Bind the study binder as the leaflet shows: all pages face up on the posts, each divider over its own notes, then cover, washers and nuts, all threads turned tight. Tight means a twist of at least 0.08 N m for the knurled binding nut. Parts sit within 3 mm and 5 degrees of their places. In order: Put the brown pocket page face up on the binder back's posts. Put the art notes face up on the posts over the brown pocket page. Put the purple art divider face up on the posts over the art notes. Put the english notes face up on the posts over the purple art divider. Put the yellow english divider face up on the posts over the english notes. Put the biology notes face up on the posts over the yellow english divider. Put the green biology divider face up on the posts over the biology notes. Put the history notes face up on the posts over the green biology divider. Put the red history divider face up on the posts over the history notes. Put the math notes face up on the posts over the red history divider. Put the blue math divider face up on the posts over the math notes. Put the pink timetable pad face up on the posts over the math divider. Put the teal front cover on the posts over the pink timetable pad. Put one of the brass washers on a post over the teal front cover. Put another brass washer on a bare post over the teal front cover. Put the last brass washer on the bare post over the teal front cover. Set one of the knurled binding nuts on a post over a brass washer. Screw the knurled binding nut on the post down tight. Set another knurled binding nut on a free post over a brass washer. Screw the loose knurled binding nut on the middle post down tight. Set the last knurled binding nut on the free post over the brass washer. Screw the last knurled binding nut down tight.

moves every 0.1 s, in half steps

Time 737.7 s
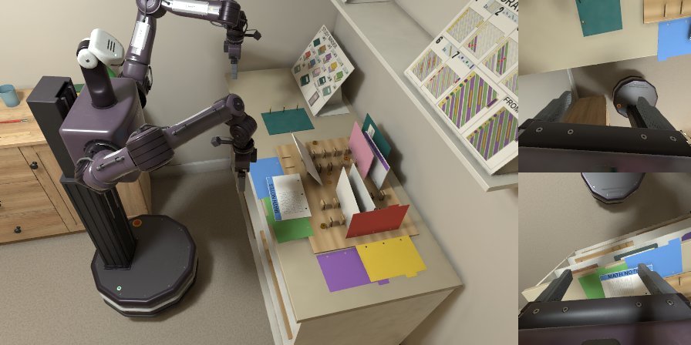C548 R498740455500600500501500600110e442661405 L486719584500600500499500400110e410651583

R498498497 L498498497
L500506504499500498500
R497500499 L506520513497498492500e493508512
R497500499 L502538522495494484500e470522538
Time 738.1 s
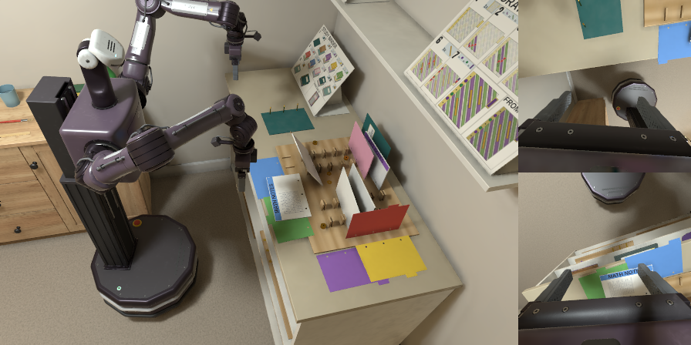C548 R498741455500600500501500600110e442661405 L487721585502600498500498400110e409652584

L499550527492490477500e449546569
L490562525488490470500e432564580
L479572523487490468500e419586581
L474570515486490471500e419590567
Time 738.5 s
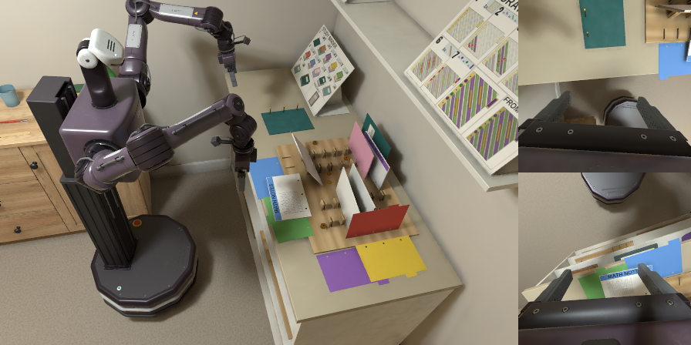C548 R498740456500600500501500600110e442661405 L485735592523597491506489401110e393666601

L471566507488492474500e423570540
L469564503490492478500e423542514
L464566504489492479500e423520495
L458568506489492479500e427504483
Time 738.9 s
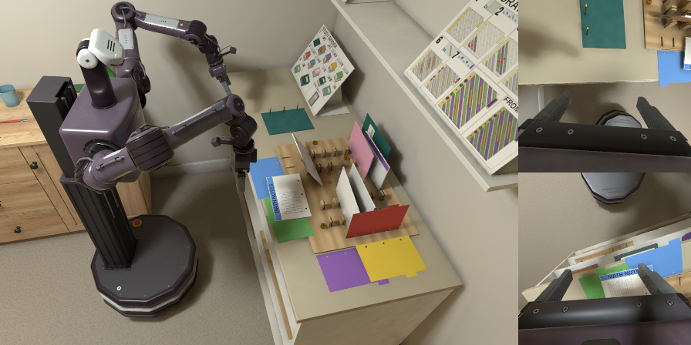C548 R498741455500600500501500600110e442661405 L478752593543589483509477403110e375677606

L454572506488492477500e429504479
L448576505485492477500e436510479
L446580502484492475500e446514483
L445580500483492473500
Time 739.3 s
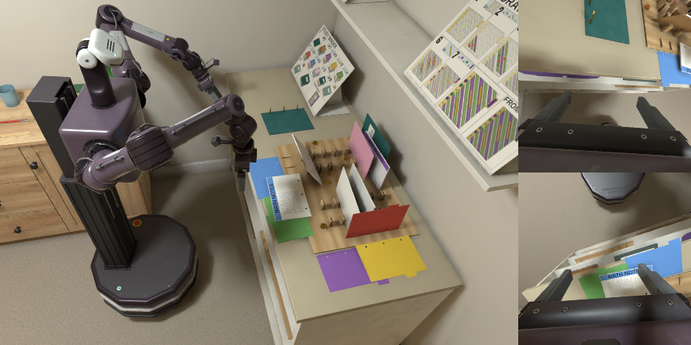C548 R498740455500600500501500600110e442661405 L468769594560577476509464407110e360678601

L444578498483492473500
L443576496483492473500
L442576492486494478500
L440576489487496484500
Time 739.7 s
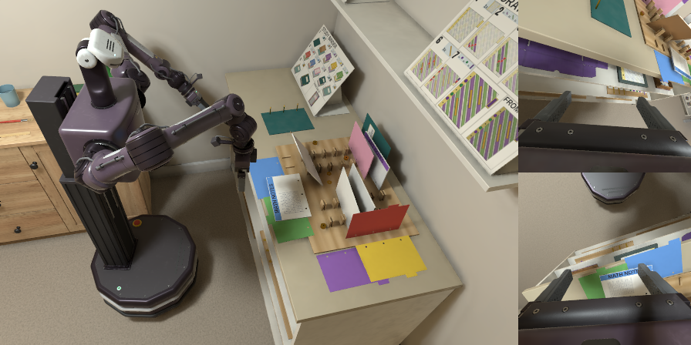C548 R498740455500600500501500600110e442661405 L456786593573561471506451413110e355684601

L446566490492496491500
L457550489
L473530491
L488510493
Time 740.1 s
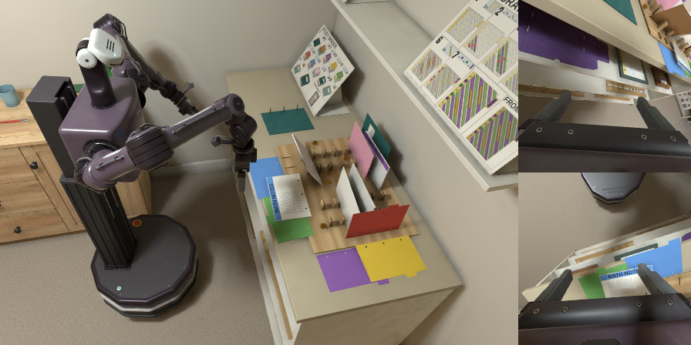C548 R498741455500600500501500600110e442661405 L448796592576558471506449414110e357689603

L496502498
hold
hold
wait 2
L498496497
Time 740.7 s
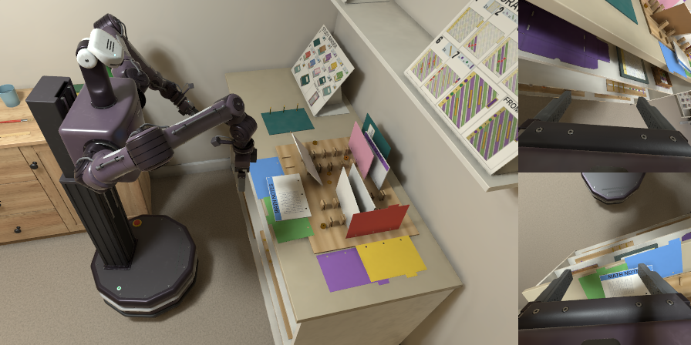C548 R498741455500600500501500600110e442661405 L448796592575559471506449414110e357689603

hold
hold
hold
B503500504
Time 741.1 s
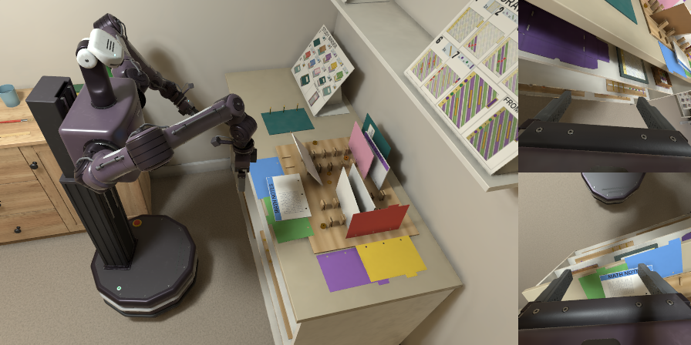C548 R498740456500600500501500600110e442661405 L448796591575559471506449414110e357688603

B511499513
B521497526
B532496538
L503500498 B540496547
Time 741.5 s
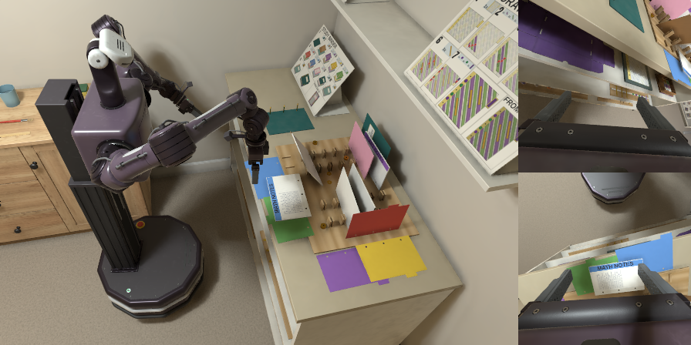C548 R511740466500600500492500600110e457661409 L448796597578559478514449415110e357689601

B546495554
B550495560
B552496562
B551496561
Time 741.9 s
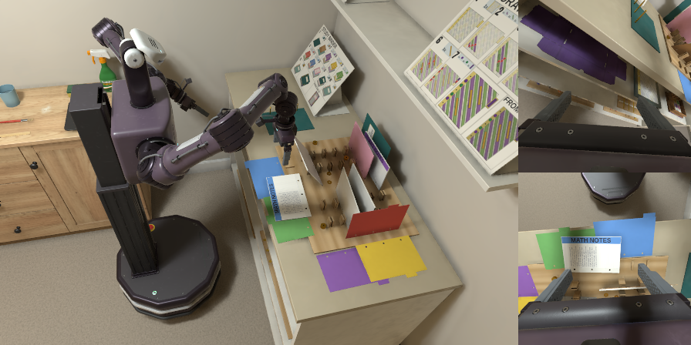C548 R532741487500600500476500597110e491661424 L449796606580559490528449418110e358689595

B548496557
B543496551
B535496542
B526497532
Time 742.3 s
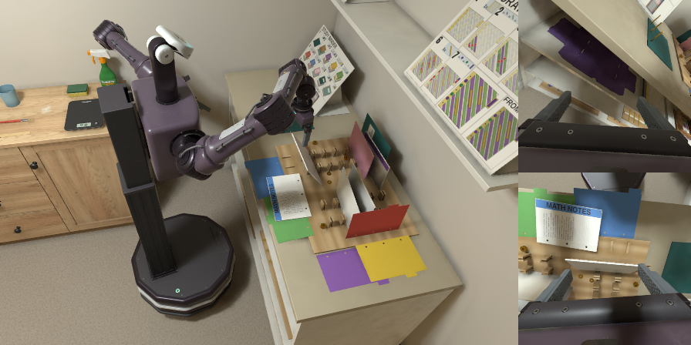C548 R550741513500600499460500591110e518661442 L448796616581559504541449424110e360688589

B516498520
hold
hold
hold
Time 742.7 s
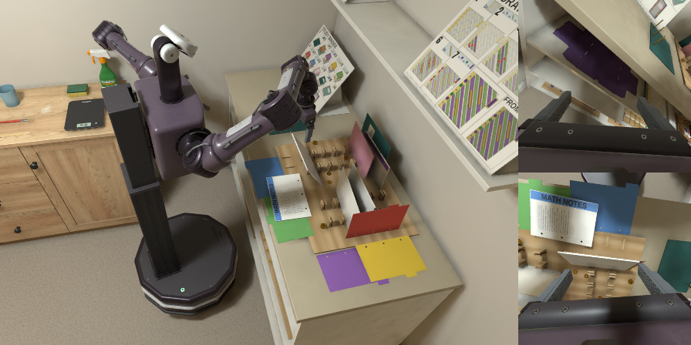C548 R551740516500600500457500591110e523661446 L447796617581559506543449425110e360688588

hold
hold
hold
hold
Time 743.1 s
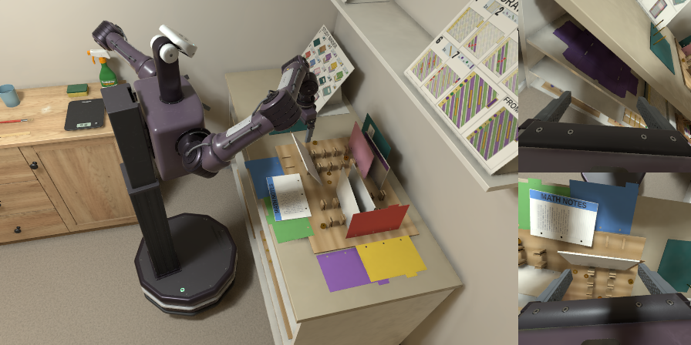C548 R552741516500600500458500591110e523661447 L448796617581559506543449425110e360688588

hold
hold
hold
R502496499501494497500
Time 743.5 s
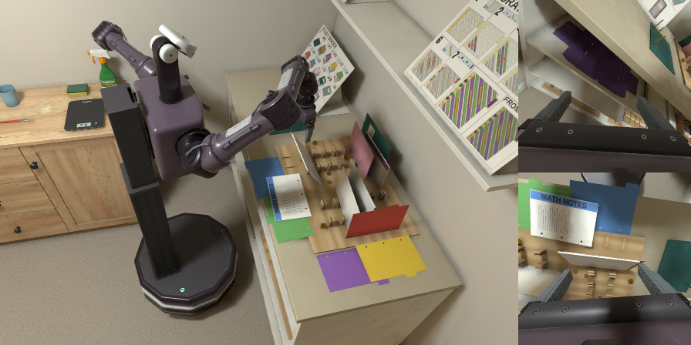C548 R552740516500600500457500590110e523661446 L447796617581559506543449425110e360688588

R506492501502484492500
R507488503501476487500
R509486506502472484500
R508488509502468484500
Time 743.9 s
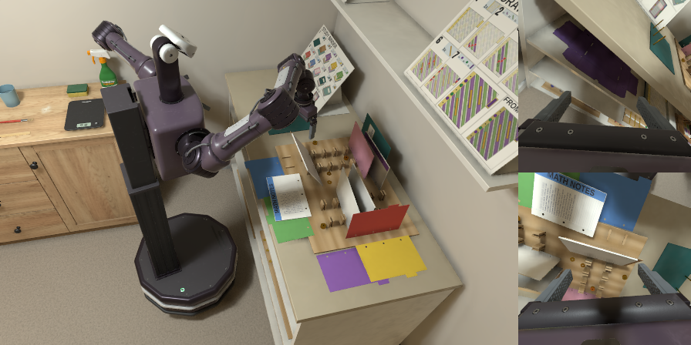C548 R553738518510599502441504580110e521659446 L447796617581559506543449425110e360688588

R508492509502468484460
R505496511501468483460
R501502513499468484460e489488505
R500506514498468482500
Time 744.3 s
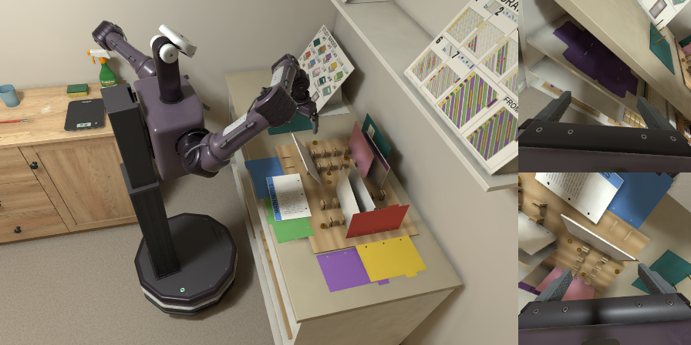C548 R555738521521598505424513563108e519657446 L448796617581559506543449425110e360688588

R498508516498468482500
R496512517496470483460
R496514519496470483460
R493520522496468483460
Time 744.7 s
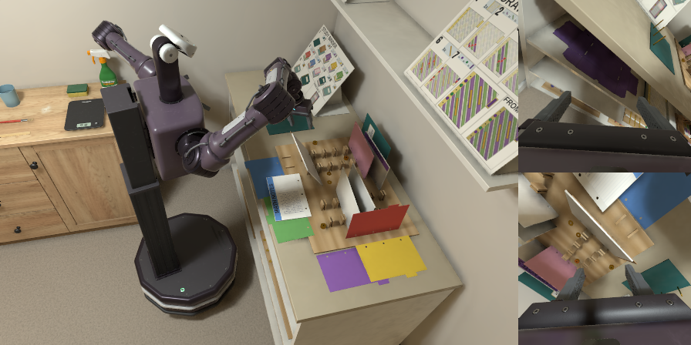C548 R554741525531595508414524545068e518656448 L447796617581559506543449425110e360688588

R489524524496468483460
R489526524495470482473
R486528523495470482500e491496530
R485530524494470483500
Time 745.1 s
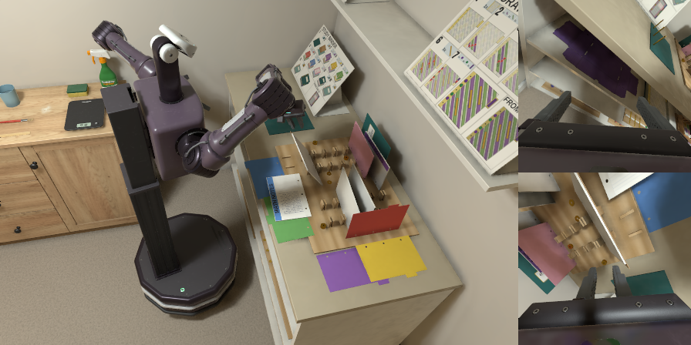C548 R552748532542590514410539520026e517655453 L448796617581559506543449425110e360688588

R483530525494470483500
R480534525494470483500
R480534525494470480500
R479532523492470481500
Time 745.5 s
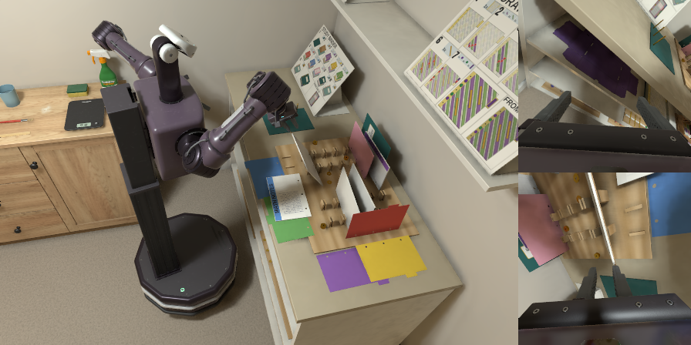C548 R548755538551584520415552496026e516656460 L448796617581559506543449425110e360688588

R478528521494470483500
R481522515497478488500
R484514508497486492500
R489506502500492496500e492498513
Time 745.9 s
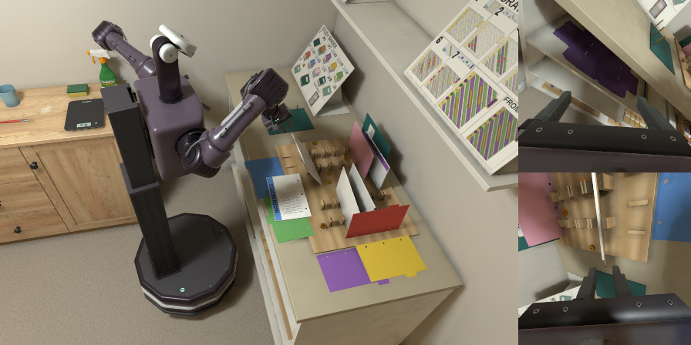C548 R544760541554580525421559482026e515657466 L447796617581559506543449425110e360688588

hold
R501498497500500500500
R501498497
hold
R501500497
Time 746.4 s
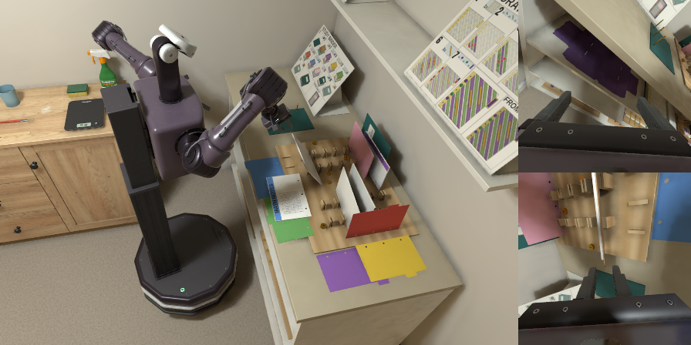C548 R544760541554580525421559482026e514657467 L447796617581559506543449425110e360688588

R504504500
R508510502
R514518503
R518526505
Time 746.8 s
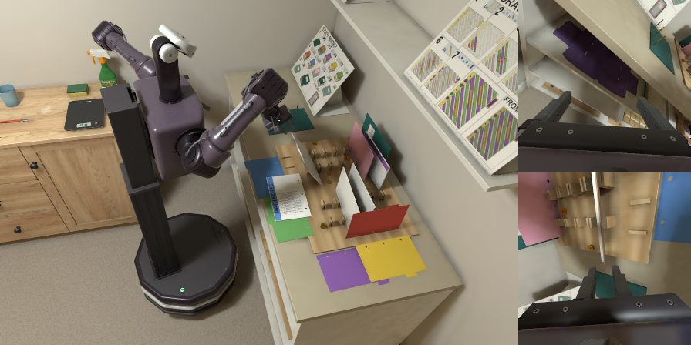C548 R546762542554580525421559482026e516658468 L447796617581559506543449425110e360688588

R520528509e520528516
R516524506e524530511
R511518502e520526506
R504508500e512516504
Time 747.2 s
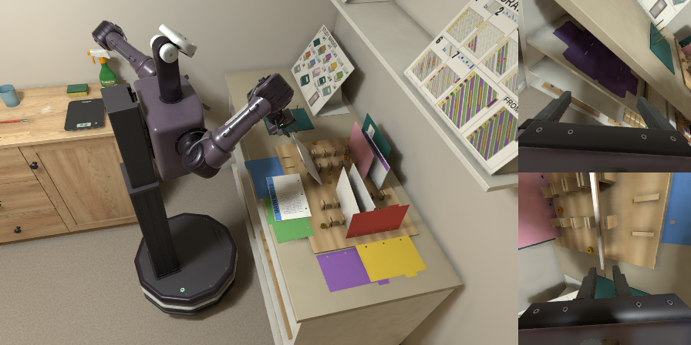C548 R550768544554580525421559482026e520664470 L448796617581559506543449425110e360688588

hold
hold
R500500496500500500474
R501500497
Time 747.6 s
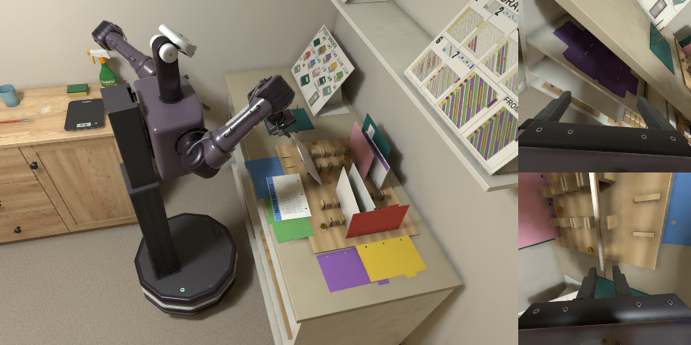C548 R550768544554580525421559482026e521665470 L447796617581559506543449425110e360688588

hold
hold
R498498497
hold
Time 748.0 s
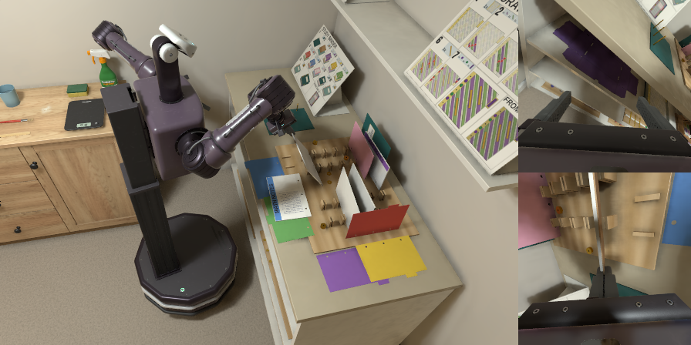C548 R550768544554580525421559482000e521665470 L447796617581559506543449425110e360688588

hold
R496494498
R493488497
R487482494
R483474492
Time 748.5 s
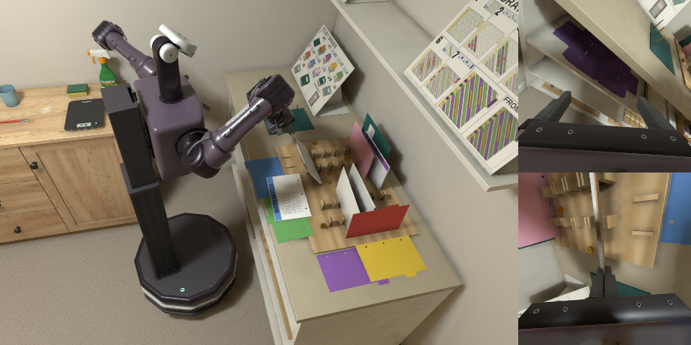C548 R548766544554580525421559482000e520663469 L448796617581559506543449425110e360688588

R477468494
R476464492
R478470493
R484478494
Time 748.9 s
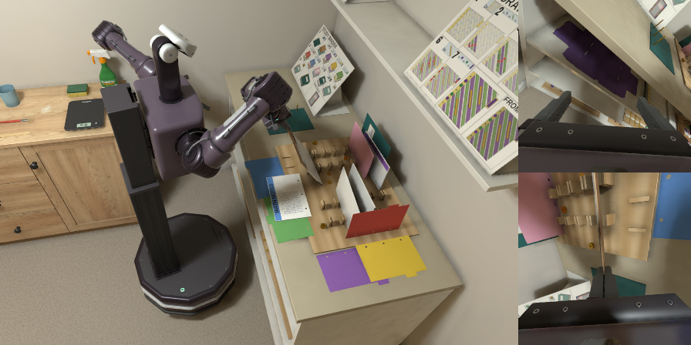C548 R544760543554580525421559482000e518660466 L447796617581559506543449425110e360688588

R492488495
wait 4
R498498497
hold
R500498496
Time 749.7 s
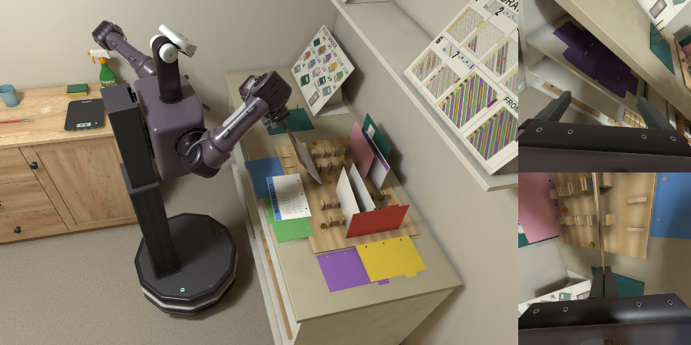C548 R543758542554580525421559482000e517659466 L447796617581559506543449425110e360688588

R500498496
hold
hold
R490486495e487490501
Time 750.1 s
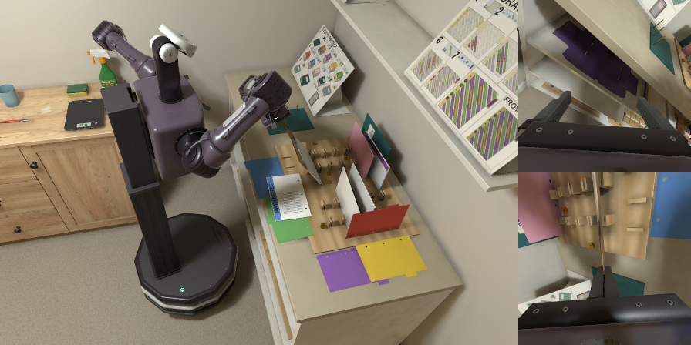C548 R542758542554580525421559482000e517659466 L447796617581559506543449425110e360688588

R478470493
R467454490
R462444489
R461440487
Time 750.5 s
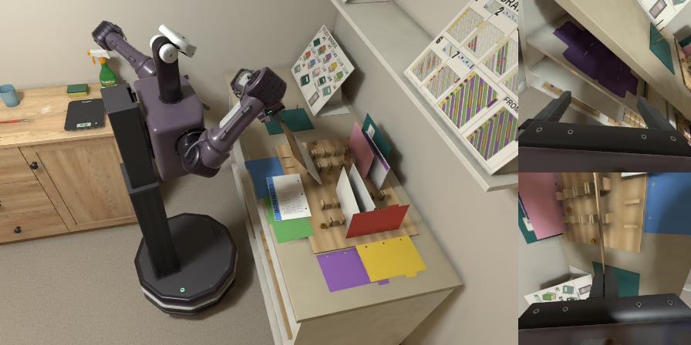C548 R535747540554580525421559482000e513654462 L447796617581559506543449425110e360688588

R461440487
R464438488e468472480
R470436491e467472478
R481442493
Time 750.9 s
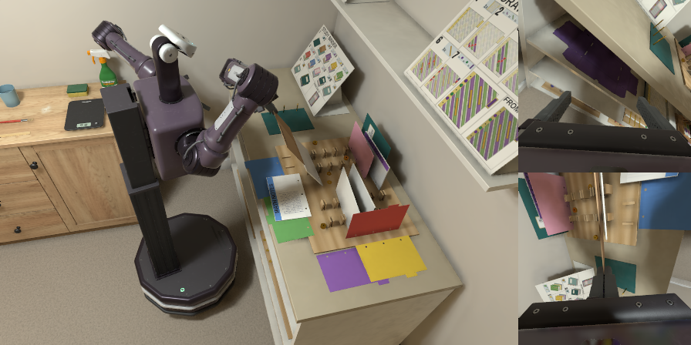C548 R528734539554580525421559482000e507648456 L447796617581559506543449425110e360688588

R492454495
R501474497
hold
hold
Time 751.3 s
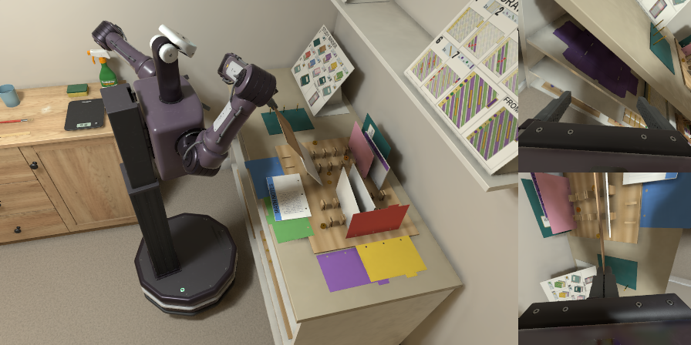C548 R528729538554580525421559482000e505646453 L448796617581559506543449425110e360688588

hold
R497500499502494499500
R498502504503484498500
R499504506506474498500
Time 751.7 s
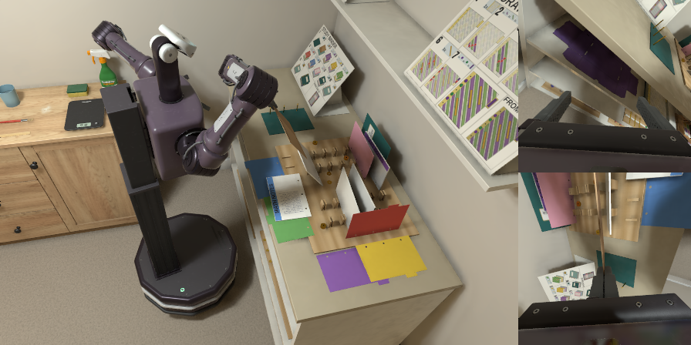C548 R527730540553579531424560476000e507647452 L447796617581559506543449425110e360688588

R499508510509468499500
R500510514511466498500
R498512518509466496500e526520466
R497514521511466495500e525520472
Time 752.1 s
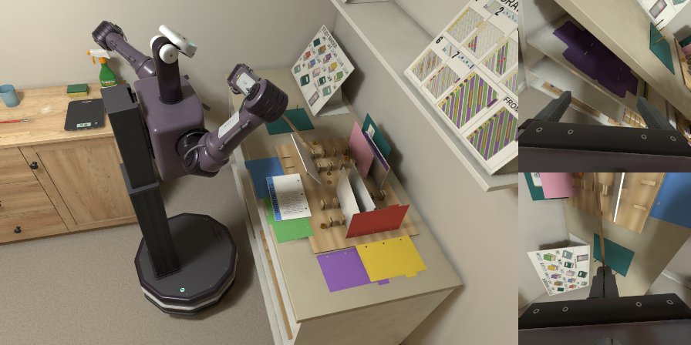C548 R527733544544575549433564462000e513651443 L448796617581559506543449425110e360689588

R496514524511466495500
R497518525511466495500
R497522528510466493500
R497522533510466493500
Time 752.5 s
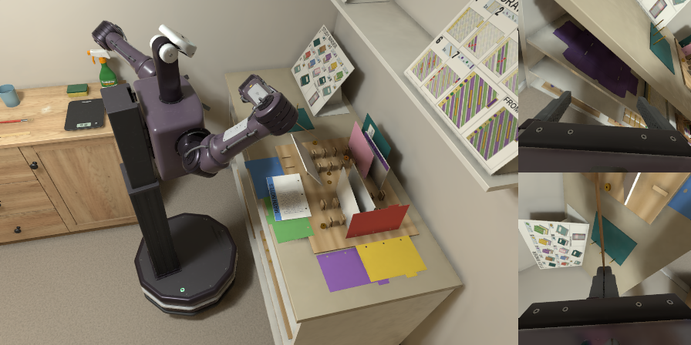C548 R527737550532569565448570451000e520658439 L448796617581559506543449425110e360688588

R497524535510466493500
R497526535512466492500e529538500
R495528537512466492500e528538506
R494530539512466492500e530540514
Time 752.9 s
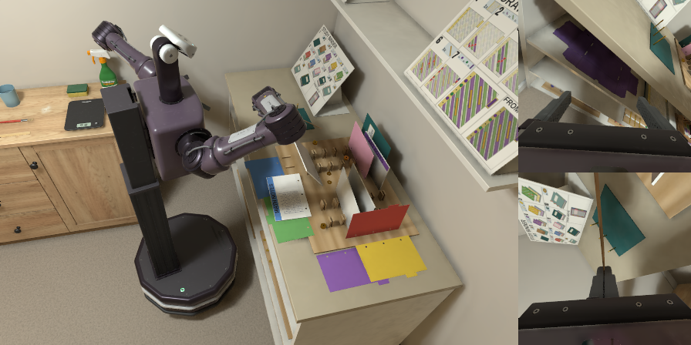C548 R526744559517562577465576446000e527666439 L447796617581559506543449425110e360689588

R496534541512466492500
R496536541511466491500
R494538542511466491500
R492538543512466492500
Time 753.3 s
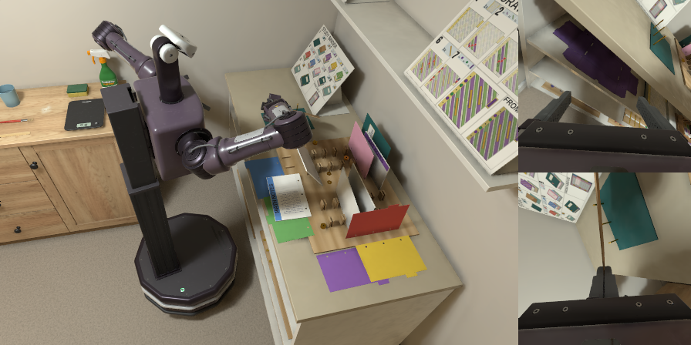C548 R526752569500555584485583446000e533676444 L448796617581559506543449425110e360688588

R494538542512466492500e528566532
R492540539512466492500
R492540536513466494500
R492538532511466495500
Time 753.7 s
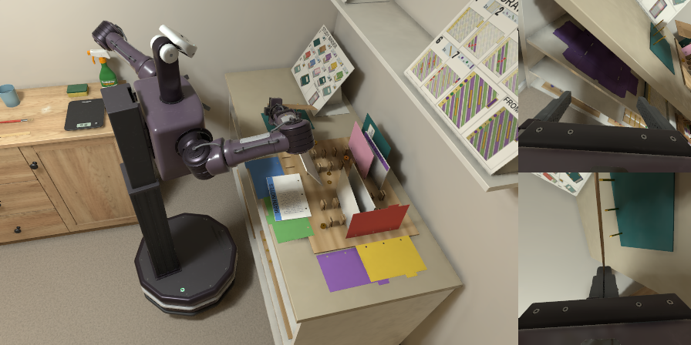C548 R525761579480548585503587452000e538689452 L448796617581559506543449425110e360688588

R491536527508468495500
R493530519507476496500e506546527
R494522509505486497500e506542513
R497510499
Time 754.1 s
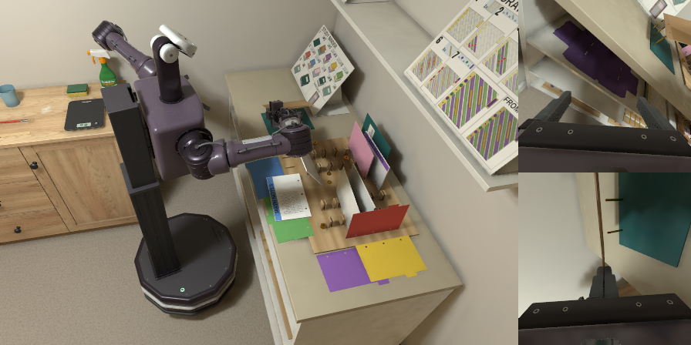C548 R523767583468545583513589456000e540698457 L447796617581559506543449425110e360688588

R499500498
hold
R499498498501500502500
hold
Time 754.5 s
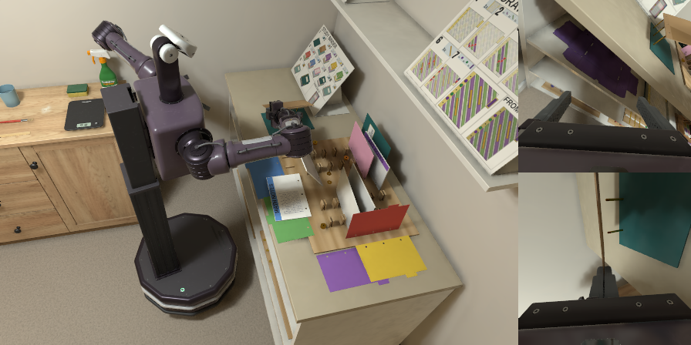C548 R523768583468545583512589457000e540699457 L447796617581559506543449425110e360688588

hold
R501500497
R501502497
R501504497
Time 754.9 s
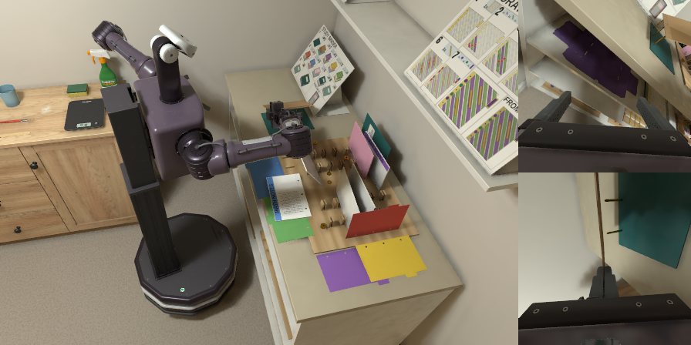C548 R524768583468545583512589457000e540699457 L447796617581559506543449425110e360688588

R503504498
R503504498
R503504498500498500500
R501504497
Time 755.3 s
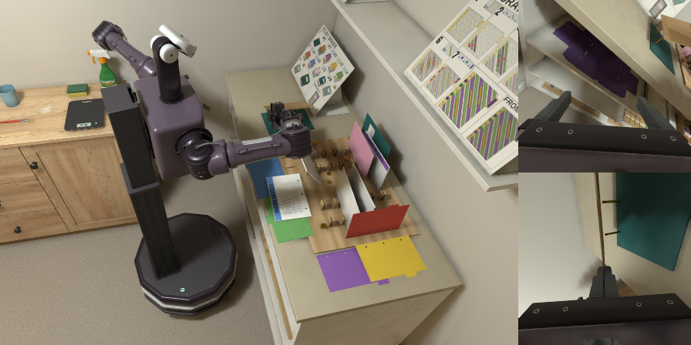C548 R525770583467545583512589457000e540700458 L447796617581559506543449425110e360688588

R501506497
R499508498
R499510498
R498512497
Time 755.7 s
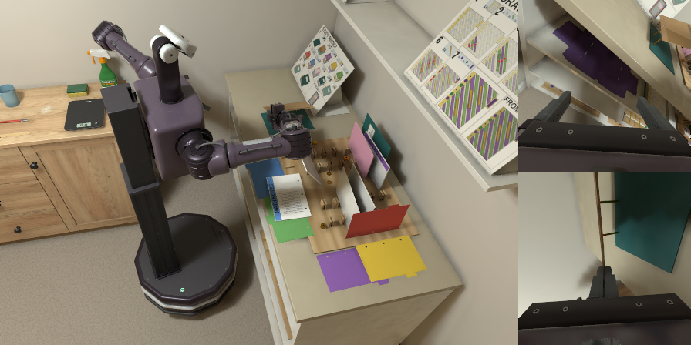C548 R525771583467544584513590458000e540702458 L447796617581559506543449425110e360688588

R500516496
R501516497
R499516498
hold
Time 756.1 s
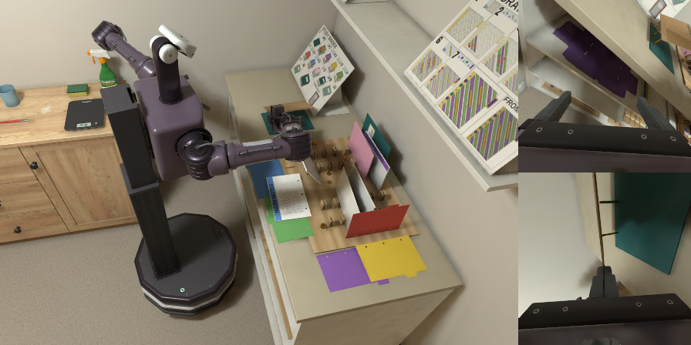C548 R525772583467542584513591460000e540704458 L447796617581559506543449425110e360688588

hold
R499512498
hold
hold
R499506498
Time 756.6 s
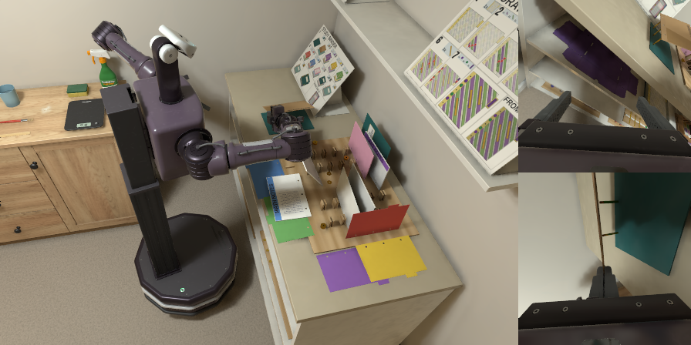C548 R525772583467542585513591460000e540704458 L447796617581559506543449425110e360689588

R499500498
R498492497
R500486496
R500484496
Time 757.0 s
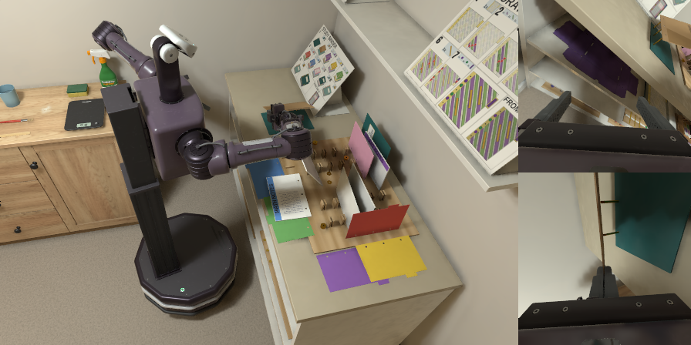C548 R525770583467544583512590458000e540702458 L448796617581559506543449425110e360688588

R500484496
R498490497497500499500
hold
hold
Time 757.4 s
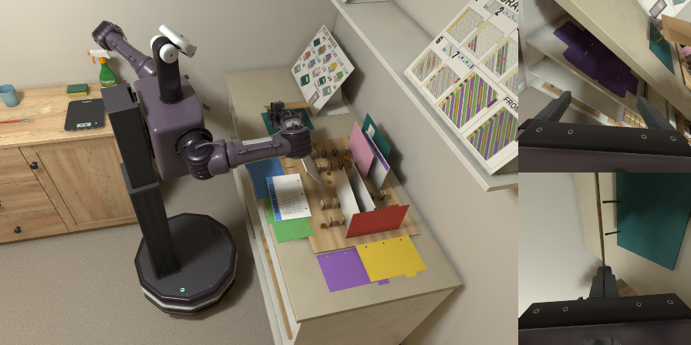C548 R525769583467545583512589456000e540700458 L447796617581559506543449425110e360688588

hold
R501498497502500499500
hold
R498500497
R498502497
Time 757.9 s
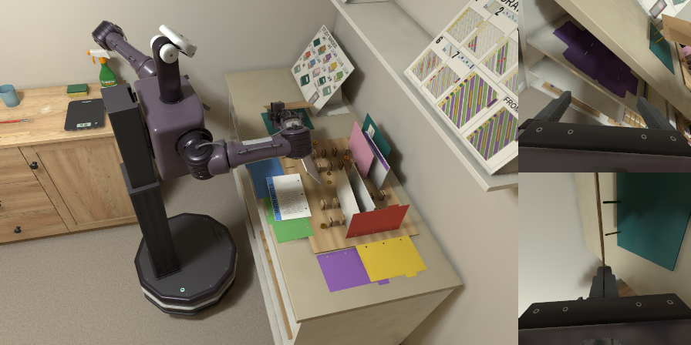C548 R525769583467545583513589457000e540700457 L447796617581559506543449425110e360688588

R498502497503502501500
hold
R501502497
R501504497
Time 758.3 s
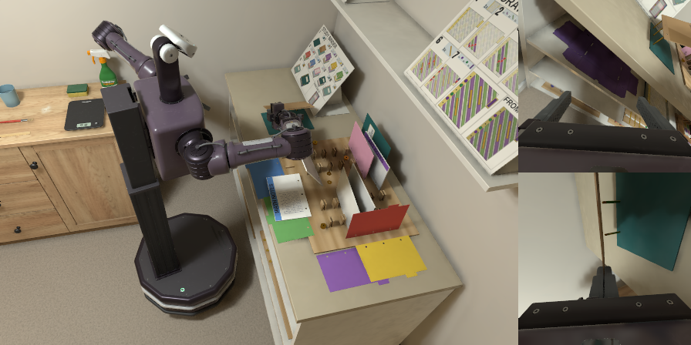C548 R525770583468544584512590457000e540701457 L447796617581559506543449425110e360688588

R499508498
R499510498
R498512497
R500514496e499504513
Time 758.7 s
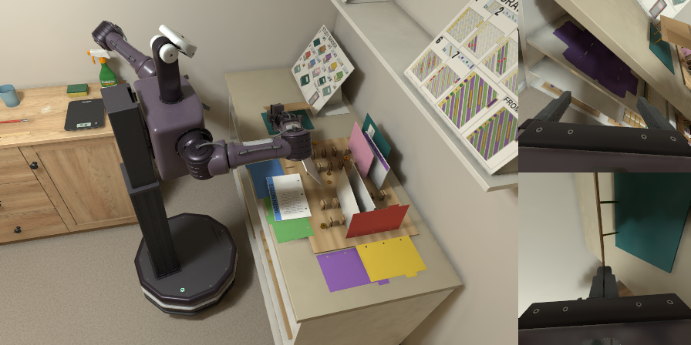C548 R524771583468543584512590458000e540703457 L447796617581559506543449425110e360688588

R501516497
R499514498
hold
R499512498
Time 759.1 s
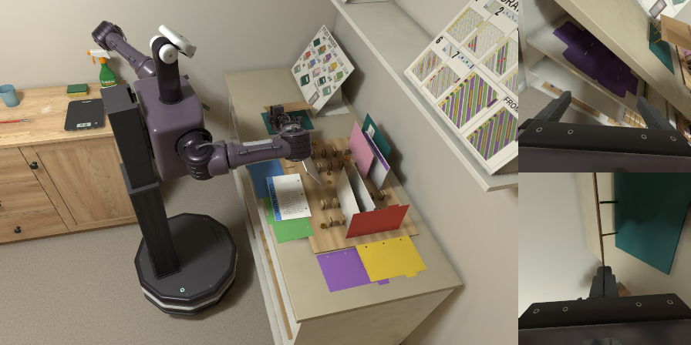C548 R524772582468542585512591460000e540703458 L447796617581559506543449425110e360689588

hold
hold
R501506497
R501500497
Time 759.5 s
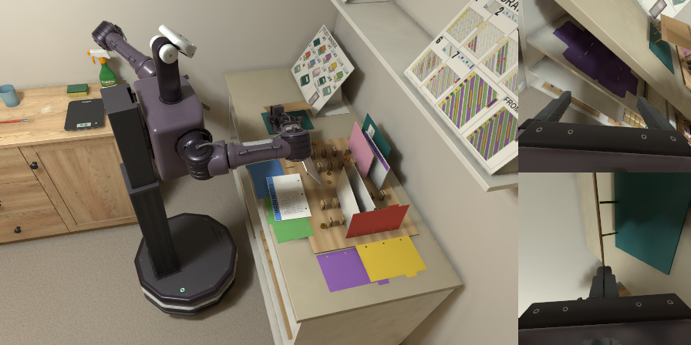C548 R525772583467542585512591460000e540704458 L447796617581559506543449425110e360689588

R499492498
R498484497
R500482496
R500484496497500499500
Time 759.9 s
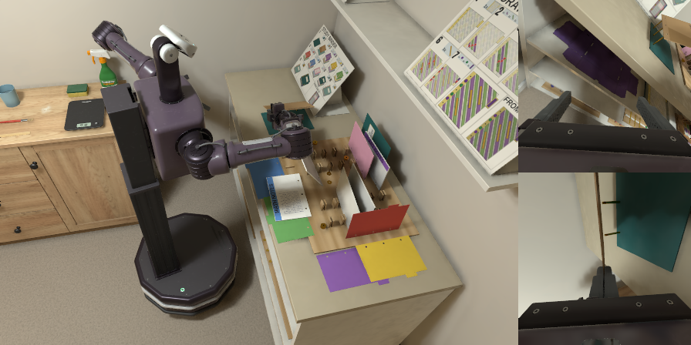C548 R525769583468544584512590458000e540701458 L447796617581559506543449425110e360688588

R498492497
hold
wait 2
R499498498
R498498501
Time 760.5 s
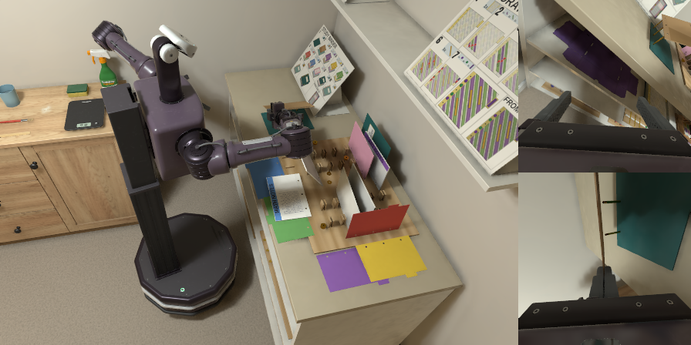C548 R525769583468545583512589457000e540700458 L447796617581559506543449425110e360688588

hold
R497500499
R497502499
R499502498
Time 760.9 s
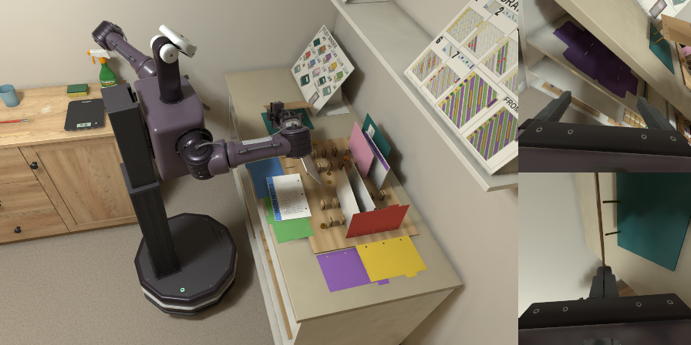C548 R524769583468545583512589457000e540700458 L447796617581559506543449425110e360688588

R499504498
R499508498
R499510498
R501512497
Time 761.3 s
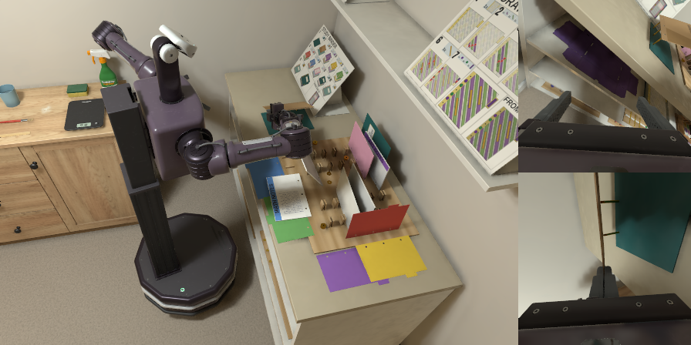C548 R524771584467544584512590457000e540702459 L447796617581559506543449425110e360688588

R500514496
R500514496
R500514496
hold
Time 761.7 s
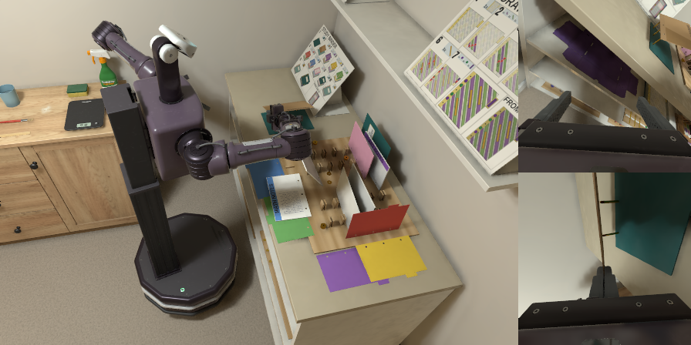C548 R524772584468542585512591459000e540704459 L447796617581559506543449425110e360688588

hold
hold
R500504496
R500498496
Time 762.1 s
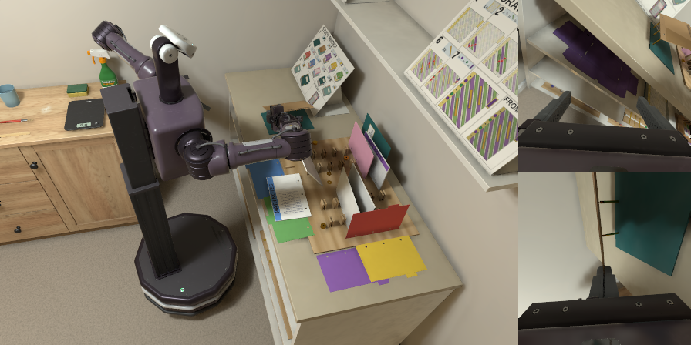C548 R524772584467542585512591460000e540704459 L447796617581559506543449425110e360688588

R500490496
R501484494
R500482496
R498484497
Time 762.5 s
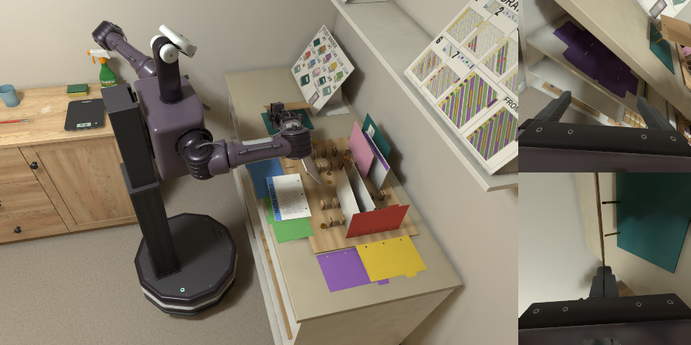C548 R524770583468544584512590457000e540701458 L448796617581559506543449425110e360688588

R498490497
hold
R499498498
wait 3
R501500497
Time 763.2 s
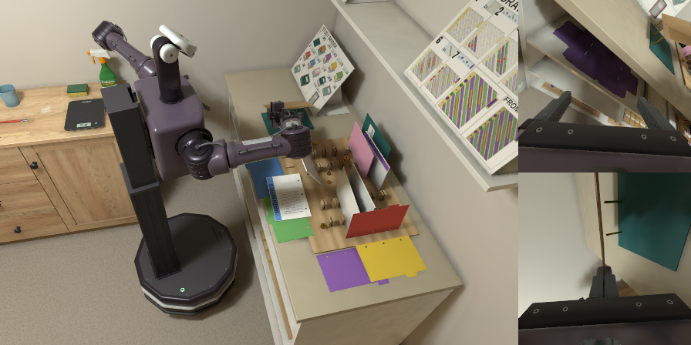C548 R524769583468545583512589457000e540701458 L447796617581559506543449425110e360688588

hold
R501500494
R501502494
hold
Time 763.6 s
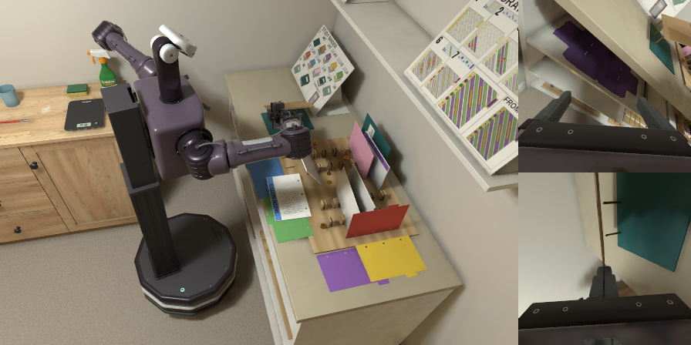C548 R525769583468545583512589457000e540701458 L447796617581559506543449425110e360688588

R501504497
R499506498
R499508498
R501508497500500500500
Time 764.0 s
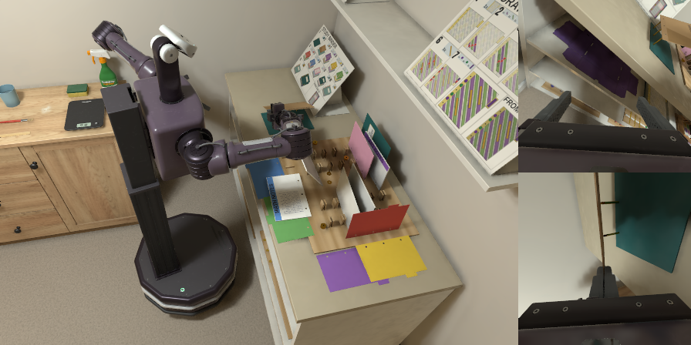C548 R525771583467544583512590457000e540702458 L447796617581559506543449425110e360688588

R500512496
R500516496
R501516497e498500511
R501516497
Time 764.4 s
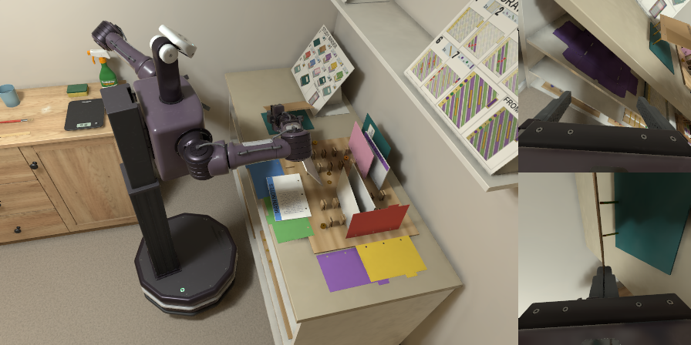C548 R525772583467542584512591459000e540703458 L447796616581559506543449425110e360688588

R501514497493500500500
hold
hold
hold
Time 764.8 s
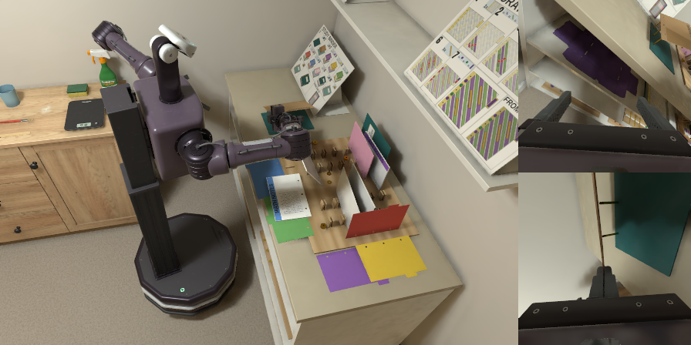C548 R525772583467542584512591460000e540703459 L447796617581559506543449425110e360688588

R500506496
R500500496
R498492494
R498484494
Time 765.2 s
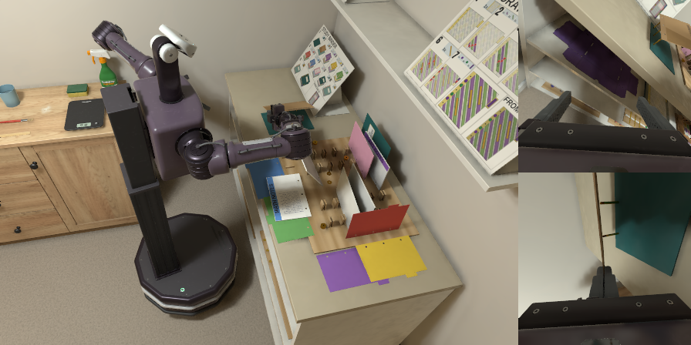C548 R525772583467543584512590459000e540702459 L447796617581559506543449425110e360688588

R500482496
R501484497
hold
hold
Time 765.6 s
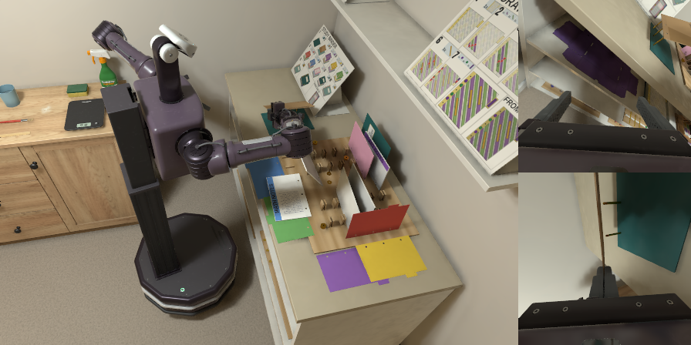C548 R525769583467545583512589456000e540700458 L447796617581559506543449425110e360688588

hold
L499498498500500500460
R498496497 L499498498500500500460
L499498498500500500460
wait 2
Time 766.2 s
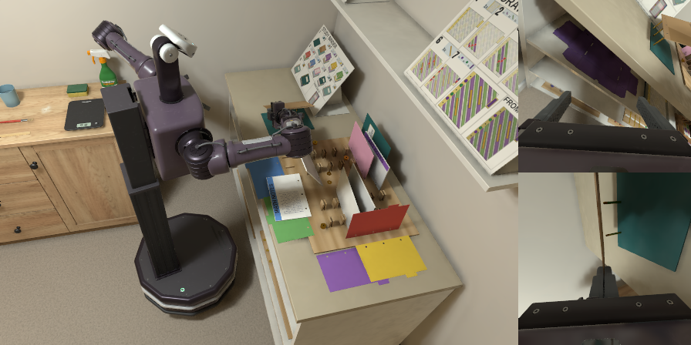C548 R525769583467545583512589456000e540700458 L447796617581559506543449425110e360688588

hold
hold
L501498497500500500460
L501498497500500500460
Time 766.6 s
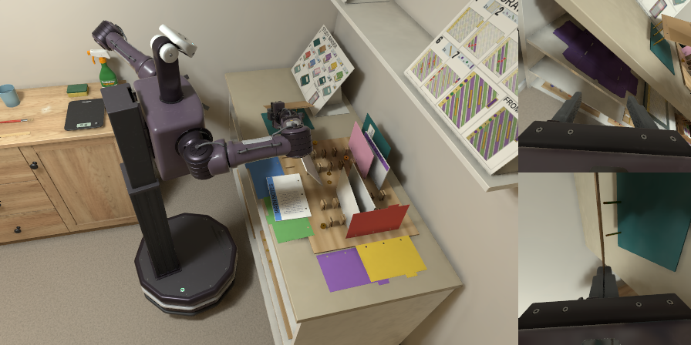C548 R525769583467545583512589456000e540700458 L448796617581559506543449426069e360688588

L498498497502500499460
L498498497502500499460
L499498498500500500473
hold
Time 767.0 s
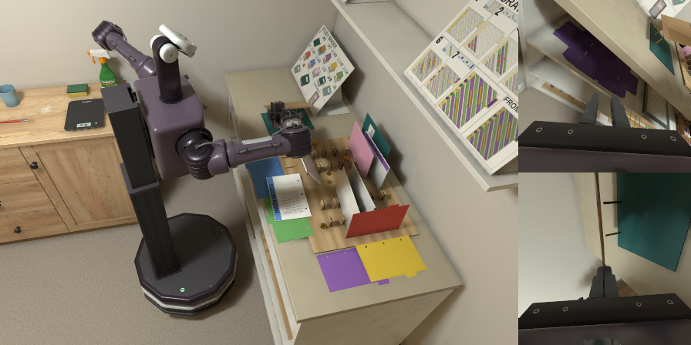C548 R525769583467545583512589456000e540700458 L447796617581559506543449425020e360688588

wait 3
R500498496
hold
R500498493
R499498491502498499500
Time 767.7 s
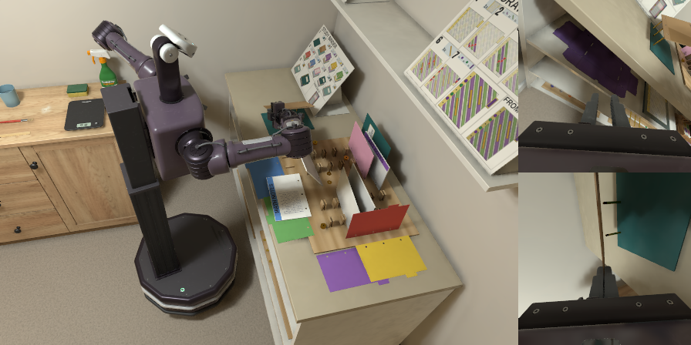C548 R525769582467545583512589456000e540700457 L447796617581559506543449425020e360688588

R497498492
R498500494
R500502496
R500504496
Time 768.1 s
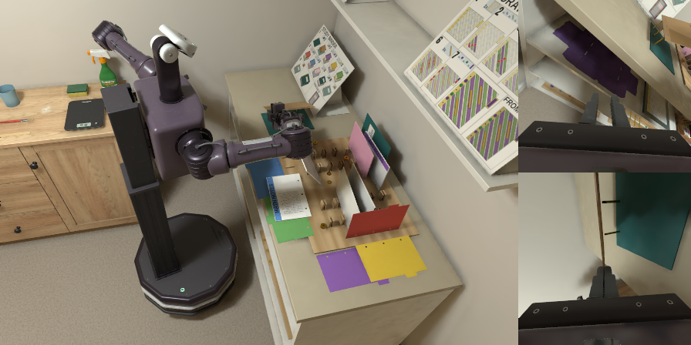C548 R525769582467545583513589457000e540700457 L447796617581559506543449425020e360688588

R499506498
R499508498
R498512497
R498512497
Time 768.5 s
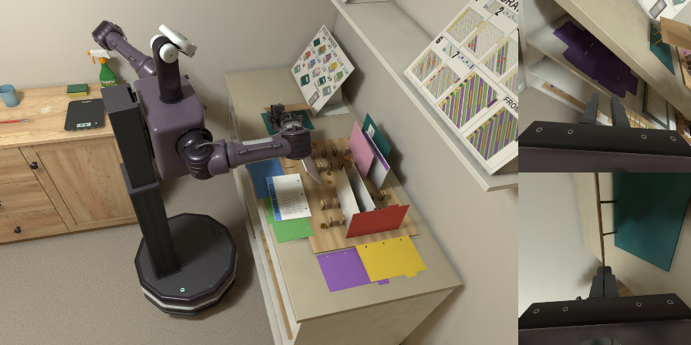C548 R525771582467545583513589457000e540701457 L447796617581559506543449425020e360688588

R499510498
R501506497
hold
hold
R499498498500500500540
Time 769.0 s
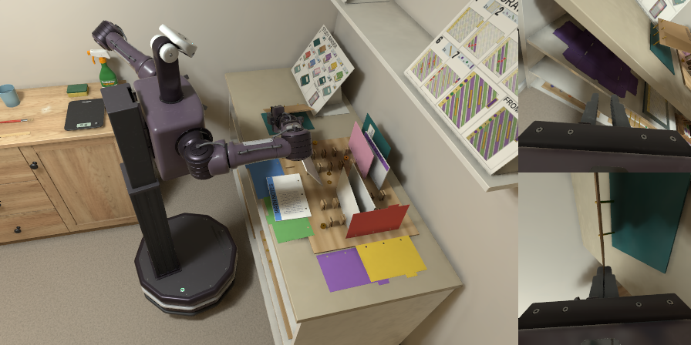C548 R525773582466545583513589457000e540703458 L447796617581559506543449425020e360688588

R499498498500500500540
R498498497500500500540
R500498496500500500540
R501498497502500499540
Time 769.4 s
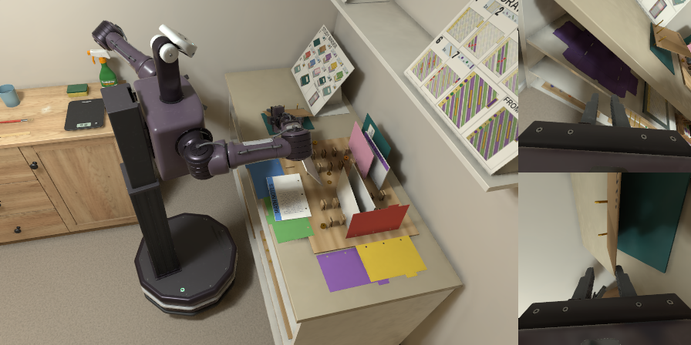C548 R525773581466545583513589457042e540703458 L447796617581559506543449425020e360688588

R499498498502500499540
R499498498500500500540
R499498498500500500540
R499498498500500500532
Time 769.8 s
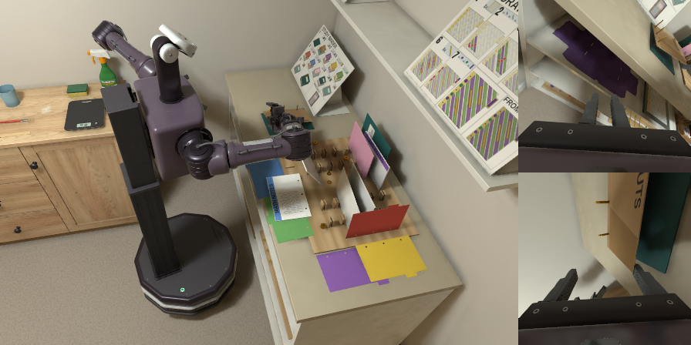C548 R525773582467545583513589457092e540703458 L447796617581559506543449425020e360688588

hold
hold
hold
R498498497
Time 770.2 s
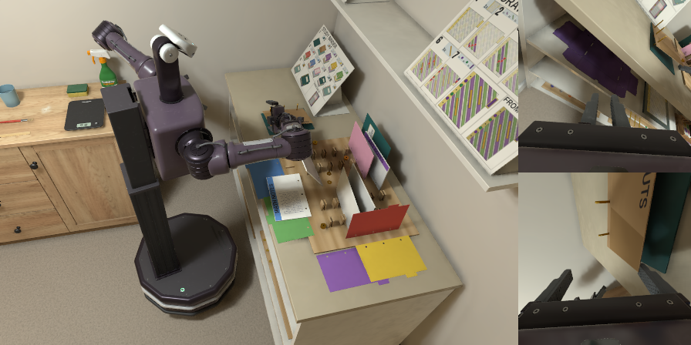C548 R525773582466545583513589457110e540703458 L447796617581559506543449425020e360688588

R491498497
R483496496
R476492496
R473490496
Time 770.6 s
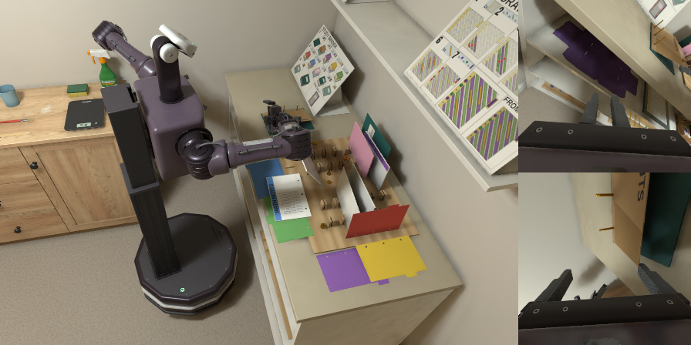C548 R521773581466545583513589457110e540702457 L447796617581559506543449425020e360688588

R483490492
R492490488
hold
hold
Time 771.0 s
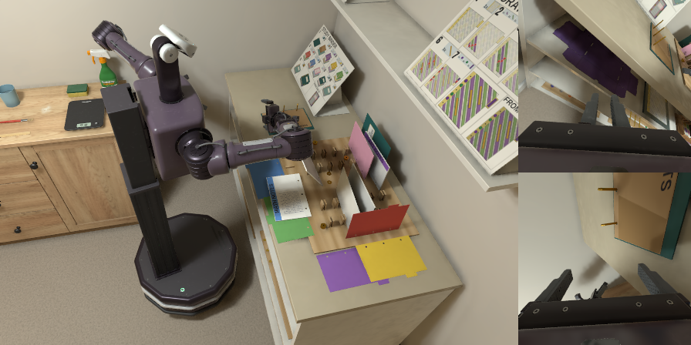C548 R519771580467545583513589457110e540701456 L447796617581559506543449425020e360688588

R501500497
hold
R500496496
R500482496e498488501
R499464498e496474498
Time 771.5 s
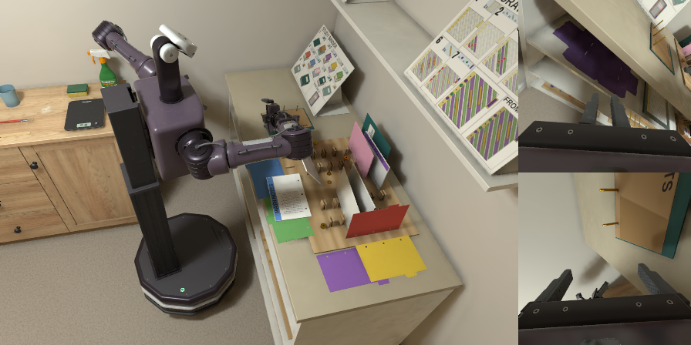C548 R519769580467545583513589457110e540700456 L448796617581559506543449425020e360688588

R499442498e496468491
R498430497e495462484
R498440497e494466487
R499456498
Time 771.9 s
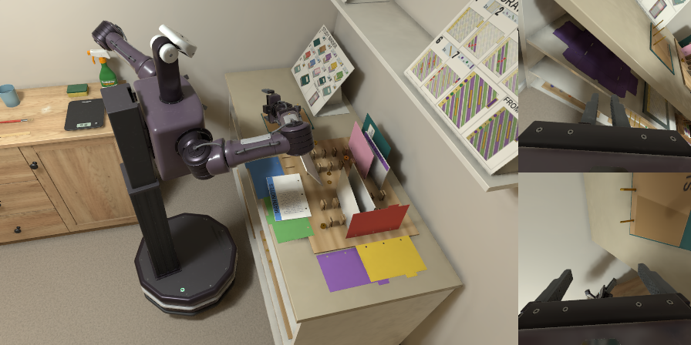C548 R519756580467545583513589457110e539692453 L447796617581559506543449425020e360688588

R502476499
hold
hold
R498498497
B500499500
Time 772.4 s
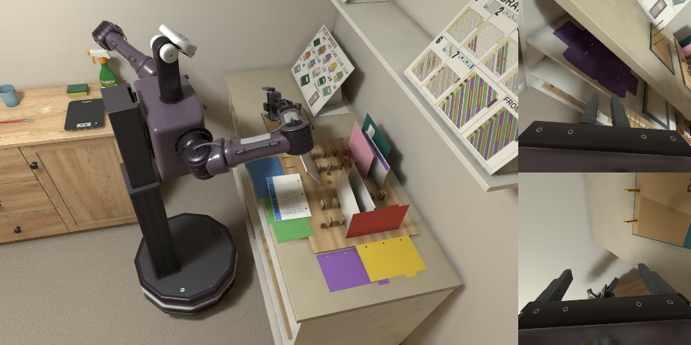C548 R520754580466545583513589457110e539691452 L447796617581559506543449425020e360688588

B498493504
B496481512
B494467520
L501494490 B491456526
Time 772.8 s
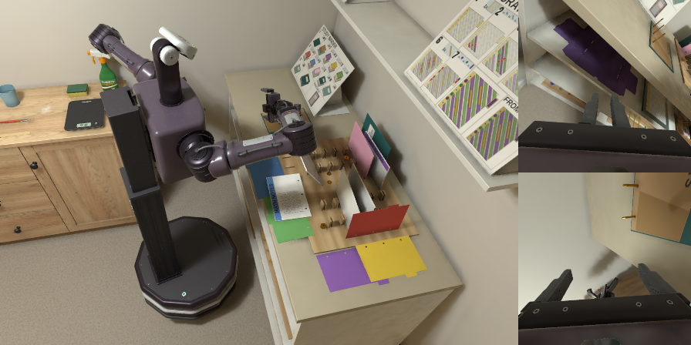C548 R518754576464545582514589457110e542691448 L445796611581559508545449427020e359688578

B489448530
B489442534
B489441535
B490443534
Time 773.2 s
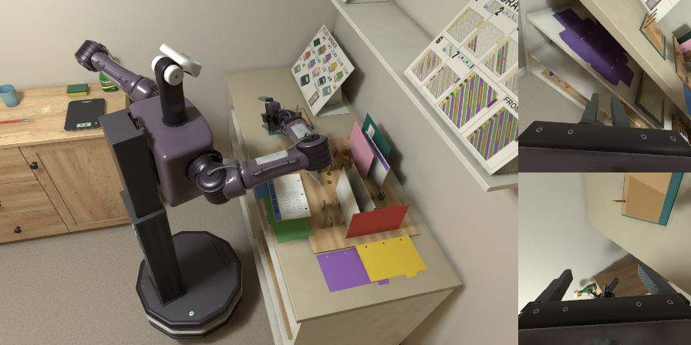C548 R516754559456545578518589459110e552691435 L439796586579559517552449432020e357688546

B491448531
B492456527
B493467520
B496480512
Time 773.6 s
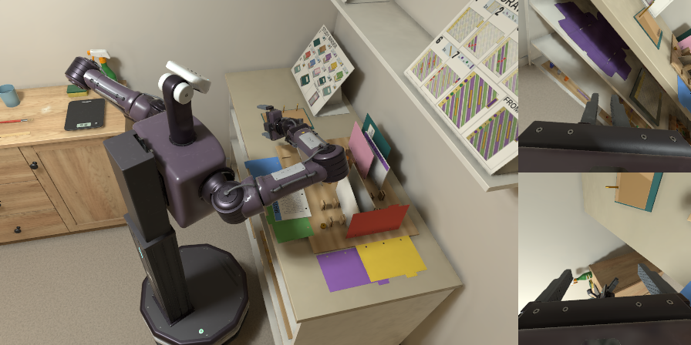C548 R515754547449544574522589461110e561691427 L437796567577559524558449436020e357689521

hold
hold
hold
hold
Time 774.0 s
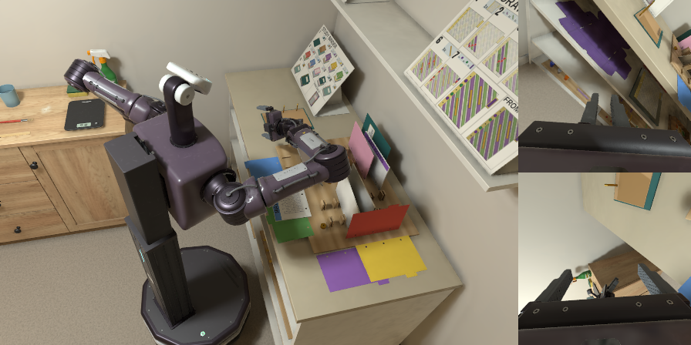C548 R515754547449545573522589461110e562691426 L436796566577559524558449437020e358689519

hold
hold
hold
hold
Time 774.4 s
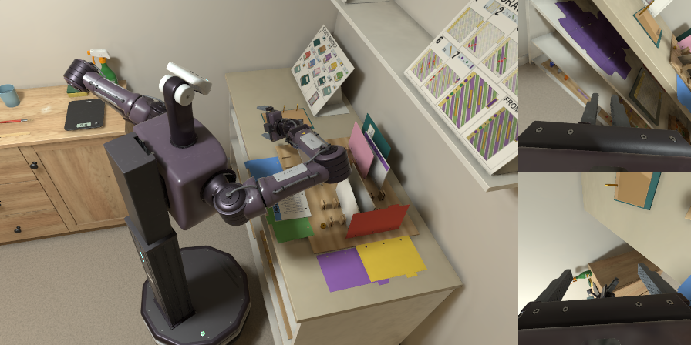C548 R515754546449545573522589461110e562691426 L436796566577559524558449437020e358688519

hold
hold
R518492488498502501500
R539486479497504502500
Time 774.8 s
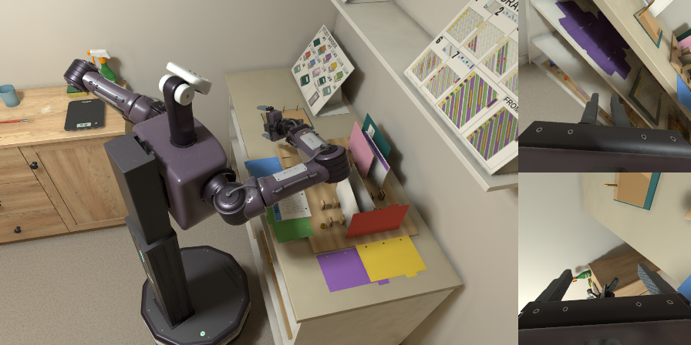C548 R516754546449545573522589460110e562690425 L436796566577559524558449437020e358688519

R555484471491508508500
R565486468483514514460
R573486465479520516460
R578488462479522516460e505490456
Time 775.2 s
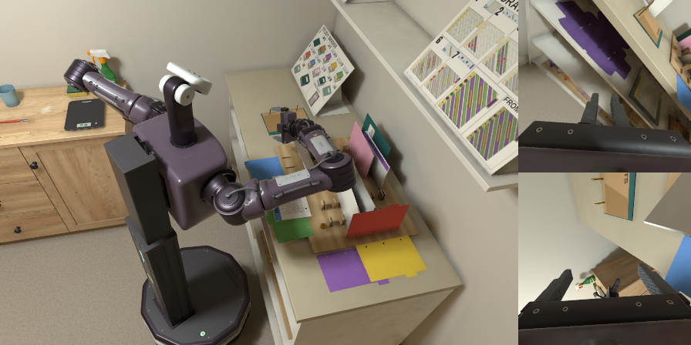C548 R530751539453549573509585449110e564689415 L436796566577559524558449437020e358688519

R582490457479522519500e503490457
R587490453479522519460e502492456
R593494452479522516460e502496458
R593492452482522516461e501498461
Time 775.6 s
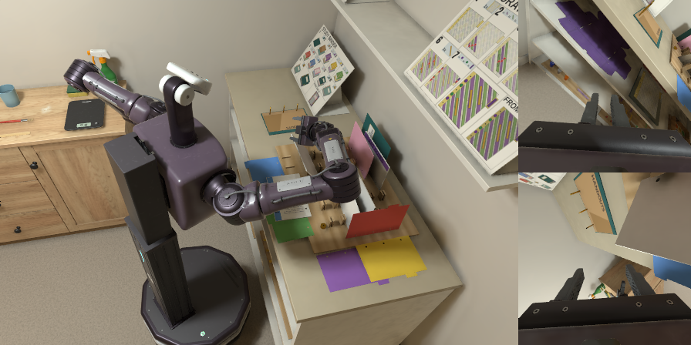C548 R550749529458555573488576436070e565687405 L436796566577559524558449437020e358689519

R592492450482522516500
R593494452484522515500
R593496452484522515500
R592496450484522515500
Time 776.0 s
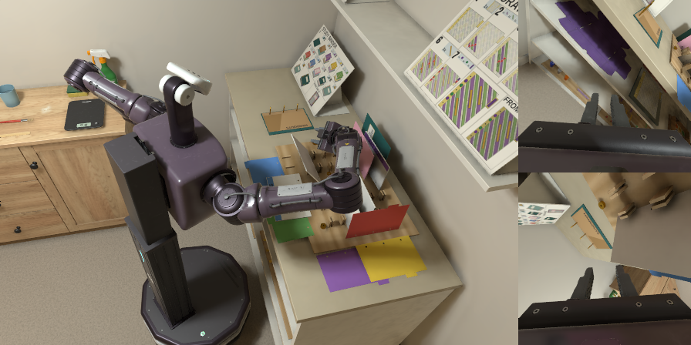C548 R571748519464559572467564431031e565688397 L436796566577559524558449437020e358688519

R593494449485522514500
R593494449485524514500
R592496450485524514500
R592498450486524516500
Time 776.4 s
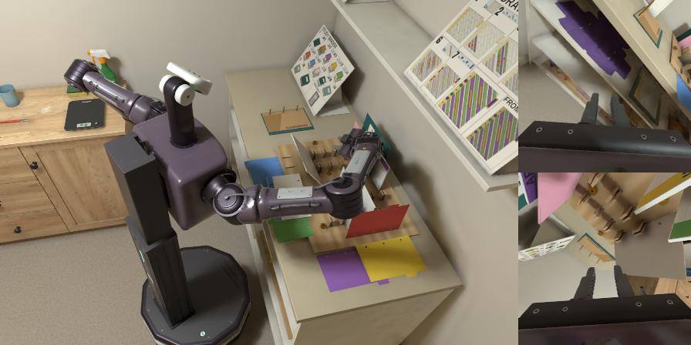C548 R591747508469563571448551432031e565688394 L436796566577559524558449437020e358688519

R592500450486526516500
R592500450486528516500
R588500452486528516500
R585502455486528516500
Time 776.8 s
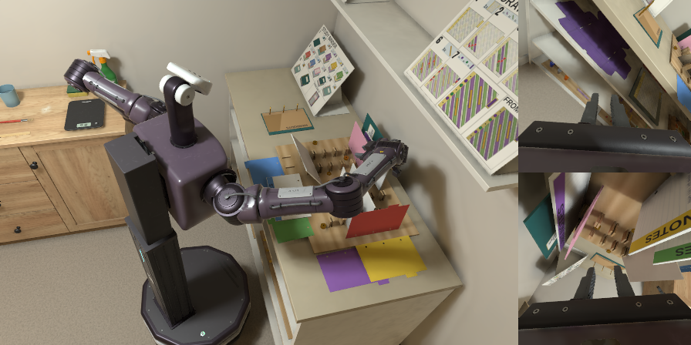C548 R612747497476567570428536440031e565689396 L436796566577559524558449437020e358688519

R579502456488530518500
R572504460489530517500
R564506463489530517500
R558506467491530515500
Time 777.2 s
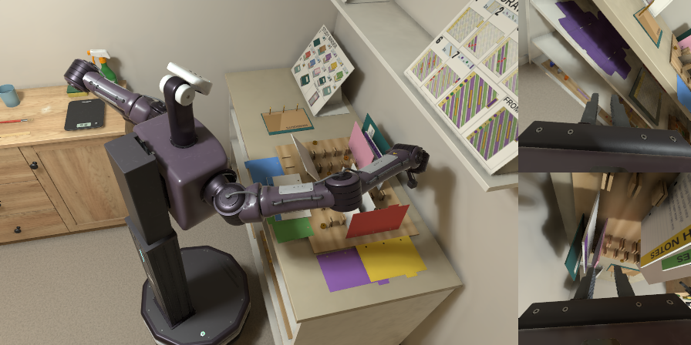C548 R627748489481570569414523454031e566691402 L436796566577559524558449437020e358688519

R550508470491528515500
R542510473492526513500
R531508482494520509500
R519508485497514507500
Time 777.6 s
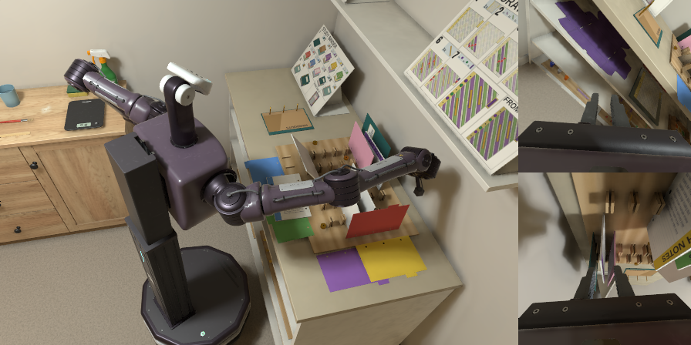C548 R638751483488573568404509473031e567695408 L436796566577559524558449437020e358688519

R509504492
hold
hold
hold
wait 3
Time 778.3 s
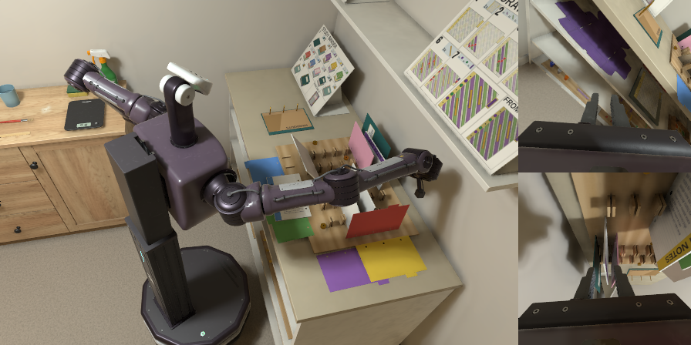C548 R640751482489573568403508476031e567696409 L436796566577559524558449437020e358688519

R496498498
hold
hold
hold
R498502501
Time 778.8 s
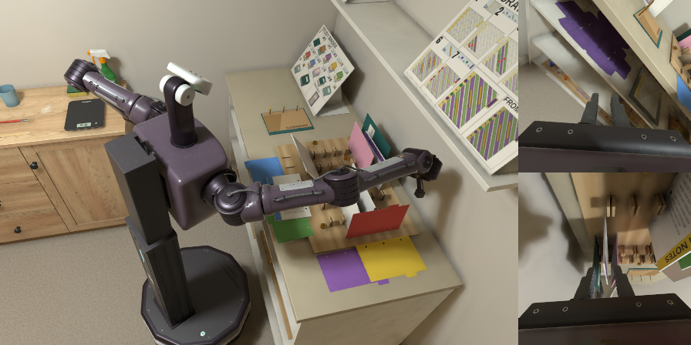C548 R640751482489573568403508476031e567695409 L436796566577559524558449437020e358688519

R498506504
R495512510498500501500
R495518518
R494524523
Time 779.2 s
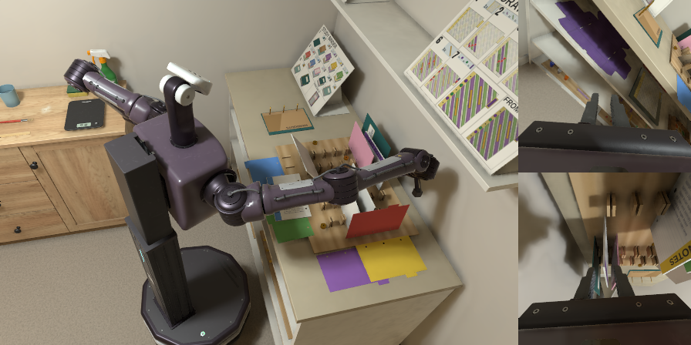C548 R639755486489573567403507475031e567697411 L436796566577559524558449437020e358688519

R493528526
R493528526
R492528524
R491520515
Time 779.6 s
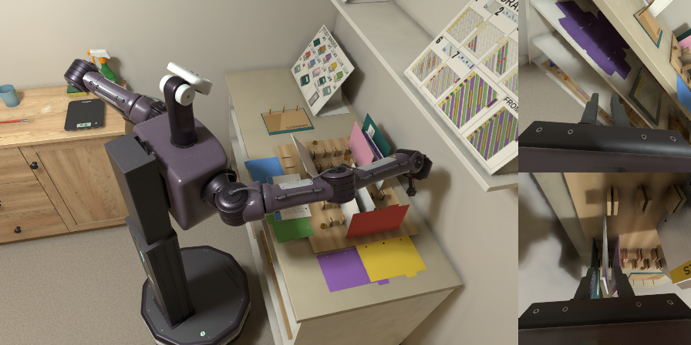C548 R638761491488573567403507475031e567702416 L436796566577559524558449437020e358688519

R490510507
R486504497
R485500495
hold
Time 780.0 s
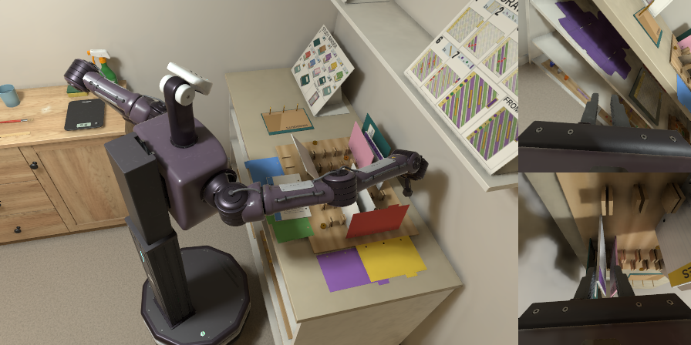C548 R636762492489573567403508476031e567701413 L436796566577559524558449437020e358688519

R495498496
hold
R498498497500500500469
hold
R499498498
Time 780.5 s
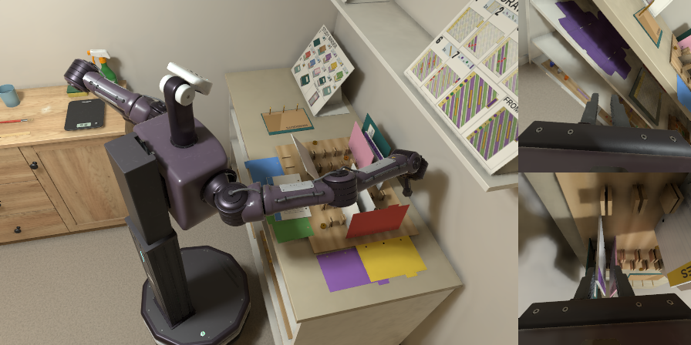C548 R635762492489573567403507476030e567701412 L436796566577559524558449437020e358688519

hold
hold
hold
hold
hold
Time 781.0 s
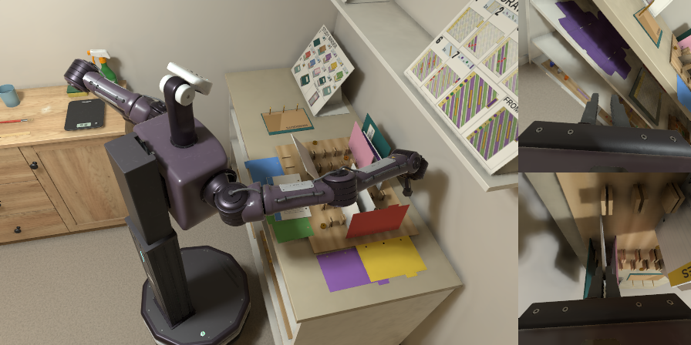C548 R636762492489573567403508476004e567701412 L436796566577559524558449437020e358688519

R496496498
R496492498
R498482497
R498470497
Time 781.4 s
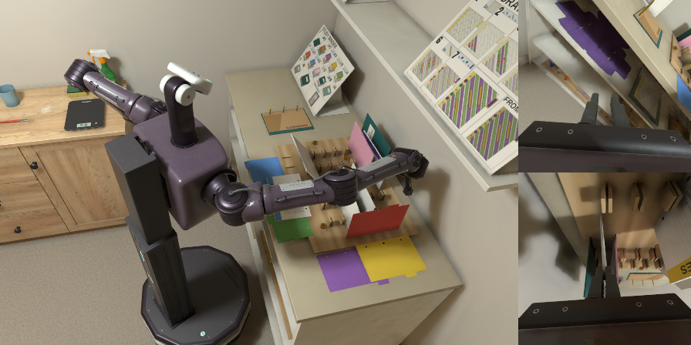C548 R636761492489574567403507476003e567700412 L437796566577559524558449437020e358688519

R496458498
R497444499
R499442498
R498450497
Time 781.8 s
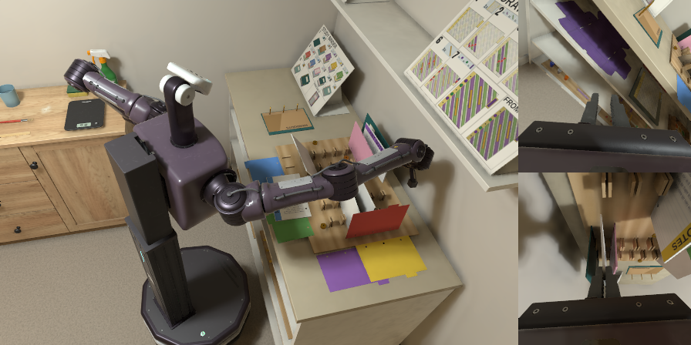C548 R636749492489574567403507476003e566695413 L436796566577559524558449437020e358688519

R497468499
R499486498
hold
R498498497
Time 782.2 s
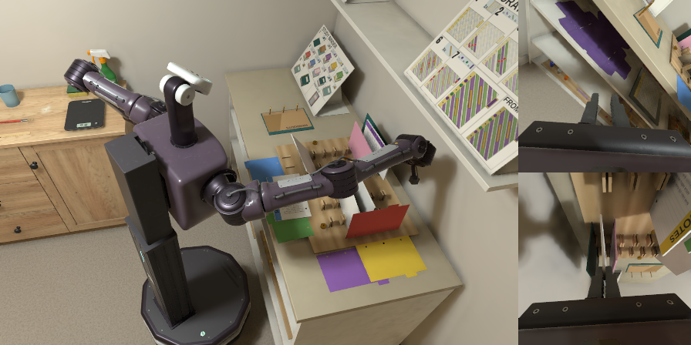C548 R636746492489574567403507475003e566693414 L436796566577559524558449437020e358688519

hold
hold
hold
R498476508507502500500e501498497
R497450521514502500500e498494497
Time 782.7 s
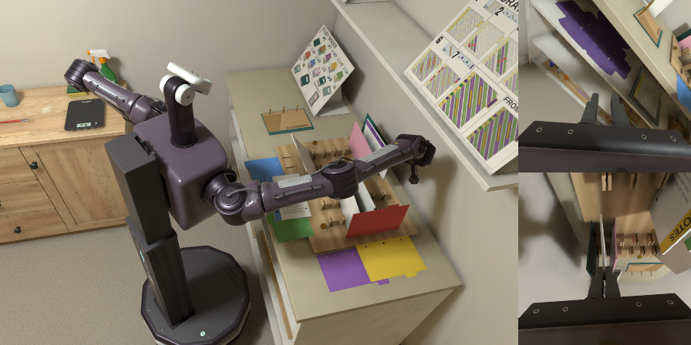C548 R636744493489572568403508476003e566692413 L436796566577559524558449437020e358688519

R492426539520502501500e497490499
R483414554525504503500
R468416568529508505500
R456428572530510506500
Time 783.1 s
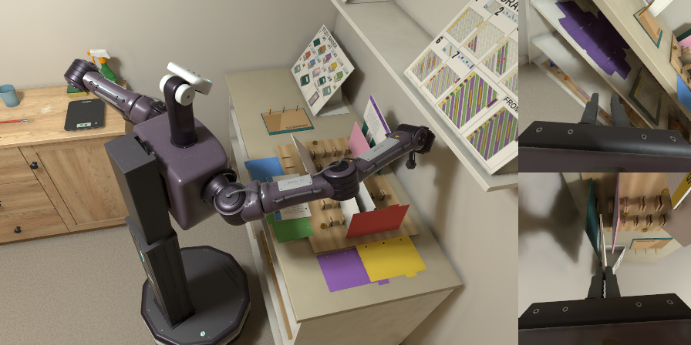C548 R633729503490561579402510480003e566690409 L436796566577559524558449437020e358688519

R444444575528512510500
R435456576526512511500
R427470576523514514500
R424482573520514516500
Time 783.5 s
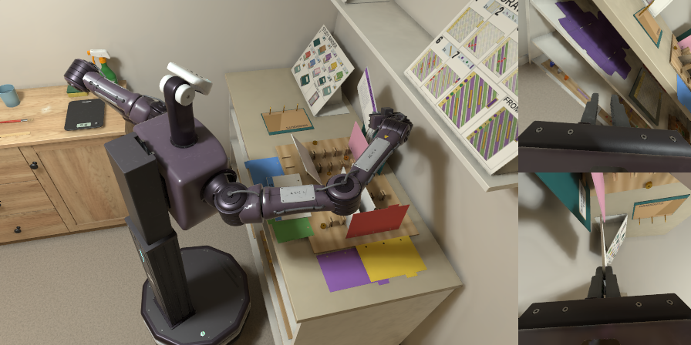C548 R618718522496542591400504493003e567697402 L436796566577559524558449437020e358688519

R419494569518514517500e505536497
R418502568516514518500e504532502
R418510565515514519500e503532515
R417518563513516520500
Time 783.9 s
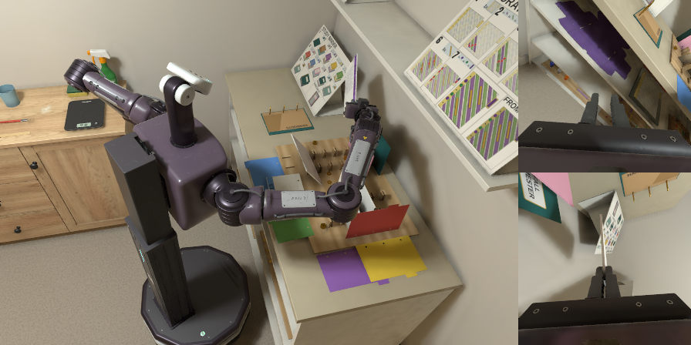C548 R601718538502531595401490505003e568704402 L436796566577559524558449437020e358689519

R416520562511516521500
R415526560512514523500
R417532556511516524500e497534543
R418536553509516525500e494530547
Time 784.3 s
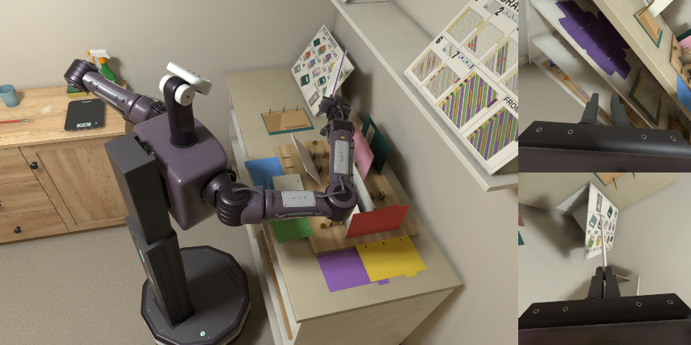C548 R585723551508524597404474515003e568712410 L436796566577559524558449437020e358688519

R418538551510516527500
R420542549511518528500
R423540547510518530500
R426546543510518530500e474546560
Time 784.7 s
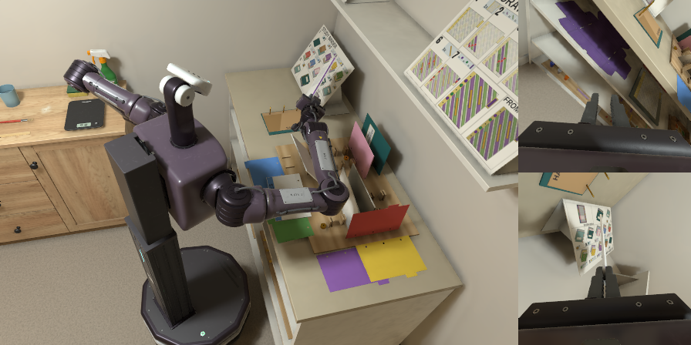C548 R565734565518520596417451526003e565722422 L436796566577559524558449437020e358689518

R430546538510518530500e470544557
R434546534511518531500e467548555
R439546530511518531500e463550553
R444546527510518530500e459546548
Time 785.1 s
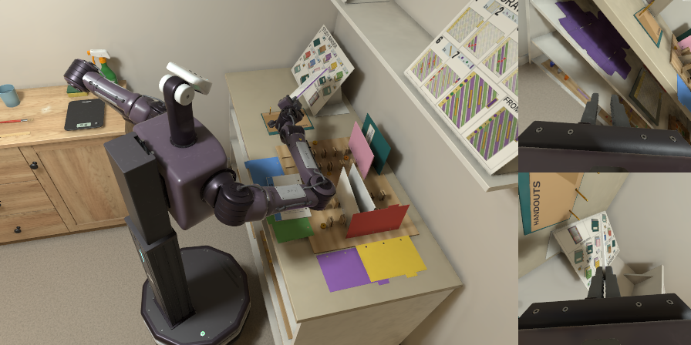C548 R550745573528519594436431533003e558733434 L436796566577559524558449437020e358688519

R448544522510518530500e457544544
R453544519512518530500e455542541
R458544516512518530500e454538539
R460542512512518530500
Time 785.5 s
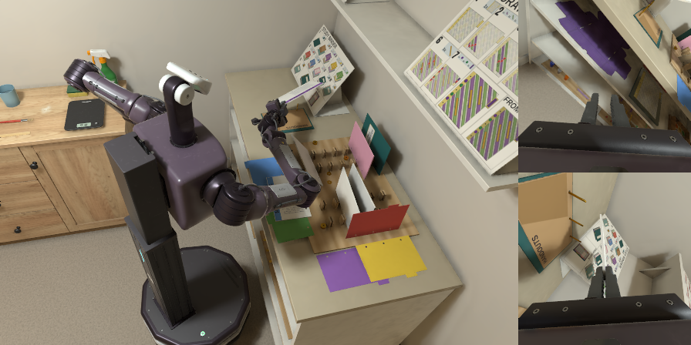C548 R540755579537519591459415534003e549742443 L436796566577559524558449437020e358688519

R465540508512518530500
R470540505513520527500
R473540503512518526500
R475538502511516521500
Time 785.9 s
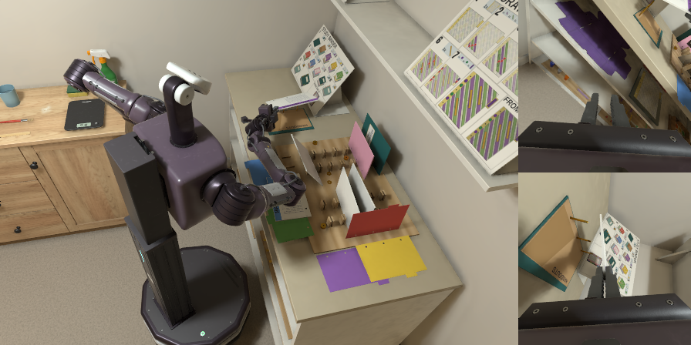C548 R533765581545520587484406530003e538749449 L436796566577559524558449437020e358688519

R482532498509510513500e469512518
R486524497504504507500e483504511
R493510497502502503500
R498502497
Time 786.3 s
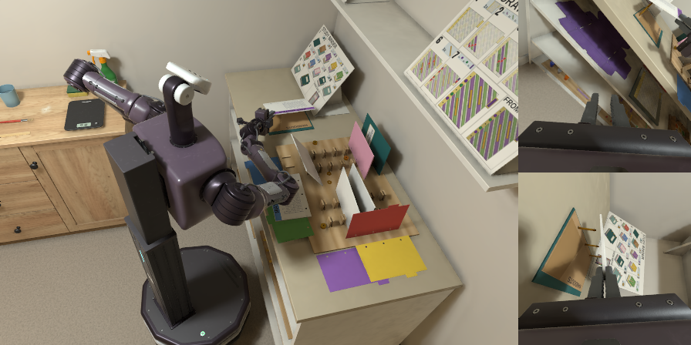C548 R530771581548520585493404527003e533751451 L436796566577559524558449437020e358688519

hold
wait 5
R501498494
R501500494
R500504496
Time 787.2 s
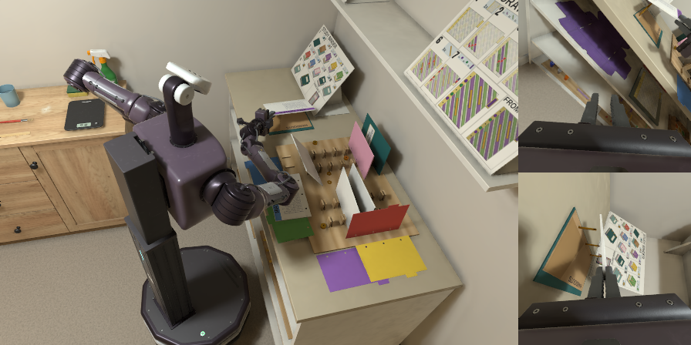C548 R530771581548521585493404527003e534751451 L436796566577559524558449437020e358688519

R498504494
R498504494
R498504494
R500506496
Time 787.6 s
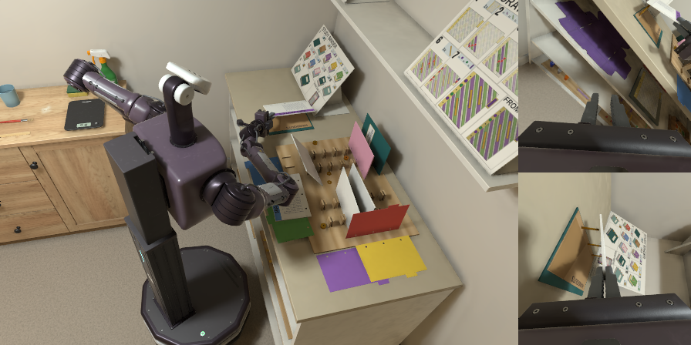C548 R530772580548520585493404527003e533752450 L436796566577559524558449437020e358688519

R500506496
R499506498500498500500
R499508498
R501512497
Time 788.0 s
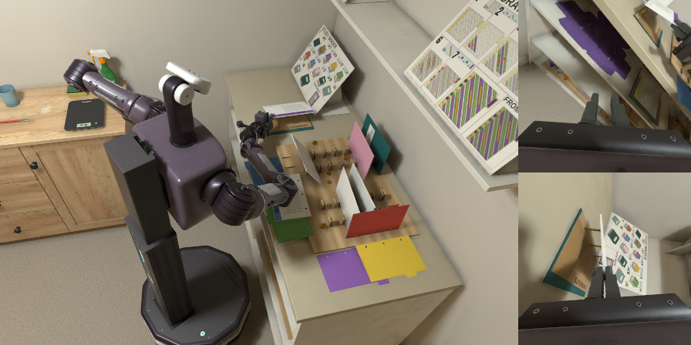C548 R529775580548521585493404527003e533753450 L436796566577559524558449437020e358688519

R501510497
R500506496
R500506496
hold
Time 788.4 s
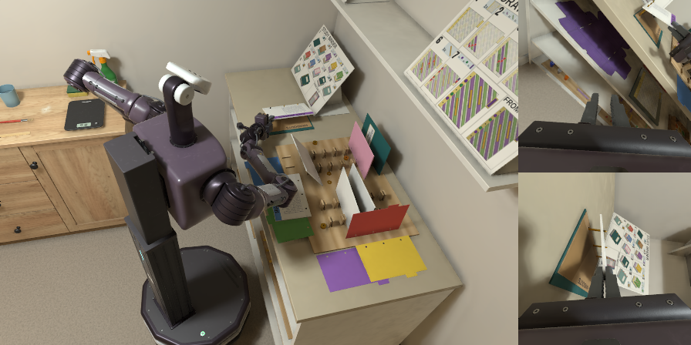C548 R530777580548521585493404528003e532753450 L436796566577559524558449437020e358688519

hold
hold
R498502497
R498508497
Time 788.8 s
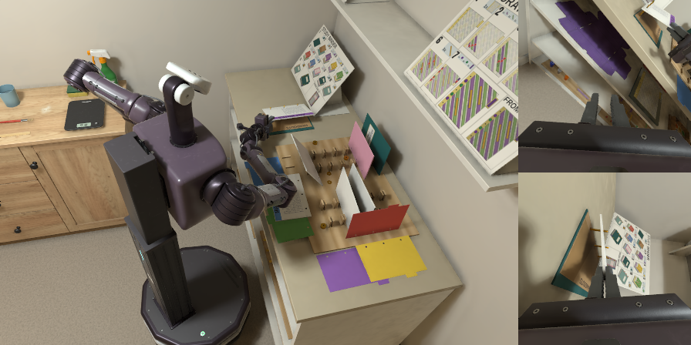C548 R529778580548521585493404528003e532754450 L436796566577559524558449437020e358688519

R499510498502502499500
R499508498502502499540
R498504497500500500540
R498500497500500500540
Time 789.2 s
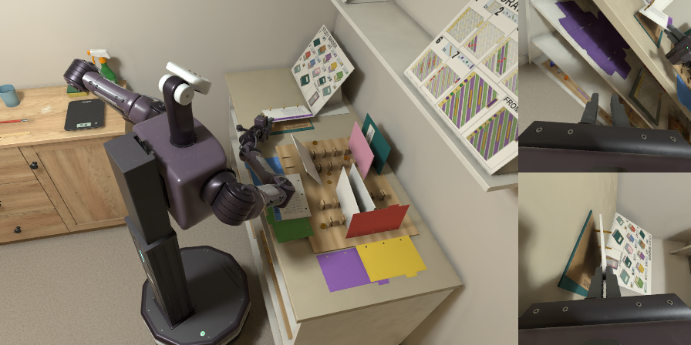C548 R529780580548521585493404528012e531754450 L436796566577559524558449437020e358688519

R501496497500500500540
R499496498500500500540
R501498497502500499540
R501498497502500499527
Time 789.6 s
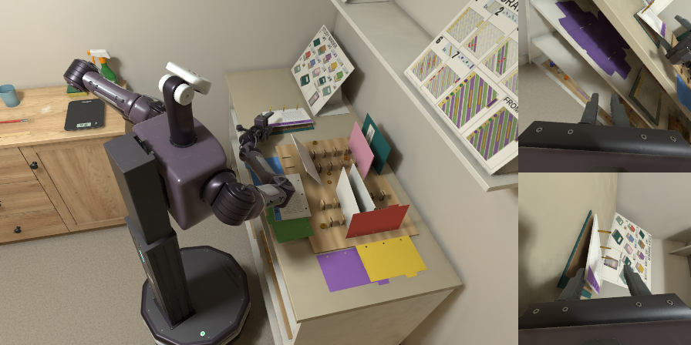C548 R529780580548520585492404527070e531754450 L436796566577559524558449437020e358688519

hold
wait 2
R500498496
R495498489e504496500
R490496480e509496496
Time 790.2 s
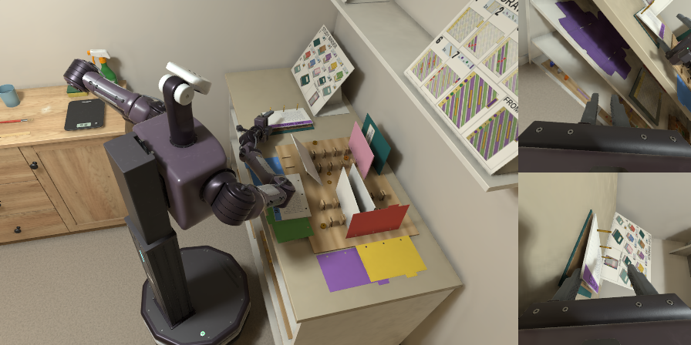C548 R529780580548520585492404527075e531754450 L436796566577559524558449437020e358688519

R484494472500500500500
R482496464
R479496461
R482494464
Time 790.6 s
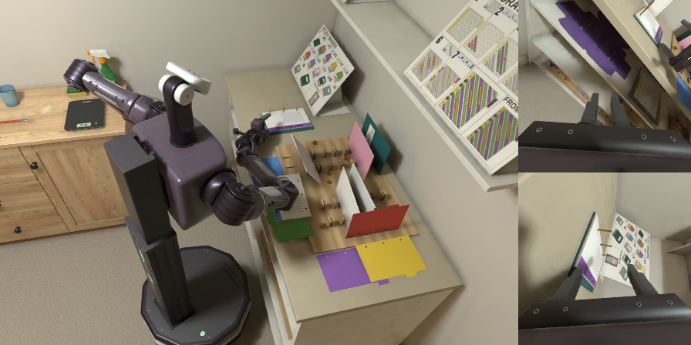C548 R525779572548521585493404527075e534755447 L436796566577559524558449437020e358688519

R485490474
R490490480
R495492489
Re502494503
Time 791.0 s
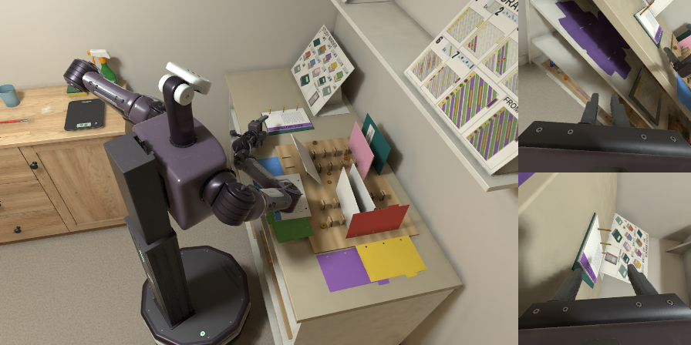C548 R523778568548521585493404527075e536755445 L436796566577559524558449437020e358688519

hold
hold
hold
hold
R501494483494496499500
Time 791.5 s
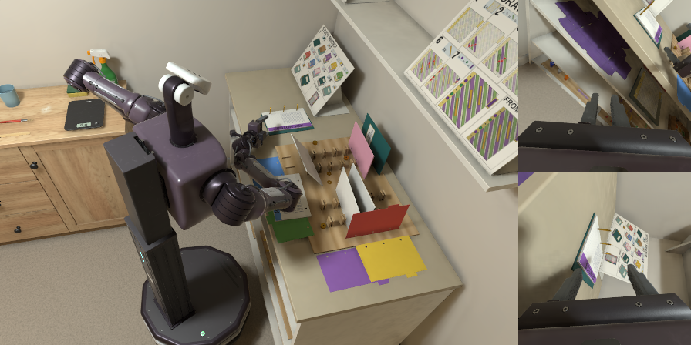C548 R523778568548521585493404527075e536754446 L436796566577559524558449437020e358688519

R503492465486490497500
R507490445480484494500
R511486433477478494500e555498424
R515484424474476493500e551500410
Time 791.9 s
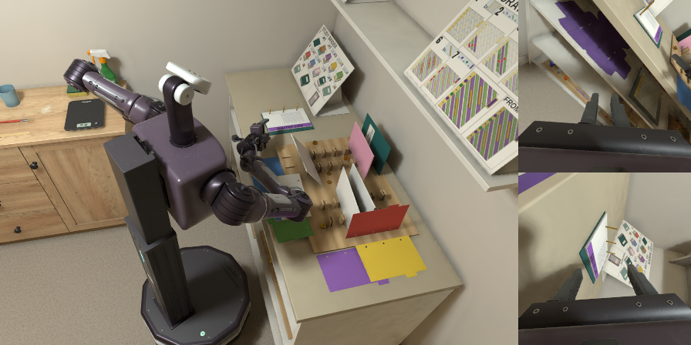C548 R523776560541530586487408538075e546754433 L436796566577559524558449437020e358688519

R519486416475476490505e540506400
R521488408476476489500e529508393
R525488403476474489500e520506394
R531488401477474491500e516496399
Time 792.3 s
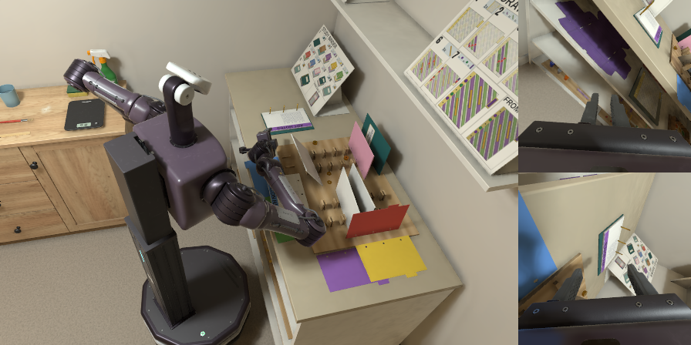C548 R529773538526545586470420551075e554754410 L436796566577559524558449437020e358688519

R534490397479476490500e517480405
R534492397481476489500e518464410
R534492397483476489500e515452409
R536494398485478491500e513440406
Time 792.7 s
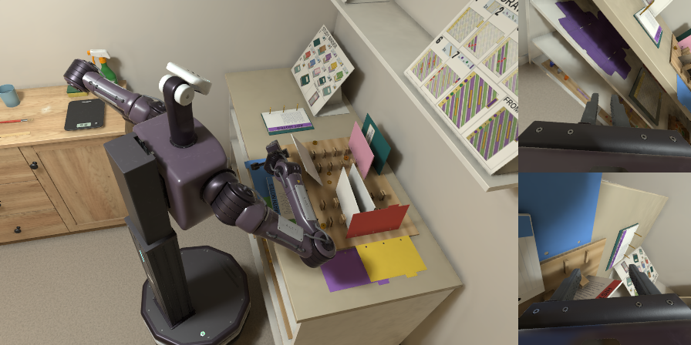C548 R536771516515555582453431555080e557747388 L436796566577559524558449437020e358688519

R536494398485478491500
R537494400486478490500
R539494398488478489500
R539494398488478489500
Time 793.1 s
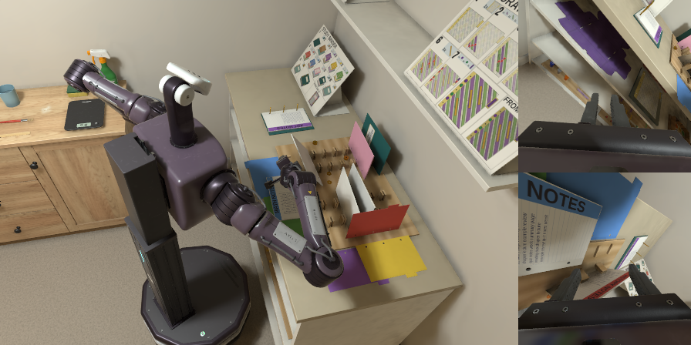C548 R544769494506562578439441552080e555731365 L436796566577559524558449437020e358689519

R539496398490478488500
R539498398491478489500
R540498400491476489500
R541498402492476488500
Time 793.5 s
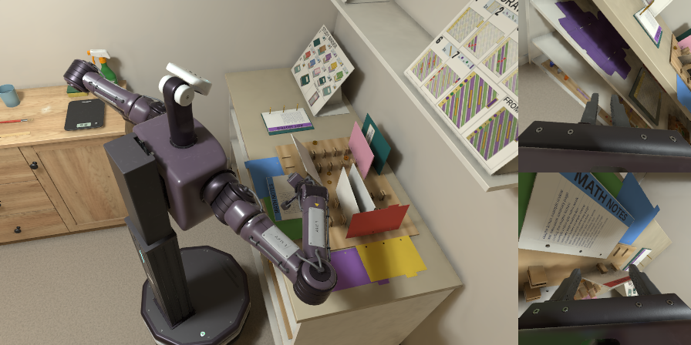C548 R553769471499568573425451545080e544711347 L436796566577559524558449437020e358689519

R541498402494478487500
R540500400494478487500e438430466
R540502400494476487500
R543504401495476484500
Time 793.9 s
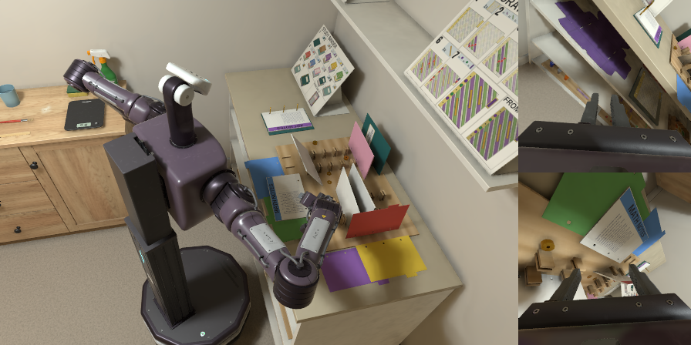C548 R561769452494571570415460534080e530694338 L436796566577559524558449437020e358689519

R543508401495476484500
R542508403495474484500
R542510403496472483500
R543514405498472482500
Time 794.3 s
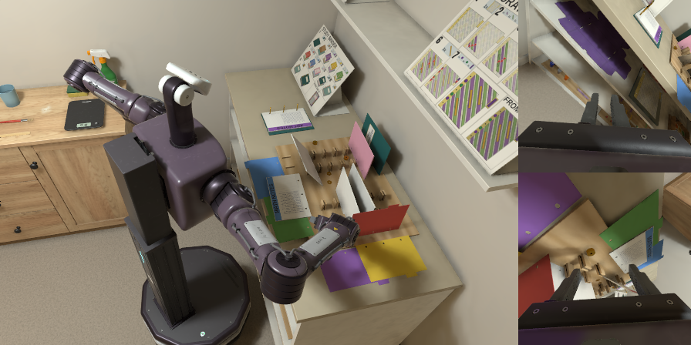C548 R571771428489575565405473515080e523686338 L436796566577559524558449437020e358689519

R543516408498472482500
R539518413497470481500
R539522420499470479500
R535526429500472478500
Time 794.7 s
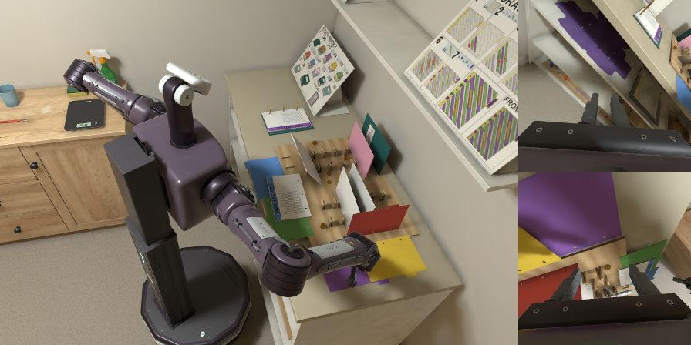C548 R581775408486577562401487493080e525682340 L437796566577559524558449437020e358689519

R530530440501472480500
R526532452500478486500
R523536461500488488500
R516538473500494493500
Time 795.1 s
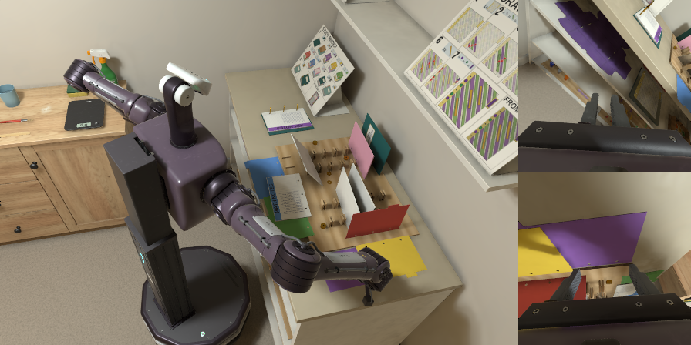C548 R587782397485579560403499477080e530684342 L437796566577559524558449437020e358689519

R509536485
R503532493
R501526497
R500518500
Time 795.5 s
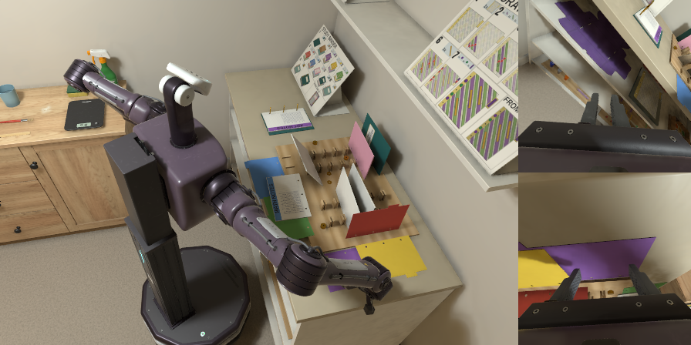C548 R588789395485579560403500476080e533688343 L437796566577559524558449437020e358689519

R499512498
R497506499
hold
hold
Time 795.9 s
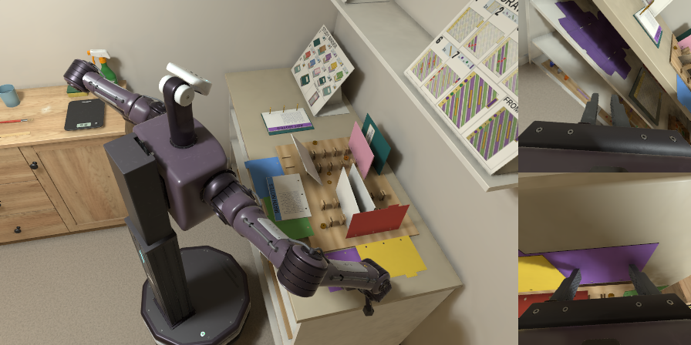C548 R589792395485579560403500476080e534689343 L437796566577559524558449437020e358689519

hold
hold
hold
R497500502
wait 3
R499500498
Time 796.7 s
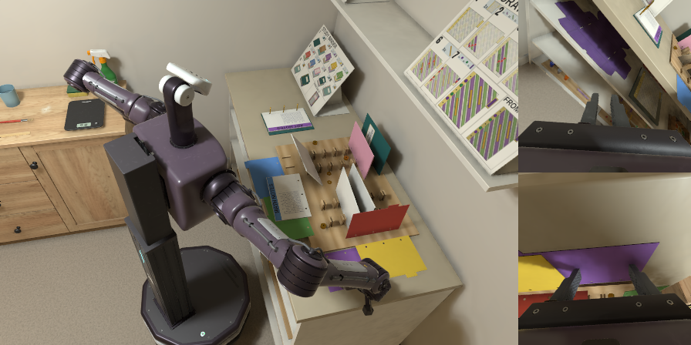C548 R588792395485579560403500476080e534689343 L437796566577559524558449437020e358689519

R499506498
R497512499
R497512499
R497514499
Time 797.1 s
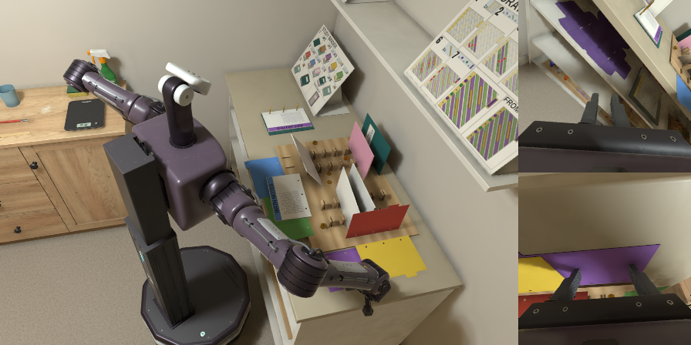C548 R589793395485579560403500476080e535690343 L436796566577559524558449437020e358689519

hold
R495512496
R493512490
R488512477497500499500
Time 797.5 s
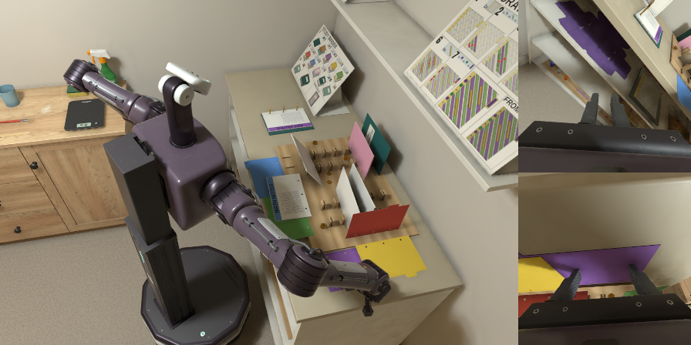C548 R588793395485578560403500476080e534690343 L436796566577559524558449437020e358689519

R483512459496500500500
R479512449
R479512445
R479512445
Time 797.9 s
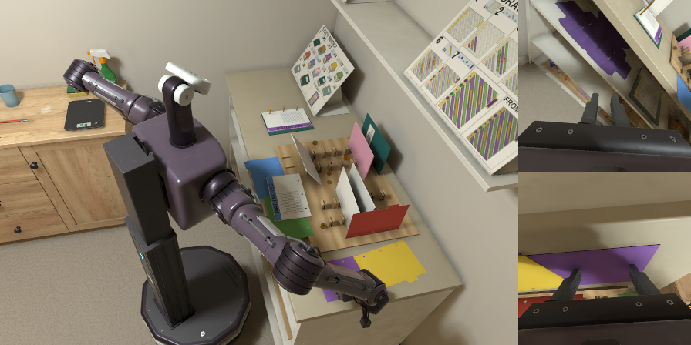C548 R585793385485579560403500476080e532686342 L436796566577559524558449437020e358689519

R479512445
R479512445
R479512445
R480512444
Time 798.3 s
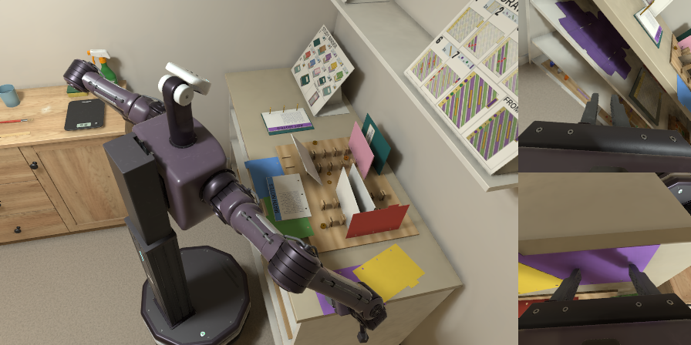C548 R581793375485579560403500476080e529684342 L436796566577559524558449437020e358689519

R483512444
R486510449
R488512460
R490512473
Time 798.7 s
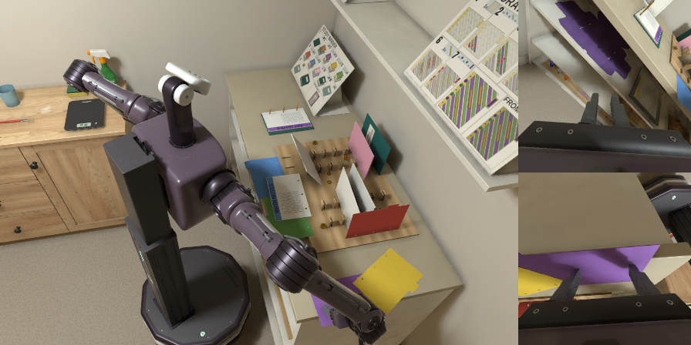C548 R579793367485579560403500476080e528683342 L436796566577559524558449437020e358689519

hold
hold
hold
R497504492
R498496494
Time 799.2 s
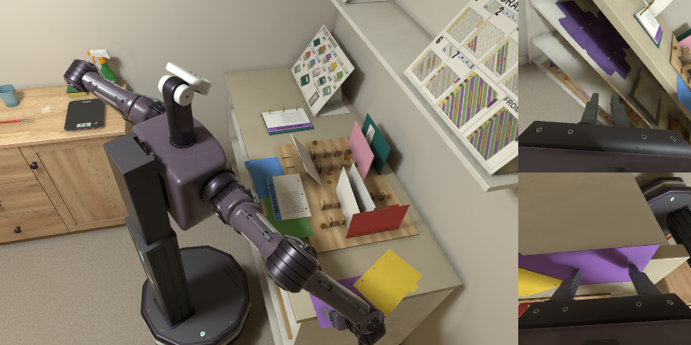C548 R578793365485579559403500476080e528682342 L436796566577559524558449437020e358689519

R498482497497500499500
R497470499
R498470501
R498480501
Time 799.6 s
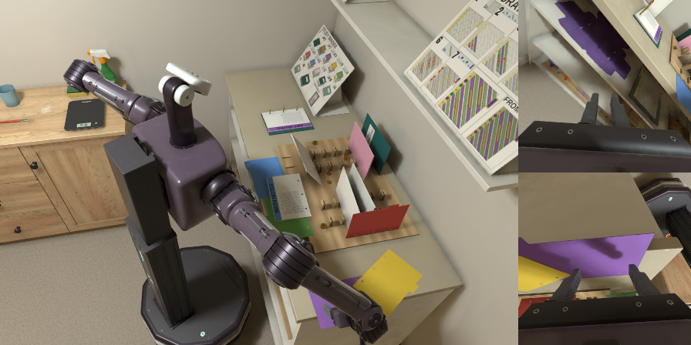C548 R578788365486580559403500476080e526679342 L437796566577559524558449437020e358689519

R499490498
hold
hold
R498498501
B499499499
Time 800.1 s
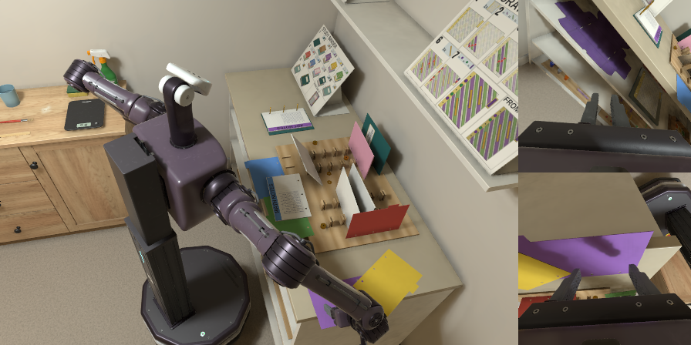C548 R578787365485580559403500476080e525678342 L437796566577559524558449437020e358689519

B495494490
B487484474
B478473457
B471465445
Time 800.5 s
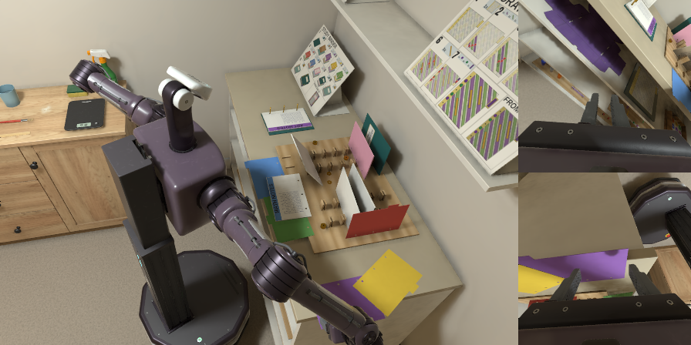C548 R574786353488580559402500481080e518678328 L443797562579559519555449434020e364688517

B468461440
B469462441
B473467448
B480476460
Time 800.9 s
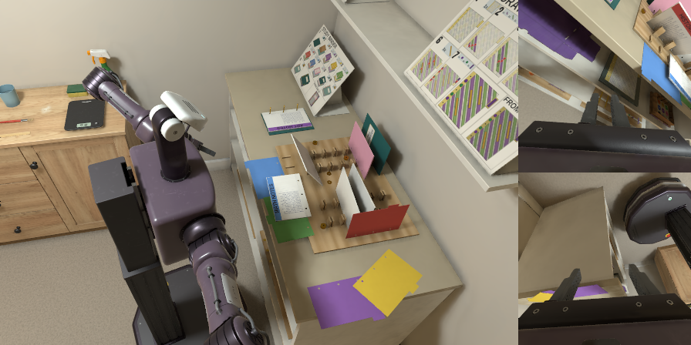C548 R553787303501579561400500501080e496678296 L466795533581559504541449424020e378689509

B489487477
hold
hold
hold
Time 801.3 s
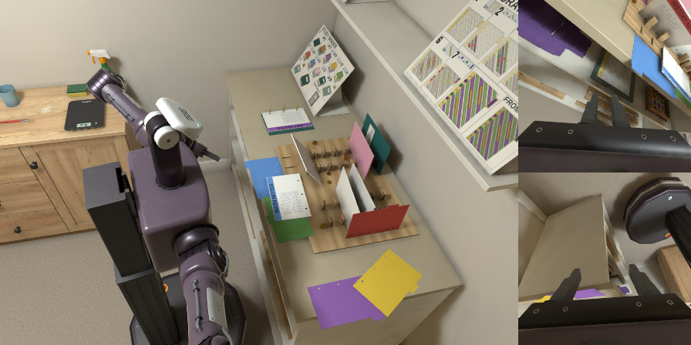C548 R547786296503580560400500505080e490677290 L470796529581559501538449423020e381689507

hold
hold
hold
hold
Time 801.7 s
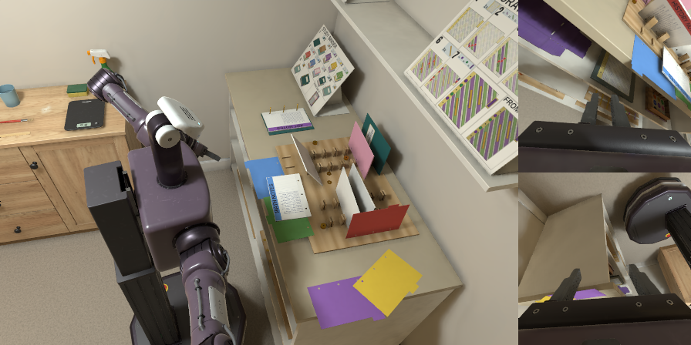C548 R548787296503580560400500505080e491678290 L470796529581559501538449423020e381689507

hold
R500498512502496496500
R501496521503490491500
R503498527506484484500
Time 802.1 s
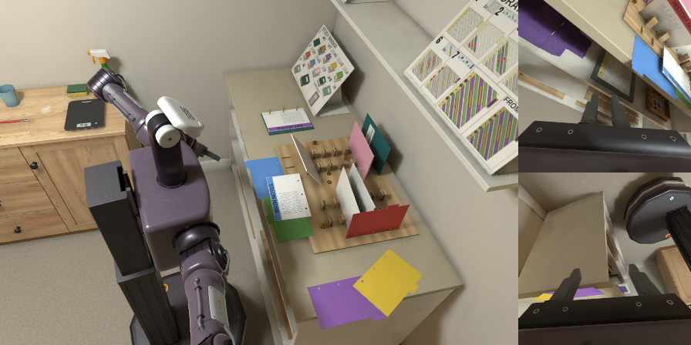C548 R548786298503579562400503501080e490678290 L470796529581559501538449423020e381689507

R505498530509478477460
R508500531511476474460
R511500531511476474460
R513500535511478474500
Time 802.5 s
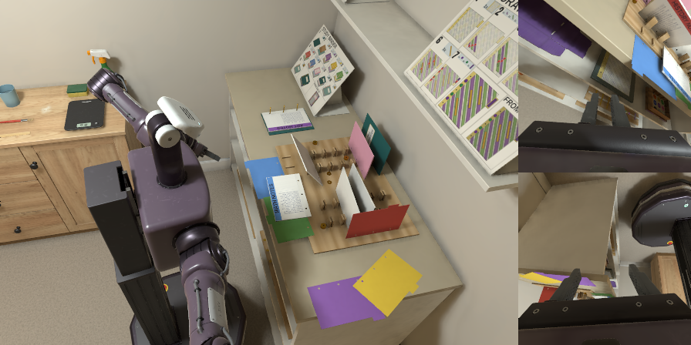C548 R550786305506573568404522485080e490680288 L470796529581559501538449423020e381689507

R516502535511478474500
R517504537511478474460
R519504537512480471500
R521504539512480471500
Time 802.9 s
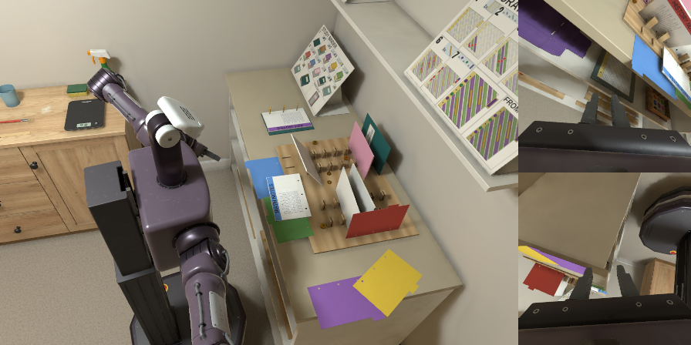C548 R554787313508565576414543472037e491684287 L470796529581559501538449423020e381689507

R521504539513480472500
R524506541513480472500
R527508542513482472500
R527508542515482471500
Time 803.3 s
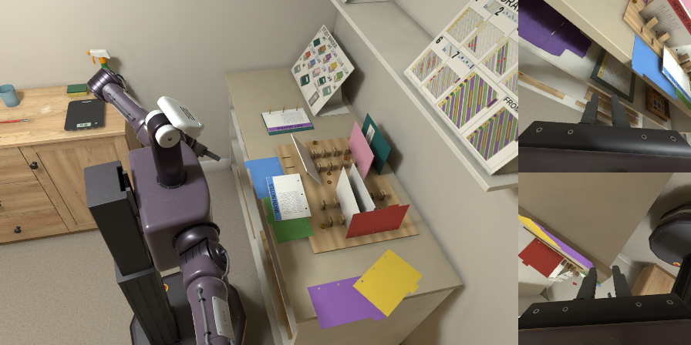C548 R560789322509555583431563466026e495692285 L470796529581559501538449423020e381689507

R527508542515484471500
R528506544516484470500
R530508543516484470500
R530508543518486472500
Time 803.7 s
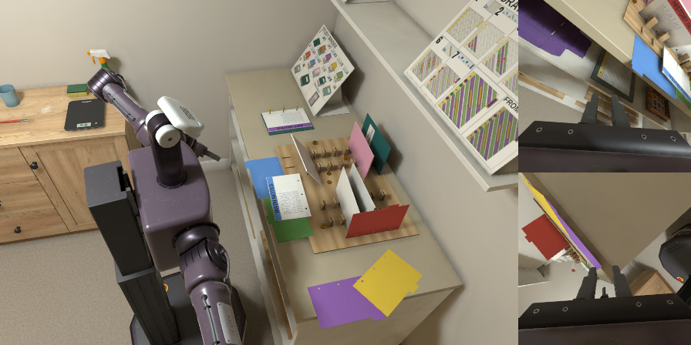C548 R567791332509542590452581467026e500702285 L470796529581559501538449423020e381689507

R529508541519488471500
R531508540519488471500
R531506537520488473500
R529504534523490473500
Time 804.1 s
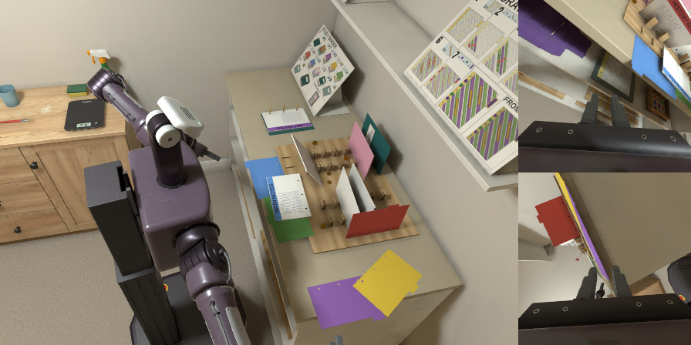C548 R573793340507529595471592474026e509716288 L470796529581559501538449423020e381689507

R525502531523490473500
R517502527524490478500
R514502517523492480500
R511504510520496483500
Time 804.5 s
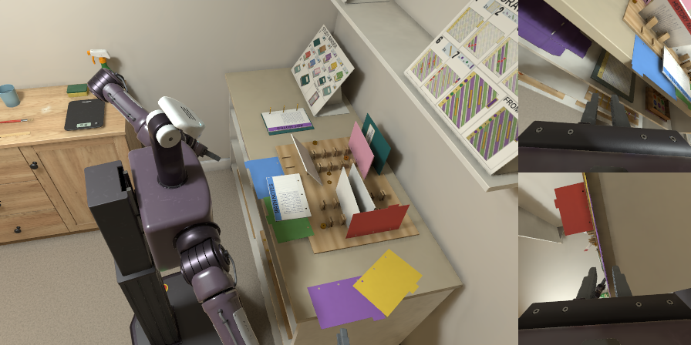C548 R579794346502509600493599491026e513739297 L470796529581559501538449423020e381689507

R510500505516498485500
R507498503511498491500
hold
R500498500502500499500
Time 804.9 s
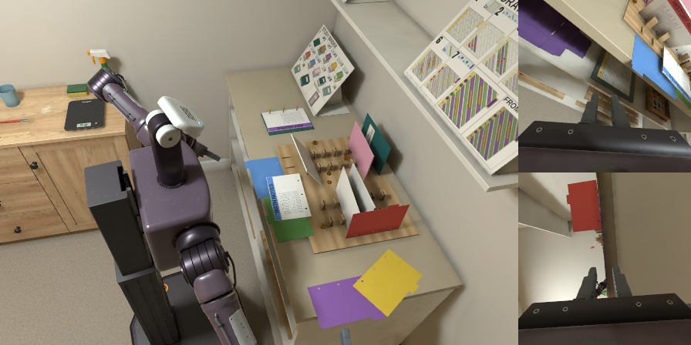C548 R581794347501501600500600499026e512748301 L470796529581559501538449423020e381689507

hold
hold
R498498501
R498498504
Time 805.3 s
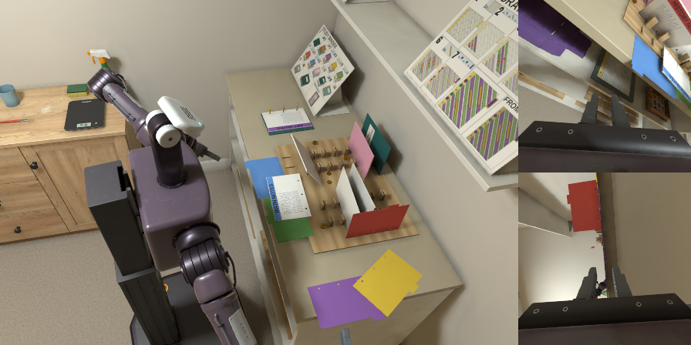C548 R581794347501500600500600500026e512748301 L470796529581559501538449423020e381689507

R498498511501500502500
R497500521
R497498533
R499498539
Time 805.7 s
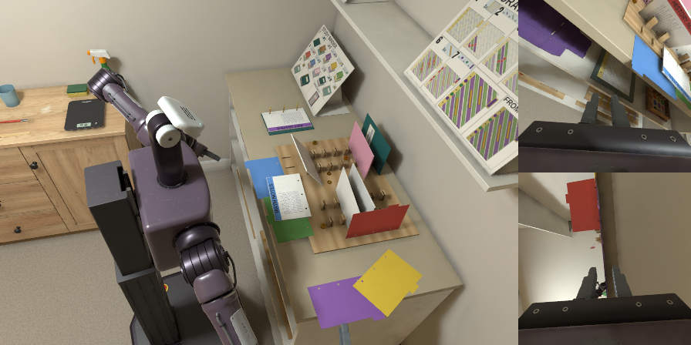C548 R581794352501500600499600500026e513747301 L470796529581559501538449423020e381689507

R498498534e517496508
R498498523e513498508
R498498511e507498503
Re503500501
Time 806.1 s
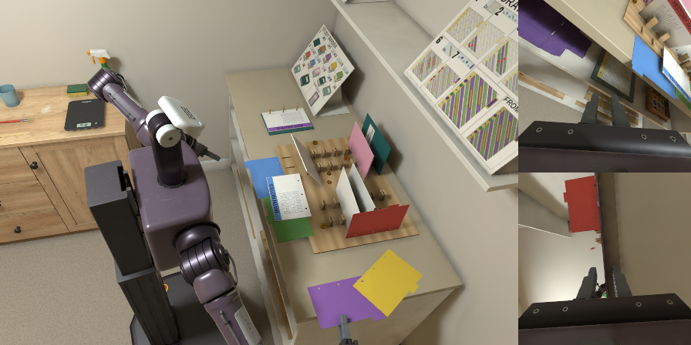C548 R581794357501500600500600500026e516746302 L470796529581559501538449423020e381689507

hold
R499498498500500500474
hold
R498500501
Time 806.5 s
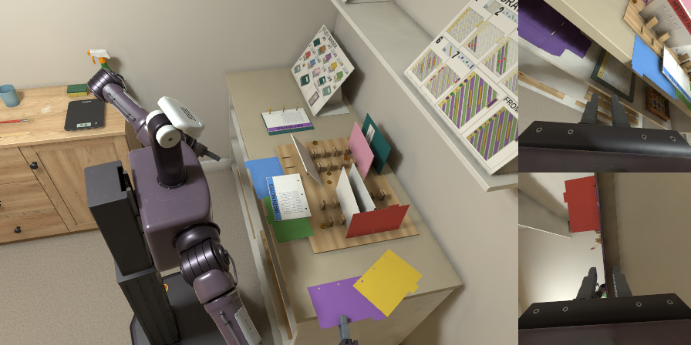C548 R581794357501500600499600500026e516746302 L470796529581559501538449423020e381689507

hold
hold
hold
hold
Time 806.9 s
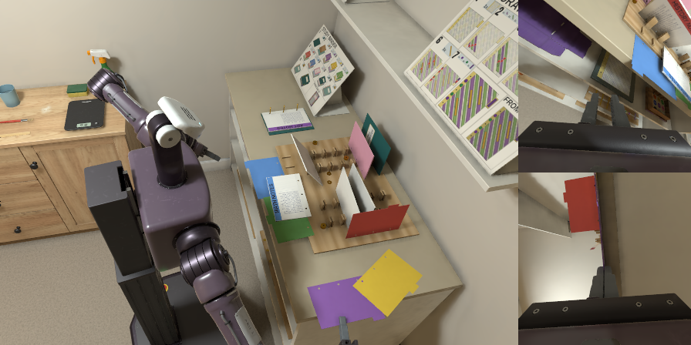C548 R581794357501500600499600500000e516746303 L470796529581559501538449423020e381689507

R497492499499498503500
R497486499498498508500
R497478499496500517500
R497472499496500519500
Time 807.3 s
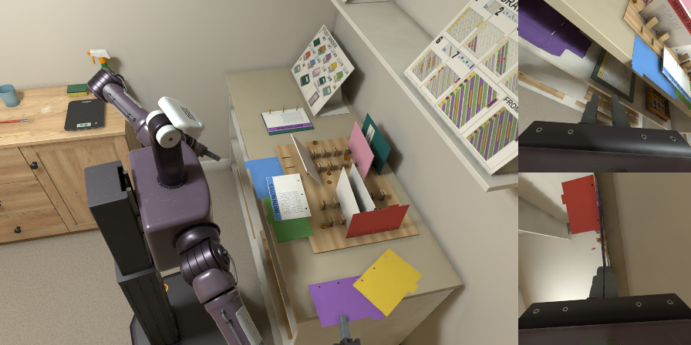C548 R581791357501501600492600499000e517742300 L470796529581559501538449423020e381689507

R492470498494500520500
R486472497495500522500
R476472492496500519500
R464476492495500518500
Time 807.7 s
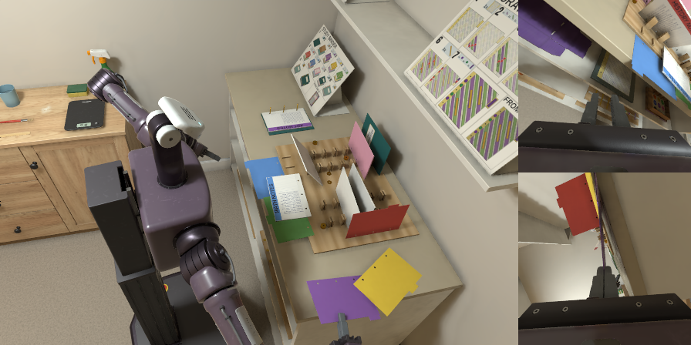C548 R577785356500506600475597494000e516729295 L470796529581559501538449423020e381689507

R450482489498500511500
R441488486499500506500
R435492485
R435486485
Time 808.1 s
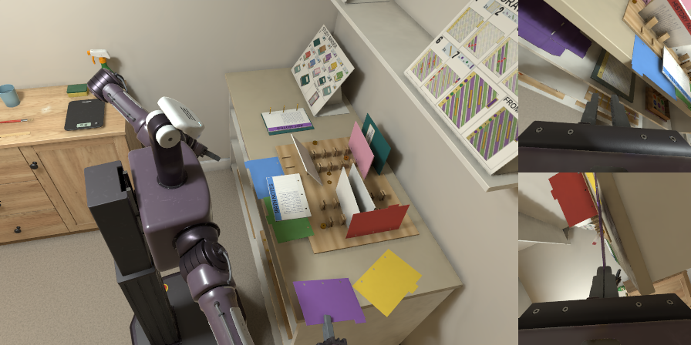C548 R564782353500507600471595493000e510718289 L470796529581559501538449423020e381689507

R441466486
R450448489
R461450492
R472462494
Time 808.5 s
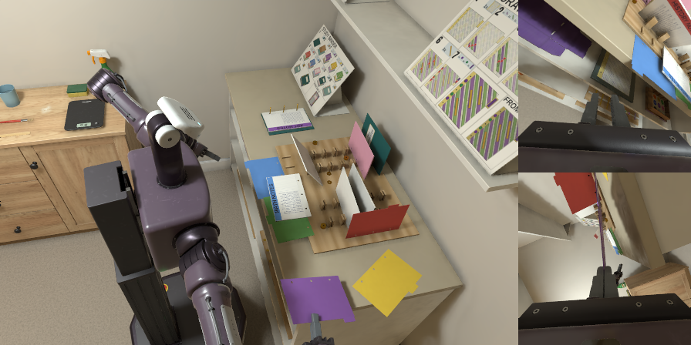C548 R554773351500507600471595493000e501706285 L470796529581559501538449423020e381689507

R486478497
hold
hold
hold
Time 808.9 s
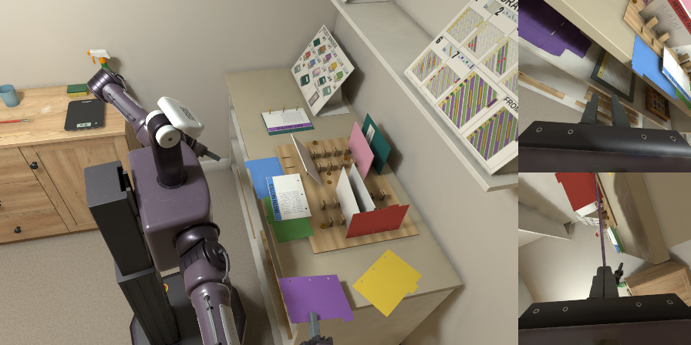C548 R553771351500507600471595493000e499704284 L470796529581559501538449423020e381689507

R497498499
R497486499
R497464499
R497438499
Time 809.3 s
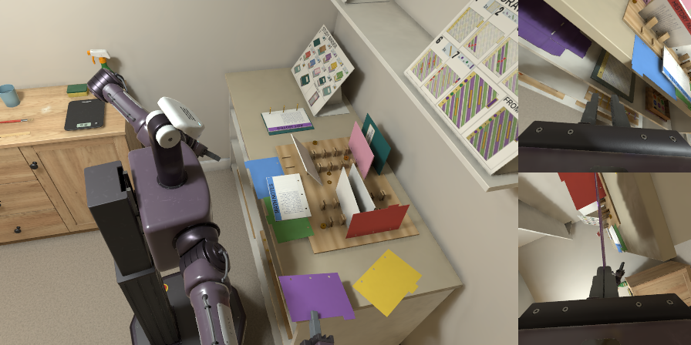C548 R553766351500507600471595493000e497701284 L470796529581559501538449423020e381689507

R497412499
R497398499
R497396499
R497408499
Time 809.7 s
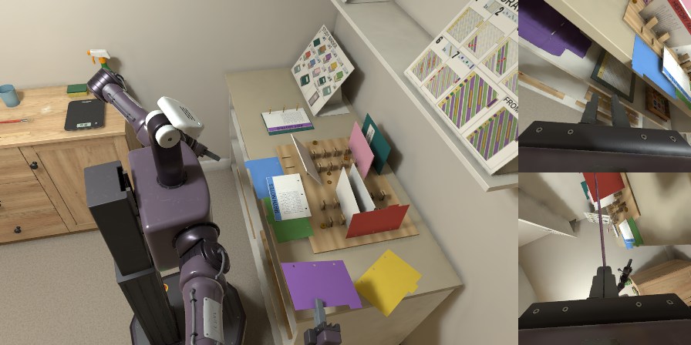C548 R553744351500507600471595493000e487691284 L470796529581559501538449423020e381689507

R498428501
R500454500
R499482498
hold
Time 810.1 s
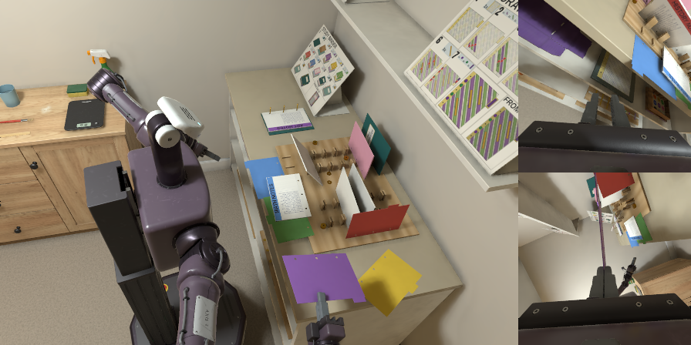C548 R553736351500507600471595493000e481688285 L470796529581559501538449423020e381689507

hold
hold
hold
B500501501
B503506508
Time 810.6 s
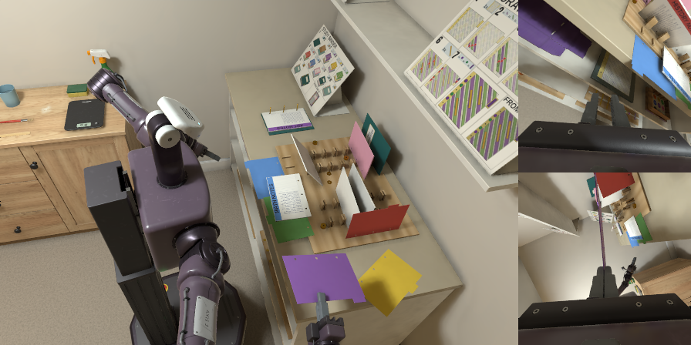C548 R553737351500507600471595493000e481688285 L470796529581559501538449423020e381689507

R498498501 B507515521
B511525536
B514534550
B517542560
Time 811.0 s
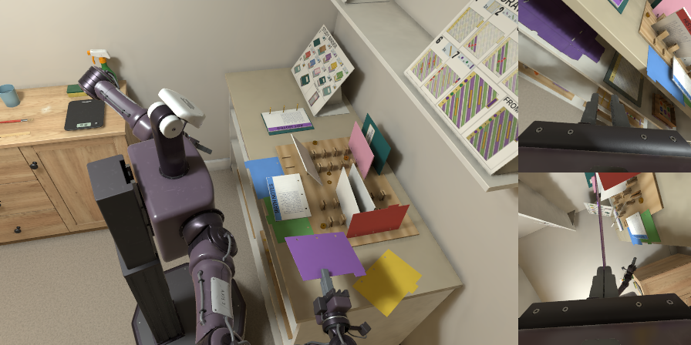C548 R557737368492507599472595491000e493688301 L460795539581559508544449426020e371689511

B518547566
B519549569
B519548569
B518545566
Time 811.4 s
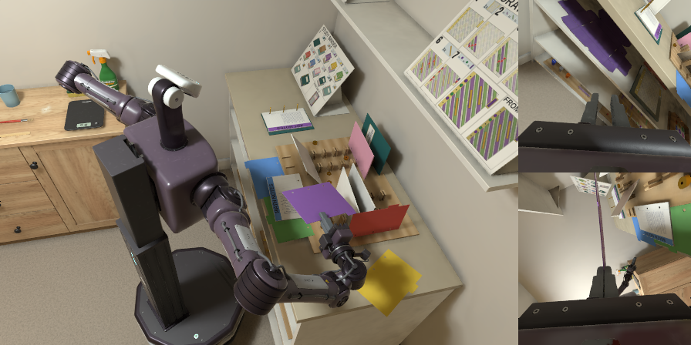C548 R561737422469507595474595484000e513688337 L426796566577559526560449438020e349689517

B515540558
B513533548
B510524535
B506513520
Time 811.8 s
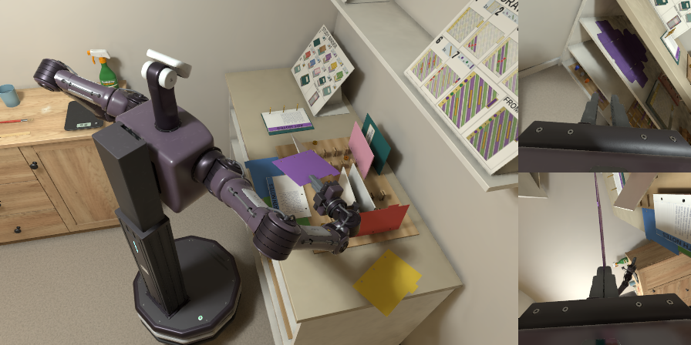C548 R556736454456507589477595481000e521688364 L403796578573559536568449447020e332689518

hold
hold
hold
hold
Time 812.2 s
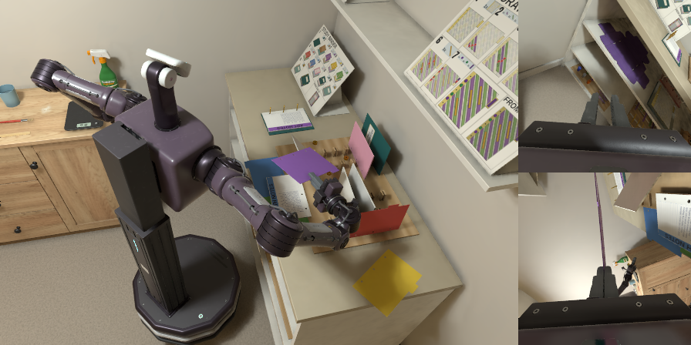C548 R556737457454507589477595481000e522688366 L400795578572559538569449448020e331689518

hold
hold
hold
hold
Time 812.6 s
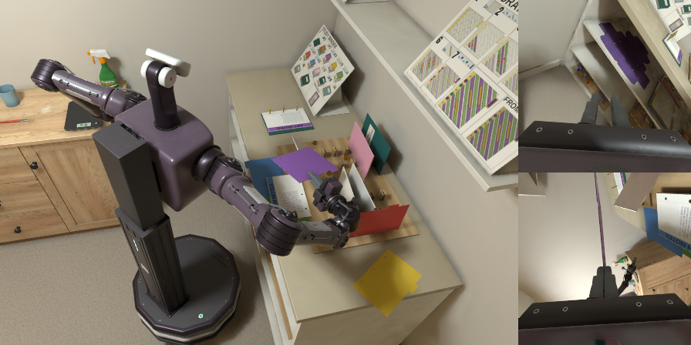C548 R556737458454507589477595481000e522688366 L400796579572559538569449449020e331689518

R500490507498500504500
R499478517495502510500
R497474525491502520500
R498474530487502528500
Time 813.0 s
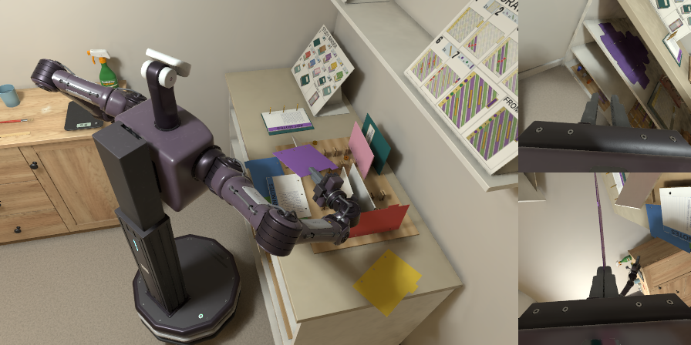C548 R556734461454507589471593478000e522688366 L400796579572559538569449448020e331689518

R500476533485502531500
R501476538483504533500
R500476540483504533500
R499478543483502533500
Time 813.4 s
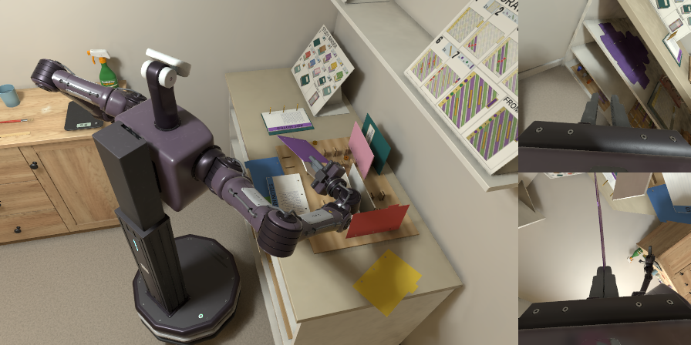C548 R556728470454507589447578467000e523689366 L400796579572559538569449449020e331689518

R499480546485502531500
R499480550485504531500
R499480553483504533500
R500482555483502533500
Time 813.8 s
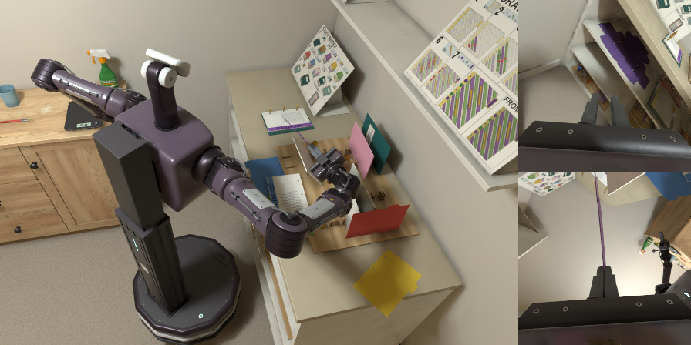C548 R556724480454506589431560460000e527693368 L400796579572559538569449449020e331689518

R499484558482502531500
R500484559482504531500
R500486562483504533500
R499488565483504533500
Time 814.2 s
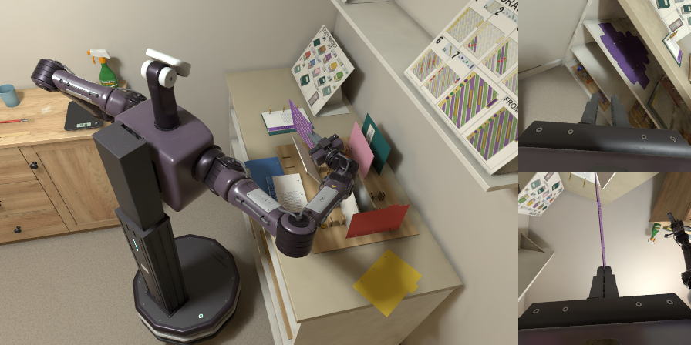C548 R556721496454507589417532455000e535699372 L400796579572559538569449449020e331689518

R500490567482504531500
R500490567482502531500
R499492568482502531500
R500496569482504531500
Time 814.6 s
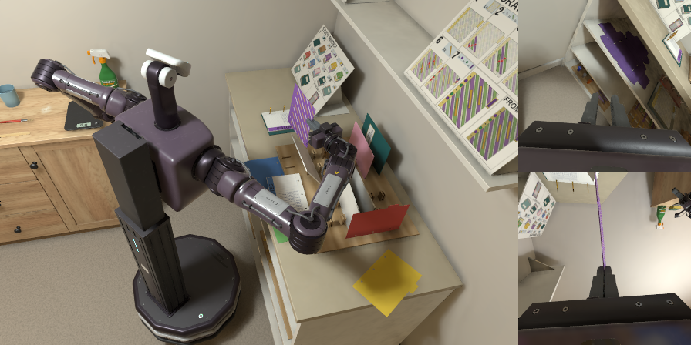C548 R557719509454508588412507453000e544709381 L400796579572559538569449449020e331689518

R501498571482504531500
R501500571482504531500
R498504570482504531500
R498504570482504531500
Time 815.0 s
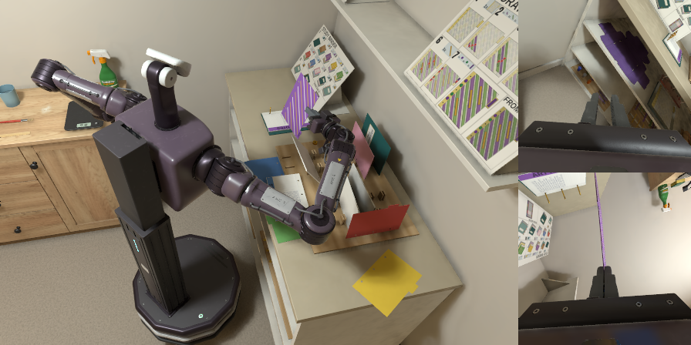C548 R557720528454510588413475457000e552719395 L400796579572559538569449449020e331689518

R501506571481504529500
R500512569481504529500
R500516569480504532500
R501518568480504532500
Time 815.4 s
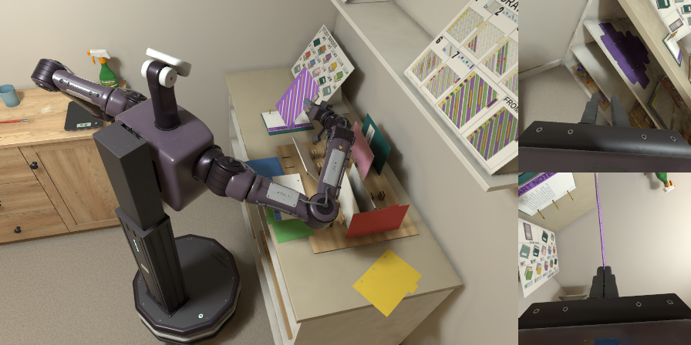C548 R557722544453512588421449465000e557726411 L400796579572559538569449449020e331689518

R499520565481504529500
R499524565481506529500
R500528562481506529500e502506565
R500530559479506530500
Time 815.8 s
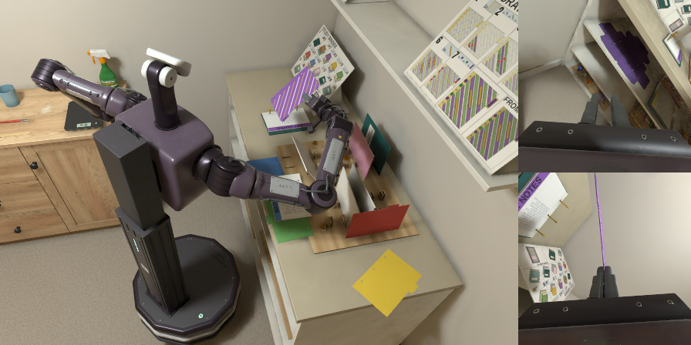C548 R557728559453514587435428477000e559728427 L400796579572559538569449449020e331688518

R501536557479506530500
R500540555481506529500
R501544549481506529500
R502548547479506530500
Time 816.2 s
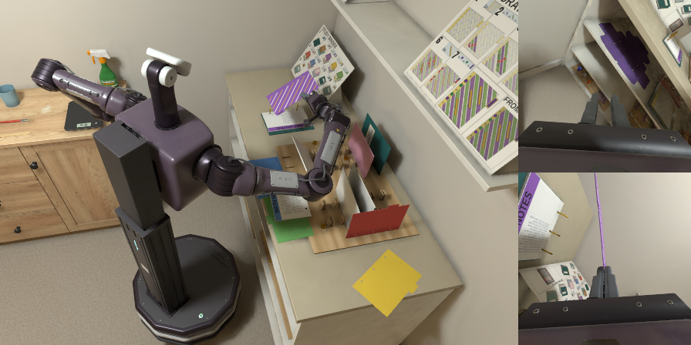C548 R558736570453517587451414490000e557730441 L400796579572559538569449449020e331688518

R502552544478506529500
R500558540478506529500
R498564534478506529500
R500566529480506527500
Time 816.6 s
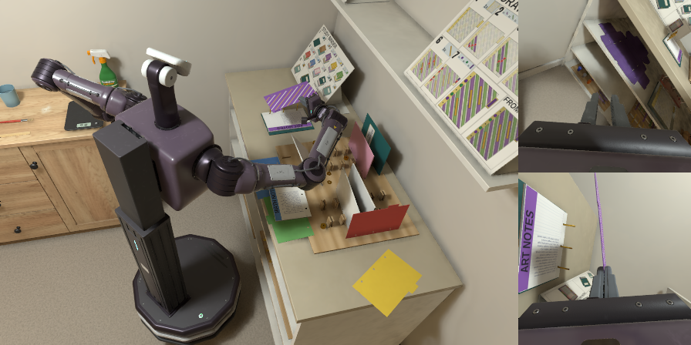C548 R558751582452521585474404509000e553732454 L400796579572559538569449449020e331688518

R501562523482506524500
R501560516483506521500
R500554512488506515500
R500552507492504510500
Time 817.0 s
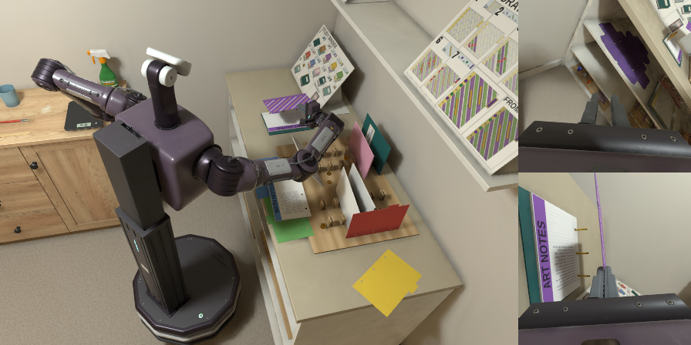C548 R558764586452524584491403522000e548733463 L400796579572559538569449449020e331688518

R500542504
R501528502499500503500
R500514500e495498510
Re499500498
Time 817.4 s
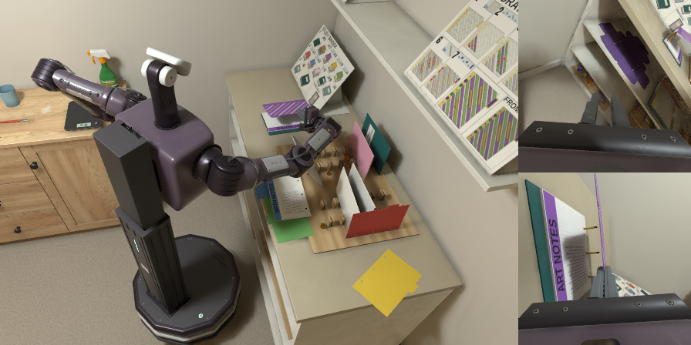C548 R558772588452524584494403524000e545733468 L400796579572559538569449449020e331688517

hold
hold
R500498496
hold
R498498494
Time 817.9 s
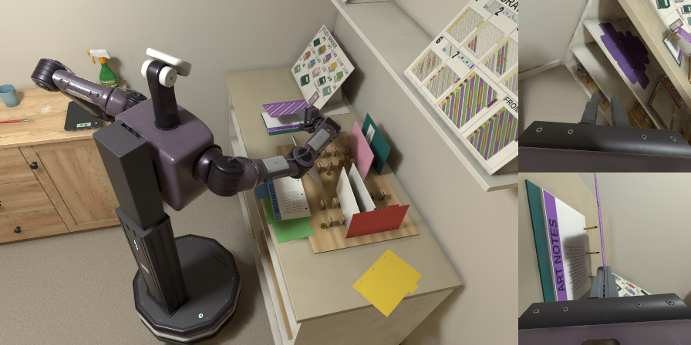C548 R558772588452524584494403524000e546733467 L400796579572559538569449449020e331688517

R500498493
hold
R500496496
hold
hold
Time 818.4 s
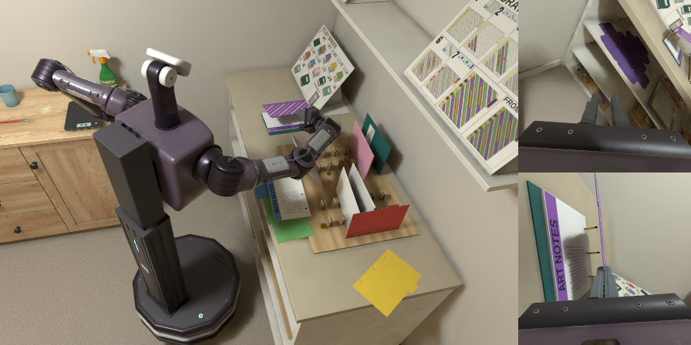C548 R558772587452524584494403524000e546734467 L400796579572559538569449449020e331688517

R501500497
R501502497
R499504498
R502506499
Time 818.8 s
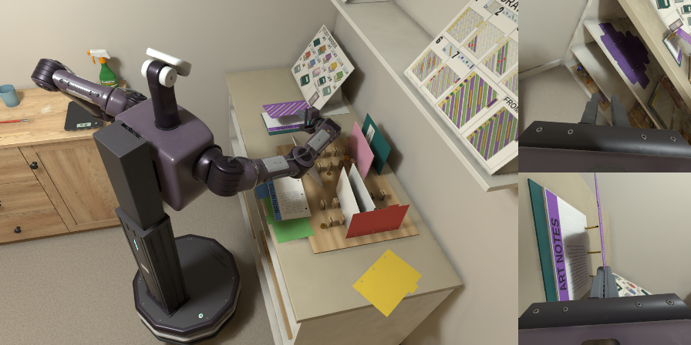C548 R559773587452524584494403524000e546734468 L400796579572559538569449449020e331688517

R502506499
R499506498
R498508497
R500508496
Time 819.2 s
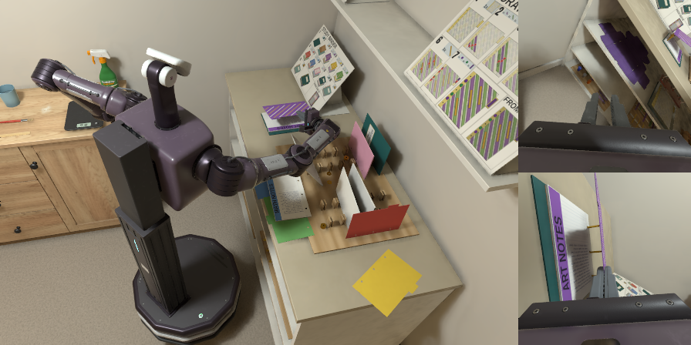C548 R559775588452524584494403524000e544733469 L400796579572559538569449449020e331688517

R500510496
R498510497
R498510497
R500506496
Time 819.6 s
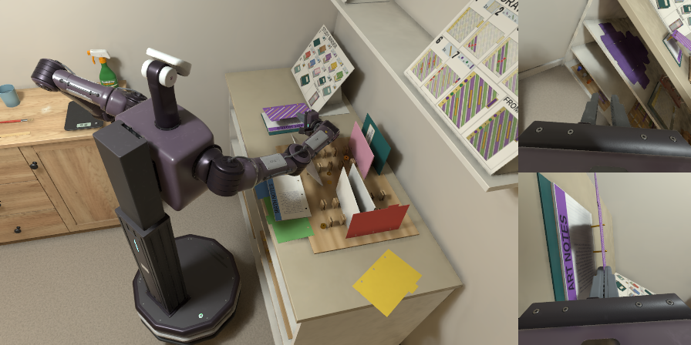C548 R559777588452524584494403524000e543734471 L400796579572559538569449449020e331688517

hold
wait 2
R498498497500500500540
R498498497500500500540
R500498496501500502540
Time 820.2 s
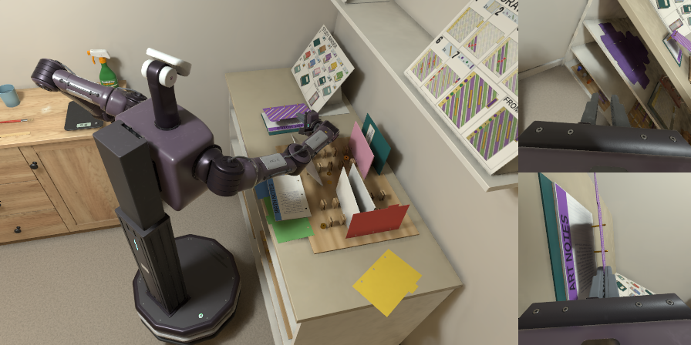C548 R559778588452524584494403524009e543734471 L400796579572559538569449449020e331688517

R500498496501500502540
R498498497500500500540
R498496497500500500540
R498496497500500500540
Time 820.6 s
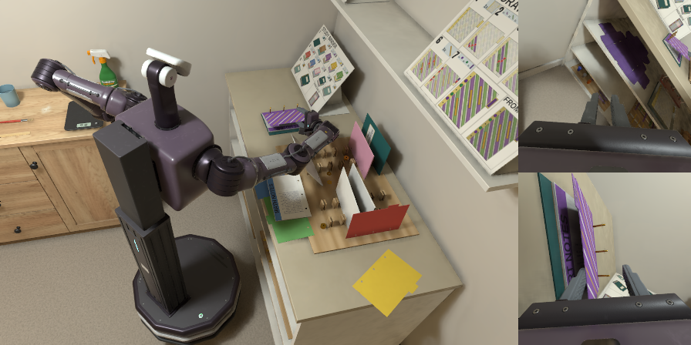C548 R559778588452524584494403524059e543734471 L400796579572559538569449449020e331688517

R500498496500500500531
hold
hold
R499496491
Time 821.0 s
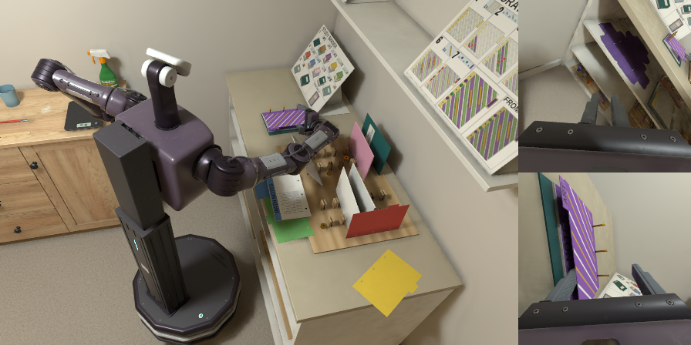C548 R559778588452524584494403524090e543734472 L400796579572559538569449449020e331688517

R504496483
R511498474
R518496465
R521494458
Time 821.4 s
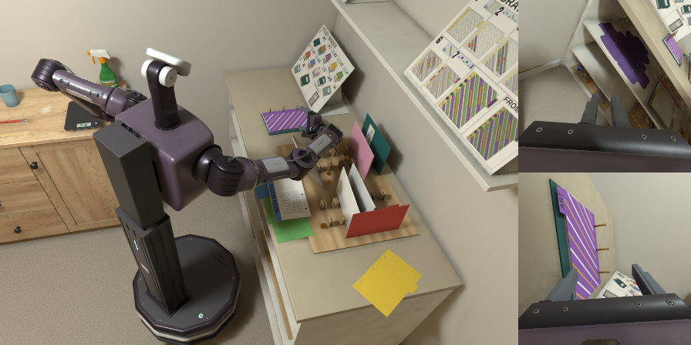C548 R562777582452524584494403524090e546735466 L400796579572559538569449449020e331688517

R521494458
R518492465
R511488474
R505490482
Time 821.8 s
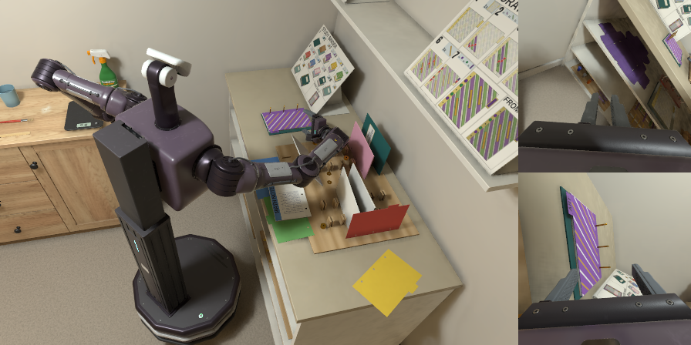C548 R566776576452524584494403524090e549736459 L400796579572559538569449449020e331688517

hold
hold
R499498498
hold
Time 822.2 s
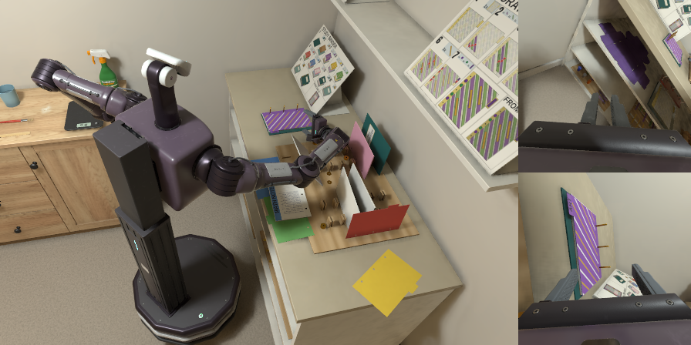C548 R566776575452524584494403524090e550735459 L400796579572559538569449449020e331689517

R502490492501498497500
R505474482499494491500
R513456468498488482500
R518442455497482473500
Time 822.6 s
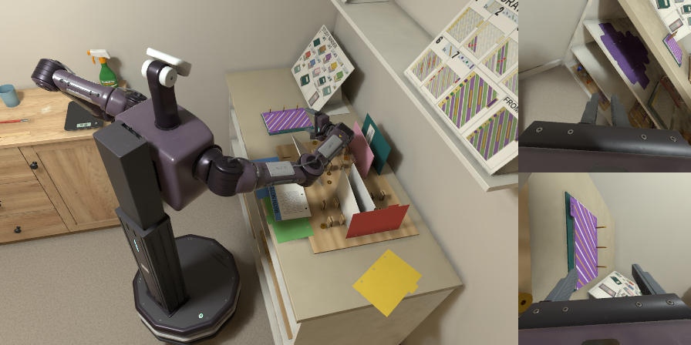C548 R568769571449530581483405525090e552731457 L400796579572559538569449449020e331688517

R522436443498480471460
R526438433497478469460
R529446427497478469460
R533450422498480468460
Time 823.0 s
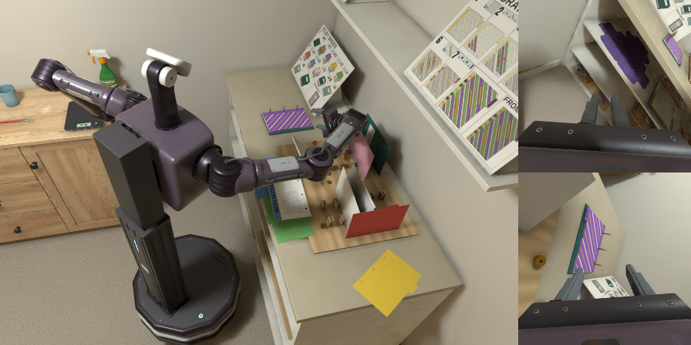C548 R574756557446545571457413522063e557717450 L400796579572559538569449449020e331689517

R532456417498480468460
R533462412500480467473
R534466409501480468500
R536472408501482468500
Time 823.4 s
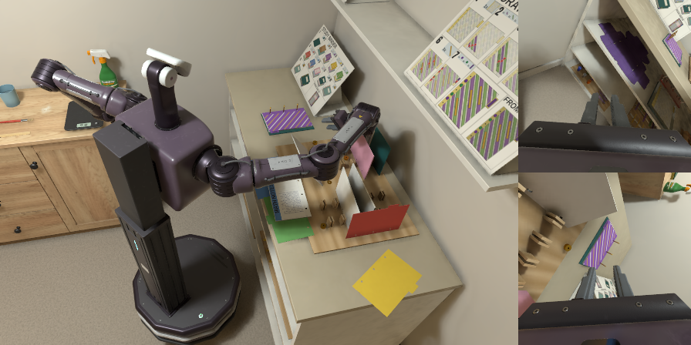C548 R582748537449557564434426514029e560704441 L400796579572559538569449449020e331689517

R536476408500482467500
R536482408500482467500
R535484411500482467500
R535490411499482465500
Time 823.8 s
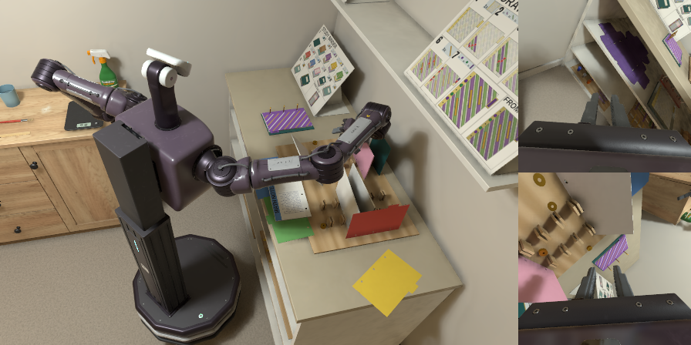C548 R590744518458569558416446503029e559695430 L400796579572559538569449449020e331689517

R533492414499484465500e490464452
R532496417499484465500
R532498420499484465500
R530502426497484466500
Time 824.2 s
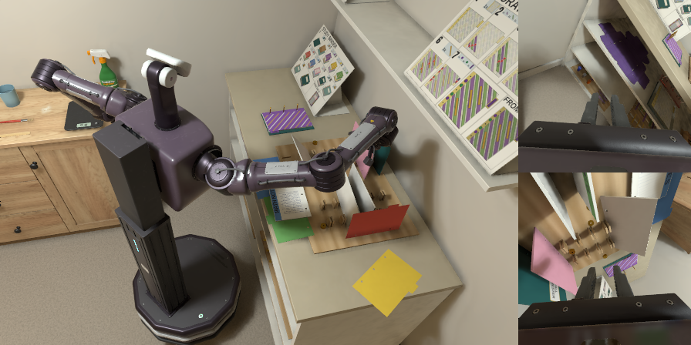C548 R598744499471580553405470493029e557689417 L400796579572559538569449448020e331689517

R528504429497486466500
R527506435497486466500
R525508439497486469500
R522508443495490474500
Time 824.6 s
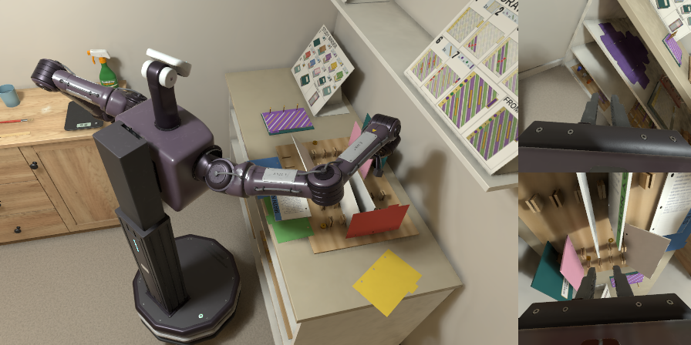C548 R604746485486586549402494483029e555690406 L400796579572559538569449448020e331689517

R519512445497494481500
R516518447
R511522457
R508520471
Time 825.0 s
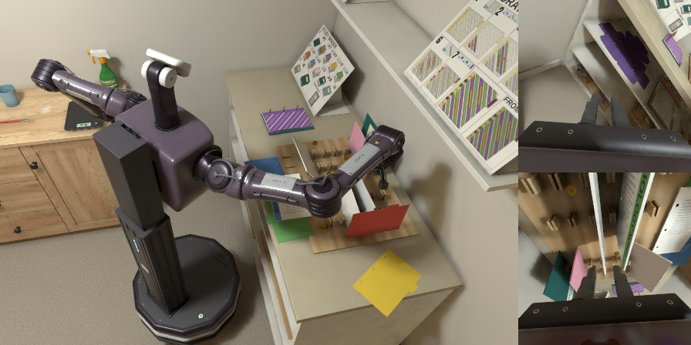C548 R607750475491587548402500481029e553694399 L400796578572559538569449448020e331689517

R504514483
R498506494
hold
hold
hold
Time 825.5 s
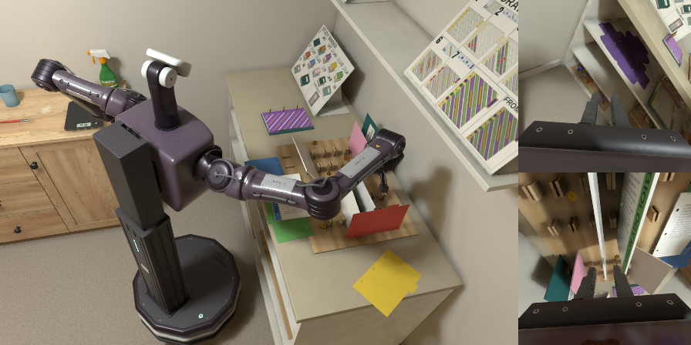C548 R607752474490587548402500481029e553695398 L400796579572559538569449448020e331689518

hold
hold
R498498501
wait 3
R498500501499498498500
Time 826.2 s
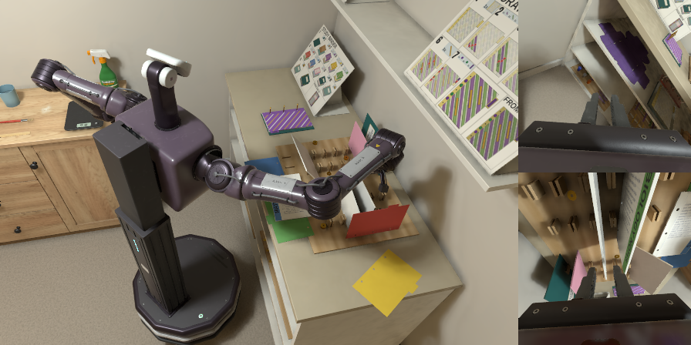C548 R607751474491587548402500481029e553695398 L400796579572559538569449449020e331689517

R497502502500498496500
R496508505501498494500
R495512508
R495520510501500497500
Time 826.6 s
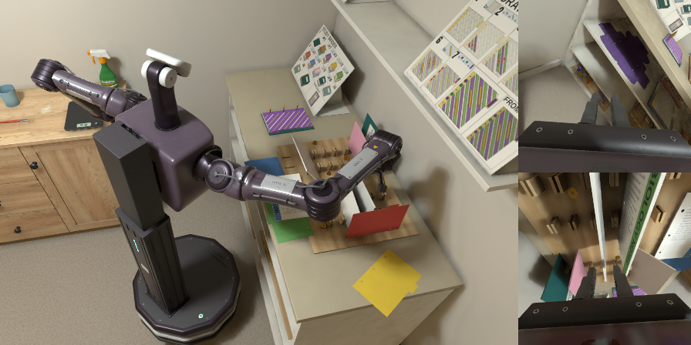C548 R607754476493587548402503480029e553696397 L400796579572559538569449448020e331689517

R497526514
R495528515
R495528515
R496522512
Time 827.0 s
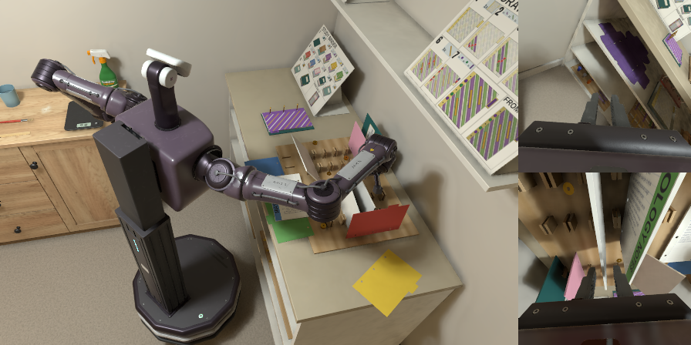C548 R606761480493588548402503480029e553697398 L400796579572559538569449449020e331689517

R497514509
R498506504
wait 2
R499498498500500500472
hold
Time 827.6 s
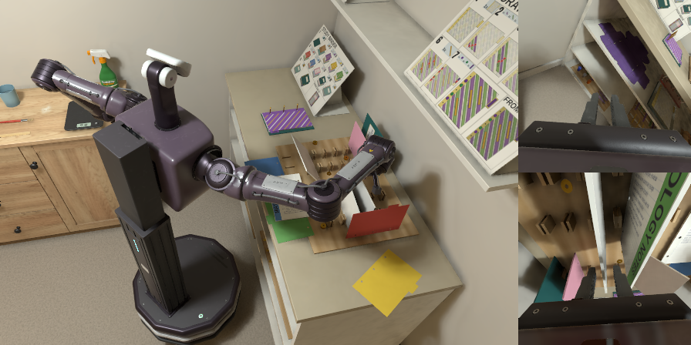C548 R606762481493588548402503480029e554698399 L400796579572559538569449449020e331689517

hold
hold
hold
hold
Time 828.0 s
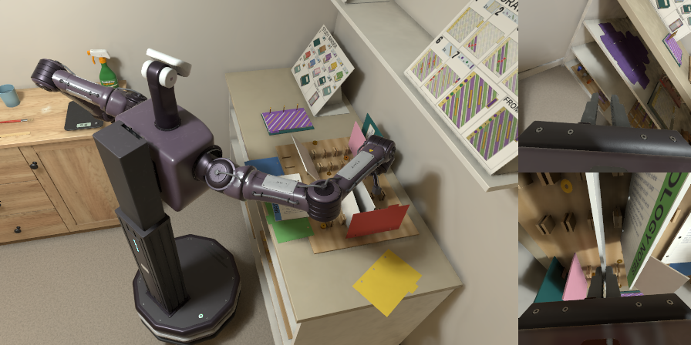C548 R606762481493588548402503480004e554698399 L400796579572559538569449449020e331689517

hold
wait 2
R499494498
R499488498
R497474499
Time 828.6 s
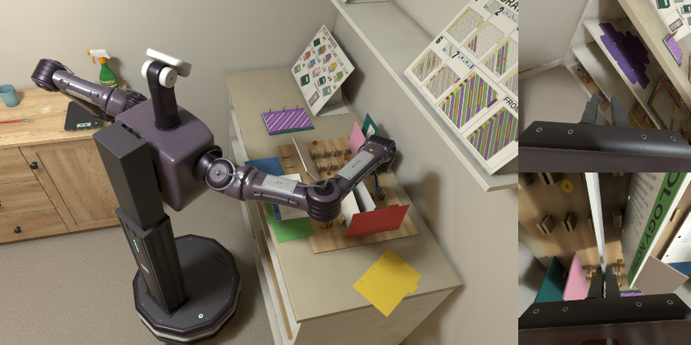C548 R606761480493587548402503480003e554697399 L400796579572559538569449449020e331689517

R496464500
R495450508
R495444515
R493452522
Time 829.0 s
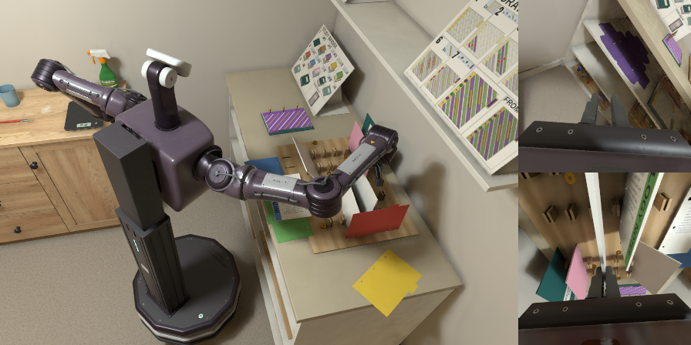C548 R606751482493587548402503480003e554694400 L400796579572559538569449448020e331689517

R492466524
R495480515
hold
hold
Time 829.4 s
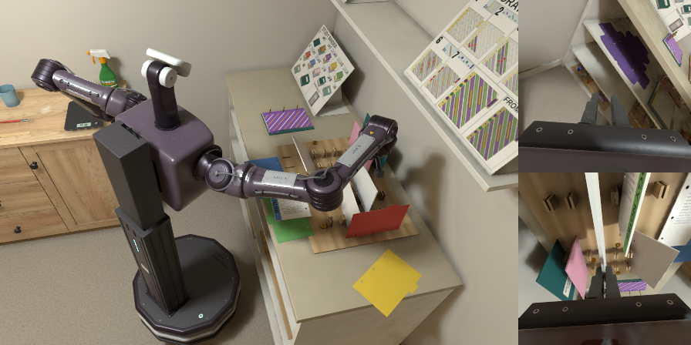C548 R605747486493588548402503480003e554692403 L400796579572559538569449449020e331689517

hold
hold
R497498499
R497490502502496499500
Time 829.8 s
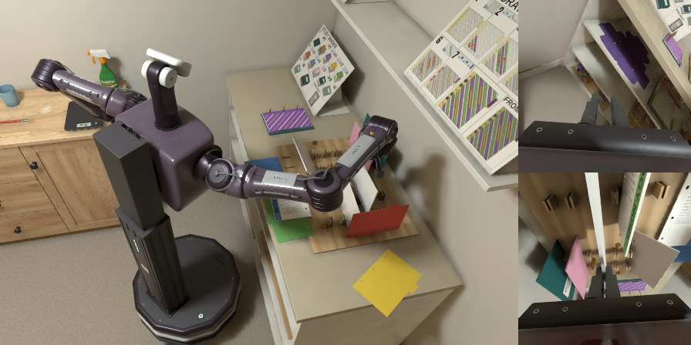C548 R605747486493587548402503479003e554692403 L400796579572559538569449449020e331689517

R494476506504488500500
R490462514507480500500
R485454524512472500500
R478454533516468499500
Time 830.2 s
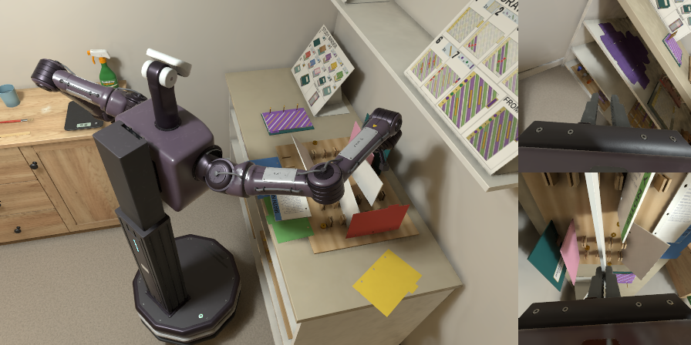C548 R603738490484584553407506463003e555689407 L400796579572559538569449449020e331689517

R472460542516468499500
R467466548517468496500
R463470553518468495500e501486523
R457476559520468494500
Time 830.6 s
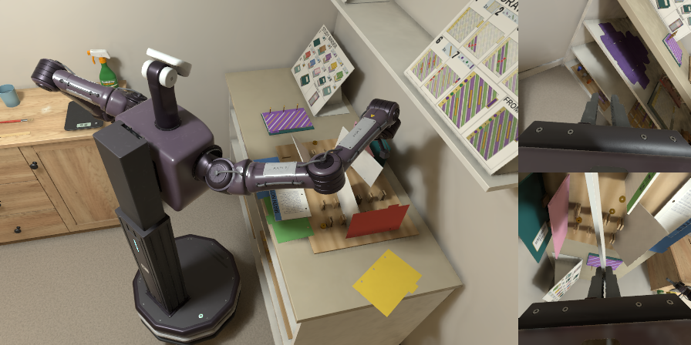C548 R597732500474578557418513445003e555686413 L400796579572559538569449449020e331689517

R453482564520470494500
R450490566521470496500
R447496570523470495500
R445500574524472494500
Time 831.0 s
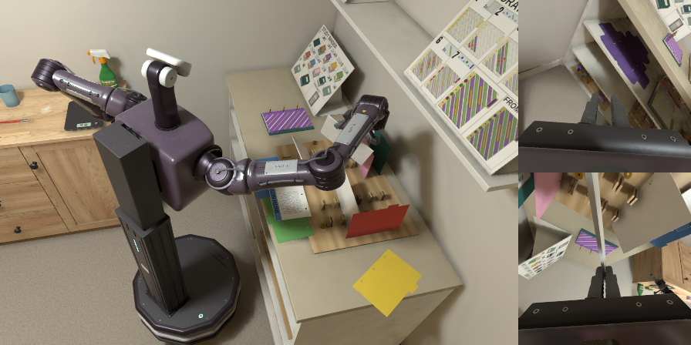C548 R584730518461568562436528429003e557687417 L400796579572559538569449449020e331689518

R444504575523474492500
R442510576525474491500
R441514579525474491500
R441518579526476493500e509524532
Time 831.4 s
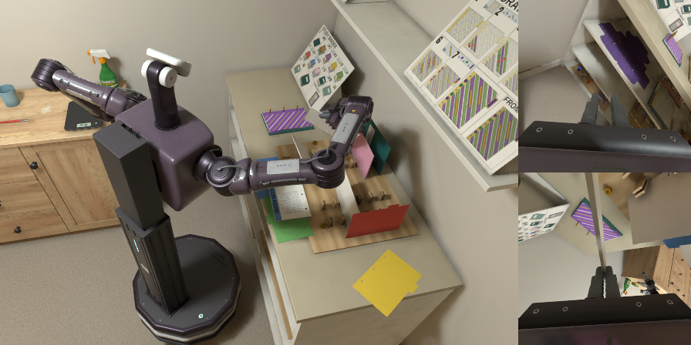C548 R572733536452559565454546424003e559692423 L400796579572559538569449449020e331689518

R440524580528478491500e507528536
R440528577528478489500e506530542
R442530576528478489500e504532550
R444534575530480490500e504536550
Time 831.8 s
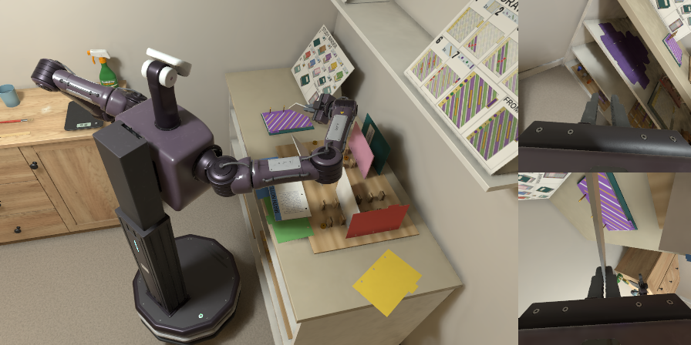C548 R558739553444549567471564429003e560698433 L400796579572559538569449449020e331688517

R446540571531482489500
R450542566530482488500
R452546562530482488500
R454548558532484487500
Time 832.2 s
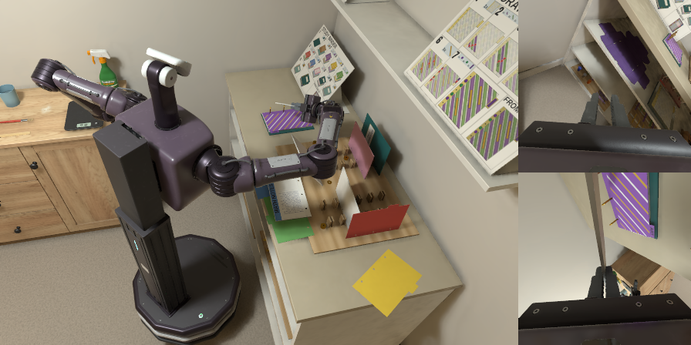C548 R547750568438539568488581443003e559707444 L400796579572559538569449449020e331688517

R457550552532486487500
R464550544530486488500
R469552537530488488500
R475550528528490489500
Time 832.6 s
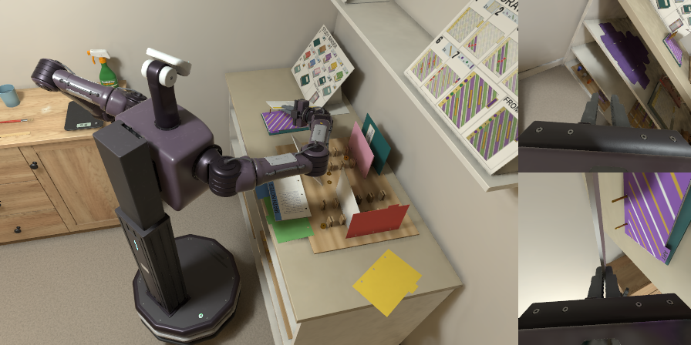C548 R539761578434529569501592462003e556717455 L400796579572559538569449449020e331688517

R481548522522492490500
R485542514516494492500
R488532508511496495500
R495520503
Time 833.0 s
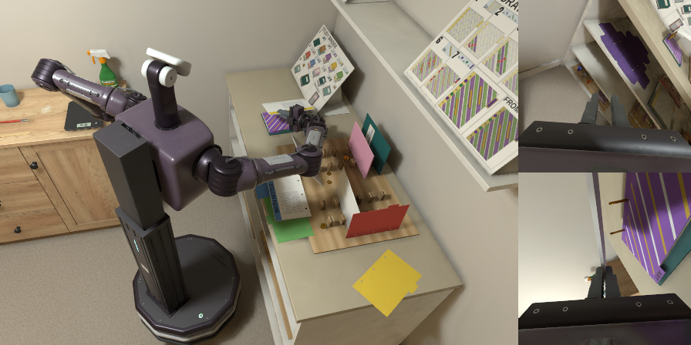C548 R536769582432525569507596472003e552724461 L400796579572559538569449449020e331688517

hold
hold
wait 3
R500498496
hold
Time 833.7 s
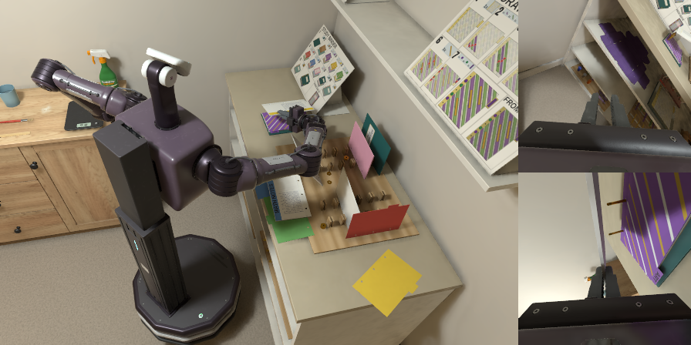C548 R536770582432525569507596472003e552725461 L400796579572559538569449449020e331688517

hold
hold
R502498496
R502500496
R502504496503500501500
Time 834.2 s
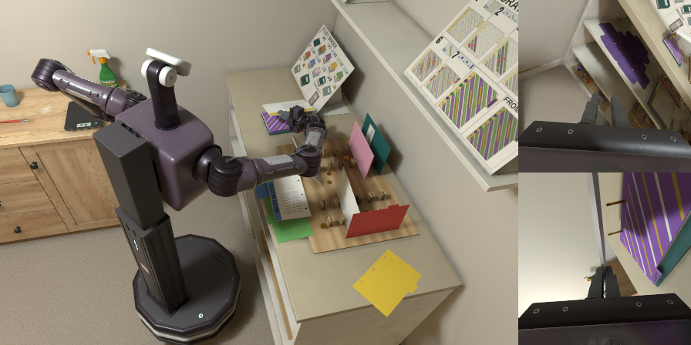C548 R536771582432525569507596472003e552725461 L400796579572559538569449449020e331688517

R502506496
R503506498
R503506498
R501506497
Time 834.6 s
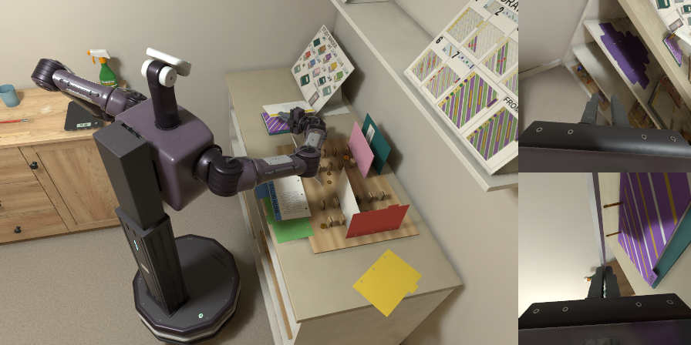C548 R537773582432524569507596473003e551727462 L400796579572559538569449449020e331688517

R500506496502500499500
R501506497
R501508497
R501510497
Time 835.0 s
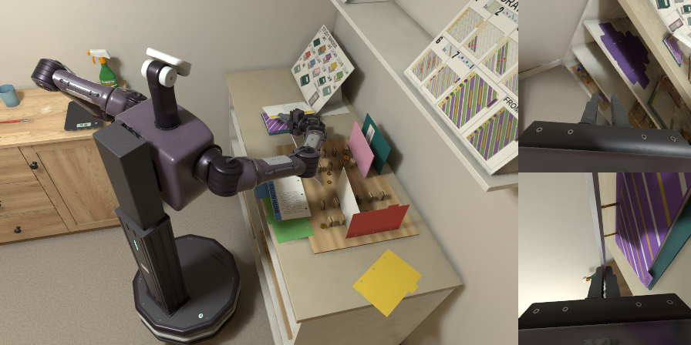C548 R537775582432524569507596473003e550728462 L400796579572559538569449449020e331688517

R501510497
R500508496
R498506497
hold
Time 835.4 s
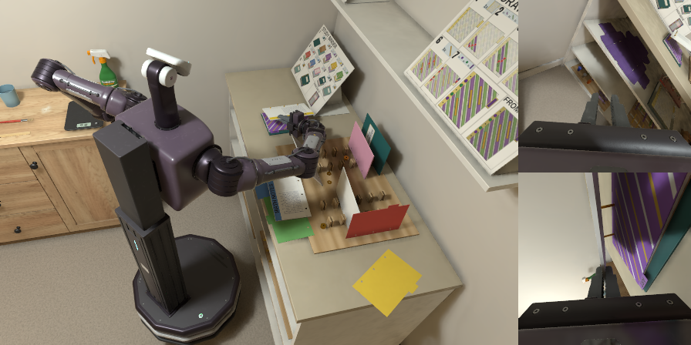C548 R537777582432524569507596473003e550729463 L400796579572559538569449449020e331688517

hold
hold
R501504497
R501510497
R500510496500498500500
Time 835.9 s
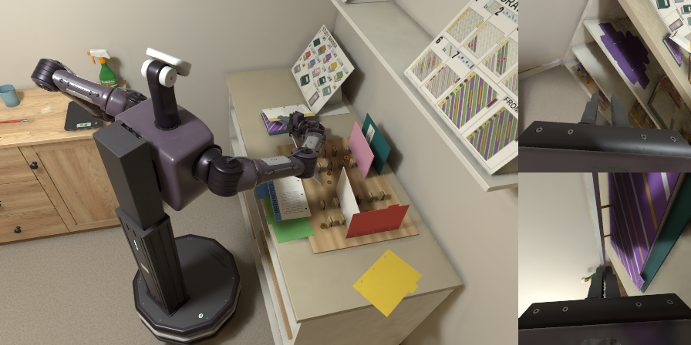C548 R537778582432524569507596473003e549730464 L400796579572559538569449449020e331688517

R501508497499498498540
R501506497499500498540
R500502496500500500540
R500498496500500500540
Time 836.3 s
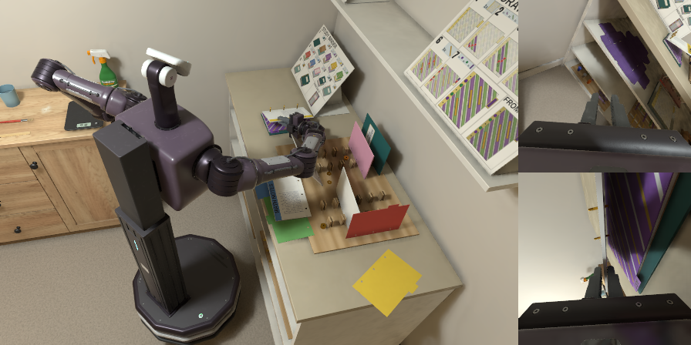C548 R537780582432525569508596473016e549730464 L400796579572559538569449449020e331688517

R501498497500500500540
R501498497500500500540
R501498497500500500527
hold
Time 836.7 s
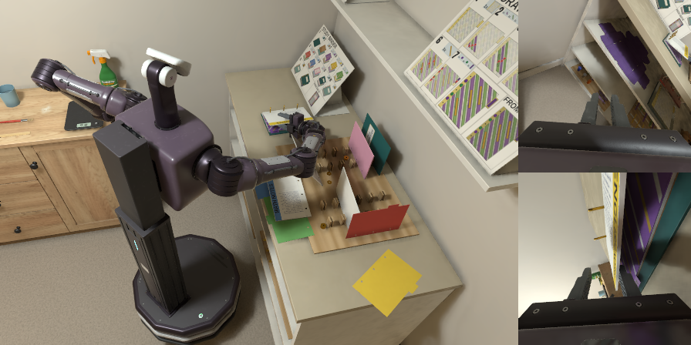C548 R537780582432525569508596472051e549730464 L400796579572559538569449449020e331688517

hold
R498498497
R500498496
R506496491
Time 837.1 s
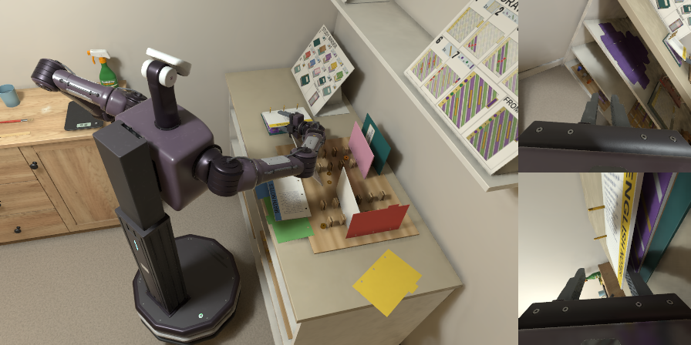C548 R537780581432525569508596472065e549730464 L400796579572559538569449449020e331688517

R512496485
R519496478
R525494472
R526492471
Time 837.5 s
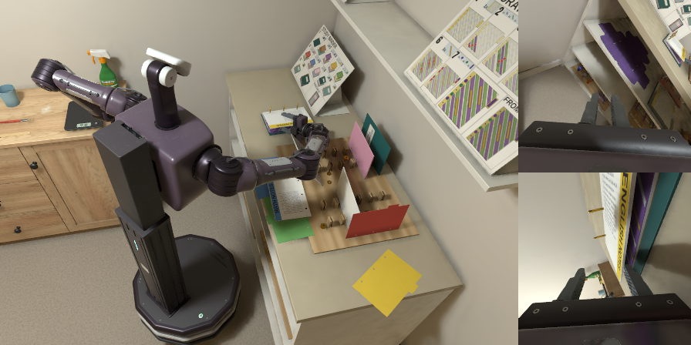C548 R542779577432525569508596472065e551729461 L400796579572559538569449449020e331688517

R525492472
R517492479
R512490485
hold
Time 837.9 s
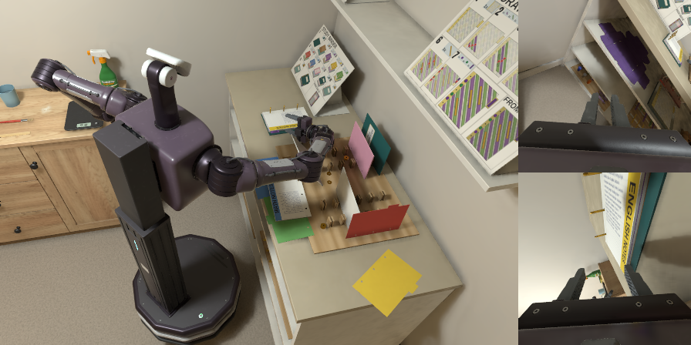C548 R545778573432525569508596472065e553728458 L400796579572559538569449449020e331688517

R501498494
hold
hold
R501478497
R501456497
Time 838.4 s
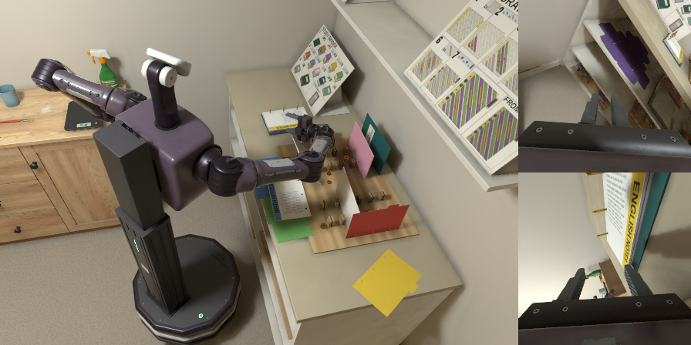C548 R546775573432525569508596472065e553727457 L400796579572559538569449449020e331689517

R501432497
R500418496
R501410497
R501410497
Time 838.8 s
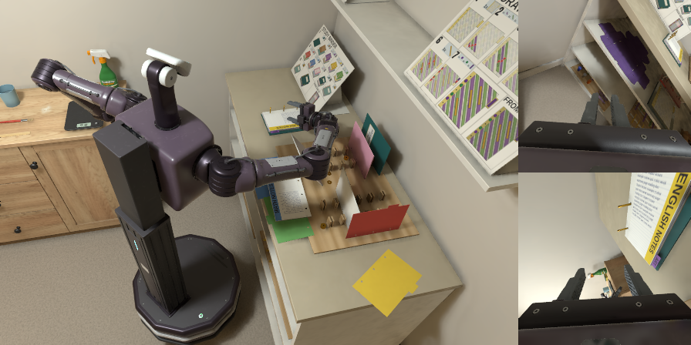C548 R546757573432525569508596472065e556719453 L400796579572559538569449449020e331688517

R499408498
R498412497
R500430496
R502450496
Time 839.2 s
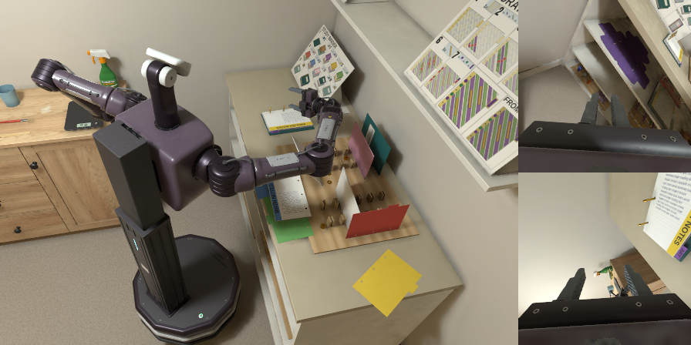C548 R546740573432525569508596472065e558711450 L400796579572559538569449449020e331689517

R501472497
hold
hold
hold
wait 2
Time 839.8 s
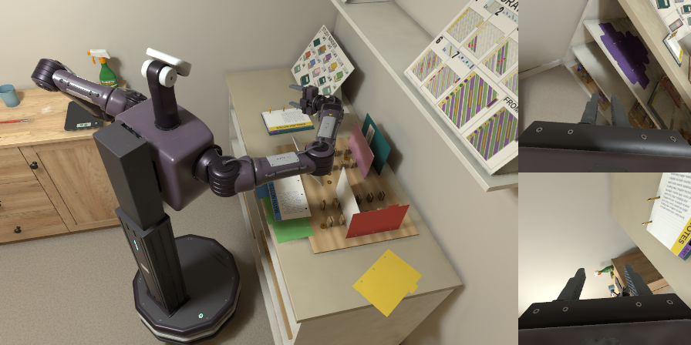C548 R546738573432525569508596472065e558709449 L400796579572559538569449449020e331689517

B498496499
B495490498
B491483496
B487476494
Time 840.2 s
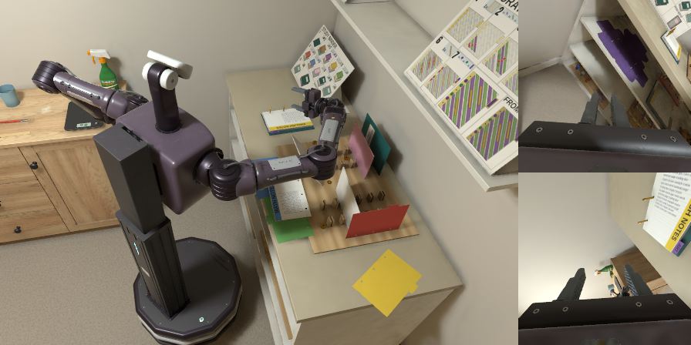C548 R549738567432525569508596472065e560709444 L403796574572559537568449448020e333688514

B484469492
B481463491
B478458490
B475453489
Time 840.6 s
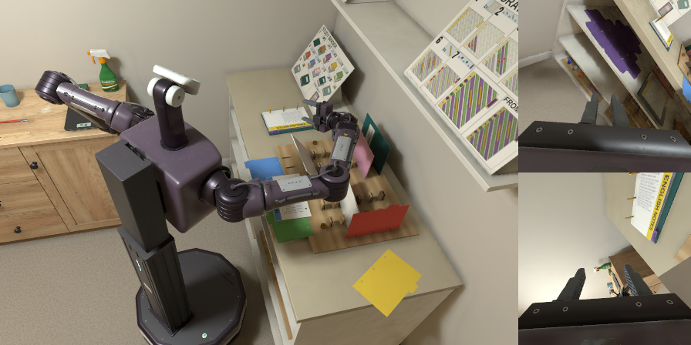C548 R559738545434525571507596472065e566709424 L413796556573559535567449446020e341688500

B473449488
B471445487
B470443486
B468441486
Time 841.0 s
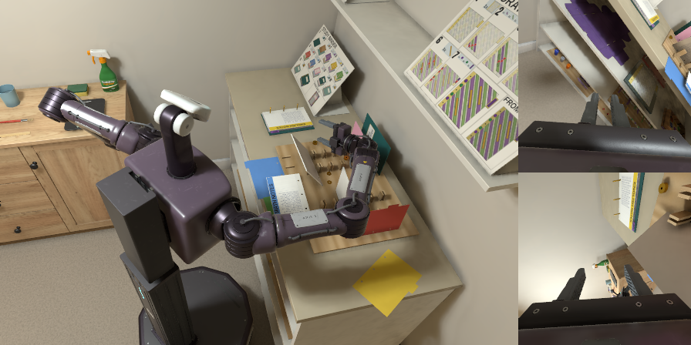C548 R573738513437525574505596472065e574709393 L427796530574559532565449443020e353688478

B468439486
B467438485
B468439485
B468441486
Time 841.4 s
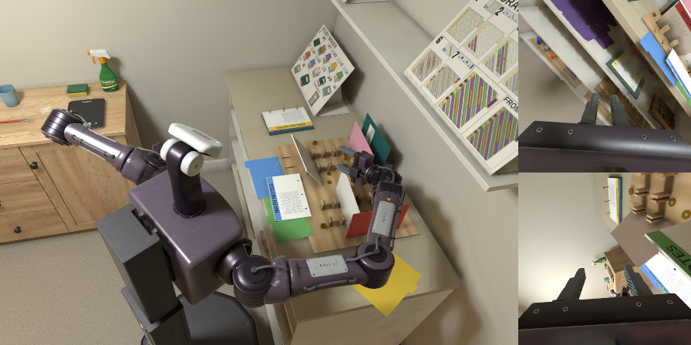C548 R586738477441525577504596472065e582709358 L442796501576559529562449440020e364688452

B469442486
B471445487
B473448488
B475453488
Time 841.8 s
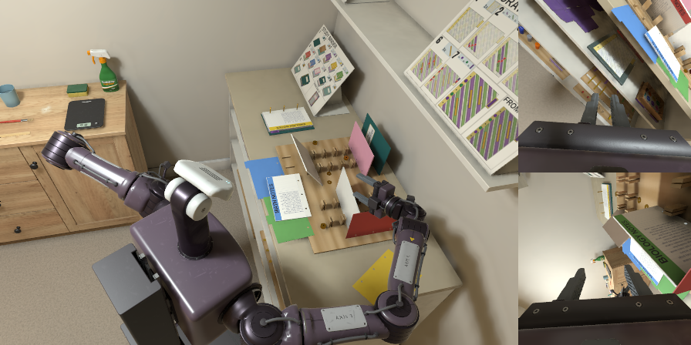C548 R595738449444525579503596472065e587709326 L452796478577559526560449438020e374689429

B477458489
B481463491
B484469493
B487475494
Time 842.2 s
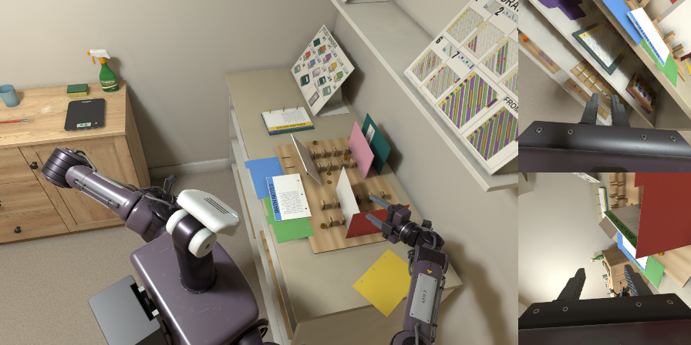C548 R602738425446525580502596472065e590709303 L460796458577559524558449436020e380689413

B490482496
R496498500 B494489498
hold
hold
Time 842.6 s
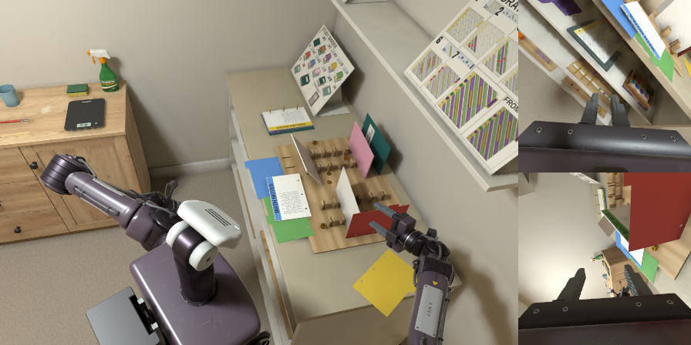C548 R603738419447525581502596472065e591709296 L462796454578559523558449436020e382689407

hold
hold
hold
hold
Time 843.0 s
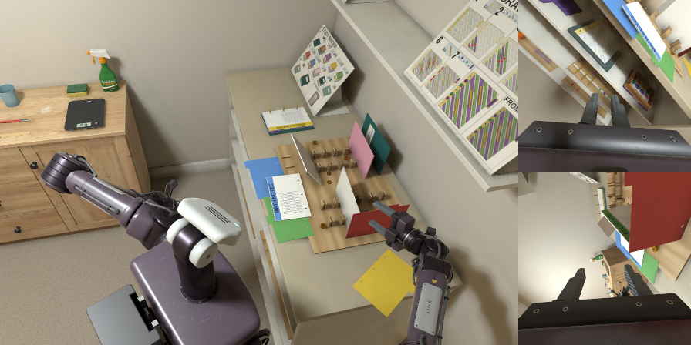C548 R603738420447525581502596471065e591709296 L461796454578559523557449436020e382688407

hold
hold
hold
R506502477504498500500
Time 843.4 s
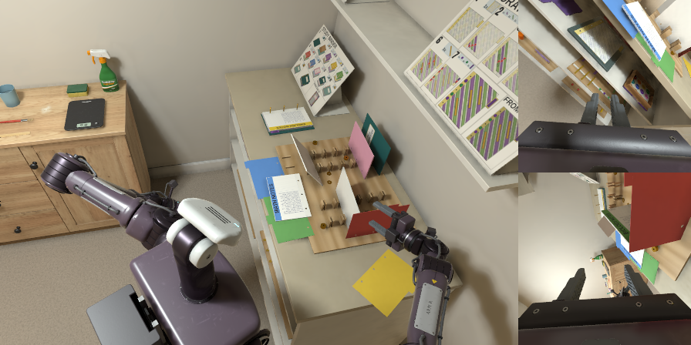C548 R603738420446525581502596472065e591709296 L461796454578559523558449436020e382688407

R517506453508498497461
R528516429511498498500
R530526414515496497500
R529538412516498499500
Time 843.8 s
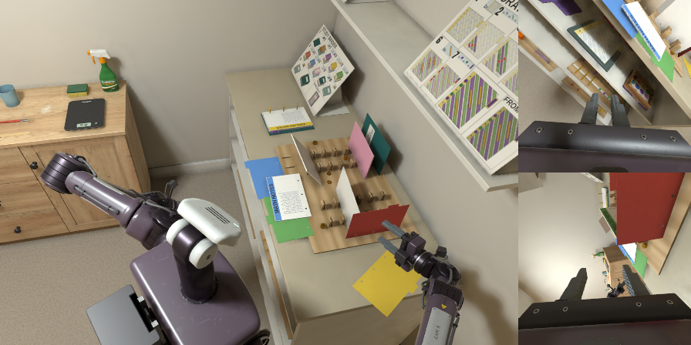C548 R609743404445519582505598481052e591713286 L461796454578559523557449436020e382688407

R528544415516500499500
R525550417514502500500
R523552418514504503500
R522556419512504504500
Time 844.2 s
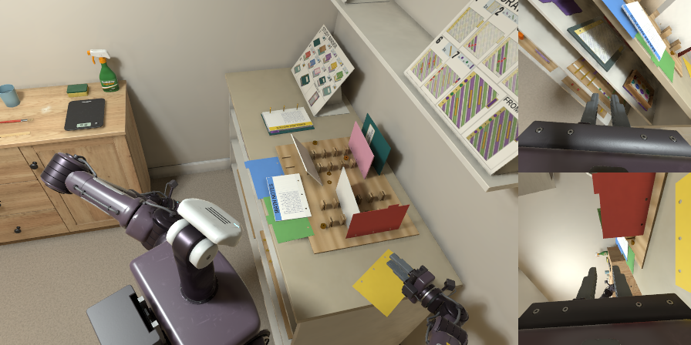C548 R614753388447510584504599490026e589721274 L461796454578559523558449436020e382689407

R523558421512506504500
R521562426512508504500
R520566428511508502500
R518568429507504503500
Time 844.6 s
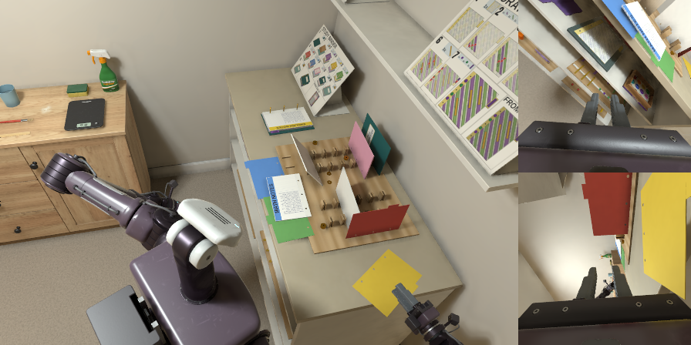C548 R620769369452501588501600499026e585730266 L461796454578559523558449436020e382689407

R516572433504502502500
R511574443
R509574451
R503566465
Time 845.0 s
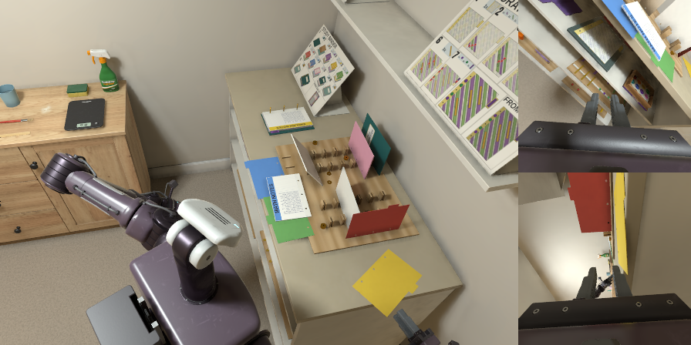C548 R623786357452500588500600500026e582739268 L461796454578559523558449436020e382689407

R500554478
R500540488
R498528494
R498512497
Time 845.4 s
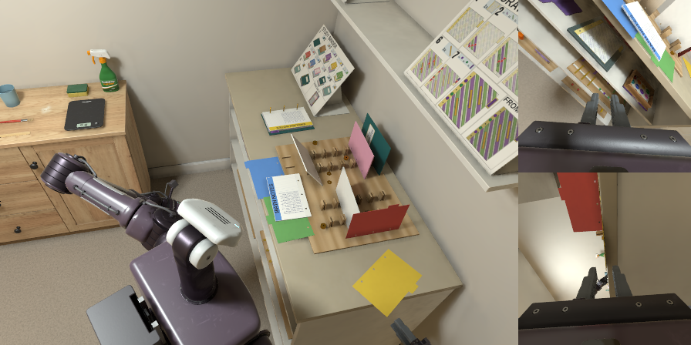C548 R623794355452500588500600501026e581745273 L461796454578559523558449436020e382689408

R497502499
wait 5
R500498500
hold
hold
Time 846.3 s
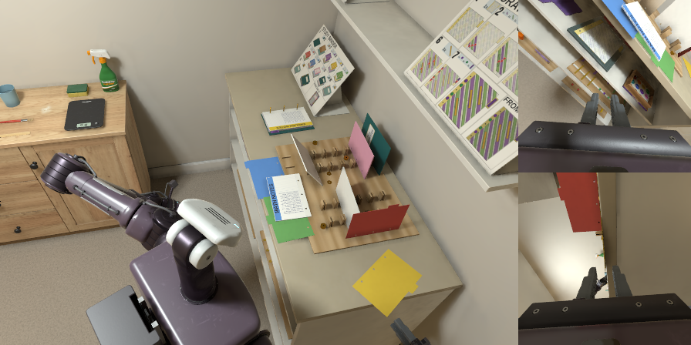C548 R623794355452500588500600500026e581745273 L461796454578559523558449436020e382689407

hold
R497498502
R494498506
R490498514
R484498520
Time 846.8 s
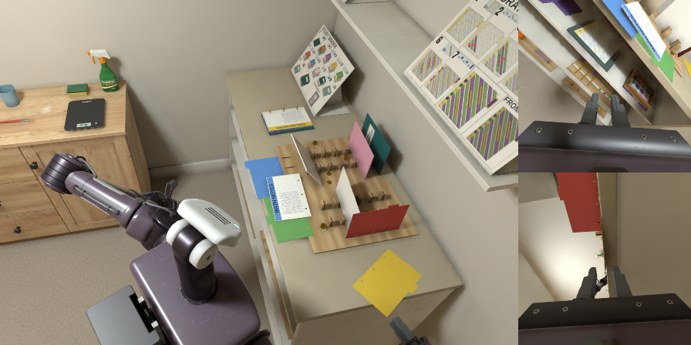C548 R622794357452500588500600500026e581745273 L461796454578559523558449436020e382689407

R480498527
R478498533
R482498531
R487498520
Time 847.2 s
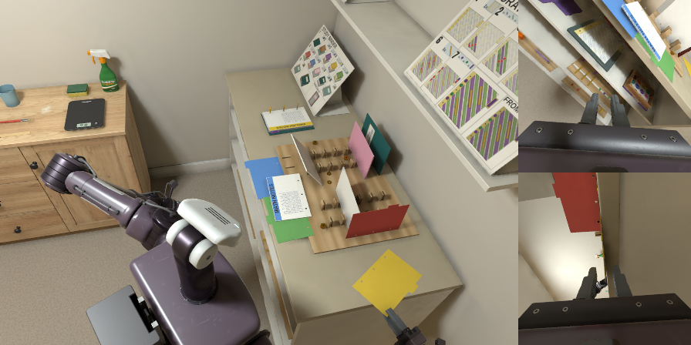C548 R618794364452500588500600500026e581744273 L461796454578559523558449436020e382689407

R494498509
hold
hold
R499500498500500500474
hold
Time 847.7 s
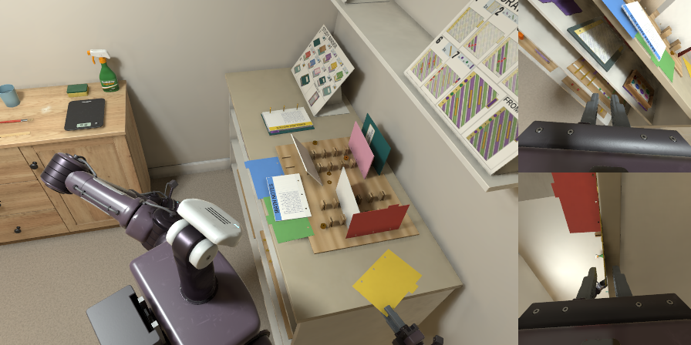C548 R617794365452500588500600500026e581744274 L461796454578559523558449436020e382689408

hold
hold
hold
hold
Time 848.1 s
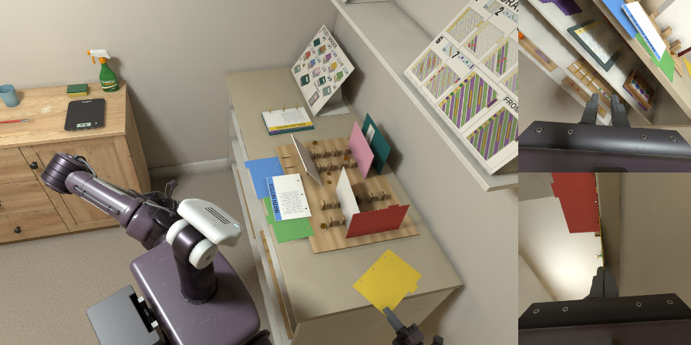C548 R617794365452500588500600500000e581744274 L461796454578559523558449436020e382689407

hold
R499494498
R499488498
R499482498
R496474498
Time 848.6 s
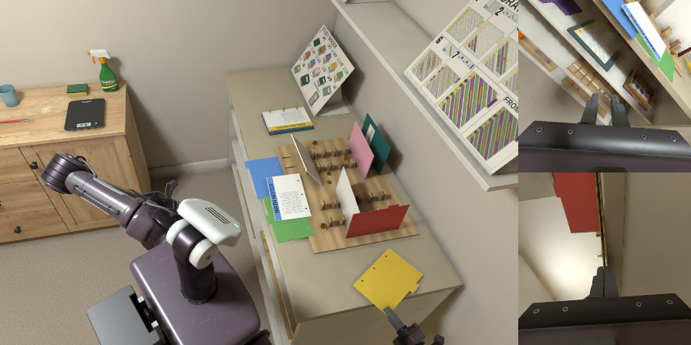C548 R617792365452500588500600500000e582743272 L461796454578559523558449436020e382689407

R496464498
R499456498
R502458499
R499466498
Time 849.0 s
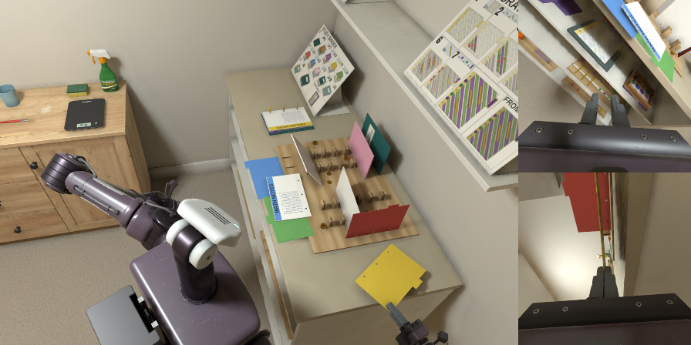C548 R617784365452500588500600500000e582738267 L461796454578559523558449436020e382689407

R499480498
hold
hold
hold
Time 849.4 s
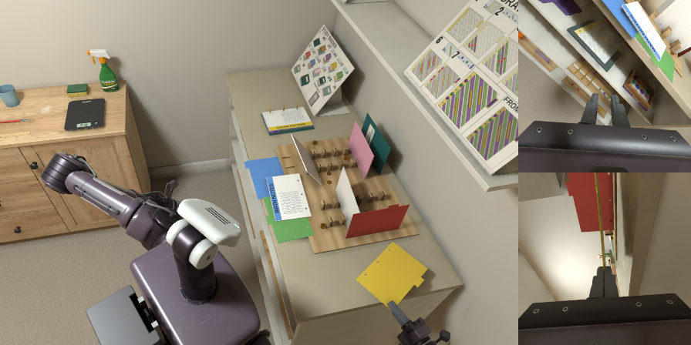C548 R617782365452500588500600500000e583737266 L461796454578559523558449436020e382689407

R497476499
R499450498
R499422498
R499404498
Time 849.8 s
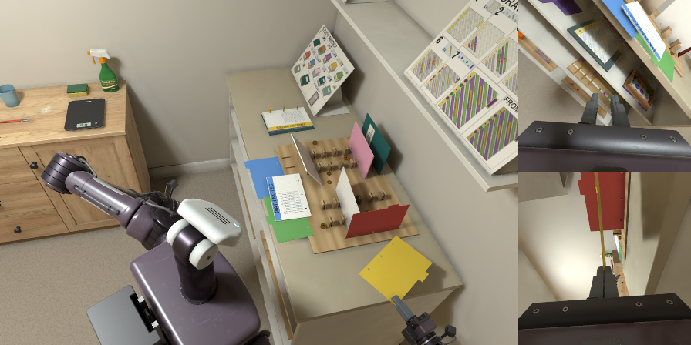C548 R617769365452500588500600500000e583732262 L461796454578559523558449436020e382689407

R499394498
R499394498
R499394498
R499398498
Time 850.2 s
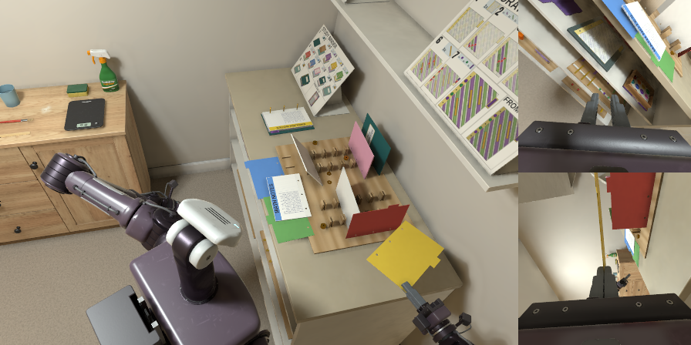C548 R617746365452500588500600500000e582722255 L461796454578559523558449436020e382689407

R499418498
R497442499
R499468498
hold
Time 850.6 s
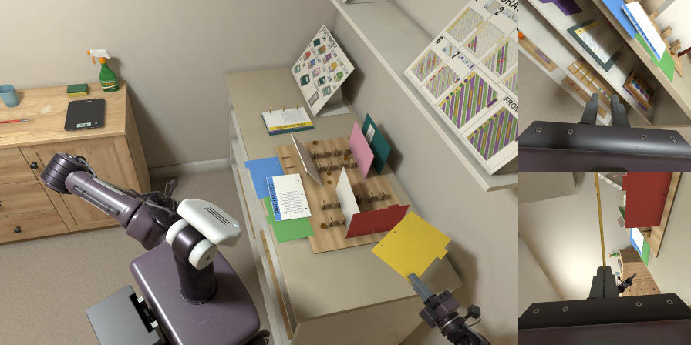C548 R617735365452500588500600500000e581718253 L461796454578559523558449436020e382689408

R499498498
hold
hold
B501503500
B503508499
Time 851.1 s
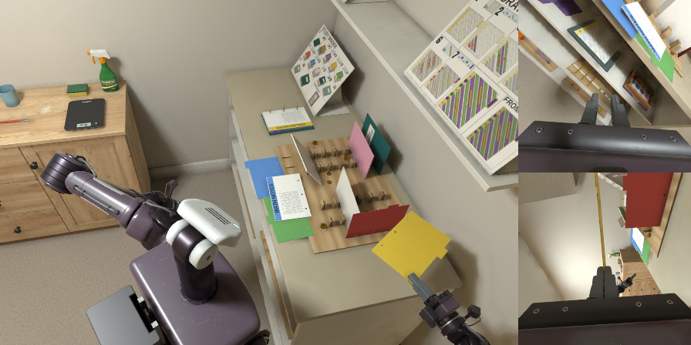C548 R617735365452500588500600501000e581718253 L461796454578559523558449436020e382689408

B505514498
B508519498
B510525498
B512530497
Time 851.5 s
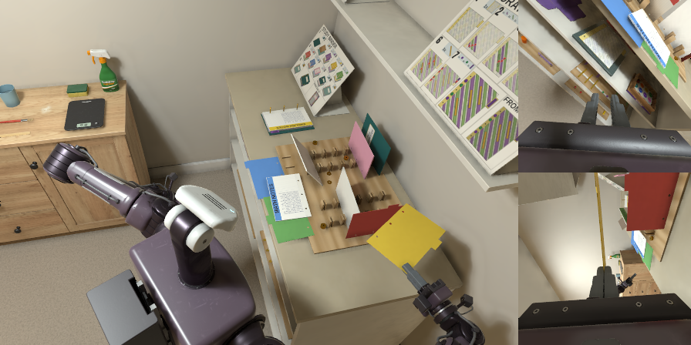C548 R615735374453500588500600500000e578718261 L460796464578559523557449436020e380689417

B513535496
B515540495
B517544495
B519548495
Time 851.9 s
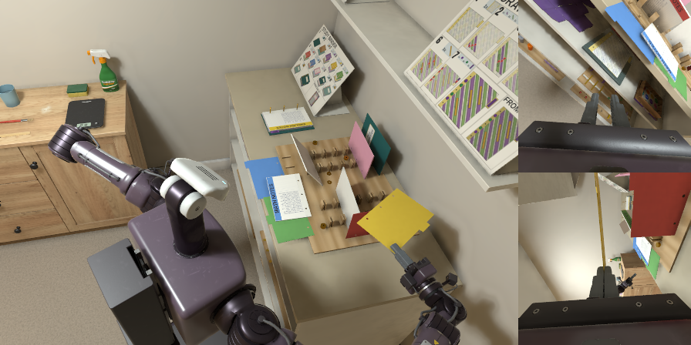C548 R610735391454500589500600500000e572718277 L456796483578559521556449435020e376689436

B520551495
B521555494
B523558493
B524561493
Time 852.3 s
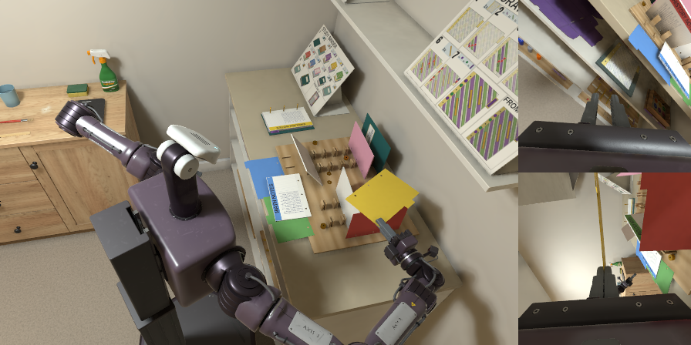C548 R604735414456500590500600500000e564718300 L452796509578559520555449434020e371689463

B525563493
B525565493
B526566493
B526566493
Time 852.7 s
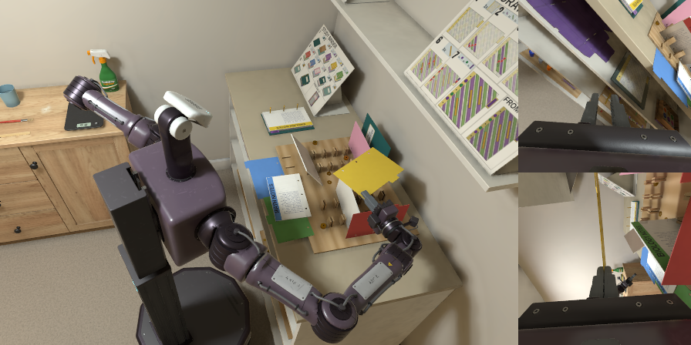C548 R597735441458500591500600500000e555718328 L447796540579559518553449432020e366689495

B526566492
B526567492
B526566493
B525565493
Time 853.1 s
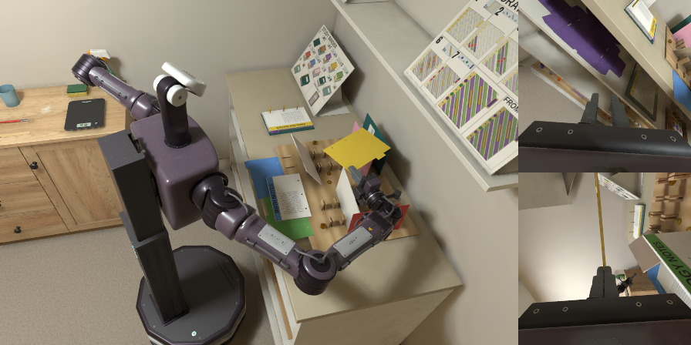C548 R591735469460500592500600500000e547718357 L444796571579559516552449431020e361689528

B524563493
B524561493
B523558494
B522556494
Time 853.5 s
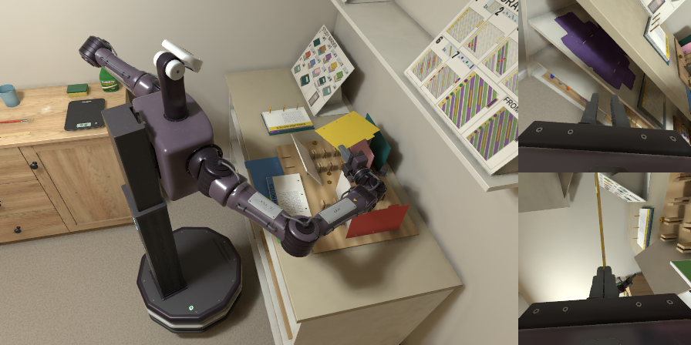C548 R586735494462500592500600500000e539718383 L441796599580559514550449430020e357689558

B520552494
B519548495
B517544495
B516540495
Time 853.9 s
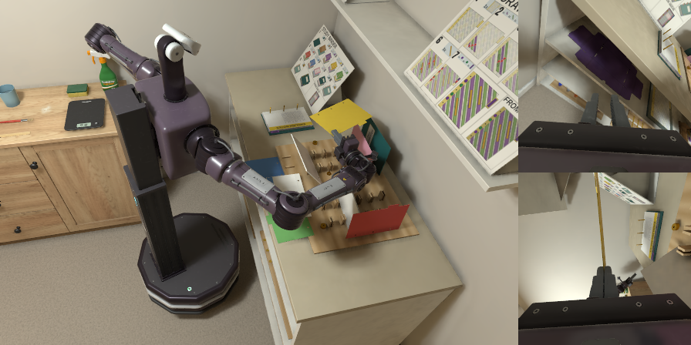C548 R583735514463500593500600500000e534718404 L439796622580559513549449429020e355689583

B514536496
B512531497
B509525497
B507520498
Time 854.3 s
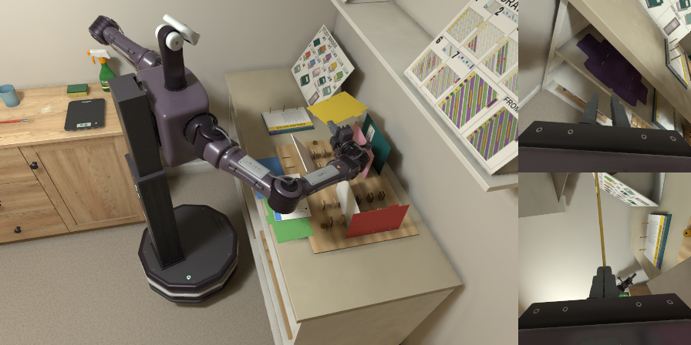C548 R581735526464500593500600500000e530718418 L438796635580559512548449429020e354689598

B506514499
B504509499
hold
hold
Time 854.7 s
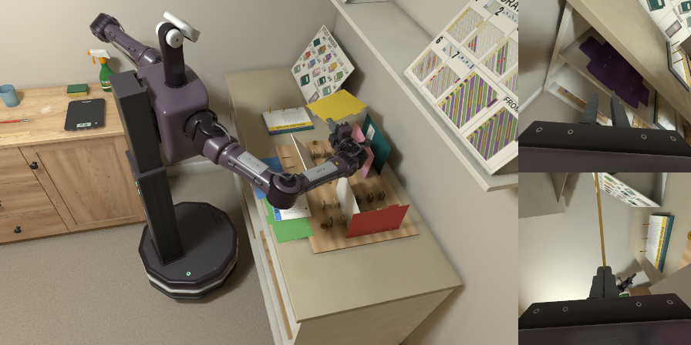C548 R580735529465500594500600500000e529718423 L438796639580559512548449429020e353688603

hold
hold
hold
hold
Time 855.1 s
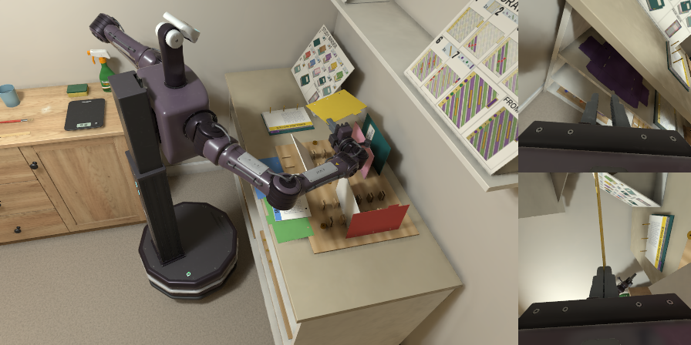C548 R580735529465500594500600500000e530718423 L438796638580559512548449429020e353689603

hold
hold
R493490504502500492500
R489480509504500483500
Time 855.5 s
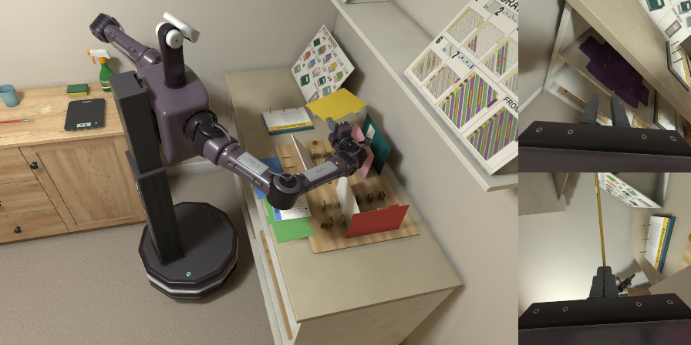C548 R580734530464500593504600501000e530718422 L438796638580559512548449429020e353689603

R485472517507498474500
R480468525510498467500
R481468526510498465500
R481472526509496466500
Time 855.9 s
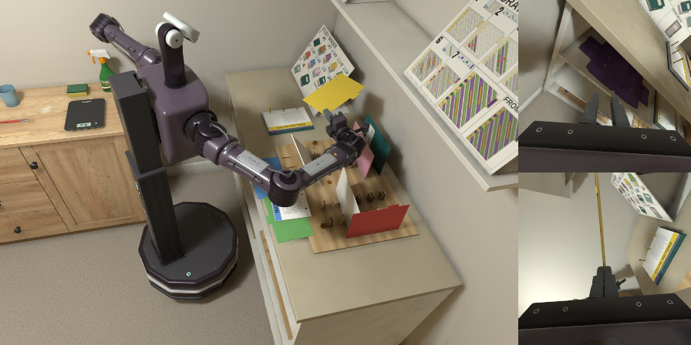C548 R576728535464503593525596507000e530715423 L438796638580559512548449429020e353689603

R481476526509496466500
R482480528510496465500
R485484529510496465500
R486488530510496465500
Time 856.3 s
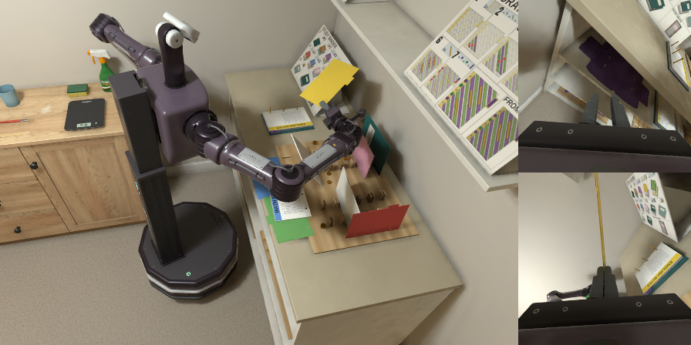C548 R573724542462507592553584516000e532712425 L438796638580559512548449429020e353689603

R486492530510496465500
R487494532510496465500
R487496532509496466500
R489500531509494466500
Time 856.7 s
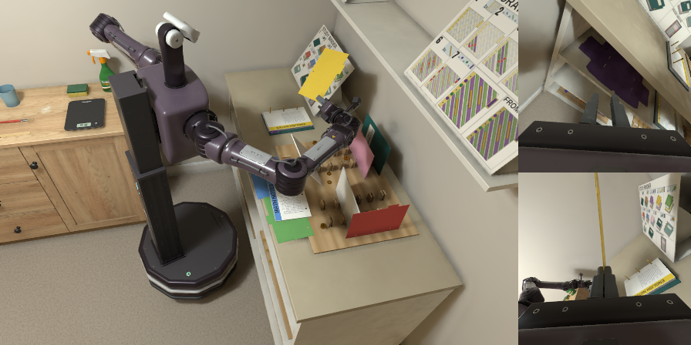C548 R570723550461511591572565524000e534709429 L438796638580559512548449429020e353689603

R489504531510494465500
R490506533510494465500
R491506534510494465500
R493510533512494466500
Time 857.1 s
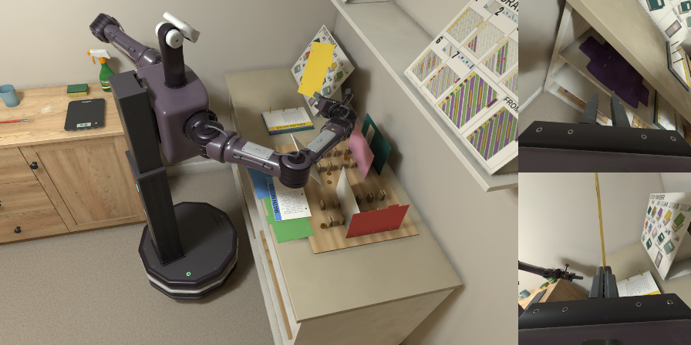C548 R569725557459514590585541532000e537707434 L438796638580559512548449429020e353689603

R493512533512494466500
R495514532512492466500
R494516530510492467500
R495518532512492466500
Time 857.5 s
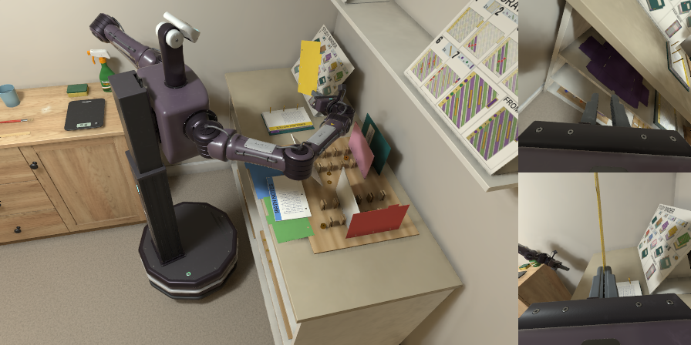C548 R568728565458518589591515540000e540705441 L438796638580559512548449429020e353689603

R495520532512492466500
R496522531512492466500
R498522530512492466500
R498524530512492466500
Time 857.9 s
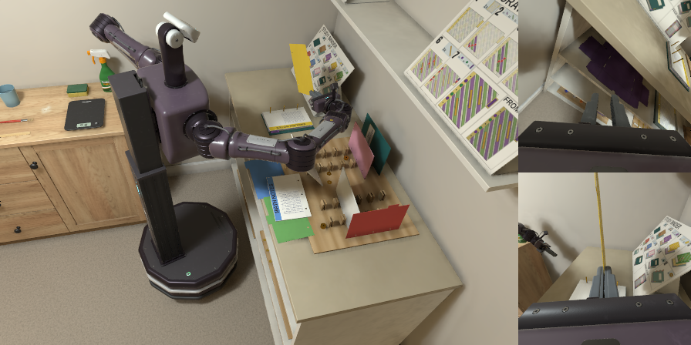C548 R567734573457521588588487546000e543704448 L438796638580559512548449429020e353689603

R497524528512490466500
R499526527510490467500
R499528527510490467500
R500528526512490466500
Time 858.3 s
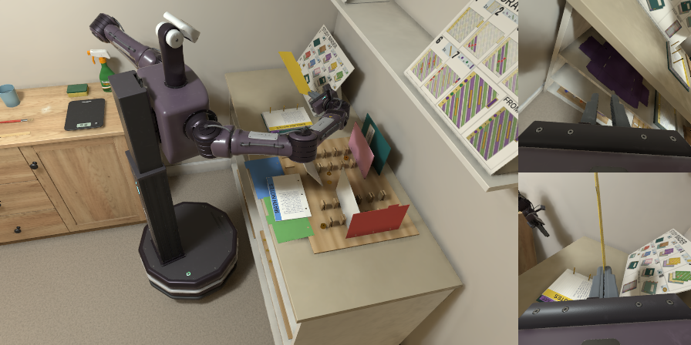C548 R567740579456526586577462551000e544703457 L438796639580559512548449429020e353689603

R501530523512490466500
R501528523513488468500
R501528523513488468500
R501530521511488469500
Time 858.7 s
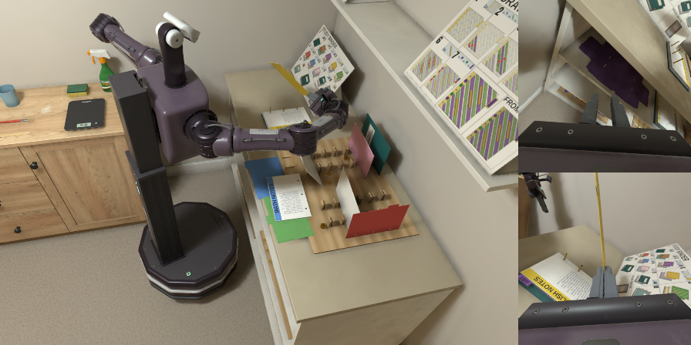C548 R568747585455529585560439552000e545704465 L438796639580559512548449429020e353688603

R502528518511488469500
R504530517513488468500
R504530517513488468500
R504528514513488468500
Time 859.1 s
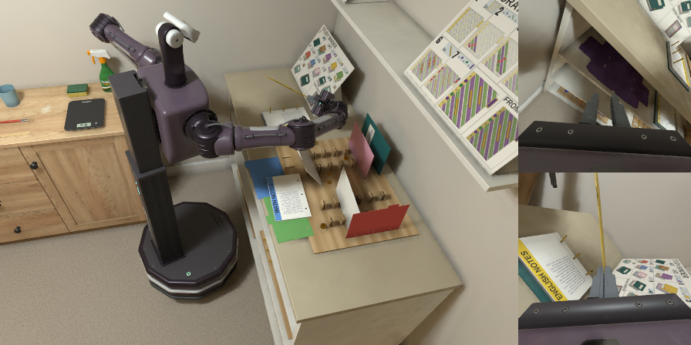C548 R569754590455533583537423551000e545706473 L438796639580559512548449429020e353688603

R505526511513486468500
R504528509511486469500
R504528509511486469500
R504524507513486468500
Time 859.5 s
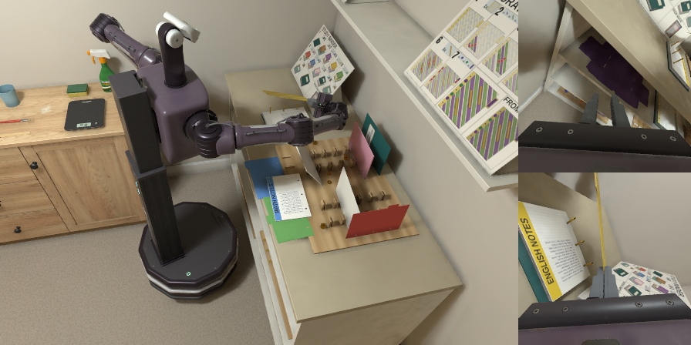C548 R570760592454537581511412546000e544709480 L438796639580559512548449429020e353688603

R507526503512486471500
R508526502511486474500
R508524497509490480500
R507520496504494488500
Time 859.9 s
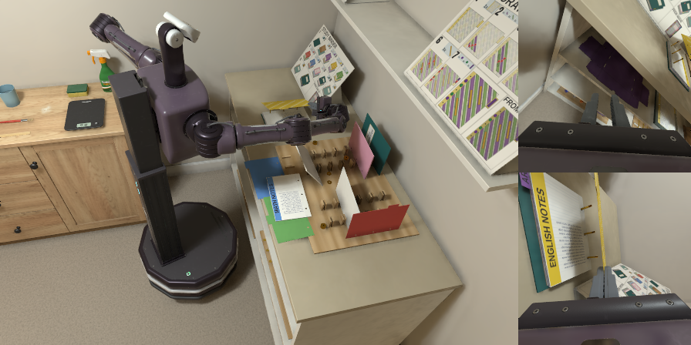C548 R572766593454539579491409540000e543713485 L438796639580559512548449429020e353688603

R502510496
hold
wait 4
R500498496
hold
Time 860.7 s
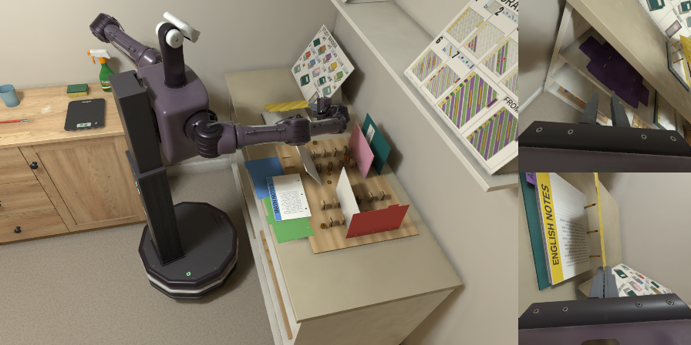C548 R572767593454540579490409540000e543714486 L438796639580559512548449429020e353688603

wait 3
R498500497
R501504497
R501506497503500501500
R501506497
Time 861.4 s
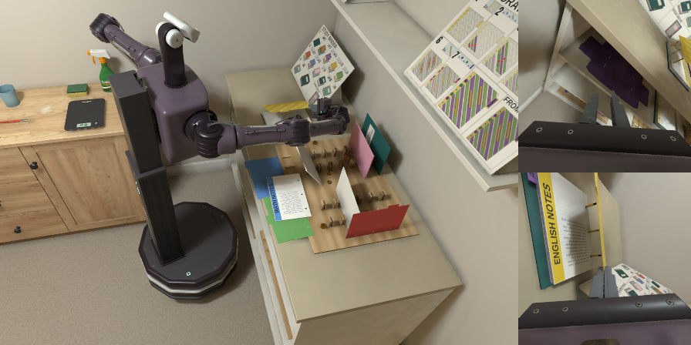C548 R573768593453539579490409539000e543715487 L438796639580559512548449429020e353688603

R501506497
R498506497
R498506497
R500508496
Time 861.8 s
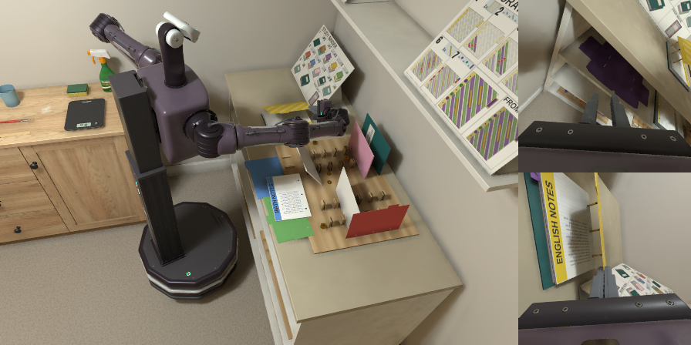C548 R573770593453539579490408539000e543717487 L438796639580559512548449429020e353688603

R499510498
R498510497
R498512497
R501508497
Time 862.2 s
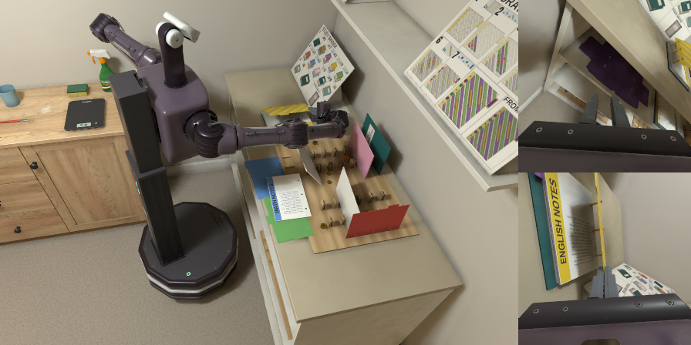C548 R573773593453539579490408539000e542719488 L438796639580559512548449429020e353688603

R498506497
hold
hold
hold
R500502496
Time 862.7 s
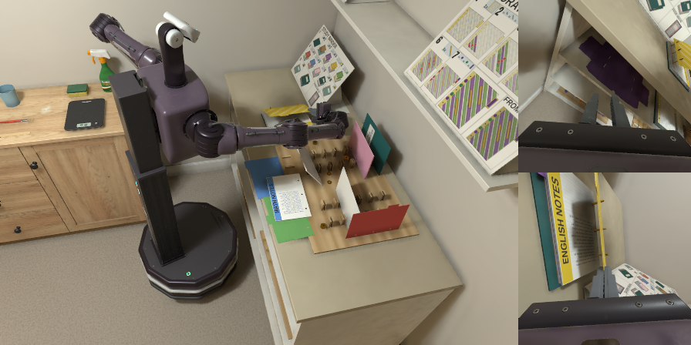C548 R573774593453539579490408539000e542720488 L438796639580559512548449429020e353688603

R500508496
R500512496497500499500
R501510497497500499540
R501506497500500500540
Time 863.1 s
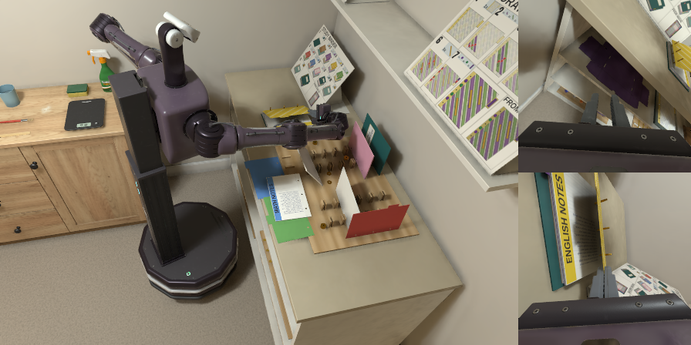C548 R573776593454540579490409540000e542722489 L438796639580559512548449429020e353688603

R498502497500500500540
R498498497500498500540
R498496497500500500540
R498498497500500500540
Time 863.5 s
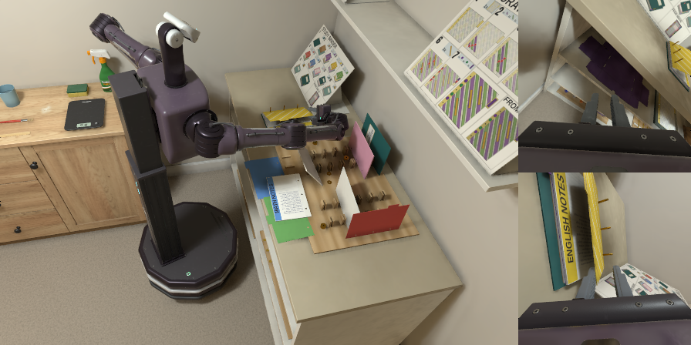C548 R573777593453540579490409540027e541722489 L438796638580559512548449429020e353688603

R500496496502500499540
R498498497500500500540
R498498497500500500527
hold
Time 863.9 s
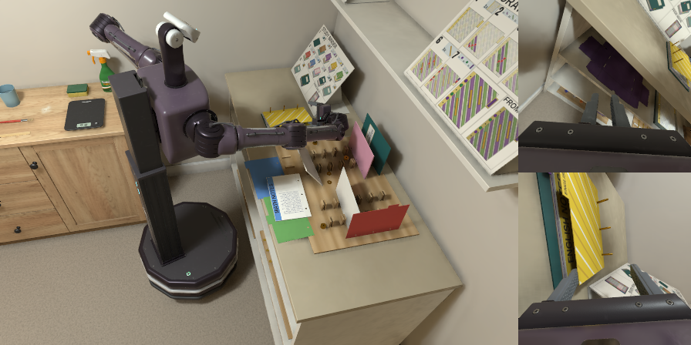C548 R573777593453540579490409540090e541722489 L438796639580559512548449429020e353688603

R498498497
R503498491
R506498484
R510496475
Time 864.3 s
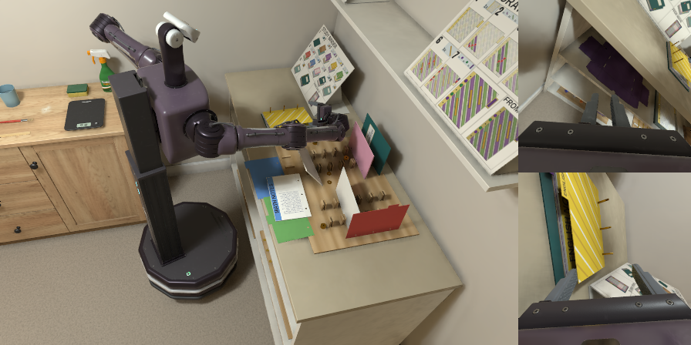C548 R574777591453539579490409540090e542722489 L438796639580559512548449429020e353688603

R515494469e501508494
R519496466e498514497
R516498466e501512494
R514494467
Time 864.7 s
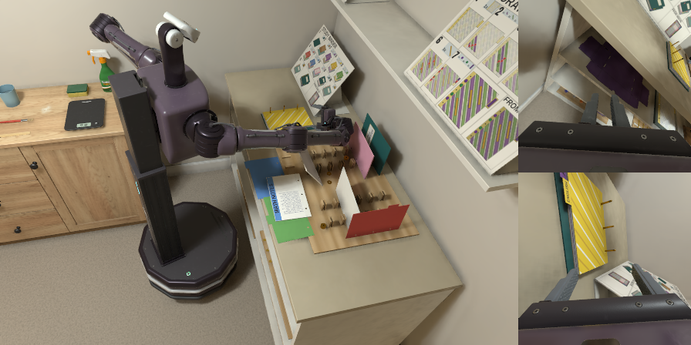C548 R578776585453539579490409540090e542723486 L438796638580559512548449429020e353688603

R514492470
R511488476
R508490483
R501492490
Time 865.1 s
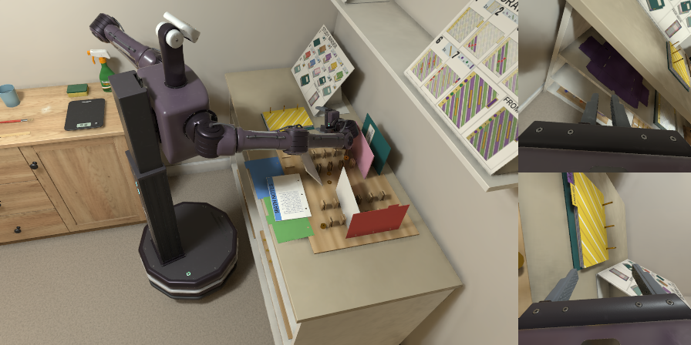C548 R581775580453539579490409540090e543723484 L438796638580559512548449429020e353688603

hold
hold
hold
R501486497
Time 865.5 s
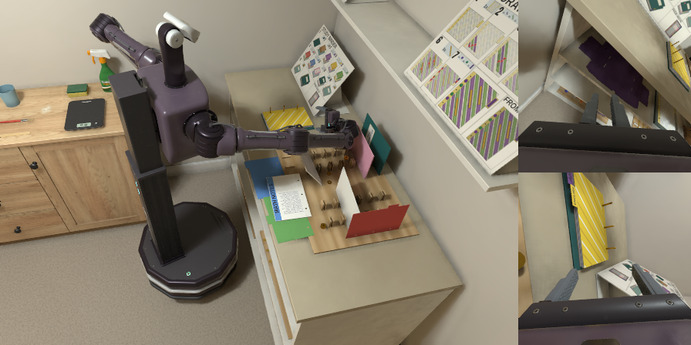C548 R581774579453539579490409540090e543723483 L438796639580559512548449429020e353689603

R499470498
R498454497
R497444495
R498450497
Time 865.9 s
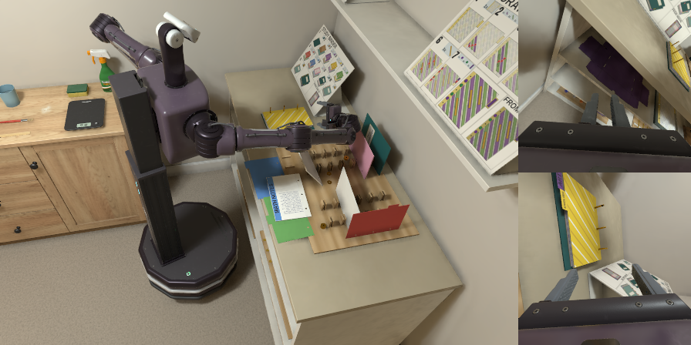C548 R581765579453539579490409540090e544716481 L438796638580559512548449429020e353689603

R498464497
R496482498
hold
R499498498
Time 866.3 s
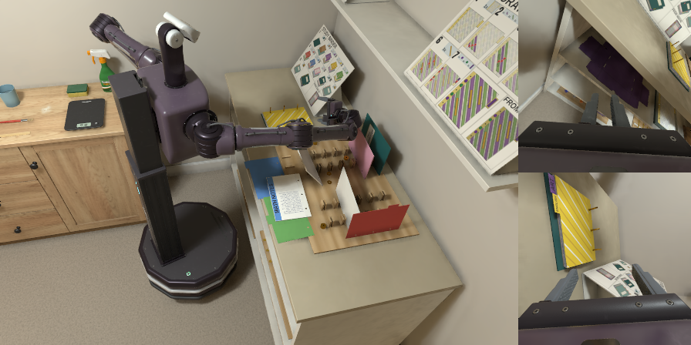C548 R581761579453540579490409540090e545713480 L438796639580559512548449429020e353689603

hold
B500499500
R498498497 B497491496
B493477490
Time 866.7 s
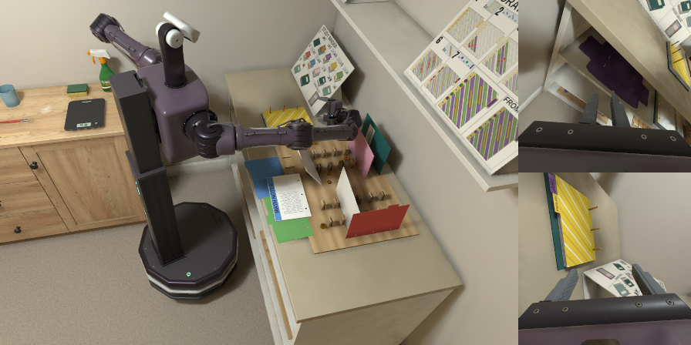C548 R581761578454540579490409540090e545713478 L439796638580559512548449429020e354688602

B489463484
B487456481
B488457482
B491467486
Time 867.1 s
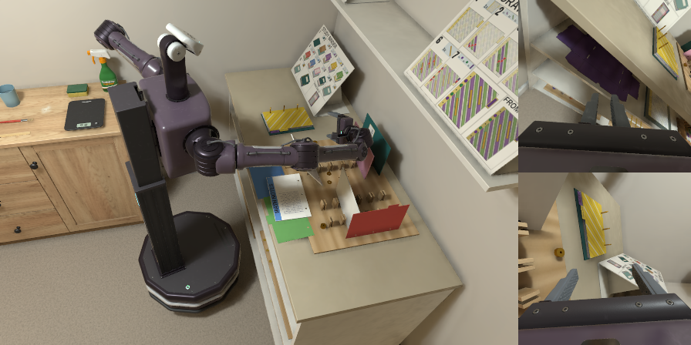C548 R589761553457539582492409540090e547713453 L449795620581559508545449426020e363688587

B495483493
hold
hold
hold
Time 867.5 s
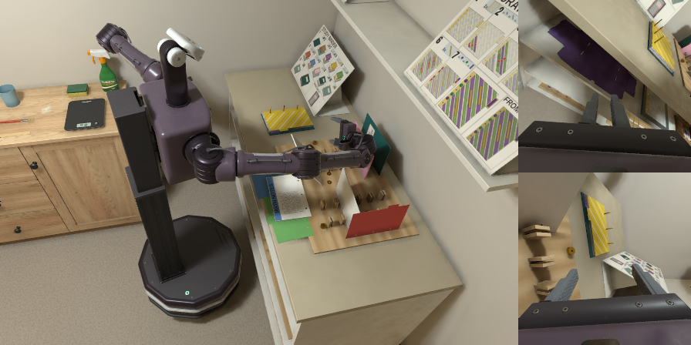C548 R591761545459539582493409540090e547713448 L452796613581559507543449426020e365689584

hold
hold
hold
hold
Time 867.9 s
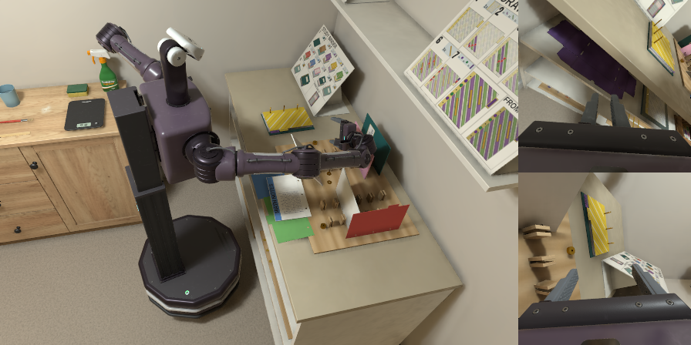C548 R591761544459539582493409540090e547713448 L452796613581559507543449426020e365688584

hold
hold
hold
R496496498496504505500
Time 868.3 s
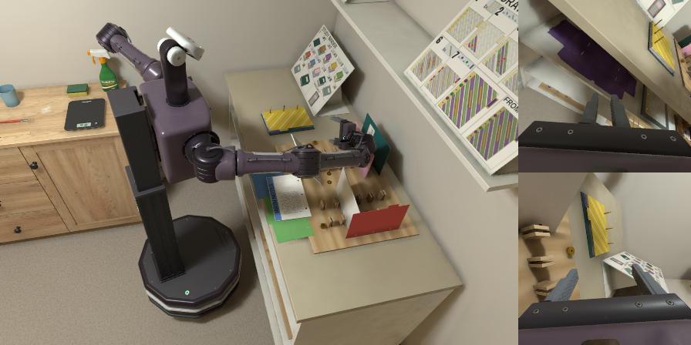C548 R591761545459539582493409540090e547713448 L452796614581559507543449426020e365689584

R491494501492510513500
R489490502488514518500
R489490502484518523500
R490490499482520524500
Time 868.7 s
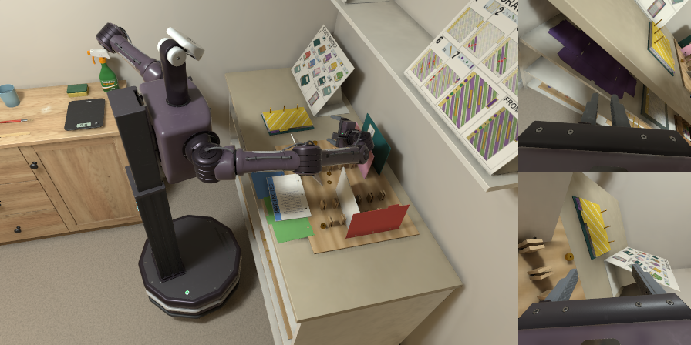C548 R589760546461541582506412547090e547706445 L452796614581559507543449426020e365689584

R491490497483520525500
R491488494483522525500
R493488493483522525500e498474478
R493488490483520525500e497484473
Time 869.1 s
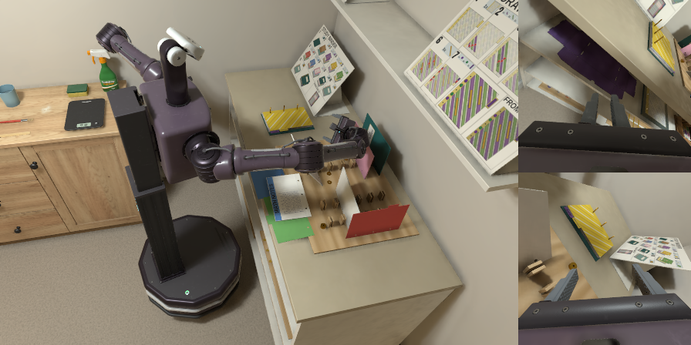C548 R587757546467546582534424556090e547699441 L452796614581559507543449426020e365689584

R494488487483520525460e497488473
R494486487486522526460e496490472
R496484486486522526460
R496486483485522524500
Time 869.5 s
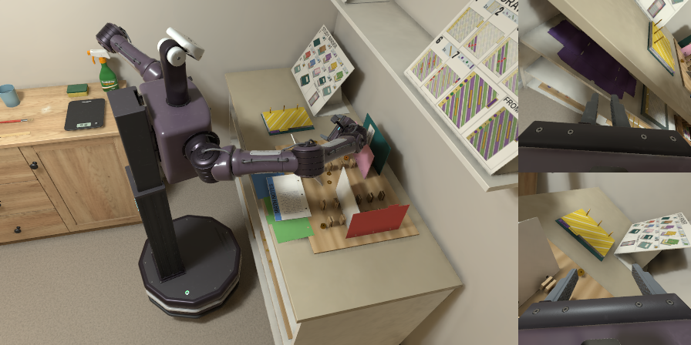C548 R586755543471549582557440556090e546696434 L452796614581559507543449426020e365689584

R495486482485522524500
R496488479486522526460
R498486478486522526465
R498488478486522526500
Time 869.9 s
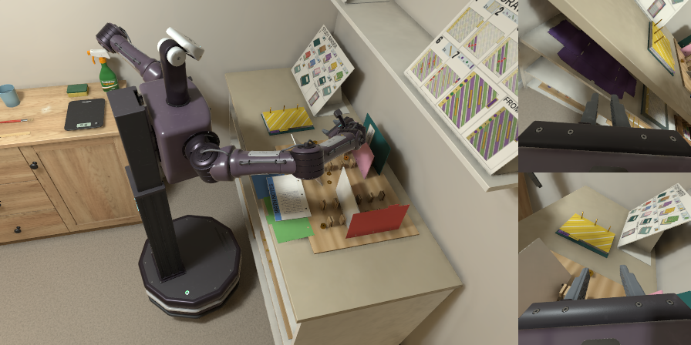C548 R586753540474553581575458551050e544692429 L452796614581559507543449426020e365689584

R498486478487522525500
R498486475487522525500
R499486472489524526500
R499488472489524526500
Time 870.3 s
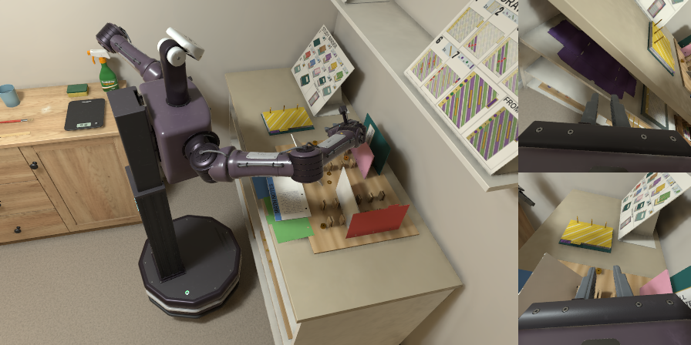C548 R585750534478556580591482538028e543690424 L452796614581559507543449426020e365689584

R500486471487524525500
R499486472487522525500
R499488472489522526500
R499488469489524526500
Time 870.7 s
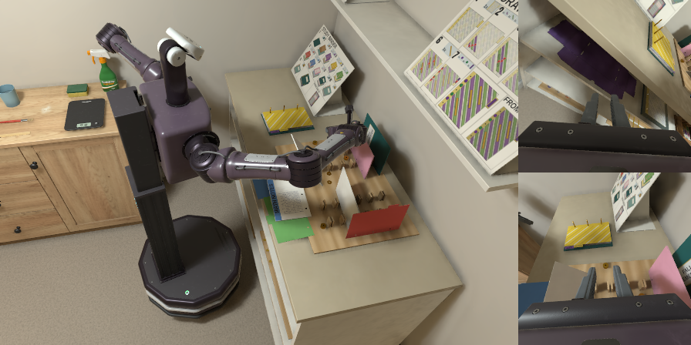C548 R586747529481559578597501524028e541689419 L452796614581559507543449426020e365689584

R501488468487524525500
R501488468489524524500
R501488468489524524500
R501490468490526525500
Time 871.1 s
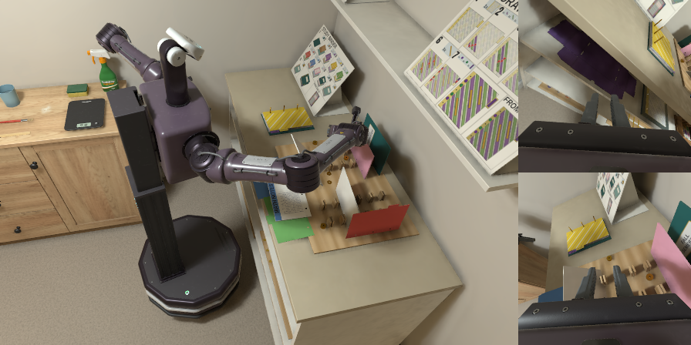C548 R586745522484563576597523501028e539688414 L452796614581559507543449426020e365689584

R501490468490526525500
R501490468490524525500
R501488468489524524500
R503490467489526524500
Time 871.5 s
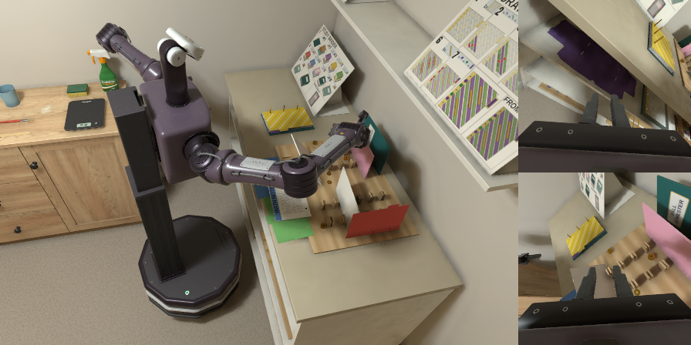C548 R587743515486566574589541480028e537688410 L452796614581559507543449426020e365689584

R503490467490526525500
R502492466490524525500
R501492468491524523500
R500494481494516513500
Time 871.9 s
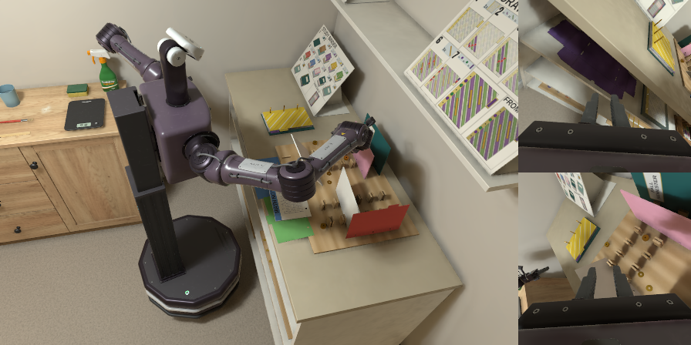C548 R587741508488569572574555460028e535688406 L452796614581559507543449426020e365689584

hold
hold
hold
R499500498
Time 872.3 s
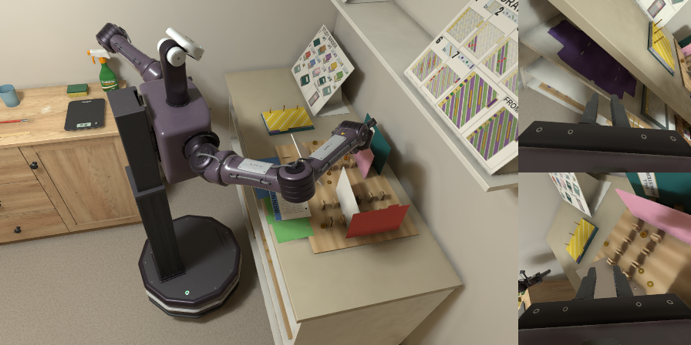C548 R587741508488569571572555458028e535688406 L452796614581559507543449426020e365689584

hold
R499500498
hold
R499500498
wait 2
R500496486497510509500
R500492471494522520500
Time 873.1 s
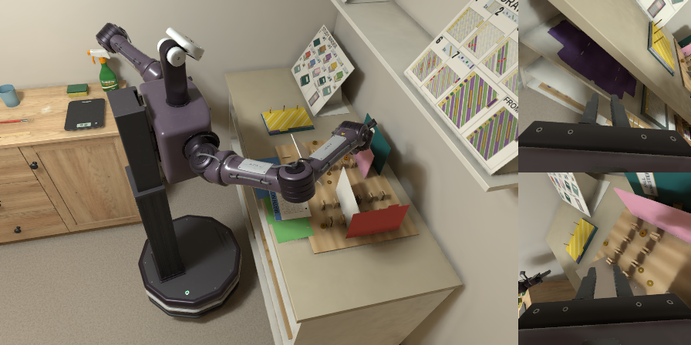C548 R588741507488570571569557456028e535688406 L452796614581559507543449426020e365689584

R502490466492526524500
R503492467492526524500
R504494469491528523500
R503496467491528523500
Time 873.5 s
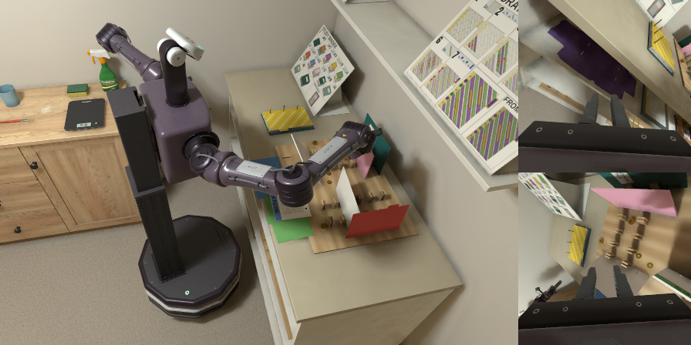C548 R588739500490572569547565439028e533688403 L452796614581559507543449426020e365689584

R503496467492528524500
R503496467492528524500
R504496469491526523500
R504498469491526523500
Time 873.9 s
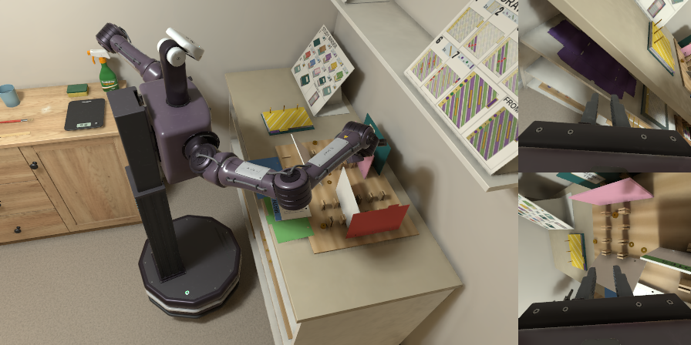C548 R589739493491574566520566428028e532689401 L452796614581559507543449426020e365689584

R502498470493528522500
R502498470493528522500e495494496
R505500471493528522500
R505500471493528522500
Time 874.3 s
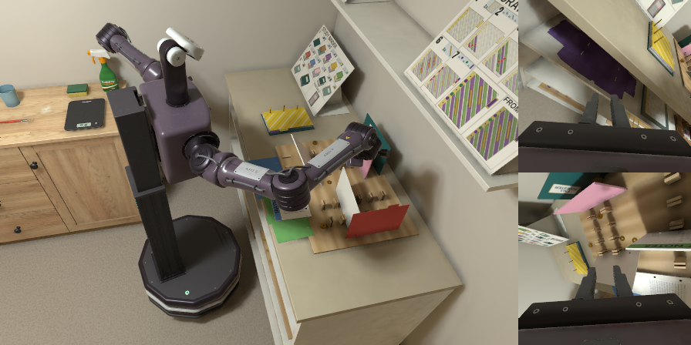C548 R591739486492577564493563423028e531688399 L452796614581559507543449426020e365689584

R503502472491530523500
R503502472493530522500
R503502472493528522500
R503504472493528522500
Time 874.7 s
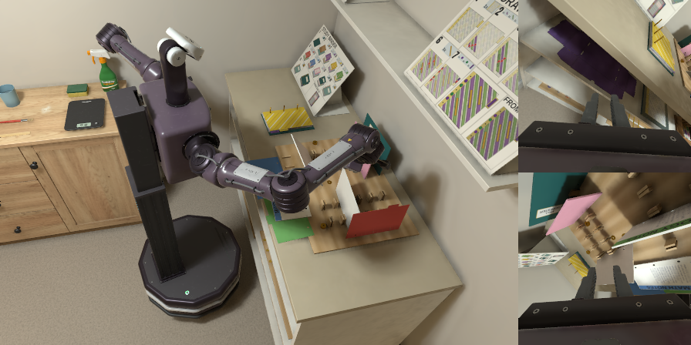C548 R592739481493579561468556424028e530689399 L452796614581559507543449426020e365689584

R504504476491530520500
R504506476491530520500
R503506475494530520500
R503506475494530520500
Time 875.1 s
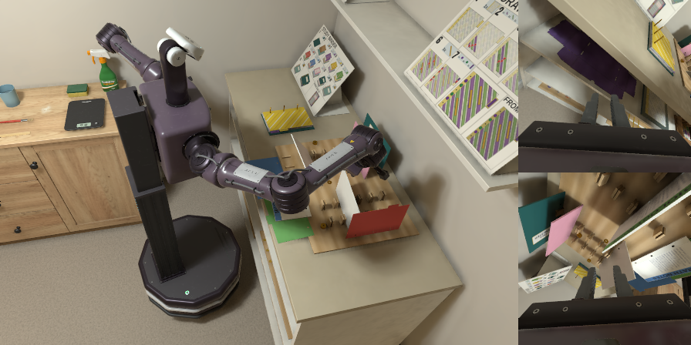C548 R593741475494581558440543433028e530689398 L452796614581559507543449426020e365689584

R504506476491530520500
R505508478491530520500
R503508479493530519500
R503510479493530519500
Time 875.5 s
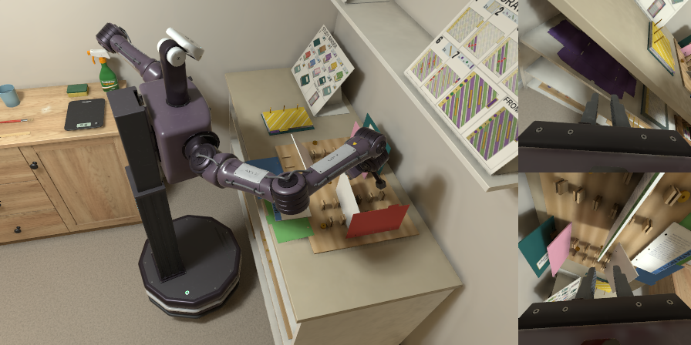C548 R594743470494583555422531445028e530690398 L452796614581559507543449426020e365689584

R503510479493530519500
R502510482493530519500e499494503
R504512483493532519500
R504512483492530517500
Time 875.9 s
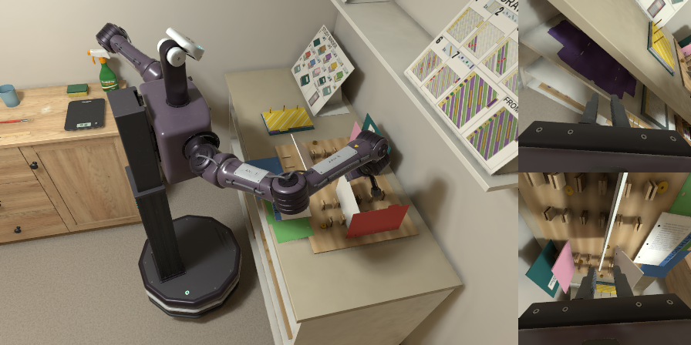C548 R595745466495585552408516465028e530690398 L452796614581559507543449426020e365689584

R502516482492530517500e499494503
R502520482494528516500
R504518483495520510500
R503518486497512507500
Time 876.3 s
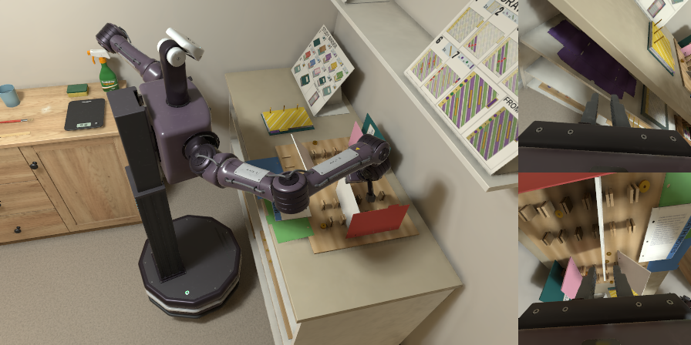C548 R596750462495588548401501487028e531690399 L452796614581559507543449426020e365689584

R502510492
hold
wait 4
R497498499
hold
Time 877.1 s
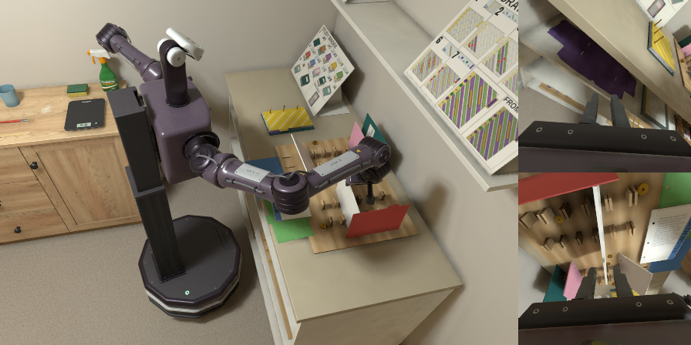C548 R596751461495588548401500489028e531690399 L452796614581559507543449426020e365689584

hold
R498500501
R498504504
R497510507
R497514507500502500500
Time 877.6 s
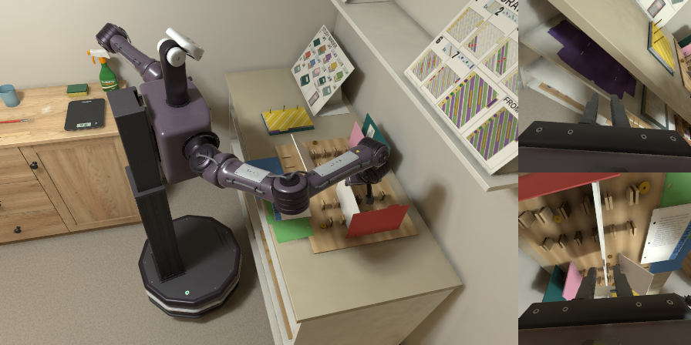C548 R596753463495588548401500489028e531691399 L452796614581559507543449426020e365689584

R497520509
R497526514
R496530517
R496530517
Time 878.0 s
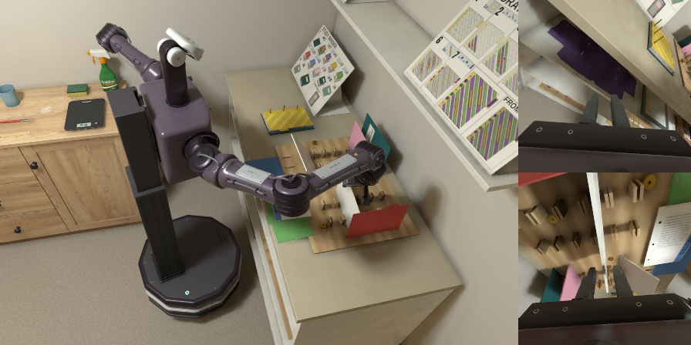C548 R596759466495588548401500489028e532693399 L452796614581559507543449426020e365689584

R496524512
R497514507
R497506502
hold
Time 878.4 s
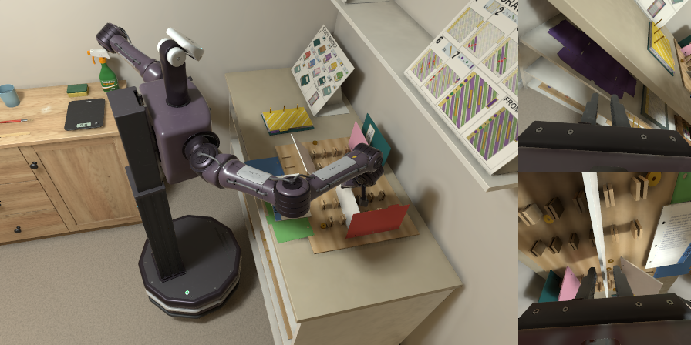C548 R596762468495588548401500490028e532695399 L452796614581559507543449426020e365689584

hold
R500498500500500500472
hold
hold
hold
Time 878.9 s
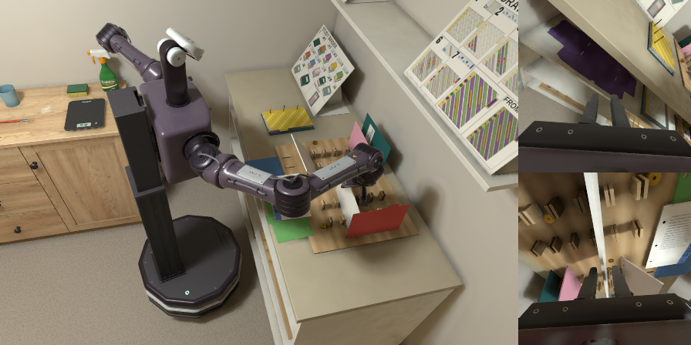C548 R596762468495588548401500490017e532695399 L452796614581559507543449426020e365689584

hold
hold
hold
R497498502
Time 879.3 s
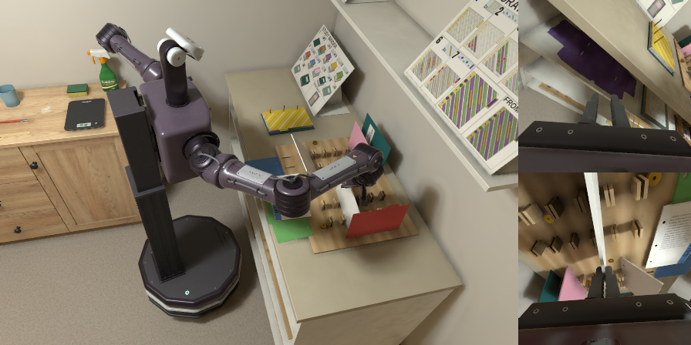C548 R596762468495588548401500490003e532695399 L452796614581559507543449426020e365689584

R497494509
R495486522
R494480535
R492476546
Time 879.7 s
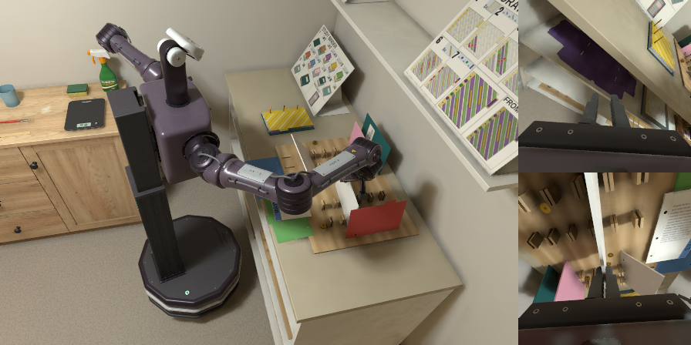C548 R595759474495588548401500490003e533694401 L452796614581559507543449426020e365689584

R493472555
R492470558e513480532
R492468558e512478533
R491468556
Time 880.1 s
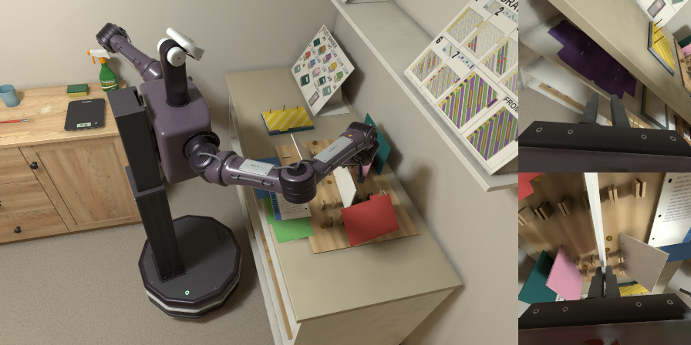C548 R594753487495588548401500490003e536690407 L452796614581559507543449426020e365689584

R493466555
R493456545
R495446532
R495446515
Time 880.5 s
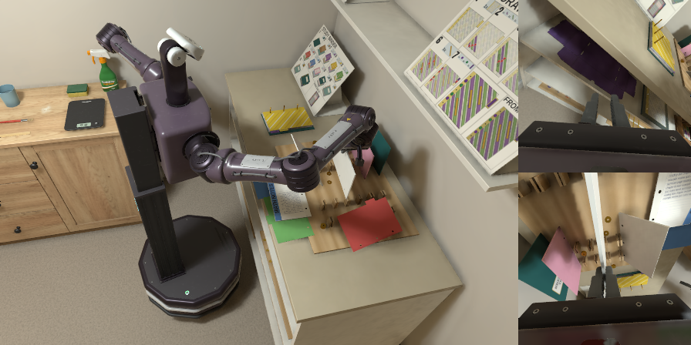C548 R593743496495588548401500490003e538686414 L452796614581559507543449426020e365689584

R497454502
R499472498
hold
hold
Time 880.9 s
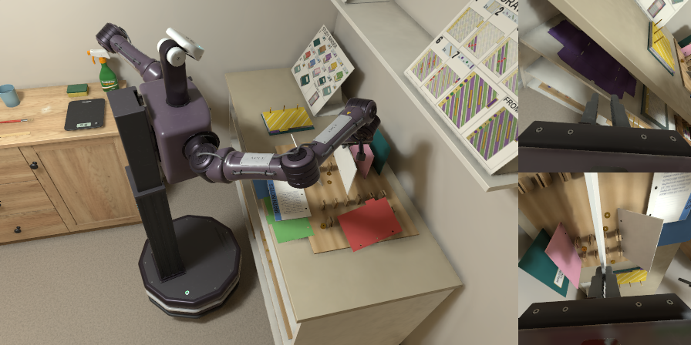C548 R593738496495588548401500490003e538683415 L452796614581559507543449426020e365689584

hold
R497498502505492497500
R493500507508484495500
R489502512513478491500
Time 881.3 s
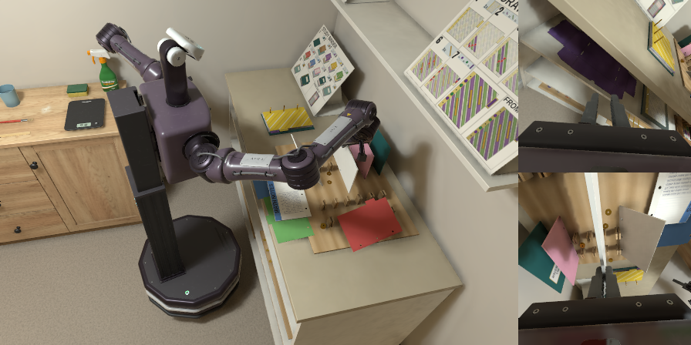C548 R592739498493586551402503481003e538684415 L452796614581559507543449426020e365689584

R488502515517474489500
R486504519518470488500
R485502524518470488500
R482502528520472487500e500510493
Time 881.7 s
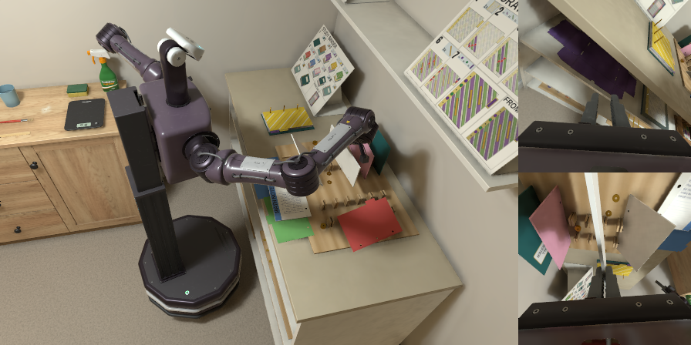C548 R589739503488579561409516461003e538688412 L452796614581559507543449426020e365689584

R479504530519472485500
R478504533519472485500
R476504537521472484500
R476506540521472484500
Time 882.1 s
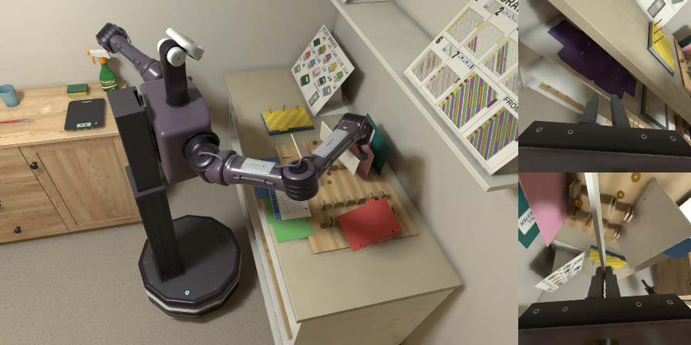C548 R584741511483571569423534446003e538691410 L452796614581559507543449426020e365689584

R473506543521472484500
R471506547521474484500
R469508551521474484500
R468510554522474483500
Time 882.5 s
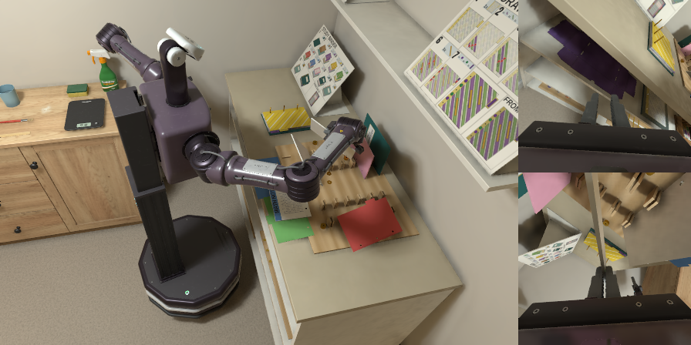C548 R578743523476562575440551438003e540695412 L452796614581559507543449426020e365689584

R468510557522474483500
R464510559522476483500
R460512564523476485500e513514532
R460514567523476485500e515514538
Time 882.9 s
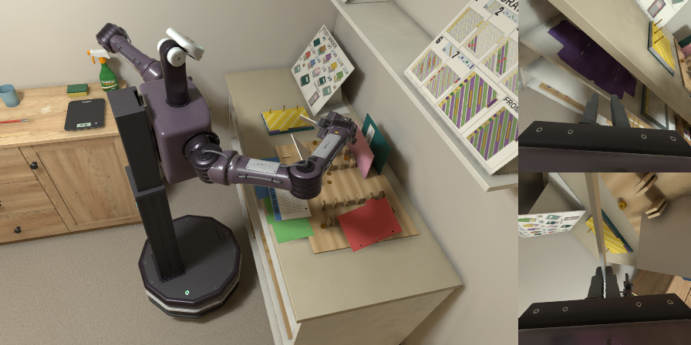C548 R571746535469553579457566438003e543699418 L452796614581559507543449426020e365689584

R459516569522476483500e516522547
R457518573522476483500
R455520574525476484500
R455522574525476486500
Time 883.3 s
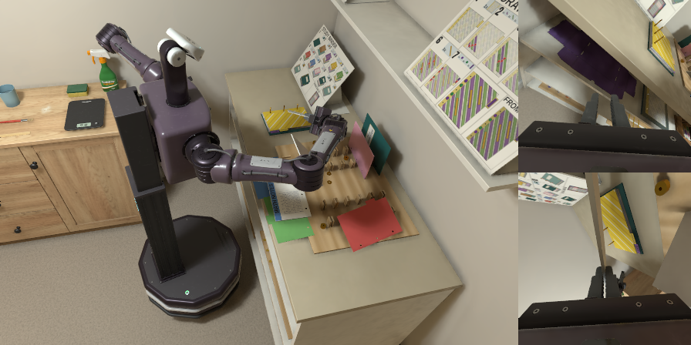C548 R562750552460544580478581445003e546704429 L452796614581559507543449426020e365689584

R454526575525474486500
R451530579525474486500
R453534578524474489500
R456538572522474490500
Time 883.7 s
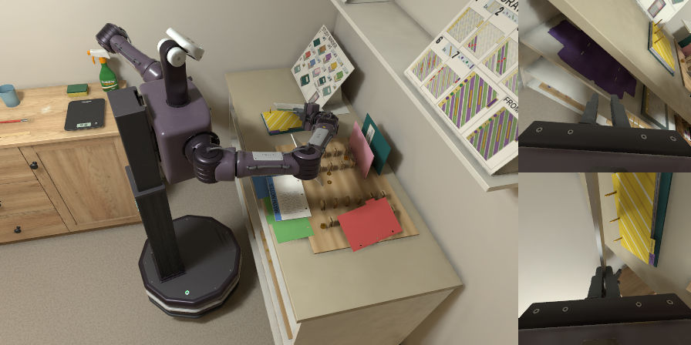C548 R552757570447534578496591458003e547713448 L452796614581559507543449426020e365689584

R459542562519474492500
R468542547517478496500
R476540532513480499500
R483534518509486499500
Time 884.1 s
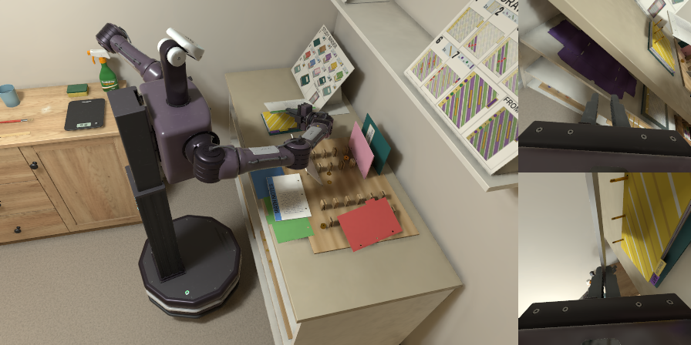C548 R544768583433526569507595471003e542722467 L452796614581559507543449426020e365689584

R489524509504494500500
R497512502
hold
hold
hold
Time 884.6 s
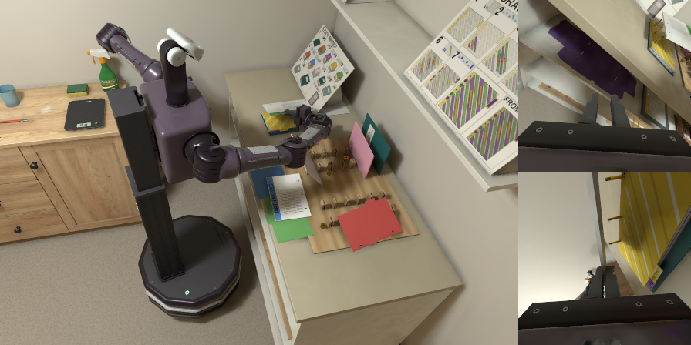C548 R544771584432525569507596472003e540725471 L452796614581559507543449426020e365689584

hold
hold
R500496496
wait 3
R498500497
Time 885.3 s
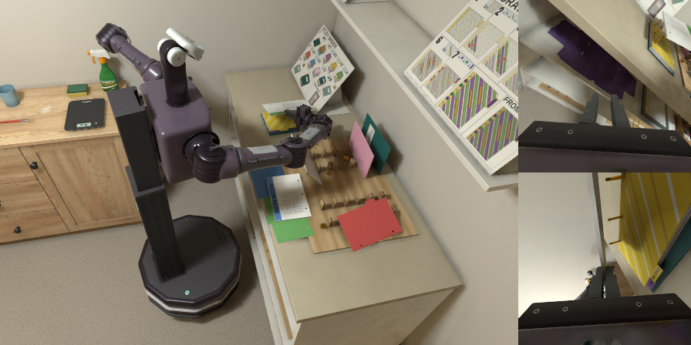C548 R544770583432525569507596472003e540725471 L452796614581559507543449426020e365689584

R498502497
R500504496
R500506496503500501500
R500506496
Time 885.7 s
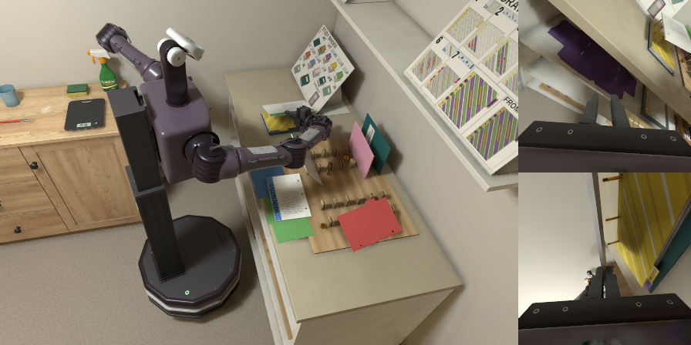C548 R544772583432525569507596473003e540726471 L452796614581559507543449426020e365689584

R499506498
R499504498
R498506497
R498506497
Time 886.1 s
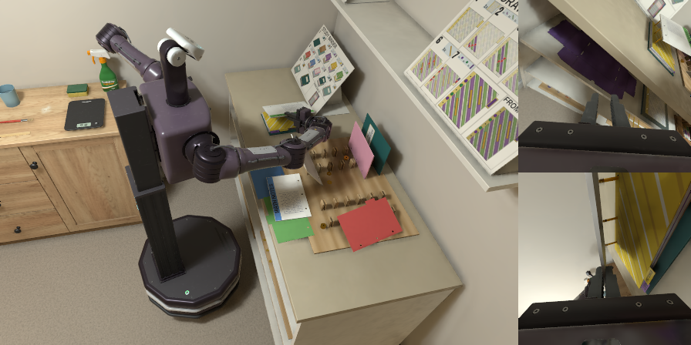C548 R544774583432524569507596473003e539727472 L452796614581559507543449426020e365689584

R498508497
R498510497
R498512497
R498508497
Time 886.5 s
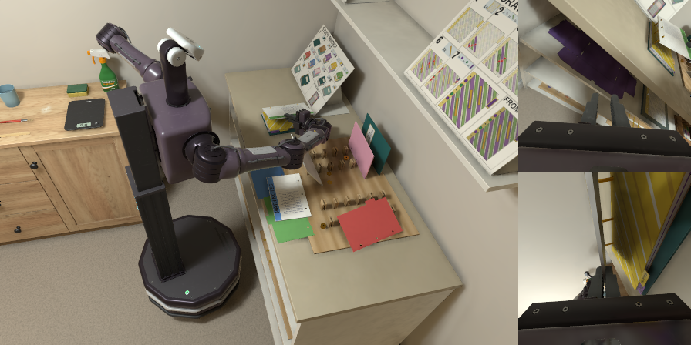C548 R544776583432524569507596473003e539729472 L452796614581559507543449426020e365689584

R500506496
hold
hold
hold
R498502497
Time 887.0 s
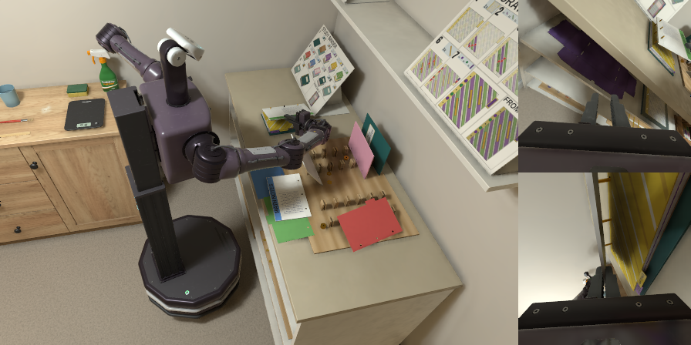C548 R544777583432524569507596473003e538729473 L452796614581559507543449426020e365689584

R498508497
R498510497
R499510498499500498540
R499506498499500498540
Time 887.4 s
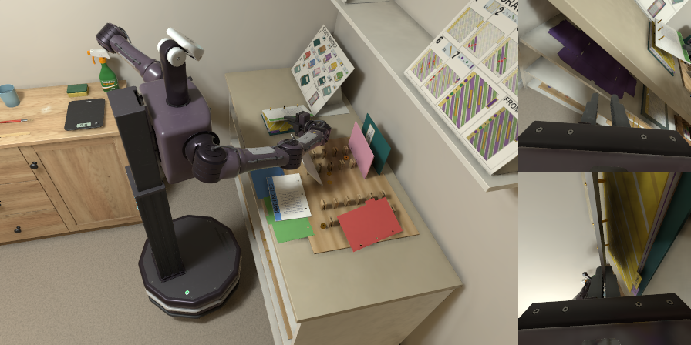C548 R544780583432525569507596472003e537730474 L452796614581559507543449426020e365689584

R498500497500500500540
R498498497502500499540
R500498496502500499540
R500498496500500500533
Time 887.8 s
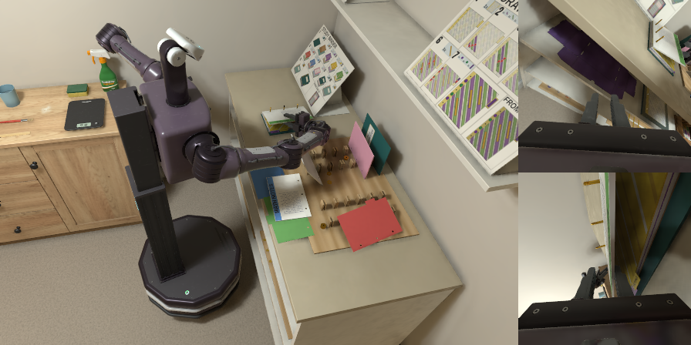C548 R544780583432525569508596473036e537731474 L452796614581559507543449426020e365689584

hold
hold
hold
hold
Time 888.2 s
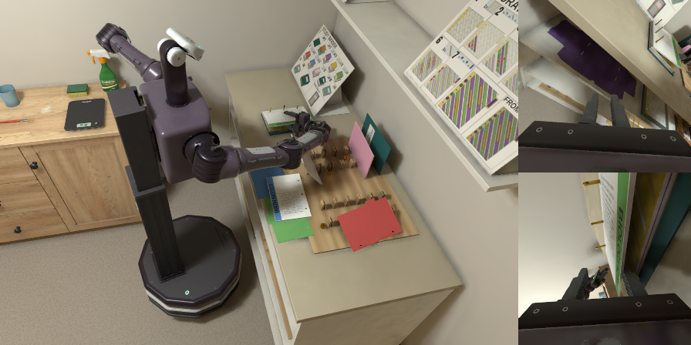C548 R544780583432525569508596472055e537731474 L452796614581559507543449426020e365689584

hold
R505496492
R510496486
R518496476
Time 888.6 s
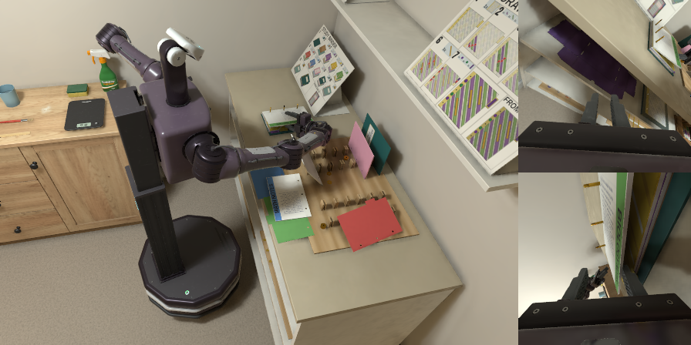C548 R545780582432525569508596472055e538730474 L452796614581559507543449426020e365689584

R522494471
R524492470
R523492473
R517490479
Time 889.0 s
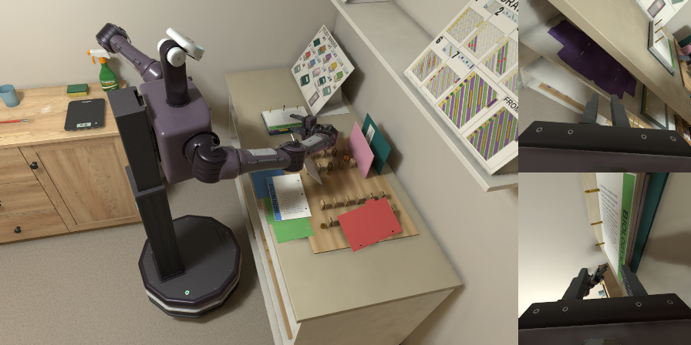C548 R551779576432525569508596472055e539730470 L452796614581559507543449426020e365689584

R509488485
R503492491
hold
hold
R498498497
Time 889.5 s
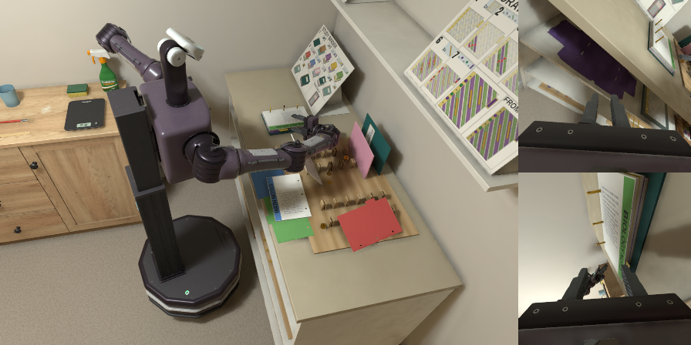C548 R552778575432525569508596472055e540729469 L452796614581559507543449426020e365689584

hold
R498486497
R498466497
R500442496
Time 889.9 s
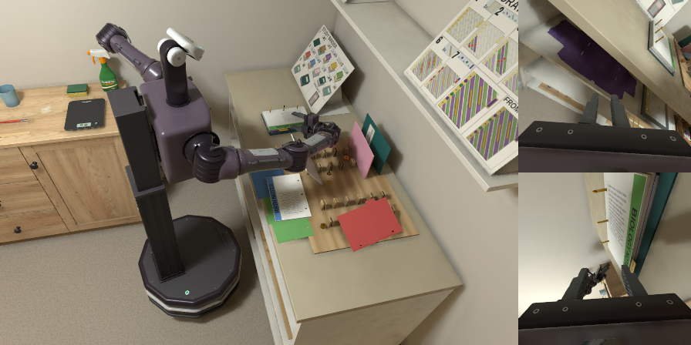C548 R552773575432525569508596472055e541727468 L452796614581559507543449426020e365689584

R500420496
R498406497
R499402498
R501402497
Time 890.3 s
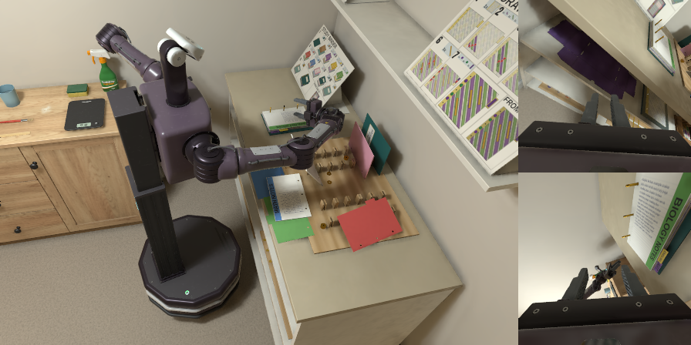C548 R552753575432525569508596472055e545717462 L452796614581559507543449426020e365689584

R500402496
R498414497
R498432497
R498458497
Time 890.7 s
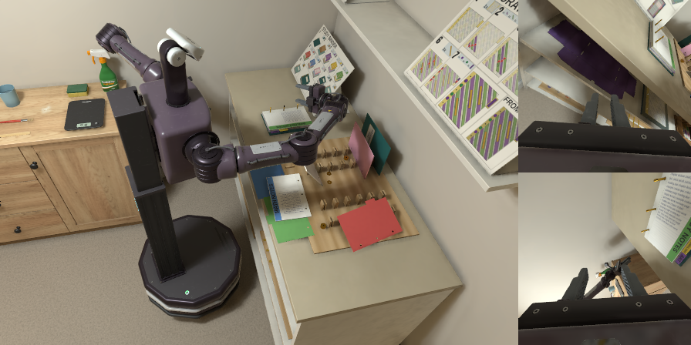C548 R552736575432525569508596472055e546708459 L452796614581559507543449426020e365689584

R498482497
hold
hold
hold
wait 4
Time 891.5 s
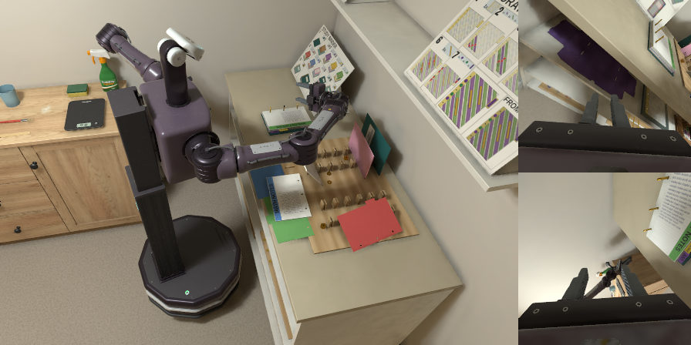C548 R552735575432525569508596472055e546707458 L452796614581559507543449426020e365689584

B498498497
B492492488
R498498494 B483484475
B474476462
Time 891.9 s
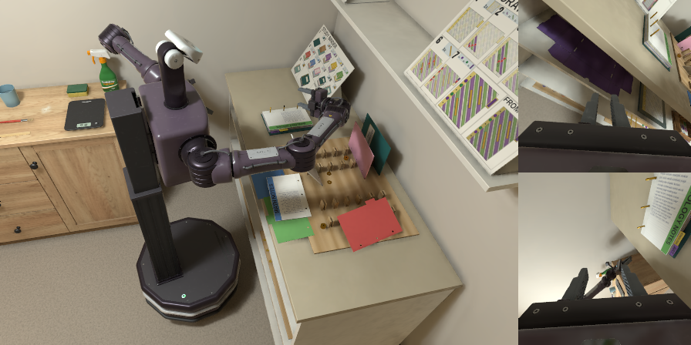C548 R555736563436526572506596472055e543707449 L457796607581559502539449424020e367688581

B467469451
B461463442
B457460436
B454458432
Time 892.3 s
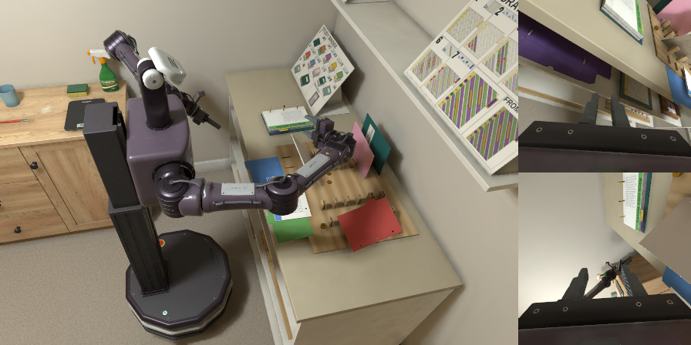C548 R557735515450525583501596472055e526707409 L469796577580559487524449417020e375688570

B453458431
B454459433
B457462438
B462466445
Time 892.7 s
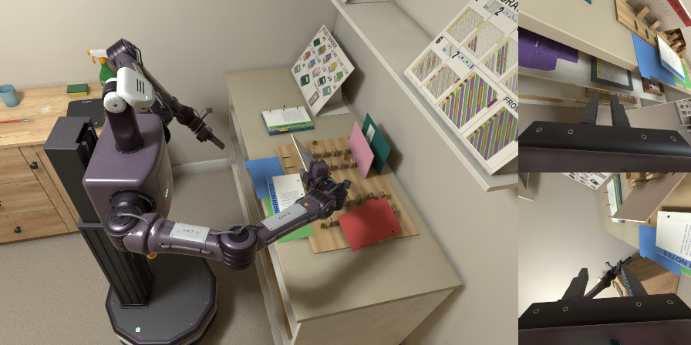C548 R549735465468525591495596472055e497707368 L475796543576559472507449414020e383689556

B469472454
B476478464
B485486477
B494494490
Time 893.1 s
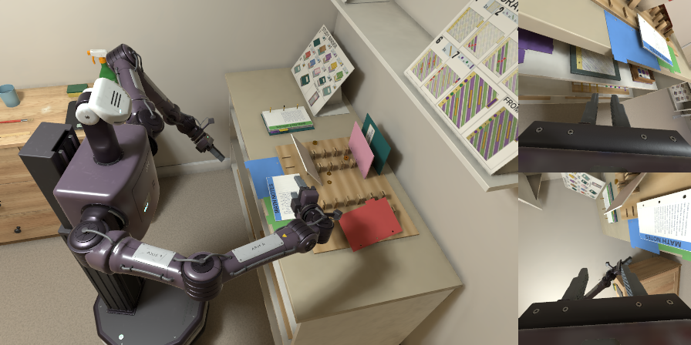C548 R542735442477525594493596473055e478707348 L476796527573559465499449414020e386689547

hold
hold
hold
hold
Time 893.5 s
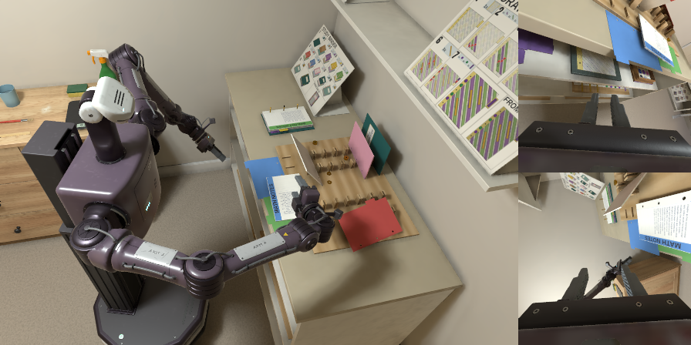C548 R543735444477525594492596472055e478707347 L476796529573559465499449414020e386689547

hold
hold
hold
hold
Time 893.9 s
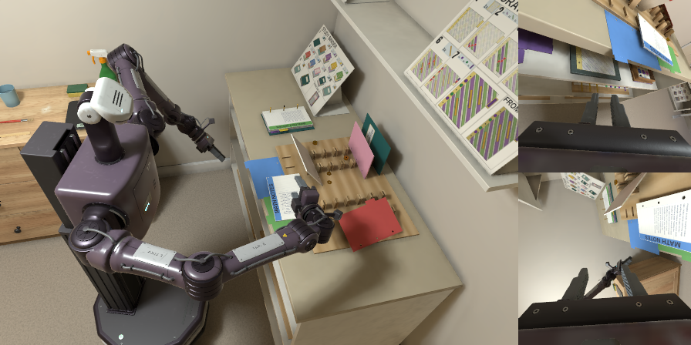C548 R542735443477525594493596472055e477707347 L476796528573559465499449414020e386689547

hold
R494498499503504493500
R496498500506510487500
R496504500507514478500
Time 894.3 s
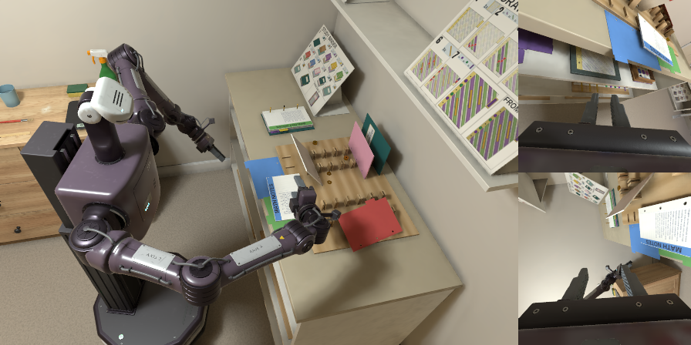C548 R542735444481525595496597474055e476708344 L476796528573559465499449414020e386689547

R494510502506516472480
R494520499499518472500
R496528498493518471500
R496534498486516471500
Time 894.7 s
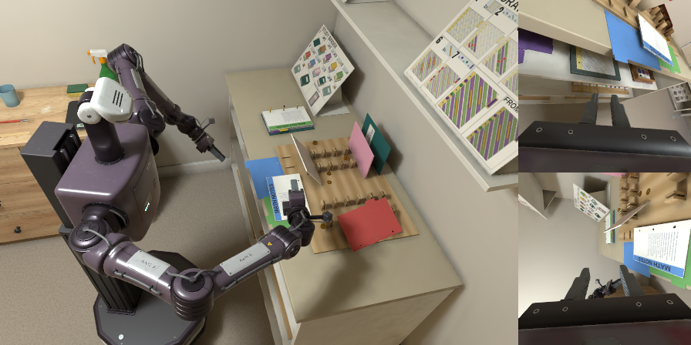C548 R542740444499527596514595473049e473707335 L476796528573559465499449414020e386689547

R497542495479516475500
R497544492474514479500
R497546492471510481500
R499546491469510482500
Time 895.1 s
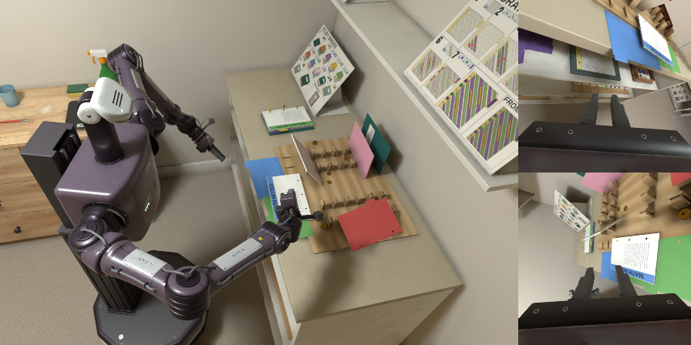C548 R542751443516546587527583452035e471701333 L476796528573559465499449414020e386689547

R497546492467508486500
R497544492466508488500
R501544490466508488500
R501544490465506490500
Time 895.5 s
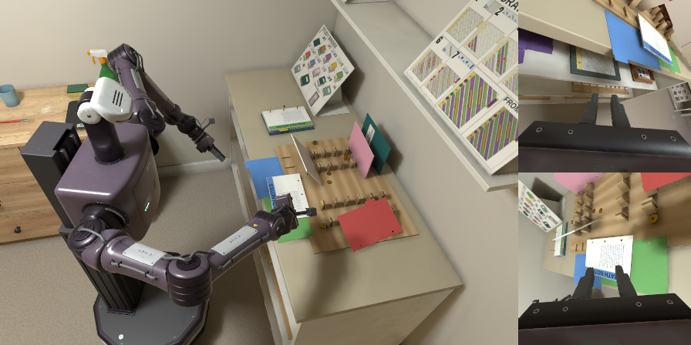C548 R542761441526564572531565430035e472694338 L476796528573559465499449414020e386689547

R500542488464506492500e509462547
R500538488464506492500
R500536488464506492500
R500536488465506494500
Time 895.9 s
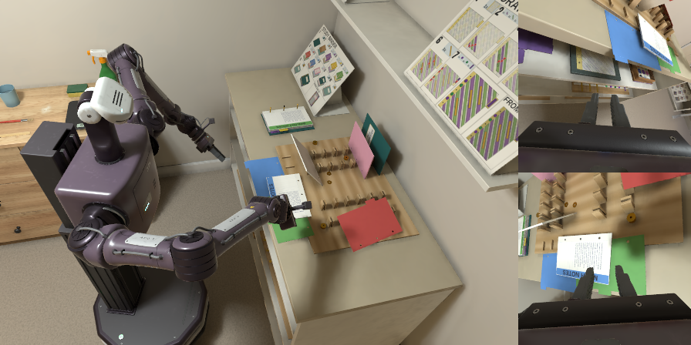C548 R542770439533580551530542414035e474686348 L476796528573559465499449414020e386689547

R500536488465506494500
R500536488463506495500
R500532488463506495500
R500532488465506497500
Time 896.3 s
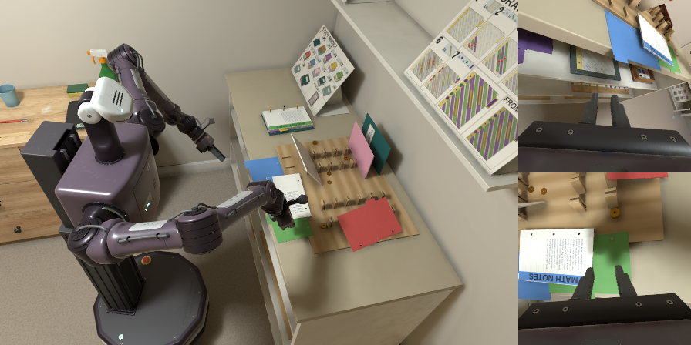C548 R543778437538589526528516405035e475683363 L476796528573559465499449414020e386689547

R500536488467506497500
R499536491477504498500
R500536493486502497500
R500532496494502499500e509528518
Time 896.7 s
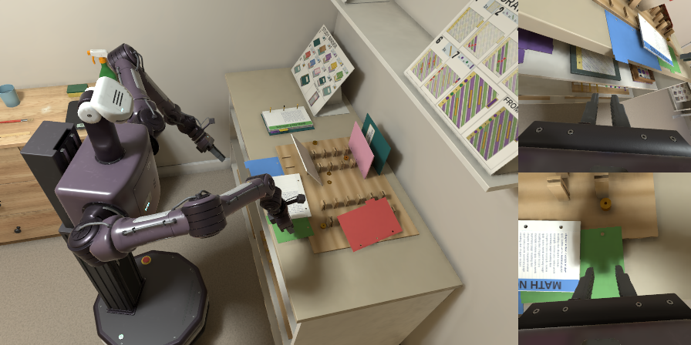C548 R543787436539591510525500403035e476686375 L476796528573559465499449414020e386689547

R498526497e509530503
R498518497e507522503
R497512499e503512505
R498504501e502506506
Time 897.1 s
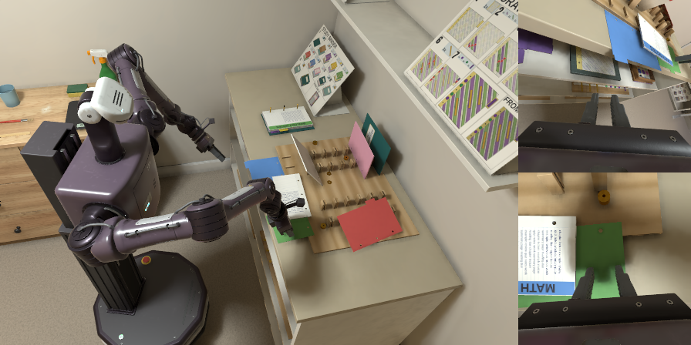C548 R543791435539591510525500403035e478690375 L476796528573559465499449414020e386689547

Re500504504
hold
R498498497
hold
hold
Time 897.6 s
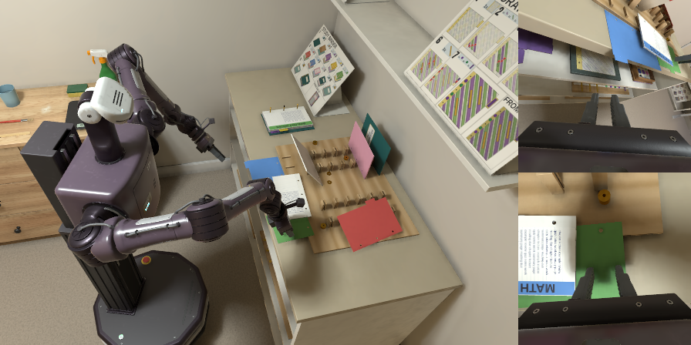C548 R543791435539591510525500403035e478690375 L476796528573559465499449414020e386689547

R497502499
R497508499
R499512498
R499512498
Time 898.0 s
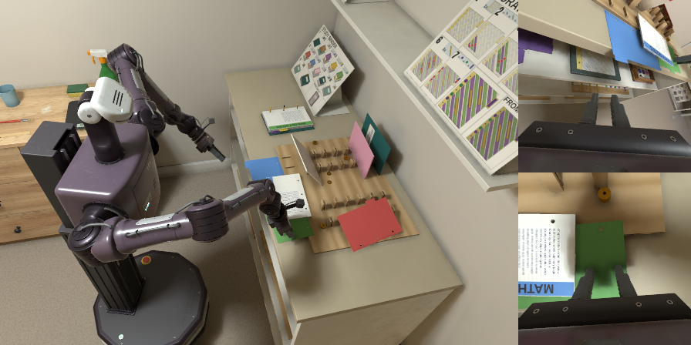C548 R543792436539591510525500403035e478691375 L476796528573559465499449414020e386689547

R498514497
hold
R497516492498500504500
R497518485497500507500
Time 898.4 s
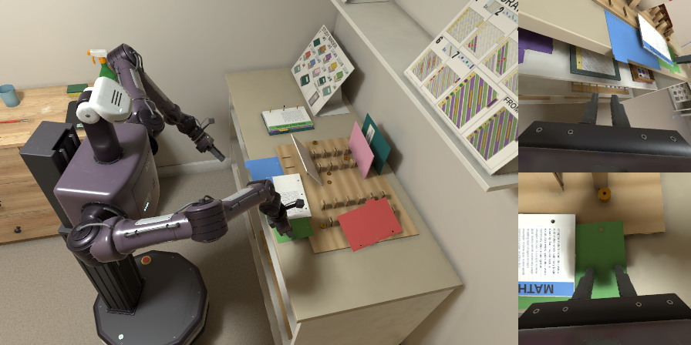C548 R543792436539591511525501403035e478691375 L476796528573559465499449414020e386689547

R491520472495500508500
R482520457494500509500
R468520451497500509500
R456518454
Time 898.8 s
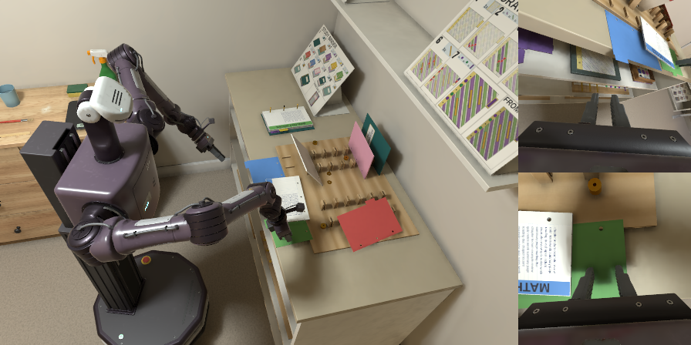C548 R541793430535593509525500403035e478690371 L476796528573559465499449414020e386689547

R456516464
R465512475
R475510483
R485510488
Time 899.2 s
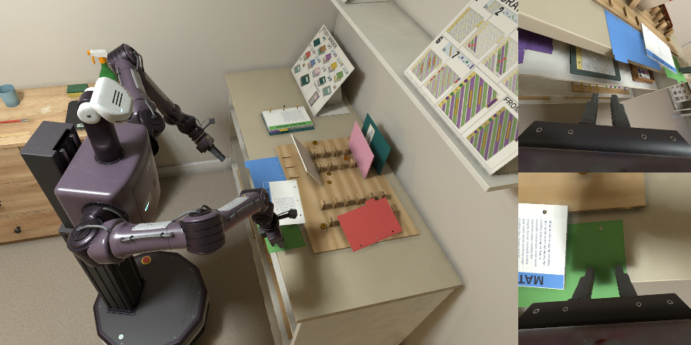C548 R534793425535593509525500403035e477688365 L476796528573559465499449414020e386689547

hold
hold
R494498494
R493486493
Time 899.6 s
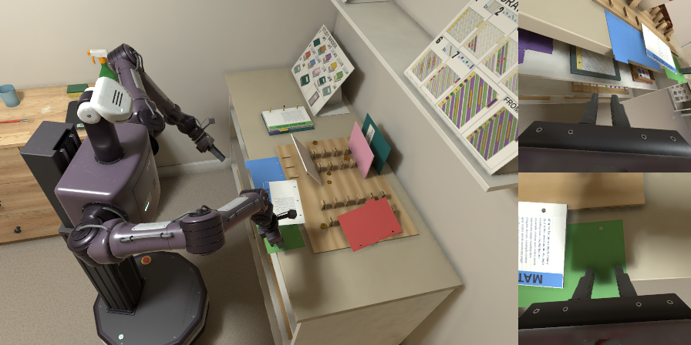C548 R534793424534594509525500403035e477687364 L476796528573559465499449414020e386689547

R493470493503500501500
R492462488508502502500
R486474478519504504500
R479488468531506504490
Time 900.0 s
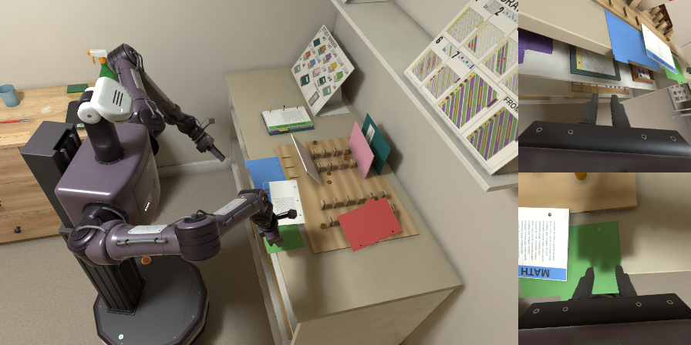C548 R532787422532593515523508403035e475684356 L476796528573559464499449414020e386689547

R474492464535508503500
R474492464534508502500e467516402
R475492469536510500500e462524405
R474494471536510500500e457540404
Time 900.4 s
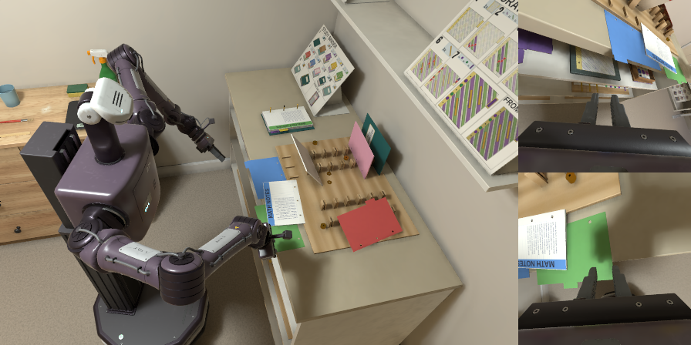C548 R527786414533587538516534407025e467688333 L476796528573559465499449414020e386689547

R477496472535510499500e453556409
R480496473535512499500
R480496477535512499500
R480498480535512499500
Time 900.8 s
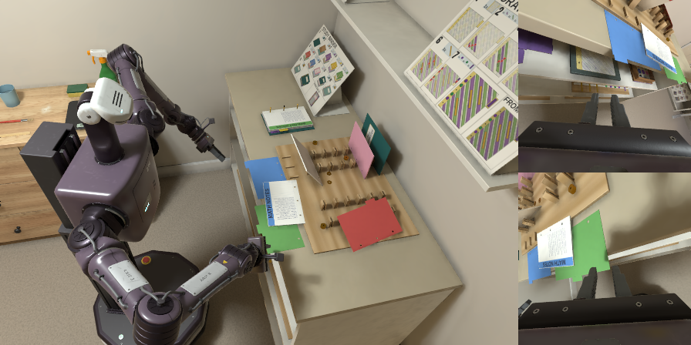C548 R522785409538574556509557418025e456699315 L476796528573559465499449414020e386689547

R484500482535512499500
R485502484535510499500
R484502486537510498500e453558464
R487504487537510498500
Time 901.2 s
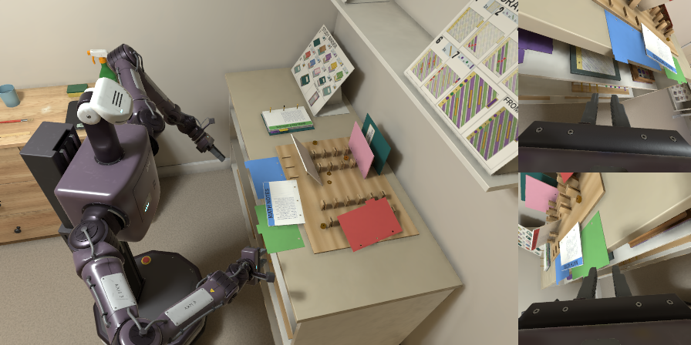C548 R519785406544556570503577436025e445710306 L476796528573559465499449414020e386689547

R488506489536510500500
R490508492536508500500
R491512494537508498500
R492514495537506498500
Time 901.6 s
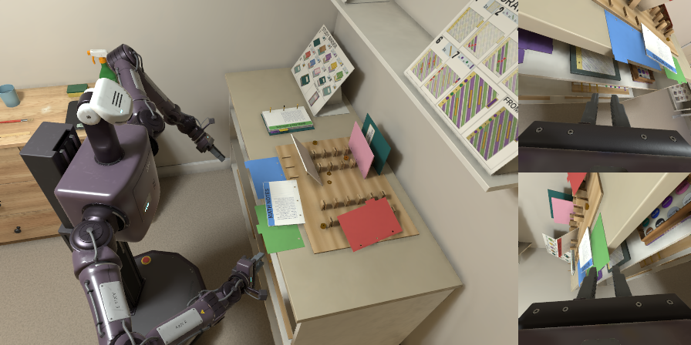C548 R517787404550535579500591460025e439719303 L476796528573559465499449414020e385689547

R493514497538506499500
R494516499538504499500
R496520500536504500500
R498522504533502500500
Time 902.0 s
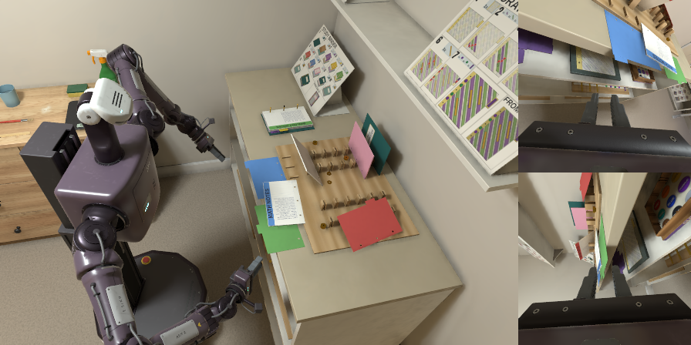C548 R516791404552512584499599487025e440731306 L476796528573559465499449414020e386689547

R498522504525502498500
R497518502516502499500
R497510502
hold
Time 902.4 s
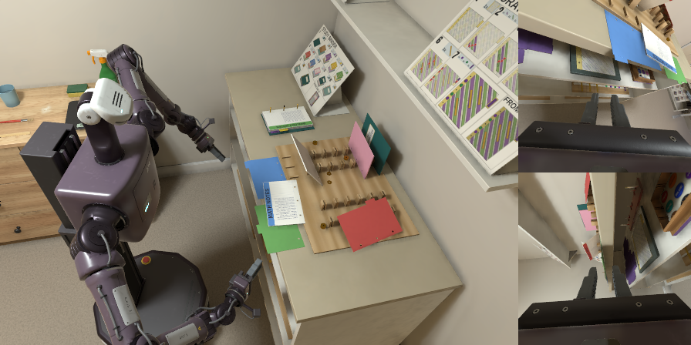C548 R516795404553500585499600500025e441739309 L476796528573559465499449414020e386689547

R499498498
hold
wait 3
R500498500
hold
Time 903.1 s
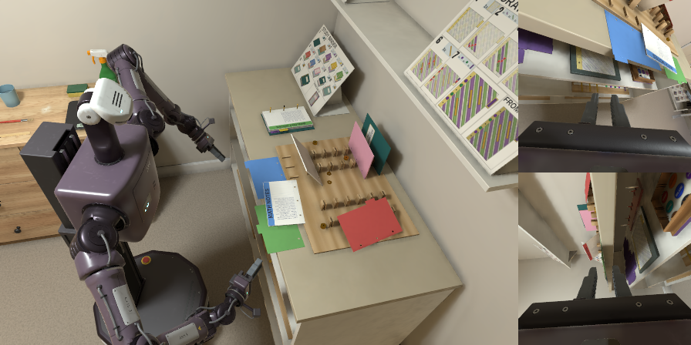C548 R516795405553501585499600500025e441739309 L476796528573559465499449414020e386689547

hold
hold
R501498502
R504494507
R507492515e515500512
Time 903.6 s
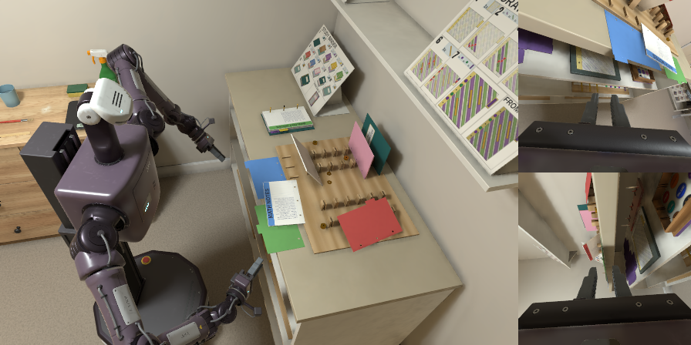C548 R517795406553500585499600500025e442739310 L476796528573559465499449414020e386689547

R512494523502500499500
R517496530
R519498533
R520498535
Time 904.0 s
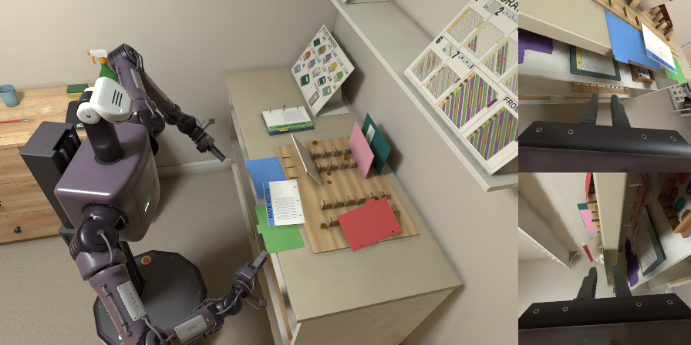C548 R521794413553500585500600500025e446740314 L476796528573559465499449414020e386689547

R520498535
R516498528
R511500517
R505498508
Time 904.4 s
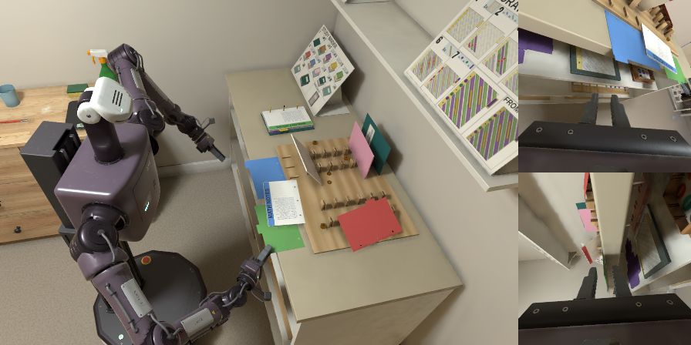C548 R525794418553500585500600500025e450742318 L476796528573559465499449414020e386689547

R499498503
hold
R498498497500500500475
hold
hold
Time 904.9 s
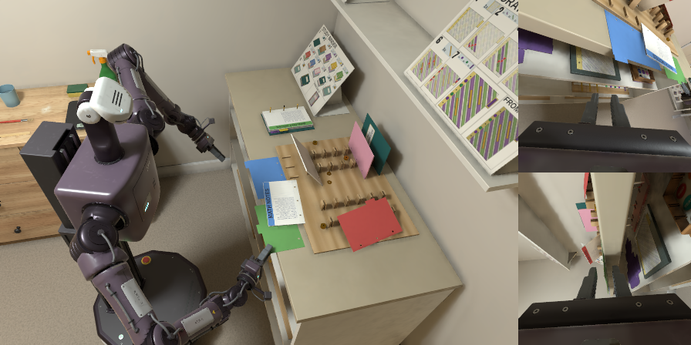C548 R525794418553500585500600500025e450742318 L476796528573559465499449414020e386689547

hold
hold
hold
R497498499499500498500
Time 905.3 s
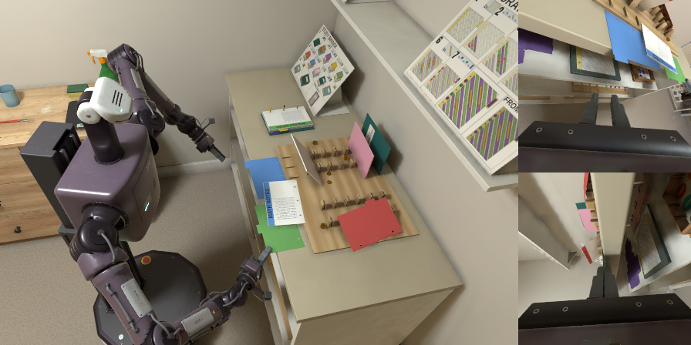C548 R525794418553500585500600500000e450742318 L476796528573559465499449414020e386689547

R497490499496500498500
R499482498492500498500
R499472498485500495500
R498464497481500496500
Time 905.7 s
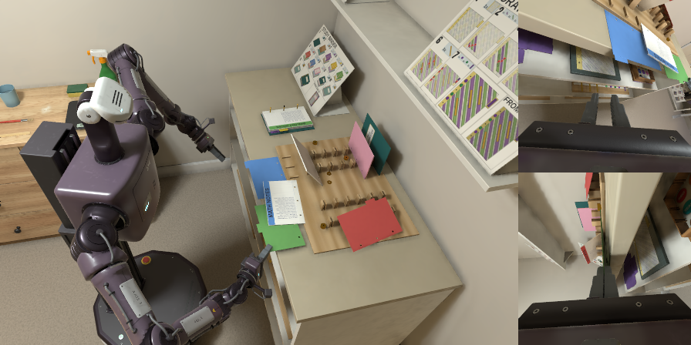C548 R525792418553504585501600495000e450738315 L476796528573559465499449414020e386689547

R499462491481500496500e502446477
R501464483482500495500
R504466473482498495500
R507470462485498495500
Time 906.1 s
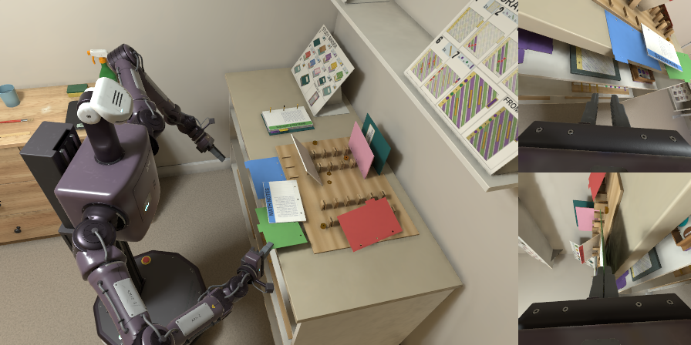C548 R525783415553516583505597478000e449727310 L476796528573559465499449414020e386689547

R508474454490500495500
R510480449493500497500
R512488442497500499500
R514496436
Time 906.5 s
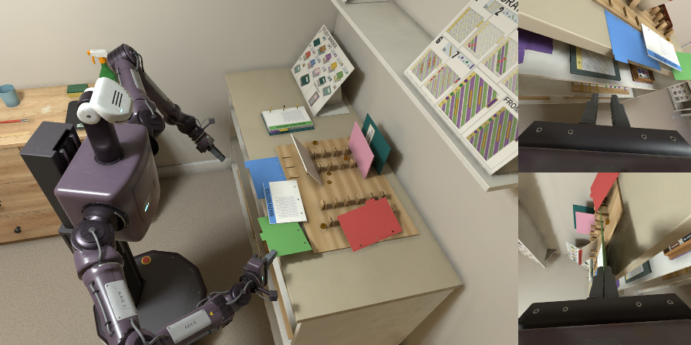C548 R528779404554520582507596472000e443721305 L476796528573559465499449414020e386689547

R514498434500500500500
R514496434
R514492436e485490491
R515486438e487484492
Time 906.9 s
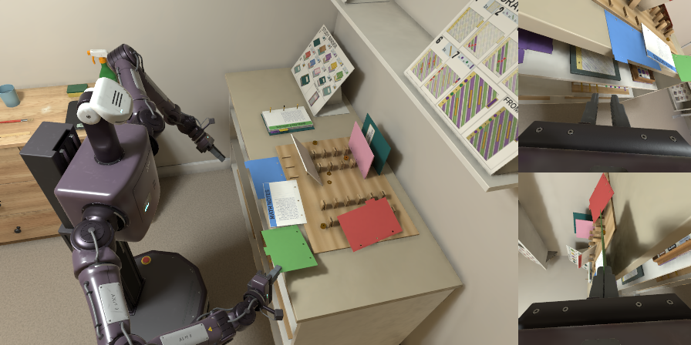C548 R531779391554521582507596471000e438719302 L476796528573559465499449414020e386689547

R513466444e481480489
R509450451e471480485
R505450463
R504462476
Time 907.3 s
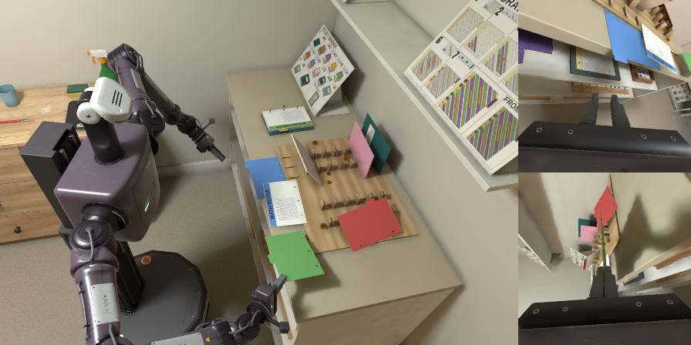C548 R534770379554521582506596471000e433715300 L476796528573559465499449414020e386689547

R502478489
R500492496
hold
hold
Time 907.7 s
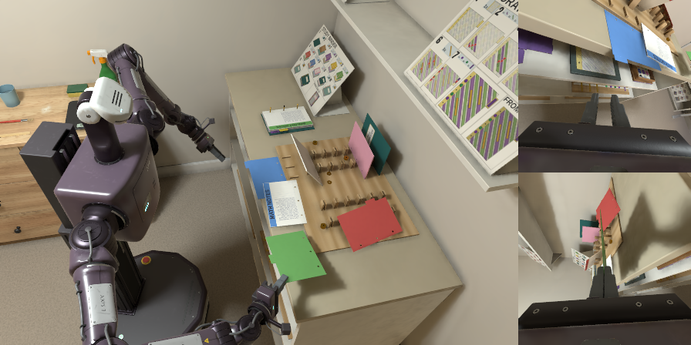C548 R534767377554521582507596472000e431714299 L476796528573559465499449414020e386689547

R498482501
R498464501
R497442499
R497428499
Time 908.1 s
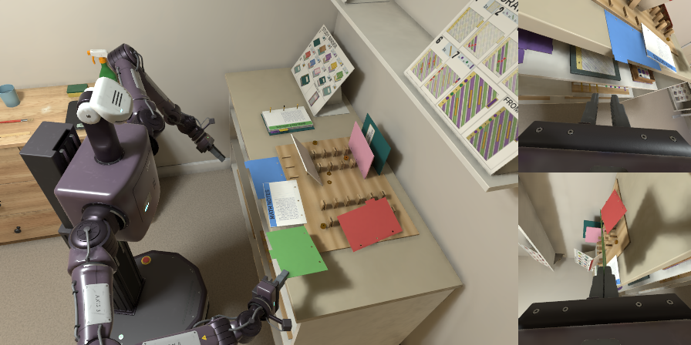C548 R534758377554520582507596472000e429712298 L476796528573559465499449414020e386689547

R499422498
R499424498
R497438499
R497456499
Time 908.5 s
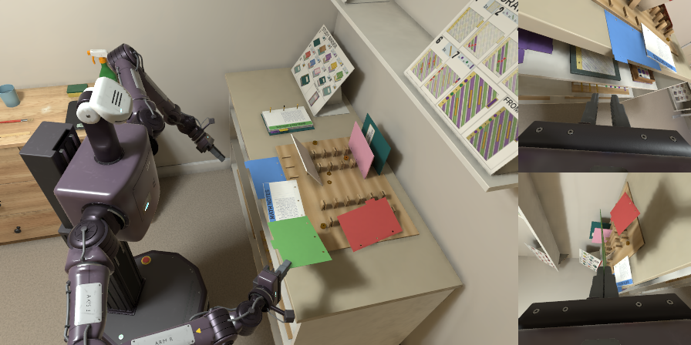C548 R534743377554521582506596471000e424709297 L476796528573559465499449414020e386689547

R498476501
hold
hold
hold
B501503504
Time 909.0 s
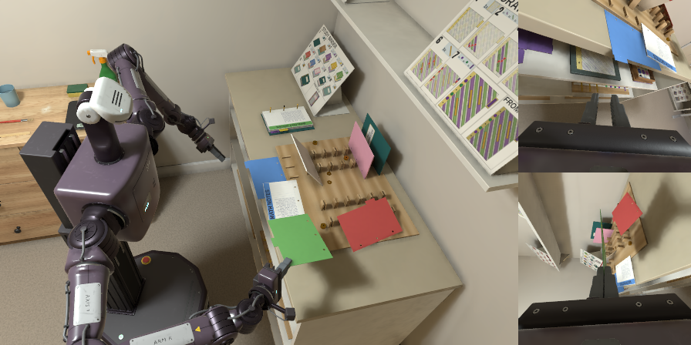C548 R534741377554521582507596472000e424709297 L476796528573559465499449414020e386689547

B504513516
B508527532
B512539547
B514548558
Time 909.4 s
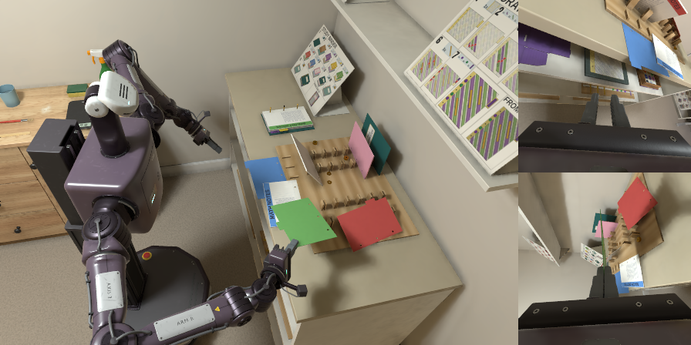C548 R542742399546520586509596473000e440709310 L471795544576559472507449414020e379689556

R498498508 B515553564
B515554565
B513550560
B511541550
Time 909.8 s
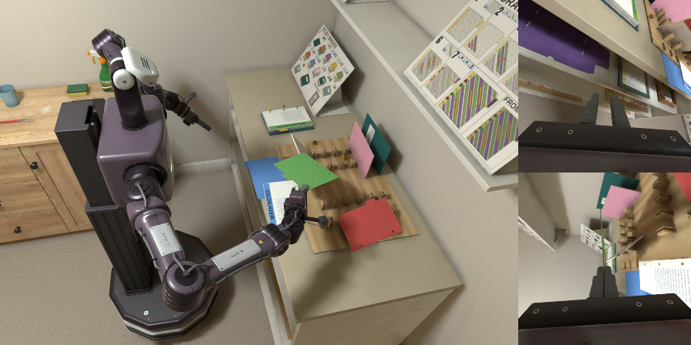C548 R552742454528521594514596474000e469709344 L454796582580559486524449417020e362689574

B509530537
B505517521
hold
hold
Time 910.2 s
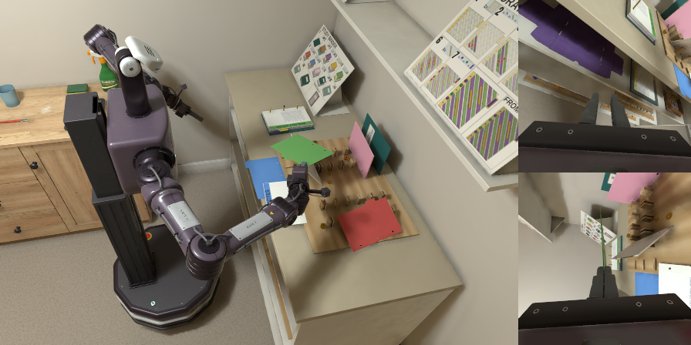C548 R553741474521521595516596475000e478709359 L445796594581559492529449419020e354688580

hold
hold
hold
hold
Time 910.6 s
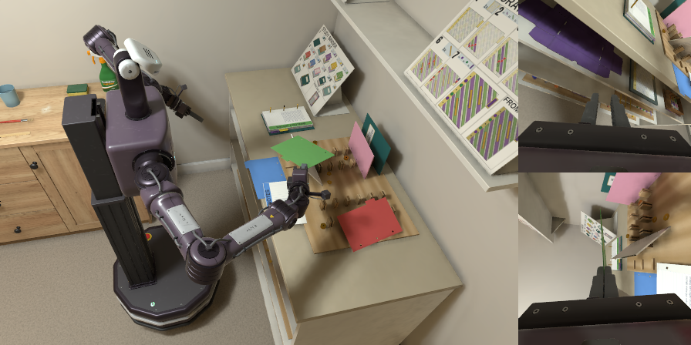C548 R553742472522521595516596476000e478709358 L446796593581559492530449419020e354689580

hold
hold
hold
hold
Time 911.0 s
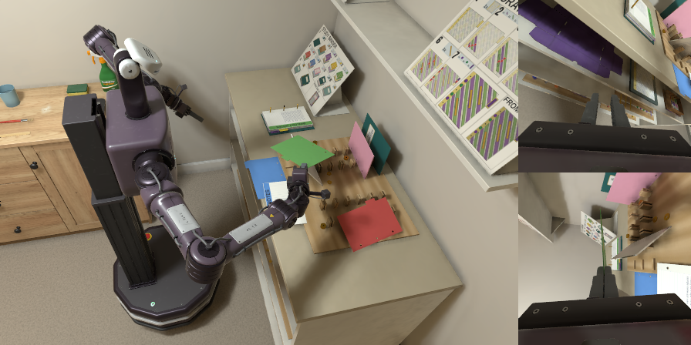C548 R553741472522521595516596476000e478709358 L446796593581559492529449419020e354689580

R504498509503502508500
R511500521507506515500
R511500528510508522500
R512498530512510530500
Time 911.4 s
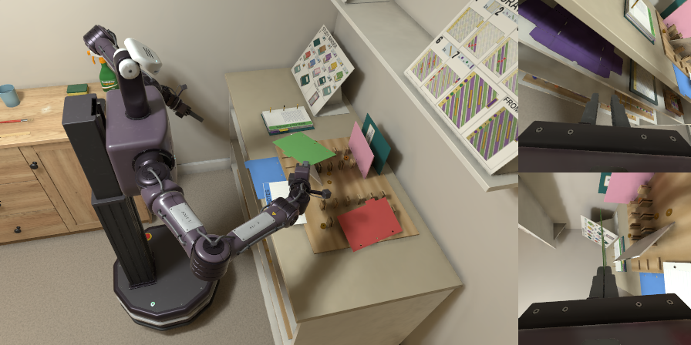C548 R555742476523519595505598480000e481709361 L446796593581559492530449419020e354689580

R509496532515510533500
R507496533515510533500
R504496536513510532500
R502496537513510532500
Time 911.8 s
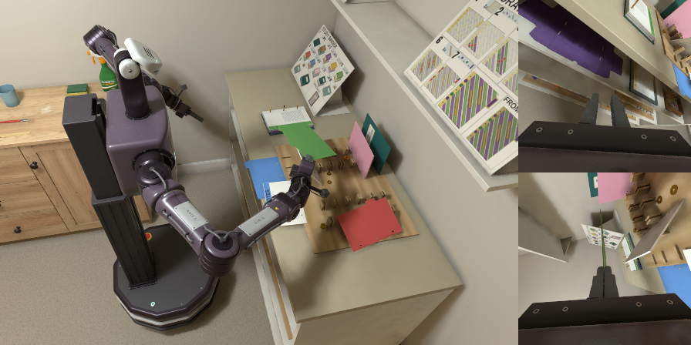C548 R557741484526515595478597491000e486711365 L446796593581559492529449419020e354689580

R502494539515510533500
R500494540515508533500
R499492543515508533500
R498494544515508533500
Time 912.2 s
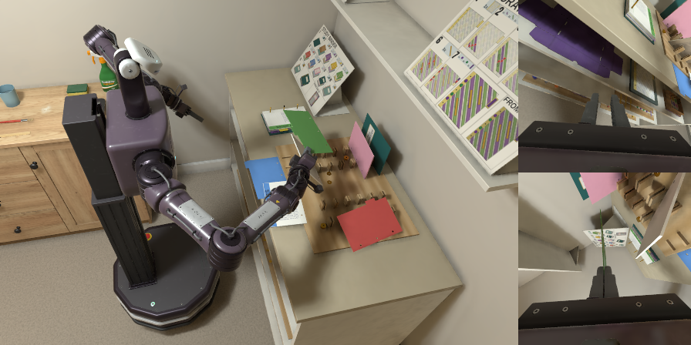C548 R558740494529512595453588503000e491714370 L446796593581559492530449419020e354689580

R494494547515508533500e524508530
R493494548513508532500e524504530
R491494549513508532500
R491496549515506533500
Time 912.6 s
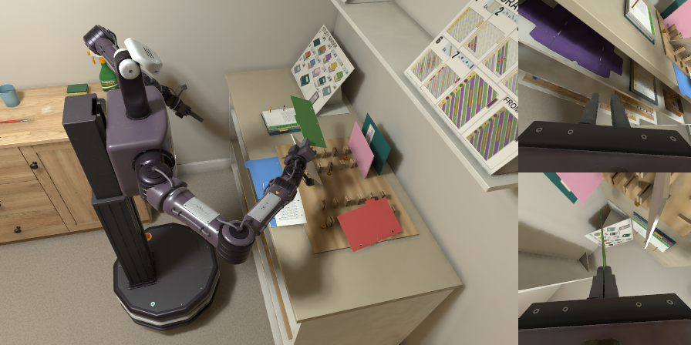C548 R557740505532509594433573516000e496716376 L446796593581559492530449419020e354689579

R489494550515506533500
R489496550515508533500
R489496553515508533500
R489496553515506533500
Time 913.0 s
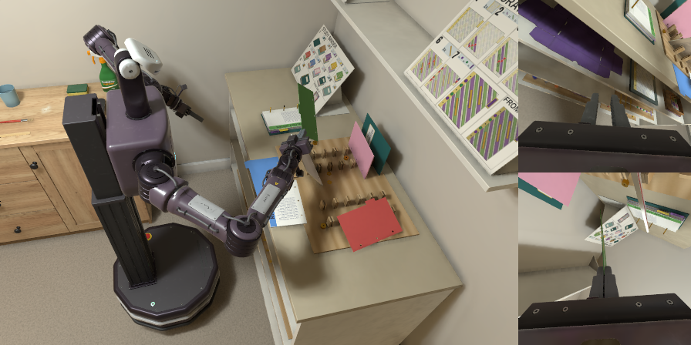C548 R555739517535507593418551527000e500720384 L446796593581559492530449419020e354689579

R486498552515506533500e519510540
R485498550515506533500e517512541
R485498550515506533500
R485502550515506533500
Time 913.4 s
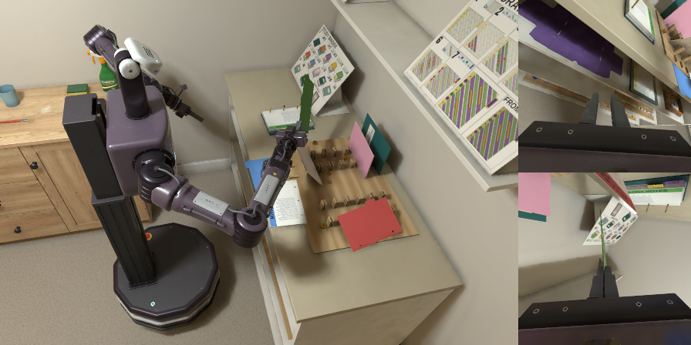C548 R552739529537507593409524535000e504723393 L446796593581559492529449419020e354689580

R483500551515506533500
R482502552515506533500
R483502551515506533500e508520549
R482504550515506533500e507518551
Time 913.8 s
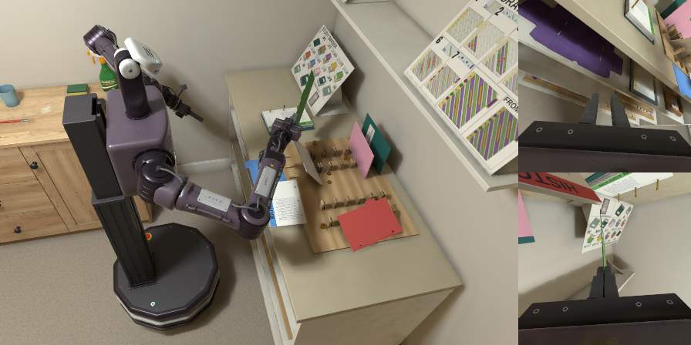C548 R549740542540507591409495540000e506728403 L446796593581559492530449419020e354689580

R481506548515506533500
R480510546513506532500
R482510545513506532500
R481510544515506533500
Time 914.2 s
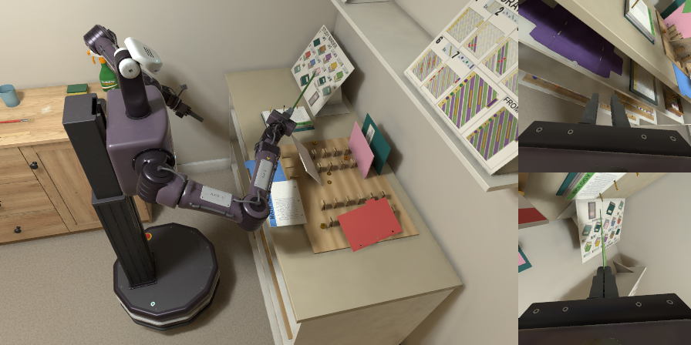C548 R545742553542507590415468542000e506735414 L446796593581559492529449419020e354689580

R479512542515506533500
R481514541515506533500e492524546
R480516539515506533500
R481520536515506533500
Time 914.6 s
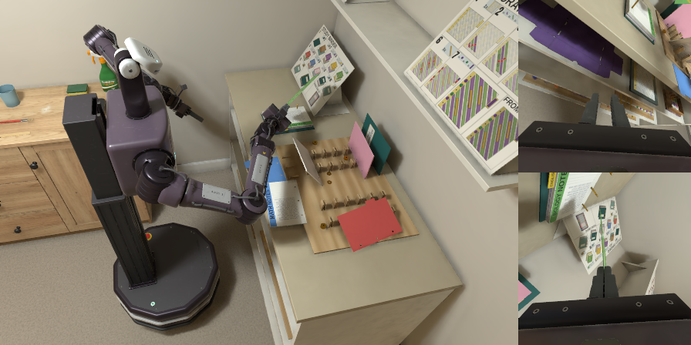C548 R542745562544509589427446541000e504741424 L446796593581559492530449419020e354689579

R482522535515508533500
R481522534515508533500
R479526530515506533500
R481530526512506533500
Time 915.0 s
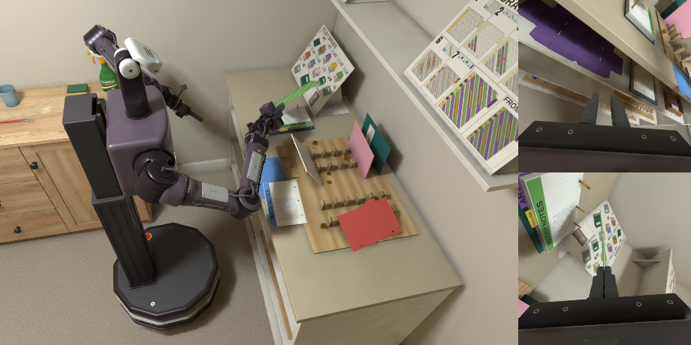C548 R538751571546511588449422537000e499748433 L446796593581559492530449419020e354689579

R484532523512508533500e477524534
R483534521515508533500e473526532
R483536518515508533500e469528530
R484538515513510532500e470528527
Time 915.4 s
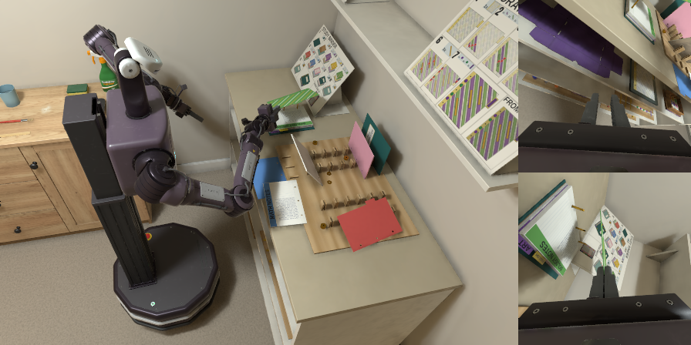C548 R534760576548515586474408531000e493755439 L446796593581559492530449419020e354688580

R483542511511508528500e470528524
R485546507511506524500e471526518
R489538502508504516500e478516514
R491528501503502508500
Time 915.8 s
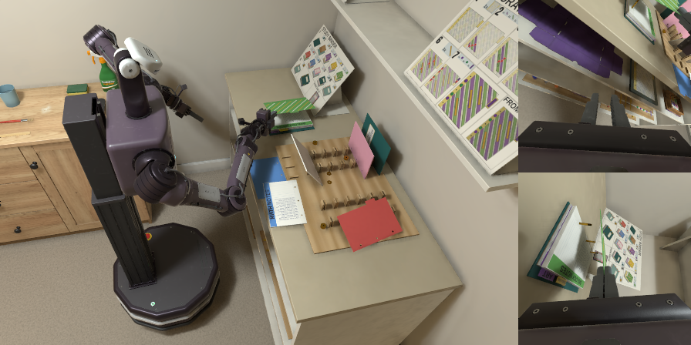C548 R532768579550518585492403525000e487760443 L446796593581559492529449419020e354688579

R494512499
hold
hold
hold
R501500497
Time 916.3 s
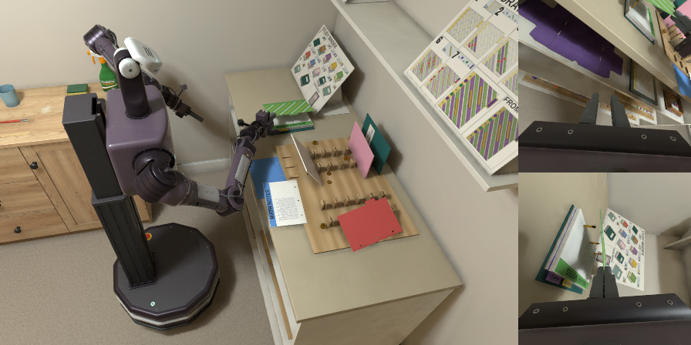C548 R531771579550518585494403524000e486761443 L446796593581559492529449419020e354688580

R501502497
R498504497
R500506496502500499500
R501506497
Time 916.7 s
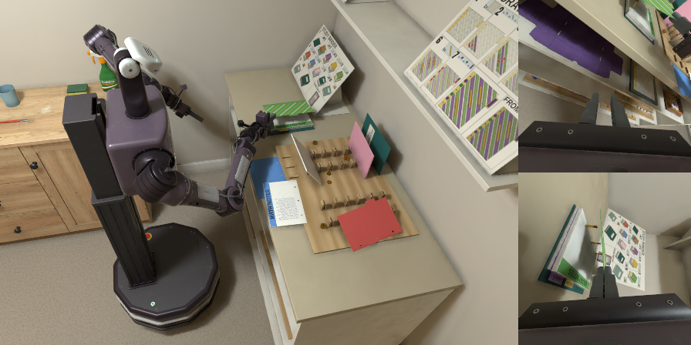C548 R531773579550518585494403524000e486761443 L446796593581559492529449419020e354688580

R501506497
R498506497
R498506497
R501506497
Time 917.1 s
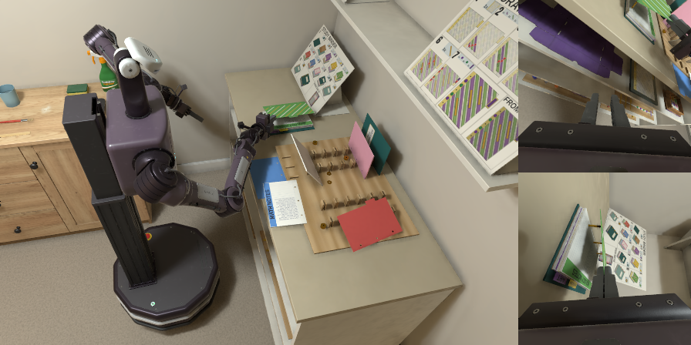C548 R531774579550518585494403524000e485761443 L446796593581559492529449419020e354688580

R499508498
R498510497
R498512497
R499510498
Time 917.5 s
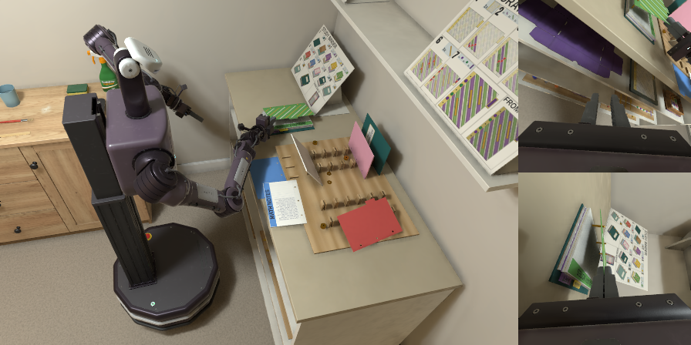C548 R531777578550518585494403524000e485762443 L446796593581559492529449419020e354688580

R499506498
hold
hold
R499504498
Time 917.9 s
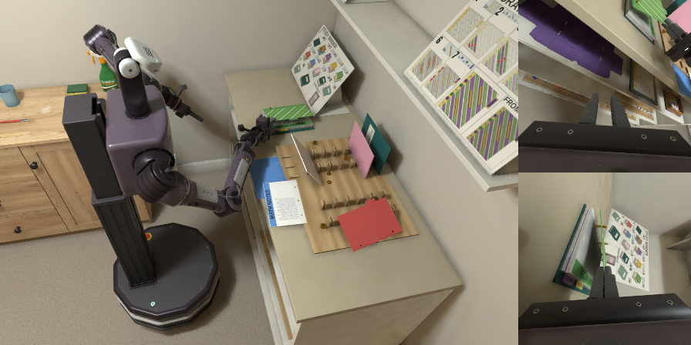C548 R531778578550517585494403524000e484762443 L446796593581559492529449419020e354688580

R499508498501500502500
R498510497
R496508498500500500540
R497506499
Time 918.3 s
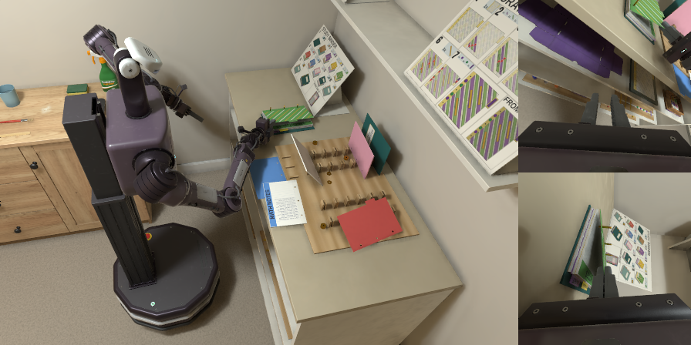C548 R531781579550518585494403524000e484763444 L446796593581559492529449419020e354688580

hold
hold
hold
hold
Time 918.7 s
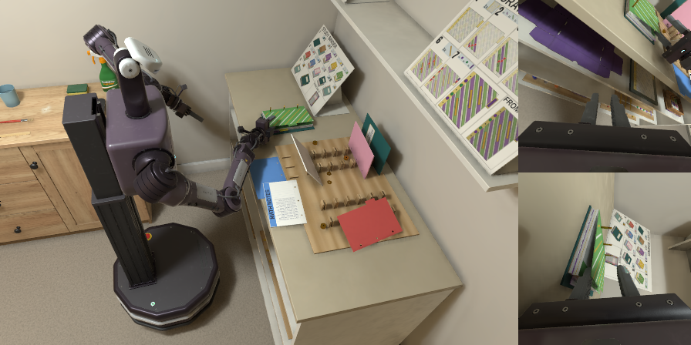C548 R531781579550518585494403524040e483763444 L446796593581559492529449419020e354688580

R500498496
R496496491
R490496485e507500486
R485496477
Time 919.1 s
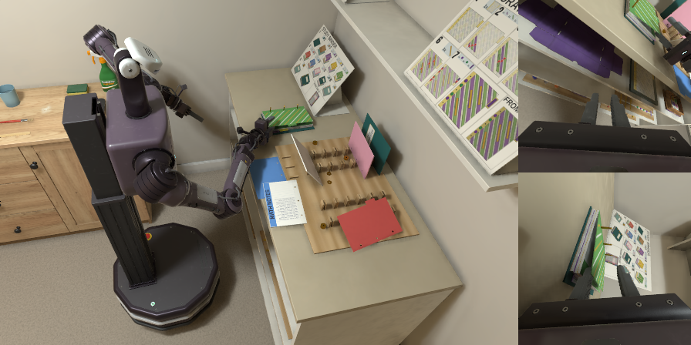C548 R530781577550518585494403524040e484763442 L446796593581559492529449419020e354689580

R485496469
R481496467
R481496467
R482494469
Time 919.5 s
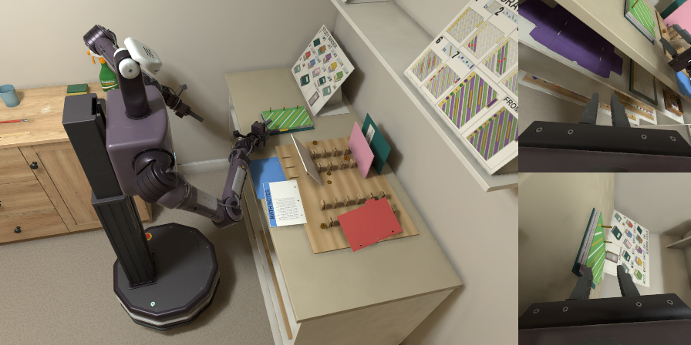C548 R526780570550518585494403524040e484766435 L446796593581559492529449419020e354689579

R484494472
R488492477
R492490484
R496492491
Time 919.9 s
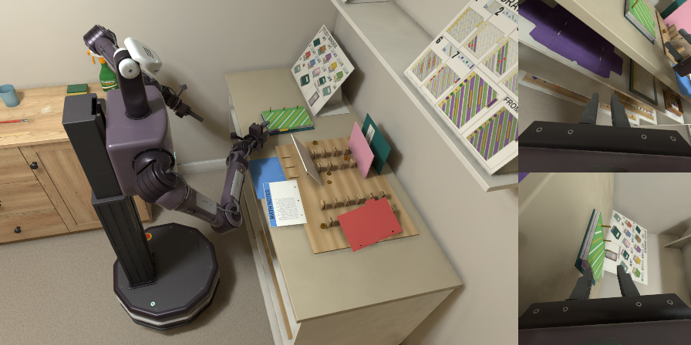C548 R524779566550518585494403524040e484767430 L446796593581559492529449419020e354689579

hold
hold
R497492492495496496500
R499484484487490492500
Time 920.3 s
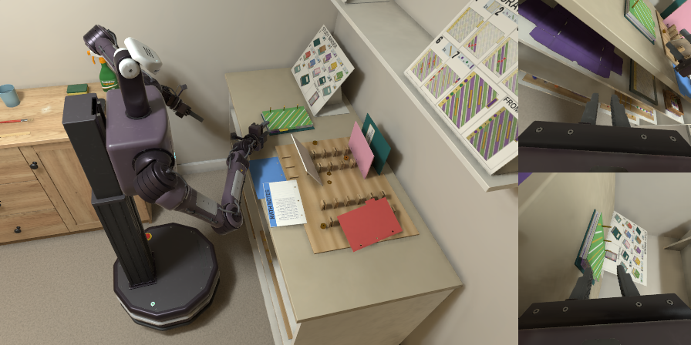C548 R524778565548519586492404527040e485766429 L446796593581559492529449419020e354689580

R501474473481486486500e535470470
R503470465476484482488e540462462
R506468458474484479500e537460462
R509468456476482477500e533458459
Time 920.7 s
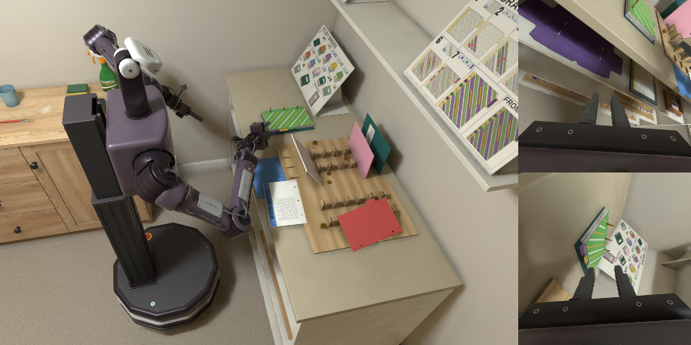C548 R525772557541528586474413541028e493759420 L446796593581559492529449419020e354689580

R512468452476482477500e530458459
R515470450476484477500e529456460
R517472449478484476500e527454461
R517472446479482475500
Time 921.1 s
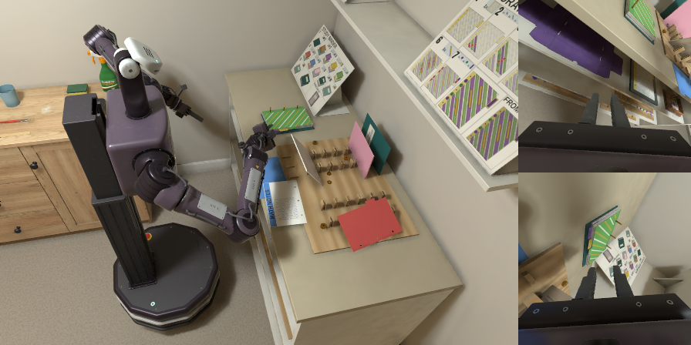C548 R528766547537536586456425550028e499749411 L446796593581559492529449419020e354689580

R519474445478482474500
R519474445478484474500
R520476446478484474500
R520478446479482475500
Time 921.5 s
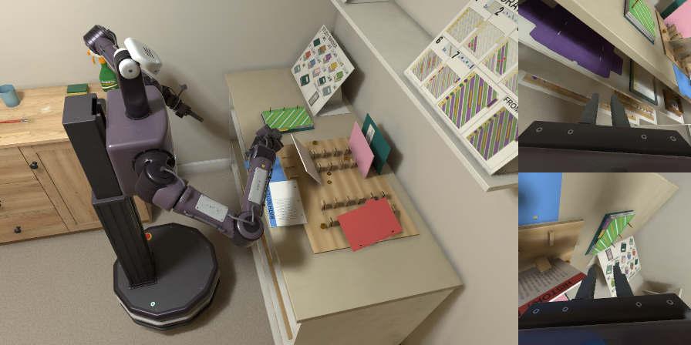C548 R533760534533544583434448554028e502740401 L446796593581559492529449419020e354689580

R522480445479482475500
R522482445479484475500e505456468
R521482448480484473500e504456469
R522484450480484473500
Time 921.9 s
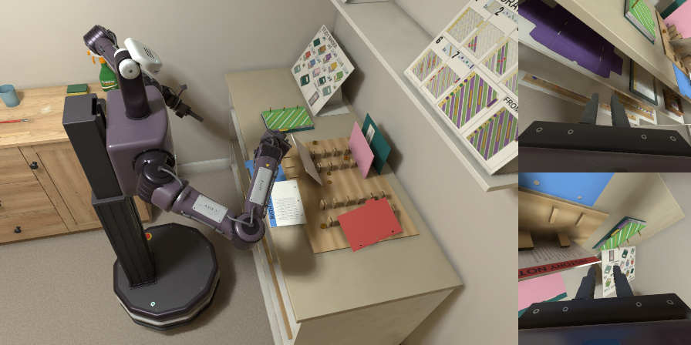C548 R538756522532550580419472551028e503731393 L446796593581559492529449419020e354689579

R521486451481484474500
R519488452481482474500
R518490455480482473500
R519492456480484473500
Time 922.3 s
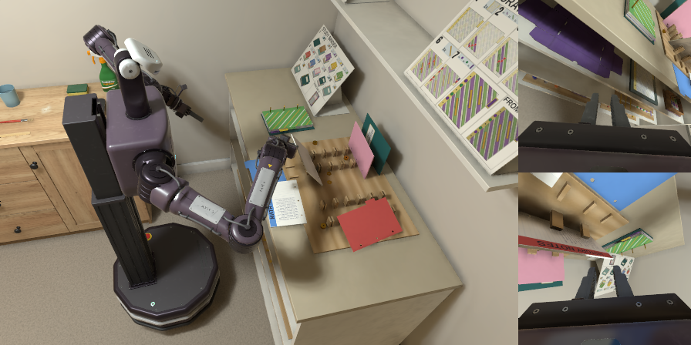C548 R543754512533556576409497542028e501724387 L446796593581559492529449419020e354689579

R521494458481484474500
R519494459479482475500
R517496460479482475500
R517498463481484474500
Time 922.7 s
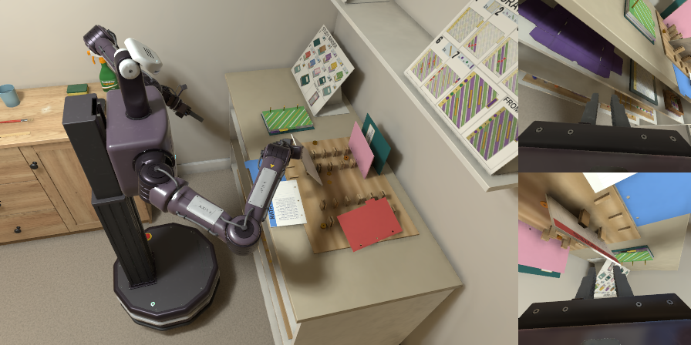C548 R546753505534560572406518530028e500720383 L446796593581559492529449419020e354689579

R514500467481482474500
R514500470478482474500e498478489
R515502471478484474500
R513504472479482475500
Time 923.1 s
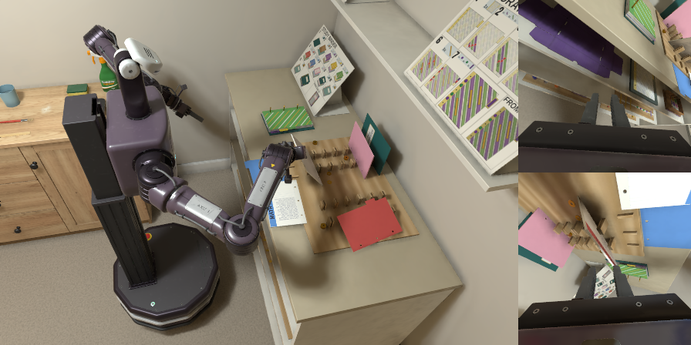C548 R550754498537564567409540512028e499716381 L446796593581559492529449419020e354689579

R513508475479482475500
R512508478479482475500
R510512479480482477500
R509516480480484480500
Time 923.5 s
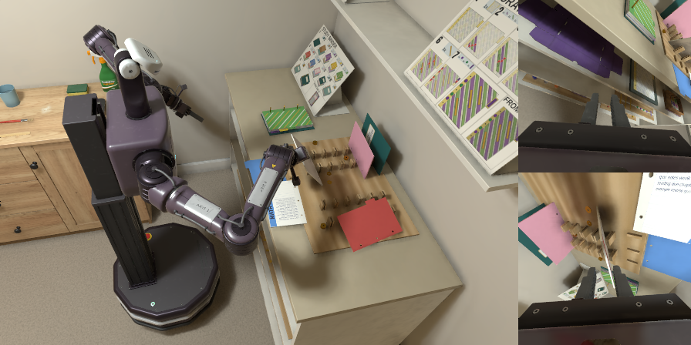C548 R553757493540568561419558489028e499714380 L446796593581559492529449419020e354689579

R509516485485488484500
R507516488492494491500
R505512492498498497500
hold
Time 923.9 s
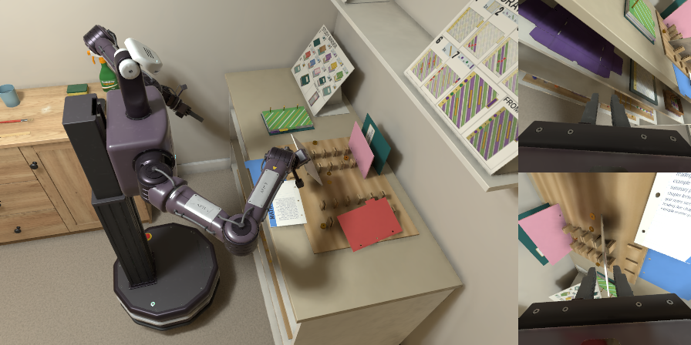C548 R555760491542569559423562482028e499714380 L446796593581559492529449419020e354689579

R498498497500500500500
R496498498
R497498499
R500500500
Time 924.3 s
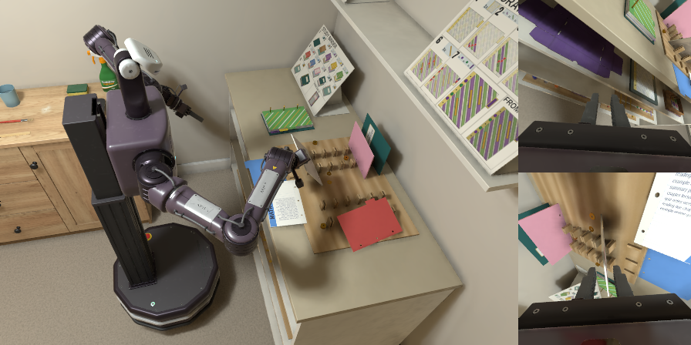C548 R554760492542569559423562482028e499714380 L446796593581559492529449419020e354689579

R501502502
R502506506
R504512509
R509516513
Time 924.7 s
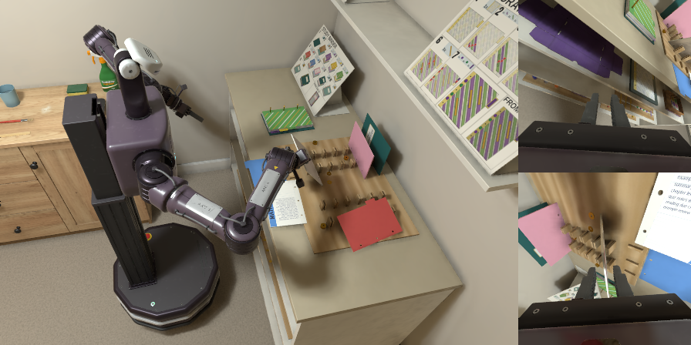C548 R556762494542569559423562482028e500715382 L446796593581559492529449419020e354689579

R511520517
R512524518
R514522517
R511516514
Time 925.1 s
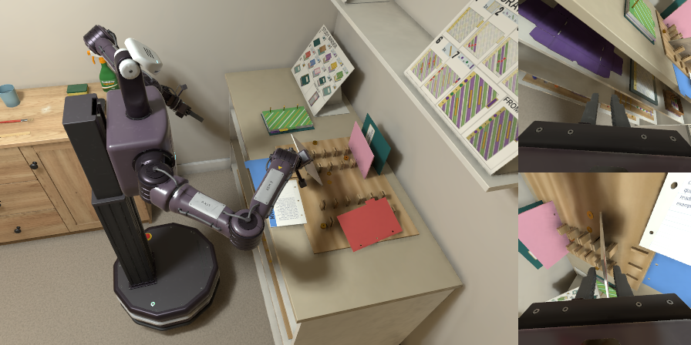C548 R559767498542569559423562482028e502717386 L446796593581559492530449419020e354689579

R505512508
R502506503
hold
hold
R499498498500500500472
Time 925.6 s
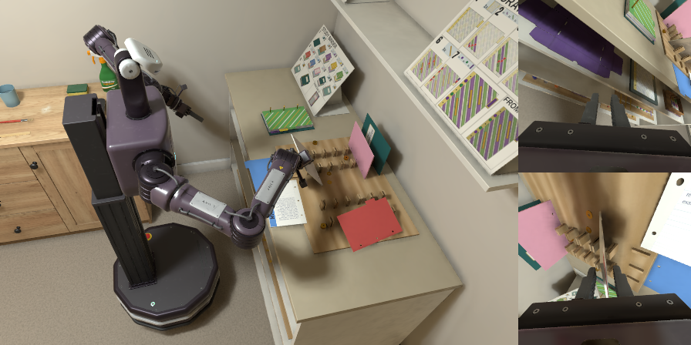C548 R559768499542569559423562482028e503718388 L446796593581559492529449419020e354689579

Re502492503
hold
R498498497
hold
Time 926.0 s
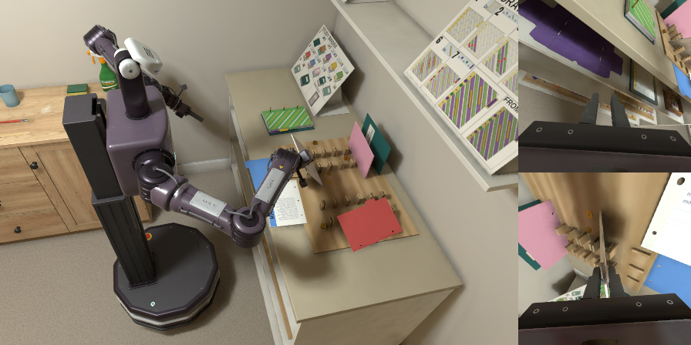C548 R560768499542569559423562482005e503717388 L446796593581559492529449419020e354689580

hold
R498498497
R498494497
R498488497
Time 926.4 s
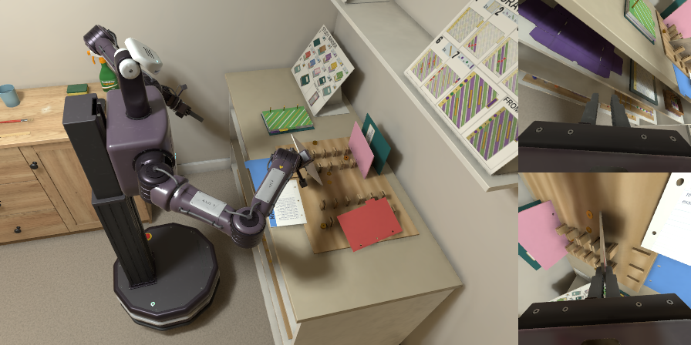C548 R560768499542569559423561482003e503717388 L446796593581559492529449419020e354689580

R499478498
R499466498
R499454498
R499444498
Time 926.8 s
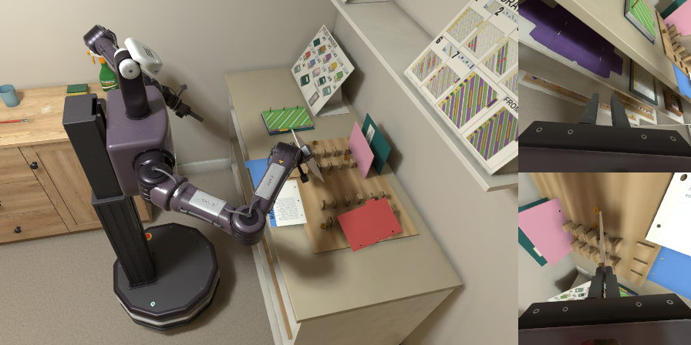C548 R560760499542569559423561482003e503714388 L446796593581559492529449419020e354689579

R497432499
R499428498
R499438498
R498456497
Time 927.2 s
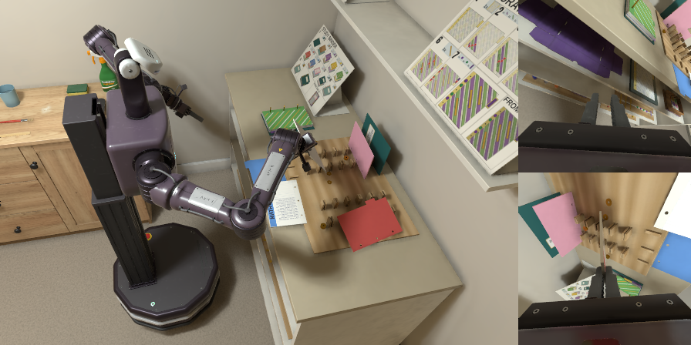C548 R559746499542569559423561482003e504709389 L446796593581559492529449419020e354689580

R499476498
hold
R499498498
hold
R498498497
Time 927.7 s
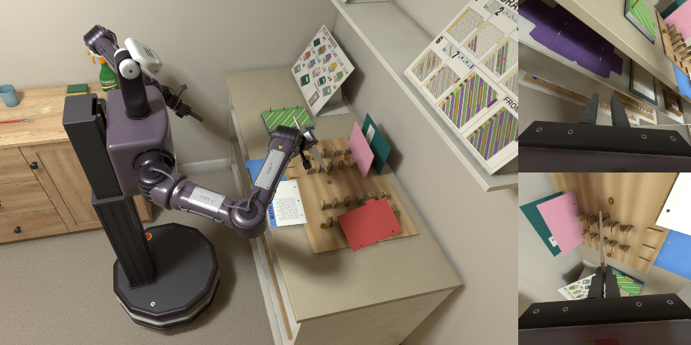C548 R560744499542569559423561482003e504708390 L446796593581559492529449419020e354689580

R496500493505504504500
R492502491509508511500
R488502493515512519500e496508491
R486500497521516525500e495508489
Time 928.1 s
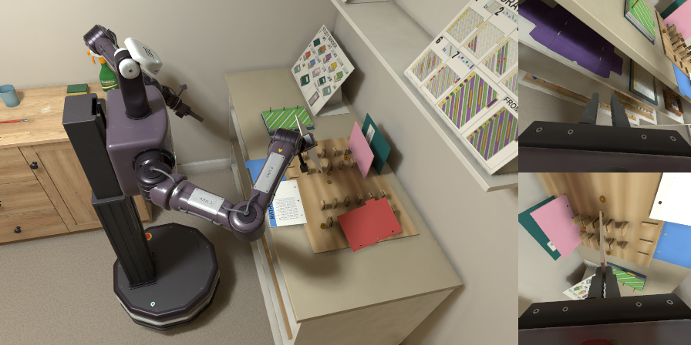C548 R558745498539569562416554493003e503709388 L446796593581559492529449419020e354689580

R484500505522516526500
R484498513519516526500
R485496521519516526500
R484498527520516527500
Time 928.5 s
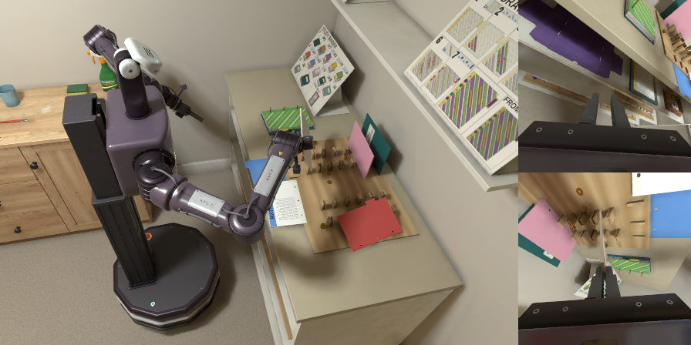C548 R555745502533566567407535511003e503712388 L446796593581559492529449419020e354689580

R483498533520518527500
R482496535519518526500
R481496541519516526500
R482498545520516527500
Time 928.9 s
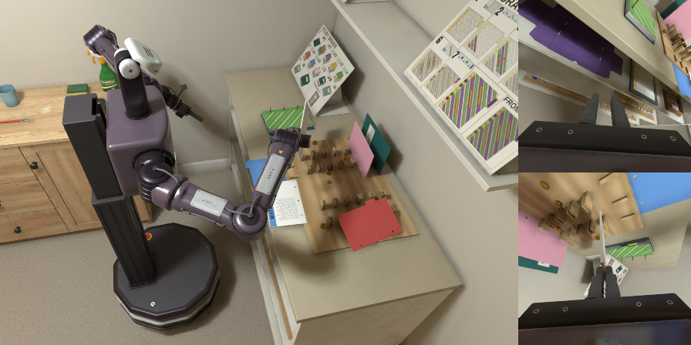C548 R551745511529562573405512527003e505716392 L446796593581559492529449419020e354689580

R482498550520516527500
R483498551518516529500
R483498554518516529500e510516537
R482498557519518526500e508520538
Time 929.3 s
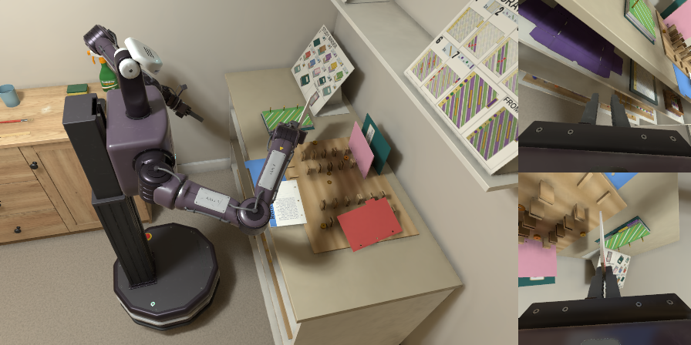C548 R548745524525558578409487540003e507720399 L446796593581559492530449419020e354689580

R481502560519516526500e506524539
R481504560520516527500
R484504560520516527500
R484506560520516527500
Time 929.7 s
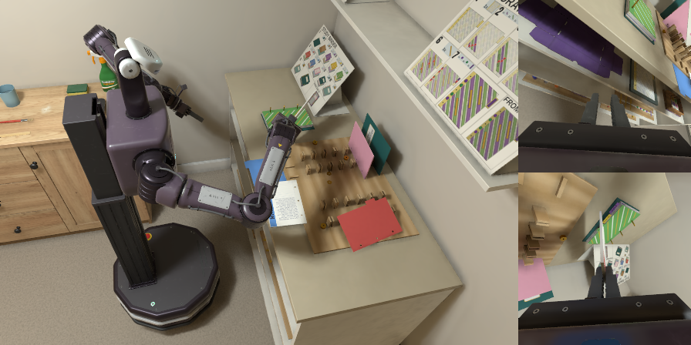C548 R545746536524552582419465546003e508726409 L446796593581559492529449419020e354689580

R484508560520514527500
R484510560520514527500
R484512560520514527500
R486514559520514527500e492530546
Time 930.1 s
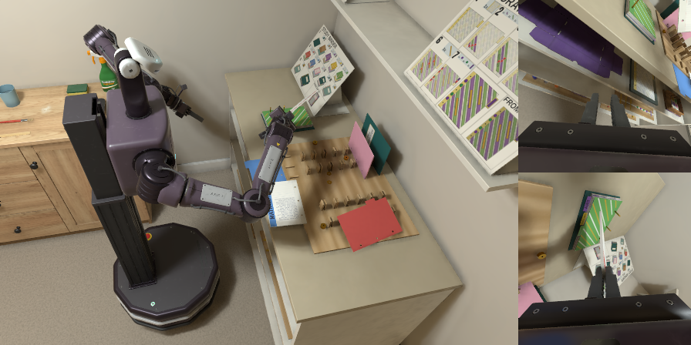C548 R541750552523544587437439547003e507734419 L446796593581559492530449419020e354689580

R487516556520514527500
R487518554520514527500
R488522551521512529500
R489526550521512529500
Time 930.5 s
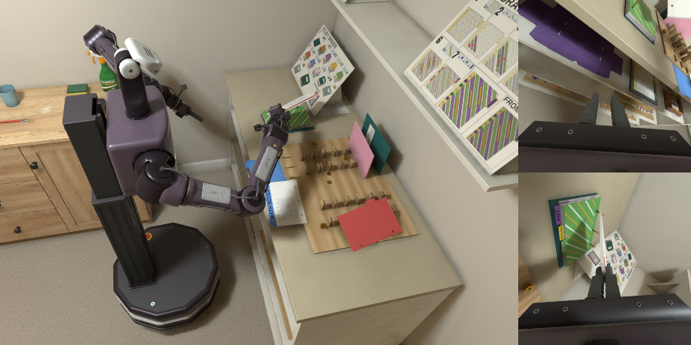C548 R539755565523535591457420542003e503742429 L446796593581559492530449419020e354689579

R490530547522512526500
R491530544522512526500
R493534540523510528500
R495536537523510528500
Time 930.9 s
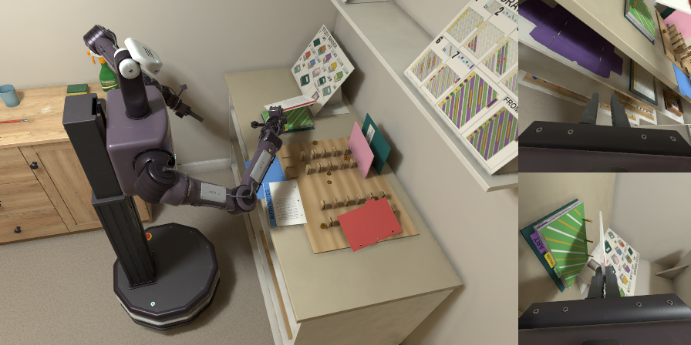C548 R538761574524527593477408532003e496751438 L446796593581559492530449419020e354689579

R496542531519508526500e471522536
R497542525516506521500
R498534518510504512500
R497526509506502506500
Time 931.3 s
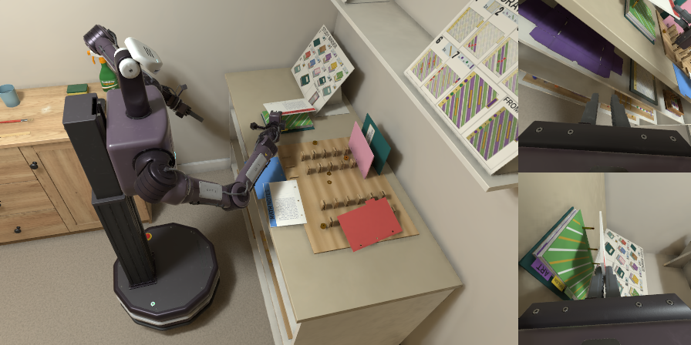C548 R538771581525519595494402521003e491755445 L446796593581559492530449419020e354688579

R498510501
R497500499
hold
hold
R498500497
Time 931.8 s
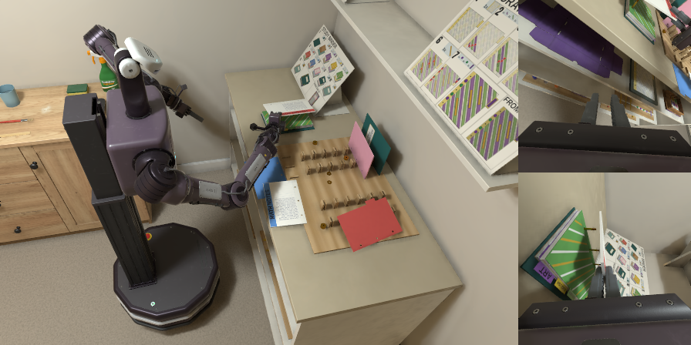C548 R538773582525519595494402521003e490756446 L446796593581559492529449419020e354688579

R500502496
R500504496
R497504495
R495504496
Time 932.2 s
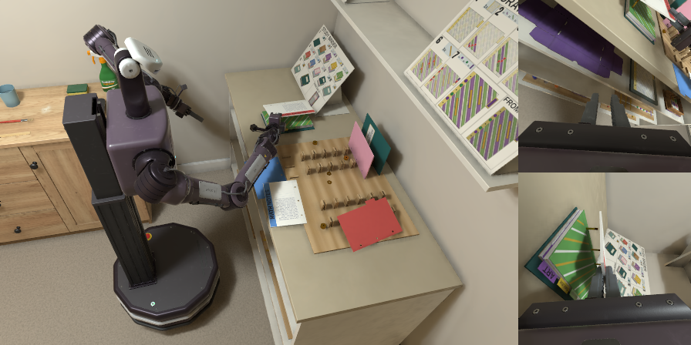C548 R537774581525519595494402521003e489756445 L446796593581559492529449419020e354688579

R498504497
R498504497
R498504497
R498506497
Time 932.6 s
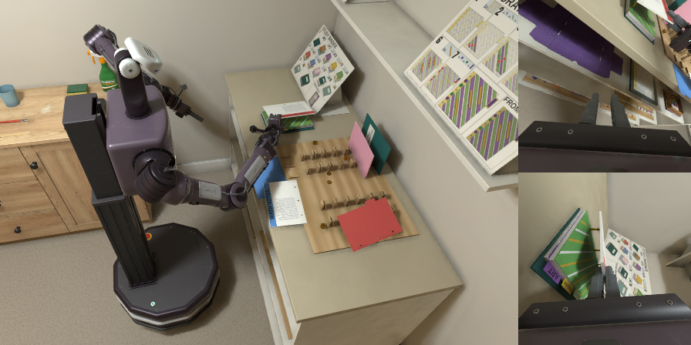C548 R537775581525519595494402521003e489757445 L446796593581559492529449419020e354688579

R499508498
R499510498
R498510497
R498508497
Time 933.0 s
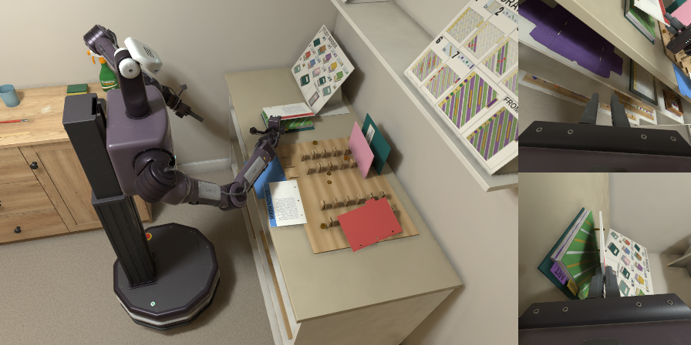C548 R537778581525519595494402521003e488757446 L446796593581559492529449419020e354688579

R498504497
R499502498
hold
hold
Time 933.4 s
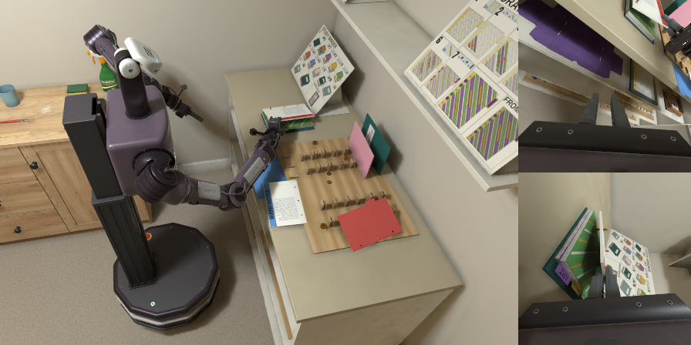C548 R537779581525519595494402521003e488758446 L446796593581559492529449419020e354688579

R498496497
hold
R498502497
R498506497
R496508498501500502500
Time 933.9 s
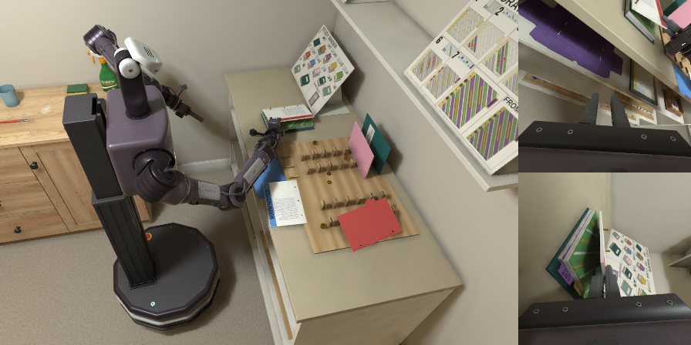C548 R537781581525519595494402521003e488758446 L446796593581559492529449419020e354688579

R497508499501500502527
R499504498500500500500
hold
hold
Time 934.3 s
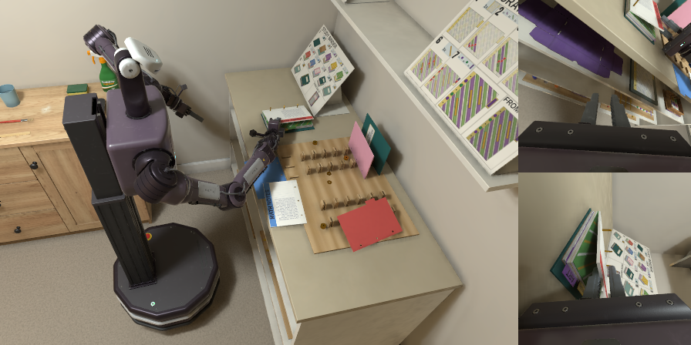C548 R537782581525519595495402521021e487758447 L446796593581559492529449419020e354688579

hold
R498498497
hold
R496498491
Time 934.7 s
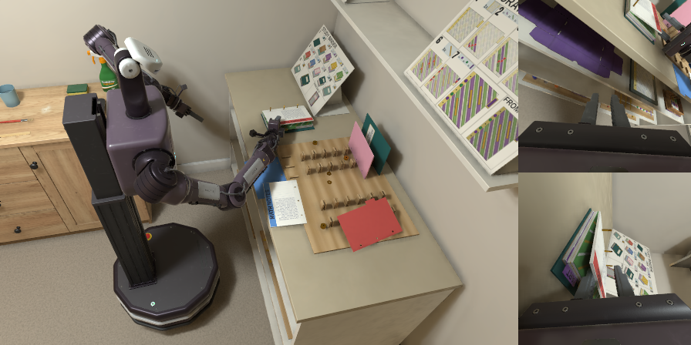C548 R537782581525519595495402521031e487758447 L446796593581559492529449419020e354688579

R495496482
R491494472
R492494465
R490494463e507508462
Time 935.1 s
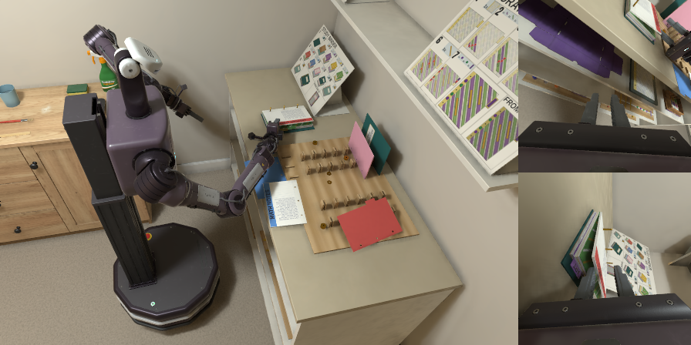C548 R536781576525519595495402521031e487761440 L446796593581559492529449419020e354688579

R490492466
R491490472
R494490480
R496492491
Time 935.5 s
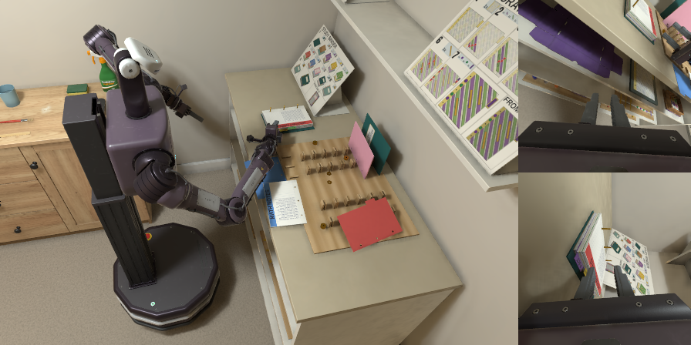C548 R534779570525519595495402521030e488762434 L446796593581559492529449419020e354689580

hold
hold
R499488498
R498480497
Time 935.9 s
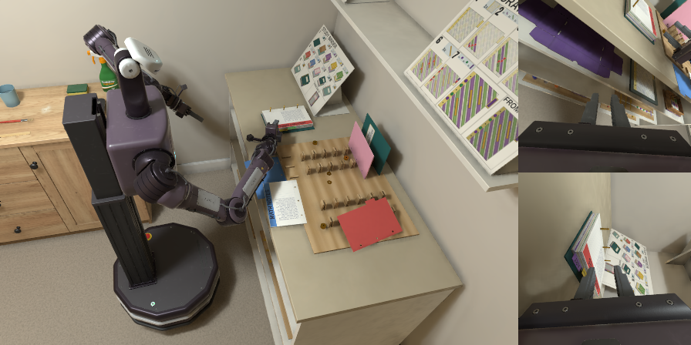C548 R534778570525519595495402521030e488762433 L446796593581559492529449419020e354689580

R498476497
R499478498
R499484498
hold
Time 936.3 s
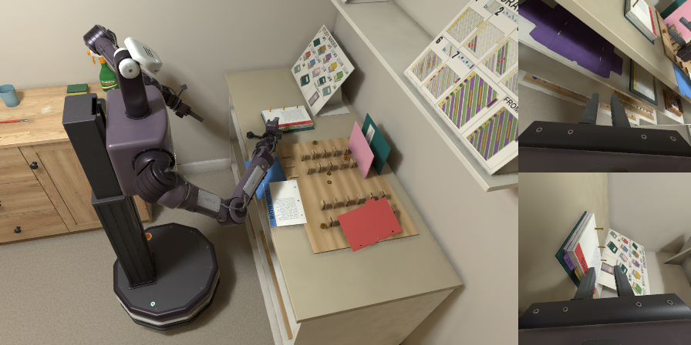C548 R534775570525519595495402521030e489761433 L446796593581559492529449419020e354689580

hold
hold
R499498498 B504502501
B514509504
B527518507
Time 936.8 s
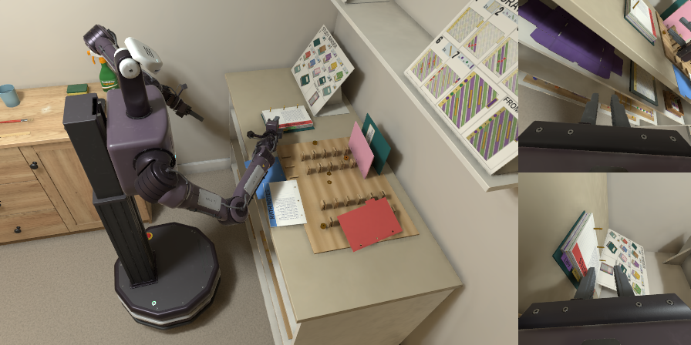C548 R535774572524519595494402520030e491761436 L446795595581558493530449419020e356689581

B535523509
B536523510
B529519508
B515510504
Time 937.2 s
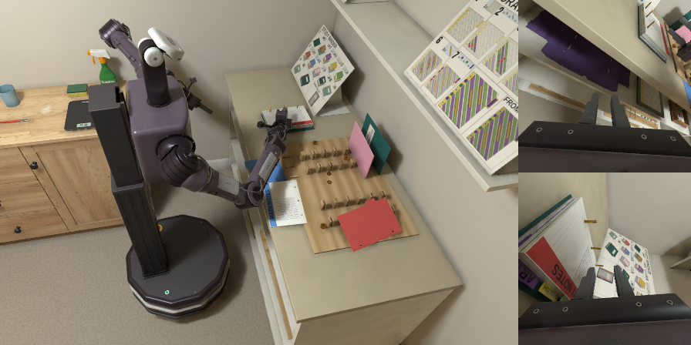C548 R544776589522520596494402521030e504761451 L455797610581559494532449420020e364689593

hold
hold
hold
hold
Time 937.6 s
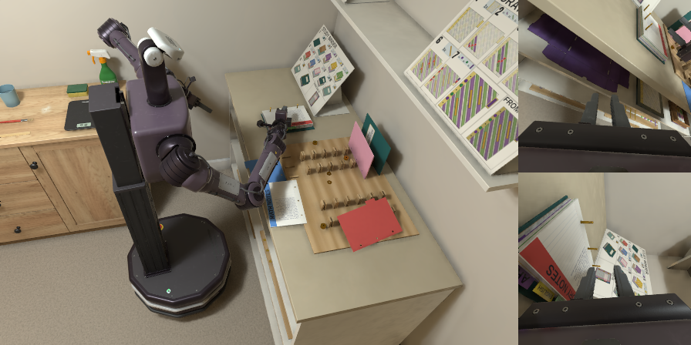C548 R544774589522519596494402520030e504762451 L454795610581559495532449420020e364688594

hold
hold
hold
hold
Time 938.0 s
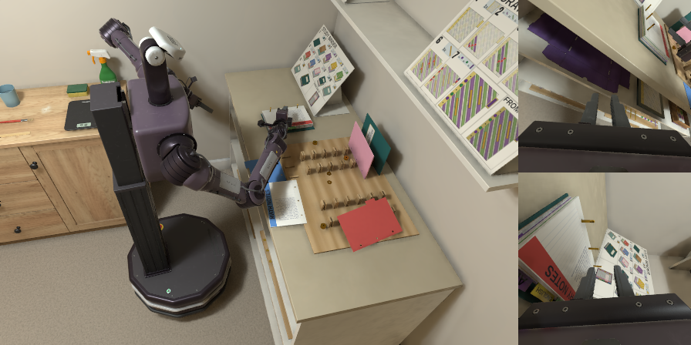C548 R545775591522519596494402521030e504761452 L456796611581559495532449420020e365689594

hold
R502500496495504496500
R505500497487506492500
R507498493481510486500
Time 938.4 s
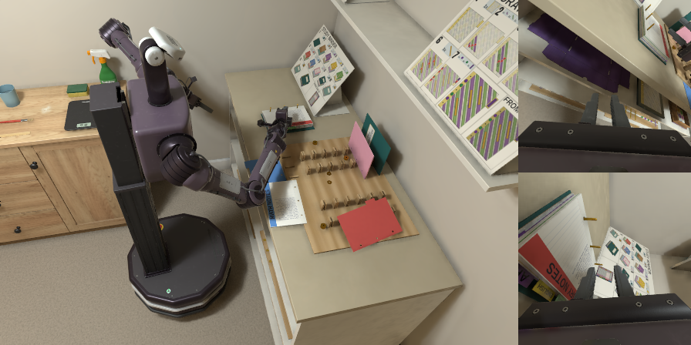C548 R545775590525523594492404525030e505761452 L455796611581559495532449420020e365689594

R510498489476514482500
R513500487473514480500
R515500483471512481500
R514500481472512482500
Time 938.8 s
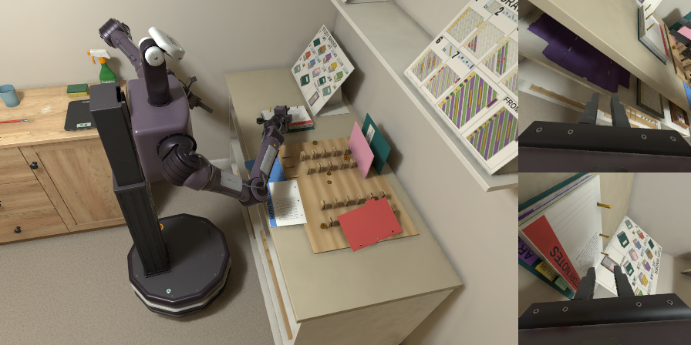C548 R548775588536535586483411543030e507758453 L455796611581559495532449420020e365689594

R516500477472512482500e518474510
R517498475470512484500
R519498471469512485486
R519498471469510485500
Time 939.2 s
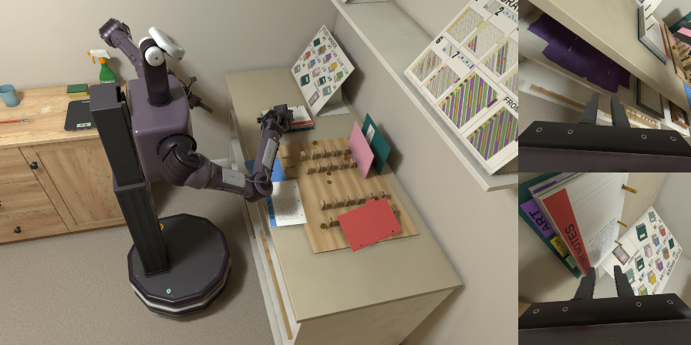C548 R552775583550549571477428566030e511753454 L455796611581559495532449420020e365689594

R522496467469508485500
R524496463469508485500
R524496460467508486500
R527496457466510488500e508480516
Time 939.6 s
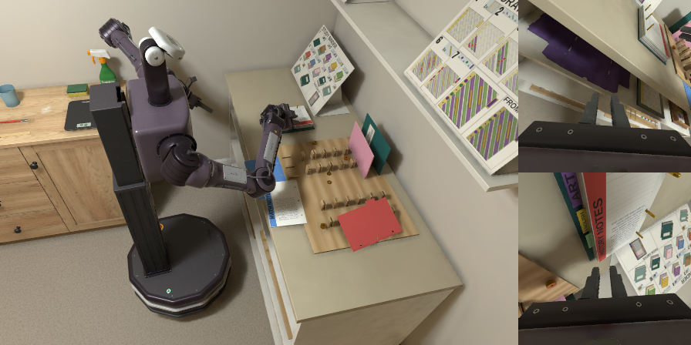C548 R557775576559557557474447581016e513749457 L455796611581559495532449420020e365689594

R527496454466508488500
R528494451466508488500
R528496448466508491500
R531494444466506491500
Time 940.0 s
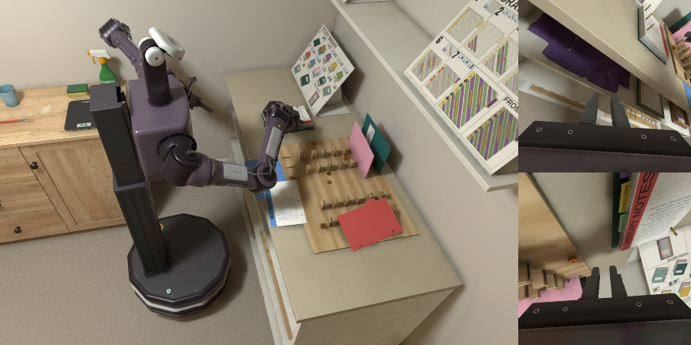C548 R564774565568564534476475594016e514746459 L455796611581559495532449420020e365689594

R531494442466506491500
R534494438465508494500
R535492437465506494500
R535492432465506494500e501488509
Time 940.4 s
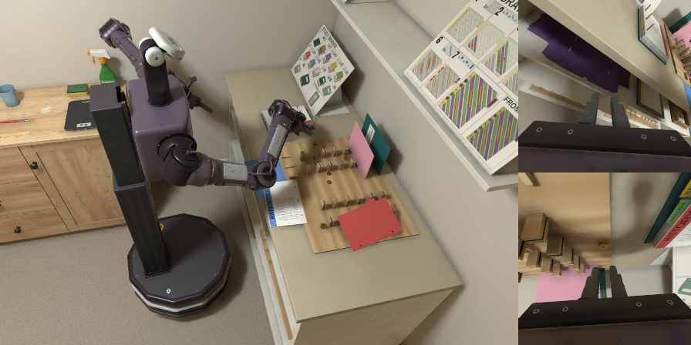C548 R572773551573567514479502598016e513746460 L455796611581559495532449420020e365689594

R537492428465508497500
R539492427465508497500
R539494425465506497500
R540492419464506500500
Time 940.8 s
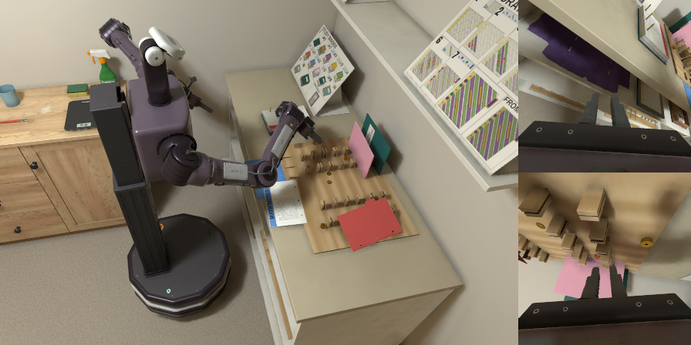C548 R581772536575566492484529594016e514744461 L455796611581559495532449420020e365689594

R541492416464506500500
R543492415464506500500
R545492411465508501500e511480495
R544494410465508501500e513476494
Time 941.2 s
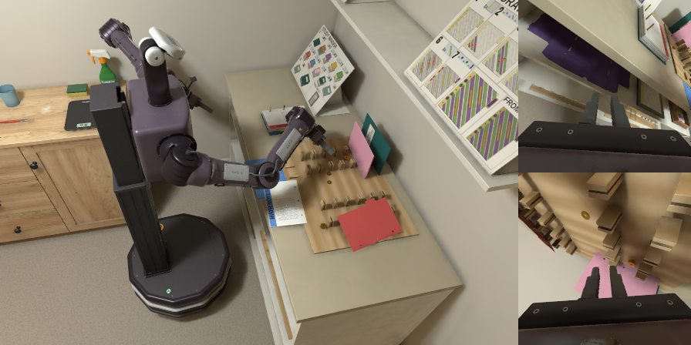C548 R589771519574562473488551585016e516742459 L455796611581559495532449420020e365689594

R544494407465508501500
R547494403464508504500
R547494403466508506500
R547498403466508506500
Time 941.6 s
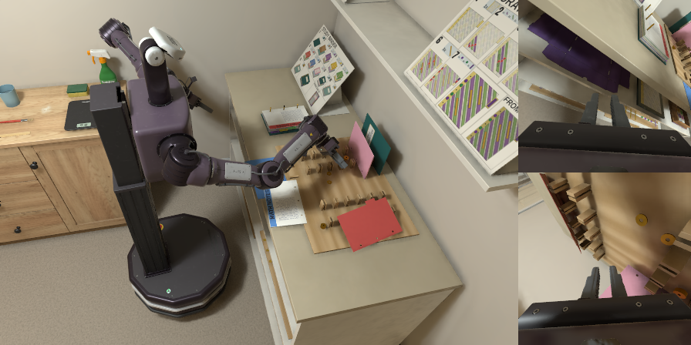C548 R601770496569552451491574566016e519737455 L455796611581559495532449420020e365688594

R545500404467510505500
R539502410469510503500
R534506421472508504500e508472505
R528510432477506505500e505478508
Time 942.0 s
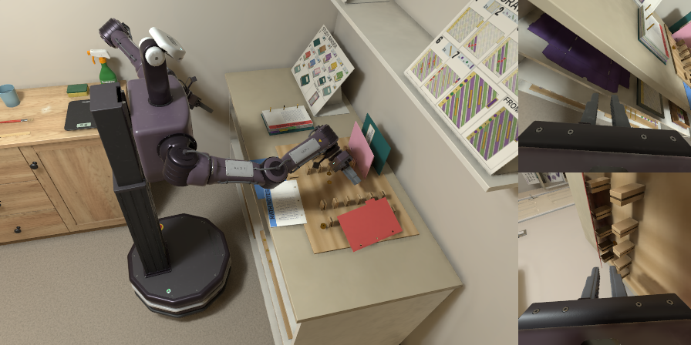C548 R611771476564541434492588547016e522731453 L455796611581559495532449420020e365689594

R520510446483506504500
R514512460490504499500
R509512473494500499500
R502506484
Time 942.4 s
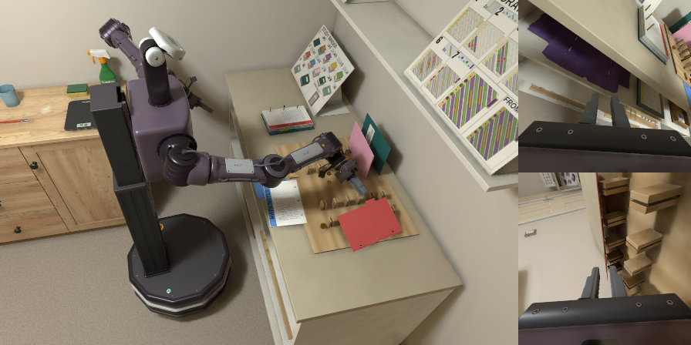C548 R615774467561535429492592538016e522729453 L455796611581559495532449420020e365689594

hold
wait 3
R496500498
hold
hold
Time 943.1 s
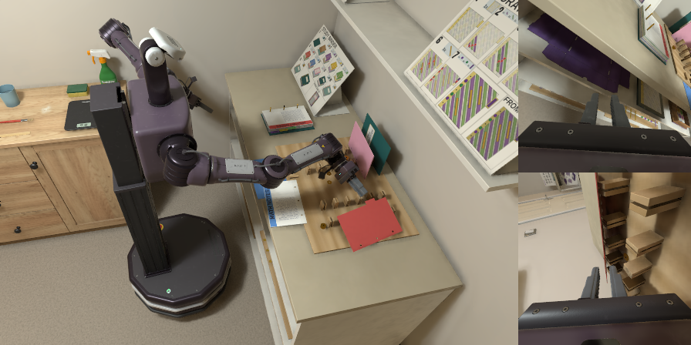C548 R615774467561535429491592538016e522730452 L455796611581559495532449420020e365689594

hold
R498500494
R502502492
R507504486501502502500
R511504481
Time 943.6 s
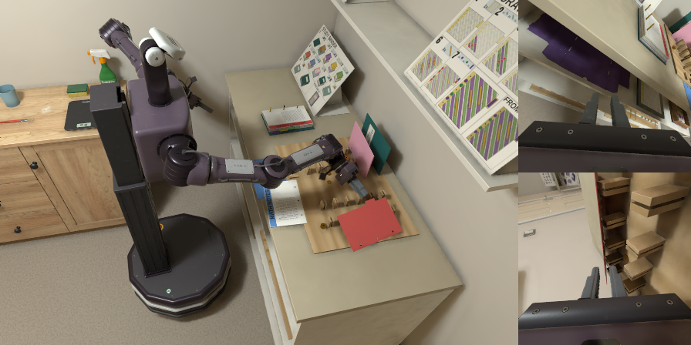C548 R616775466561536429491592538016e522729452 L455796611581559495532449420020e365689594

R516508477
R519510474
R515508476
R510504482
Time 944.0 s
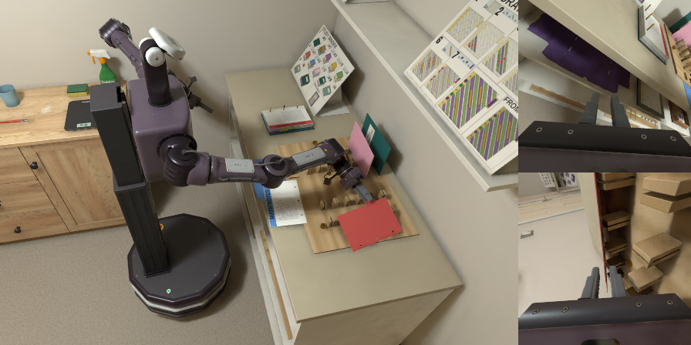C548 R620777461560536429491592539016e522729452 L455796611581559495532449420020e365689594

R505502490
hold
hold
R496498498500500500484
hold
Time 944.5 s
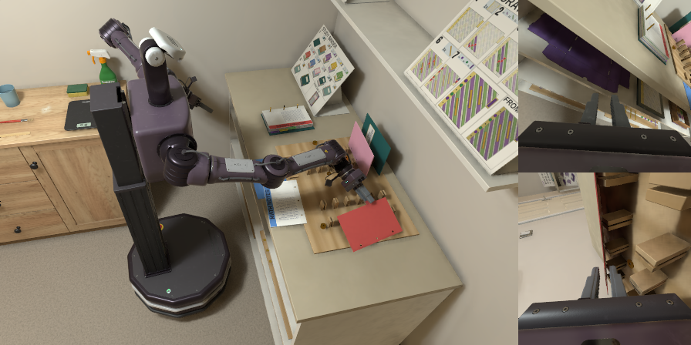C548 R621777460560536429491592538016e522729452 L455796611581559495532449420020e365689594

hold
hold
hold
hold
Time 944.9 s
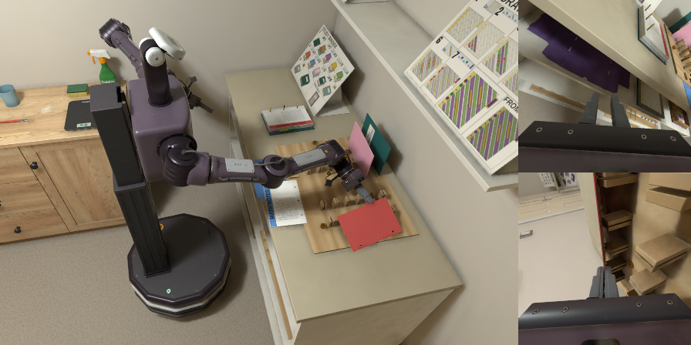C548 R621778460560536429491592539000e522729452 L455796611581559495532449420020e365689594

hold
R498494497
R498490497
R496482498
R496474498
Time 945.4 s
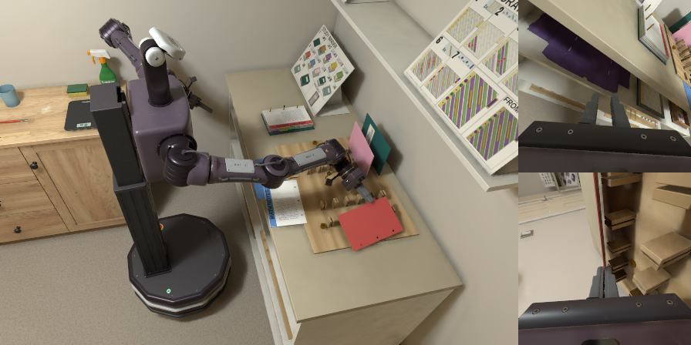C548 R621776460560536429491592538000e523728451 L455796611581559495532449420020e365689594

R499464498
R499456498
R496458498
R496468498
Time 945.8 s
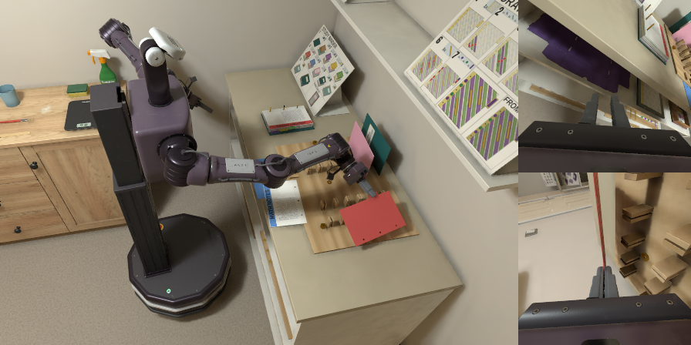C548 R621767460561536429491592539000e524725449 L455796611581559495532449420020e365689594

R498482497
hold
R498498497
Re500496507
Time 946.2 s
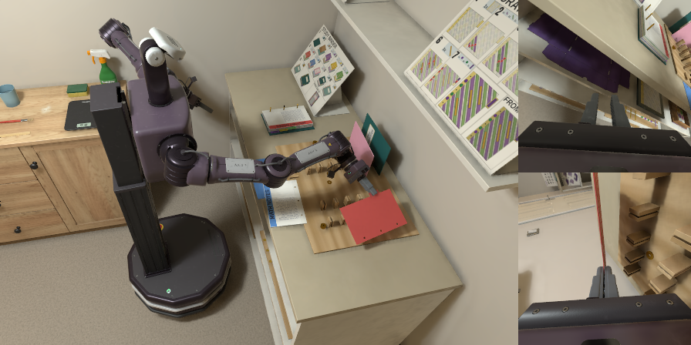C548 R621765460560536429491592539000e524725449 L455796611581559495532449420020e365689594

hold
hold
R492480510
R487460525502500499500
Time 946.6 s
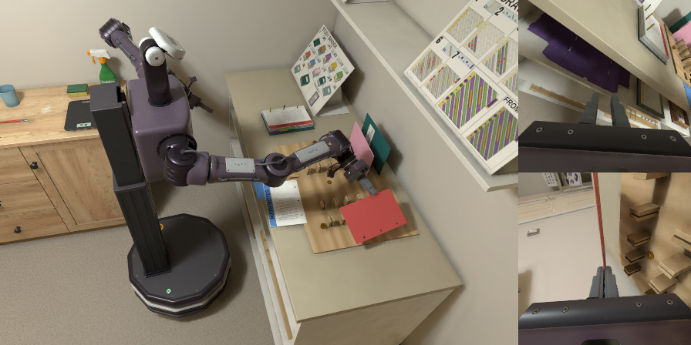C548 R620764461560536429491592538000e524724450 L455796611581559495532449420020e365689594

R482440542507500496500
R475430554513502491500e496478531
R471430562522504486500
R471438562528506484500
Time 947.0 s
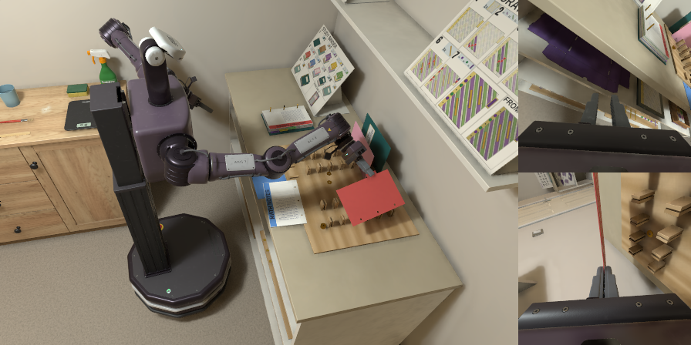C548 R617751471562538431496589546000e524720454 L455796611581559495532449420020e365689594

R470444565531506485500
R470446567532504484500
R466450569532502484500
R466454572533502485500
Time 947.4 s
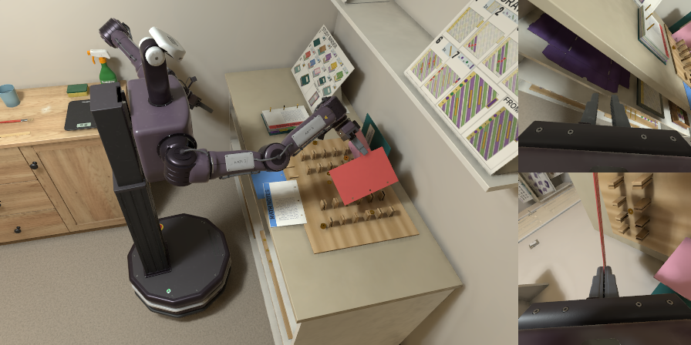C548 R610738489565547441509573568000e522720460 L455796611581559495532449420020e365689594

R464460573534500490500
R464462573535498492500
R464468573535498492500e487496532
R465470575535498492500
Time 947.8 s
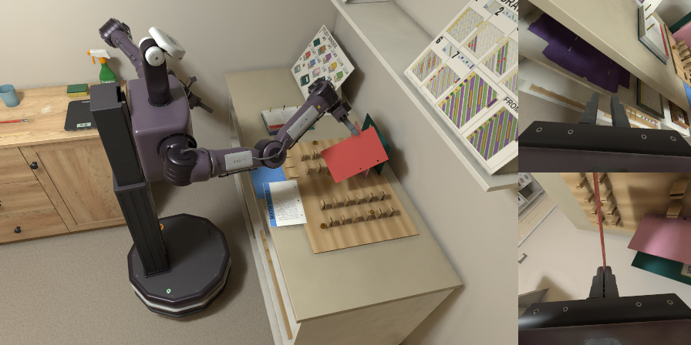C548 R602730506569556455513551585000e519721467 L455796611581559495532449420020e365688594

R465474575534496494500
R466478572536496496500
R465484571537494498500
R465486568536492500500
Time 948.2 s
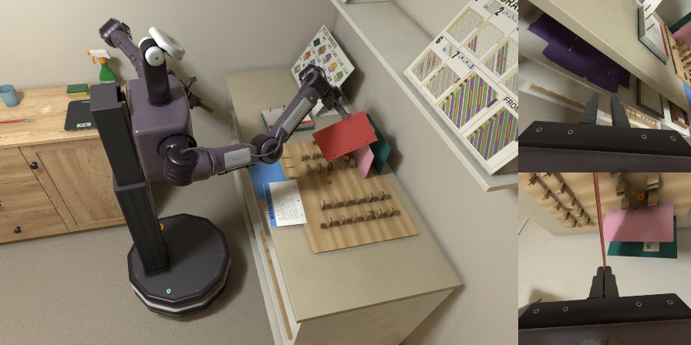C548 R595725523573564474512525596000e517722472 L455796611581559495532449420020e365688594

R467490567536492500500
R467494567534492502500e489504517
R468498564535492503500e493506514
R466502562537490505500e492512510
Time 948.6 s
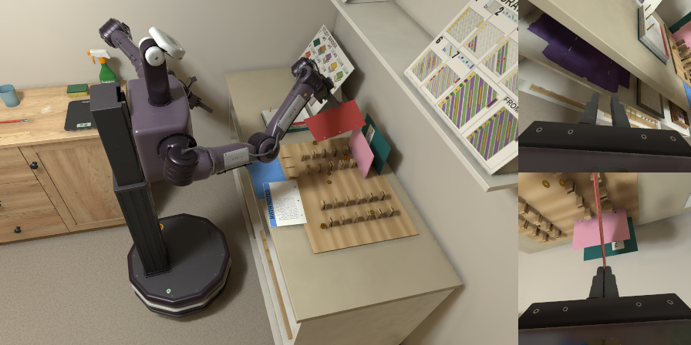C548 R588724539572569497506498600000e514724475 L455796611581559495532449420020e365688594

R469506558535490506500e492518505
R470508557533488507500e492520503
R471512555533488507500e494522499
R472512552534488509500
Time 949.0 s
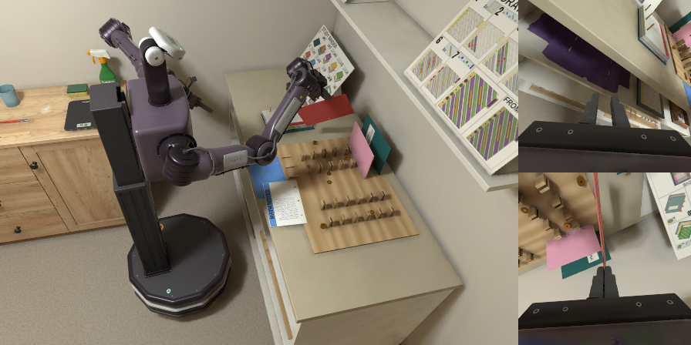C548 R582726553568570521499473596000e513729476 L455796611581559495532449420020e365689594

R472516549533486510500
R473520546533486510500
R473522543531486511500
R474524541531484511500
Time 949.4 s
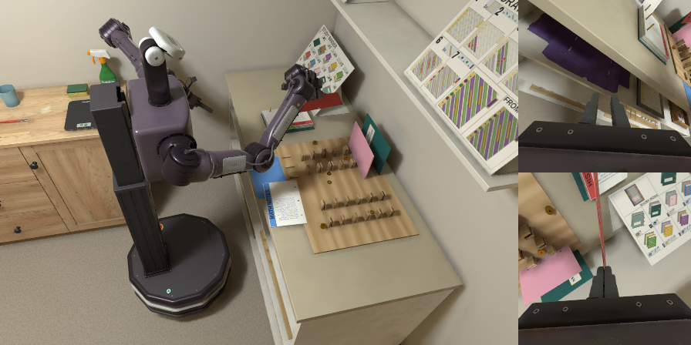C548 R576731564559567545492450586000e511737475 L455796611581559495532449420020e365688594

R476528537532484513500
R477530534530482514500
R478532533529482512500
R477534531529482512500
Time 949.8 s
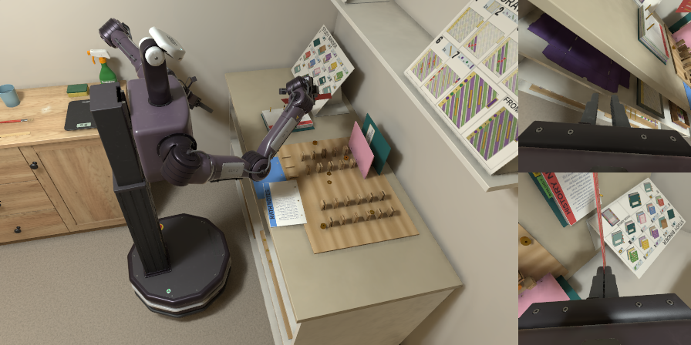C548 R572737572547561564488432573000e508746472 L455796611581559495532449420020e365688594

R477538527529482515500e487532487
R479538523529480515500
R484542520528480513500
R483544518526480514500
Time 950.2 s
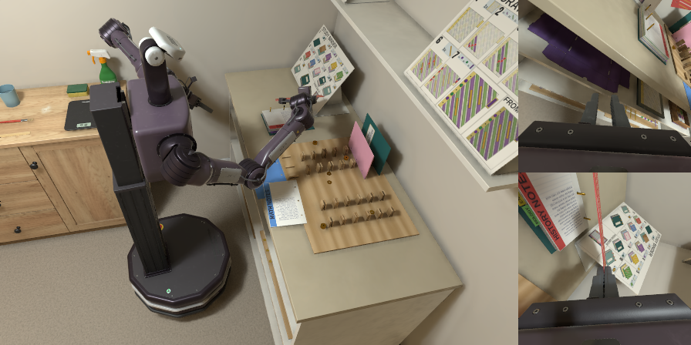C548 R567747579529547583487416552000e504753469 L455796611581559495532449420020e365689594

R482546516526478514500
R483546514526478514500
R487548509524478515500
R487548506520480513500
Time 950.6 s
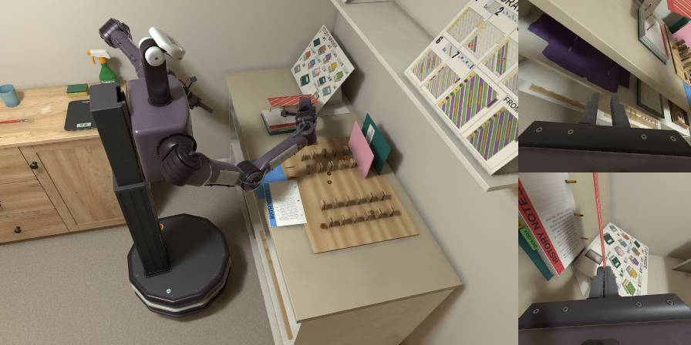C548 R564758582509532594491406533000e502755469 L455796611581559495532449420020e365689594

R489548502515486509500
R491548501510490505500
R494540499507494503500
R496528498
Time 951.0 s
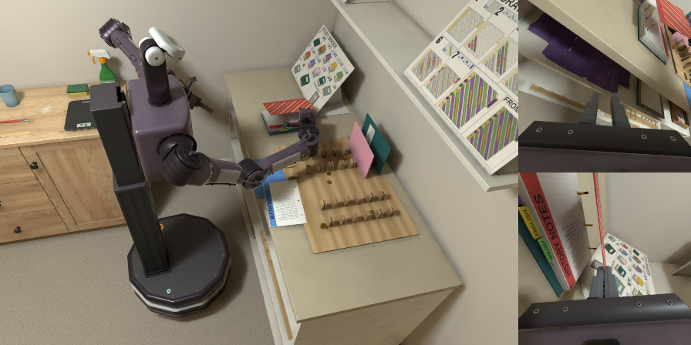C548 R563768583500524597493403524000e504753470 L455796611581559495532449420020e365689594

R496514498
hold
hold
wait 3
R501496497
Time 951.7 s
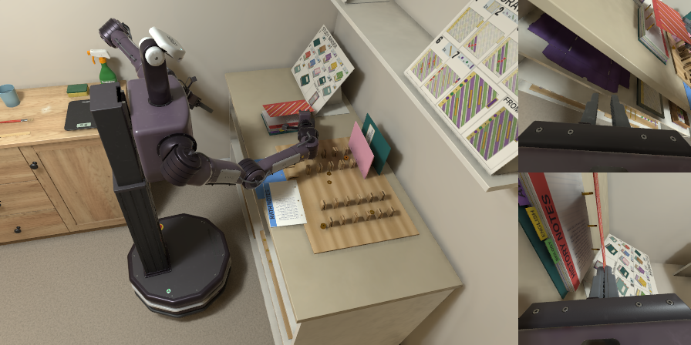C548 R562771583500524597493403524000e504753470 L455796611581559495532449420020e365689594

hold
R498496497
hold
hold
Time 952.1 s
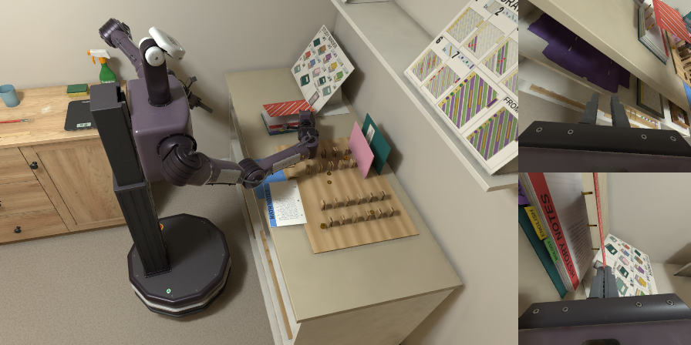C548 R563770583500524597493403524000e504753470 L455796611581559495532449420020e365689594

R498500497
R498502497501500502500
R499504498
R499504498
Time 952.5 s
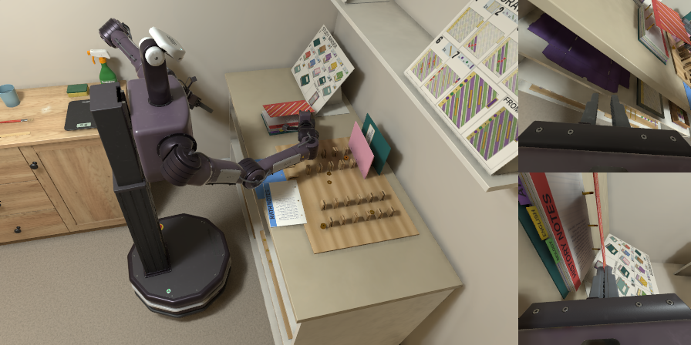C548 R563771583499524597494403523000e504753470 L455796611581559495532449420020e365689594

R498506497
R498506497499500503500
R498504497
R499504498
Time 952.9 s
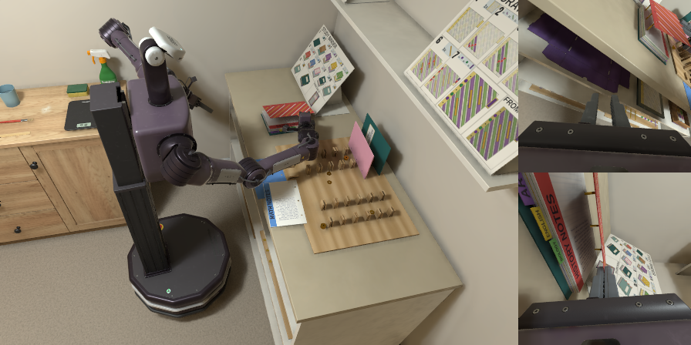C548 R563773583499524597495403524000e504752470 L455796611581559495532449420020e365689594

R499508498
R498508497
R498510497
R498512497
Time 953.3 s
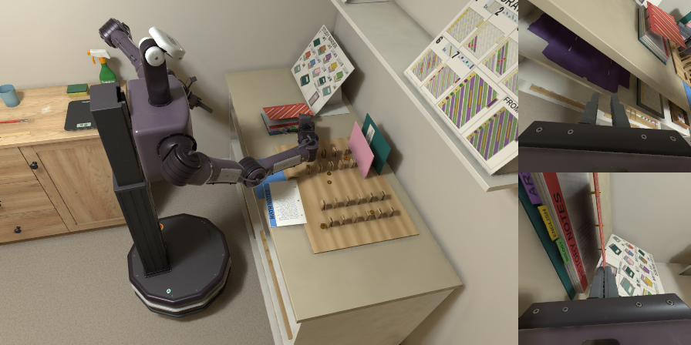C548 R563776583499524597495403524000e504752471 L455796611581559495532449420020e365689594

R496506498
R496504498
R498502497
hold
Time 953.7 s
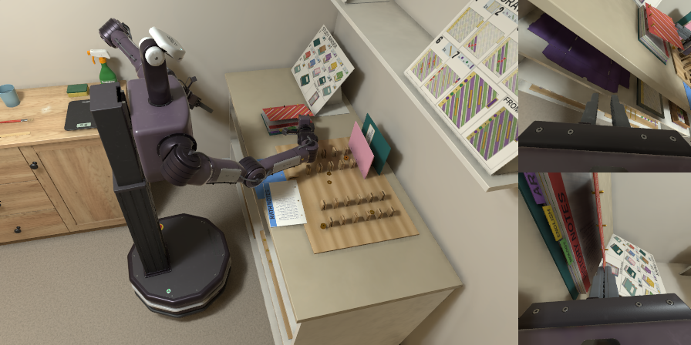C548 R563777583499524597495403524000e504752471 L455796611581559495532449420020e365689594

hold
R498502497
R498506497502498499500
R498506497
R498506497499500498540
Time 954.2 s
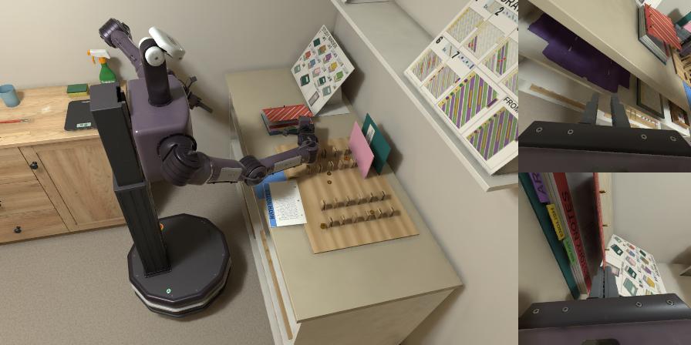C548 R563778583498523597494403523000e505750471 L455796611581559495532449420020e365688594

R498504497499500498540
R498500497502500499540
R496496498500500500540
R495496496500500500531
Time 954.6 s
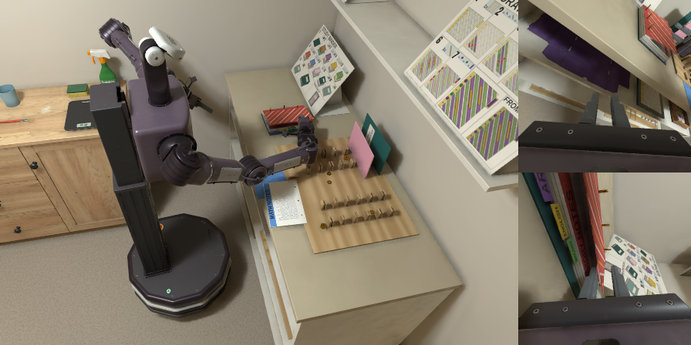C548 R563779583499524597494403524029e505751471 L455796611581559495532449420020e365689594

hold
hold
hold
hold
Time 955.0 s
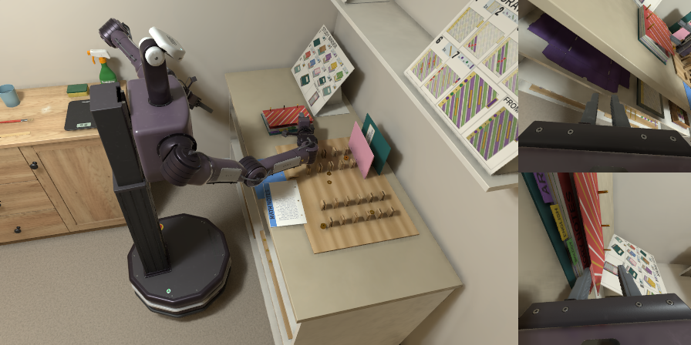C548 R563779583499523597494403523046e505751471 L455796611581559495532449420020e365689594

hold
hold
R498496489
R499496479
R499494465
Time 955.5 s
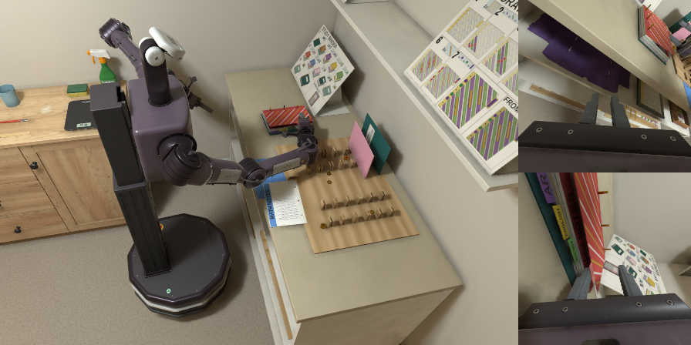C548 R563779581499523597494403523046e504753470 L455796611581559495532449420020e365689594

R498490461
R497490466
R498490478
R500492488
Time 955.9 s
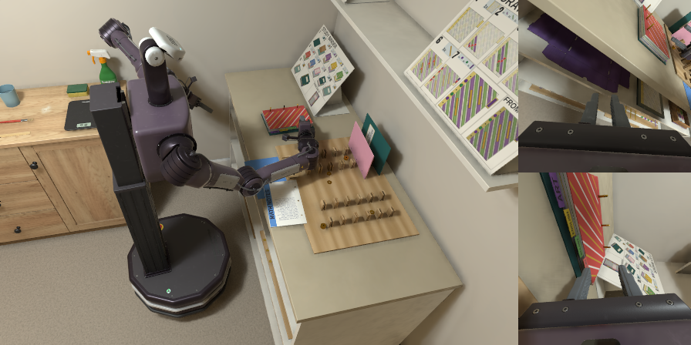C548 R563777575499523597494403523046e502758465 L455796611581559495532449420020e365689594

hold
hold
hold
R498482497
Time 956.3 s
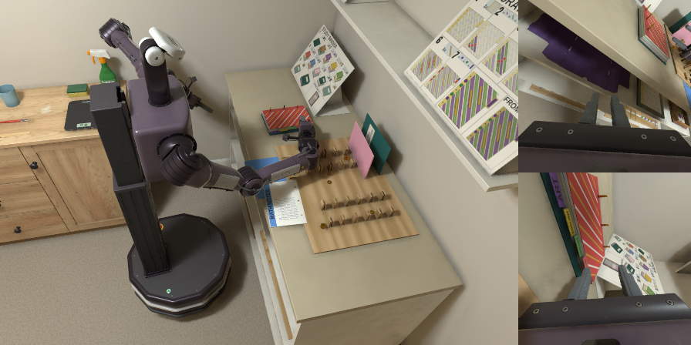C548 R563777575499523597494403523046e502758465 L455796611581559495532449420020e365689594

R498466497
R498450497
R496438498
R497444499
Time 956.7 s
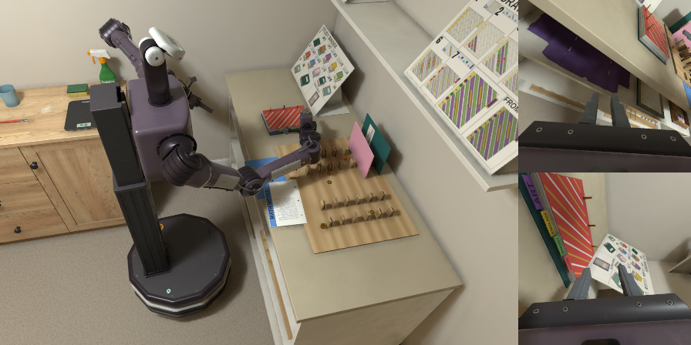C548 R563765574499523597494403523046e502758465 L455796611581559495532449420020e365689594

R499462498
R499480498
R498492497
hold
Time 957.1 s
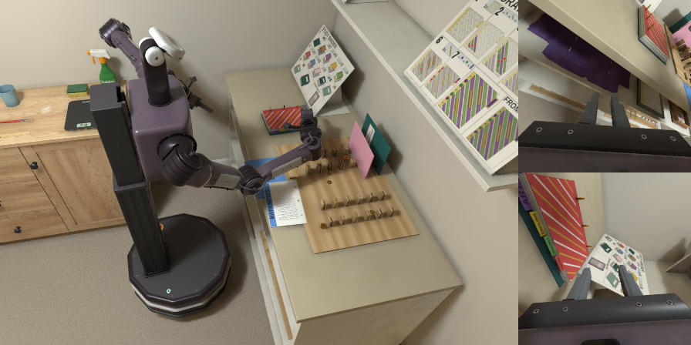C548 R563762575499523597494403523046e503757465 L455796611581559495532449420020e365689594

hold
B499500499
B494497491
B483493476
B471489460
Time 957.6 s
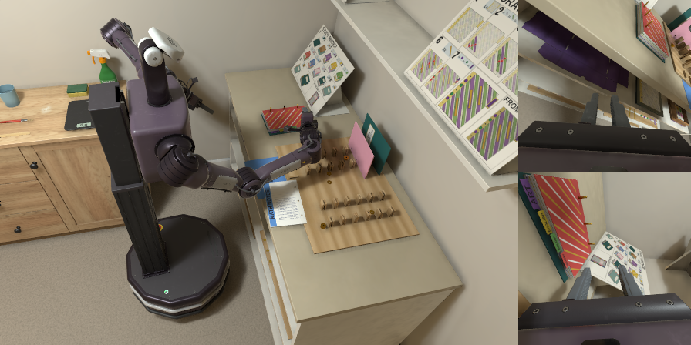C548 R563762571501524597494403524046e499757460 L457796609581559493531449420020e366688593

B462487447
B455484438
R497498499 B452483434
B453484435
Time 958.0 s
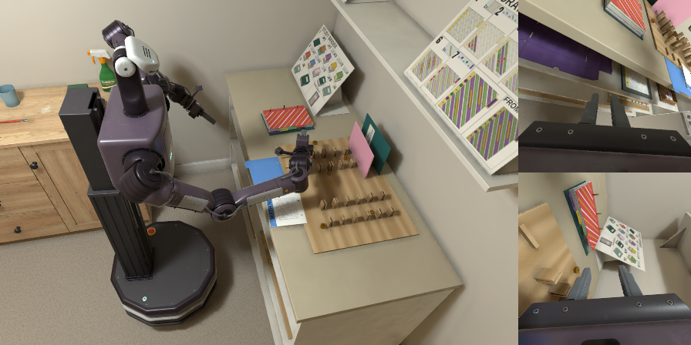C548 R559762528520523595499403524046e477757434 L461796586578559478514449415020e369688589

B458486441
B465488451
B475491465
B487495481
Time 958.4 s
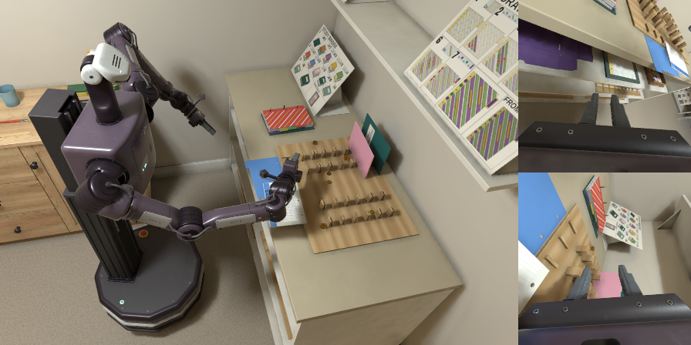C548 R549762496534523591502403524046e455757416 L462796569574559466501449414020e372689586

hold
hold
hold
hold
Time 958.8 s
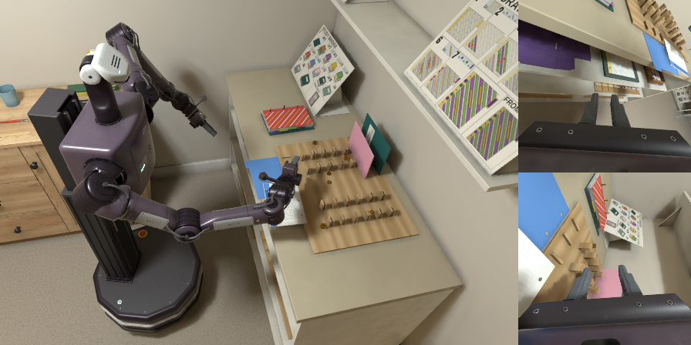C548 R550762495535524591503403524046e454757415 L464796568573559465500449414020e373689586

hold
hold
hold
hold
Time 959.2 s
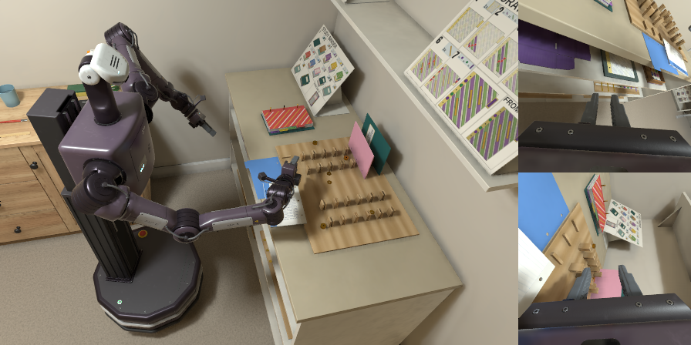C548 R549762494535523591503403524046e453757415 L463796568573559465500449414020e372689586

hold
hold
R492496481499500498535
R489496464493502497500
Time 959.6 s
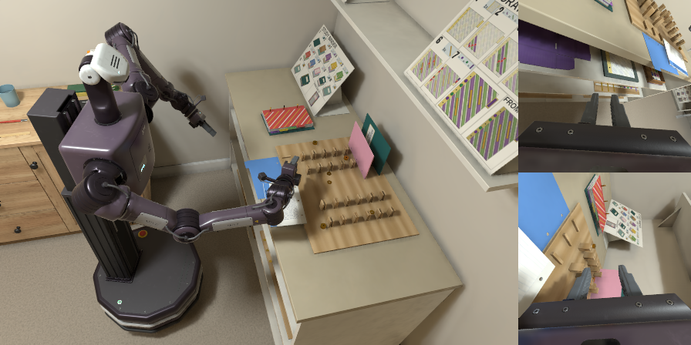C548 R549762493535524591502403524046e453758414 L463796568573559465500449414020e372689586

R488500460485506495500
R489500464477508491500
R490502470472510490500
R493504471469510489500
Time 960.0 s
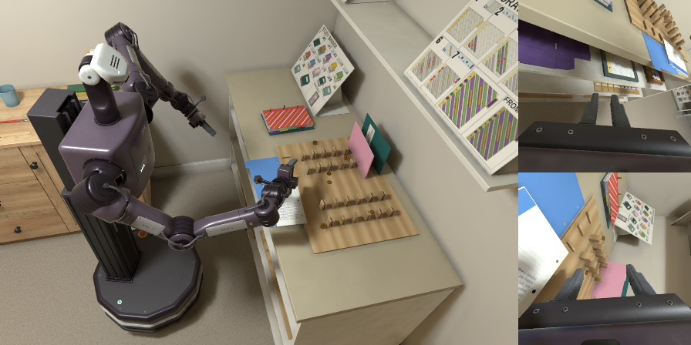C548 R547762485542536583499408540078e449762410 L463796568573559465500449414020e372689586

R493508471467510490500
R493506471467510490500
R492506469467510490500
R493508467466512491500
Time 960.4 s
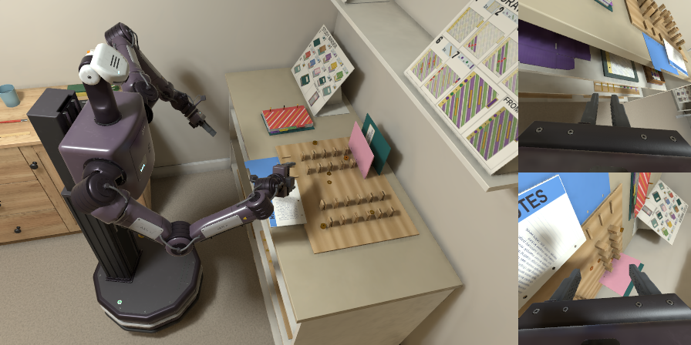C548 R546764480550550571496419559081e448763406 L463796568573559465500449414020e372689586

R491510468467512493500
R491512468466510496500
R491514468466510496500
R492514465467512497500
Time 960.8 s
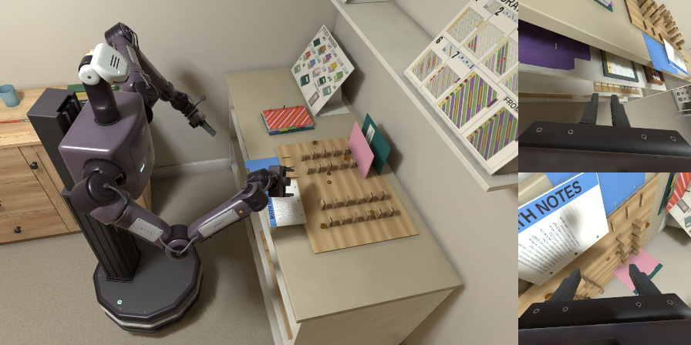C548 R544767472559565548499440580081e448763402 L463796568573559465500449414020e372689586

R490514466466512498500
R489516469466512498500
R489520469467514500500
R491524468468514502500
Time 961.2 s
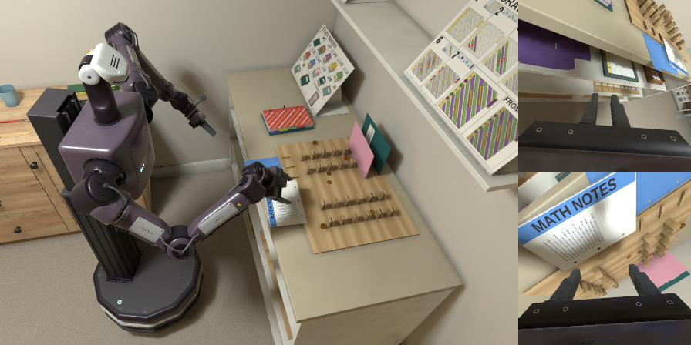C548 R542771465563574524508463593081e449761402 L463796568573559465500449414020e372689586

R492526469468514502500
R491528472468516502500
R491530475469518501500
R490534478472516501500
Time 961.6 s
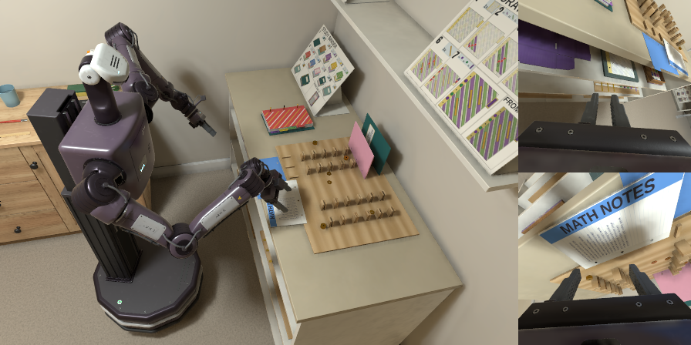C548 R541778459563577498520487597081e451760403 L463796568573559465500449414020e372689586

R494536483479512501500
R495534489488508500500
R496530493496504500500
R498526497
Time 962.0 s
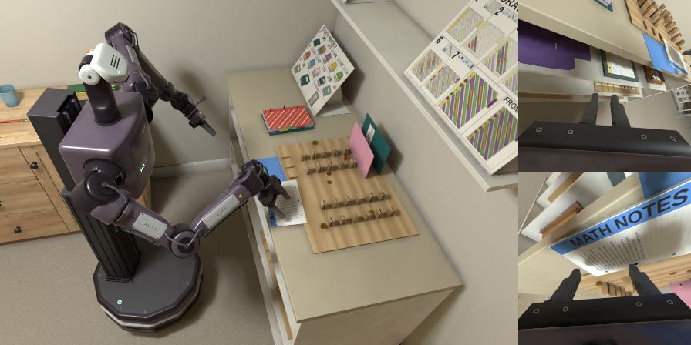C548 R540786457562577485526497596081e452759401 L463796568573559465500449414020e372689586

R499518498500500500500
R497512499
hold
hold
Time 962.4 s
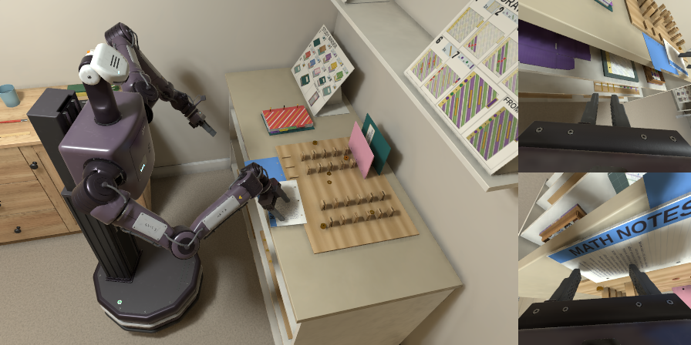C548 R540789457562577485526498596081e452758400 L463796568573559465500449414020e372689586

hold
R499502498
R499508498
R499510498
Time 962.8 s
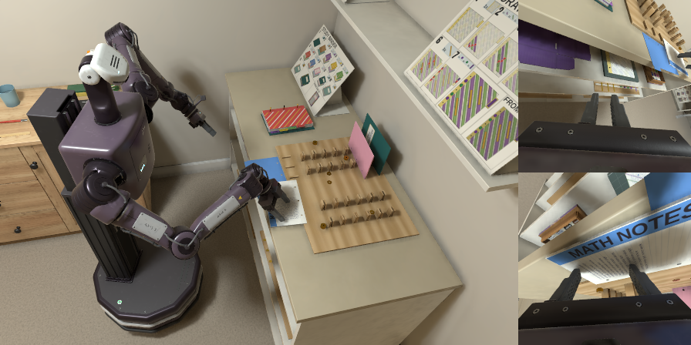C548 R540790457562577485526498597081e452758400 L463796568573559465500449414020e372689586

R496512498
R496514498
R496516498
R492520495
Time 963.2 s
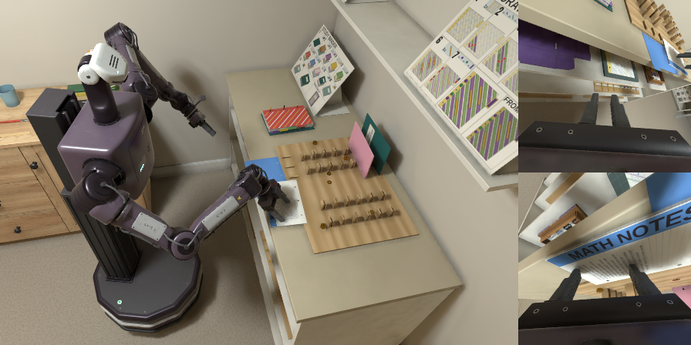C548 R540791457563576485526497596081e452757399 L463796568573559465500449414020e373689586

R483520489499500506500
R469524482498502508500
R458524472497504509500
R456524469497504509500
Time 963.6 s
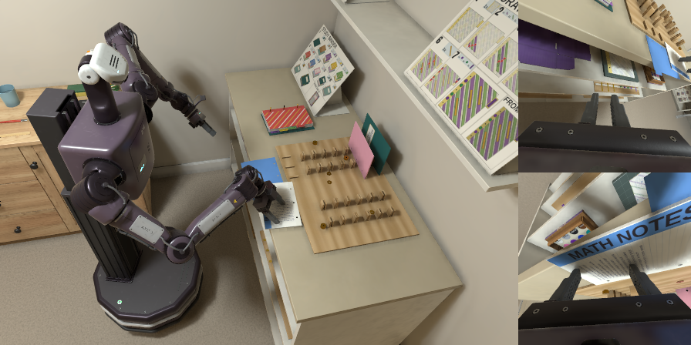C548 R534791454561578484528497596081e449762398 L463796568573559465500449414020e373689586

R463522472497502509500
R477520479
hold
hold
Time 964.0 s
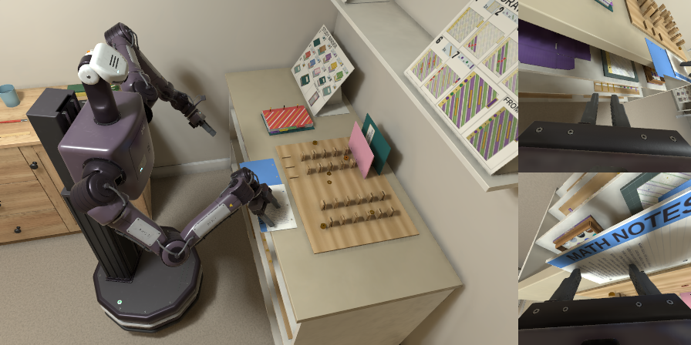C548 R531792451560579483528499596080e444766398 L463796568573559465500449414020e373689586

hold
R496506493
R496494493
R495478492502502503500
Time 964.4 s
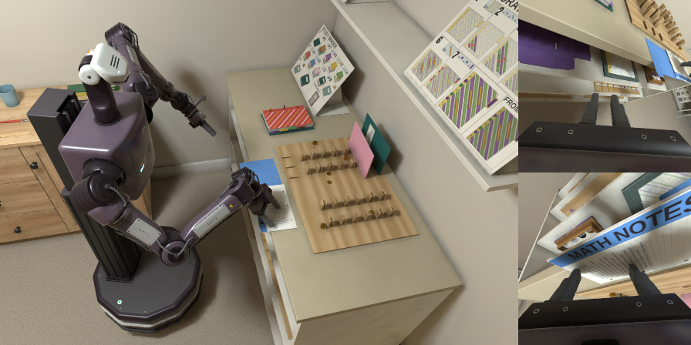C548 R530792451558579483529500596081e444767399 L463796568573559465500449414020e373689586

R491464494507502500500
R487472494518500498500
R485484491527502494460
R482490490532504494460
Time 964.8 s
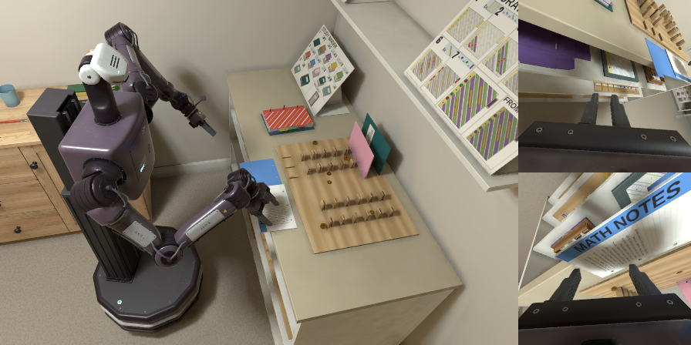C548 R528786449560580495530484594081e438771400 L463796568573559465500449414020e372689586

R481490493533504493460
R481488496535506492500
R479486497534508490460e468510461
R477484498531510489469
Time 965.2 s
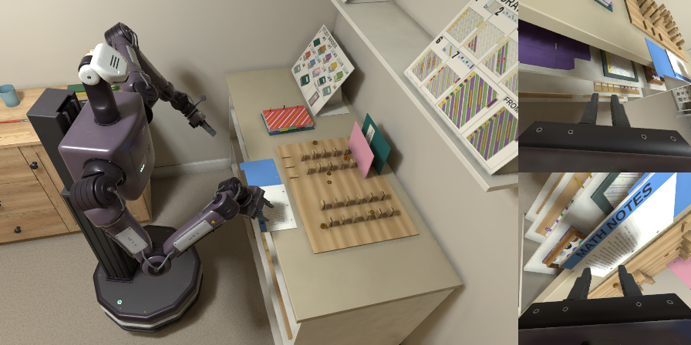C548 R524783448566575511533458585041e430776394 L463796568573559465500449414020e372689586

R477484498531512489500
R477486501532512487500
R477486501531512485500
R478488500529512486500
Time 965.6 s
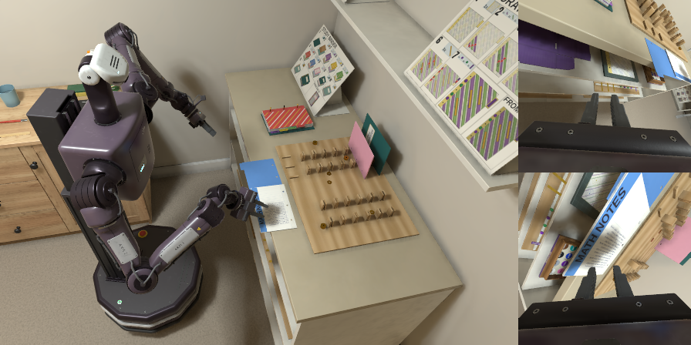C548 R519780449574564521535437569028e422774379 L463796568573559465500449414020e372689586

R478490500529514486500
R479492501530514483500
R479494501529514482500
R480496499529514482500
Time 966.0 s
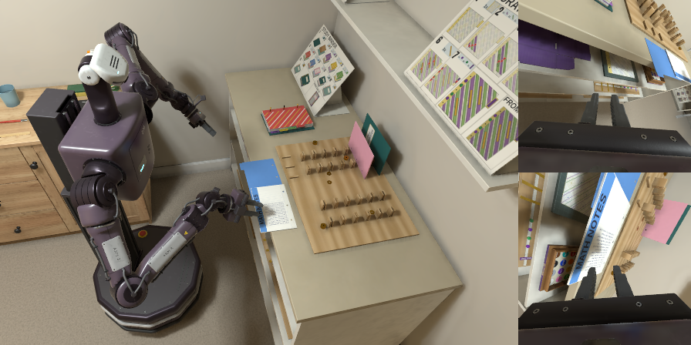C548 R514779450583549525533420550028e417767365 L463796568573559465500449414020e373689586

R483498499529514482500e494482476
R484500498526514481500
R486504497527514480500
R486508500527514480500
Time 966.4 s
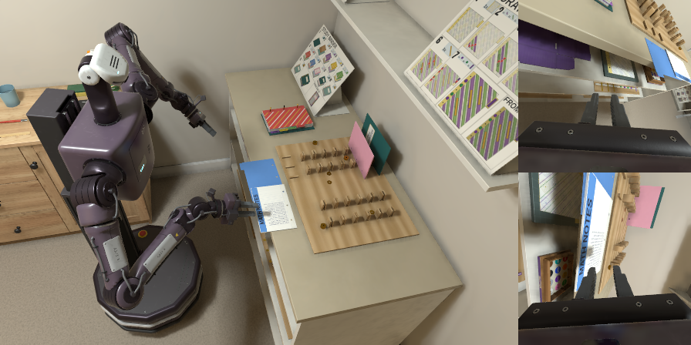C548 R511780450592531525524407528028e414766362 L463796568573559465500449414020e373689586

R487510499526514478500
R488512500526512478500
R488516500525512476500e482524528
R488524500524510478500
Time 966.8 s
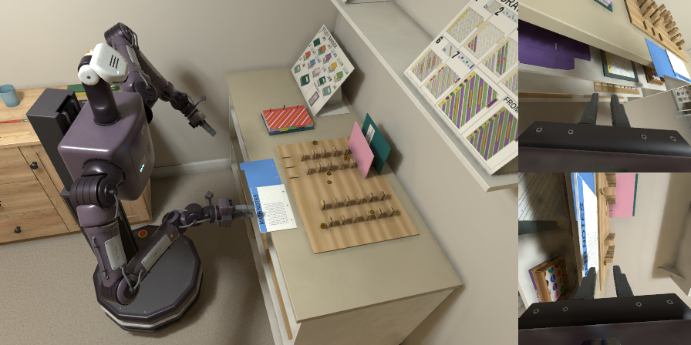C548 R509783450597511520509401508028e409772368 L463796568573559465500449414020e373689586

R489530502521506481500
R489538502514504489500
R491546504
R493540504
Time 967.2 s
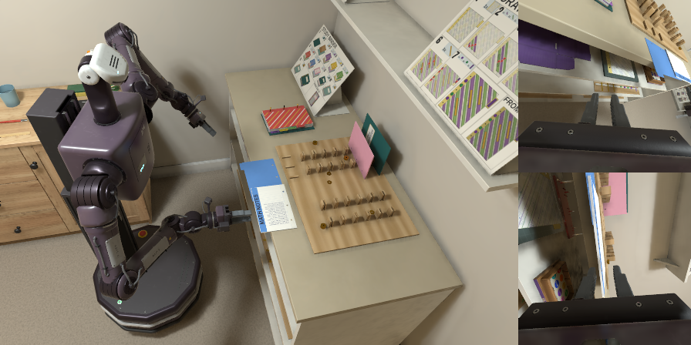C548 R507792451598502518502400500028e406776373 L463796568573559465500449414020e373689586

R496530500
R497516499
hold
hold
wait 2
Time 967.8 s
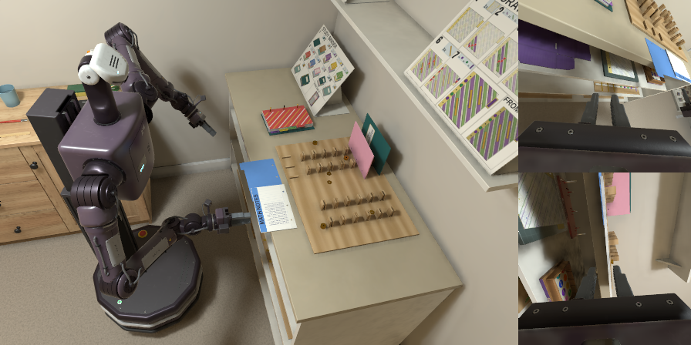C548 R507795451598503519503400500028e405777374 L463796568573559465500449414020e373689586

hold
hold
R501500497
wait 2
R497498499
R498498501501500497500
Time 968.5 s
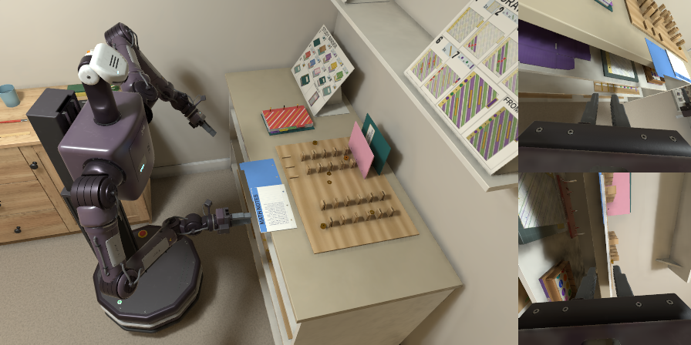C548 R507796451598502518502400500028e405777374 L463796568573559465500449414020e373689586

R501494502
R506490501
R516488502501500497500
R522490505502500496500e522500507
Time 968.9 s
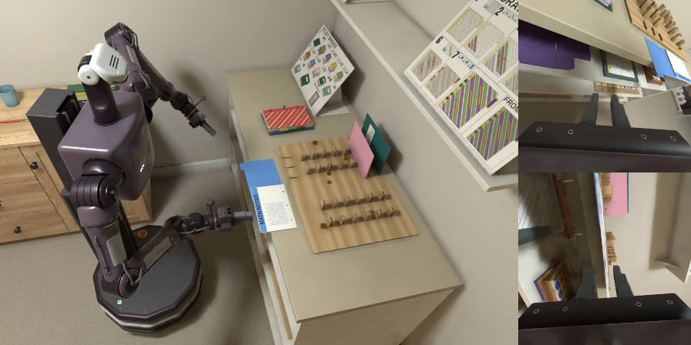C548 R510794452598500518500400499028e406777375 L463796568573559465500449414020e373689586

R530494506
R535496506
R529498505
R519498504
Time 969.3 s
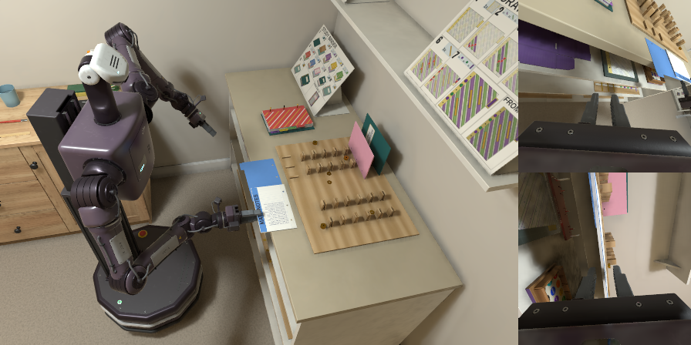C548 R516793454598500518500400499028e411777378 L463796568573559465500449414020e373689586

R510500501
hold
R498498497
R496498498500500500472
hold
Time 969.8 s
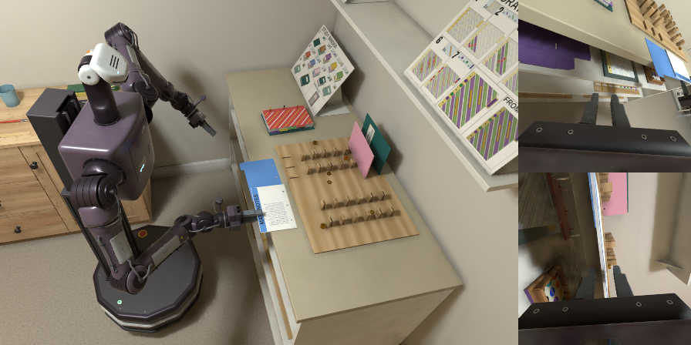C548 R518793454598500518500400499028e412777379 L463796568573559465500449414020e373689586

hold
hold
hold
hold
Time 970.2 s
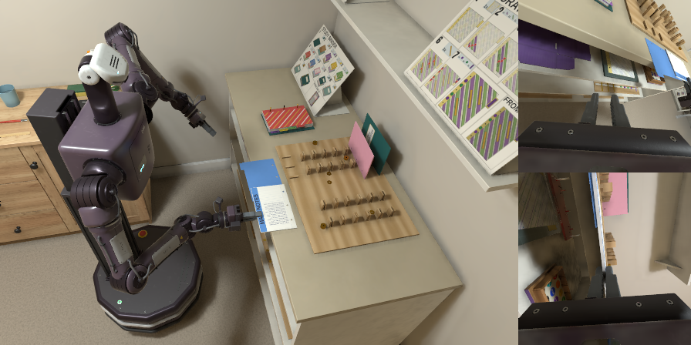C548 R517793454598500518500400499004e412777379 L463796568573559465500449414020e373689586

hold
R499494498
R499488498
R499480498
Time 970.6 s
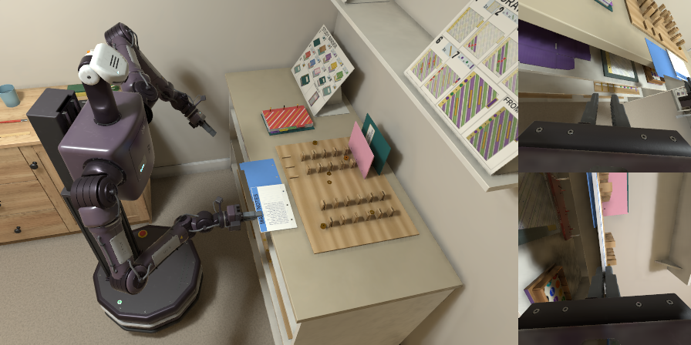C548 R517793454598500518500400499003e412777378 L463796568573559465500449414020e373689586

R499474498
R497464499
R497456499
R499458498e510492489
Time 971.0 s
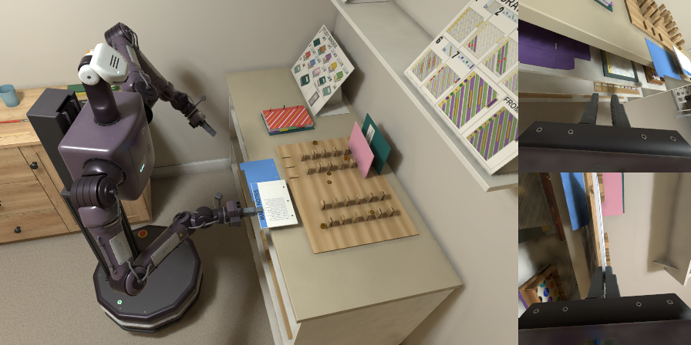C548 R517785454598500518500400499003e412776377 L463796568573559465500449414020e373689586

R499466498
R499480498
hold
hold
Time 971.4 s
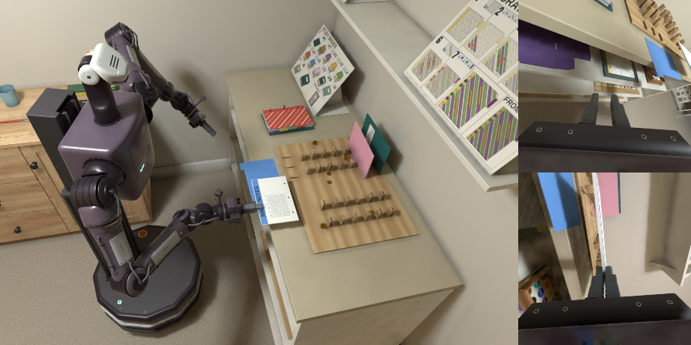C548 R518781454598500518500400499003e413776376 L463796568573559465500449414020e373689586

hold
R496480498
R496460498
R499438498
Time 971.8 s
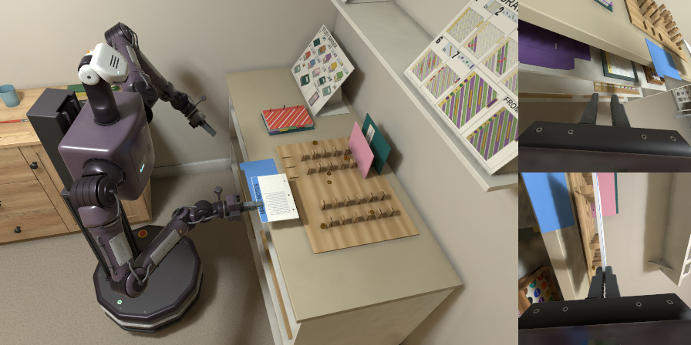C548 R517775454598500518500400499003e413775375 L463796568573559465500449414020e373689586

R499426498e516490492
R497434499
R497452499
R499474498
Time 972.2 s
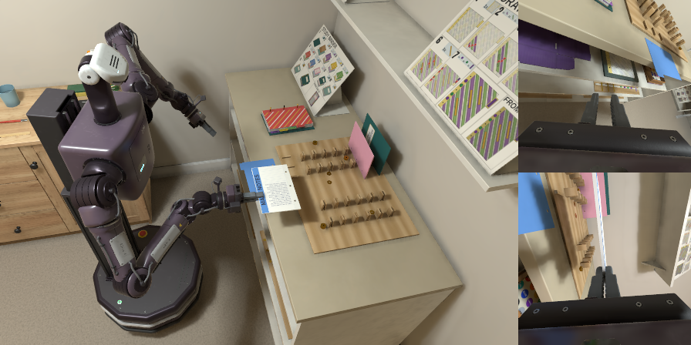C548 R517763454598500518500400499003e416774374 L463796568573559465500449414020e373689586

hold
hold
hold
B502501503
B508504513
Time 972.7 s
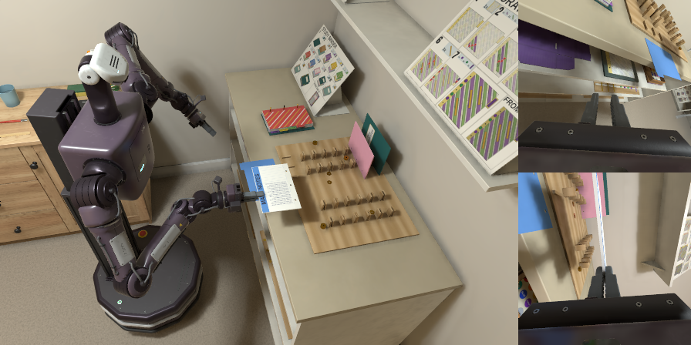C548 R518762454598500519500400499003e417774374 L463796568573559466501449414020e373689586

B517508528
B525513542
B532517553
B537520562
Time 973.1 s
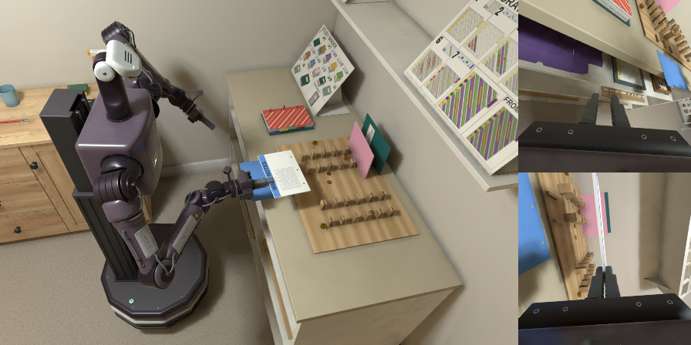C548 R528763475595500530500400499003e438774384 L461796582577559475511449415020e369689589

B540523568
B542524571
B542523571
B539522567
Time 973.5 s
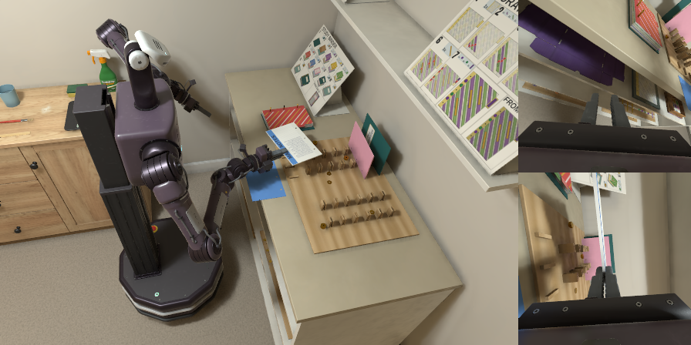C548 R542763517587500550501400499003e473774408 L453796606580559492529449419020e361689593

B535520560
B530516551
B523512540
B515508526
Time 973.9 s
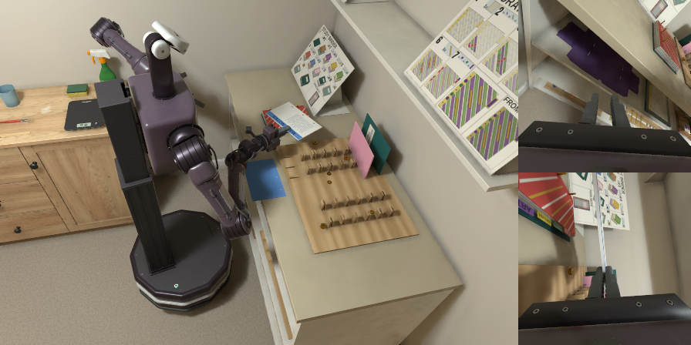C548 R546763549577500563501400499003e495774430 L443796623581559505542449425020e355688595

B507504512
R497496495502498499500
hold
R501498497
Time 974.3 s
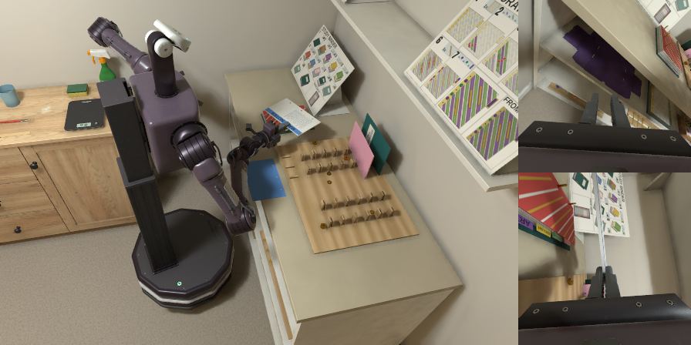C548 R545762552575500566500400499003e498773432 L441796624581559507543449426020e354688595

hold
hold
hold
hold
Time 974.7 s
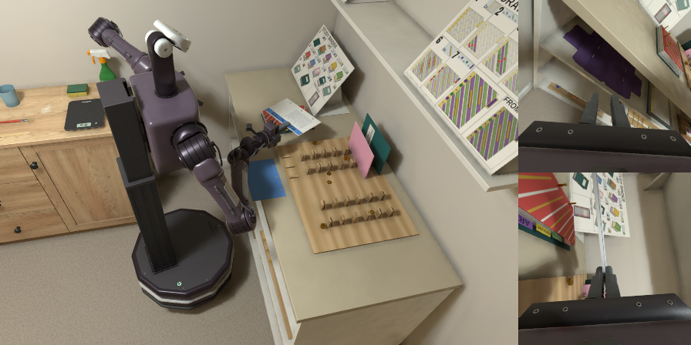C548 R546763553575500566500400499003e498773433 L442796625581559507543449426020e354689595

R496490498498494501500
R496484500496486500500
R495480508492478503500
R498482516491472504500
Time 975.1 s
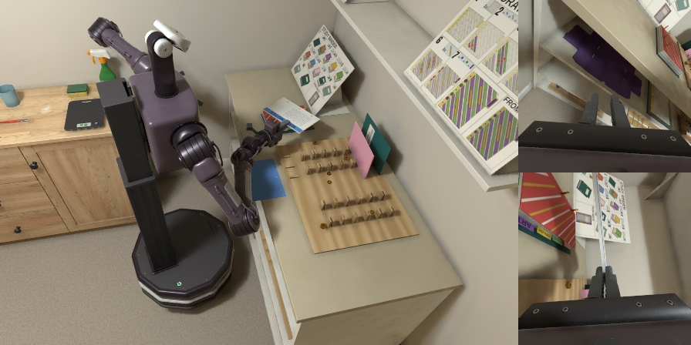C548 R545761553571502571501400502003e501769428 L441796625581559507543449426020e354689595

R505484526489468502500
R509488532489468502500
R515492538489468505500
R517496541491466504500
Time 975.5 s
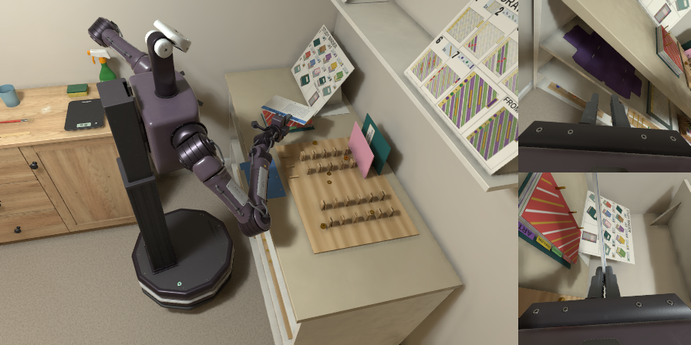C548 R547758561550512586502401512003e510760425 L441796625581559507543449426020e354689595

R518500543491466504500
R519502545491468504500e542470535
R520504546492466503500
R519510545492466503500
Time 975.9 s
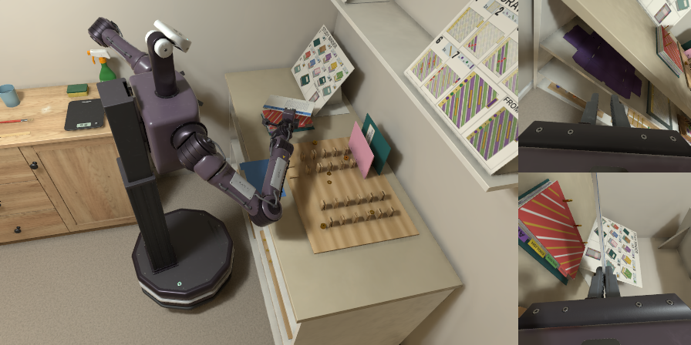C548 R552759572526519595501402520003e519754431 L442796625581559507543449426020e354689595

R518514543492466503500
R517516541493466504500
R514520536495468503500
R512524533494468502500
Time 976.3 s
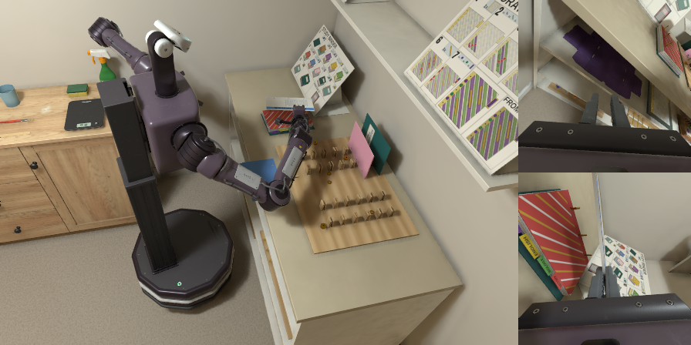C548 R555762580503524597498403524003e526749444 L442796625581559507543449426020e354689595

R510526527495468503500
R509526521495470503500
R507524515497478502500
R505518508498488501500
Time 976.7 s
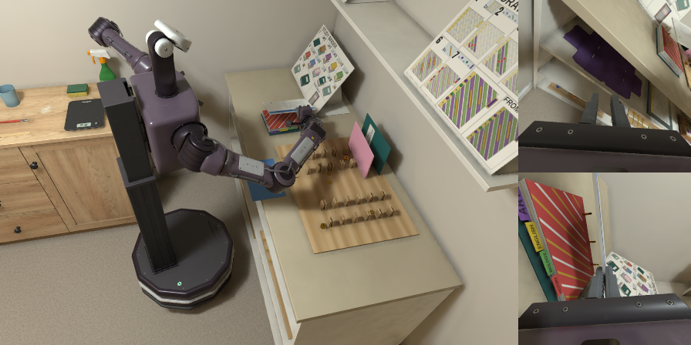C548 R558769587478528594494404527003e530742458 L442796625581559507543449426020e354689595

R501510502
hold
hold
hold
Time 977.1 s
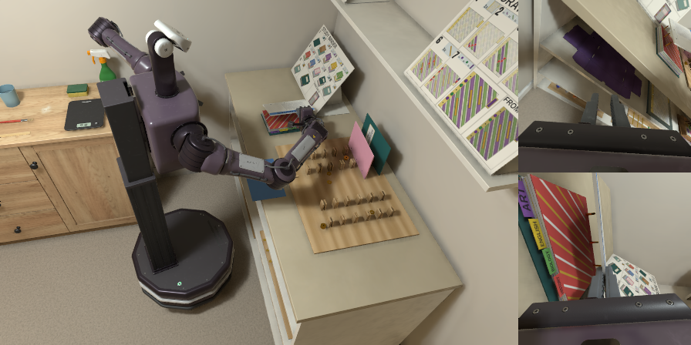C548 R558771587477529593493404528003e530741460 L441796624581559507543449426020e354688595

R499500498
R499502498
R500502496501498502500
R500504496
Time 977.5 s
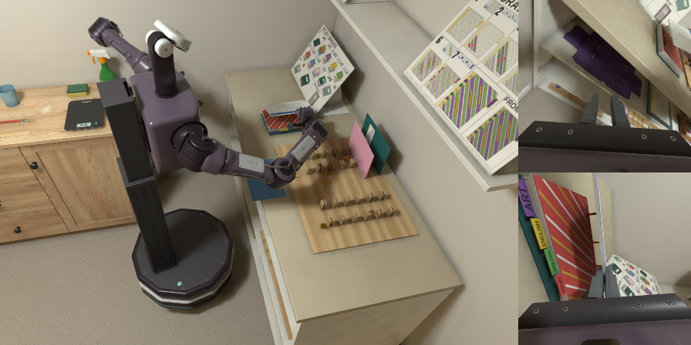C548 R558771587476528593493404528003e530741461 L441796625581559507543449426020e354689595

R501504497
R499506498502500499500
R498504497
R498504497
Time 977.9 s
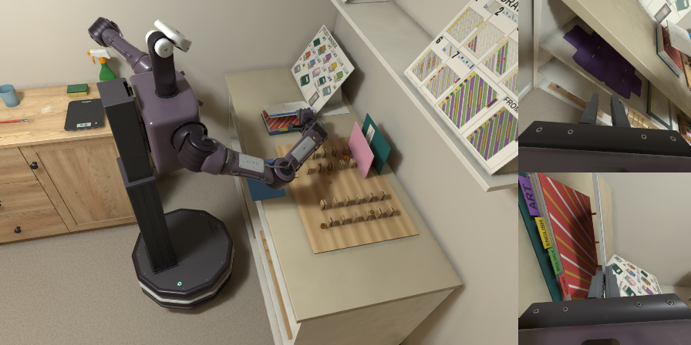C548 R558773587476528593493404527003e529742461 L441796625581559507543449426020e354689595

R501506497
R499510498
R498510497
R498510497
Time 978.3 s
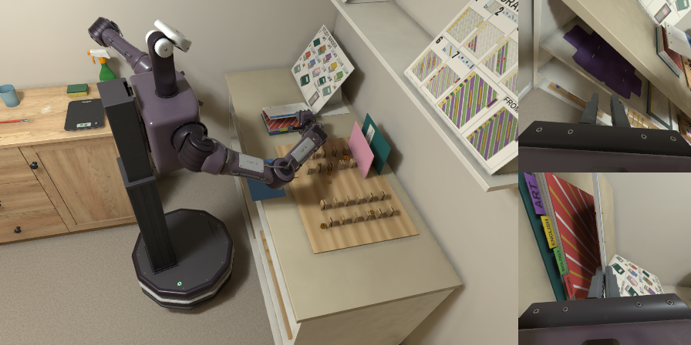C548 R559776587476528593493404527003e529743462 L441796625581559507543449426020e354689595

R500508496
R499506498
R499502498
hold
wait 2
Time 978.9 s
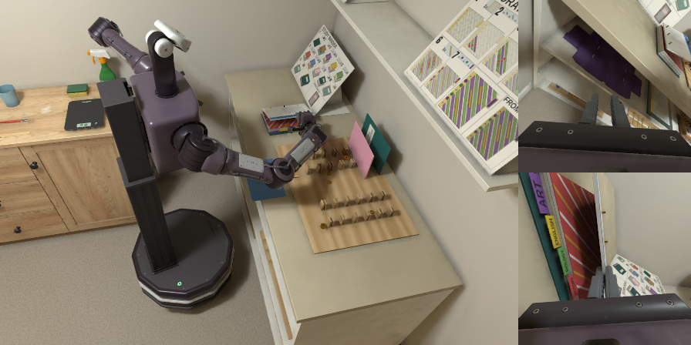C548 R559777587476528593493404527003e529743462 L441796625581559507543449426020e354689595

hold
R498496497
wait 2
R500500496
R500504496500500500500
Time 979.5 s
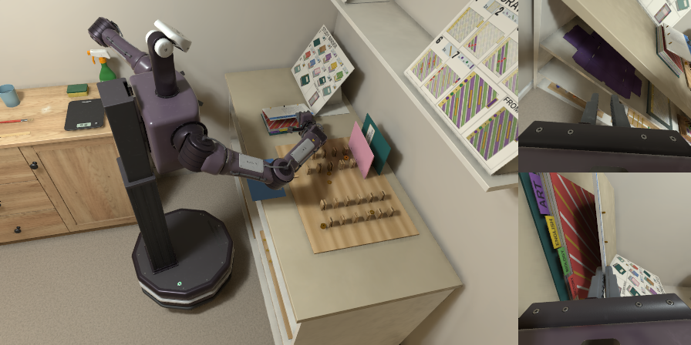C548 R558777587476528593493404527003e529743462 L441796625581559507543449426020e354689595

R500506496
R500504496500500500540
R500502496500500500540
R500500496497500499540
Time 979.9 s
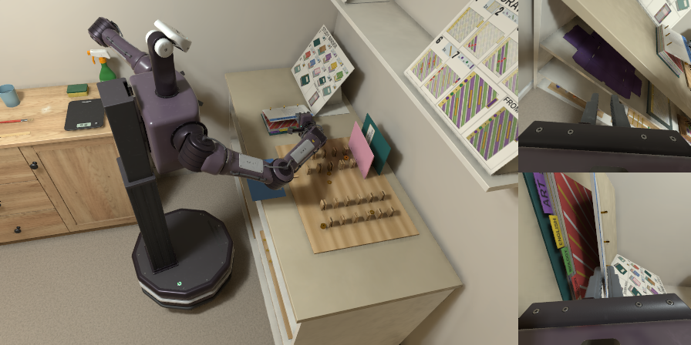C548 R559779587476528593493404527016e528744462 L441796625581559507543449426020e354689595

R498498497499500498540
R499496498500500500527
hold
hold
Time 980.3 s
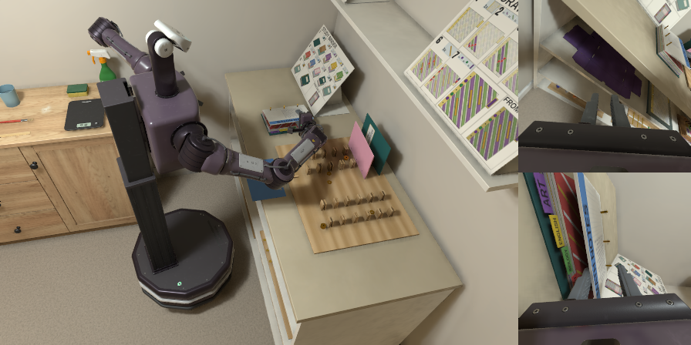C548 R559779587476529593493404528046e529743462 L441796625581559507543449426020e354689595

hold
R498498497
R500498488
R504496476
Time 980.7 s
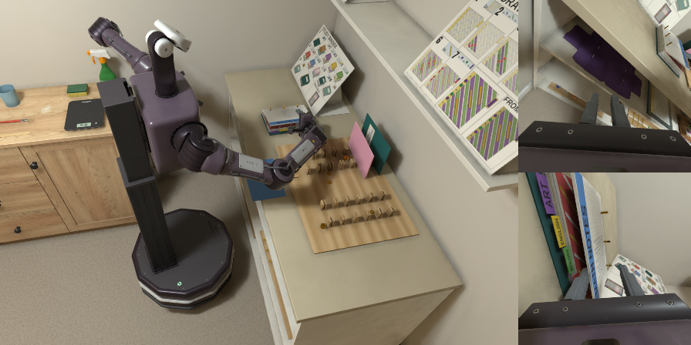C548 R559779586476529593493404528050e529743461 L441796625581559507543449426020e354689595

R507492467
R508490461e505494468
R506490465e506492472
R505488475
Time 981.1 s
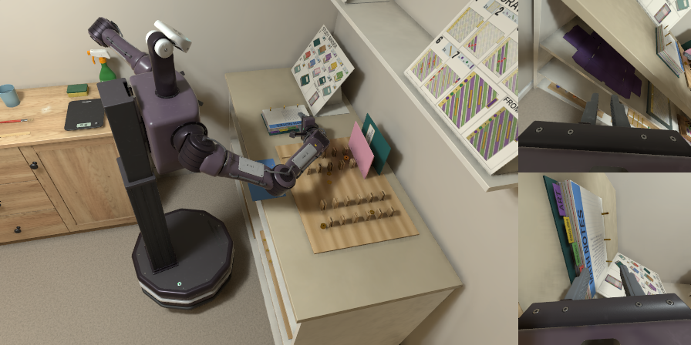C548 R561777579476529593493404528050e530743454 L441796624581559507543449426020e354689595

R501492487
hold
hold
hold
R499478498
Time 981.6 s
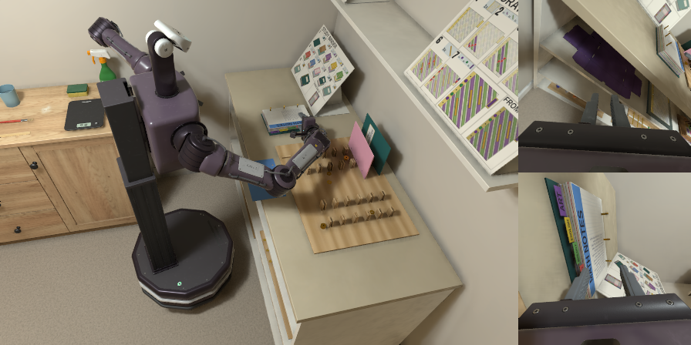C548 R561776578476529593493404528050e530743453 L441796625581559507543449426020e354689595

R499458498
R500452496
R498458497
R499472498
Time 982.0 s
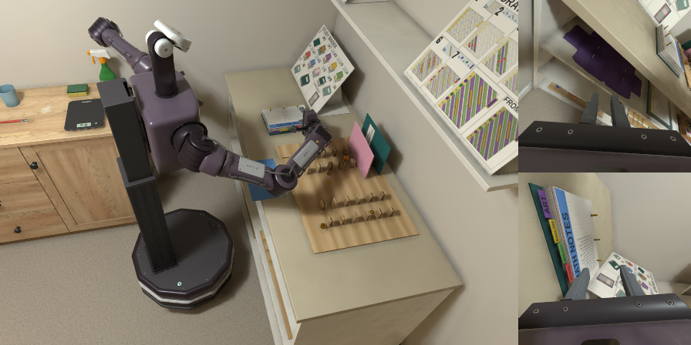C548 R561767578476529593493404528050e531740452 L441796624581559507543449426020e354689595

R499488498
hold
hold
B499500499
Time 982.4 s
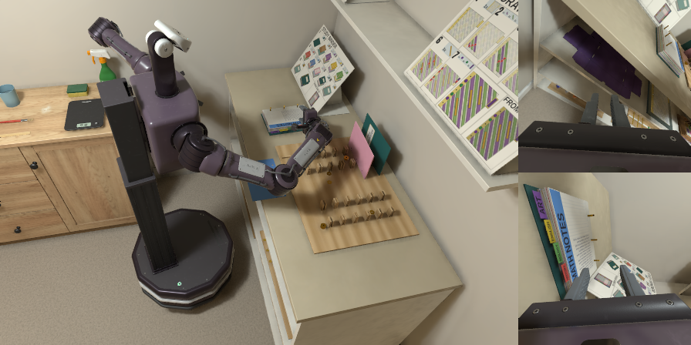C548 R561766578476529593493404528050e531740452 L442796625581559507543449426020e354689595

B493504490
B481512474
B469520457
B460526445
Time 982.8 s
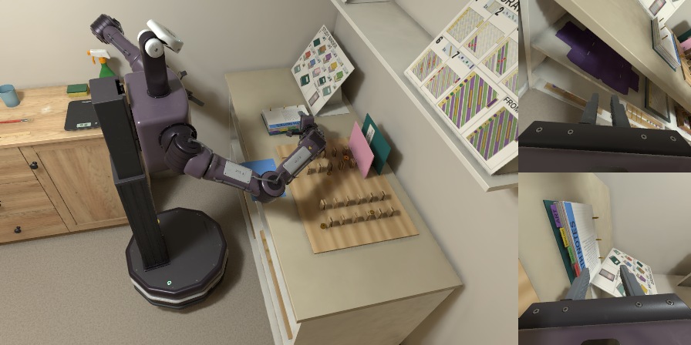C548 R559767568483529594496404528050e518740444 L443796624581559501538449423020e353688601

B456529439
B456529439
B460526444
B469521456
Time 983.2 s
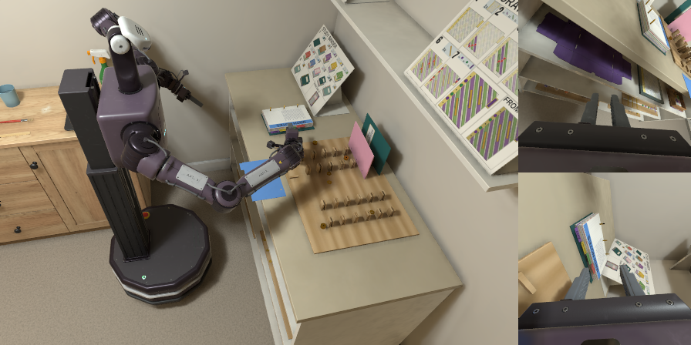C548 R546766546501529596500404529050e485740432 L442796622580558486523449417020e351689615

B480513472
B493505489
hold
hold
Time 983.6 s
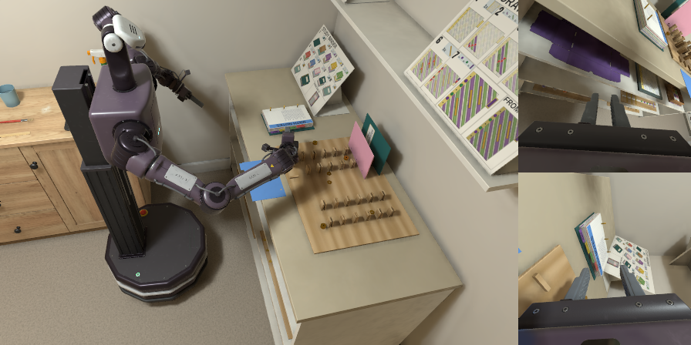C548 R543766540506529596502404529050e476740430 L444796621579559482519449416020e351689620

hold
hold
hold
hold
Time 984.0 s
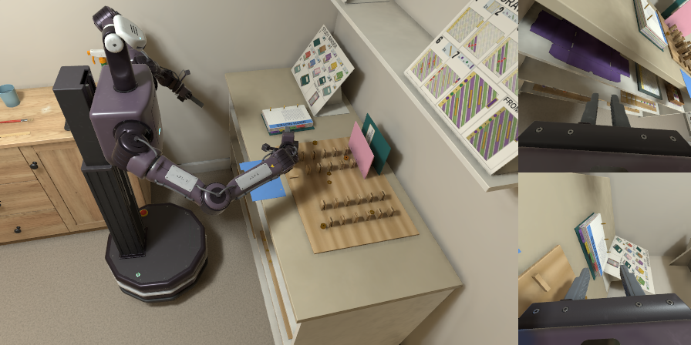C548 R543766541506529596502404529050e476740429 L443796621579559482519449416020e351689620

hold
hold
hold
R483498485501504497500
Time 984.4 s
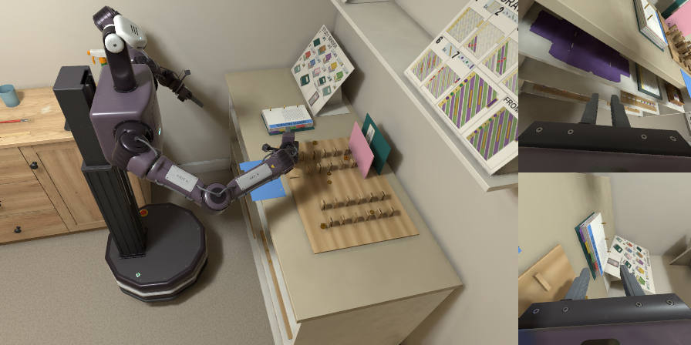C548 R542766540506529596502404529050e476740430 L443796621579559482519449416020e351689620

R466496470502510492475
R450496449502516489500
R437496436504520488500
R432500432504522488500
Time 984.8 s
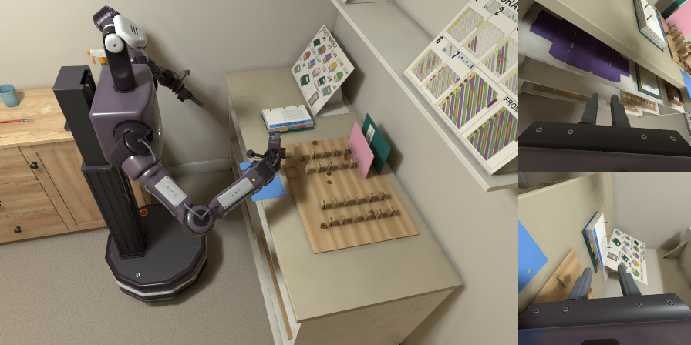C548 R533766531519527594498404528043e464747413 L443796621579559482518449416020e351689620

R430502433505522490500e416506411
R433504434506522491500
R434508431507520493500
R435512430507522493500
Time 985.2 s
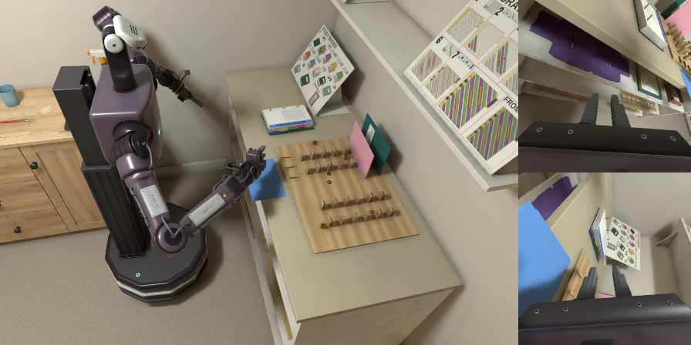C548 R516767514538521590496403524025e444745394 L443796621579559482518449416020e351689620

R437518431508524495500
R439524432511524495500
R444532432512524497500
R450542437515526497500
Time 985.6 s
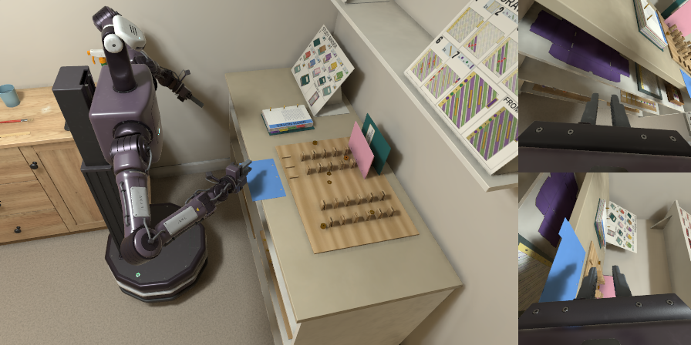C548 R503773499555513582497402517025e428736383 L443796621579559482518449416020e351689620

R456550443516528499500
R468558454517528501500
R481560467517524501500e478546514
R491556479514520500500
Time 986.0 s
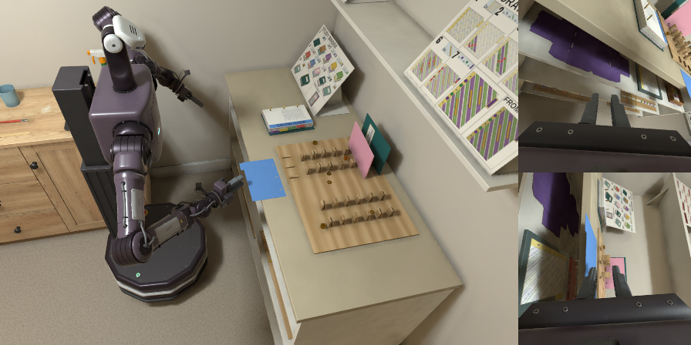C548 R497786490570504571500400505025e421740383 L443796621579559482518449416020e351689620

R498550489512516500500
R500540496509510499500
R500528500504504500500
R500514500501502502500
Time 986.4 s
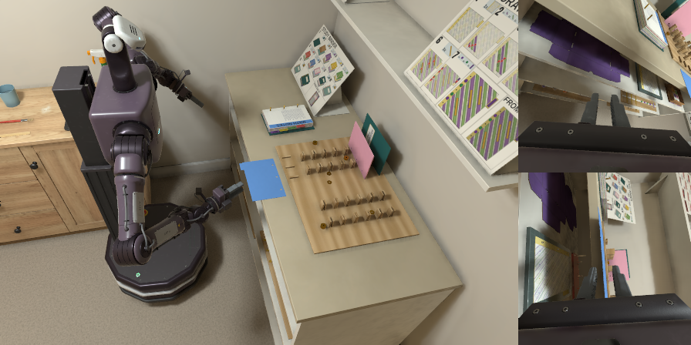C548 R497794489575500567500400500025e418750387 L443796621579559482519449416020e351689620

hold
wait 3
R499500498
R500500500
R500500500
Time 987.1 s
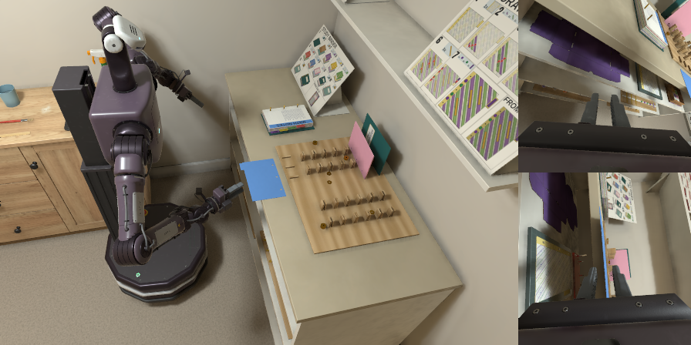C548 R498794489575501566501400500025e418750388 L443796621579559482519449416020e351689620

hold
hold
R500498500
R502498503502500499500
R507500507
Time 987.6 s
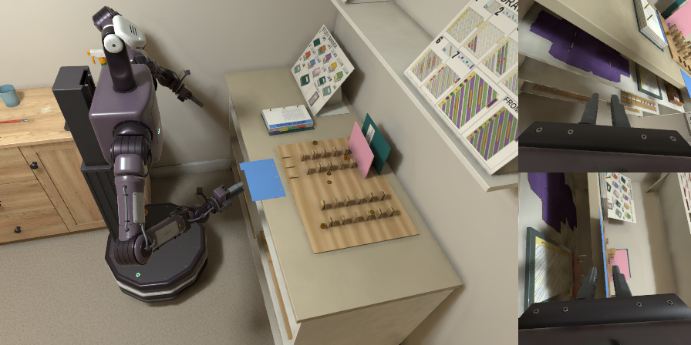C548 R498794490575500566500400500025e418751388 L443796621579559482519449416020e351689620

R513500513
R518498517499500498500
R522498519
R523500521
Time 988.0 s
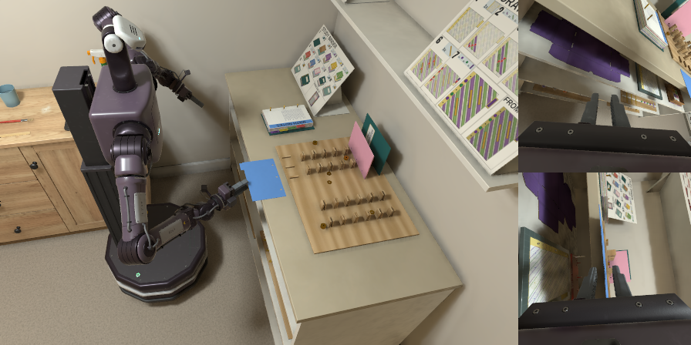C548 R503794494575500566500400500025e420754391 L443796621579559482519449416020e351689620

R523498521
R520498516
R514498510
R506500506
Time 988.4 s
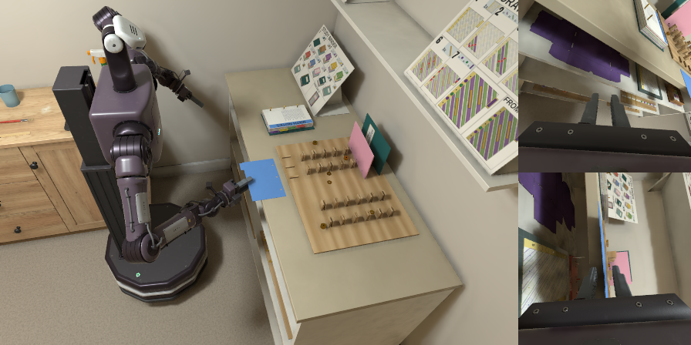C548 R507794498575500566500400500025e422758394 L443796621579559482519449416020e351689620

hold
hold
R499498498500500500475
hold
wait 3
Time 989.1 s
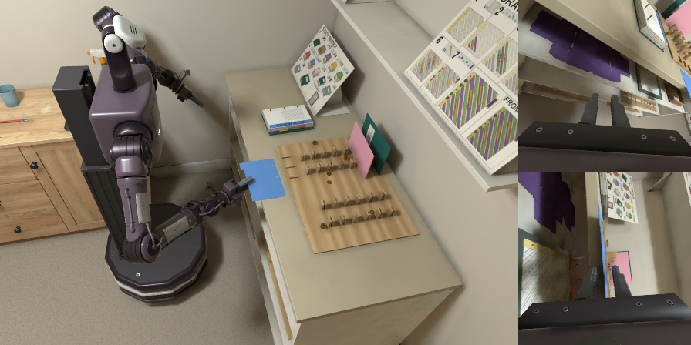C548 R507794498575500567500400500018e422758394 L443796621579559482519449416020e351689620

hold
hold
hold
hold
R499494498
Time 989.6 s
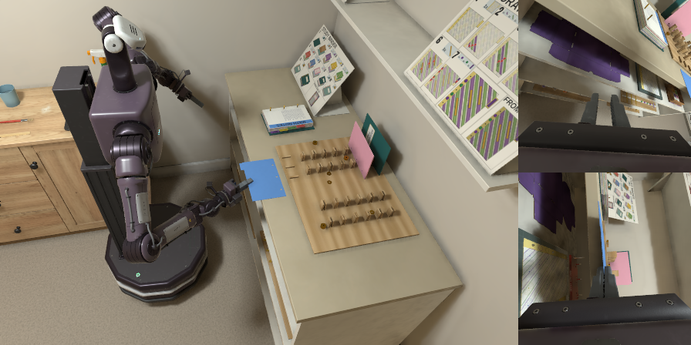C548 R507794498575500566500400500000e422758394 L443796621579559482519449416020e351689620

R499490498
R498482497
R496474498
R497464499
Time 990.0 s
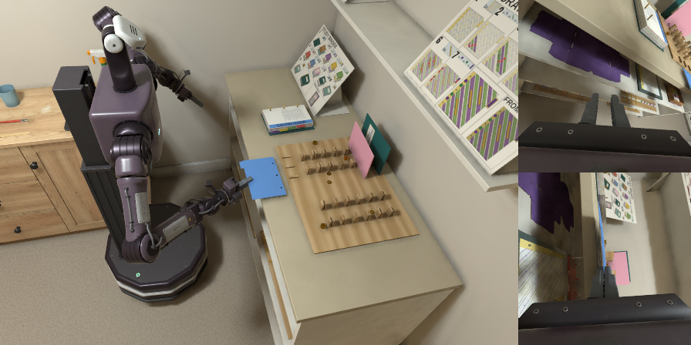C548 R507791498575500566500400500000e422756393 L443796621579559482519449416020e351689620

R499456498
R499460498e510478486
R499468498
R499482498502500499500
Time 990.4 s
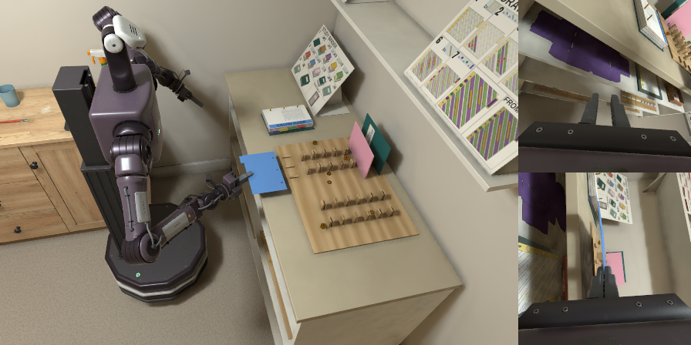C548 R507782498575500566500400500000e423752390 L443796621579559482519449416020e351689620

hold
hold
R505490516499498498500
R513480532497498495500
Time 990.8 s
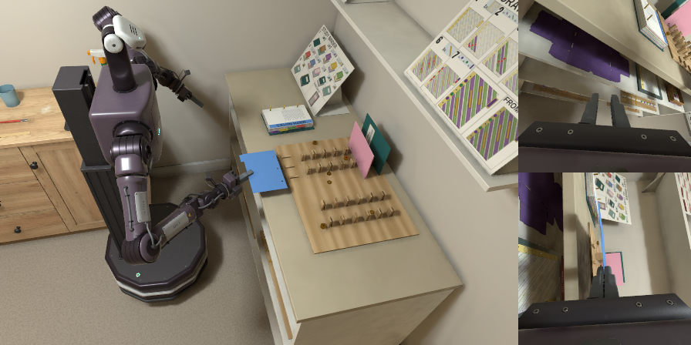C548 R508781499574499567499400500000e424753391 L443796621579559482518449416020e351689620

R519474540491496489500
R519474540482494483500
R515474538479494478500
R513476535476492475500
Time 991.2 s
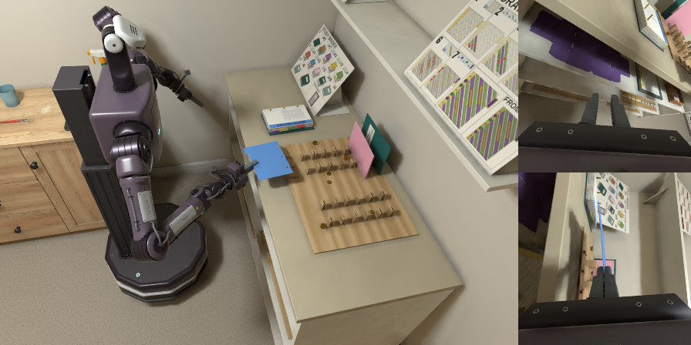C548 R512776508572499570487402512000e429757395 L443796621579559482519449416020e351689620

R515474533475490473500
R515472533475492473500
R516472535478492474500
R517472537478492474500
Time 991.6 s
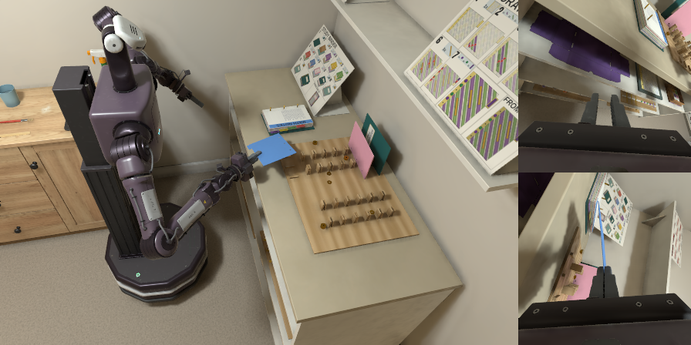C548 R516770517567498574466410528000e435758399 L443796621579559482519449416020e351689620

R517470537477494472500
R517470537477494472500
R517472537477492472500
R518470539477492472500e543492522
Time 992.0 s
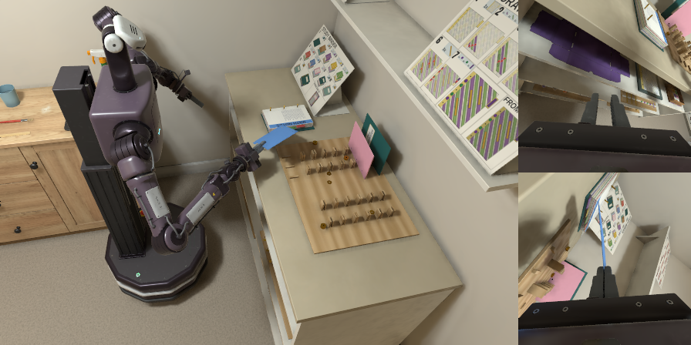C548 R520764526562498578446426540000e443758403 L443796621579559482519449416020e351689620

R519470537478494474500e544490524
R518472539478494474500
R518472539479492471500
R518474539479492471500
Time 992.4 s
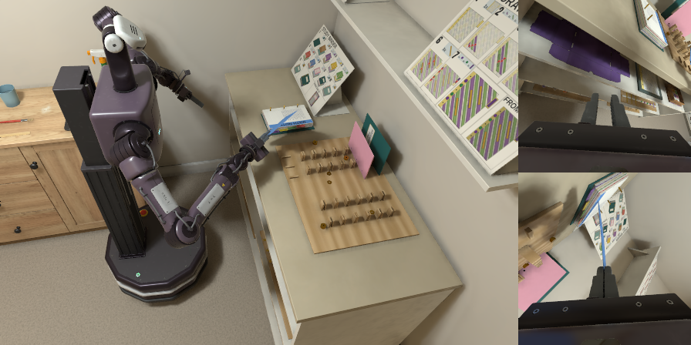C548 R525758535557499582430447548000e452756409 L443796621579559482519449416020e351689620

R518474539479494471500
R519474537479494471500
R519476537480494473500
R518476539482494471500
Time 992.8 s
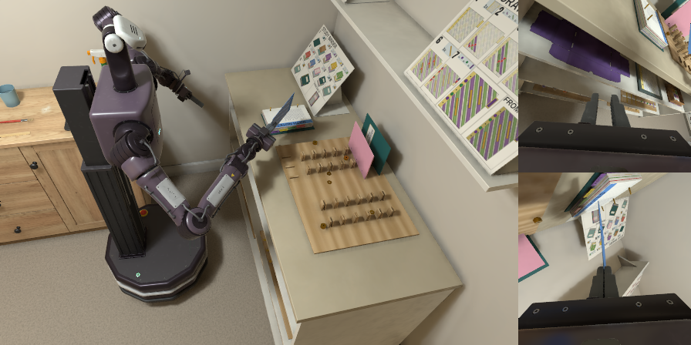C548 R529753544553500585419472551000e460754416 L443796621579559482519449416020e351689620

R517478537480494470500
R518480536480492470500
R518482536480492470500
R517482534480494470500e535470532
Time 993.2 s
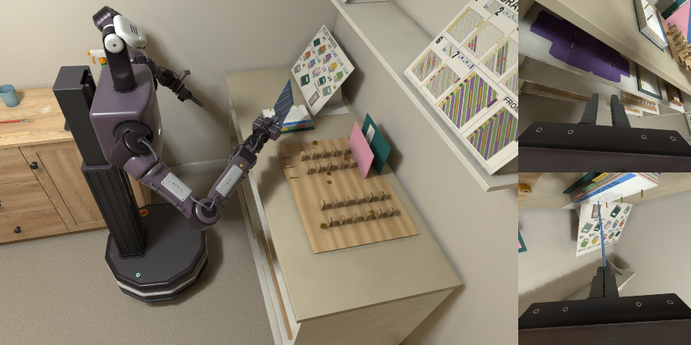C548 R534748553548502587413500548000e468750423 L443796621579559482519449416020e351689620

R516484535480494470500
R516486532480494470500
R516488532480492470500
R516490532483492470500
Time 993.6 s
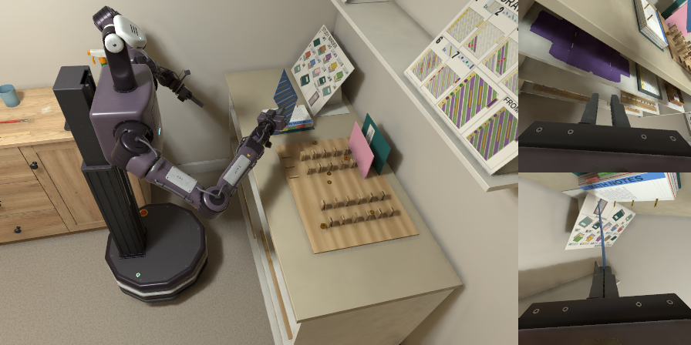C548 R538746561544504590413528542000e474743430 L443796621579559482519449416020e351689620

R515492531483494470500
R514496529480494470500
R513496527482492469500
R513500527482492469500
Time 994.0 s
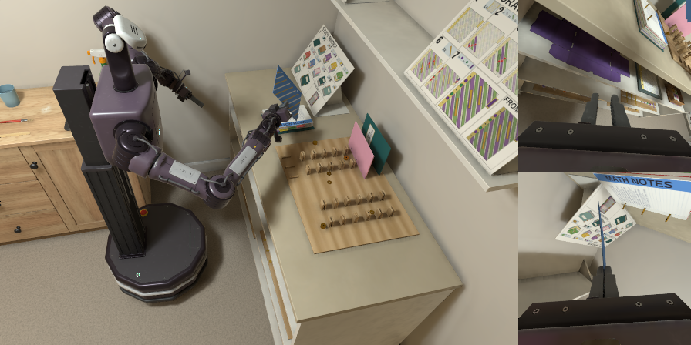C548 R542745568540507591421553531000e479738437 L443796621579559482519449416020e351689620

R514502525483492470500
R512502526485492469500
R511506524484492468500
R511508521484492468500
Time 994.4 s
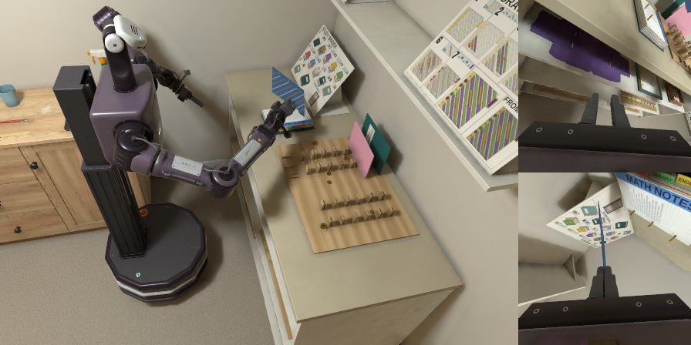C548 R545746574537510593435574518000e482733444 L443796621579559482519449416020e351689620

R510510520485492469500
R508514519483490470500
R509518518483490470500e507476536
R508520516485490469500e505480537
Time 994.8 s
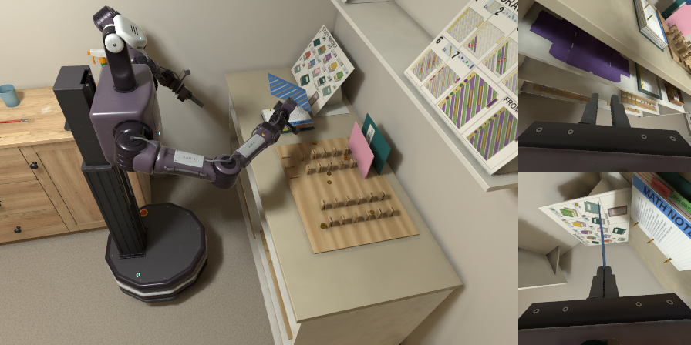C548 R548750579532514594453588503000e483728451 L443796621579559482519449416020e351689620

R507522515485490467500
R506526513485490467500
R505530511485490469500
R505530511485490469500
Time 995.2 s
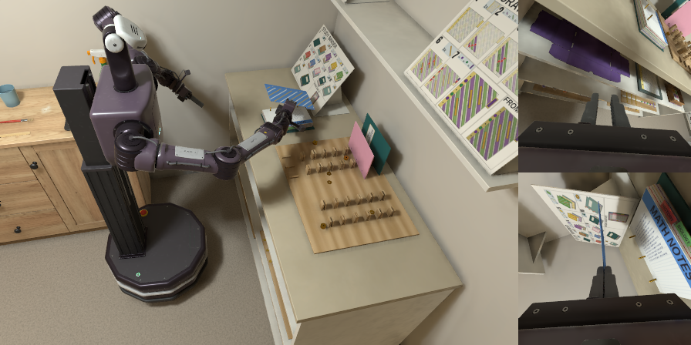C548 R550756583528517594477597489000e483726458 L443796621579559482519449416020e351688620

R504534509487490468500
R502538506488490470500
R500542504488492474500
R502542503491494479500
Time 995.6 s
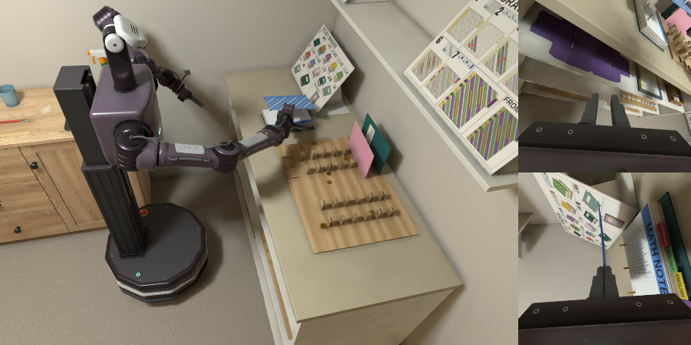C548 R551764585526520594498598479000e482727465 L443796621579559482519449416020e351688620

R499538503495496489500
R498528501498498497500
R499514498
R498504497500500500500
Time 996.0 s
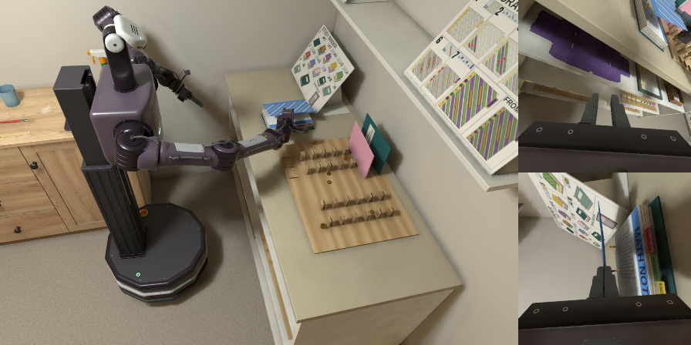C548 R551772586525522594506597476000e480731470 L443796621579559482519449416020e351688620

hold
hold
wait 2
R497496495
hold
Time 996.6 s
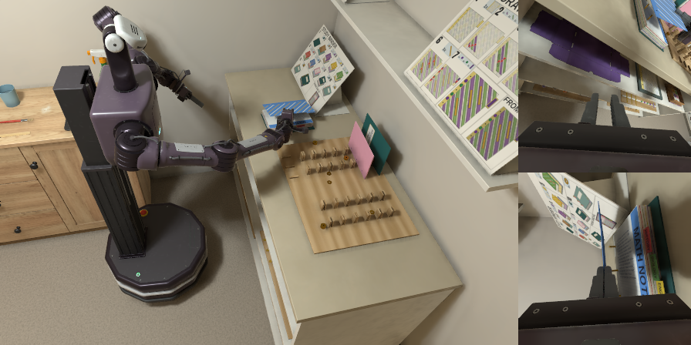C548 R551772586525522594506597476000e480731469 L443796621579559482519449416020e351688620

hold
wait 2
R498500497502500499500
R498504497
R498506497
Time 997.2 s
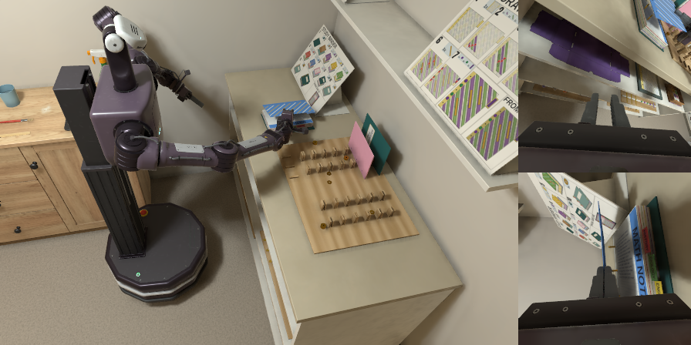C548 R551773586525522594506597476000e480731469 L443796621579559482519449416020e351688620

R499504498
R499504498
R498504497
R498504497
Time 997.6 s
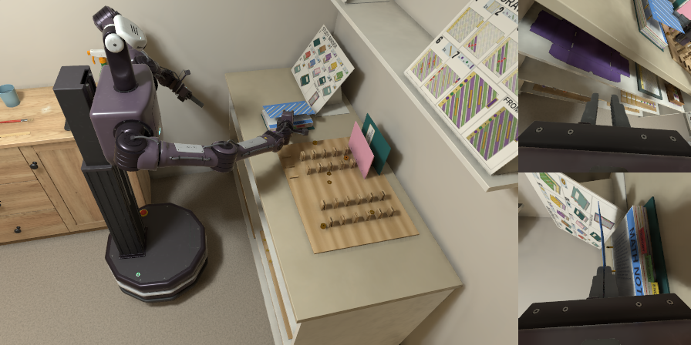C548 R551774586525522594506597476000e479732470 L443796621579559482519449416020e351688620

R498506497
R496510498
R496510498
R498510497
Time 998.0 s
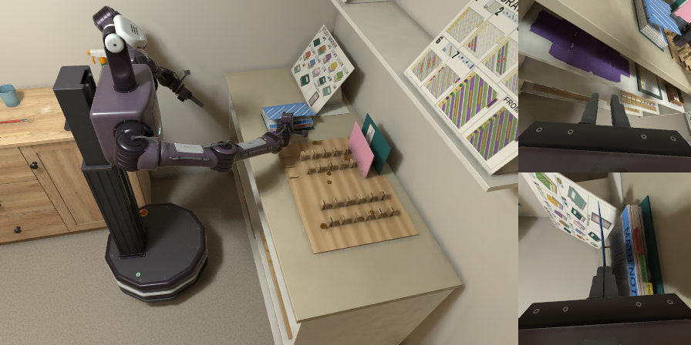C548 R551776586525522594506597476000e479734472 L443796621579559482519449416020e351688620

R498508497
R496504498
R498500497
hold
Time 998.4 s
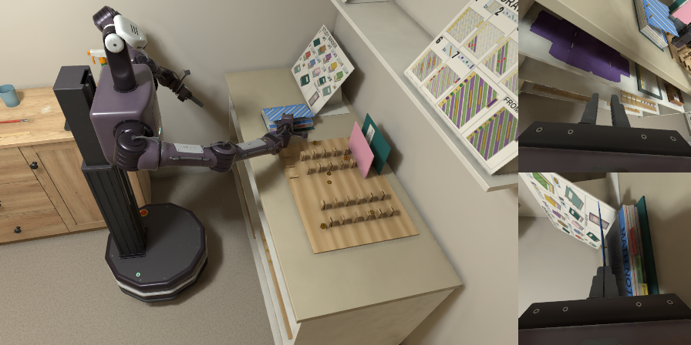C548 R552778585525522594506597476000e478735473 L443796621579559482519449416020e351688620

hold
hold
R496500498
hold
R496502498
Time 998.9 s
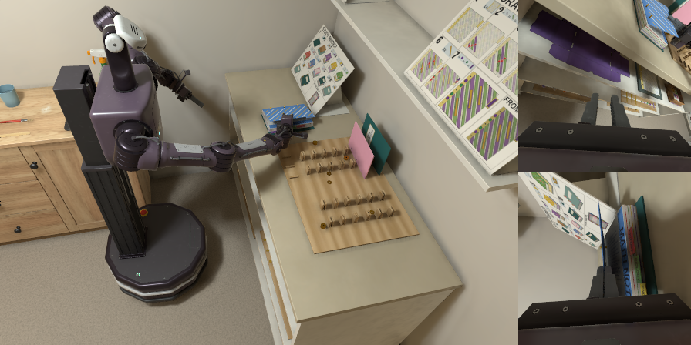C548 R551779586525522594506597476000e478735473 L443796621579559482519449416020e351688620

R498500497500500500535
R498500497
hold
hold
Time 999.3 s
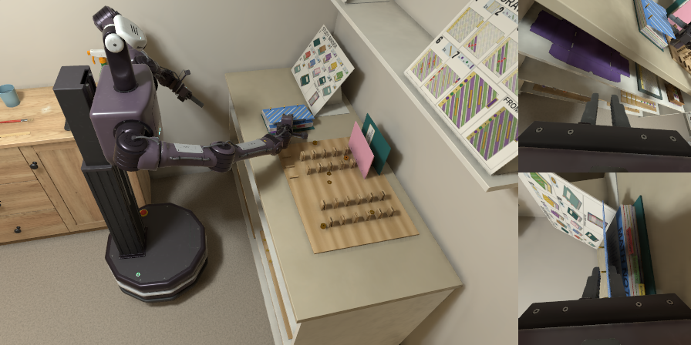C548 R551779586525522594506597476015e477736474 L443796621579559482519449416020e351688620

R498496497
hold
R497496495
R495496489
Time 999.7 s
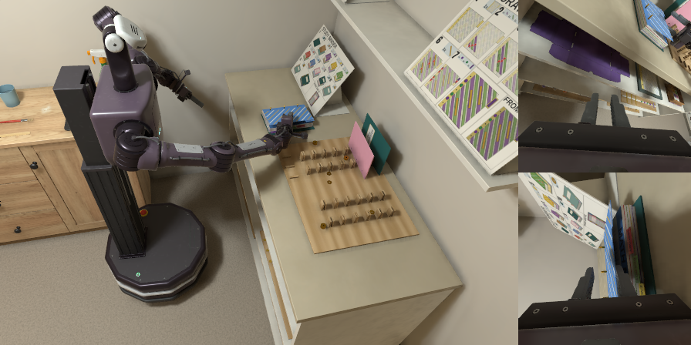C548 R551779585525522594506597476035e478735473 L443796621579559482519449416020e351688620

R492496481
R491496472
R489496464
R488496463
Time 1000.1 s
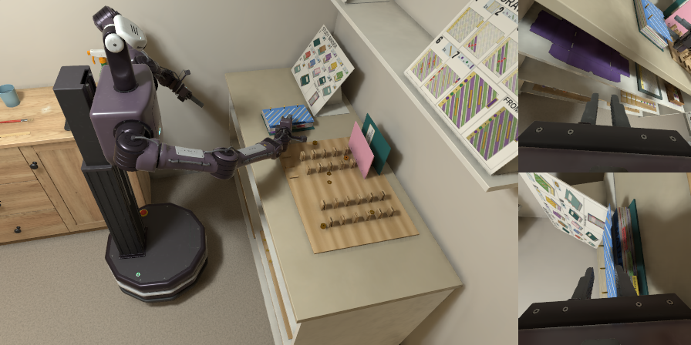C548 R550779579525522594506597476035e480734464 L443796621579559482518449416020e351688620

R488496463
R489494464
R490492466e507486467
R491490472
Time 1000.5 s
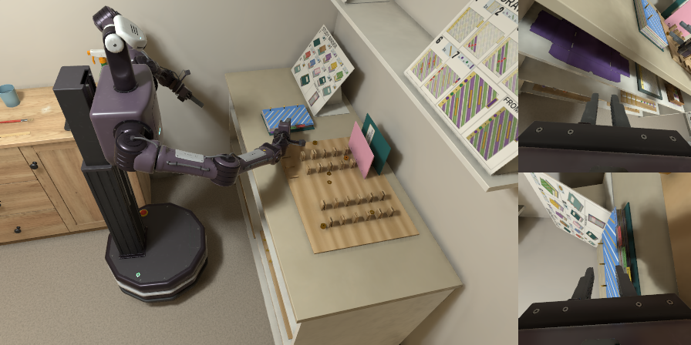C548 R548778572525522594506597476035e482732455 L443796621579559482518449416020e351689620

R492490481
R496492491
hold
hold
hold
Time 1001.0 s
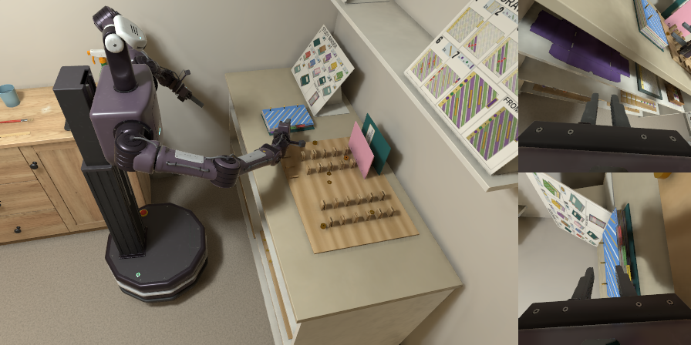C548 R547777570525522594506597476035e483730452 L443796621579559482519449416020e351689620

R496480498
R496464498
R500456496
R500462496
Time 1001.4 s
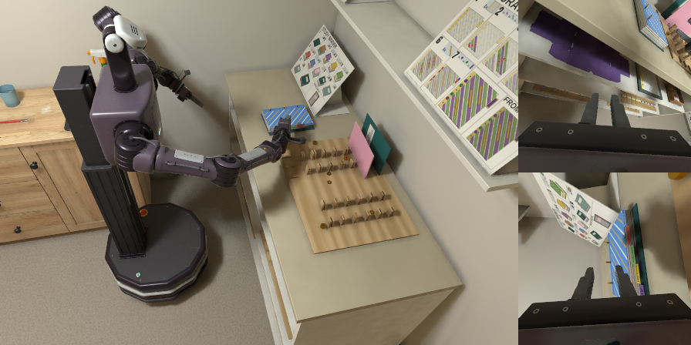C548 R547771570525522594506597476035e483727449 L443796621579559482518449416020e351689620

R497476499
hold
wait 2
R498498497
hold
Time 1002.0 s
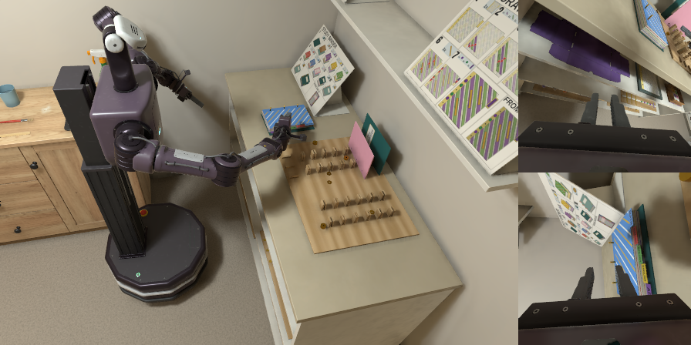C548 R547768570525522594506597476035e484726449 L443796621579559482519449416020e351689620

B503499504
B511496515
B522491531
B533487546
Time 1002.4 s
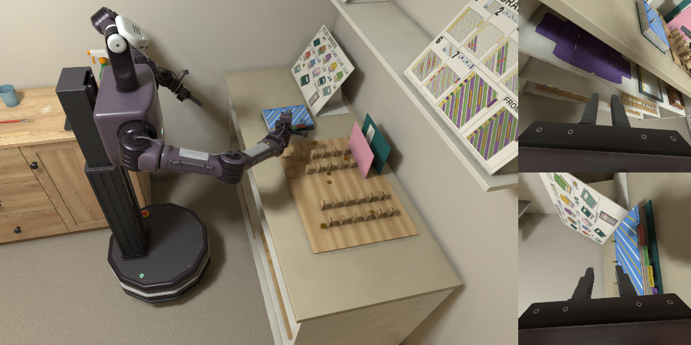C548 R548768577520522596508597476035e491726452 L442796623580558486522449417020e351689617

B541485557
B547484564
B549483567
B548484566
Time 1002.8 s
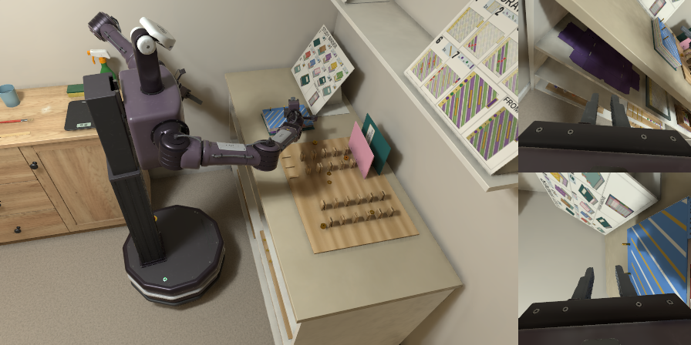C548 R553768599504522598511597478035e520726470 L441796627581559499536449422020e351689605

B544485561
B536487551
B527490538
B516494523
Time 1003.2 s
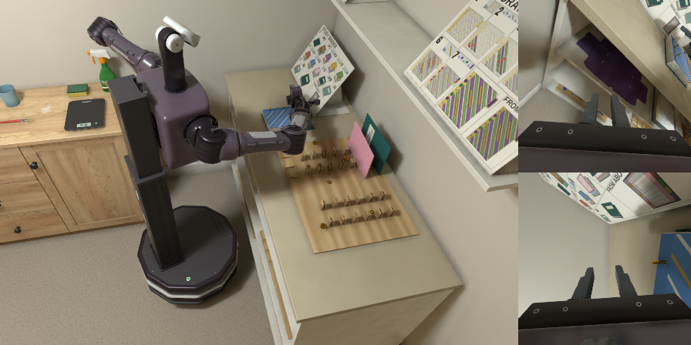C548 R553768624487522597514597480035e541725489 L437796632580559513549449429020e352688595

hold
hold
hold
hold
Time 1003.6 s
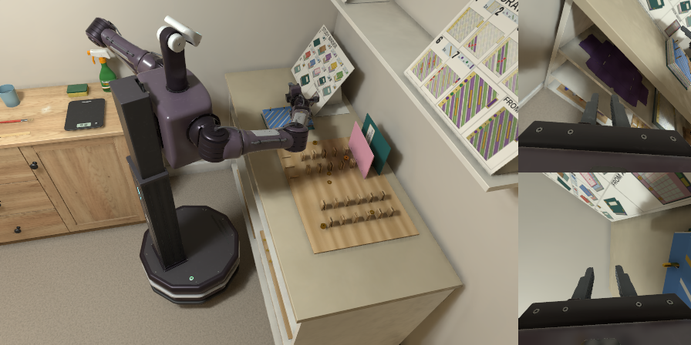C548 R551768627485522596515597481035e543725491 L436796632580559515551449431020e352688594

hold
hold
hold
hold
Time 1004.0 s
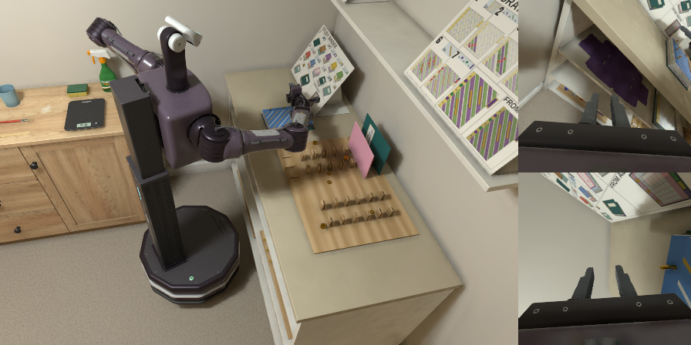C548 R552768628485522596515597481035e543726491 L436796633580559515551449431020e352689594

hold
hold
R496494483499500506500
R494488468499500513500
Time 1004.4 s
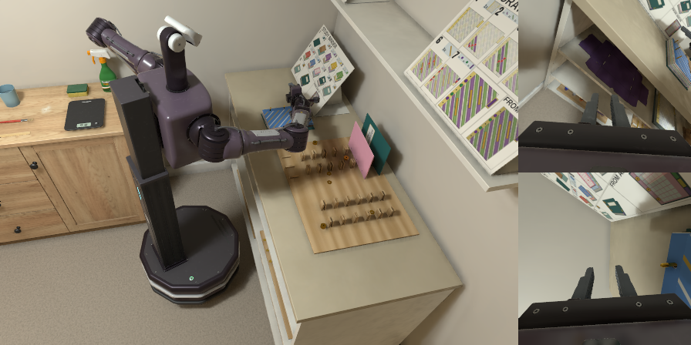C548 R552768627484522596515597480035e543725489 L436796633580559515551449431020e352689594

R501480454498500523500
R506474443497500533493
R516472437495502537500
R523472433494502535500
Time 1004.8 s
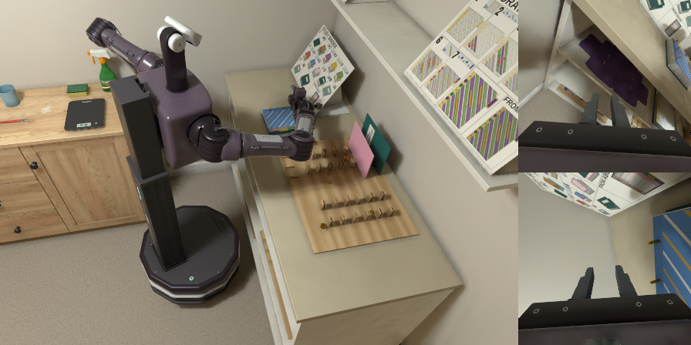C548 R553763615481520596491597478035e547724477 L436796633580559515551449431020e352689594

R533468426492502536500
R540466422490502535500
R547464417488502534500e505472435
R552464414486504533500
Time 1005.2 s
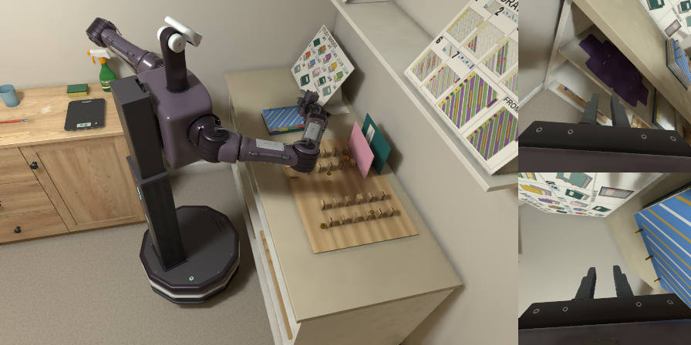C548 R562756598477522595465589471028e549721462 L436796633580559515551449431020e352689594

R556464414485506531500
R557466415485506529500
R559470414484506530500
R562470415482506528500
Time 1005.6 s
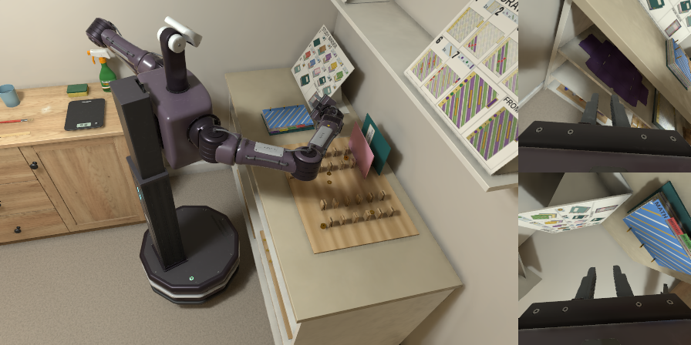C548 R575749579476528593444574464028e548715449 L436796633580559515551449431020e352689594

R563472416481508526500
R565474417481510526500
R565478417479512526500
R565480420476512525500e498458497
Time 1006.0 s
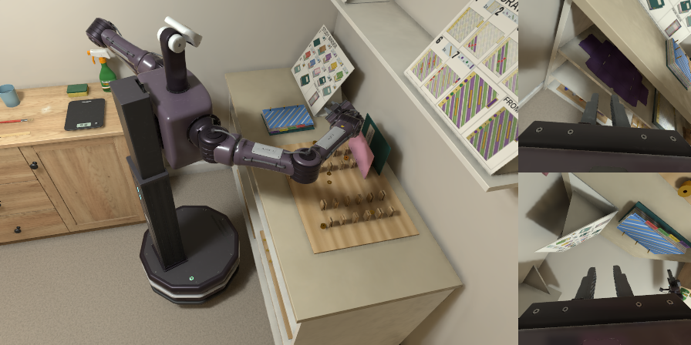C548 R587744563477535591429558460028e546710442 L436796633580559515551449431020e352689594

R563486424477514524500
R562488426476514522500
R561496432474516522500
R556498440474518519500
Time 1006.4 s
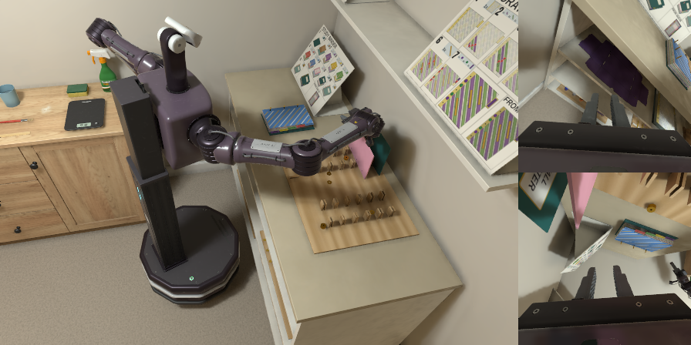C548 R603741544479548585414533460028e546701444 L436796632580559515551449431020e352689594

R551506443474518519500
R549510447473518517500
R546514456474520515500
R540518462474522515500
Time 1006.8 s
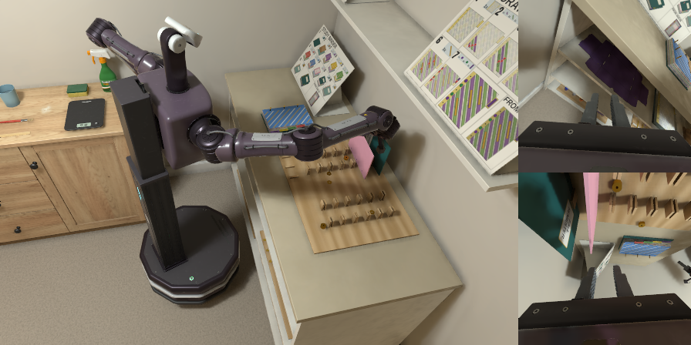C548 R615744533484562577406513470028e547695453 L436796632580559515551449431020e352689594

R534526468475522514500
R530530473478520510500
R523528480483514506500
R514520489491508504500
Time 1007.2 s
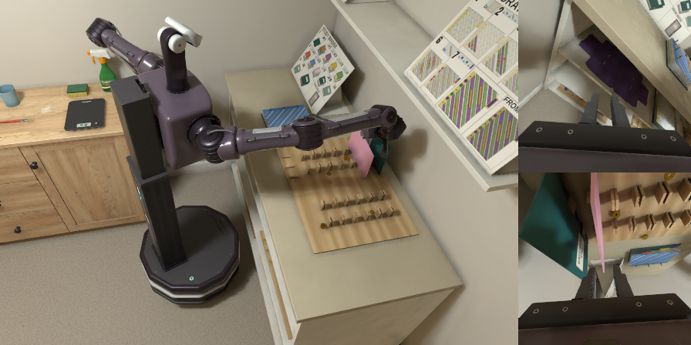C548 R621749527488572569402501482028e548695464 L436796633580559515551449431020e352689594

R506512494
hold
hold
hold
hold
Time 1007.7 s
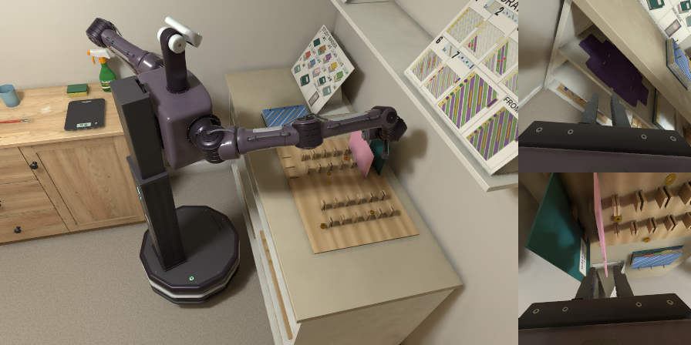C548 R623751526489573567401500484028e548696465 L436796632580559515551449431020e352689594

hold
R496500500
hold
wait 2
R497502499
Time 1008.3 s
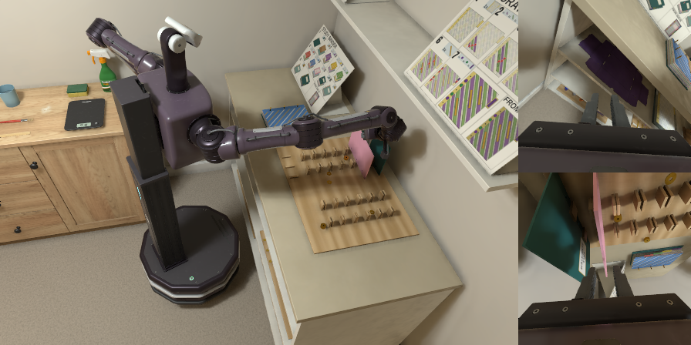C548 R623751527489573567401500484028e548696465 L436796633580559515551449431020e352689594

R497504502
R495510508
R494516513
R493522519
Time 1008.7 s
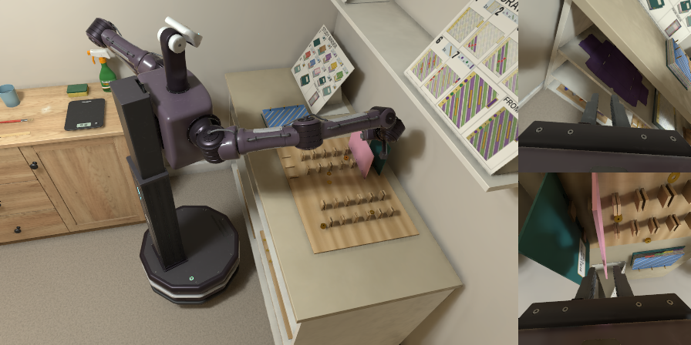C548 R622754529489573567401500484028e548698465 L436796632580559515551449431020e352689594

R491526523
R492528524
R492528524
R494522520
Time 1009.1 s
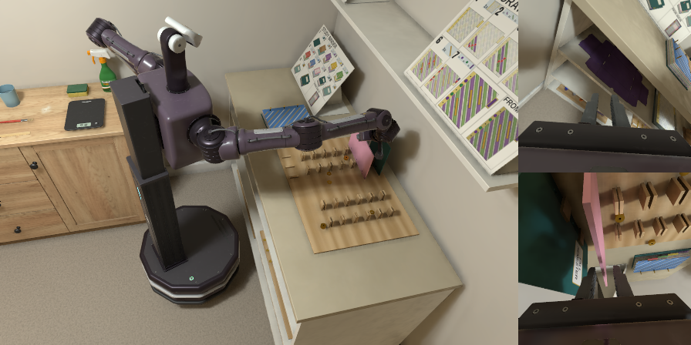C548 R621760535489573567401500484028e549701468 L436796633580559515551449431020e352689594

R496514512
R498506504
R497500499
hold
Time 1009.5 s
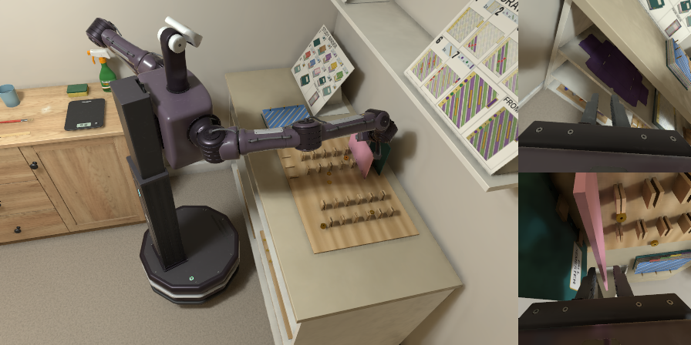C548 R621762537489573567401500484028e549702469 L436796633580559515551449431020e352689594

R498498497500500500472
hold
R497498499
hold
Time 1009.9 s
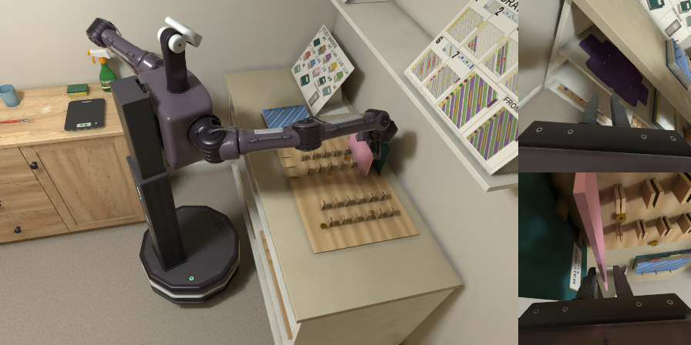C548 R621762537489573567401500484021e549702469 L436796633580559515551449431020e352689594

hold
hold
hold
R498494497
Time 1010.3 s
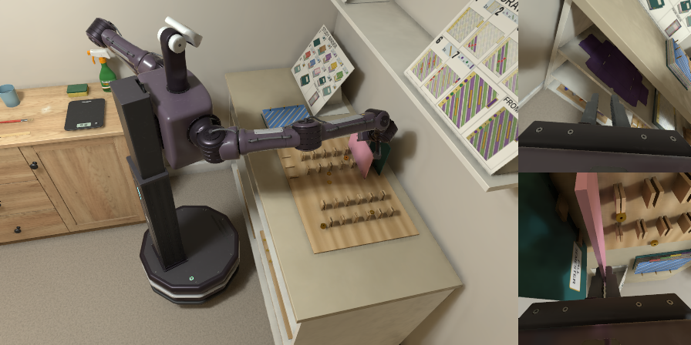C548 R621762537489573567401500484004e549702469 L436796633580559515551449431020e352689594

R498488497
R498478497
R496470498
R496456498
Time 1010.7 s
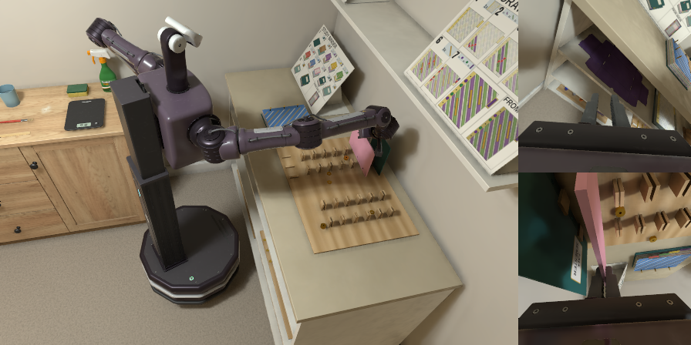C548 R621757536489573567401500484003e549700469 L436796632580559515551449431020e352689594

R496444498
R497432499
R496428498
R496438498
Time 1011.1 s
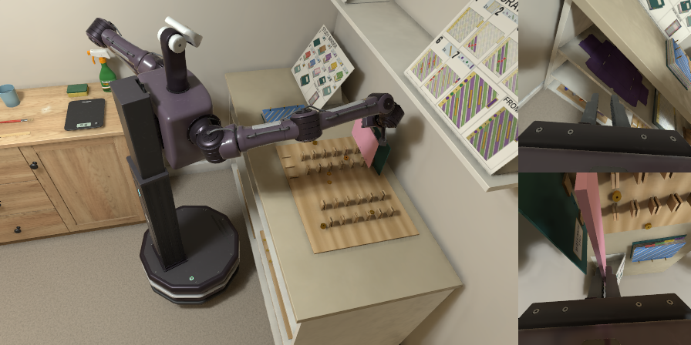C548 R621743537489573567401500484003e547694471 L436796633580559515551449431020e352689594

R497456499
R499478498
hold
R498498497
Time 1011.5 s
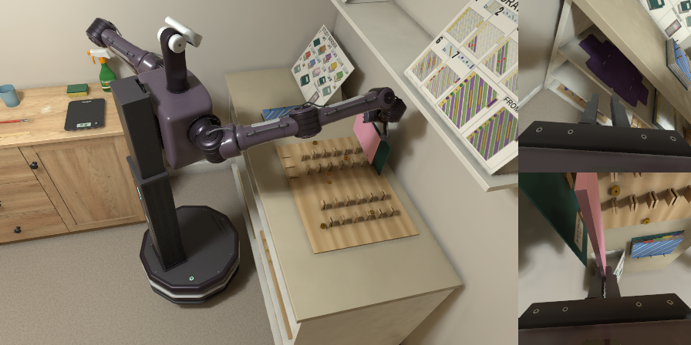C548 R621739537489573567401500484003e546691472 L436796633580559515551449431020e352689594

hold
hold
hold
R488500503505496497500
R475500509513490494500
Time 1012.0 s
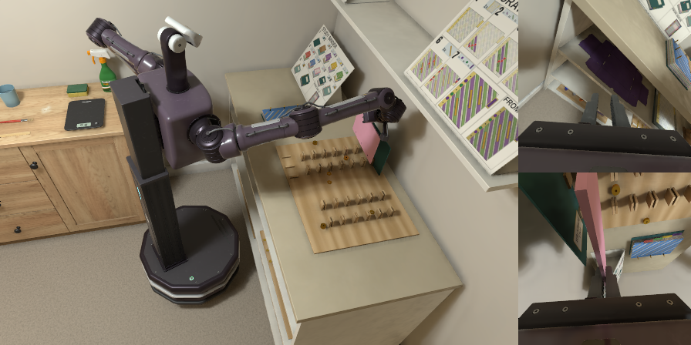C548 R620739537489573568402501483003e546691470 L436796633580559515551449431020e352689594

R462496515519484492500
R454494520522478490500
R448494527526476488500
R446494530526476488500
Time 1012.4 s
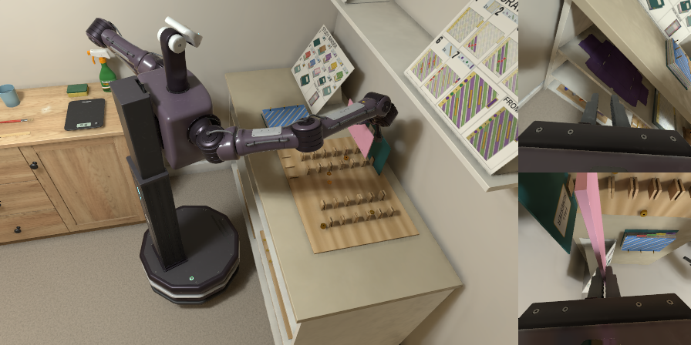C548 R611738543483562577406512469003e547694457 L436796632580559515551449431020e352689594

R441496534523476488500
R437496536522476486500
R435498535523476485500
R433500536522476486500
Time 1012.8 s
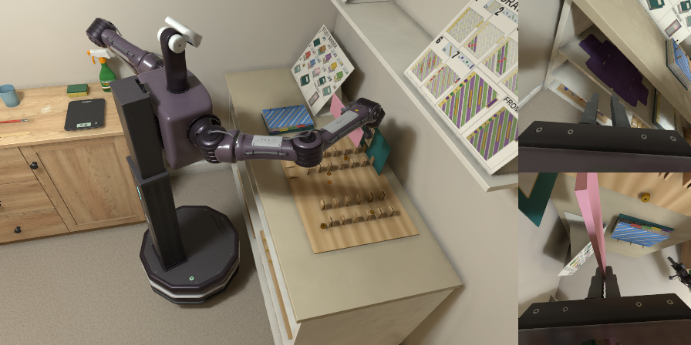C548 R599738550475552582414526457003e547700449 L436796633580559515551449431020e352689594

R434502538521474484500e501516490
R432502539520474483500
R434506538521476484500
R434508538521476484500
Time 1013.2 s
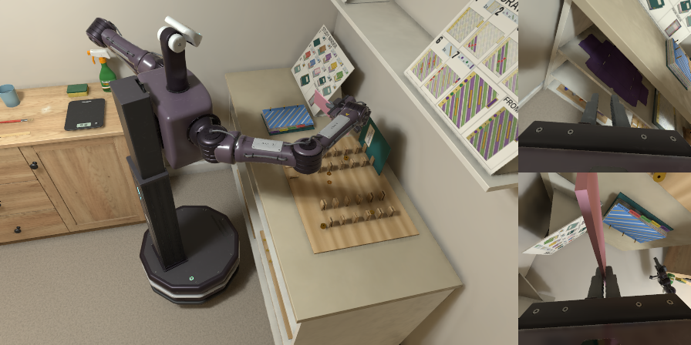C548 R583739560463541583430546446003e547704447 L436796633580559515551449431020e352689594

R437510536520474483500
R437512536518474484500
R441516534518476484500
R442518533520474483500
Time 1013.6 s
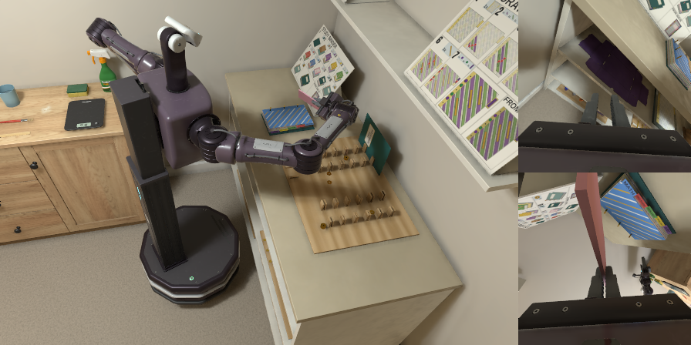C548 R569742569452535581448563442003e548708450 L436796633580559515551449431020e352689594

R445520529521474484500
R449522528519476485500
R453524526519476485500
R456526524521474484500
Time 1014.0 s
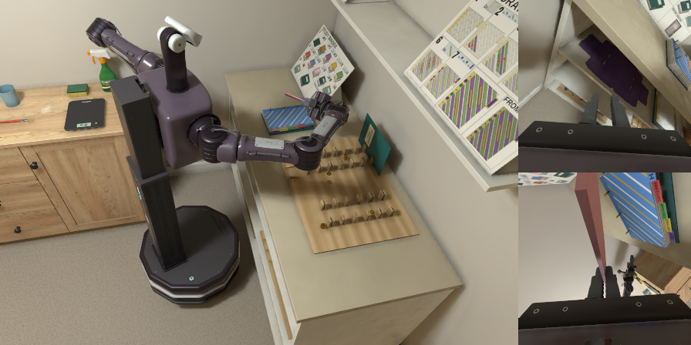C548 R558747576441530575468576444003e549711457 L436796633580559515551449431020e352689594

R458530520521474484500
R461532518520474487500
R468534516520474487500
R471536514522476486500
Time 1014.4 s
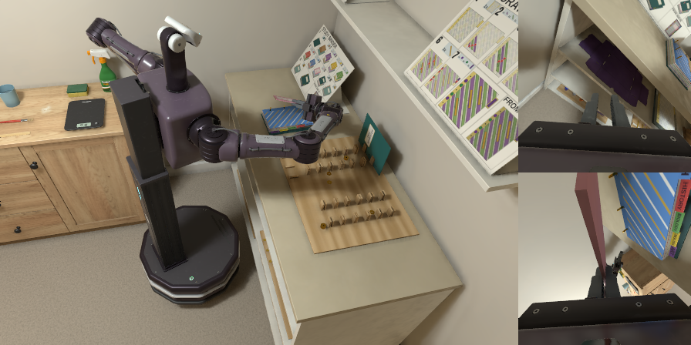C548 R550755581429526566488587452003e549714468 L436796633580559515551449431020e352689594

R475540509523476488500
R478542507522474490500
R483544506521476491500
R486546504516480492500
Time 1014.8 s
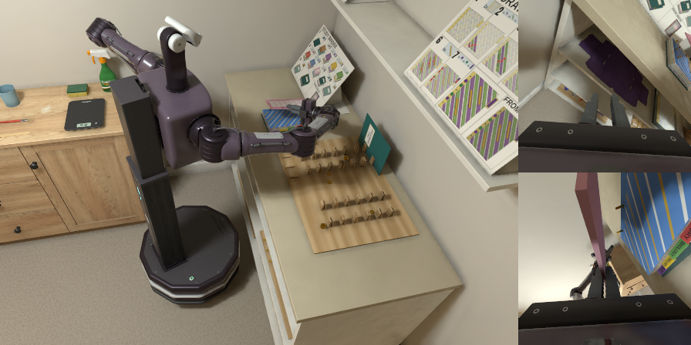C548 R545764583420522555503594467003e547719479 L436796633580559515551449431020e352689594

R491538501511488495500
R494526499508494497500
R498514497
hold
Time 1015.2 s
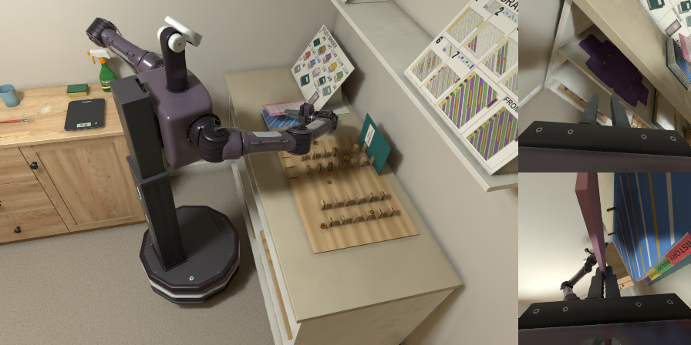C548 R544771584417521551508596472003e545723485 L436796633580559515551449431020e352689594

hold
R498498497
R500500496
R501502497
R501504497
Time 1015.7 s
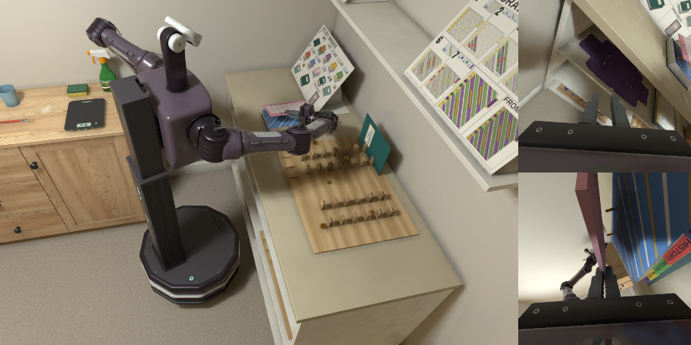C548 R544772584417521551508596472003e545723485 L436796633580559515551449431020e352689594

R501504497
R501504497
R500504496
R500506496
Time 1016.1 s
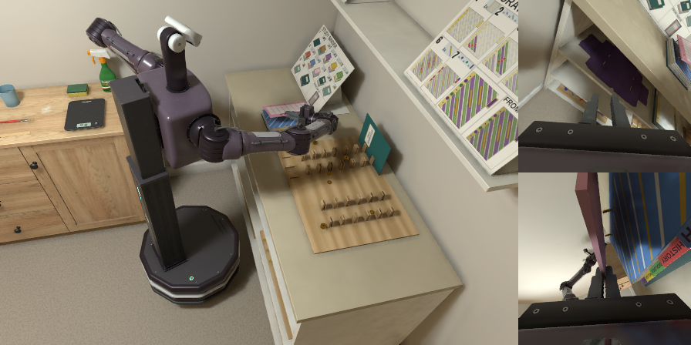C548 R544773584417521551508596472003e545724486 L436796633580559515551449431020e352689594

R501506497
R499508498
R498512497
R498512497
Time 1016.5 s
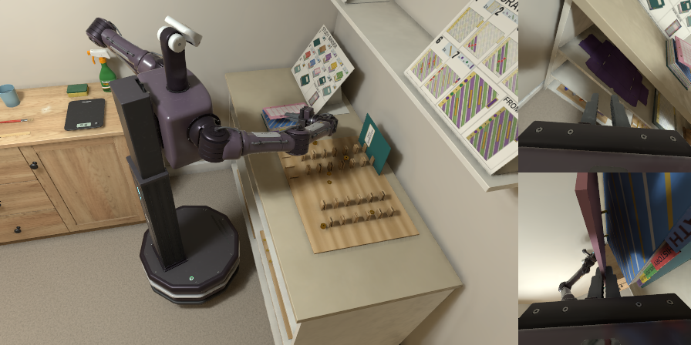C548 R544775584417521551508596472003e544726487 L436796633580559515551449431020e352689594

R500508496
R500506496498500501500
hold
hold
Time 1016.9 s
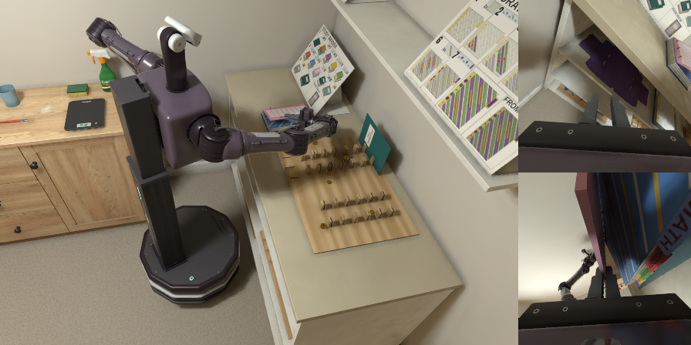C548 R544777584416521551507596472003e544727487 L436796633580559515551449431020e352689594

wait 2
R501498497500500500540
R501498497500500500540
R498498497502500499540
R498498497502500499540
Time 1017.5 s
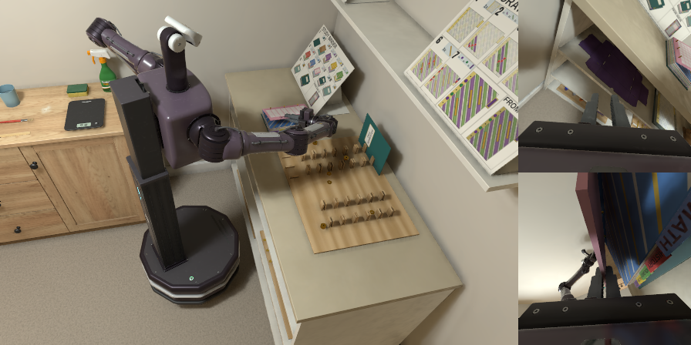C548 R544777584417521551507596472011e544727488 L436796633580559515551449431020e352689594

R498498497500500500535
hold
hold
hold
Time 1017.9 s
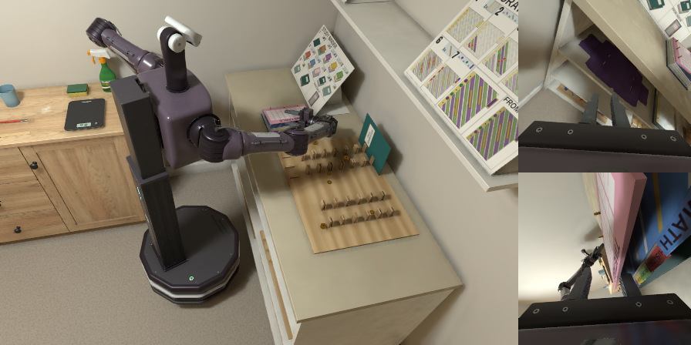C548 R544777584417521551507596472044e544727488 L436796633580559515551449431020e352689594

R501496497
R506496494
R512496490
R521498484
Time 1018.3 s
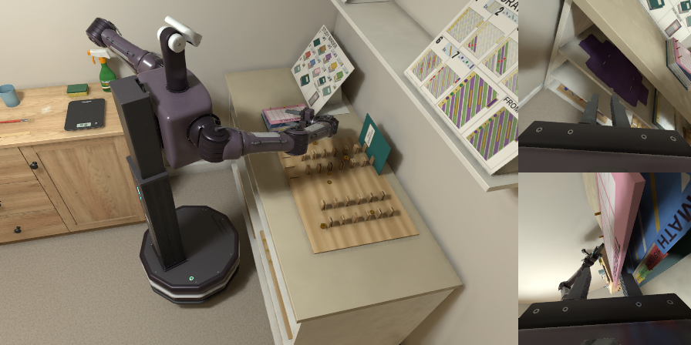C548 R546777583416521551507596472046e544727488 L436796633580559515551449431020e352689594

R527498480
R528496477502500499500
R526496478
R527496480
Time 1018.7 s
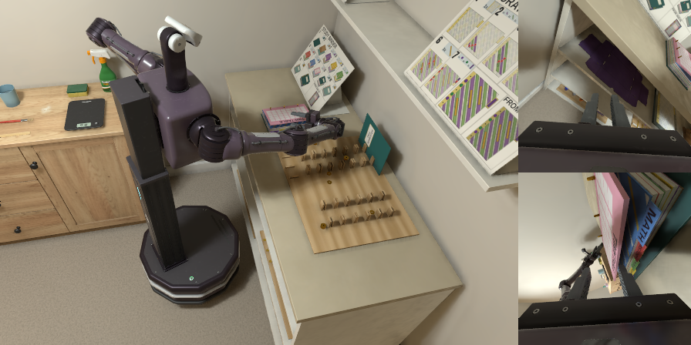C548 R552777579417521551508596473046e543728488 L436796633580559515551449431020e352689594

R526494481
R519490485
R511490488
hold
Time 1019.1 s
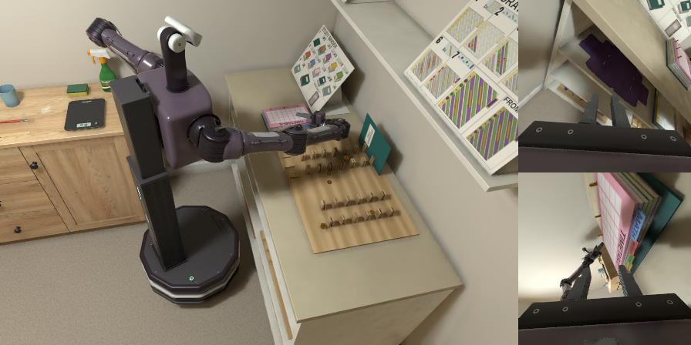C548 R557775576417521551508596473046e543728489 L436796633580559515551449431020e352689594

R500496496
hold
hold
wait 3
R498498494
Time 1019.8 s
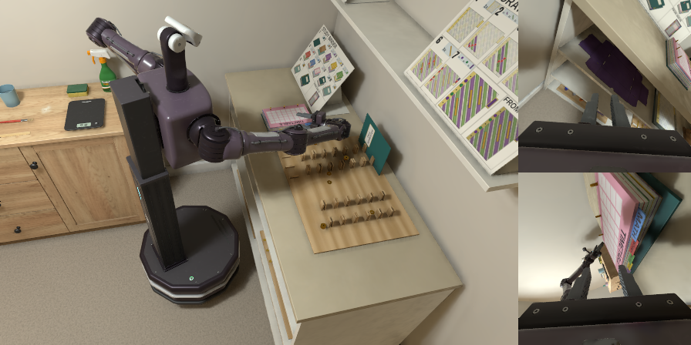C548 R557775576417521551508596473046e543728489 L436796633580559515551449431020e352689594

hold
hold
hold
R492496495494506499500 L499490498
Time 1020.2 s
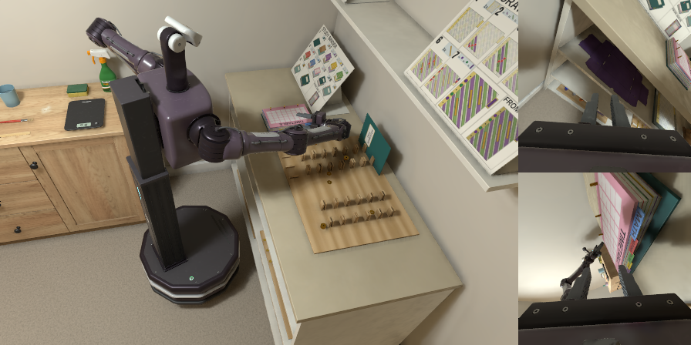C548 R557775576417522551508596472046e543728489 L436796633580559515551449431020e352689594

R487496492488514496500 L499484498
R485494481483520492500 L500480496
R482494471478524493500 L500482496
R481496460477528494500 L499490498
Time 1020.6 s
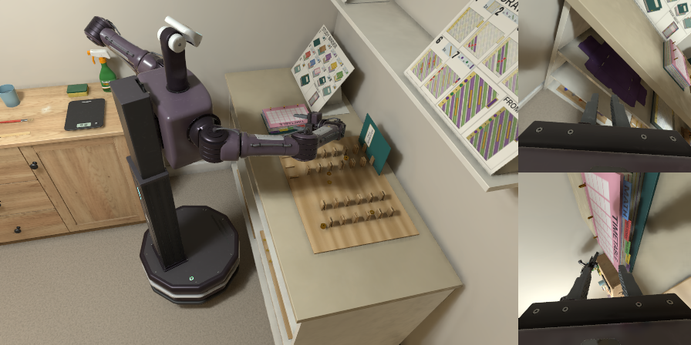C548 R554774572426532559507591459046e549718472 L436793632579559515551449431020e352686591

R480498451477530491500
R480500439478530493500
R480502432480530494500
R482504424480530494500e480464403
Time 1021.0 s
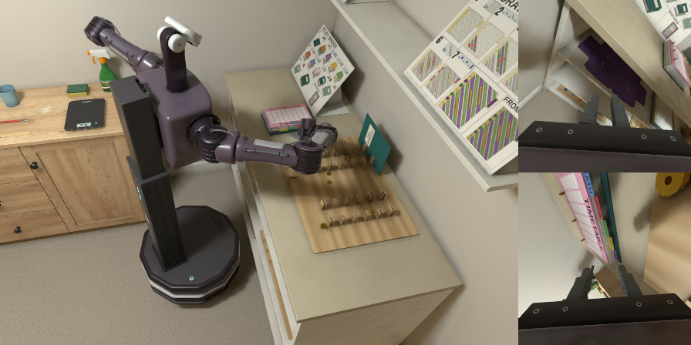C548 R549775558445548569498582442046e548708449 L436792633580559515551449431020e352686591

R482502417480530494500
R481504412482532495500
R481508408483532496500
R484508401483532496500e438518393
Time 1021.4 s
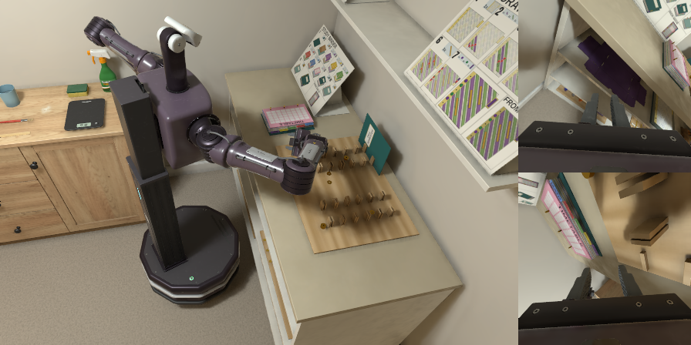C548 R546776541463558573487574434046e539704425 L436792633580559515551449431020e352686592

R485508400485532495500e425526396
R487510399488534496500
R489512398488534496500 L499498498
R489514398488534496500
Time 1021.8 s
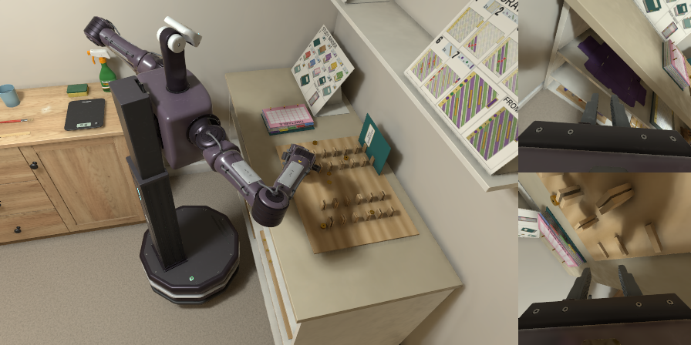C548 R543779516487567573470567433046e519712403 L436792632580559515551449430020e352686592

R490514399490536495500
R492516400491536497500
R494518402492536495500e366536463
R496520405494534494500e362528475
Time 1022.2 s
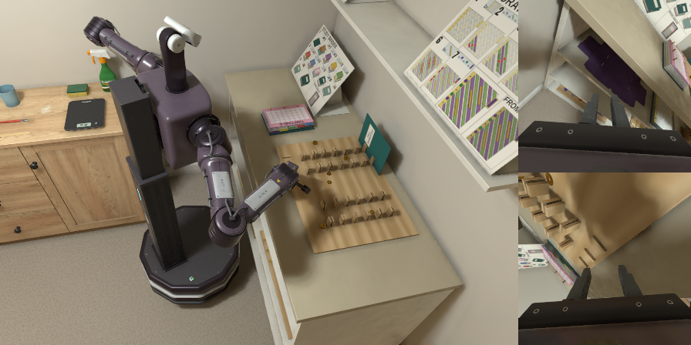C548 R541782494510572569454565440046e489720390 L436792632580559515551449430020e352686592

R497520407495532496500e368516488
R497528404496524498500e387502499
R497534404499514498500e411492505
R498534423e444490505
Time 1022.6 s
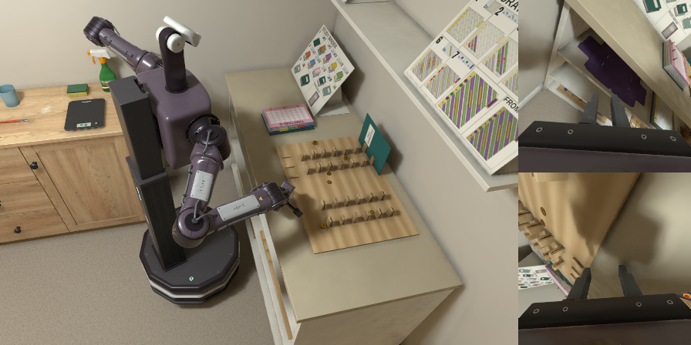C548 R540789473522572566446565447045e464722390 L436792632580559515551449431020e352686592

R501530447e473496503
R505526463496502500500e491498501
Re497496499
R505526468
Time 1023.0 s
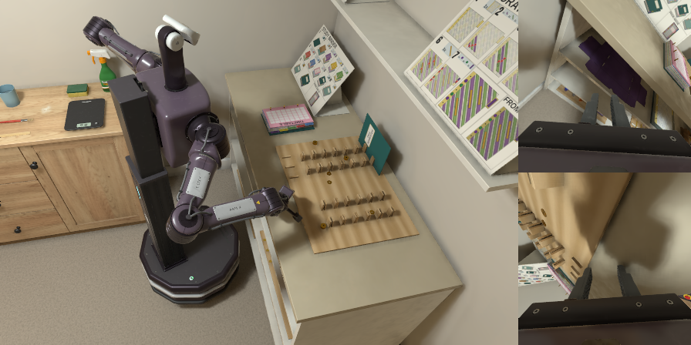C548 R540789472522569568448568448042e460721391 L436793633580559515551449431020e352686592

hold
hold
hold
R505526468 L504494495
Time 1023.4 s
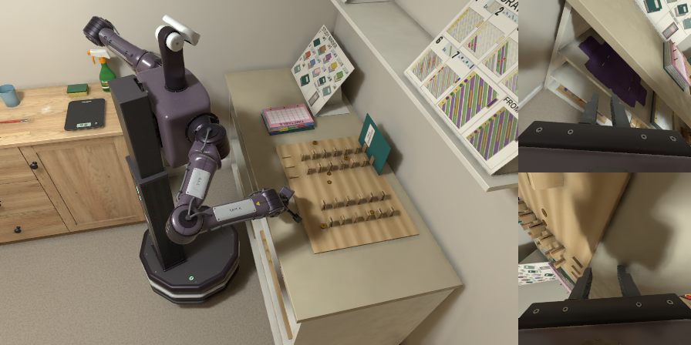C548 R540789472522568569448569449042e460722391 L436793633580559515551449431020e352686592

L506492491
hold
hold
hold
R503518475489504502500
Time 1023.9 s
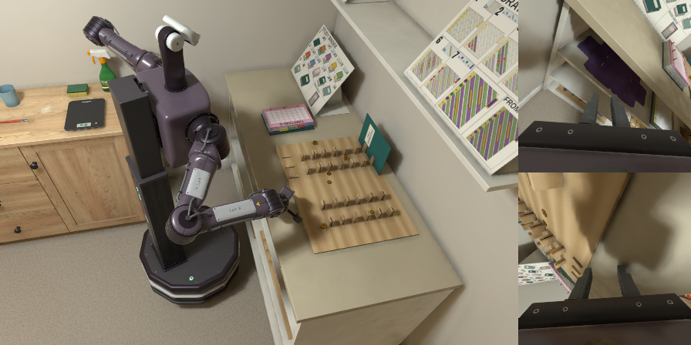C548 R540789472522568569448569449042e460722390 L436792632580559515551449431020e352686591

R501508483494502502500
R497488492496500500500
R494464499497500499500
R494438509e485494503
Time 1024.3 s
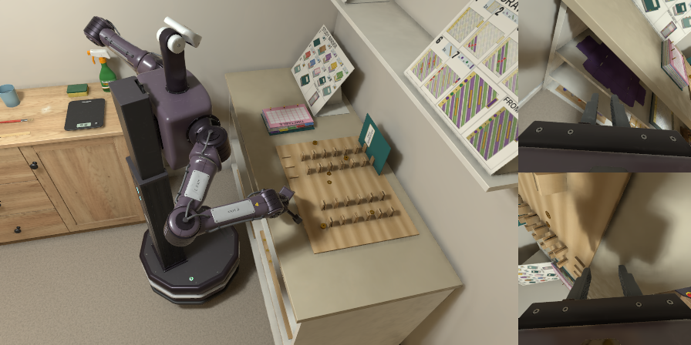C548 R540785470523568570447569450046e457721391 L437791631580559515551449430020e352686591

R497428509e488502503
R499440506e494500502
R501458502
R502480499
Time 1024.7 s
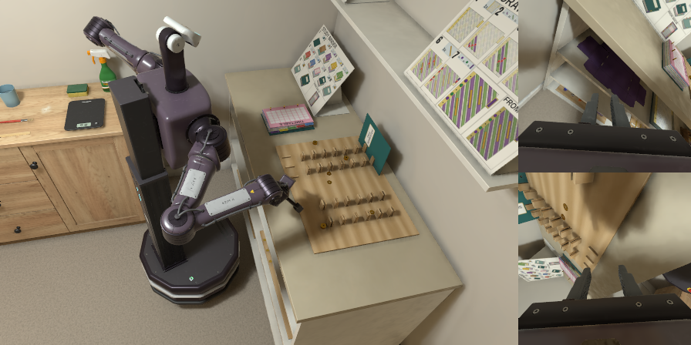C548 R539772472523569569447568449046e456721391 L437792632580559515551449431020e352686591

hold
R500500500
hold
hold
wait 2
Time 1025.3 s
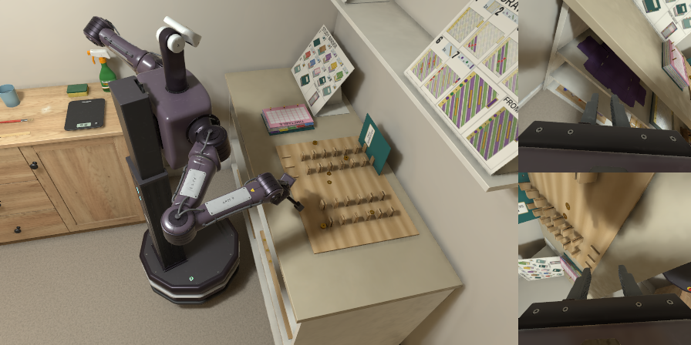C548 R539771472523569569447568449046e456721391 L437792632580559515551449431020e352686591

R503502501
hold
hold
hold
L500498500
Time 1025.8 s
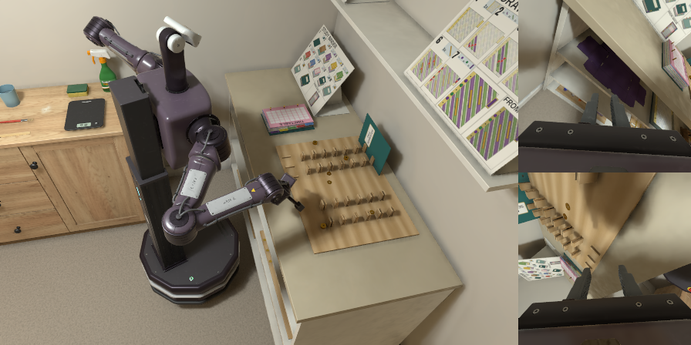C548 R539771472523569569447568449046e456721391 L437792632580559515551449430020e352686591

L500496500
L499494498
L499494498
hold
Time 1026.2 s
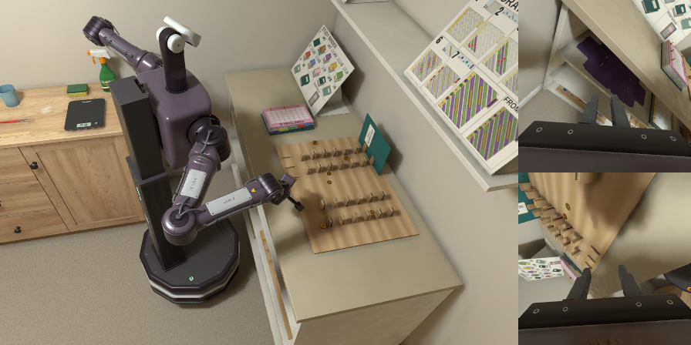C548 R539771472523569569447568449046e456721391 L437791632580559515551449430020e352685591

hold
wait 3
L499502503
L498502504
L497502502
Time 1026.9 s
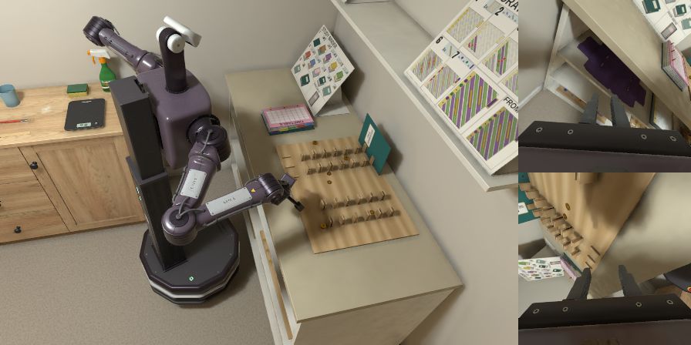C548 R539771472523569569447568449046e456721391 L436791633580559515551449430020e352686591

hold
hold
hold
R500496500 L500494500
R500482500e500484500 L500482500e500484500
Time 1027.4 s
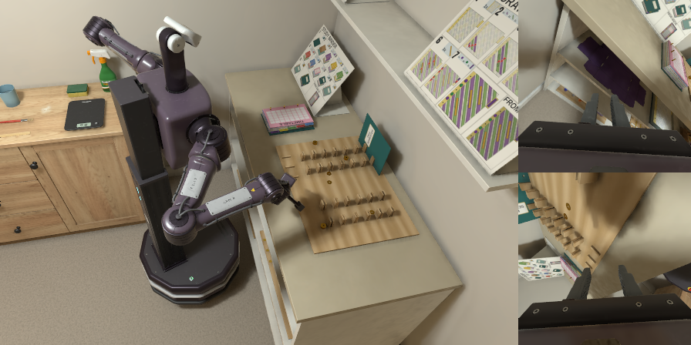C548 R539771472523569569447568449046e456721391 L436790633580559515551449431020e352685591

R500466500e498468501 L500466500e500466500
R499454498e498460501 L500454500e500456496
R499454498e498462501 L499452498e498456494
R499458498e500460500 L499456498e499458498
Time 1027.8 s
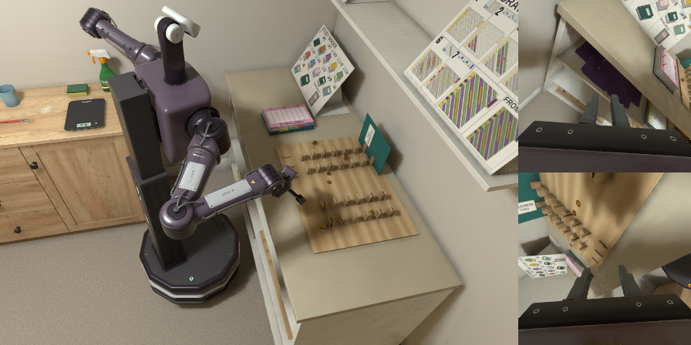C548 R539761472523569569447568449046e456713391 L436780633580559515551449431020e352677590

R500458500e500456500 L500458500e501458502
R500464500e500458500 L500464500e500464504
R500478500e500468500 L500478500e501476509
hold
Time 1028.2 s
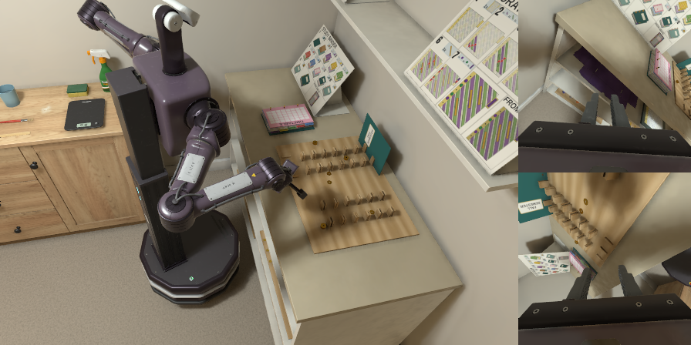C548 R539754472523569569448568449046e456704391 L436774633580559515551449430020e352669591

hold
hold
hold
hold
B500500499
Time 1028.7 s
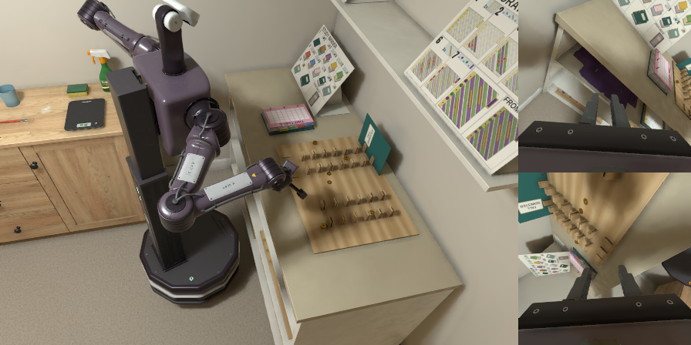C548 R539754472523569569447568449046e456704391 L436774633580559515551449430020e352669591

B500500495
B500500489
B499500484
B499500479
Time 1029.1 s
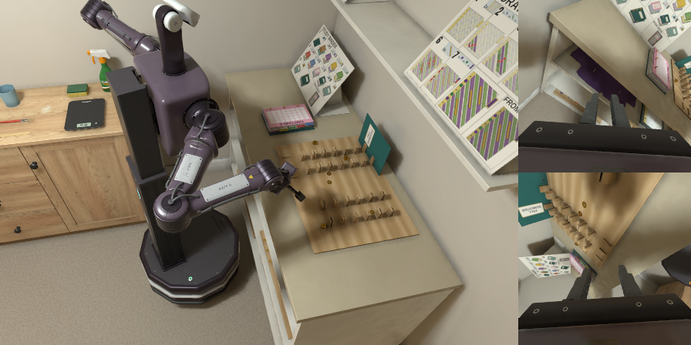C548 R539754470524569569446568451046e453704390 L439774632580559513549449429020e355669593

B499500473
B499500468
B498501463
B498501458
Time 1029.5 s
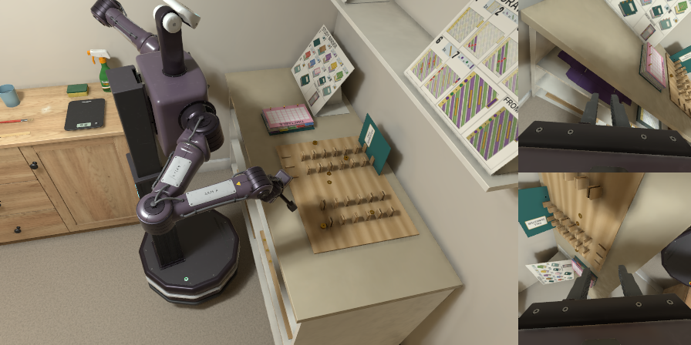C548 R534754459531569566441568456046e441704388 L452774631581559505542449425020e363669600

B498500453
B499500449
B498501445
B498501441
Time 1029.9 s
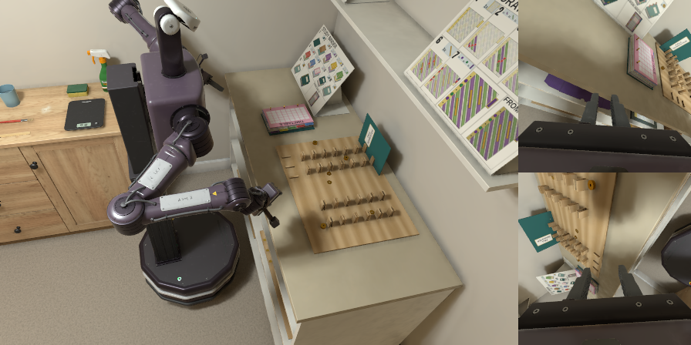C548 R525754443541569560435568466046e423704388 L471774625581559492529449419020e379669609

B498500437
B498500433
B497500430
B497501427
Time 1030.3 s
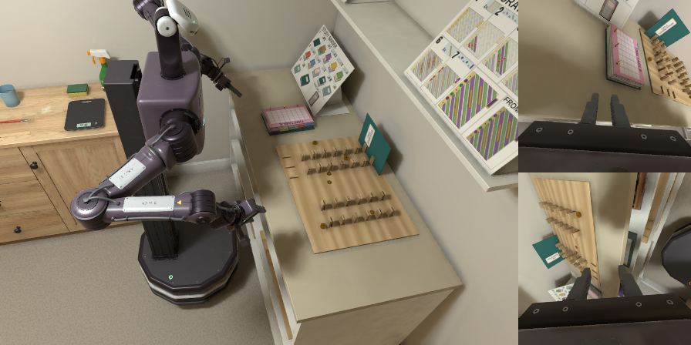C548 R510754424553569550430568480046e398704391 L494774614577559476512449415020e400669617

B497501424
B497501422
R500500500 B497501421
B497501419
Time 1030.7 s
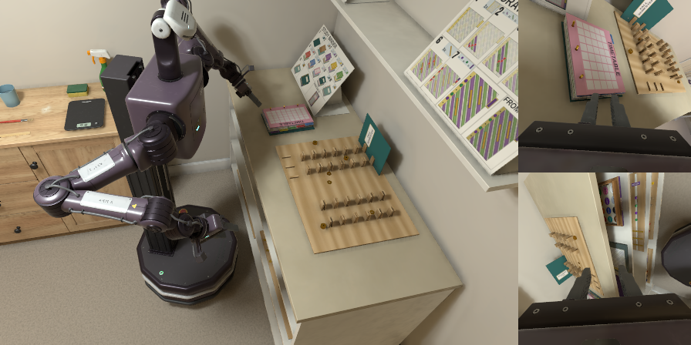C548 R488754407563569536427568497046e372704402 L518774595569559458491449414020e427669620

B497500417
B497500417
B497501417
B497501416
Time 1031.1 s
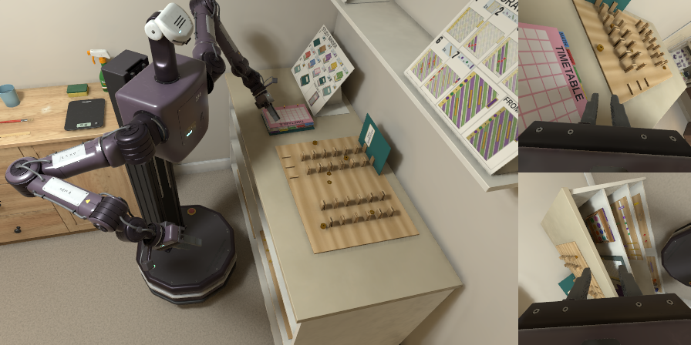C548 R460755395570569519429568516046e346704420 L537774569556559442470449419020e456669617

B497501416
B497501416
B497501418
B497500419
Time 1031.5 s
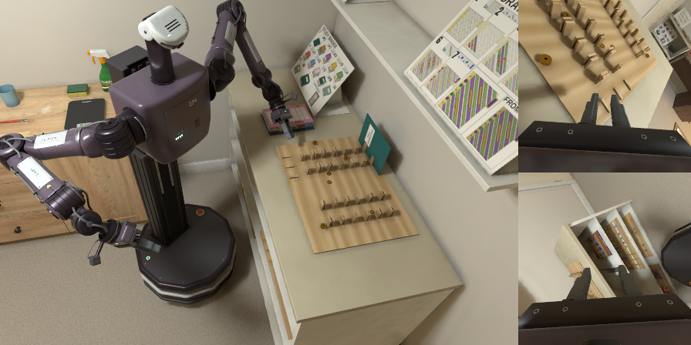C548 R430754390573569500435568534046e327704444 L550774539539559429450449430020e484669606

B497500420
B497501422
B497501425
B498501428
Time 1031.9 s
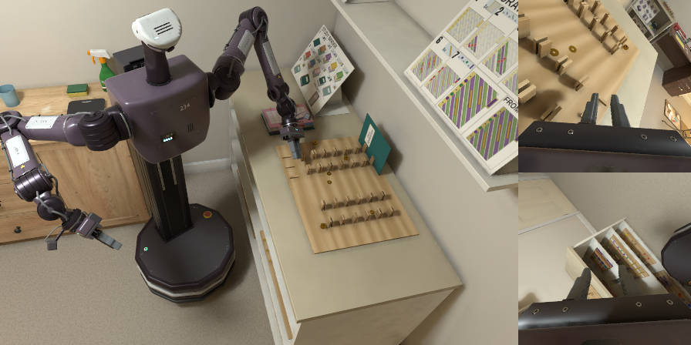C548 R402754393571569483446568549046e314704470 L554774508521559422435449444020e506669589

B498501431
B497500433
B497500437
B498500441
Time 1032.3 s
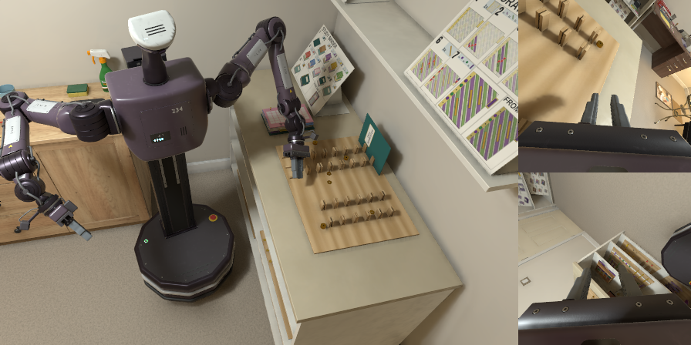C548 R381754400566569470455568558046e309704494 L552774485506559419425449457020e521669571

B498501445
L500500500 B498501449
B499500454
B499500459
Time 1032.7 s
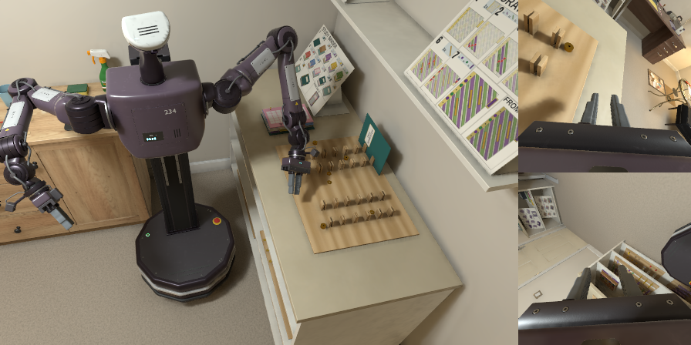C548 R363754410560569458467568565046e309704513 L546774463491559419419449471020e530669556

B498500463
B498500468
B499500474
B500501479
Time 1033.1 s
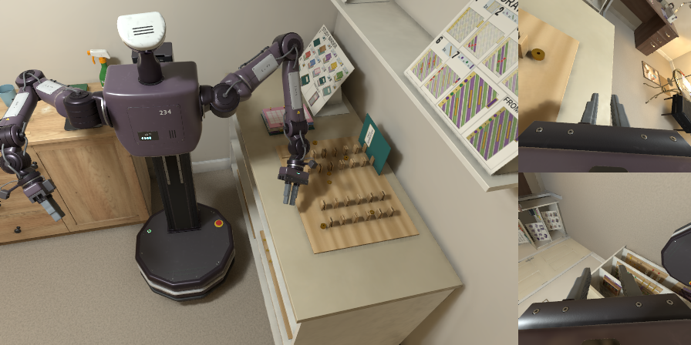C548 R353754418555569453473568568046e310704525 L540774452483559421416449480020e534669545

B500500484
B500500490
B500500495
hold
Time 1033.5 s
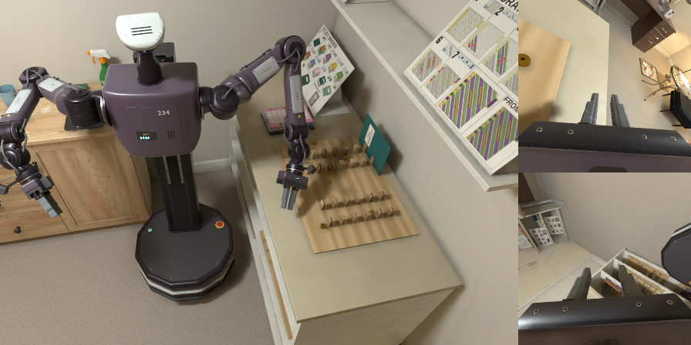C548 R350754420554569451476568569046e311704529 L539774447481559421416449483020e536669541

hold
L511498502508502497500
L524494508517504496500
L539490515527506497500
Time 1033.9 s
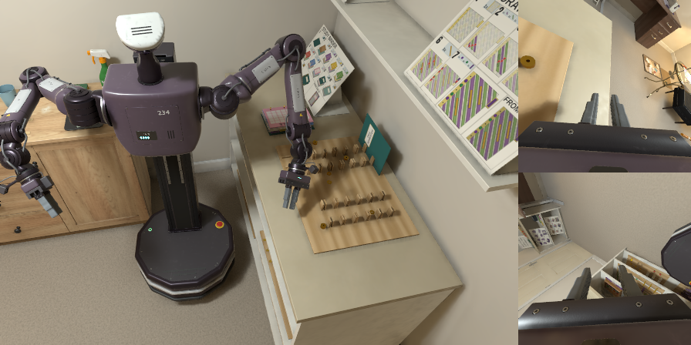C548 R350754420553569451476568569046e311704529 L541774448480564425415451481020e535666540

L552486521533506495508
L563480531536508493500
L569476541536510493500
L578472550534508494500
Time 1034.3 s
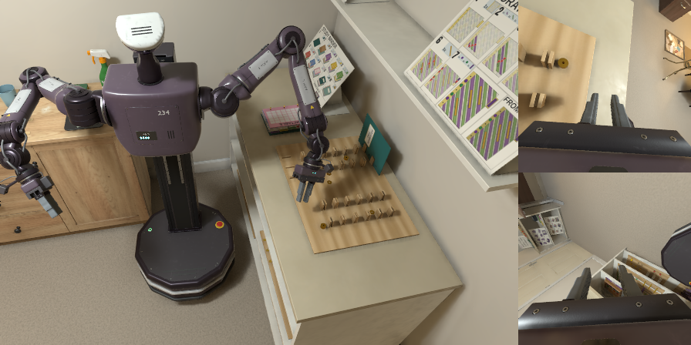C548 R350754420553569451476568569046e311704529 L555770455480582446411461475027e534658535

L582468557534508494500
L582466561532508494500
L582466564530508495500
L583464565527506494500
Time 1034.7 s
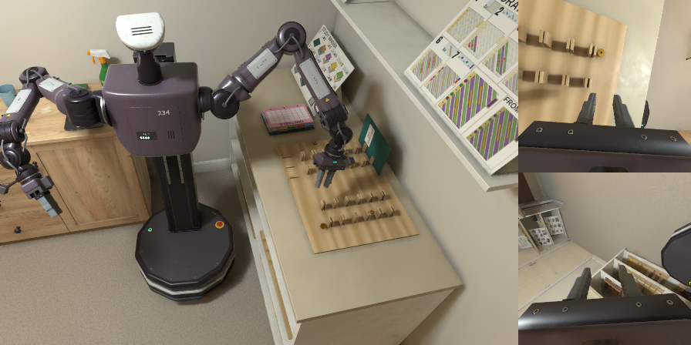C548 R350754420553569451476568569046e311704529 L573763468481593469408472472028e534650526

L582464568526506495500
L579466570524506496500
L579468570523506495500
L580466572522506493500
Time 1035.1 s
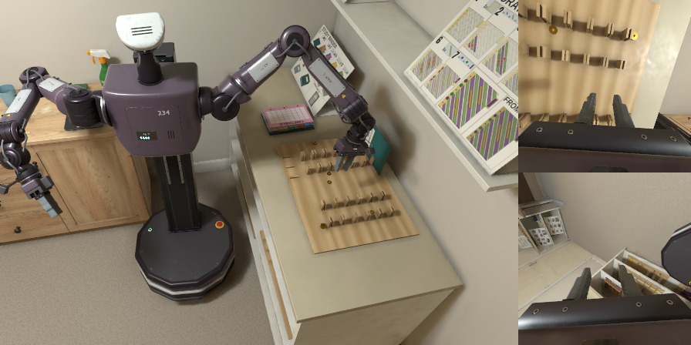C548 R350754420553569451476568569046e311704529 L592755483483598487406480471028e536646515

L577466571520506494500
L575468575519504497500
L576470577518504495500
L576470577518504495500
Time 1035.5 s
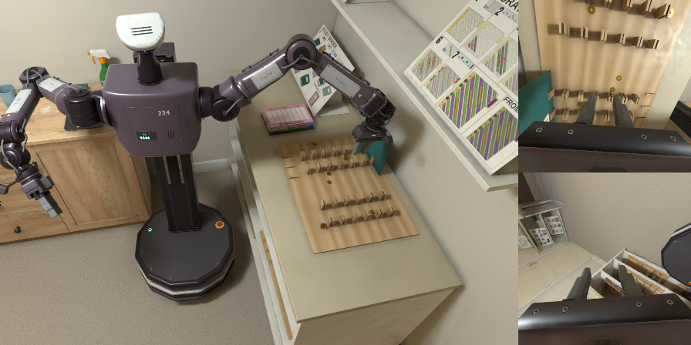C548 R350754420553569451476568569046e311704529 L610748499486599503405488473028e541649503

L574472578518504495500
L573476579516504495500
L571480580516504495500
L563486578515504493500
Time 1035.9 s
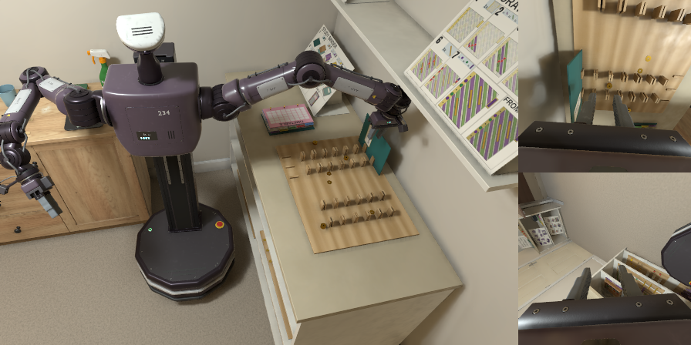C548 R350754420553569451476568569046e311704529 L626743517489598516404494474028e548661497

L552492569512504492500
L541500559508504495500
L528508551507504496500
L517516537505502497500
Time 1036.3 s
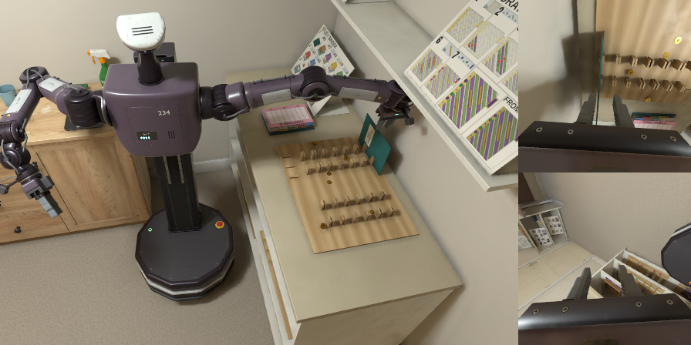C548 R350754420553569451476568569046e310704529 L636743530493597523403499477028e553675500

L508514523503500498500
L501508513
hold
hold
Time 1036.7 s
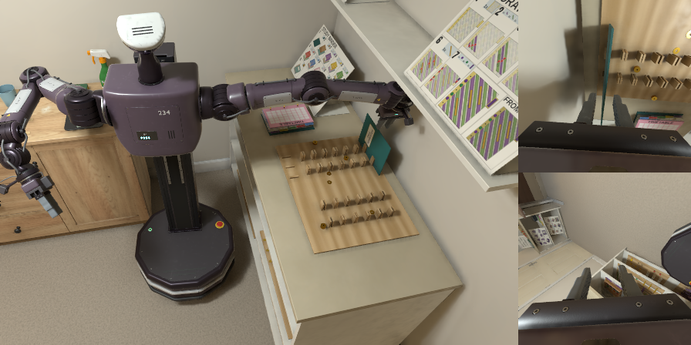C548 R350754420553569451476568569046e310704529 L638746533494597524403500477028e554679502

hold
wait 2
L496498500
hold
L496496500
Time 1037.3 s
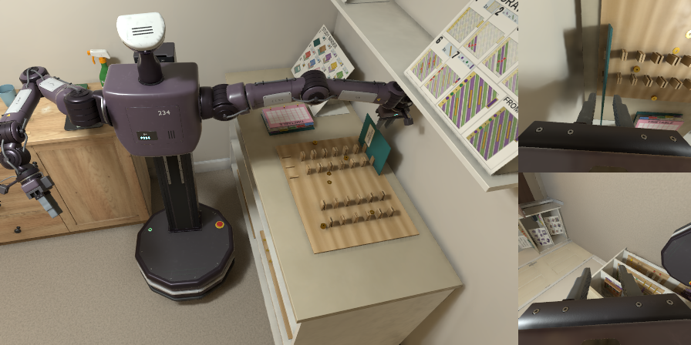C548 R350754420553569451476568569046e310704529 L637746533494597524403500477028e554679502

hold
hold
L498502501
L498508504
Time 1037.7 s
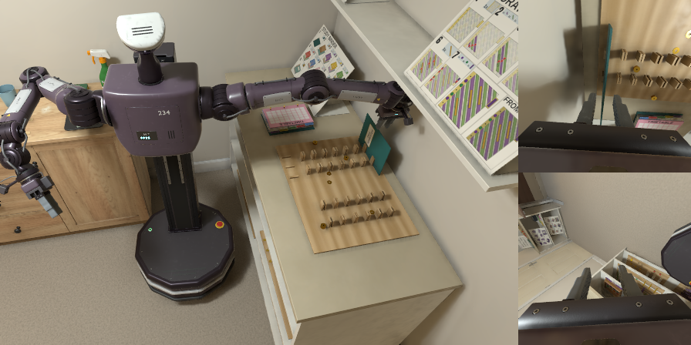C548 R350754420553569451476568569046e310704529 L637746533494597524403500477028e554678502

L497518507499500498500
L498524508
L497532509
L497536509
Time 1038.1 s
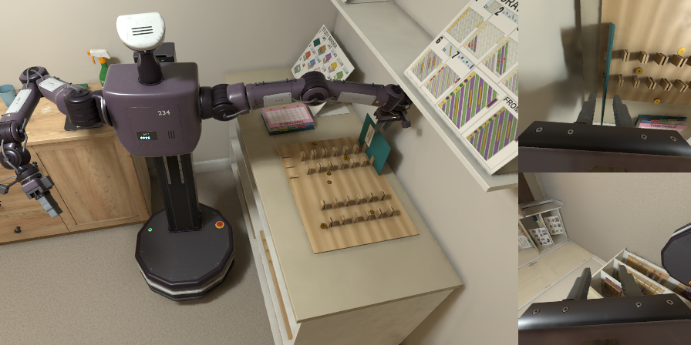C548 R350754420553569451476568569046e310704529 L637751535495597524403500477028e554681503

L497532509
L497520507
L495510503
hold
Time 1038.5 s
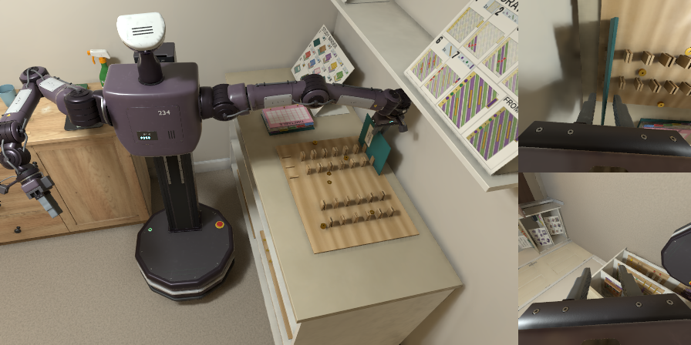C548 R350754420553569451476568569046e310704529 L637757536495597524403500477028e555684504

hold
L498496501502502499472
hold
L498498501500500500500
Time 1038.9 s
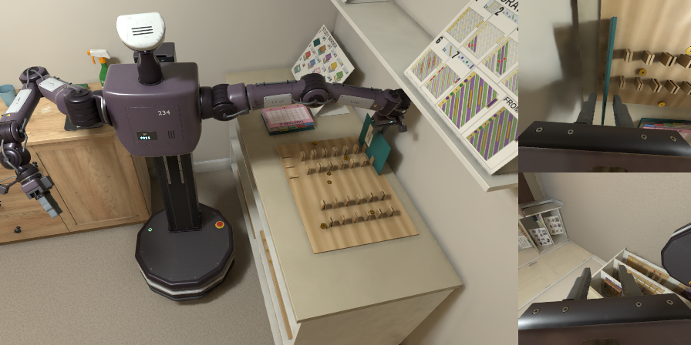C548 R350754420553569451476568569046e310704529 L637757536495597525402501478028e555683503

hold
hold
hold
hold
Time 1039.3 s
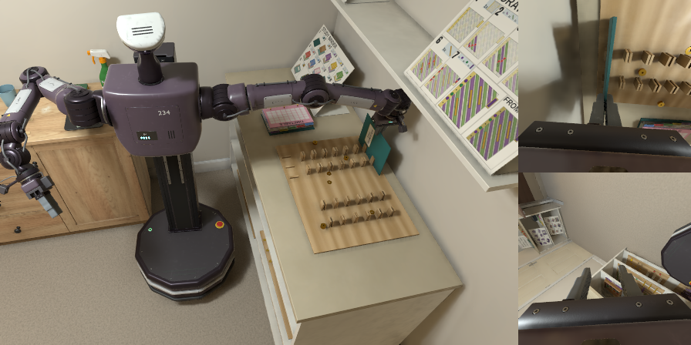C548 R350754420553569451476568569046e310704529 L637757536495597524403500478003e555683503

L498492501
L498484501e498486504
L498468501
L498452501
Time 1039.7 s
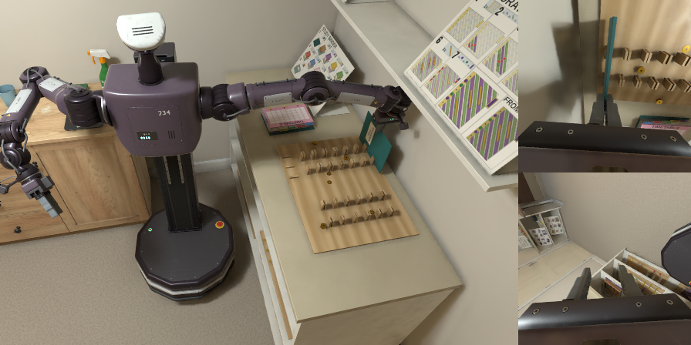C548 R350754420553569451476568569046e310704529 L637753536494597524403500478003e554681503

L497434499
L497424499
L498430501
L497446499
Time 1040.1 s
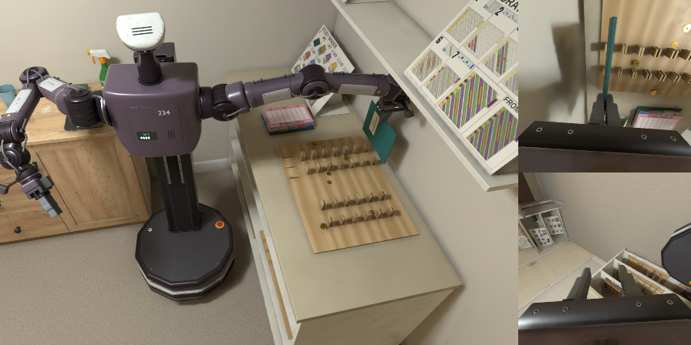C548 R350754420553569451476568569046e310704529 L637738536495597524403501478003e553674503

L498470501
hold
hold
hold
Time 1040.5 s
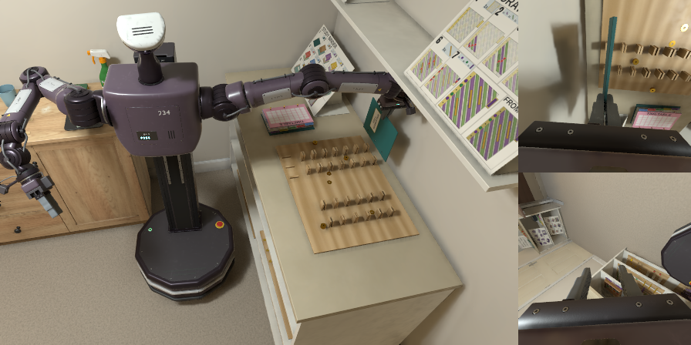C548 R350754420553569451476568569046e310704529 L637736536495597524403500478003e553674503

L478496514
L459494532501502502500
L434492550504506507500
L416494562507510515500
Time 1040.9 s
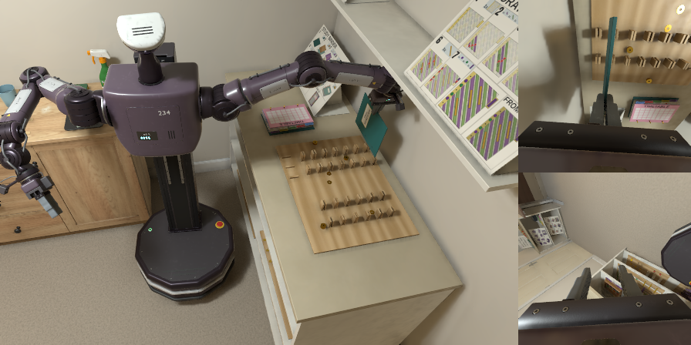C548 R350754420553569451476568569046e310704529 L626735544492596526402497481003e549663504

L409492561511516521500
L408492560514520525500
L410494556514524525500
L411496553514526525500
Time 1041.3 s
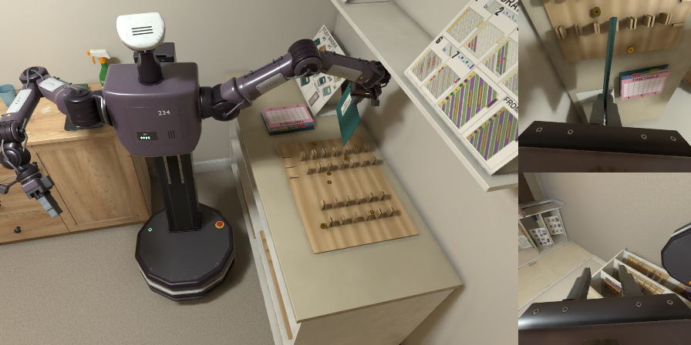C548 R350754420553569451476568569046e310704529 L607735557481591538402481496003e543652501

L411496550515526523500
L413498547514526522500
L417500542511528521500
L422504538511528521500e491490456
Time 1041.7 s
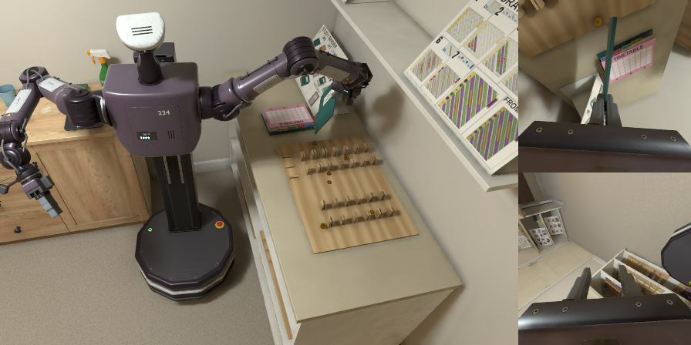C548 R350754420553569451476568569046e311704529 L588735568476583551408465514003e539646494

L426506536513528520500
L431508533513528520500
L435512528511528521500
L439514527511528521500
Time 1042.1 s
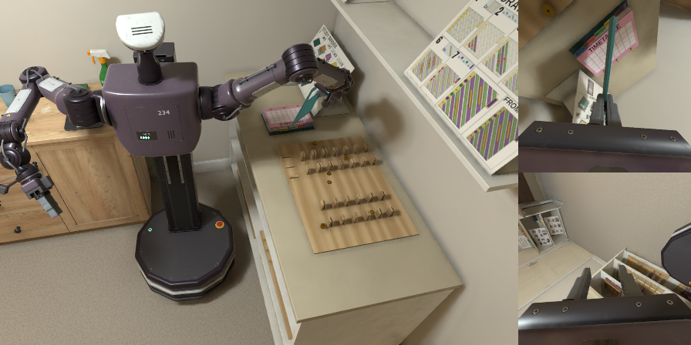C548 R350754420553569451476568569046e311704529 L573738575477573564419449529003e537646484

L444518524513526520500
L448520522514526522500
L454522520514528522500
L457524518513528520500
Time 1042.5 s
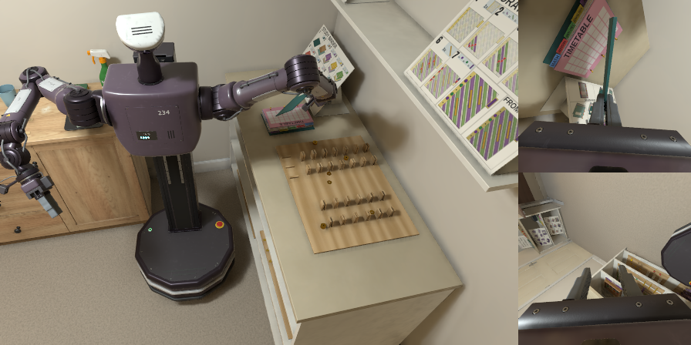C548 R350754420553569451476568569046e311704529 L564742579480564574434435538003e539651478

L462526515514526522500
L465528513514524522500
L470532510516524521500
L474536507517524522500
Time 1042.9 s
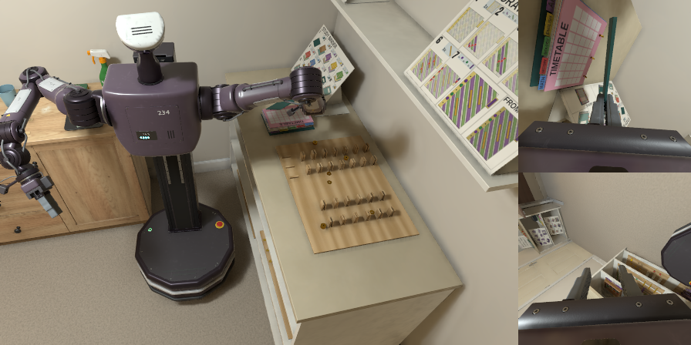C548 R350754420553569451476568569046e311704529 L555750582487550585456420541003e543658475

L480538506517524522500
L483538504517524522500
L487540501518522524500
L490544499518520524500e528548539
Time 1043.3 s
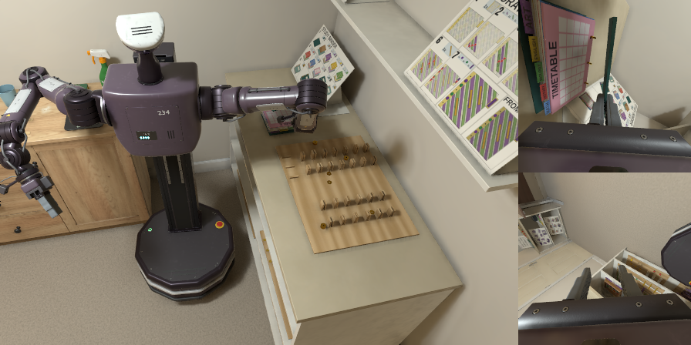C548 R350754420553569451476568569046e310704529 L552759583495537593479409535003e548669476

L494548499516518521500e527550549
L498548497514514517500e524552551
L498538497511508510500e517540548
L500528496505504504500e510526534
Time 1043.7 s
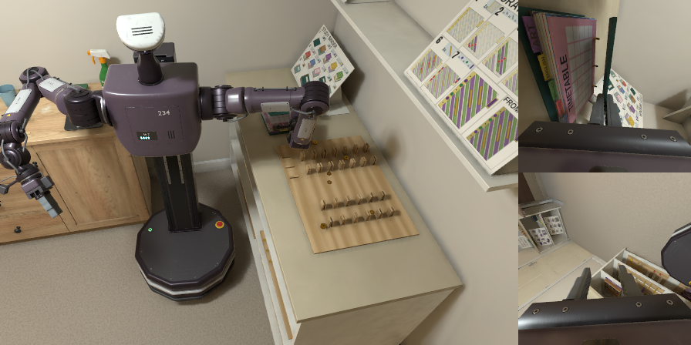C548 R350754420553569451476568569046e310704529 L552768582500528596492404528003e554679487

L499514498e505512518
Le502504506
hold
hold
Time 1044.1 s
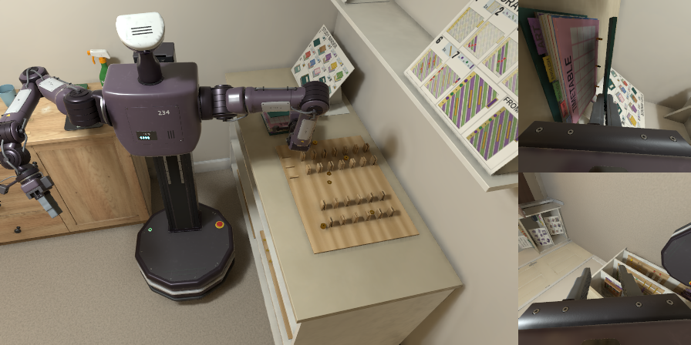C548 R350754420553569451476568569046e310704529 L552770581500528596493404528003e554681489

hold
hold
L501498502
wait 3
L498500501
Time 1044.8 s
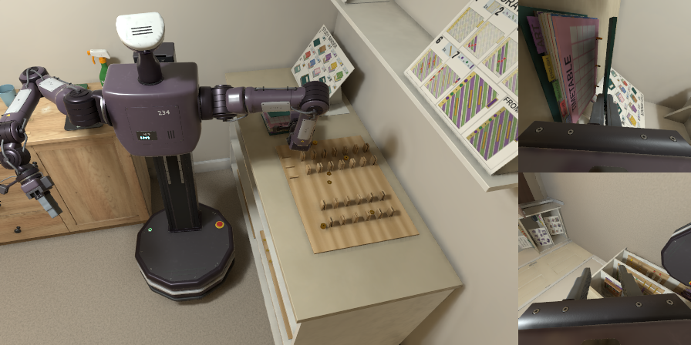C548 R350754420553569451476568569046e310704529 L552769582500528596492404528003e554681489

L499504498
L499506498
L498506497501498502500
L498508497
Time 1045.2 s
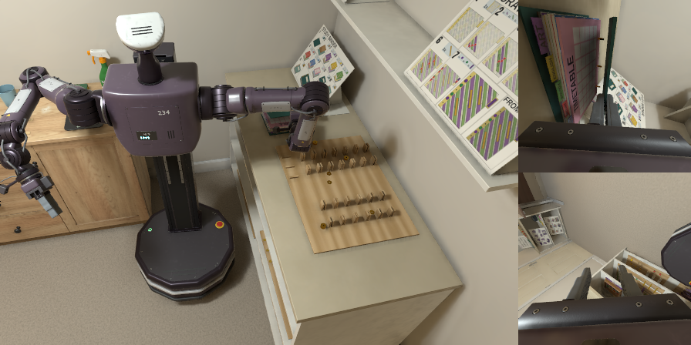C548 R350754420553569451476568569046e310704529 L552770581500528596493404527003e554682490

L499508498
L500506500
L500506500
L498510501
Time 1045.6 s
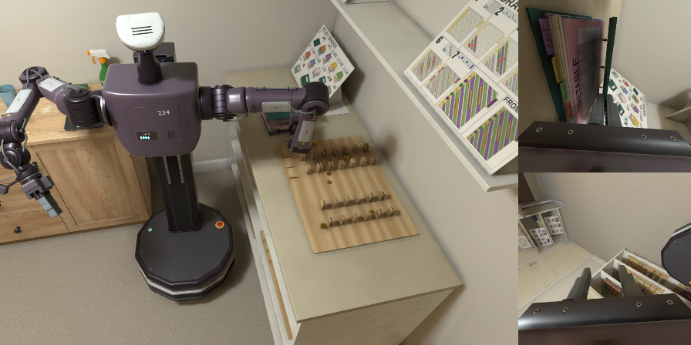C548 R350754420553569451476568569046e310704529 L552772581499527596493404527003e555683492

L498512501
L500512500
L499510498
L499504498
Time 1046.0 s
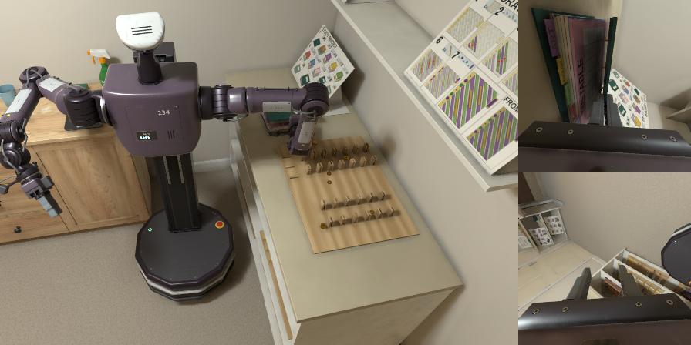C548 R350754420553569451476568569046e310704529 L552775581500527596493404527003e555685494

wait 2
L499500498499498498540
L499500498499498498540
L499500498499500498540
L499500498500500500540
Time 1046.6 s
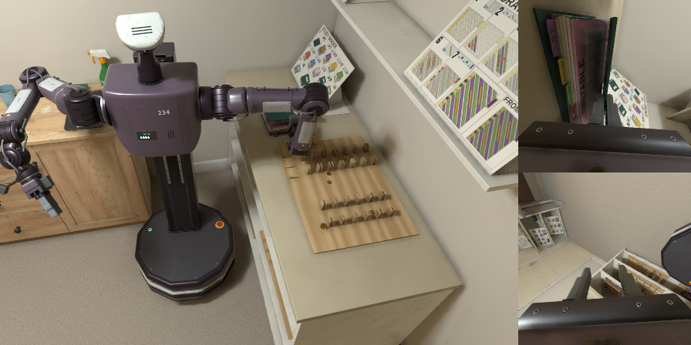C548 R350754420553569451476568569046e310704529 L552775581500527596493404527003e555686494

L499498498500498500540
L500498500499498498540
L500498500499500498533
L498498501
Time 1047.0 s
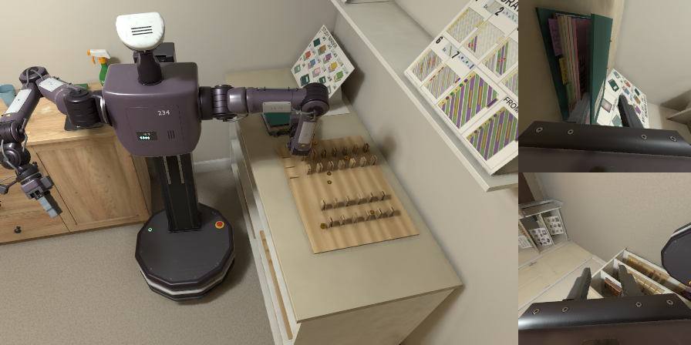C548 R350754420553569451476568569046e311704529 L552775581499527596492404527053e555685494

hold
hold
hold
L498498494
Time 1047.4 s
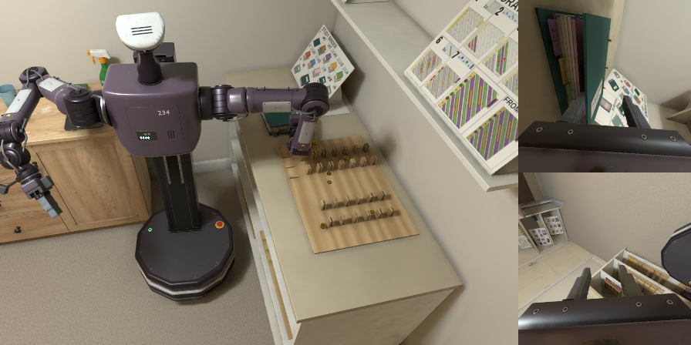C548 R350754420553569451476568569046e311704529 L552775581499527596492404527060e555685494

L499498487
L499498477
L499496469500498500500
L501494468
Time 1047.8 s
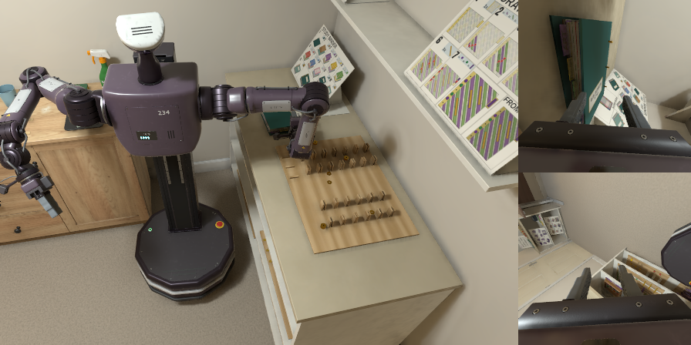C548 R350754420553569451476568569046e311704529 L552775576499527596492404527060e555684493

L500492471
L499492477499500498500
L499490487
L498494494
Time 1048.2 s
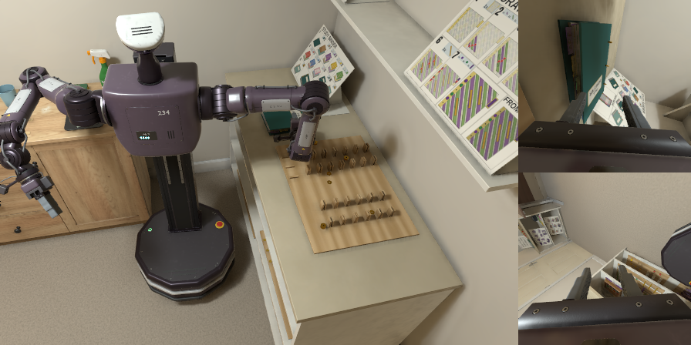C548 R350754420553569451476568569046e311704529 L552773571499528596491404528060e554681491

hold
hold
hold
hold
L498482501
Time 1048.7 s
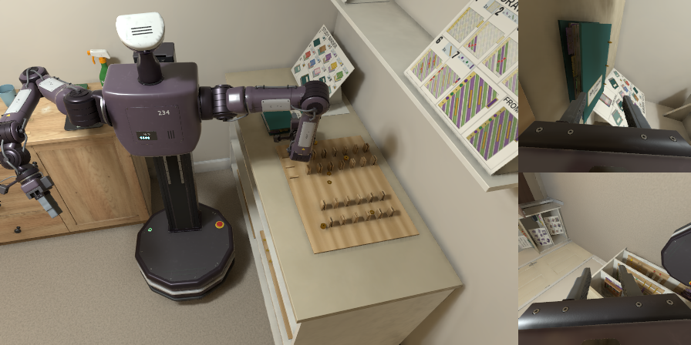C548 R350754420553569451476568569046e311704529 L552772570499528596492404528060e554681490

L498466501
L500460500
L500464500
L498476501
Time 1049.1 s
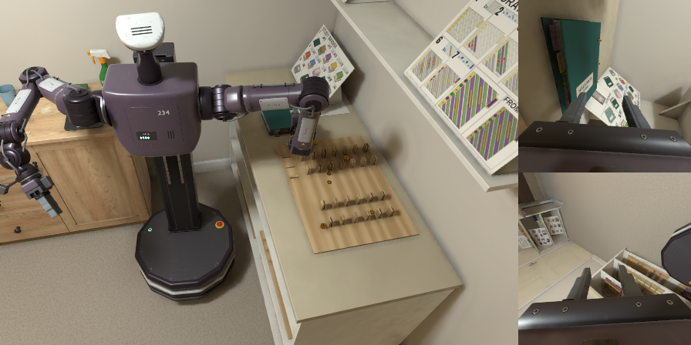C548 R350755420553569451476568569046e311704529 L552765570499528596491404528060e552674486

hold
hold
hold
hold
B501500500
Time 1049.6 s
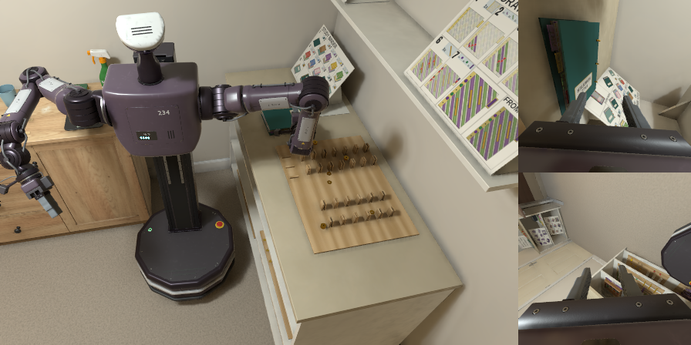C548 R350754420553569451476568569046e311704529 L552764570499528596492404528060e552673485

B507501500
B517502500
B529503500
B541503501
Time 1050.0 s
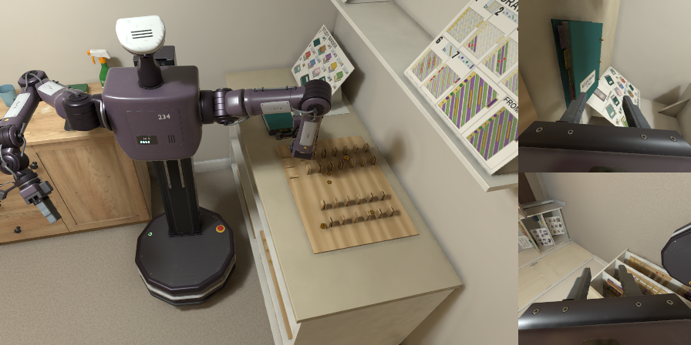C548 R351754414554568450476569568046e312704522 L554764565499528596491404528060e554673478

B549504501
B554505501
B556506501
B555505501
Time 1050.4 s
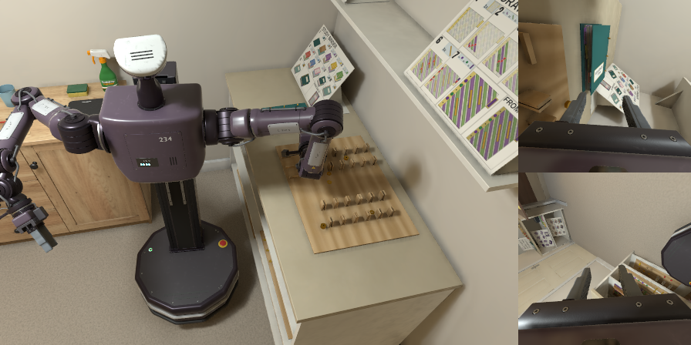C548 R358755387554569451476568569046e317704499 L559764538498528596491404527060e559673456

B550505501
B544504501
B536503500
B525502500
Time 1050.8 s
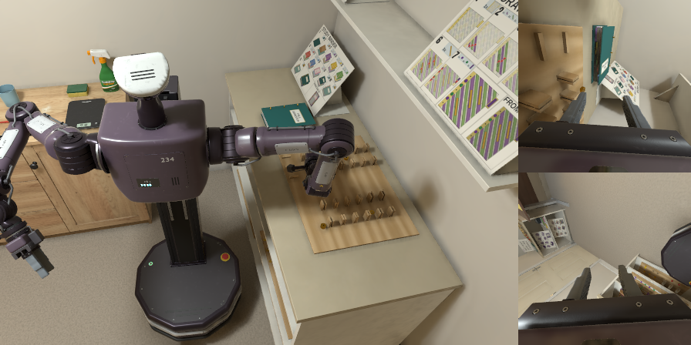C548 R362755368554569451475568569046e321704479 L563764520498528596491404527060e563674436

B512502500
hold
hold
hold
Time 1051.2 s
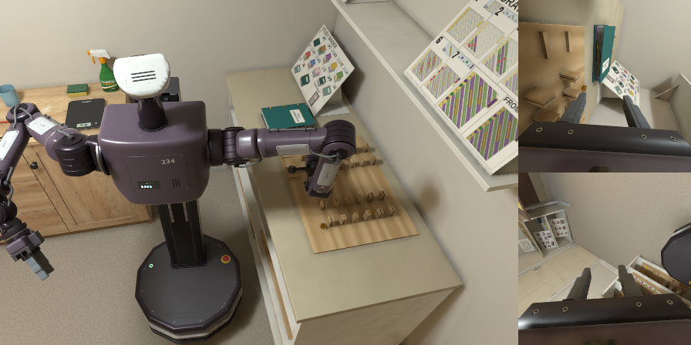C548 R362754368554568451475569569046e323704477 L564764520498528596491404528060e564674433

hold
hold
hold
hold
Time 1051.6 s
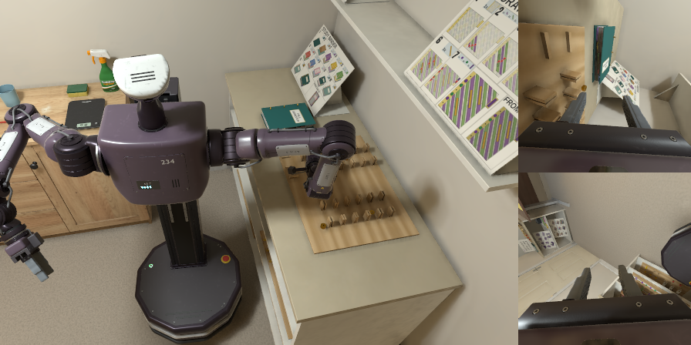C548 R362755367554569451475568569046e322704476 L564764518498528596491404527060e564673433

hold
L507500500496494498500
L516502495494488494500
L521502489490480492500
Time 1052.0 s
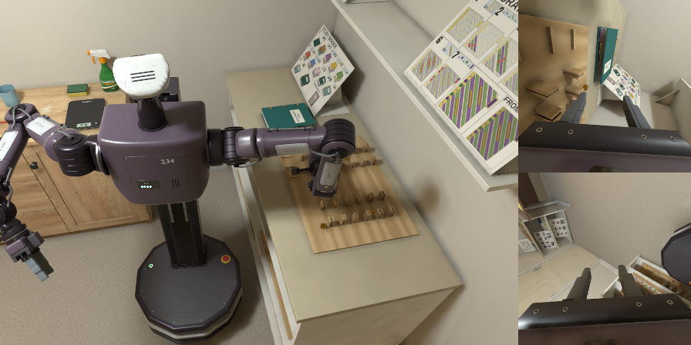C548 R362754367554569451475568569046e322704476 L566765518495530595488405529060e563672433

L520500487486474490500
L521500484484470486500
L521500484485468484476
L523498480487468484500
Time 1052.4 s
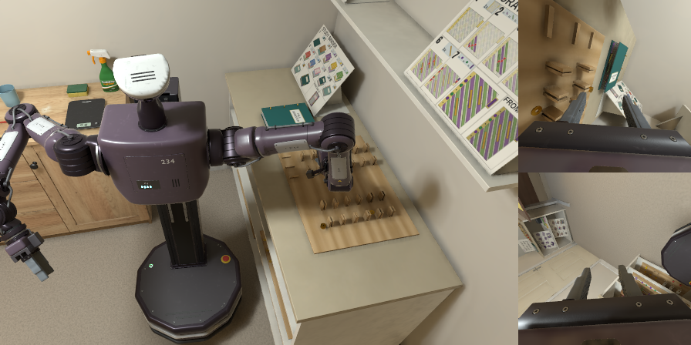C548 R362754367554569451475568569046e322704476 L571765514475543587469411535060e562667434

L525498476489468483500
L527496475488468482500
L529496474488470482500
L532496472491470482500
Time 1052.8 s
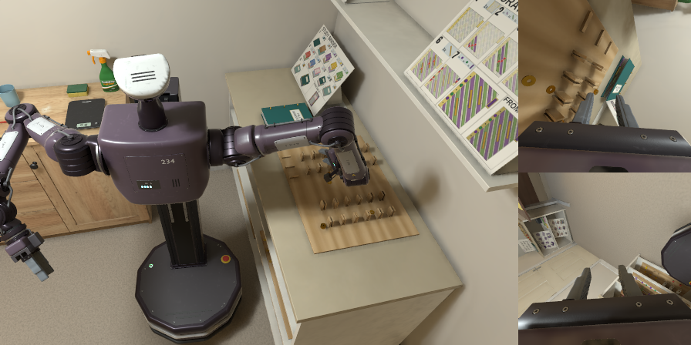C548 R362754367554569451475568569046e322704476 L578764508463554575450420533036e561664436

L533496469492468481500
L534496468494468480500
L536494467494470480500
L537494464494470480500
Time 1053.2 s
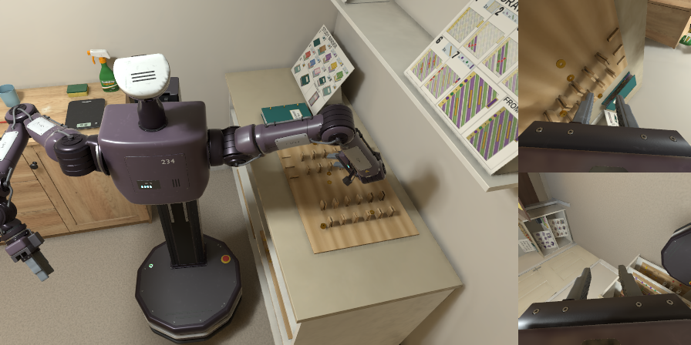C548 R362754367554569451475568569046e322704476 L585763501455563564434429523036e561665439

L537496464496470479500
L537498464498470478500
L538498463499470479500
L538498463499470479500
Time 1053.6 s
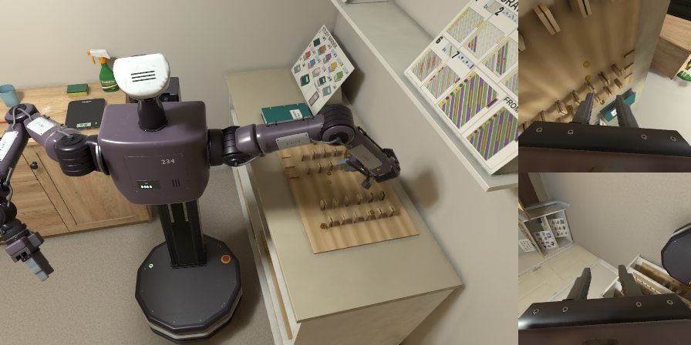C548 R362754367554569451475568569046e322704476 L595763492453572550418443505036e563667441

L537498464498470478500
L537500462498470478500
L537500464499470477500
L535502466499470477500
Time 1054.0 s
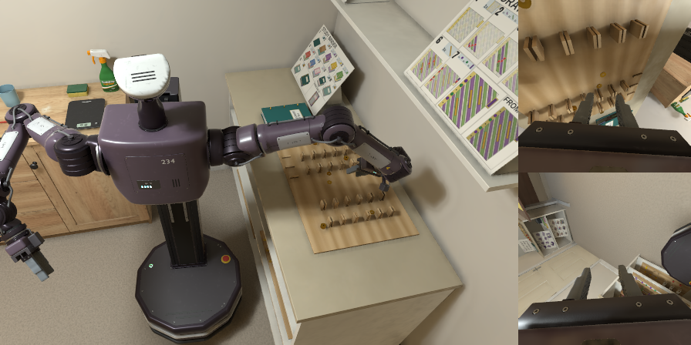C548 R362754367554569451475568569046e322704476 L603763484455580540411456488036e564670444

L535504466500470478500
L533506467500470478500
L533506467499470477500
L531510468499470477500
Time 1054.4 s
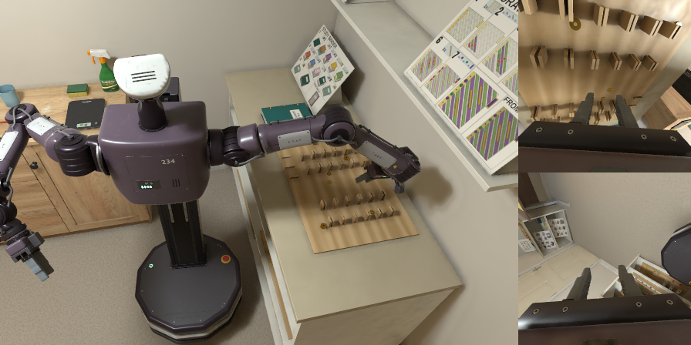C548 R362754367554569451475568569046e322704476 L612765475462588529411473464036e564673447

L529512472499472477500
L528512473498472478500
L526514474495470477500
L524516475495470477500
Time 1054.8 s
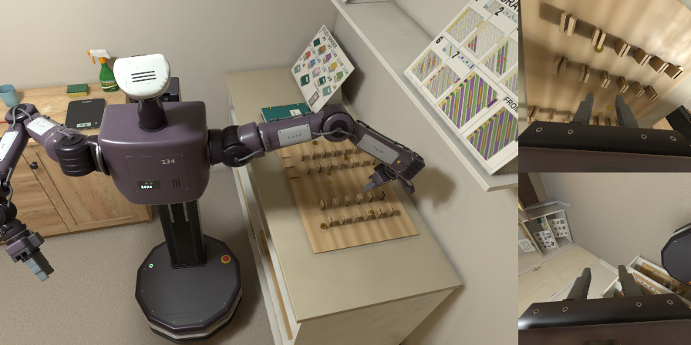C548 R362754367554569451475568569046e322704476 L617768470471593521417486447036e564674453

L523520476495470477500
L520522480495470477500
L519522481493470478500
L516524480491472479500
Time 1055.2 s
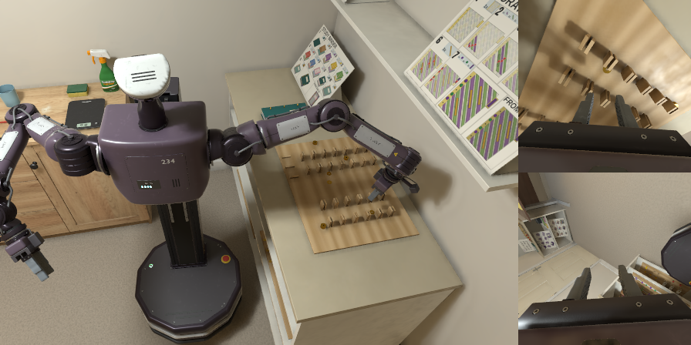C548 R362754367554569451475568569046e322704476 L623774464485598510432497427036e563674462

L514526484491472479500
L510530486491472479500
L508532487490476480500
L505528490491484487500
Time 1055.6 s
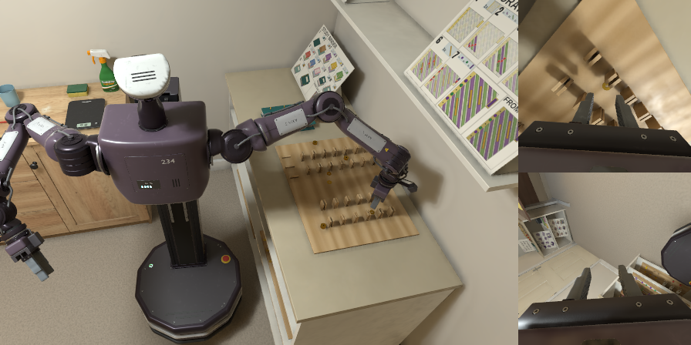C548 R362754367554569451475568569046e322704476 L625781461498600501447500415036e560675472

L501522494494490494500
L501512497498496497500
hold
hold
hold
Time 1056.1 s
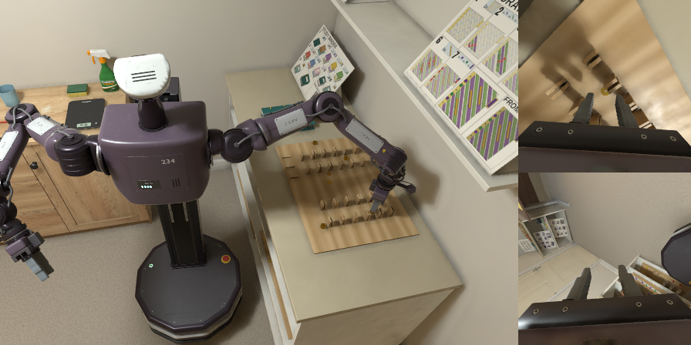C548 R362754367554569451475568569046e322704476 L626783460500600500449500414036e560676473

hold
hold
L497498502
hold
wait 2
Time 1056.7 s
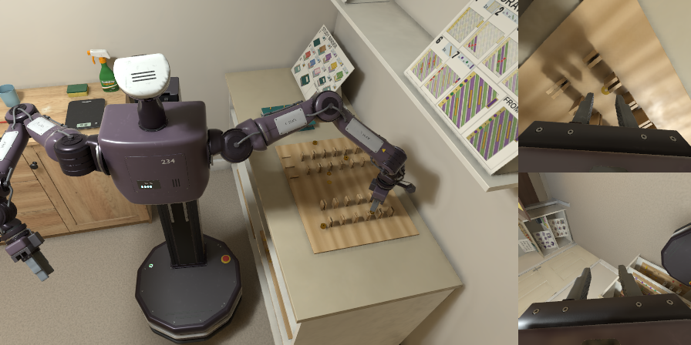C548 R362754367554569451475568569046e322704476 L626783460500600500449500414036e559676474

L497508499500492500500
L497518499500484500500
L499528498500484500500
L499532498500486500500
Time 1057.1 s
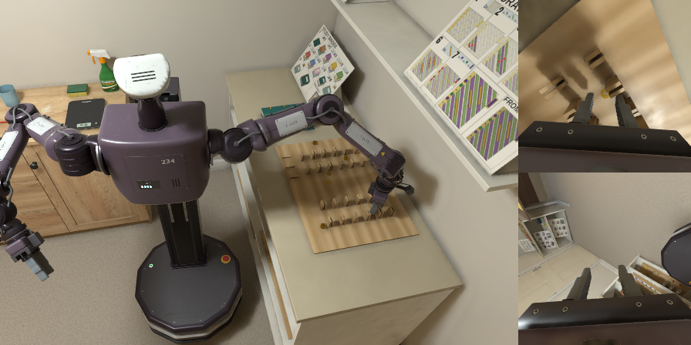C548 R362754367554569451475568569046e322704476 L625787460500600500457500410036e560679473

L498528497500490500500
L497518499
L498510501
L498504501
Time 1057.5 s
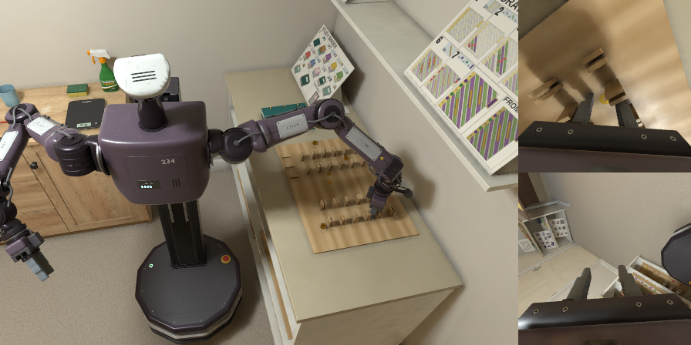C548 R362754367554569451475568569046e322704476 L625792460500600500461500408036e561682472

L498502501
L498500501499500498497
hold
hold
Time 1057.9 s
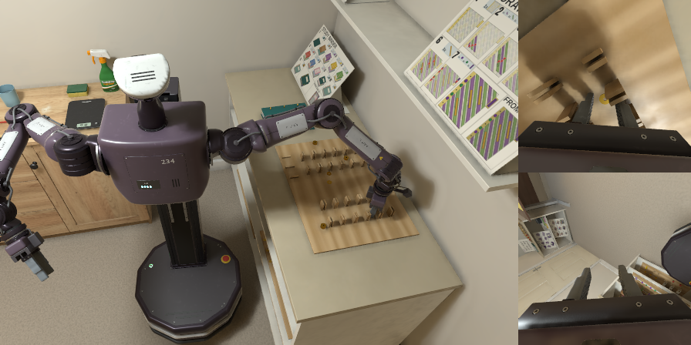C548 R362754367554569451475568569046e322704476 L625792460500600499461500408036e561682472

hold
L498500501500500500497
hold
L498500501500500500497
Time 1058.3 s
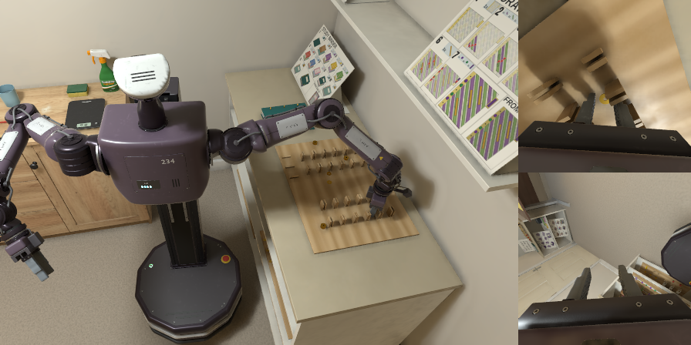C548 R362754367554569451475568569046e322704476 L625792460500600499461500408030e561682472

hold
L497500499500502500497
hold
L497500499500500500497
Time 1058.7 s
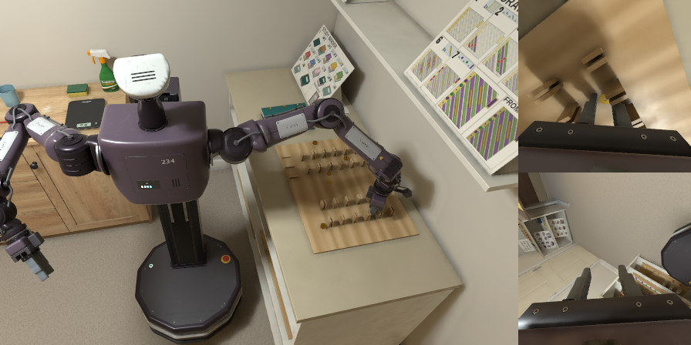C548 R362754367554569451475568569046e322704476 L625792460500600500461500408021e561682472

hold
L500500500500500500497
L500500500
L500500500500500500497
hold
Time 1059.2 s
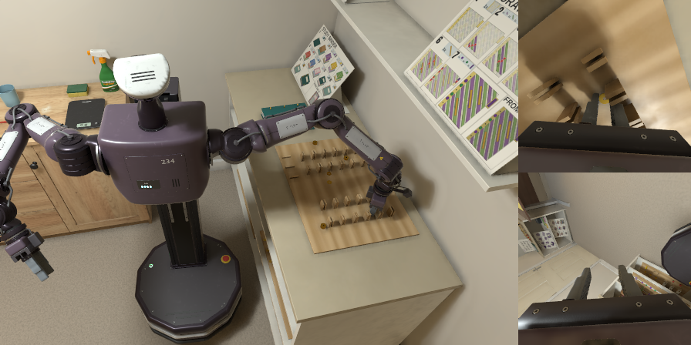C548 R362754367554569451475568569046e322704476 L625792460500600500461500408018e561682472

L498500501500500500497
L498500501502500499497
L498500501502500499497
L500500500500500500497
L499500498500500500497
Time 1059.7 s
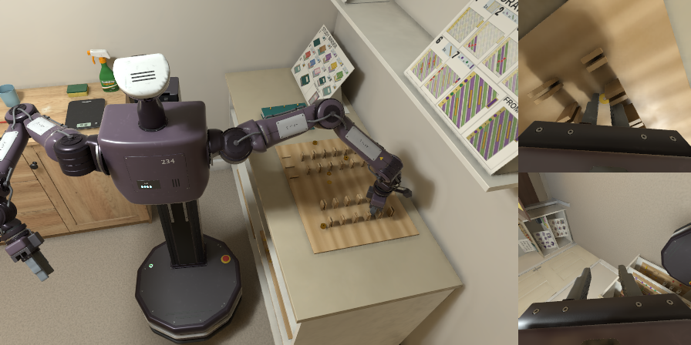C548 R362754367554569451475568569046e322704476 L625792460500600500461500408018e561682472

L497500499500500500497
L498494501500500500497
L498486501500500500497
L498466501
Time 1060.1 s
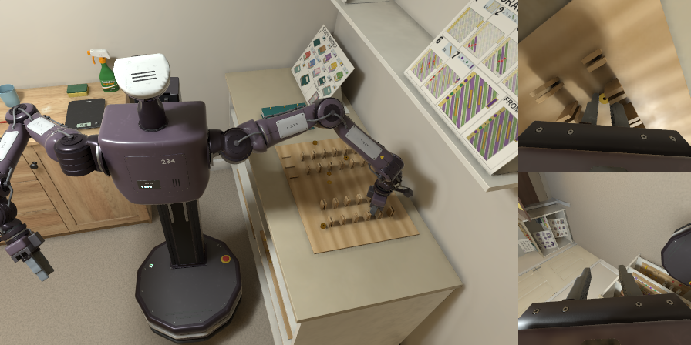C548 R362754367554569451475568569046e322704476 L625791460500600500461500408018e561681472

L498448501
L497444499
L497452499
L497474499
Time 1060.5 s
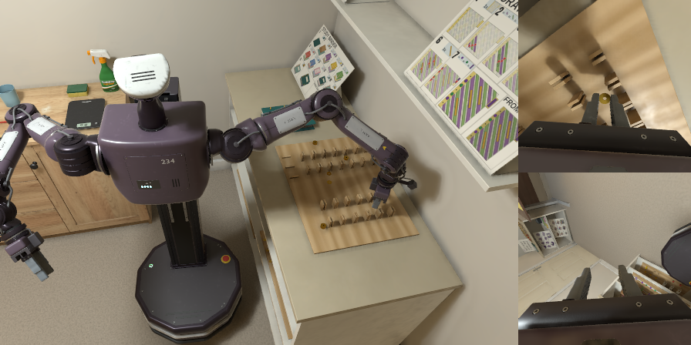C548 R362754367554569451475568569046e322704476 L625780460500600500461500408018e559676475

L498492501
hold
hold
L498488501
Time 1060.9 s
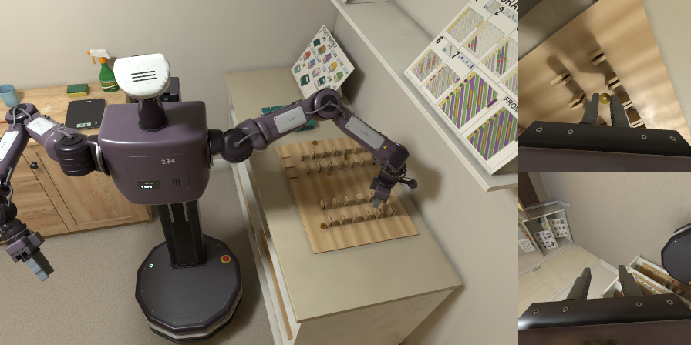C548 R362754367554569451475568569046e322704476 L625780460500600500461500408018e559675475

L497478499
L497474499
L498476501
L498484501
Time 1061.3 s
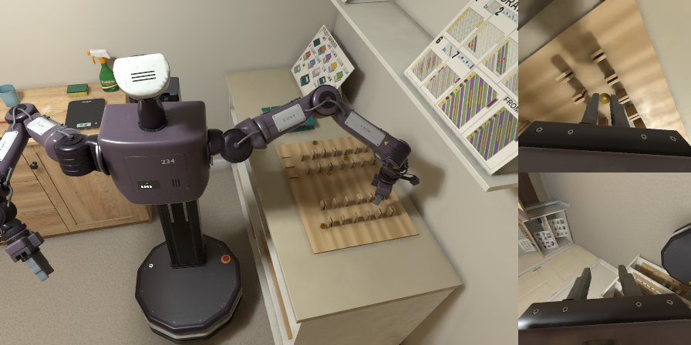C548 R362754367554569451475568569046e322704476 L625775460500600500461500408018e558673475

hold
hold
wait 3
B499500503
B498500512
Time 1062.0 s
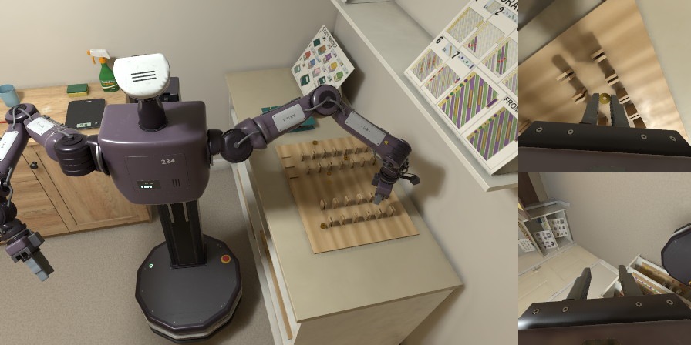C548 R362754367554569451475568569046e322704476 L625774460500600500461500408018e558673476

B496501524
B494501537
B492501548
B491501557
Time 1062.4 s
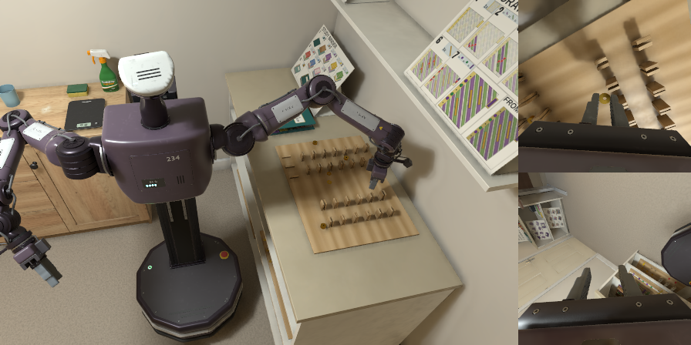C548 R372754362559569457468568566046e320704467 L624775483500600500471500404018e555673491

B490501565
B489501570
B488502573
B488502574
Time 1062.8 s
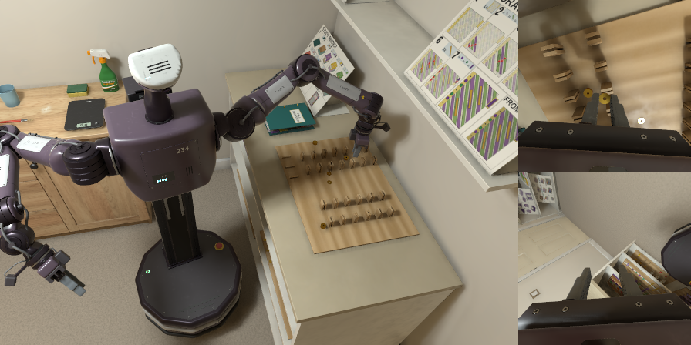C548 R393754356567569471455568557046e320704447 L613774527500600500492500400018e544673521

B489501572
B489501568
B490501562
B491501554
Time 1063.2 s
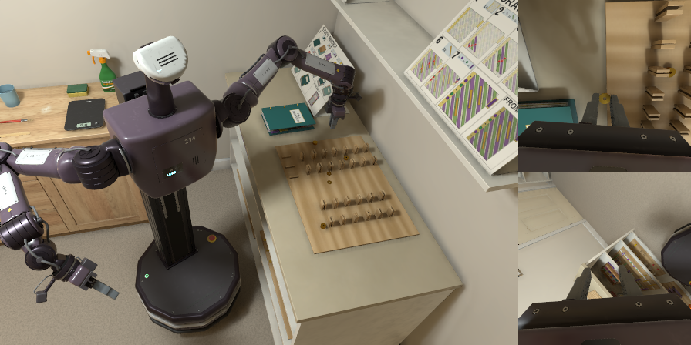C548 R415754355571569485444568546046e324704428 L593774569500600500514500401018e527673548

B493501544
B495501533
B497500521
hold
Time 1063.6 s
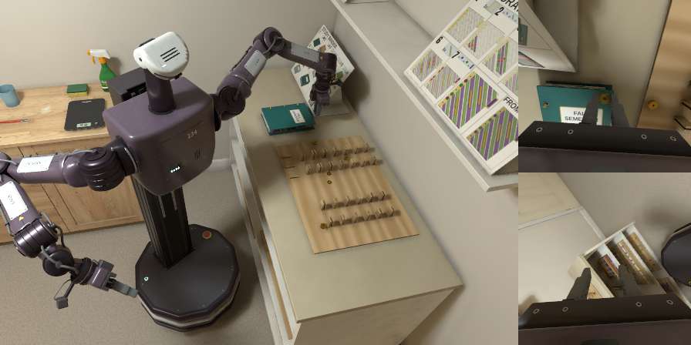C548 R425754356572569493439568540046e328704419 L580775588500600500524500403018e517673559

hold
hold
hold
hold
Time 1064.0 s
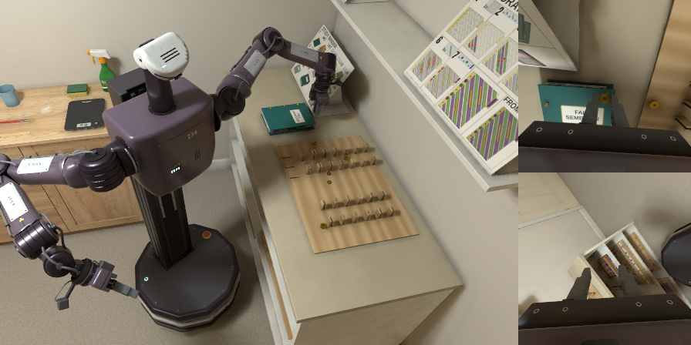C548 R425754356572569493439568540046e328704419 L580774587500600500524500403018e517673559

hold
hold
hold
L495488515499504498500
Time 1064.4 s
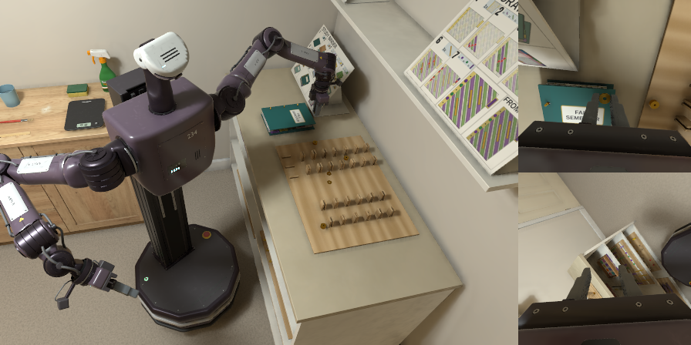C548 R425754356572569493439568540046e328704419 L580774587500600500524500403018e517673559

L491480534498510497500
L476482558494518494500
L460490574493522493500
L449498576497520495500
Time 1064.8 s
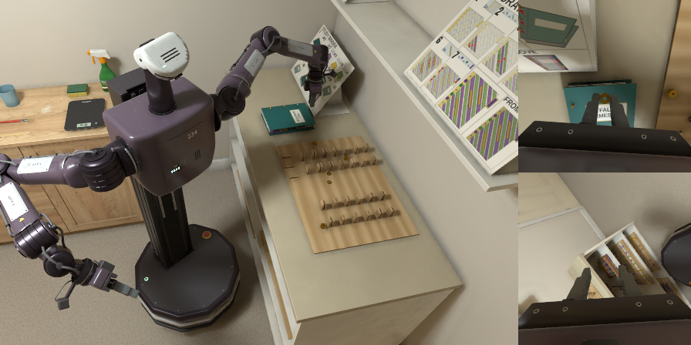C548 R425754356572569493439568540046e328704419 L574772602504600496510495401018e515672560

L445504569501516497500
L450508556503512501500
L455510541505510504500
L465510527506508506497
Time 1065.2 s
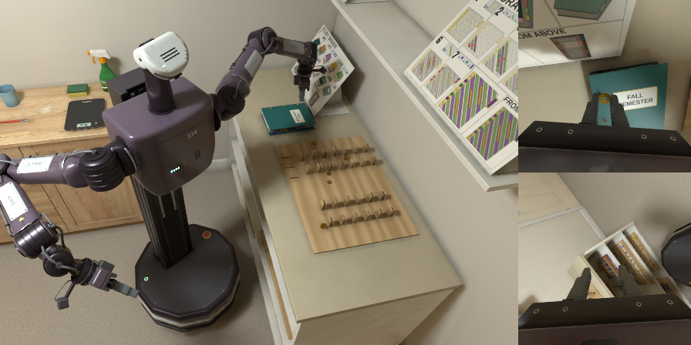C548 R425754356572569493439568540046e328704419 L565774612503600497501497400018e512673562

L475506516508504505497
L487502506505502504497
L494498502501500502497
hold
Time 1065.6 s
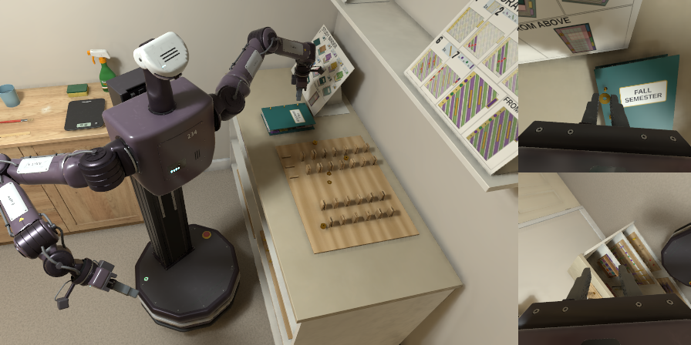C548 R425754356572569493439568540046e328704419 L561775615500600500500500400018e512673562

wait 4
L499498498
L501498497
hold
hold
hold
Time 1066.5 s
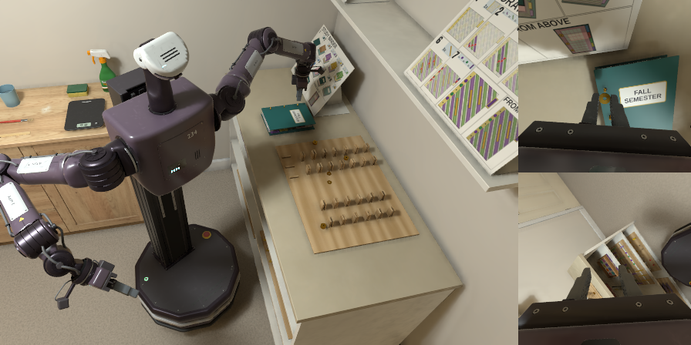C548 R425754356572569493439568540046e328704419 L562775615500600500500500400018e512673562

L499504498
L499512498502502499500
L499518498
L499520498
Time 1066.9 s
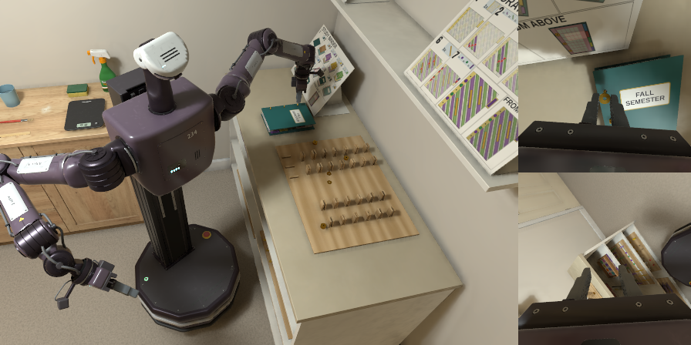C548 R425754356572569493439568540046e328704419 L562778615500600500499500400018e512674562

L499520498
L499518498
L499512498
L499508498
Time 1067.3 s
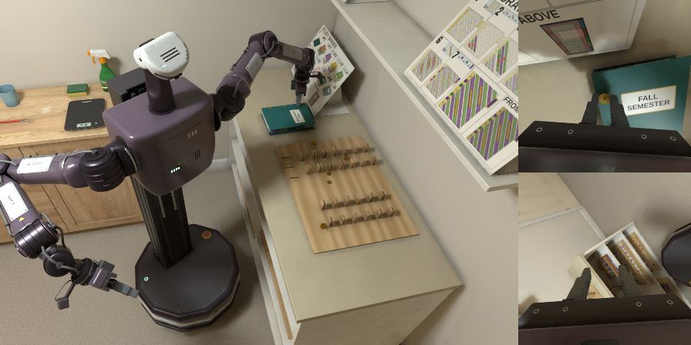C548 R425754356572569493439568540046e328704419 L562782615500600500499500400018e513677562

L497506499
L497504499
hold
hold
hold
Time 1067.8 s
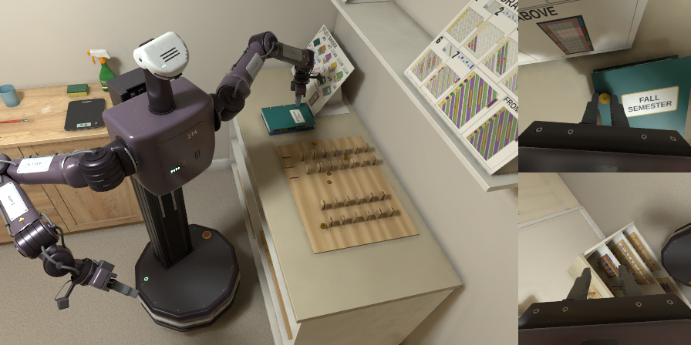C548 R425754356572569493439568540046e328704419 L561783615500600500499500400018e513678563

L499502498
L500504500
L500504500
L499504498500500500512
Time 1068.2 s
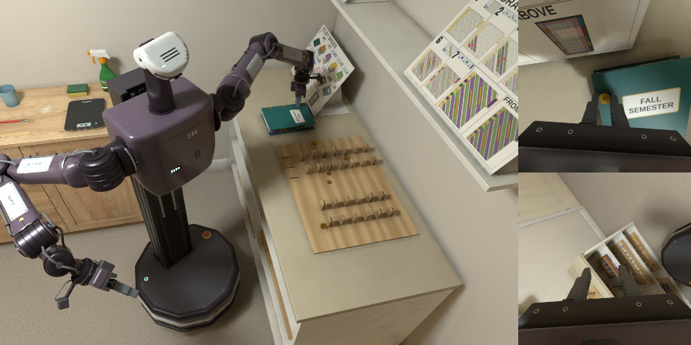C548 R425754356572569493439568540046e328704419 L562784615500600500499500400018e513679563

L499502498
L499500498
hold
hold
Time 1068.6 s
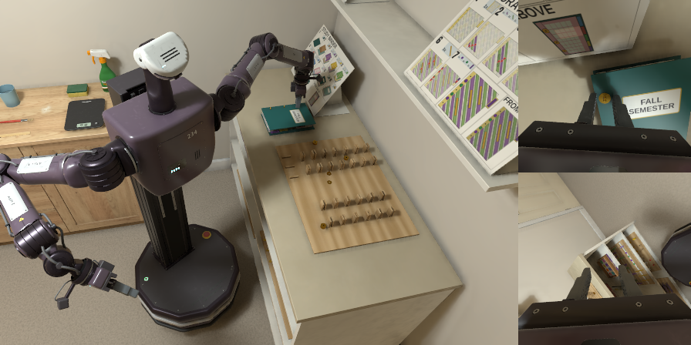C548 R425754356572569493439568540046e328704419 L562785615500600500499500400030e514679563

hold
L499496498
L499490498
L499484498
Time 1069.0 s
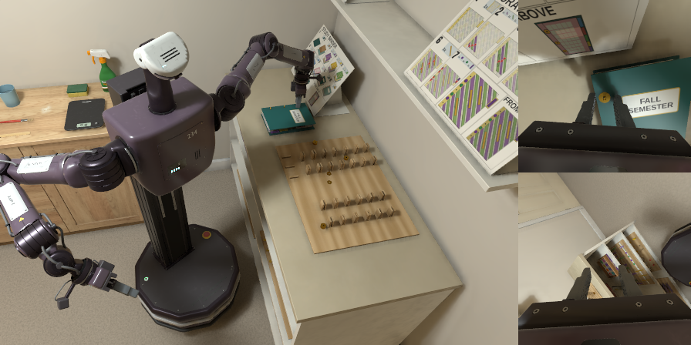C548 R425754356572569493439568540046e328704419 L562783615500600500499500400030e513678562

L499474498
L499468498
L498472501
L499480498
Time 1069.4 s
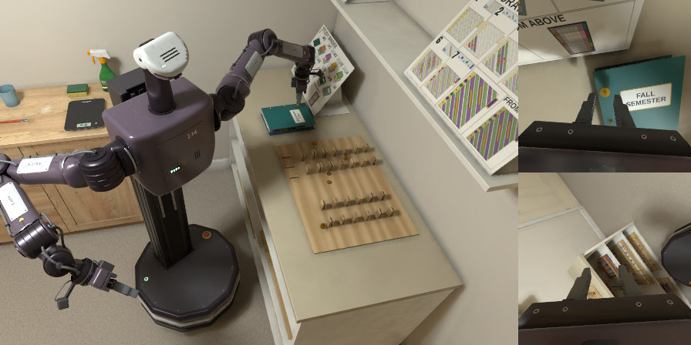C548 R425754356572569493439568540046e328704419 L562778615500600500499500400030e512675562

L499488498
hold
hold
L502478484500508504500
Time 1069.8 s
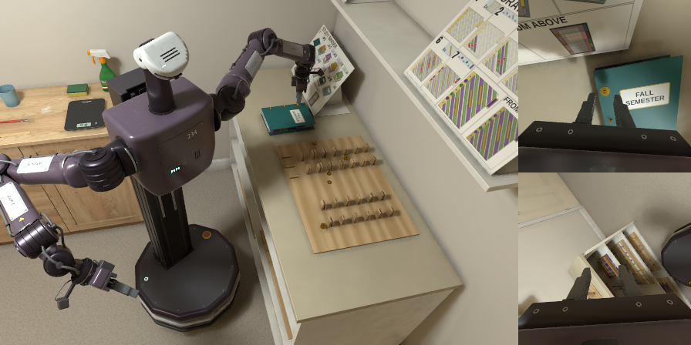C548 R425754356572569493439568540046e328704419 L562777614500600500498500400030e512674562

L504456469499516510500
L508438450499522513500
L514430429497528514506
L518436414495530515500
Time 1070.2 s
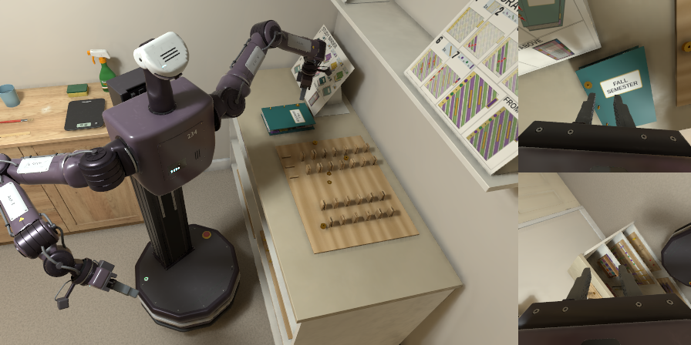C548 R425754356572569493439568540046e328704419 L564763602490600500479498402030e515664557

L520448406494530513500
L521460400493530512500
L519472397492528510500
L520482394494524509500
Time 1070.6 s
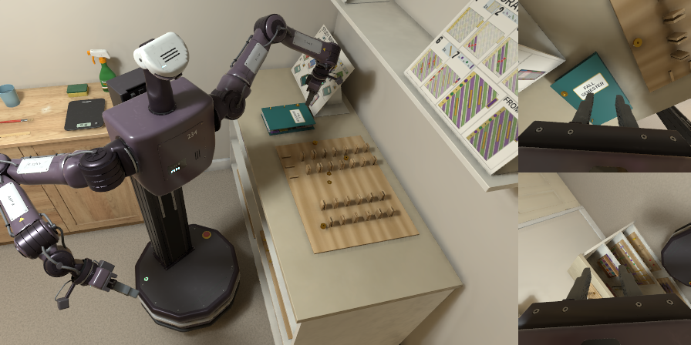C548 R425754356572569493439568540046e328704419 L569755580482598499459491409036e517655550

L521490393494524506500e514480477
L521498393495522503500e513486480
L521504393494522502500
L521510393494520502500
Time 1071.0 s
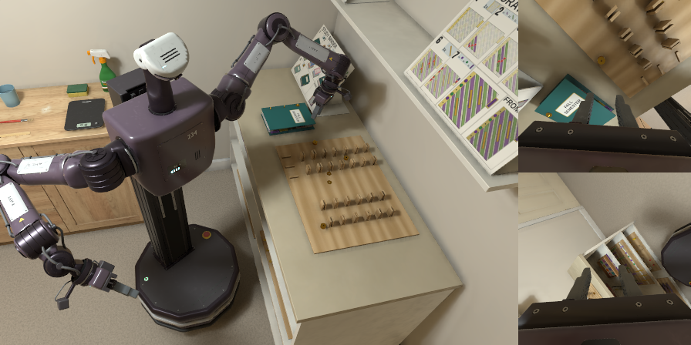C548 R425754356572569493439568540046e328704419 L574755556479598499444487418036e520652546

L522516395496520500500
L524522397494520499500
L522526398495520496500
L522530398496518493500
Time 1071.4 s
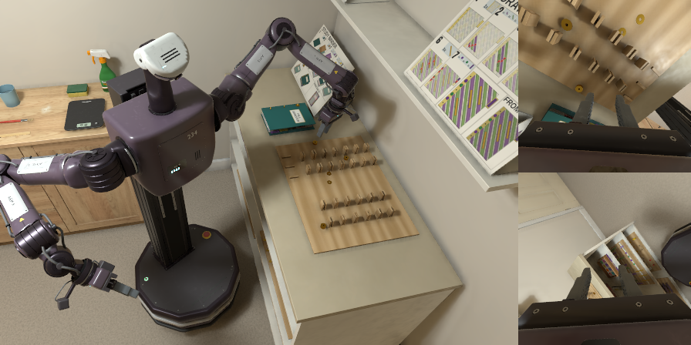C548 R425754356572569493439568540046e328704419 L579761532480598499432486428036e526656544

L521534400496518493500
L522538402496520493500
L521544403496520491500
L521548410497520485500e535540487
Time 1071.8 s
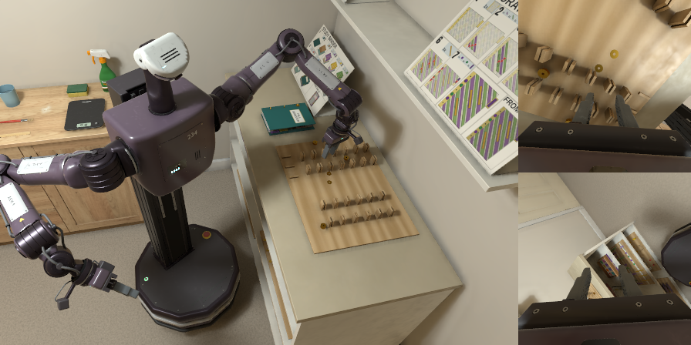C548 R425754355572569493439568540046e328704419 L584770511486599499421489439036e534665542

L520550420499520484500
L515548438499516484500
L511544455499514484500
L506534472500510488500
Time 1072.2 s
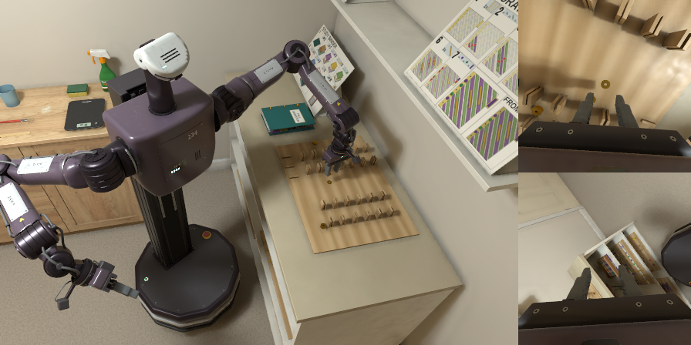C548 R425754355572569493439568540046e328704419 L588781498497600500414498450036e540674540

L502526484500504493500
L500514493
hold
hold
hold
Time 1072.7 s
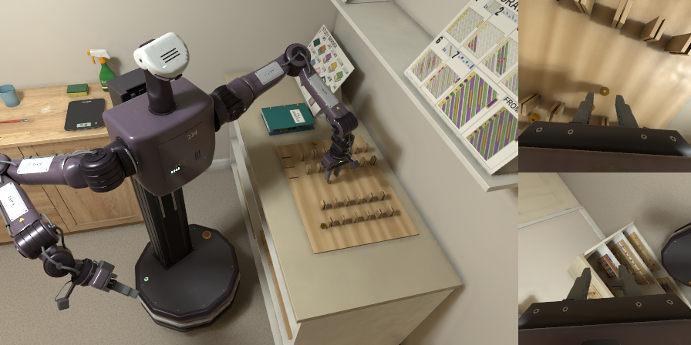C548 R425754356572569493439568540046e328704419 L588784497500600501413500450036e541677540

hold
hold
L498498504
hold
L497498502
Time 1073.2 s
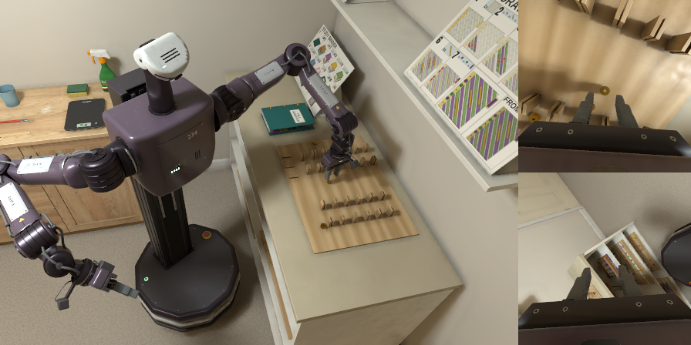C548 R425754356572569493439568540046e328704419 L588784497500600501413500450036e541677540

hold
hold
L498508501499502498500
L498518501
L498528501
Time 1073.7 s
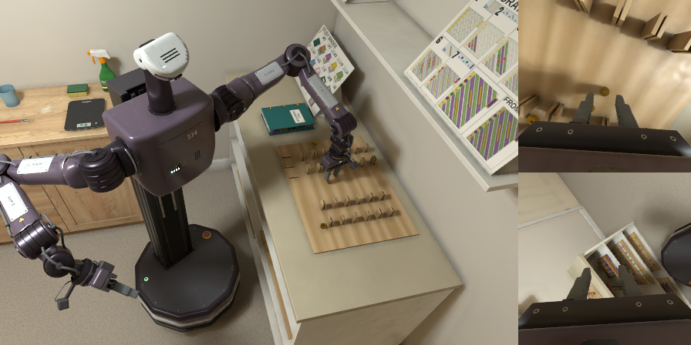C548 R425755355572569493439568540046e328704419 L588786497500600500413500451036e541678540

L498532501
L498528501
L500520500
L497512499
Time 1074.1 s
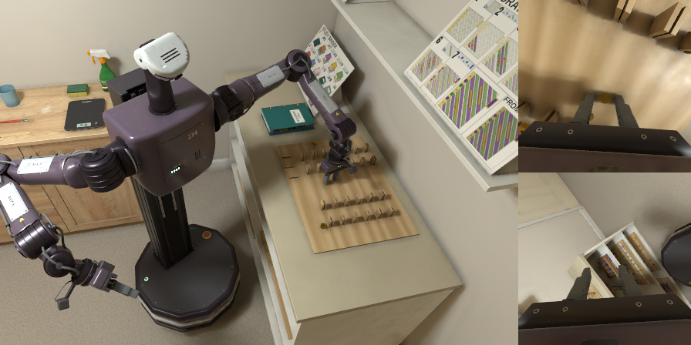C548 R425754356572569493439568540046e328704419 L588792497500600500413500451036e542684540

hold
L497504502
L497504502500500500497
hold
hold
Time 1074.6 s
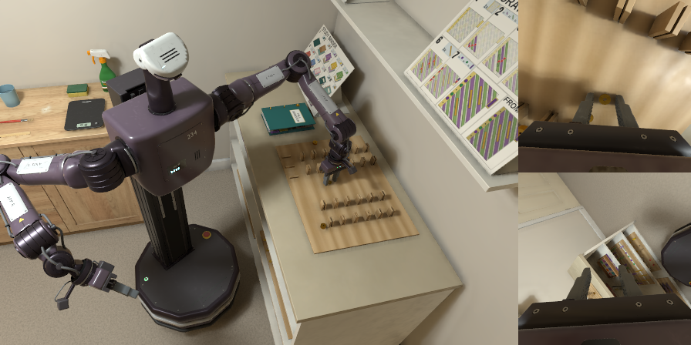C548 R425755355572569493439568540046e328704419 L588792497500600500413500451036e542684540

hold
hold
L498504501500500500497
hold
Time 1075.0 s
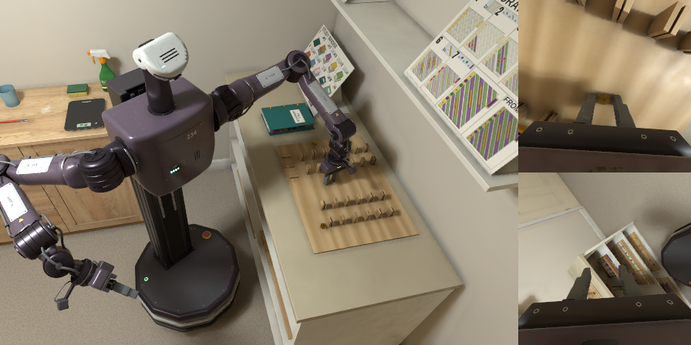C548 R425755355572569493439568540046e328704419 L588792497500600500413500451030e542684540

L499504503499500498497
hold
L499504503502500499497
hold
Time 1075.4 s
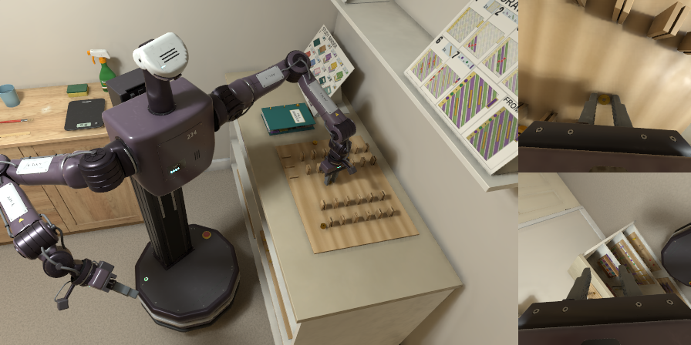C548 R425755355572569493439568540046e328704419 L588792497500600500413500451024e542684541

L499504503500500500497
hold
L499504503500500500497
hold
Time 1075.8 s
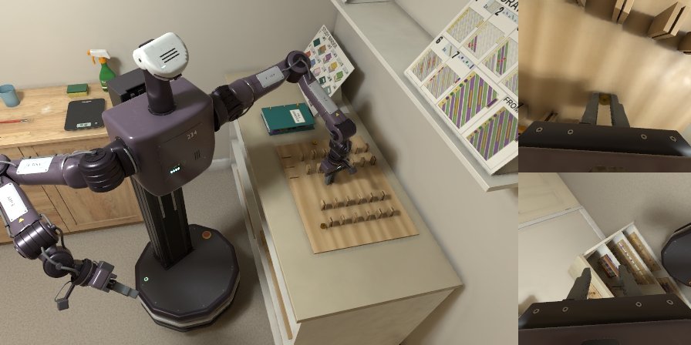C548 R425755355572569493439568540046e328704419 L588792497500600500413500451019e542684540

L499504503499500498497
Le501492497
L498504504500500500497
L498504504502500499497
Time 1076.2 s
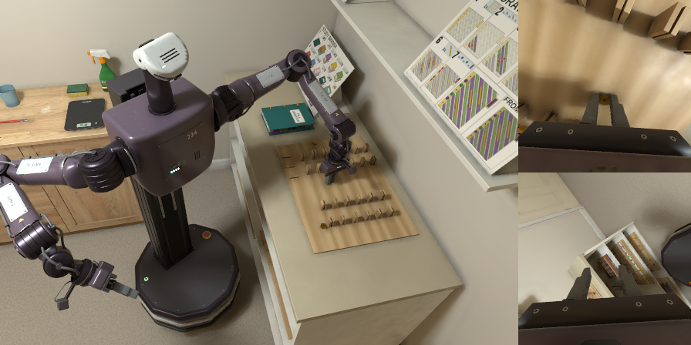C548 R425755355572569493439568540046e328704419 L588792497500600499413500451018e542683540

L497504502500500500497
L497504502500500500497
L497504502500500500497
L497504502500500500497
L497502502500500500497
L497498502500500500497
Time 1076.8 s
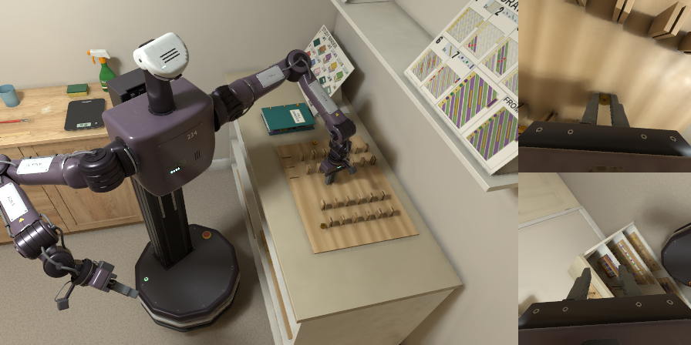C548 R425755355572569493439568540046e328704419 L588792497500600500413500451018e542683540

L497488502500500500497
L498466501
L498448501
L498444501
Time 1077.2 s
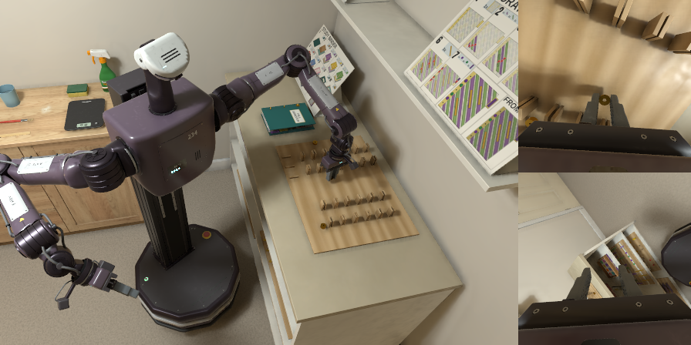C548 R425754356572569493439568540046e328704419 L588785497500600500413500451018e541678541

L497454502
L497474502
hold
hold
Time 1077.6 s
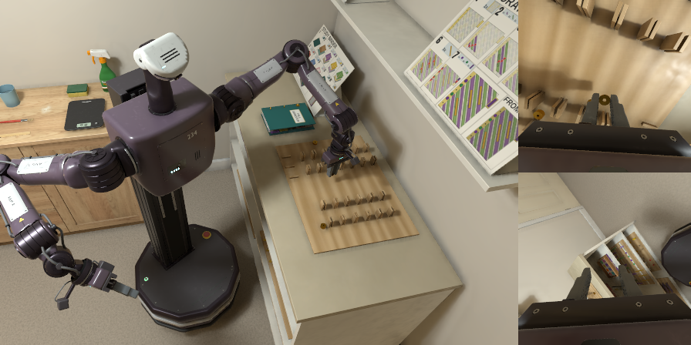C548 R425754355572569493439568540046e328704419 L588780497500600500413500451018e540674541

hold
hold
L491488520499500498500
L482480542498502497500
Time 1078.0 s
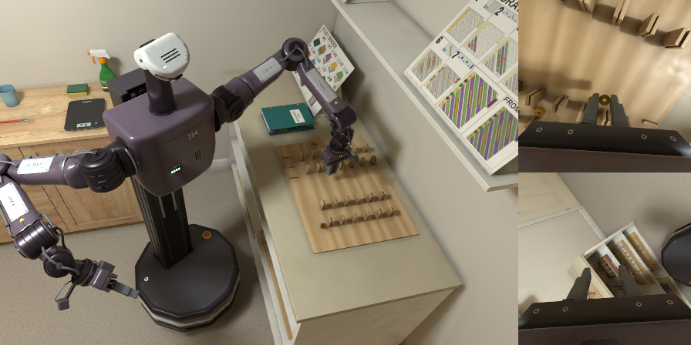C548 R426755355572569493439568540046e328704419 L587779500501600499413500452018e538672541

L472476571496502498500
L462476592496500498500
L460480600496502498500
L458486601497502499500
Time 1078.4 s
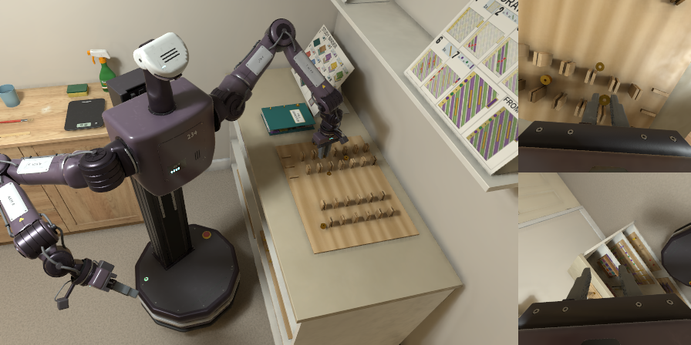C548 R425754356572569493439568540046e328704419 L581775517503600497412501453018e526658546

L458490601e451456505
L461492602500502500500e456462502
L461494602e460472504
L459496603500502500500e464480504
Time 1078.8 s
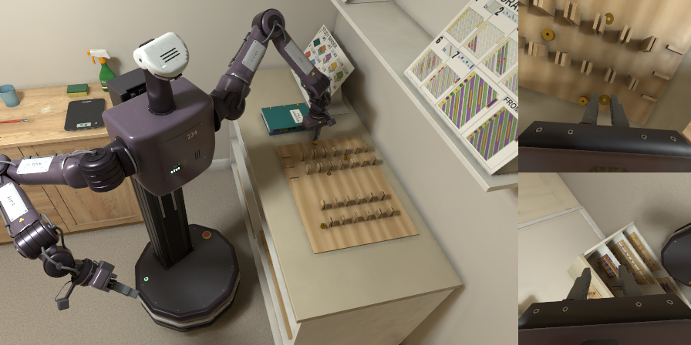C548 R425754355572569493439568540046e328704419 L571773542502600496411500454018e515650547

L458498601e470484505
L459498603500502500500e476490506
L461500602500502500497e482494505
L458500601502502499497
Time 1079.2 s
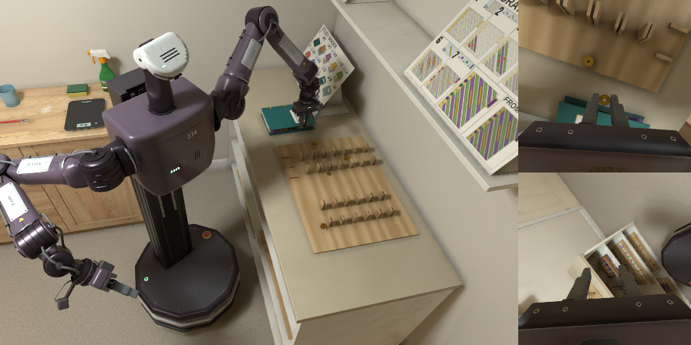C548 R425754356572569493439568540046e328704419 L562773565502600495410500455018e510648548

L458500601502504499497
L460502600502504499497
L460504600503502501497
L460504600501502502497
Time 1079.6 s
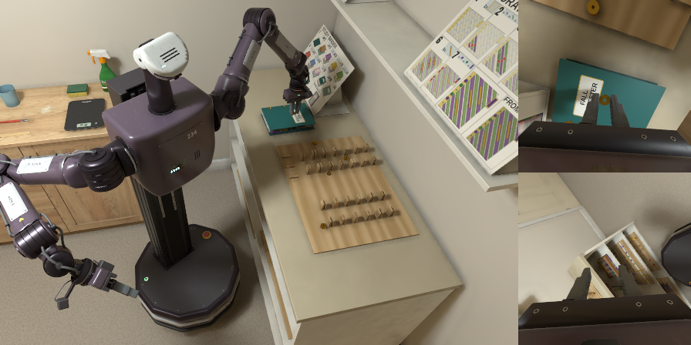C548 R425754356572569493439568540046e328704419 L553774588502600496409501458018e508650551

L463502591503504501497
L467502578504504502497
L471502566504504502497
L477500556506504501497
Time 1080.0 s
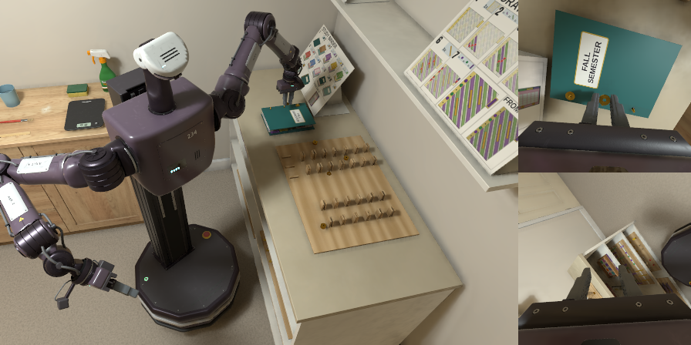C548 R425754356572569493439568540046e328704419 L547775605501600498408500461018e509655554

L482500542506504501497
L488500529
L494500513
L497498502
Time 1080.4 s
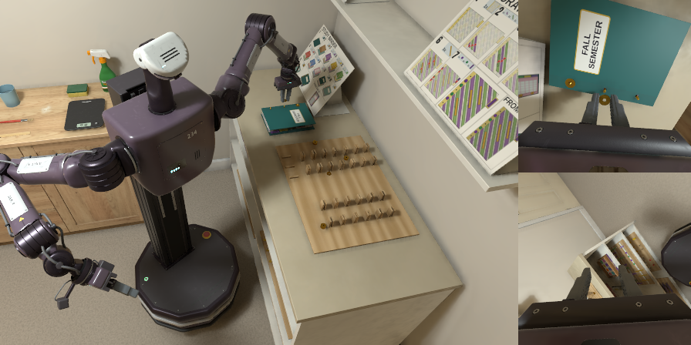C548 R425754356572569493439568540046e328704419 L545775610500600500408500462018e509657556

hold
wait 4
L501498497
hold
hold
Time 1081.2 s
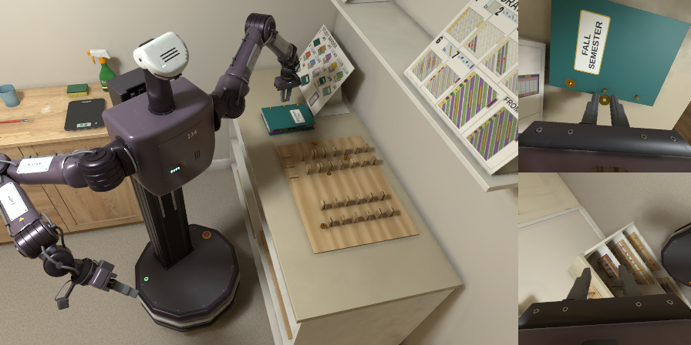C548 R425754356572569493439568540046e328704419 L545775610500600500408500462018e509657556

hold
L501506497500502500500
L501516497
L501522497
L499524498
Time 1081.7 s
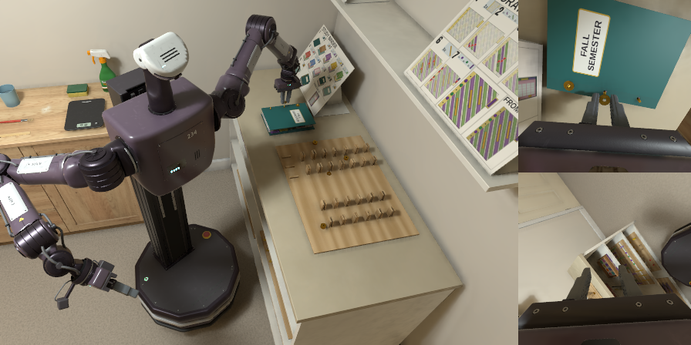C548 R425754356572569493439568540046e328704419 L545778610500600500407500463018e510659556

L499522498
L499518498
L499512498501500502497
L499506498500500500497
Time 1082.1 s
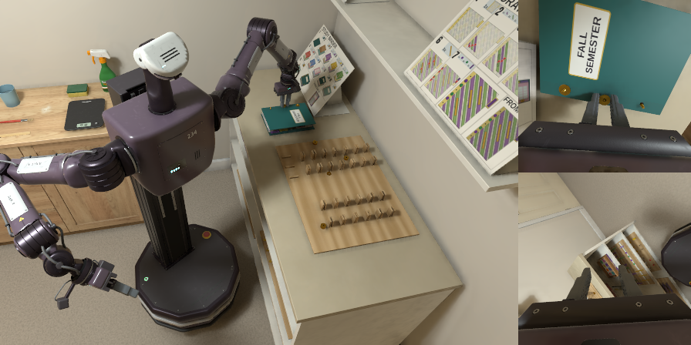C548 R425754356572569493439568540046e328704419 L545783610500600500407500463018e511662557

L499500498500500500500
hold
hold
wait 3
L498502501
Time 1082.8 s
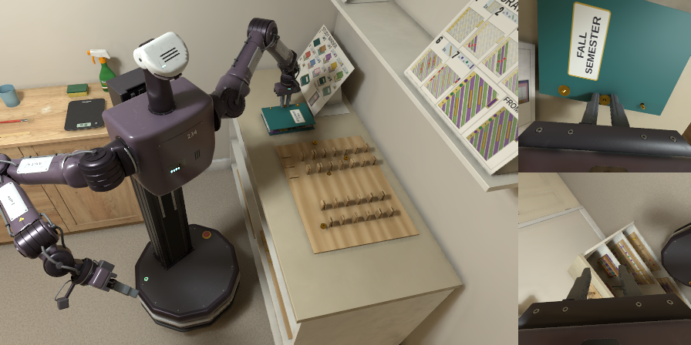C548 R425754356572569493439568540046e328704419 L545783610500600500407500463018e511662558

L498504501
L499506498
L499506498500500500512
hold
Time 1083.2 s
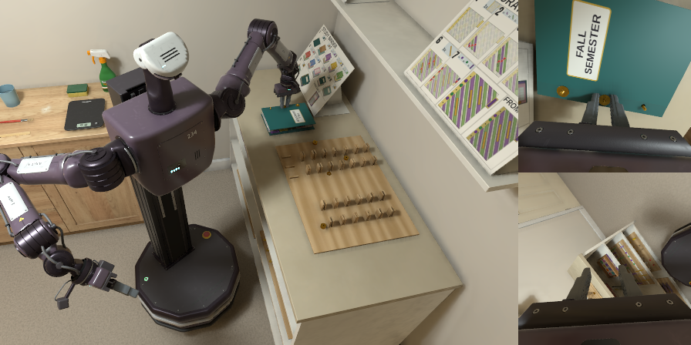C548 R425754356572569493439568540046e328704419 L545784610500600500407500463018e512663558

hold
hold
hold
L499490498
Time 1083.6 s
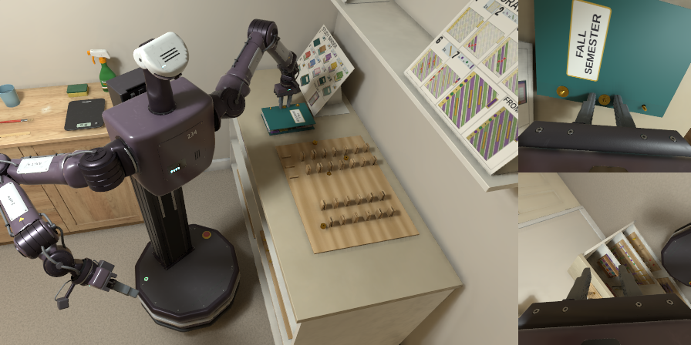C548 R425754356572569493439568540046e328704419 L545785610500600500407500463030e512663558

L499482498
L497474499
L499468498
L499472498
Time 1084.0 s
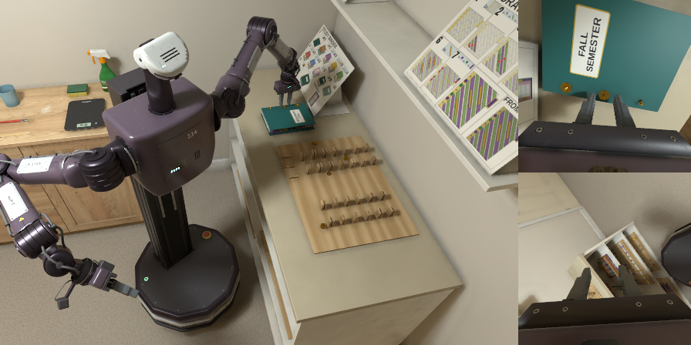C548 R425754356572569493439568540046e328704419 L545780610500600500407500463030e510660557

L499480498
hold
L500496500
hold
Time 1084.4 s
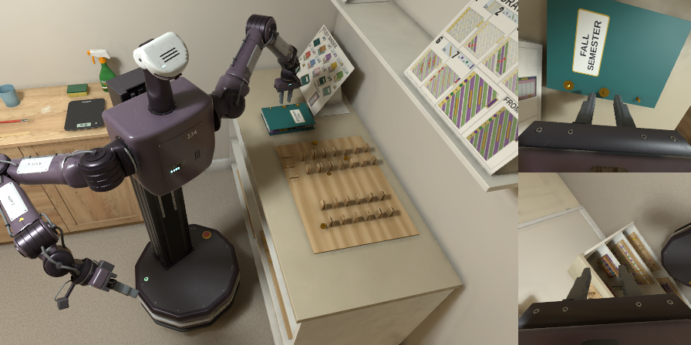C548 R425754356572569493439568540046e328704419 L545777610500600500407500463030e510658556

L499498498
L500498496500502500500
L506494484502506499500
L517490467502512499506
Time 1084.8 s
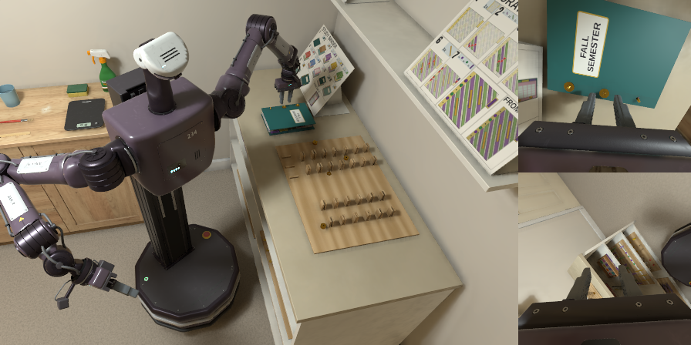C548 R425754356572569493439568540046e328704419 L545777608500600500406500465030e510658555

L527484447503520501500
L535482429503530501500
L538482416503534501500
L540484407503532501500
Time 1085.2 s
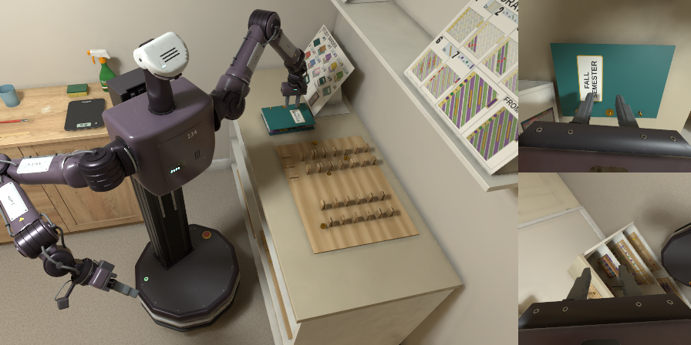C548 R425754356572569493439568540046e328704419 L553773594500600502401500485036e513650549

L542486403501530502500
L542486403500530500500
L542488403500528500500
L541490405500526500500
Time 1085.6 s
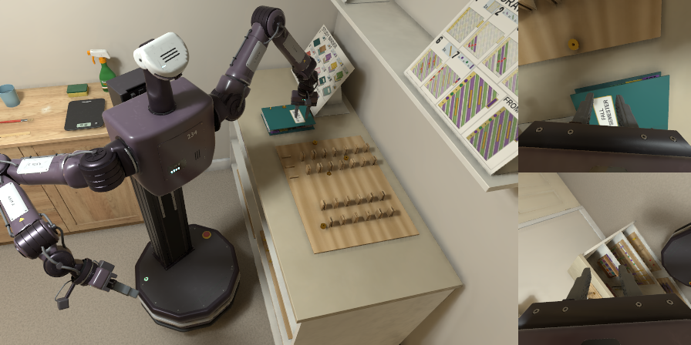C548 R425754356572569493439568540046e328704419 L562771572500600503400500508036e516644542

L542492403500526500500
L541494402500526500500e524490470
L541496402498526501500
L540498403498526501500
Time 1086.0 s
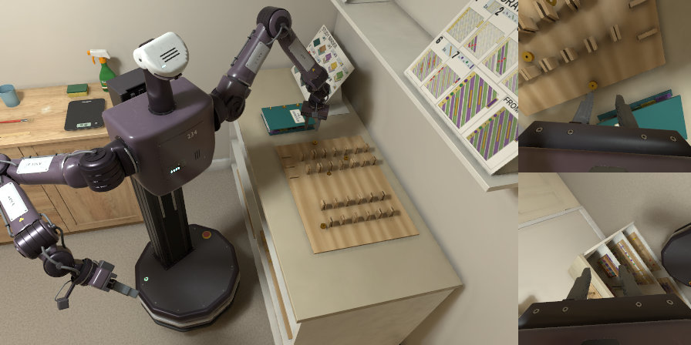C548 R425754356572569493439568540046e328704419 L572769551500600503404500528036e520642536

L540504403498526501500
L540508403498528501500
L541512405498530501500
L537518407498530501500e544520472
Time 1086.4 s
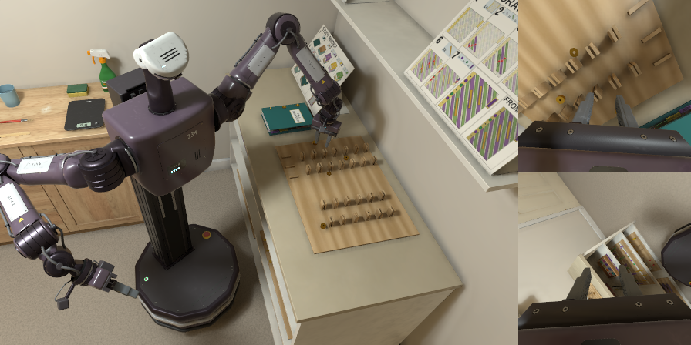C548 R425754355572569493439568540046e328704419 L581771529500600502412499548036e528645531

L532526417497530499500
L525530429497530499500
L520532446497526499500
L514534460497522499500
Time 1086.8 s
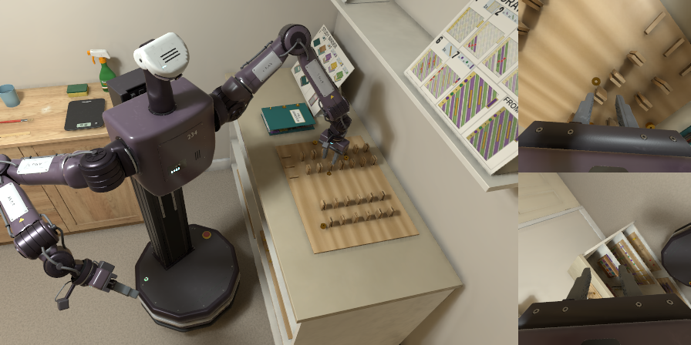C548 R425755355572569493439568540046e328704419 L587777514500600501423499564036e537651526

L509530473497514499500
L505524485499508498500
L501512494
L499502498
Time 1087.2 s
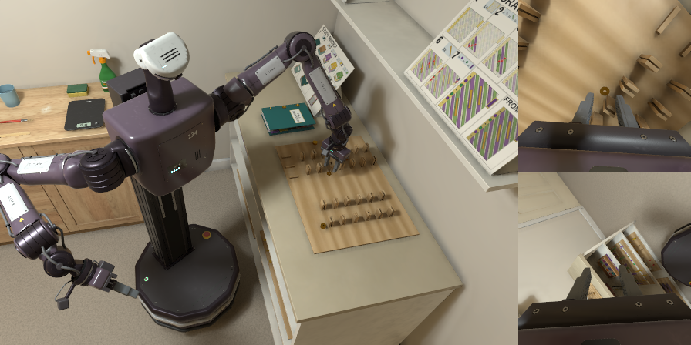C548 R425754356572569493439568540046e328704419 L589784509500600500430500572036e541655525

hold
hold
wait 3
L497498502
hold
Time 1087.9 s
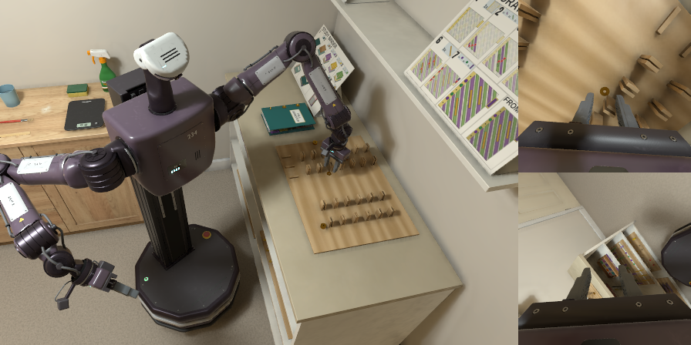C548 R425754355572569493439568540046e328704419 L589784509500600500430500571036e541655525

hold
hold
L499508503
L499518503
L501528502498500501500
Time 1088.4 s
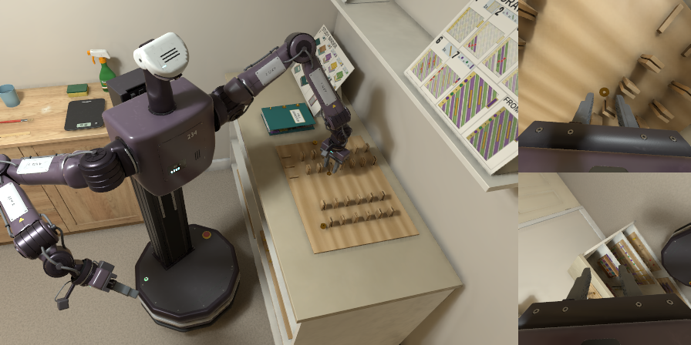C548 R425755355572569493439568540046e328704419 L589785509500600500430500572036e541657525

L501532502
L498528501500498500500
L498520501e510514493
L498512501500500500500
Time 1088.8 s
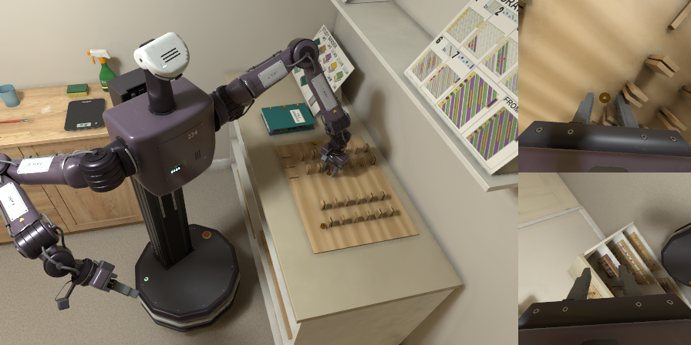C548 R425754356572569493439568540046e328704419 L589792509500600500429500571036e544662525

hold
L497502499
L497502499500500500497
hold
L497502499500500500497
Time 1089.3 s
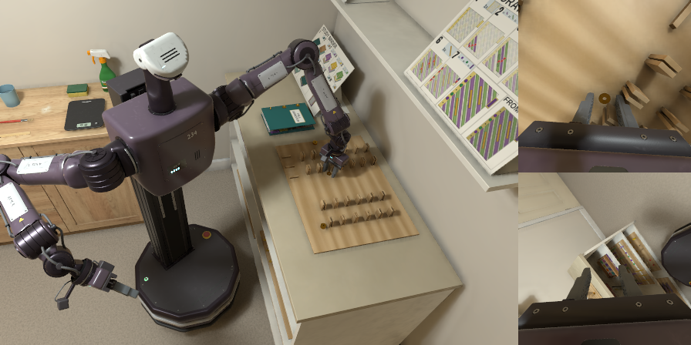C548 R425754356572569493439568540046e328704419 L589792509500600500430500571036e544662525

L497502499500500500497
L498502501500500500497
hold
L498502501500500500497
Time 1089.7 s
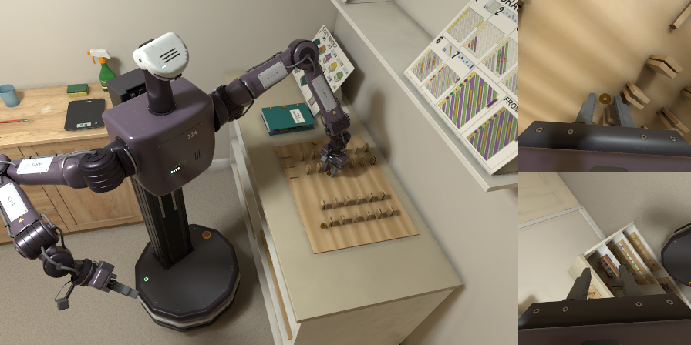C548 R425755355572569493439568540046e328704419 L589792509500600500430500571030e545662525

hold
L498502501500500500497
hold
L500502500500500500497
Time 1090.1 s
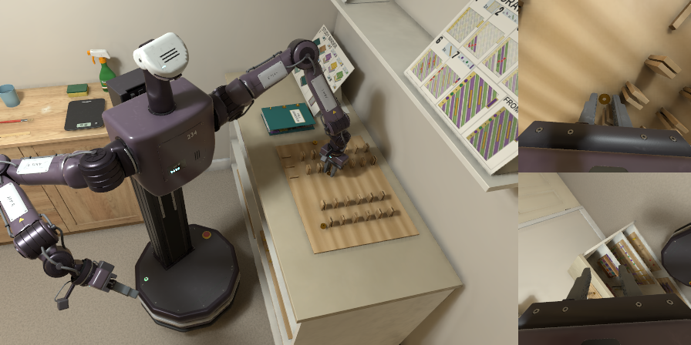C548 R425755355572569493439568540046e328704419 L589792509500600500429500571024e544662525

hold
L500502500500502500497
hold
L501502502500500500497
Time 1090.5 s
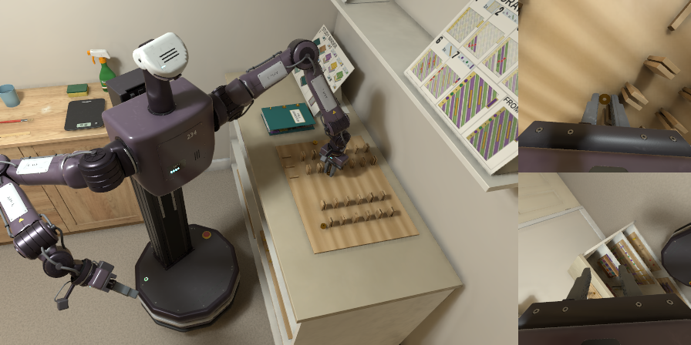C548 R425755355572569493439568540046e328704419 L589792509500600500430500571019e545662525

hold
L501502502500500500497
L501502502500500500497
L501502502500500500497
L501502502500500500497
L501502502500500500497
L501502502500500500497
L501496502500500500497
L501488502500502500497
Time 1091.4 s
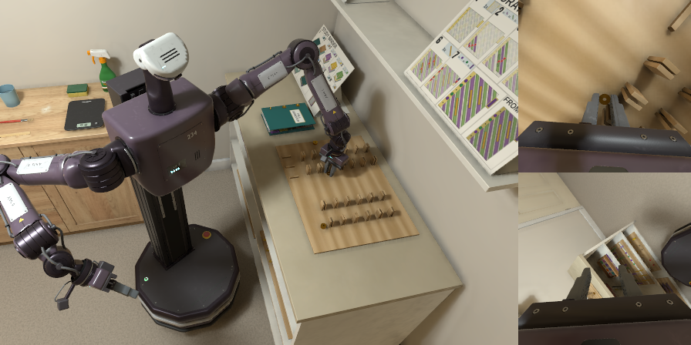C548 R425755355572569493439568540046e328704419 L589792509499600500429500571018e544662525

L501466502500502500497
L501446502500500500497
L501442502502500499497
L498452501502500499497
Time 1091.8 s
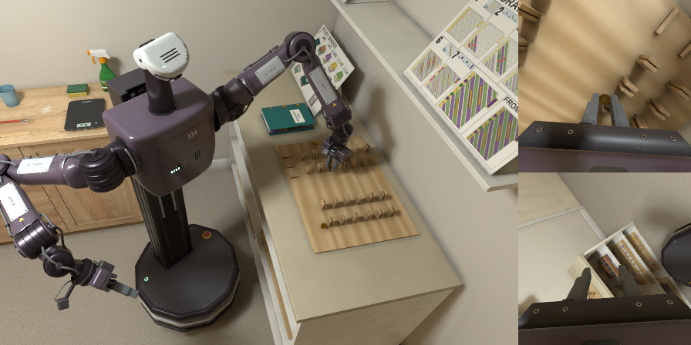C548 R425754356572569493439568540046e328704419 L589782509500600500430500571018e541655525

L498472501500500500497
L498492501500500500497
L499500503500500500497
L498500501500500500497
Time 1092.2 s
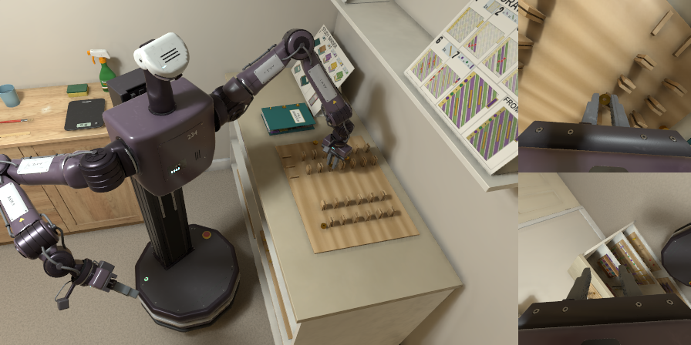C548 R425754355572569493439568540046e328704419 L589780509500600500430500571018e539653525

L498498504500500500497
L490490518500500500497
L483482540500500500497
L468478564500500500497e468470513
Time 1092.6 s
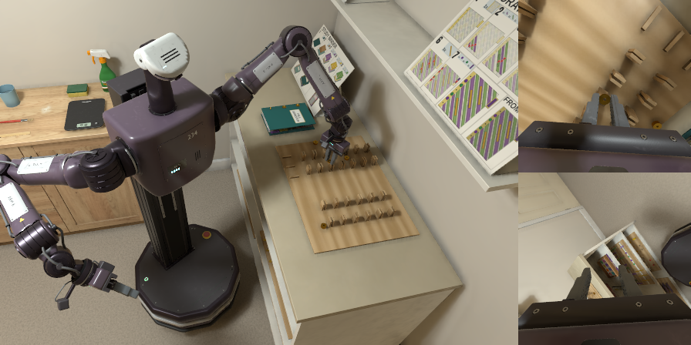C548 R425755355572569493439568540046e328704419 L588778513499600500430499571018e537651526

L456476583500500500497e462466515
L449480590500500500497e460468516
L446484590501500502497
L445488588502500503497
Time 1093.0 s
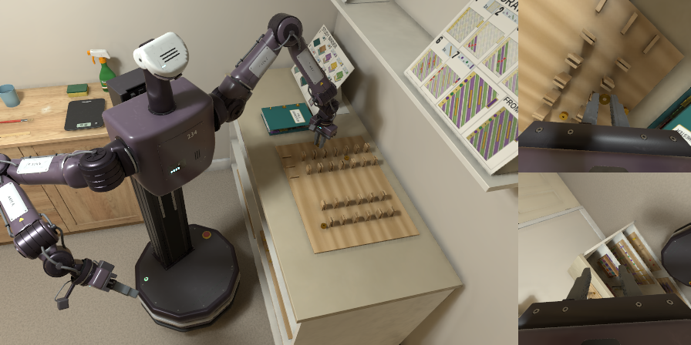C548 R425754356572569493439568540046e328704419 L576774535499600501430499571018e528644529

L445490588
L443492589
L442492587
L441492586
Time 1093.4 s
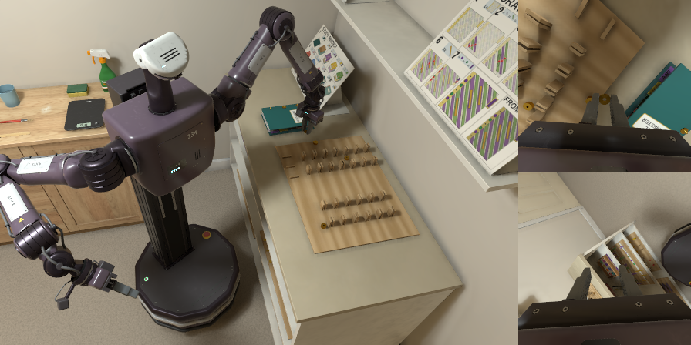C548 R425754356572569493439568540046e328704419 L563772554498600501430498571018e522641533

L442494587
L444496586500500500497
L441498586
L441498586499500498500e489508517
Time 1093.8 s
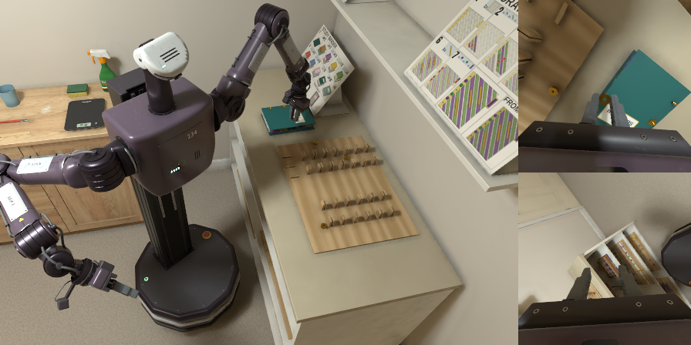C548 R425754356572569493439568540046e328704419 L551772574498600501430498571018e518641536

L440498584e490512521
L440500584e489514526
L442502583501500497500e489518531
L445504576
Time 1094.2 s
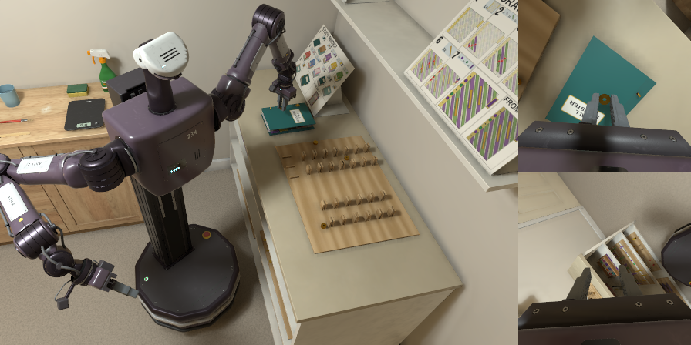C548 R425754356572569493439568540046e328704419 L538772593500600500430500571018e515644542

L451506568
L457508554
L463508543500500500497
L472508530
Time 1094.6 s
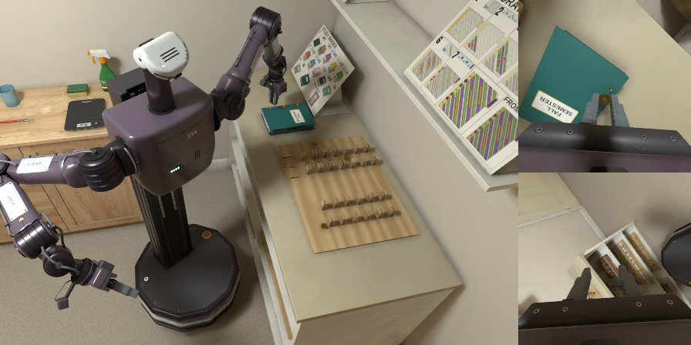C548 R425754356572569493439568540046e328704419 L529774604500600500430500571018e513649548

L480508520
L489504509
L497500502
hold
hold
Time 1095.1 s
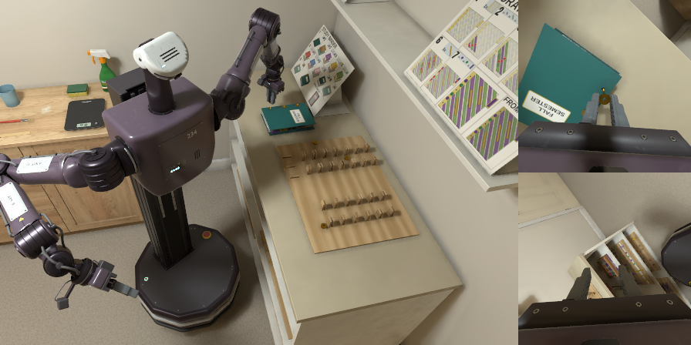C548 R425754356572569493439568540046e328704419 L527775606500600500430500571018e513651550

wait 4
L501498497
hold
hold
hold
L499506498
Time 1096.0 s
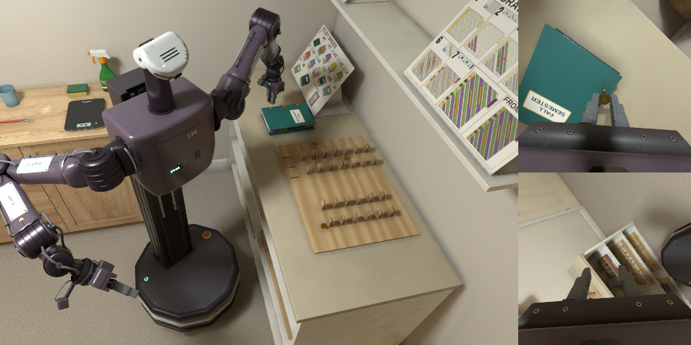C548 R425754356572569493439568540046e328704419 L528775606500600500430500571018e513651550

L501516497
L501522497
L499524498
L500522500
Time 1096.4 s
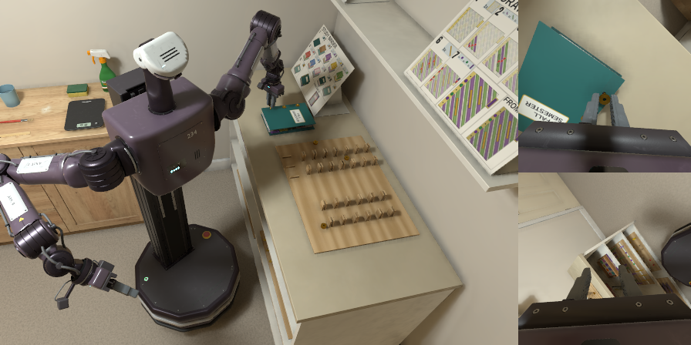C548 R425754356572569493439568540046e328704419 L528780606500600500430500571018e514654552

L500518500502500499497
L499512498
L499506498
L499502498
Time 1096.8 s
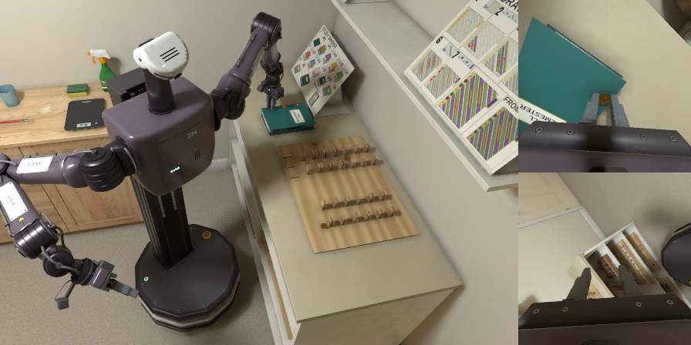C548 R425754356572569493439568540046e328704419 L528783606500600500430500571018e514656553

hold
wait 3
L499500498
L499504498
L499506498
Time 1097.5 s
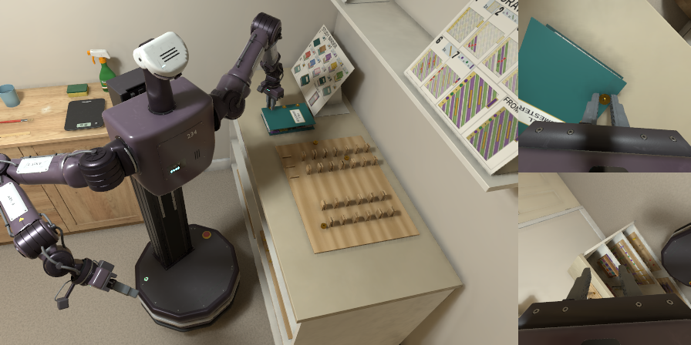C548 R425754356572569493439568540046e328704419 L528784606500600500430500571018e514656553

L500504500500500500512
L500502500
hold
hold
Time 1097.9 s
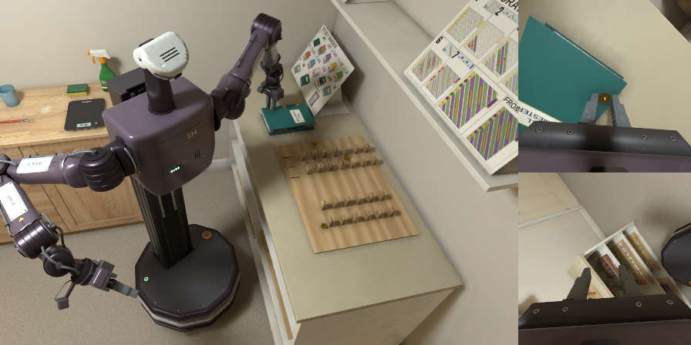C548 R425754356572569493439568540046e328704419 L528784606500600500430500571028e514657553

hold
hold
L499498498
L499492498
L499484498
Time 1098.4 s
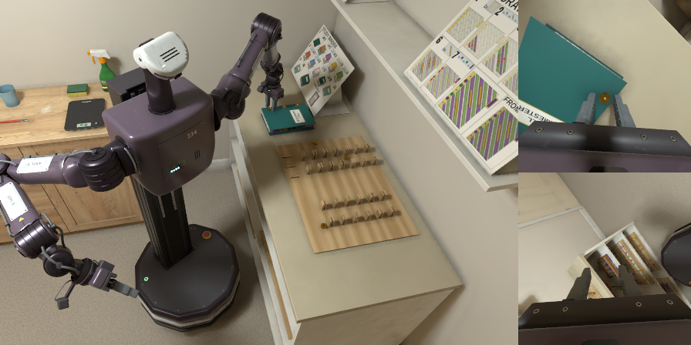C548 R425754356572569493439568540046e328704419 L528783606500600500430500571030e514657553

L499474498
L501468497
L502472499
L500480500
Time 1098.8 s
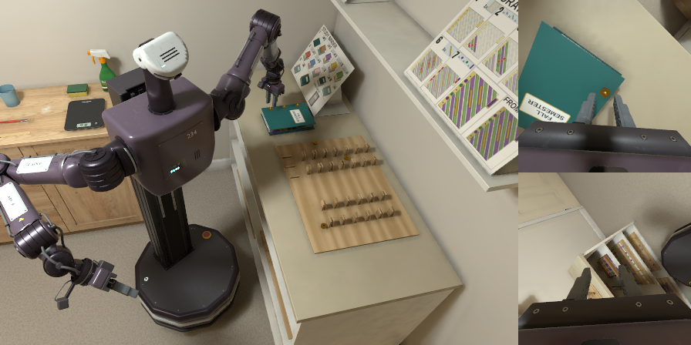C548 R425754356572569493439568540046e328704419 L528778606500600500430500571030e513653551

hold
L499496498
hold
hold
L516498487500494500500
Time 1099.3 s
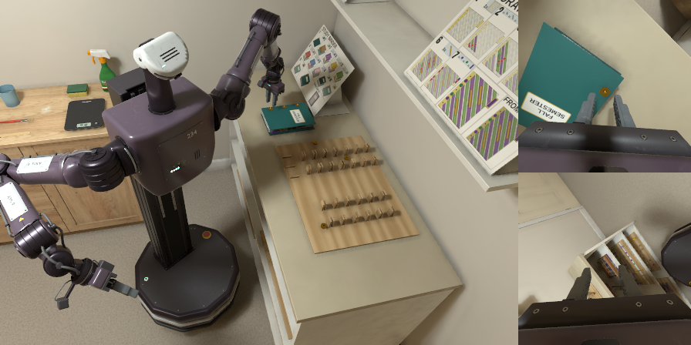C548 R425754356572569493439568540046e328704419 L528777606500600500430500571030e513652550

L533498474501486497506
L551494457504478495500
L567490445506470494500
L576488437504470495500
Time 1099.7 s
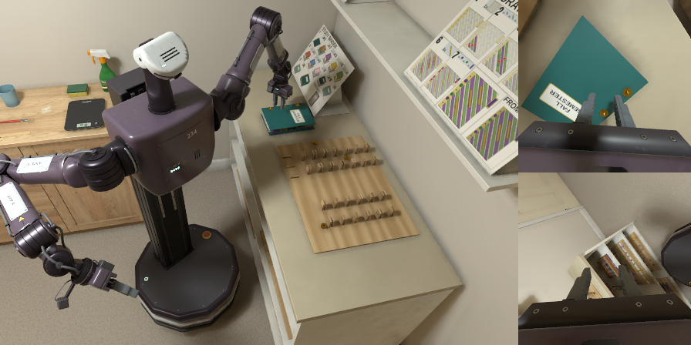C548 R425754356572569493439568540046e328704419 L539776597503600503419501559030e514648547

L579488434501472494500
L580490432501476494500
L578490433501476497500
L578490433501476497500
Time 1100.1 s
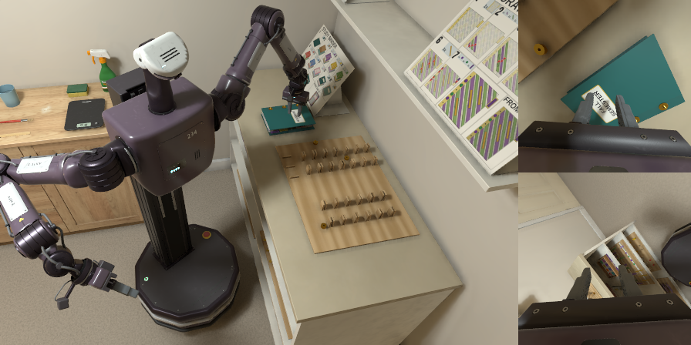C548 R425754356572569493439568540046e328704419 L557774582506600505409503542036e515645543

L577490431501478497500
L577492431499480498500
L578492433497478499500
L575494432497478499500
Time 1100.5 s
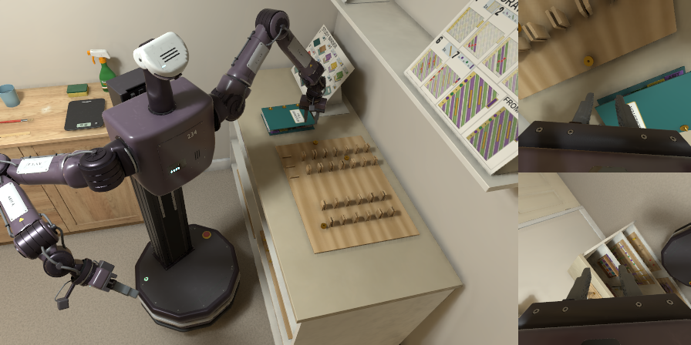C548 R425754356572569493439568540046e328704419 L572772569506600505404504528036e519647542

L575496432499478498500
L575500432497476499500
L576502429497476499500
L574506431496474500500
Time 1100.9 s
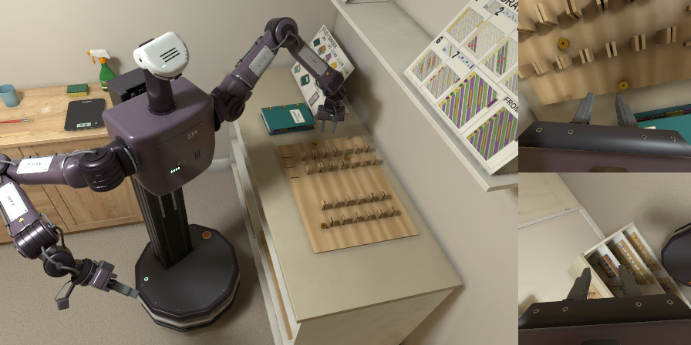C548 R425754356572569493439568540046e328704419 L591772551505600505400505507036e528654541

L572510432497472502500
L567518435495472503500
L558526443495472503500e551558476
L546530456495476503500
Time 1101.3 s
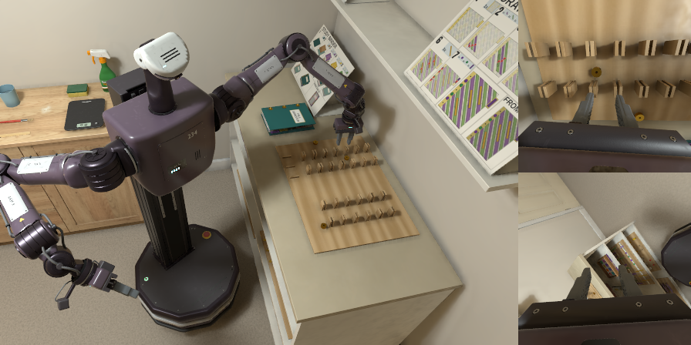C548 R425754355572569493439568540046e328704419 L606776537501600502401502485036e539666537

L530532466495480503500
L517528479498488501500
L508522487500494500500
L503512493499498498500
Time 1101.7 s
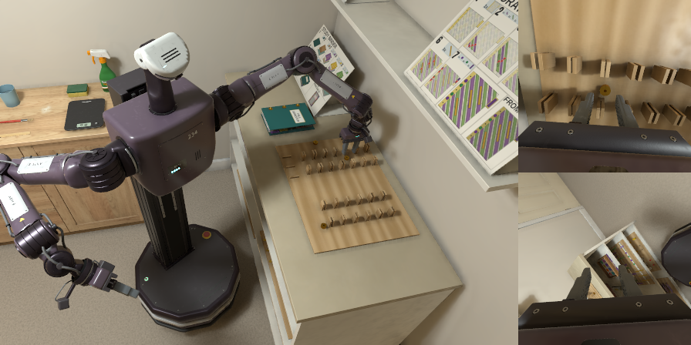C548 R426754356572569493439568540046e328704419 L611783532499600500403499475036e545674533

hold
hold
hold
hold
L496496500
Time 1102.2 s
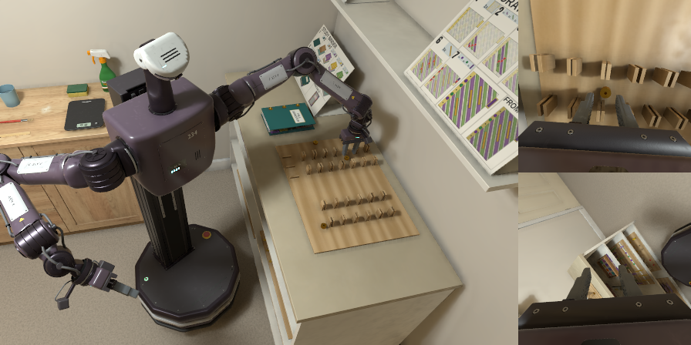C548 R425754356572569493439568540046e328704419 L612784532500600500403500475036e545675533

hold
hold
hold
L497504499
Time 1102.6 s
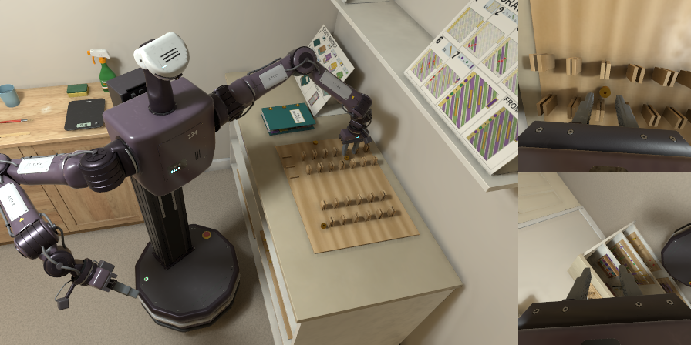C548 R425754356572569493439568540046e328704419 L611783532500600500403500475036e545674533

L496512500
L497522502
L498526501
L497526502
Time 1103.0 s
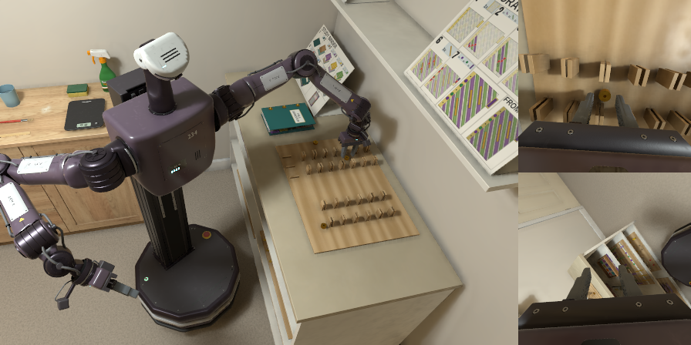C548 R425754356572569493439568540046e328704419 L611788532499600500403499475036e546677533

L497522499
L497514499
L497506499
hold
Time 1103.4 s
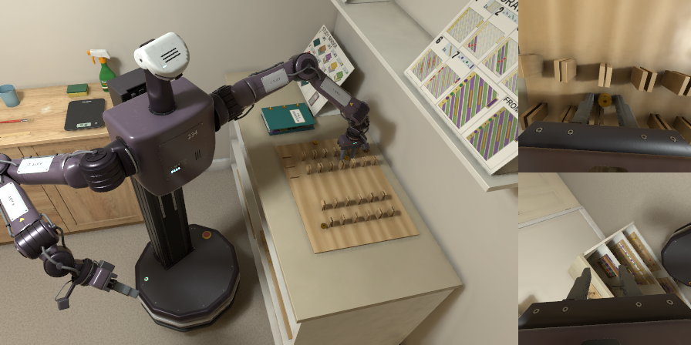C548 R425754356572569493439568540046e328704419 L611792532500600500403500475036e547679532

hold
L497498499500500500464
hold
hold
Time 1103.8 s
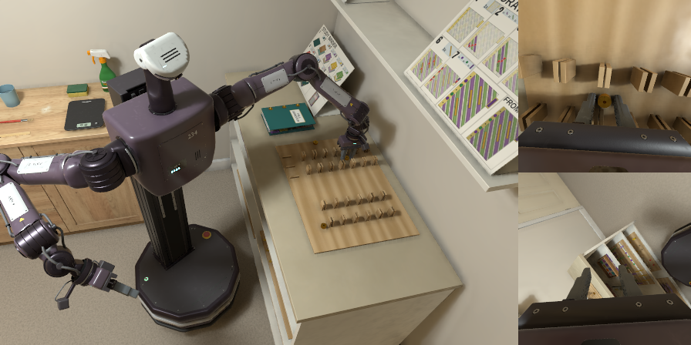C548 R425754356572569493439568540046e328704419 L611792532499600500403499475023e547679532

hold
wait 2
L498496501
L498492501
L497484499
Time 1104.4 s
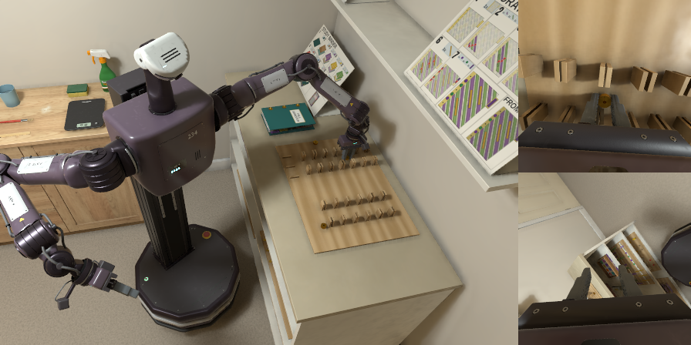C548 R425754356572569493439568540046e328704419 L611792532499600500403499475020e547679532

L497464499
L496448500
L496446500
L496454500
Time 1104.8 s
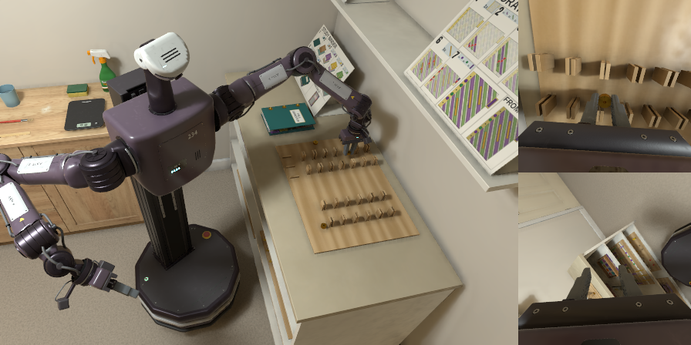C548 R425754356572569493439568540046e328704419 L611783532500600500403500475020e544674534

L496474500
hold
hold
hold
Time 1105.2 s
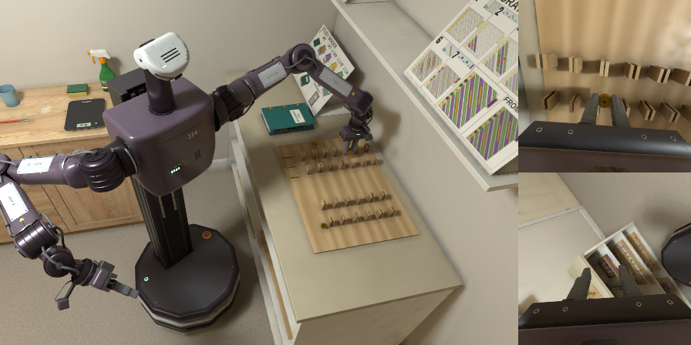C548 R425754356572569493439568540046e328704419 L611780532499600500403499475020e544672534

L498482516500492500500
L498464534498484501500
L497448554497474502500
L490442573498466504500
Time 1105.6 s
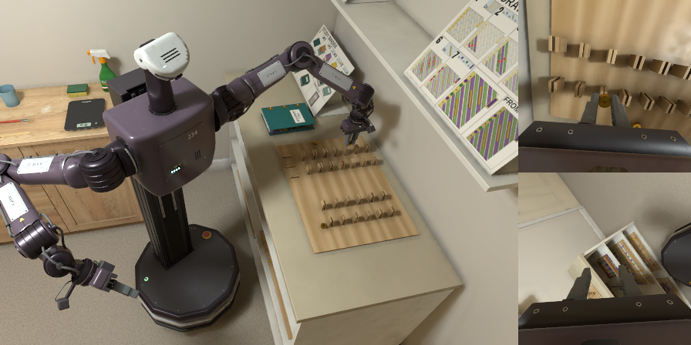C548 R425754356572569493439568540046e328704419 L611773539499600499407498463020e542671536

L481444584498464504500
L471454591498464504500
L463464593498464504500
L457474595498464504500
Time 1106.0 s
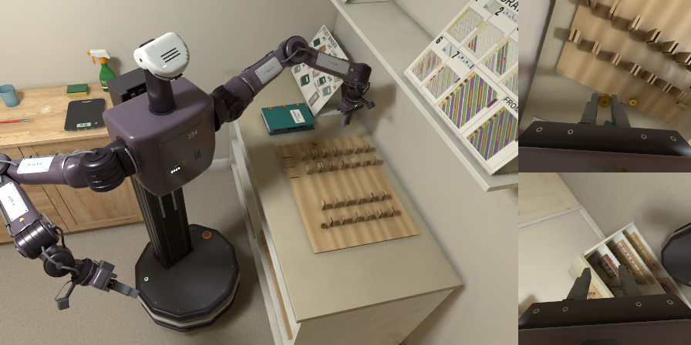C548 R425754356572569493439568540046e328704419 L607764556497600496419495442020e537669541

L449482595500464504500
L445490595502466503500e477500524
L442496595501468502500
L440500591501468502500
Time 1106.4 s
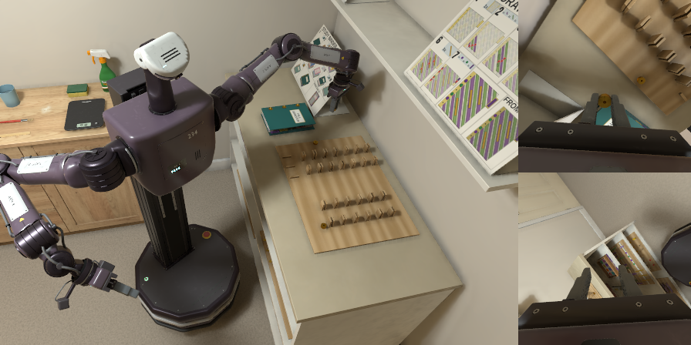C548 R425754356572569493439568540046e328704419 L597761578495600495438493422020e532670547

L436508589501468502500
L434512586503468501500
L432516582506466501500
L428516580506466501500
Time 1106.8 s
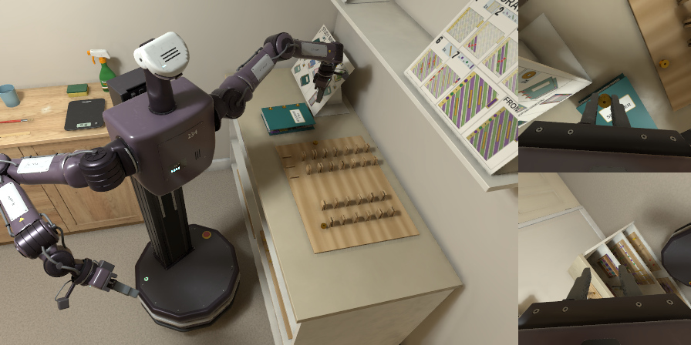C548 R425754356572569493439568540046e328704419 L581764600496600495462494408020e526673554

L431518571504468500500
L438518559505468497500
L446518545505468497500
L452516529505472497500
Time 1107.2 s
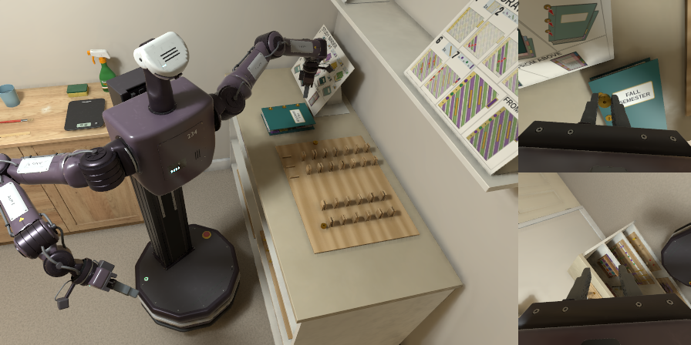C548 R425754356572569493439568540046e328704419 L569768612498600497483497401020e517676560

L464512514506478498500
L473508503504484500500
L486502500502492499500
L494498499
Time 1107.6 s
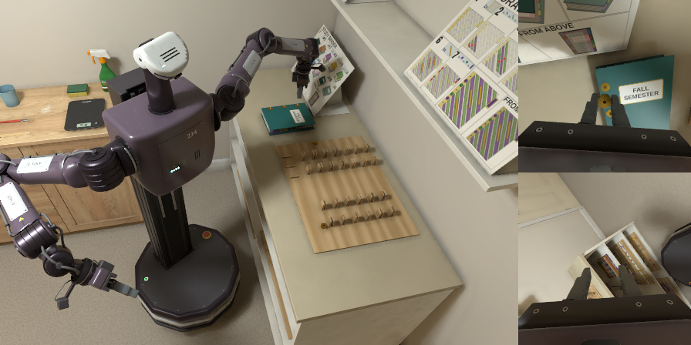C548 R425754356572569493439568540046e328704419 L562771615500600500499500400020e511675563

hold
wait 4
L501498497
hold
hold
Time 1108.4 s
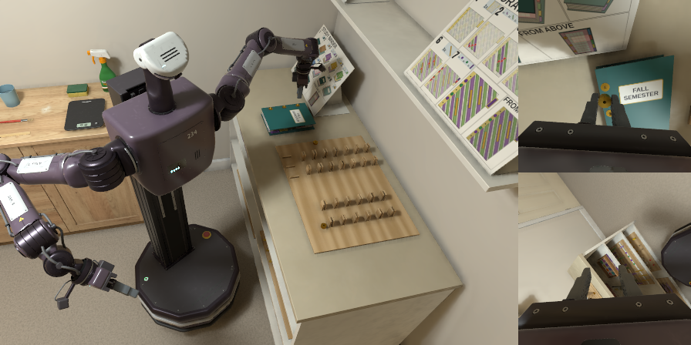C548 R425754356572569493439568540046e328704419 L562771615500600500499500400020e511675563

hold
L499504498
L498512497
L498520497
L496526498
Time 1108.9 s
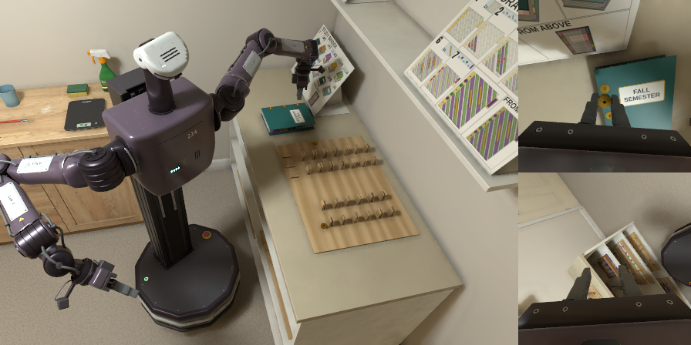C548 R425754356572569493439568540046e328704419 L562773615500600500499500400020e511677563

L497526499
L497524499
L498520497
L499516498
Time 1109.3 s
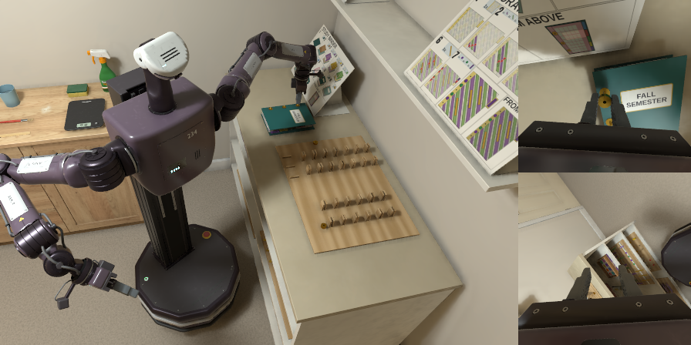C548 R425754356572569493439568540046e328704419 L562780615500600500499500400020e511680564

L499514498
L499510498
L497506499
L499504498
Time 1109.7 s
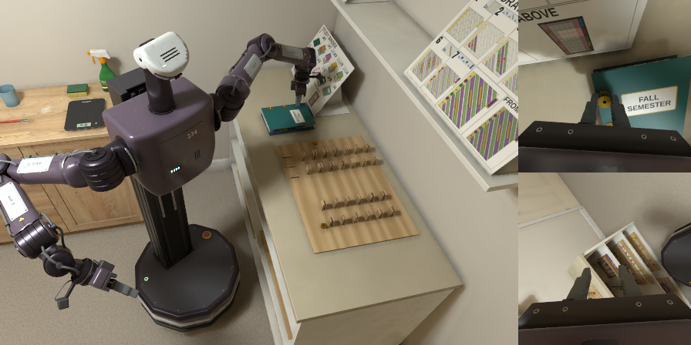C548 R425754356572569493439568540046e328704419 L562782615500600500499500400020e512681564

hold
hold
L497498499
hold
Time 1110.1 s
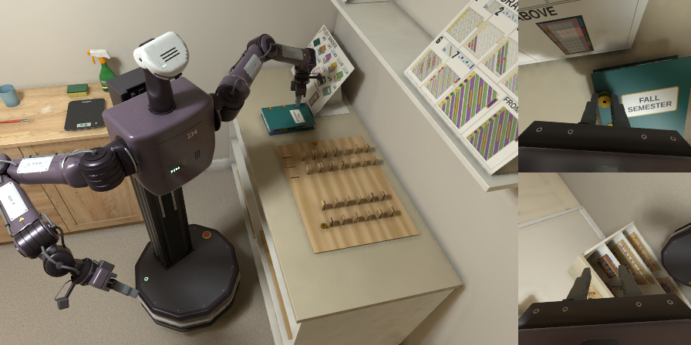C548 R425754356572569493439568540046e328704419 L562783615500600500499500400020e512682564

L499498498500506500504
L499498498500542500500
L500498500500582500500
L500496500502598499500
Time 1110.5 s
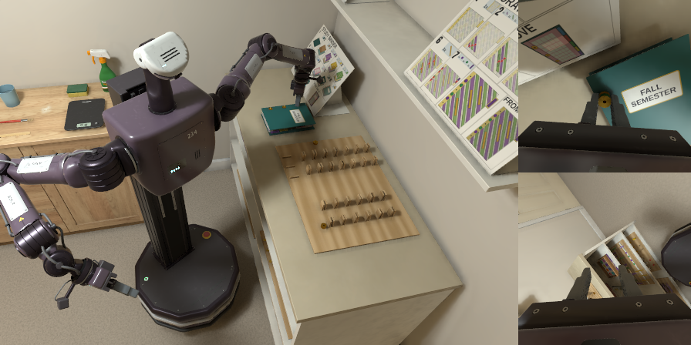C548 R425754356572569493439568540046e328704419 L562783615500600500467500406020e513680563

L499498498502600499500
L499498498500602500500
L499498498500602500500
L500498500502602499500
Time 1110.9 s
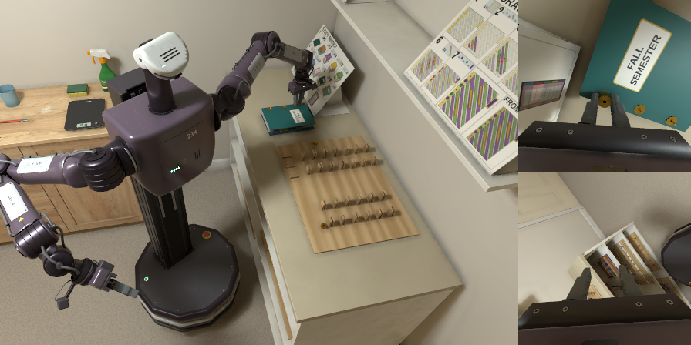C548 R425754356572569493439568540046e328704419 L562783615500600500410500457020e515675561

L500498500502600499500
L499498498501600502500
L499498498501602502500
L499498498500602500500
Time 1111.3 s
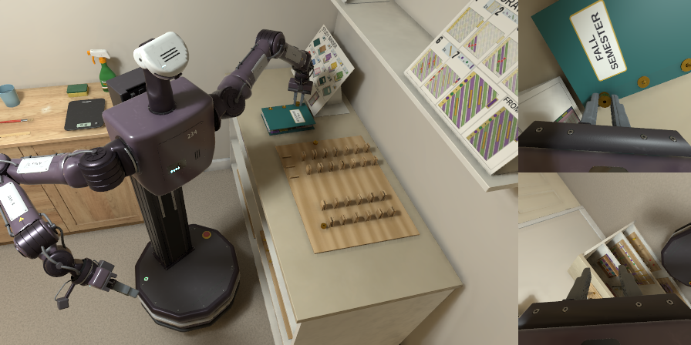C548 R425754356572569493439568540046e328704419 L562783615500600501406500533020e520672558

L499498498500600500500
L499498498500600500500
L499496498500602500500
L500496500500602500500
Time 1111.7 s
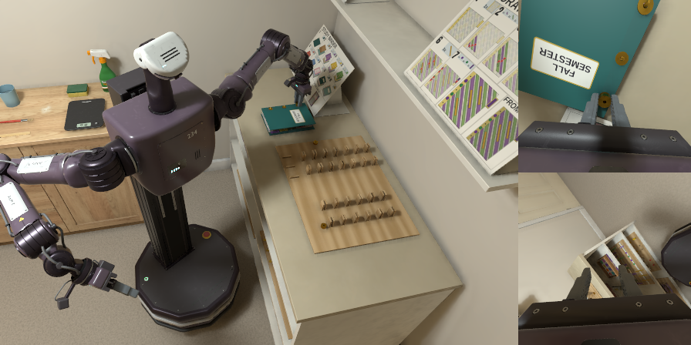C548 R425754356572569493439568540046e328704419 L562783615500600500457500590020e524672555

L500498500500600500500
L499498498500600500500
L499498498502602499500
L499498498502602499500
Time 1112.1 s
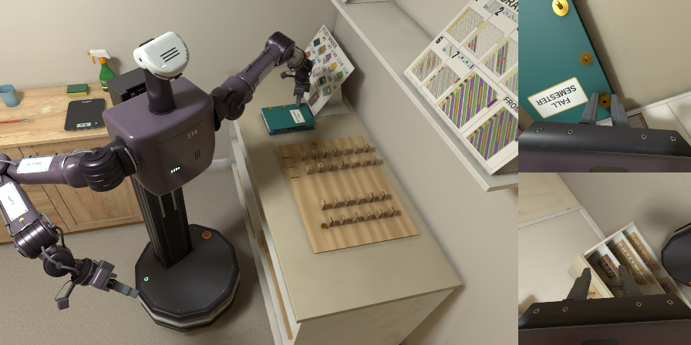C548 R425754356572569493439568540046e328704419 L562783615501600500533499594020e528673552

L499498498500600500500
L499498498501600502500
L499498498501600502500
L499498498500600500500
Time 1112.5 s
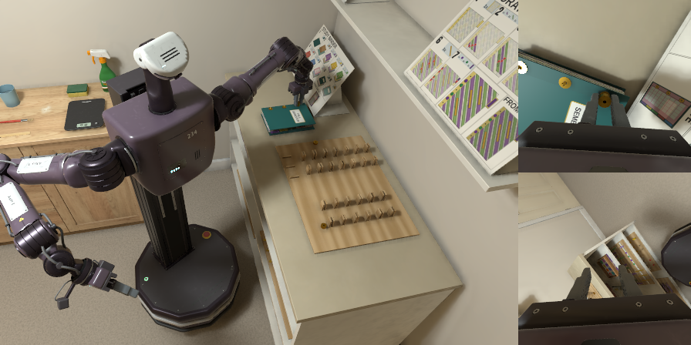C548 R425754356572569493439568540046e328704419 L562783615500600501590500544020e532677550

L500498500500602500500
L500498500500602500500
L500498500500602500500
L502498499502602499500
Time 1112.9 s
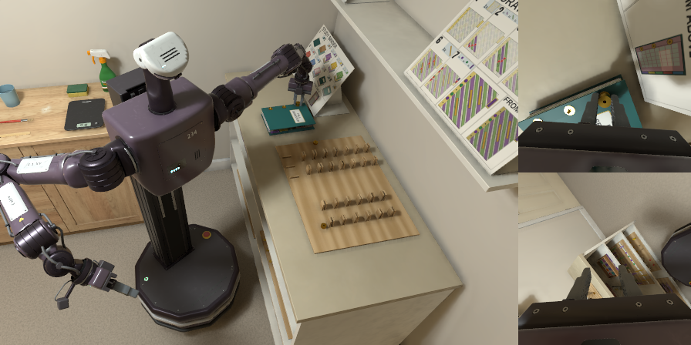C548 R425754356572569493439568540046e328704419 L561783615500600500597500476020e534683549

L502498499502594499511
L502498499500558500500
hold
hold
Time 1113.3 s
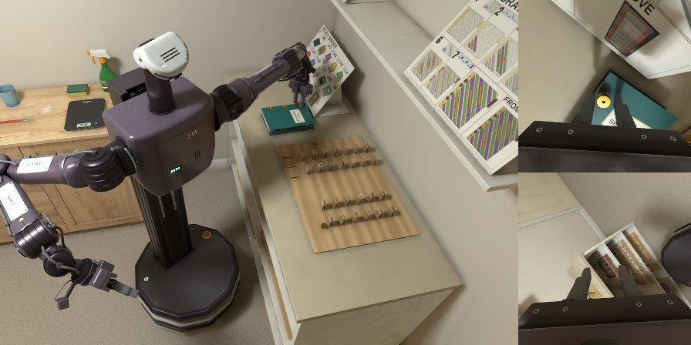C548 R425754356572569493439568540046e328704419 L562783615500600500570500428031e535686549

L497498499502492499500
L497496499502456499500
L499498498500416500500
L499498498500400500500
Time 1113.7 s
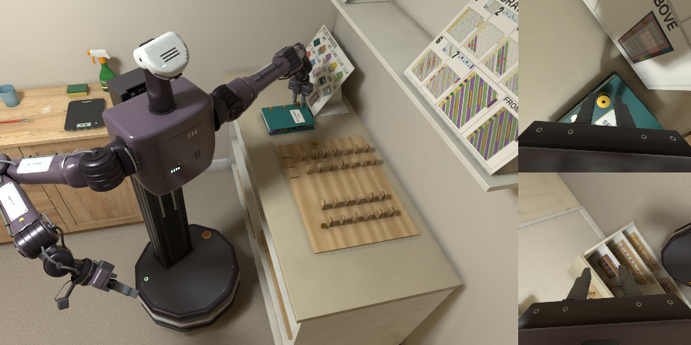C548 R425754356572569493439568540046e328704419 L562783615500600500589500455031e535684549

L497498499499398498500
L497498499499398498500
L497498499500398500500
L499498498500398500500
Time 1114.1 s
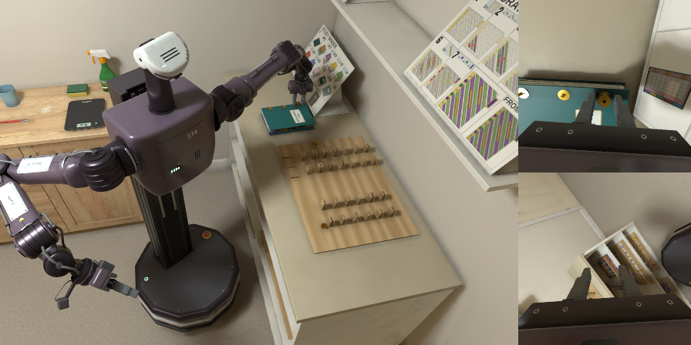C548 R425754356572569493439568540046e328704419 L562783615500600500595500532031e533679550

L500498500500400500500
L498498501500400500500
L498498501502398499500
L499498498501398497500
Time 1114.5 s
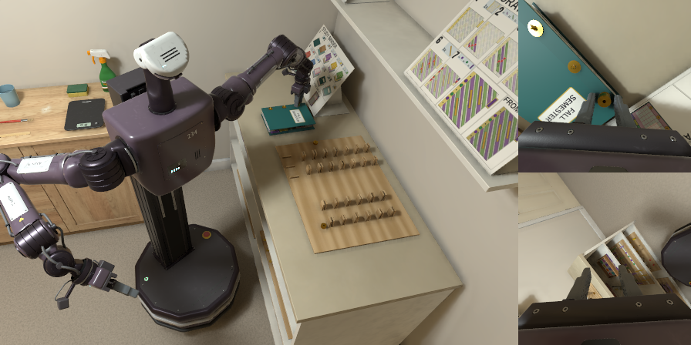C548 R425754356572569493439568540046e328704419 L562783615500600500553500585031e530675551

L499498498499400498500
L497498499500400500500
L497498499500398500500
L498498501500398500500
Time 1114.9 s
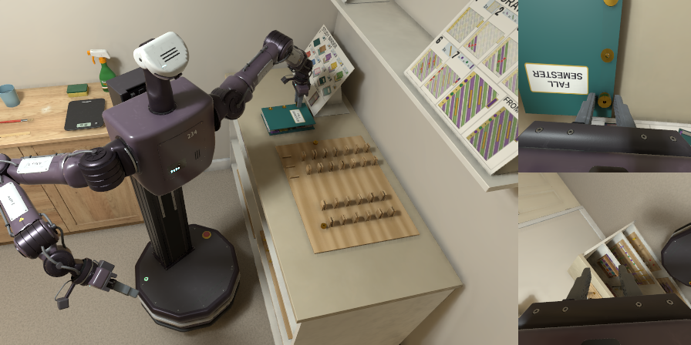C548 R425754356572569493439568540046e328704419 L562783615500600500468500595031e525672554

L499498498500400500500
L499496498502400499500
L497498499500398500500
L500498500500398500500
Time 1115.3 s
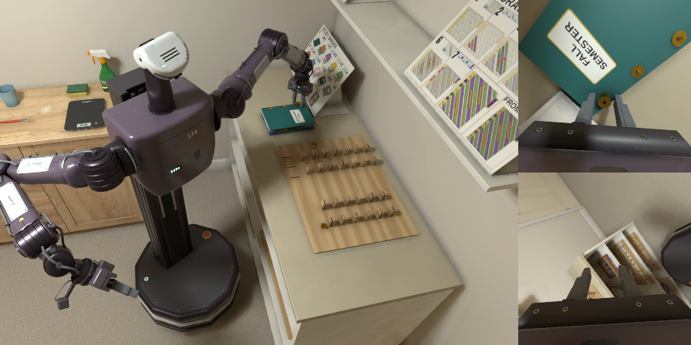C548 R425754356572569493439568540046e328704419 L562783615500600500410500544031e521672557

L500498500500400500500
L499498498500400500500
L497498499500398500500
L497498499502400499500
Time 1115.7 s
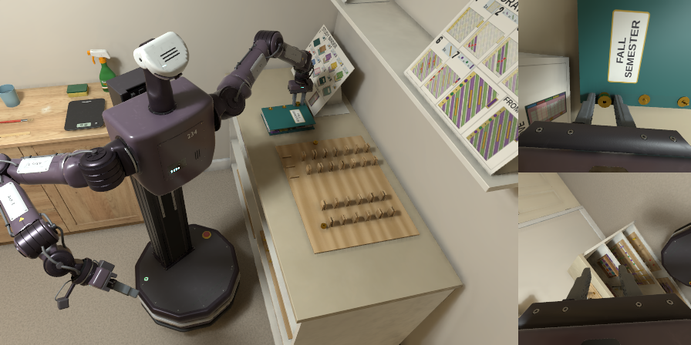C548 R425754356572569493439568540046e328704419 L562783615500600500403500477031e517674560

L499498498500400500500
L499498498500398500500
L499498498500400500500
L499498498500400500500
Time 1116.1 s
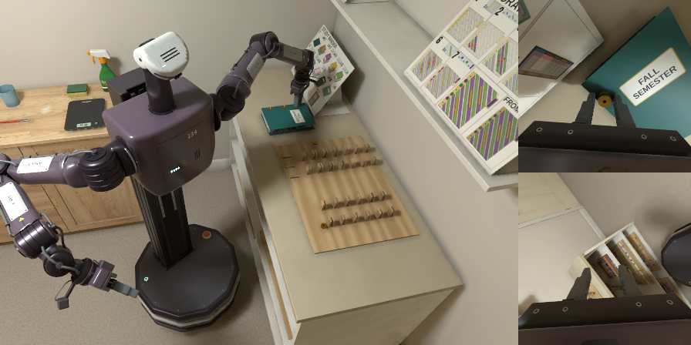C548 R425754356572569493439568540046e328704419 L562783615500600500455500411031e514678562

L499498498500406500500
L499498498500442500500
hold
L499498498500498500500
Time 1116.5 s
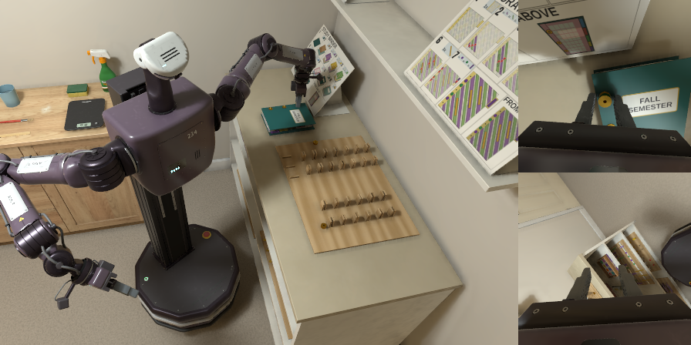C548 R425754356572569493439568540046e328704419 L562783615500600500500500400031e512681563

L499498498500500500495
hold
hold
hold
L497498499500500500495
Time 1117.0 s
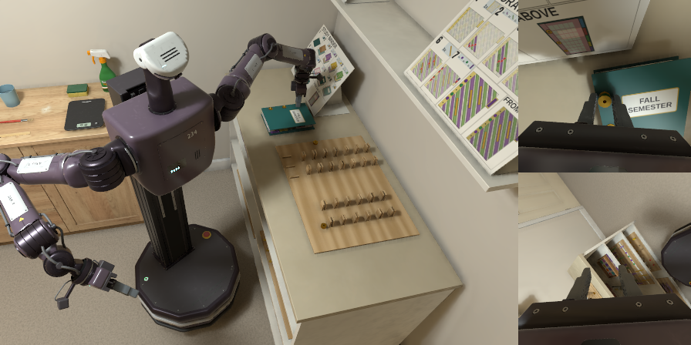C548 R425754356572569493439568540046e328704419 L562783615500600500500500400026e512681563

hold
L499498498500500500495
hold
hold
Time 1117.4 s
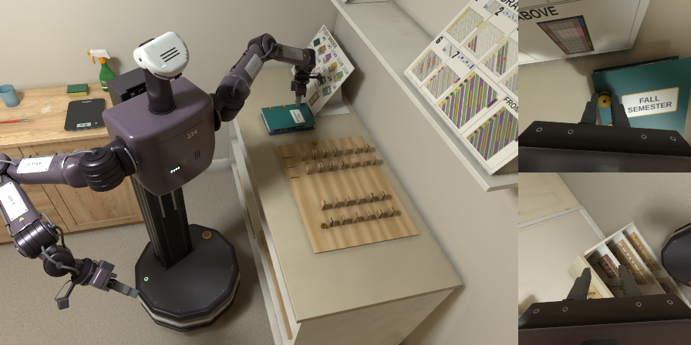C548 R425754356572569493439568540046e328704419 L562783615500600500500500400020e513681563

hold
L499498498502544499495
L499498498502588499500
L499498498500602500500
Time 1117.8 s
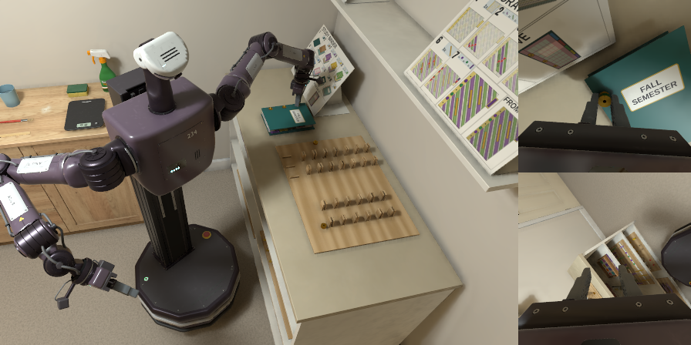C548 R425754356572569493439568540046e328704419 L562783615500600500458500409020e513679563

L499498498500602500500
L499498498501602502500
L499498498501602502500
L499498498500602500500
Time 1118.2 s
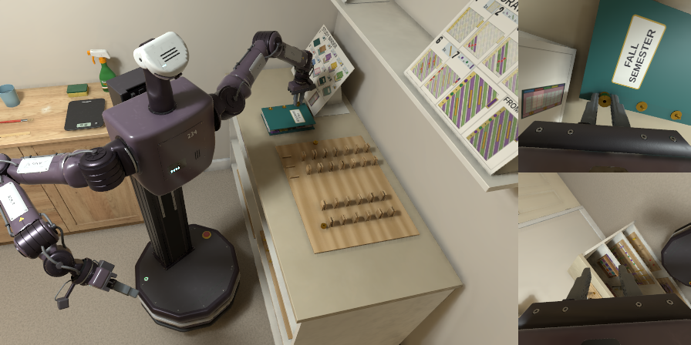C548 R425754356572569493439568540046e328704419 L562783615500600500406500466020e516675560

L499498498500600500500
L499498498501600502500
L499498498503602501500
L499498498500602500500
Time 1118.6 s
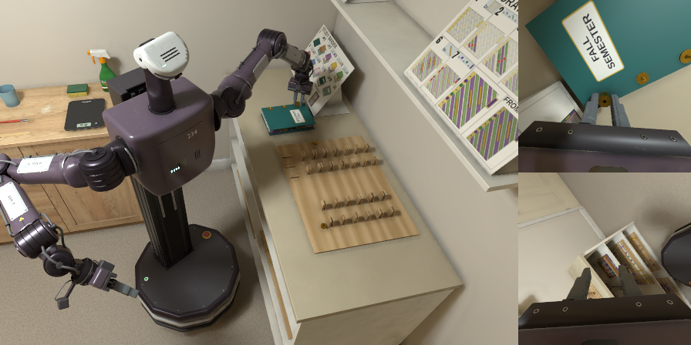C548 R425754356572569493439568540046e328704419 L562783615500600500406500533020e520672557

L499498498500602500500
L499498498501602502500
L499498498501600502500
L499498498500600500500
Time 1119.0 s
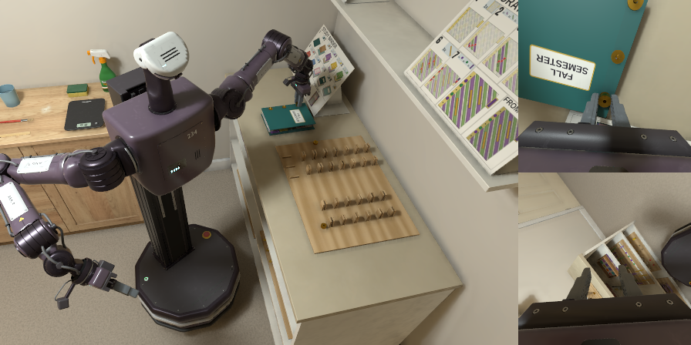C548 R425754356572569493439568540046e328704419 L562783615500600500466500594020e524672554

L499498498500602500500
L499498498503602501500
L499498498503600501500
L499498498500600500500
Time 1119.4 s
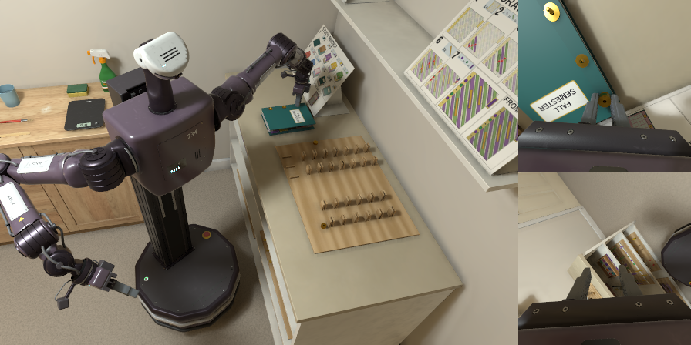C548 R425754356572569493439568540046e328704419 L562783615500600500542500591020e529674552

L499498498500602500500
L500498500501602502500
L500498500501602502500
L500498500503602501500
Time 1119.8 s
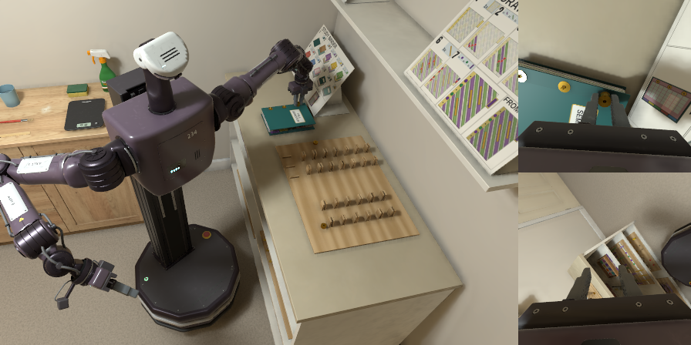C548 R425754356572569493439568540046e328704419 L562783615500600500594500534020e532679550

L500498500502600499500
L500498500500600500500
L500498500501602502500
L500498500503602501500
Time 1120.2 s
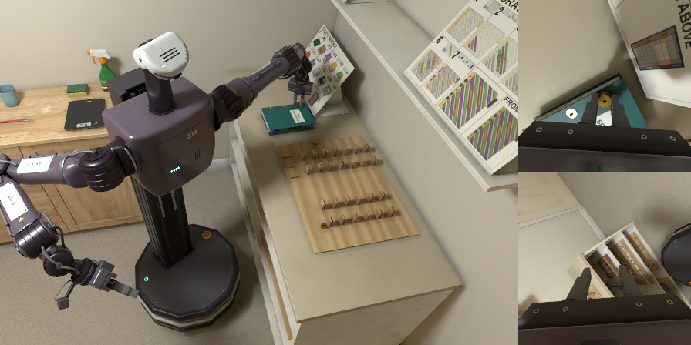C548 R425754356572569493439568540046e328704419 L561783615500600500594500467020e535684549

L500498500502594499511
L502498499500558500500
hold
hold
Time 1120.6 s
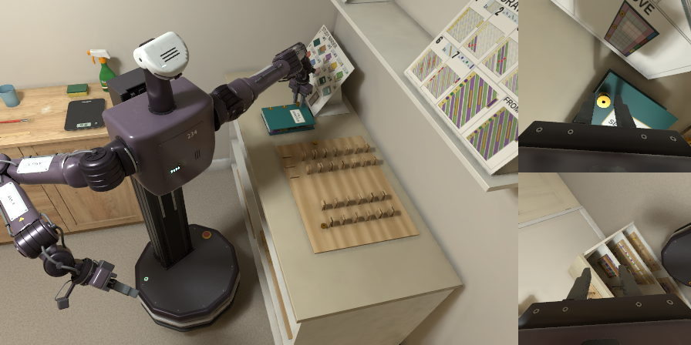C548 R425754356572569493439568540046e328704419 L562783615500600500570500429031e536687549

L498498501502492499500
L497498499500456500500
L497498499500418500500e496478500
L497498499500402500500
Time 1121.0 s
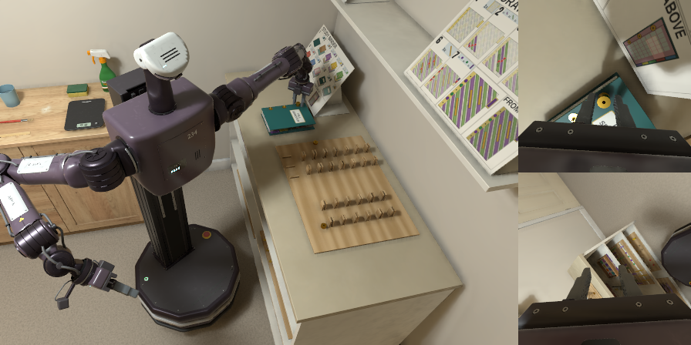C548 R425754356572569493439568540046e328704419 L562784615500600500593500464031e535684549

L497496499500398500500
L498498501500398500500
L499498498499398498500
L499498498499398498500
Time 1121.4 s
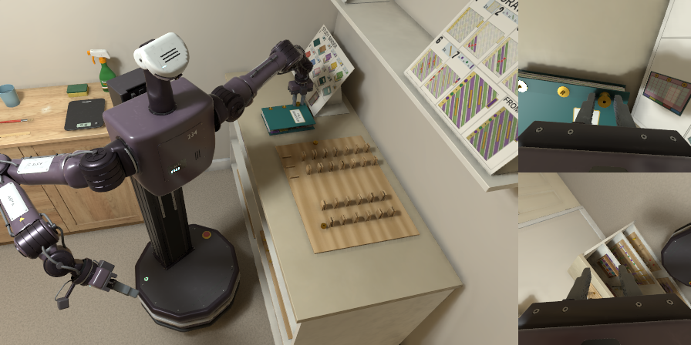C548 R425754356572569493439568540046e328704419 L562783615500600500591500541031e533679550

L499498498500398500500
L499498498500398500500
L498498501502400499500
L497498499502400499500
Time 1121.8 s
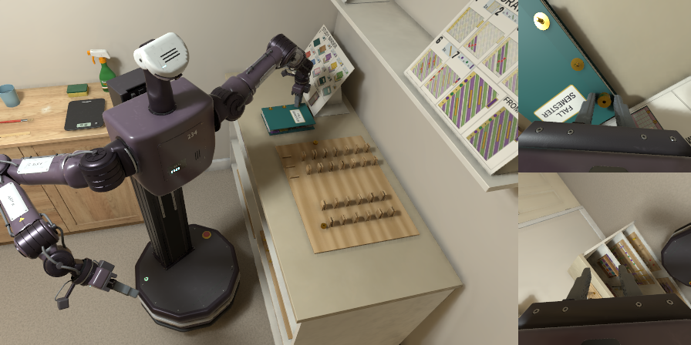C548 R425754356572569493439568540046e328704419 L562783615500600500536500593031e529675552

L499498498500398500500
L500498500499398498500
L500498500499400498500
L497498499500400500500
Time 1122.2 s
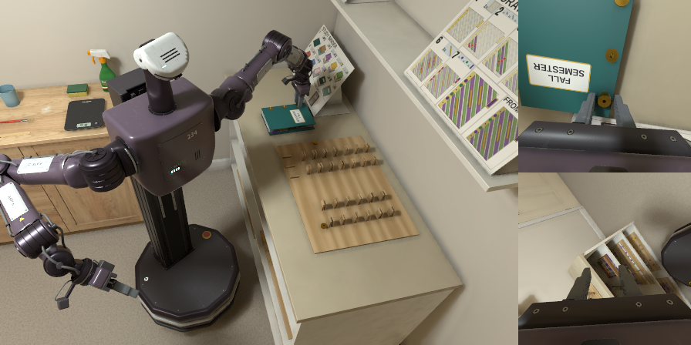C548 R425754356572569493439568540046e328704419 L562783615501600500459501591031e525673554

L496498498500398500500
L497498499500398500500
L500498500500400500500
L500498500500400500500
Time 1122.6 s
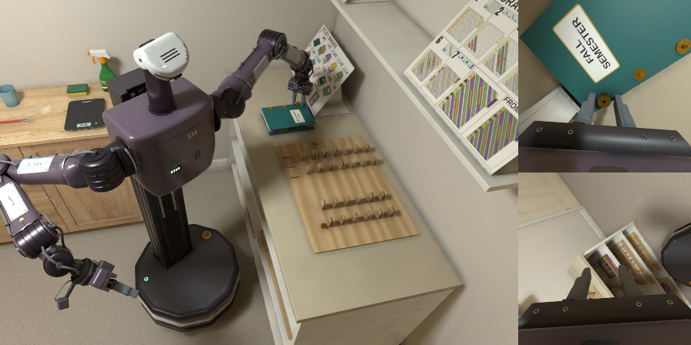C548 R425754356572569493439568540046e328704419 L562783615501600500407501536031e520672557

L499498498500398500500
L499498498500398500500
L497498499500400500500
L497498499500400500500
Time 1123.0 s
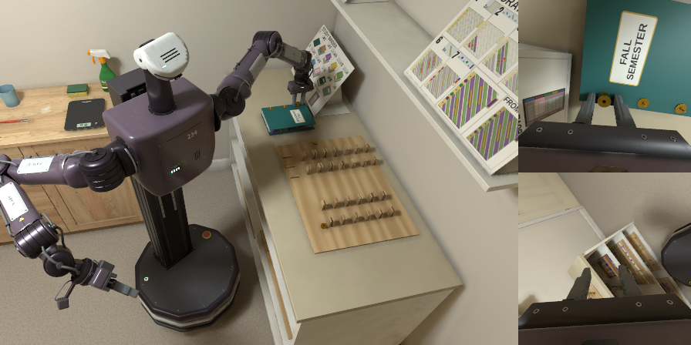C548 R425754356572569493439568540046e328704419 L562783615501600500405501468031e516674560

L499498498500400500500
L499498498500400500500
L499498498500398500500
L499498498500398500500
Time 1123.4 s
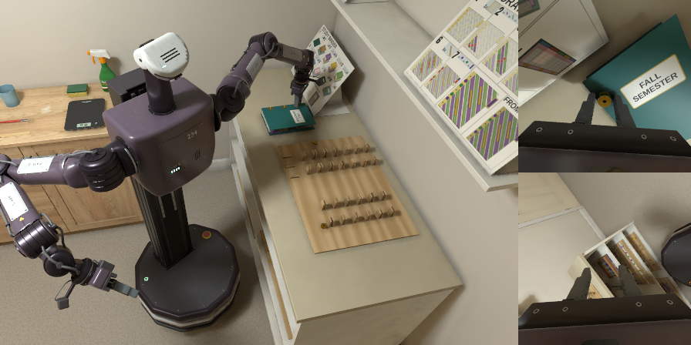C548 R425754356572569493439568540046e328704419 L562784615501600500465500406031e513678562

L499498498500406500500
L499498498500442500500
L497498499
hold
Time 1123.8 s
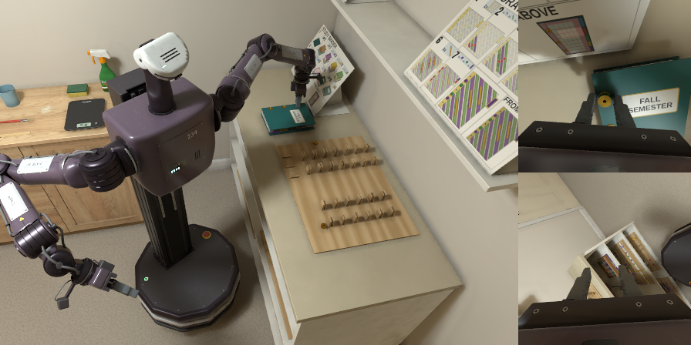C548 R425754356572569493439568540046e328704419 L562783615500600500500500400031e512681564

L499498498500502500495
L499498498
L499498498500500500500
hold
L499498498500500500495
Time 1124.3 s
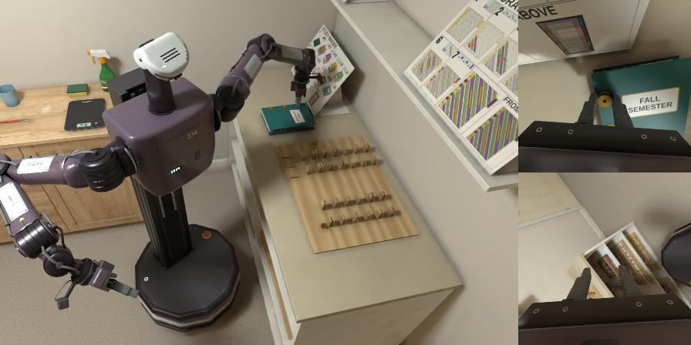C548 R425754356572569493439568540046e328704419 L562783615500600500500500400026e512681564

hold
L500498500500500500495
hold
L499498498500500500495
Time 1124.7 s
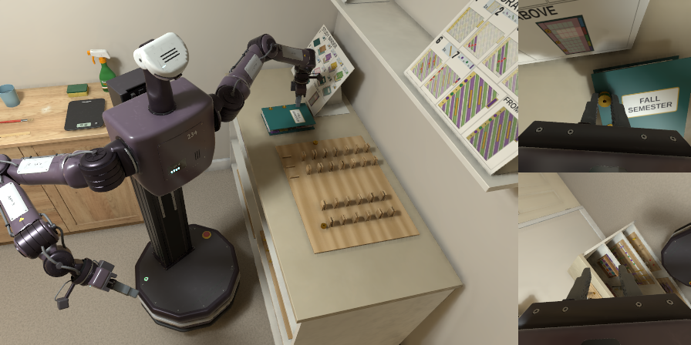C548 R425754356572569493439568540046e328704419 L562783615500600500500500400020e512681564

hold
hold
L500498500500544500504
L500498500500588500500
L500498500502602499500
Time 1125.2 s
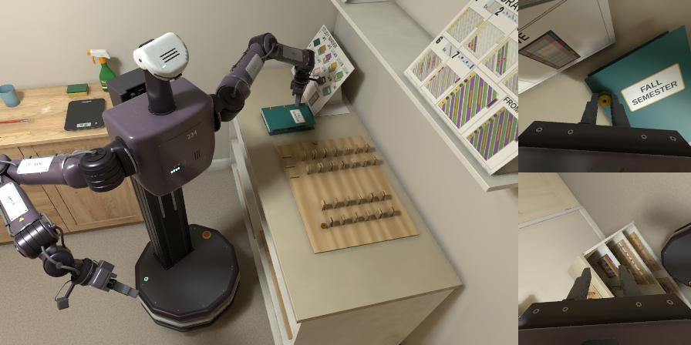C548 R425754356572569493439568540046e328704419 L562783615500600500458500409020e513679563

L499498498503602501500
L499498498501602502500
L499498498500602500500
L499498498500602500500
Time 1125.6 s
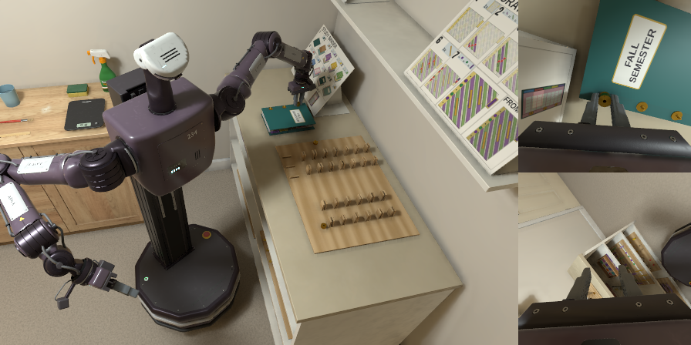C548 R425754356572569493439568540046e328704419 L562784615501600500410500457020e516675560

L499498498501600502500
L498498497503600501500
L498498497500602500500
L498498497501602502500
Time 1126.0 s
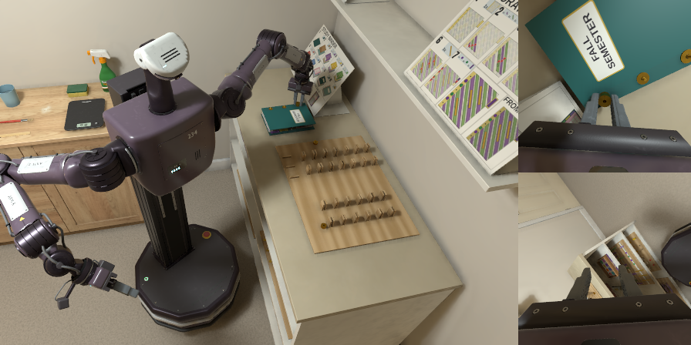C548 R425754356572569493439568540046e328704419 L562784615501600500409500542020e520672557

L498498497501602502500
L496498498500602500500
L497498499501602502500
L497498499501600502500
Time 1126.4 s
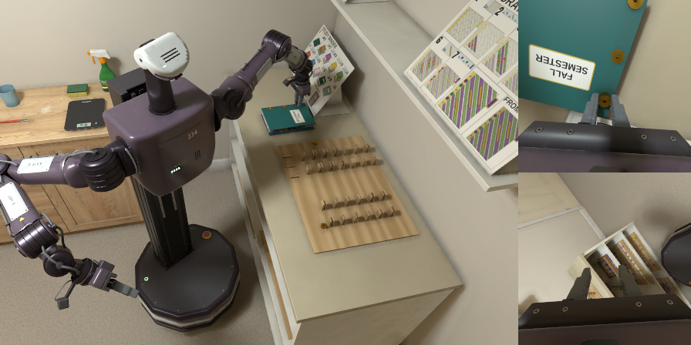C548 R425754356572569493439568540046e328704419 L562784615500600500466500594020e524672554

L497498499501600502500
L497498499501602502500
L497498499501602502500
L498498501501600502500
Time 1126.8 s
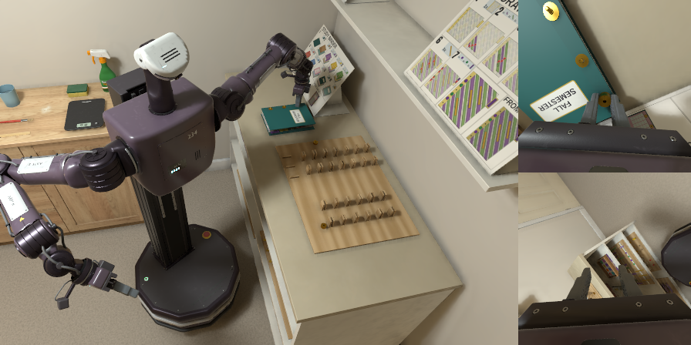C548 R425754356572569493439568540046e328704419 L562784614500600500542500591020e529674552

L498498501501600502500
L498498501503602501500
L498498501503602501500
L499498503501602502500
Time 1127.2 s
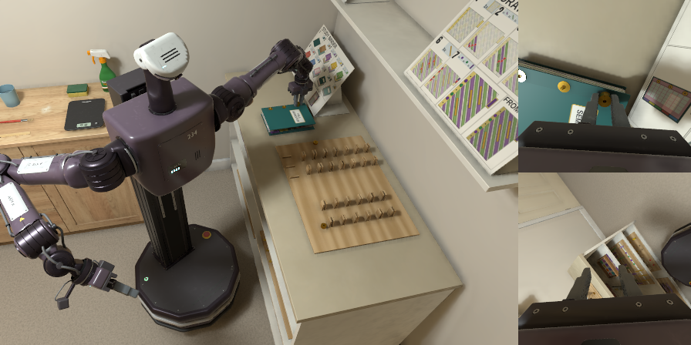C548 R425754356572569493439568540046e328704419 L562784614500600500594500534020e533678550

L501498502500600500500
L501498502502600499500
L501498502503602501500
L501498502503602501500
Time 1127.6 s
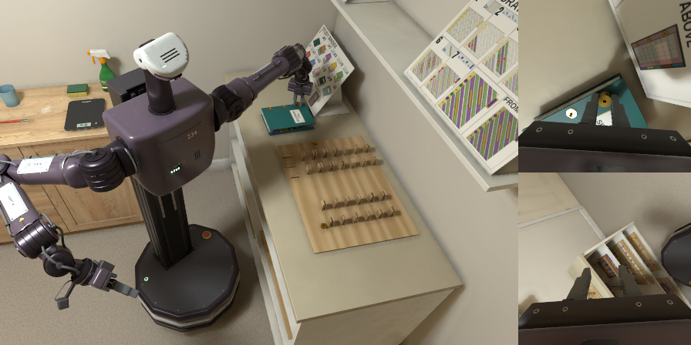C548 R425754356572569493439568540046e328704419 L561784614500600500591500458020e535684549

L501498502502594499511
L503498501502558499500
L503498501502520499500
hold
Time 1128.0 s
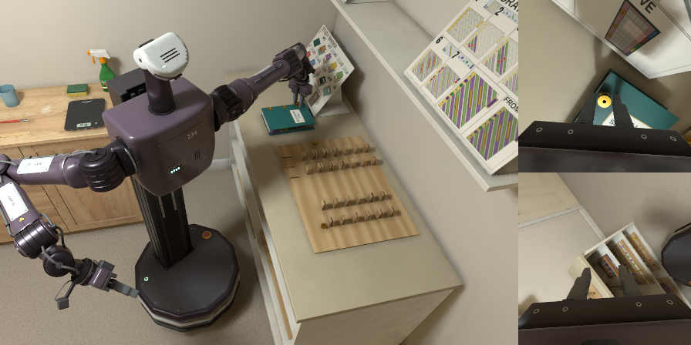C548 R425754356572569493439568540046e328704419 L562784615501600500570500428031e536686548

hold
hold
L497496499500492500500
L497496499500456500500
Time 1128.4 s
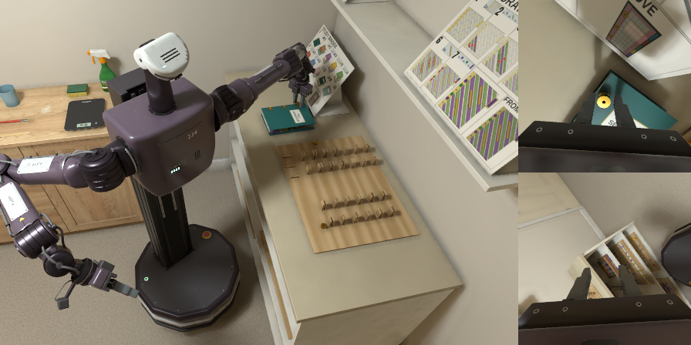C548 R425754356572569493439568540046e328704419 L562784615501600500571500430031e536686548

L500498500500418500500
L500498500500400500500e490480507
L497498499499398498500
L497498499499398498500
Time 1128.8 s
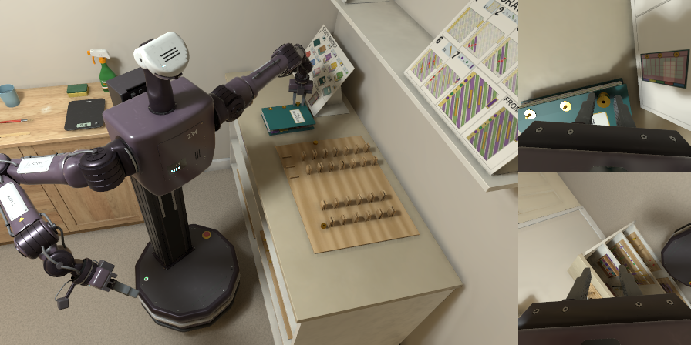C548 R425754356572569493439568540046e328704419 L562784615501600500600499503031e534682549

L497498499500398500500
L497498499500398500500
L499498498500398500500
L500498500500400500500
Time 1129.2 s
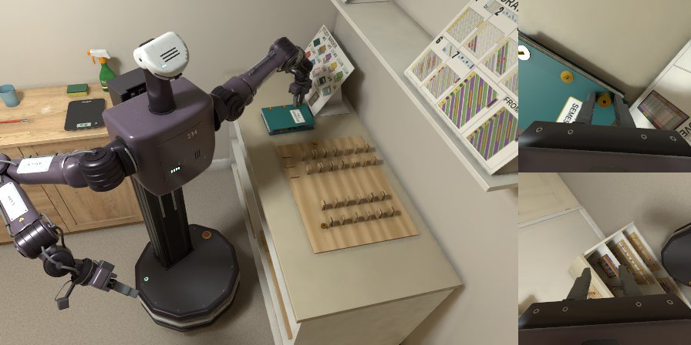C548 R425754356572569493439568540046e328704419 L562784615500600500569500573031e531677551

L500498500502400499500
L497498499502398499500
L497498499499398498500
L499498498499398498500
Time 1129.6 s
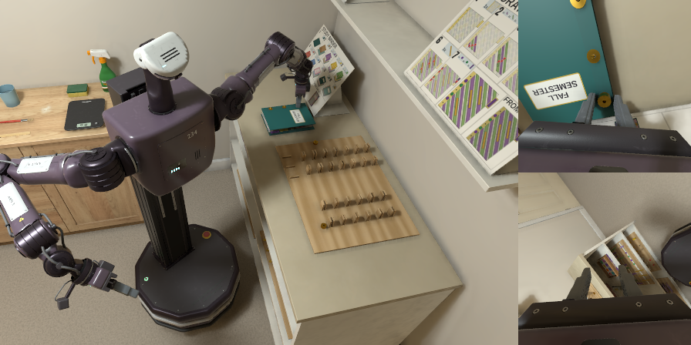C548 R425754356572569493439568540046e328704419 L562784615501600500507500600031e527674553

L497498499500400500500
L498498501500400500500
L499498498500398500500
L499498498500398500500
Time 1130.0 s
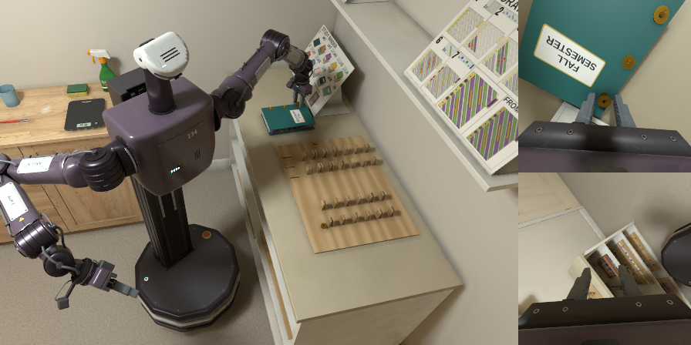C548 R425754356572569493439568540046e328704419 L562784615500600500434500575031e523672555

L499498498500400500500
L499498498502400499500
L498498501502398499500
L497498499500400500500
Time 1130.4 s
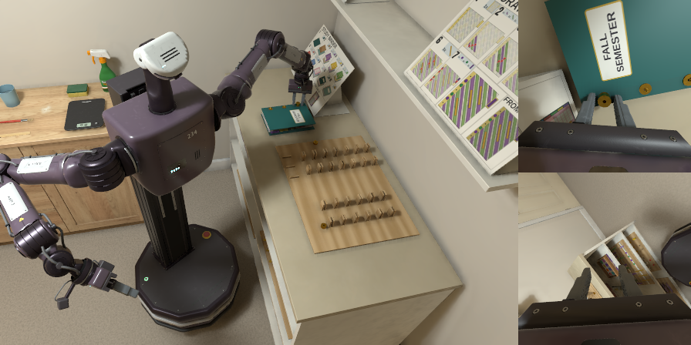C548 R425754356572569493439568540046e328704419 L562784615501600500400501497031e519673558

L499498498500400500500
L499498498500398500500
L500498500500398500500
L499498498500400500500
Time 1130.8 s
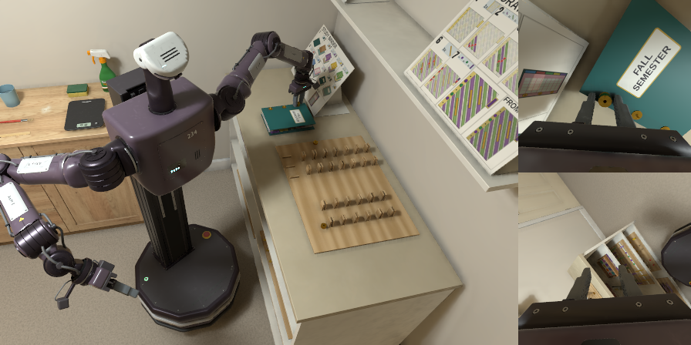C548 R425754356572569493439568540046e328704419 L562784615500600500432500427031e515676561

L499498498499400498500
L497498499499400498500
L497498499500406500500
L499498498500442500500
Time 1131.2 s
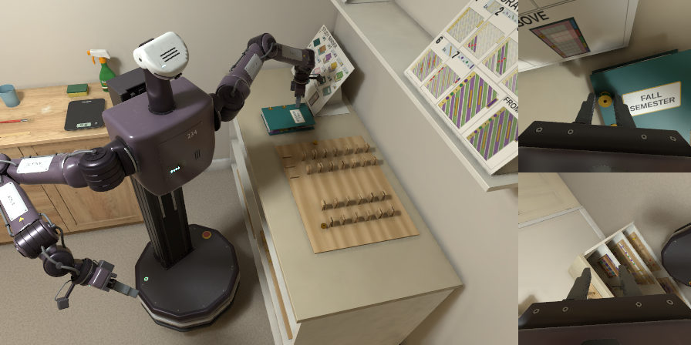C548 R425754356572569493439568540046e328704419 L562784615501600500496500400031e512680563

L499498498500480500500
hold
L499498498500502500495
hold
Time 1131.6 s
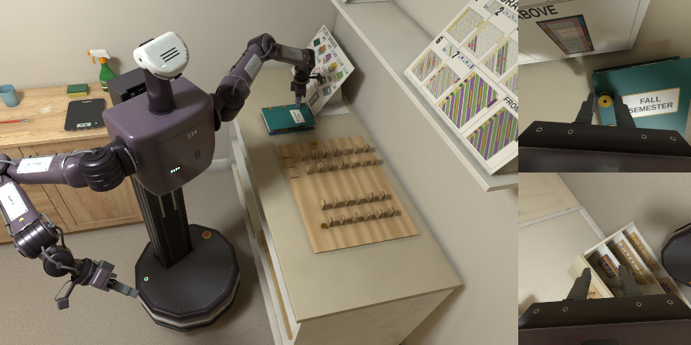C548 R425754356572569493439568540046e328704419 L562784615501600500500500400031e512681564

hold
hold
L499498498500500500495
hold
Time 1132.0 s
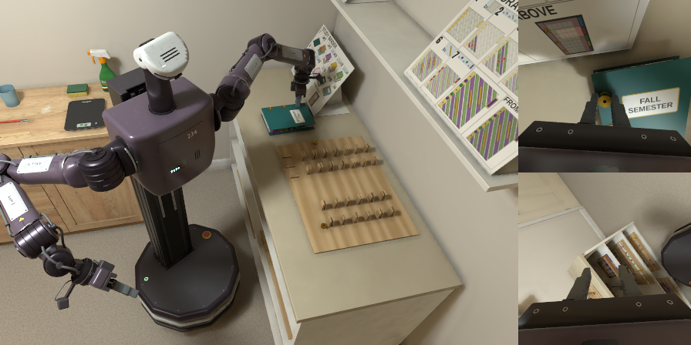C548 R425754356572569493439568540046e328704419 L562784615500600500499500400021e512681564

L499498498500500500495
hold
L500498500500500500495
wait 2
L500498500502544499500
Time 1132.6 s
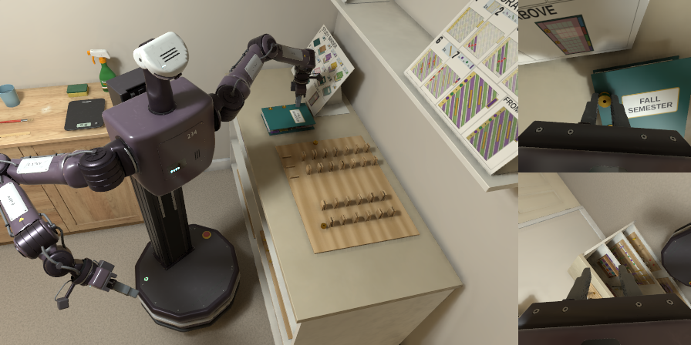C548 R425754356572569493439568540046e328704419 L562784615500600500499500400020e512681563

L500498500502588499504
L500498500501600502500
L500498500501602502500
L499498498502602499500
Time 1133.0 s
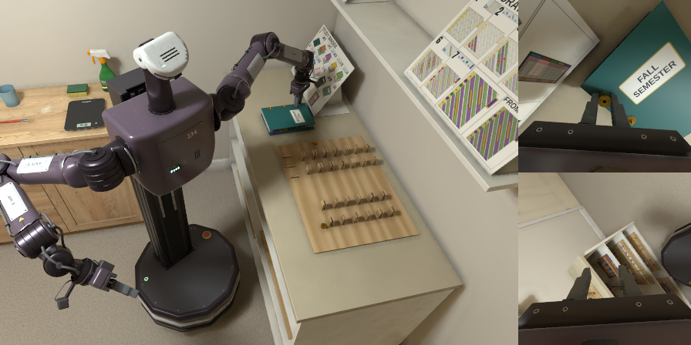C548 R425754356572569493439568540046e328704419 L562784615500600500433500426020e515677561

L499498498502600499500
L499498498501602502500
L499496498501602502500
L499496498500600500500
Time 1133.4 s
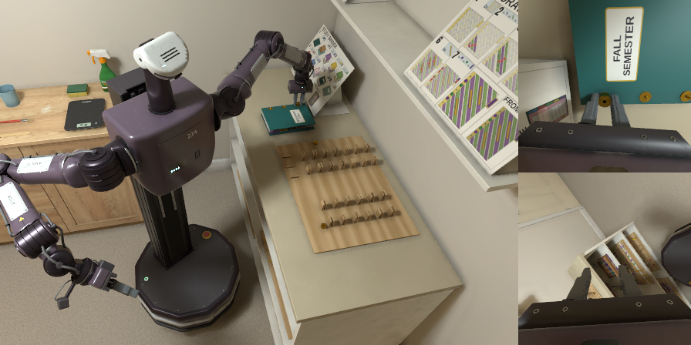C548 R425754356572569493439568540046e328704419 L562784615500600500400500495020e518673559

L499498498500600500500
L499496498503602501500
L499496498503602501500
L499496498500600500500
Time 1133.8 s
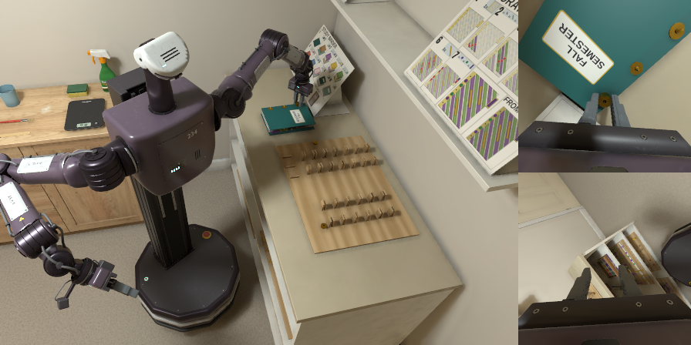C548 R425754356572569493439568540046e328704419 L562784615500600500426500567020e522672556

L497496499500600500500
L497496499501602502500
L497496499501602502500
L499496498501602502500
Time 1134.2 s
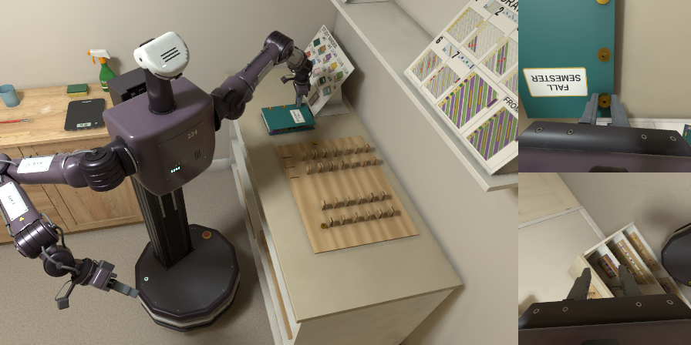C548 R425754356572569493439568540046e328704419 L562784615500600500495500600020e527673553

L497496499501600502500
L498496501502600499500
L498496501502602499500
L498496501503602501500
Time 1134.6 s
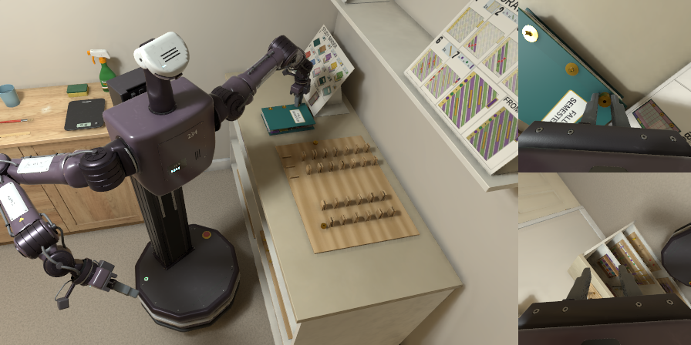C548 R425754356572569493439568540046e328704419 L562784614501600500567500574020e531677551

L500496500503600501500
L500496500501600502500
L500496500501602502500
L500496500502602499500
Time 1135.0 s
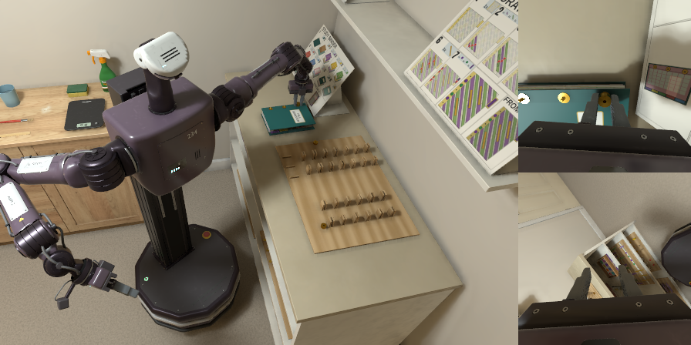C548 R425754356572569493439568540046e328704419 L562784614500600500600500505020e534682549

L500498500502602499500
L500498500503600501500
L500498500503594501511
L500498500500558500500
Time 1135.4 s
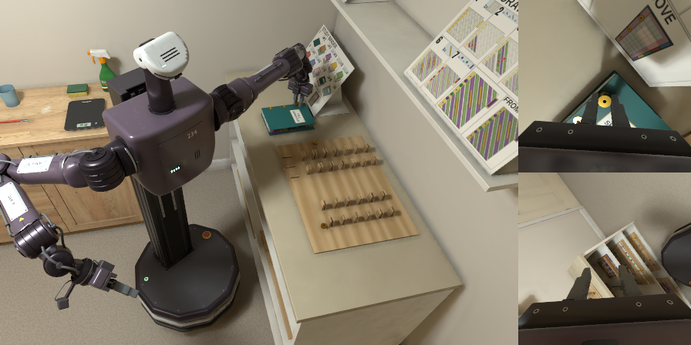C548 R425754356572569493439568540046e328704419 L561784615500600500581500442020e536686548

L500498500500520500500
hold
hold
hold
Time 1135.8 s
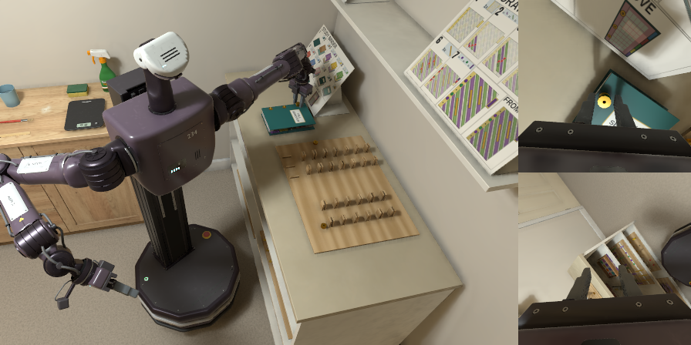C548 R425754356572569493439568540046e328704419 L562784615500600500570500428031e536687549

L499498498500492500500
L499498498500456500500
L497498499500420500500
L497496499500404500500e494474502
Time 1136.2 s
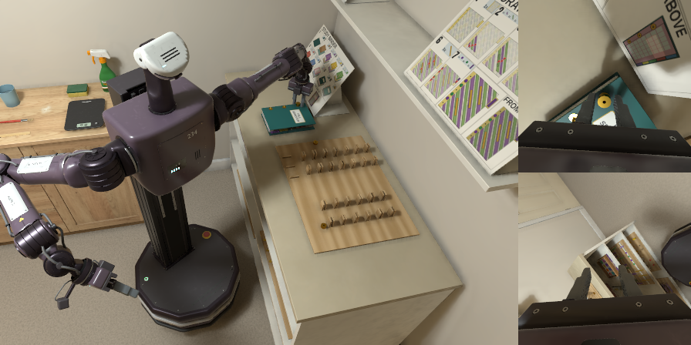C548 R425754356572569493439568540046e328704419 L562784615500600500589500454031e535685549

L499498498499400498500
L497498499499402498500
L497498499500402500500
L498498501500400500500
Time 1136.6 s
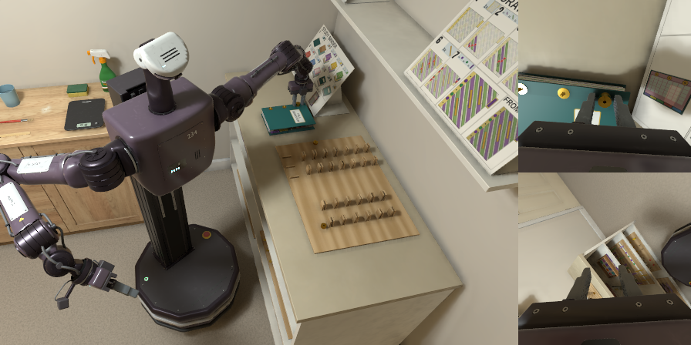C548 R425754356572569493439568540046e328704419 L562784615500600500596500529031e533680550

L499498498500402500500
L499498498500402500500
L500498500502402499500
L498498501502402499500
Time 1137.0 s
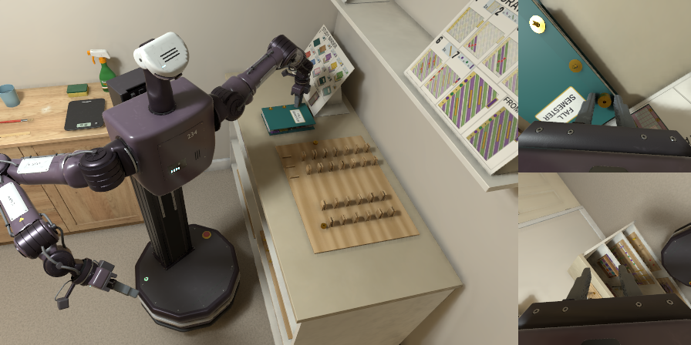C548 R425754356572569493439568540046e328704419 L562784615500600500541500591031e530676551

L497496499499402498500
L499498498499402498500
L497498499500402500500
L499498498500402500500
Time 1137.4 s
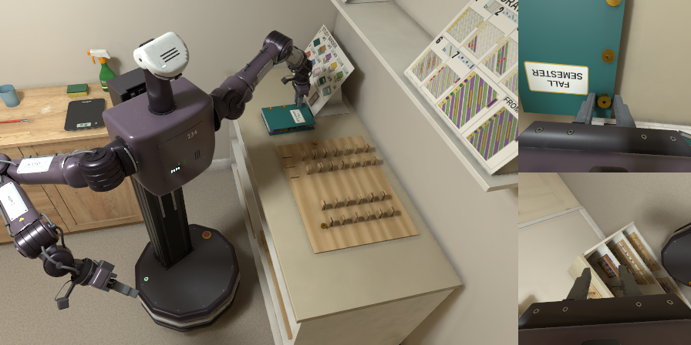C548 R425754356572569493439568540046e328704419 L562784615500600500466500594031e526673554

L500498500500400500500
L499498498500400500500
L497498499502402499500
L497498499500402500500
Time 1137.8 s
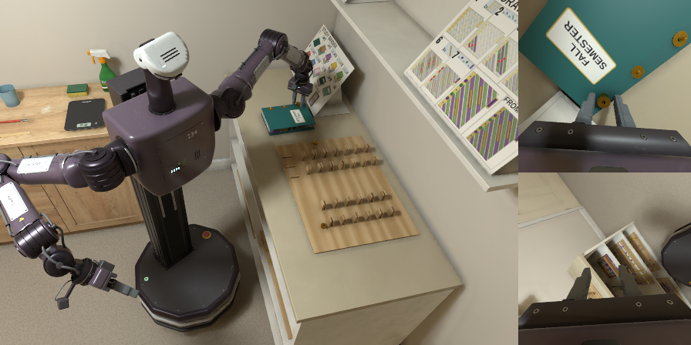C548 R425754356572569493439568540046e328704419 L562784615500600500415500553031e521672556

L500498500500402500500
L500498500500402500500
L499498498500402500500
L497498499500402500500
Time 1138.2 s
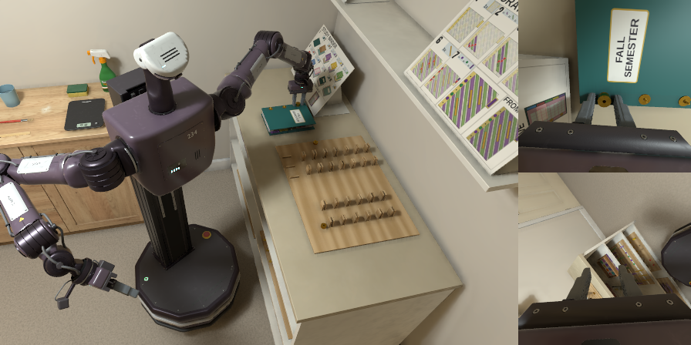C548 R425754356572569493439568540046e328704419 L562784615500600500405500470031e517674559

L497498499500402500500
L499498498500402500500
L499498498500402500500
L499498498500402500500
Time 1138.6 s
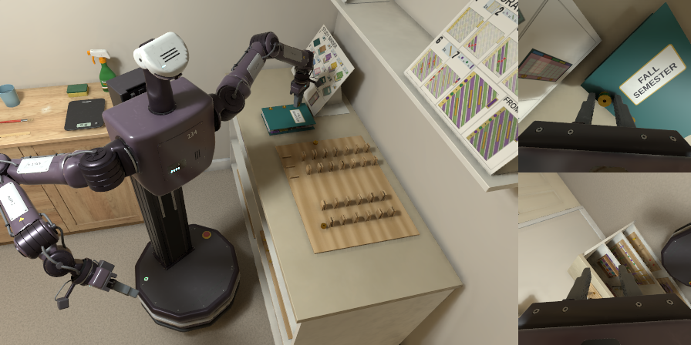C548 R425754356572569493439568540046e328704419 L562784615500600500452500412031e514677562

L499498498500408500500
L499498498500444500500
L499498498500482500500
hold
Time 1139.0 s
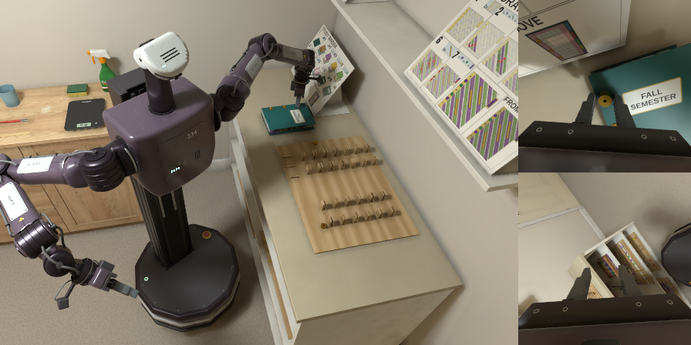C548 R425754356572569493439568540046e328704419 L562784615500600500485500401031e513680563

L499498498500502500495
hold
hold
hold
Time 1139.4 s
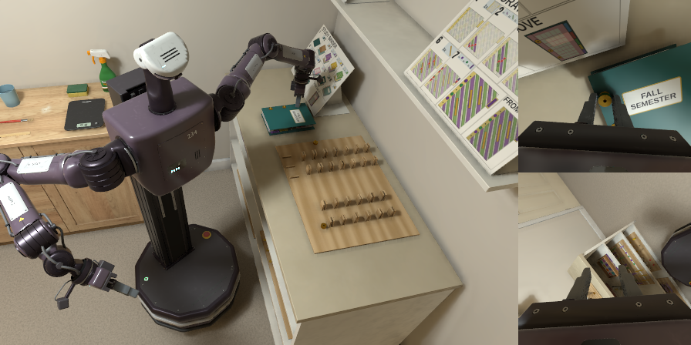C548 R425754356572569493439568540046e328704419 L562784615500600500484500401026e513680563

L499498498500500500495
hold
L499498498500500500495
hold
L499498498500500500495
hold
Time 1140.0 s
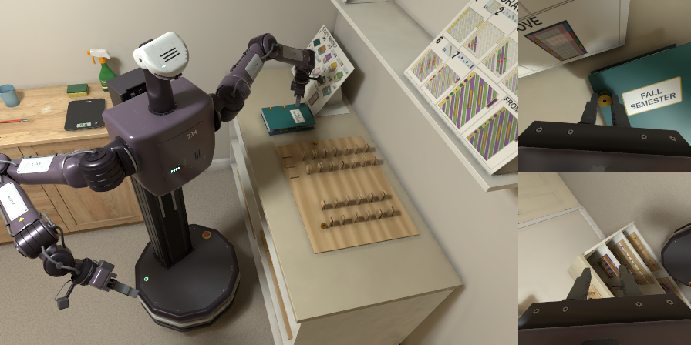C548 R425754356572569493439568540046e328704419 L562784615500600500484500401021e513680563

L499498498502500499504
hold
L499498498500500500500
hold
hold
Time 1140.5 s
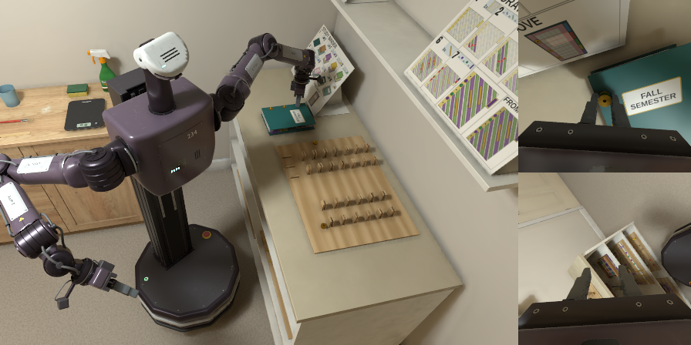C548 R425754356572569493439568540046e328704419 L562784615500600500484500401020e513680563

L499498498500540500500
L500498500500582500500
L499498498500594500500
L499498498501594502500
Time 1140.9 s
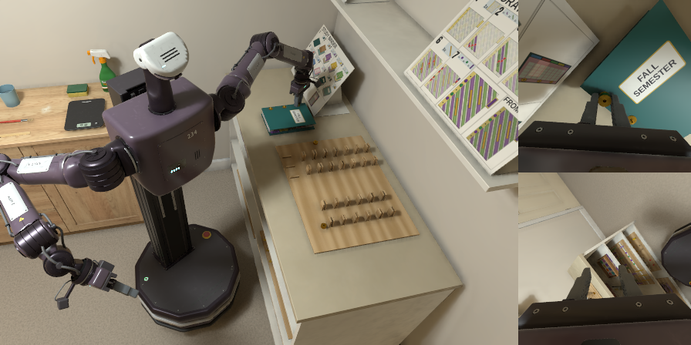C548 R425754356572569493439568540046e328704419 L562784615501600500440500420020e514677562

L499498498501594502500
L499498498500594500500
L498498497500594500500
L498498497500594500500
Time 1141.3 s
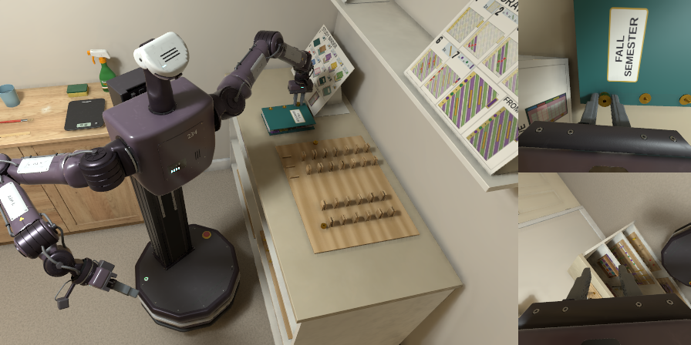C548 R425754356572569493439568540046e328704419 L562784615500600500401501490020e517674559

L498498497500594500500
L497498499501594502500
L497498499501594502500
L497498499500594500500
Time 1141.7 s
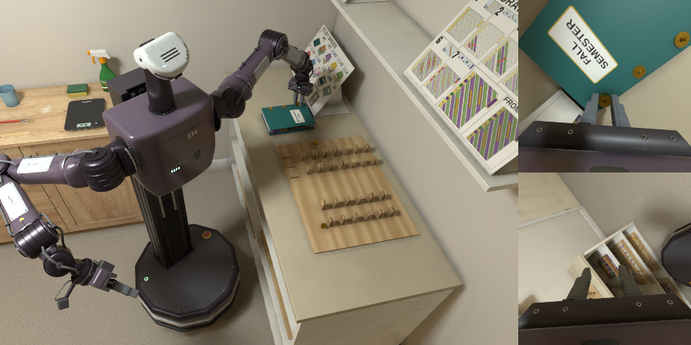C548 R425754356572569493439568540046e328704419 L562784615500600500419500559020e521672556

L497498499501594502500
L497498499503594501500
L497498499502594499500
L497498499501592502500
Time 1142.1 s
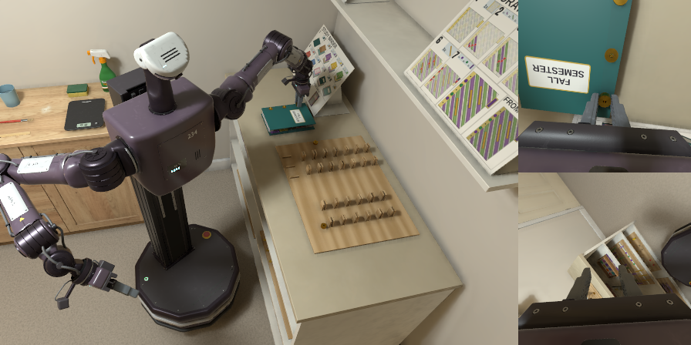C548 R425754356572569493439568540046e328704419 L562784615501600500470500595020e525673554

L497498499501584502500
L497498499500574500500
L497498499501570502500
L497498499503568501500
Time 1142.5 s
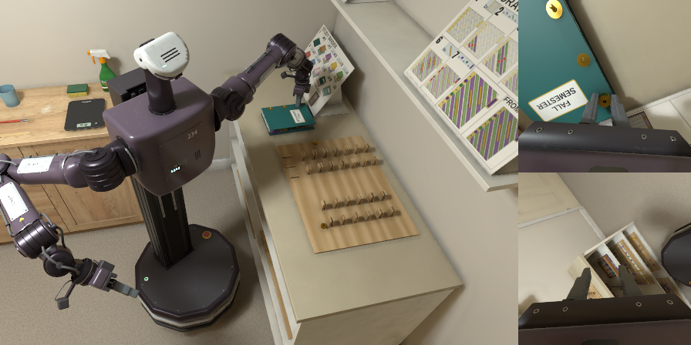C548 R425754356572569493439568540046e328704419 L562784615500600500530500595020e529675552

L497498499500568500500
L497498499500570500500
L497498499502570499500
L498498501501568502500
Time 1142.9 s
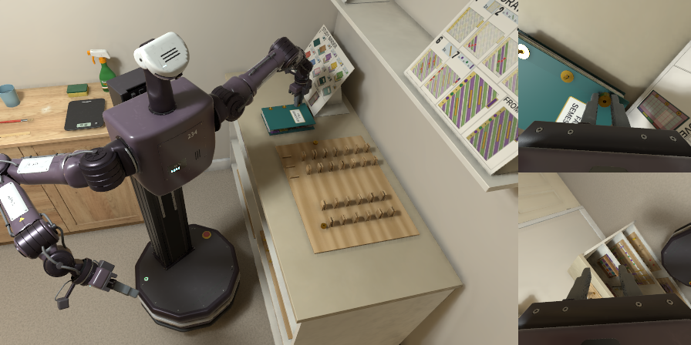C548 R425754356572569493439568540046e328704419 L562784615500600500579500562020e531677551

L498498501501568502500
L500498500502564499500
L500498500502540499500
hold
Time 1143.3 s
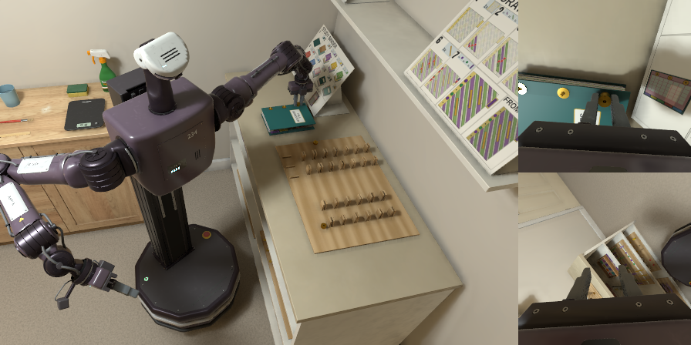C548 R425754356572569493439568540046e328704419 L562784615500600500596500528020e533680550

hold
L498498501500500500500
hold
L500498500500512500500
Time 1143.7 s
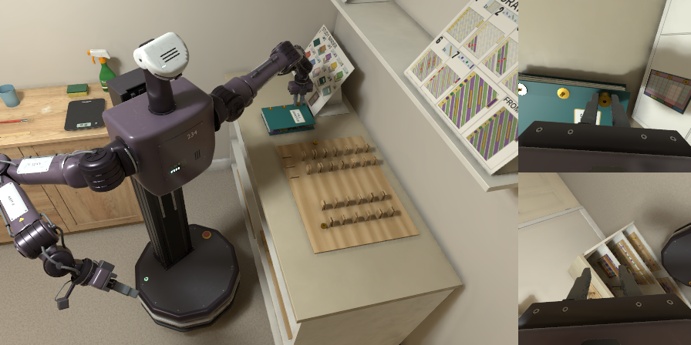C548 R425754356572569493439568540046e328704419 L562784615500600500596500527020e533680550

L500498500502532499500
L500498500502534499500
L500498500500518500500
hold
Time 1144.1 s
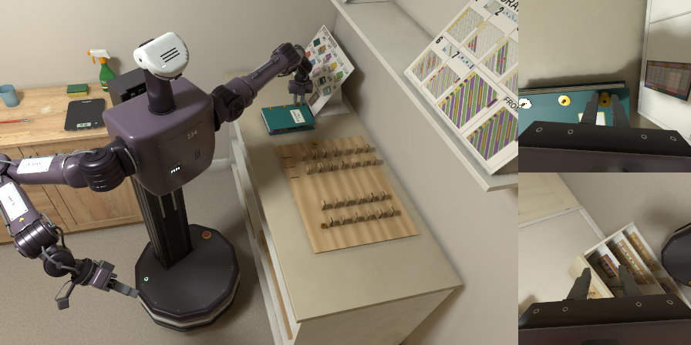C548 R425754356572569493439568540046e328704419 L562784615500600500600500509020e534682550

hold
L500498500502522499500
L500498500502544499500
L500498500500552500500
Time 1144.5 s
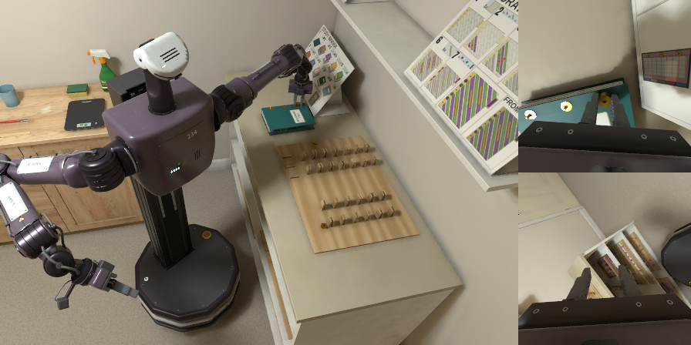C548 R425754356572569493439568540046e328704419 L562784615500600500599500487020e534683549

L500498500500548500500
L500498500502530499500
hold
hold
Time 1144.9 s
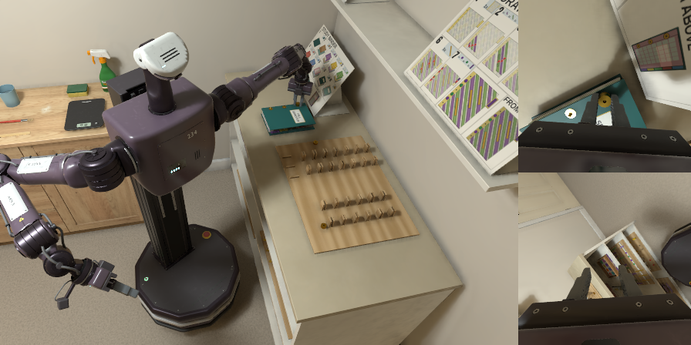C548 R425754356572569493439568540046e328704419 L561784615501600500595500469020e535684549

L500498500500528500500
L500498500500552500500
L500498500500536500500
hold
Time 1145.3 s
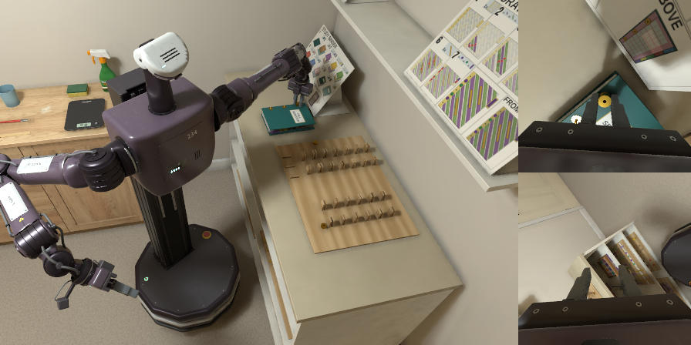C548 R425754356572569493439568540046e328704419 L561784615500600500585500447020e535686549

L500498500502502499500
hold
hold
L500498500500526500500
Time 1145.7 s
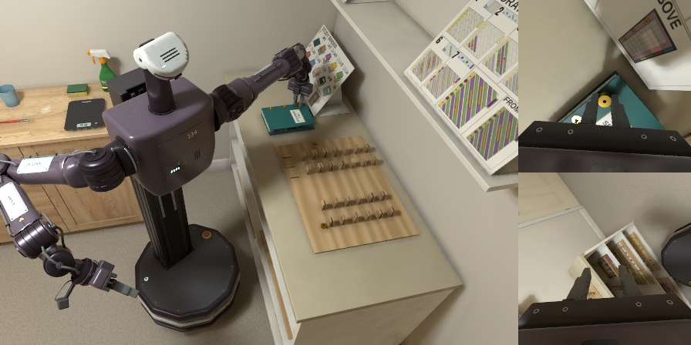C548 R425754356572569493439568540046e328704419 L561784615500600500583500444020e535686549

L500498500500546500500
L500498500502534499500
hold
hold
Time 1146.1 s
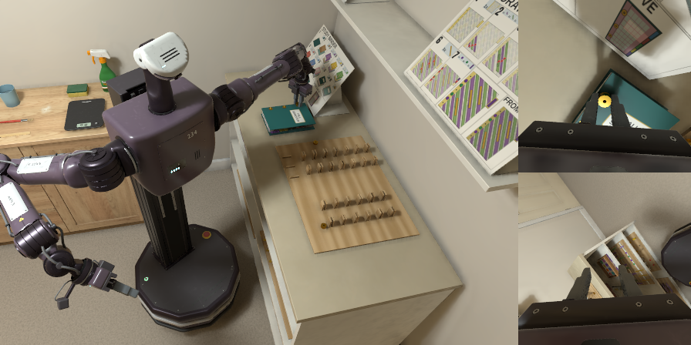C548 R425754356572569493439568540046e328704419 L561784615501600500570500429020e536687549

hold
L500498500500500500511
hold
hold
hold
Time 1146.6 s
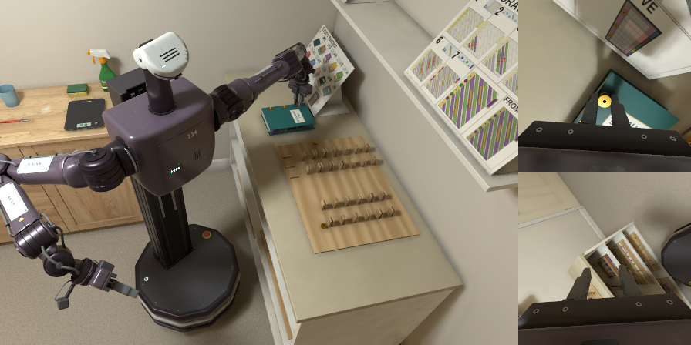C548 R425754356572569493439568540046e328704419 L561784615500600500570500429020e535687549

hold
L499498498
L499498498500478500500
L497498499500436500500
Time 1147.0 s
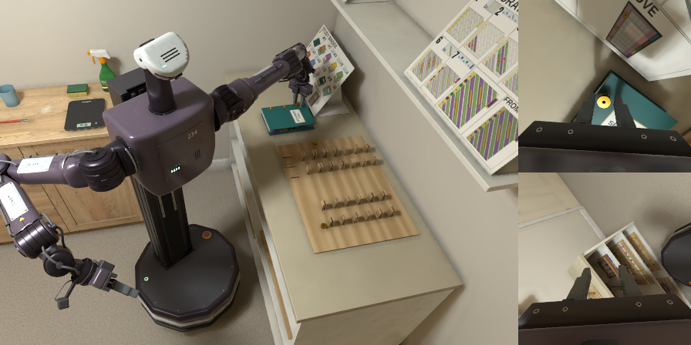C548 R425754356572569493439568540046e328704419 L562784615500600500575500434031e535687549

L497498499500410500500
L497496499500402500500
L496498498500400500500e491472504
L499498498500402500500
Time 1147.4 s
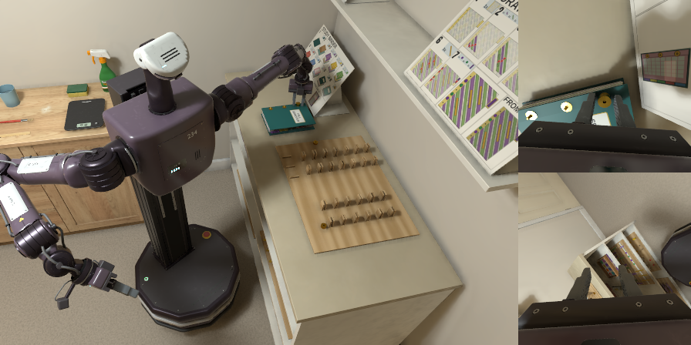C548 R425754356572569493439568540046e328704419 L562784615500600500600500501031e534682549

L499498498499402498500
L497498499499400498500
L497498499500402500500
L500498500500402500500
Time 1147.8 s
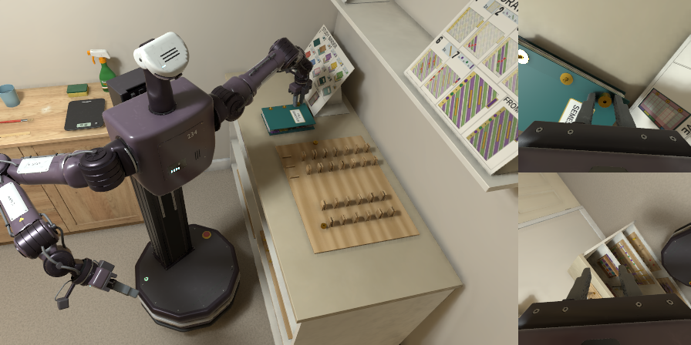C548 R425754356572569493439568540046e328704419 L562784615500600500572500570031e531677551

L500498500502402499500
L499498498500402500500
L497498499500402500500
L497498499502400499500
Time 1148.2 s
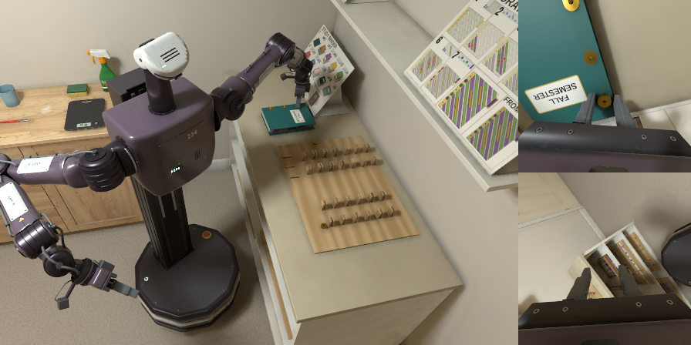C548 R425754356572569493439568540046e328704419 L562784615500600500504500600031e527674553

L499498498500400500500
L500498500500402500500
L500498500500402500500
L497498499502402499500
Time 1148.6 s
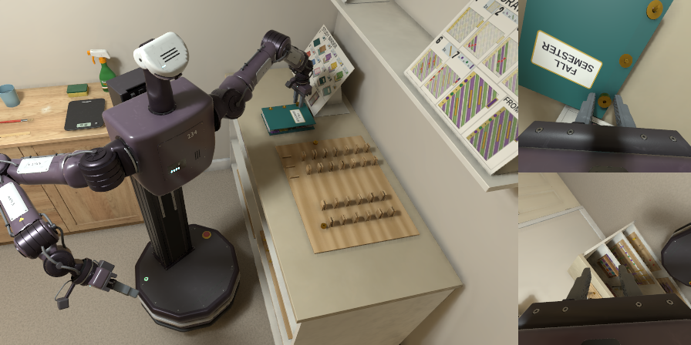C548 R425754356572569493439568540046e328704419 L562784615500600500441500581031e523673555

L497498499502402499500
L499498498499402498500
L500496500499402498500
L497498499500402500500
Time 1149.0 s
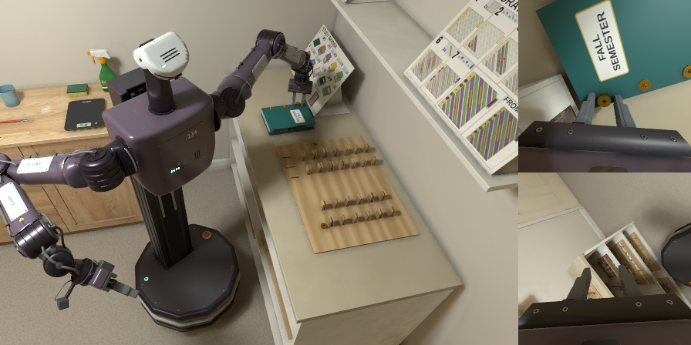C548 R425754356572569493439568540046e328704419 L562784615501600500400501508031e519673558

L499500498500402500500
L499498498500402500500
L497498499500402500500
L497498499500402500500
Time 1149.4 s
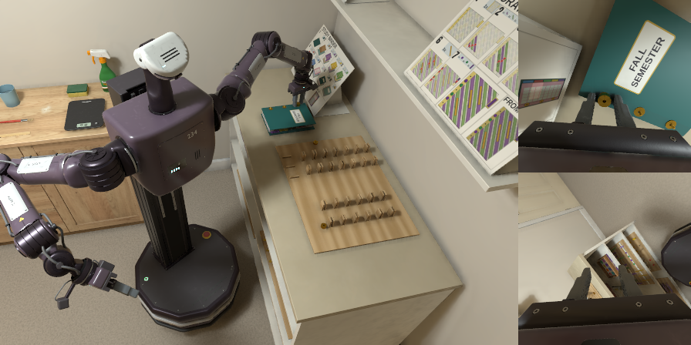C548 R425754356572569493439568540046e328704419 L562784615501600500423501437031e515676561

L499498498500402500500
L499498498500402500500
L499498498500424500500
L499498498500464500500
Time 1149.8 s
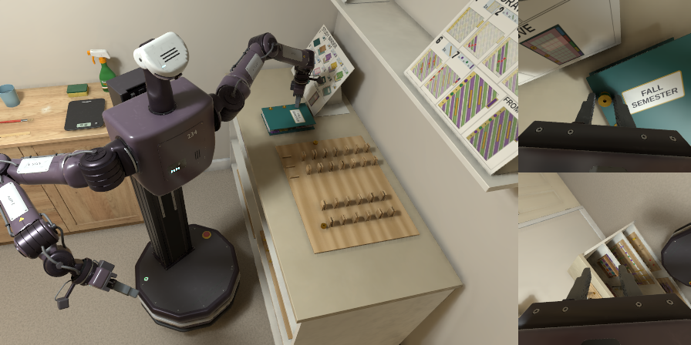C548 R425754356572569493439568540046e328704419 L562784615500600500481500402031e513680563

hold
hold
L499498498500502500495
hold
hold
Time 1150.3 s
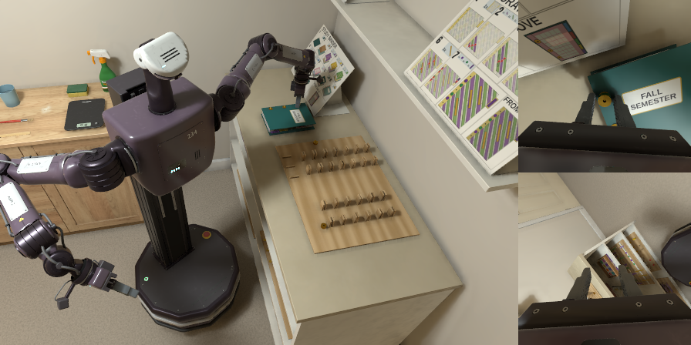C548 R425754356572569493439568540046e328704419 L562784615500600500485500401027e513680563

L499498498500500500495
hold
L499498498500500500495
hold
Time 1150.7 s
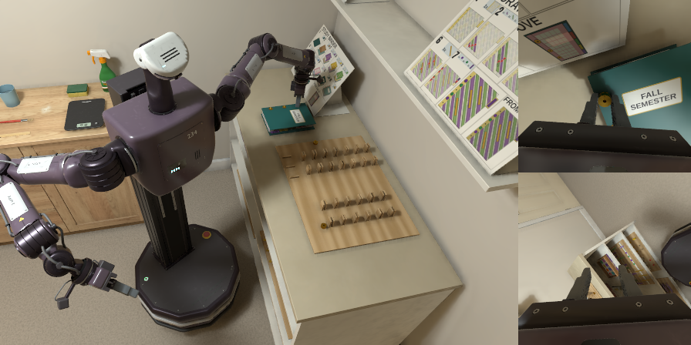C548 R425754356572569493439568540046e328704419 L562784615500600500485500401021e513680563

L499498498500500500495
hold
L499498498500500500504
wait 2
L499498498500526500500
L499498498500552500500
L499498498500562500500
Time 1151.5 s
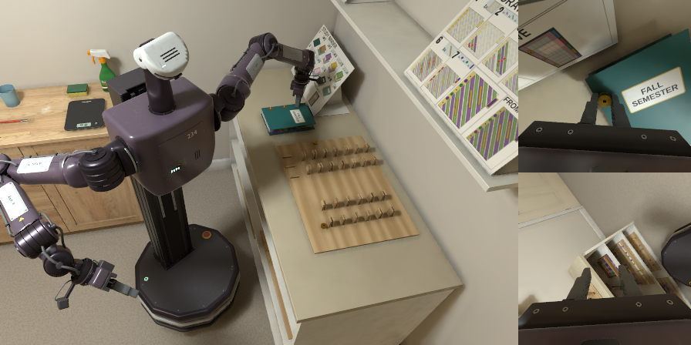C548 R425754356572569493439568540046e328704419 L562784615500600500466500406021e513679563

L499498498500562500500
L499498498500560500500
L499498498500560500500
L499498498500562500500
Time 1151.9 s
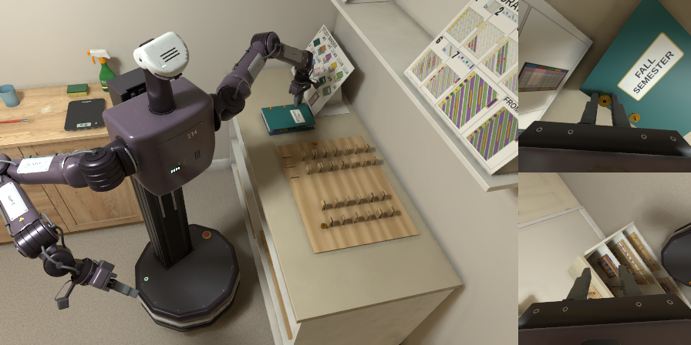C548 R425754356572569493439568540046e328704419 L562784615500600500431500428021e515676561

L499498498501560502500
L498498497501560502500
L498496497500556500500
L498498497500534500500
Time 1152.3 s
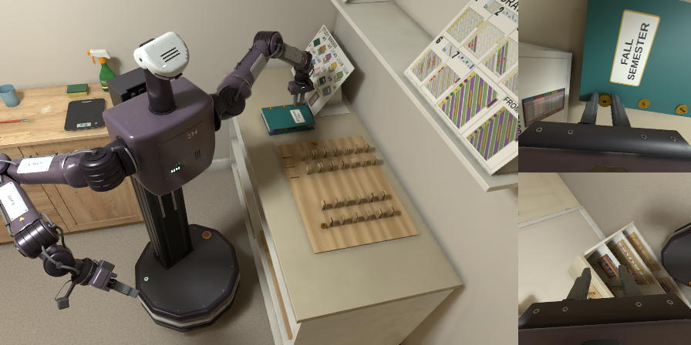C548 R425754356572569493439568540046e328704419 L562784615500600500404500472020e517674559

hold
hold
hold
L498496497500526500500
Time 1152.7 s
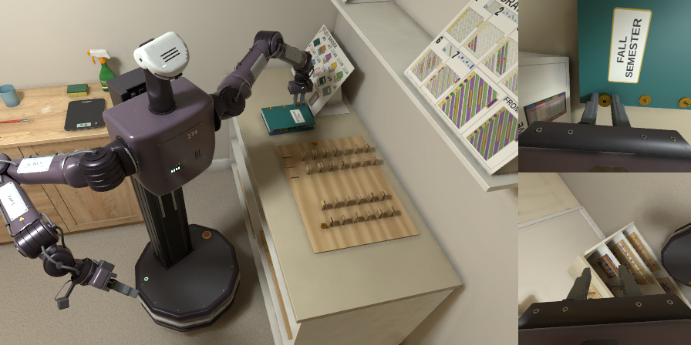C548 R425754356572569493439568540046e328704419 L562784615500600500403500477020e517674559

L498496497500554500500
L499496498500564500500
L499496498500564500500
L497496499500564500500
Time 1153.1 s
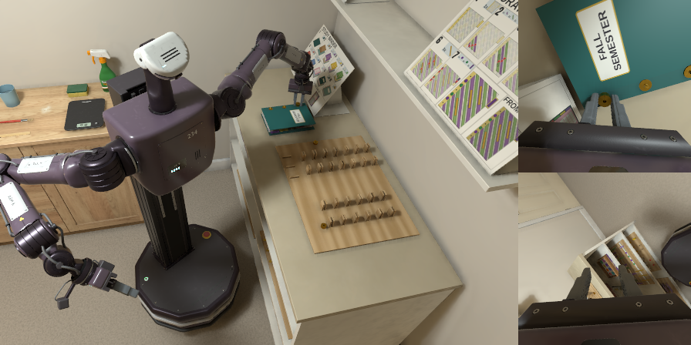C548 R425754356572569493439568540046e328704419 L562784615501600500403500523020e520673558

L497496499500564500500
L497496499501564502500
L496496498501564502500
L497496499500564500500
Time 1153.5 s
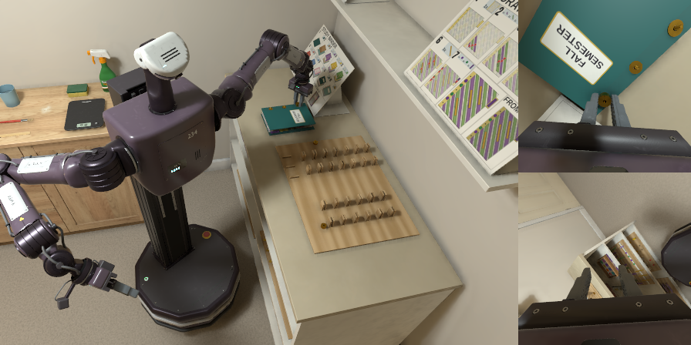C548 R425754356572569493439568540046e328704419 L562784615500600500425500567020e523672556

L497496499500560500500
L498496501500536500500
hold
hold
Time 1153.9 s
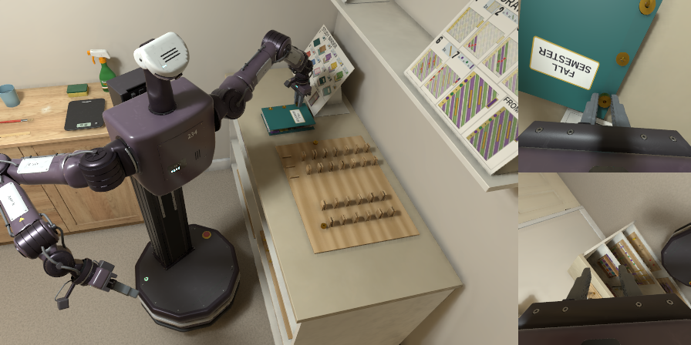C548 R425754356572569493439568540046e328704419 L562784615500600500447500585020e524673555

L498496501502544499500
L498496501502588499500
L500496500503602501500
L500496500503598501500
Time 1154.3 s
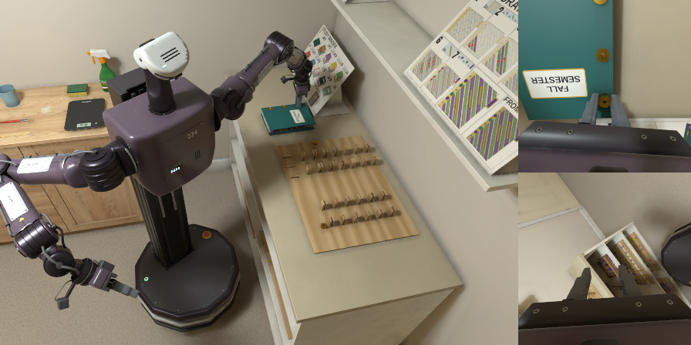C548 R425754356572569493439568540046e328704419 L562784615500600500497500600020e527673553

L500496500500562500500
L497496499500522500504
hold
hold
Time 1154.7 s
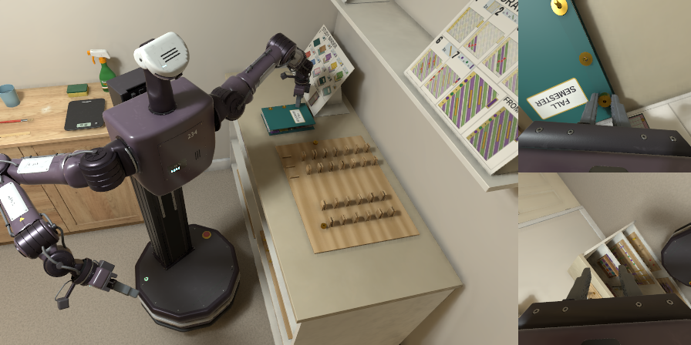C548 R425754356572569493439568540046e328704419 L562784614500600500524500597021e528674552

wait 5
L497496502
hold
hold
hold
L498496501500500500510
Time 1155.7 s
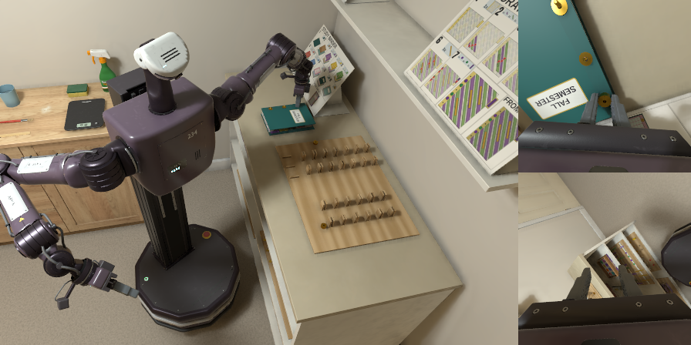C548 R425754356572569493439568540046e328704419 L562784615500600500524500597021e528675552

hold
hold
hold
hold
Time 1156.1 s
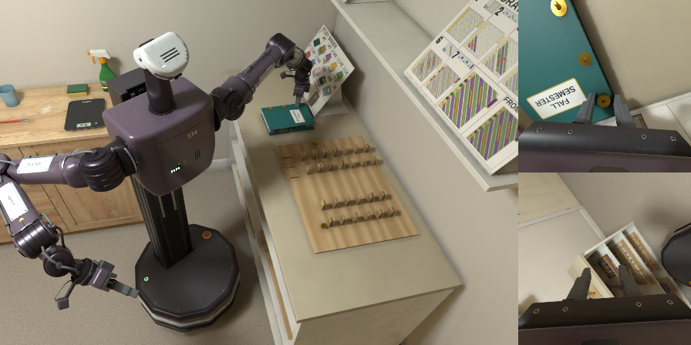C548 R425754356572569493439568540046e328704419 L562784615500600500524500597031e528675552

hold
L499494498
L499486498
L498476497
L498466497
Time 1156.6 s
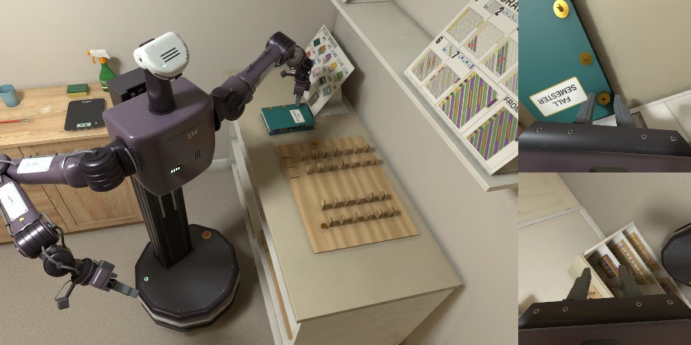C548 R425754356572569493439568540046e328704419 L562781615500600500524500597031e528673552

L499464498
L499472498
L499482498
hold
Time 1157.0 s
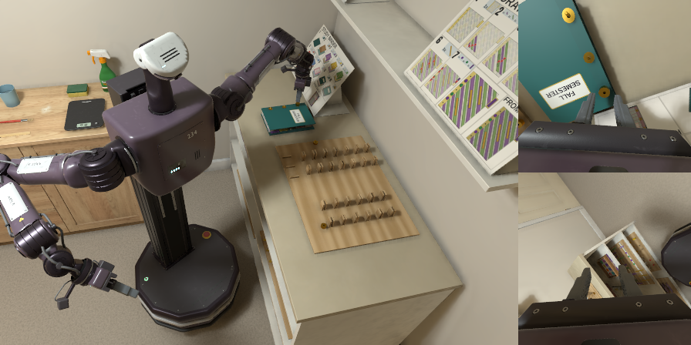C548 R425754356572569493439568540046e328704419 L562775615500600500524500597031e527669551

hold
hold
hold
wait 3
L499508498
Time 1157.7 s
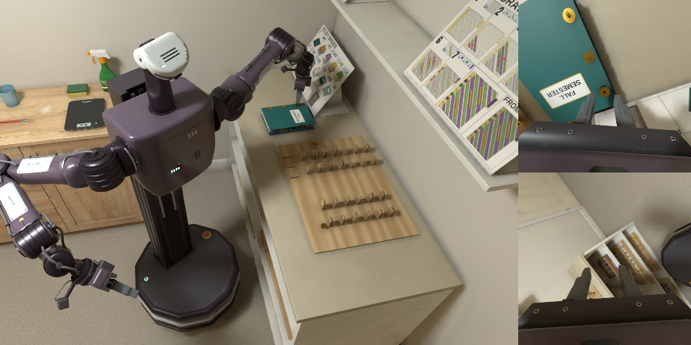C548 R425754356572569493439568540046e328704419 L562775615500600500524500597031e527669551

L499520498
L499532498
L498534501
L499528498
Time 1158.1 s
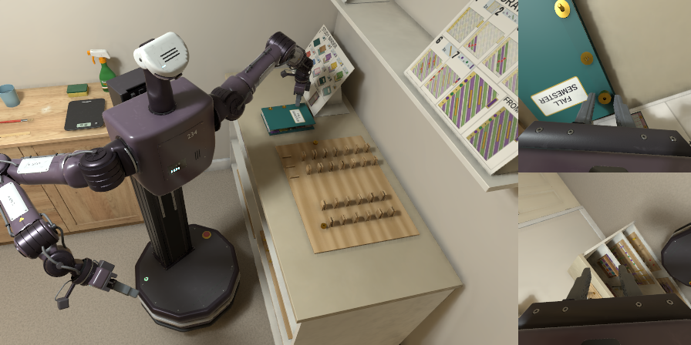C548 R425754356572569493439568540046e328704419 L562782615500600500524500597031e528673552

L499516498
hold
hold
L497498499502500499495
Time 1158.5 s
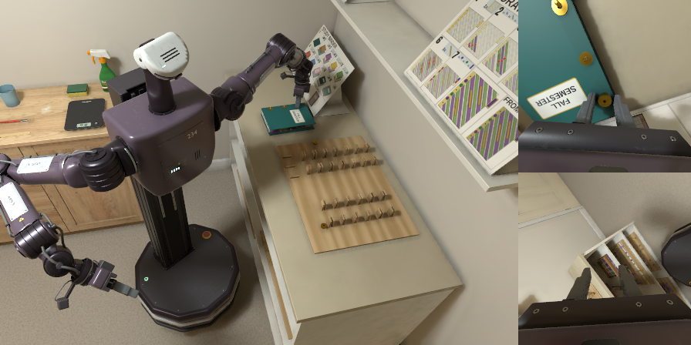C548 R425754356572569493439568540046e328704419 L562784615500600500524500597031e528675552

hold
hold
hold
hold
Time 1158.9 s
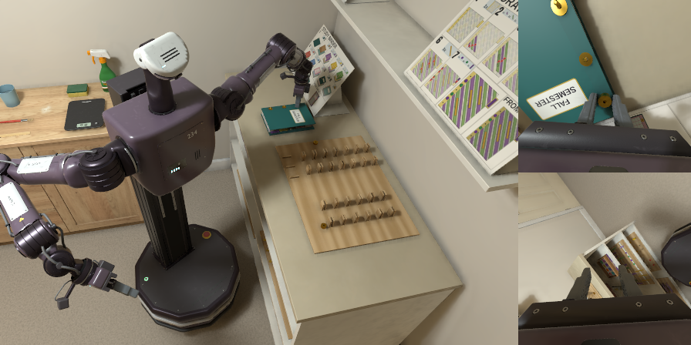C548 R425754356572569493439568540046e328704419 L562784615501600500524500597026e529674552

L500496500500500500495
hold
L499498498500500500495
hold
L499498498500500500495
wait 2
L500498500500530500504
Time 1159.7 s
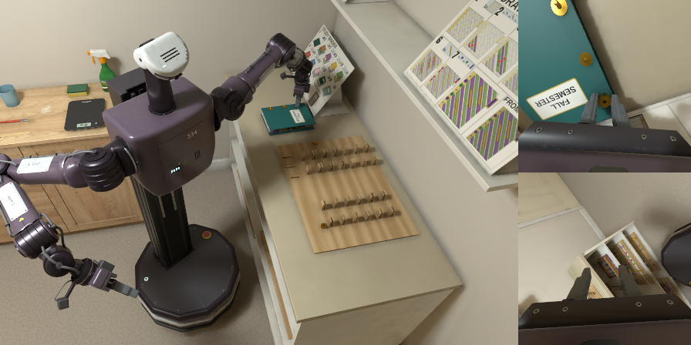C548 R425754356572569493439568540046e328704419 L562784615500600500524500597021e528675552

L500498500500558500500
L497498499500568500500
L497498499503570501500
L498498501503568501500
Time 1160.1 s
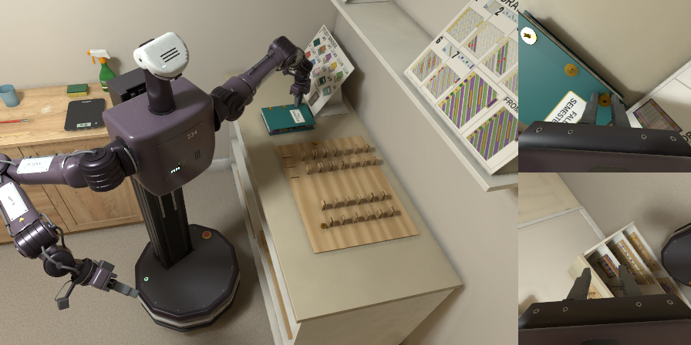C548 R425754356572569493439568540046e328704419 L562784615500600500567500575020e531677551

L498498501500568500500
L500498500500570500500
L500498500500570500500
L500498500500568500504
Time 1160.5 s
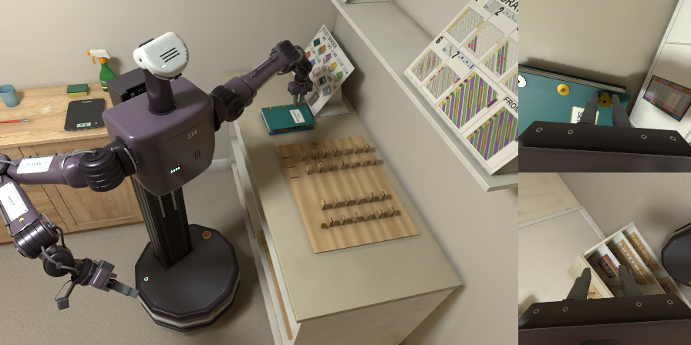C548 R425754356572569493439568540046e328704419 L561784615500600500595500532021e533680550

L500498500500564500500
L500498500502540499500
L501498497502512499504
L501498497500502500500
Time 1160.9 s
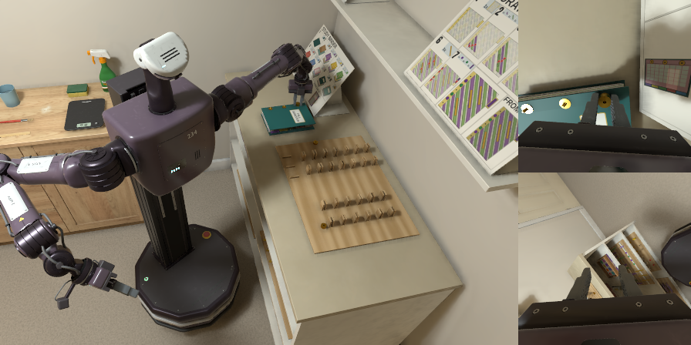C548 R425754356572569493439568540046e328704419 L561784615500600501600500502020e534682549

hold
hold
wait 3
L499498498500500500511
hold
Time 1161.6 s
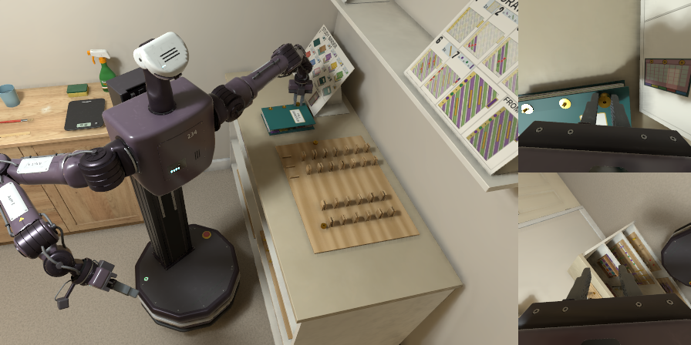C548 R425754356572569493439568540046e328704419 L561784615500600500600500502020e534682549

hold
L499498498
L499494498
L497484499
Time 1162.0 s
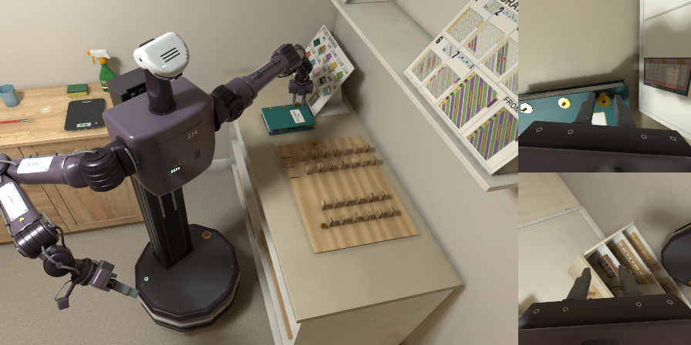C548 R425754356572569493439568540046e328704419 L562784615500600500600500502031e534682549

L497474499
L499466498
L498466497
L498470497
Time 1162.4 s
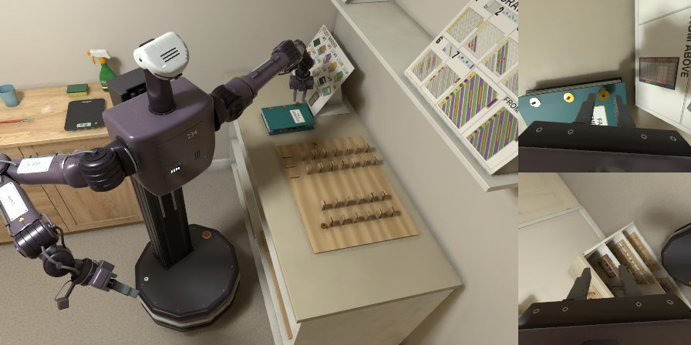C548 R425754356572569493439568540046e328704419 L562777615500600501600500502031e534678548

L499482498
hold
L499498498
hold
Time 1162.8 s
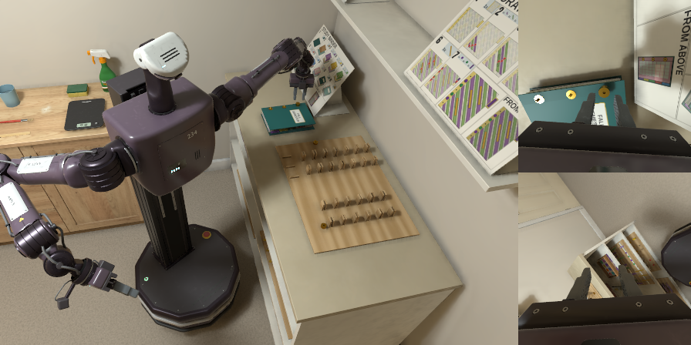C548 R425754356572569493439568540046e328704419 L562775615500600500600500502031e534677548

hold
L496494493501492497500
L496492486501484497500
L495488482501474497500
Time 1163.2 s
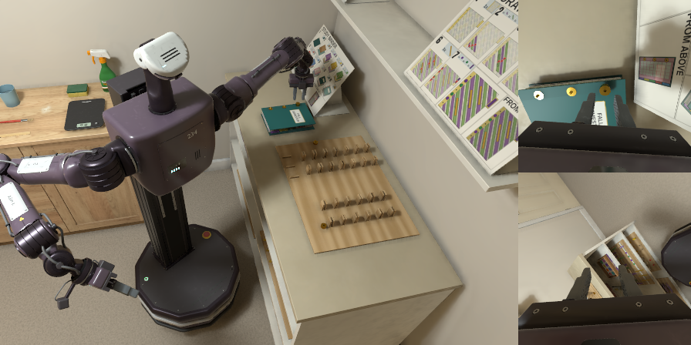C548 R425754356572569493439568540046e328704419 L561775613501600500600499508031e535674546

L496488479501466497500
L499490477501464497500
L501492476500462496505
L500492474500462496500
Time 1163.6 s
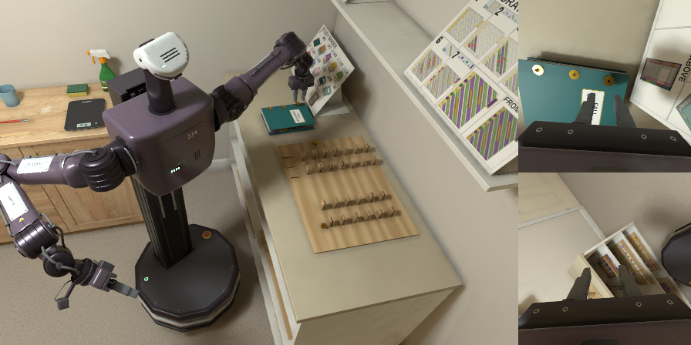C548 R425754356572569493439568540046e328704419 L561773609503600501594496535031e535667542

L500492471500464496500
L504492469501464497500
L504492466499462498500
L506494465498462497500
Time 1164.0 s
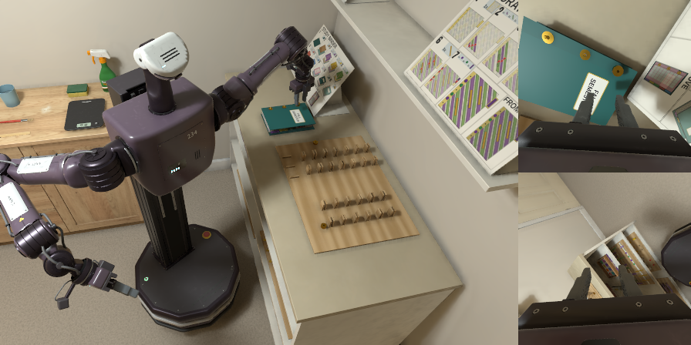C548 R425754356572569493439568540046e328704419 L562771602505600502580495560036e535660538

L506494465498464497500
L508496464498464497500
L507496462498462497500
L508496461499462498500
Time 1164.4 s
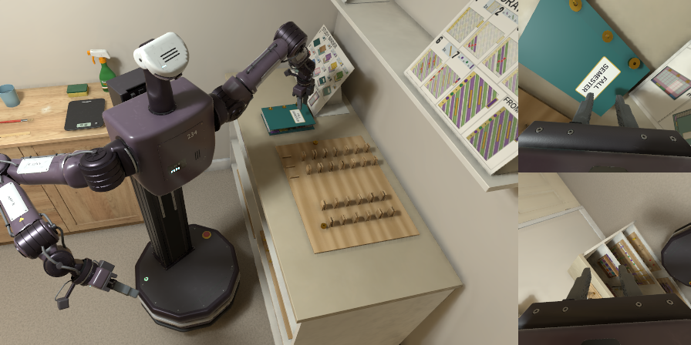C548 R425754356572569493439568540046e328704419 L564771594507600503559494581036e534655534

L509496463499464498500
L508498461498464497500
L510500460496462498500
L511500462497462499500
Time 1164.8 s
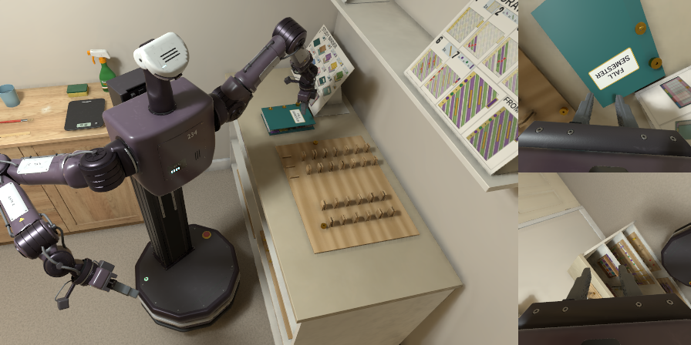C548 R425754356572569493439568540046e328704419 L567771585508600503533495594036e532650531

L510502460497464499500
L511502462497464499500
L511502462497464499500
L511502462496462498500
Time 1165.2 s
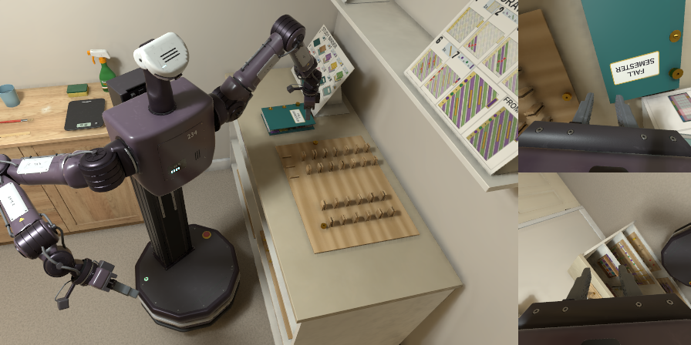C548 R425754356572569493439568540046e328704419 L569771577507600503505497600036e531647530

L512504464497462499500
L510506465497464499500
L510506465497464499500
L512506466496464500500
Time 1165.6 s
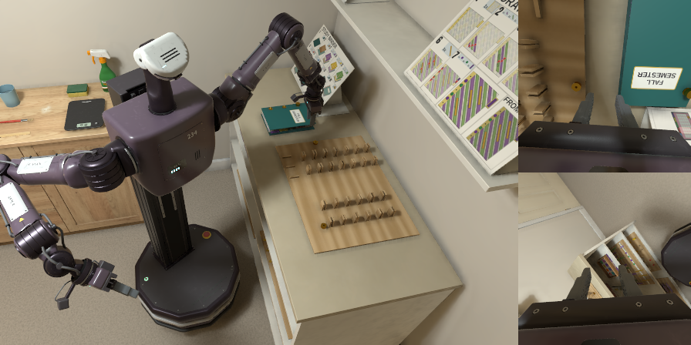C548 R425754356572569493439568540046e328704419 L572773569506600503476499597036e529646530

L511508469496462500500
L509510470498462501500
L510510472498464501500
L510512475497464502500
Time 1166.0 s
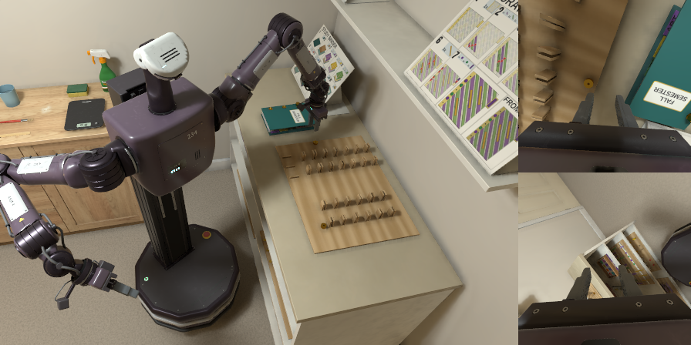C548 R425754356572569493439568540046e328704419 L575775562505600502450501586036e529646532

L508514476497462502500
L507514478498462501500
L507514481498464501500
L506516484497464502500
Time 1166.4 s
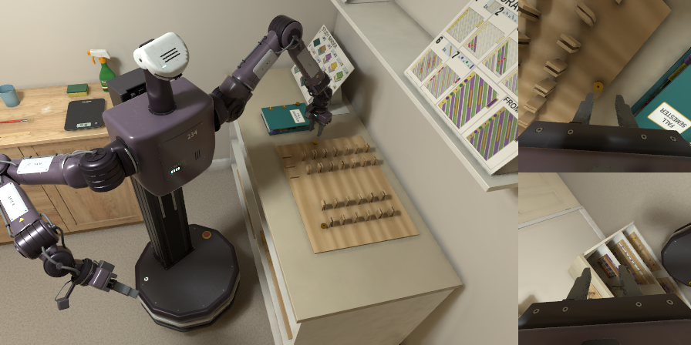C548 R425754356572569493439568540046e328704419 L577778558503600501429501571036e529649534

L507516486497466502500
L506518491499474503500
L504514495499484503500
L501508497498492501500
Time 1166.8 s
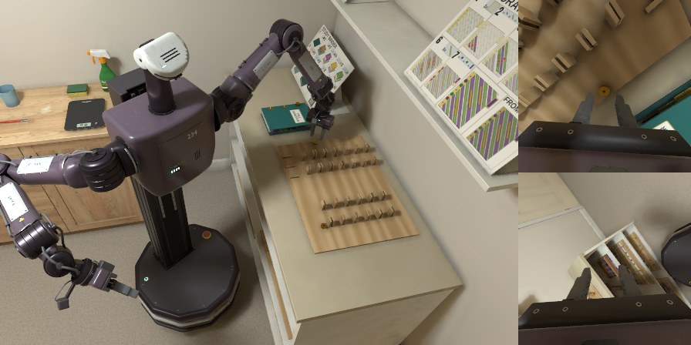C548 R425754356572569493439568540046e328704419 L579783555500600500414500552036e531653537

hold
L497498499
hold
L497500499
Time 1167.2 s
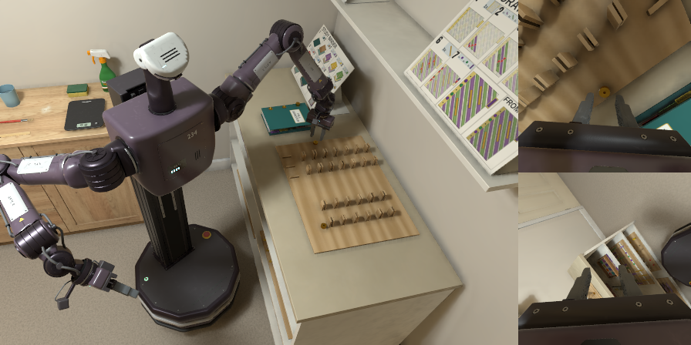C548 R425754356572569493439568540046e328704419 L579783555500600500414501551036e531654537

L498506501
L498514501
L498522501
L498526501503500501500
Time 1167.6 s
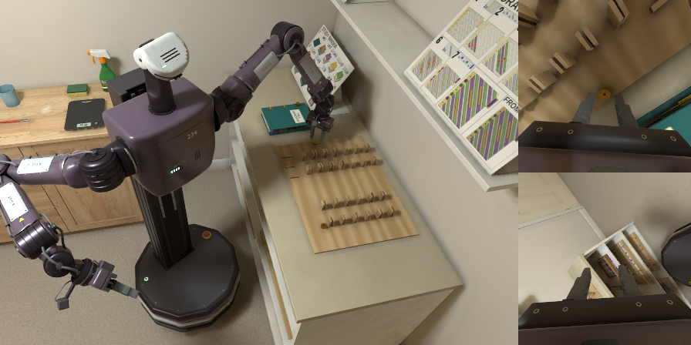C548 R425754356572569493439568540046e328704419 L579786555500600500414501551036e532656538

L498528501
L498524501
L497516499
L498506501
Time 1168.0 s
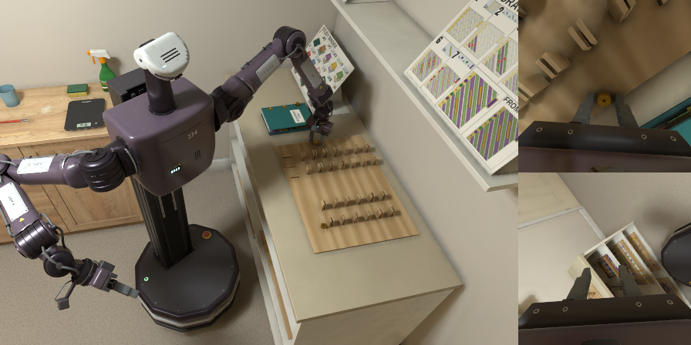C548 R425754356572569493439568540046e328704419 L579792555500600501414500551036e534660539

L498502501
hold
hold
L497498499500500500464
hold
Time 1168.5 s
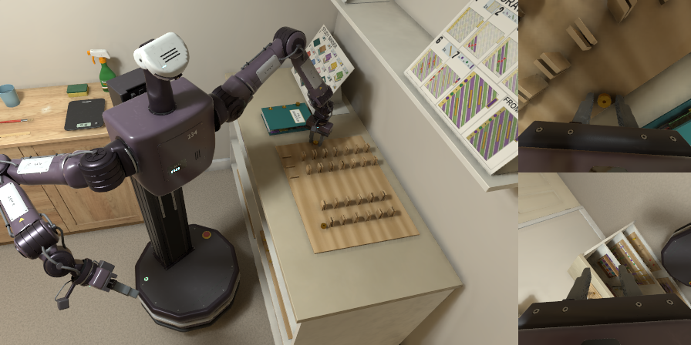C548 R425754356572569493439568540046e328704419 L579792555500600501414500551036e534660539

hold
hold
hold
hold
L498496501
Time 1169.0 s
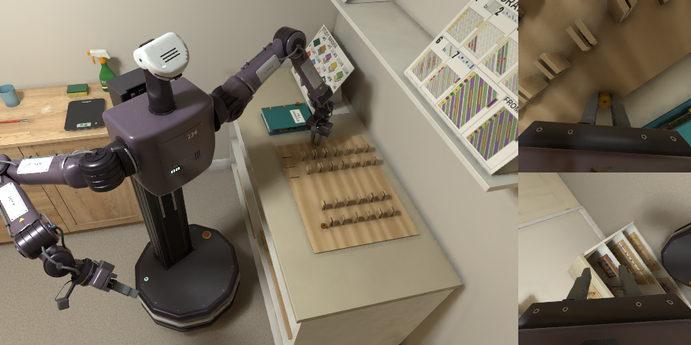C548 R425754356572569493439568540046e328704419 L579792555500600501414499551021e534660539

L498492501
L499486498
L499466498
L497448499
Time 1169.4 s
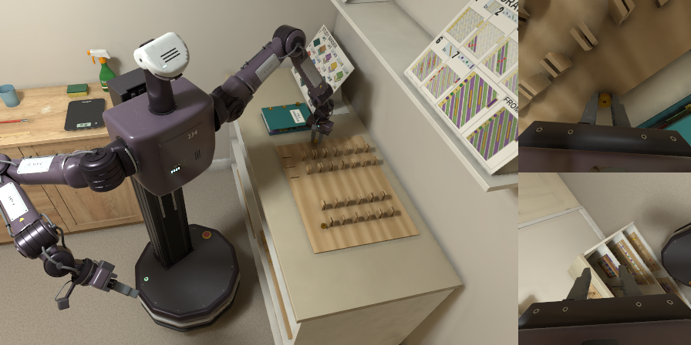C548 R426754356572569493439568540046e328704419 L579789555500600501414500551021e533658538

L496446500
L497456499
L497474499
hold
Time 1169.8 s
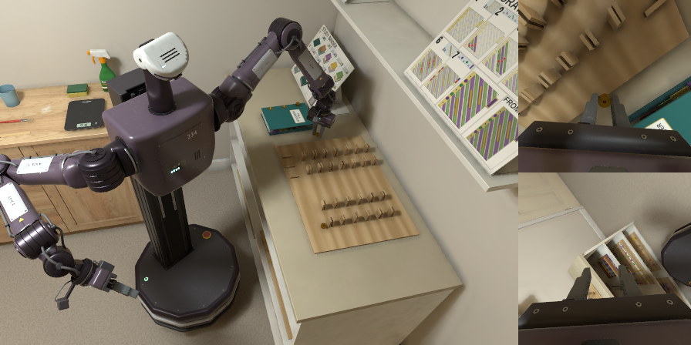C548 R425754355572569493439568540046e328704419 L579779555500600501414500551021e529651536

L498500501
L500500500
hold
hold
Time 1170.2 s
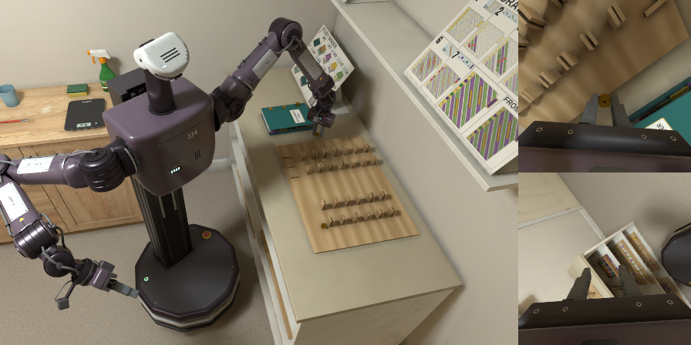C548 R425754356572569493439568540046e328704419 L579780555500600501414499551021e530651536

L497496499500492500500
L500496500500484500500
L498496501500474500500
L497494502500466500500
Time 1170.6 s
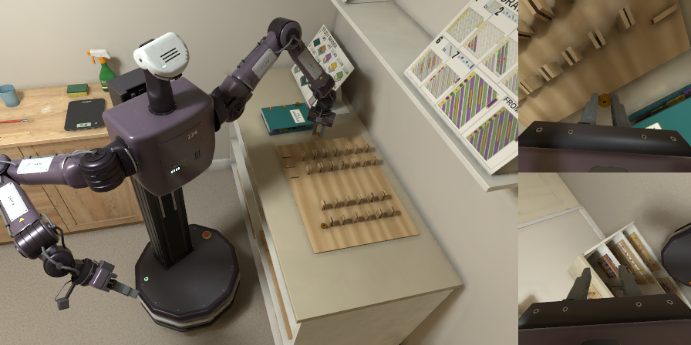C548 R425754356572569493439568540046e328704419 L579779555499600501407499537021e529652537

L495492508500464500500
L493492512500464500500
L488492515500464500500
L486492519503464501500
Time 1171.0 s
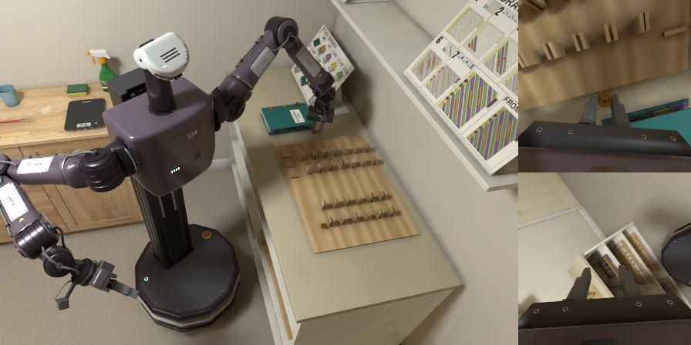C548 R425754356572569493439568540046e328704419 L578778557499600501401499513021e526652540

L485490521503464501500
L483490525500464500500
L481490529500464500500
L480490532502464499500
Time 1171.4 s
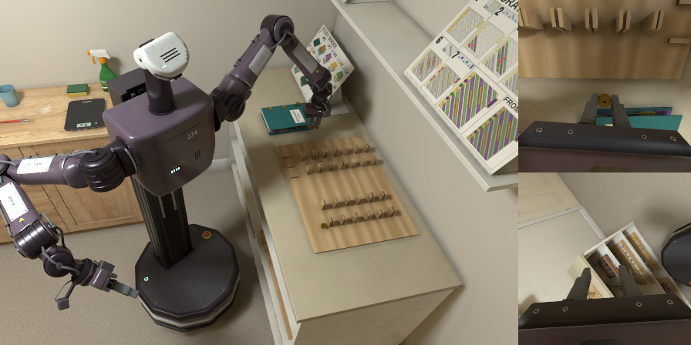C548 R425754356572569493439568540046e328704419 L574776563498600501402499482021e523651543

L477490534502464499500e485494507
L475490535500464500500
L475490538500464500500
L472490542500464500500
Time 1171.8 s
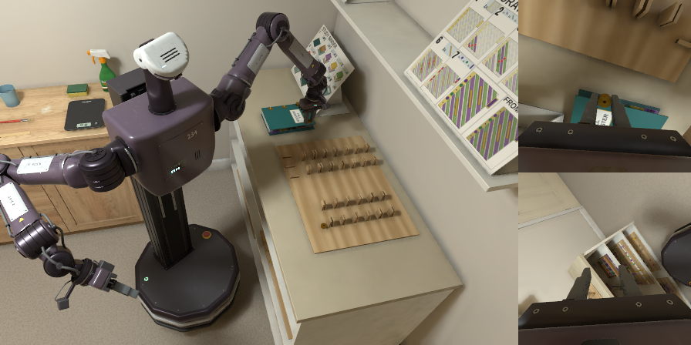C548 R425754356572569493439568540046e328704419 L569774572498600501411499455021e519650545

L471490543502464499500
L470490546502464499500
L468488547502464499500
L468490547500464500500
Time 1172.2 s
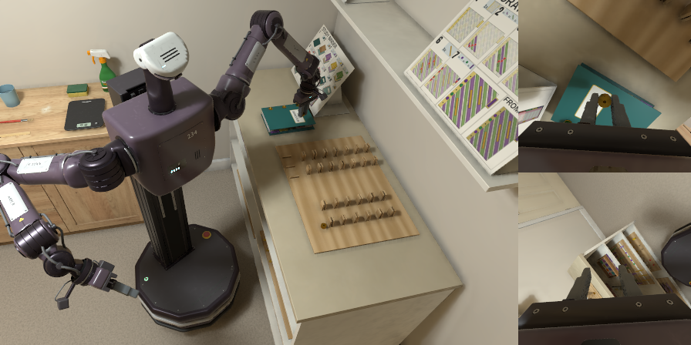C548 R425754356572569493439568540046e328704419 L562772582498600502427500432021e514650548

L468492547500464500500
L468492550502464499500
L468492550502464499500
L468492550499464498500
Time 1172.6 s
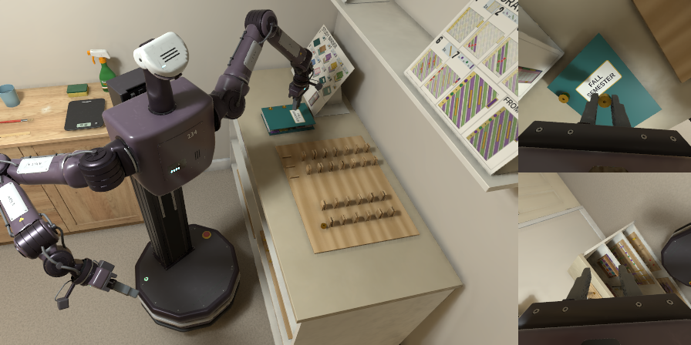C548 R425754356572569493439568540046e328704419 L556771593498600501449500414021e510652552

L468494547499464498500
L469494544502464499500
L471496543502464499500
L473498539499464498500
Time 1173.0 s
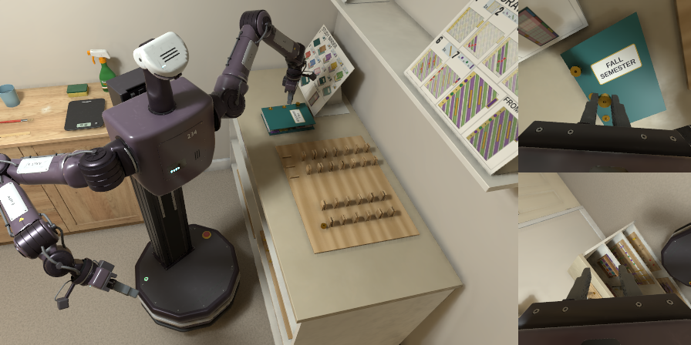C548 R425754356572569493439568540046e328704419 L550770602499600501472501404021e505654555

L475500535499466498500
L478502533499466498500
L481504526499474498500
L486504516500484500500
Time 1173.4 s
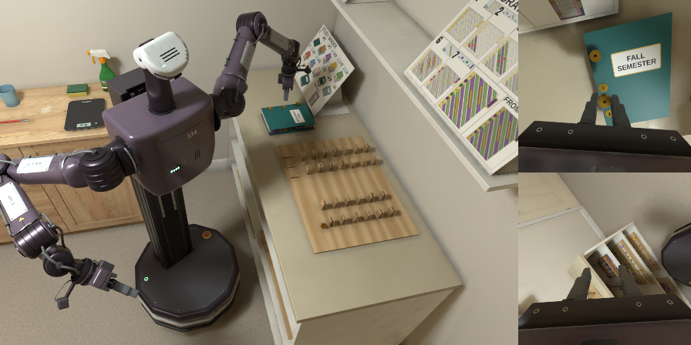C548 R425754356572569493439568540046e328704419 L545771610500600499497499400021e502658559

L494500506502492499500
L498498501
L499498498500500500500
hold
L499500498
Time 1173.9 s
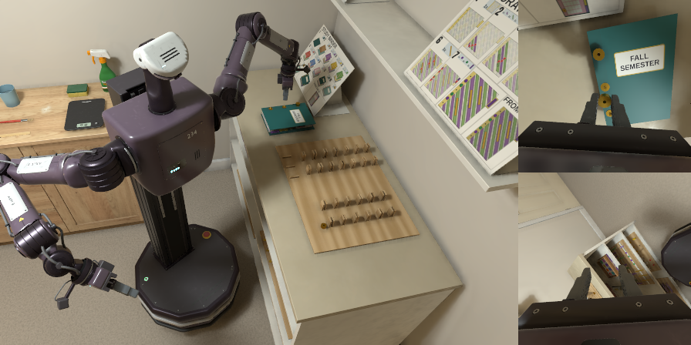C548 R425754356572569493439568540046e328704419 L545771611500600500499500400021e501658559

L499504498
L499510498
L499520498
L501526497
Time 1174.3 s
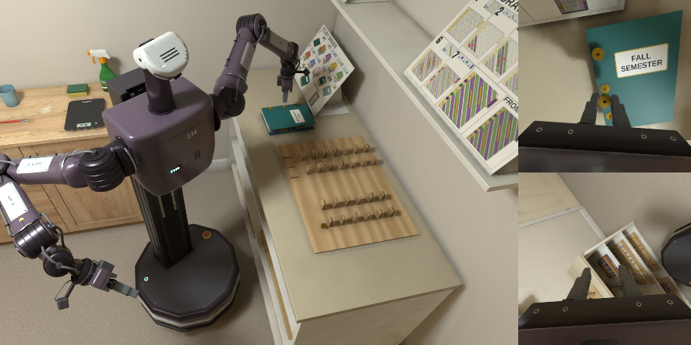C548 R425754356572569493439568540046e328704419 L545775610500600500499500400021e502660560

L501526497
L501524497
L501520497
L499516498
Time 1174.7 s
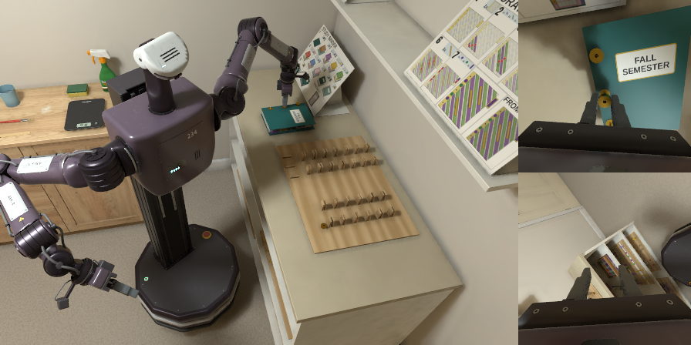C548 R425754356572569493439568540046e328704419 L545780610500600500499500400021e503664561

L499512498
L499510498
L497508499
L499504498
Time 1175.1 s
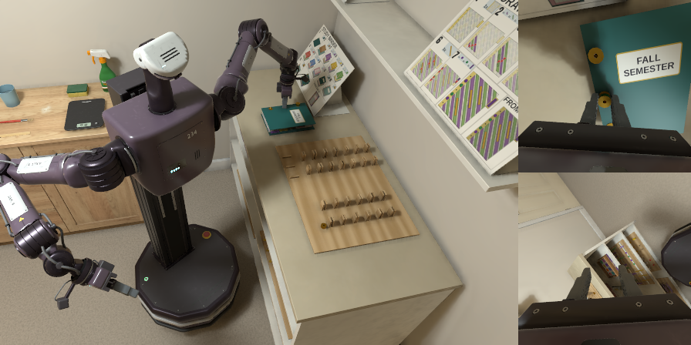C548 R425754356572569493439568540046e328704419 L545783610501600500499500400021e503665562

L499500498
hold
hold
hold
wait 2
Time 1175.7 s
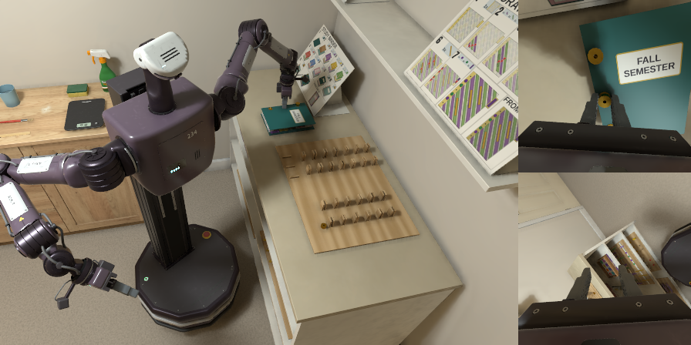C548 R425754356572569493439568540046e328704419 L545783610500600500499500400021e504666562

L499496498501544502504
L499496498501586502500
L499496498500600500500e535484480
L501496497500602500500
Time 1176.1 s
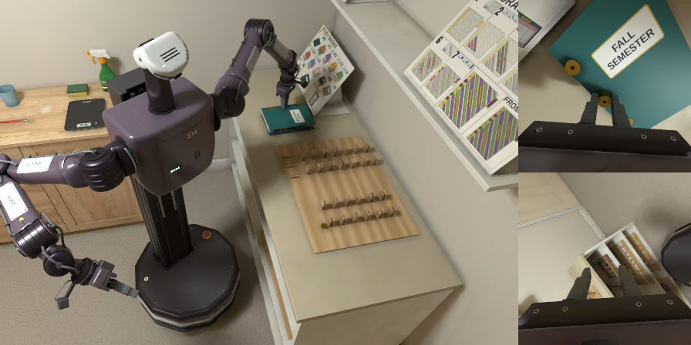C548 R425754356572569493439568540046e328704419 L545783610500600500441500419021e508663559

L499496498500602500500
L499496498500602500500
L499496498500602500500
L499496498500600500500
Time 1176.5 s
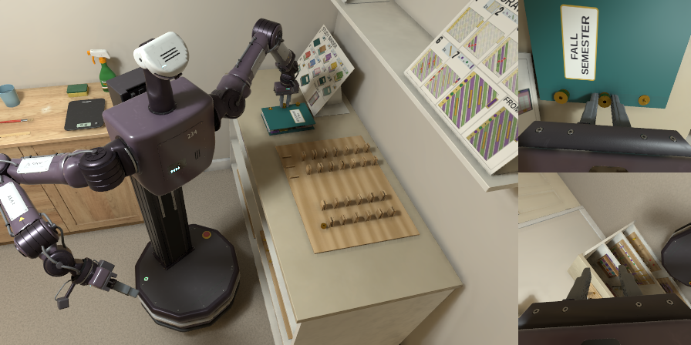C548 R425754356572569493439568540046e328704419 L545783610500600499401500485021e515662556

L499496498502600499500
L499496498502602499500
L499496498501602502500
L499496498501602502500
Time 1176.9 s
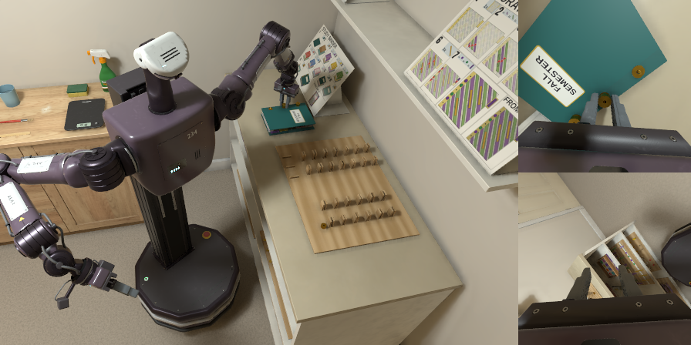C548 R425754356572569493439568540046e328704419 L545783610500600500419500559021e522663552

L499496498500602500500
L499496498500600500500
L499496498500600500500
L499496498500602500500
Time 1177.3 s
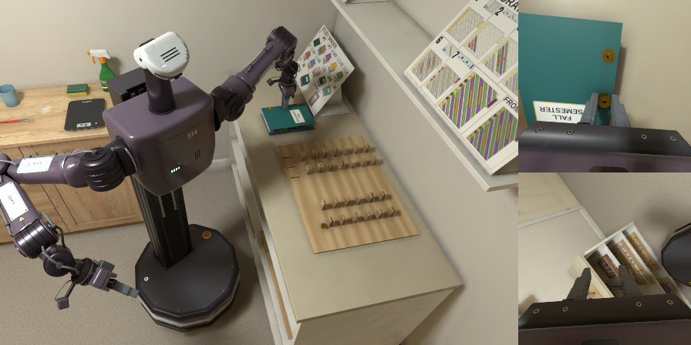C548 R425754356572569493439568540046e328704419 L545783610500600500485500599021e528667549

L499496498500602500500
L499496498500602500500
L499496498500602500500
L499496498500602500500
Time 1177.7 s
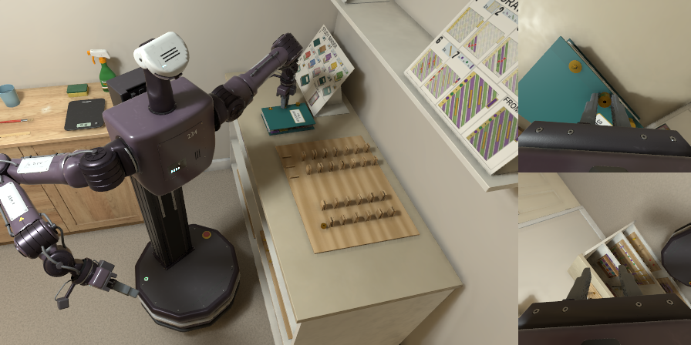C548 R425754356572569493439568540046e328704419 L545783610500600500559500580021e533671547

L499496498500602500500
L499496498500600500500
L499496498500600500500
L500496500500602500500
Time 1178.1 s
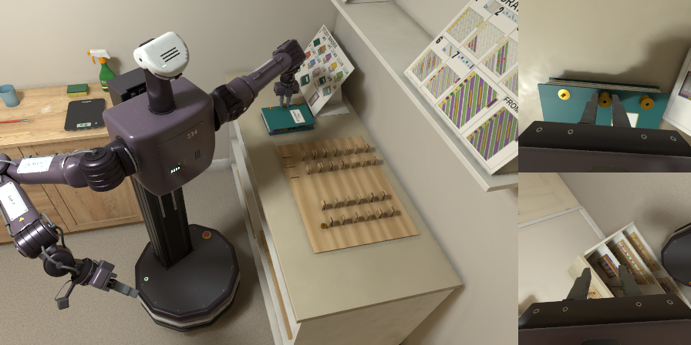C548 R425754356572569493439568540046e328704419 L545783610500600499597500525021e537676545

L500496500500602500500
L499496498502602499500
L499496498502602499500
L499498498500594500510
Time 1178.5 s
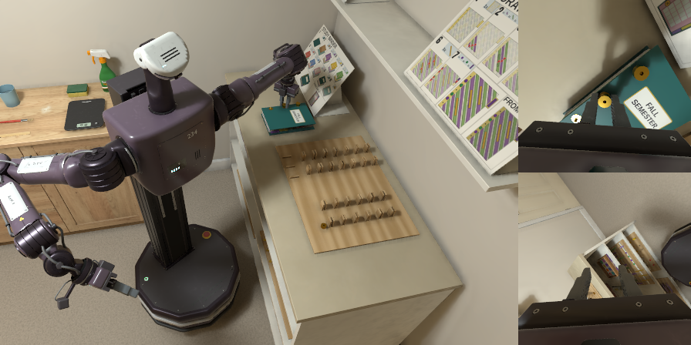C548 R425754356572569493439568540046e328704419 L545783610500600500586500449021e539679544

L499498498500558500500
hold
L499498498500502500500
L499498498500492500500
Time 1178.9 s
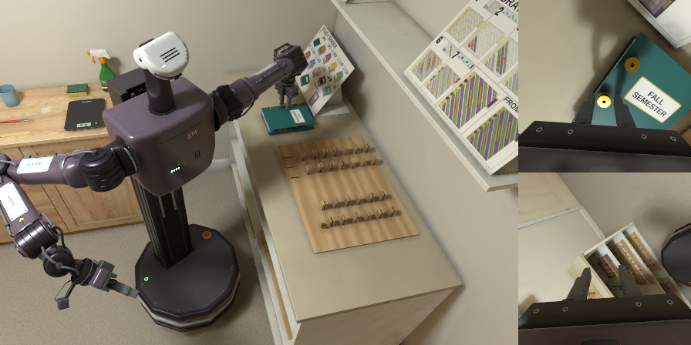C548 R425754356572569493439568540046e328704419 L545783610500600500570500428031e539680543

L499498498500456500500
L497498499500418500500
L497498499500402500500
L497498499500398500500
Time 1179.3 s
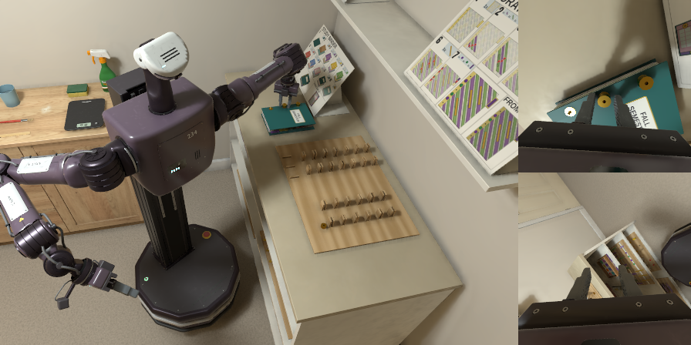C548 R425754356572569493439568540046e328704419 L545783610500600500598500482031e538678544

L499498498500398500500
L499498498500398500500
L497498499500398500500
L497498499500398500500
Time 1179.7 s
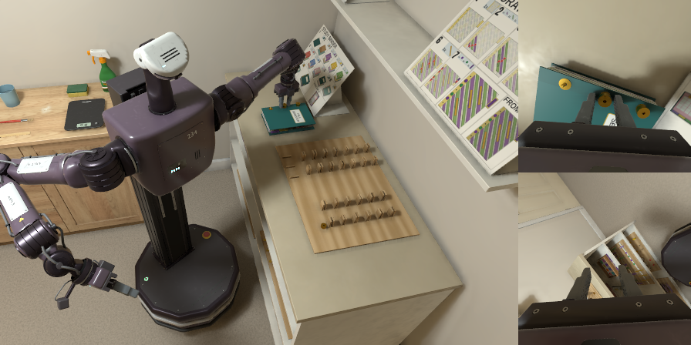C548 R425754356572569493439568540046e328704419 L545783610500600499582501557031e536675545

L497496499500398500500e481472508
L499498498502398499500
L499498498502398499500
L497498499500398500500
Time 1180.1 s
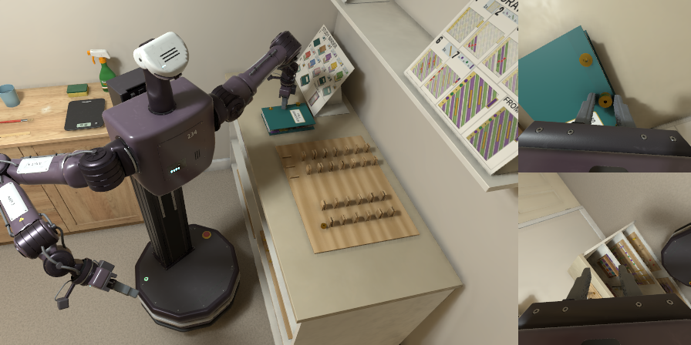C548 R425754356572569493439568540046e328704419 L545783610500600500517500599031e532670547

L498498501500398500500
L500498500500398500500
L499498498500400500500
L499498498500398500500
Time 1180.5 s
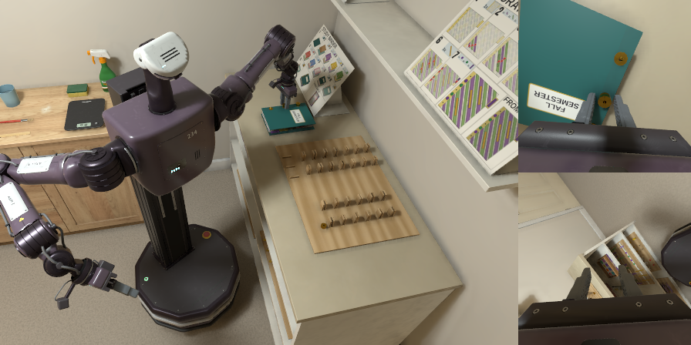C548 R425754356572569493439568540046e328704419 L545783610500600499442500582031e527666550

L497498499500398500500
L497496499502400499500
L499498498501400502500
L499498498500398500500
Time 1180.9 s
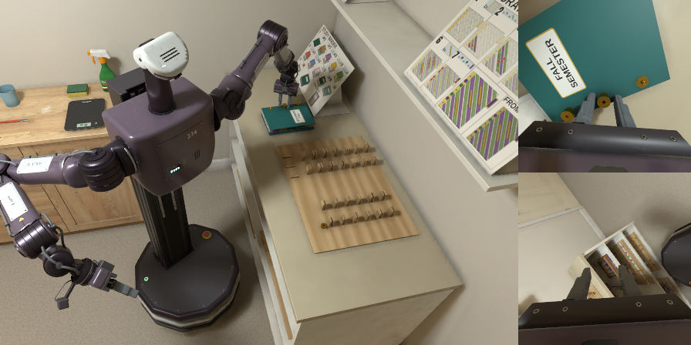C548 R425754356572569493439568540046e328704419 L544783610500600500404500527031e520663553

L500498500500398500500
L499498498500398500500
L499498498500400500500
L499498498501400502500
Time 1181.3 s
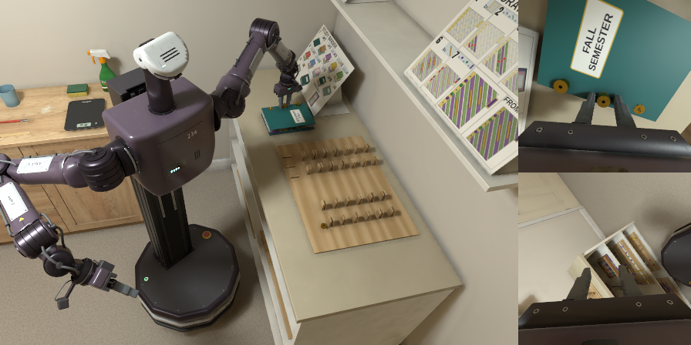C548 R425754356572569493439568540046e328704419 L545783610500600499418500442031e513662557

L500498500501398502500
L499498498500398500500
L499498498500400500500
L499498498500406500500
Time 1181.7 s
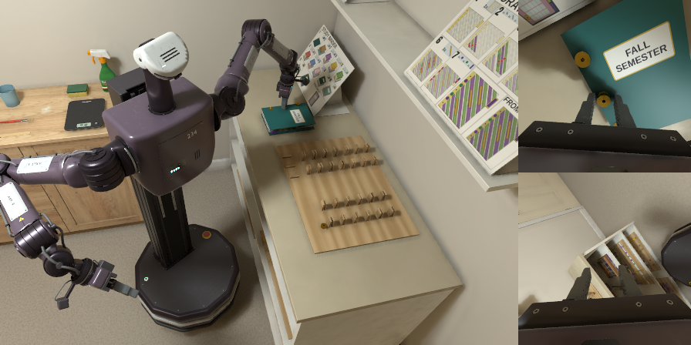C548 R425754356572569493439568540046e328704419 L545783610500600499482499402031e506664561

L498498501502442499500
hold
L499498498500498500500
L501498497500500500495
hold
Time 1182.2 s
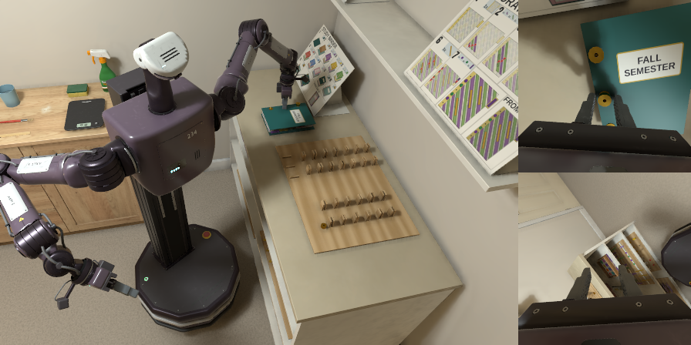C548 R425754356572569493439568540046e328704419 L545783610500600500500500400031e504665562

hold
hold
L499498498500500500495
hold
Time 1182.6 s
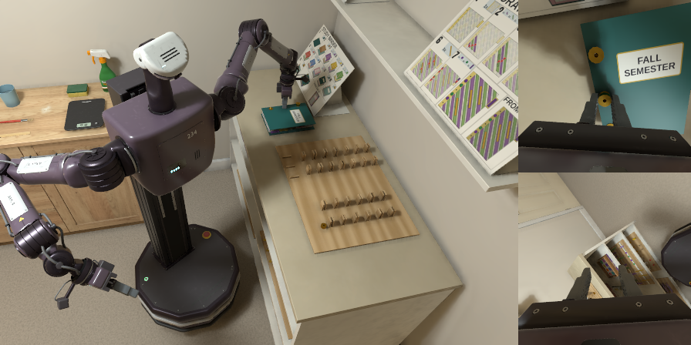C548 R425754356572569493439568540046e328704419 L545783610500600500500500400022e504665562

L499498498500500500495
hold
L499498498500500500495
hold
L499498498500500500504
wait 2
L499500498500544500500
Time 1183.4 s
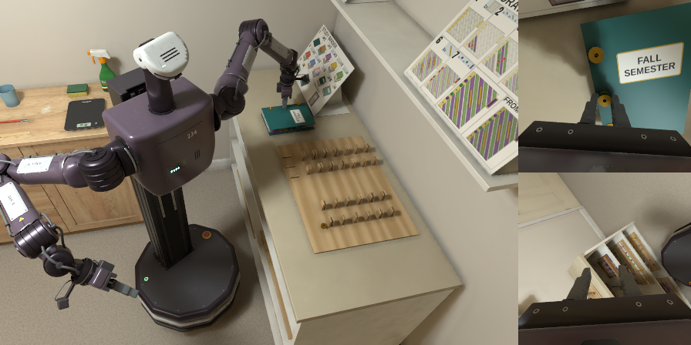C548 R425754356572569493439568540046e328704419 L545783610500600500495500400021e504666562

L499500498500588500500e531486482
L499498498501602502500
L499498498501602502500
L500498496500600500500
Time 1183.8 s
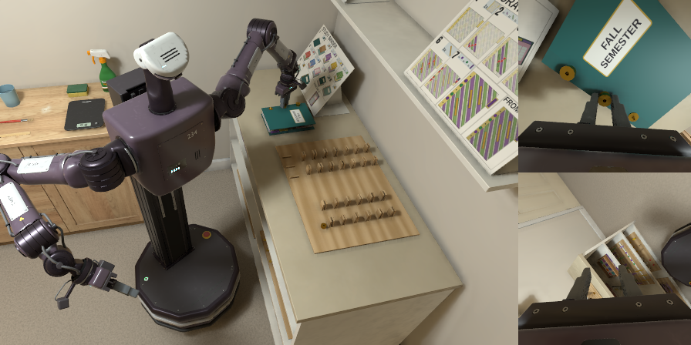C548 R425754356572569493439568540046e328704419 L545783611500600500433500426021e511663558

L500498496500600500500
L498498497500602500500
L498498497500602500500
L498498497501602502500
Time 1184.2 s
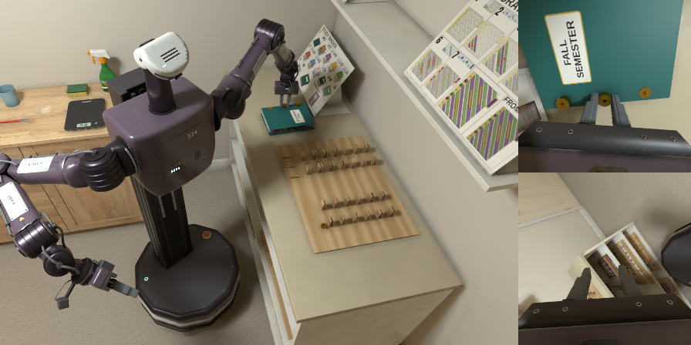C548 R425754356572569493439568540046e328704419 L545783610500600500400500504021e517662555

L498498497501602502500
L498498497500602500500
L498498497498602501500
L498498497501600502500
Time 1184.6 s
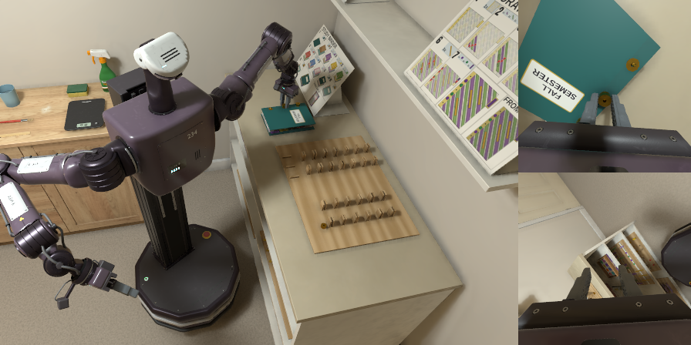C548 R425754356572569493439568540046e328704419 L545783610500600500426500567021e524664551

L499498498500600500500
L497498499500602500500
L497498499501602502500
L497498499501602502500
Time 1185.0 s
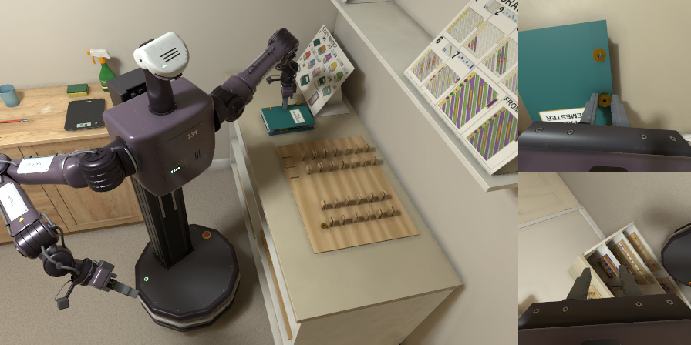C548 R425754356572569493439568540046e328704419 L545783610500600500505500600021e530668548

L497500499500602500500
L498500501500600500500
L498500501501602502500
L498500501501602502500
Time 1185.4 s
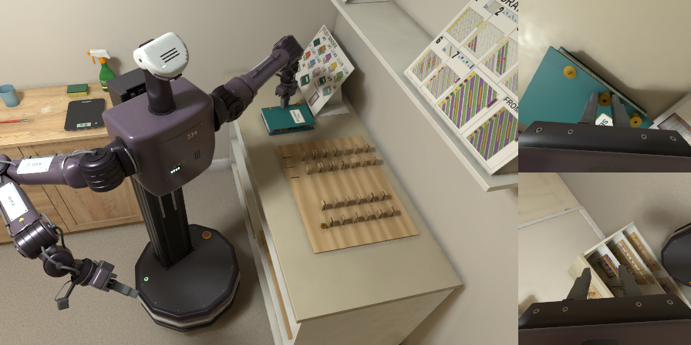C548 R425754356572569493439568540046e328704419 L545783610500600500574501567021e534673546

L498500501500602500500
L499500503500602500500
L499500503500602500500
L499500503502602499500
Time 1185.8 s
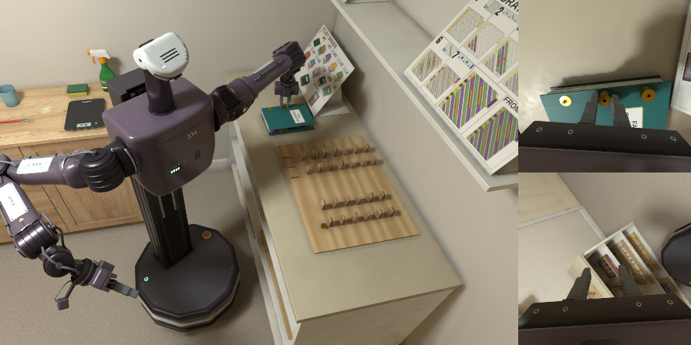C548 R425754356572569493439568540046e328704419 L544783610500600499600500496021e537677544

L501500502502602499500
L501500502502602499500
L502500503502594499510
L502500503500558500500
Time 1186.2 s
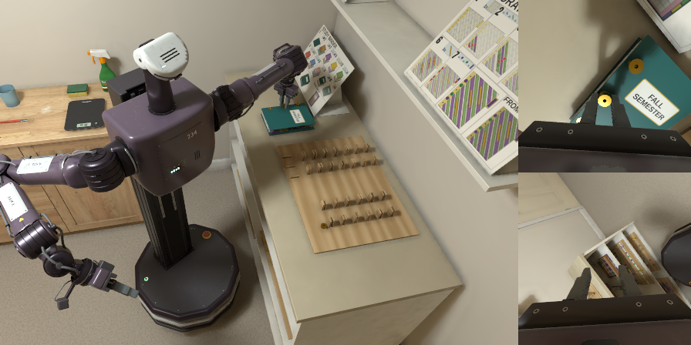C548 R425754356572569493439568540046e328704419 L544783610500600499572500431021e539680543

L504500502502520499500
L504500502502502499500
L500498500
hold
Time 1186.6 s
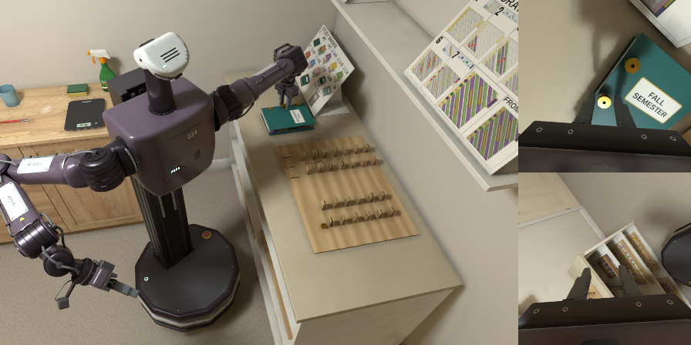C548 R425754356572569493439568540046e328704419 L545784610500600499570500429031e539680543

L499498498500492500500
L499498498500456500500
L499498498500418500500
L499498498502402499500
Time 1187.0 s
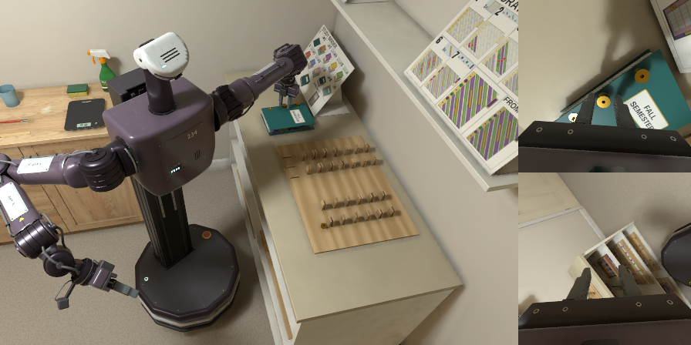C548 R425754356572569493439568540046e328704419 L545784610500600499589500455031e539679544

L498498501502398499500
L498498501500398500500
L497498499500398500500
L499498498500398500500
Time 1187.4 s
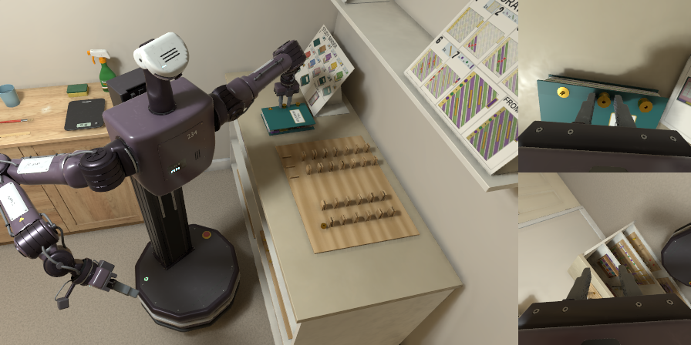C548 R425754356572569493439568540046e328704419 L545784610500600500591500541031e537676545

L499498498500398500500
L497498499500398500500e482476509
L497498499502398499500
L497498499502398499500
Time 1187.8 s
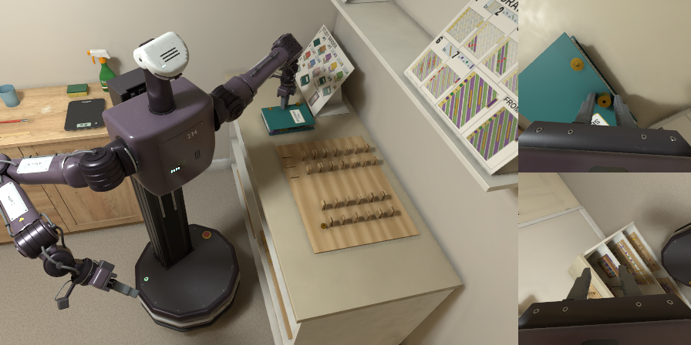C548 R425754356572569493439568540046e328704419 L545784610500600500544500590031e533671546

L499498498500400500500
L500496500500398500500
L498498501500398500500
L499498498502400499500
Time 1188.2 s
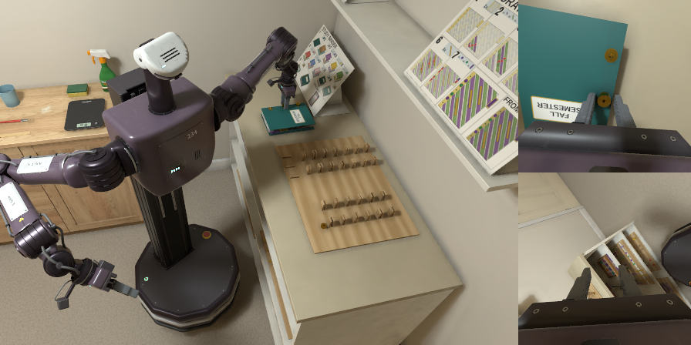C548 R425754356572569493439568540046e328704419 L545784610500600499459500591031e529667549

L499498498502400499500
L499496498500398500500
L499498498500398500500
L498498501500398500500
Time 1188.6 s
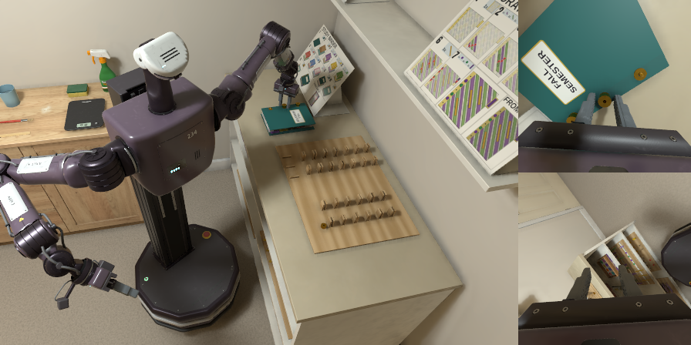C548 R425754356572569493439568540046e328704419 L545784610500600500406500535031e522664552

L498498501500400500500
L499498498500400500500
L499498498500398500500
L499498498501398502500
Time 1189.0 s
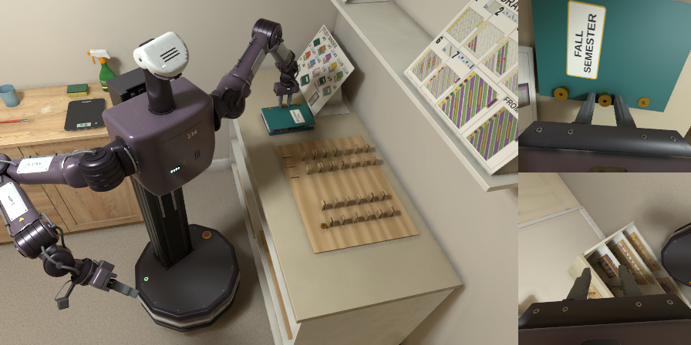C548 R425754356572569493439568540046e328704419 L545783610500600499405500468031e515662556

L499498498501398502500
L499498498500398500500
L497500499500400500500
L497498499500400500500
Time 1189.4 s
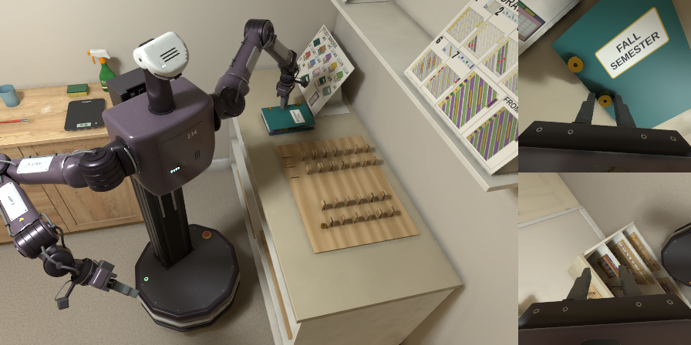C548 R425754356572569493439568540046e328704419 L544784610500600499455499410031e508664560

L499498498500406500500
L500498500500442500500
hold
L501498497501498502500
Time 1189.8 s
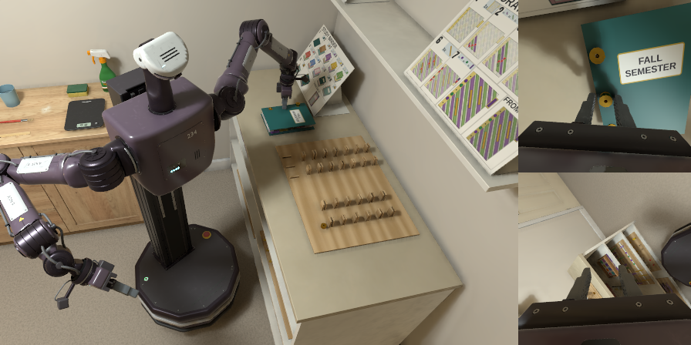C548 R425754356572569493439568540046e328704419 L545783610500600499500499400031e504666562

L501498497501500502495
hold
hold
hold
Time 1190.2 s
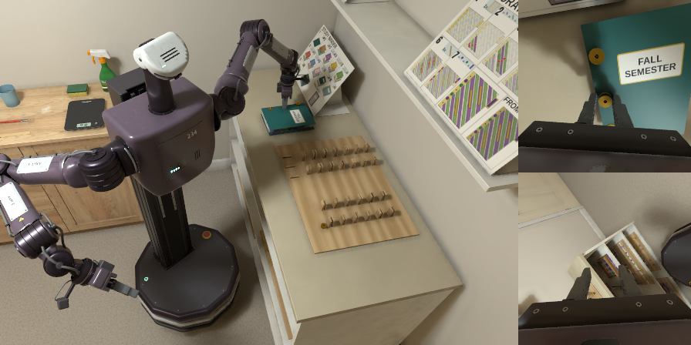C548 R425754356572569493439568540046e328704419 L545783610499600500500500400026e505666562

L499500498500500500495
hold
L498498501502500499495
hold
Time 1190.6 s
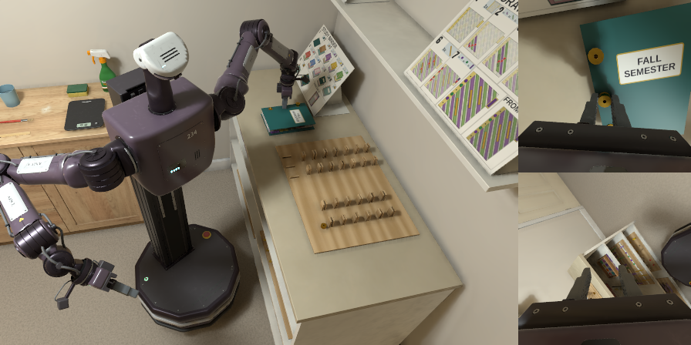C548 R425754356572569493439568540046e328704419 L545783610500600500500500400021e505665562

L497498499500500500495
hold
hold
L500498500500544500504
L500498500500588500500
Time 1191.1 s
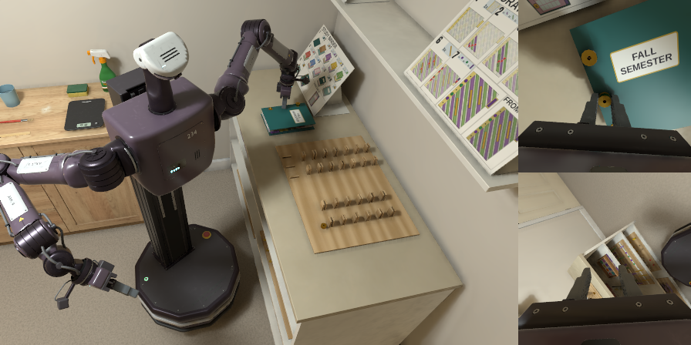C548 R425754356572569493439568540046e328704419 L545783610500600500486499401021e506665561

L500498500500602500500e535486480
L500498500500602500500
L500498500500602500500
L500498500500602500500
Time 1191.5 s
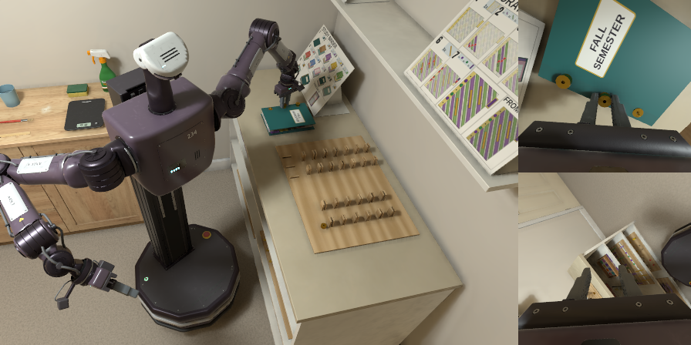C548 R425754356572569493439568540046e328704419 L545783610500600499415500448021e513663557

L500498500500602500500
L500498500500602500500
L500498500500600500500
L500498500500600500500
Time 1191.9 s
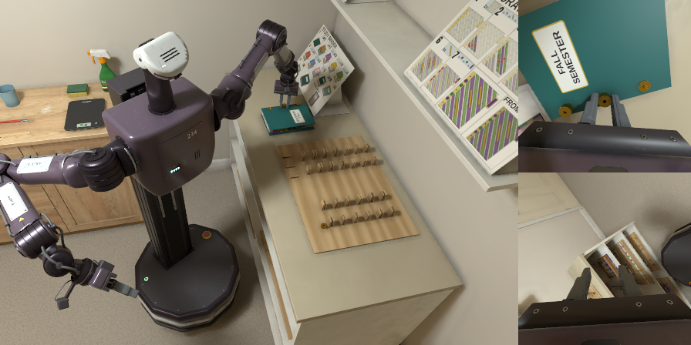C548 R425754356572569493439568540046e328704419 L545784610500600499401500514021e519663554

L500498500502602499500
L500498500502602499500
L500498500500602500500
L500498500500602500500
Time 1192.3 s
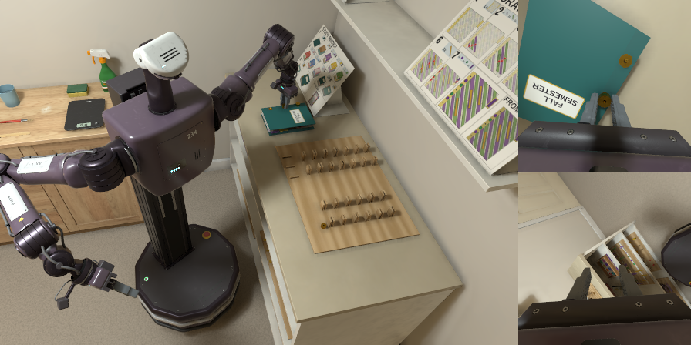C548 R425754356572569493439568540046e328704419 L545784610500600499448500585021e526665550

L500498500502602499500
L500498500500602500500
L500498500500600500500
L500498500502600499500
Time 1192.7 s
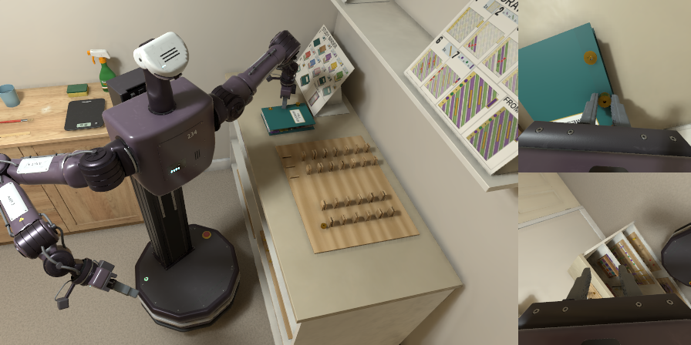C548 R425754356572569493439568540046e328704419 L545784610500600499523501597021e531669548

L500498500500602500500
L500498500500602500500
L500500500502602499500
L499500498500602500500
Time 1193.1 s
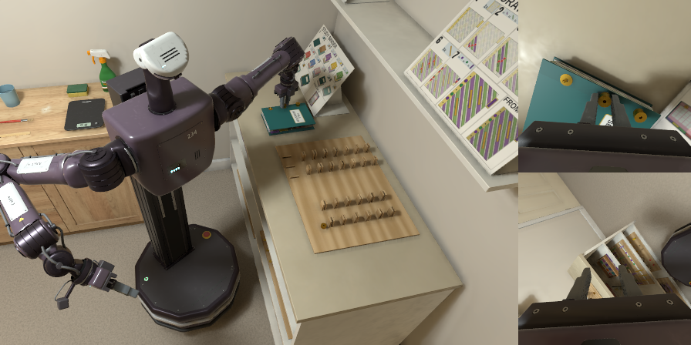C548 R425754356572569493439568540046e328704419 L545784610500600500585500552021e535674546

L499500498500602500500
L500500500500602500500
L500500500500602500500
L500500500502600499500
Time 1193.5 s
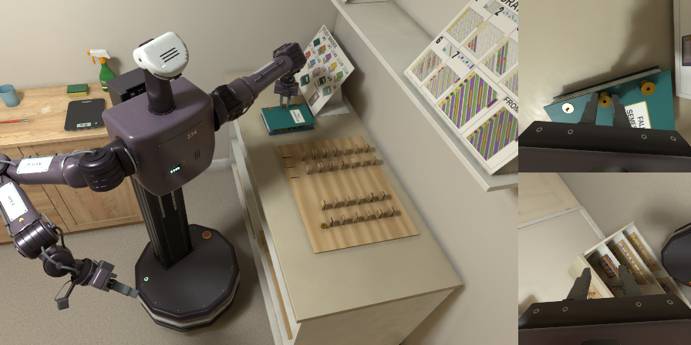C548 R425754356572569493439568540046e328704419 L544784610500600499597500476021e538678544

L500500500500600500500
L502500499500594500510
L502500499500560500500
hold
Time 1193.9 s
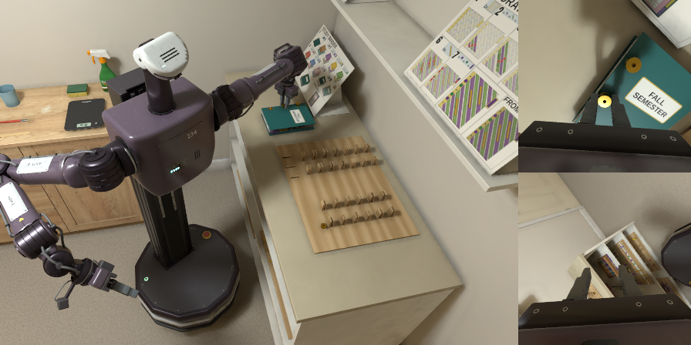C548 R425754356572569493439568540046e328704419 L544784610499600499570500428021e539681543

hold
hold
L497498499
L496496498502492499500
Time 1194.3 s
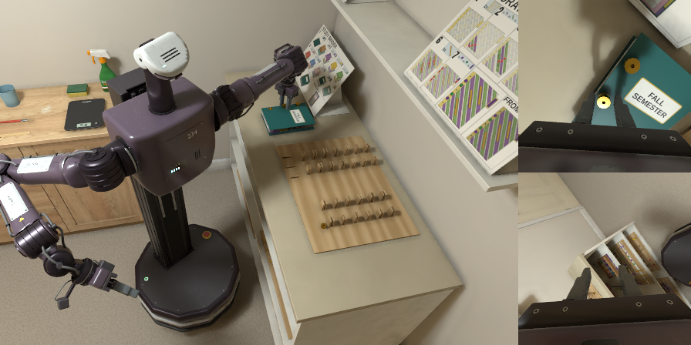C548 R425754356572569493439568540046e328704419 L545784610500600500571500429031e539681543

L497496499502456499500
L499498498500418500500
L499500498500402500500
L497498499500398500500
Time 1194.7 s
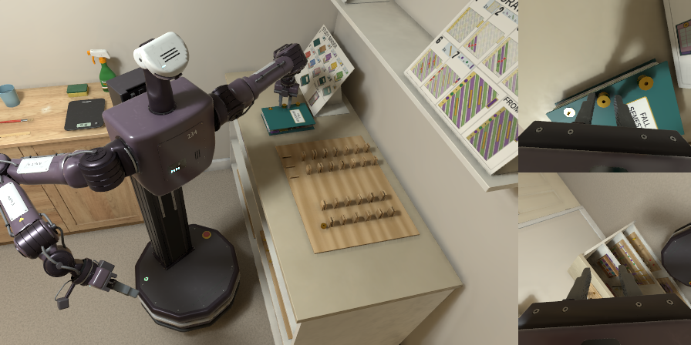C548 R425754356572569493439568540046e328704419 L545784610500600500598500482031e539679544

L497496499500398500500
L497498499500398500500
L497498499500396500500
L499498498502398499500
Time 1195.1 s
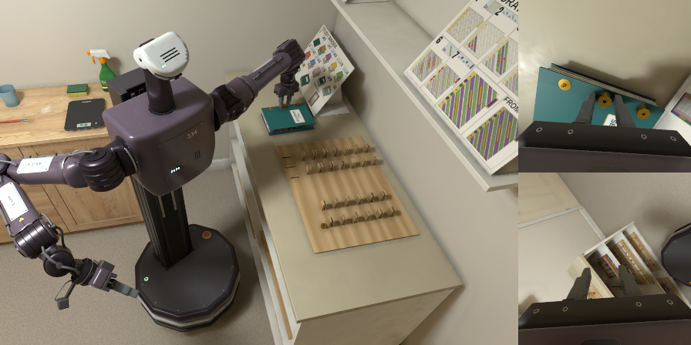C548 R425754356572569493439568540046e328704419 L545784610499600500582501558031e536676545

L499498498502398499500
L497498499500398500500
L498498501500398500500
L500498500502398499500
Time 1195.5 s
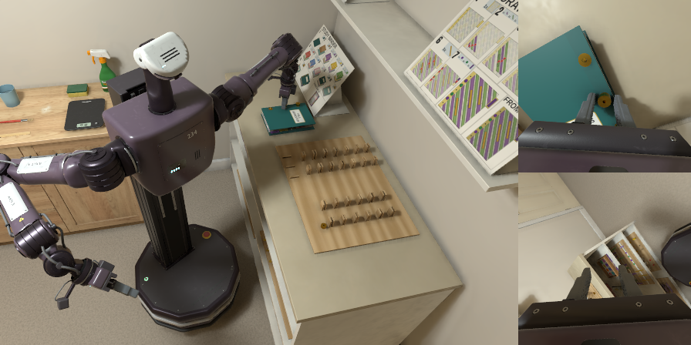C548 R425754356572569493439568540046e328704419 L545784610500600500517500599031e533671547

L499498498502398499500
L497496499500400500500e471476514
L497498499500398500500
L499498498500398500500
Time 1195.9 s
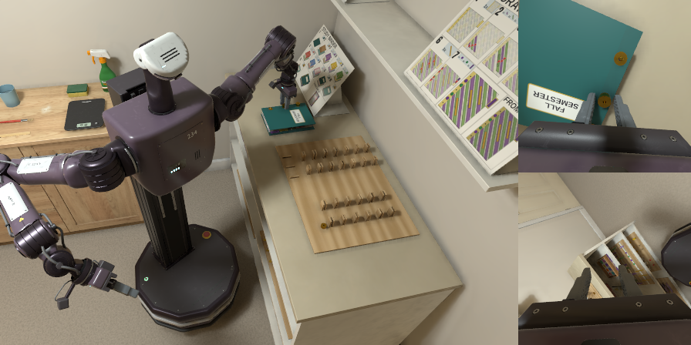C548 R425754356572569493439568540046e328704419 L545784610500600500450500587031e527666550

L499498498500400500500
L499498498502400499500
L500498500502398499500
L500498500500398500500
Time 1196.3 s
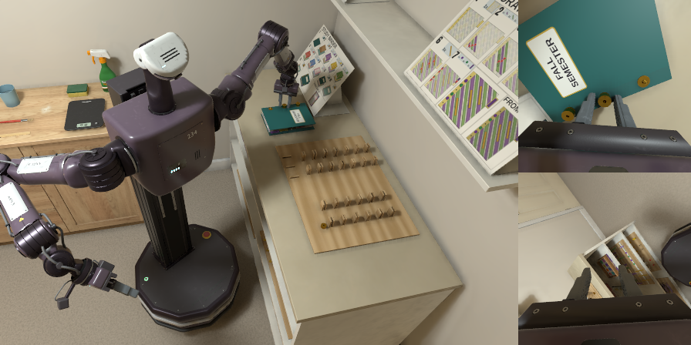C548 R425754356572569493439568540046e328704419 L545784610500600500404500526031e521663553

L499498498500398500500
L497498499500398500500
L497498499500400500500
L499498498500400500500
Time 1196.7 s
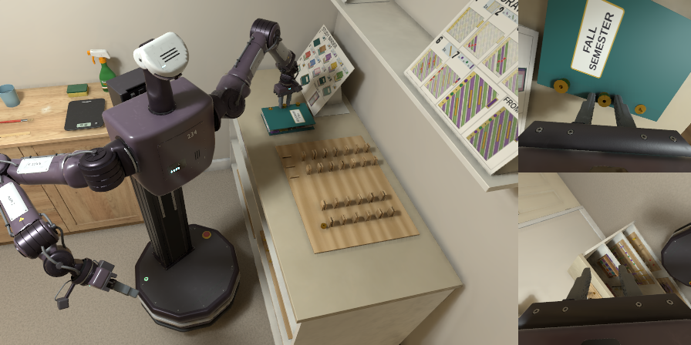C548 R425754356572569493439568540046e328704419 L545784610500600500419500442031e514663557

L499498498500398500500
L499498498500398500500
L500498500501400502500
L499500498501408502500e482510512
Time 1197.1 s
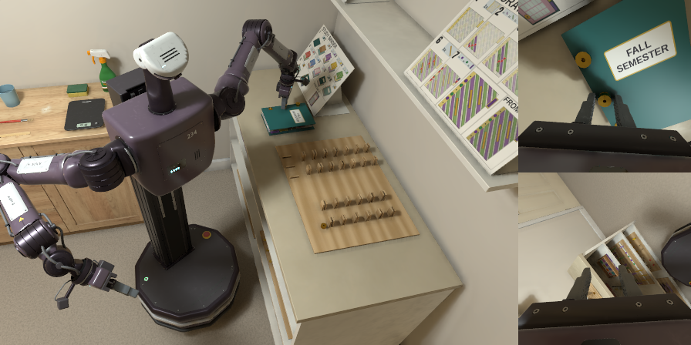C548 R425754356572569493439568540046e328704419 L545784610500600500482500402031e507664560

L499498498500442500500
L500498500500480500500
hold
L499498498500502500495
hold
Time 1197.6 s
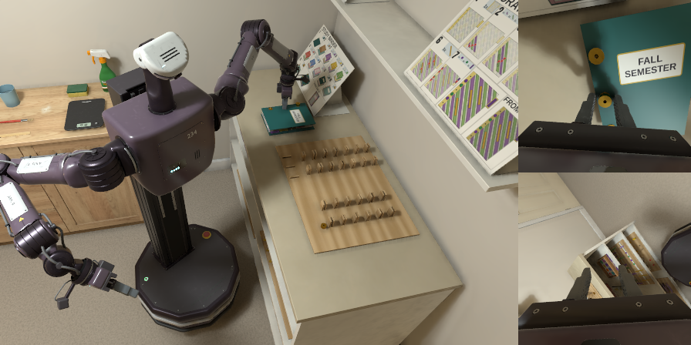C548 R425754356572569493439568540046e328704419 L545784610500600500499500400031e505665561

hold
hold
L499500498500500500495
hold
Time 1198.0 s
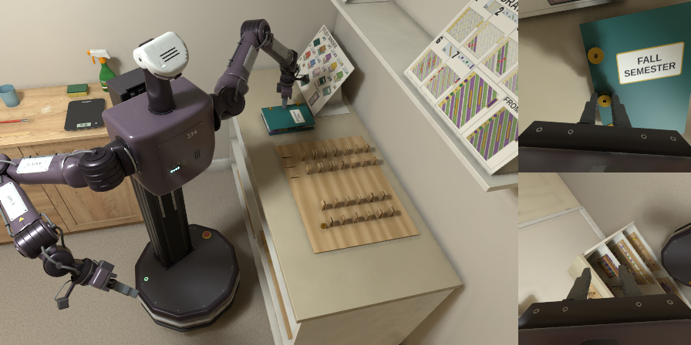C548 R425754356572569493439568540046e328704419 L545784610500600500499500400022e505665561

L499500498500500500495
hold
L499500498500500500495
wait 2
L499500498500544500504
L500500500500588500500
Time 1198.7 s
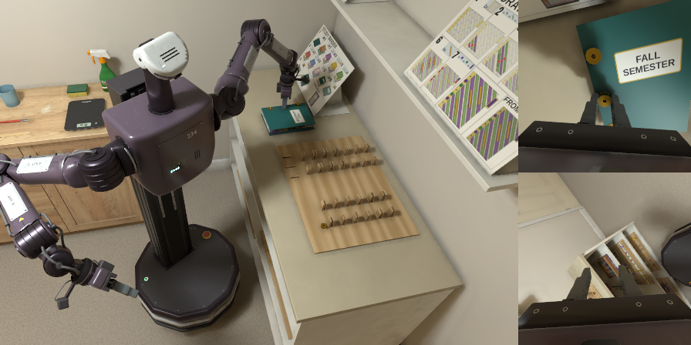C548 R425754356572569493439568540046e328704419 L545784610500600500485500401021e506665561

L499500498500600500500
L499500498500602500500
L501500497500602500500
L501500497500600500500
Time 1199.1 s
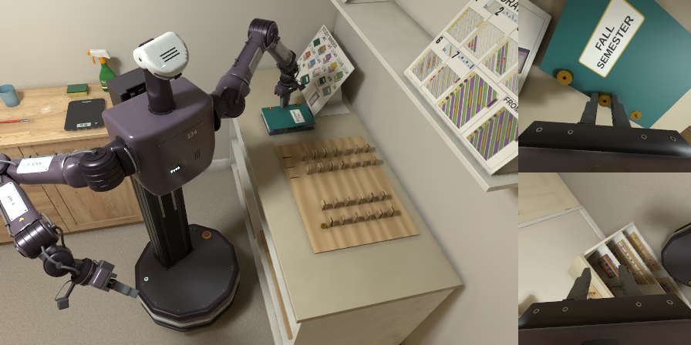C548 R425754356572569493439568540046e328704419 L545784610500600500420500440021e513663557

L501500497500602500500
L499498498500602500500
L498498497500602500500
L498500497500602500500
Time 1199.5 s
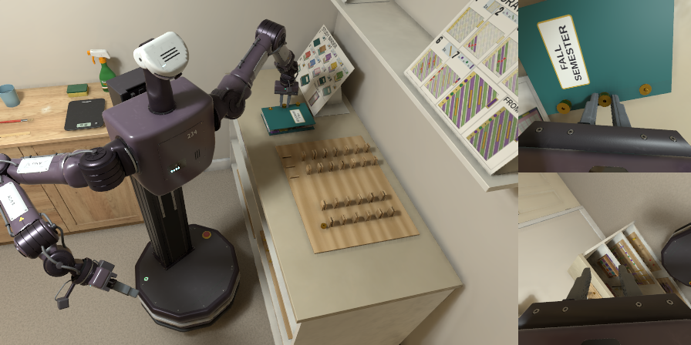C548 R425754356572569493439568540046e328704419 L545784610500600500401500514021e519663554

L498500497500602500500e537512481
L498498497500600500500
L498500497501600502500
L499500498501602502500
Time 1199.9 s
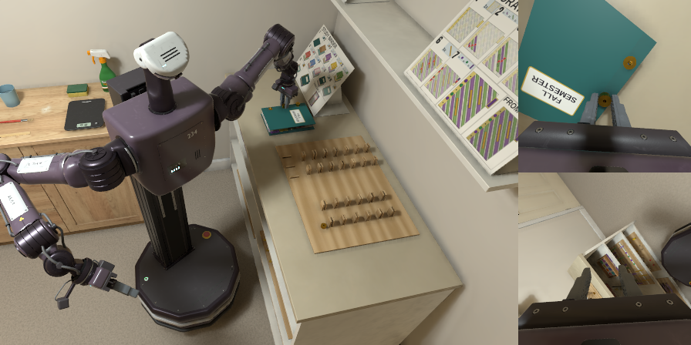C548 R425754356572569493439568540046e328704419 L545784610500600500440500580021e527666550

L499498498500602500500
L499498498500602500500
L499500498500602500500
L499500498500602500500
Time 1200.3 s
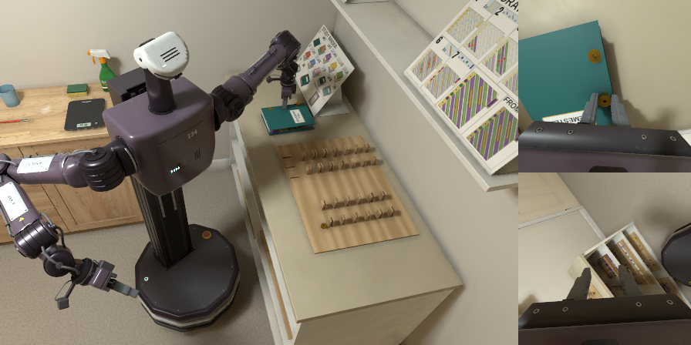C548 R425754356572569493439568540046e328704419 L545784610500600500504500600021e532670547

L499500498501602502500
L500500500501600502500
L500500500500602500500
L500500500500602500500
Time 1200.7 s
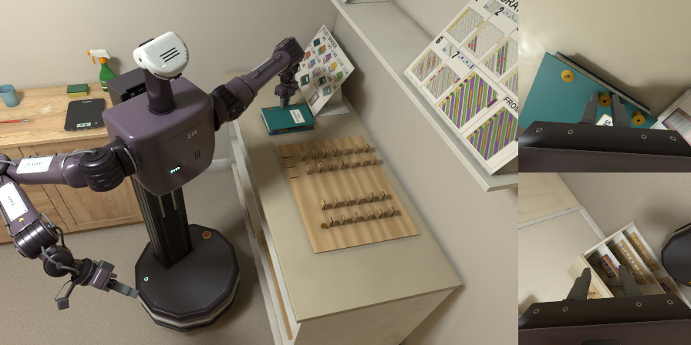C548 R425754356572569493439568540046e328704419 L545784610500600500580500560021e536675545

L500500500500602500500
L500500500500602500500
L500500500500602500500
L500500500500602500500
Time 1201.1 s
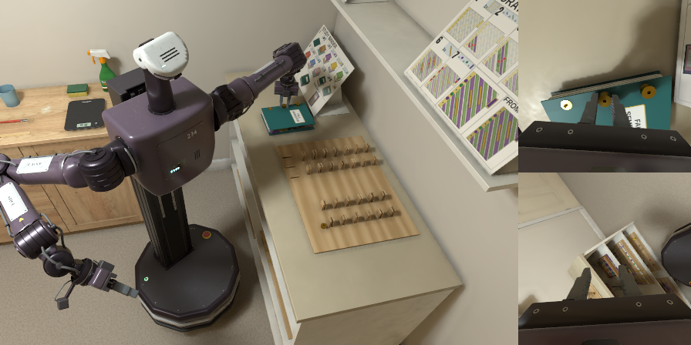C548 R425754356572569493439568540046e328704419 L544784610500600500599500486021e538678544

L501500502500602500500
L503500501500594500510
L503500501502558499500
hold
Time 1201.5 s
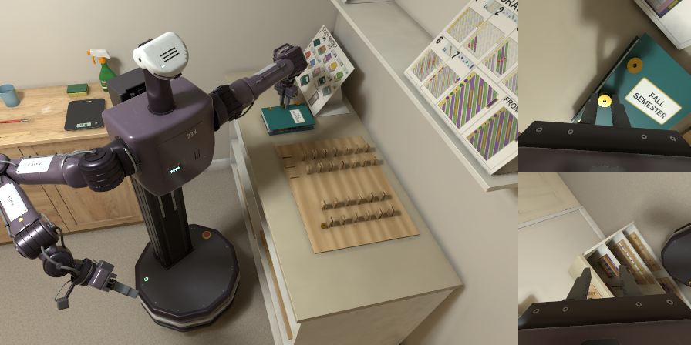C548 R425754356572569493439568540046e328704419 L544784610500600500571500429024e539681543

L502500499500502500500
L499498498500492500500
L497496499500458500500
L497496499500420500500
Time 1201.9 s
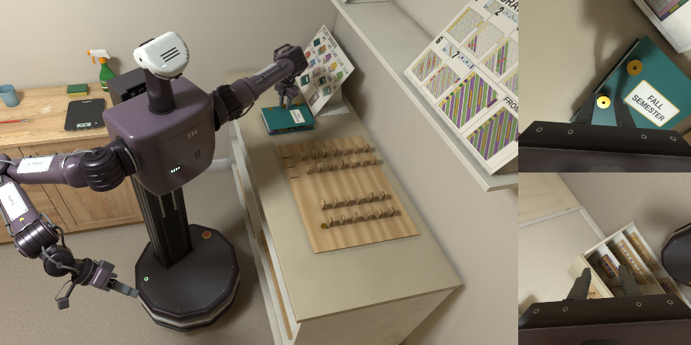C548 R425754356572569493439568540046e328704419 L545784610500600500575500433031e539680543

L497498499500404500500
L499498498500400500500
L498498501500400500500
L498498501500400500500
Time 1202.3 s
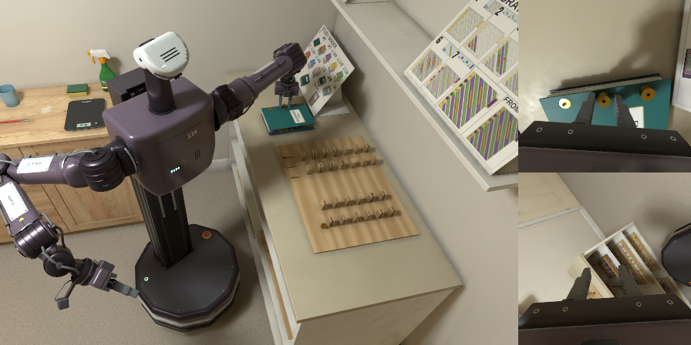C548 R425754356572569493439568540046e328704419 L545784610500600499600500500031e538678544

L499498498500402500500e487478506
L499498498502402499500
L497498499500400500500
L497496499500400500500
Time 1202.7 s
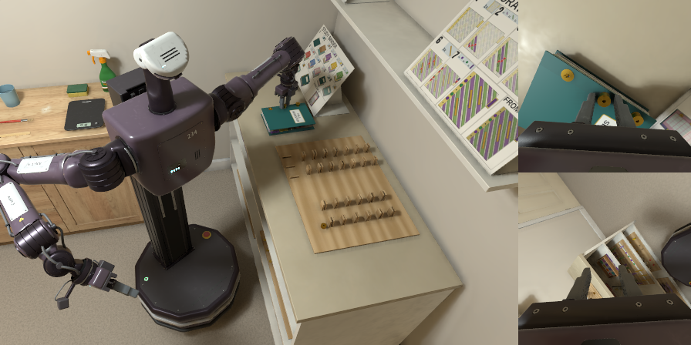C548 R425754356572569493439568540046e328704419 L545784610500600499565500576031e535674546

L499498498500402500500
L500498500500402500500
L497498499500402500500
L497498499502402499500
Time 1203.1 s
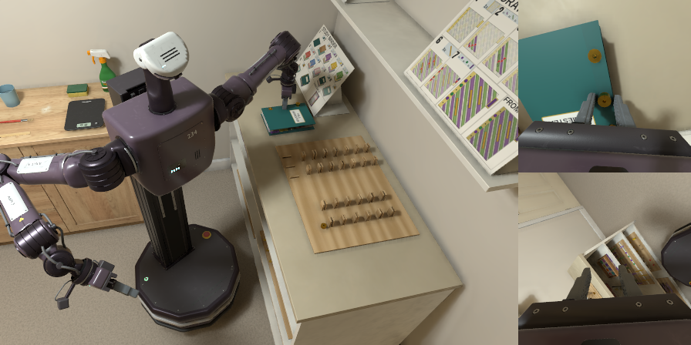C548 R425754356572569493439568540046e328704419 L545784610500600499494501600031e531669548

L499498498502400499500
L500498500500400500500
L497498499500402500500
L497498499500402500500
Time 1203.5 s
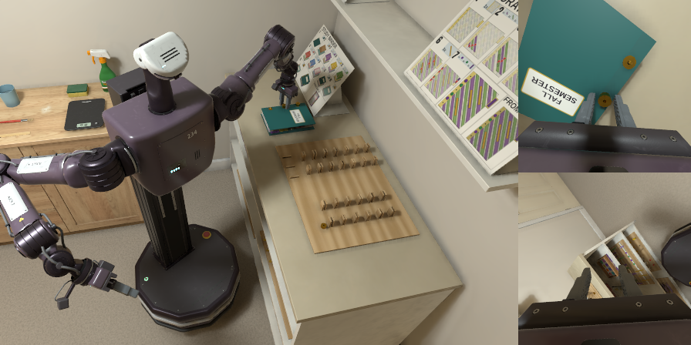C548 R425754356572569493439568540046e328704419 L545784610500600500427500568031e526665551

L499498498500402500500
L499498498501402502500
L499498498500402500500
L499498498500402500500
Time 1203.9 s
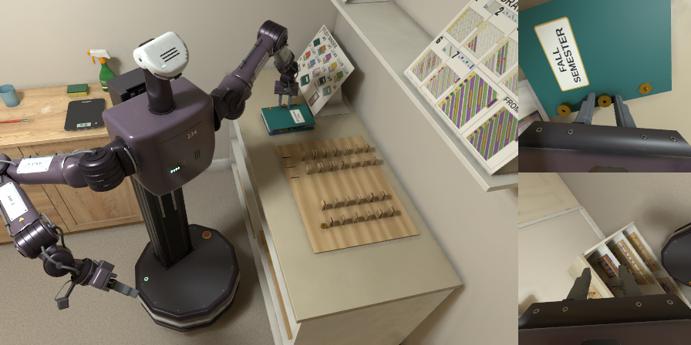C548 R425754356572569493439568540046e328704419 L545784610500600500400500508031e519663554

L498498501500402500500
L499498498500400500500
L499498498500400500500
L499498498500402500500
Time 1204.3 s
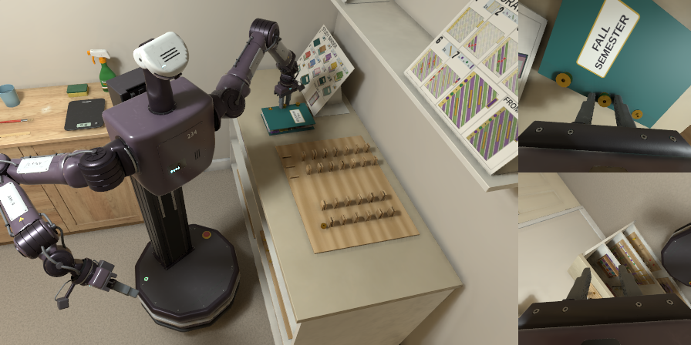C548 R425754356572569493439568540046e328704419 L545784610500600499429500429031e512663558

L500498500501402502500
L499498498501410502500
L499498498500444500500
hold
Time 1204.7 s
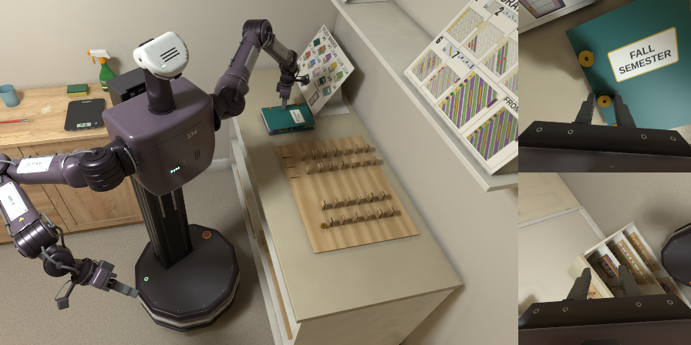C548 R425754356572569493439568540046e328704419 L545784610500600499484499401031e507664561

hold
L499500498500500500495
hold
L500498500
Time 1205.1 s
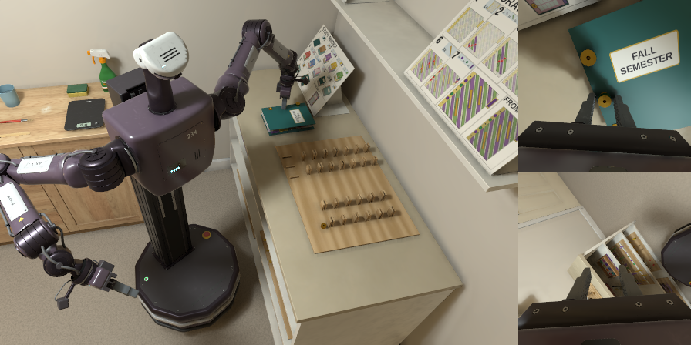C548 R425754356572569493439568540046e328704419 L545784610500600499485499401031e507665561

hold
L499498498
L499498498500500500495
L499498498
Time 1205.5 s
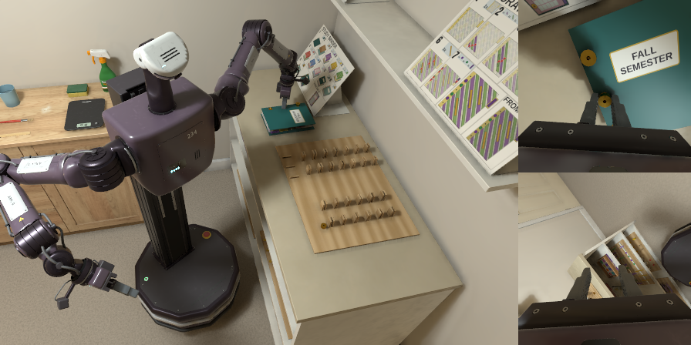C548 R425754356572569493439568540046e328704419 L545784610500600499485499401021e507665561

L500498500502500499495
hold
L500498500500500500495
hold
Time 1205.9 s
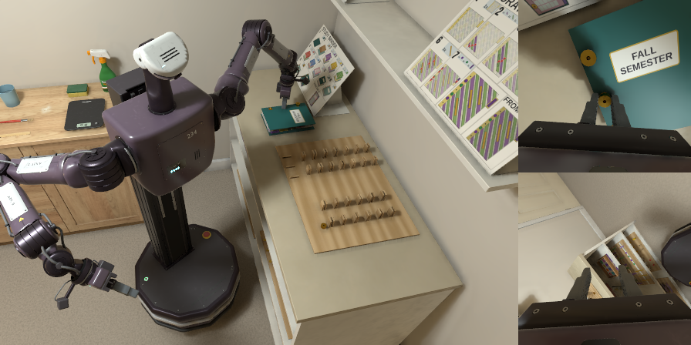C548 R425754356572569493439568540046e328704419 L545784610500600499485499401021e507665561

L500498500500500500504
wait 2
L500498500502542499500
L500498500502582499500
L497498499501592502500
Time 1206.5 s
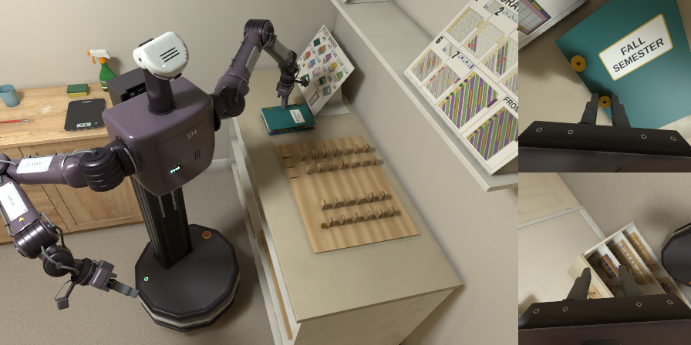C548 R425754356572569493439568540046e328704419 L545784610500600500455500411020e509664559

L497498499501594502500
L498498501500596500500
L498498501500594500500e536500482
L498498501500594500500
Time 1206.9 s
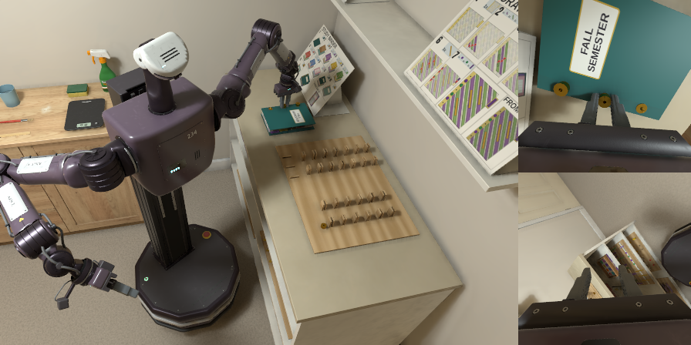C548 R425754356572569493439568540046e328704419 L545784610500600499407500463020e516663556

L500498500500594500500
L500498500502594499500
L500498500502596499500
L500498500500596500500
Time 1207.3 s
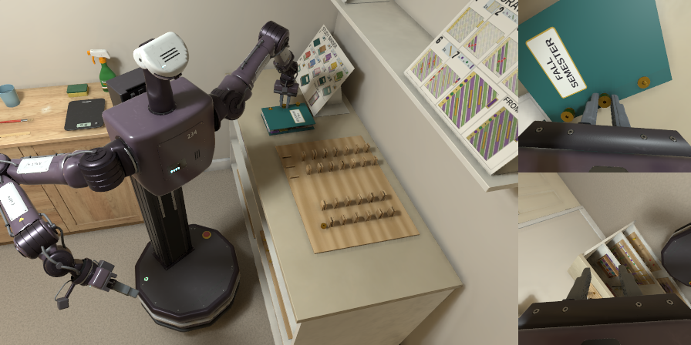C548 R425754356572569493439568540046e328704419 L545784610500600499403500525020e522664552

L500498500500594500500
L500498500502594499500
L500498500502594499500
L500498500500594500500
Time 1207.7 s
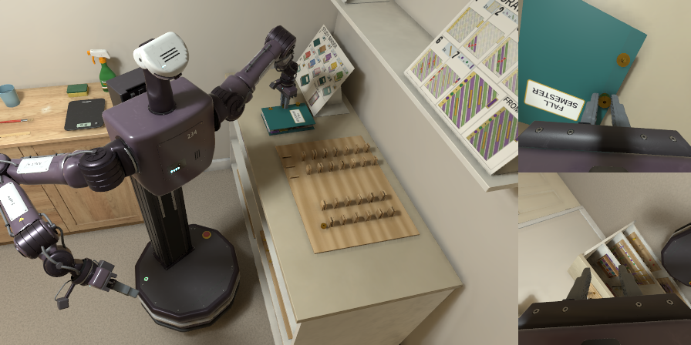C548 R425754356572569493439568540046e328704419 L544784610500600500453500588020e528667549

L500498500500592500500
L500498500500584500500
L500498500500574500500
L501498497502570499500
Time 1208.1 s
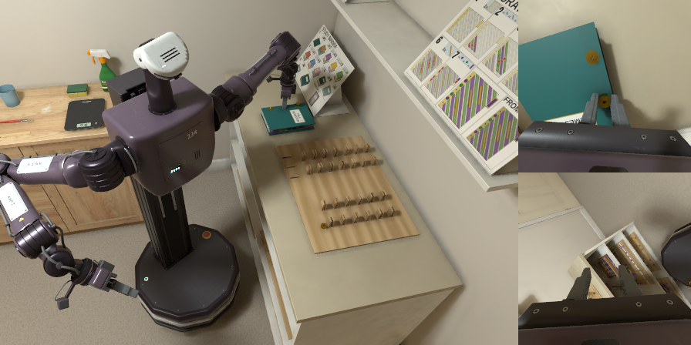C548 R425754356572569493439568540046e328704419 L544784610500600499509501600020e532671547

L501498497502570499500
L499498498500570500500
L499498498500572500500
L499498498500572500504
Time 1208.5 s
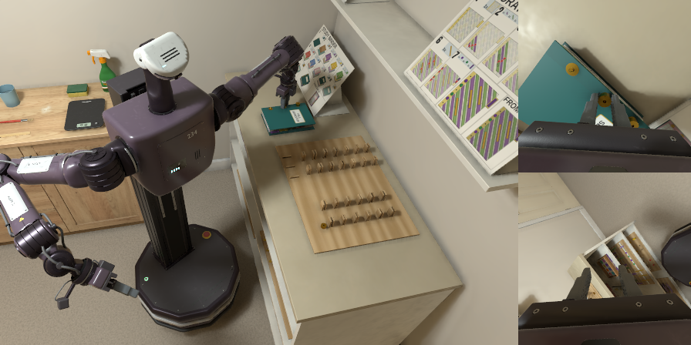C548 R425754356572569493439568540046e328704419 L545784610500600500564500577022e535673546

L497498499500572500500
L497498499500572500500
L499498498500564500500
L499498498500538500500
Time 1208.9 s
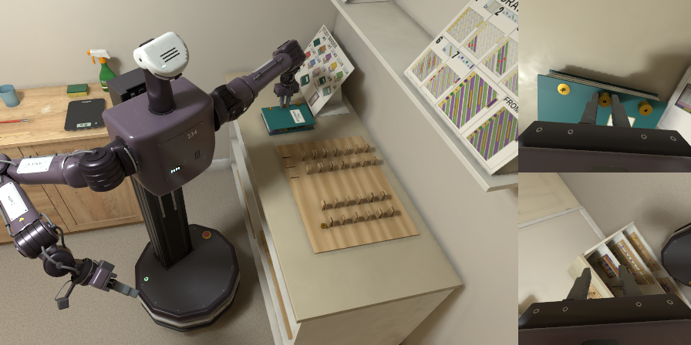C548 R425754356572569493439568540046e328704419 L545784610500600500594500534021e537676545

hold
L500498500500504500500
hold
hold
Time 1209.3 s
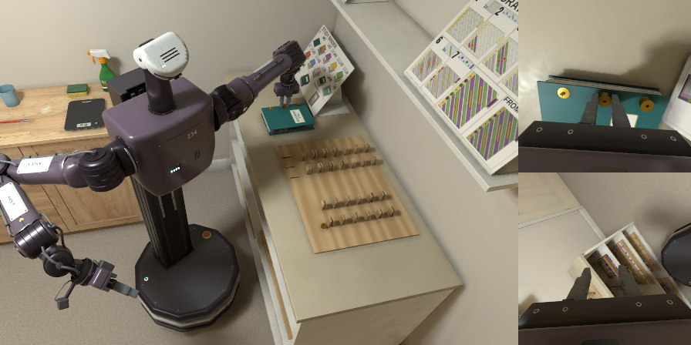C548 R425754356572569493439568540046e328704419 L545784610500600499596500529020e537677545

hold
L500498500500530500500
L500498500500560500500
L499498498500570500500
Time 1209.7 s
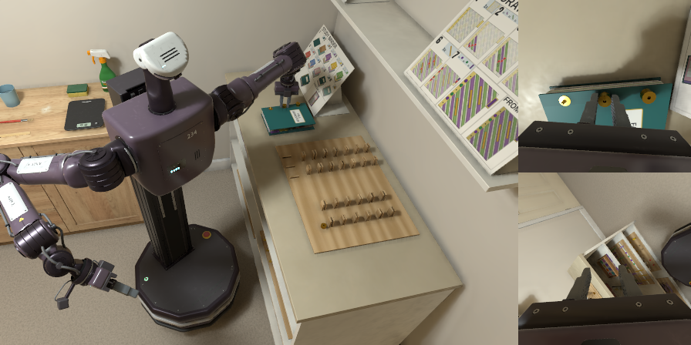C548 R425754356572569493439568540046e328704419 L545784610500600499600500500022e538678544

L499498498502570499500
L499500498500568500500
L500500500500562500500
L500498500500538500500
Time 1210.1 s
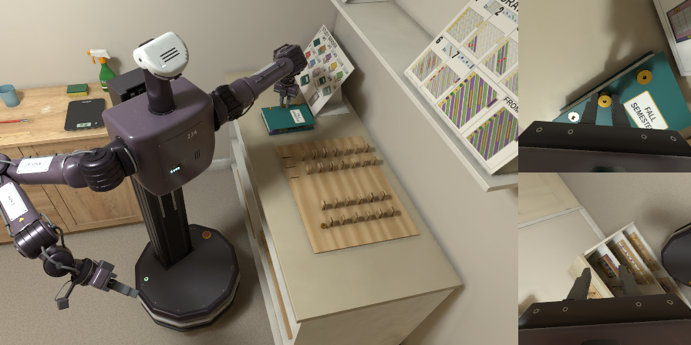C548 R425754356572569493439568540046e328704419 L544784610500600500589500455021e539680544

L499498498500514500500
hold
hold
L499498498500502500511
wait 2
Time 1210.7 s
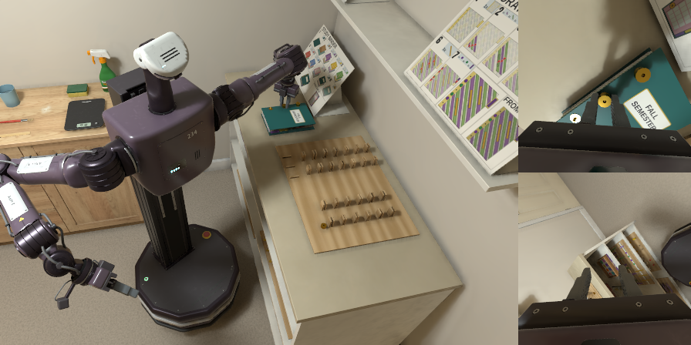C548 R425754356572569493439568540046e328704419 L545784610500600500588500453020e539680544

hold
hold
hold
L499494498
L499486498
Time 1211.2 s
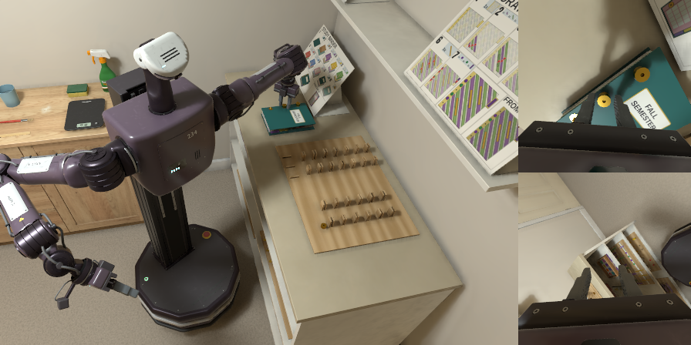C548 R425754356572569493439568540046e328704419 L545784610500600500588500452031e539680543

L499476498
L497466499
L497464499
L497472499
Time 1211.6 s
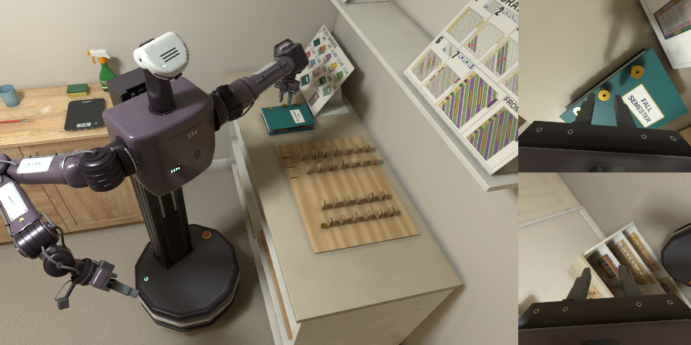C548 R425754356572569493439568540046e328704419 L545777610500600500588500452031e540677542

L499482498
hold
L499496498
hold
hold
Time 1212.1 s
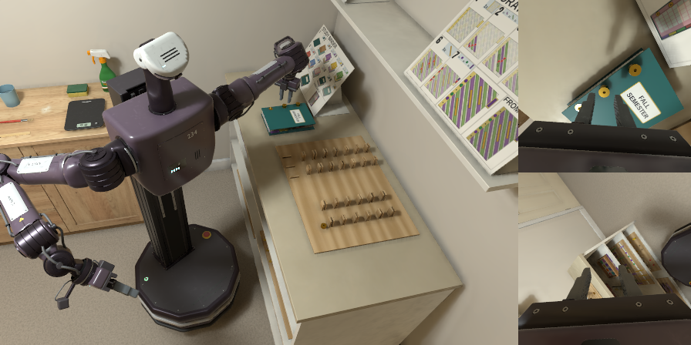C548 R425754356572569493439568540046e328704419 L545775610500600500588500452031e540676541

L506500480499498498500
L513500458498494497500
L519496445496486493500
L522496435491476489500
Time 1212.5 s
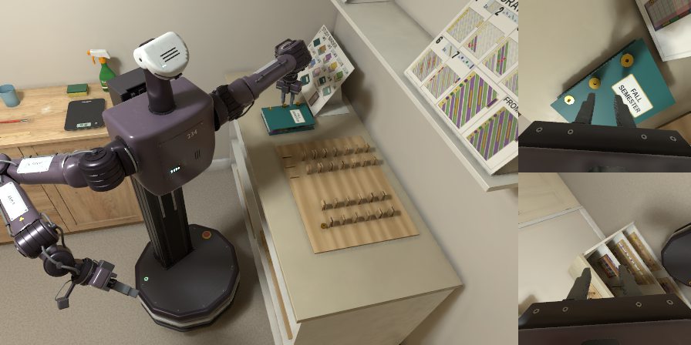C548 R425754356572569493439568540046e328704419 L548775603503600498590497457031e541671537

L521496441487470487500
L517496453487468487500
L515496457485468488500
L514496455484468486500
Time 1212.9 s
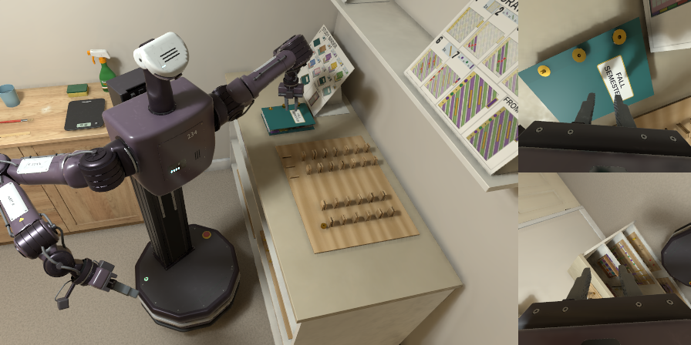C548 R425754356572569493439568540046e328704419 L552775591513599490597485481031e540665535

L514496455482468488500
L514496452483468489500
L516496451482468490500
L515494450480470491505
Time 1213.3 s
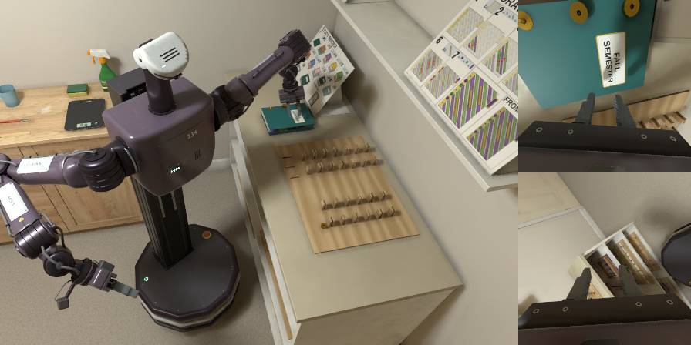C548 R425754356572569493439568540046e328704419 L556774581525595482597476508031e538661535

L515494450480470491500
L516494447480470494500
L516494444480470494500
L515494443480470494500
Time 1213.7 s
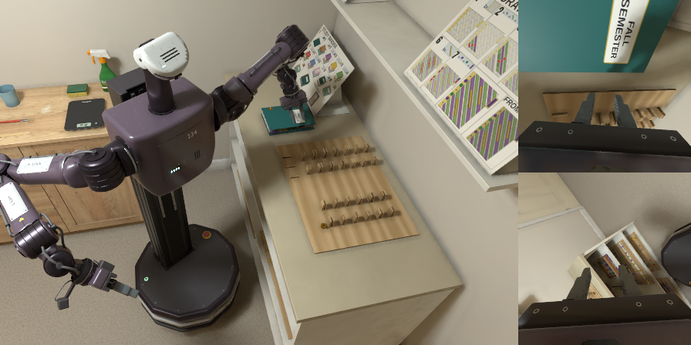C548 R425754356572569493439568540046e328704419 L559773569535590474590474534036e536657535

L514492441478470495500
L515492438476470496500
L515492435475470497500
L515492435476472499500
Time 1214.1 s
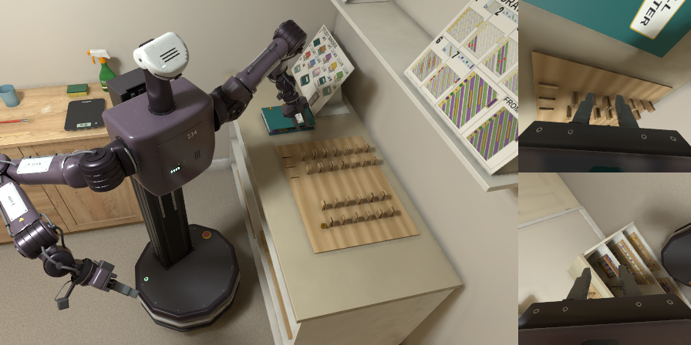C548 R425754356572569493439568540046e328704419 L563772557543585469581479556036e533653534

L518492431476472499500
L516492430476472499500
L516492425475472502500
L515492424473472503500
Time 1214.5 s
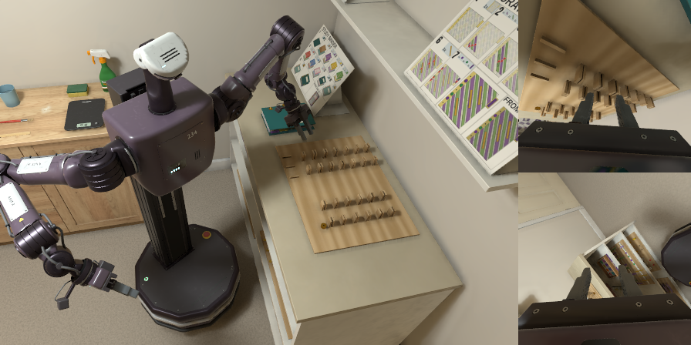C548 R425754356572569493439568540046e328704419 L567770539551578463564494577036e530649533

L515492421474474505500
L517492415474474505500
L518492410476472506500
L517492408475474509500
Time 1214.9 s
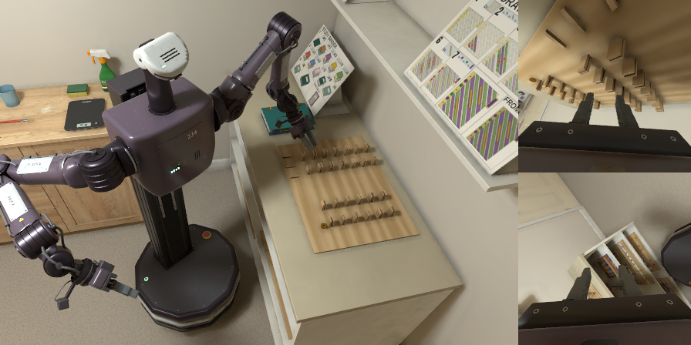C548 R425754356572569493439568540046e328704419 L571769520556572460546513588036e528646532

L516492404476474511500
L517492398476474511500
L516494396478474514500
L515496395482476516500
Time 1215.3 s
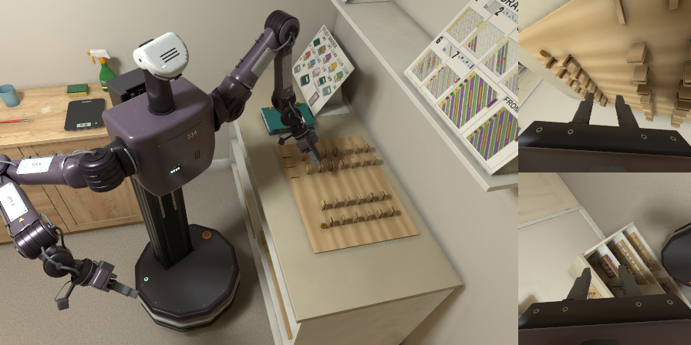C548 R425754355572569493439568540046e328704419 L575767498558570459525533591036e526644532

L514498393485476517500
L512500394487476520500e515506490
L511502395492478524500e523512485
L509504396497480525500e535522484
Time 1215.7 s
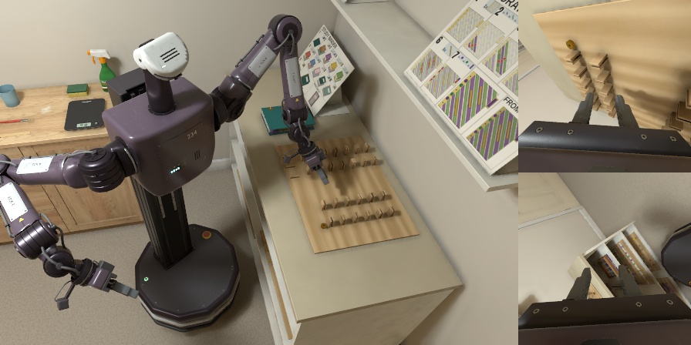C548 R425755355572569493439568540046e328704419 L578768474553576462503543590036e529646530

L506506406503484527500e541538490
L506508417506486527500e549556495
L504510428510488527500
L501512435514490529500
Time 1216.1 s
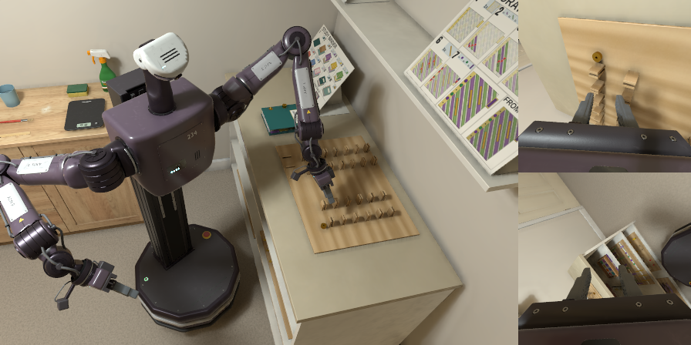C548 R425755355572569493439568540046e328704419 L579770456542585470486539591036e540656527

L495514441518492531500
L492516448521496532500
L488518460521500532500
L487518473520502530500e519514423
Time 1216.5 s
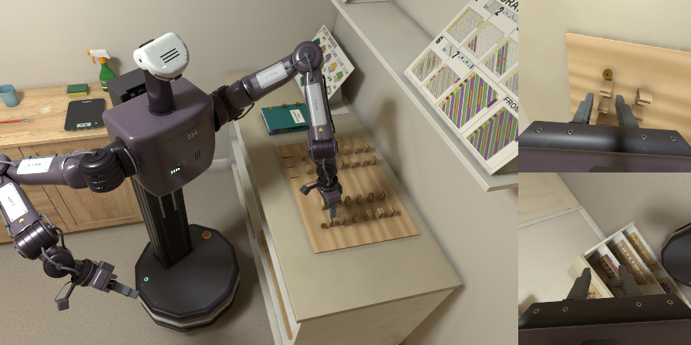C548 R425755355572569493439568540046e328704419 L579774444522596485474520595036e547657506

L489520483520504527500e519524438
L489526490518504524500e519528445
L490528495510504515500e515528461
L490528499504502507500e512526485
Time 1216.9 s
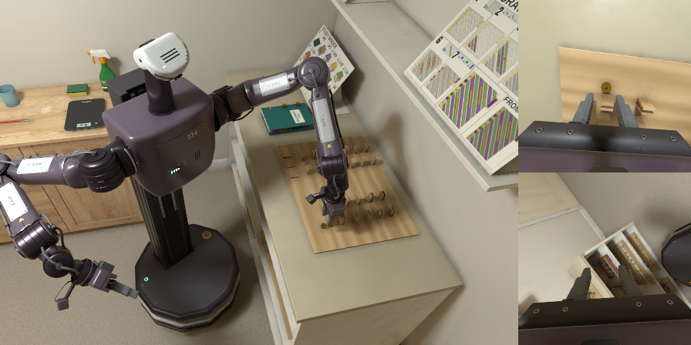C548 R425755355572569493439568540046e328704419 L576780441501600500475501597036e551662495

L492518503
hold
L499500503
hold
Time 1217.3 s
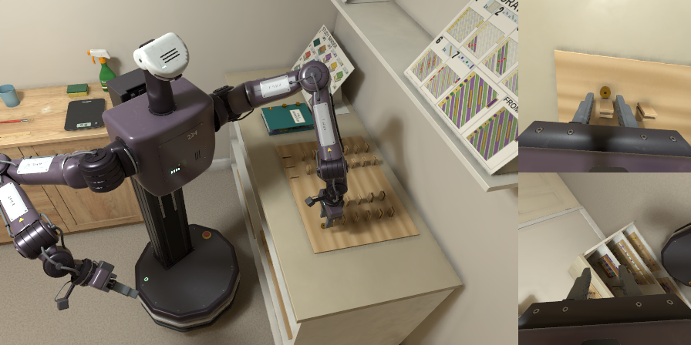C548 R425755355572569493439568540046e328704419 L575783441500600500475500597036e552665494

hold
hold
hold
L500498504
hold
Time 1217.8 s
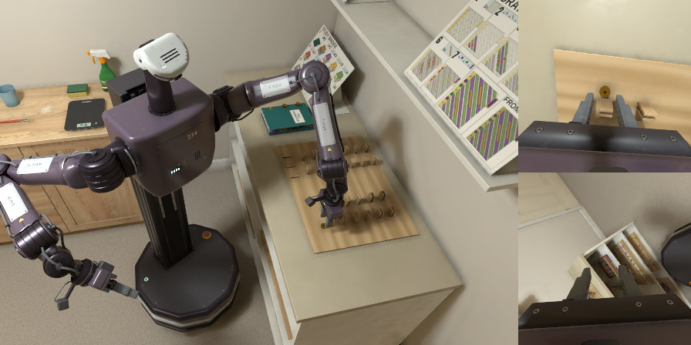C548 R425755355572569493439568540046e328704419 L575783441501600500475500597036e552665495

hold
L499500503
L498506501
L498514501
L500524500498500501500
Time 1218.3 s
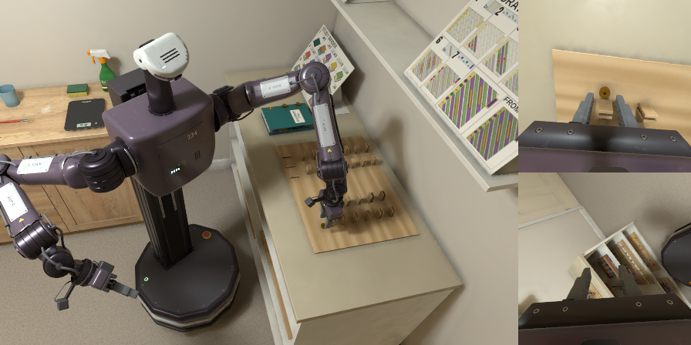C548 R425755355572569493439568540046e328704419 L575784441501600500475500597036e552665494

L500530500
L498528501
L497524502
L499516503
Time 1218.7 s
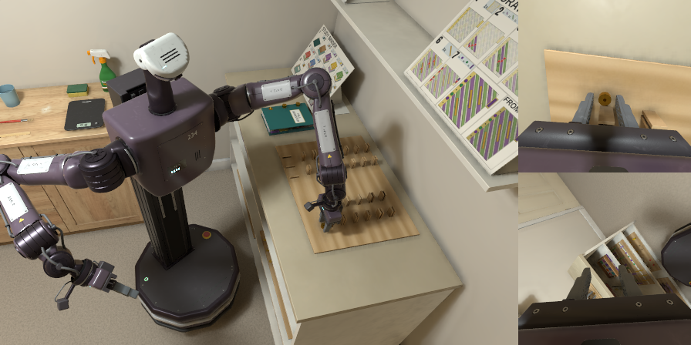C548 R425755355572569493439568540046e328704419 L575791441500600500475500597036e554669492

L501508502
hold
L498500501
L498500501500500500464
hold
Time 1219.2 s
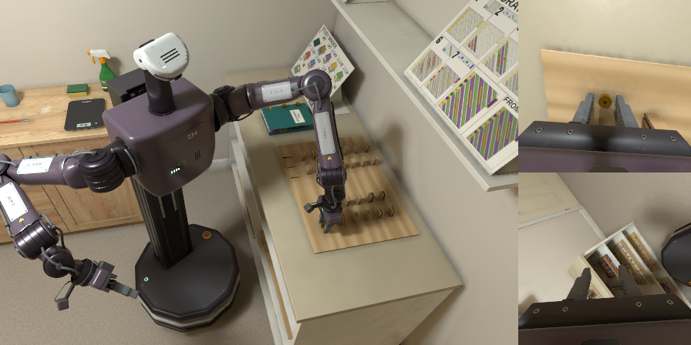C548 R425755355572569493439568540046e328704419 L575792441500600500475500597036e554670491

hold
hold
hold
hold
hold
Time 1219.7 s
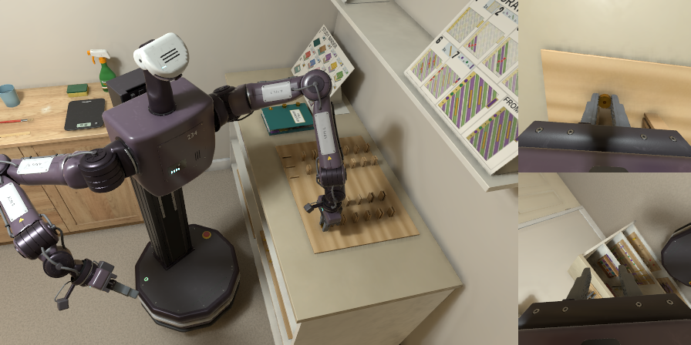C548 R425755355572569493439568540046e328704419 L575792441500600500475500597020e554670491

L499494503
L499486503
L498466501
L498448501
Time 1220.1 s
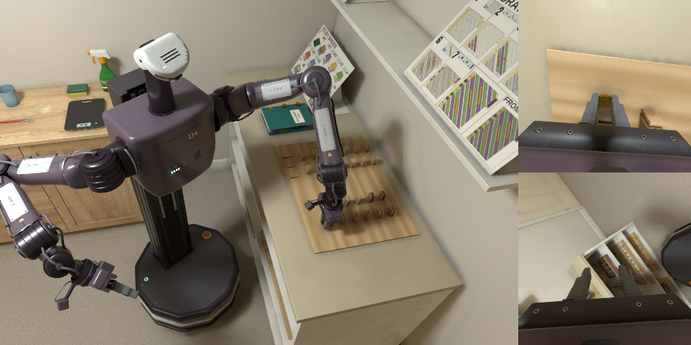C548 R425755355572569493439568540046e328704419 L575787441500600499475501597020e553668493

L498446501
L499458503
L499476503
hold
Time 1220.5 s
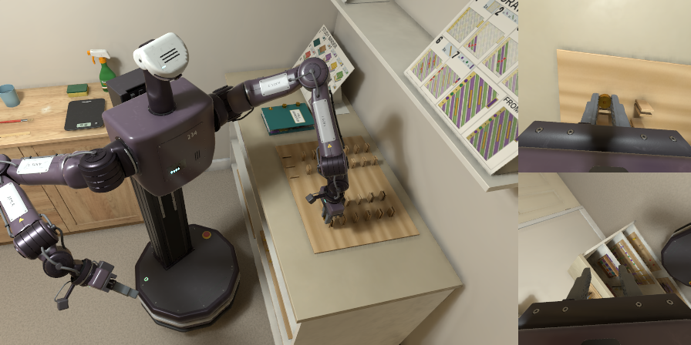C548 R425755355572569493439568540046e328704419 L575780441500600500475500597020e551663496

hold
hold
hold
Le498494489
L500498500e492484481
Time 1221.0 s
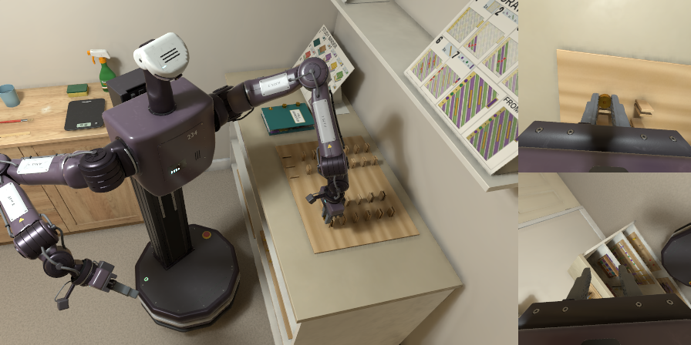C548 R425754355572569493439568540046e328704419 L575780441500600500475500597020e551662495

L500496500500498500500e491482479
L503490508497496499500e496492505
L510482515494492499500e498498534
L511480524487482499500e498502556
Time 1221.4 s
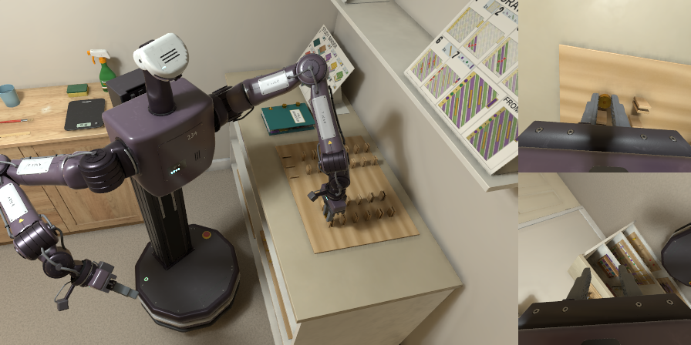C548 R425755355572569493439568540046e328704419 L577777443501600496470504595020e550660497

L510480527483474499500e496504572
L506482527483472499500e493512578
L501486528481470500500e490520580
L501488531481468500500e486526585
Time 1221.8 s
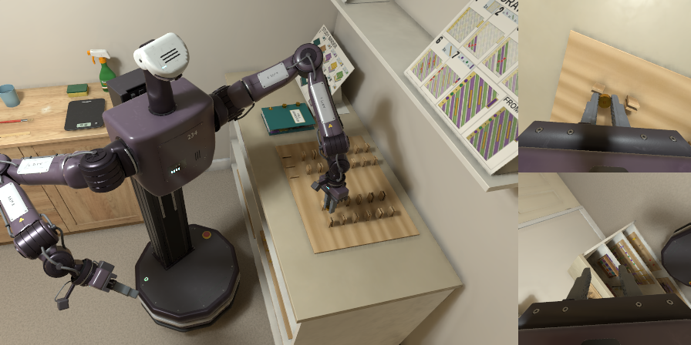C548 R425755355572569493439568540046e328704419 L578774449503598482449517585020e548662515

L498486534482468502500
L496488538482470505500e474538588
L496490541482470505500e467530578
L492490543484470505500e463506560
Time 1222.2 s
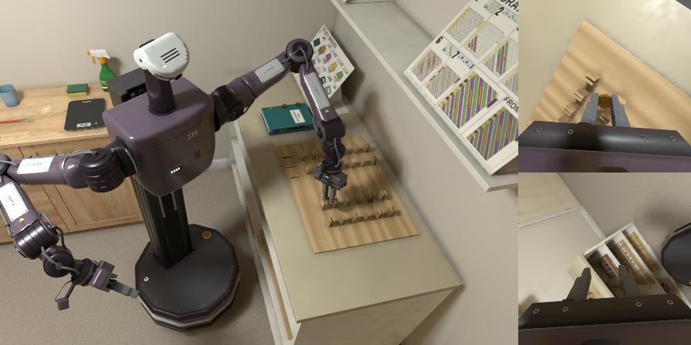C548 R425754356572569493439568540046e328704419 L578772456505596471432525569020e542670535

L489490545484472505500e457480547
L488490551484472508500e451466539
L487490556485470510500
L485492562486468511500
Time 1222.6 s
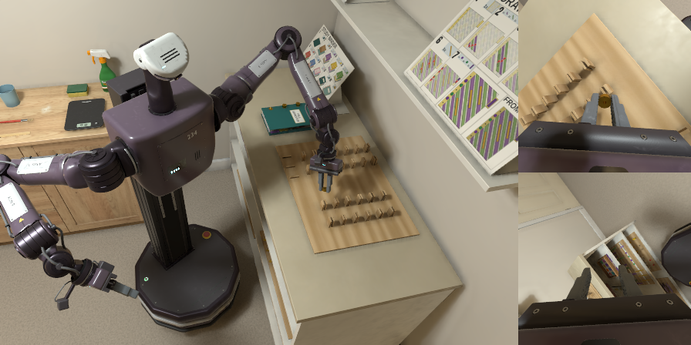C548 R425755355572569493439568540046e328704419 L575770468508591460416527546020e532663544

L484492567486468511500
L481494570486470511500
L480494572487470513500
L480494575488470515500
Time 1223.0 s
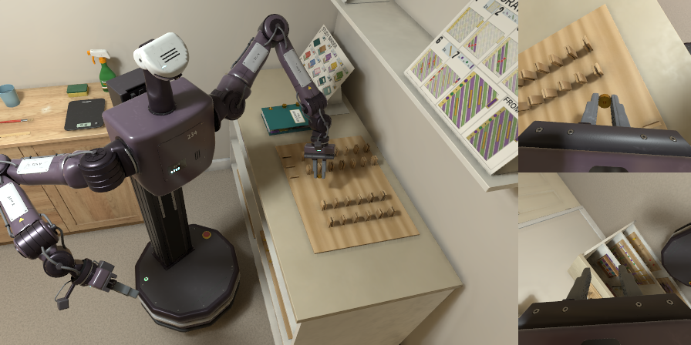C548 R425754356572569493439568540046e328704419 L572768482509588454406523525020e520656549

L476496577488470515500
L474496581489470517500
L473496584489470517500
L473496587492470517500
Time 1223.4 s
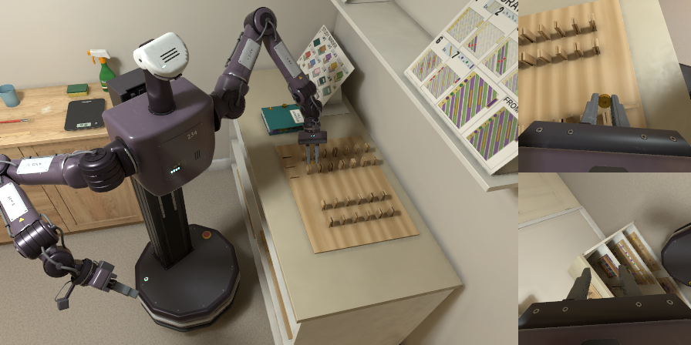C548 R425754356572569493439568540046e328704419 L566768502510585448401510497020e509651552

L472498590493470519500
L472500592493470519500e471486500
L469500592495470518500e478484495
L467500593498470518500
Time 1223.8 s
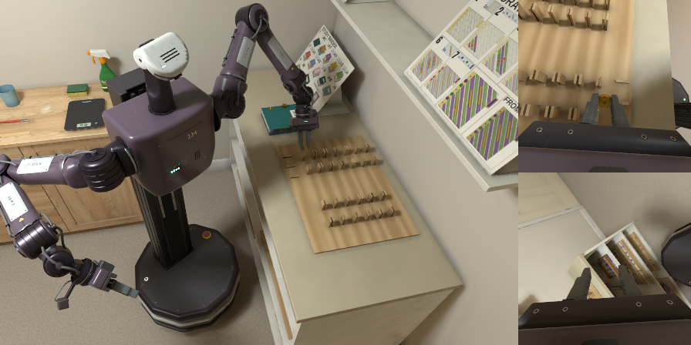C548 R425754356572569493439568540046e328704419 L560767522511584447404496474020e502648552

L467500593499470520500
L467500593499470520500
L467502593501470521500
L467504593503470519500
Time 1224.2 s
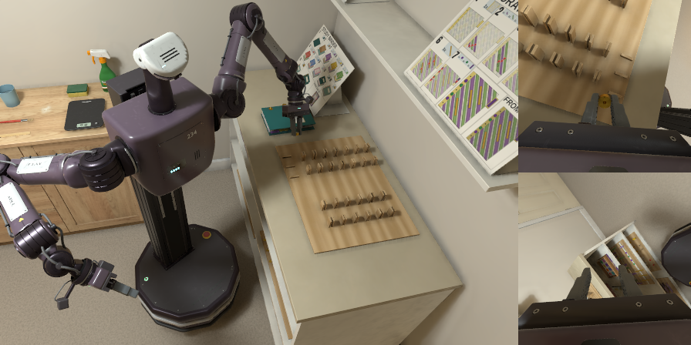C548 R425754356572569493439568540046e328704419 L553768543510585449414481452020e497648554

L466502591505468518500
L467502588508468519500
L467502586508470519500
L466504584509470518500
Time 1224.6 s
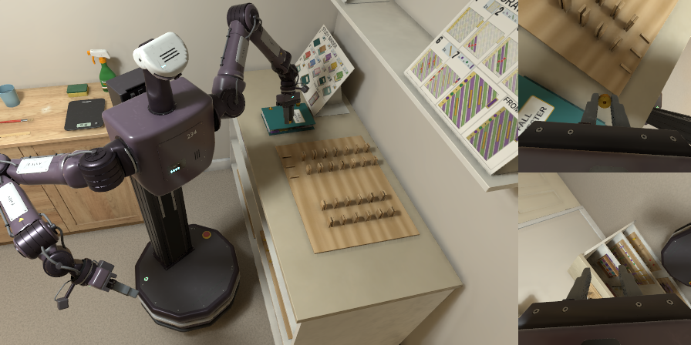C548 R425754356572569493439568540046e328704419 L545769563509589456431473432020e494649555

L467504581511470517500
L469504577513470516500
L471504573513470516500
L471502569514472515500
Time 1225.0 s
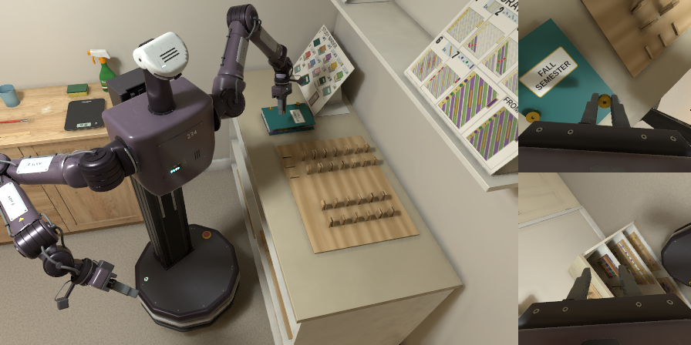C548 R425754356572569493439568540046e328704419 L539770580507594466453473416020e494650556

L471502566516472514500
L474502562518470512500
L474502555519470511500
L476502551521472510500
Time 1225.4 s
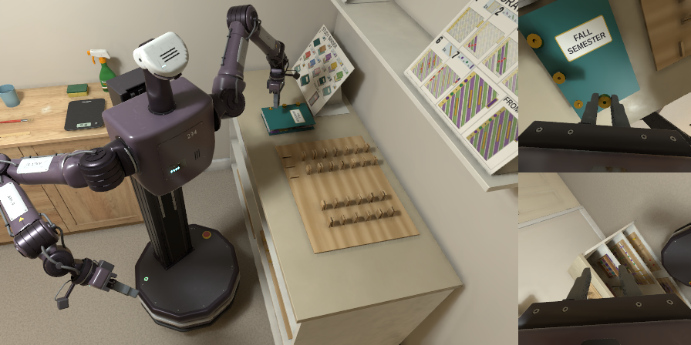C548 R425754356572569493439568540046e328704419 L533771594504598480475482405020e494651556

L477500546523472509500
L479500542522472507500e506492494
L479500537522474507500e506494494
L482500531518482505500e501496497
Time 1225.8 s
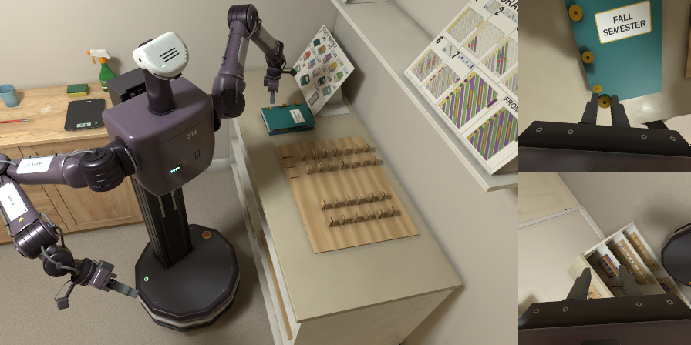C548 R425754356572569493439568540046e328704419 L529771603501600496496496400020e494650555

L485498524511488502500
L488498515
hold
hold
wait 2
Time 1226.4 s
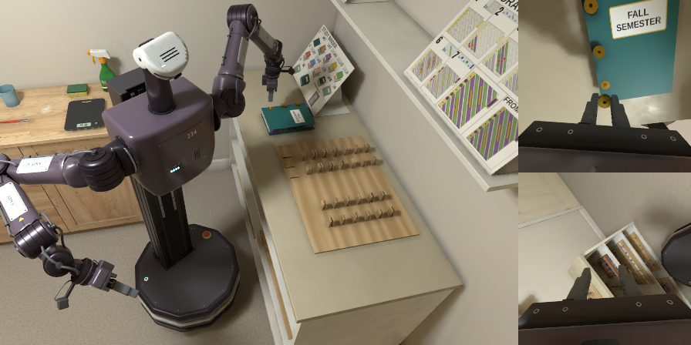C548 R425754356572569493439568540046e328704419 L527771606500600500499500400020e494650556

hold
L500498496
hold
L501498497
hold
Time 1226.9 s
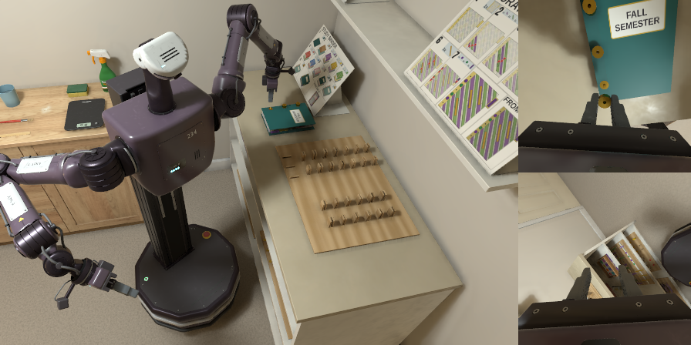C548 R425754356572569493439568540046e328704419 L527771606500600500499500400020e494650555

hold
L500506500
L502514499
L502520499
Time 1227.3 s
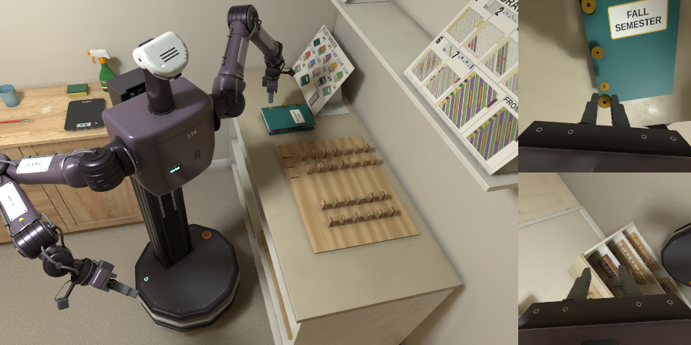C548 R425754356572569493439568540046e328704419 L527773606500600500499500400020e494651556

L502526499
L502528499
L503526501503500501500
L503522501
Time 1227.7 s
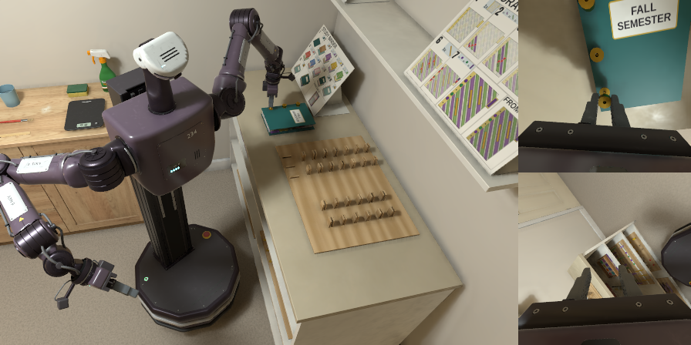C548 R425754356572569493439568540046e328704419 L528779606500600500499500400020e496654558

L499518498
L499512498
L499510498
L499508498
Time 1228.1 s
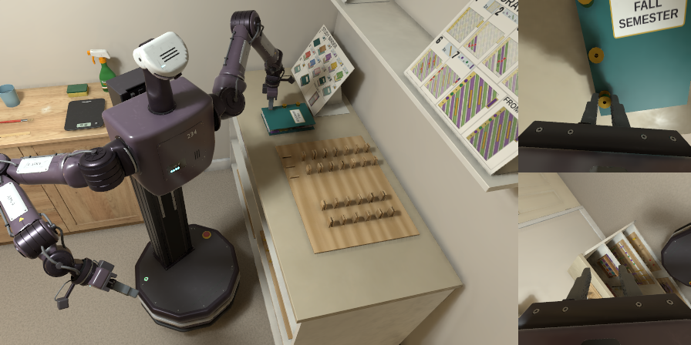C548 R425754356572569493439568540046e328704419 L528782606500600501499501400020e496657560

L499506498
hold
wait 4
L497496499
hold
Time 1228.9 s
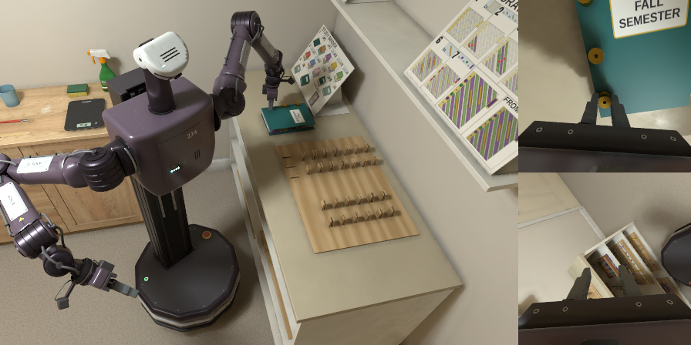C548 R425754356572569493439568540046e328704419 L528783606500600501499501400020e497657560

hold
L497498499
hold
L497498499500506500504
L497498499500542500500
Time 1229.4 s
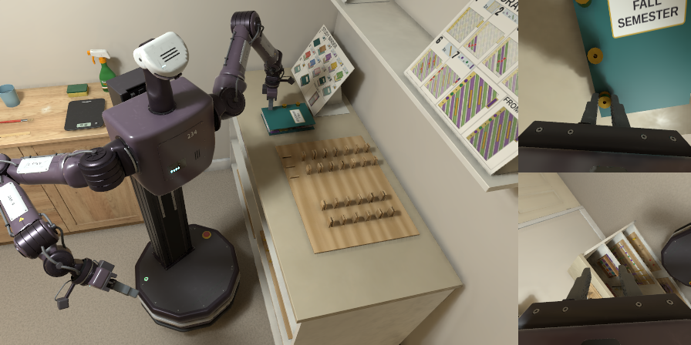C548 R425754356572569493439568540046e328704419 L528783606500600500493500400020e496657560

L497498499501582502500
L497498499501600502500
L497498499499604503500
L497498499499604503500
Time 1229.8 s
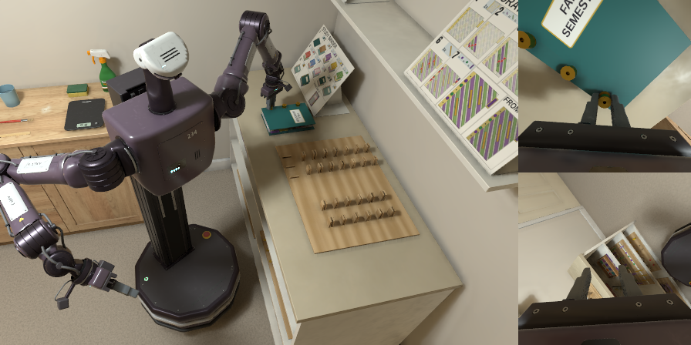C548 R425754356572569493439568540046e328704419 L528783606500600500427500432020e504656557

L497498499501604502500
L498500501501602502500
L498500501500602500500
L498498501500604500500e546510482
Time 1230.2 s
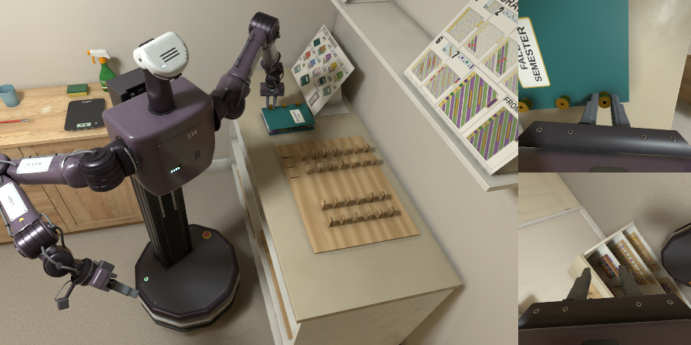C548 R425754356572569493439568540046e328704419 L528783606500600500400500503020e512656554

L500498500501604502500
L500498500501604502500
L500500500500604500500
L500500500500602500500
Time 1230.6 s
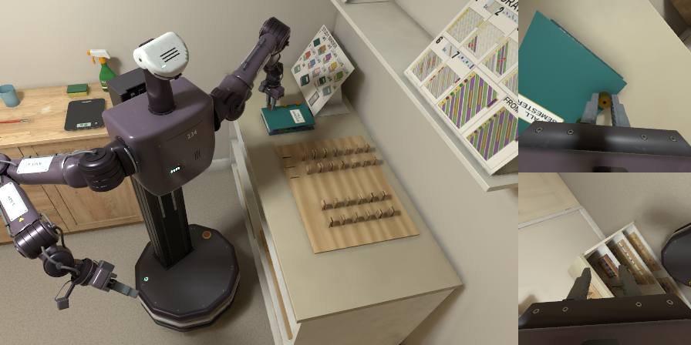C548 R425754356572569493439568540046e328704419 L528783606500600500432500574020e522659550

L500498500500600500500
L500498500500602500500
L500500500500602500500
L499500498500602500500
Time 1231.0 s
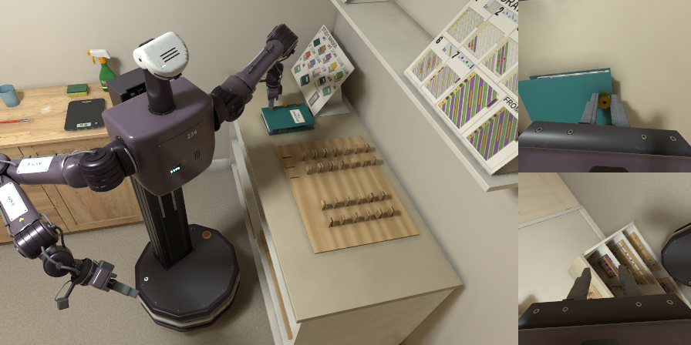C548 R425754356572569493439568540046e328704419 L528783606500600500504500600020e529664547

L499500498500602500500
L501498497500602500500
L501498497500602500500
L499500498500602500500
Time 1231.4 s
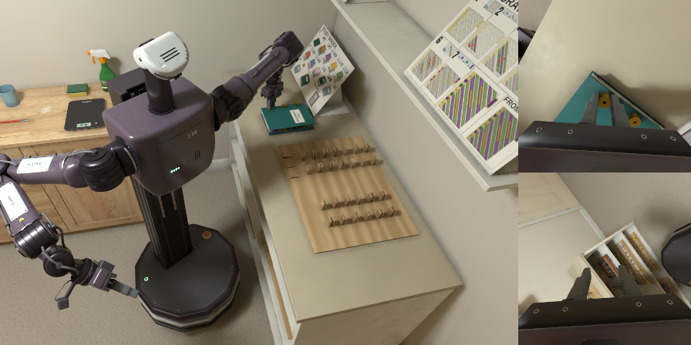C548 R425754356572569493439568540046e328704419 L528783606500600500574500568020e534668545

L499500498500602500500
L499498498500600500500
L499498498501600502500
L499500498501602502500
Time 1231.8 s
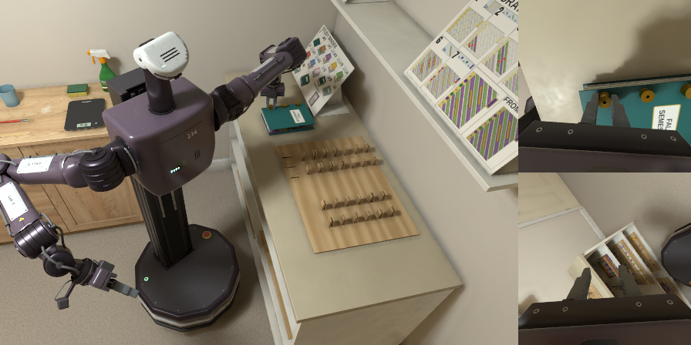C548 R425754356572569493439568540046e328704419 L528783606500600501600500496020e537672543

L499500498498602501500
L499498498498602501500
L497498499500596500511
L497498499500560500500
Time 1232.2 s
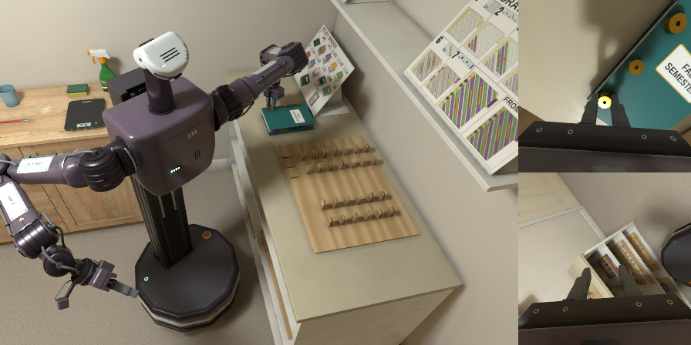C548 R425754356572569493439568540046e328704419 L528783606500600500572500431020e539676542

L499498498
hold
L499498498502492499500
L499498498502456499500
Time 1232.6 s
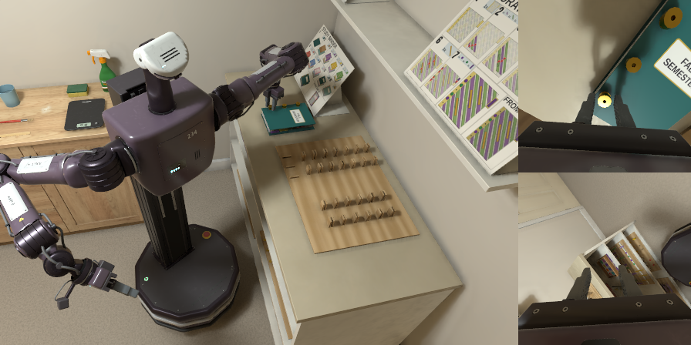C548 R425754356572569493439568540046e328704419 L528783606500600500575500434031e540676542

L500498500500418500500
L498498501500400500500e487482509
L497498499500398500500
L496498498500398500500
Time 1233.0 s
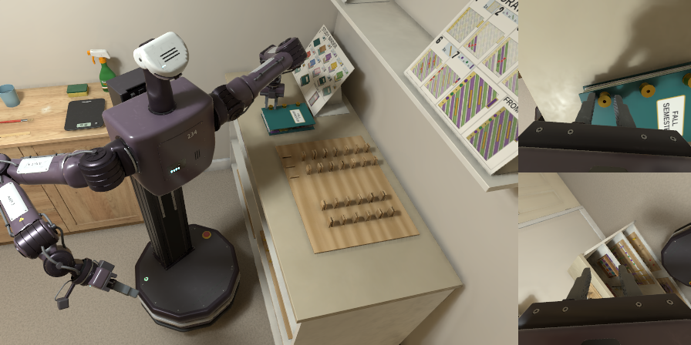C548 R425754356572569493439568540046e328704419 L528783606500600500600500503031e537673543

L497498499502398499500
L500500500501398497500
L500498500501398497500
L500498500500398500500
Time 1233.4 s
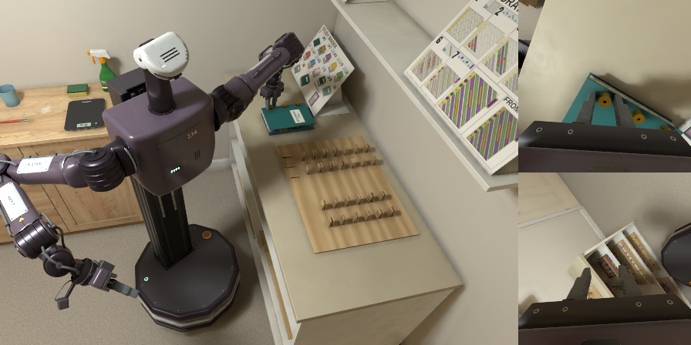C548 R425754356572569493439568540046e328704419 L528783606500600500569500573031e534669544

L497498499500398500500
L499498498502398499500
L499498498500398500500
L500498500499398498500
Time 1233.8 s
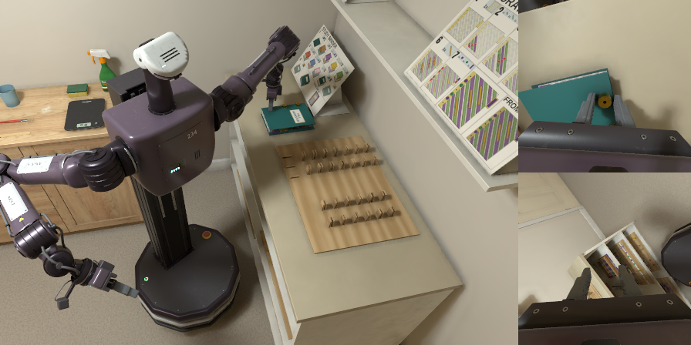C548 R425754356572569493439568540046e328704419 L528783606500600500507500600031e530665546

L500498500502400499500
L497498499502400499500e467476512
L499498498500398500500
L497498499500398500500
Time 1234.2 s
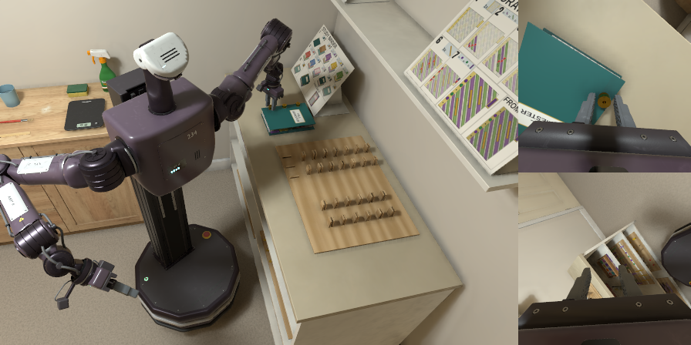C548 R425754356572569493439568540046e328704419 L528783606500600500427500569031e523660549

L499498498502398499500
L500500500502398499500
L500498500500398500500
L499498498500398500500
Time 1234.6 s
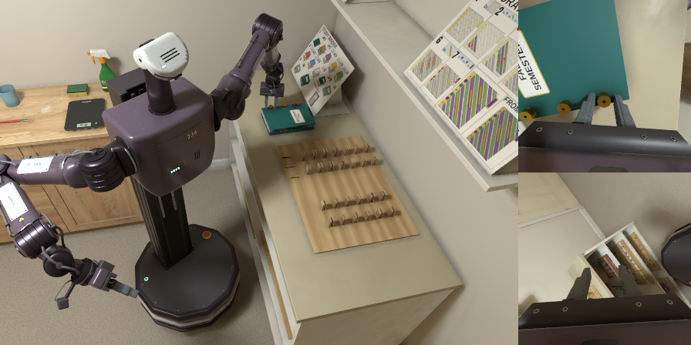C548 R425754356572569493439568540046e328704419 L528783606500600500400500497031e515657552

L499498498502400499500
L499498498502400499500
L499498498500398500500
L500500500499398498500
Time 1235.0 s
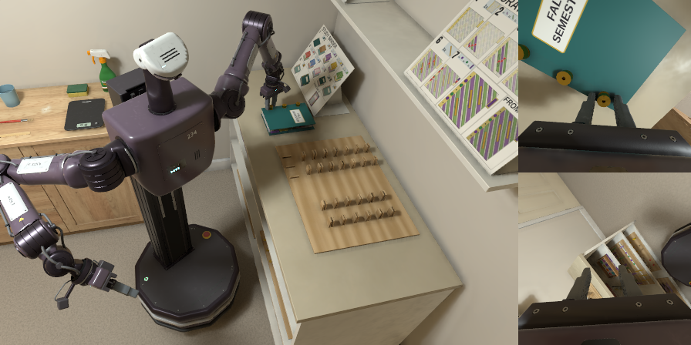C548 R425754356572569493439568540046e328704419 L528783606500600500432500427031e507656556

L500500500502398499500
L499498498500398500500
L499498498500406500500
L500498500500444500500
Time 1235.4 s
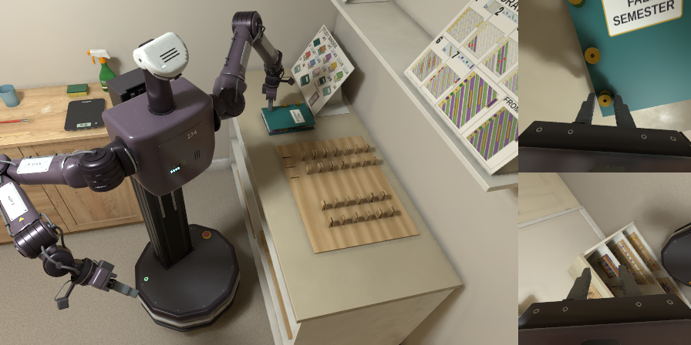C548 R425754356572569493439568540046e328704419 L528783606500600500496500400031e498657559

L500500500500482500500
hold
L499498498500500500495
hold
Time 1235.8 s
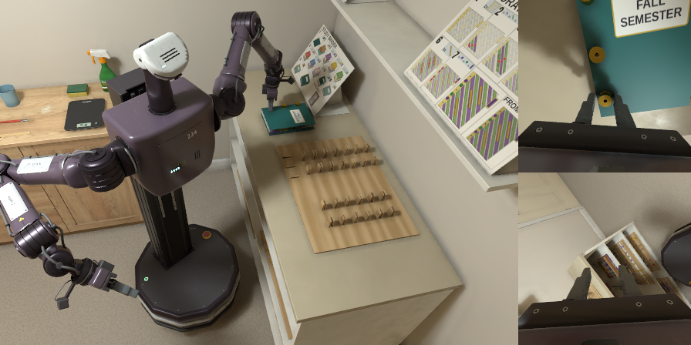C548 R425754356572569493439568540046e328704419 L527783606500600500500500400031e497658560

hold
L502498499500502500495
hold
L500500500500500500495
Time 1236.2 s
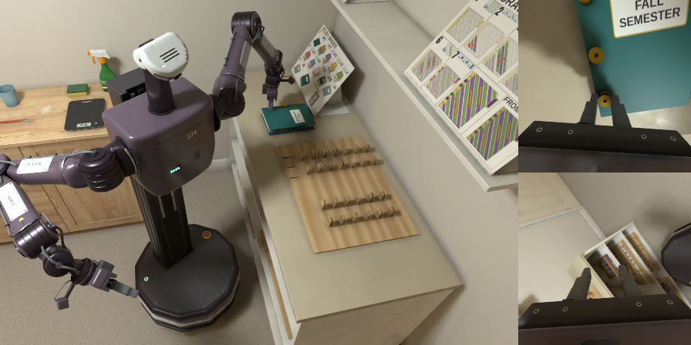C548 R425754356572569493439568540046e328704419 L528783606500600500499500400020e497658560

hold
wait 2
L499500498502500499495
hold
L499500498500500500500
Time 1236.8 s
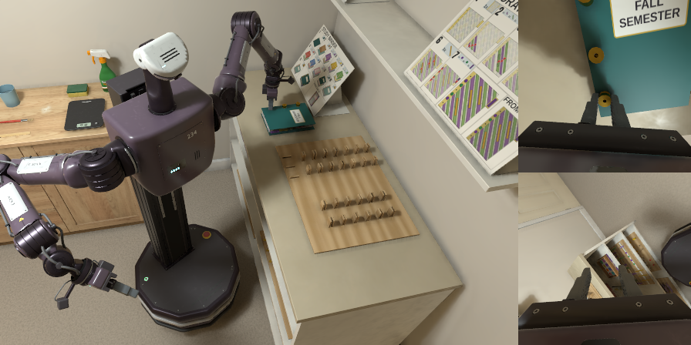C548 R425754356572569493439568540046e328704419 L528783606500600500499500400020e497657560

hold
L499500498500506500500
L500500500500544500500
L500500500501582502500
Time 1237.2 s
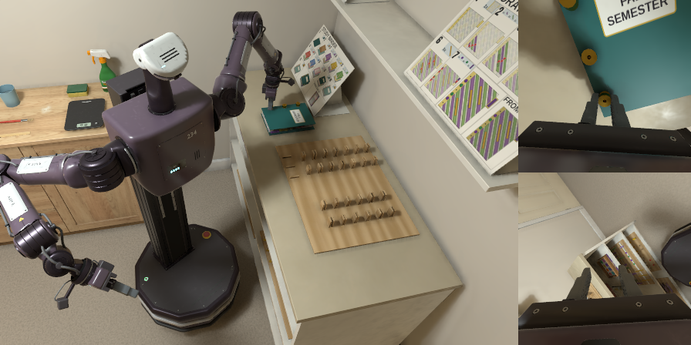C548 R425754356572569493439568540046e328704419 L528783606500600500485500401020e498657559

L500500500501598502500
L499500498500602500500e546494482
L499500498501602502500
L499500498501602502500
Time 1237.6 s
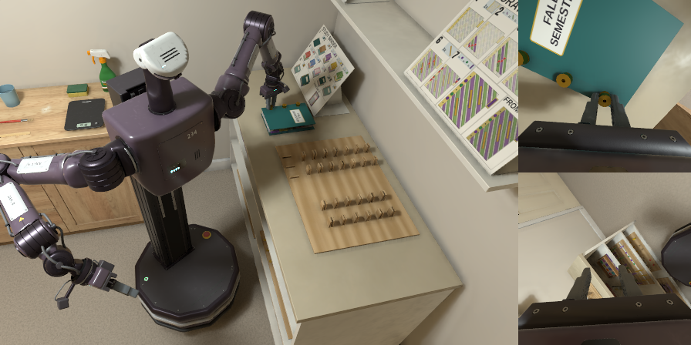C548 R425754356572569493439568540046e328704419 L528783606500600501415500448020e508656555

L499500498501602502500
L499500498499602503500
L498500497499602503500
L498500497501602502500
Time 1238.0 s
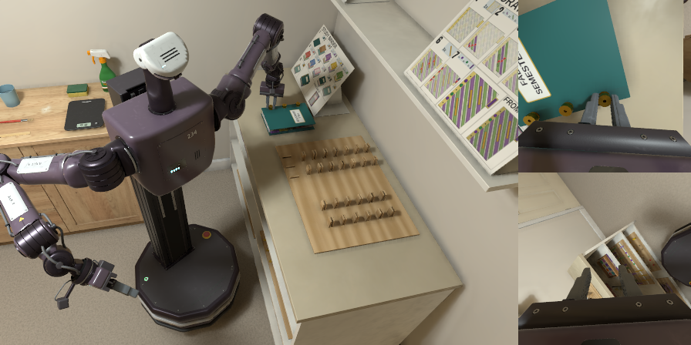C548 R425754356572569493439568540046e328704419 L528783606500600500401500514020e516657552

L498500497501600502500
L498500497499600503500
L496500498499602503500
L496500498501602502500
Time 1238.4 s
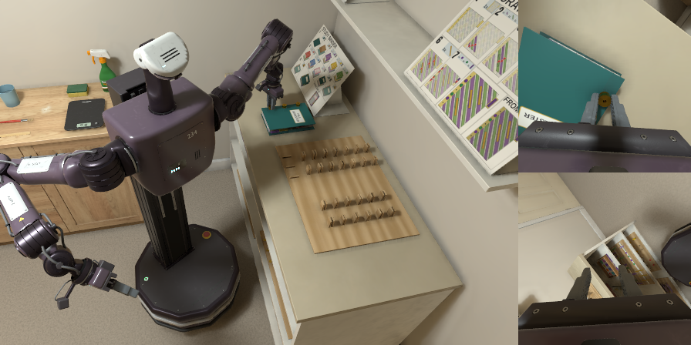C548 R425754356572569493439568540046e328704419 L528783606500600500448500585020e524660549

L496500498501602502500
L497500499501602502500
L497500499501602502500
L497500499501602502500
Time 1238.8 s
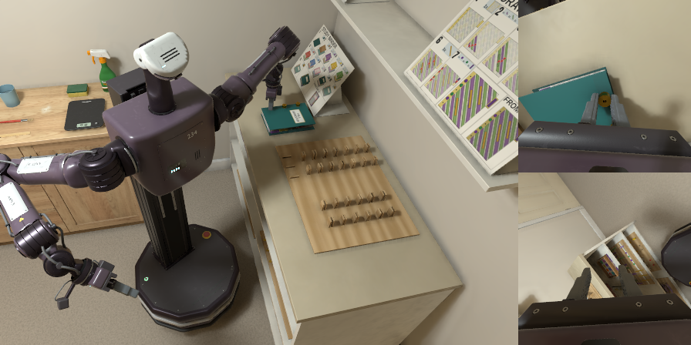C548 R425754356572569493439568540046e328704419 L528783606501600500524500597020e530665546

L497500499501602502500
L497500499501602502500
L498500501501602502500
L498500501501600502500
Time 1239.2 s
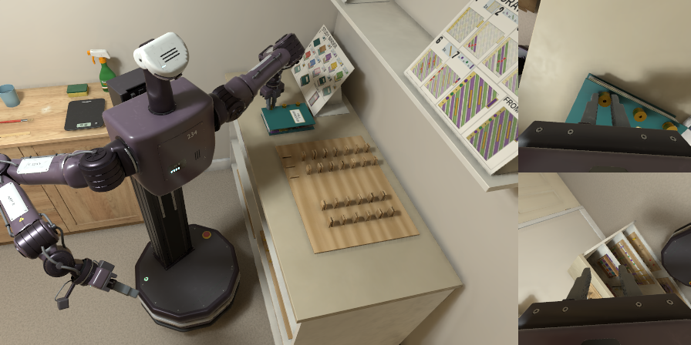C548 R425754356572569493439568540046e328704419 L528783606500600500580500560020e535670544

L498500501501602502500
L498500501501602502500
L499500503501602502500
L499500503501602502500
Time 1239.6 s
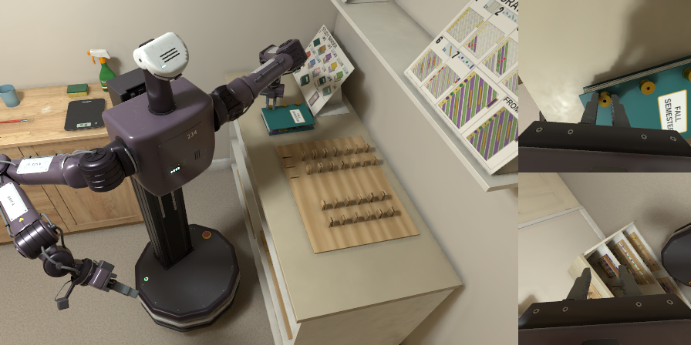C548 R425754356572569493439568540046e328704419 L527783606500600500597500476020e538674543

L499500503503602501500
L501500502503594501511
L501500502501558502500
L501500502500520500500
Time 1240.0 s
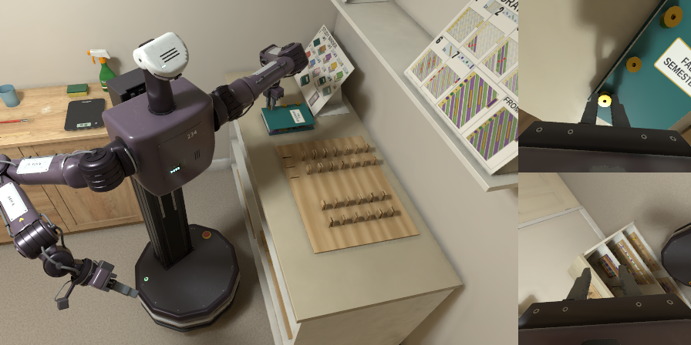C548 R425754356572569493439568540046e328704419 L527783606500600500570500429020e539677542

hold
hold
hold
L499498498501492502500
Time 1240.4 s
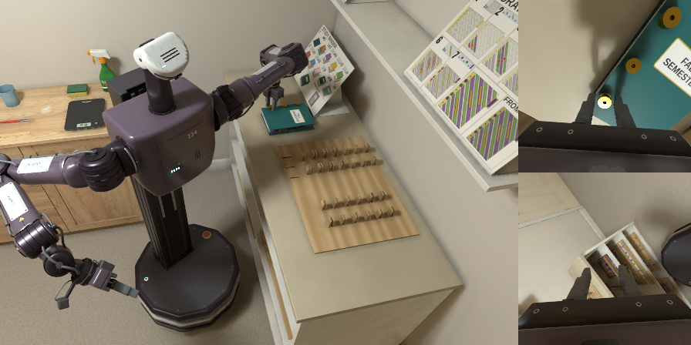C548 R425754356572569493439568540046e328704419 L528784606500600500570500429031e539677542

L499498498500456500500
L499498498502418499500
L499498498502402499500e489478505
L499498498499398498500
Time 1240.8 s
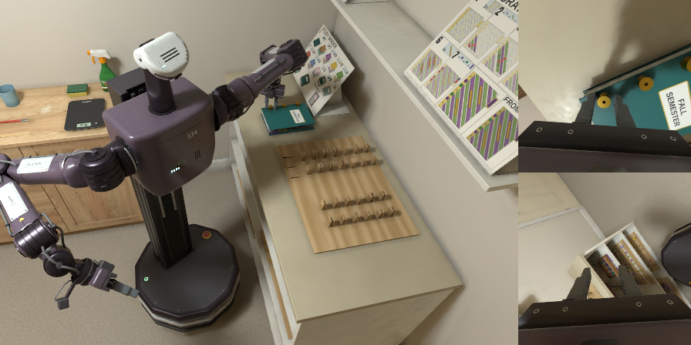C548 R425754356572569493439568540046e328704419 L528783606500600500599500483031e538674542

L497498499499398498500
L498498501502398499500
L499498498500398500500
L499498498500398500500
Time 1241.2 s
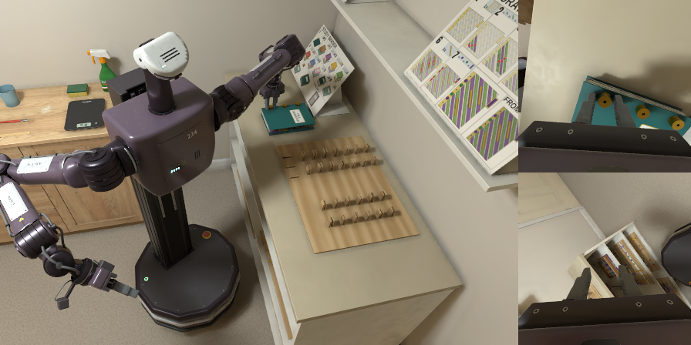C548 R425754356572569493439568540046e328704419 L528783606500600500582500558031e536671544

L500498500502398499500
L497498499502398499500
L497498499499398498500
L499498498499398498500
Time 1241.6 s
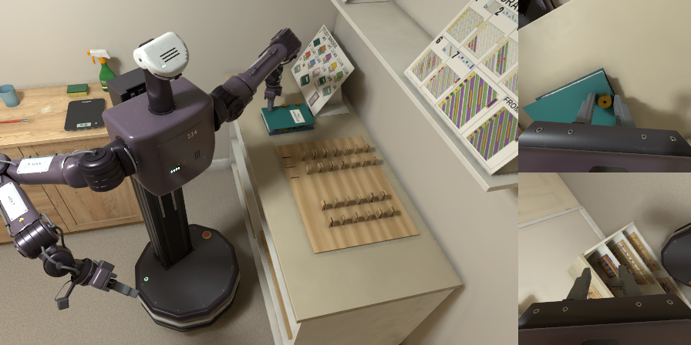C548 R425754356572569493439568540046e328704419 L527783606500600500516500599031e532666546

L500498500502400499500
L498498501500400500500
L500498500500398500500e467476515
L499498498500398500500
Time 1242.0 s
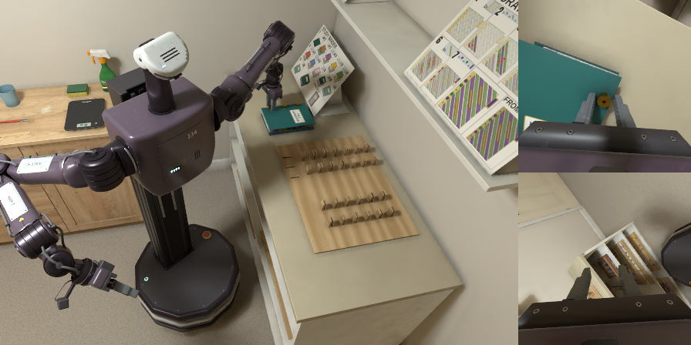C548 R425754356572569493439568540046e328704419 L528783606500600500442500582031e526662548

L499498498502398499500
L497500499502398499500
L499500498500400500500
L500498500500398500500
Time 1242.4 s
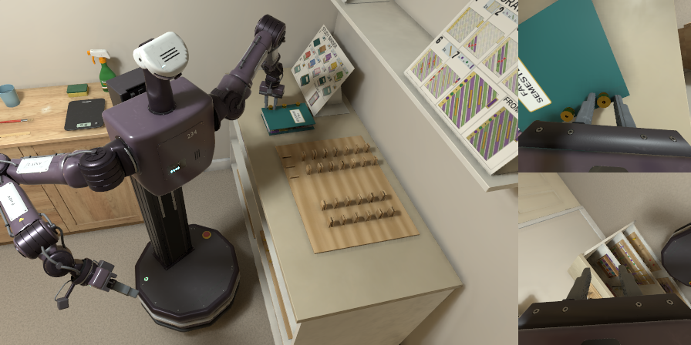C548 R425754356572569493439568540046e328704419 L528784606500600500401500517031e518658552

L500498500502398499500
L499498498502398499500
L499498498500400500500
L499498498500400500500
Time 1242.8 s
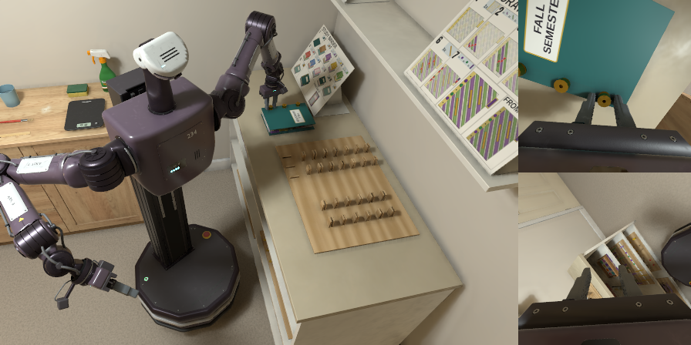C548 R425754356572569493439568540046e328704419 L528783606500600500418500442031e509656555

L500498500500398500500
L499500498500398500500
L499500498502398499500
L500498500502406499500
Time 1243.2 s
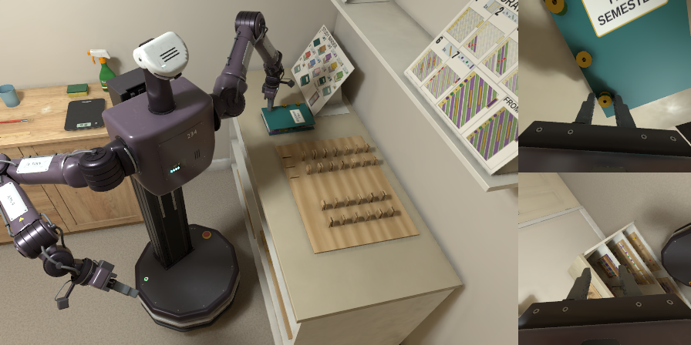C548 R425754356572569493439568540046e328704419 L528784606500600501483501401031e500657559

L499498498500442500500
hold
L502498499500498500500
L500498500500500500495
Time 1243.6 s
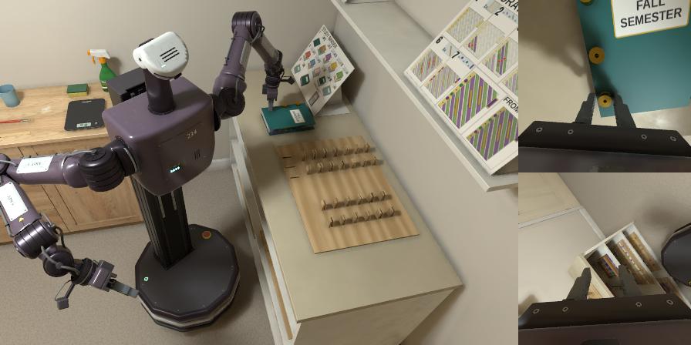C548 R425754356572569493439568540046e328704419 L528783606500600500500500400031e497657560

hold
hold
hold
hold
hold
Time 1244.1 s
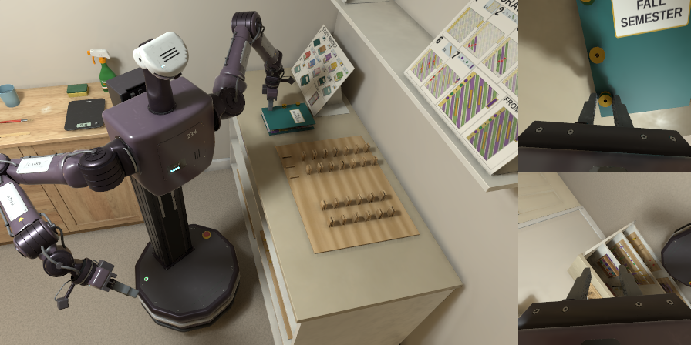C548 R425754356572569493439568540046e328704419 L527783606500600500500500400026e497657560

L501498497500502500495
hold
L500500500500500500495
hold
L500500500500500500495
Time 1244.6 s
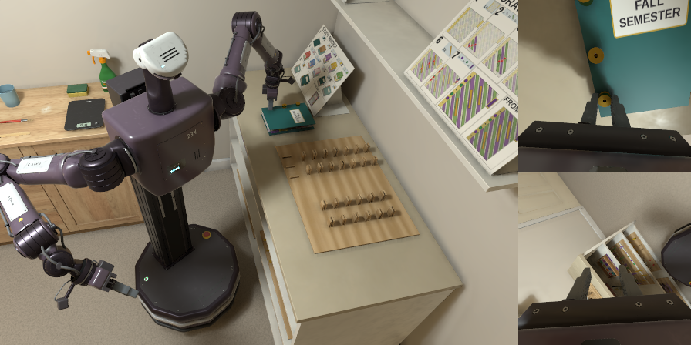C548 R425754356572569493439568540046e328704419 L528783606500600500499500400020e498657560

hold
hold
L500500500500542500504
L500500500500586500500e538492485
L500500500500602500500
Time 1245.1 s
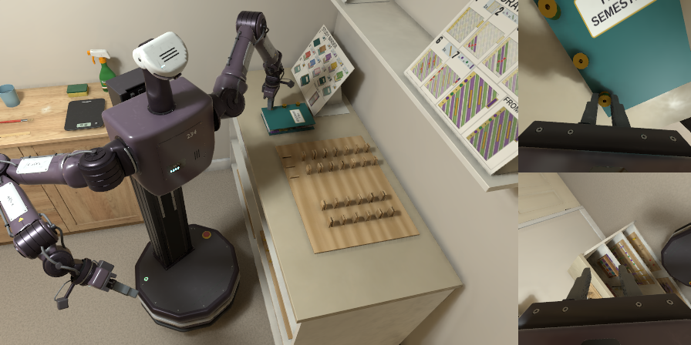C548 R425754356572569493439568540046e328704419 L528783606500600500458500409020e501656558

L500500500500602500500
L499500498501602502500
L499500498501602502500
L499500498500602500500
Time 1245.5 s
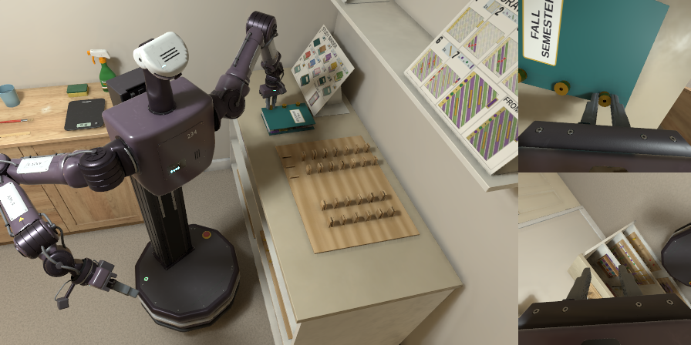C548 R425754356572569493439568540046e328704419 L528783606500600500406500466020e510656555

L499500498501600502500
L499500498501600502500
L499500498499602503500
L498500497499602503500
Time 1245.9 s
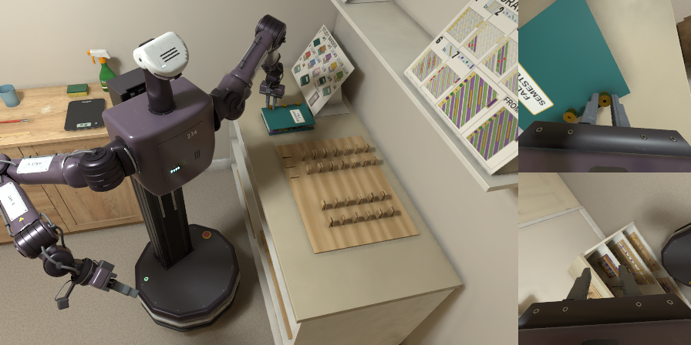C548 R425754356572569493439568540046e328704419 L528783606500600500409500542020e518658551

L498500497501602502500
L498500497501602502500
L497500499499602503500
L497500499499602503500
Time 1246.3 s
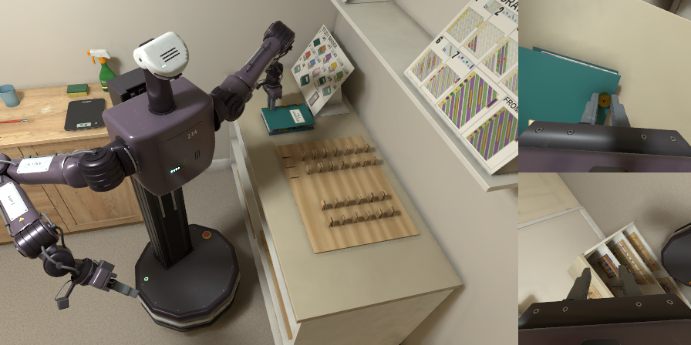C548 R425754356572569493439568540046e328704419 L528783606500600500457500590020e526662548

L497500499501602502500
L497500499501600502500
L497500499501600502500
L497500499501602502500
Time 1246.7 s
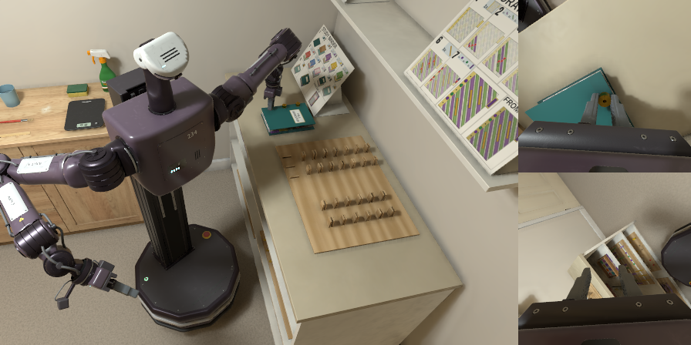C548 R425754356572569493439568540046e328704419 L528783606500600500533500594020e532666546

L497500499501602502500
L498500501501602502500
L498500501501602502500
L498500501501602502500
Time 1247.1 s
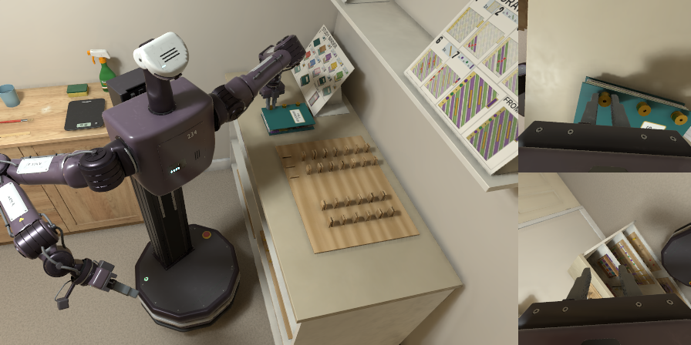C548 R425754356572569493439568540046e328704419 L528783606500600500594500534020e536671544

L498500501501602502500
L498500501501602502500
L499500503501602502500
L501500502501602502500
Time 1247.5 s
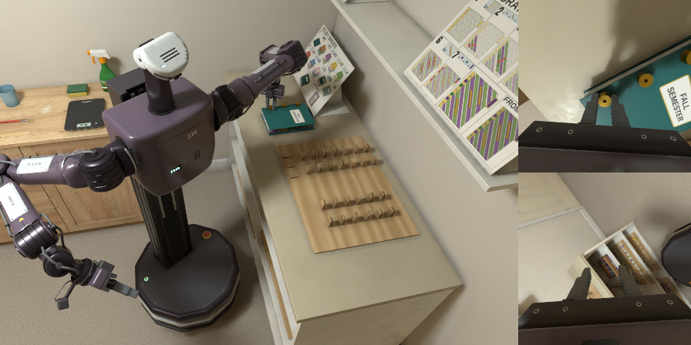C548 R425754356572569493439568540046e328704419 L527783606500600500591500458020e538675543

L501500502501594502511
L501500502501558502500
L501500502502520499500
hold
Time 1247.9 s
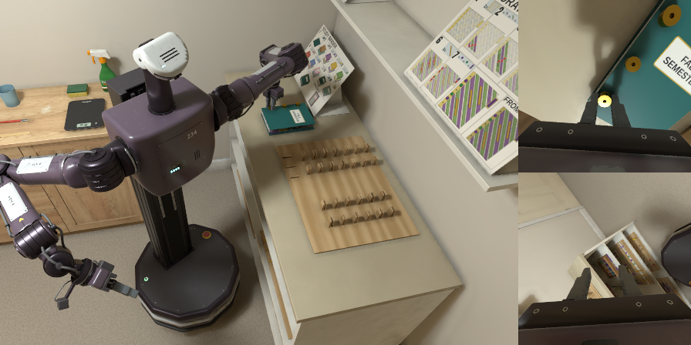C548 R425754356572569493439568540046e328704419 L527783606500600500570500428021e539677542

hold
hold
L499498498500492500500
L499498498500456500500
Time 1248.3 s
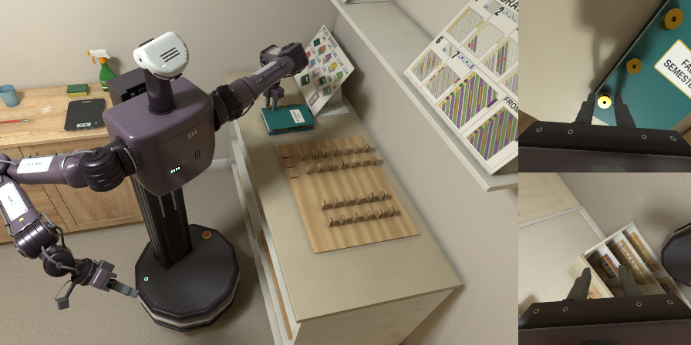C548 R425754356572569493439568540046e328704419 L528784606500600500575500434031e539677542

L499498498500418500500
L499498498500402500500
L500498500500398500500e487480506
L499498498499396498500
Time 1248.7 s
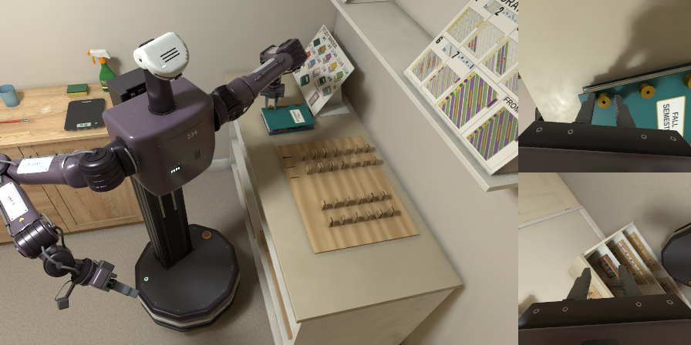C548 R425754356572569493439568540046e328704419 L528784606500600500600500503031e538674543

L497498499501398497500
L497498499502398499500
L499498498500398500500
L500498500500398500500
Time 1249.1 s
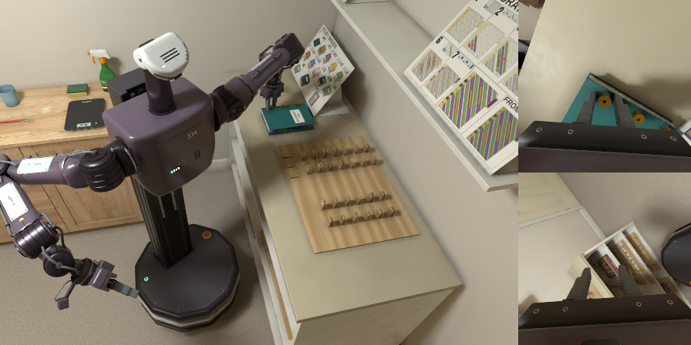C548 R425754356572569493439568540046e328704419 L528784606500600500575500566031e535670544

L497500499500398500500
L499498498502398499500
L499498498502398499500
L499498498501398497500
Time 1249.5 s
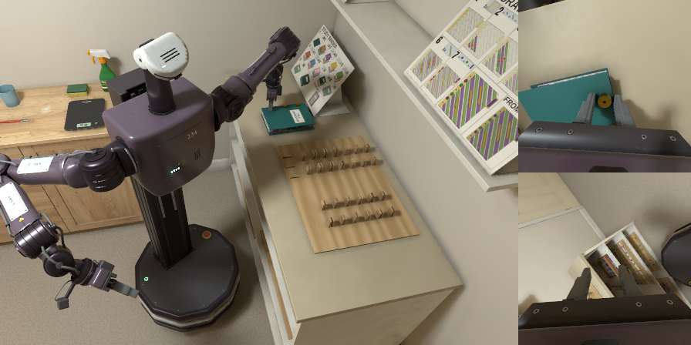C548 R425754356572569493439568540046e328704419 L528784606500600500497500600031e531665546

L500498500499400498500
L498498501500398500500
L497498499500398500500
L499498498502398499500
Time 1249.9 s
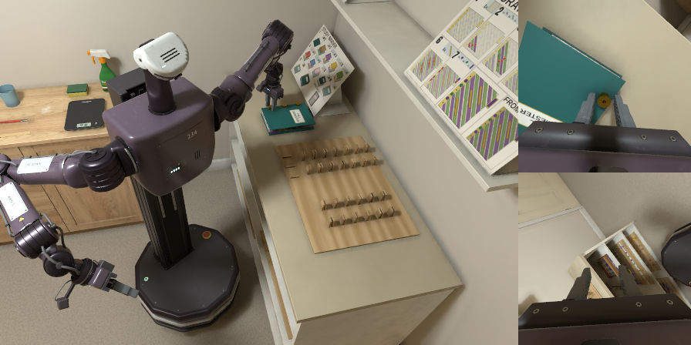C548 R425754356572569493439568540046e328704419 L528784606500600500427500568031e524661549

L499498498502398499500
L499498498500400500500
L500498500500400500500
L500500500500398500500
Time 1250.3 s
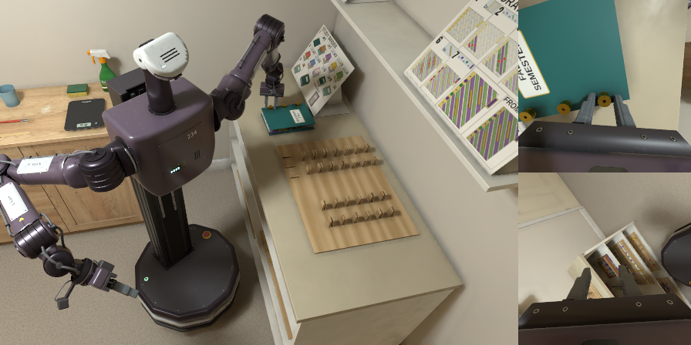C548 R425754356572569493439568540046e328704419 L528783606500600500400500507031e517658552

L499500498500398500500
L499498498502398499500
L499498498502400499500
L499498498500400500500
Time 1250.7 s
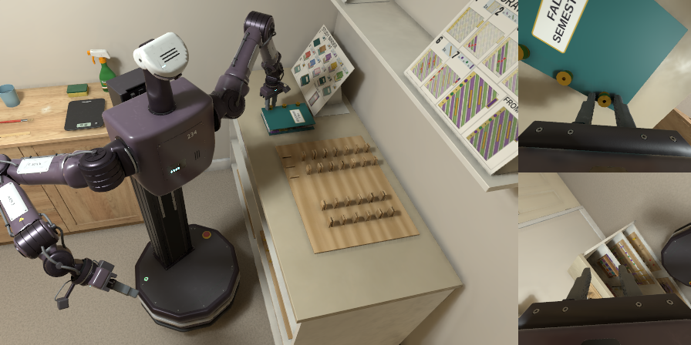C548 R425754356572569493439568540046e328704419 L527784606500600500431500427031e508656555

L500498500500398500500
L500498500502398499500
L499500498502406499500
L499500498500442500500
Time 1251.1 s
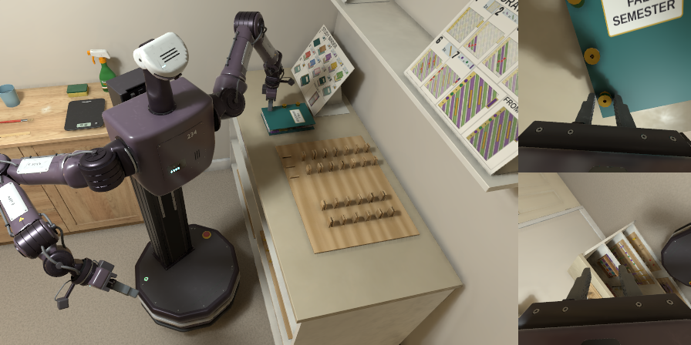C548 R425754356572569493439568540046e328704419 L527784606500600501496501400031e499657559

hold
hold
L501498497500502500495
L499498498
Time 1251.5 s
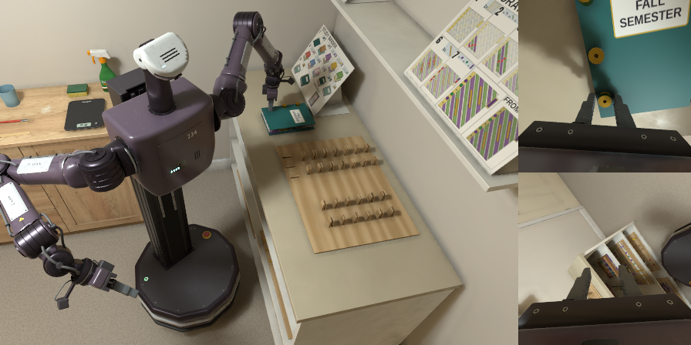C548 R425754356572569493439568540046e328704419 L528784606500600500499500400031e499657559

L499498498500500500500
hold
hold
L500498500500500500495
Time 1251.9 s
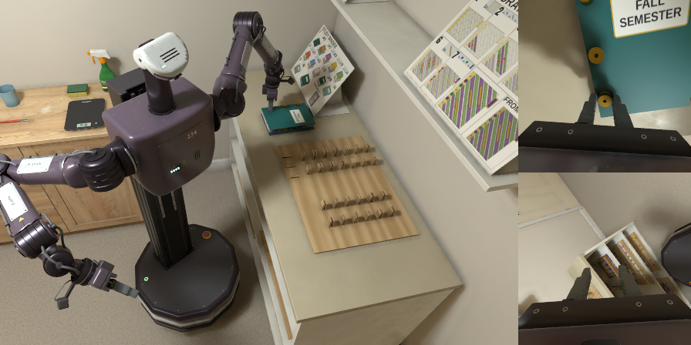C548 R425754356572569493439568540046e328704419 L528784606500600500500500400021e498657559

hold
L500500500500500500495
hold
L500500500500500500495
hold
L500500500500500500504
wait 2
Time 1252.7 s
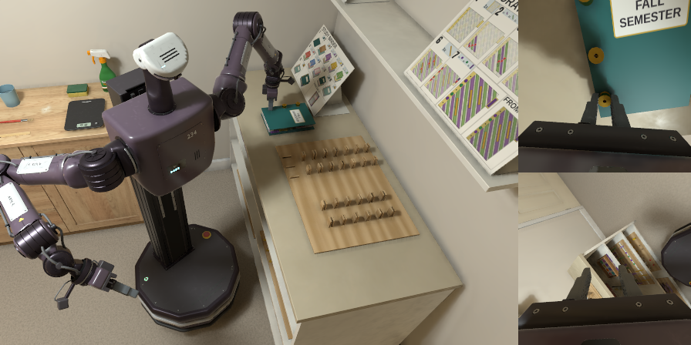C548 R425754356572569493439568540046e328704419 L528784606500600500500500400020e499657559

L500500500500544500500
L500500500500588500500
L500500500500600500500
L500500500501602502500
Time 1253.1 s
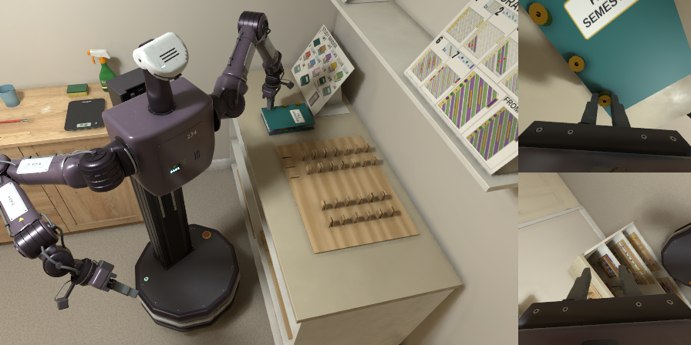C548 R425754356572569493439568540046e328704419 L528784606500600500449500414020e504656557

L499500498501602502500
L499500498500602500500
L499500498500602500500
L499500498501602502500
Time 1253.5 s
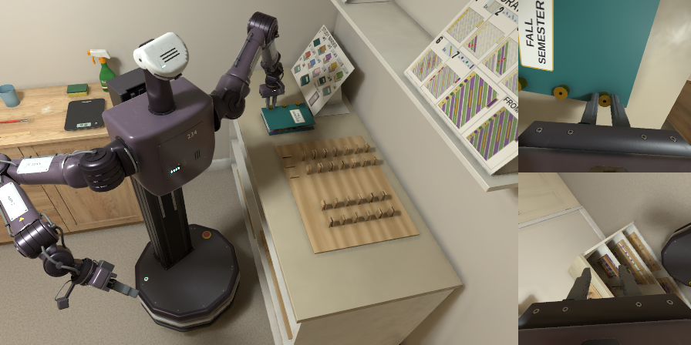C548 R425754356572569493439568540046e328704419 L528784606500600500403500475020e512656554

L499500498501600502500
L499500498501600502500
L499500498499602503500
L499500498499602503500
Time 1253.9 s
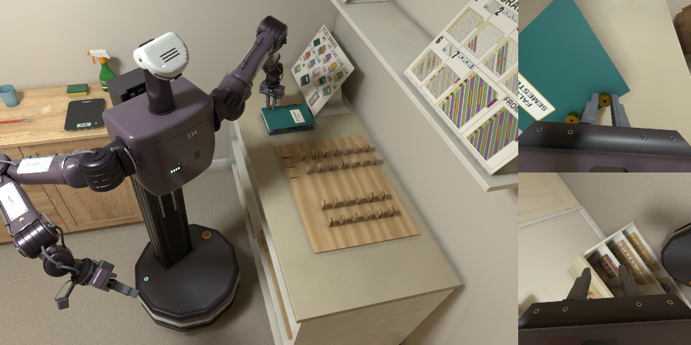C548 R425754356572569493439568540046e328704419 L528784606500600500409500542020e520659550

L499500498501602502500
L499500498501602502500
L497500499501602502500
L497500499501602502500
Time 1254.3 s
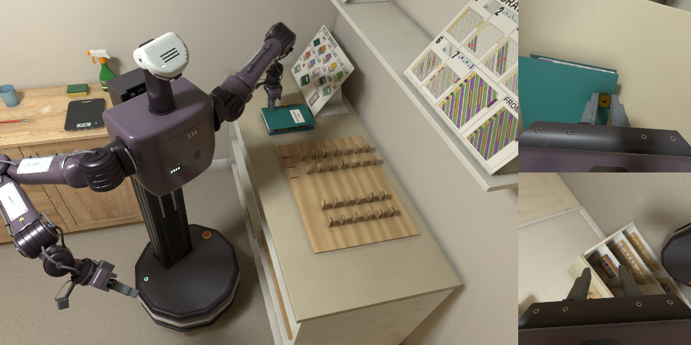C548 R425754356572569493439568540046e328704419 L528784606500600500475500597020e528663547

L497500499501600502500
L497500499501600502500
L497500499501602502500
L497500499501602502500
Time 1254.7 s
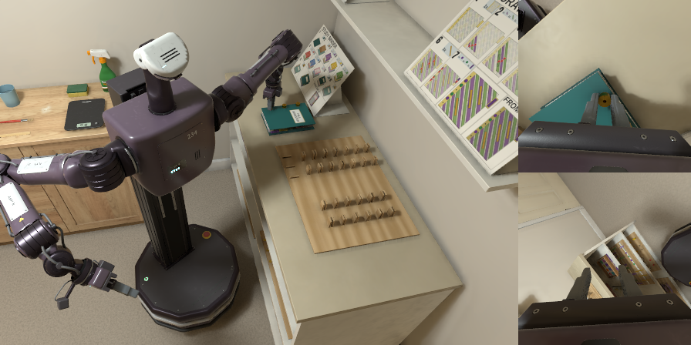C548 R425754356572569493439568540046e328704419 L528784606500600500551500586020e533668545

L498500501501602502500
L498500501501602502500
L498500501501602502500
L498500501501602502500
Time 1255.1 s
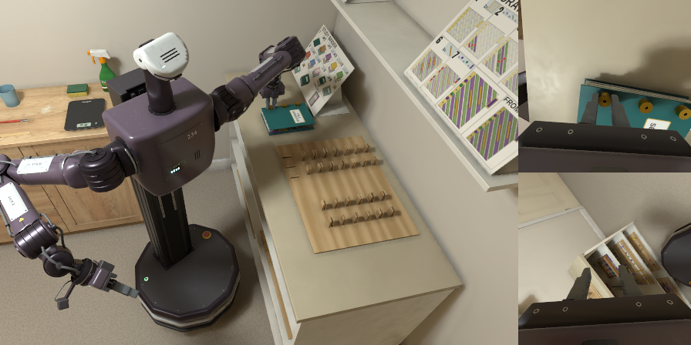C548 R425754356572569493439568540046e328704419 L528784606500600500597500525020e537673543

L498500501501602502500
L500500500501602502500
L500500500501602502500
L500500500501594502511
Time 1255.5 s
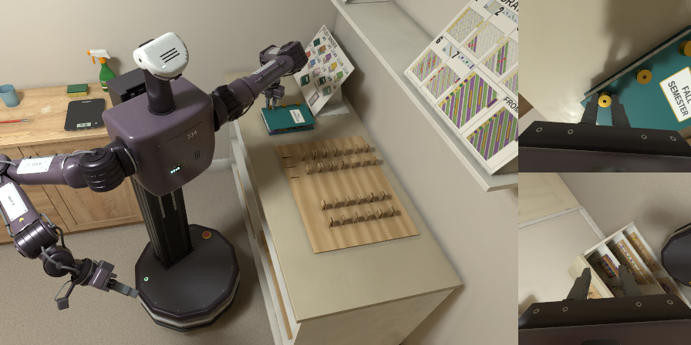C548 R425754356572569493439568540046e328704419 L527784606500600500586500449020e539676542

L501500502501558502500
L501500502500520500500
hold
hold
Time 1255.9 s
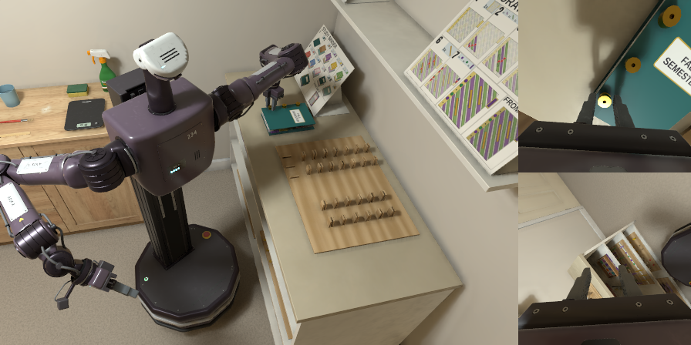C548 R425754356572569493439568540046e328704419 L528784606500600500570500428031e539677542

L499498498
L498498497501492502500
L499498498500458500500
L500498500502420499500
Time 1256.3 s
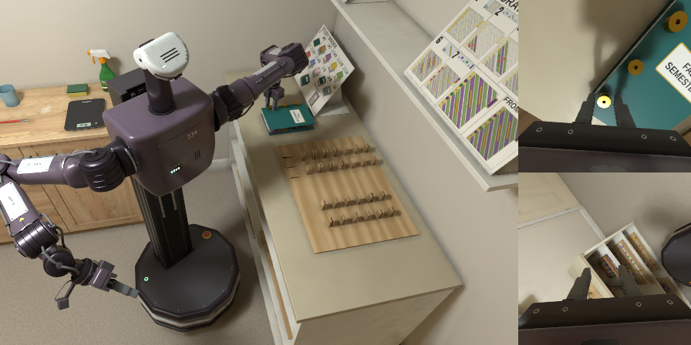C548 R425754356572569493439568540046e328704419 L528784606500600500579500439031e539677542

L499498498502404499500
L497498499500400500500
L497498499499400498500e487482509
L498498501501402497500
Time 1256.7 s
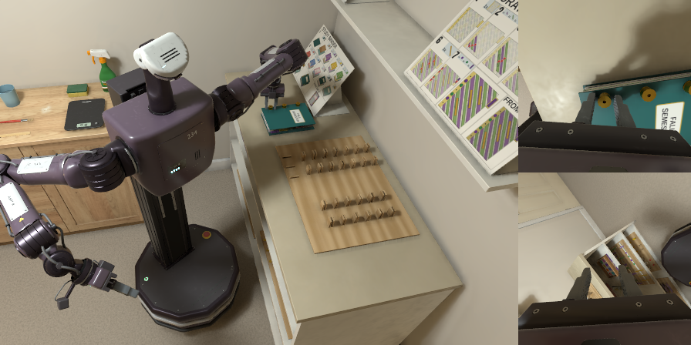C548 R425754356572569493439568540046e328704419 L528784606499600500600501501031e537673543

L499498498502402499500
L499498498500400500500
L500498500499400498500
L500498500499402498500
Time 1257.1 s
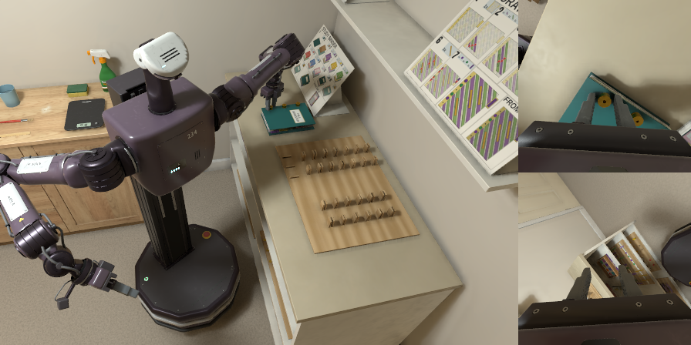C548 R425754356572569493439568540046e328704419 L528784606500600500565500576031e534670545

L497498499500402500500
L497498499502400499500
L499498498502400499500
L499500498500402500500
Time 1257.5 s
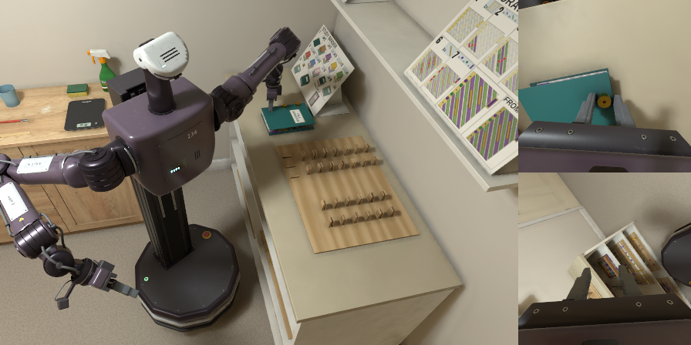C548 R425754356572569493439568540046e328704419 L528784606500600500494500600031e530665546

L500498500500402500500
L500498500502400499500
L497498499502400499500
L497498499500402500500
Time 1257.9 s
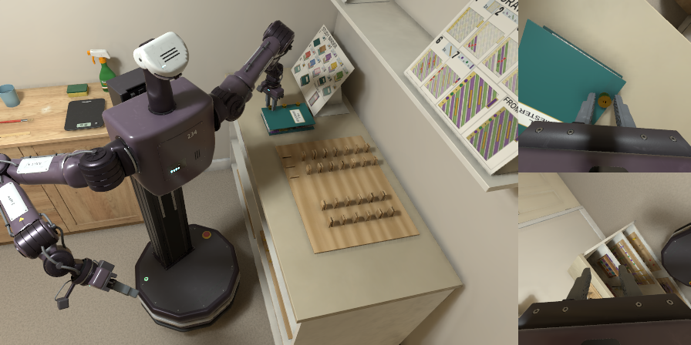C548 R425754356572569493439568540046e328704419 L528784606500600500433500574031e524661549

L499498498500402500500
L499498498502402499500
L499498498502402499500
L500498500499402498500
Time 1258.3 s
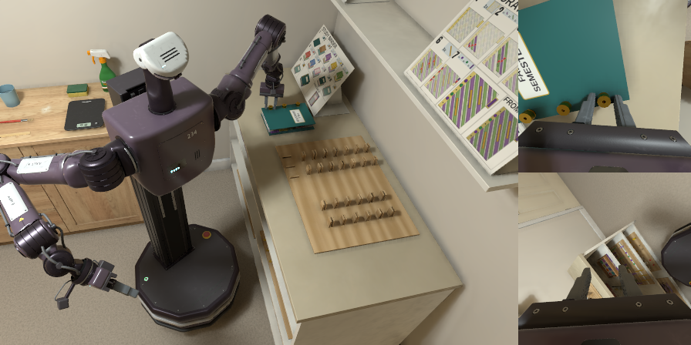C548 R425754356572569493439568540046e328704419 L527784606500600501400500498031e517657552

L500500500499402498500
L499500498500400500500
L499498498500400500500
L499498498500402500500
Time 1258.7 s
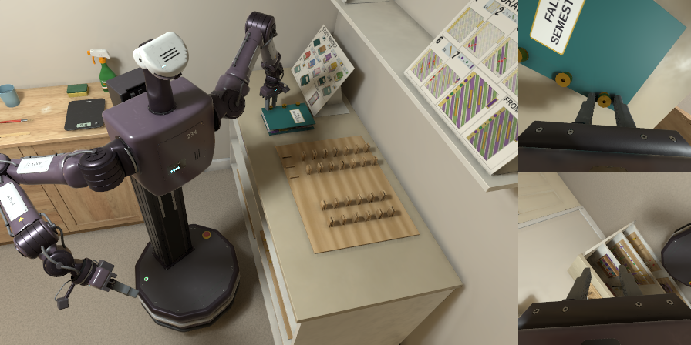C548 R425754356572569493439568540046e328704419 L528784606500600500423500436031e508656556

L500498500500402500500
L500498500500408500500
L499498498500444500500
hold
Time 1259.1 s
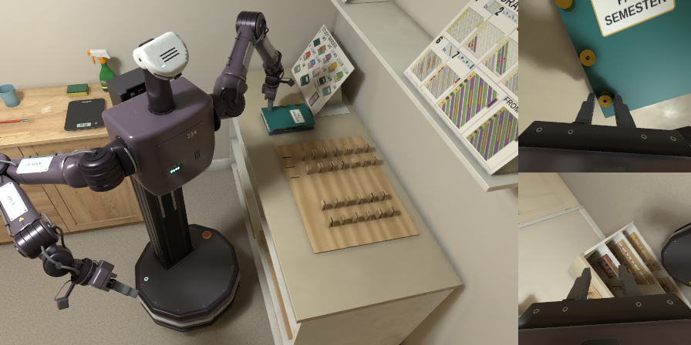C548 R425754356572569493439568540046e328704419 L527784606500600500484500401031e501657558

hold
L502500499501500502495
hold
hold
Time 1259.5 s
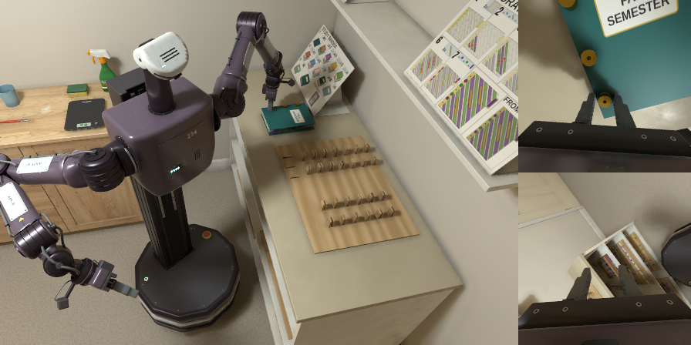C548 R425754356572569493439568540046e328704419 L528784606499600500485500401031e501657558

hold
hold
L499498498500500500495
hold
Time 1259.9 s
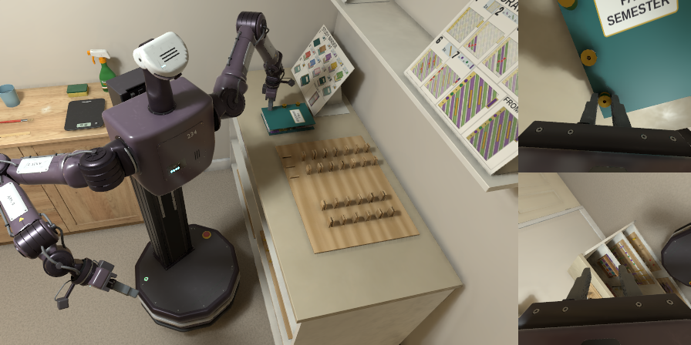C548 R425754356572569493439568540046e328704419 L528784606499600500485500401021e501657558

L499498498502500499495
hold
L499498498500500500495
hold
L499498498500500500504
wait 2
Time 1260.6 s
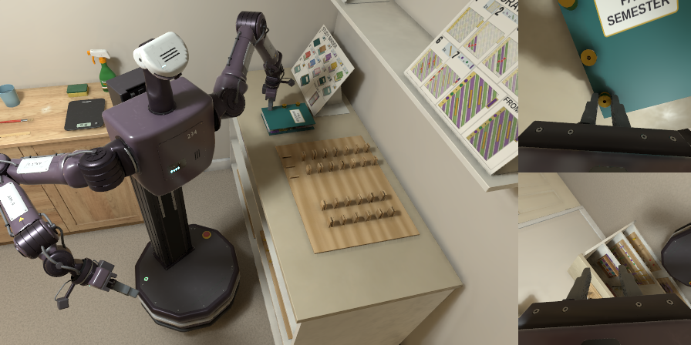C548 R425754356572569493439568540046e328704419 L528784606500600501485501401020e501657558

L499498498500542500500
L499498498500582500500
L499498498500594500500
L499498498499594503500
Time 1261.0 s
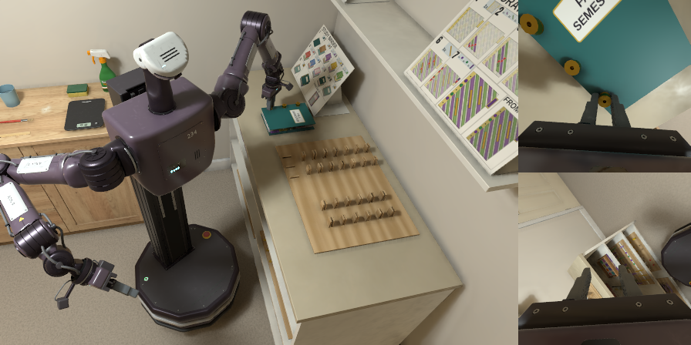C548 R425754356572569493439568540046e328704419 L528784606500600500440501420020e506656556

L499498498501594502500
L499498498500594500500
L499498498500594500500
L499498498501594502500
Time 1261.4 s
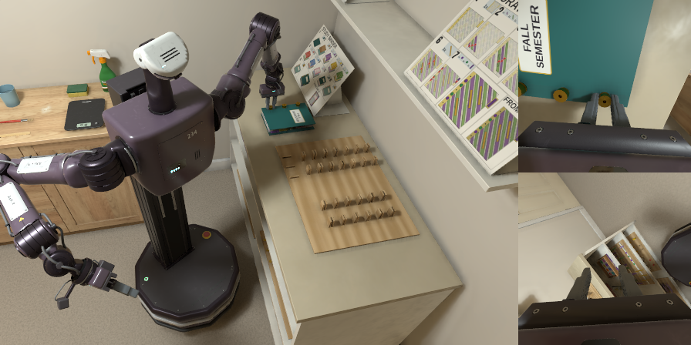C548 R425754356572569493439568540046e328704419 L528784606500600500402500480020e514657553

L499498498501594502500
L499498498498594501500
L499498498499594503500
L499498498501596502500
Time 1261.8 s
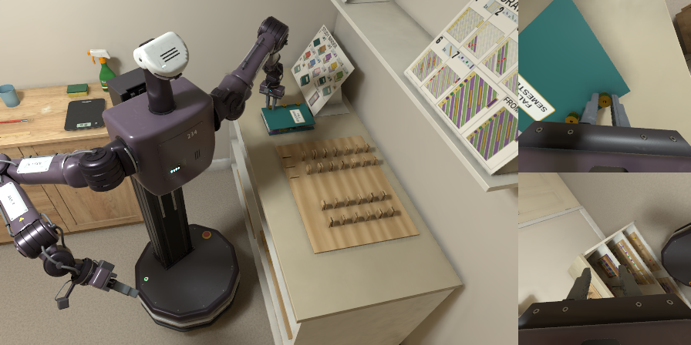C548 R425754356572569493439568540046e328704419 L528784606500600500414500551020e521659550

L499498498500596500500
L499498498500594500500
L499498498501594502500
L499498498501592502500
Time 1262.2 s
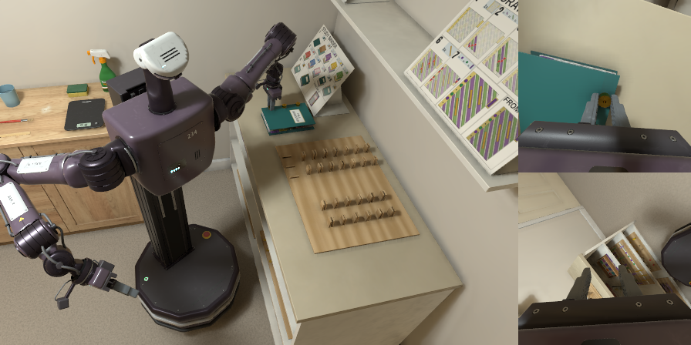C548 R425754356572569493439568540046e328704419 L528784606500600500461500592020e528663547

L499498498500584500500
L497498499500574500500
L497498499501570502500
L497498499501570502500
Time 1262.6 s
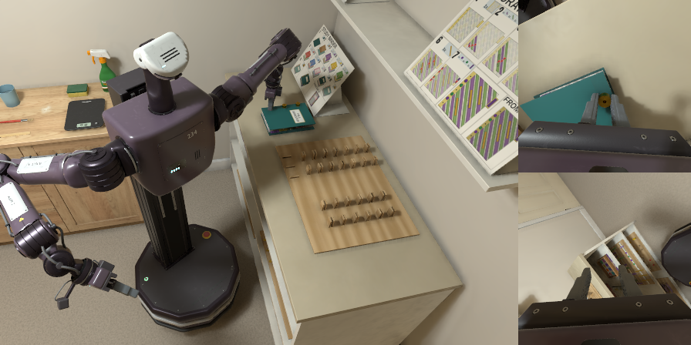C548 R425754356572569493439568540046e328704419 L528784606500600500529500596020e532667546

L499498498500570500500
L499498498500570500500
L499498498501570502500
L500498500501570502500
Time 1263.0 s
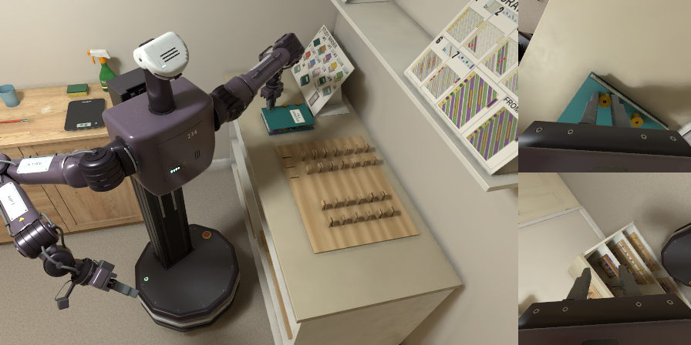C548 R425754356572569493439568540046e328704419 L528784606500600500574500567020e535670544

L498498501500570500500
L500498500500564500500
L500498500501538502500
L500498500500514500500
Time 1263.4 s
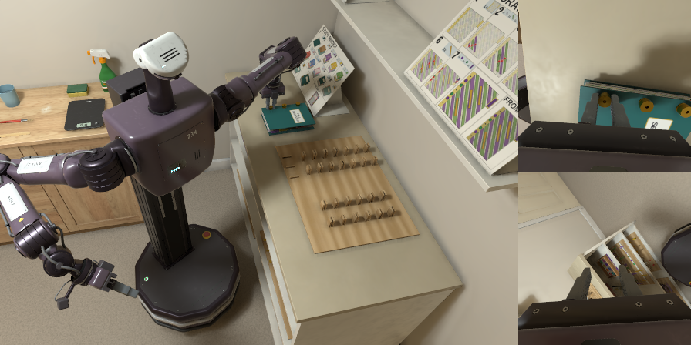C548 R425754356572569493439568540046e328704419 L528784606500600500595500531020e537673543

L500498500500502500500
hold
L500498500500504500500
L500498500500528500500
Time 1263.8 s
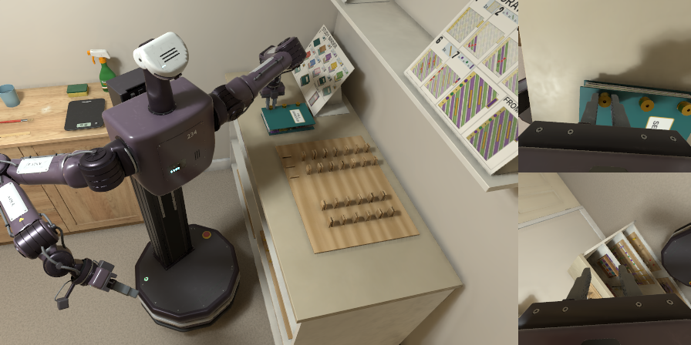C548 R425754356572569493439568540046e328704419 L528784606500600500596500528020e537673543

L500498500500554500500
L500498500501566502500
L500498500501568502500
L499498498500568500500
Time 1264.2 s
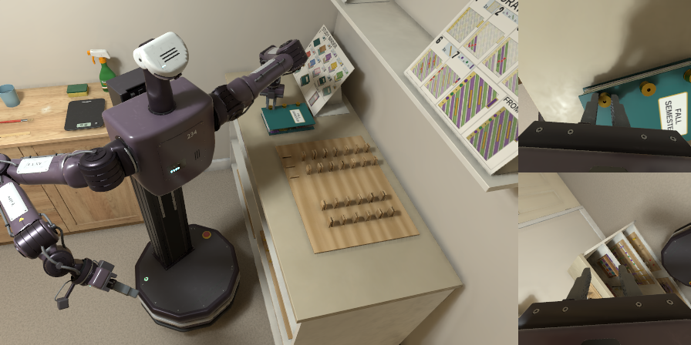C548 R425754356572569493439568540046e328704419 L528784606500600500598500481020e538675543

L499498498500562500500
L499498498501538502500
hold
L500498500500502500500
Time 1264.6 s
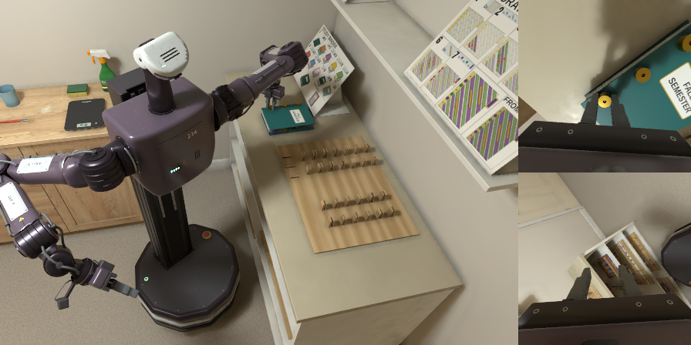C548 R425754356572569493439568540046e328704419 L528784606500600501588500452020e539676542

hold
hold
L500498500500528500500
L499498498500552500500
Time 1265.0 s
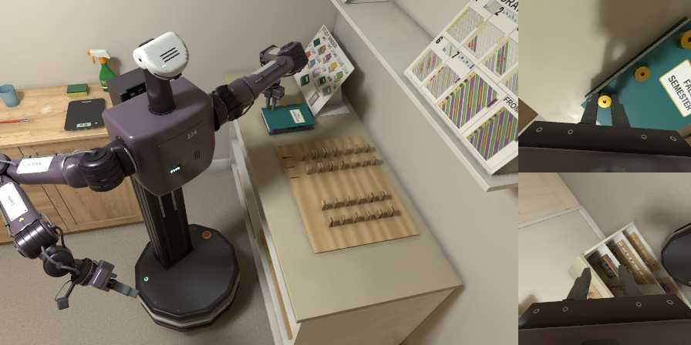C548 R425754356572569493439568540046e328704419 L528784606500600500583500445020e539677542

L499498498500538500500
hold
L499498498500502500500
hold
L499498498500500500511
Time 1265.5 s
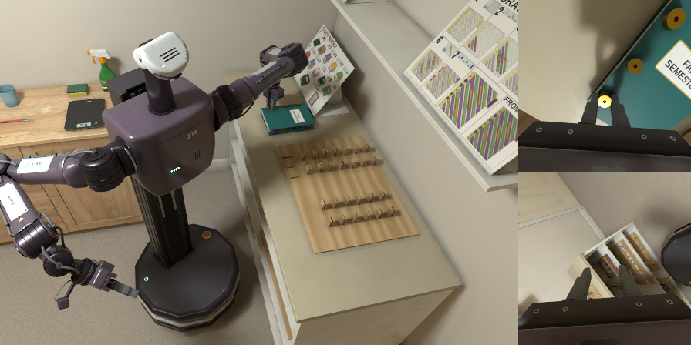C548 R425754356572569493439568540046e328704419 L527784606500600500573500431020e540677542

hold
hold
hold
hold
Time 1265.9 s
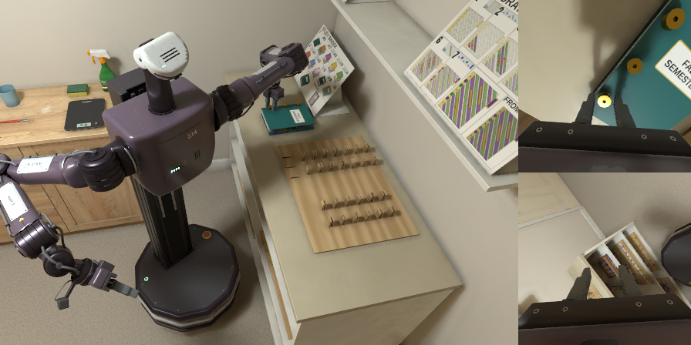C548 R425754356572569493439568540046e328704419 L528784606500600500573500431031e540677542

hold
L500498500500494500500
L500498500500458500500
L499498498500420500500
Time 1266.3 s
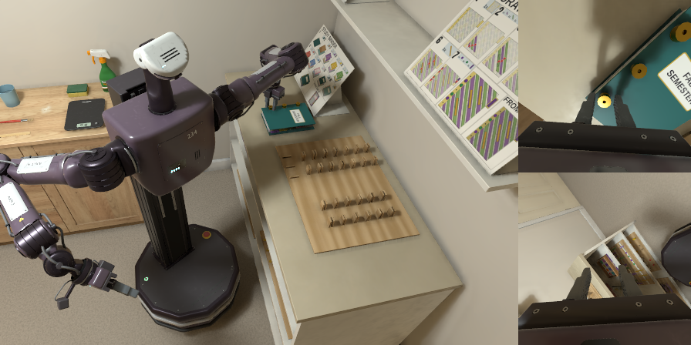C548 R425754356572569493439568540046e328704419 L528784606500600500586500449031e539677542

L499500498500404500500
L498498501500400500500
L499498498501400497500e487480506
L497498499502402499500
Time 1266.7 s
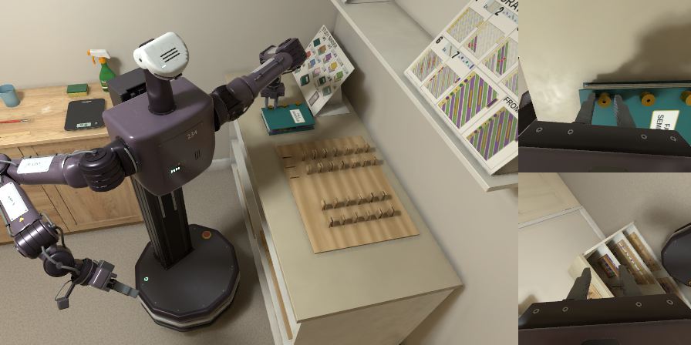C548 R425754356572569493439568540046e328704419 L528784606500600500599500514031e537673543

L499498498500402500500
L499498498500400500500
L499498498501400497500
L499498498501402497500
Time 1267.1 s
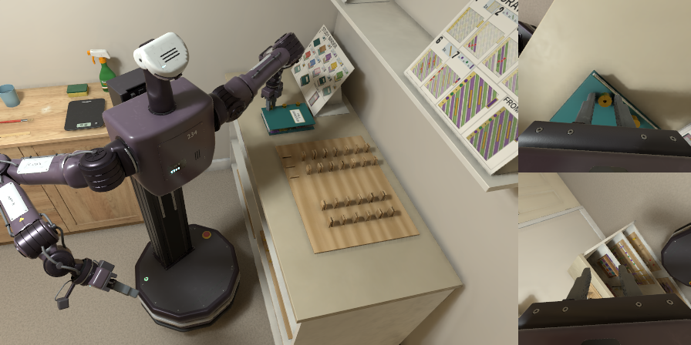C548 R425754356572569493439568540046e328704419 L528784606500600500554500584031e534669544

L497498499500402500500
L498498501500400500500
L498498501500400500500
L499500498502402499500
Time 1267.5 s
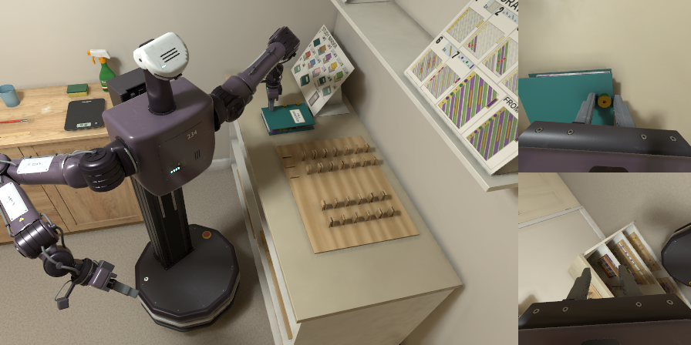C548 R425754356572569493439568540046e328704419 L528784606500600500481500598031e530665547

L499498498502402499500
L499498498500402500500
L499498498500400500500
L500498500502400499500
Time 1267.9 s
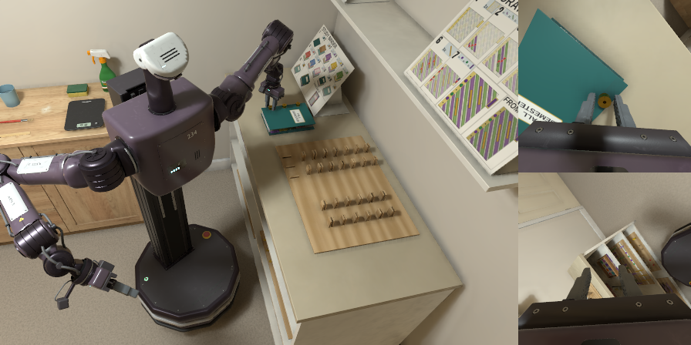C548 R425754356572569493439568540046e328704419 L528784606500600500418499557031e524661549

L499498498502402499500
L499498498500402500500
L500498500499402498500
L498498501502402499500
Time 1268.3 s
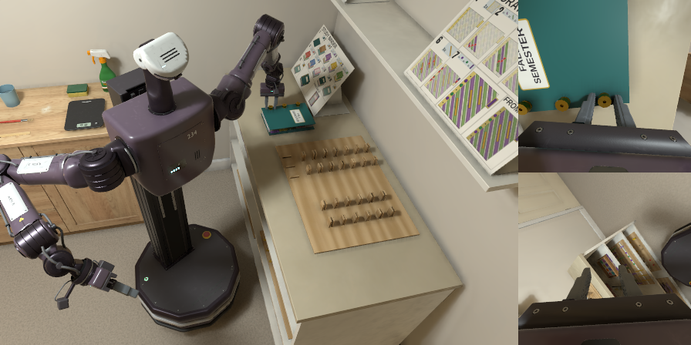C548 R425754356572569493439568540046e328704419 L528784606500600500401500485031e517658552

L497500499502402499500
L499498498500402500500
L499498498500400500500
L500498500500402500500
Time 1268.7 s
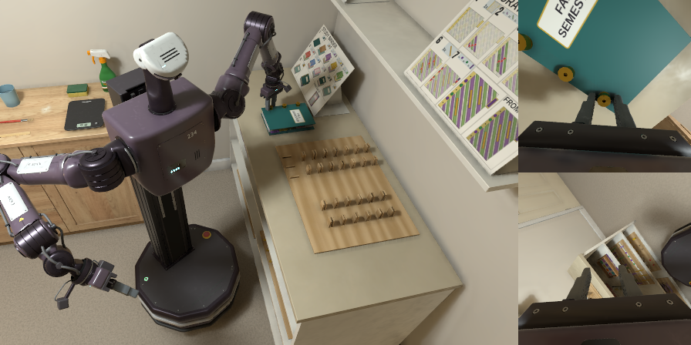C548 R425754356572569493439568540046e328704419 L527784606500600500432500427031e508656555

L501500497500402500500
L499498498502408499500
L499498498502444499500
L500498500500482500500
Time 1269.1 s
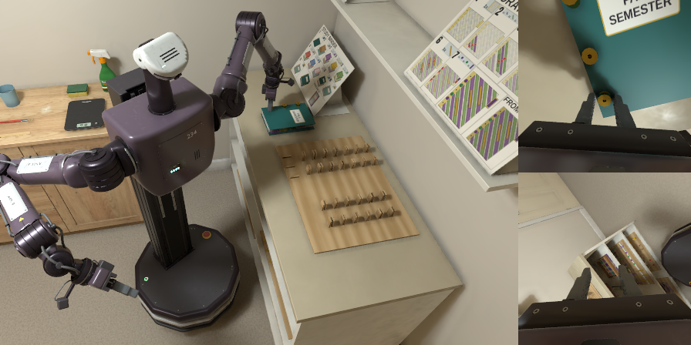C548 R425754356572569493439568540046e328704419 L527784606500600501488501401031e501657558

hold
L499500498500500500495
hold
hold
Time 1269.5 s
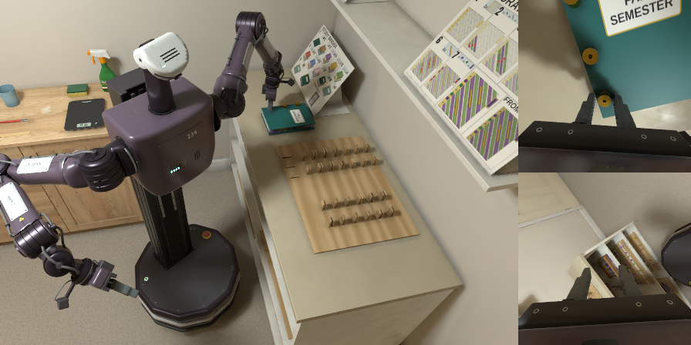C548 R425754356572569493439568540046e328704419 L527784606500600500488500401026e501657558

hold
L502498499500500500495
hold
L501498497500500500495
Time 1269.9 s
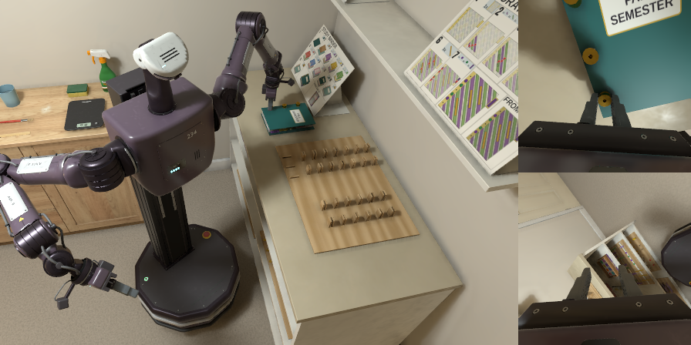C548 R425754356572569493439568540046e328704419 L527784606500600500488500401021e501657558

hold
L501498497500500500495
hold
L501498497500502500504
hold
L501498497500500500500
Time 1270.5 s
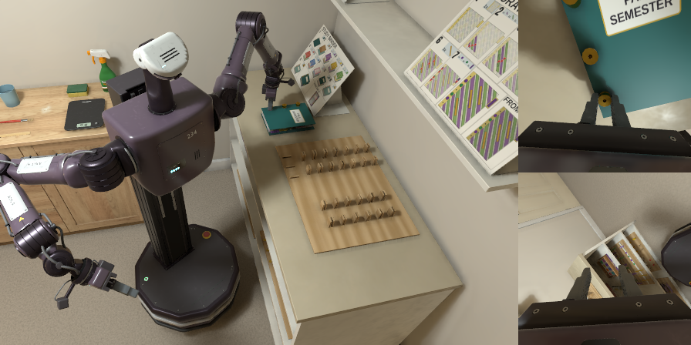C548 R425754356572569493439568540046e328704419 L527784606500600500488500401020e501657558

L501498497500506500500
L502498499500536500500
L502498499500570500500
L501498497500586500500
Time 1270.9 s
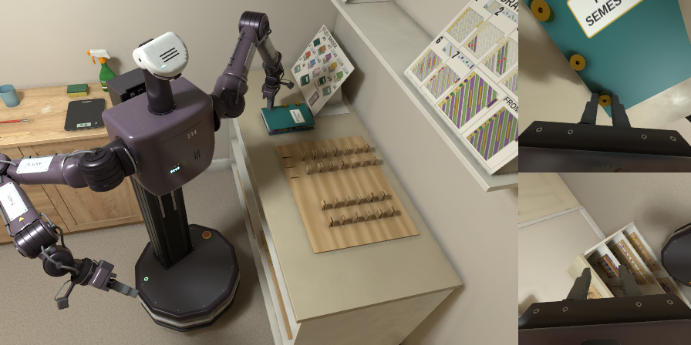C548 R425754356572569493439568540046e328704419 L527784606500600500453500412020e504656557

L501498497500588500500
L501498497500586500500
L499498498501584502500
L499498498501580502500
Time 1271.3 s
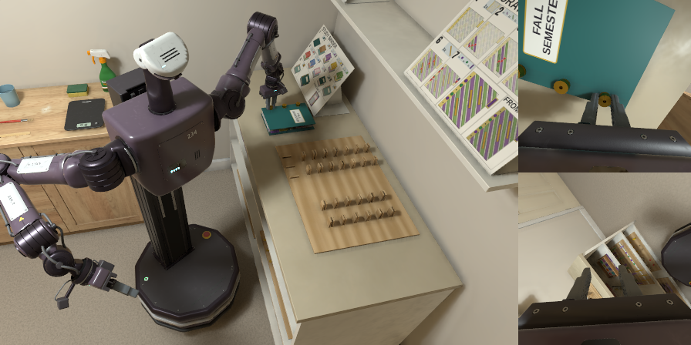C548 R425754356572569493439568540046e328704419 L528784606500600501409500459020e511656554

L499498498500574500500
L498498497500570500500
L498498497501568502500
L498498497499568503500
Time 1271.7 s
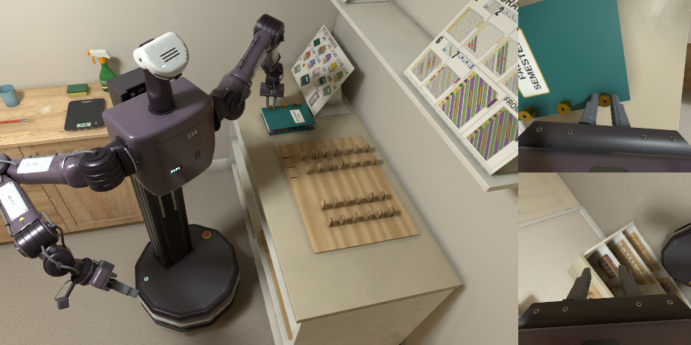C548 R425754356572569493439568540046e328704419 L528784606500600501401500512020e517658552

L499498498499570503500
L499498498501570502500
L499498498500570500500
L499498498500570500500
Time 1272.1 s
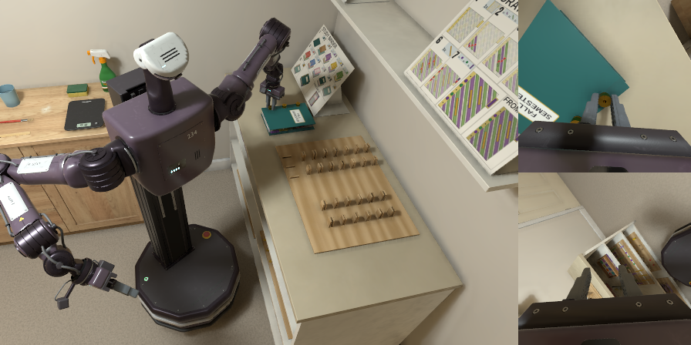C548 R425754356572569493439568540046e328704419 L528784606500600500421500562020e522660550

L497498499501564502500
L497498499501538502500
L497498499500512500500
L497498499500502500500
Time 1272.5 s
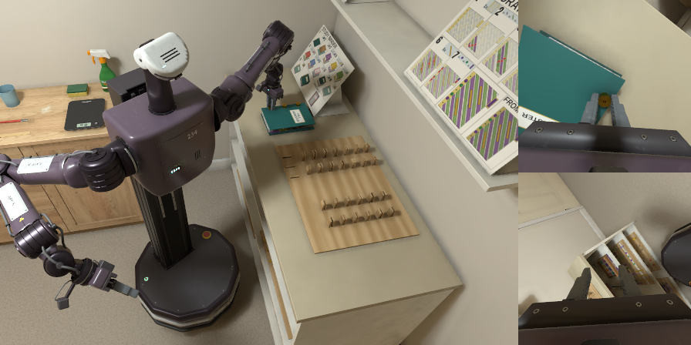C548 R425754356572569493439568540046e328704419 L528784606500600500438500579020e525661549

hold
L497498499500504500500
L497498499500528500500
L497498499501554502500
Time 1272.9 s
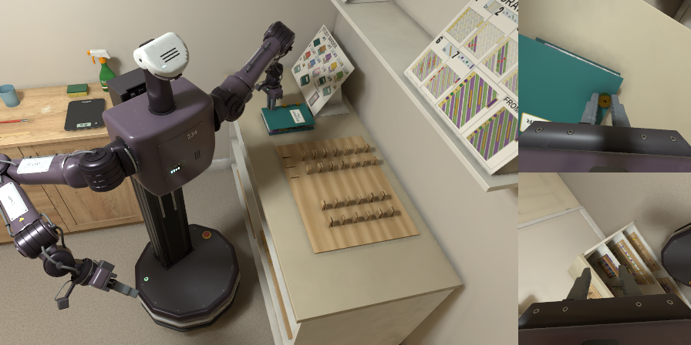C548 R425754356572569493439568540046e328704419 L528784606500600500451500587020e526662548

L497498499501566502500
L497498499500568500500
L497498499500568500500
L497498499501564502500
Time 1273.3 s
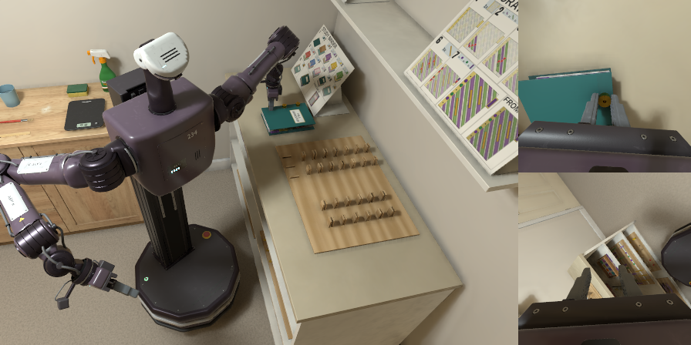C548 R425754356572569493439568540046e328704419 L528784606500600500500500600020e530665547

L497498499501540502500
L497498499500516500500
hold
hold
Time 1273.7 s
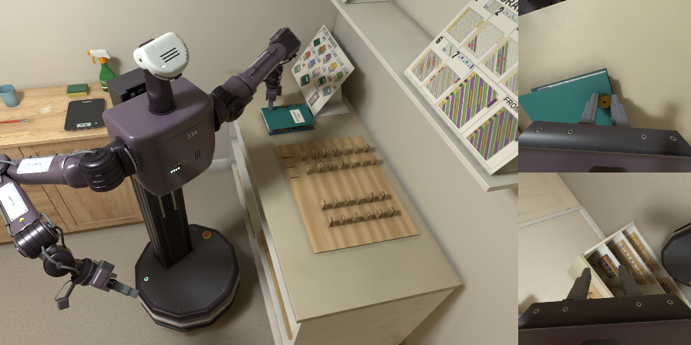C548 R425754356572569493439568540046e328704419 L528784606500600500511500599020e531666546

L500498500500530500500
L500498500501560502500
L500498500501568502504
L499498498500568500504
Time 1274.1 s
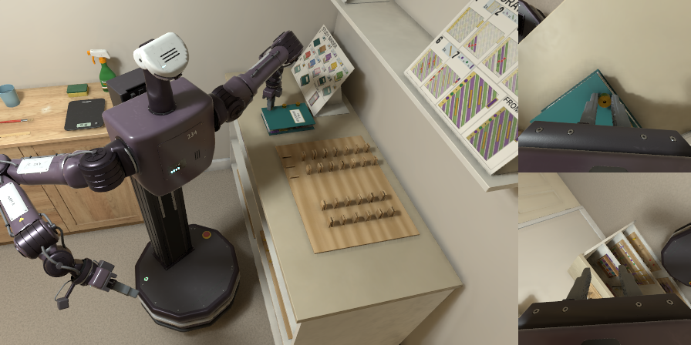C548 R425754356572569493439568540046e328704419 L528784606499600500550500586021e533668545

L499498498500570500500
L499498498500564500500
L499498498500538500504
L499498498500514500504
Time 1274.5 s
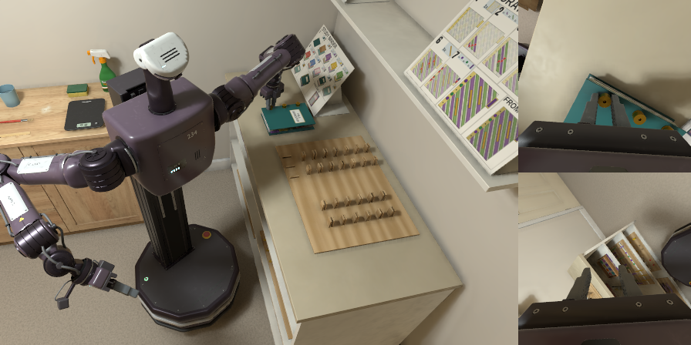C548 R425754356572569493439568540046e328704419 L528784606500600501578500563021e535670544

hold
hold
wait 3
L499498498500502500511
hold
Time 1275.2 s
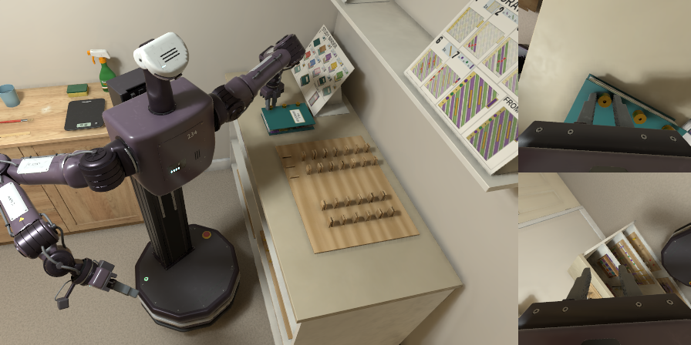C548 R425754356572569493439568540046e328704419 L528784606500600501578500562031e535671544

hold
hold
L500494500
L500486500
L499476498
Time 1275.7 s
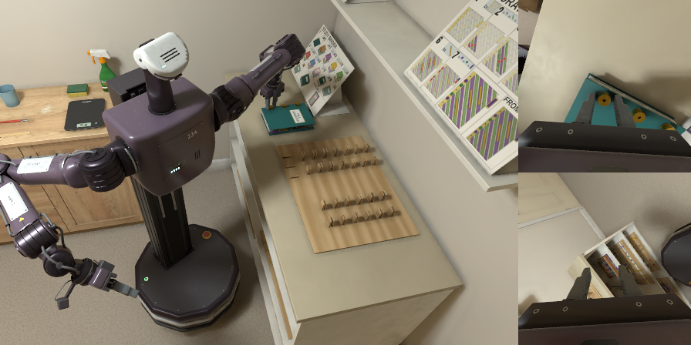C548 R425754356572569493439568540046e328704419 L528783606500600501579500562031e535670543

L499466498
L499466498
L497472499
L497482499
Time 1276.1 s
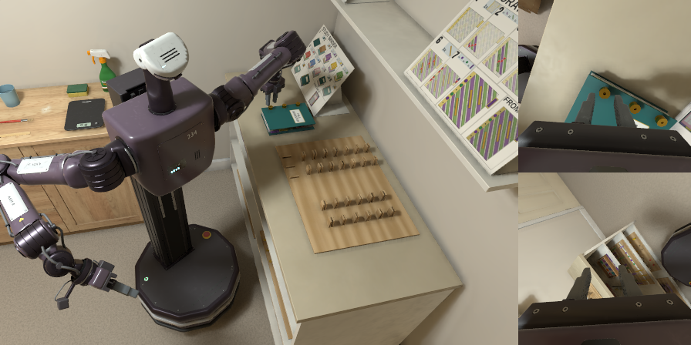C548 R425754356572569493439568540046e328704419 L528776606500600501579500562031e535666542

hold
hold
hold
hold
L497482495500500500539
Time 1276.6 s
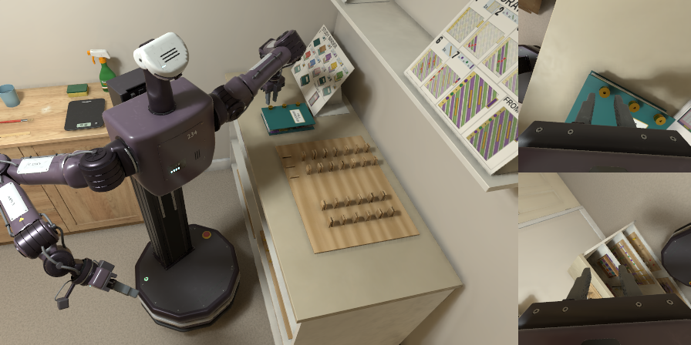C548 R425754356572569493439568540046e328704419 L528775606499600501579500562031e535666541

L493464490
L487448484
L482438476
L472438461
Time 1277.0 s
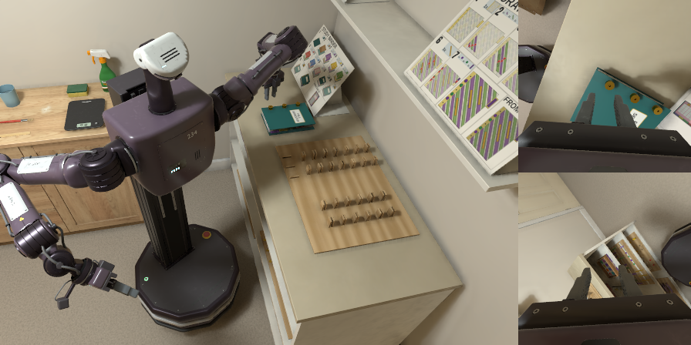C548 R425754356572569493439568540046e328704419 L525765603500600501579500562031e535659536

L464444447
L458450439
L458454439
L465464449
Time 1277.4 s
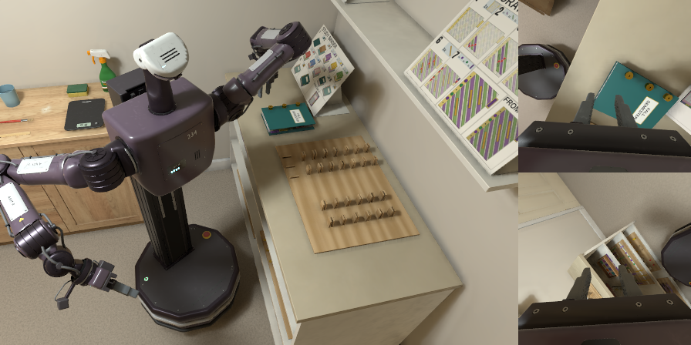C548 R425754356572569493439568540046e328704419 L517753590500600501579500562041e537650525

L474474464
L486488483
L495498496
hold
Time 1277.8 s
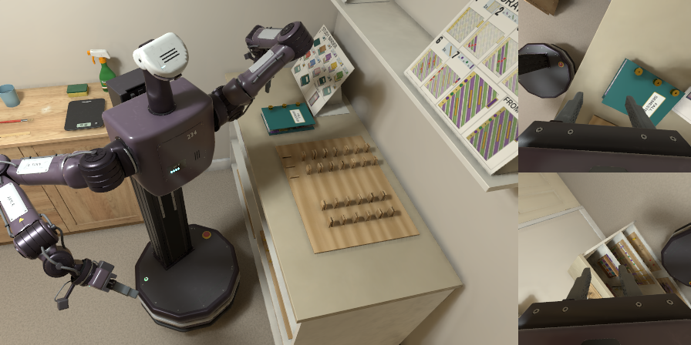C548 R425754356572569493439568540046e328704419 L513750585500600501579500562070e537648521

hold
hold
L499498498
hold
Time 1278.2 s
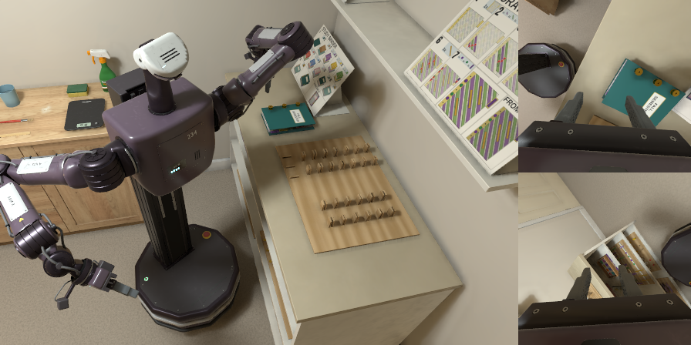C548 R425754356572569493439568540046e328704419 L513750585500600501579500562070e537648521

hold
hold
hold
hold
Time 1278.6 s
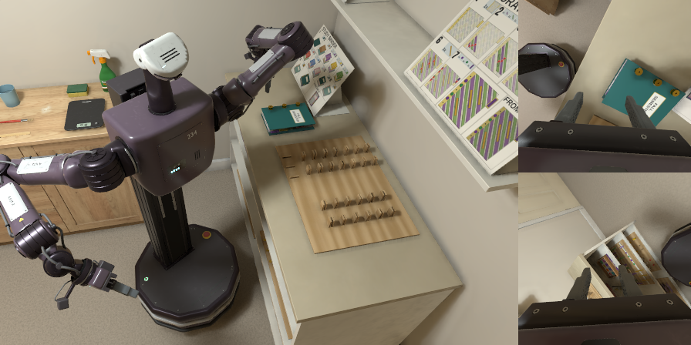C548 R425754356572569493439568540046e328704419 L513750585500600501579500562070e537648521

hold
hold
hold
hold
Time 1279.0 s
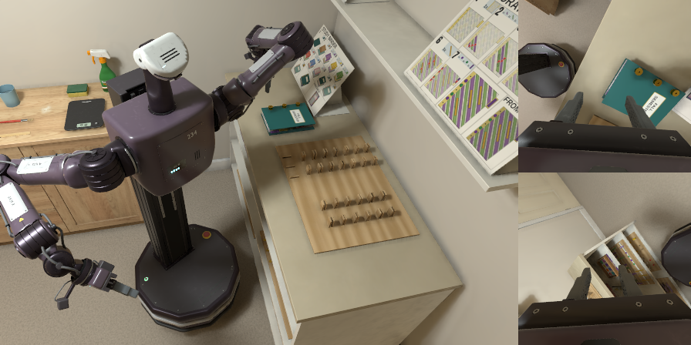C548 R425754356572569493439568540046e328704419 L513750585500600501579500562070e537648521

done
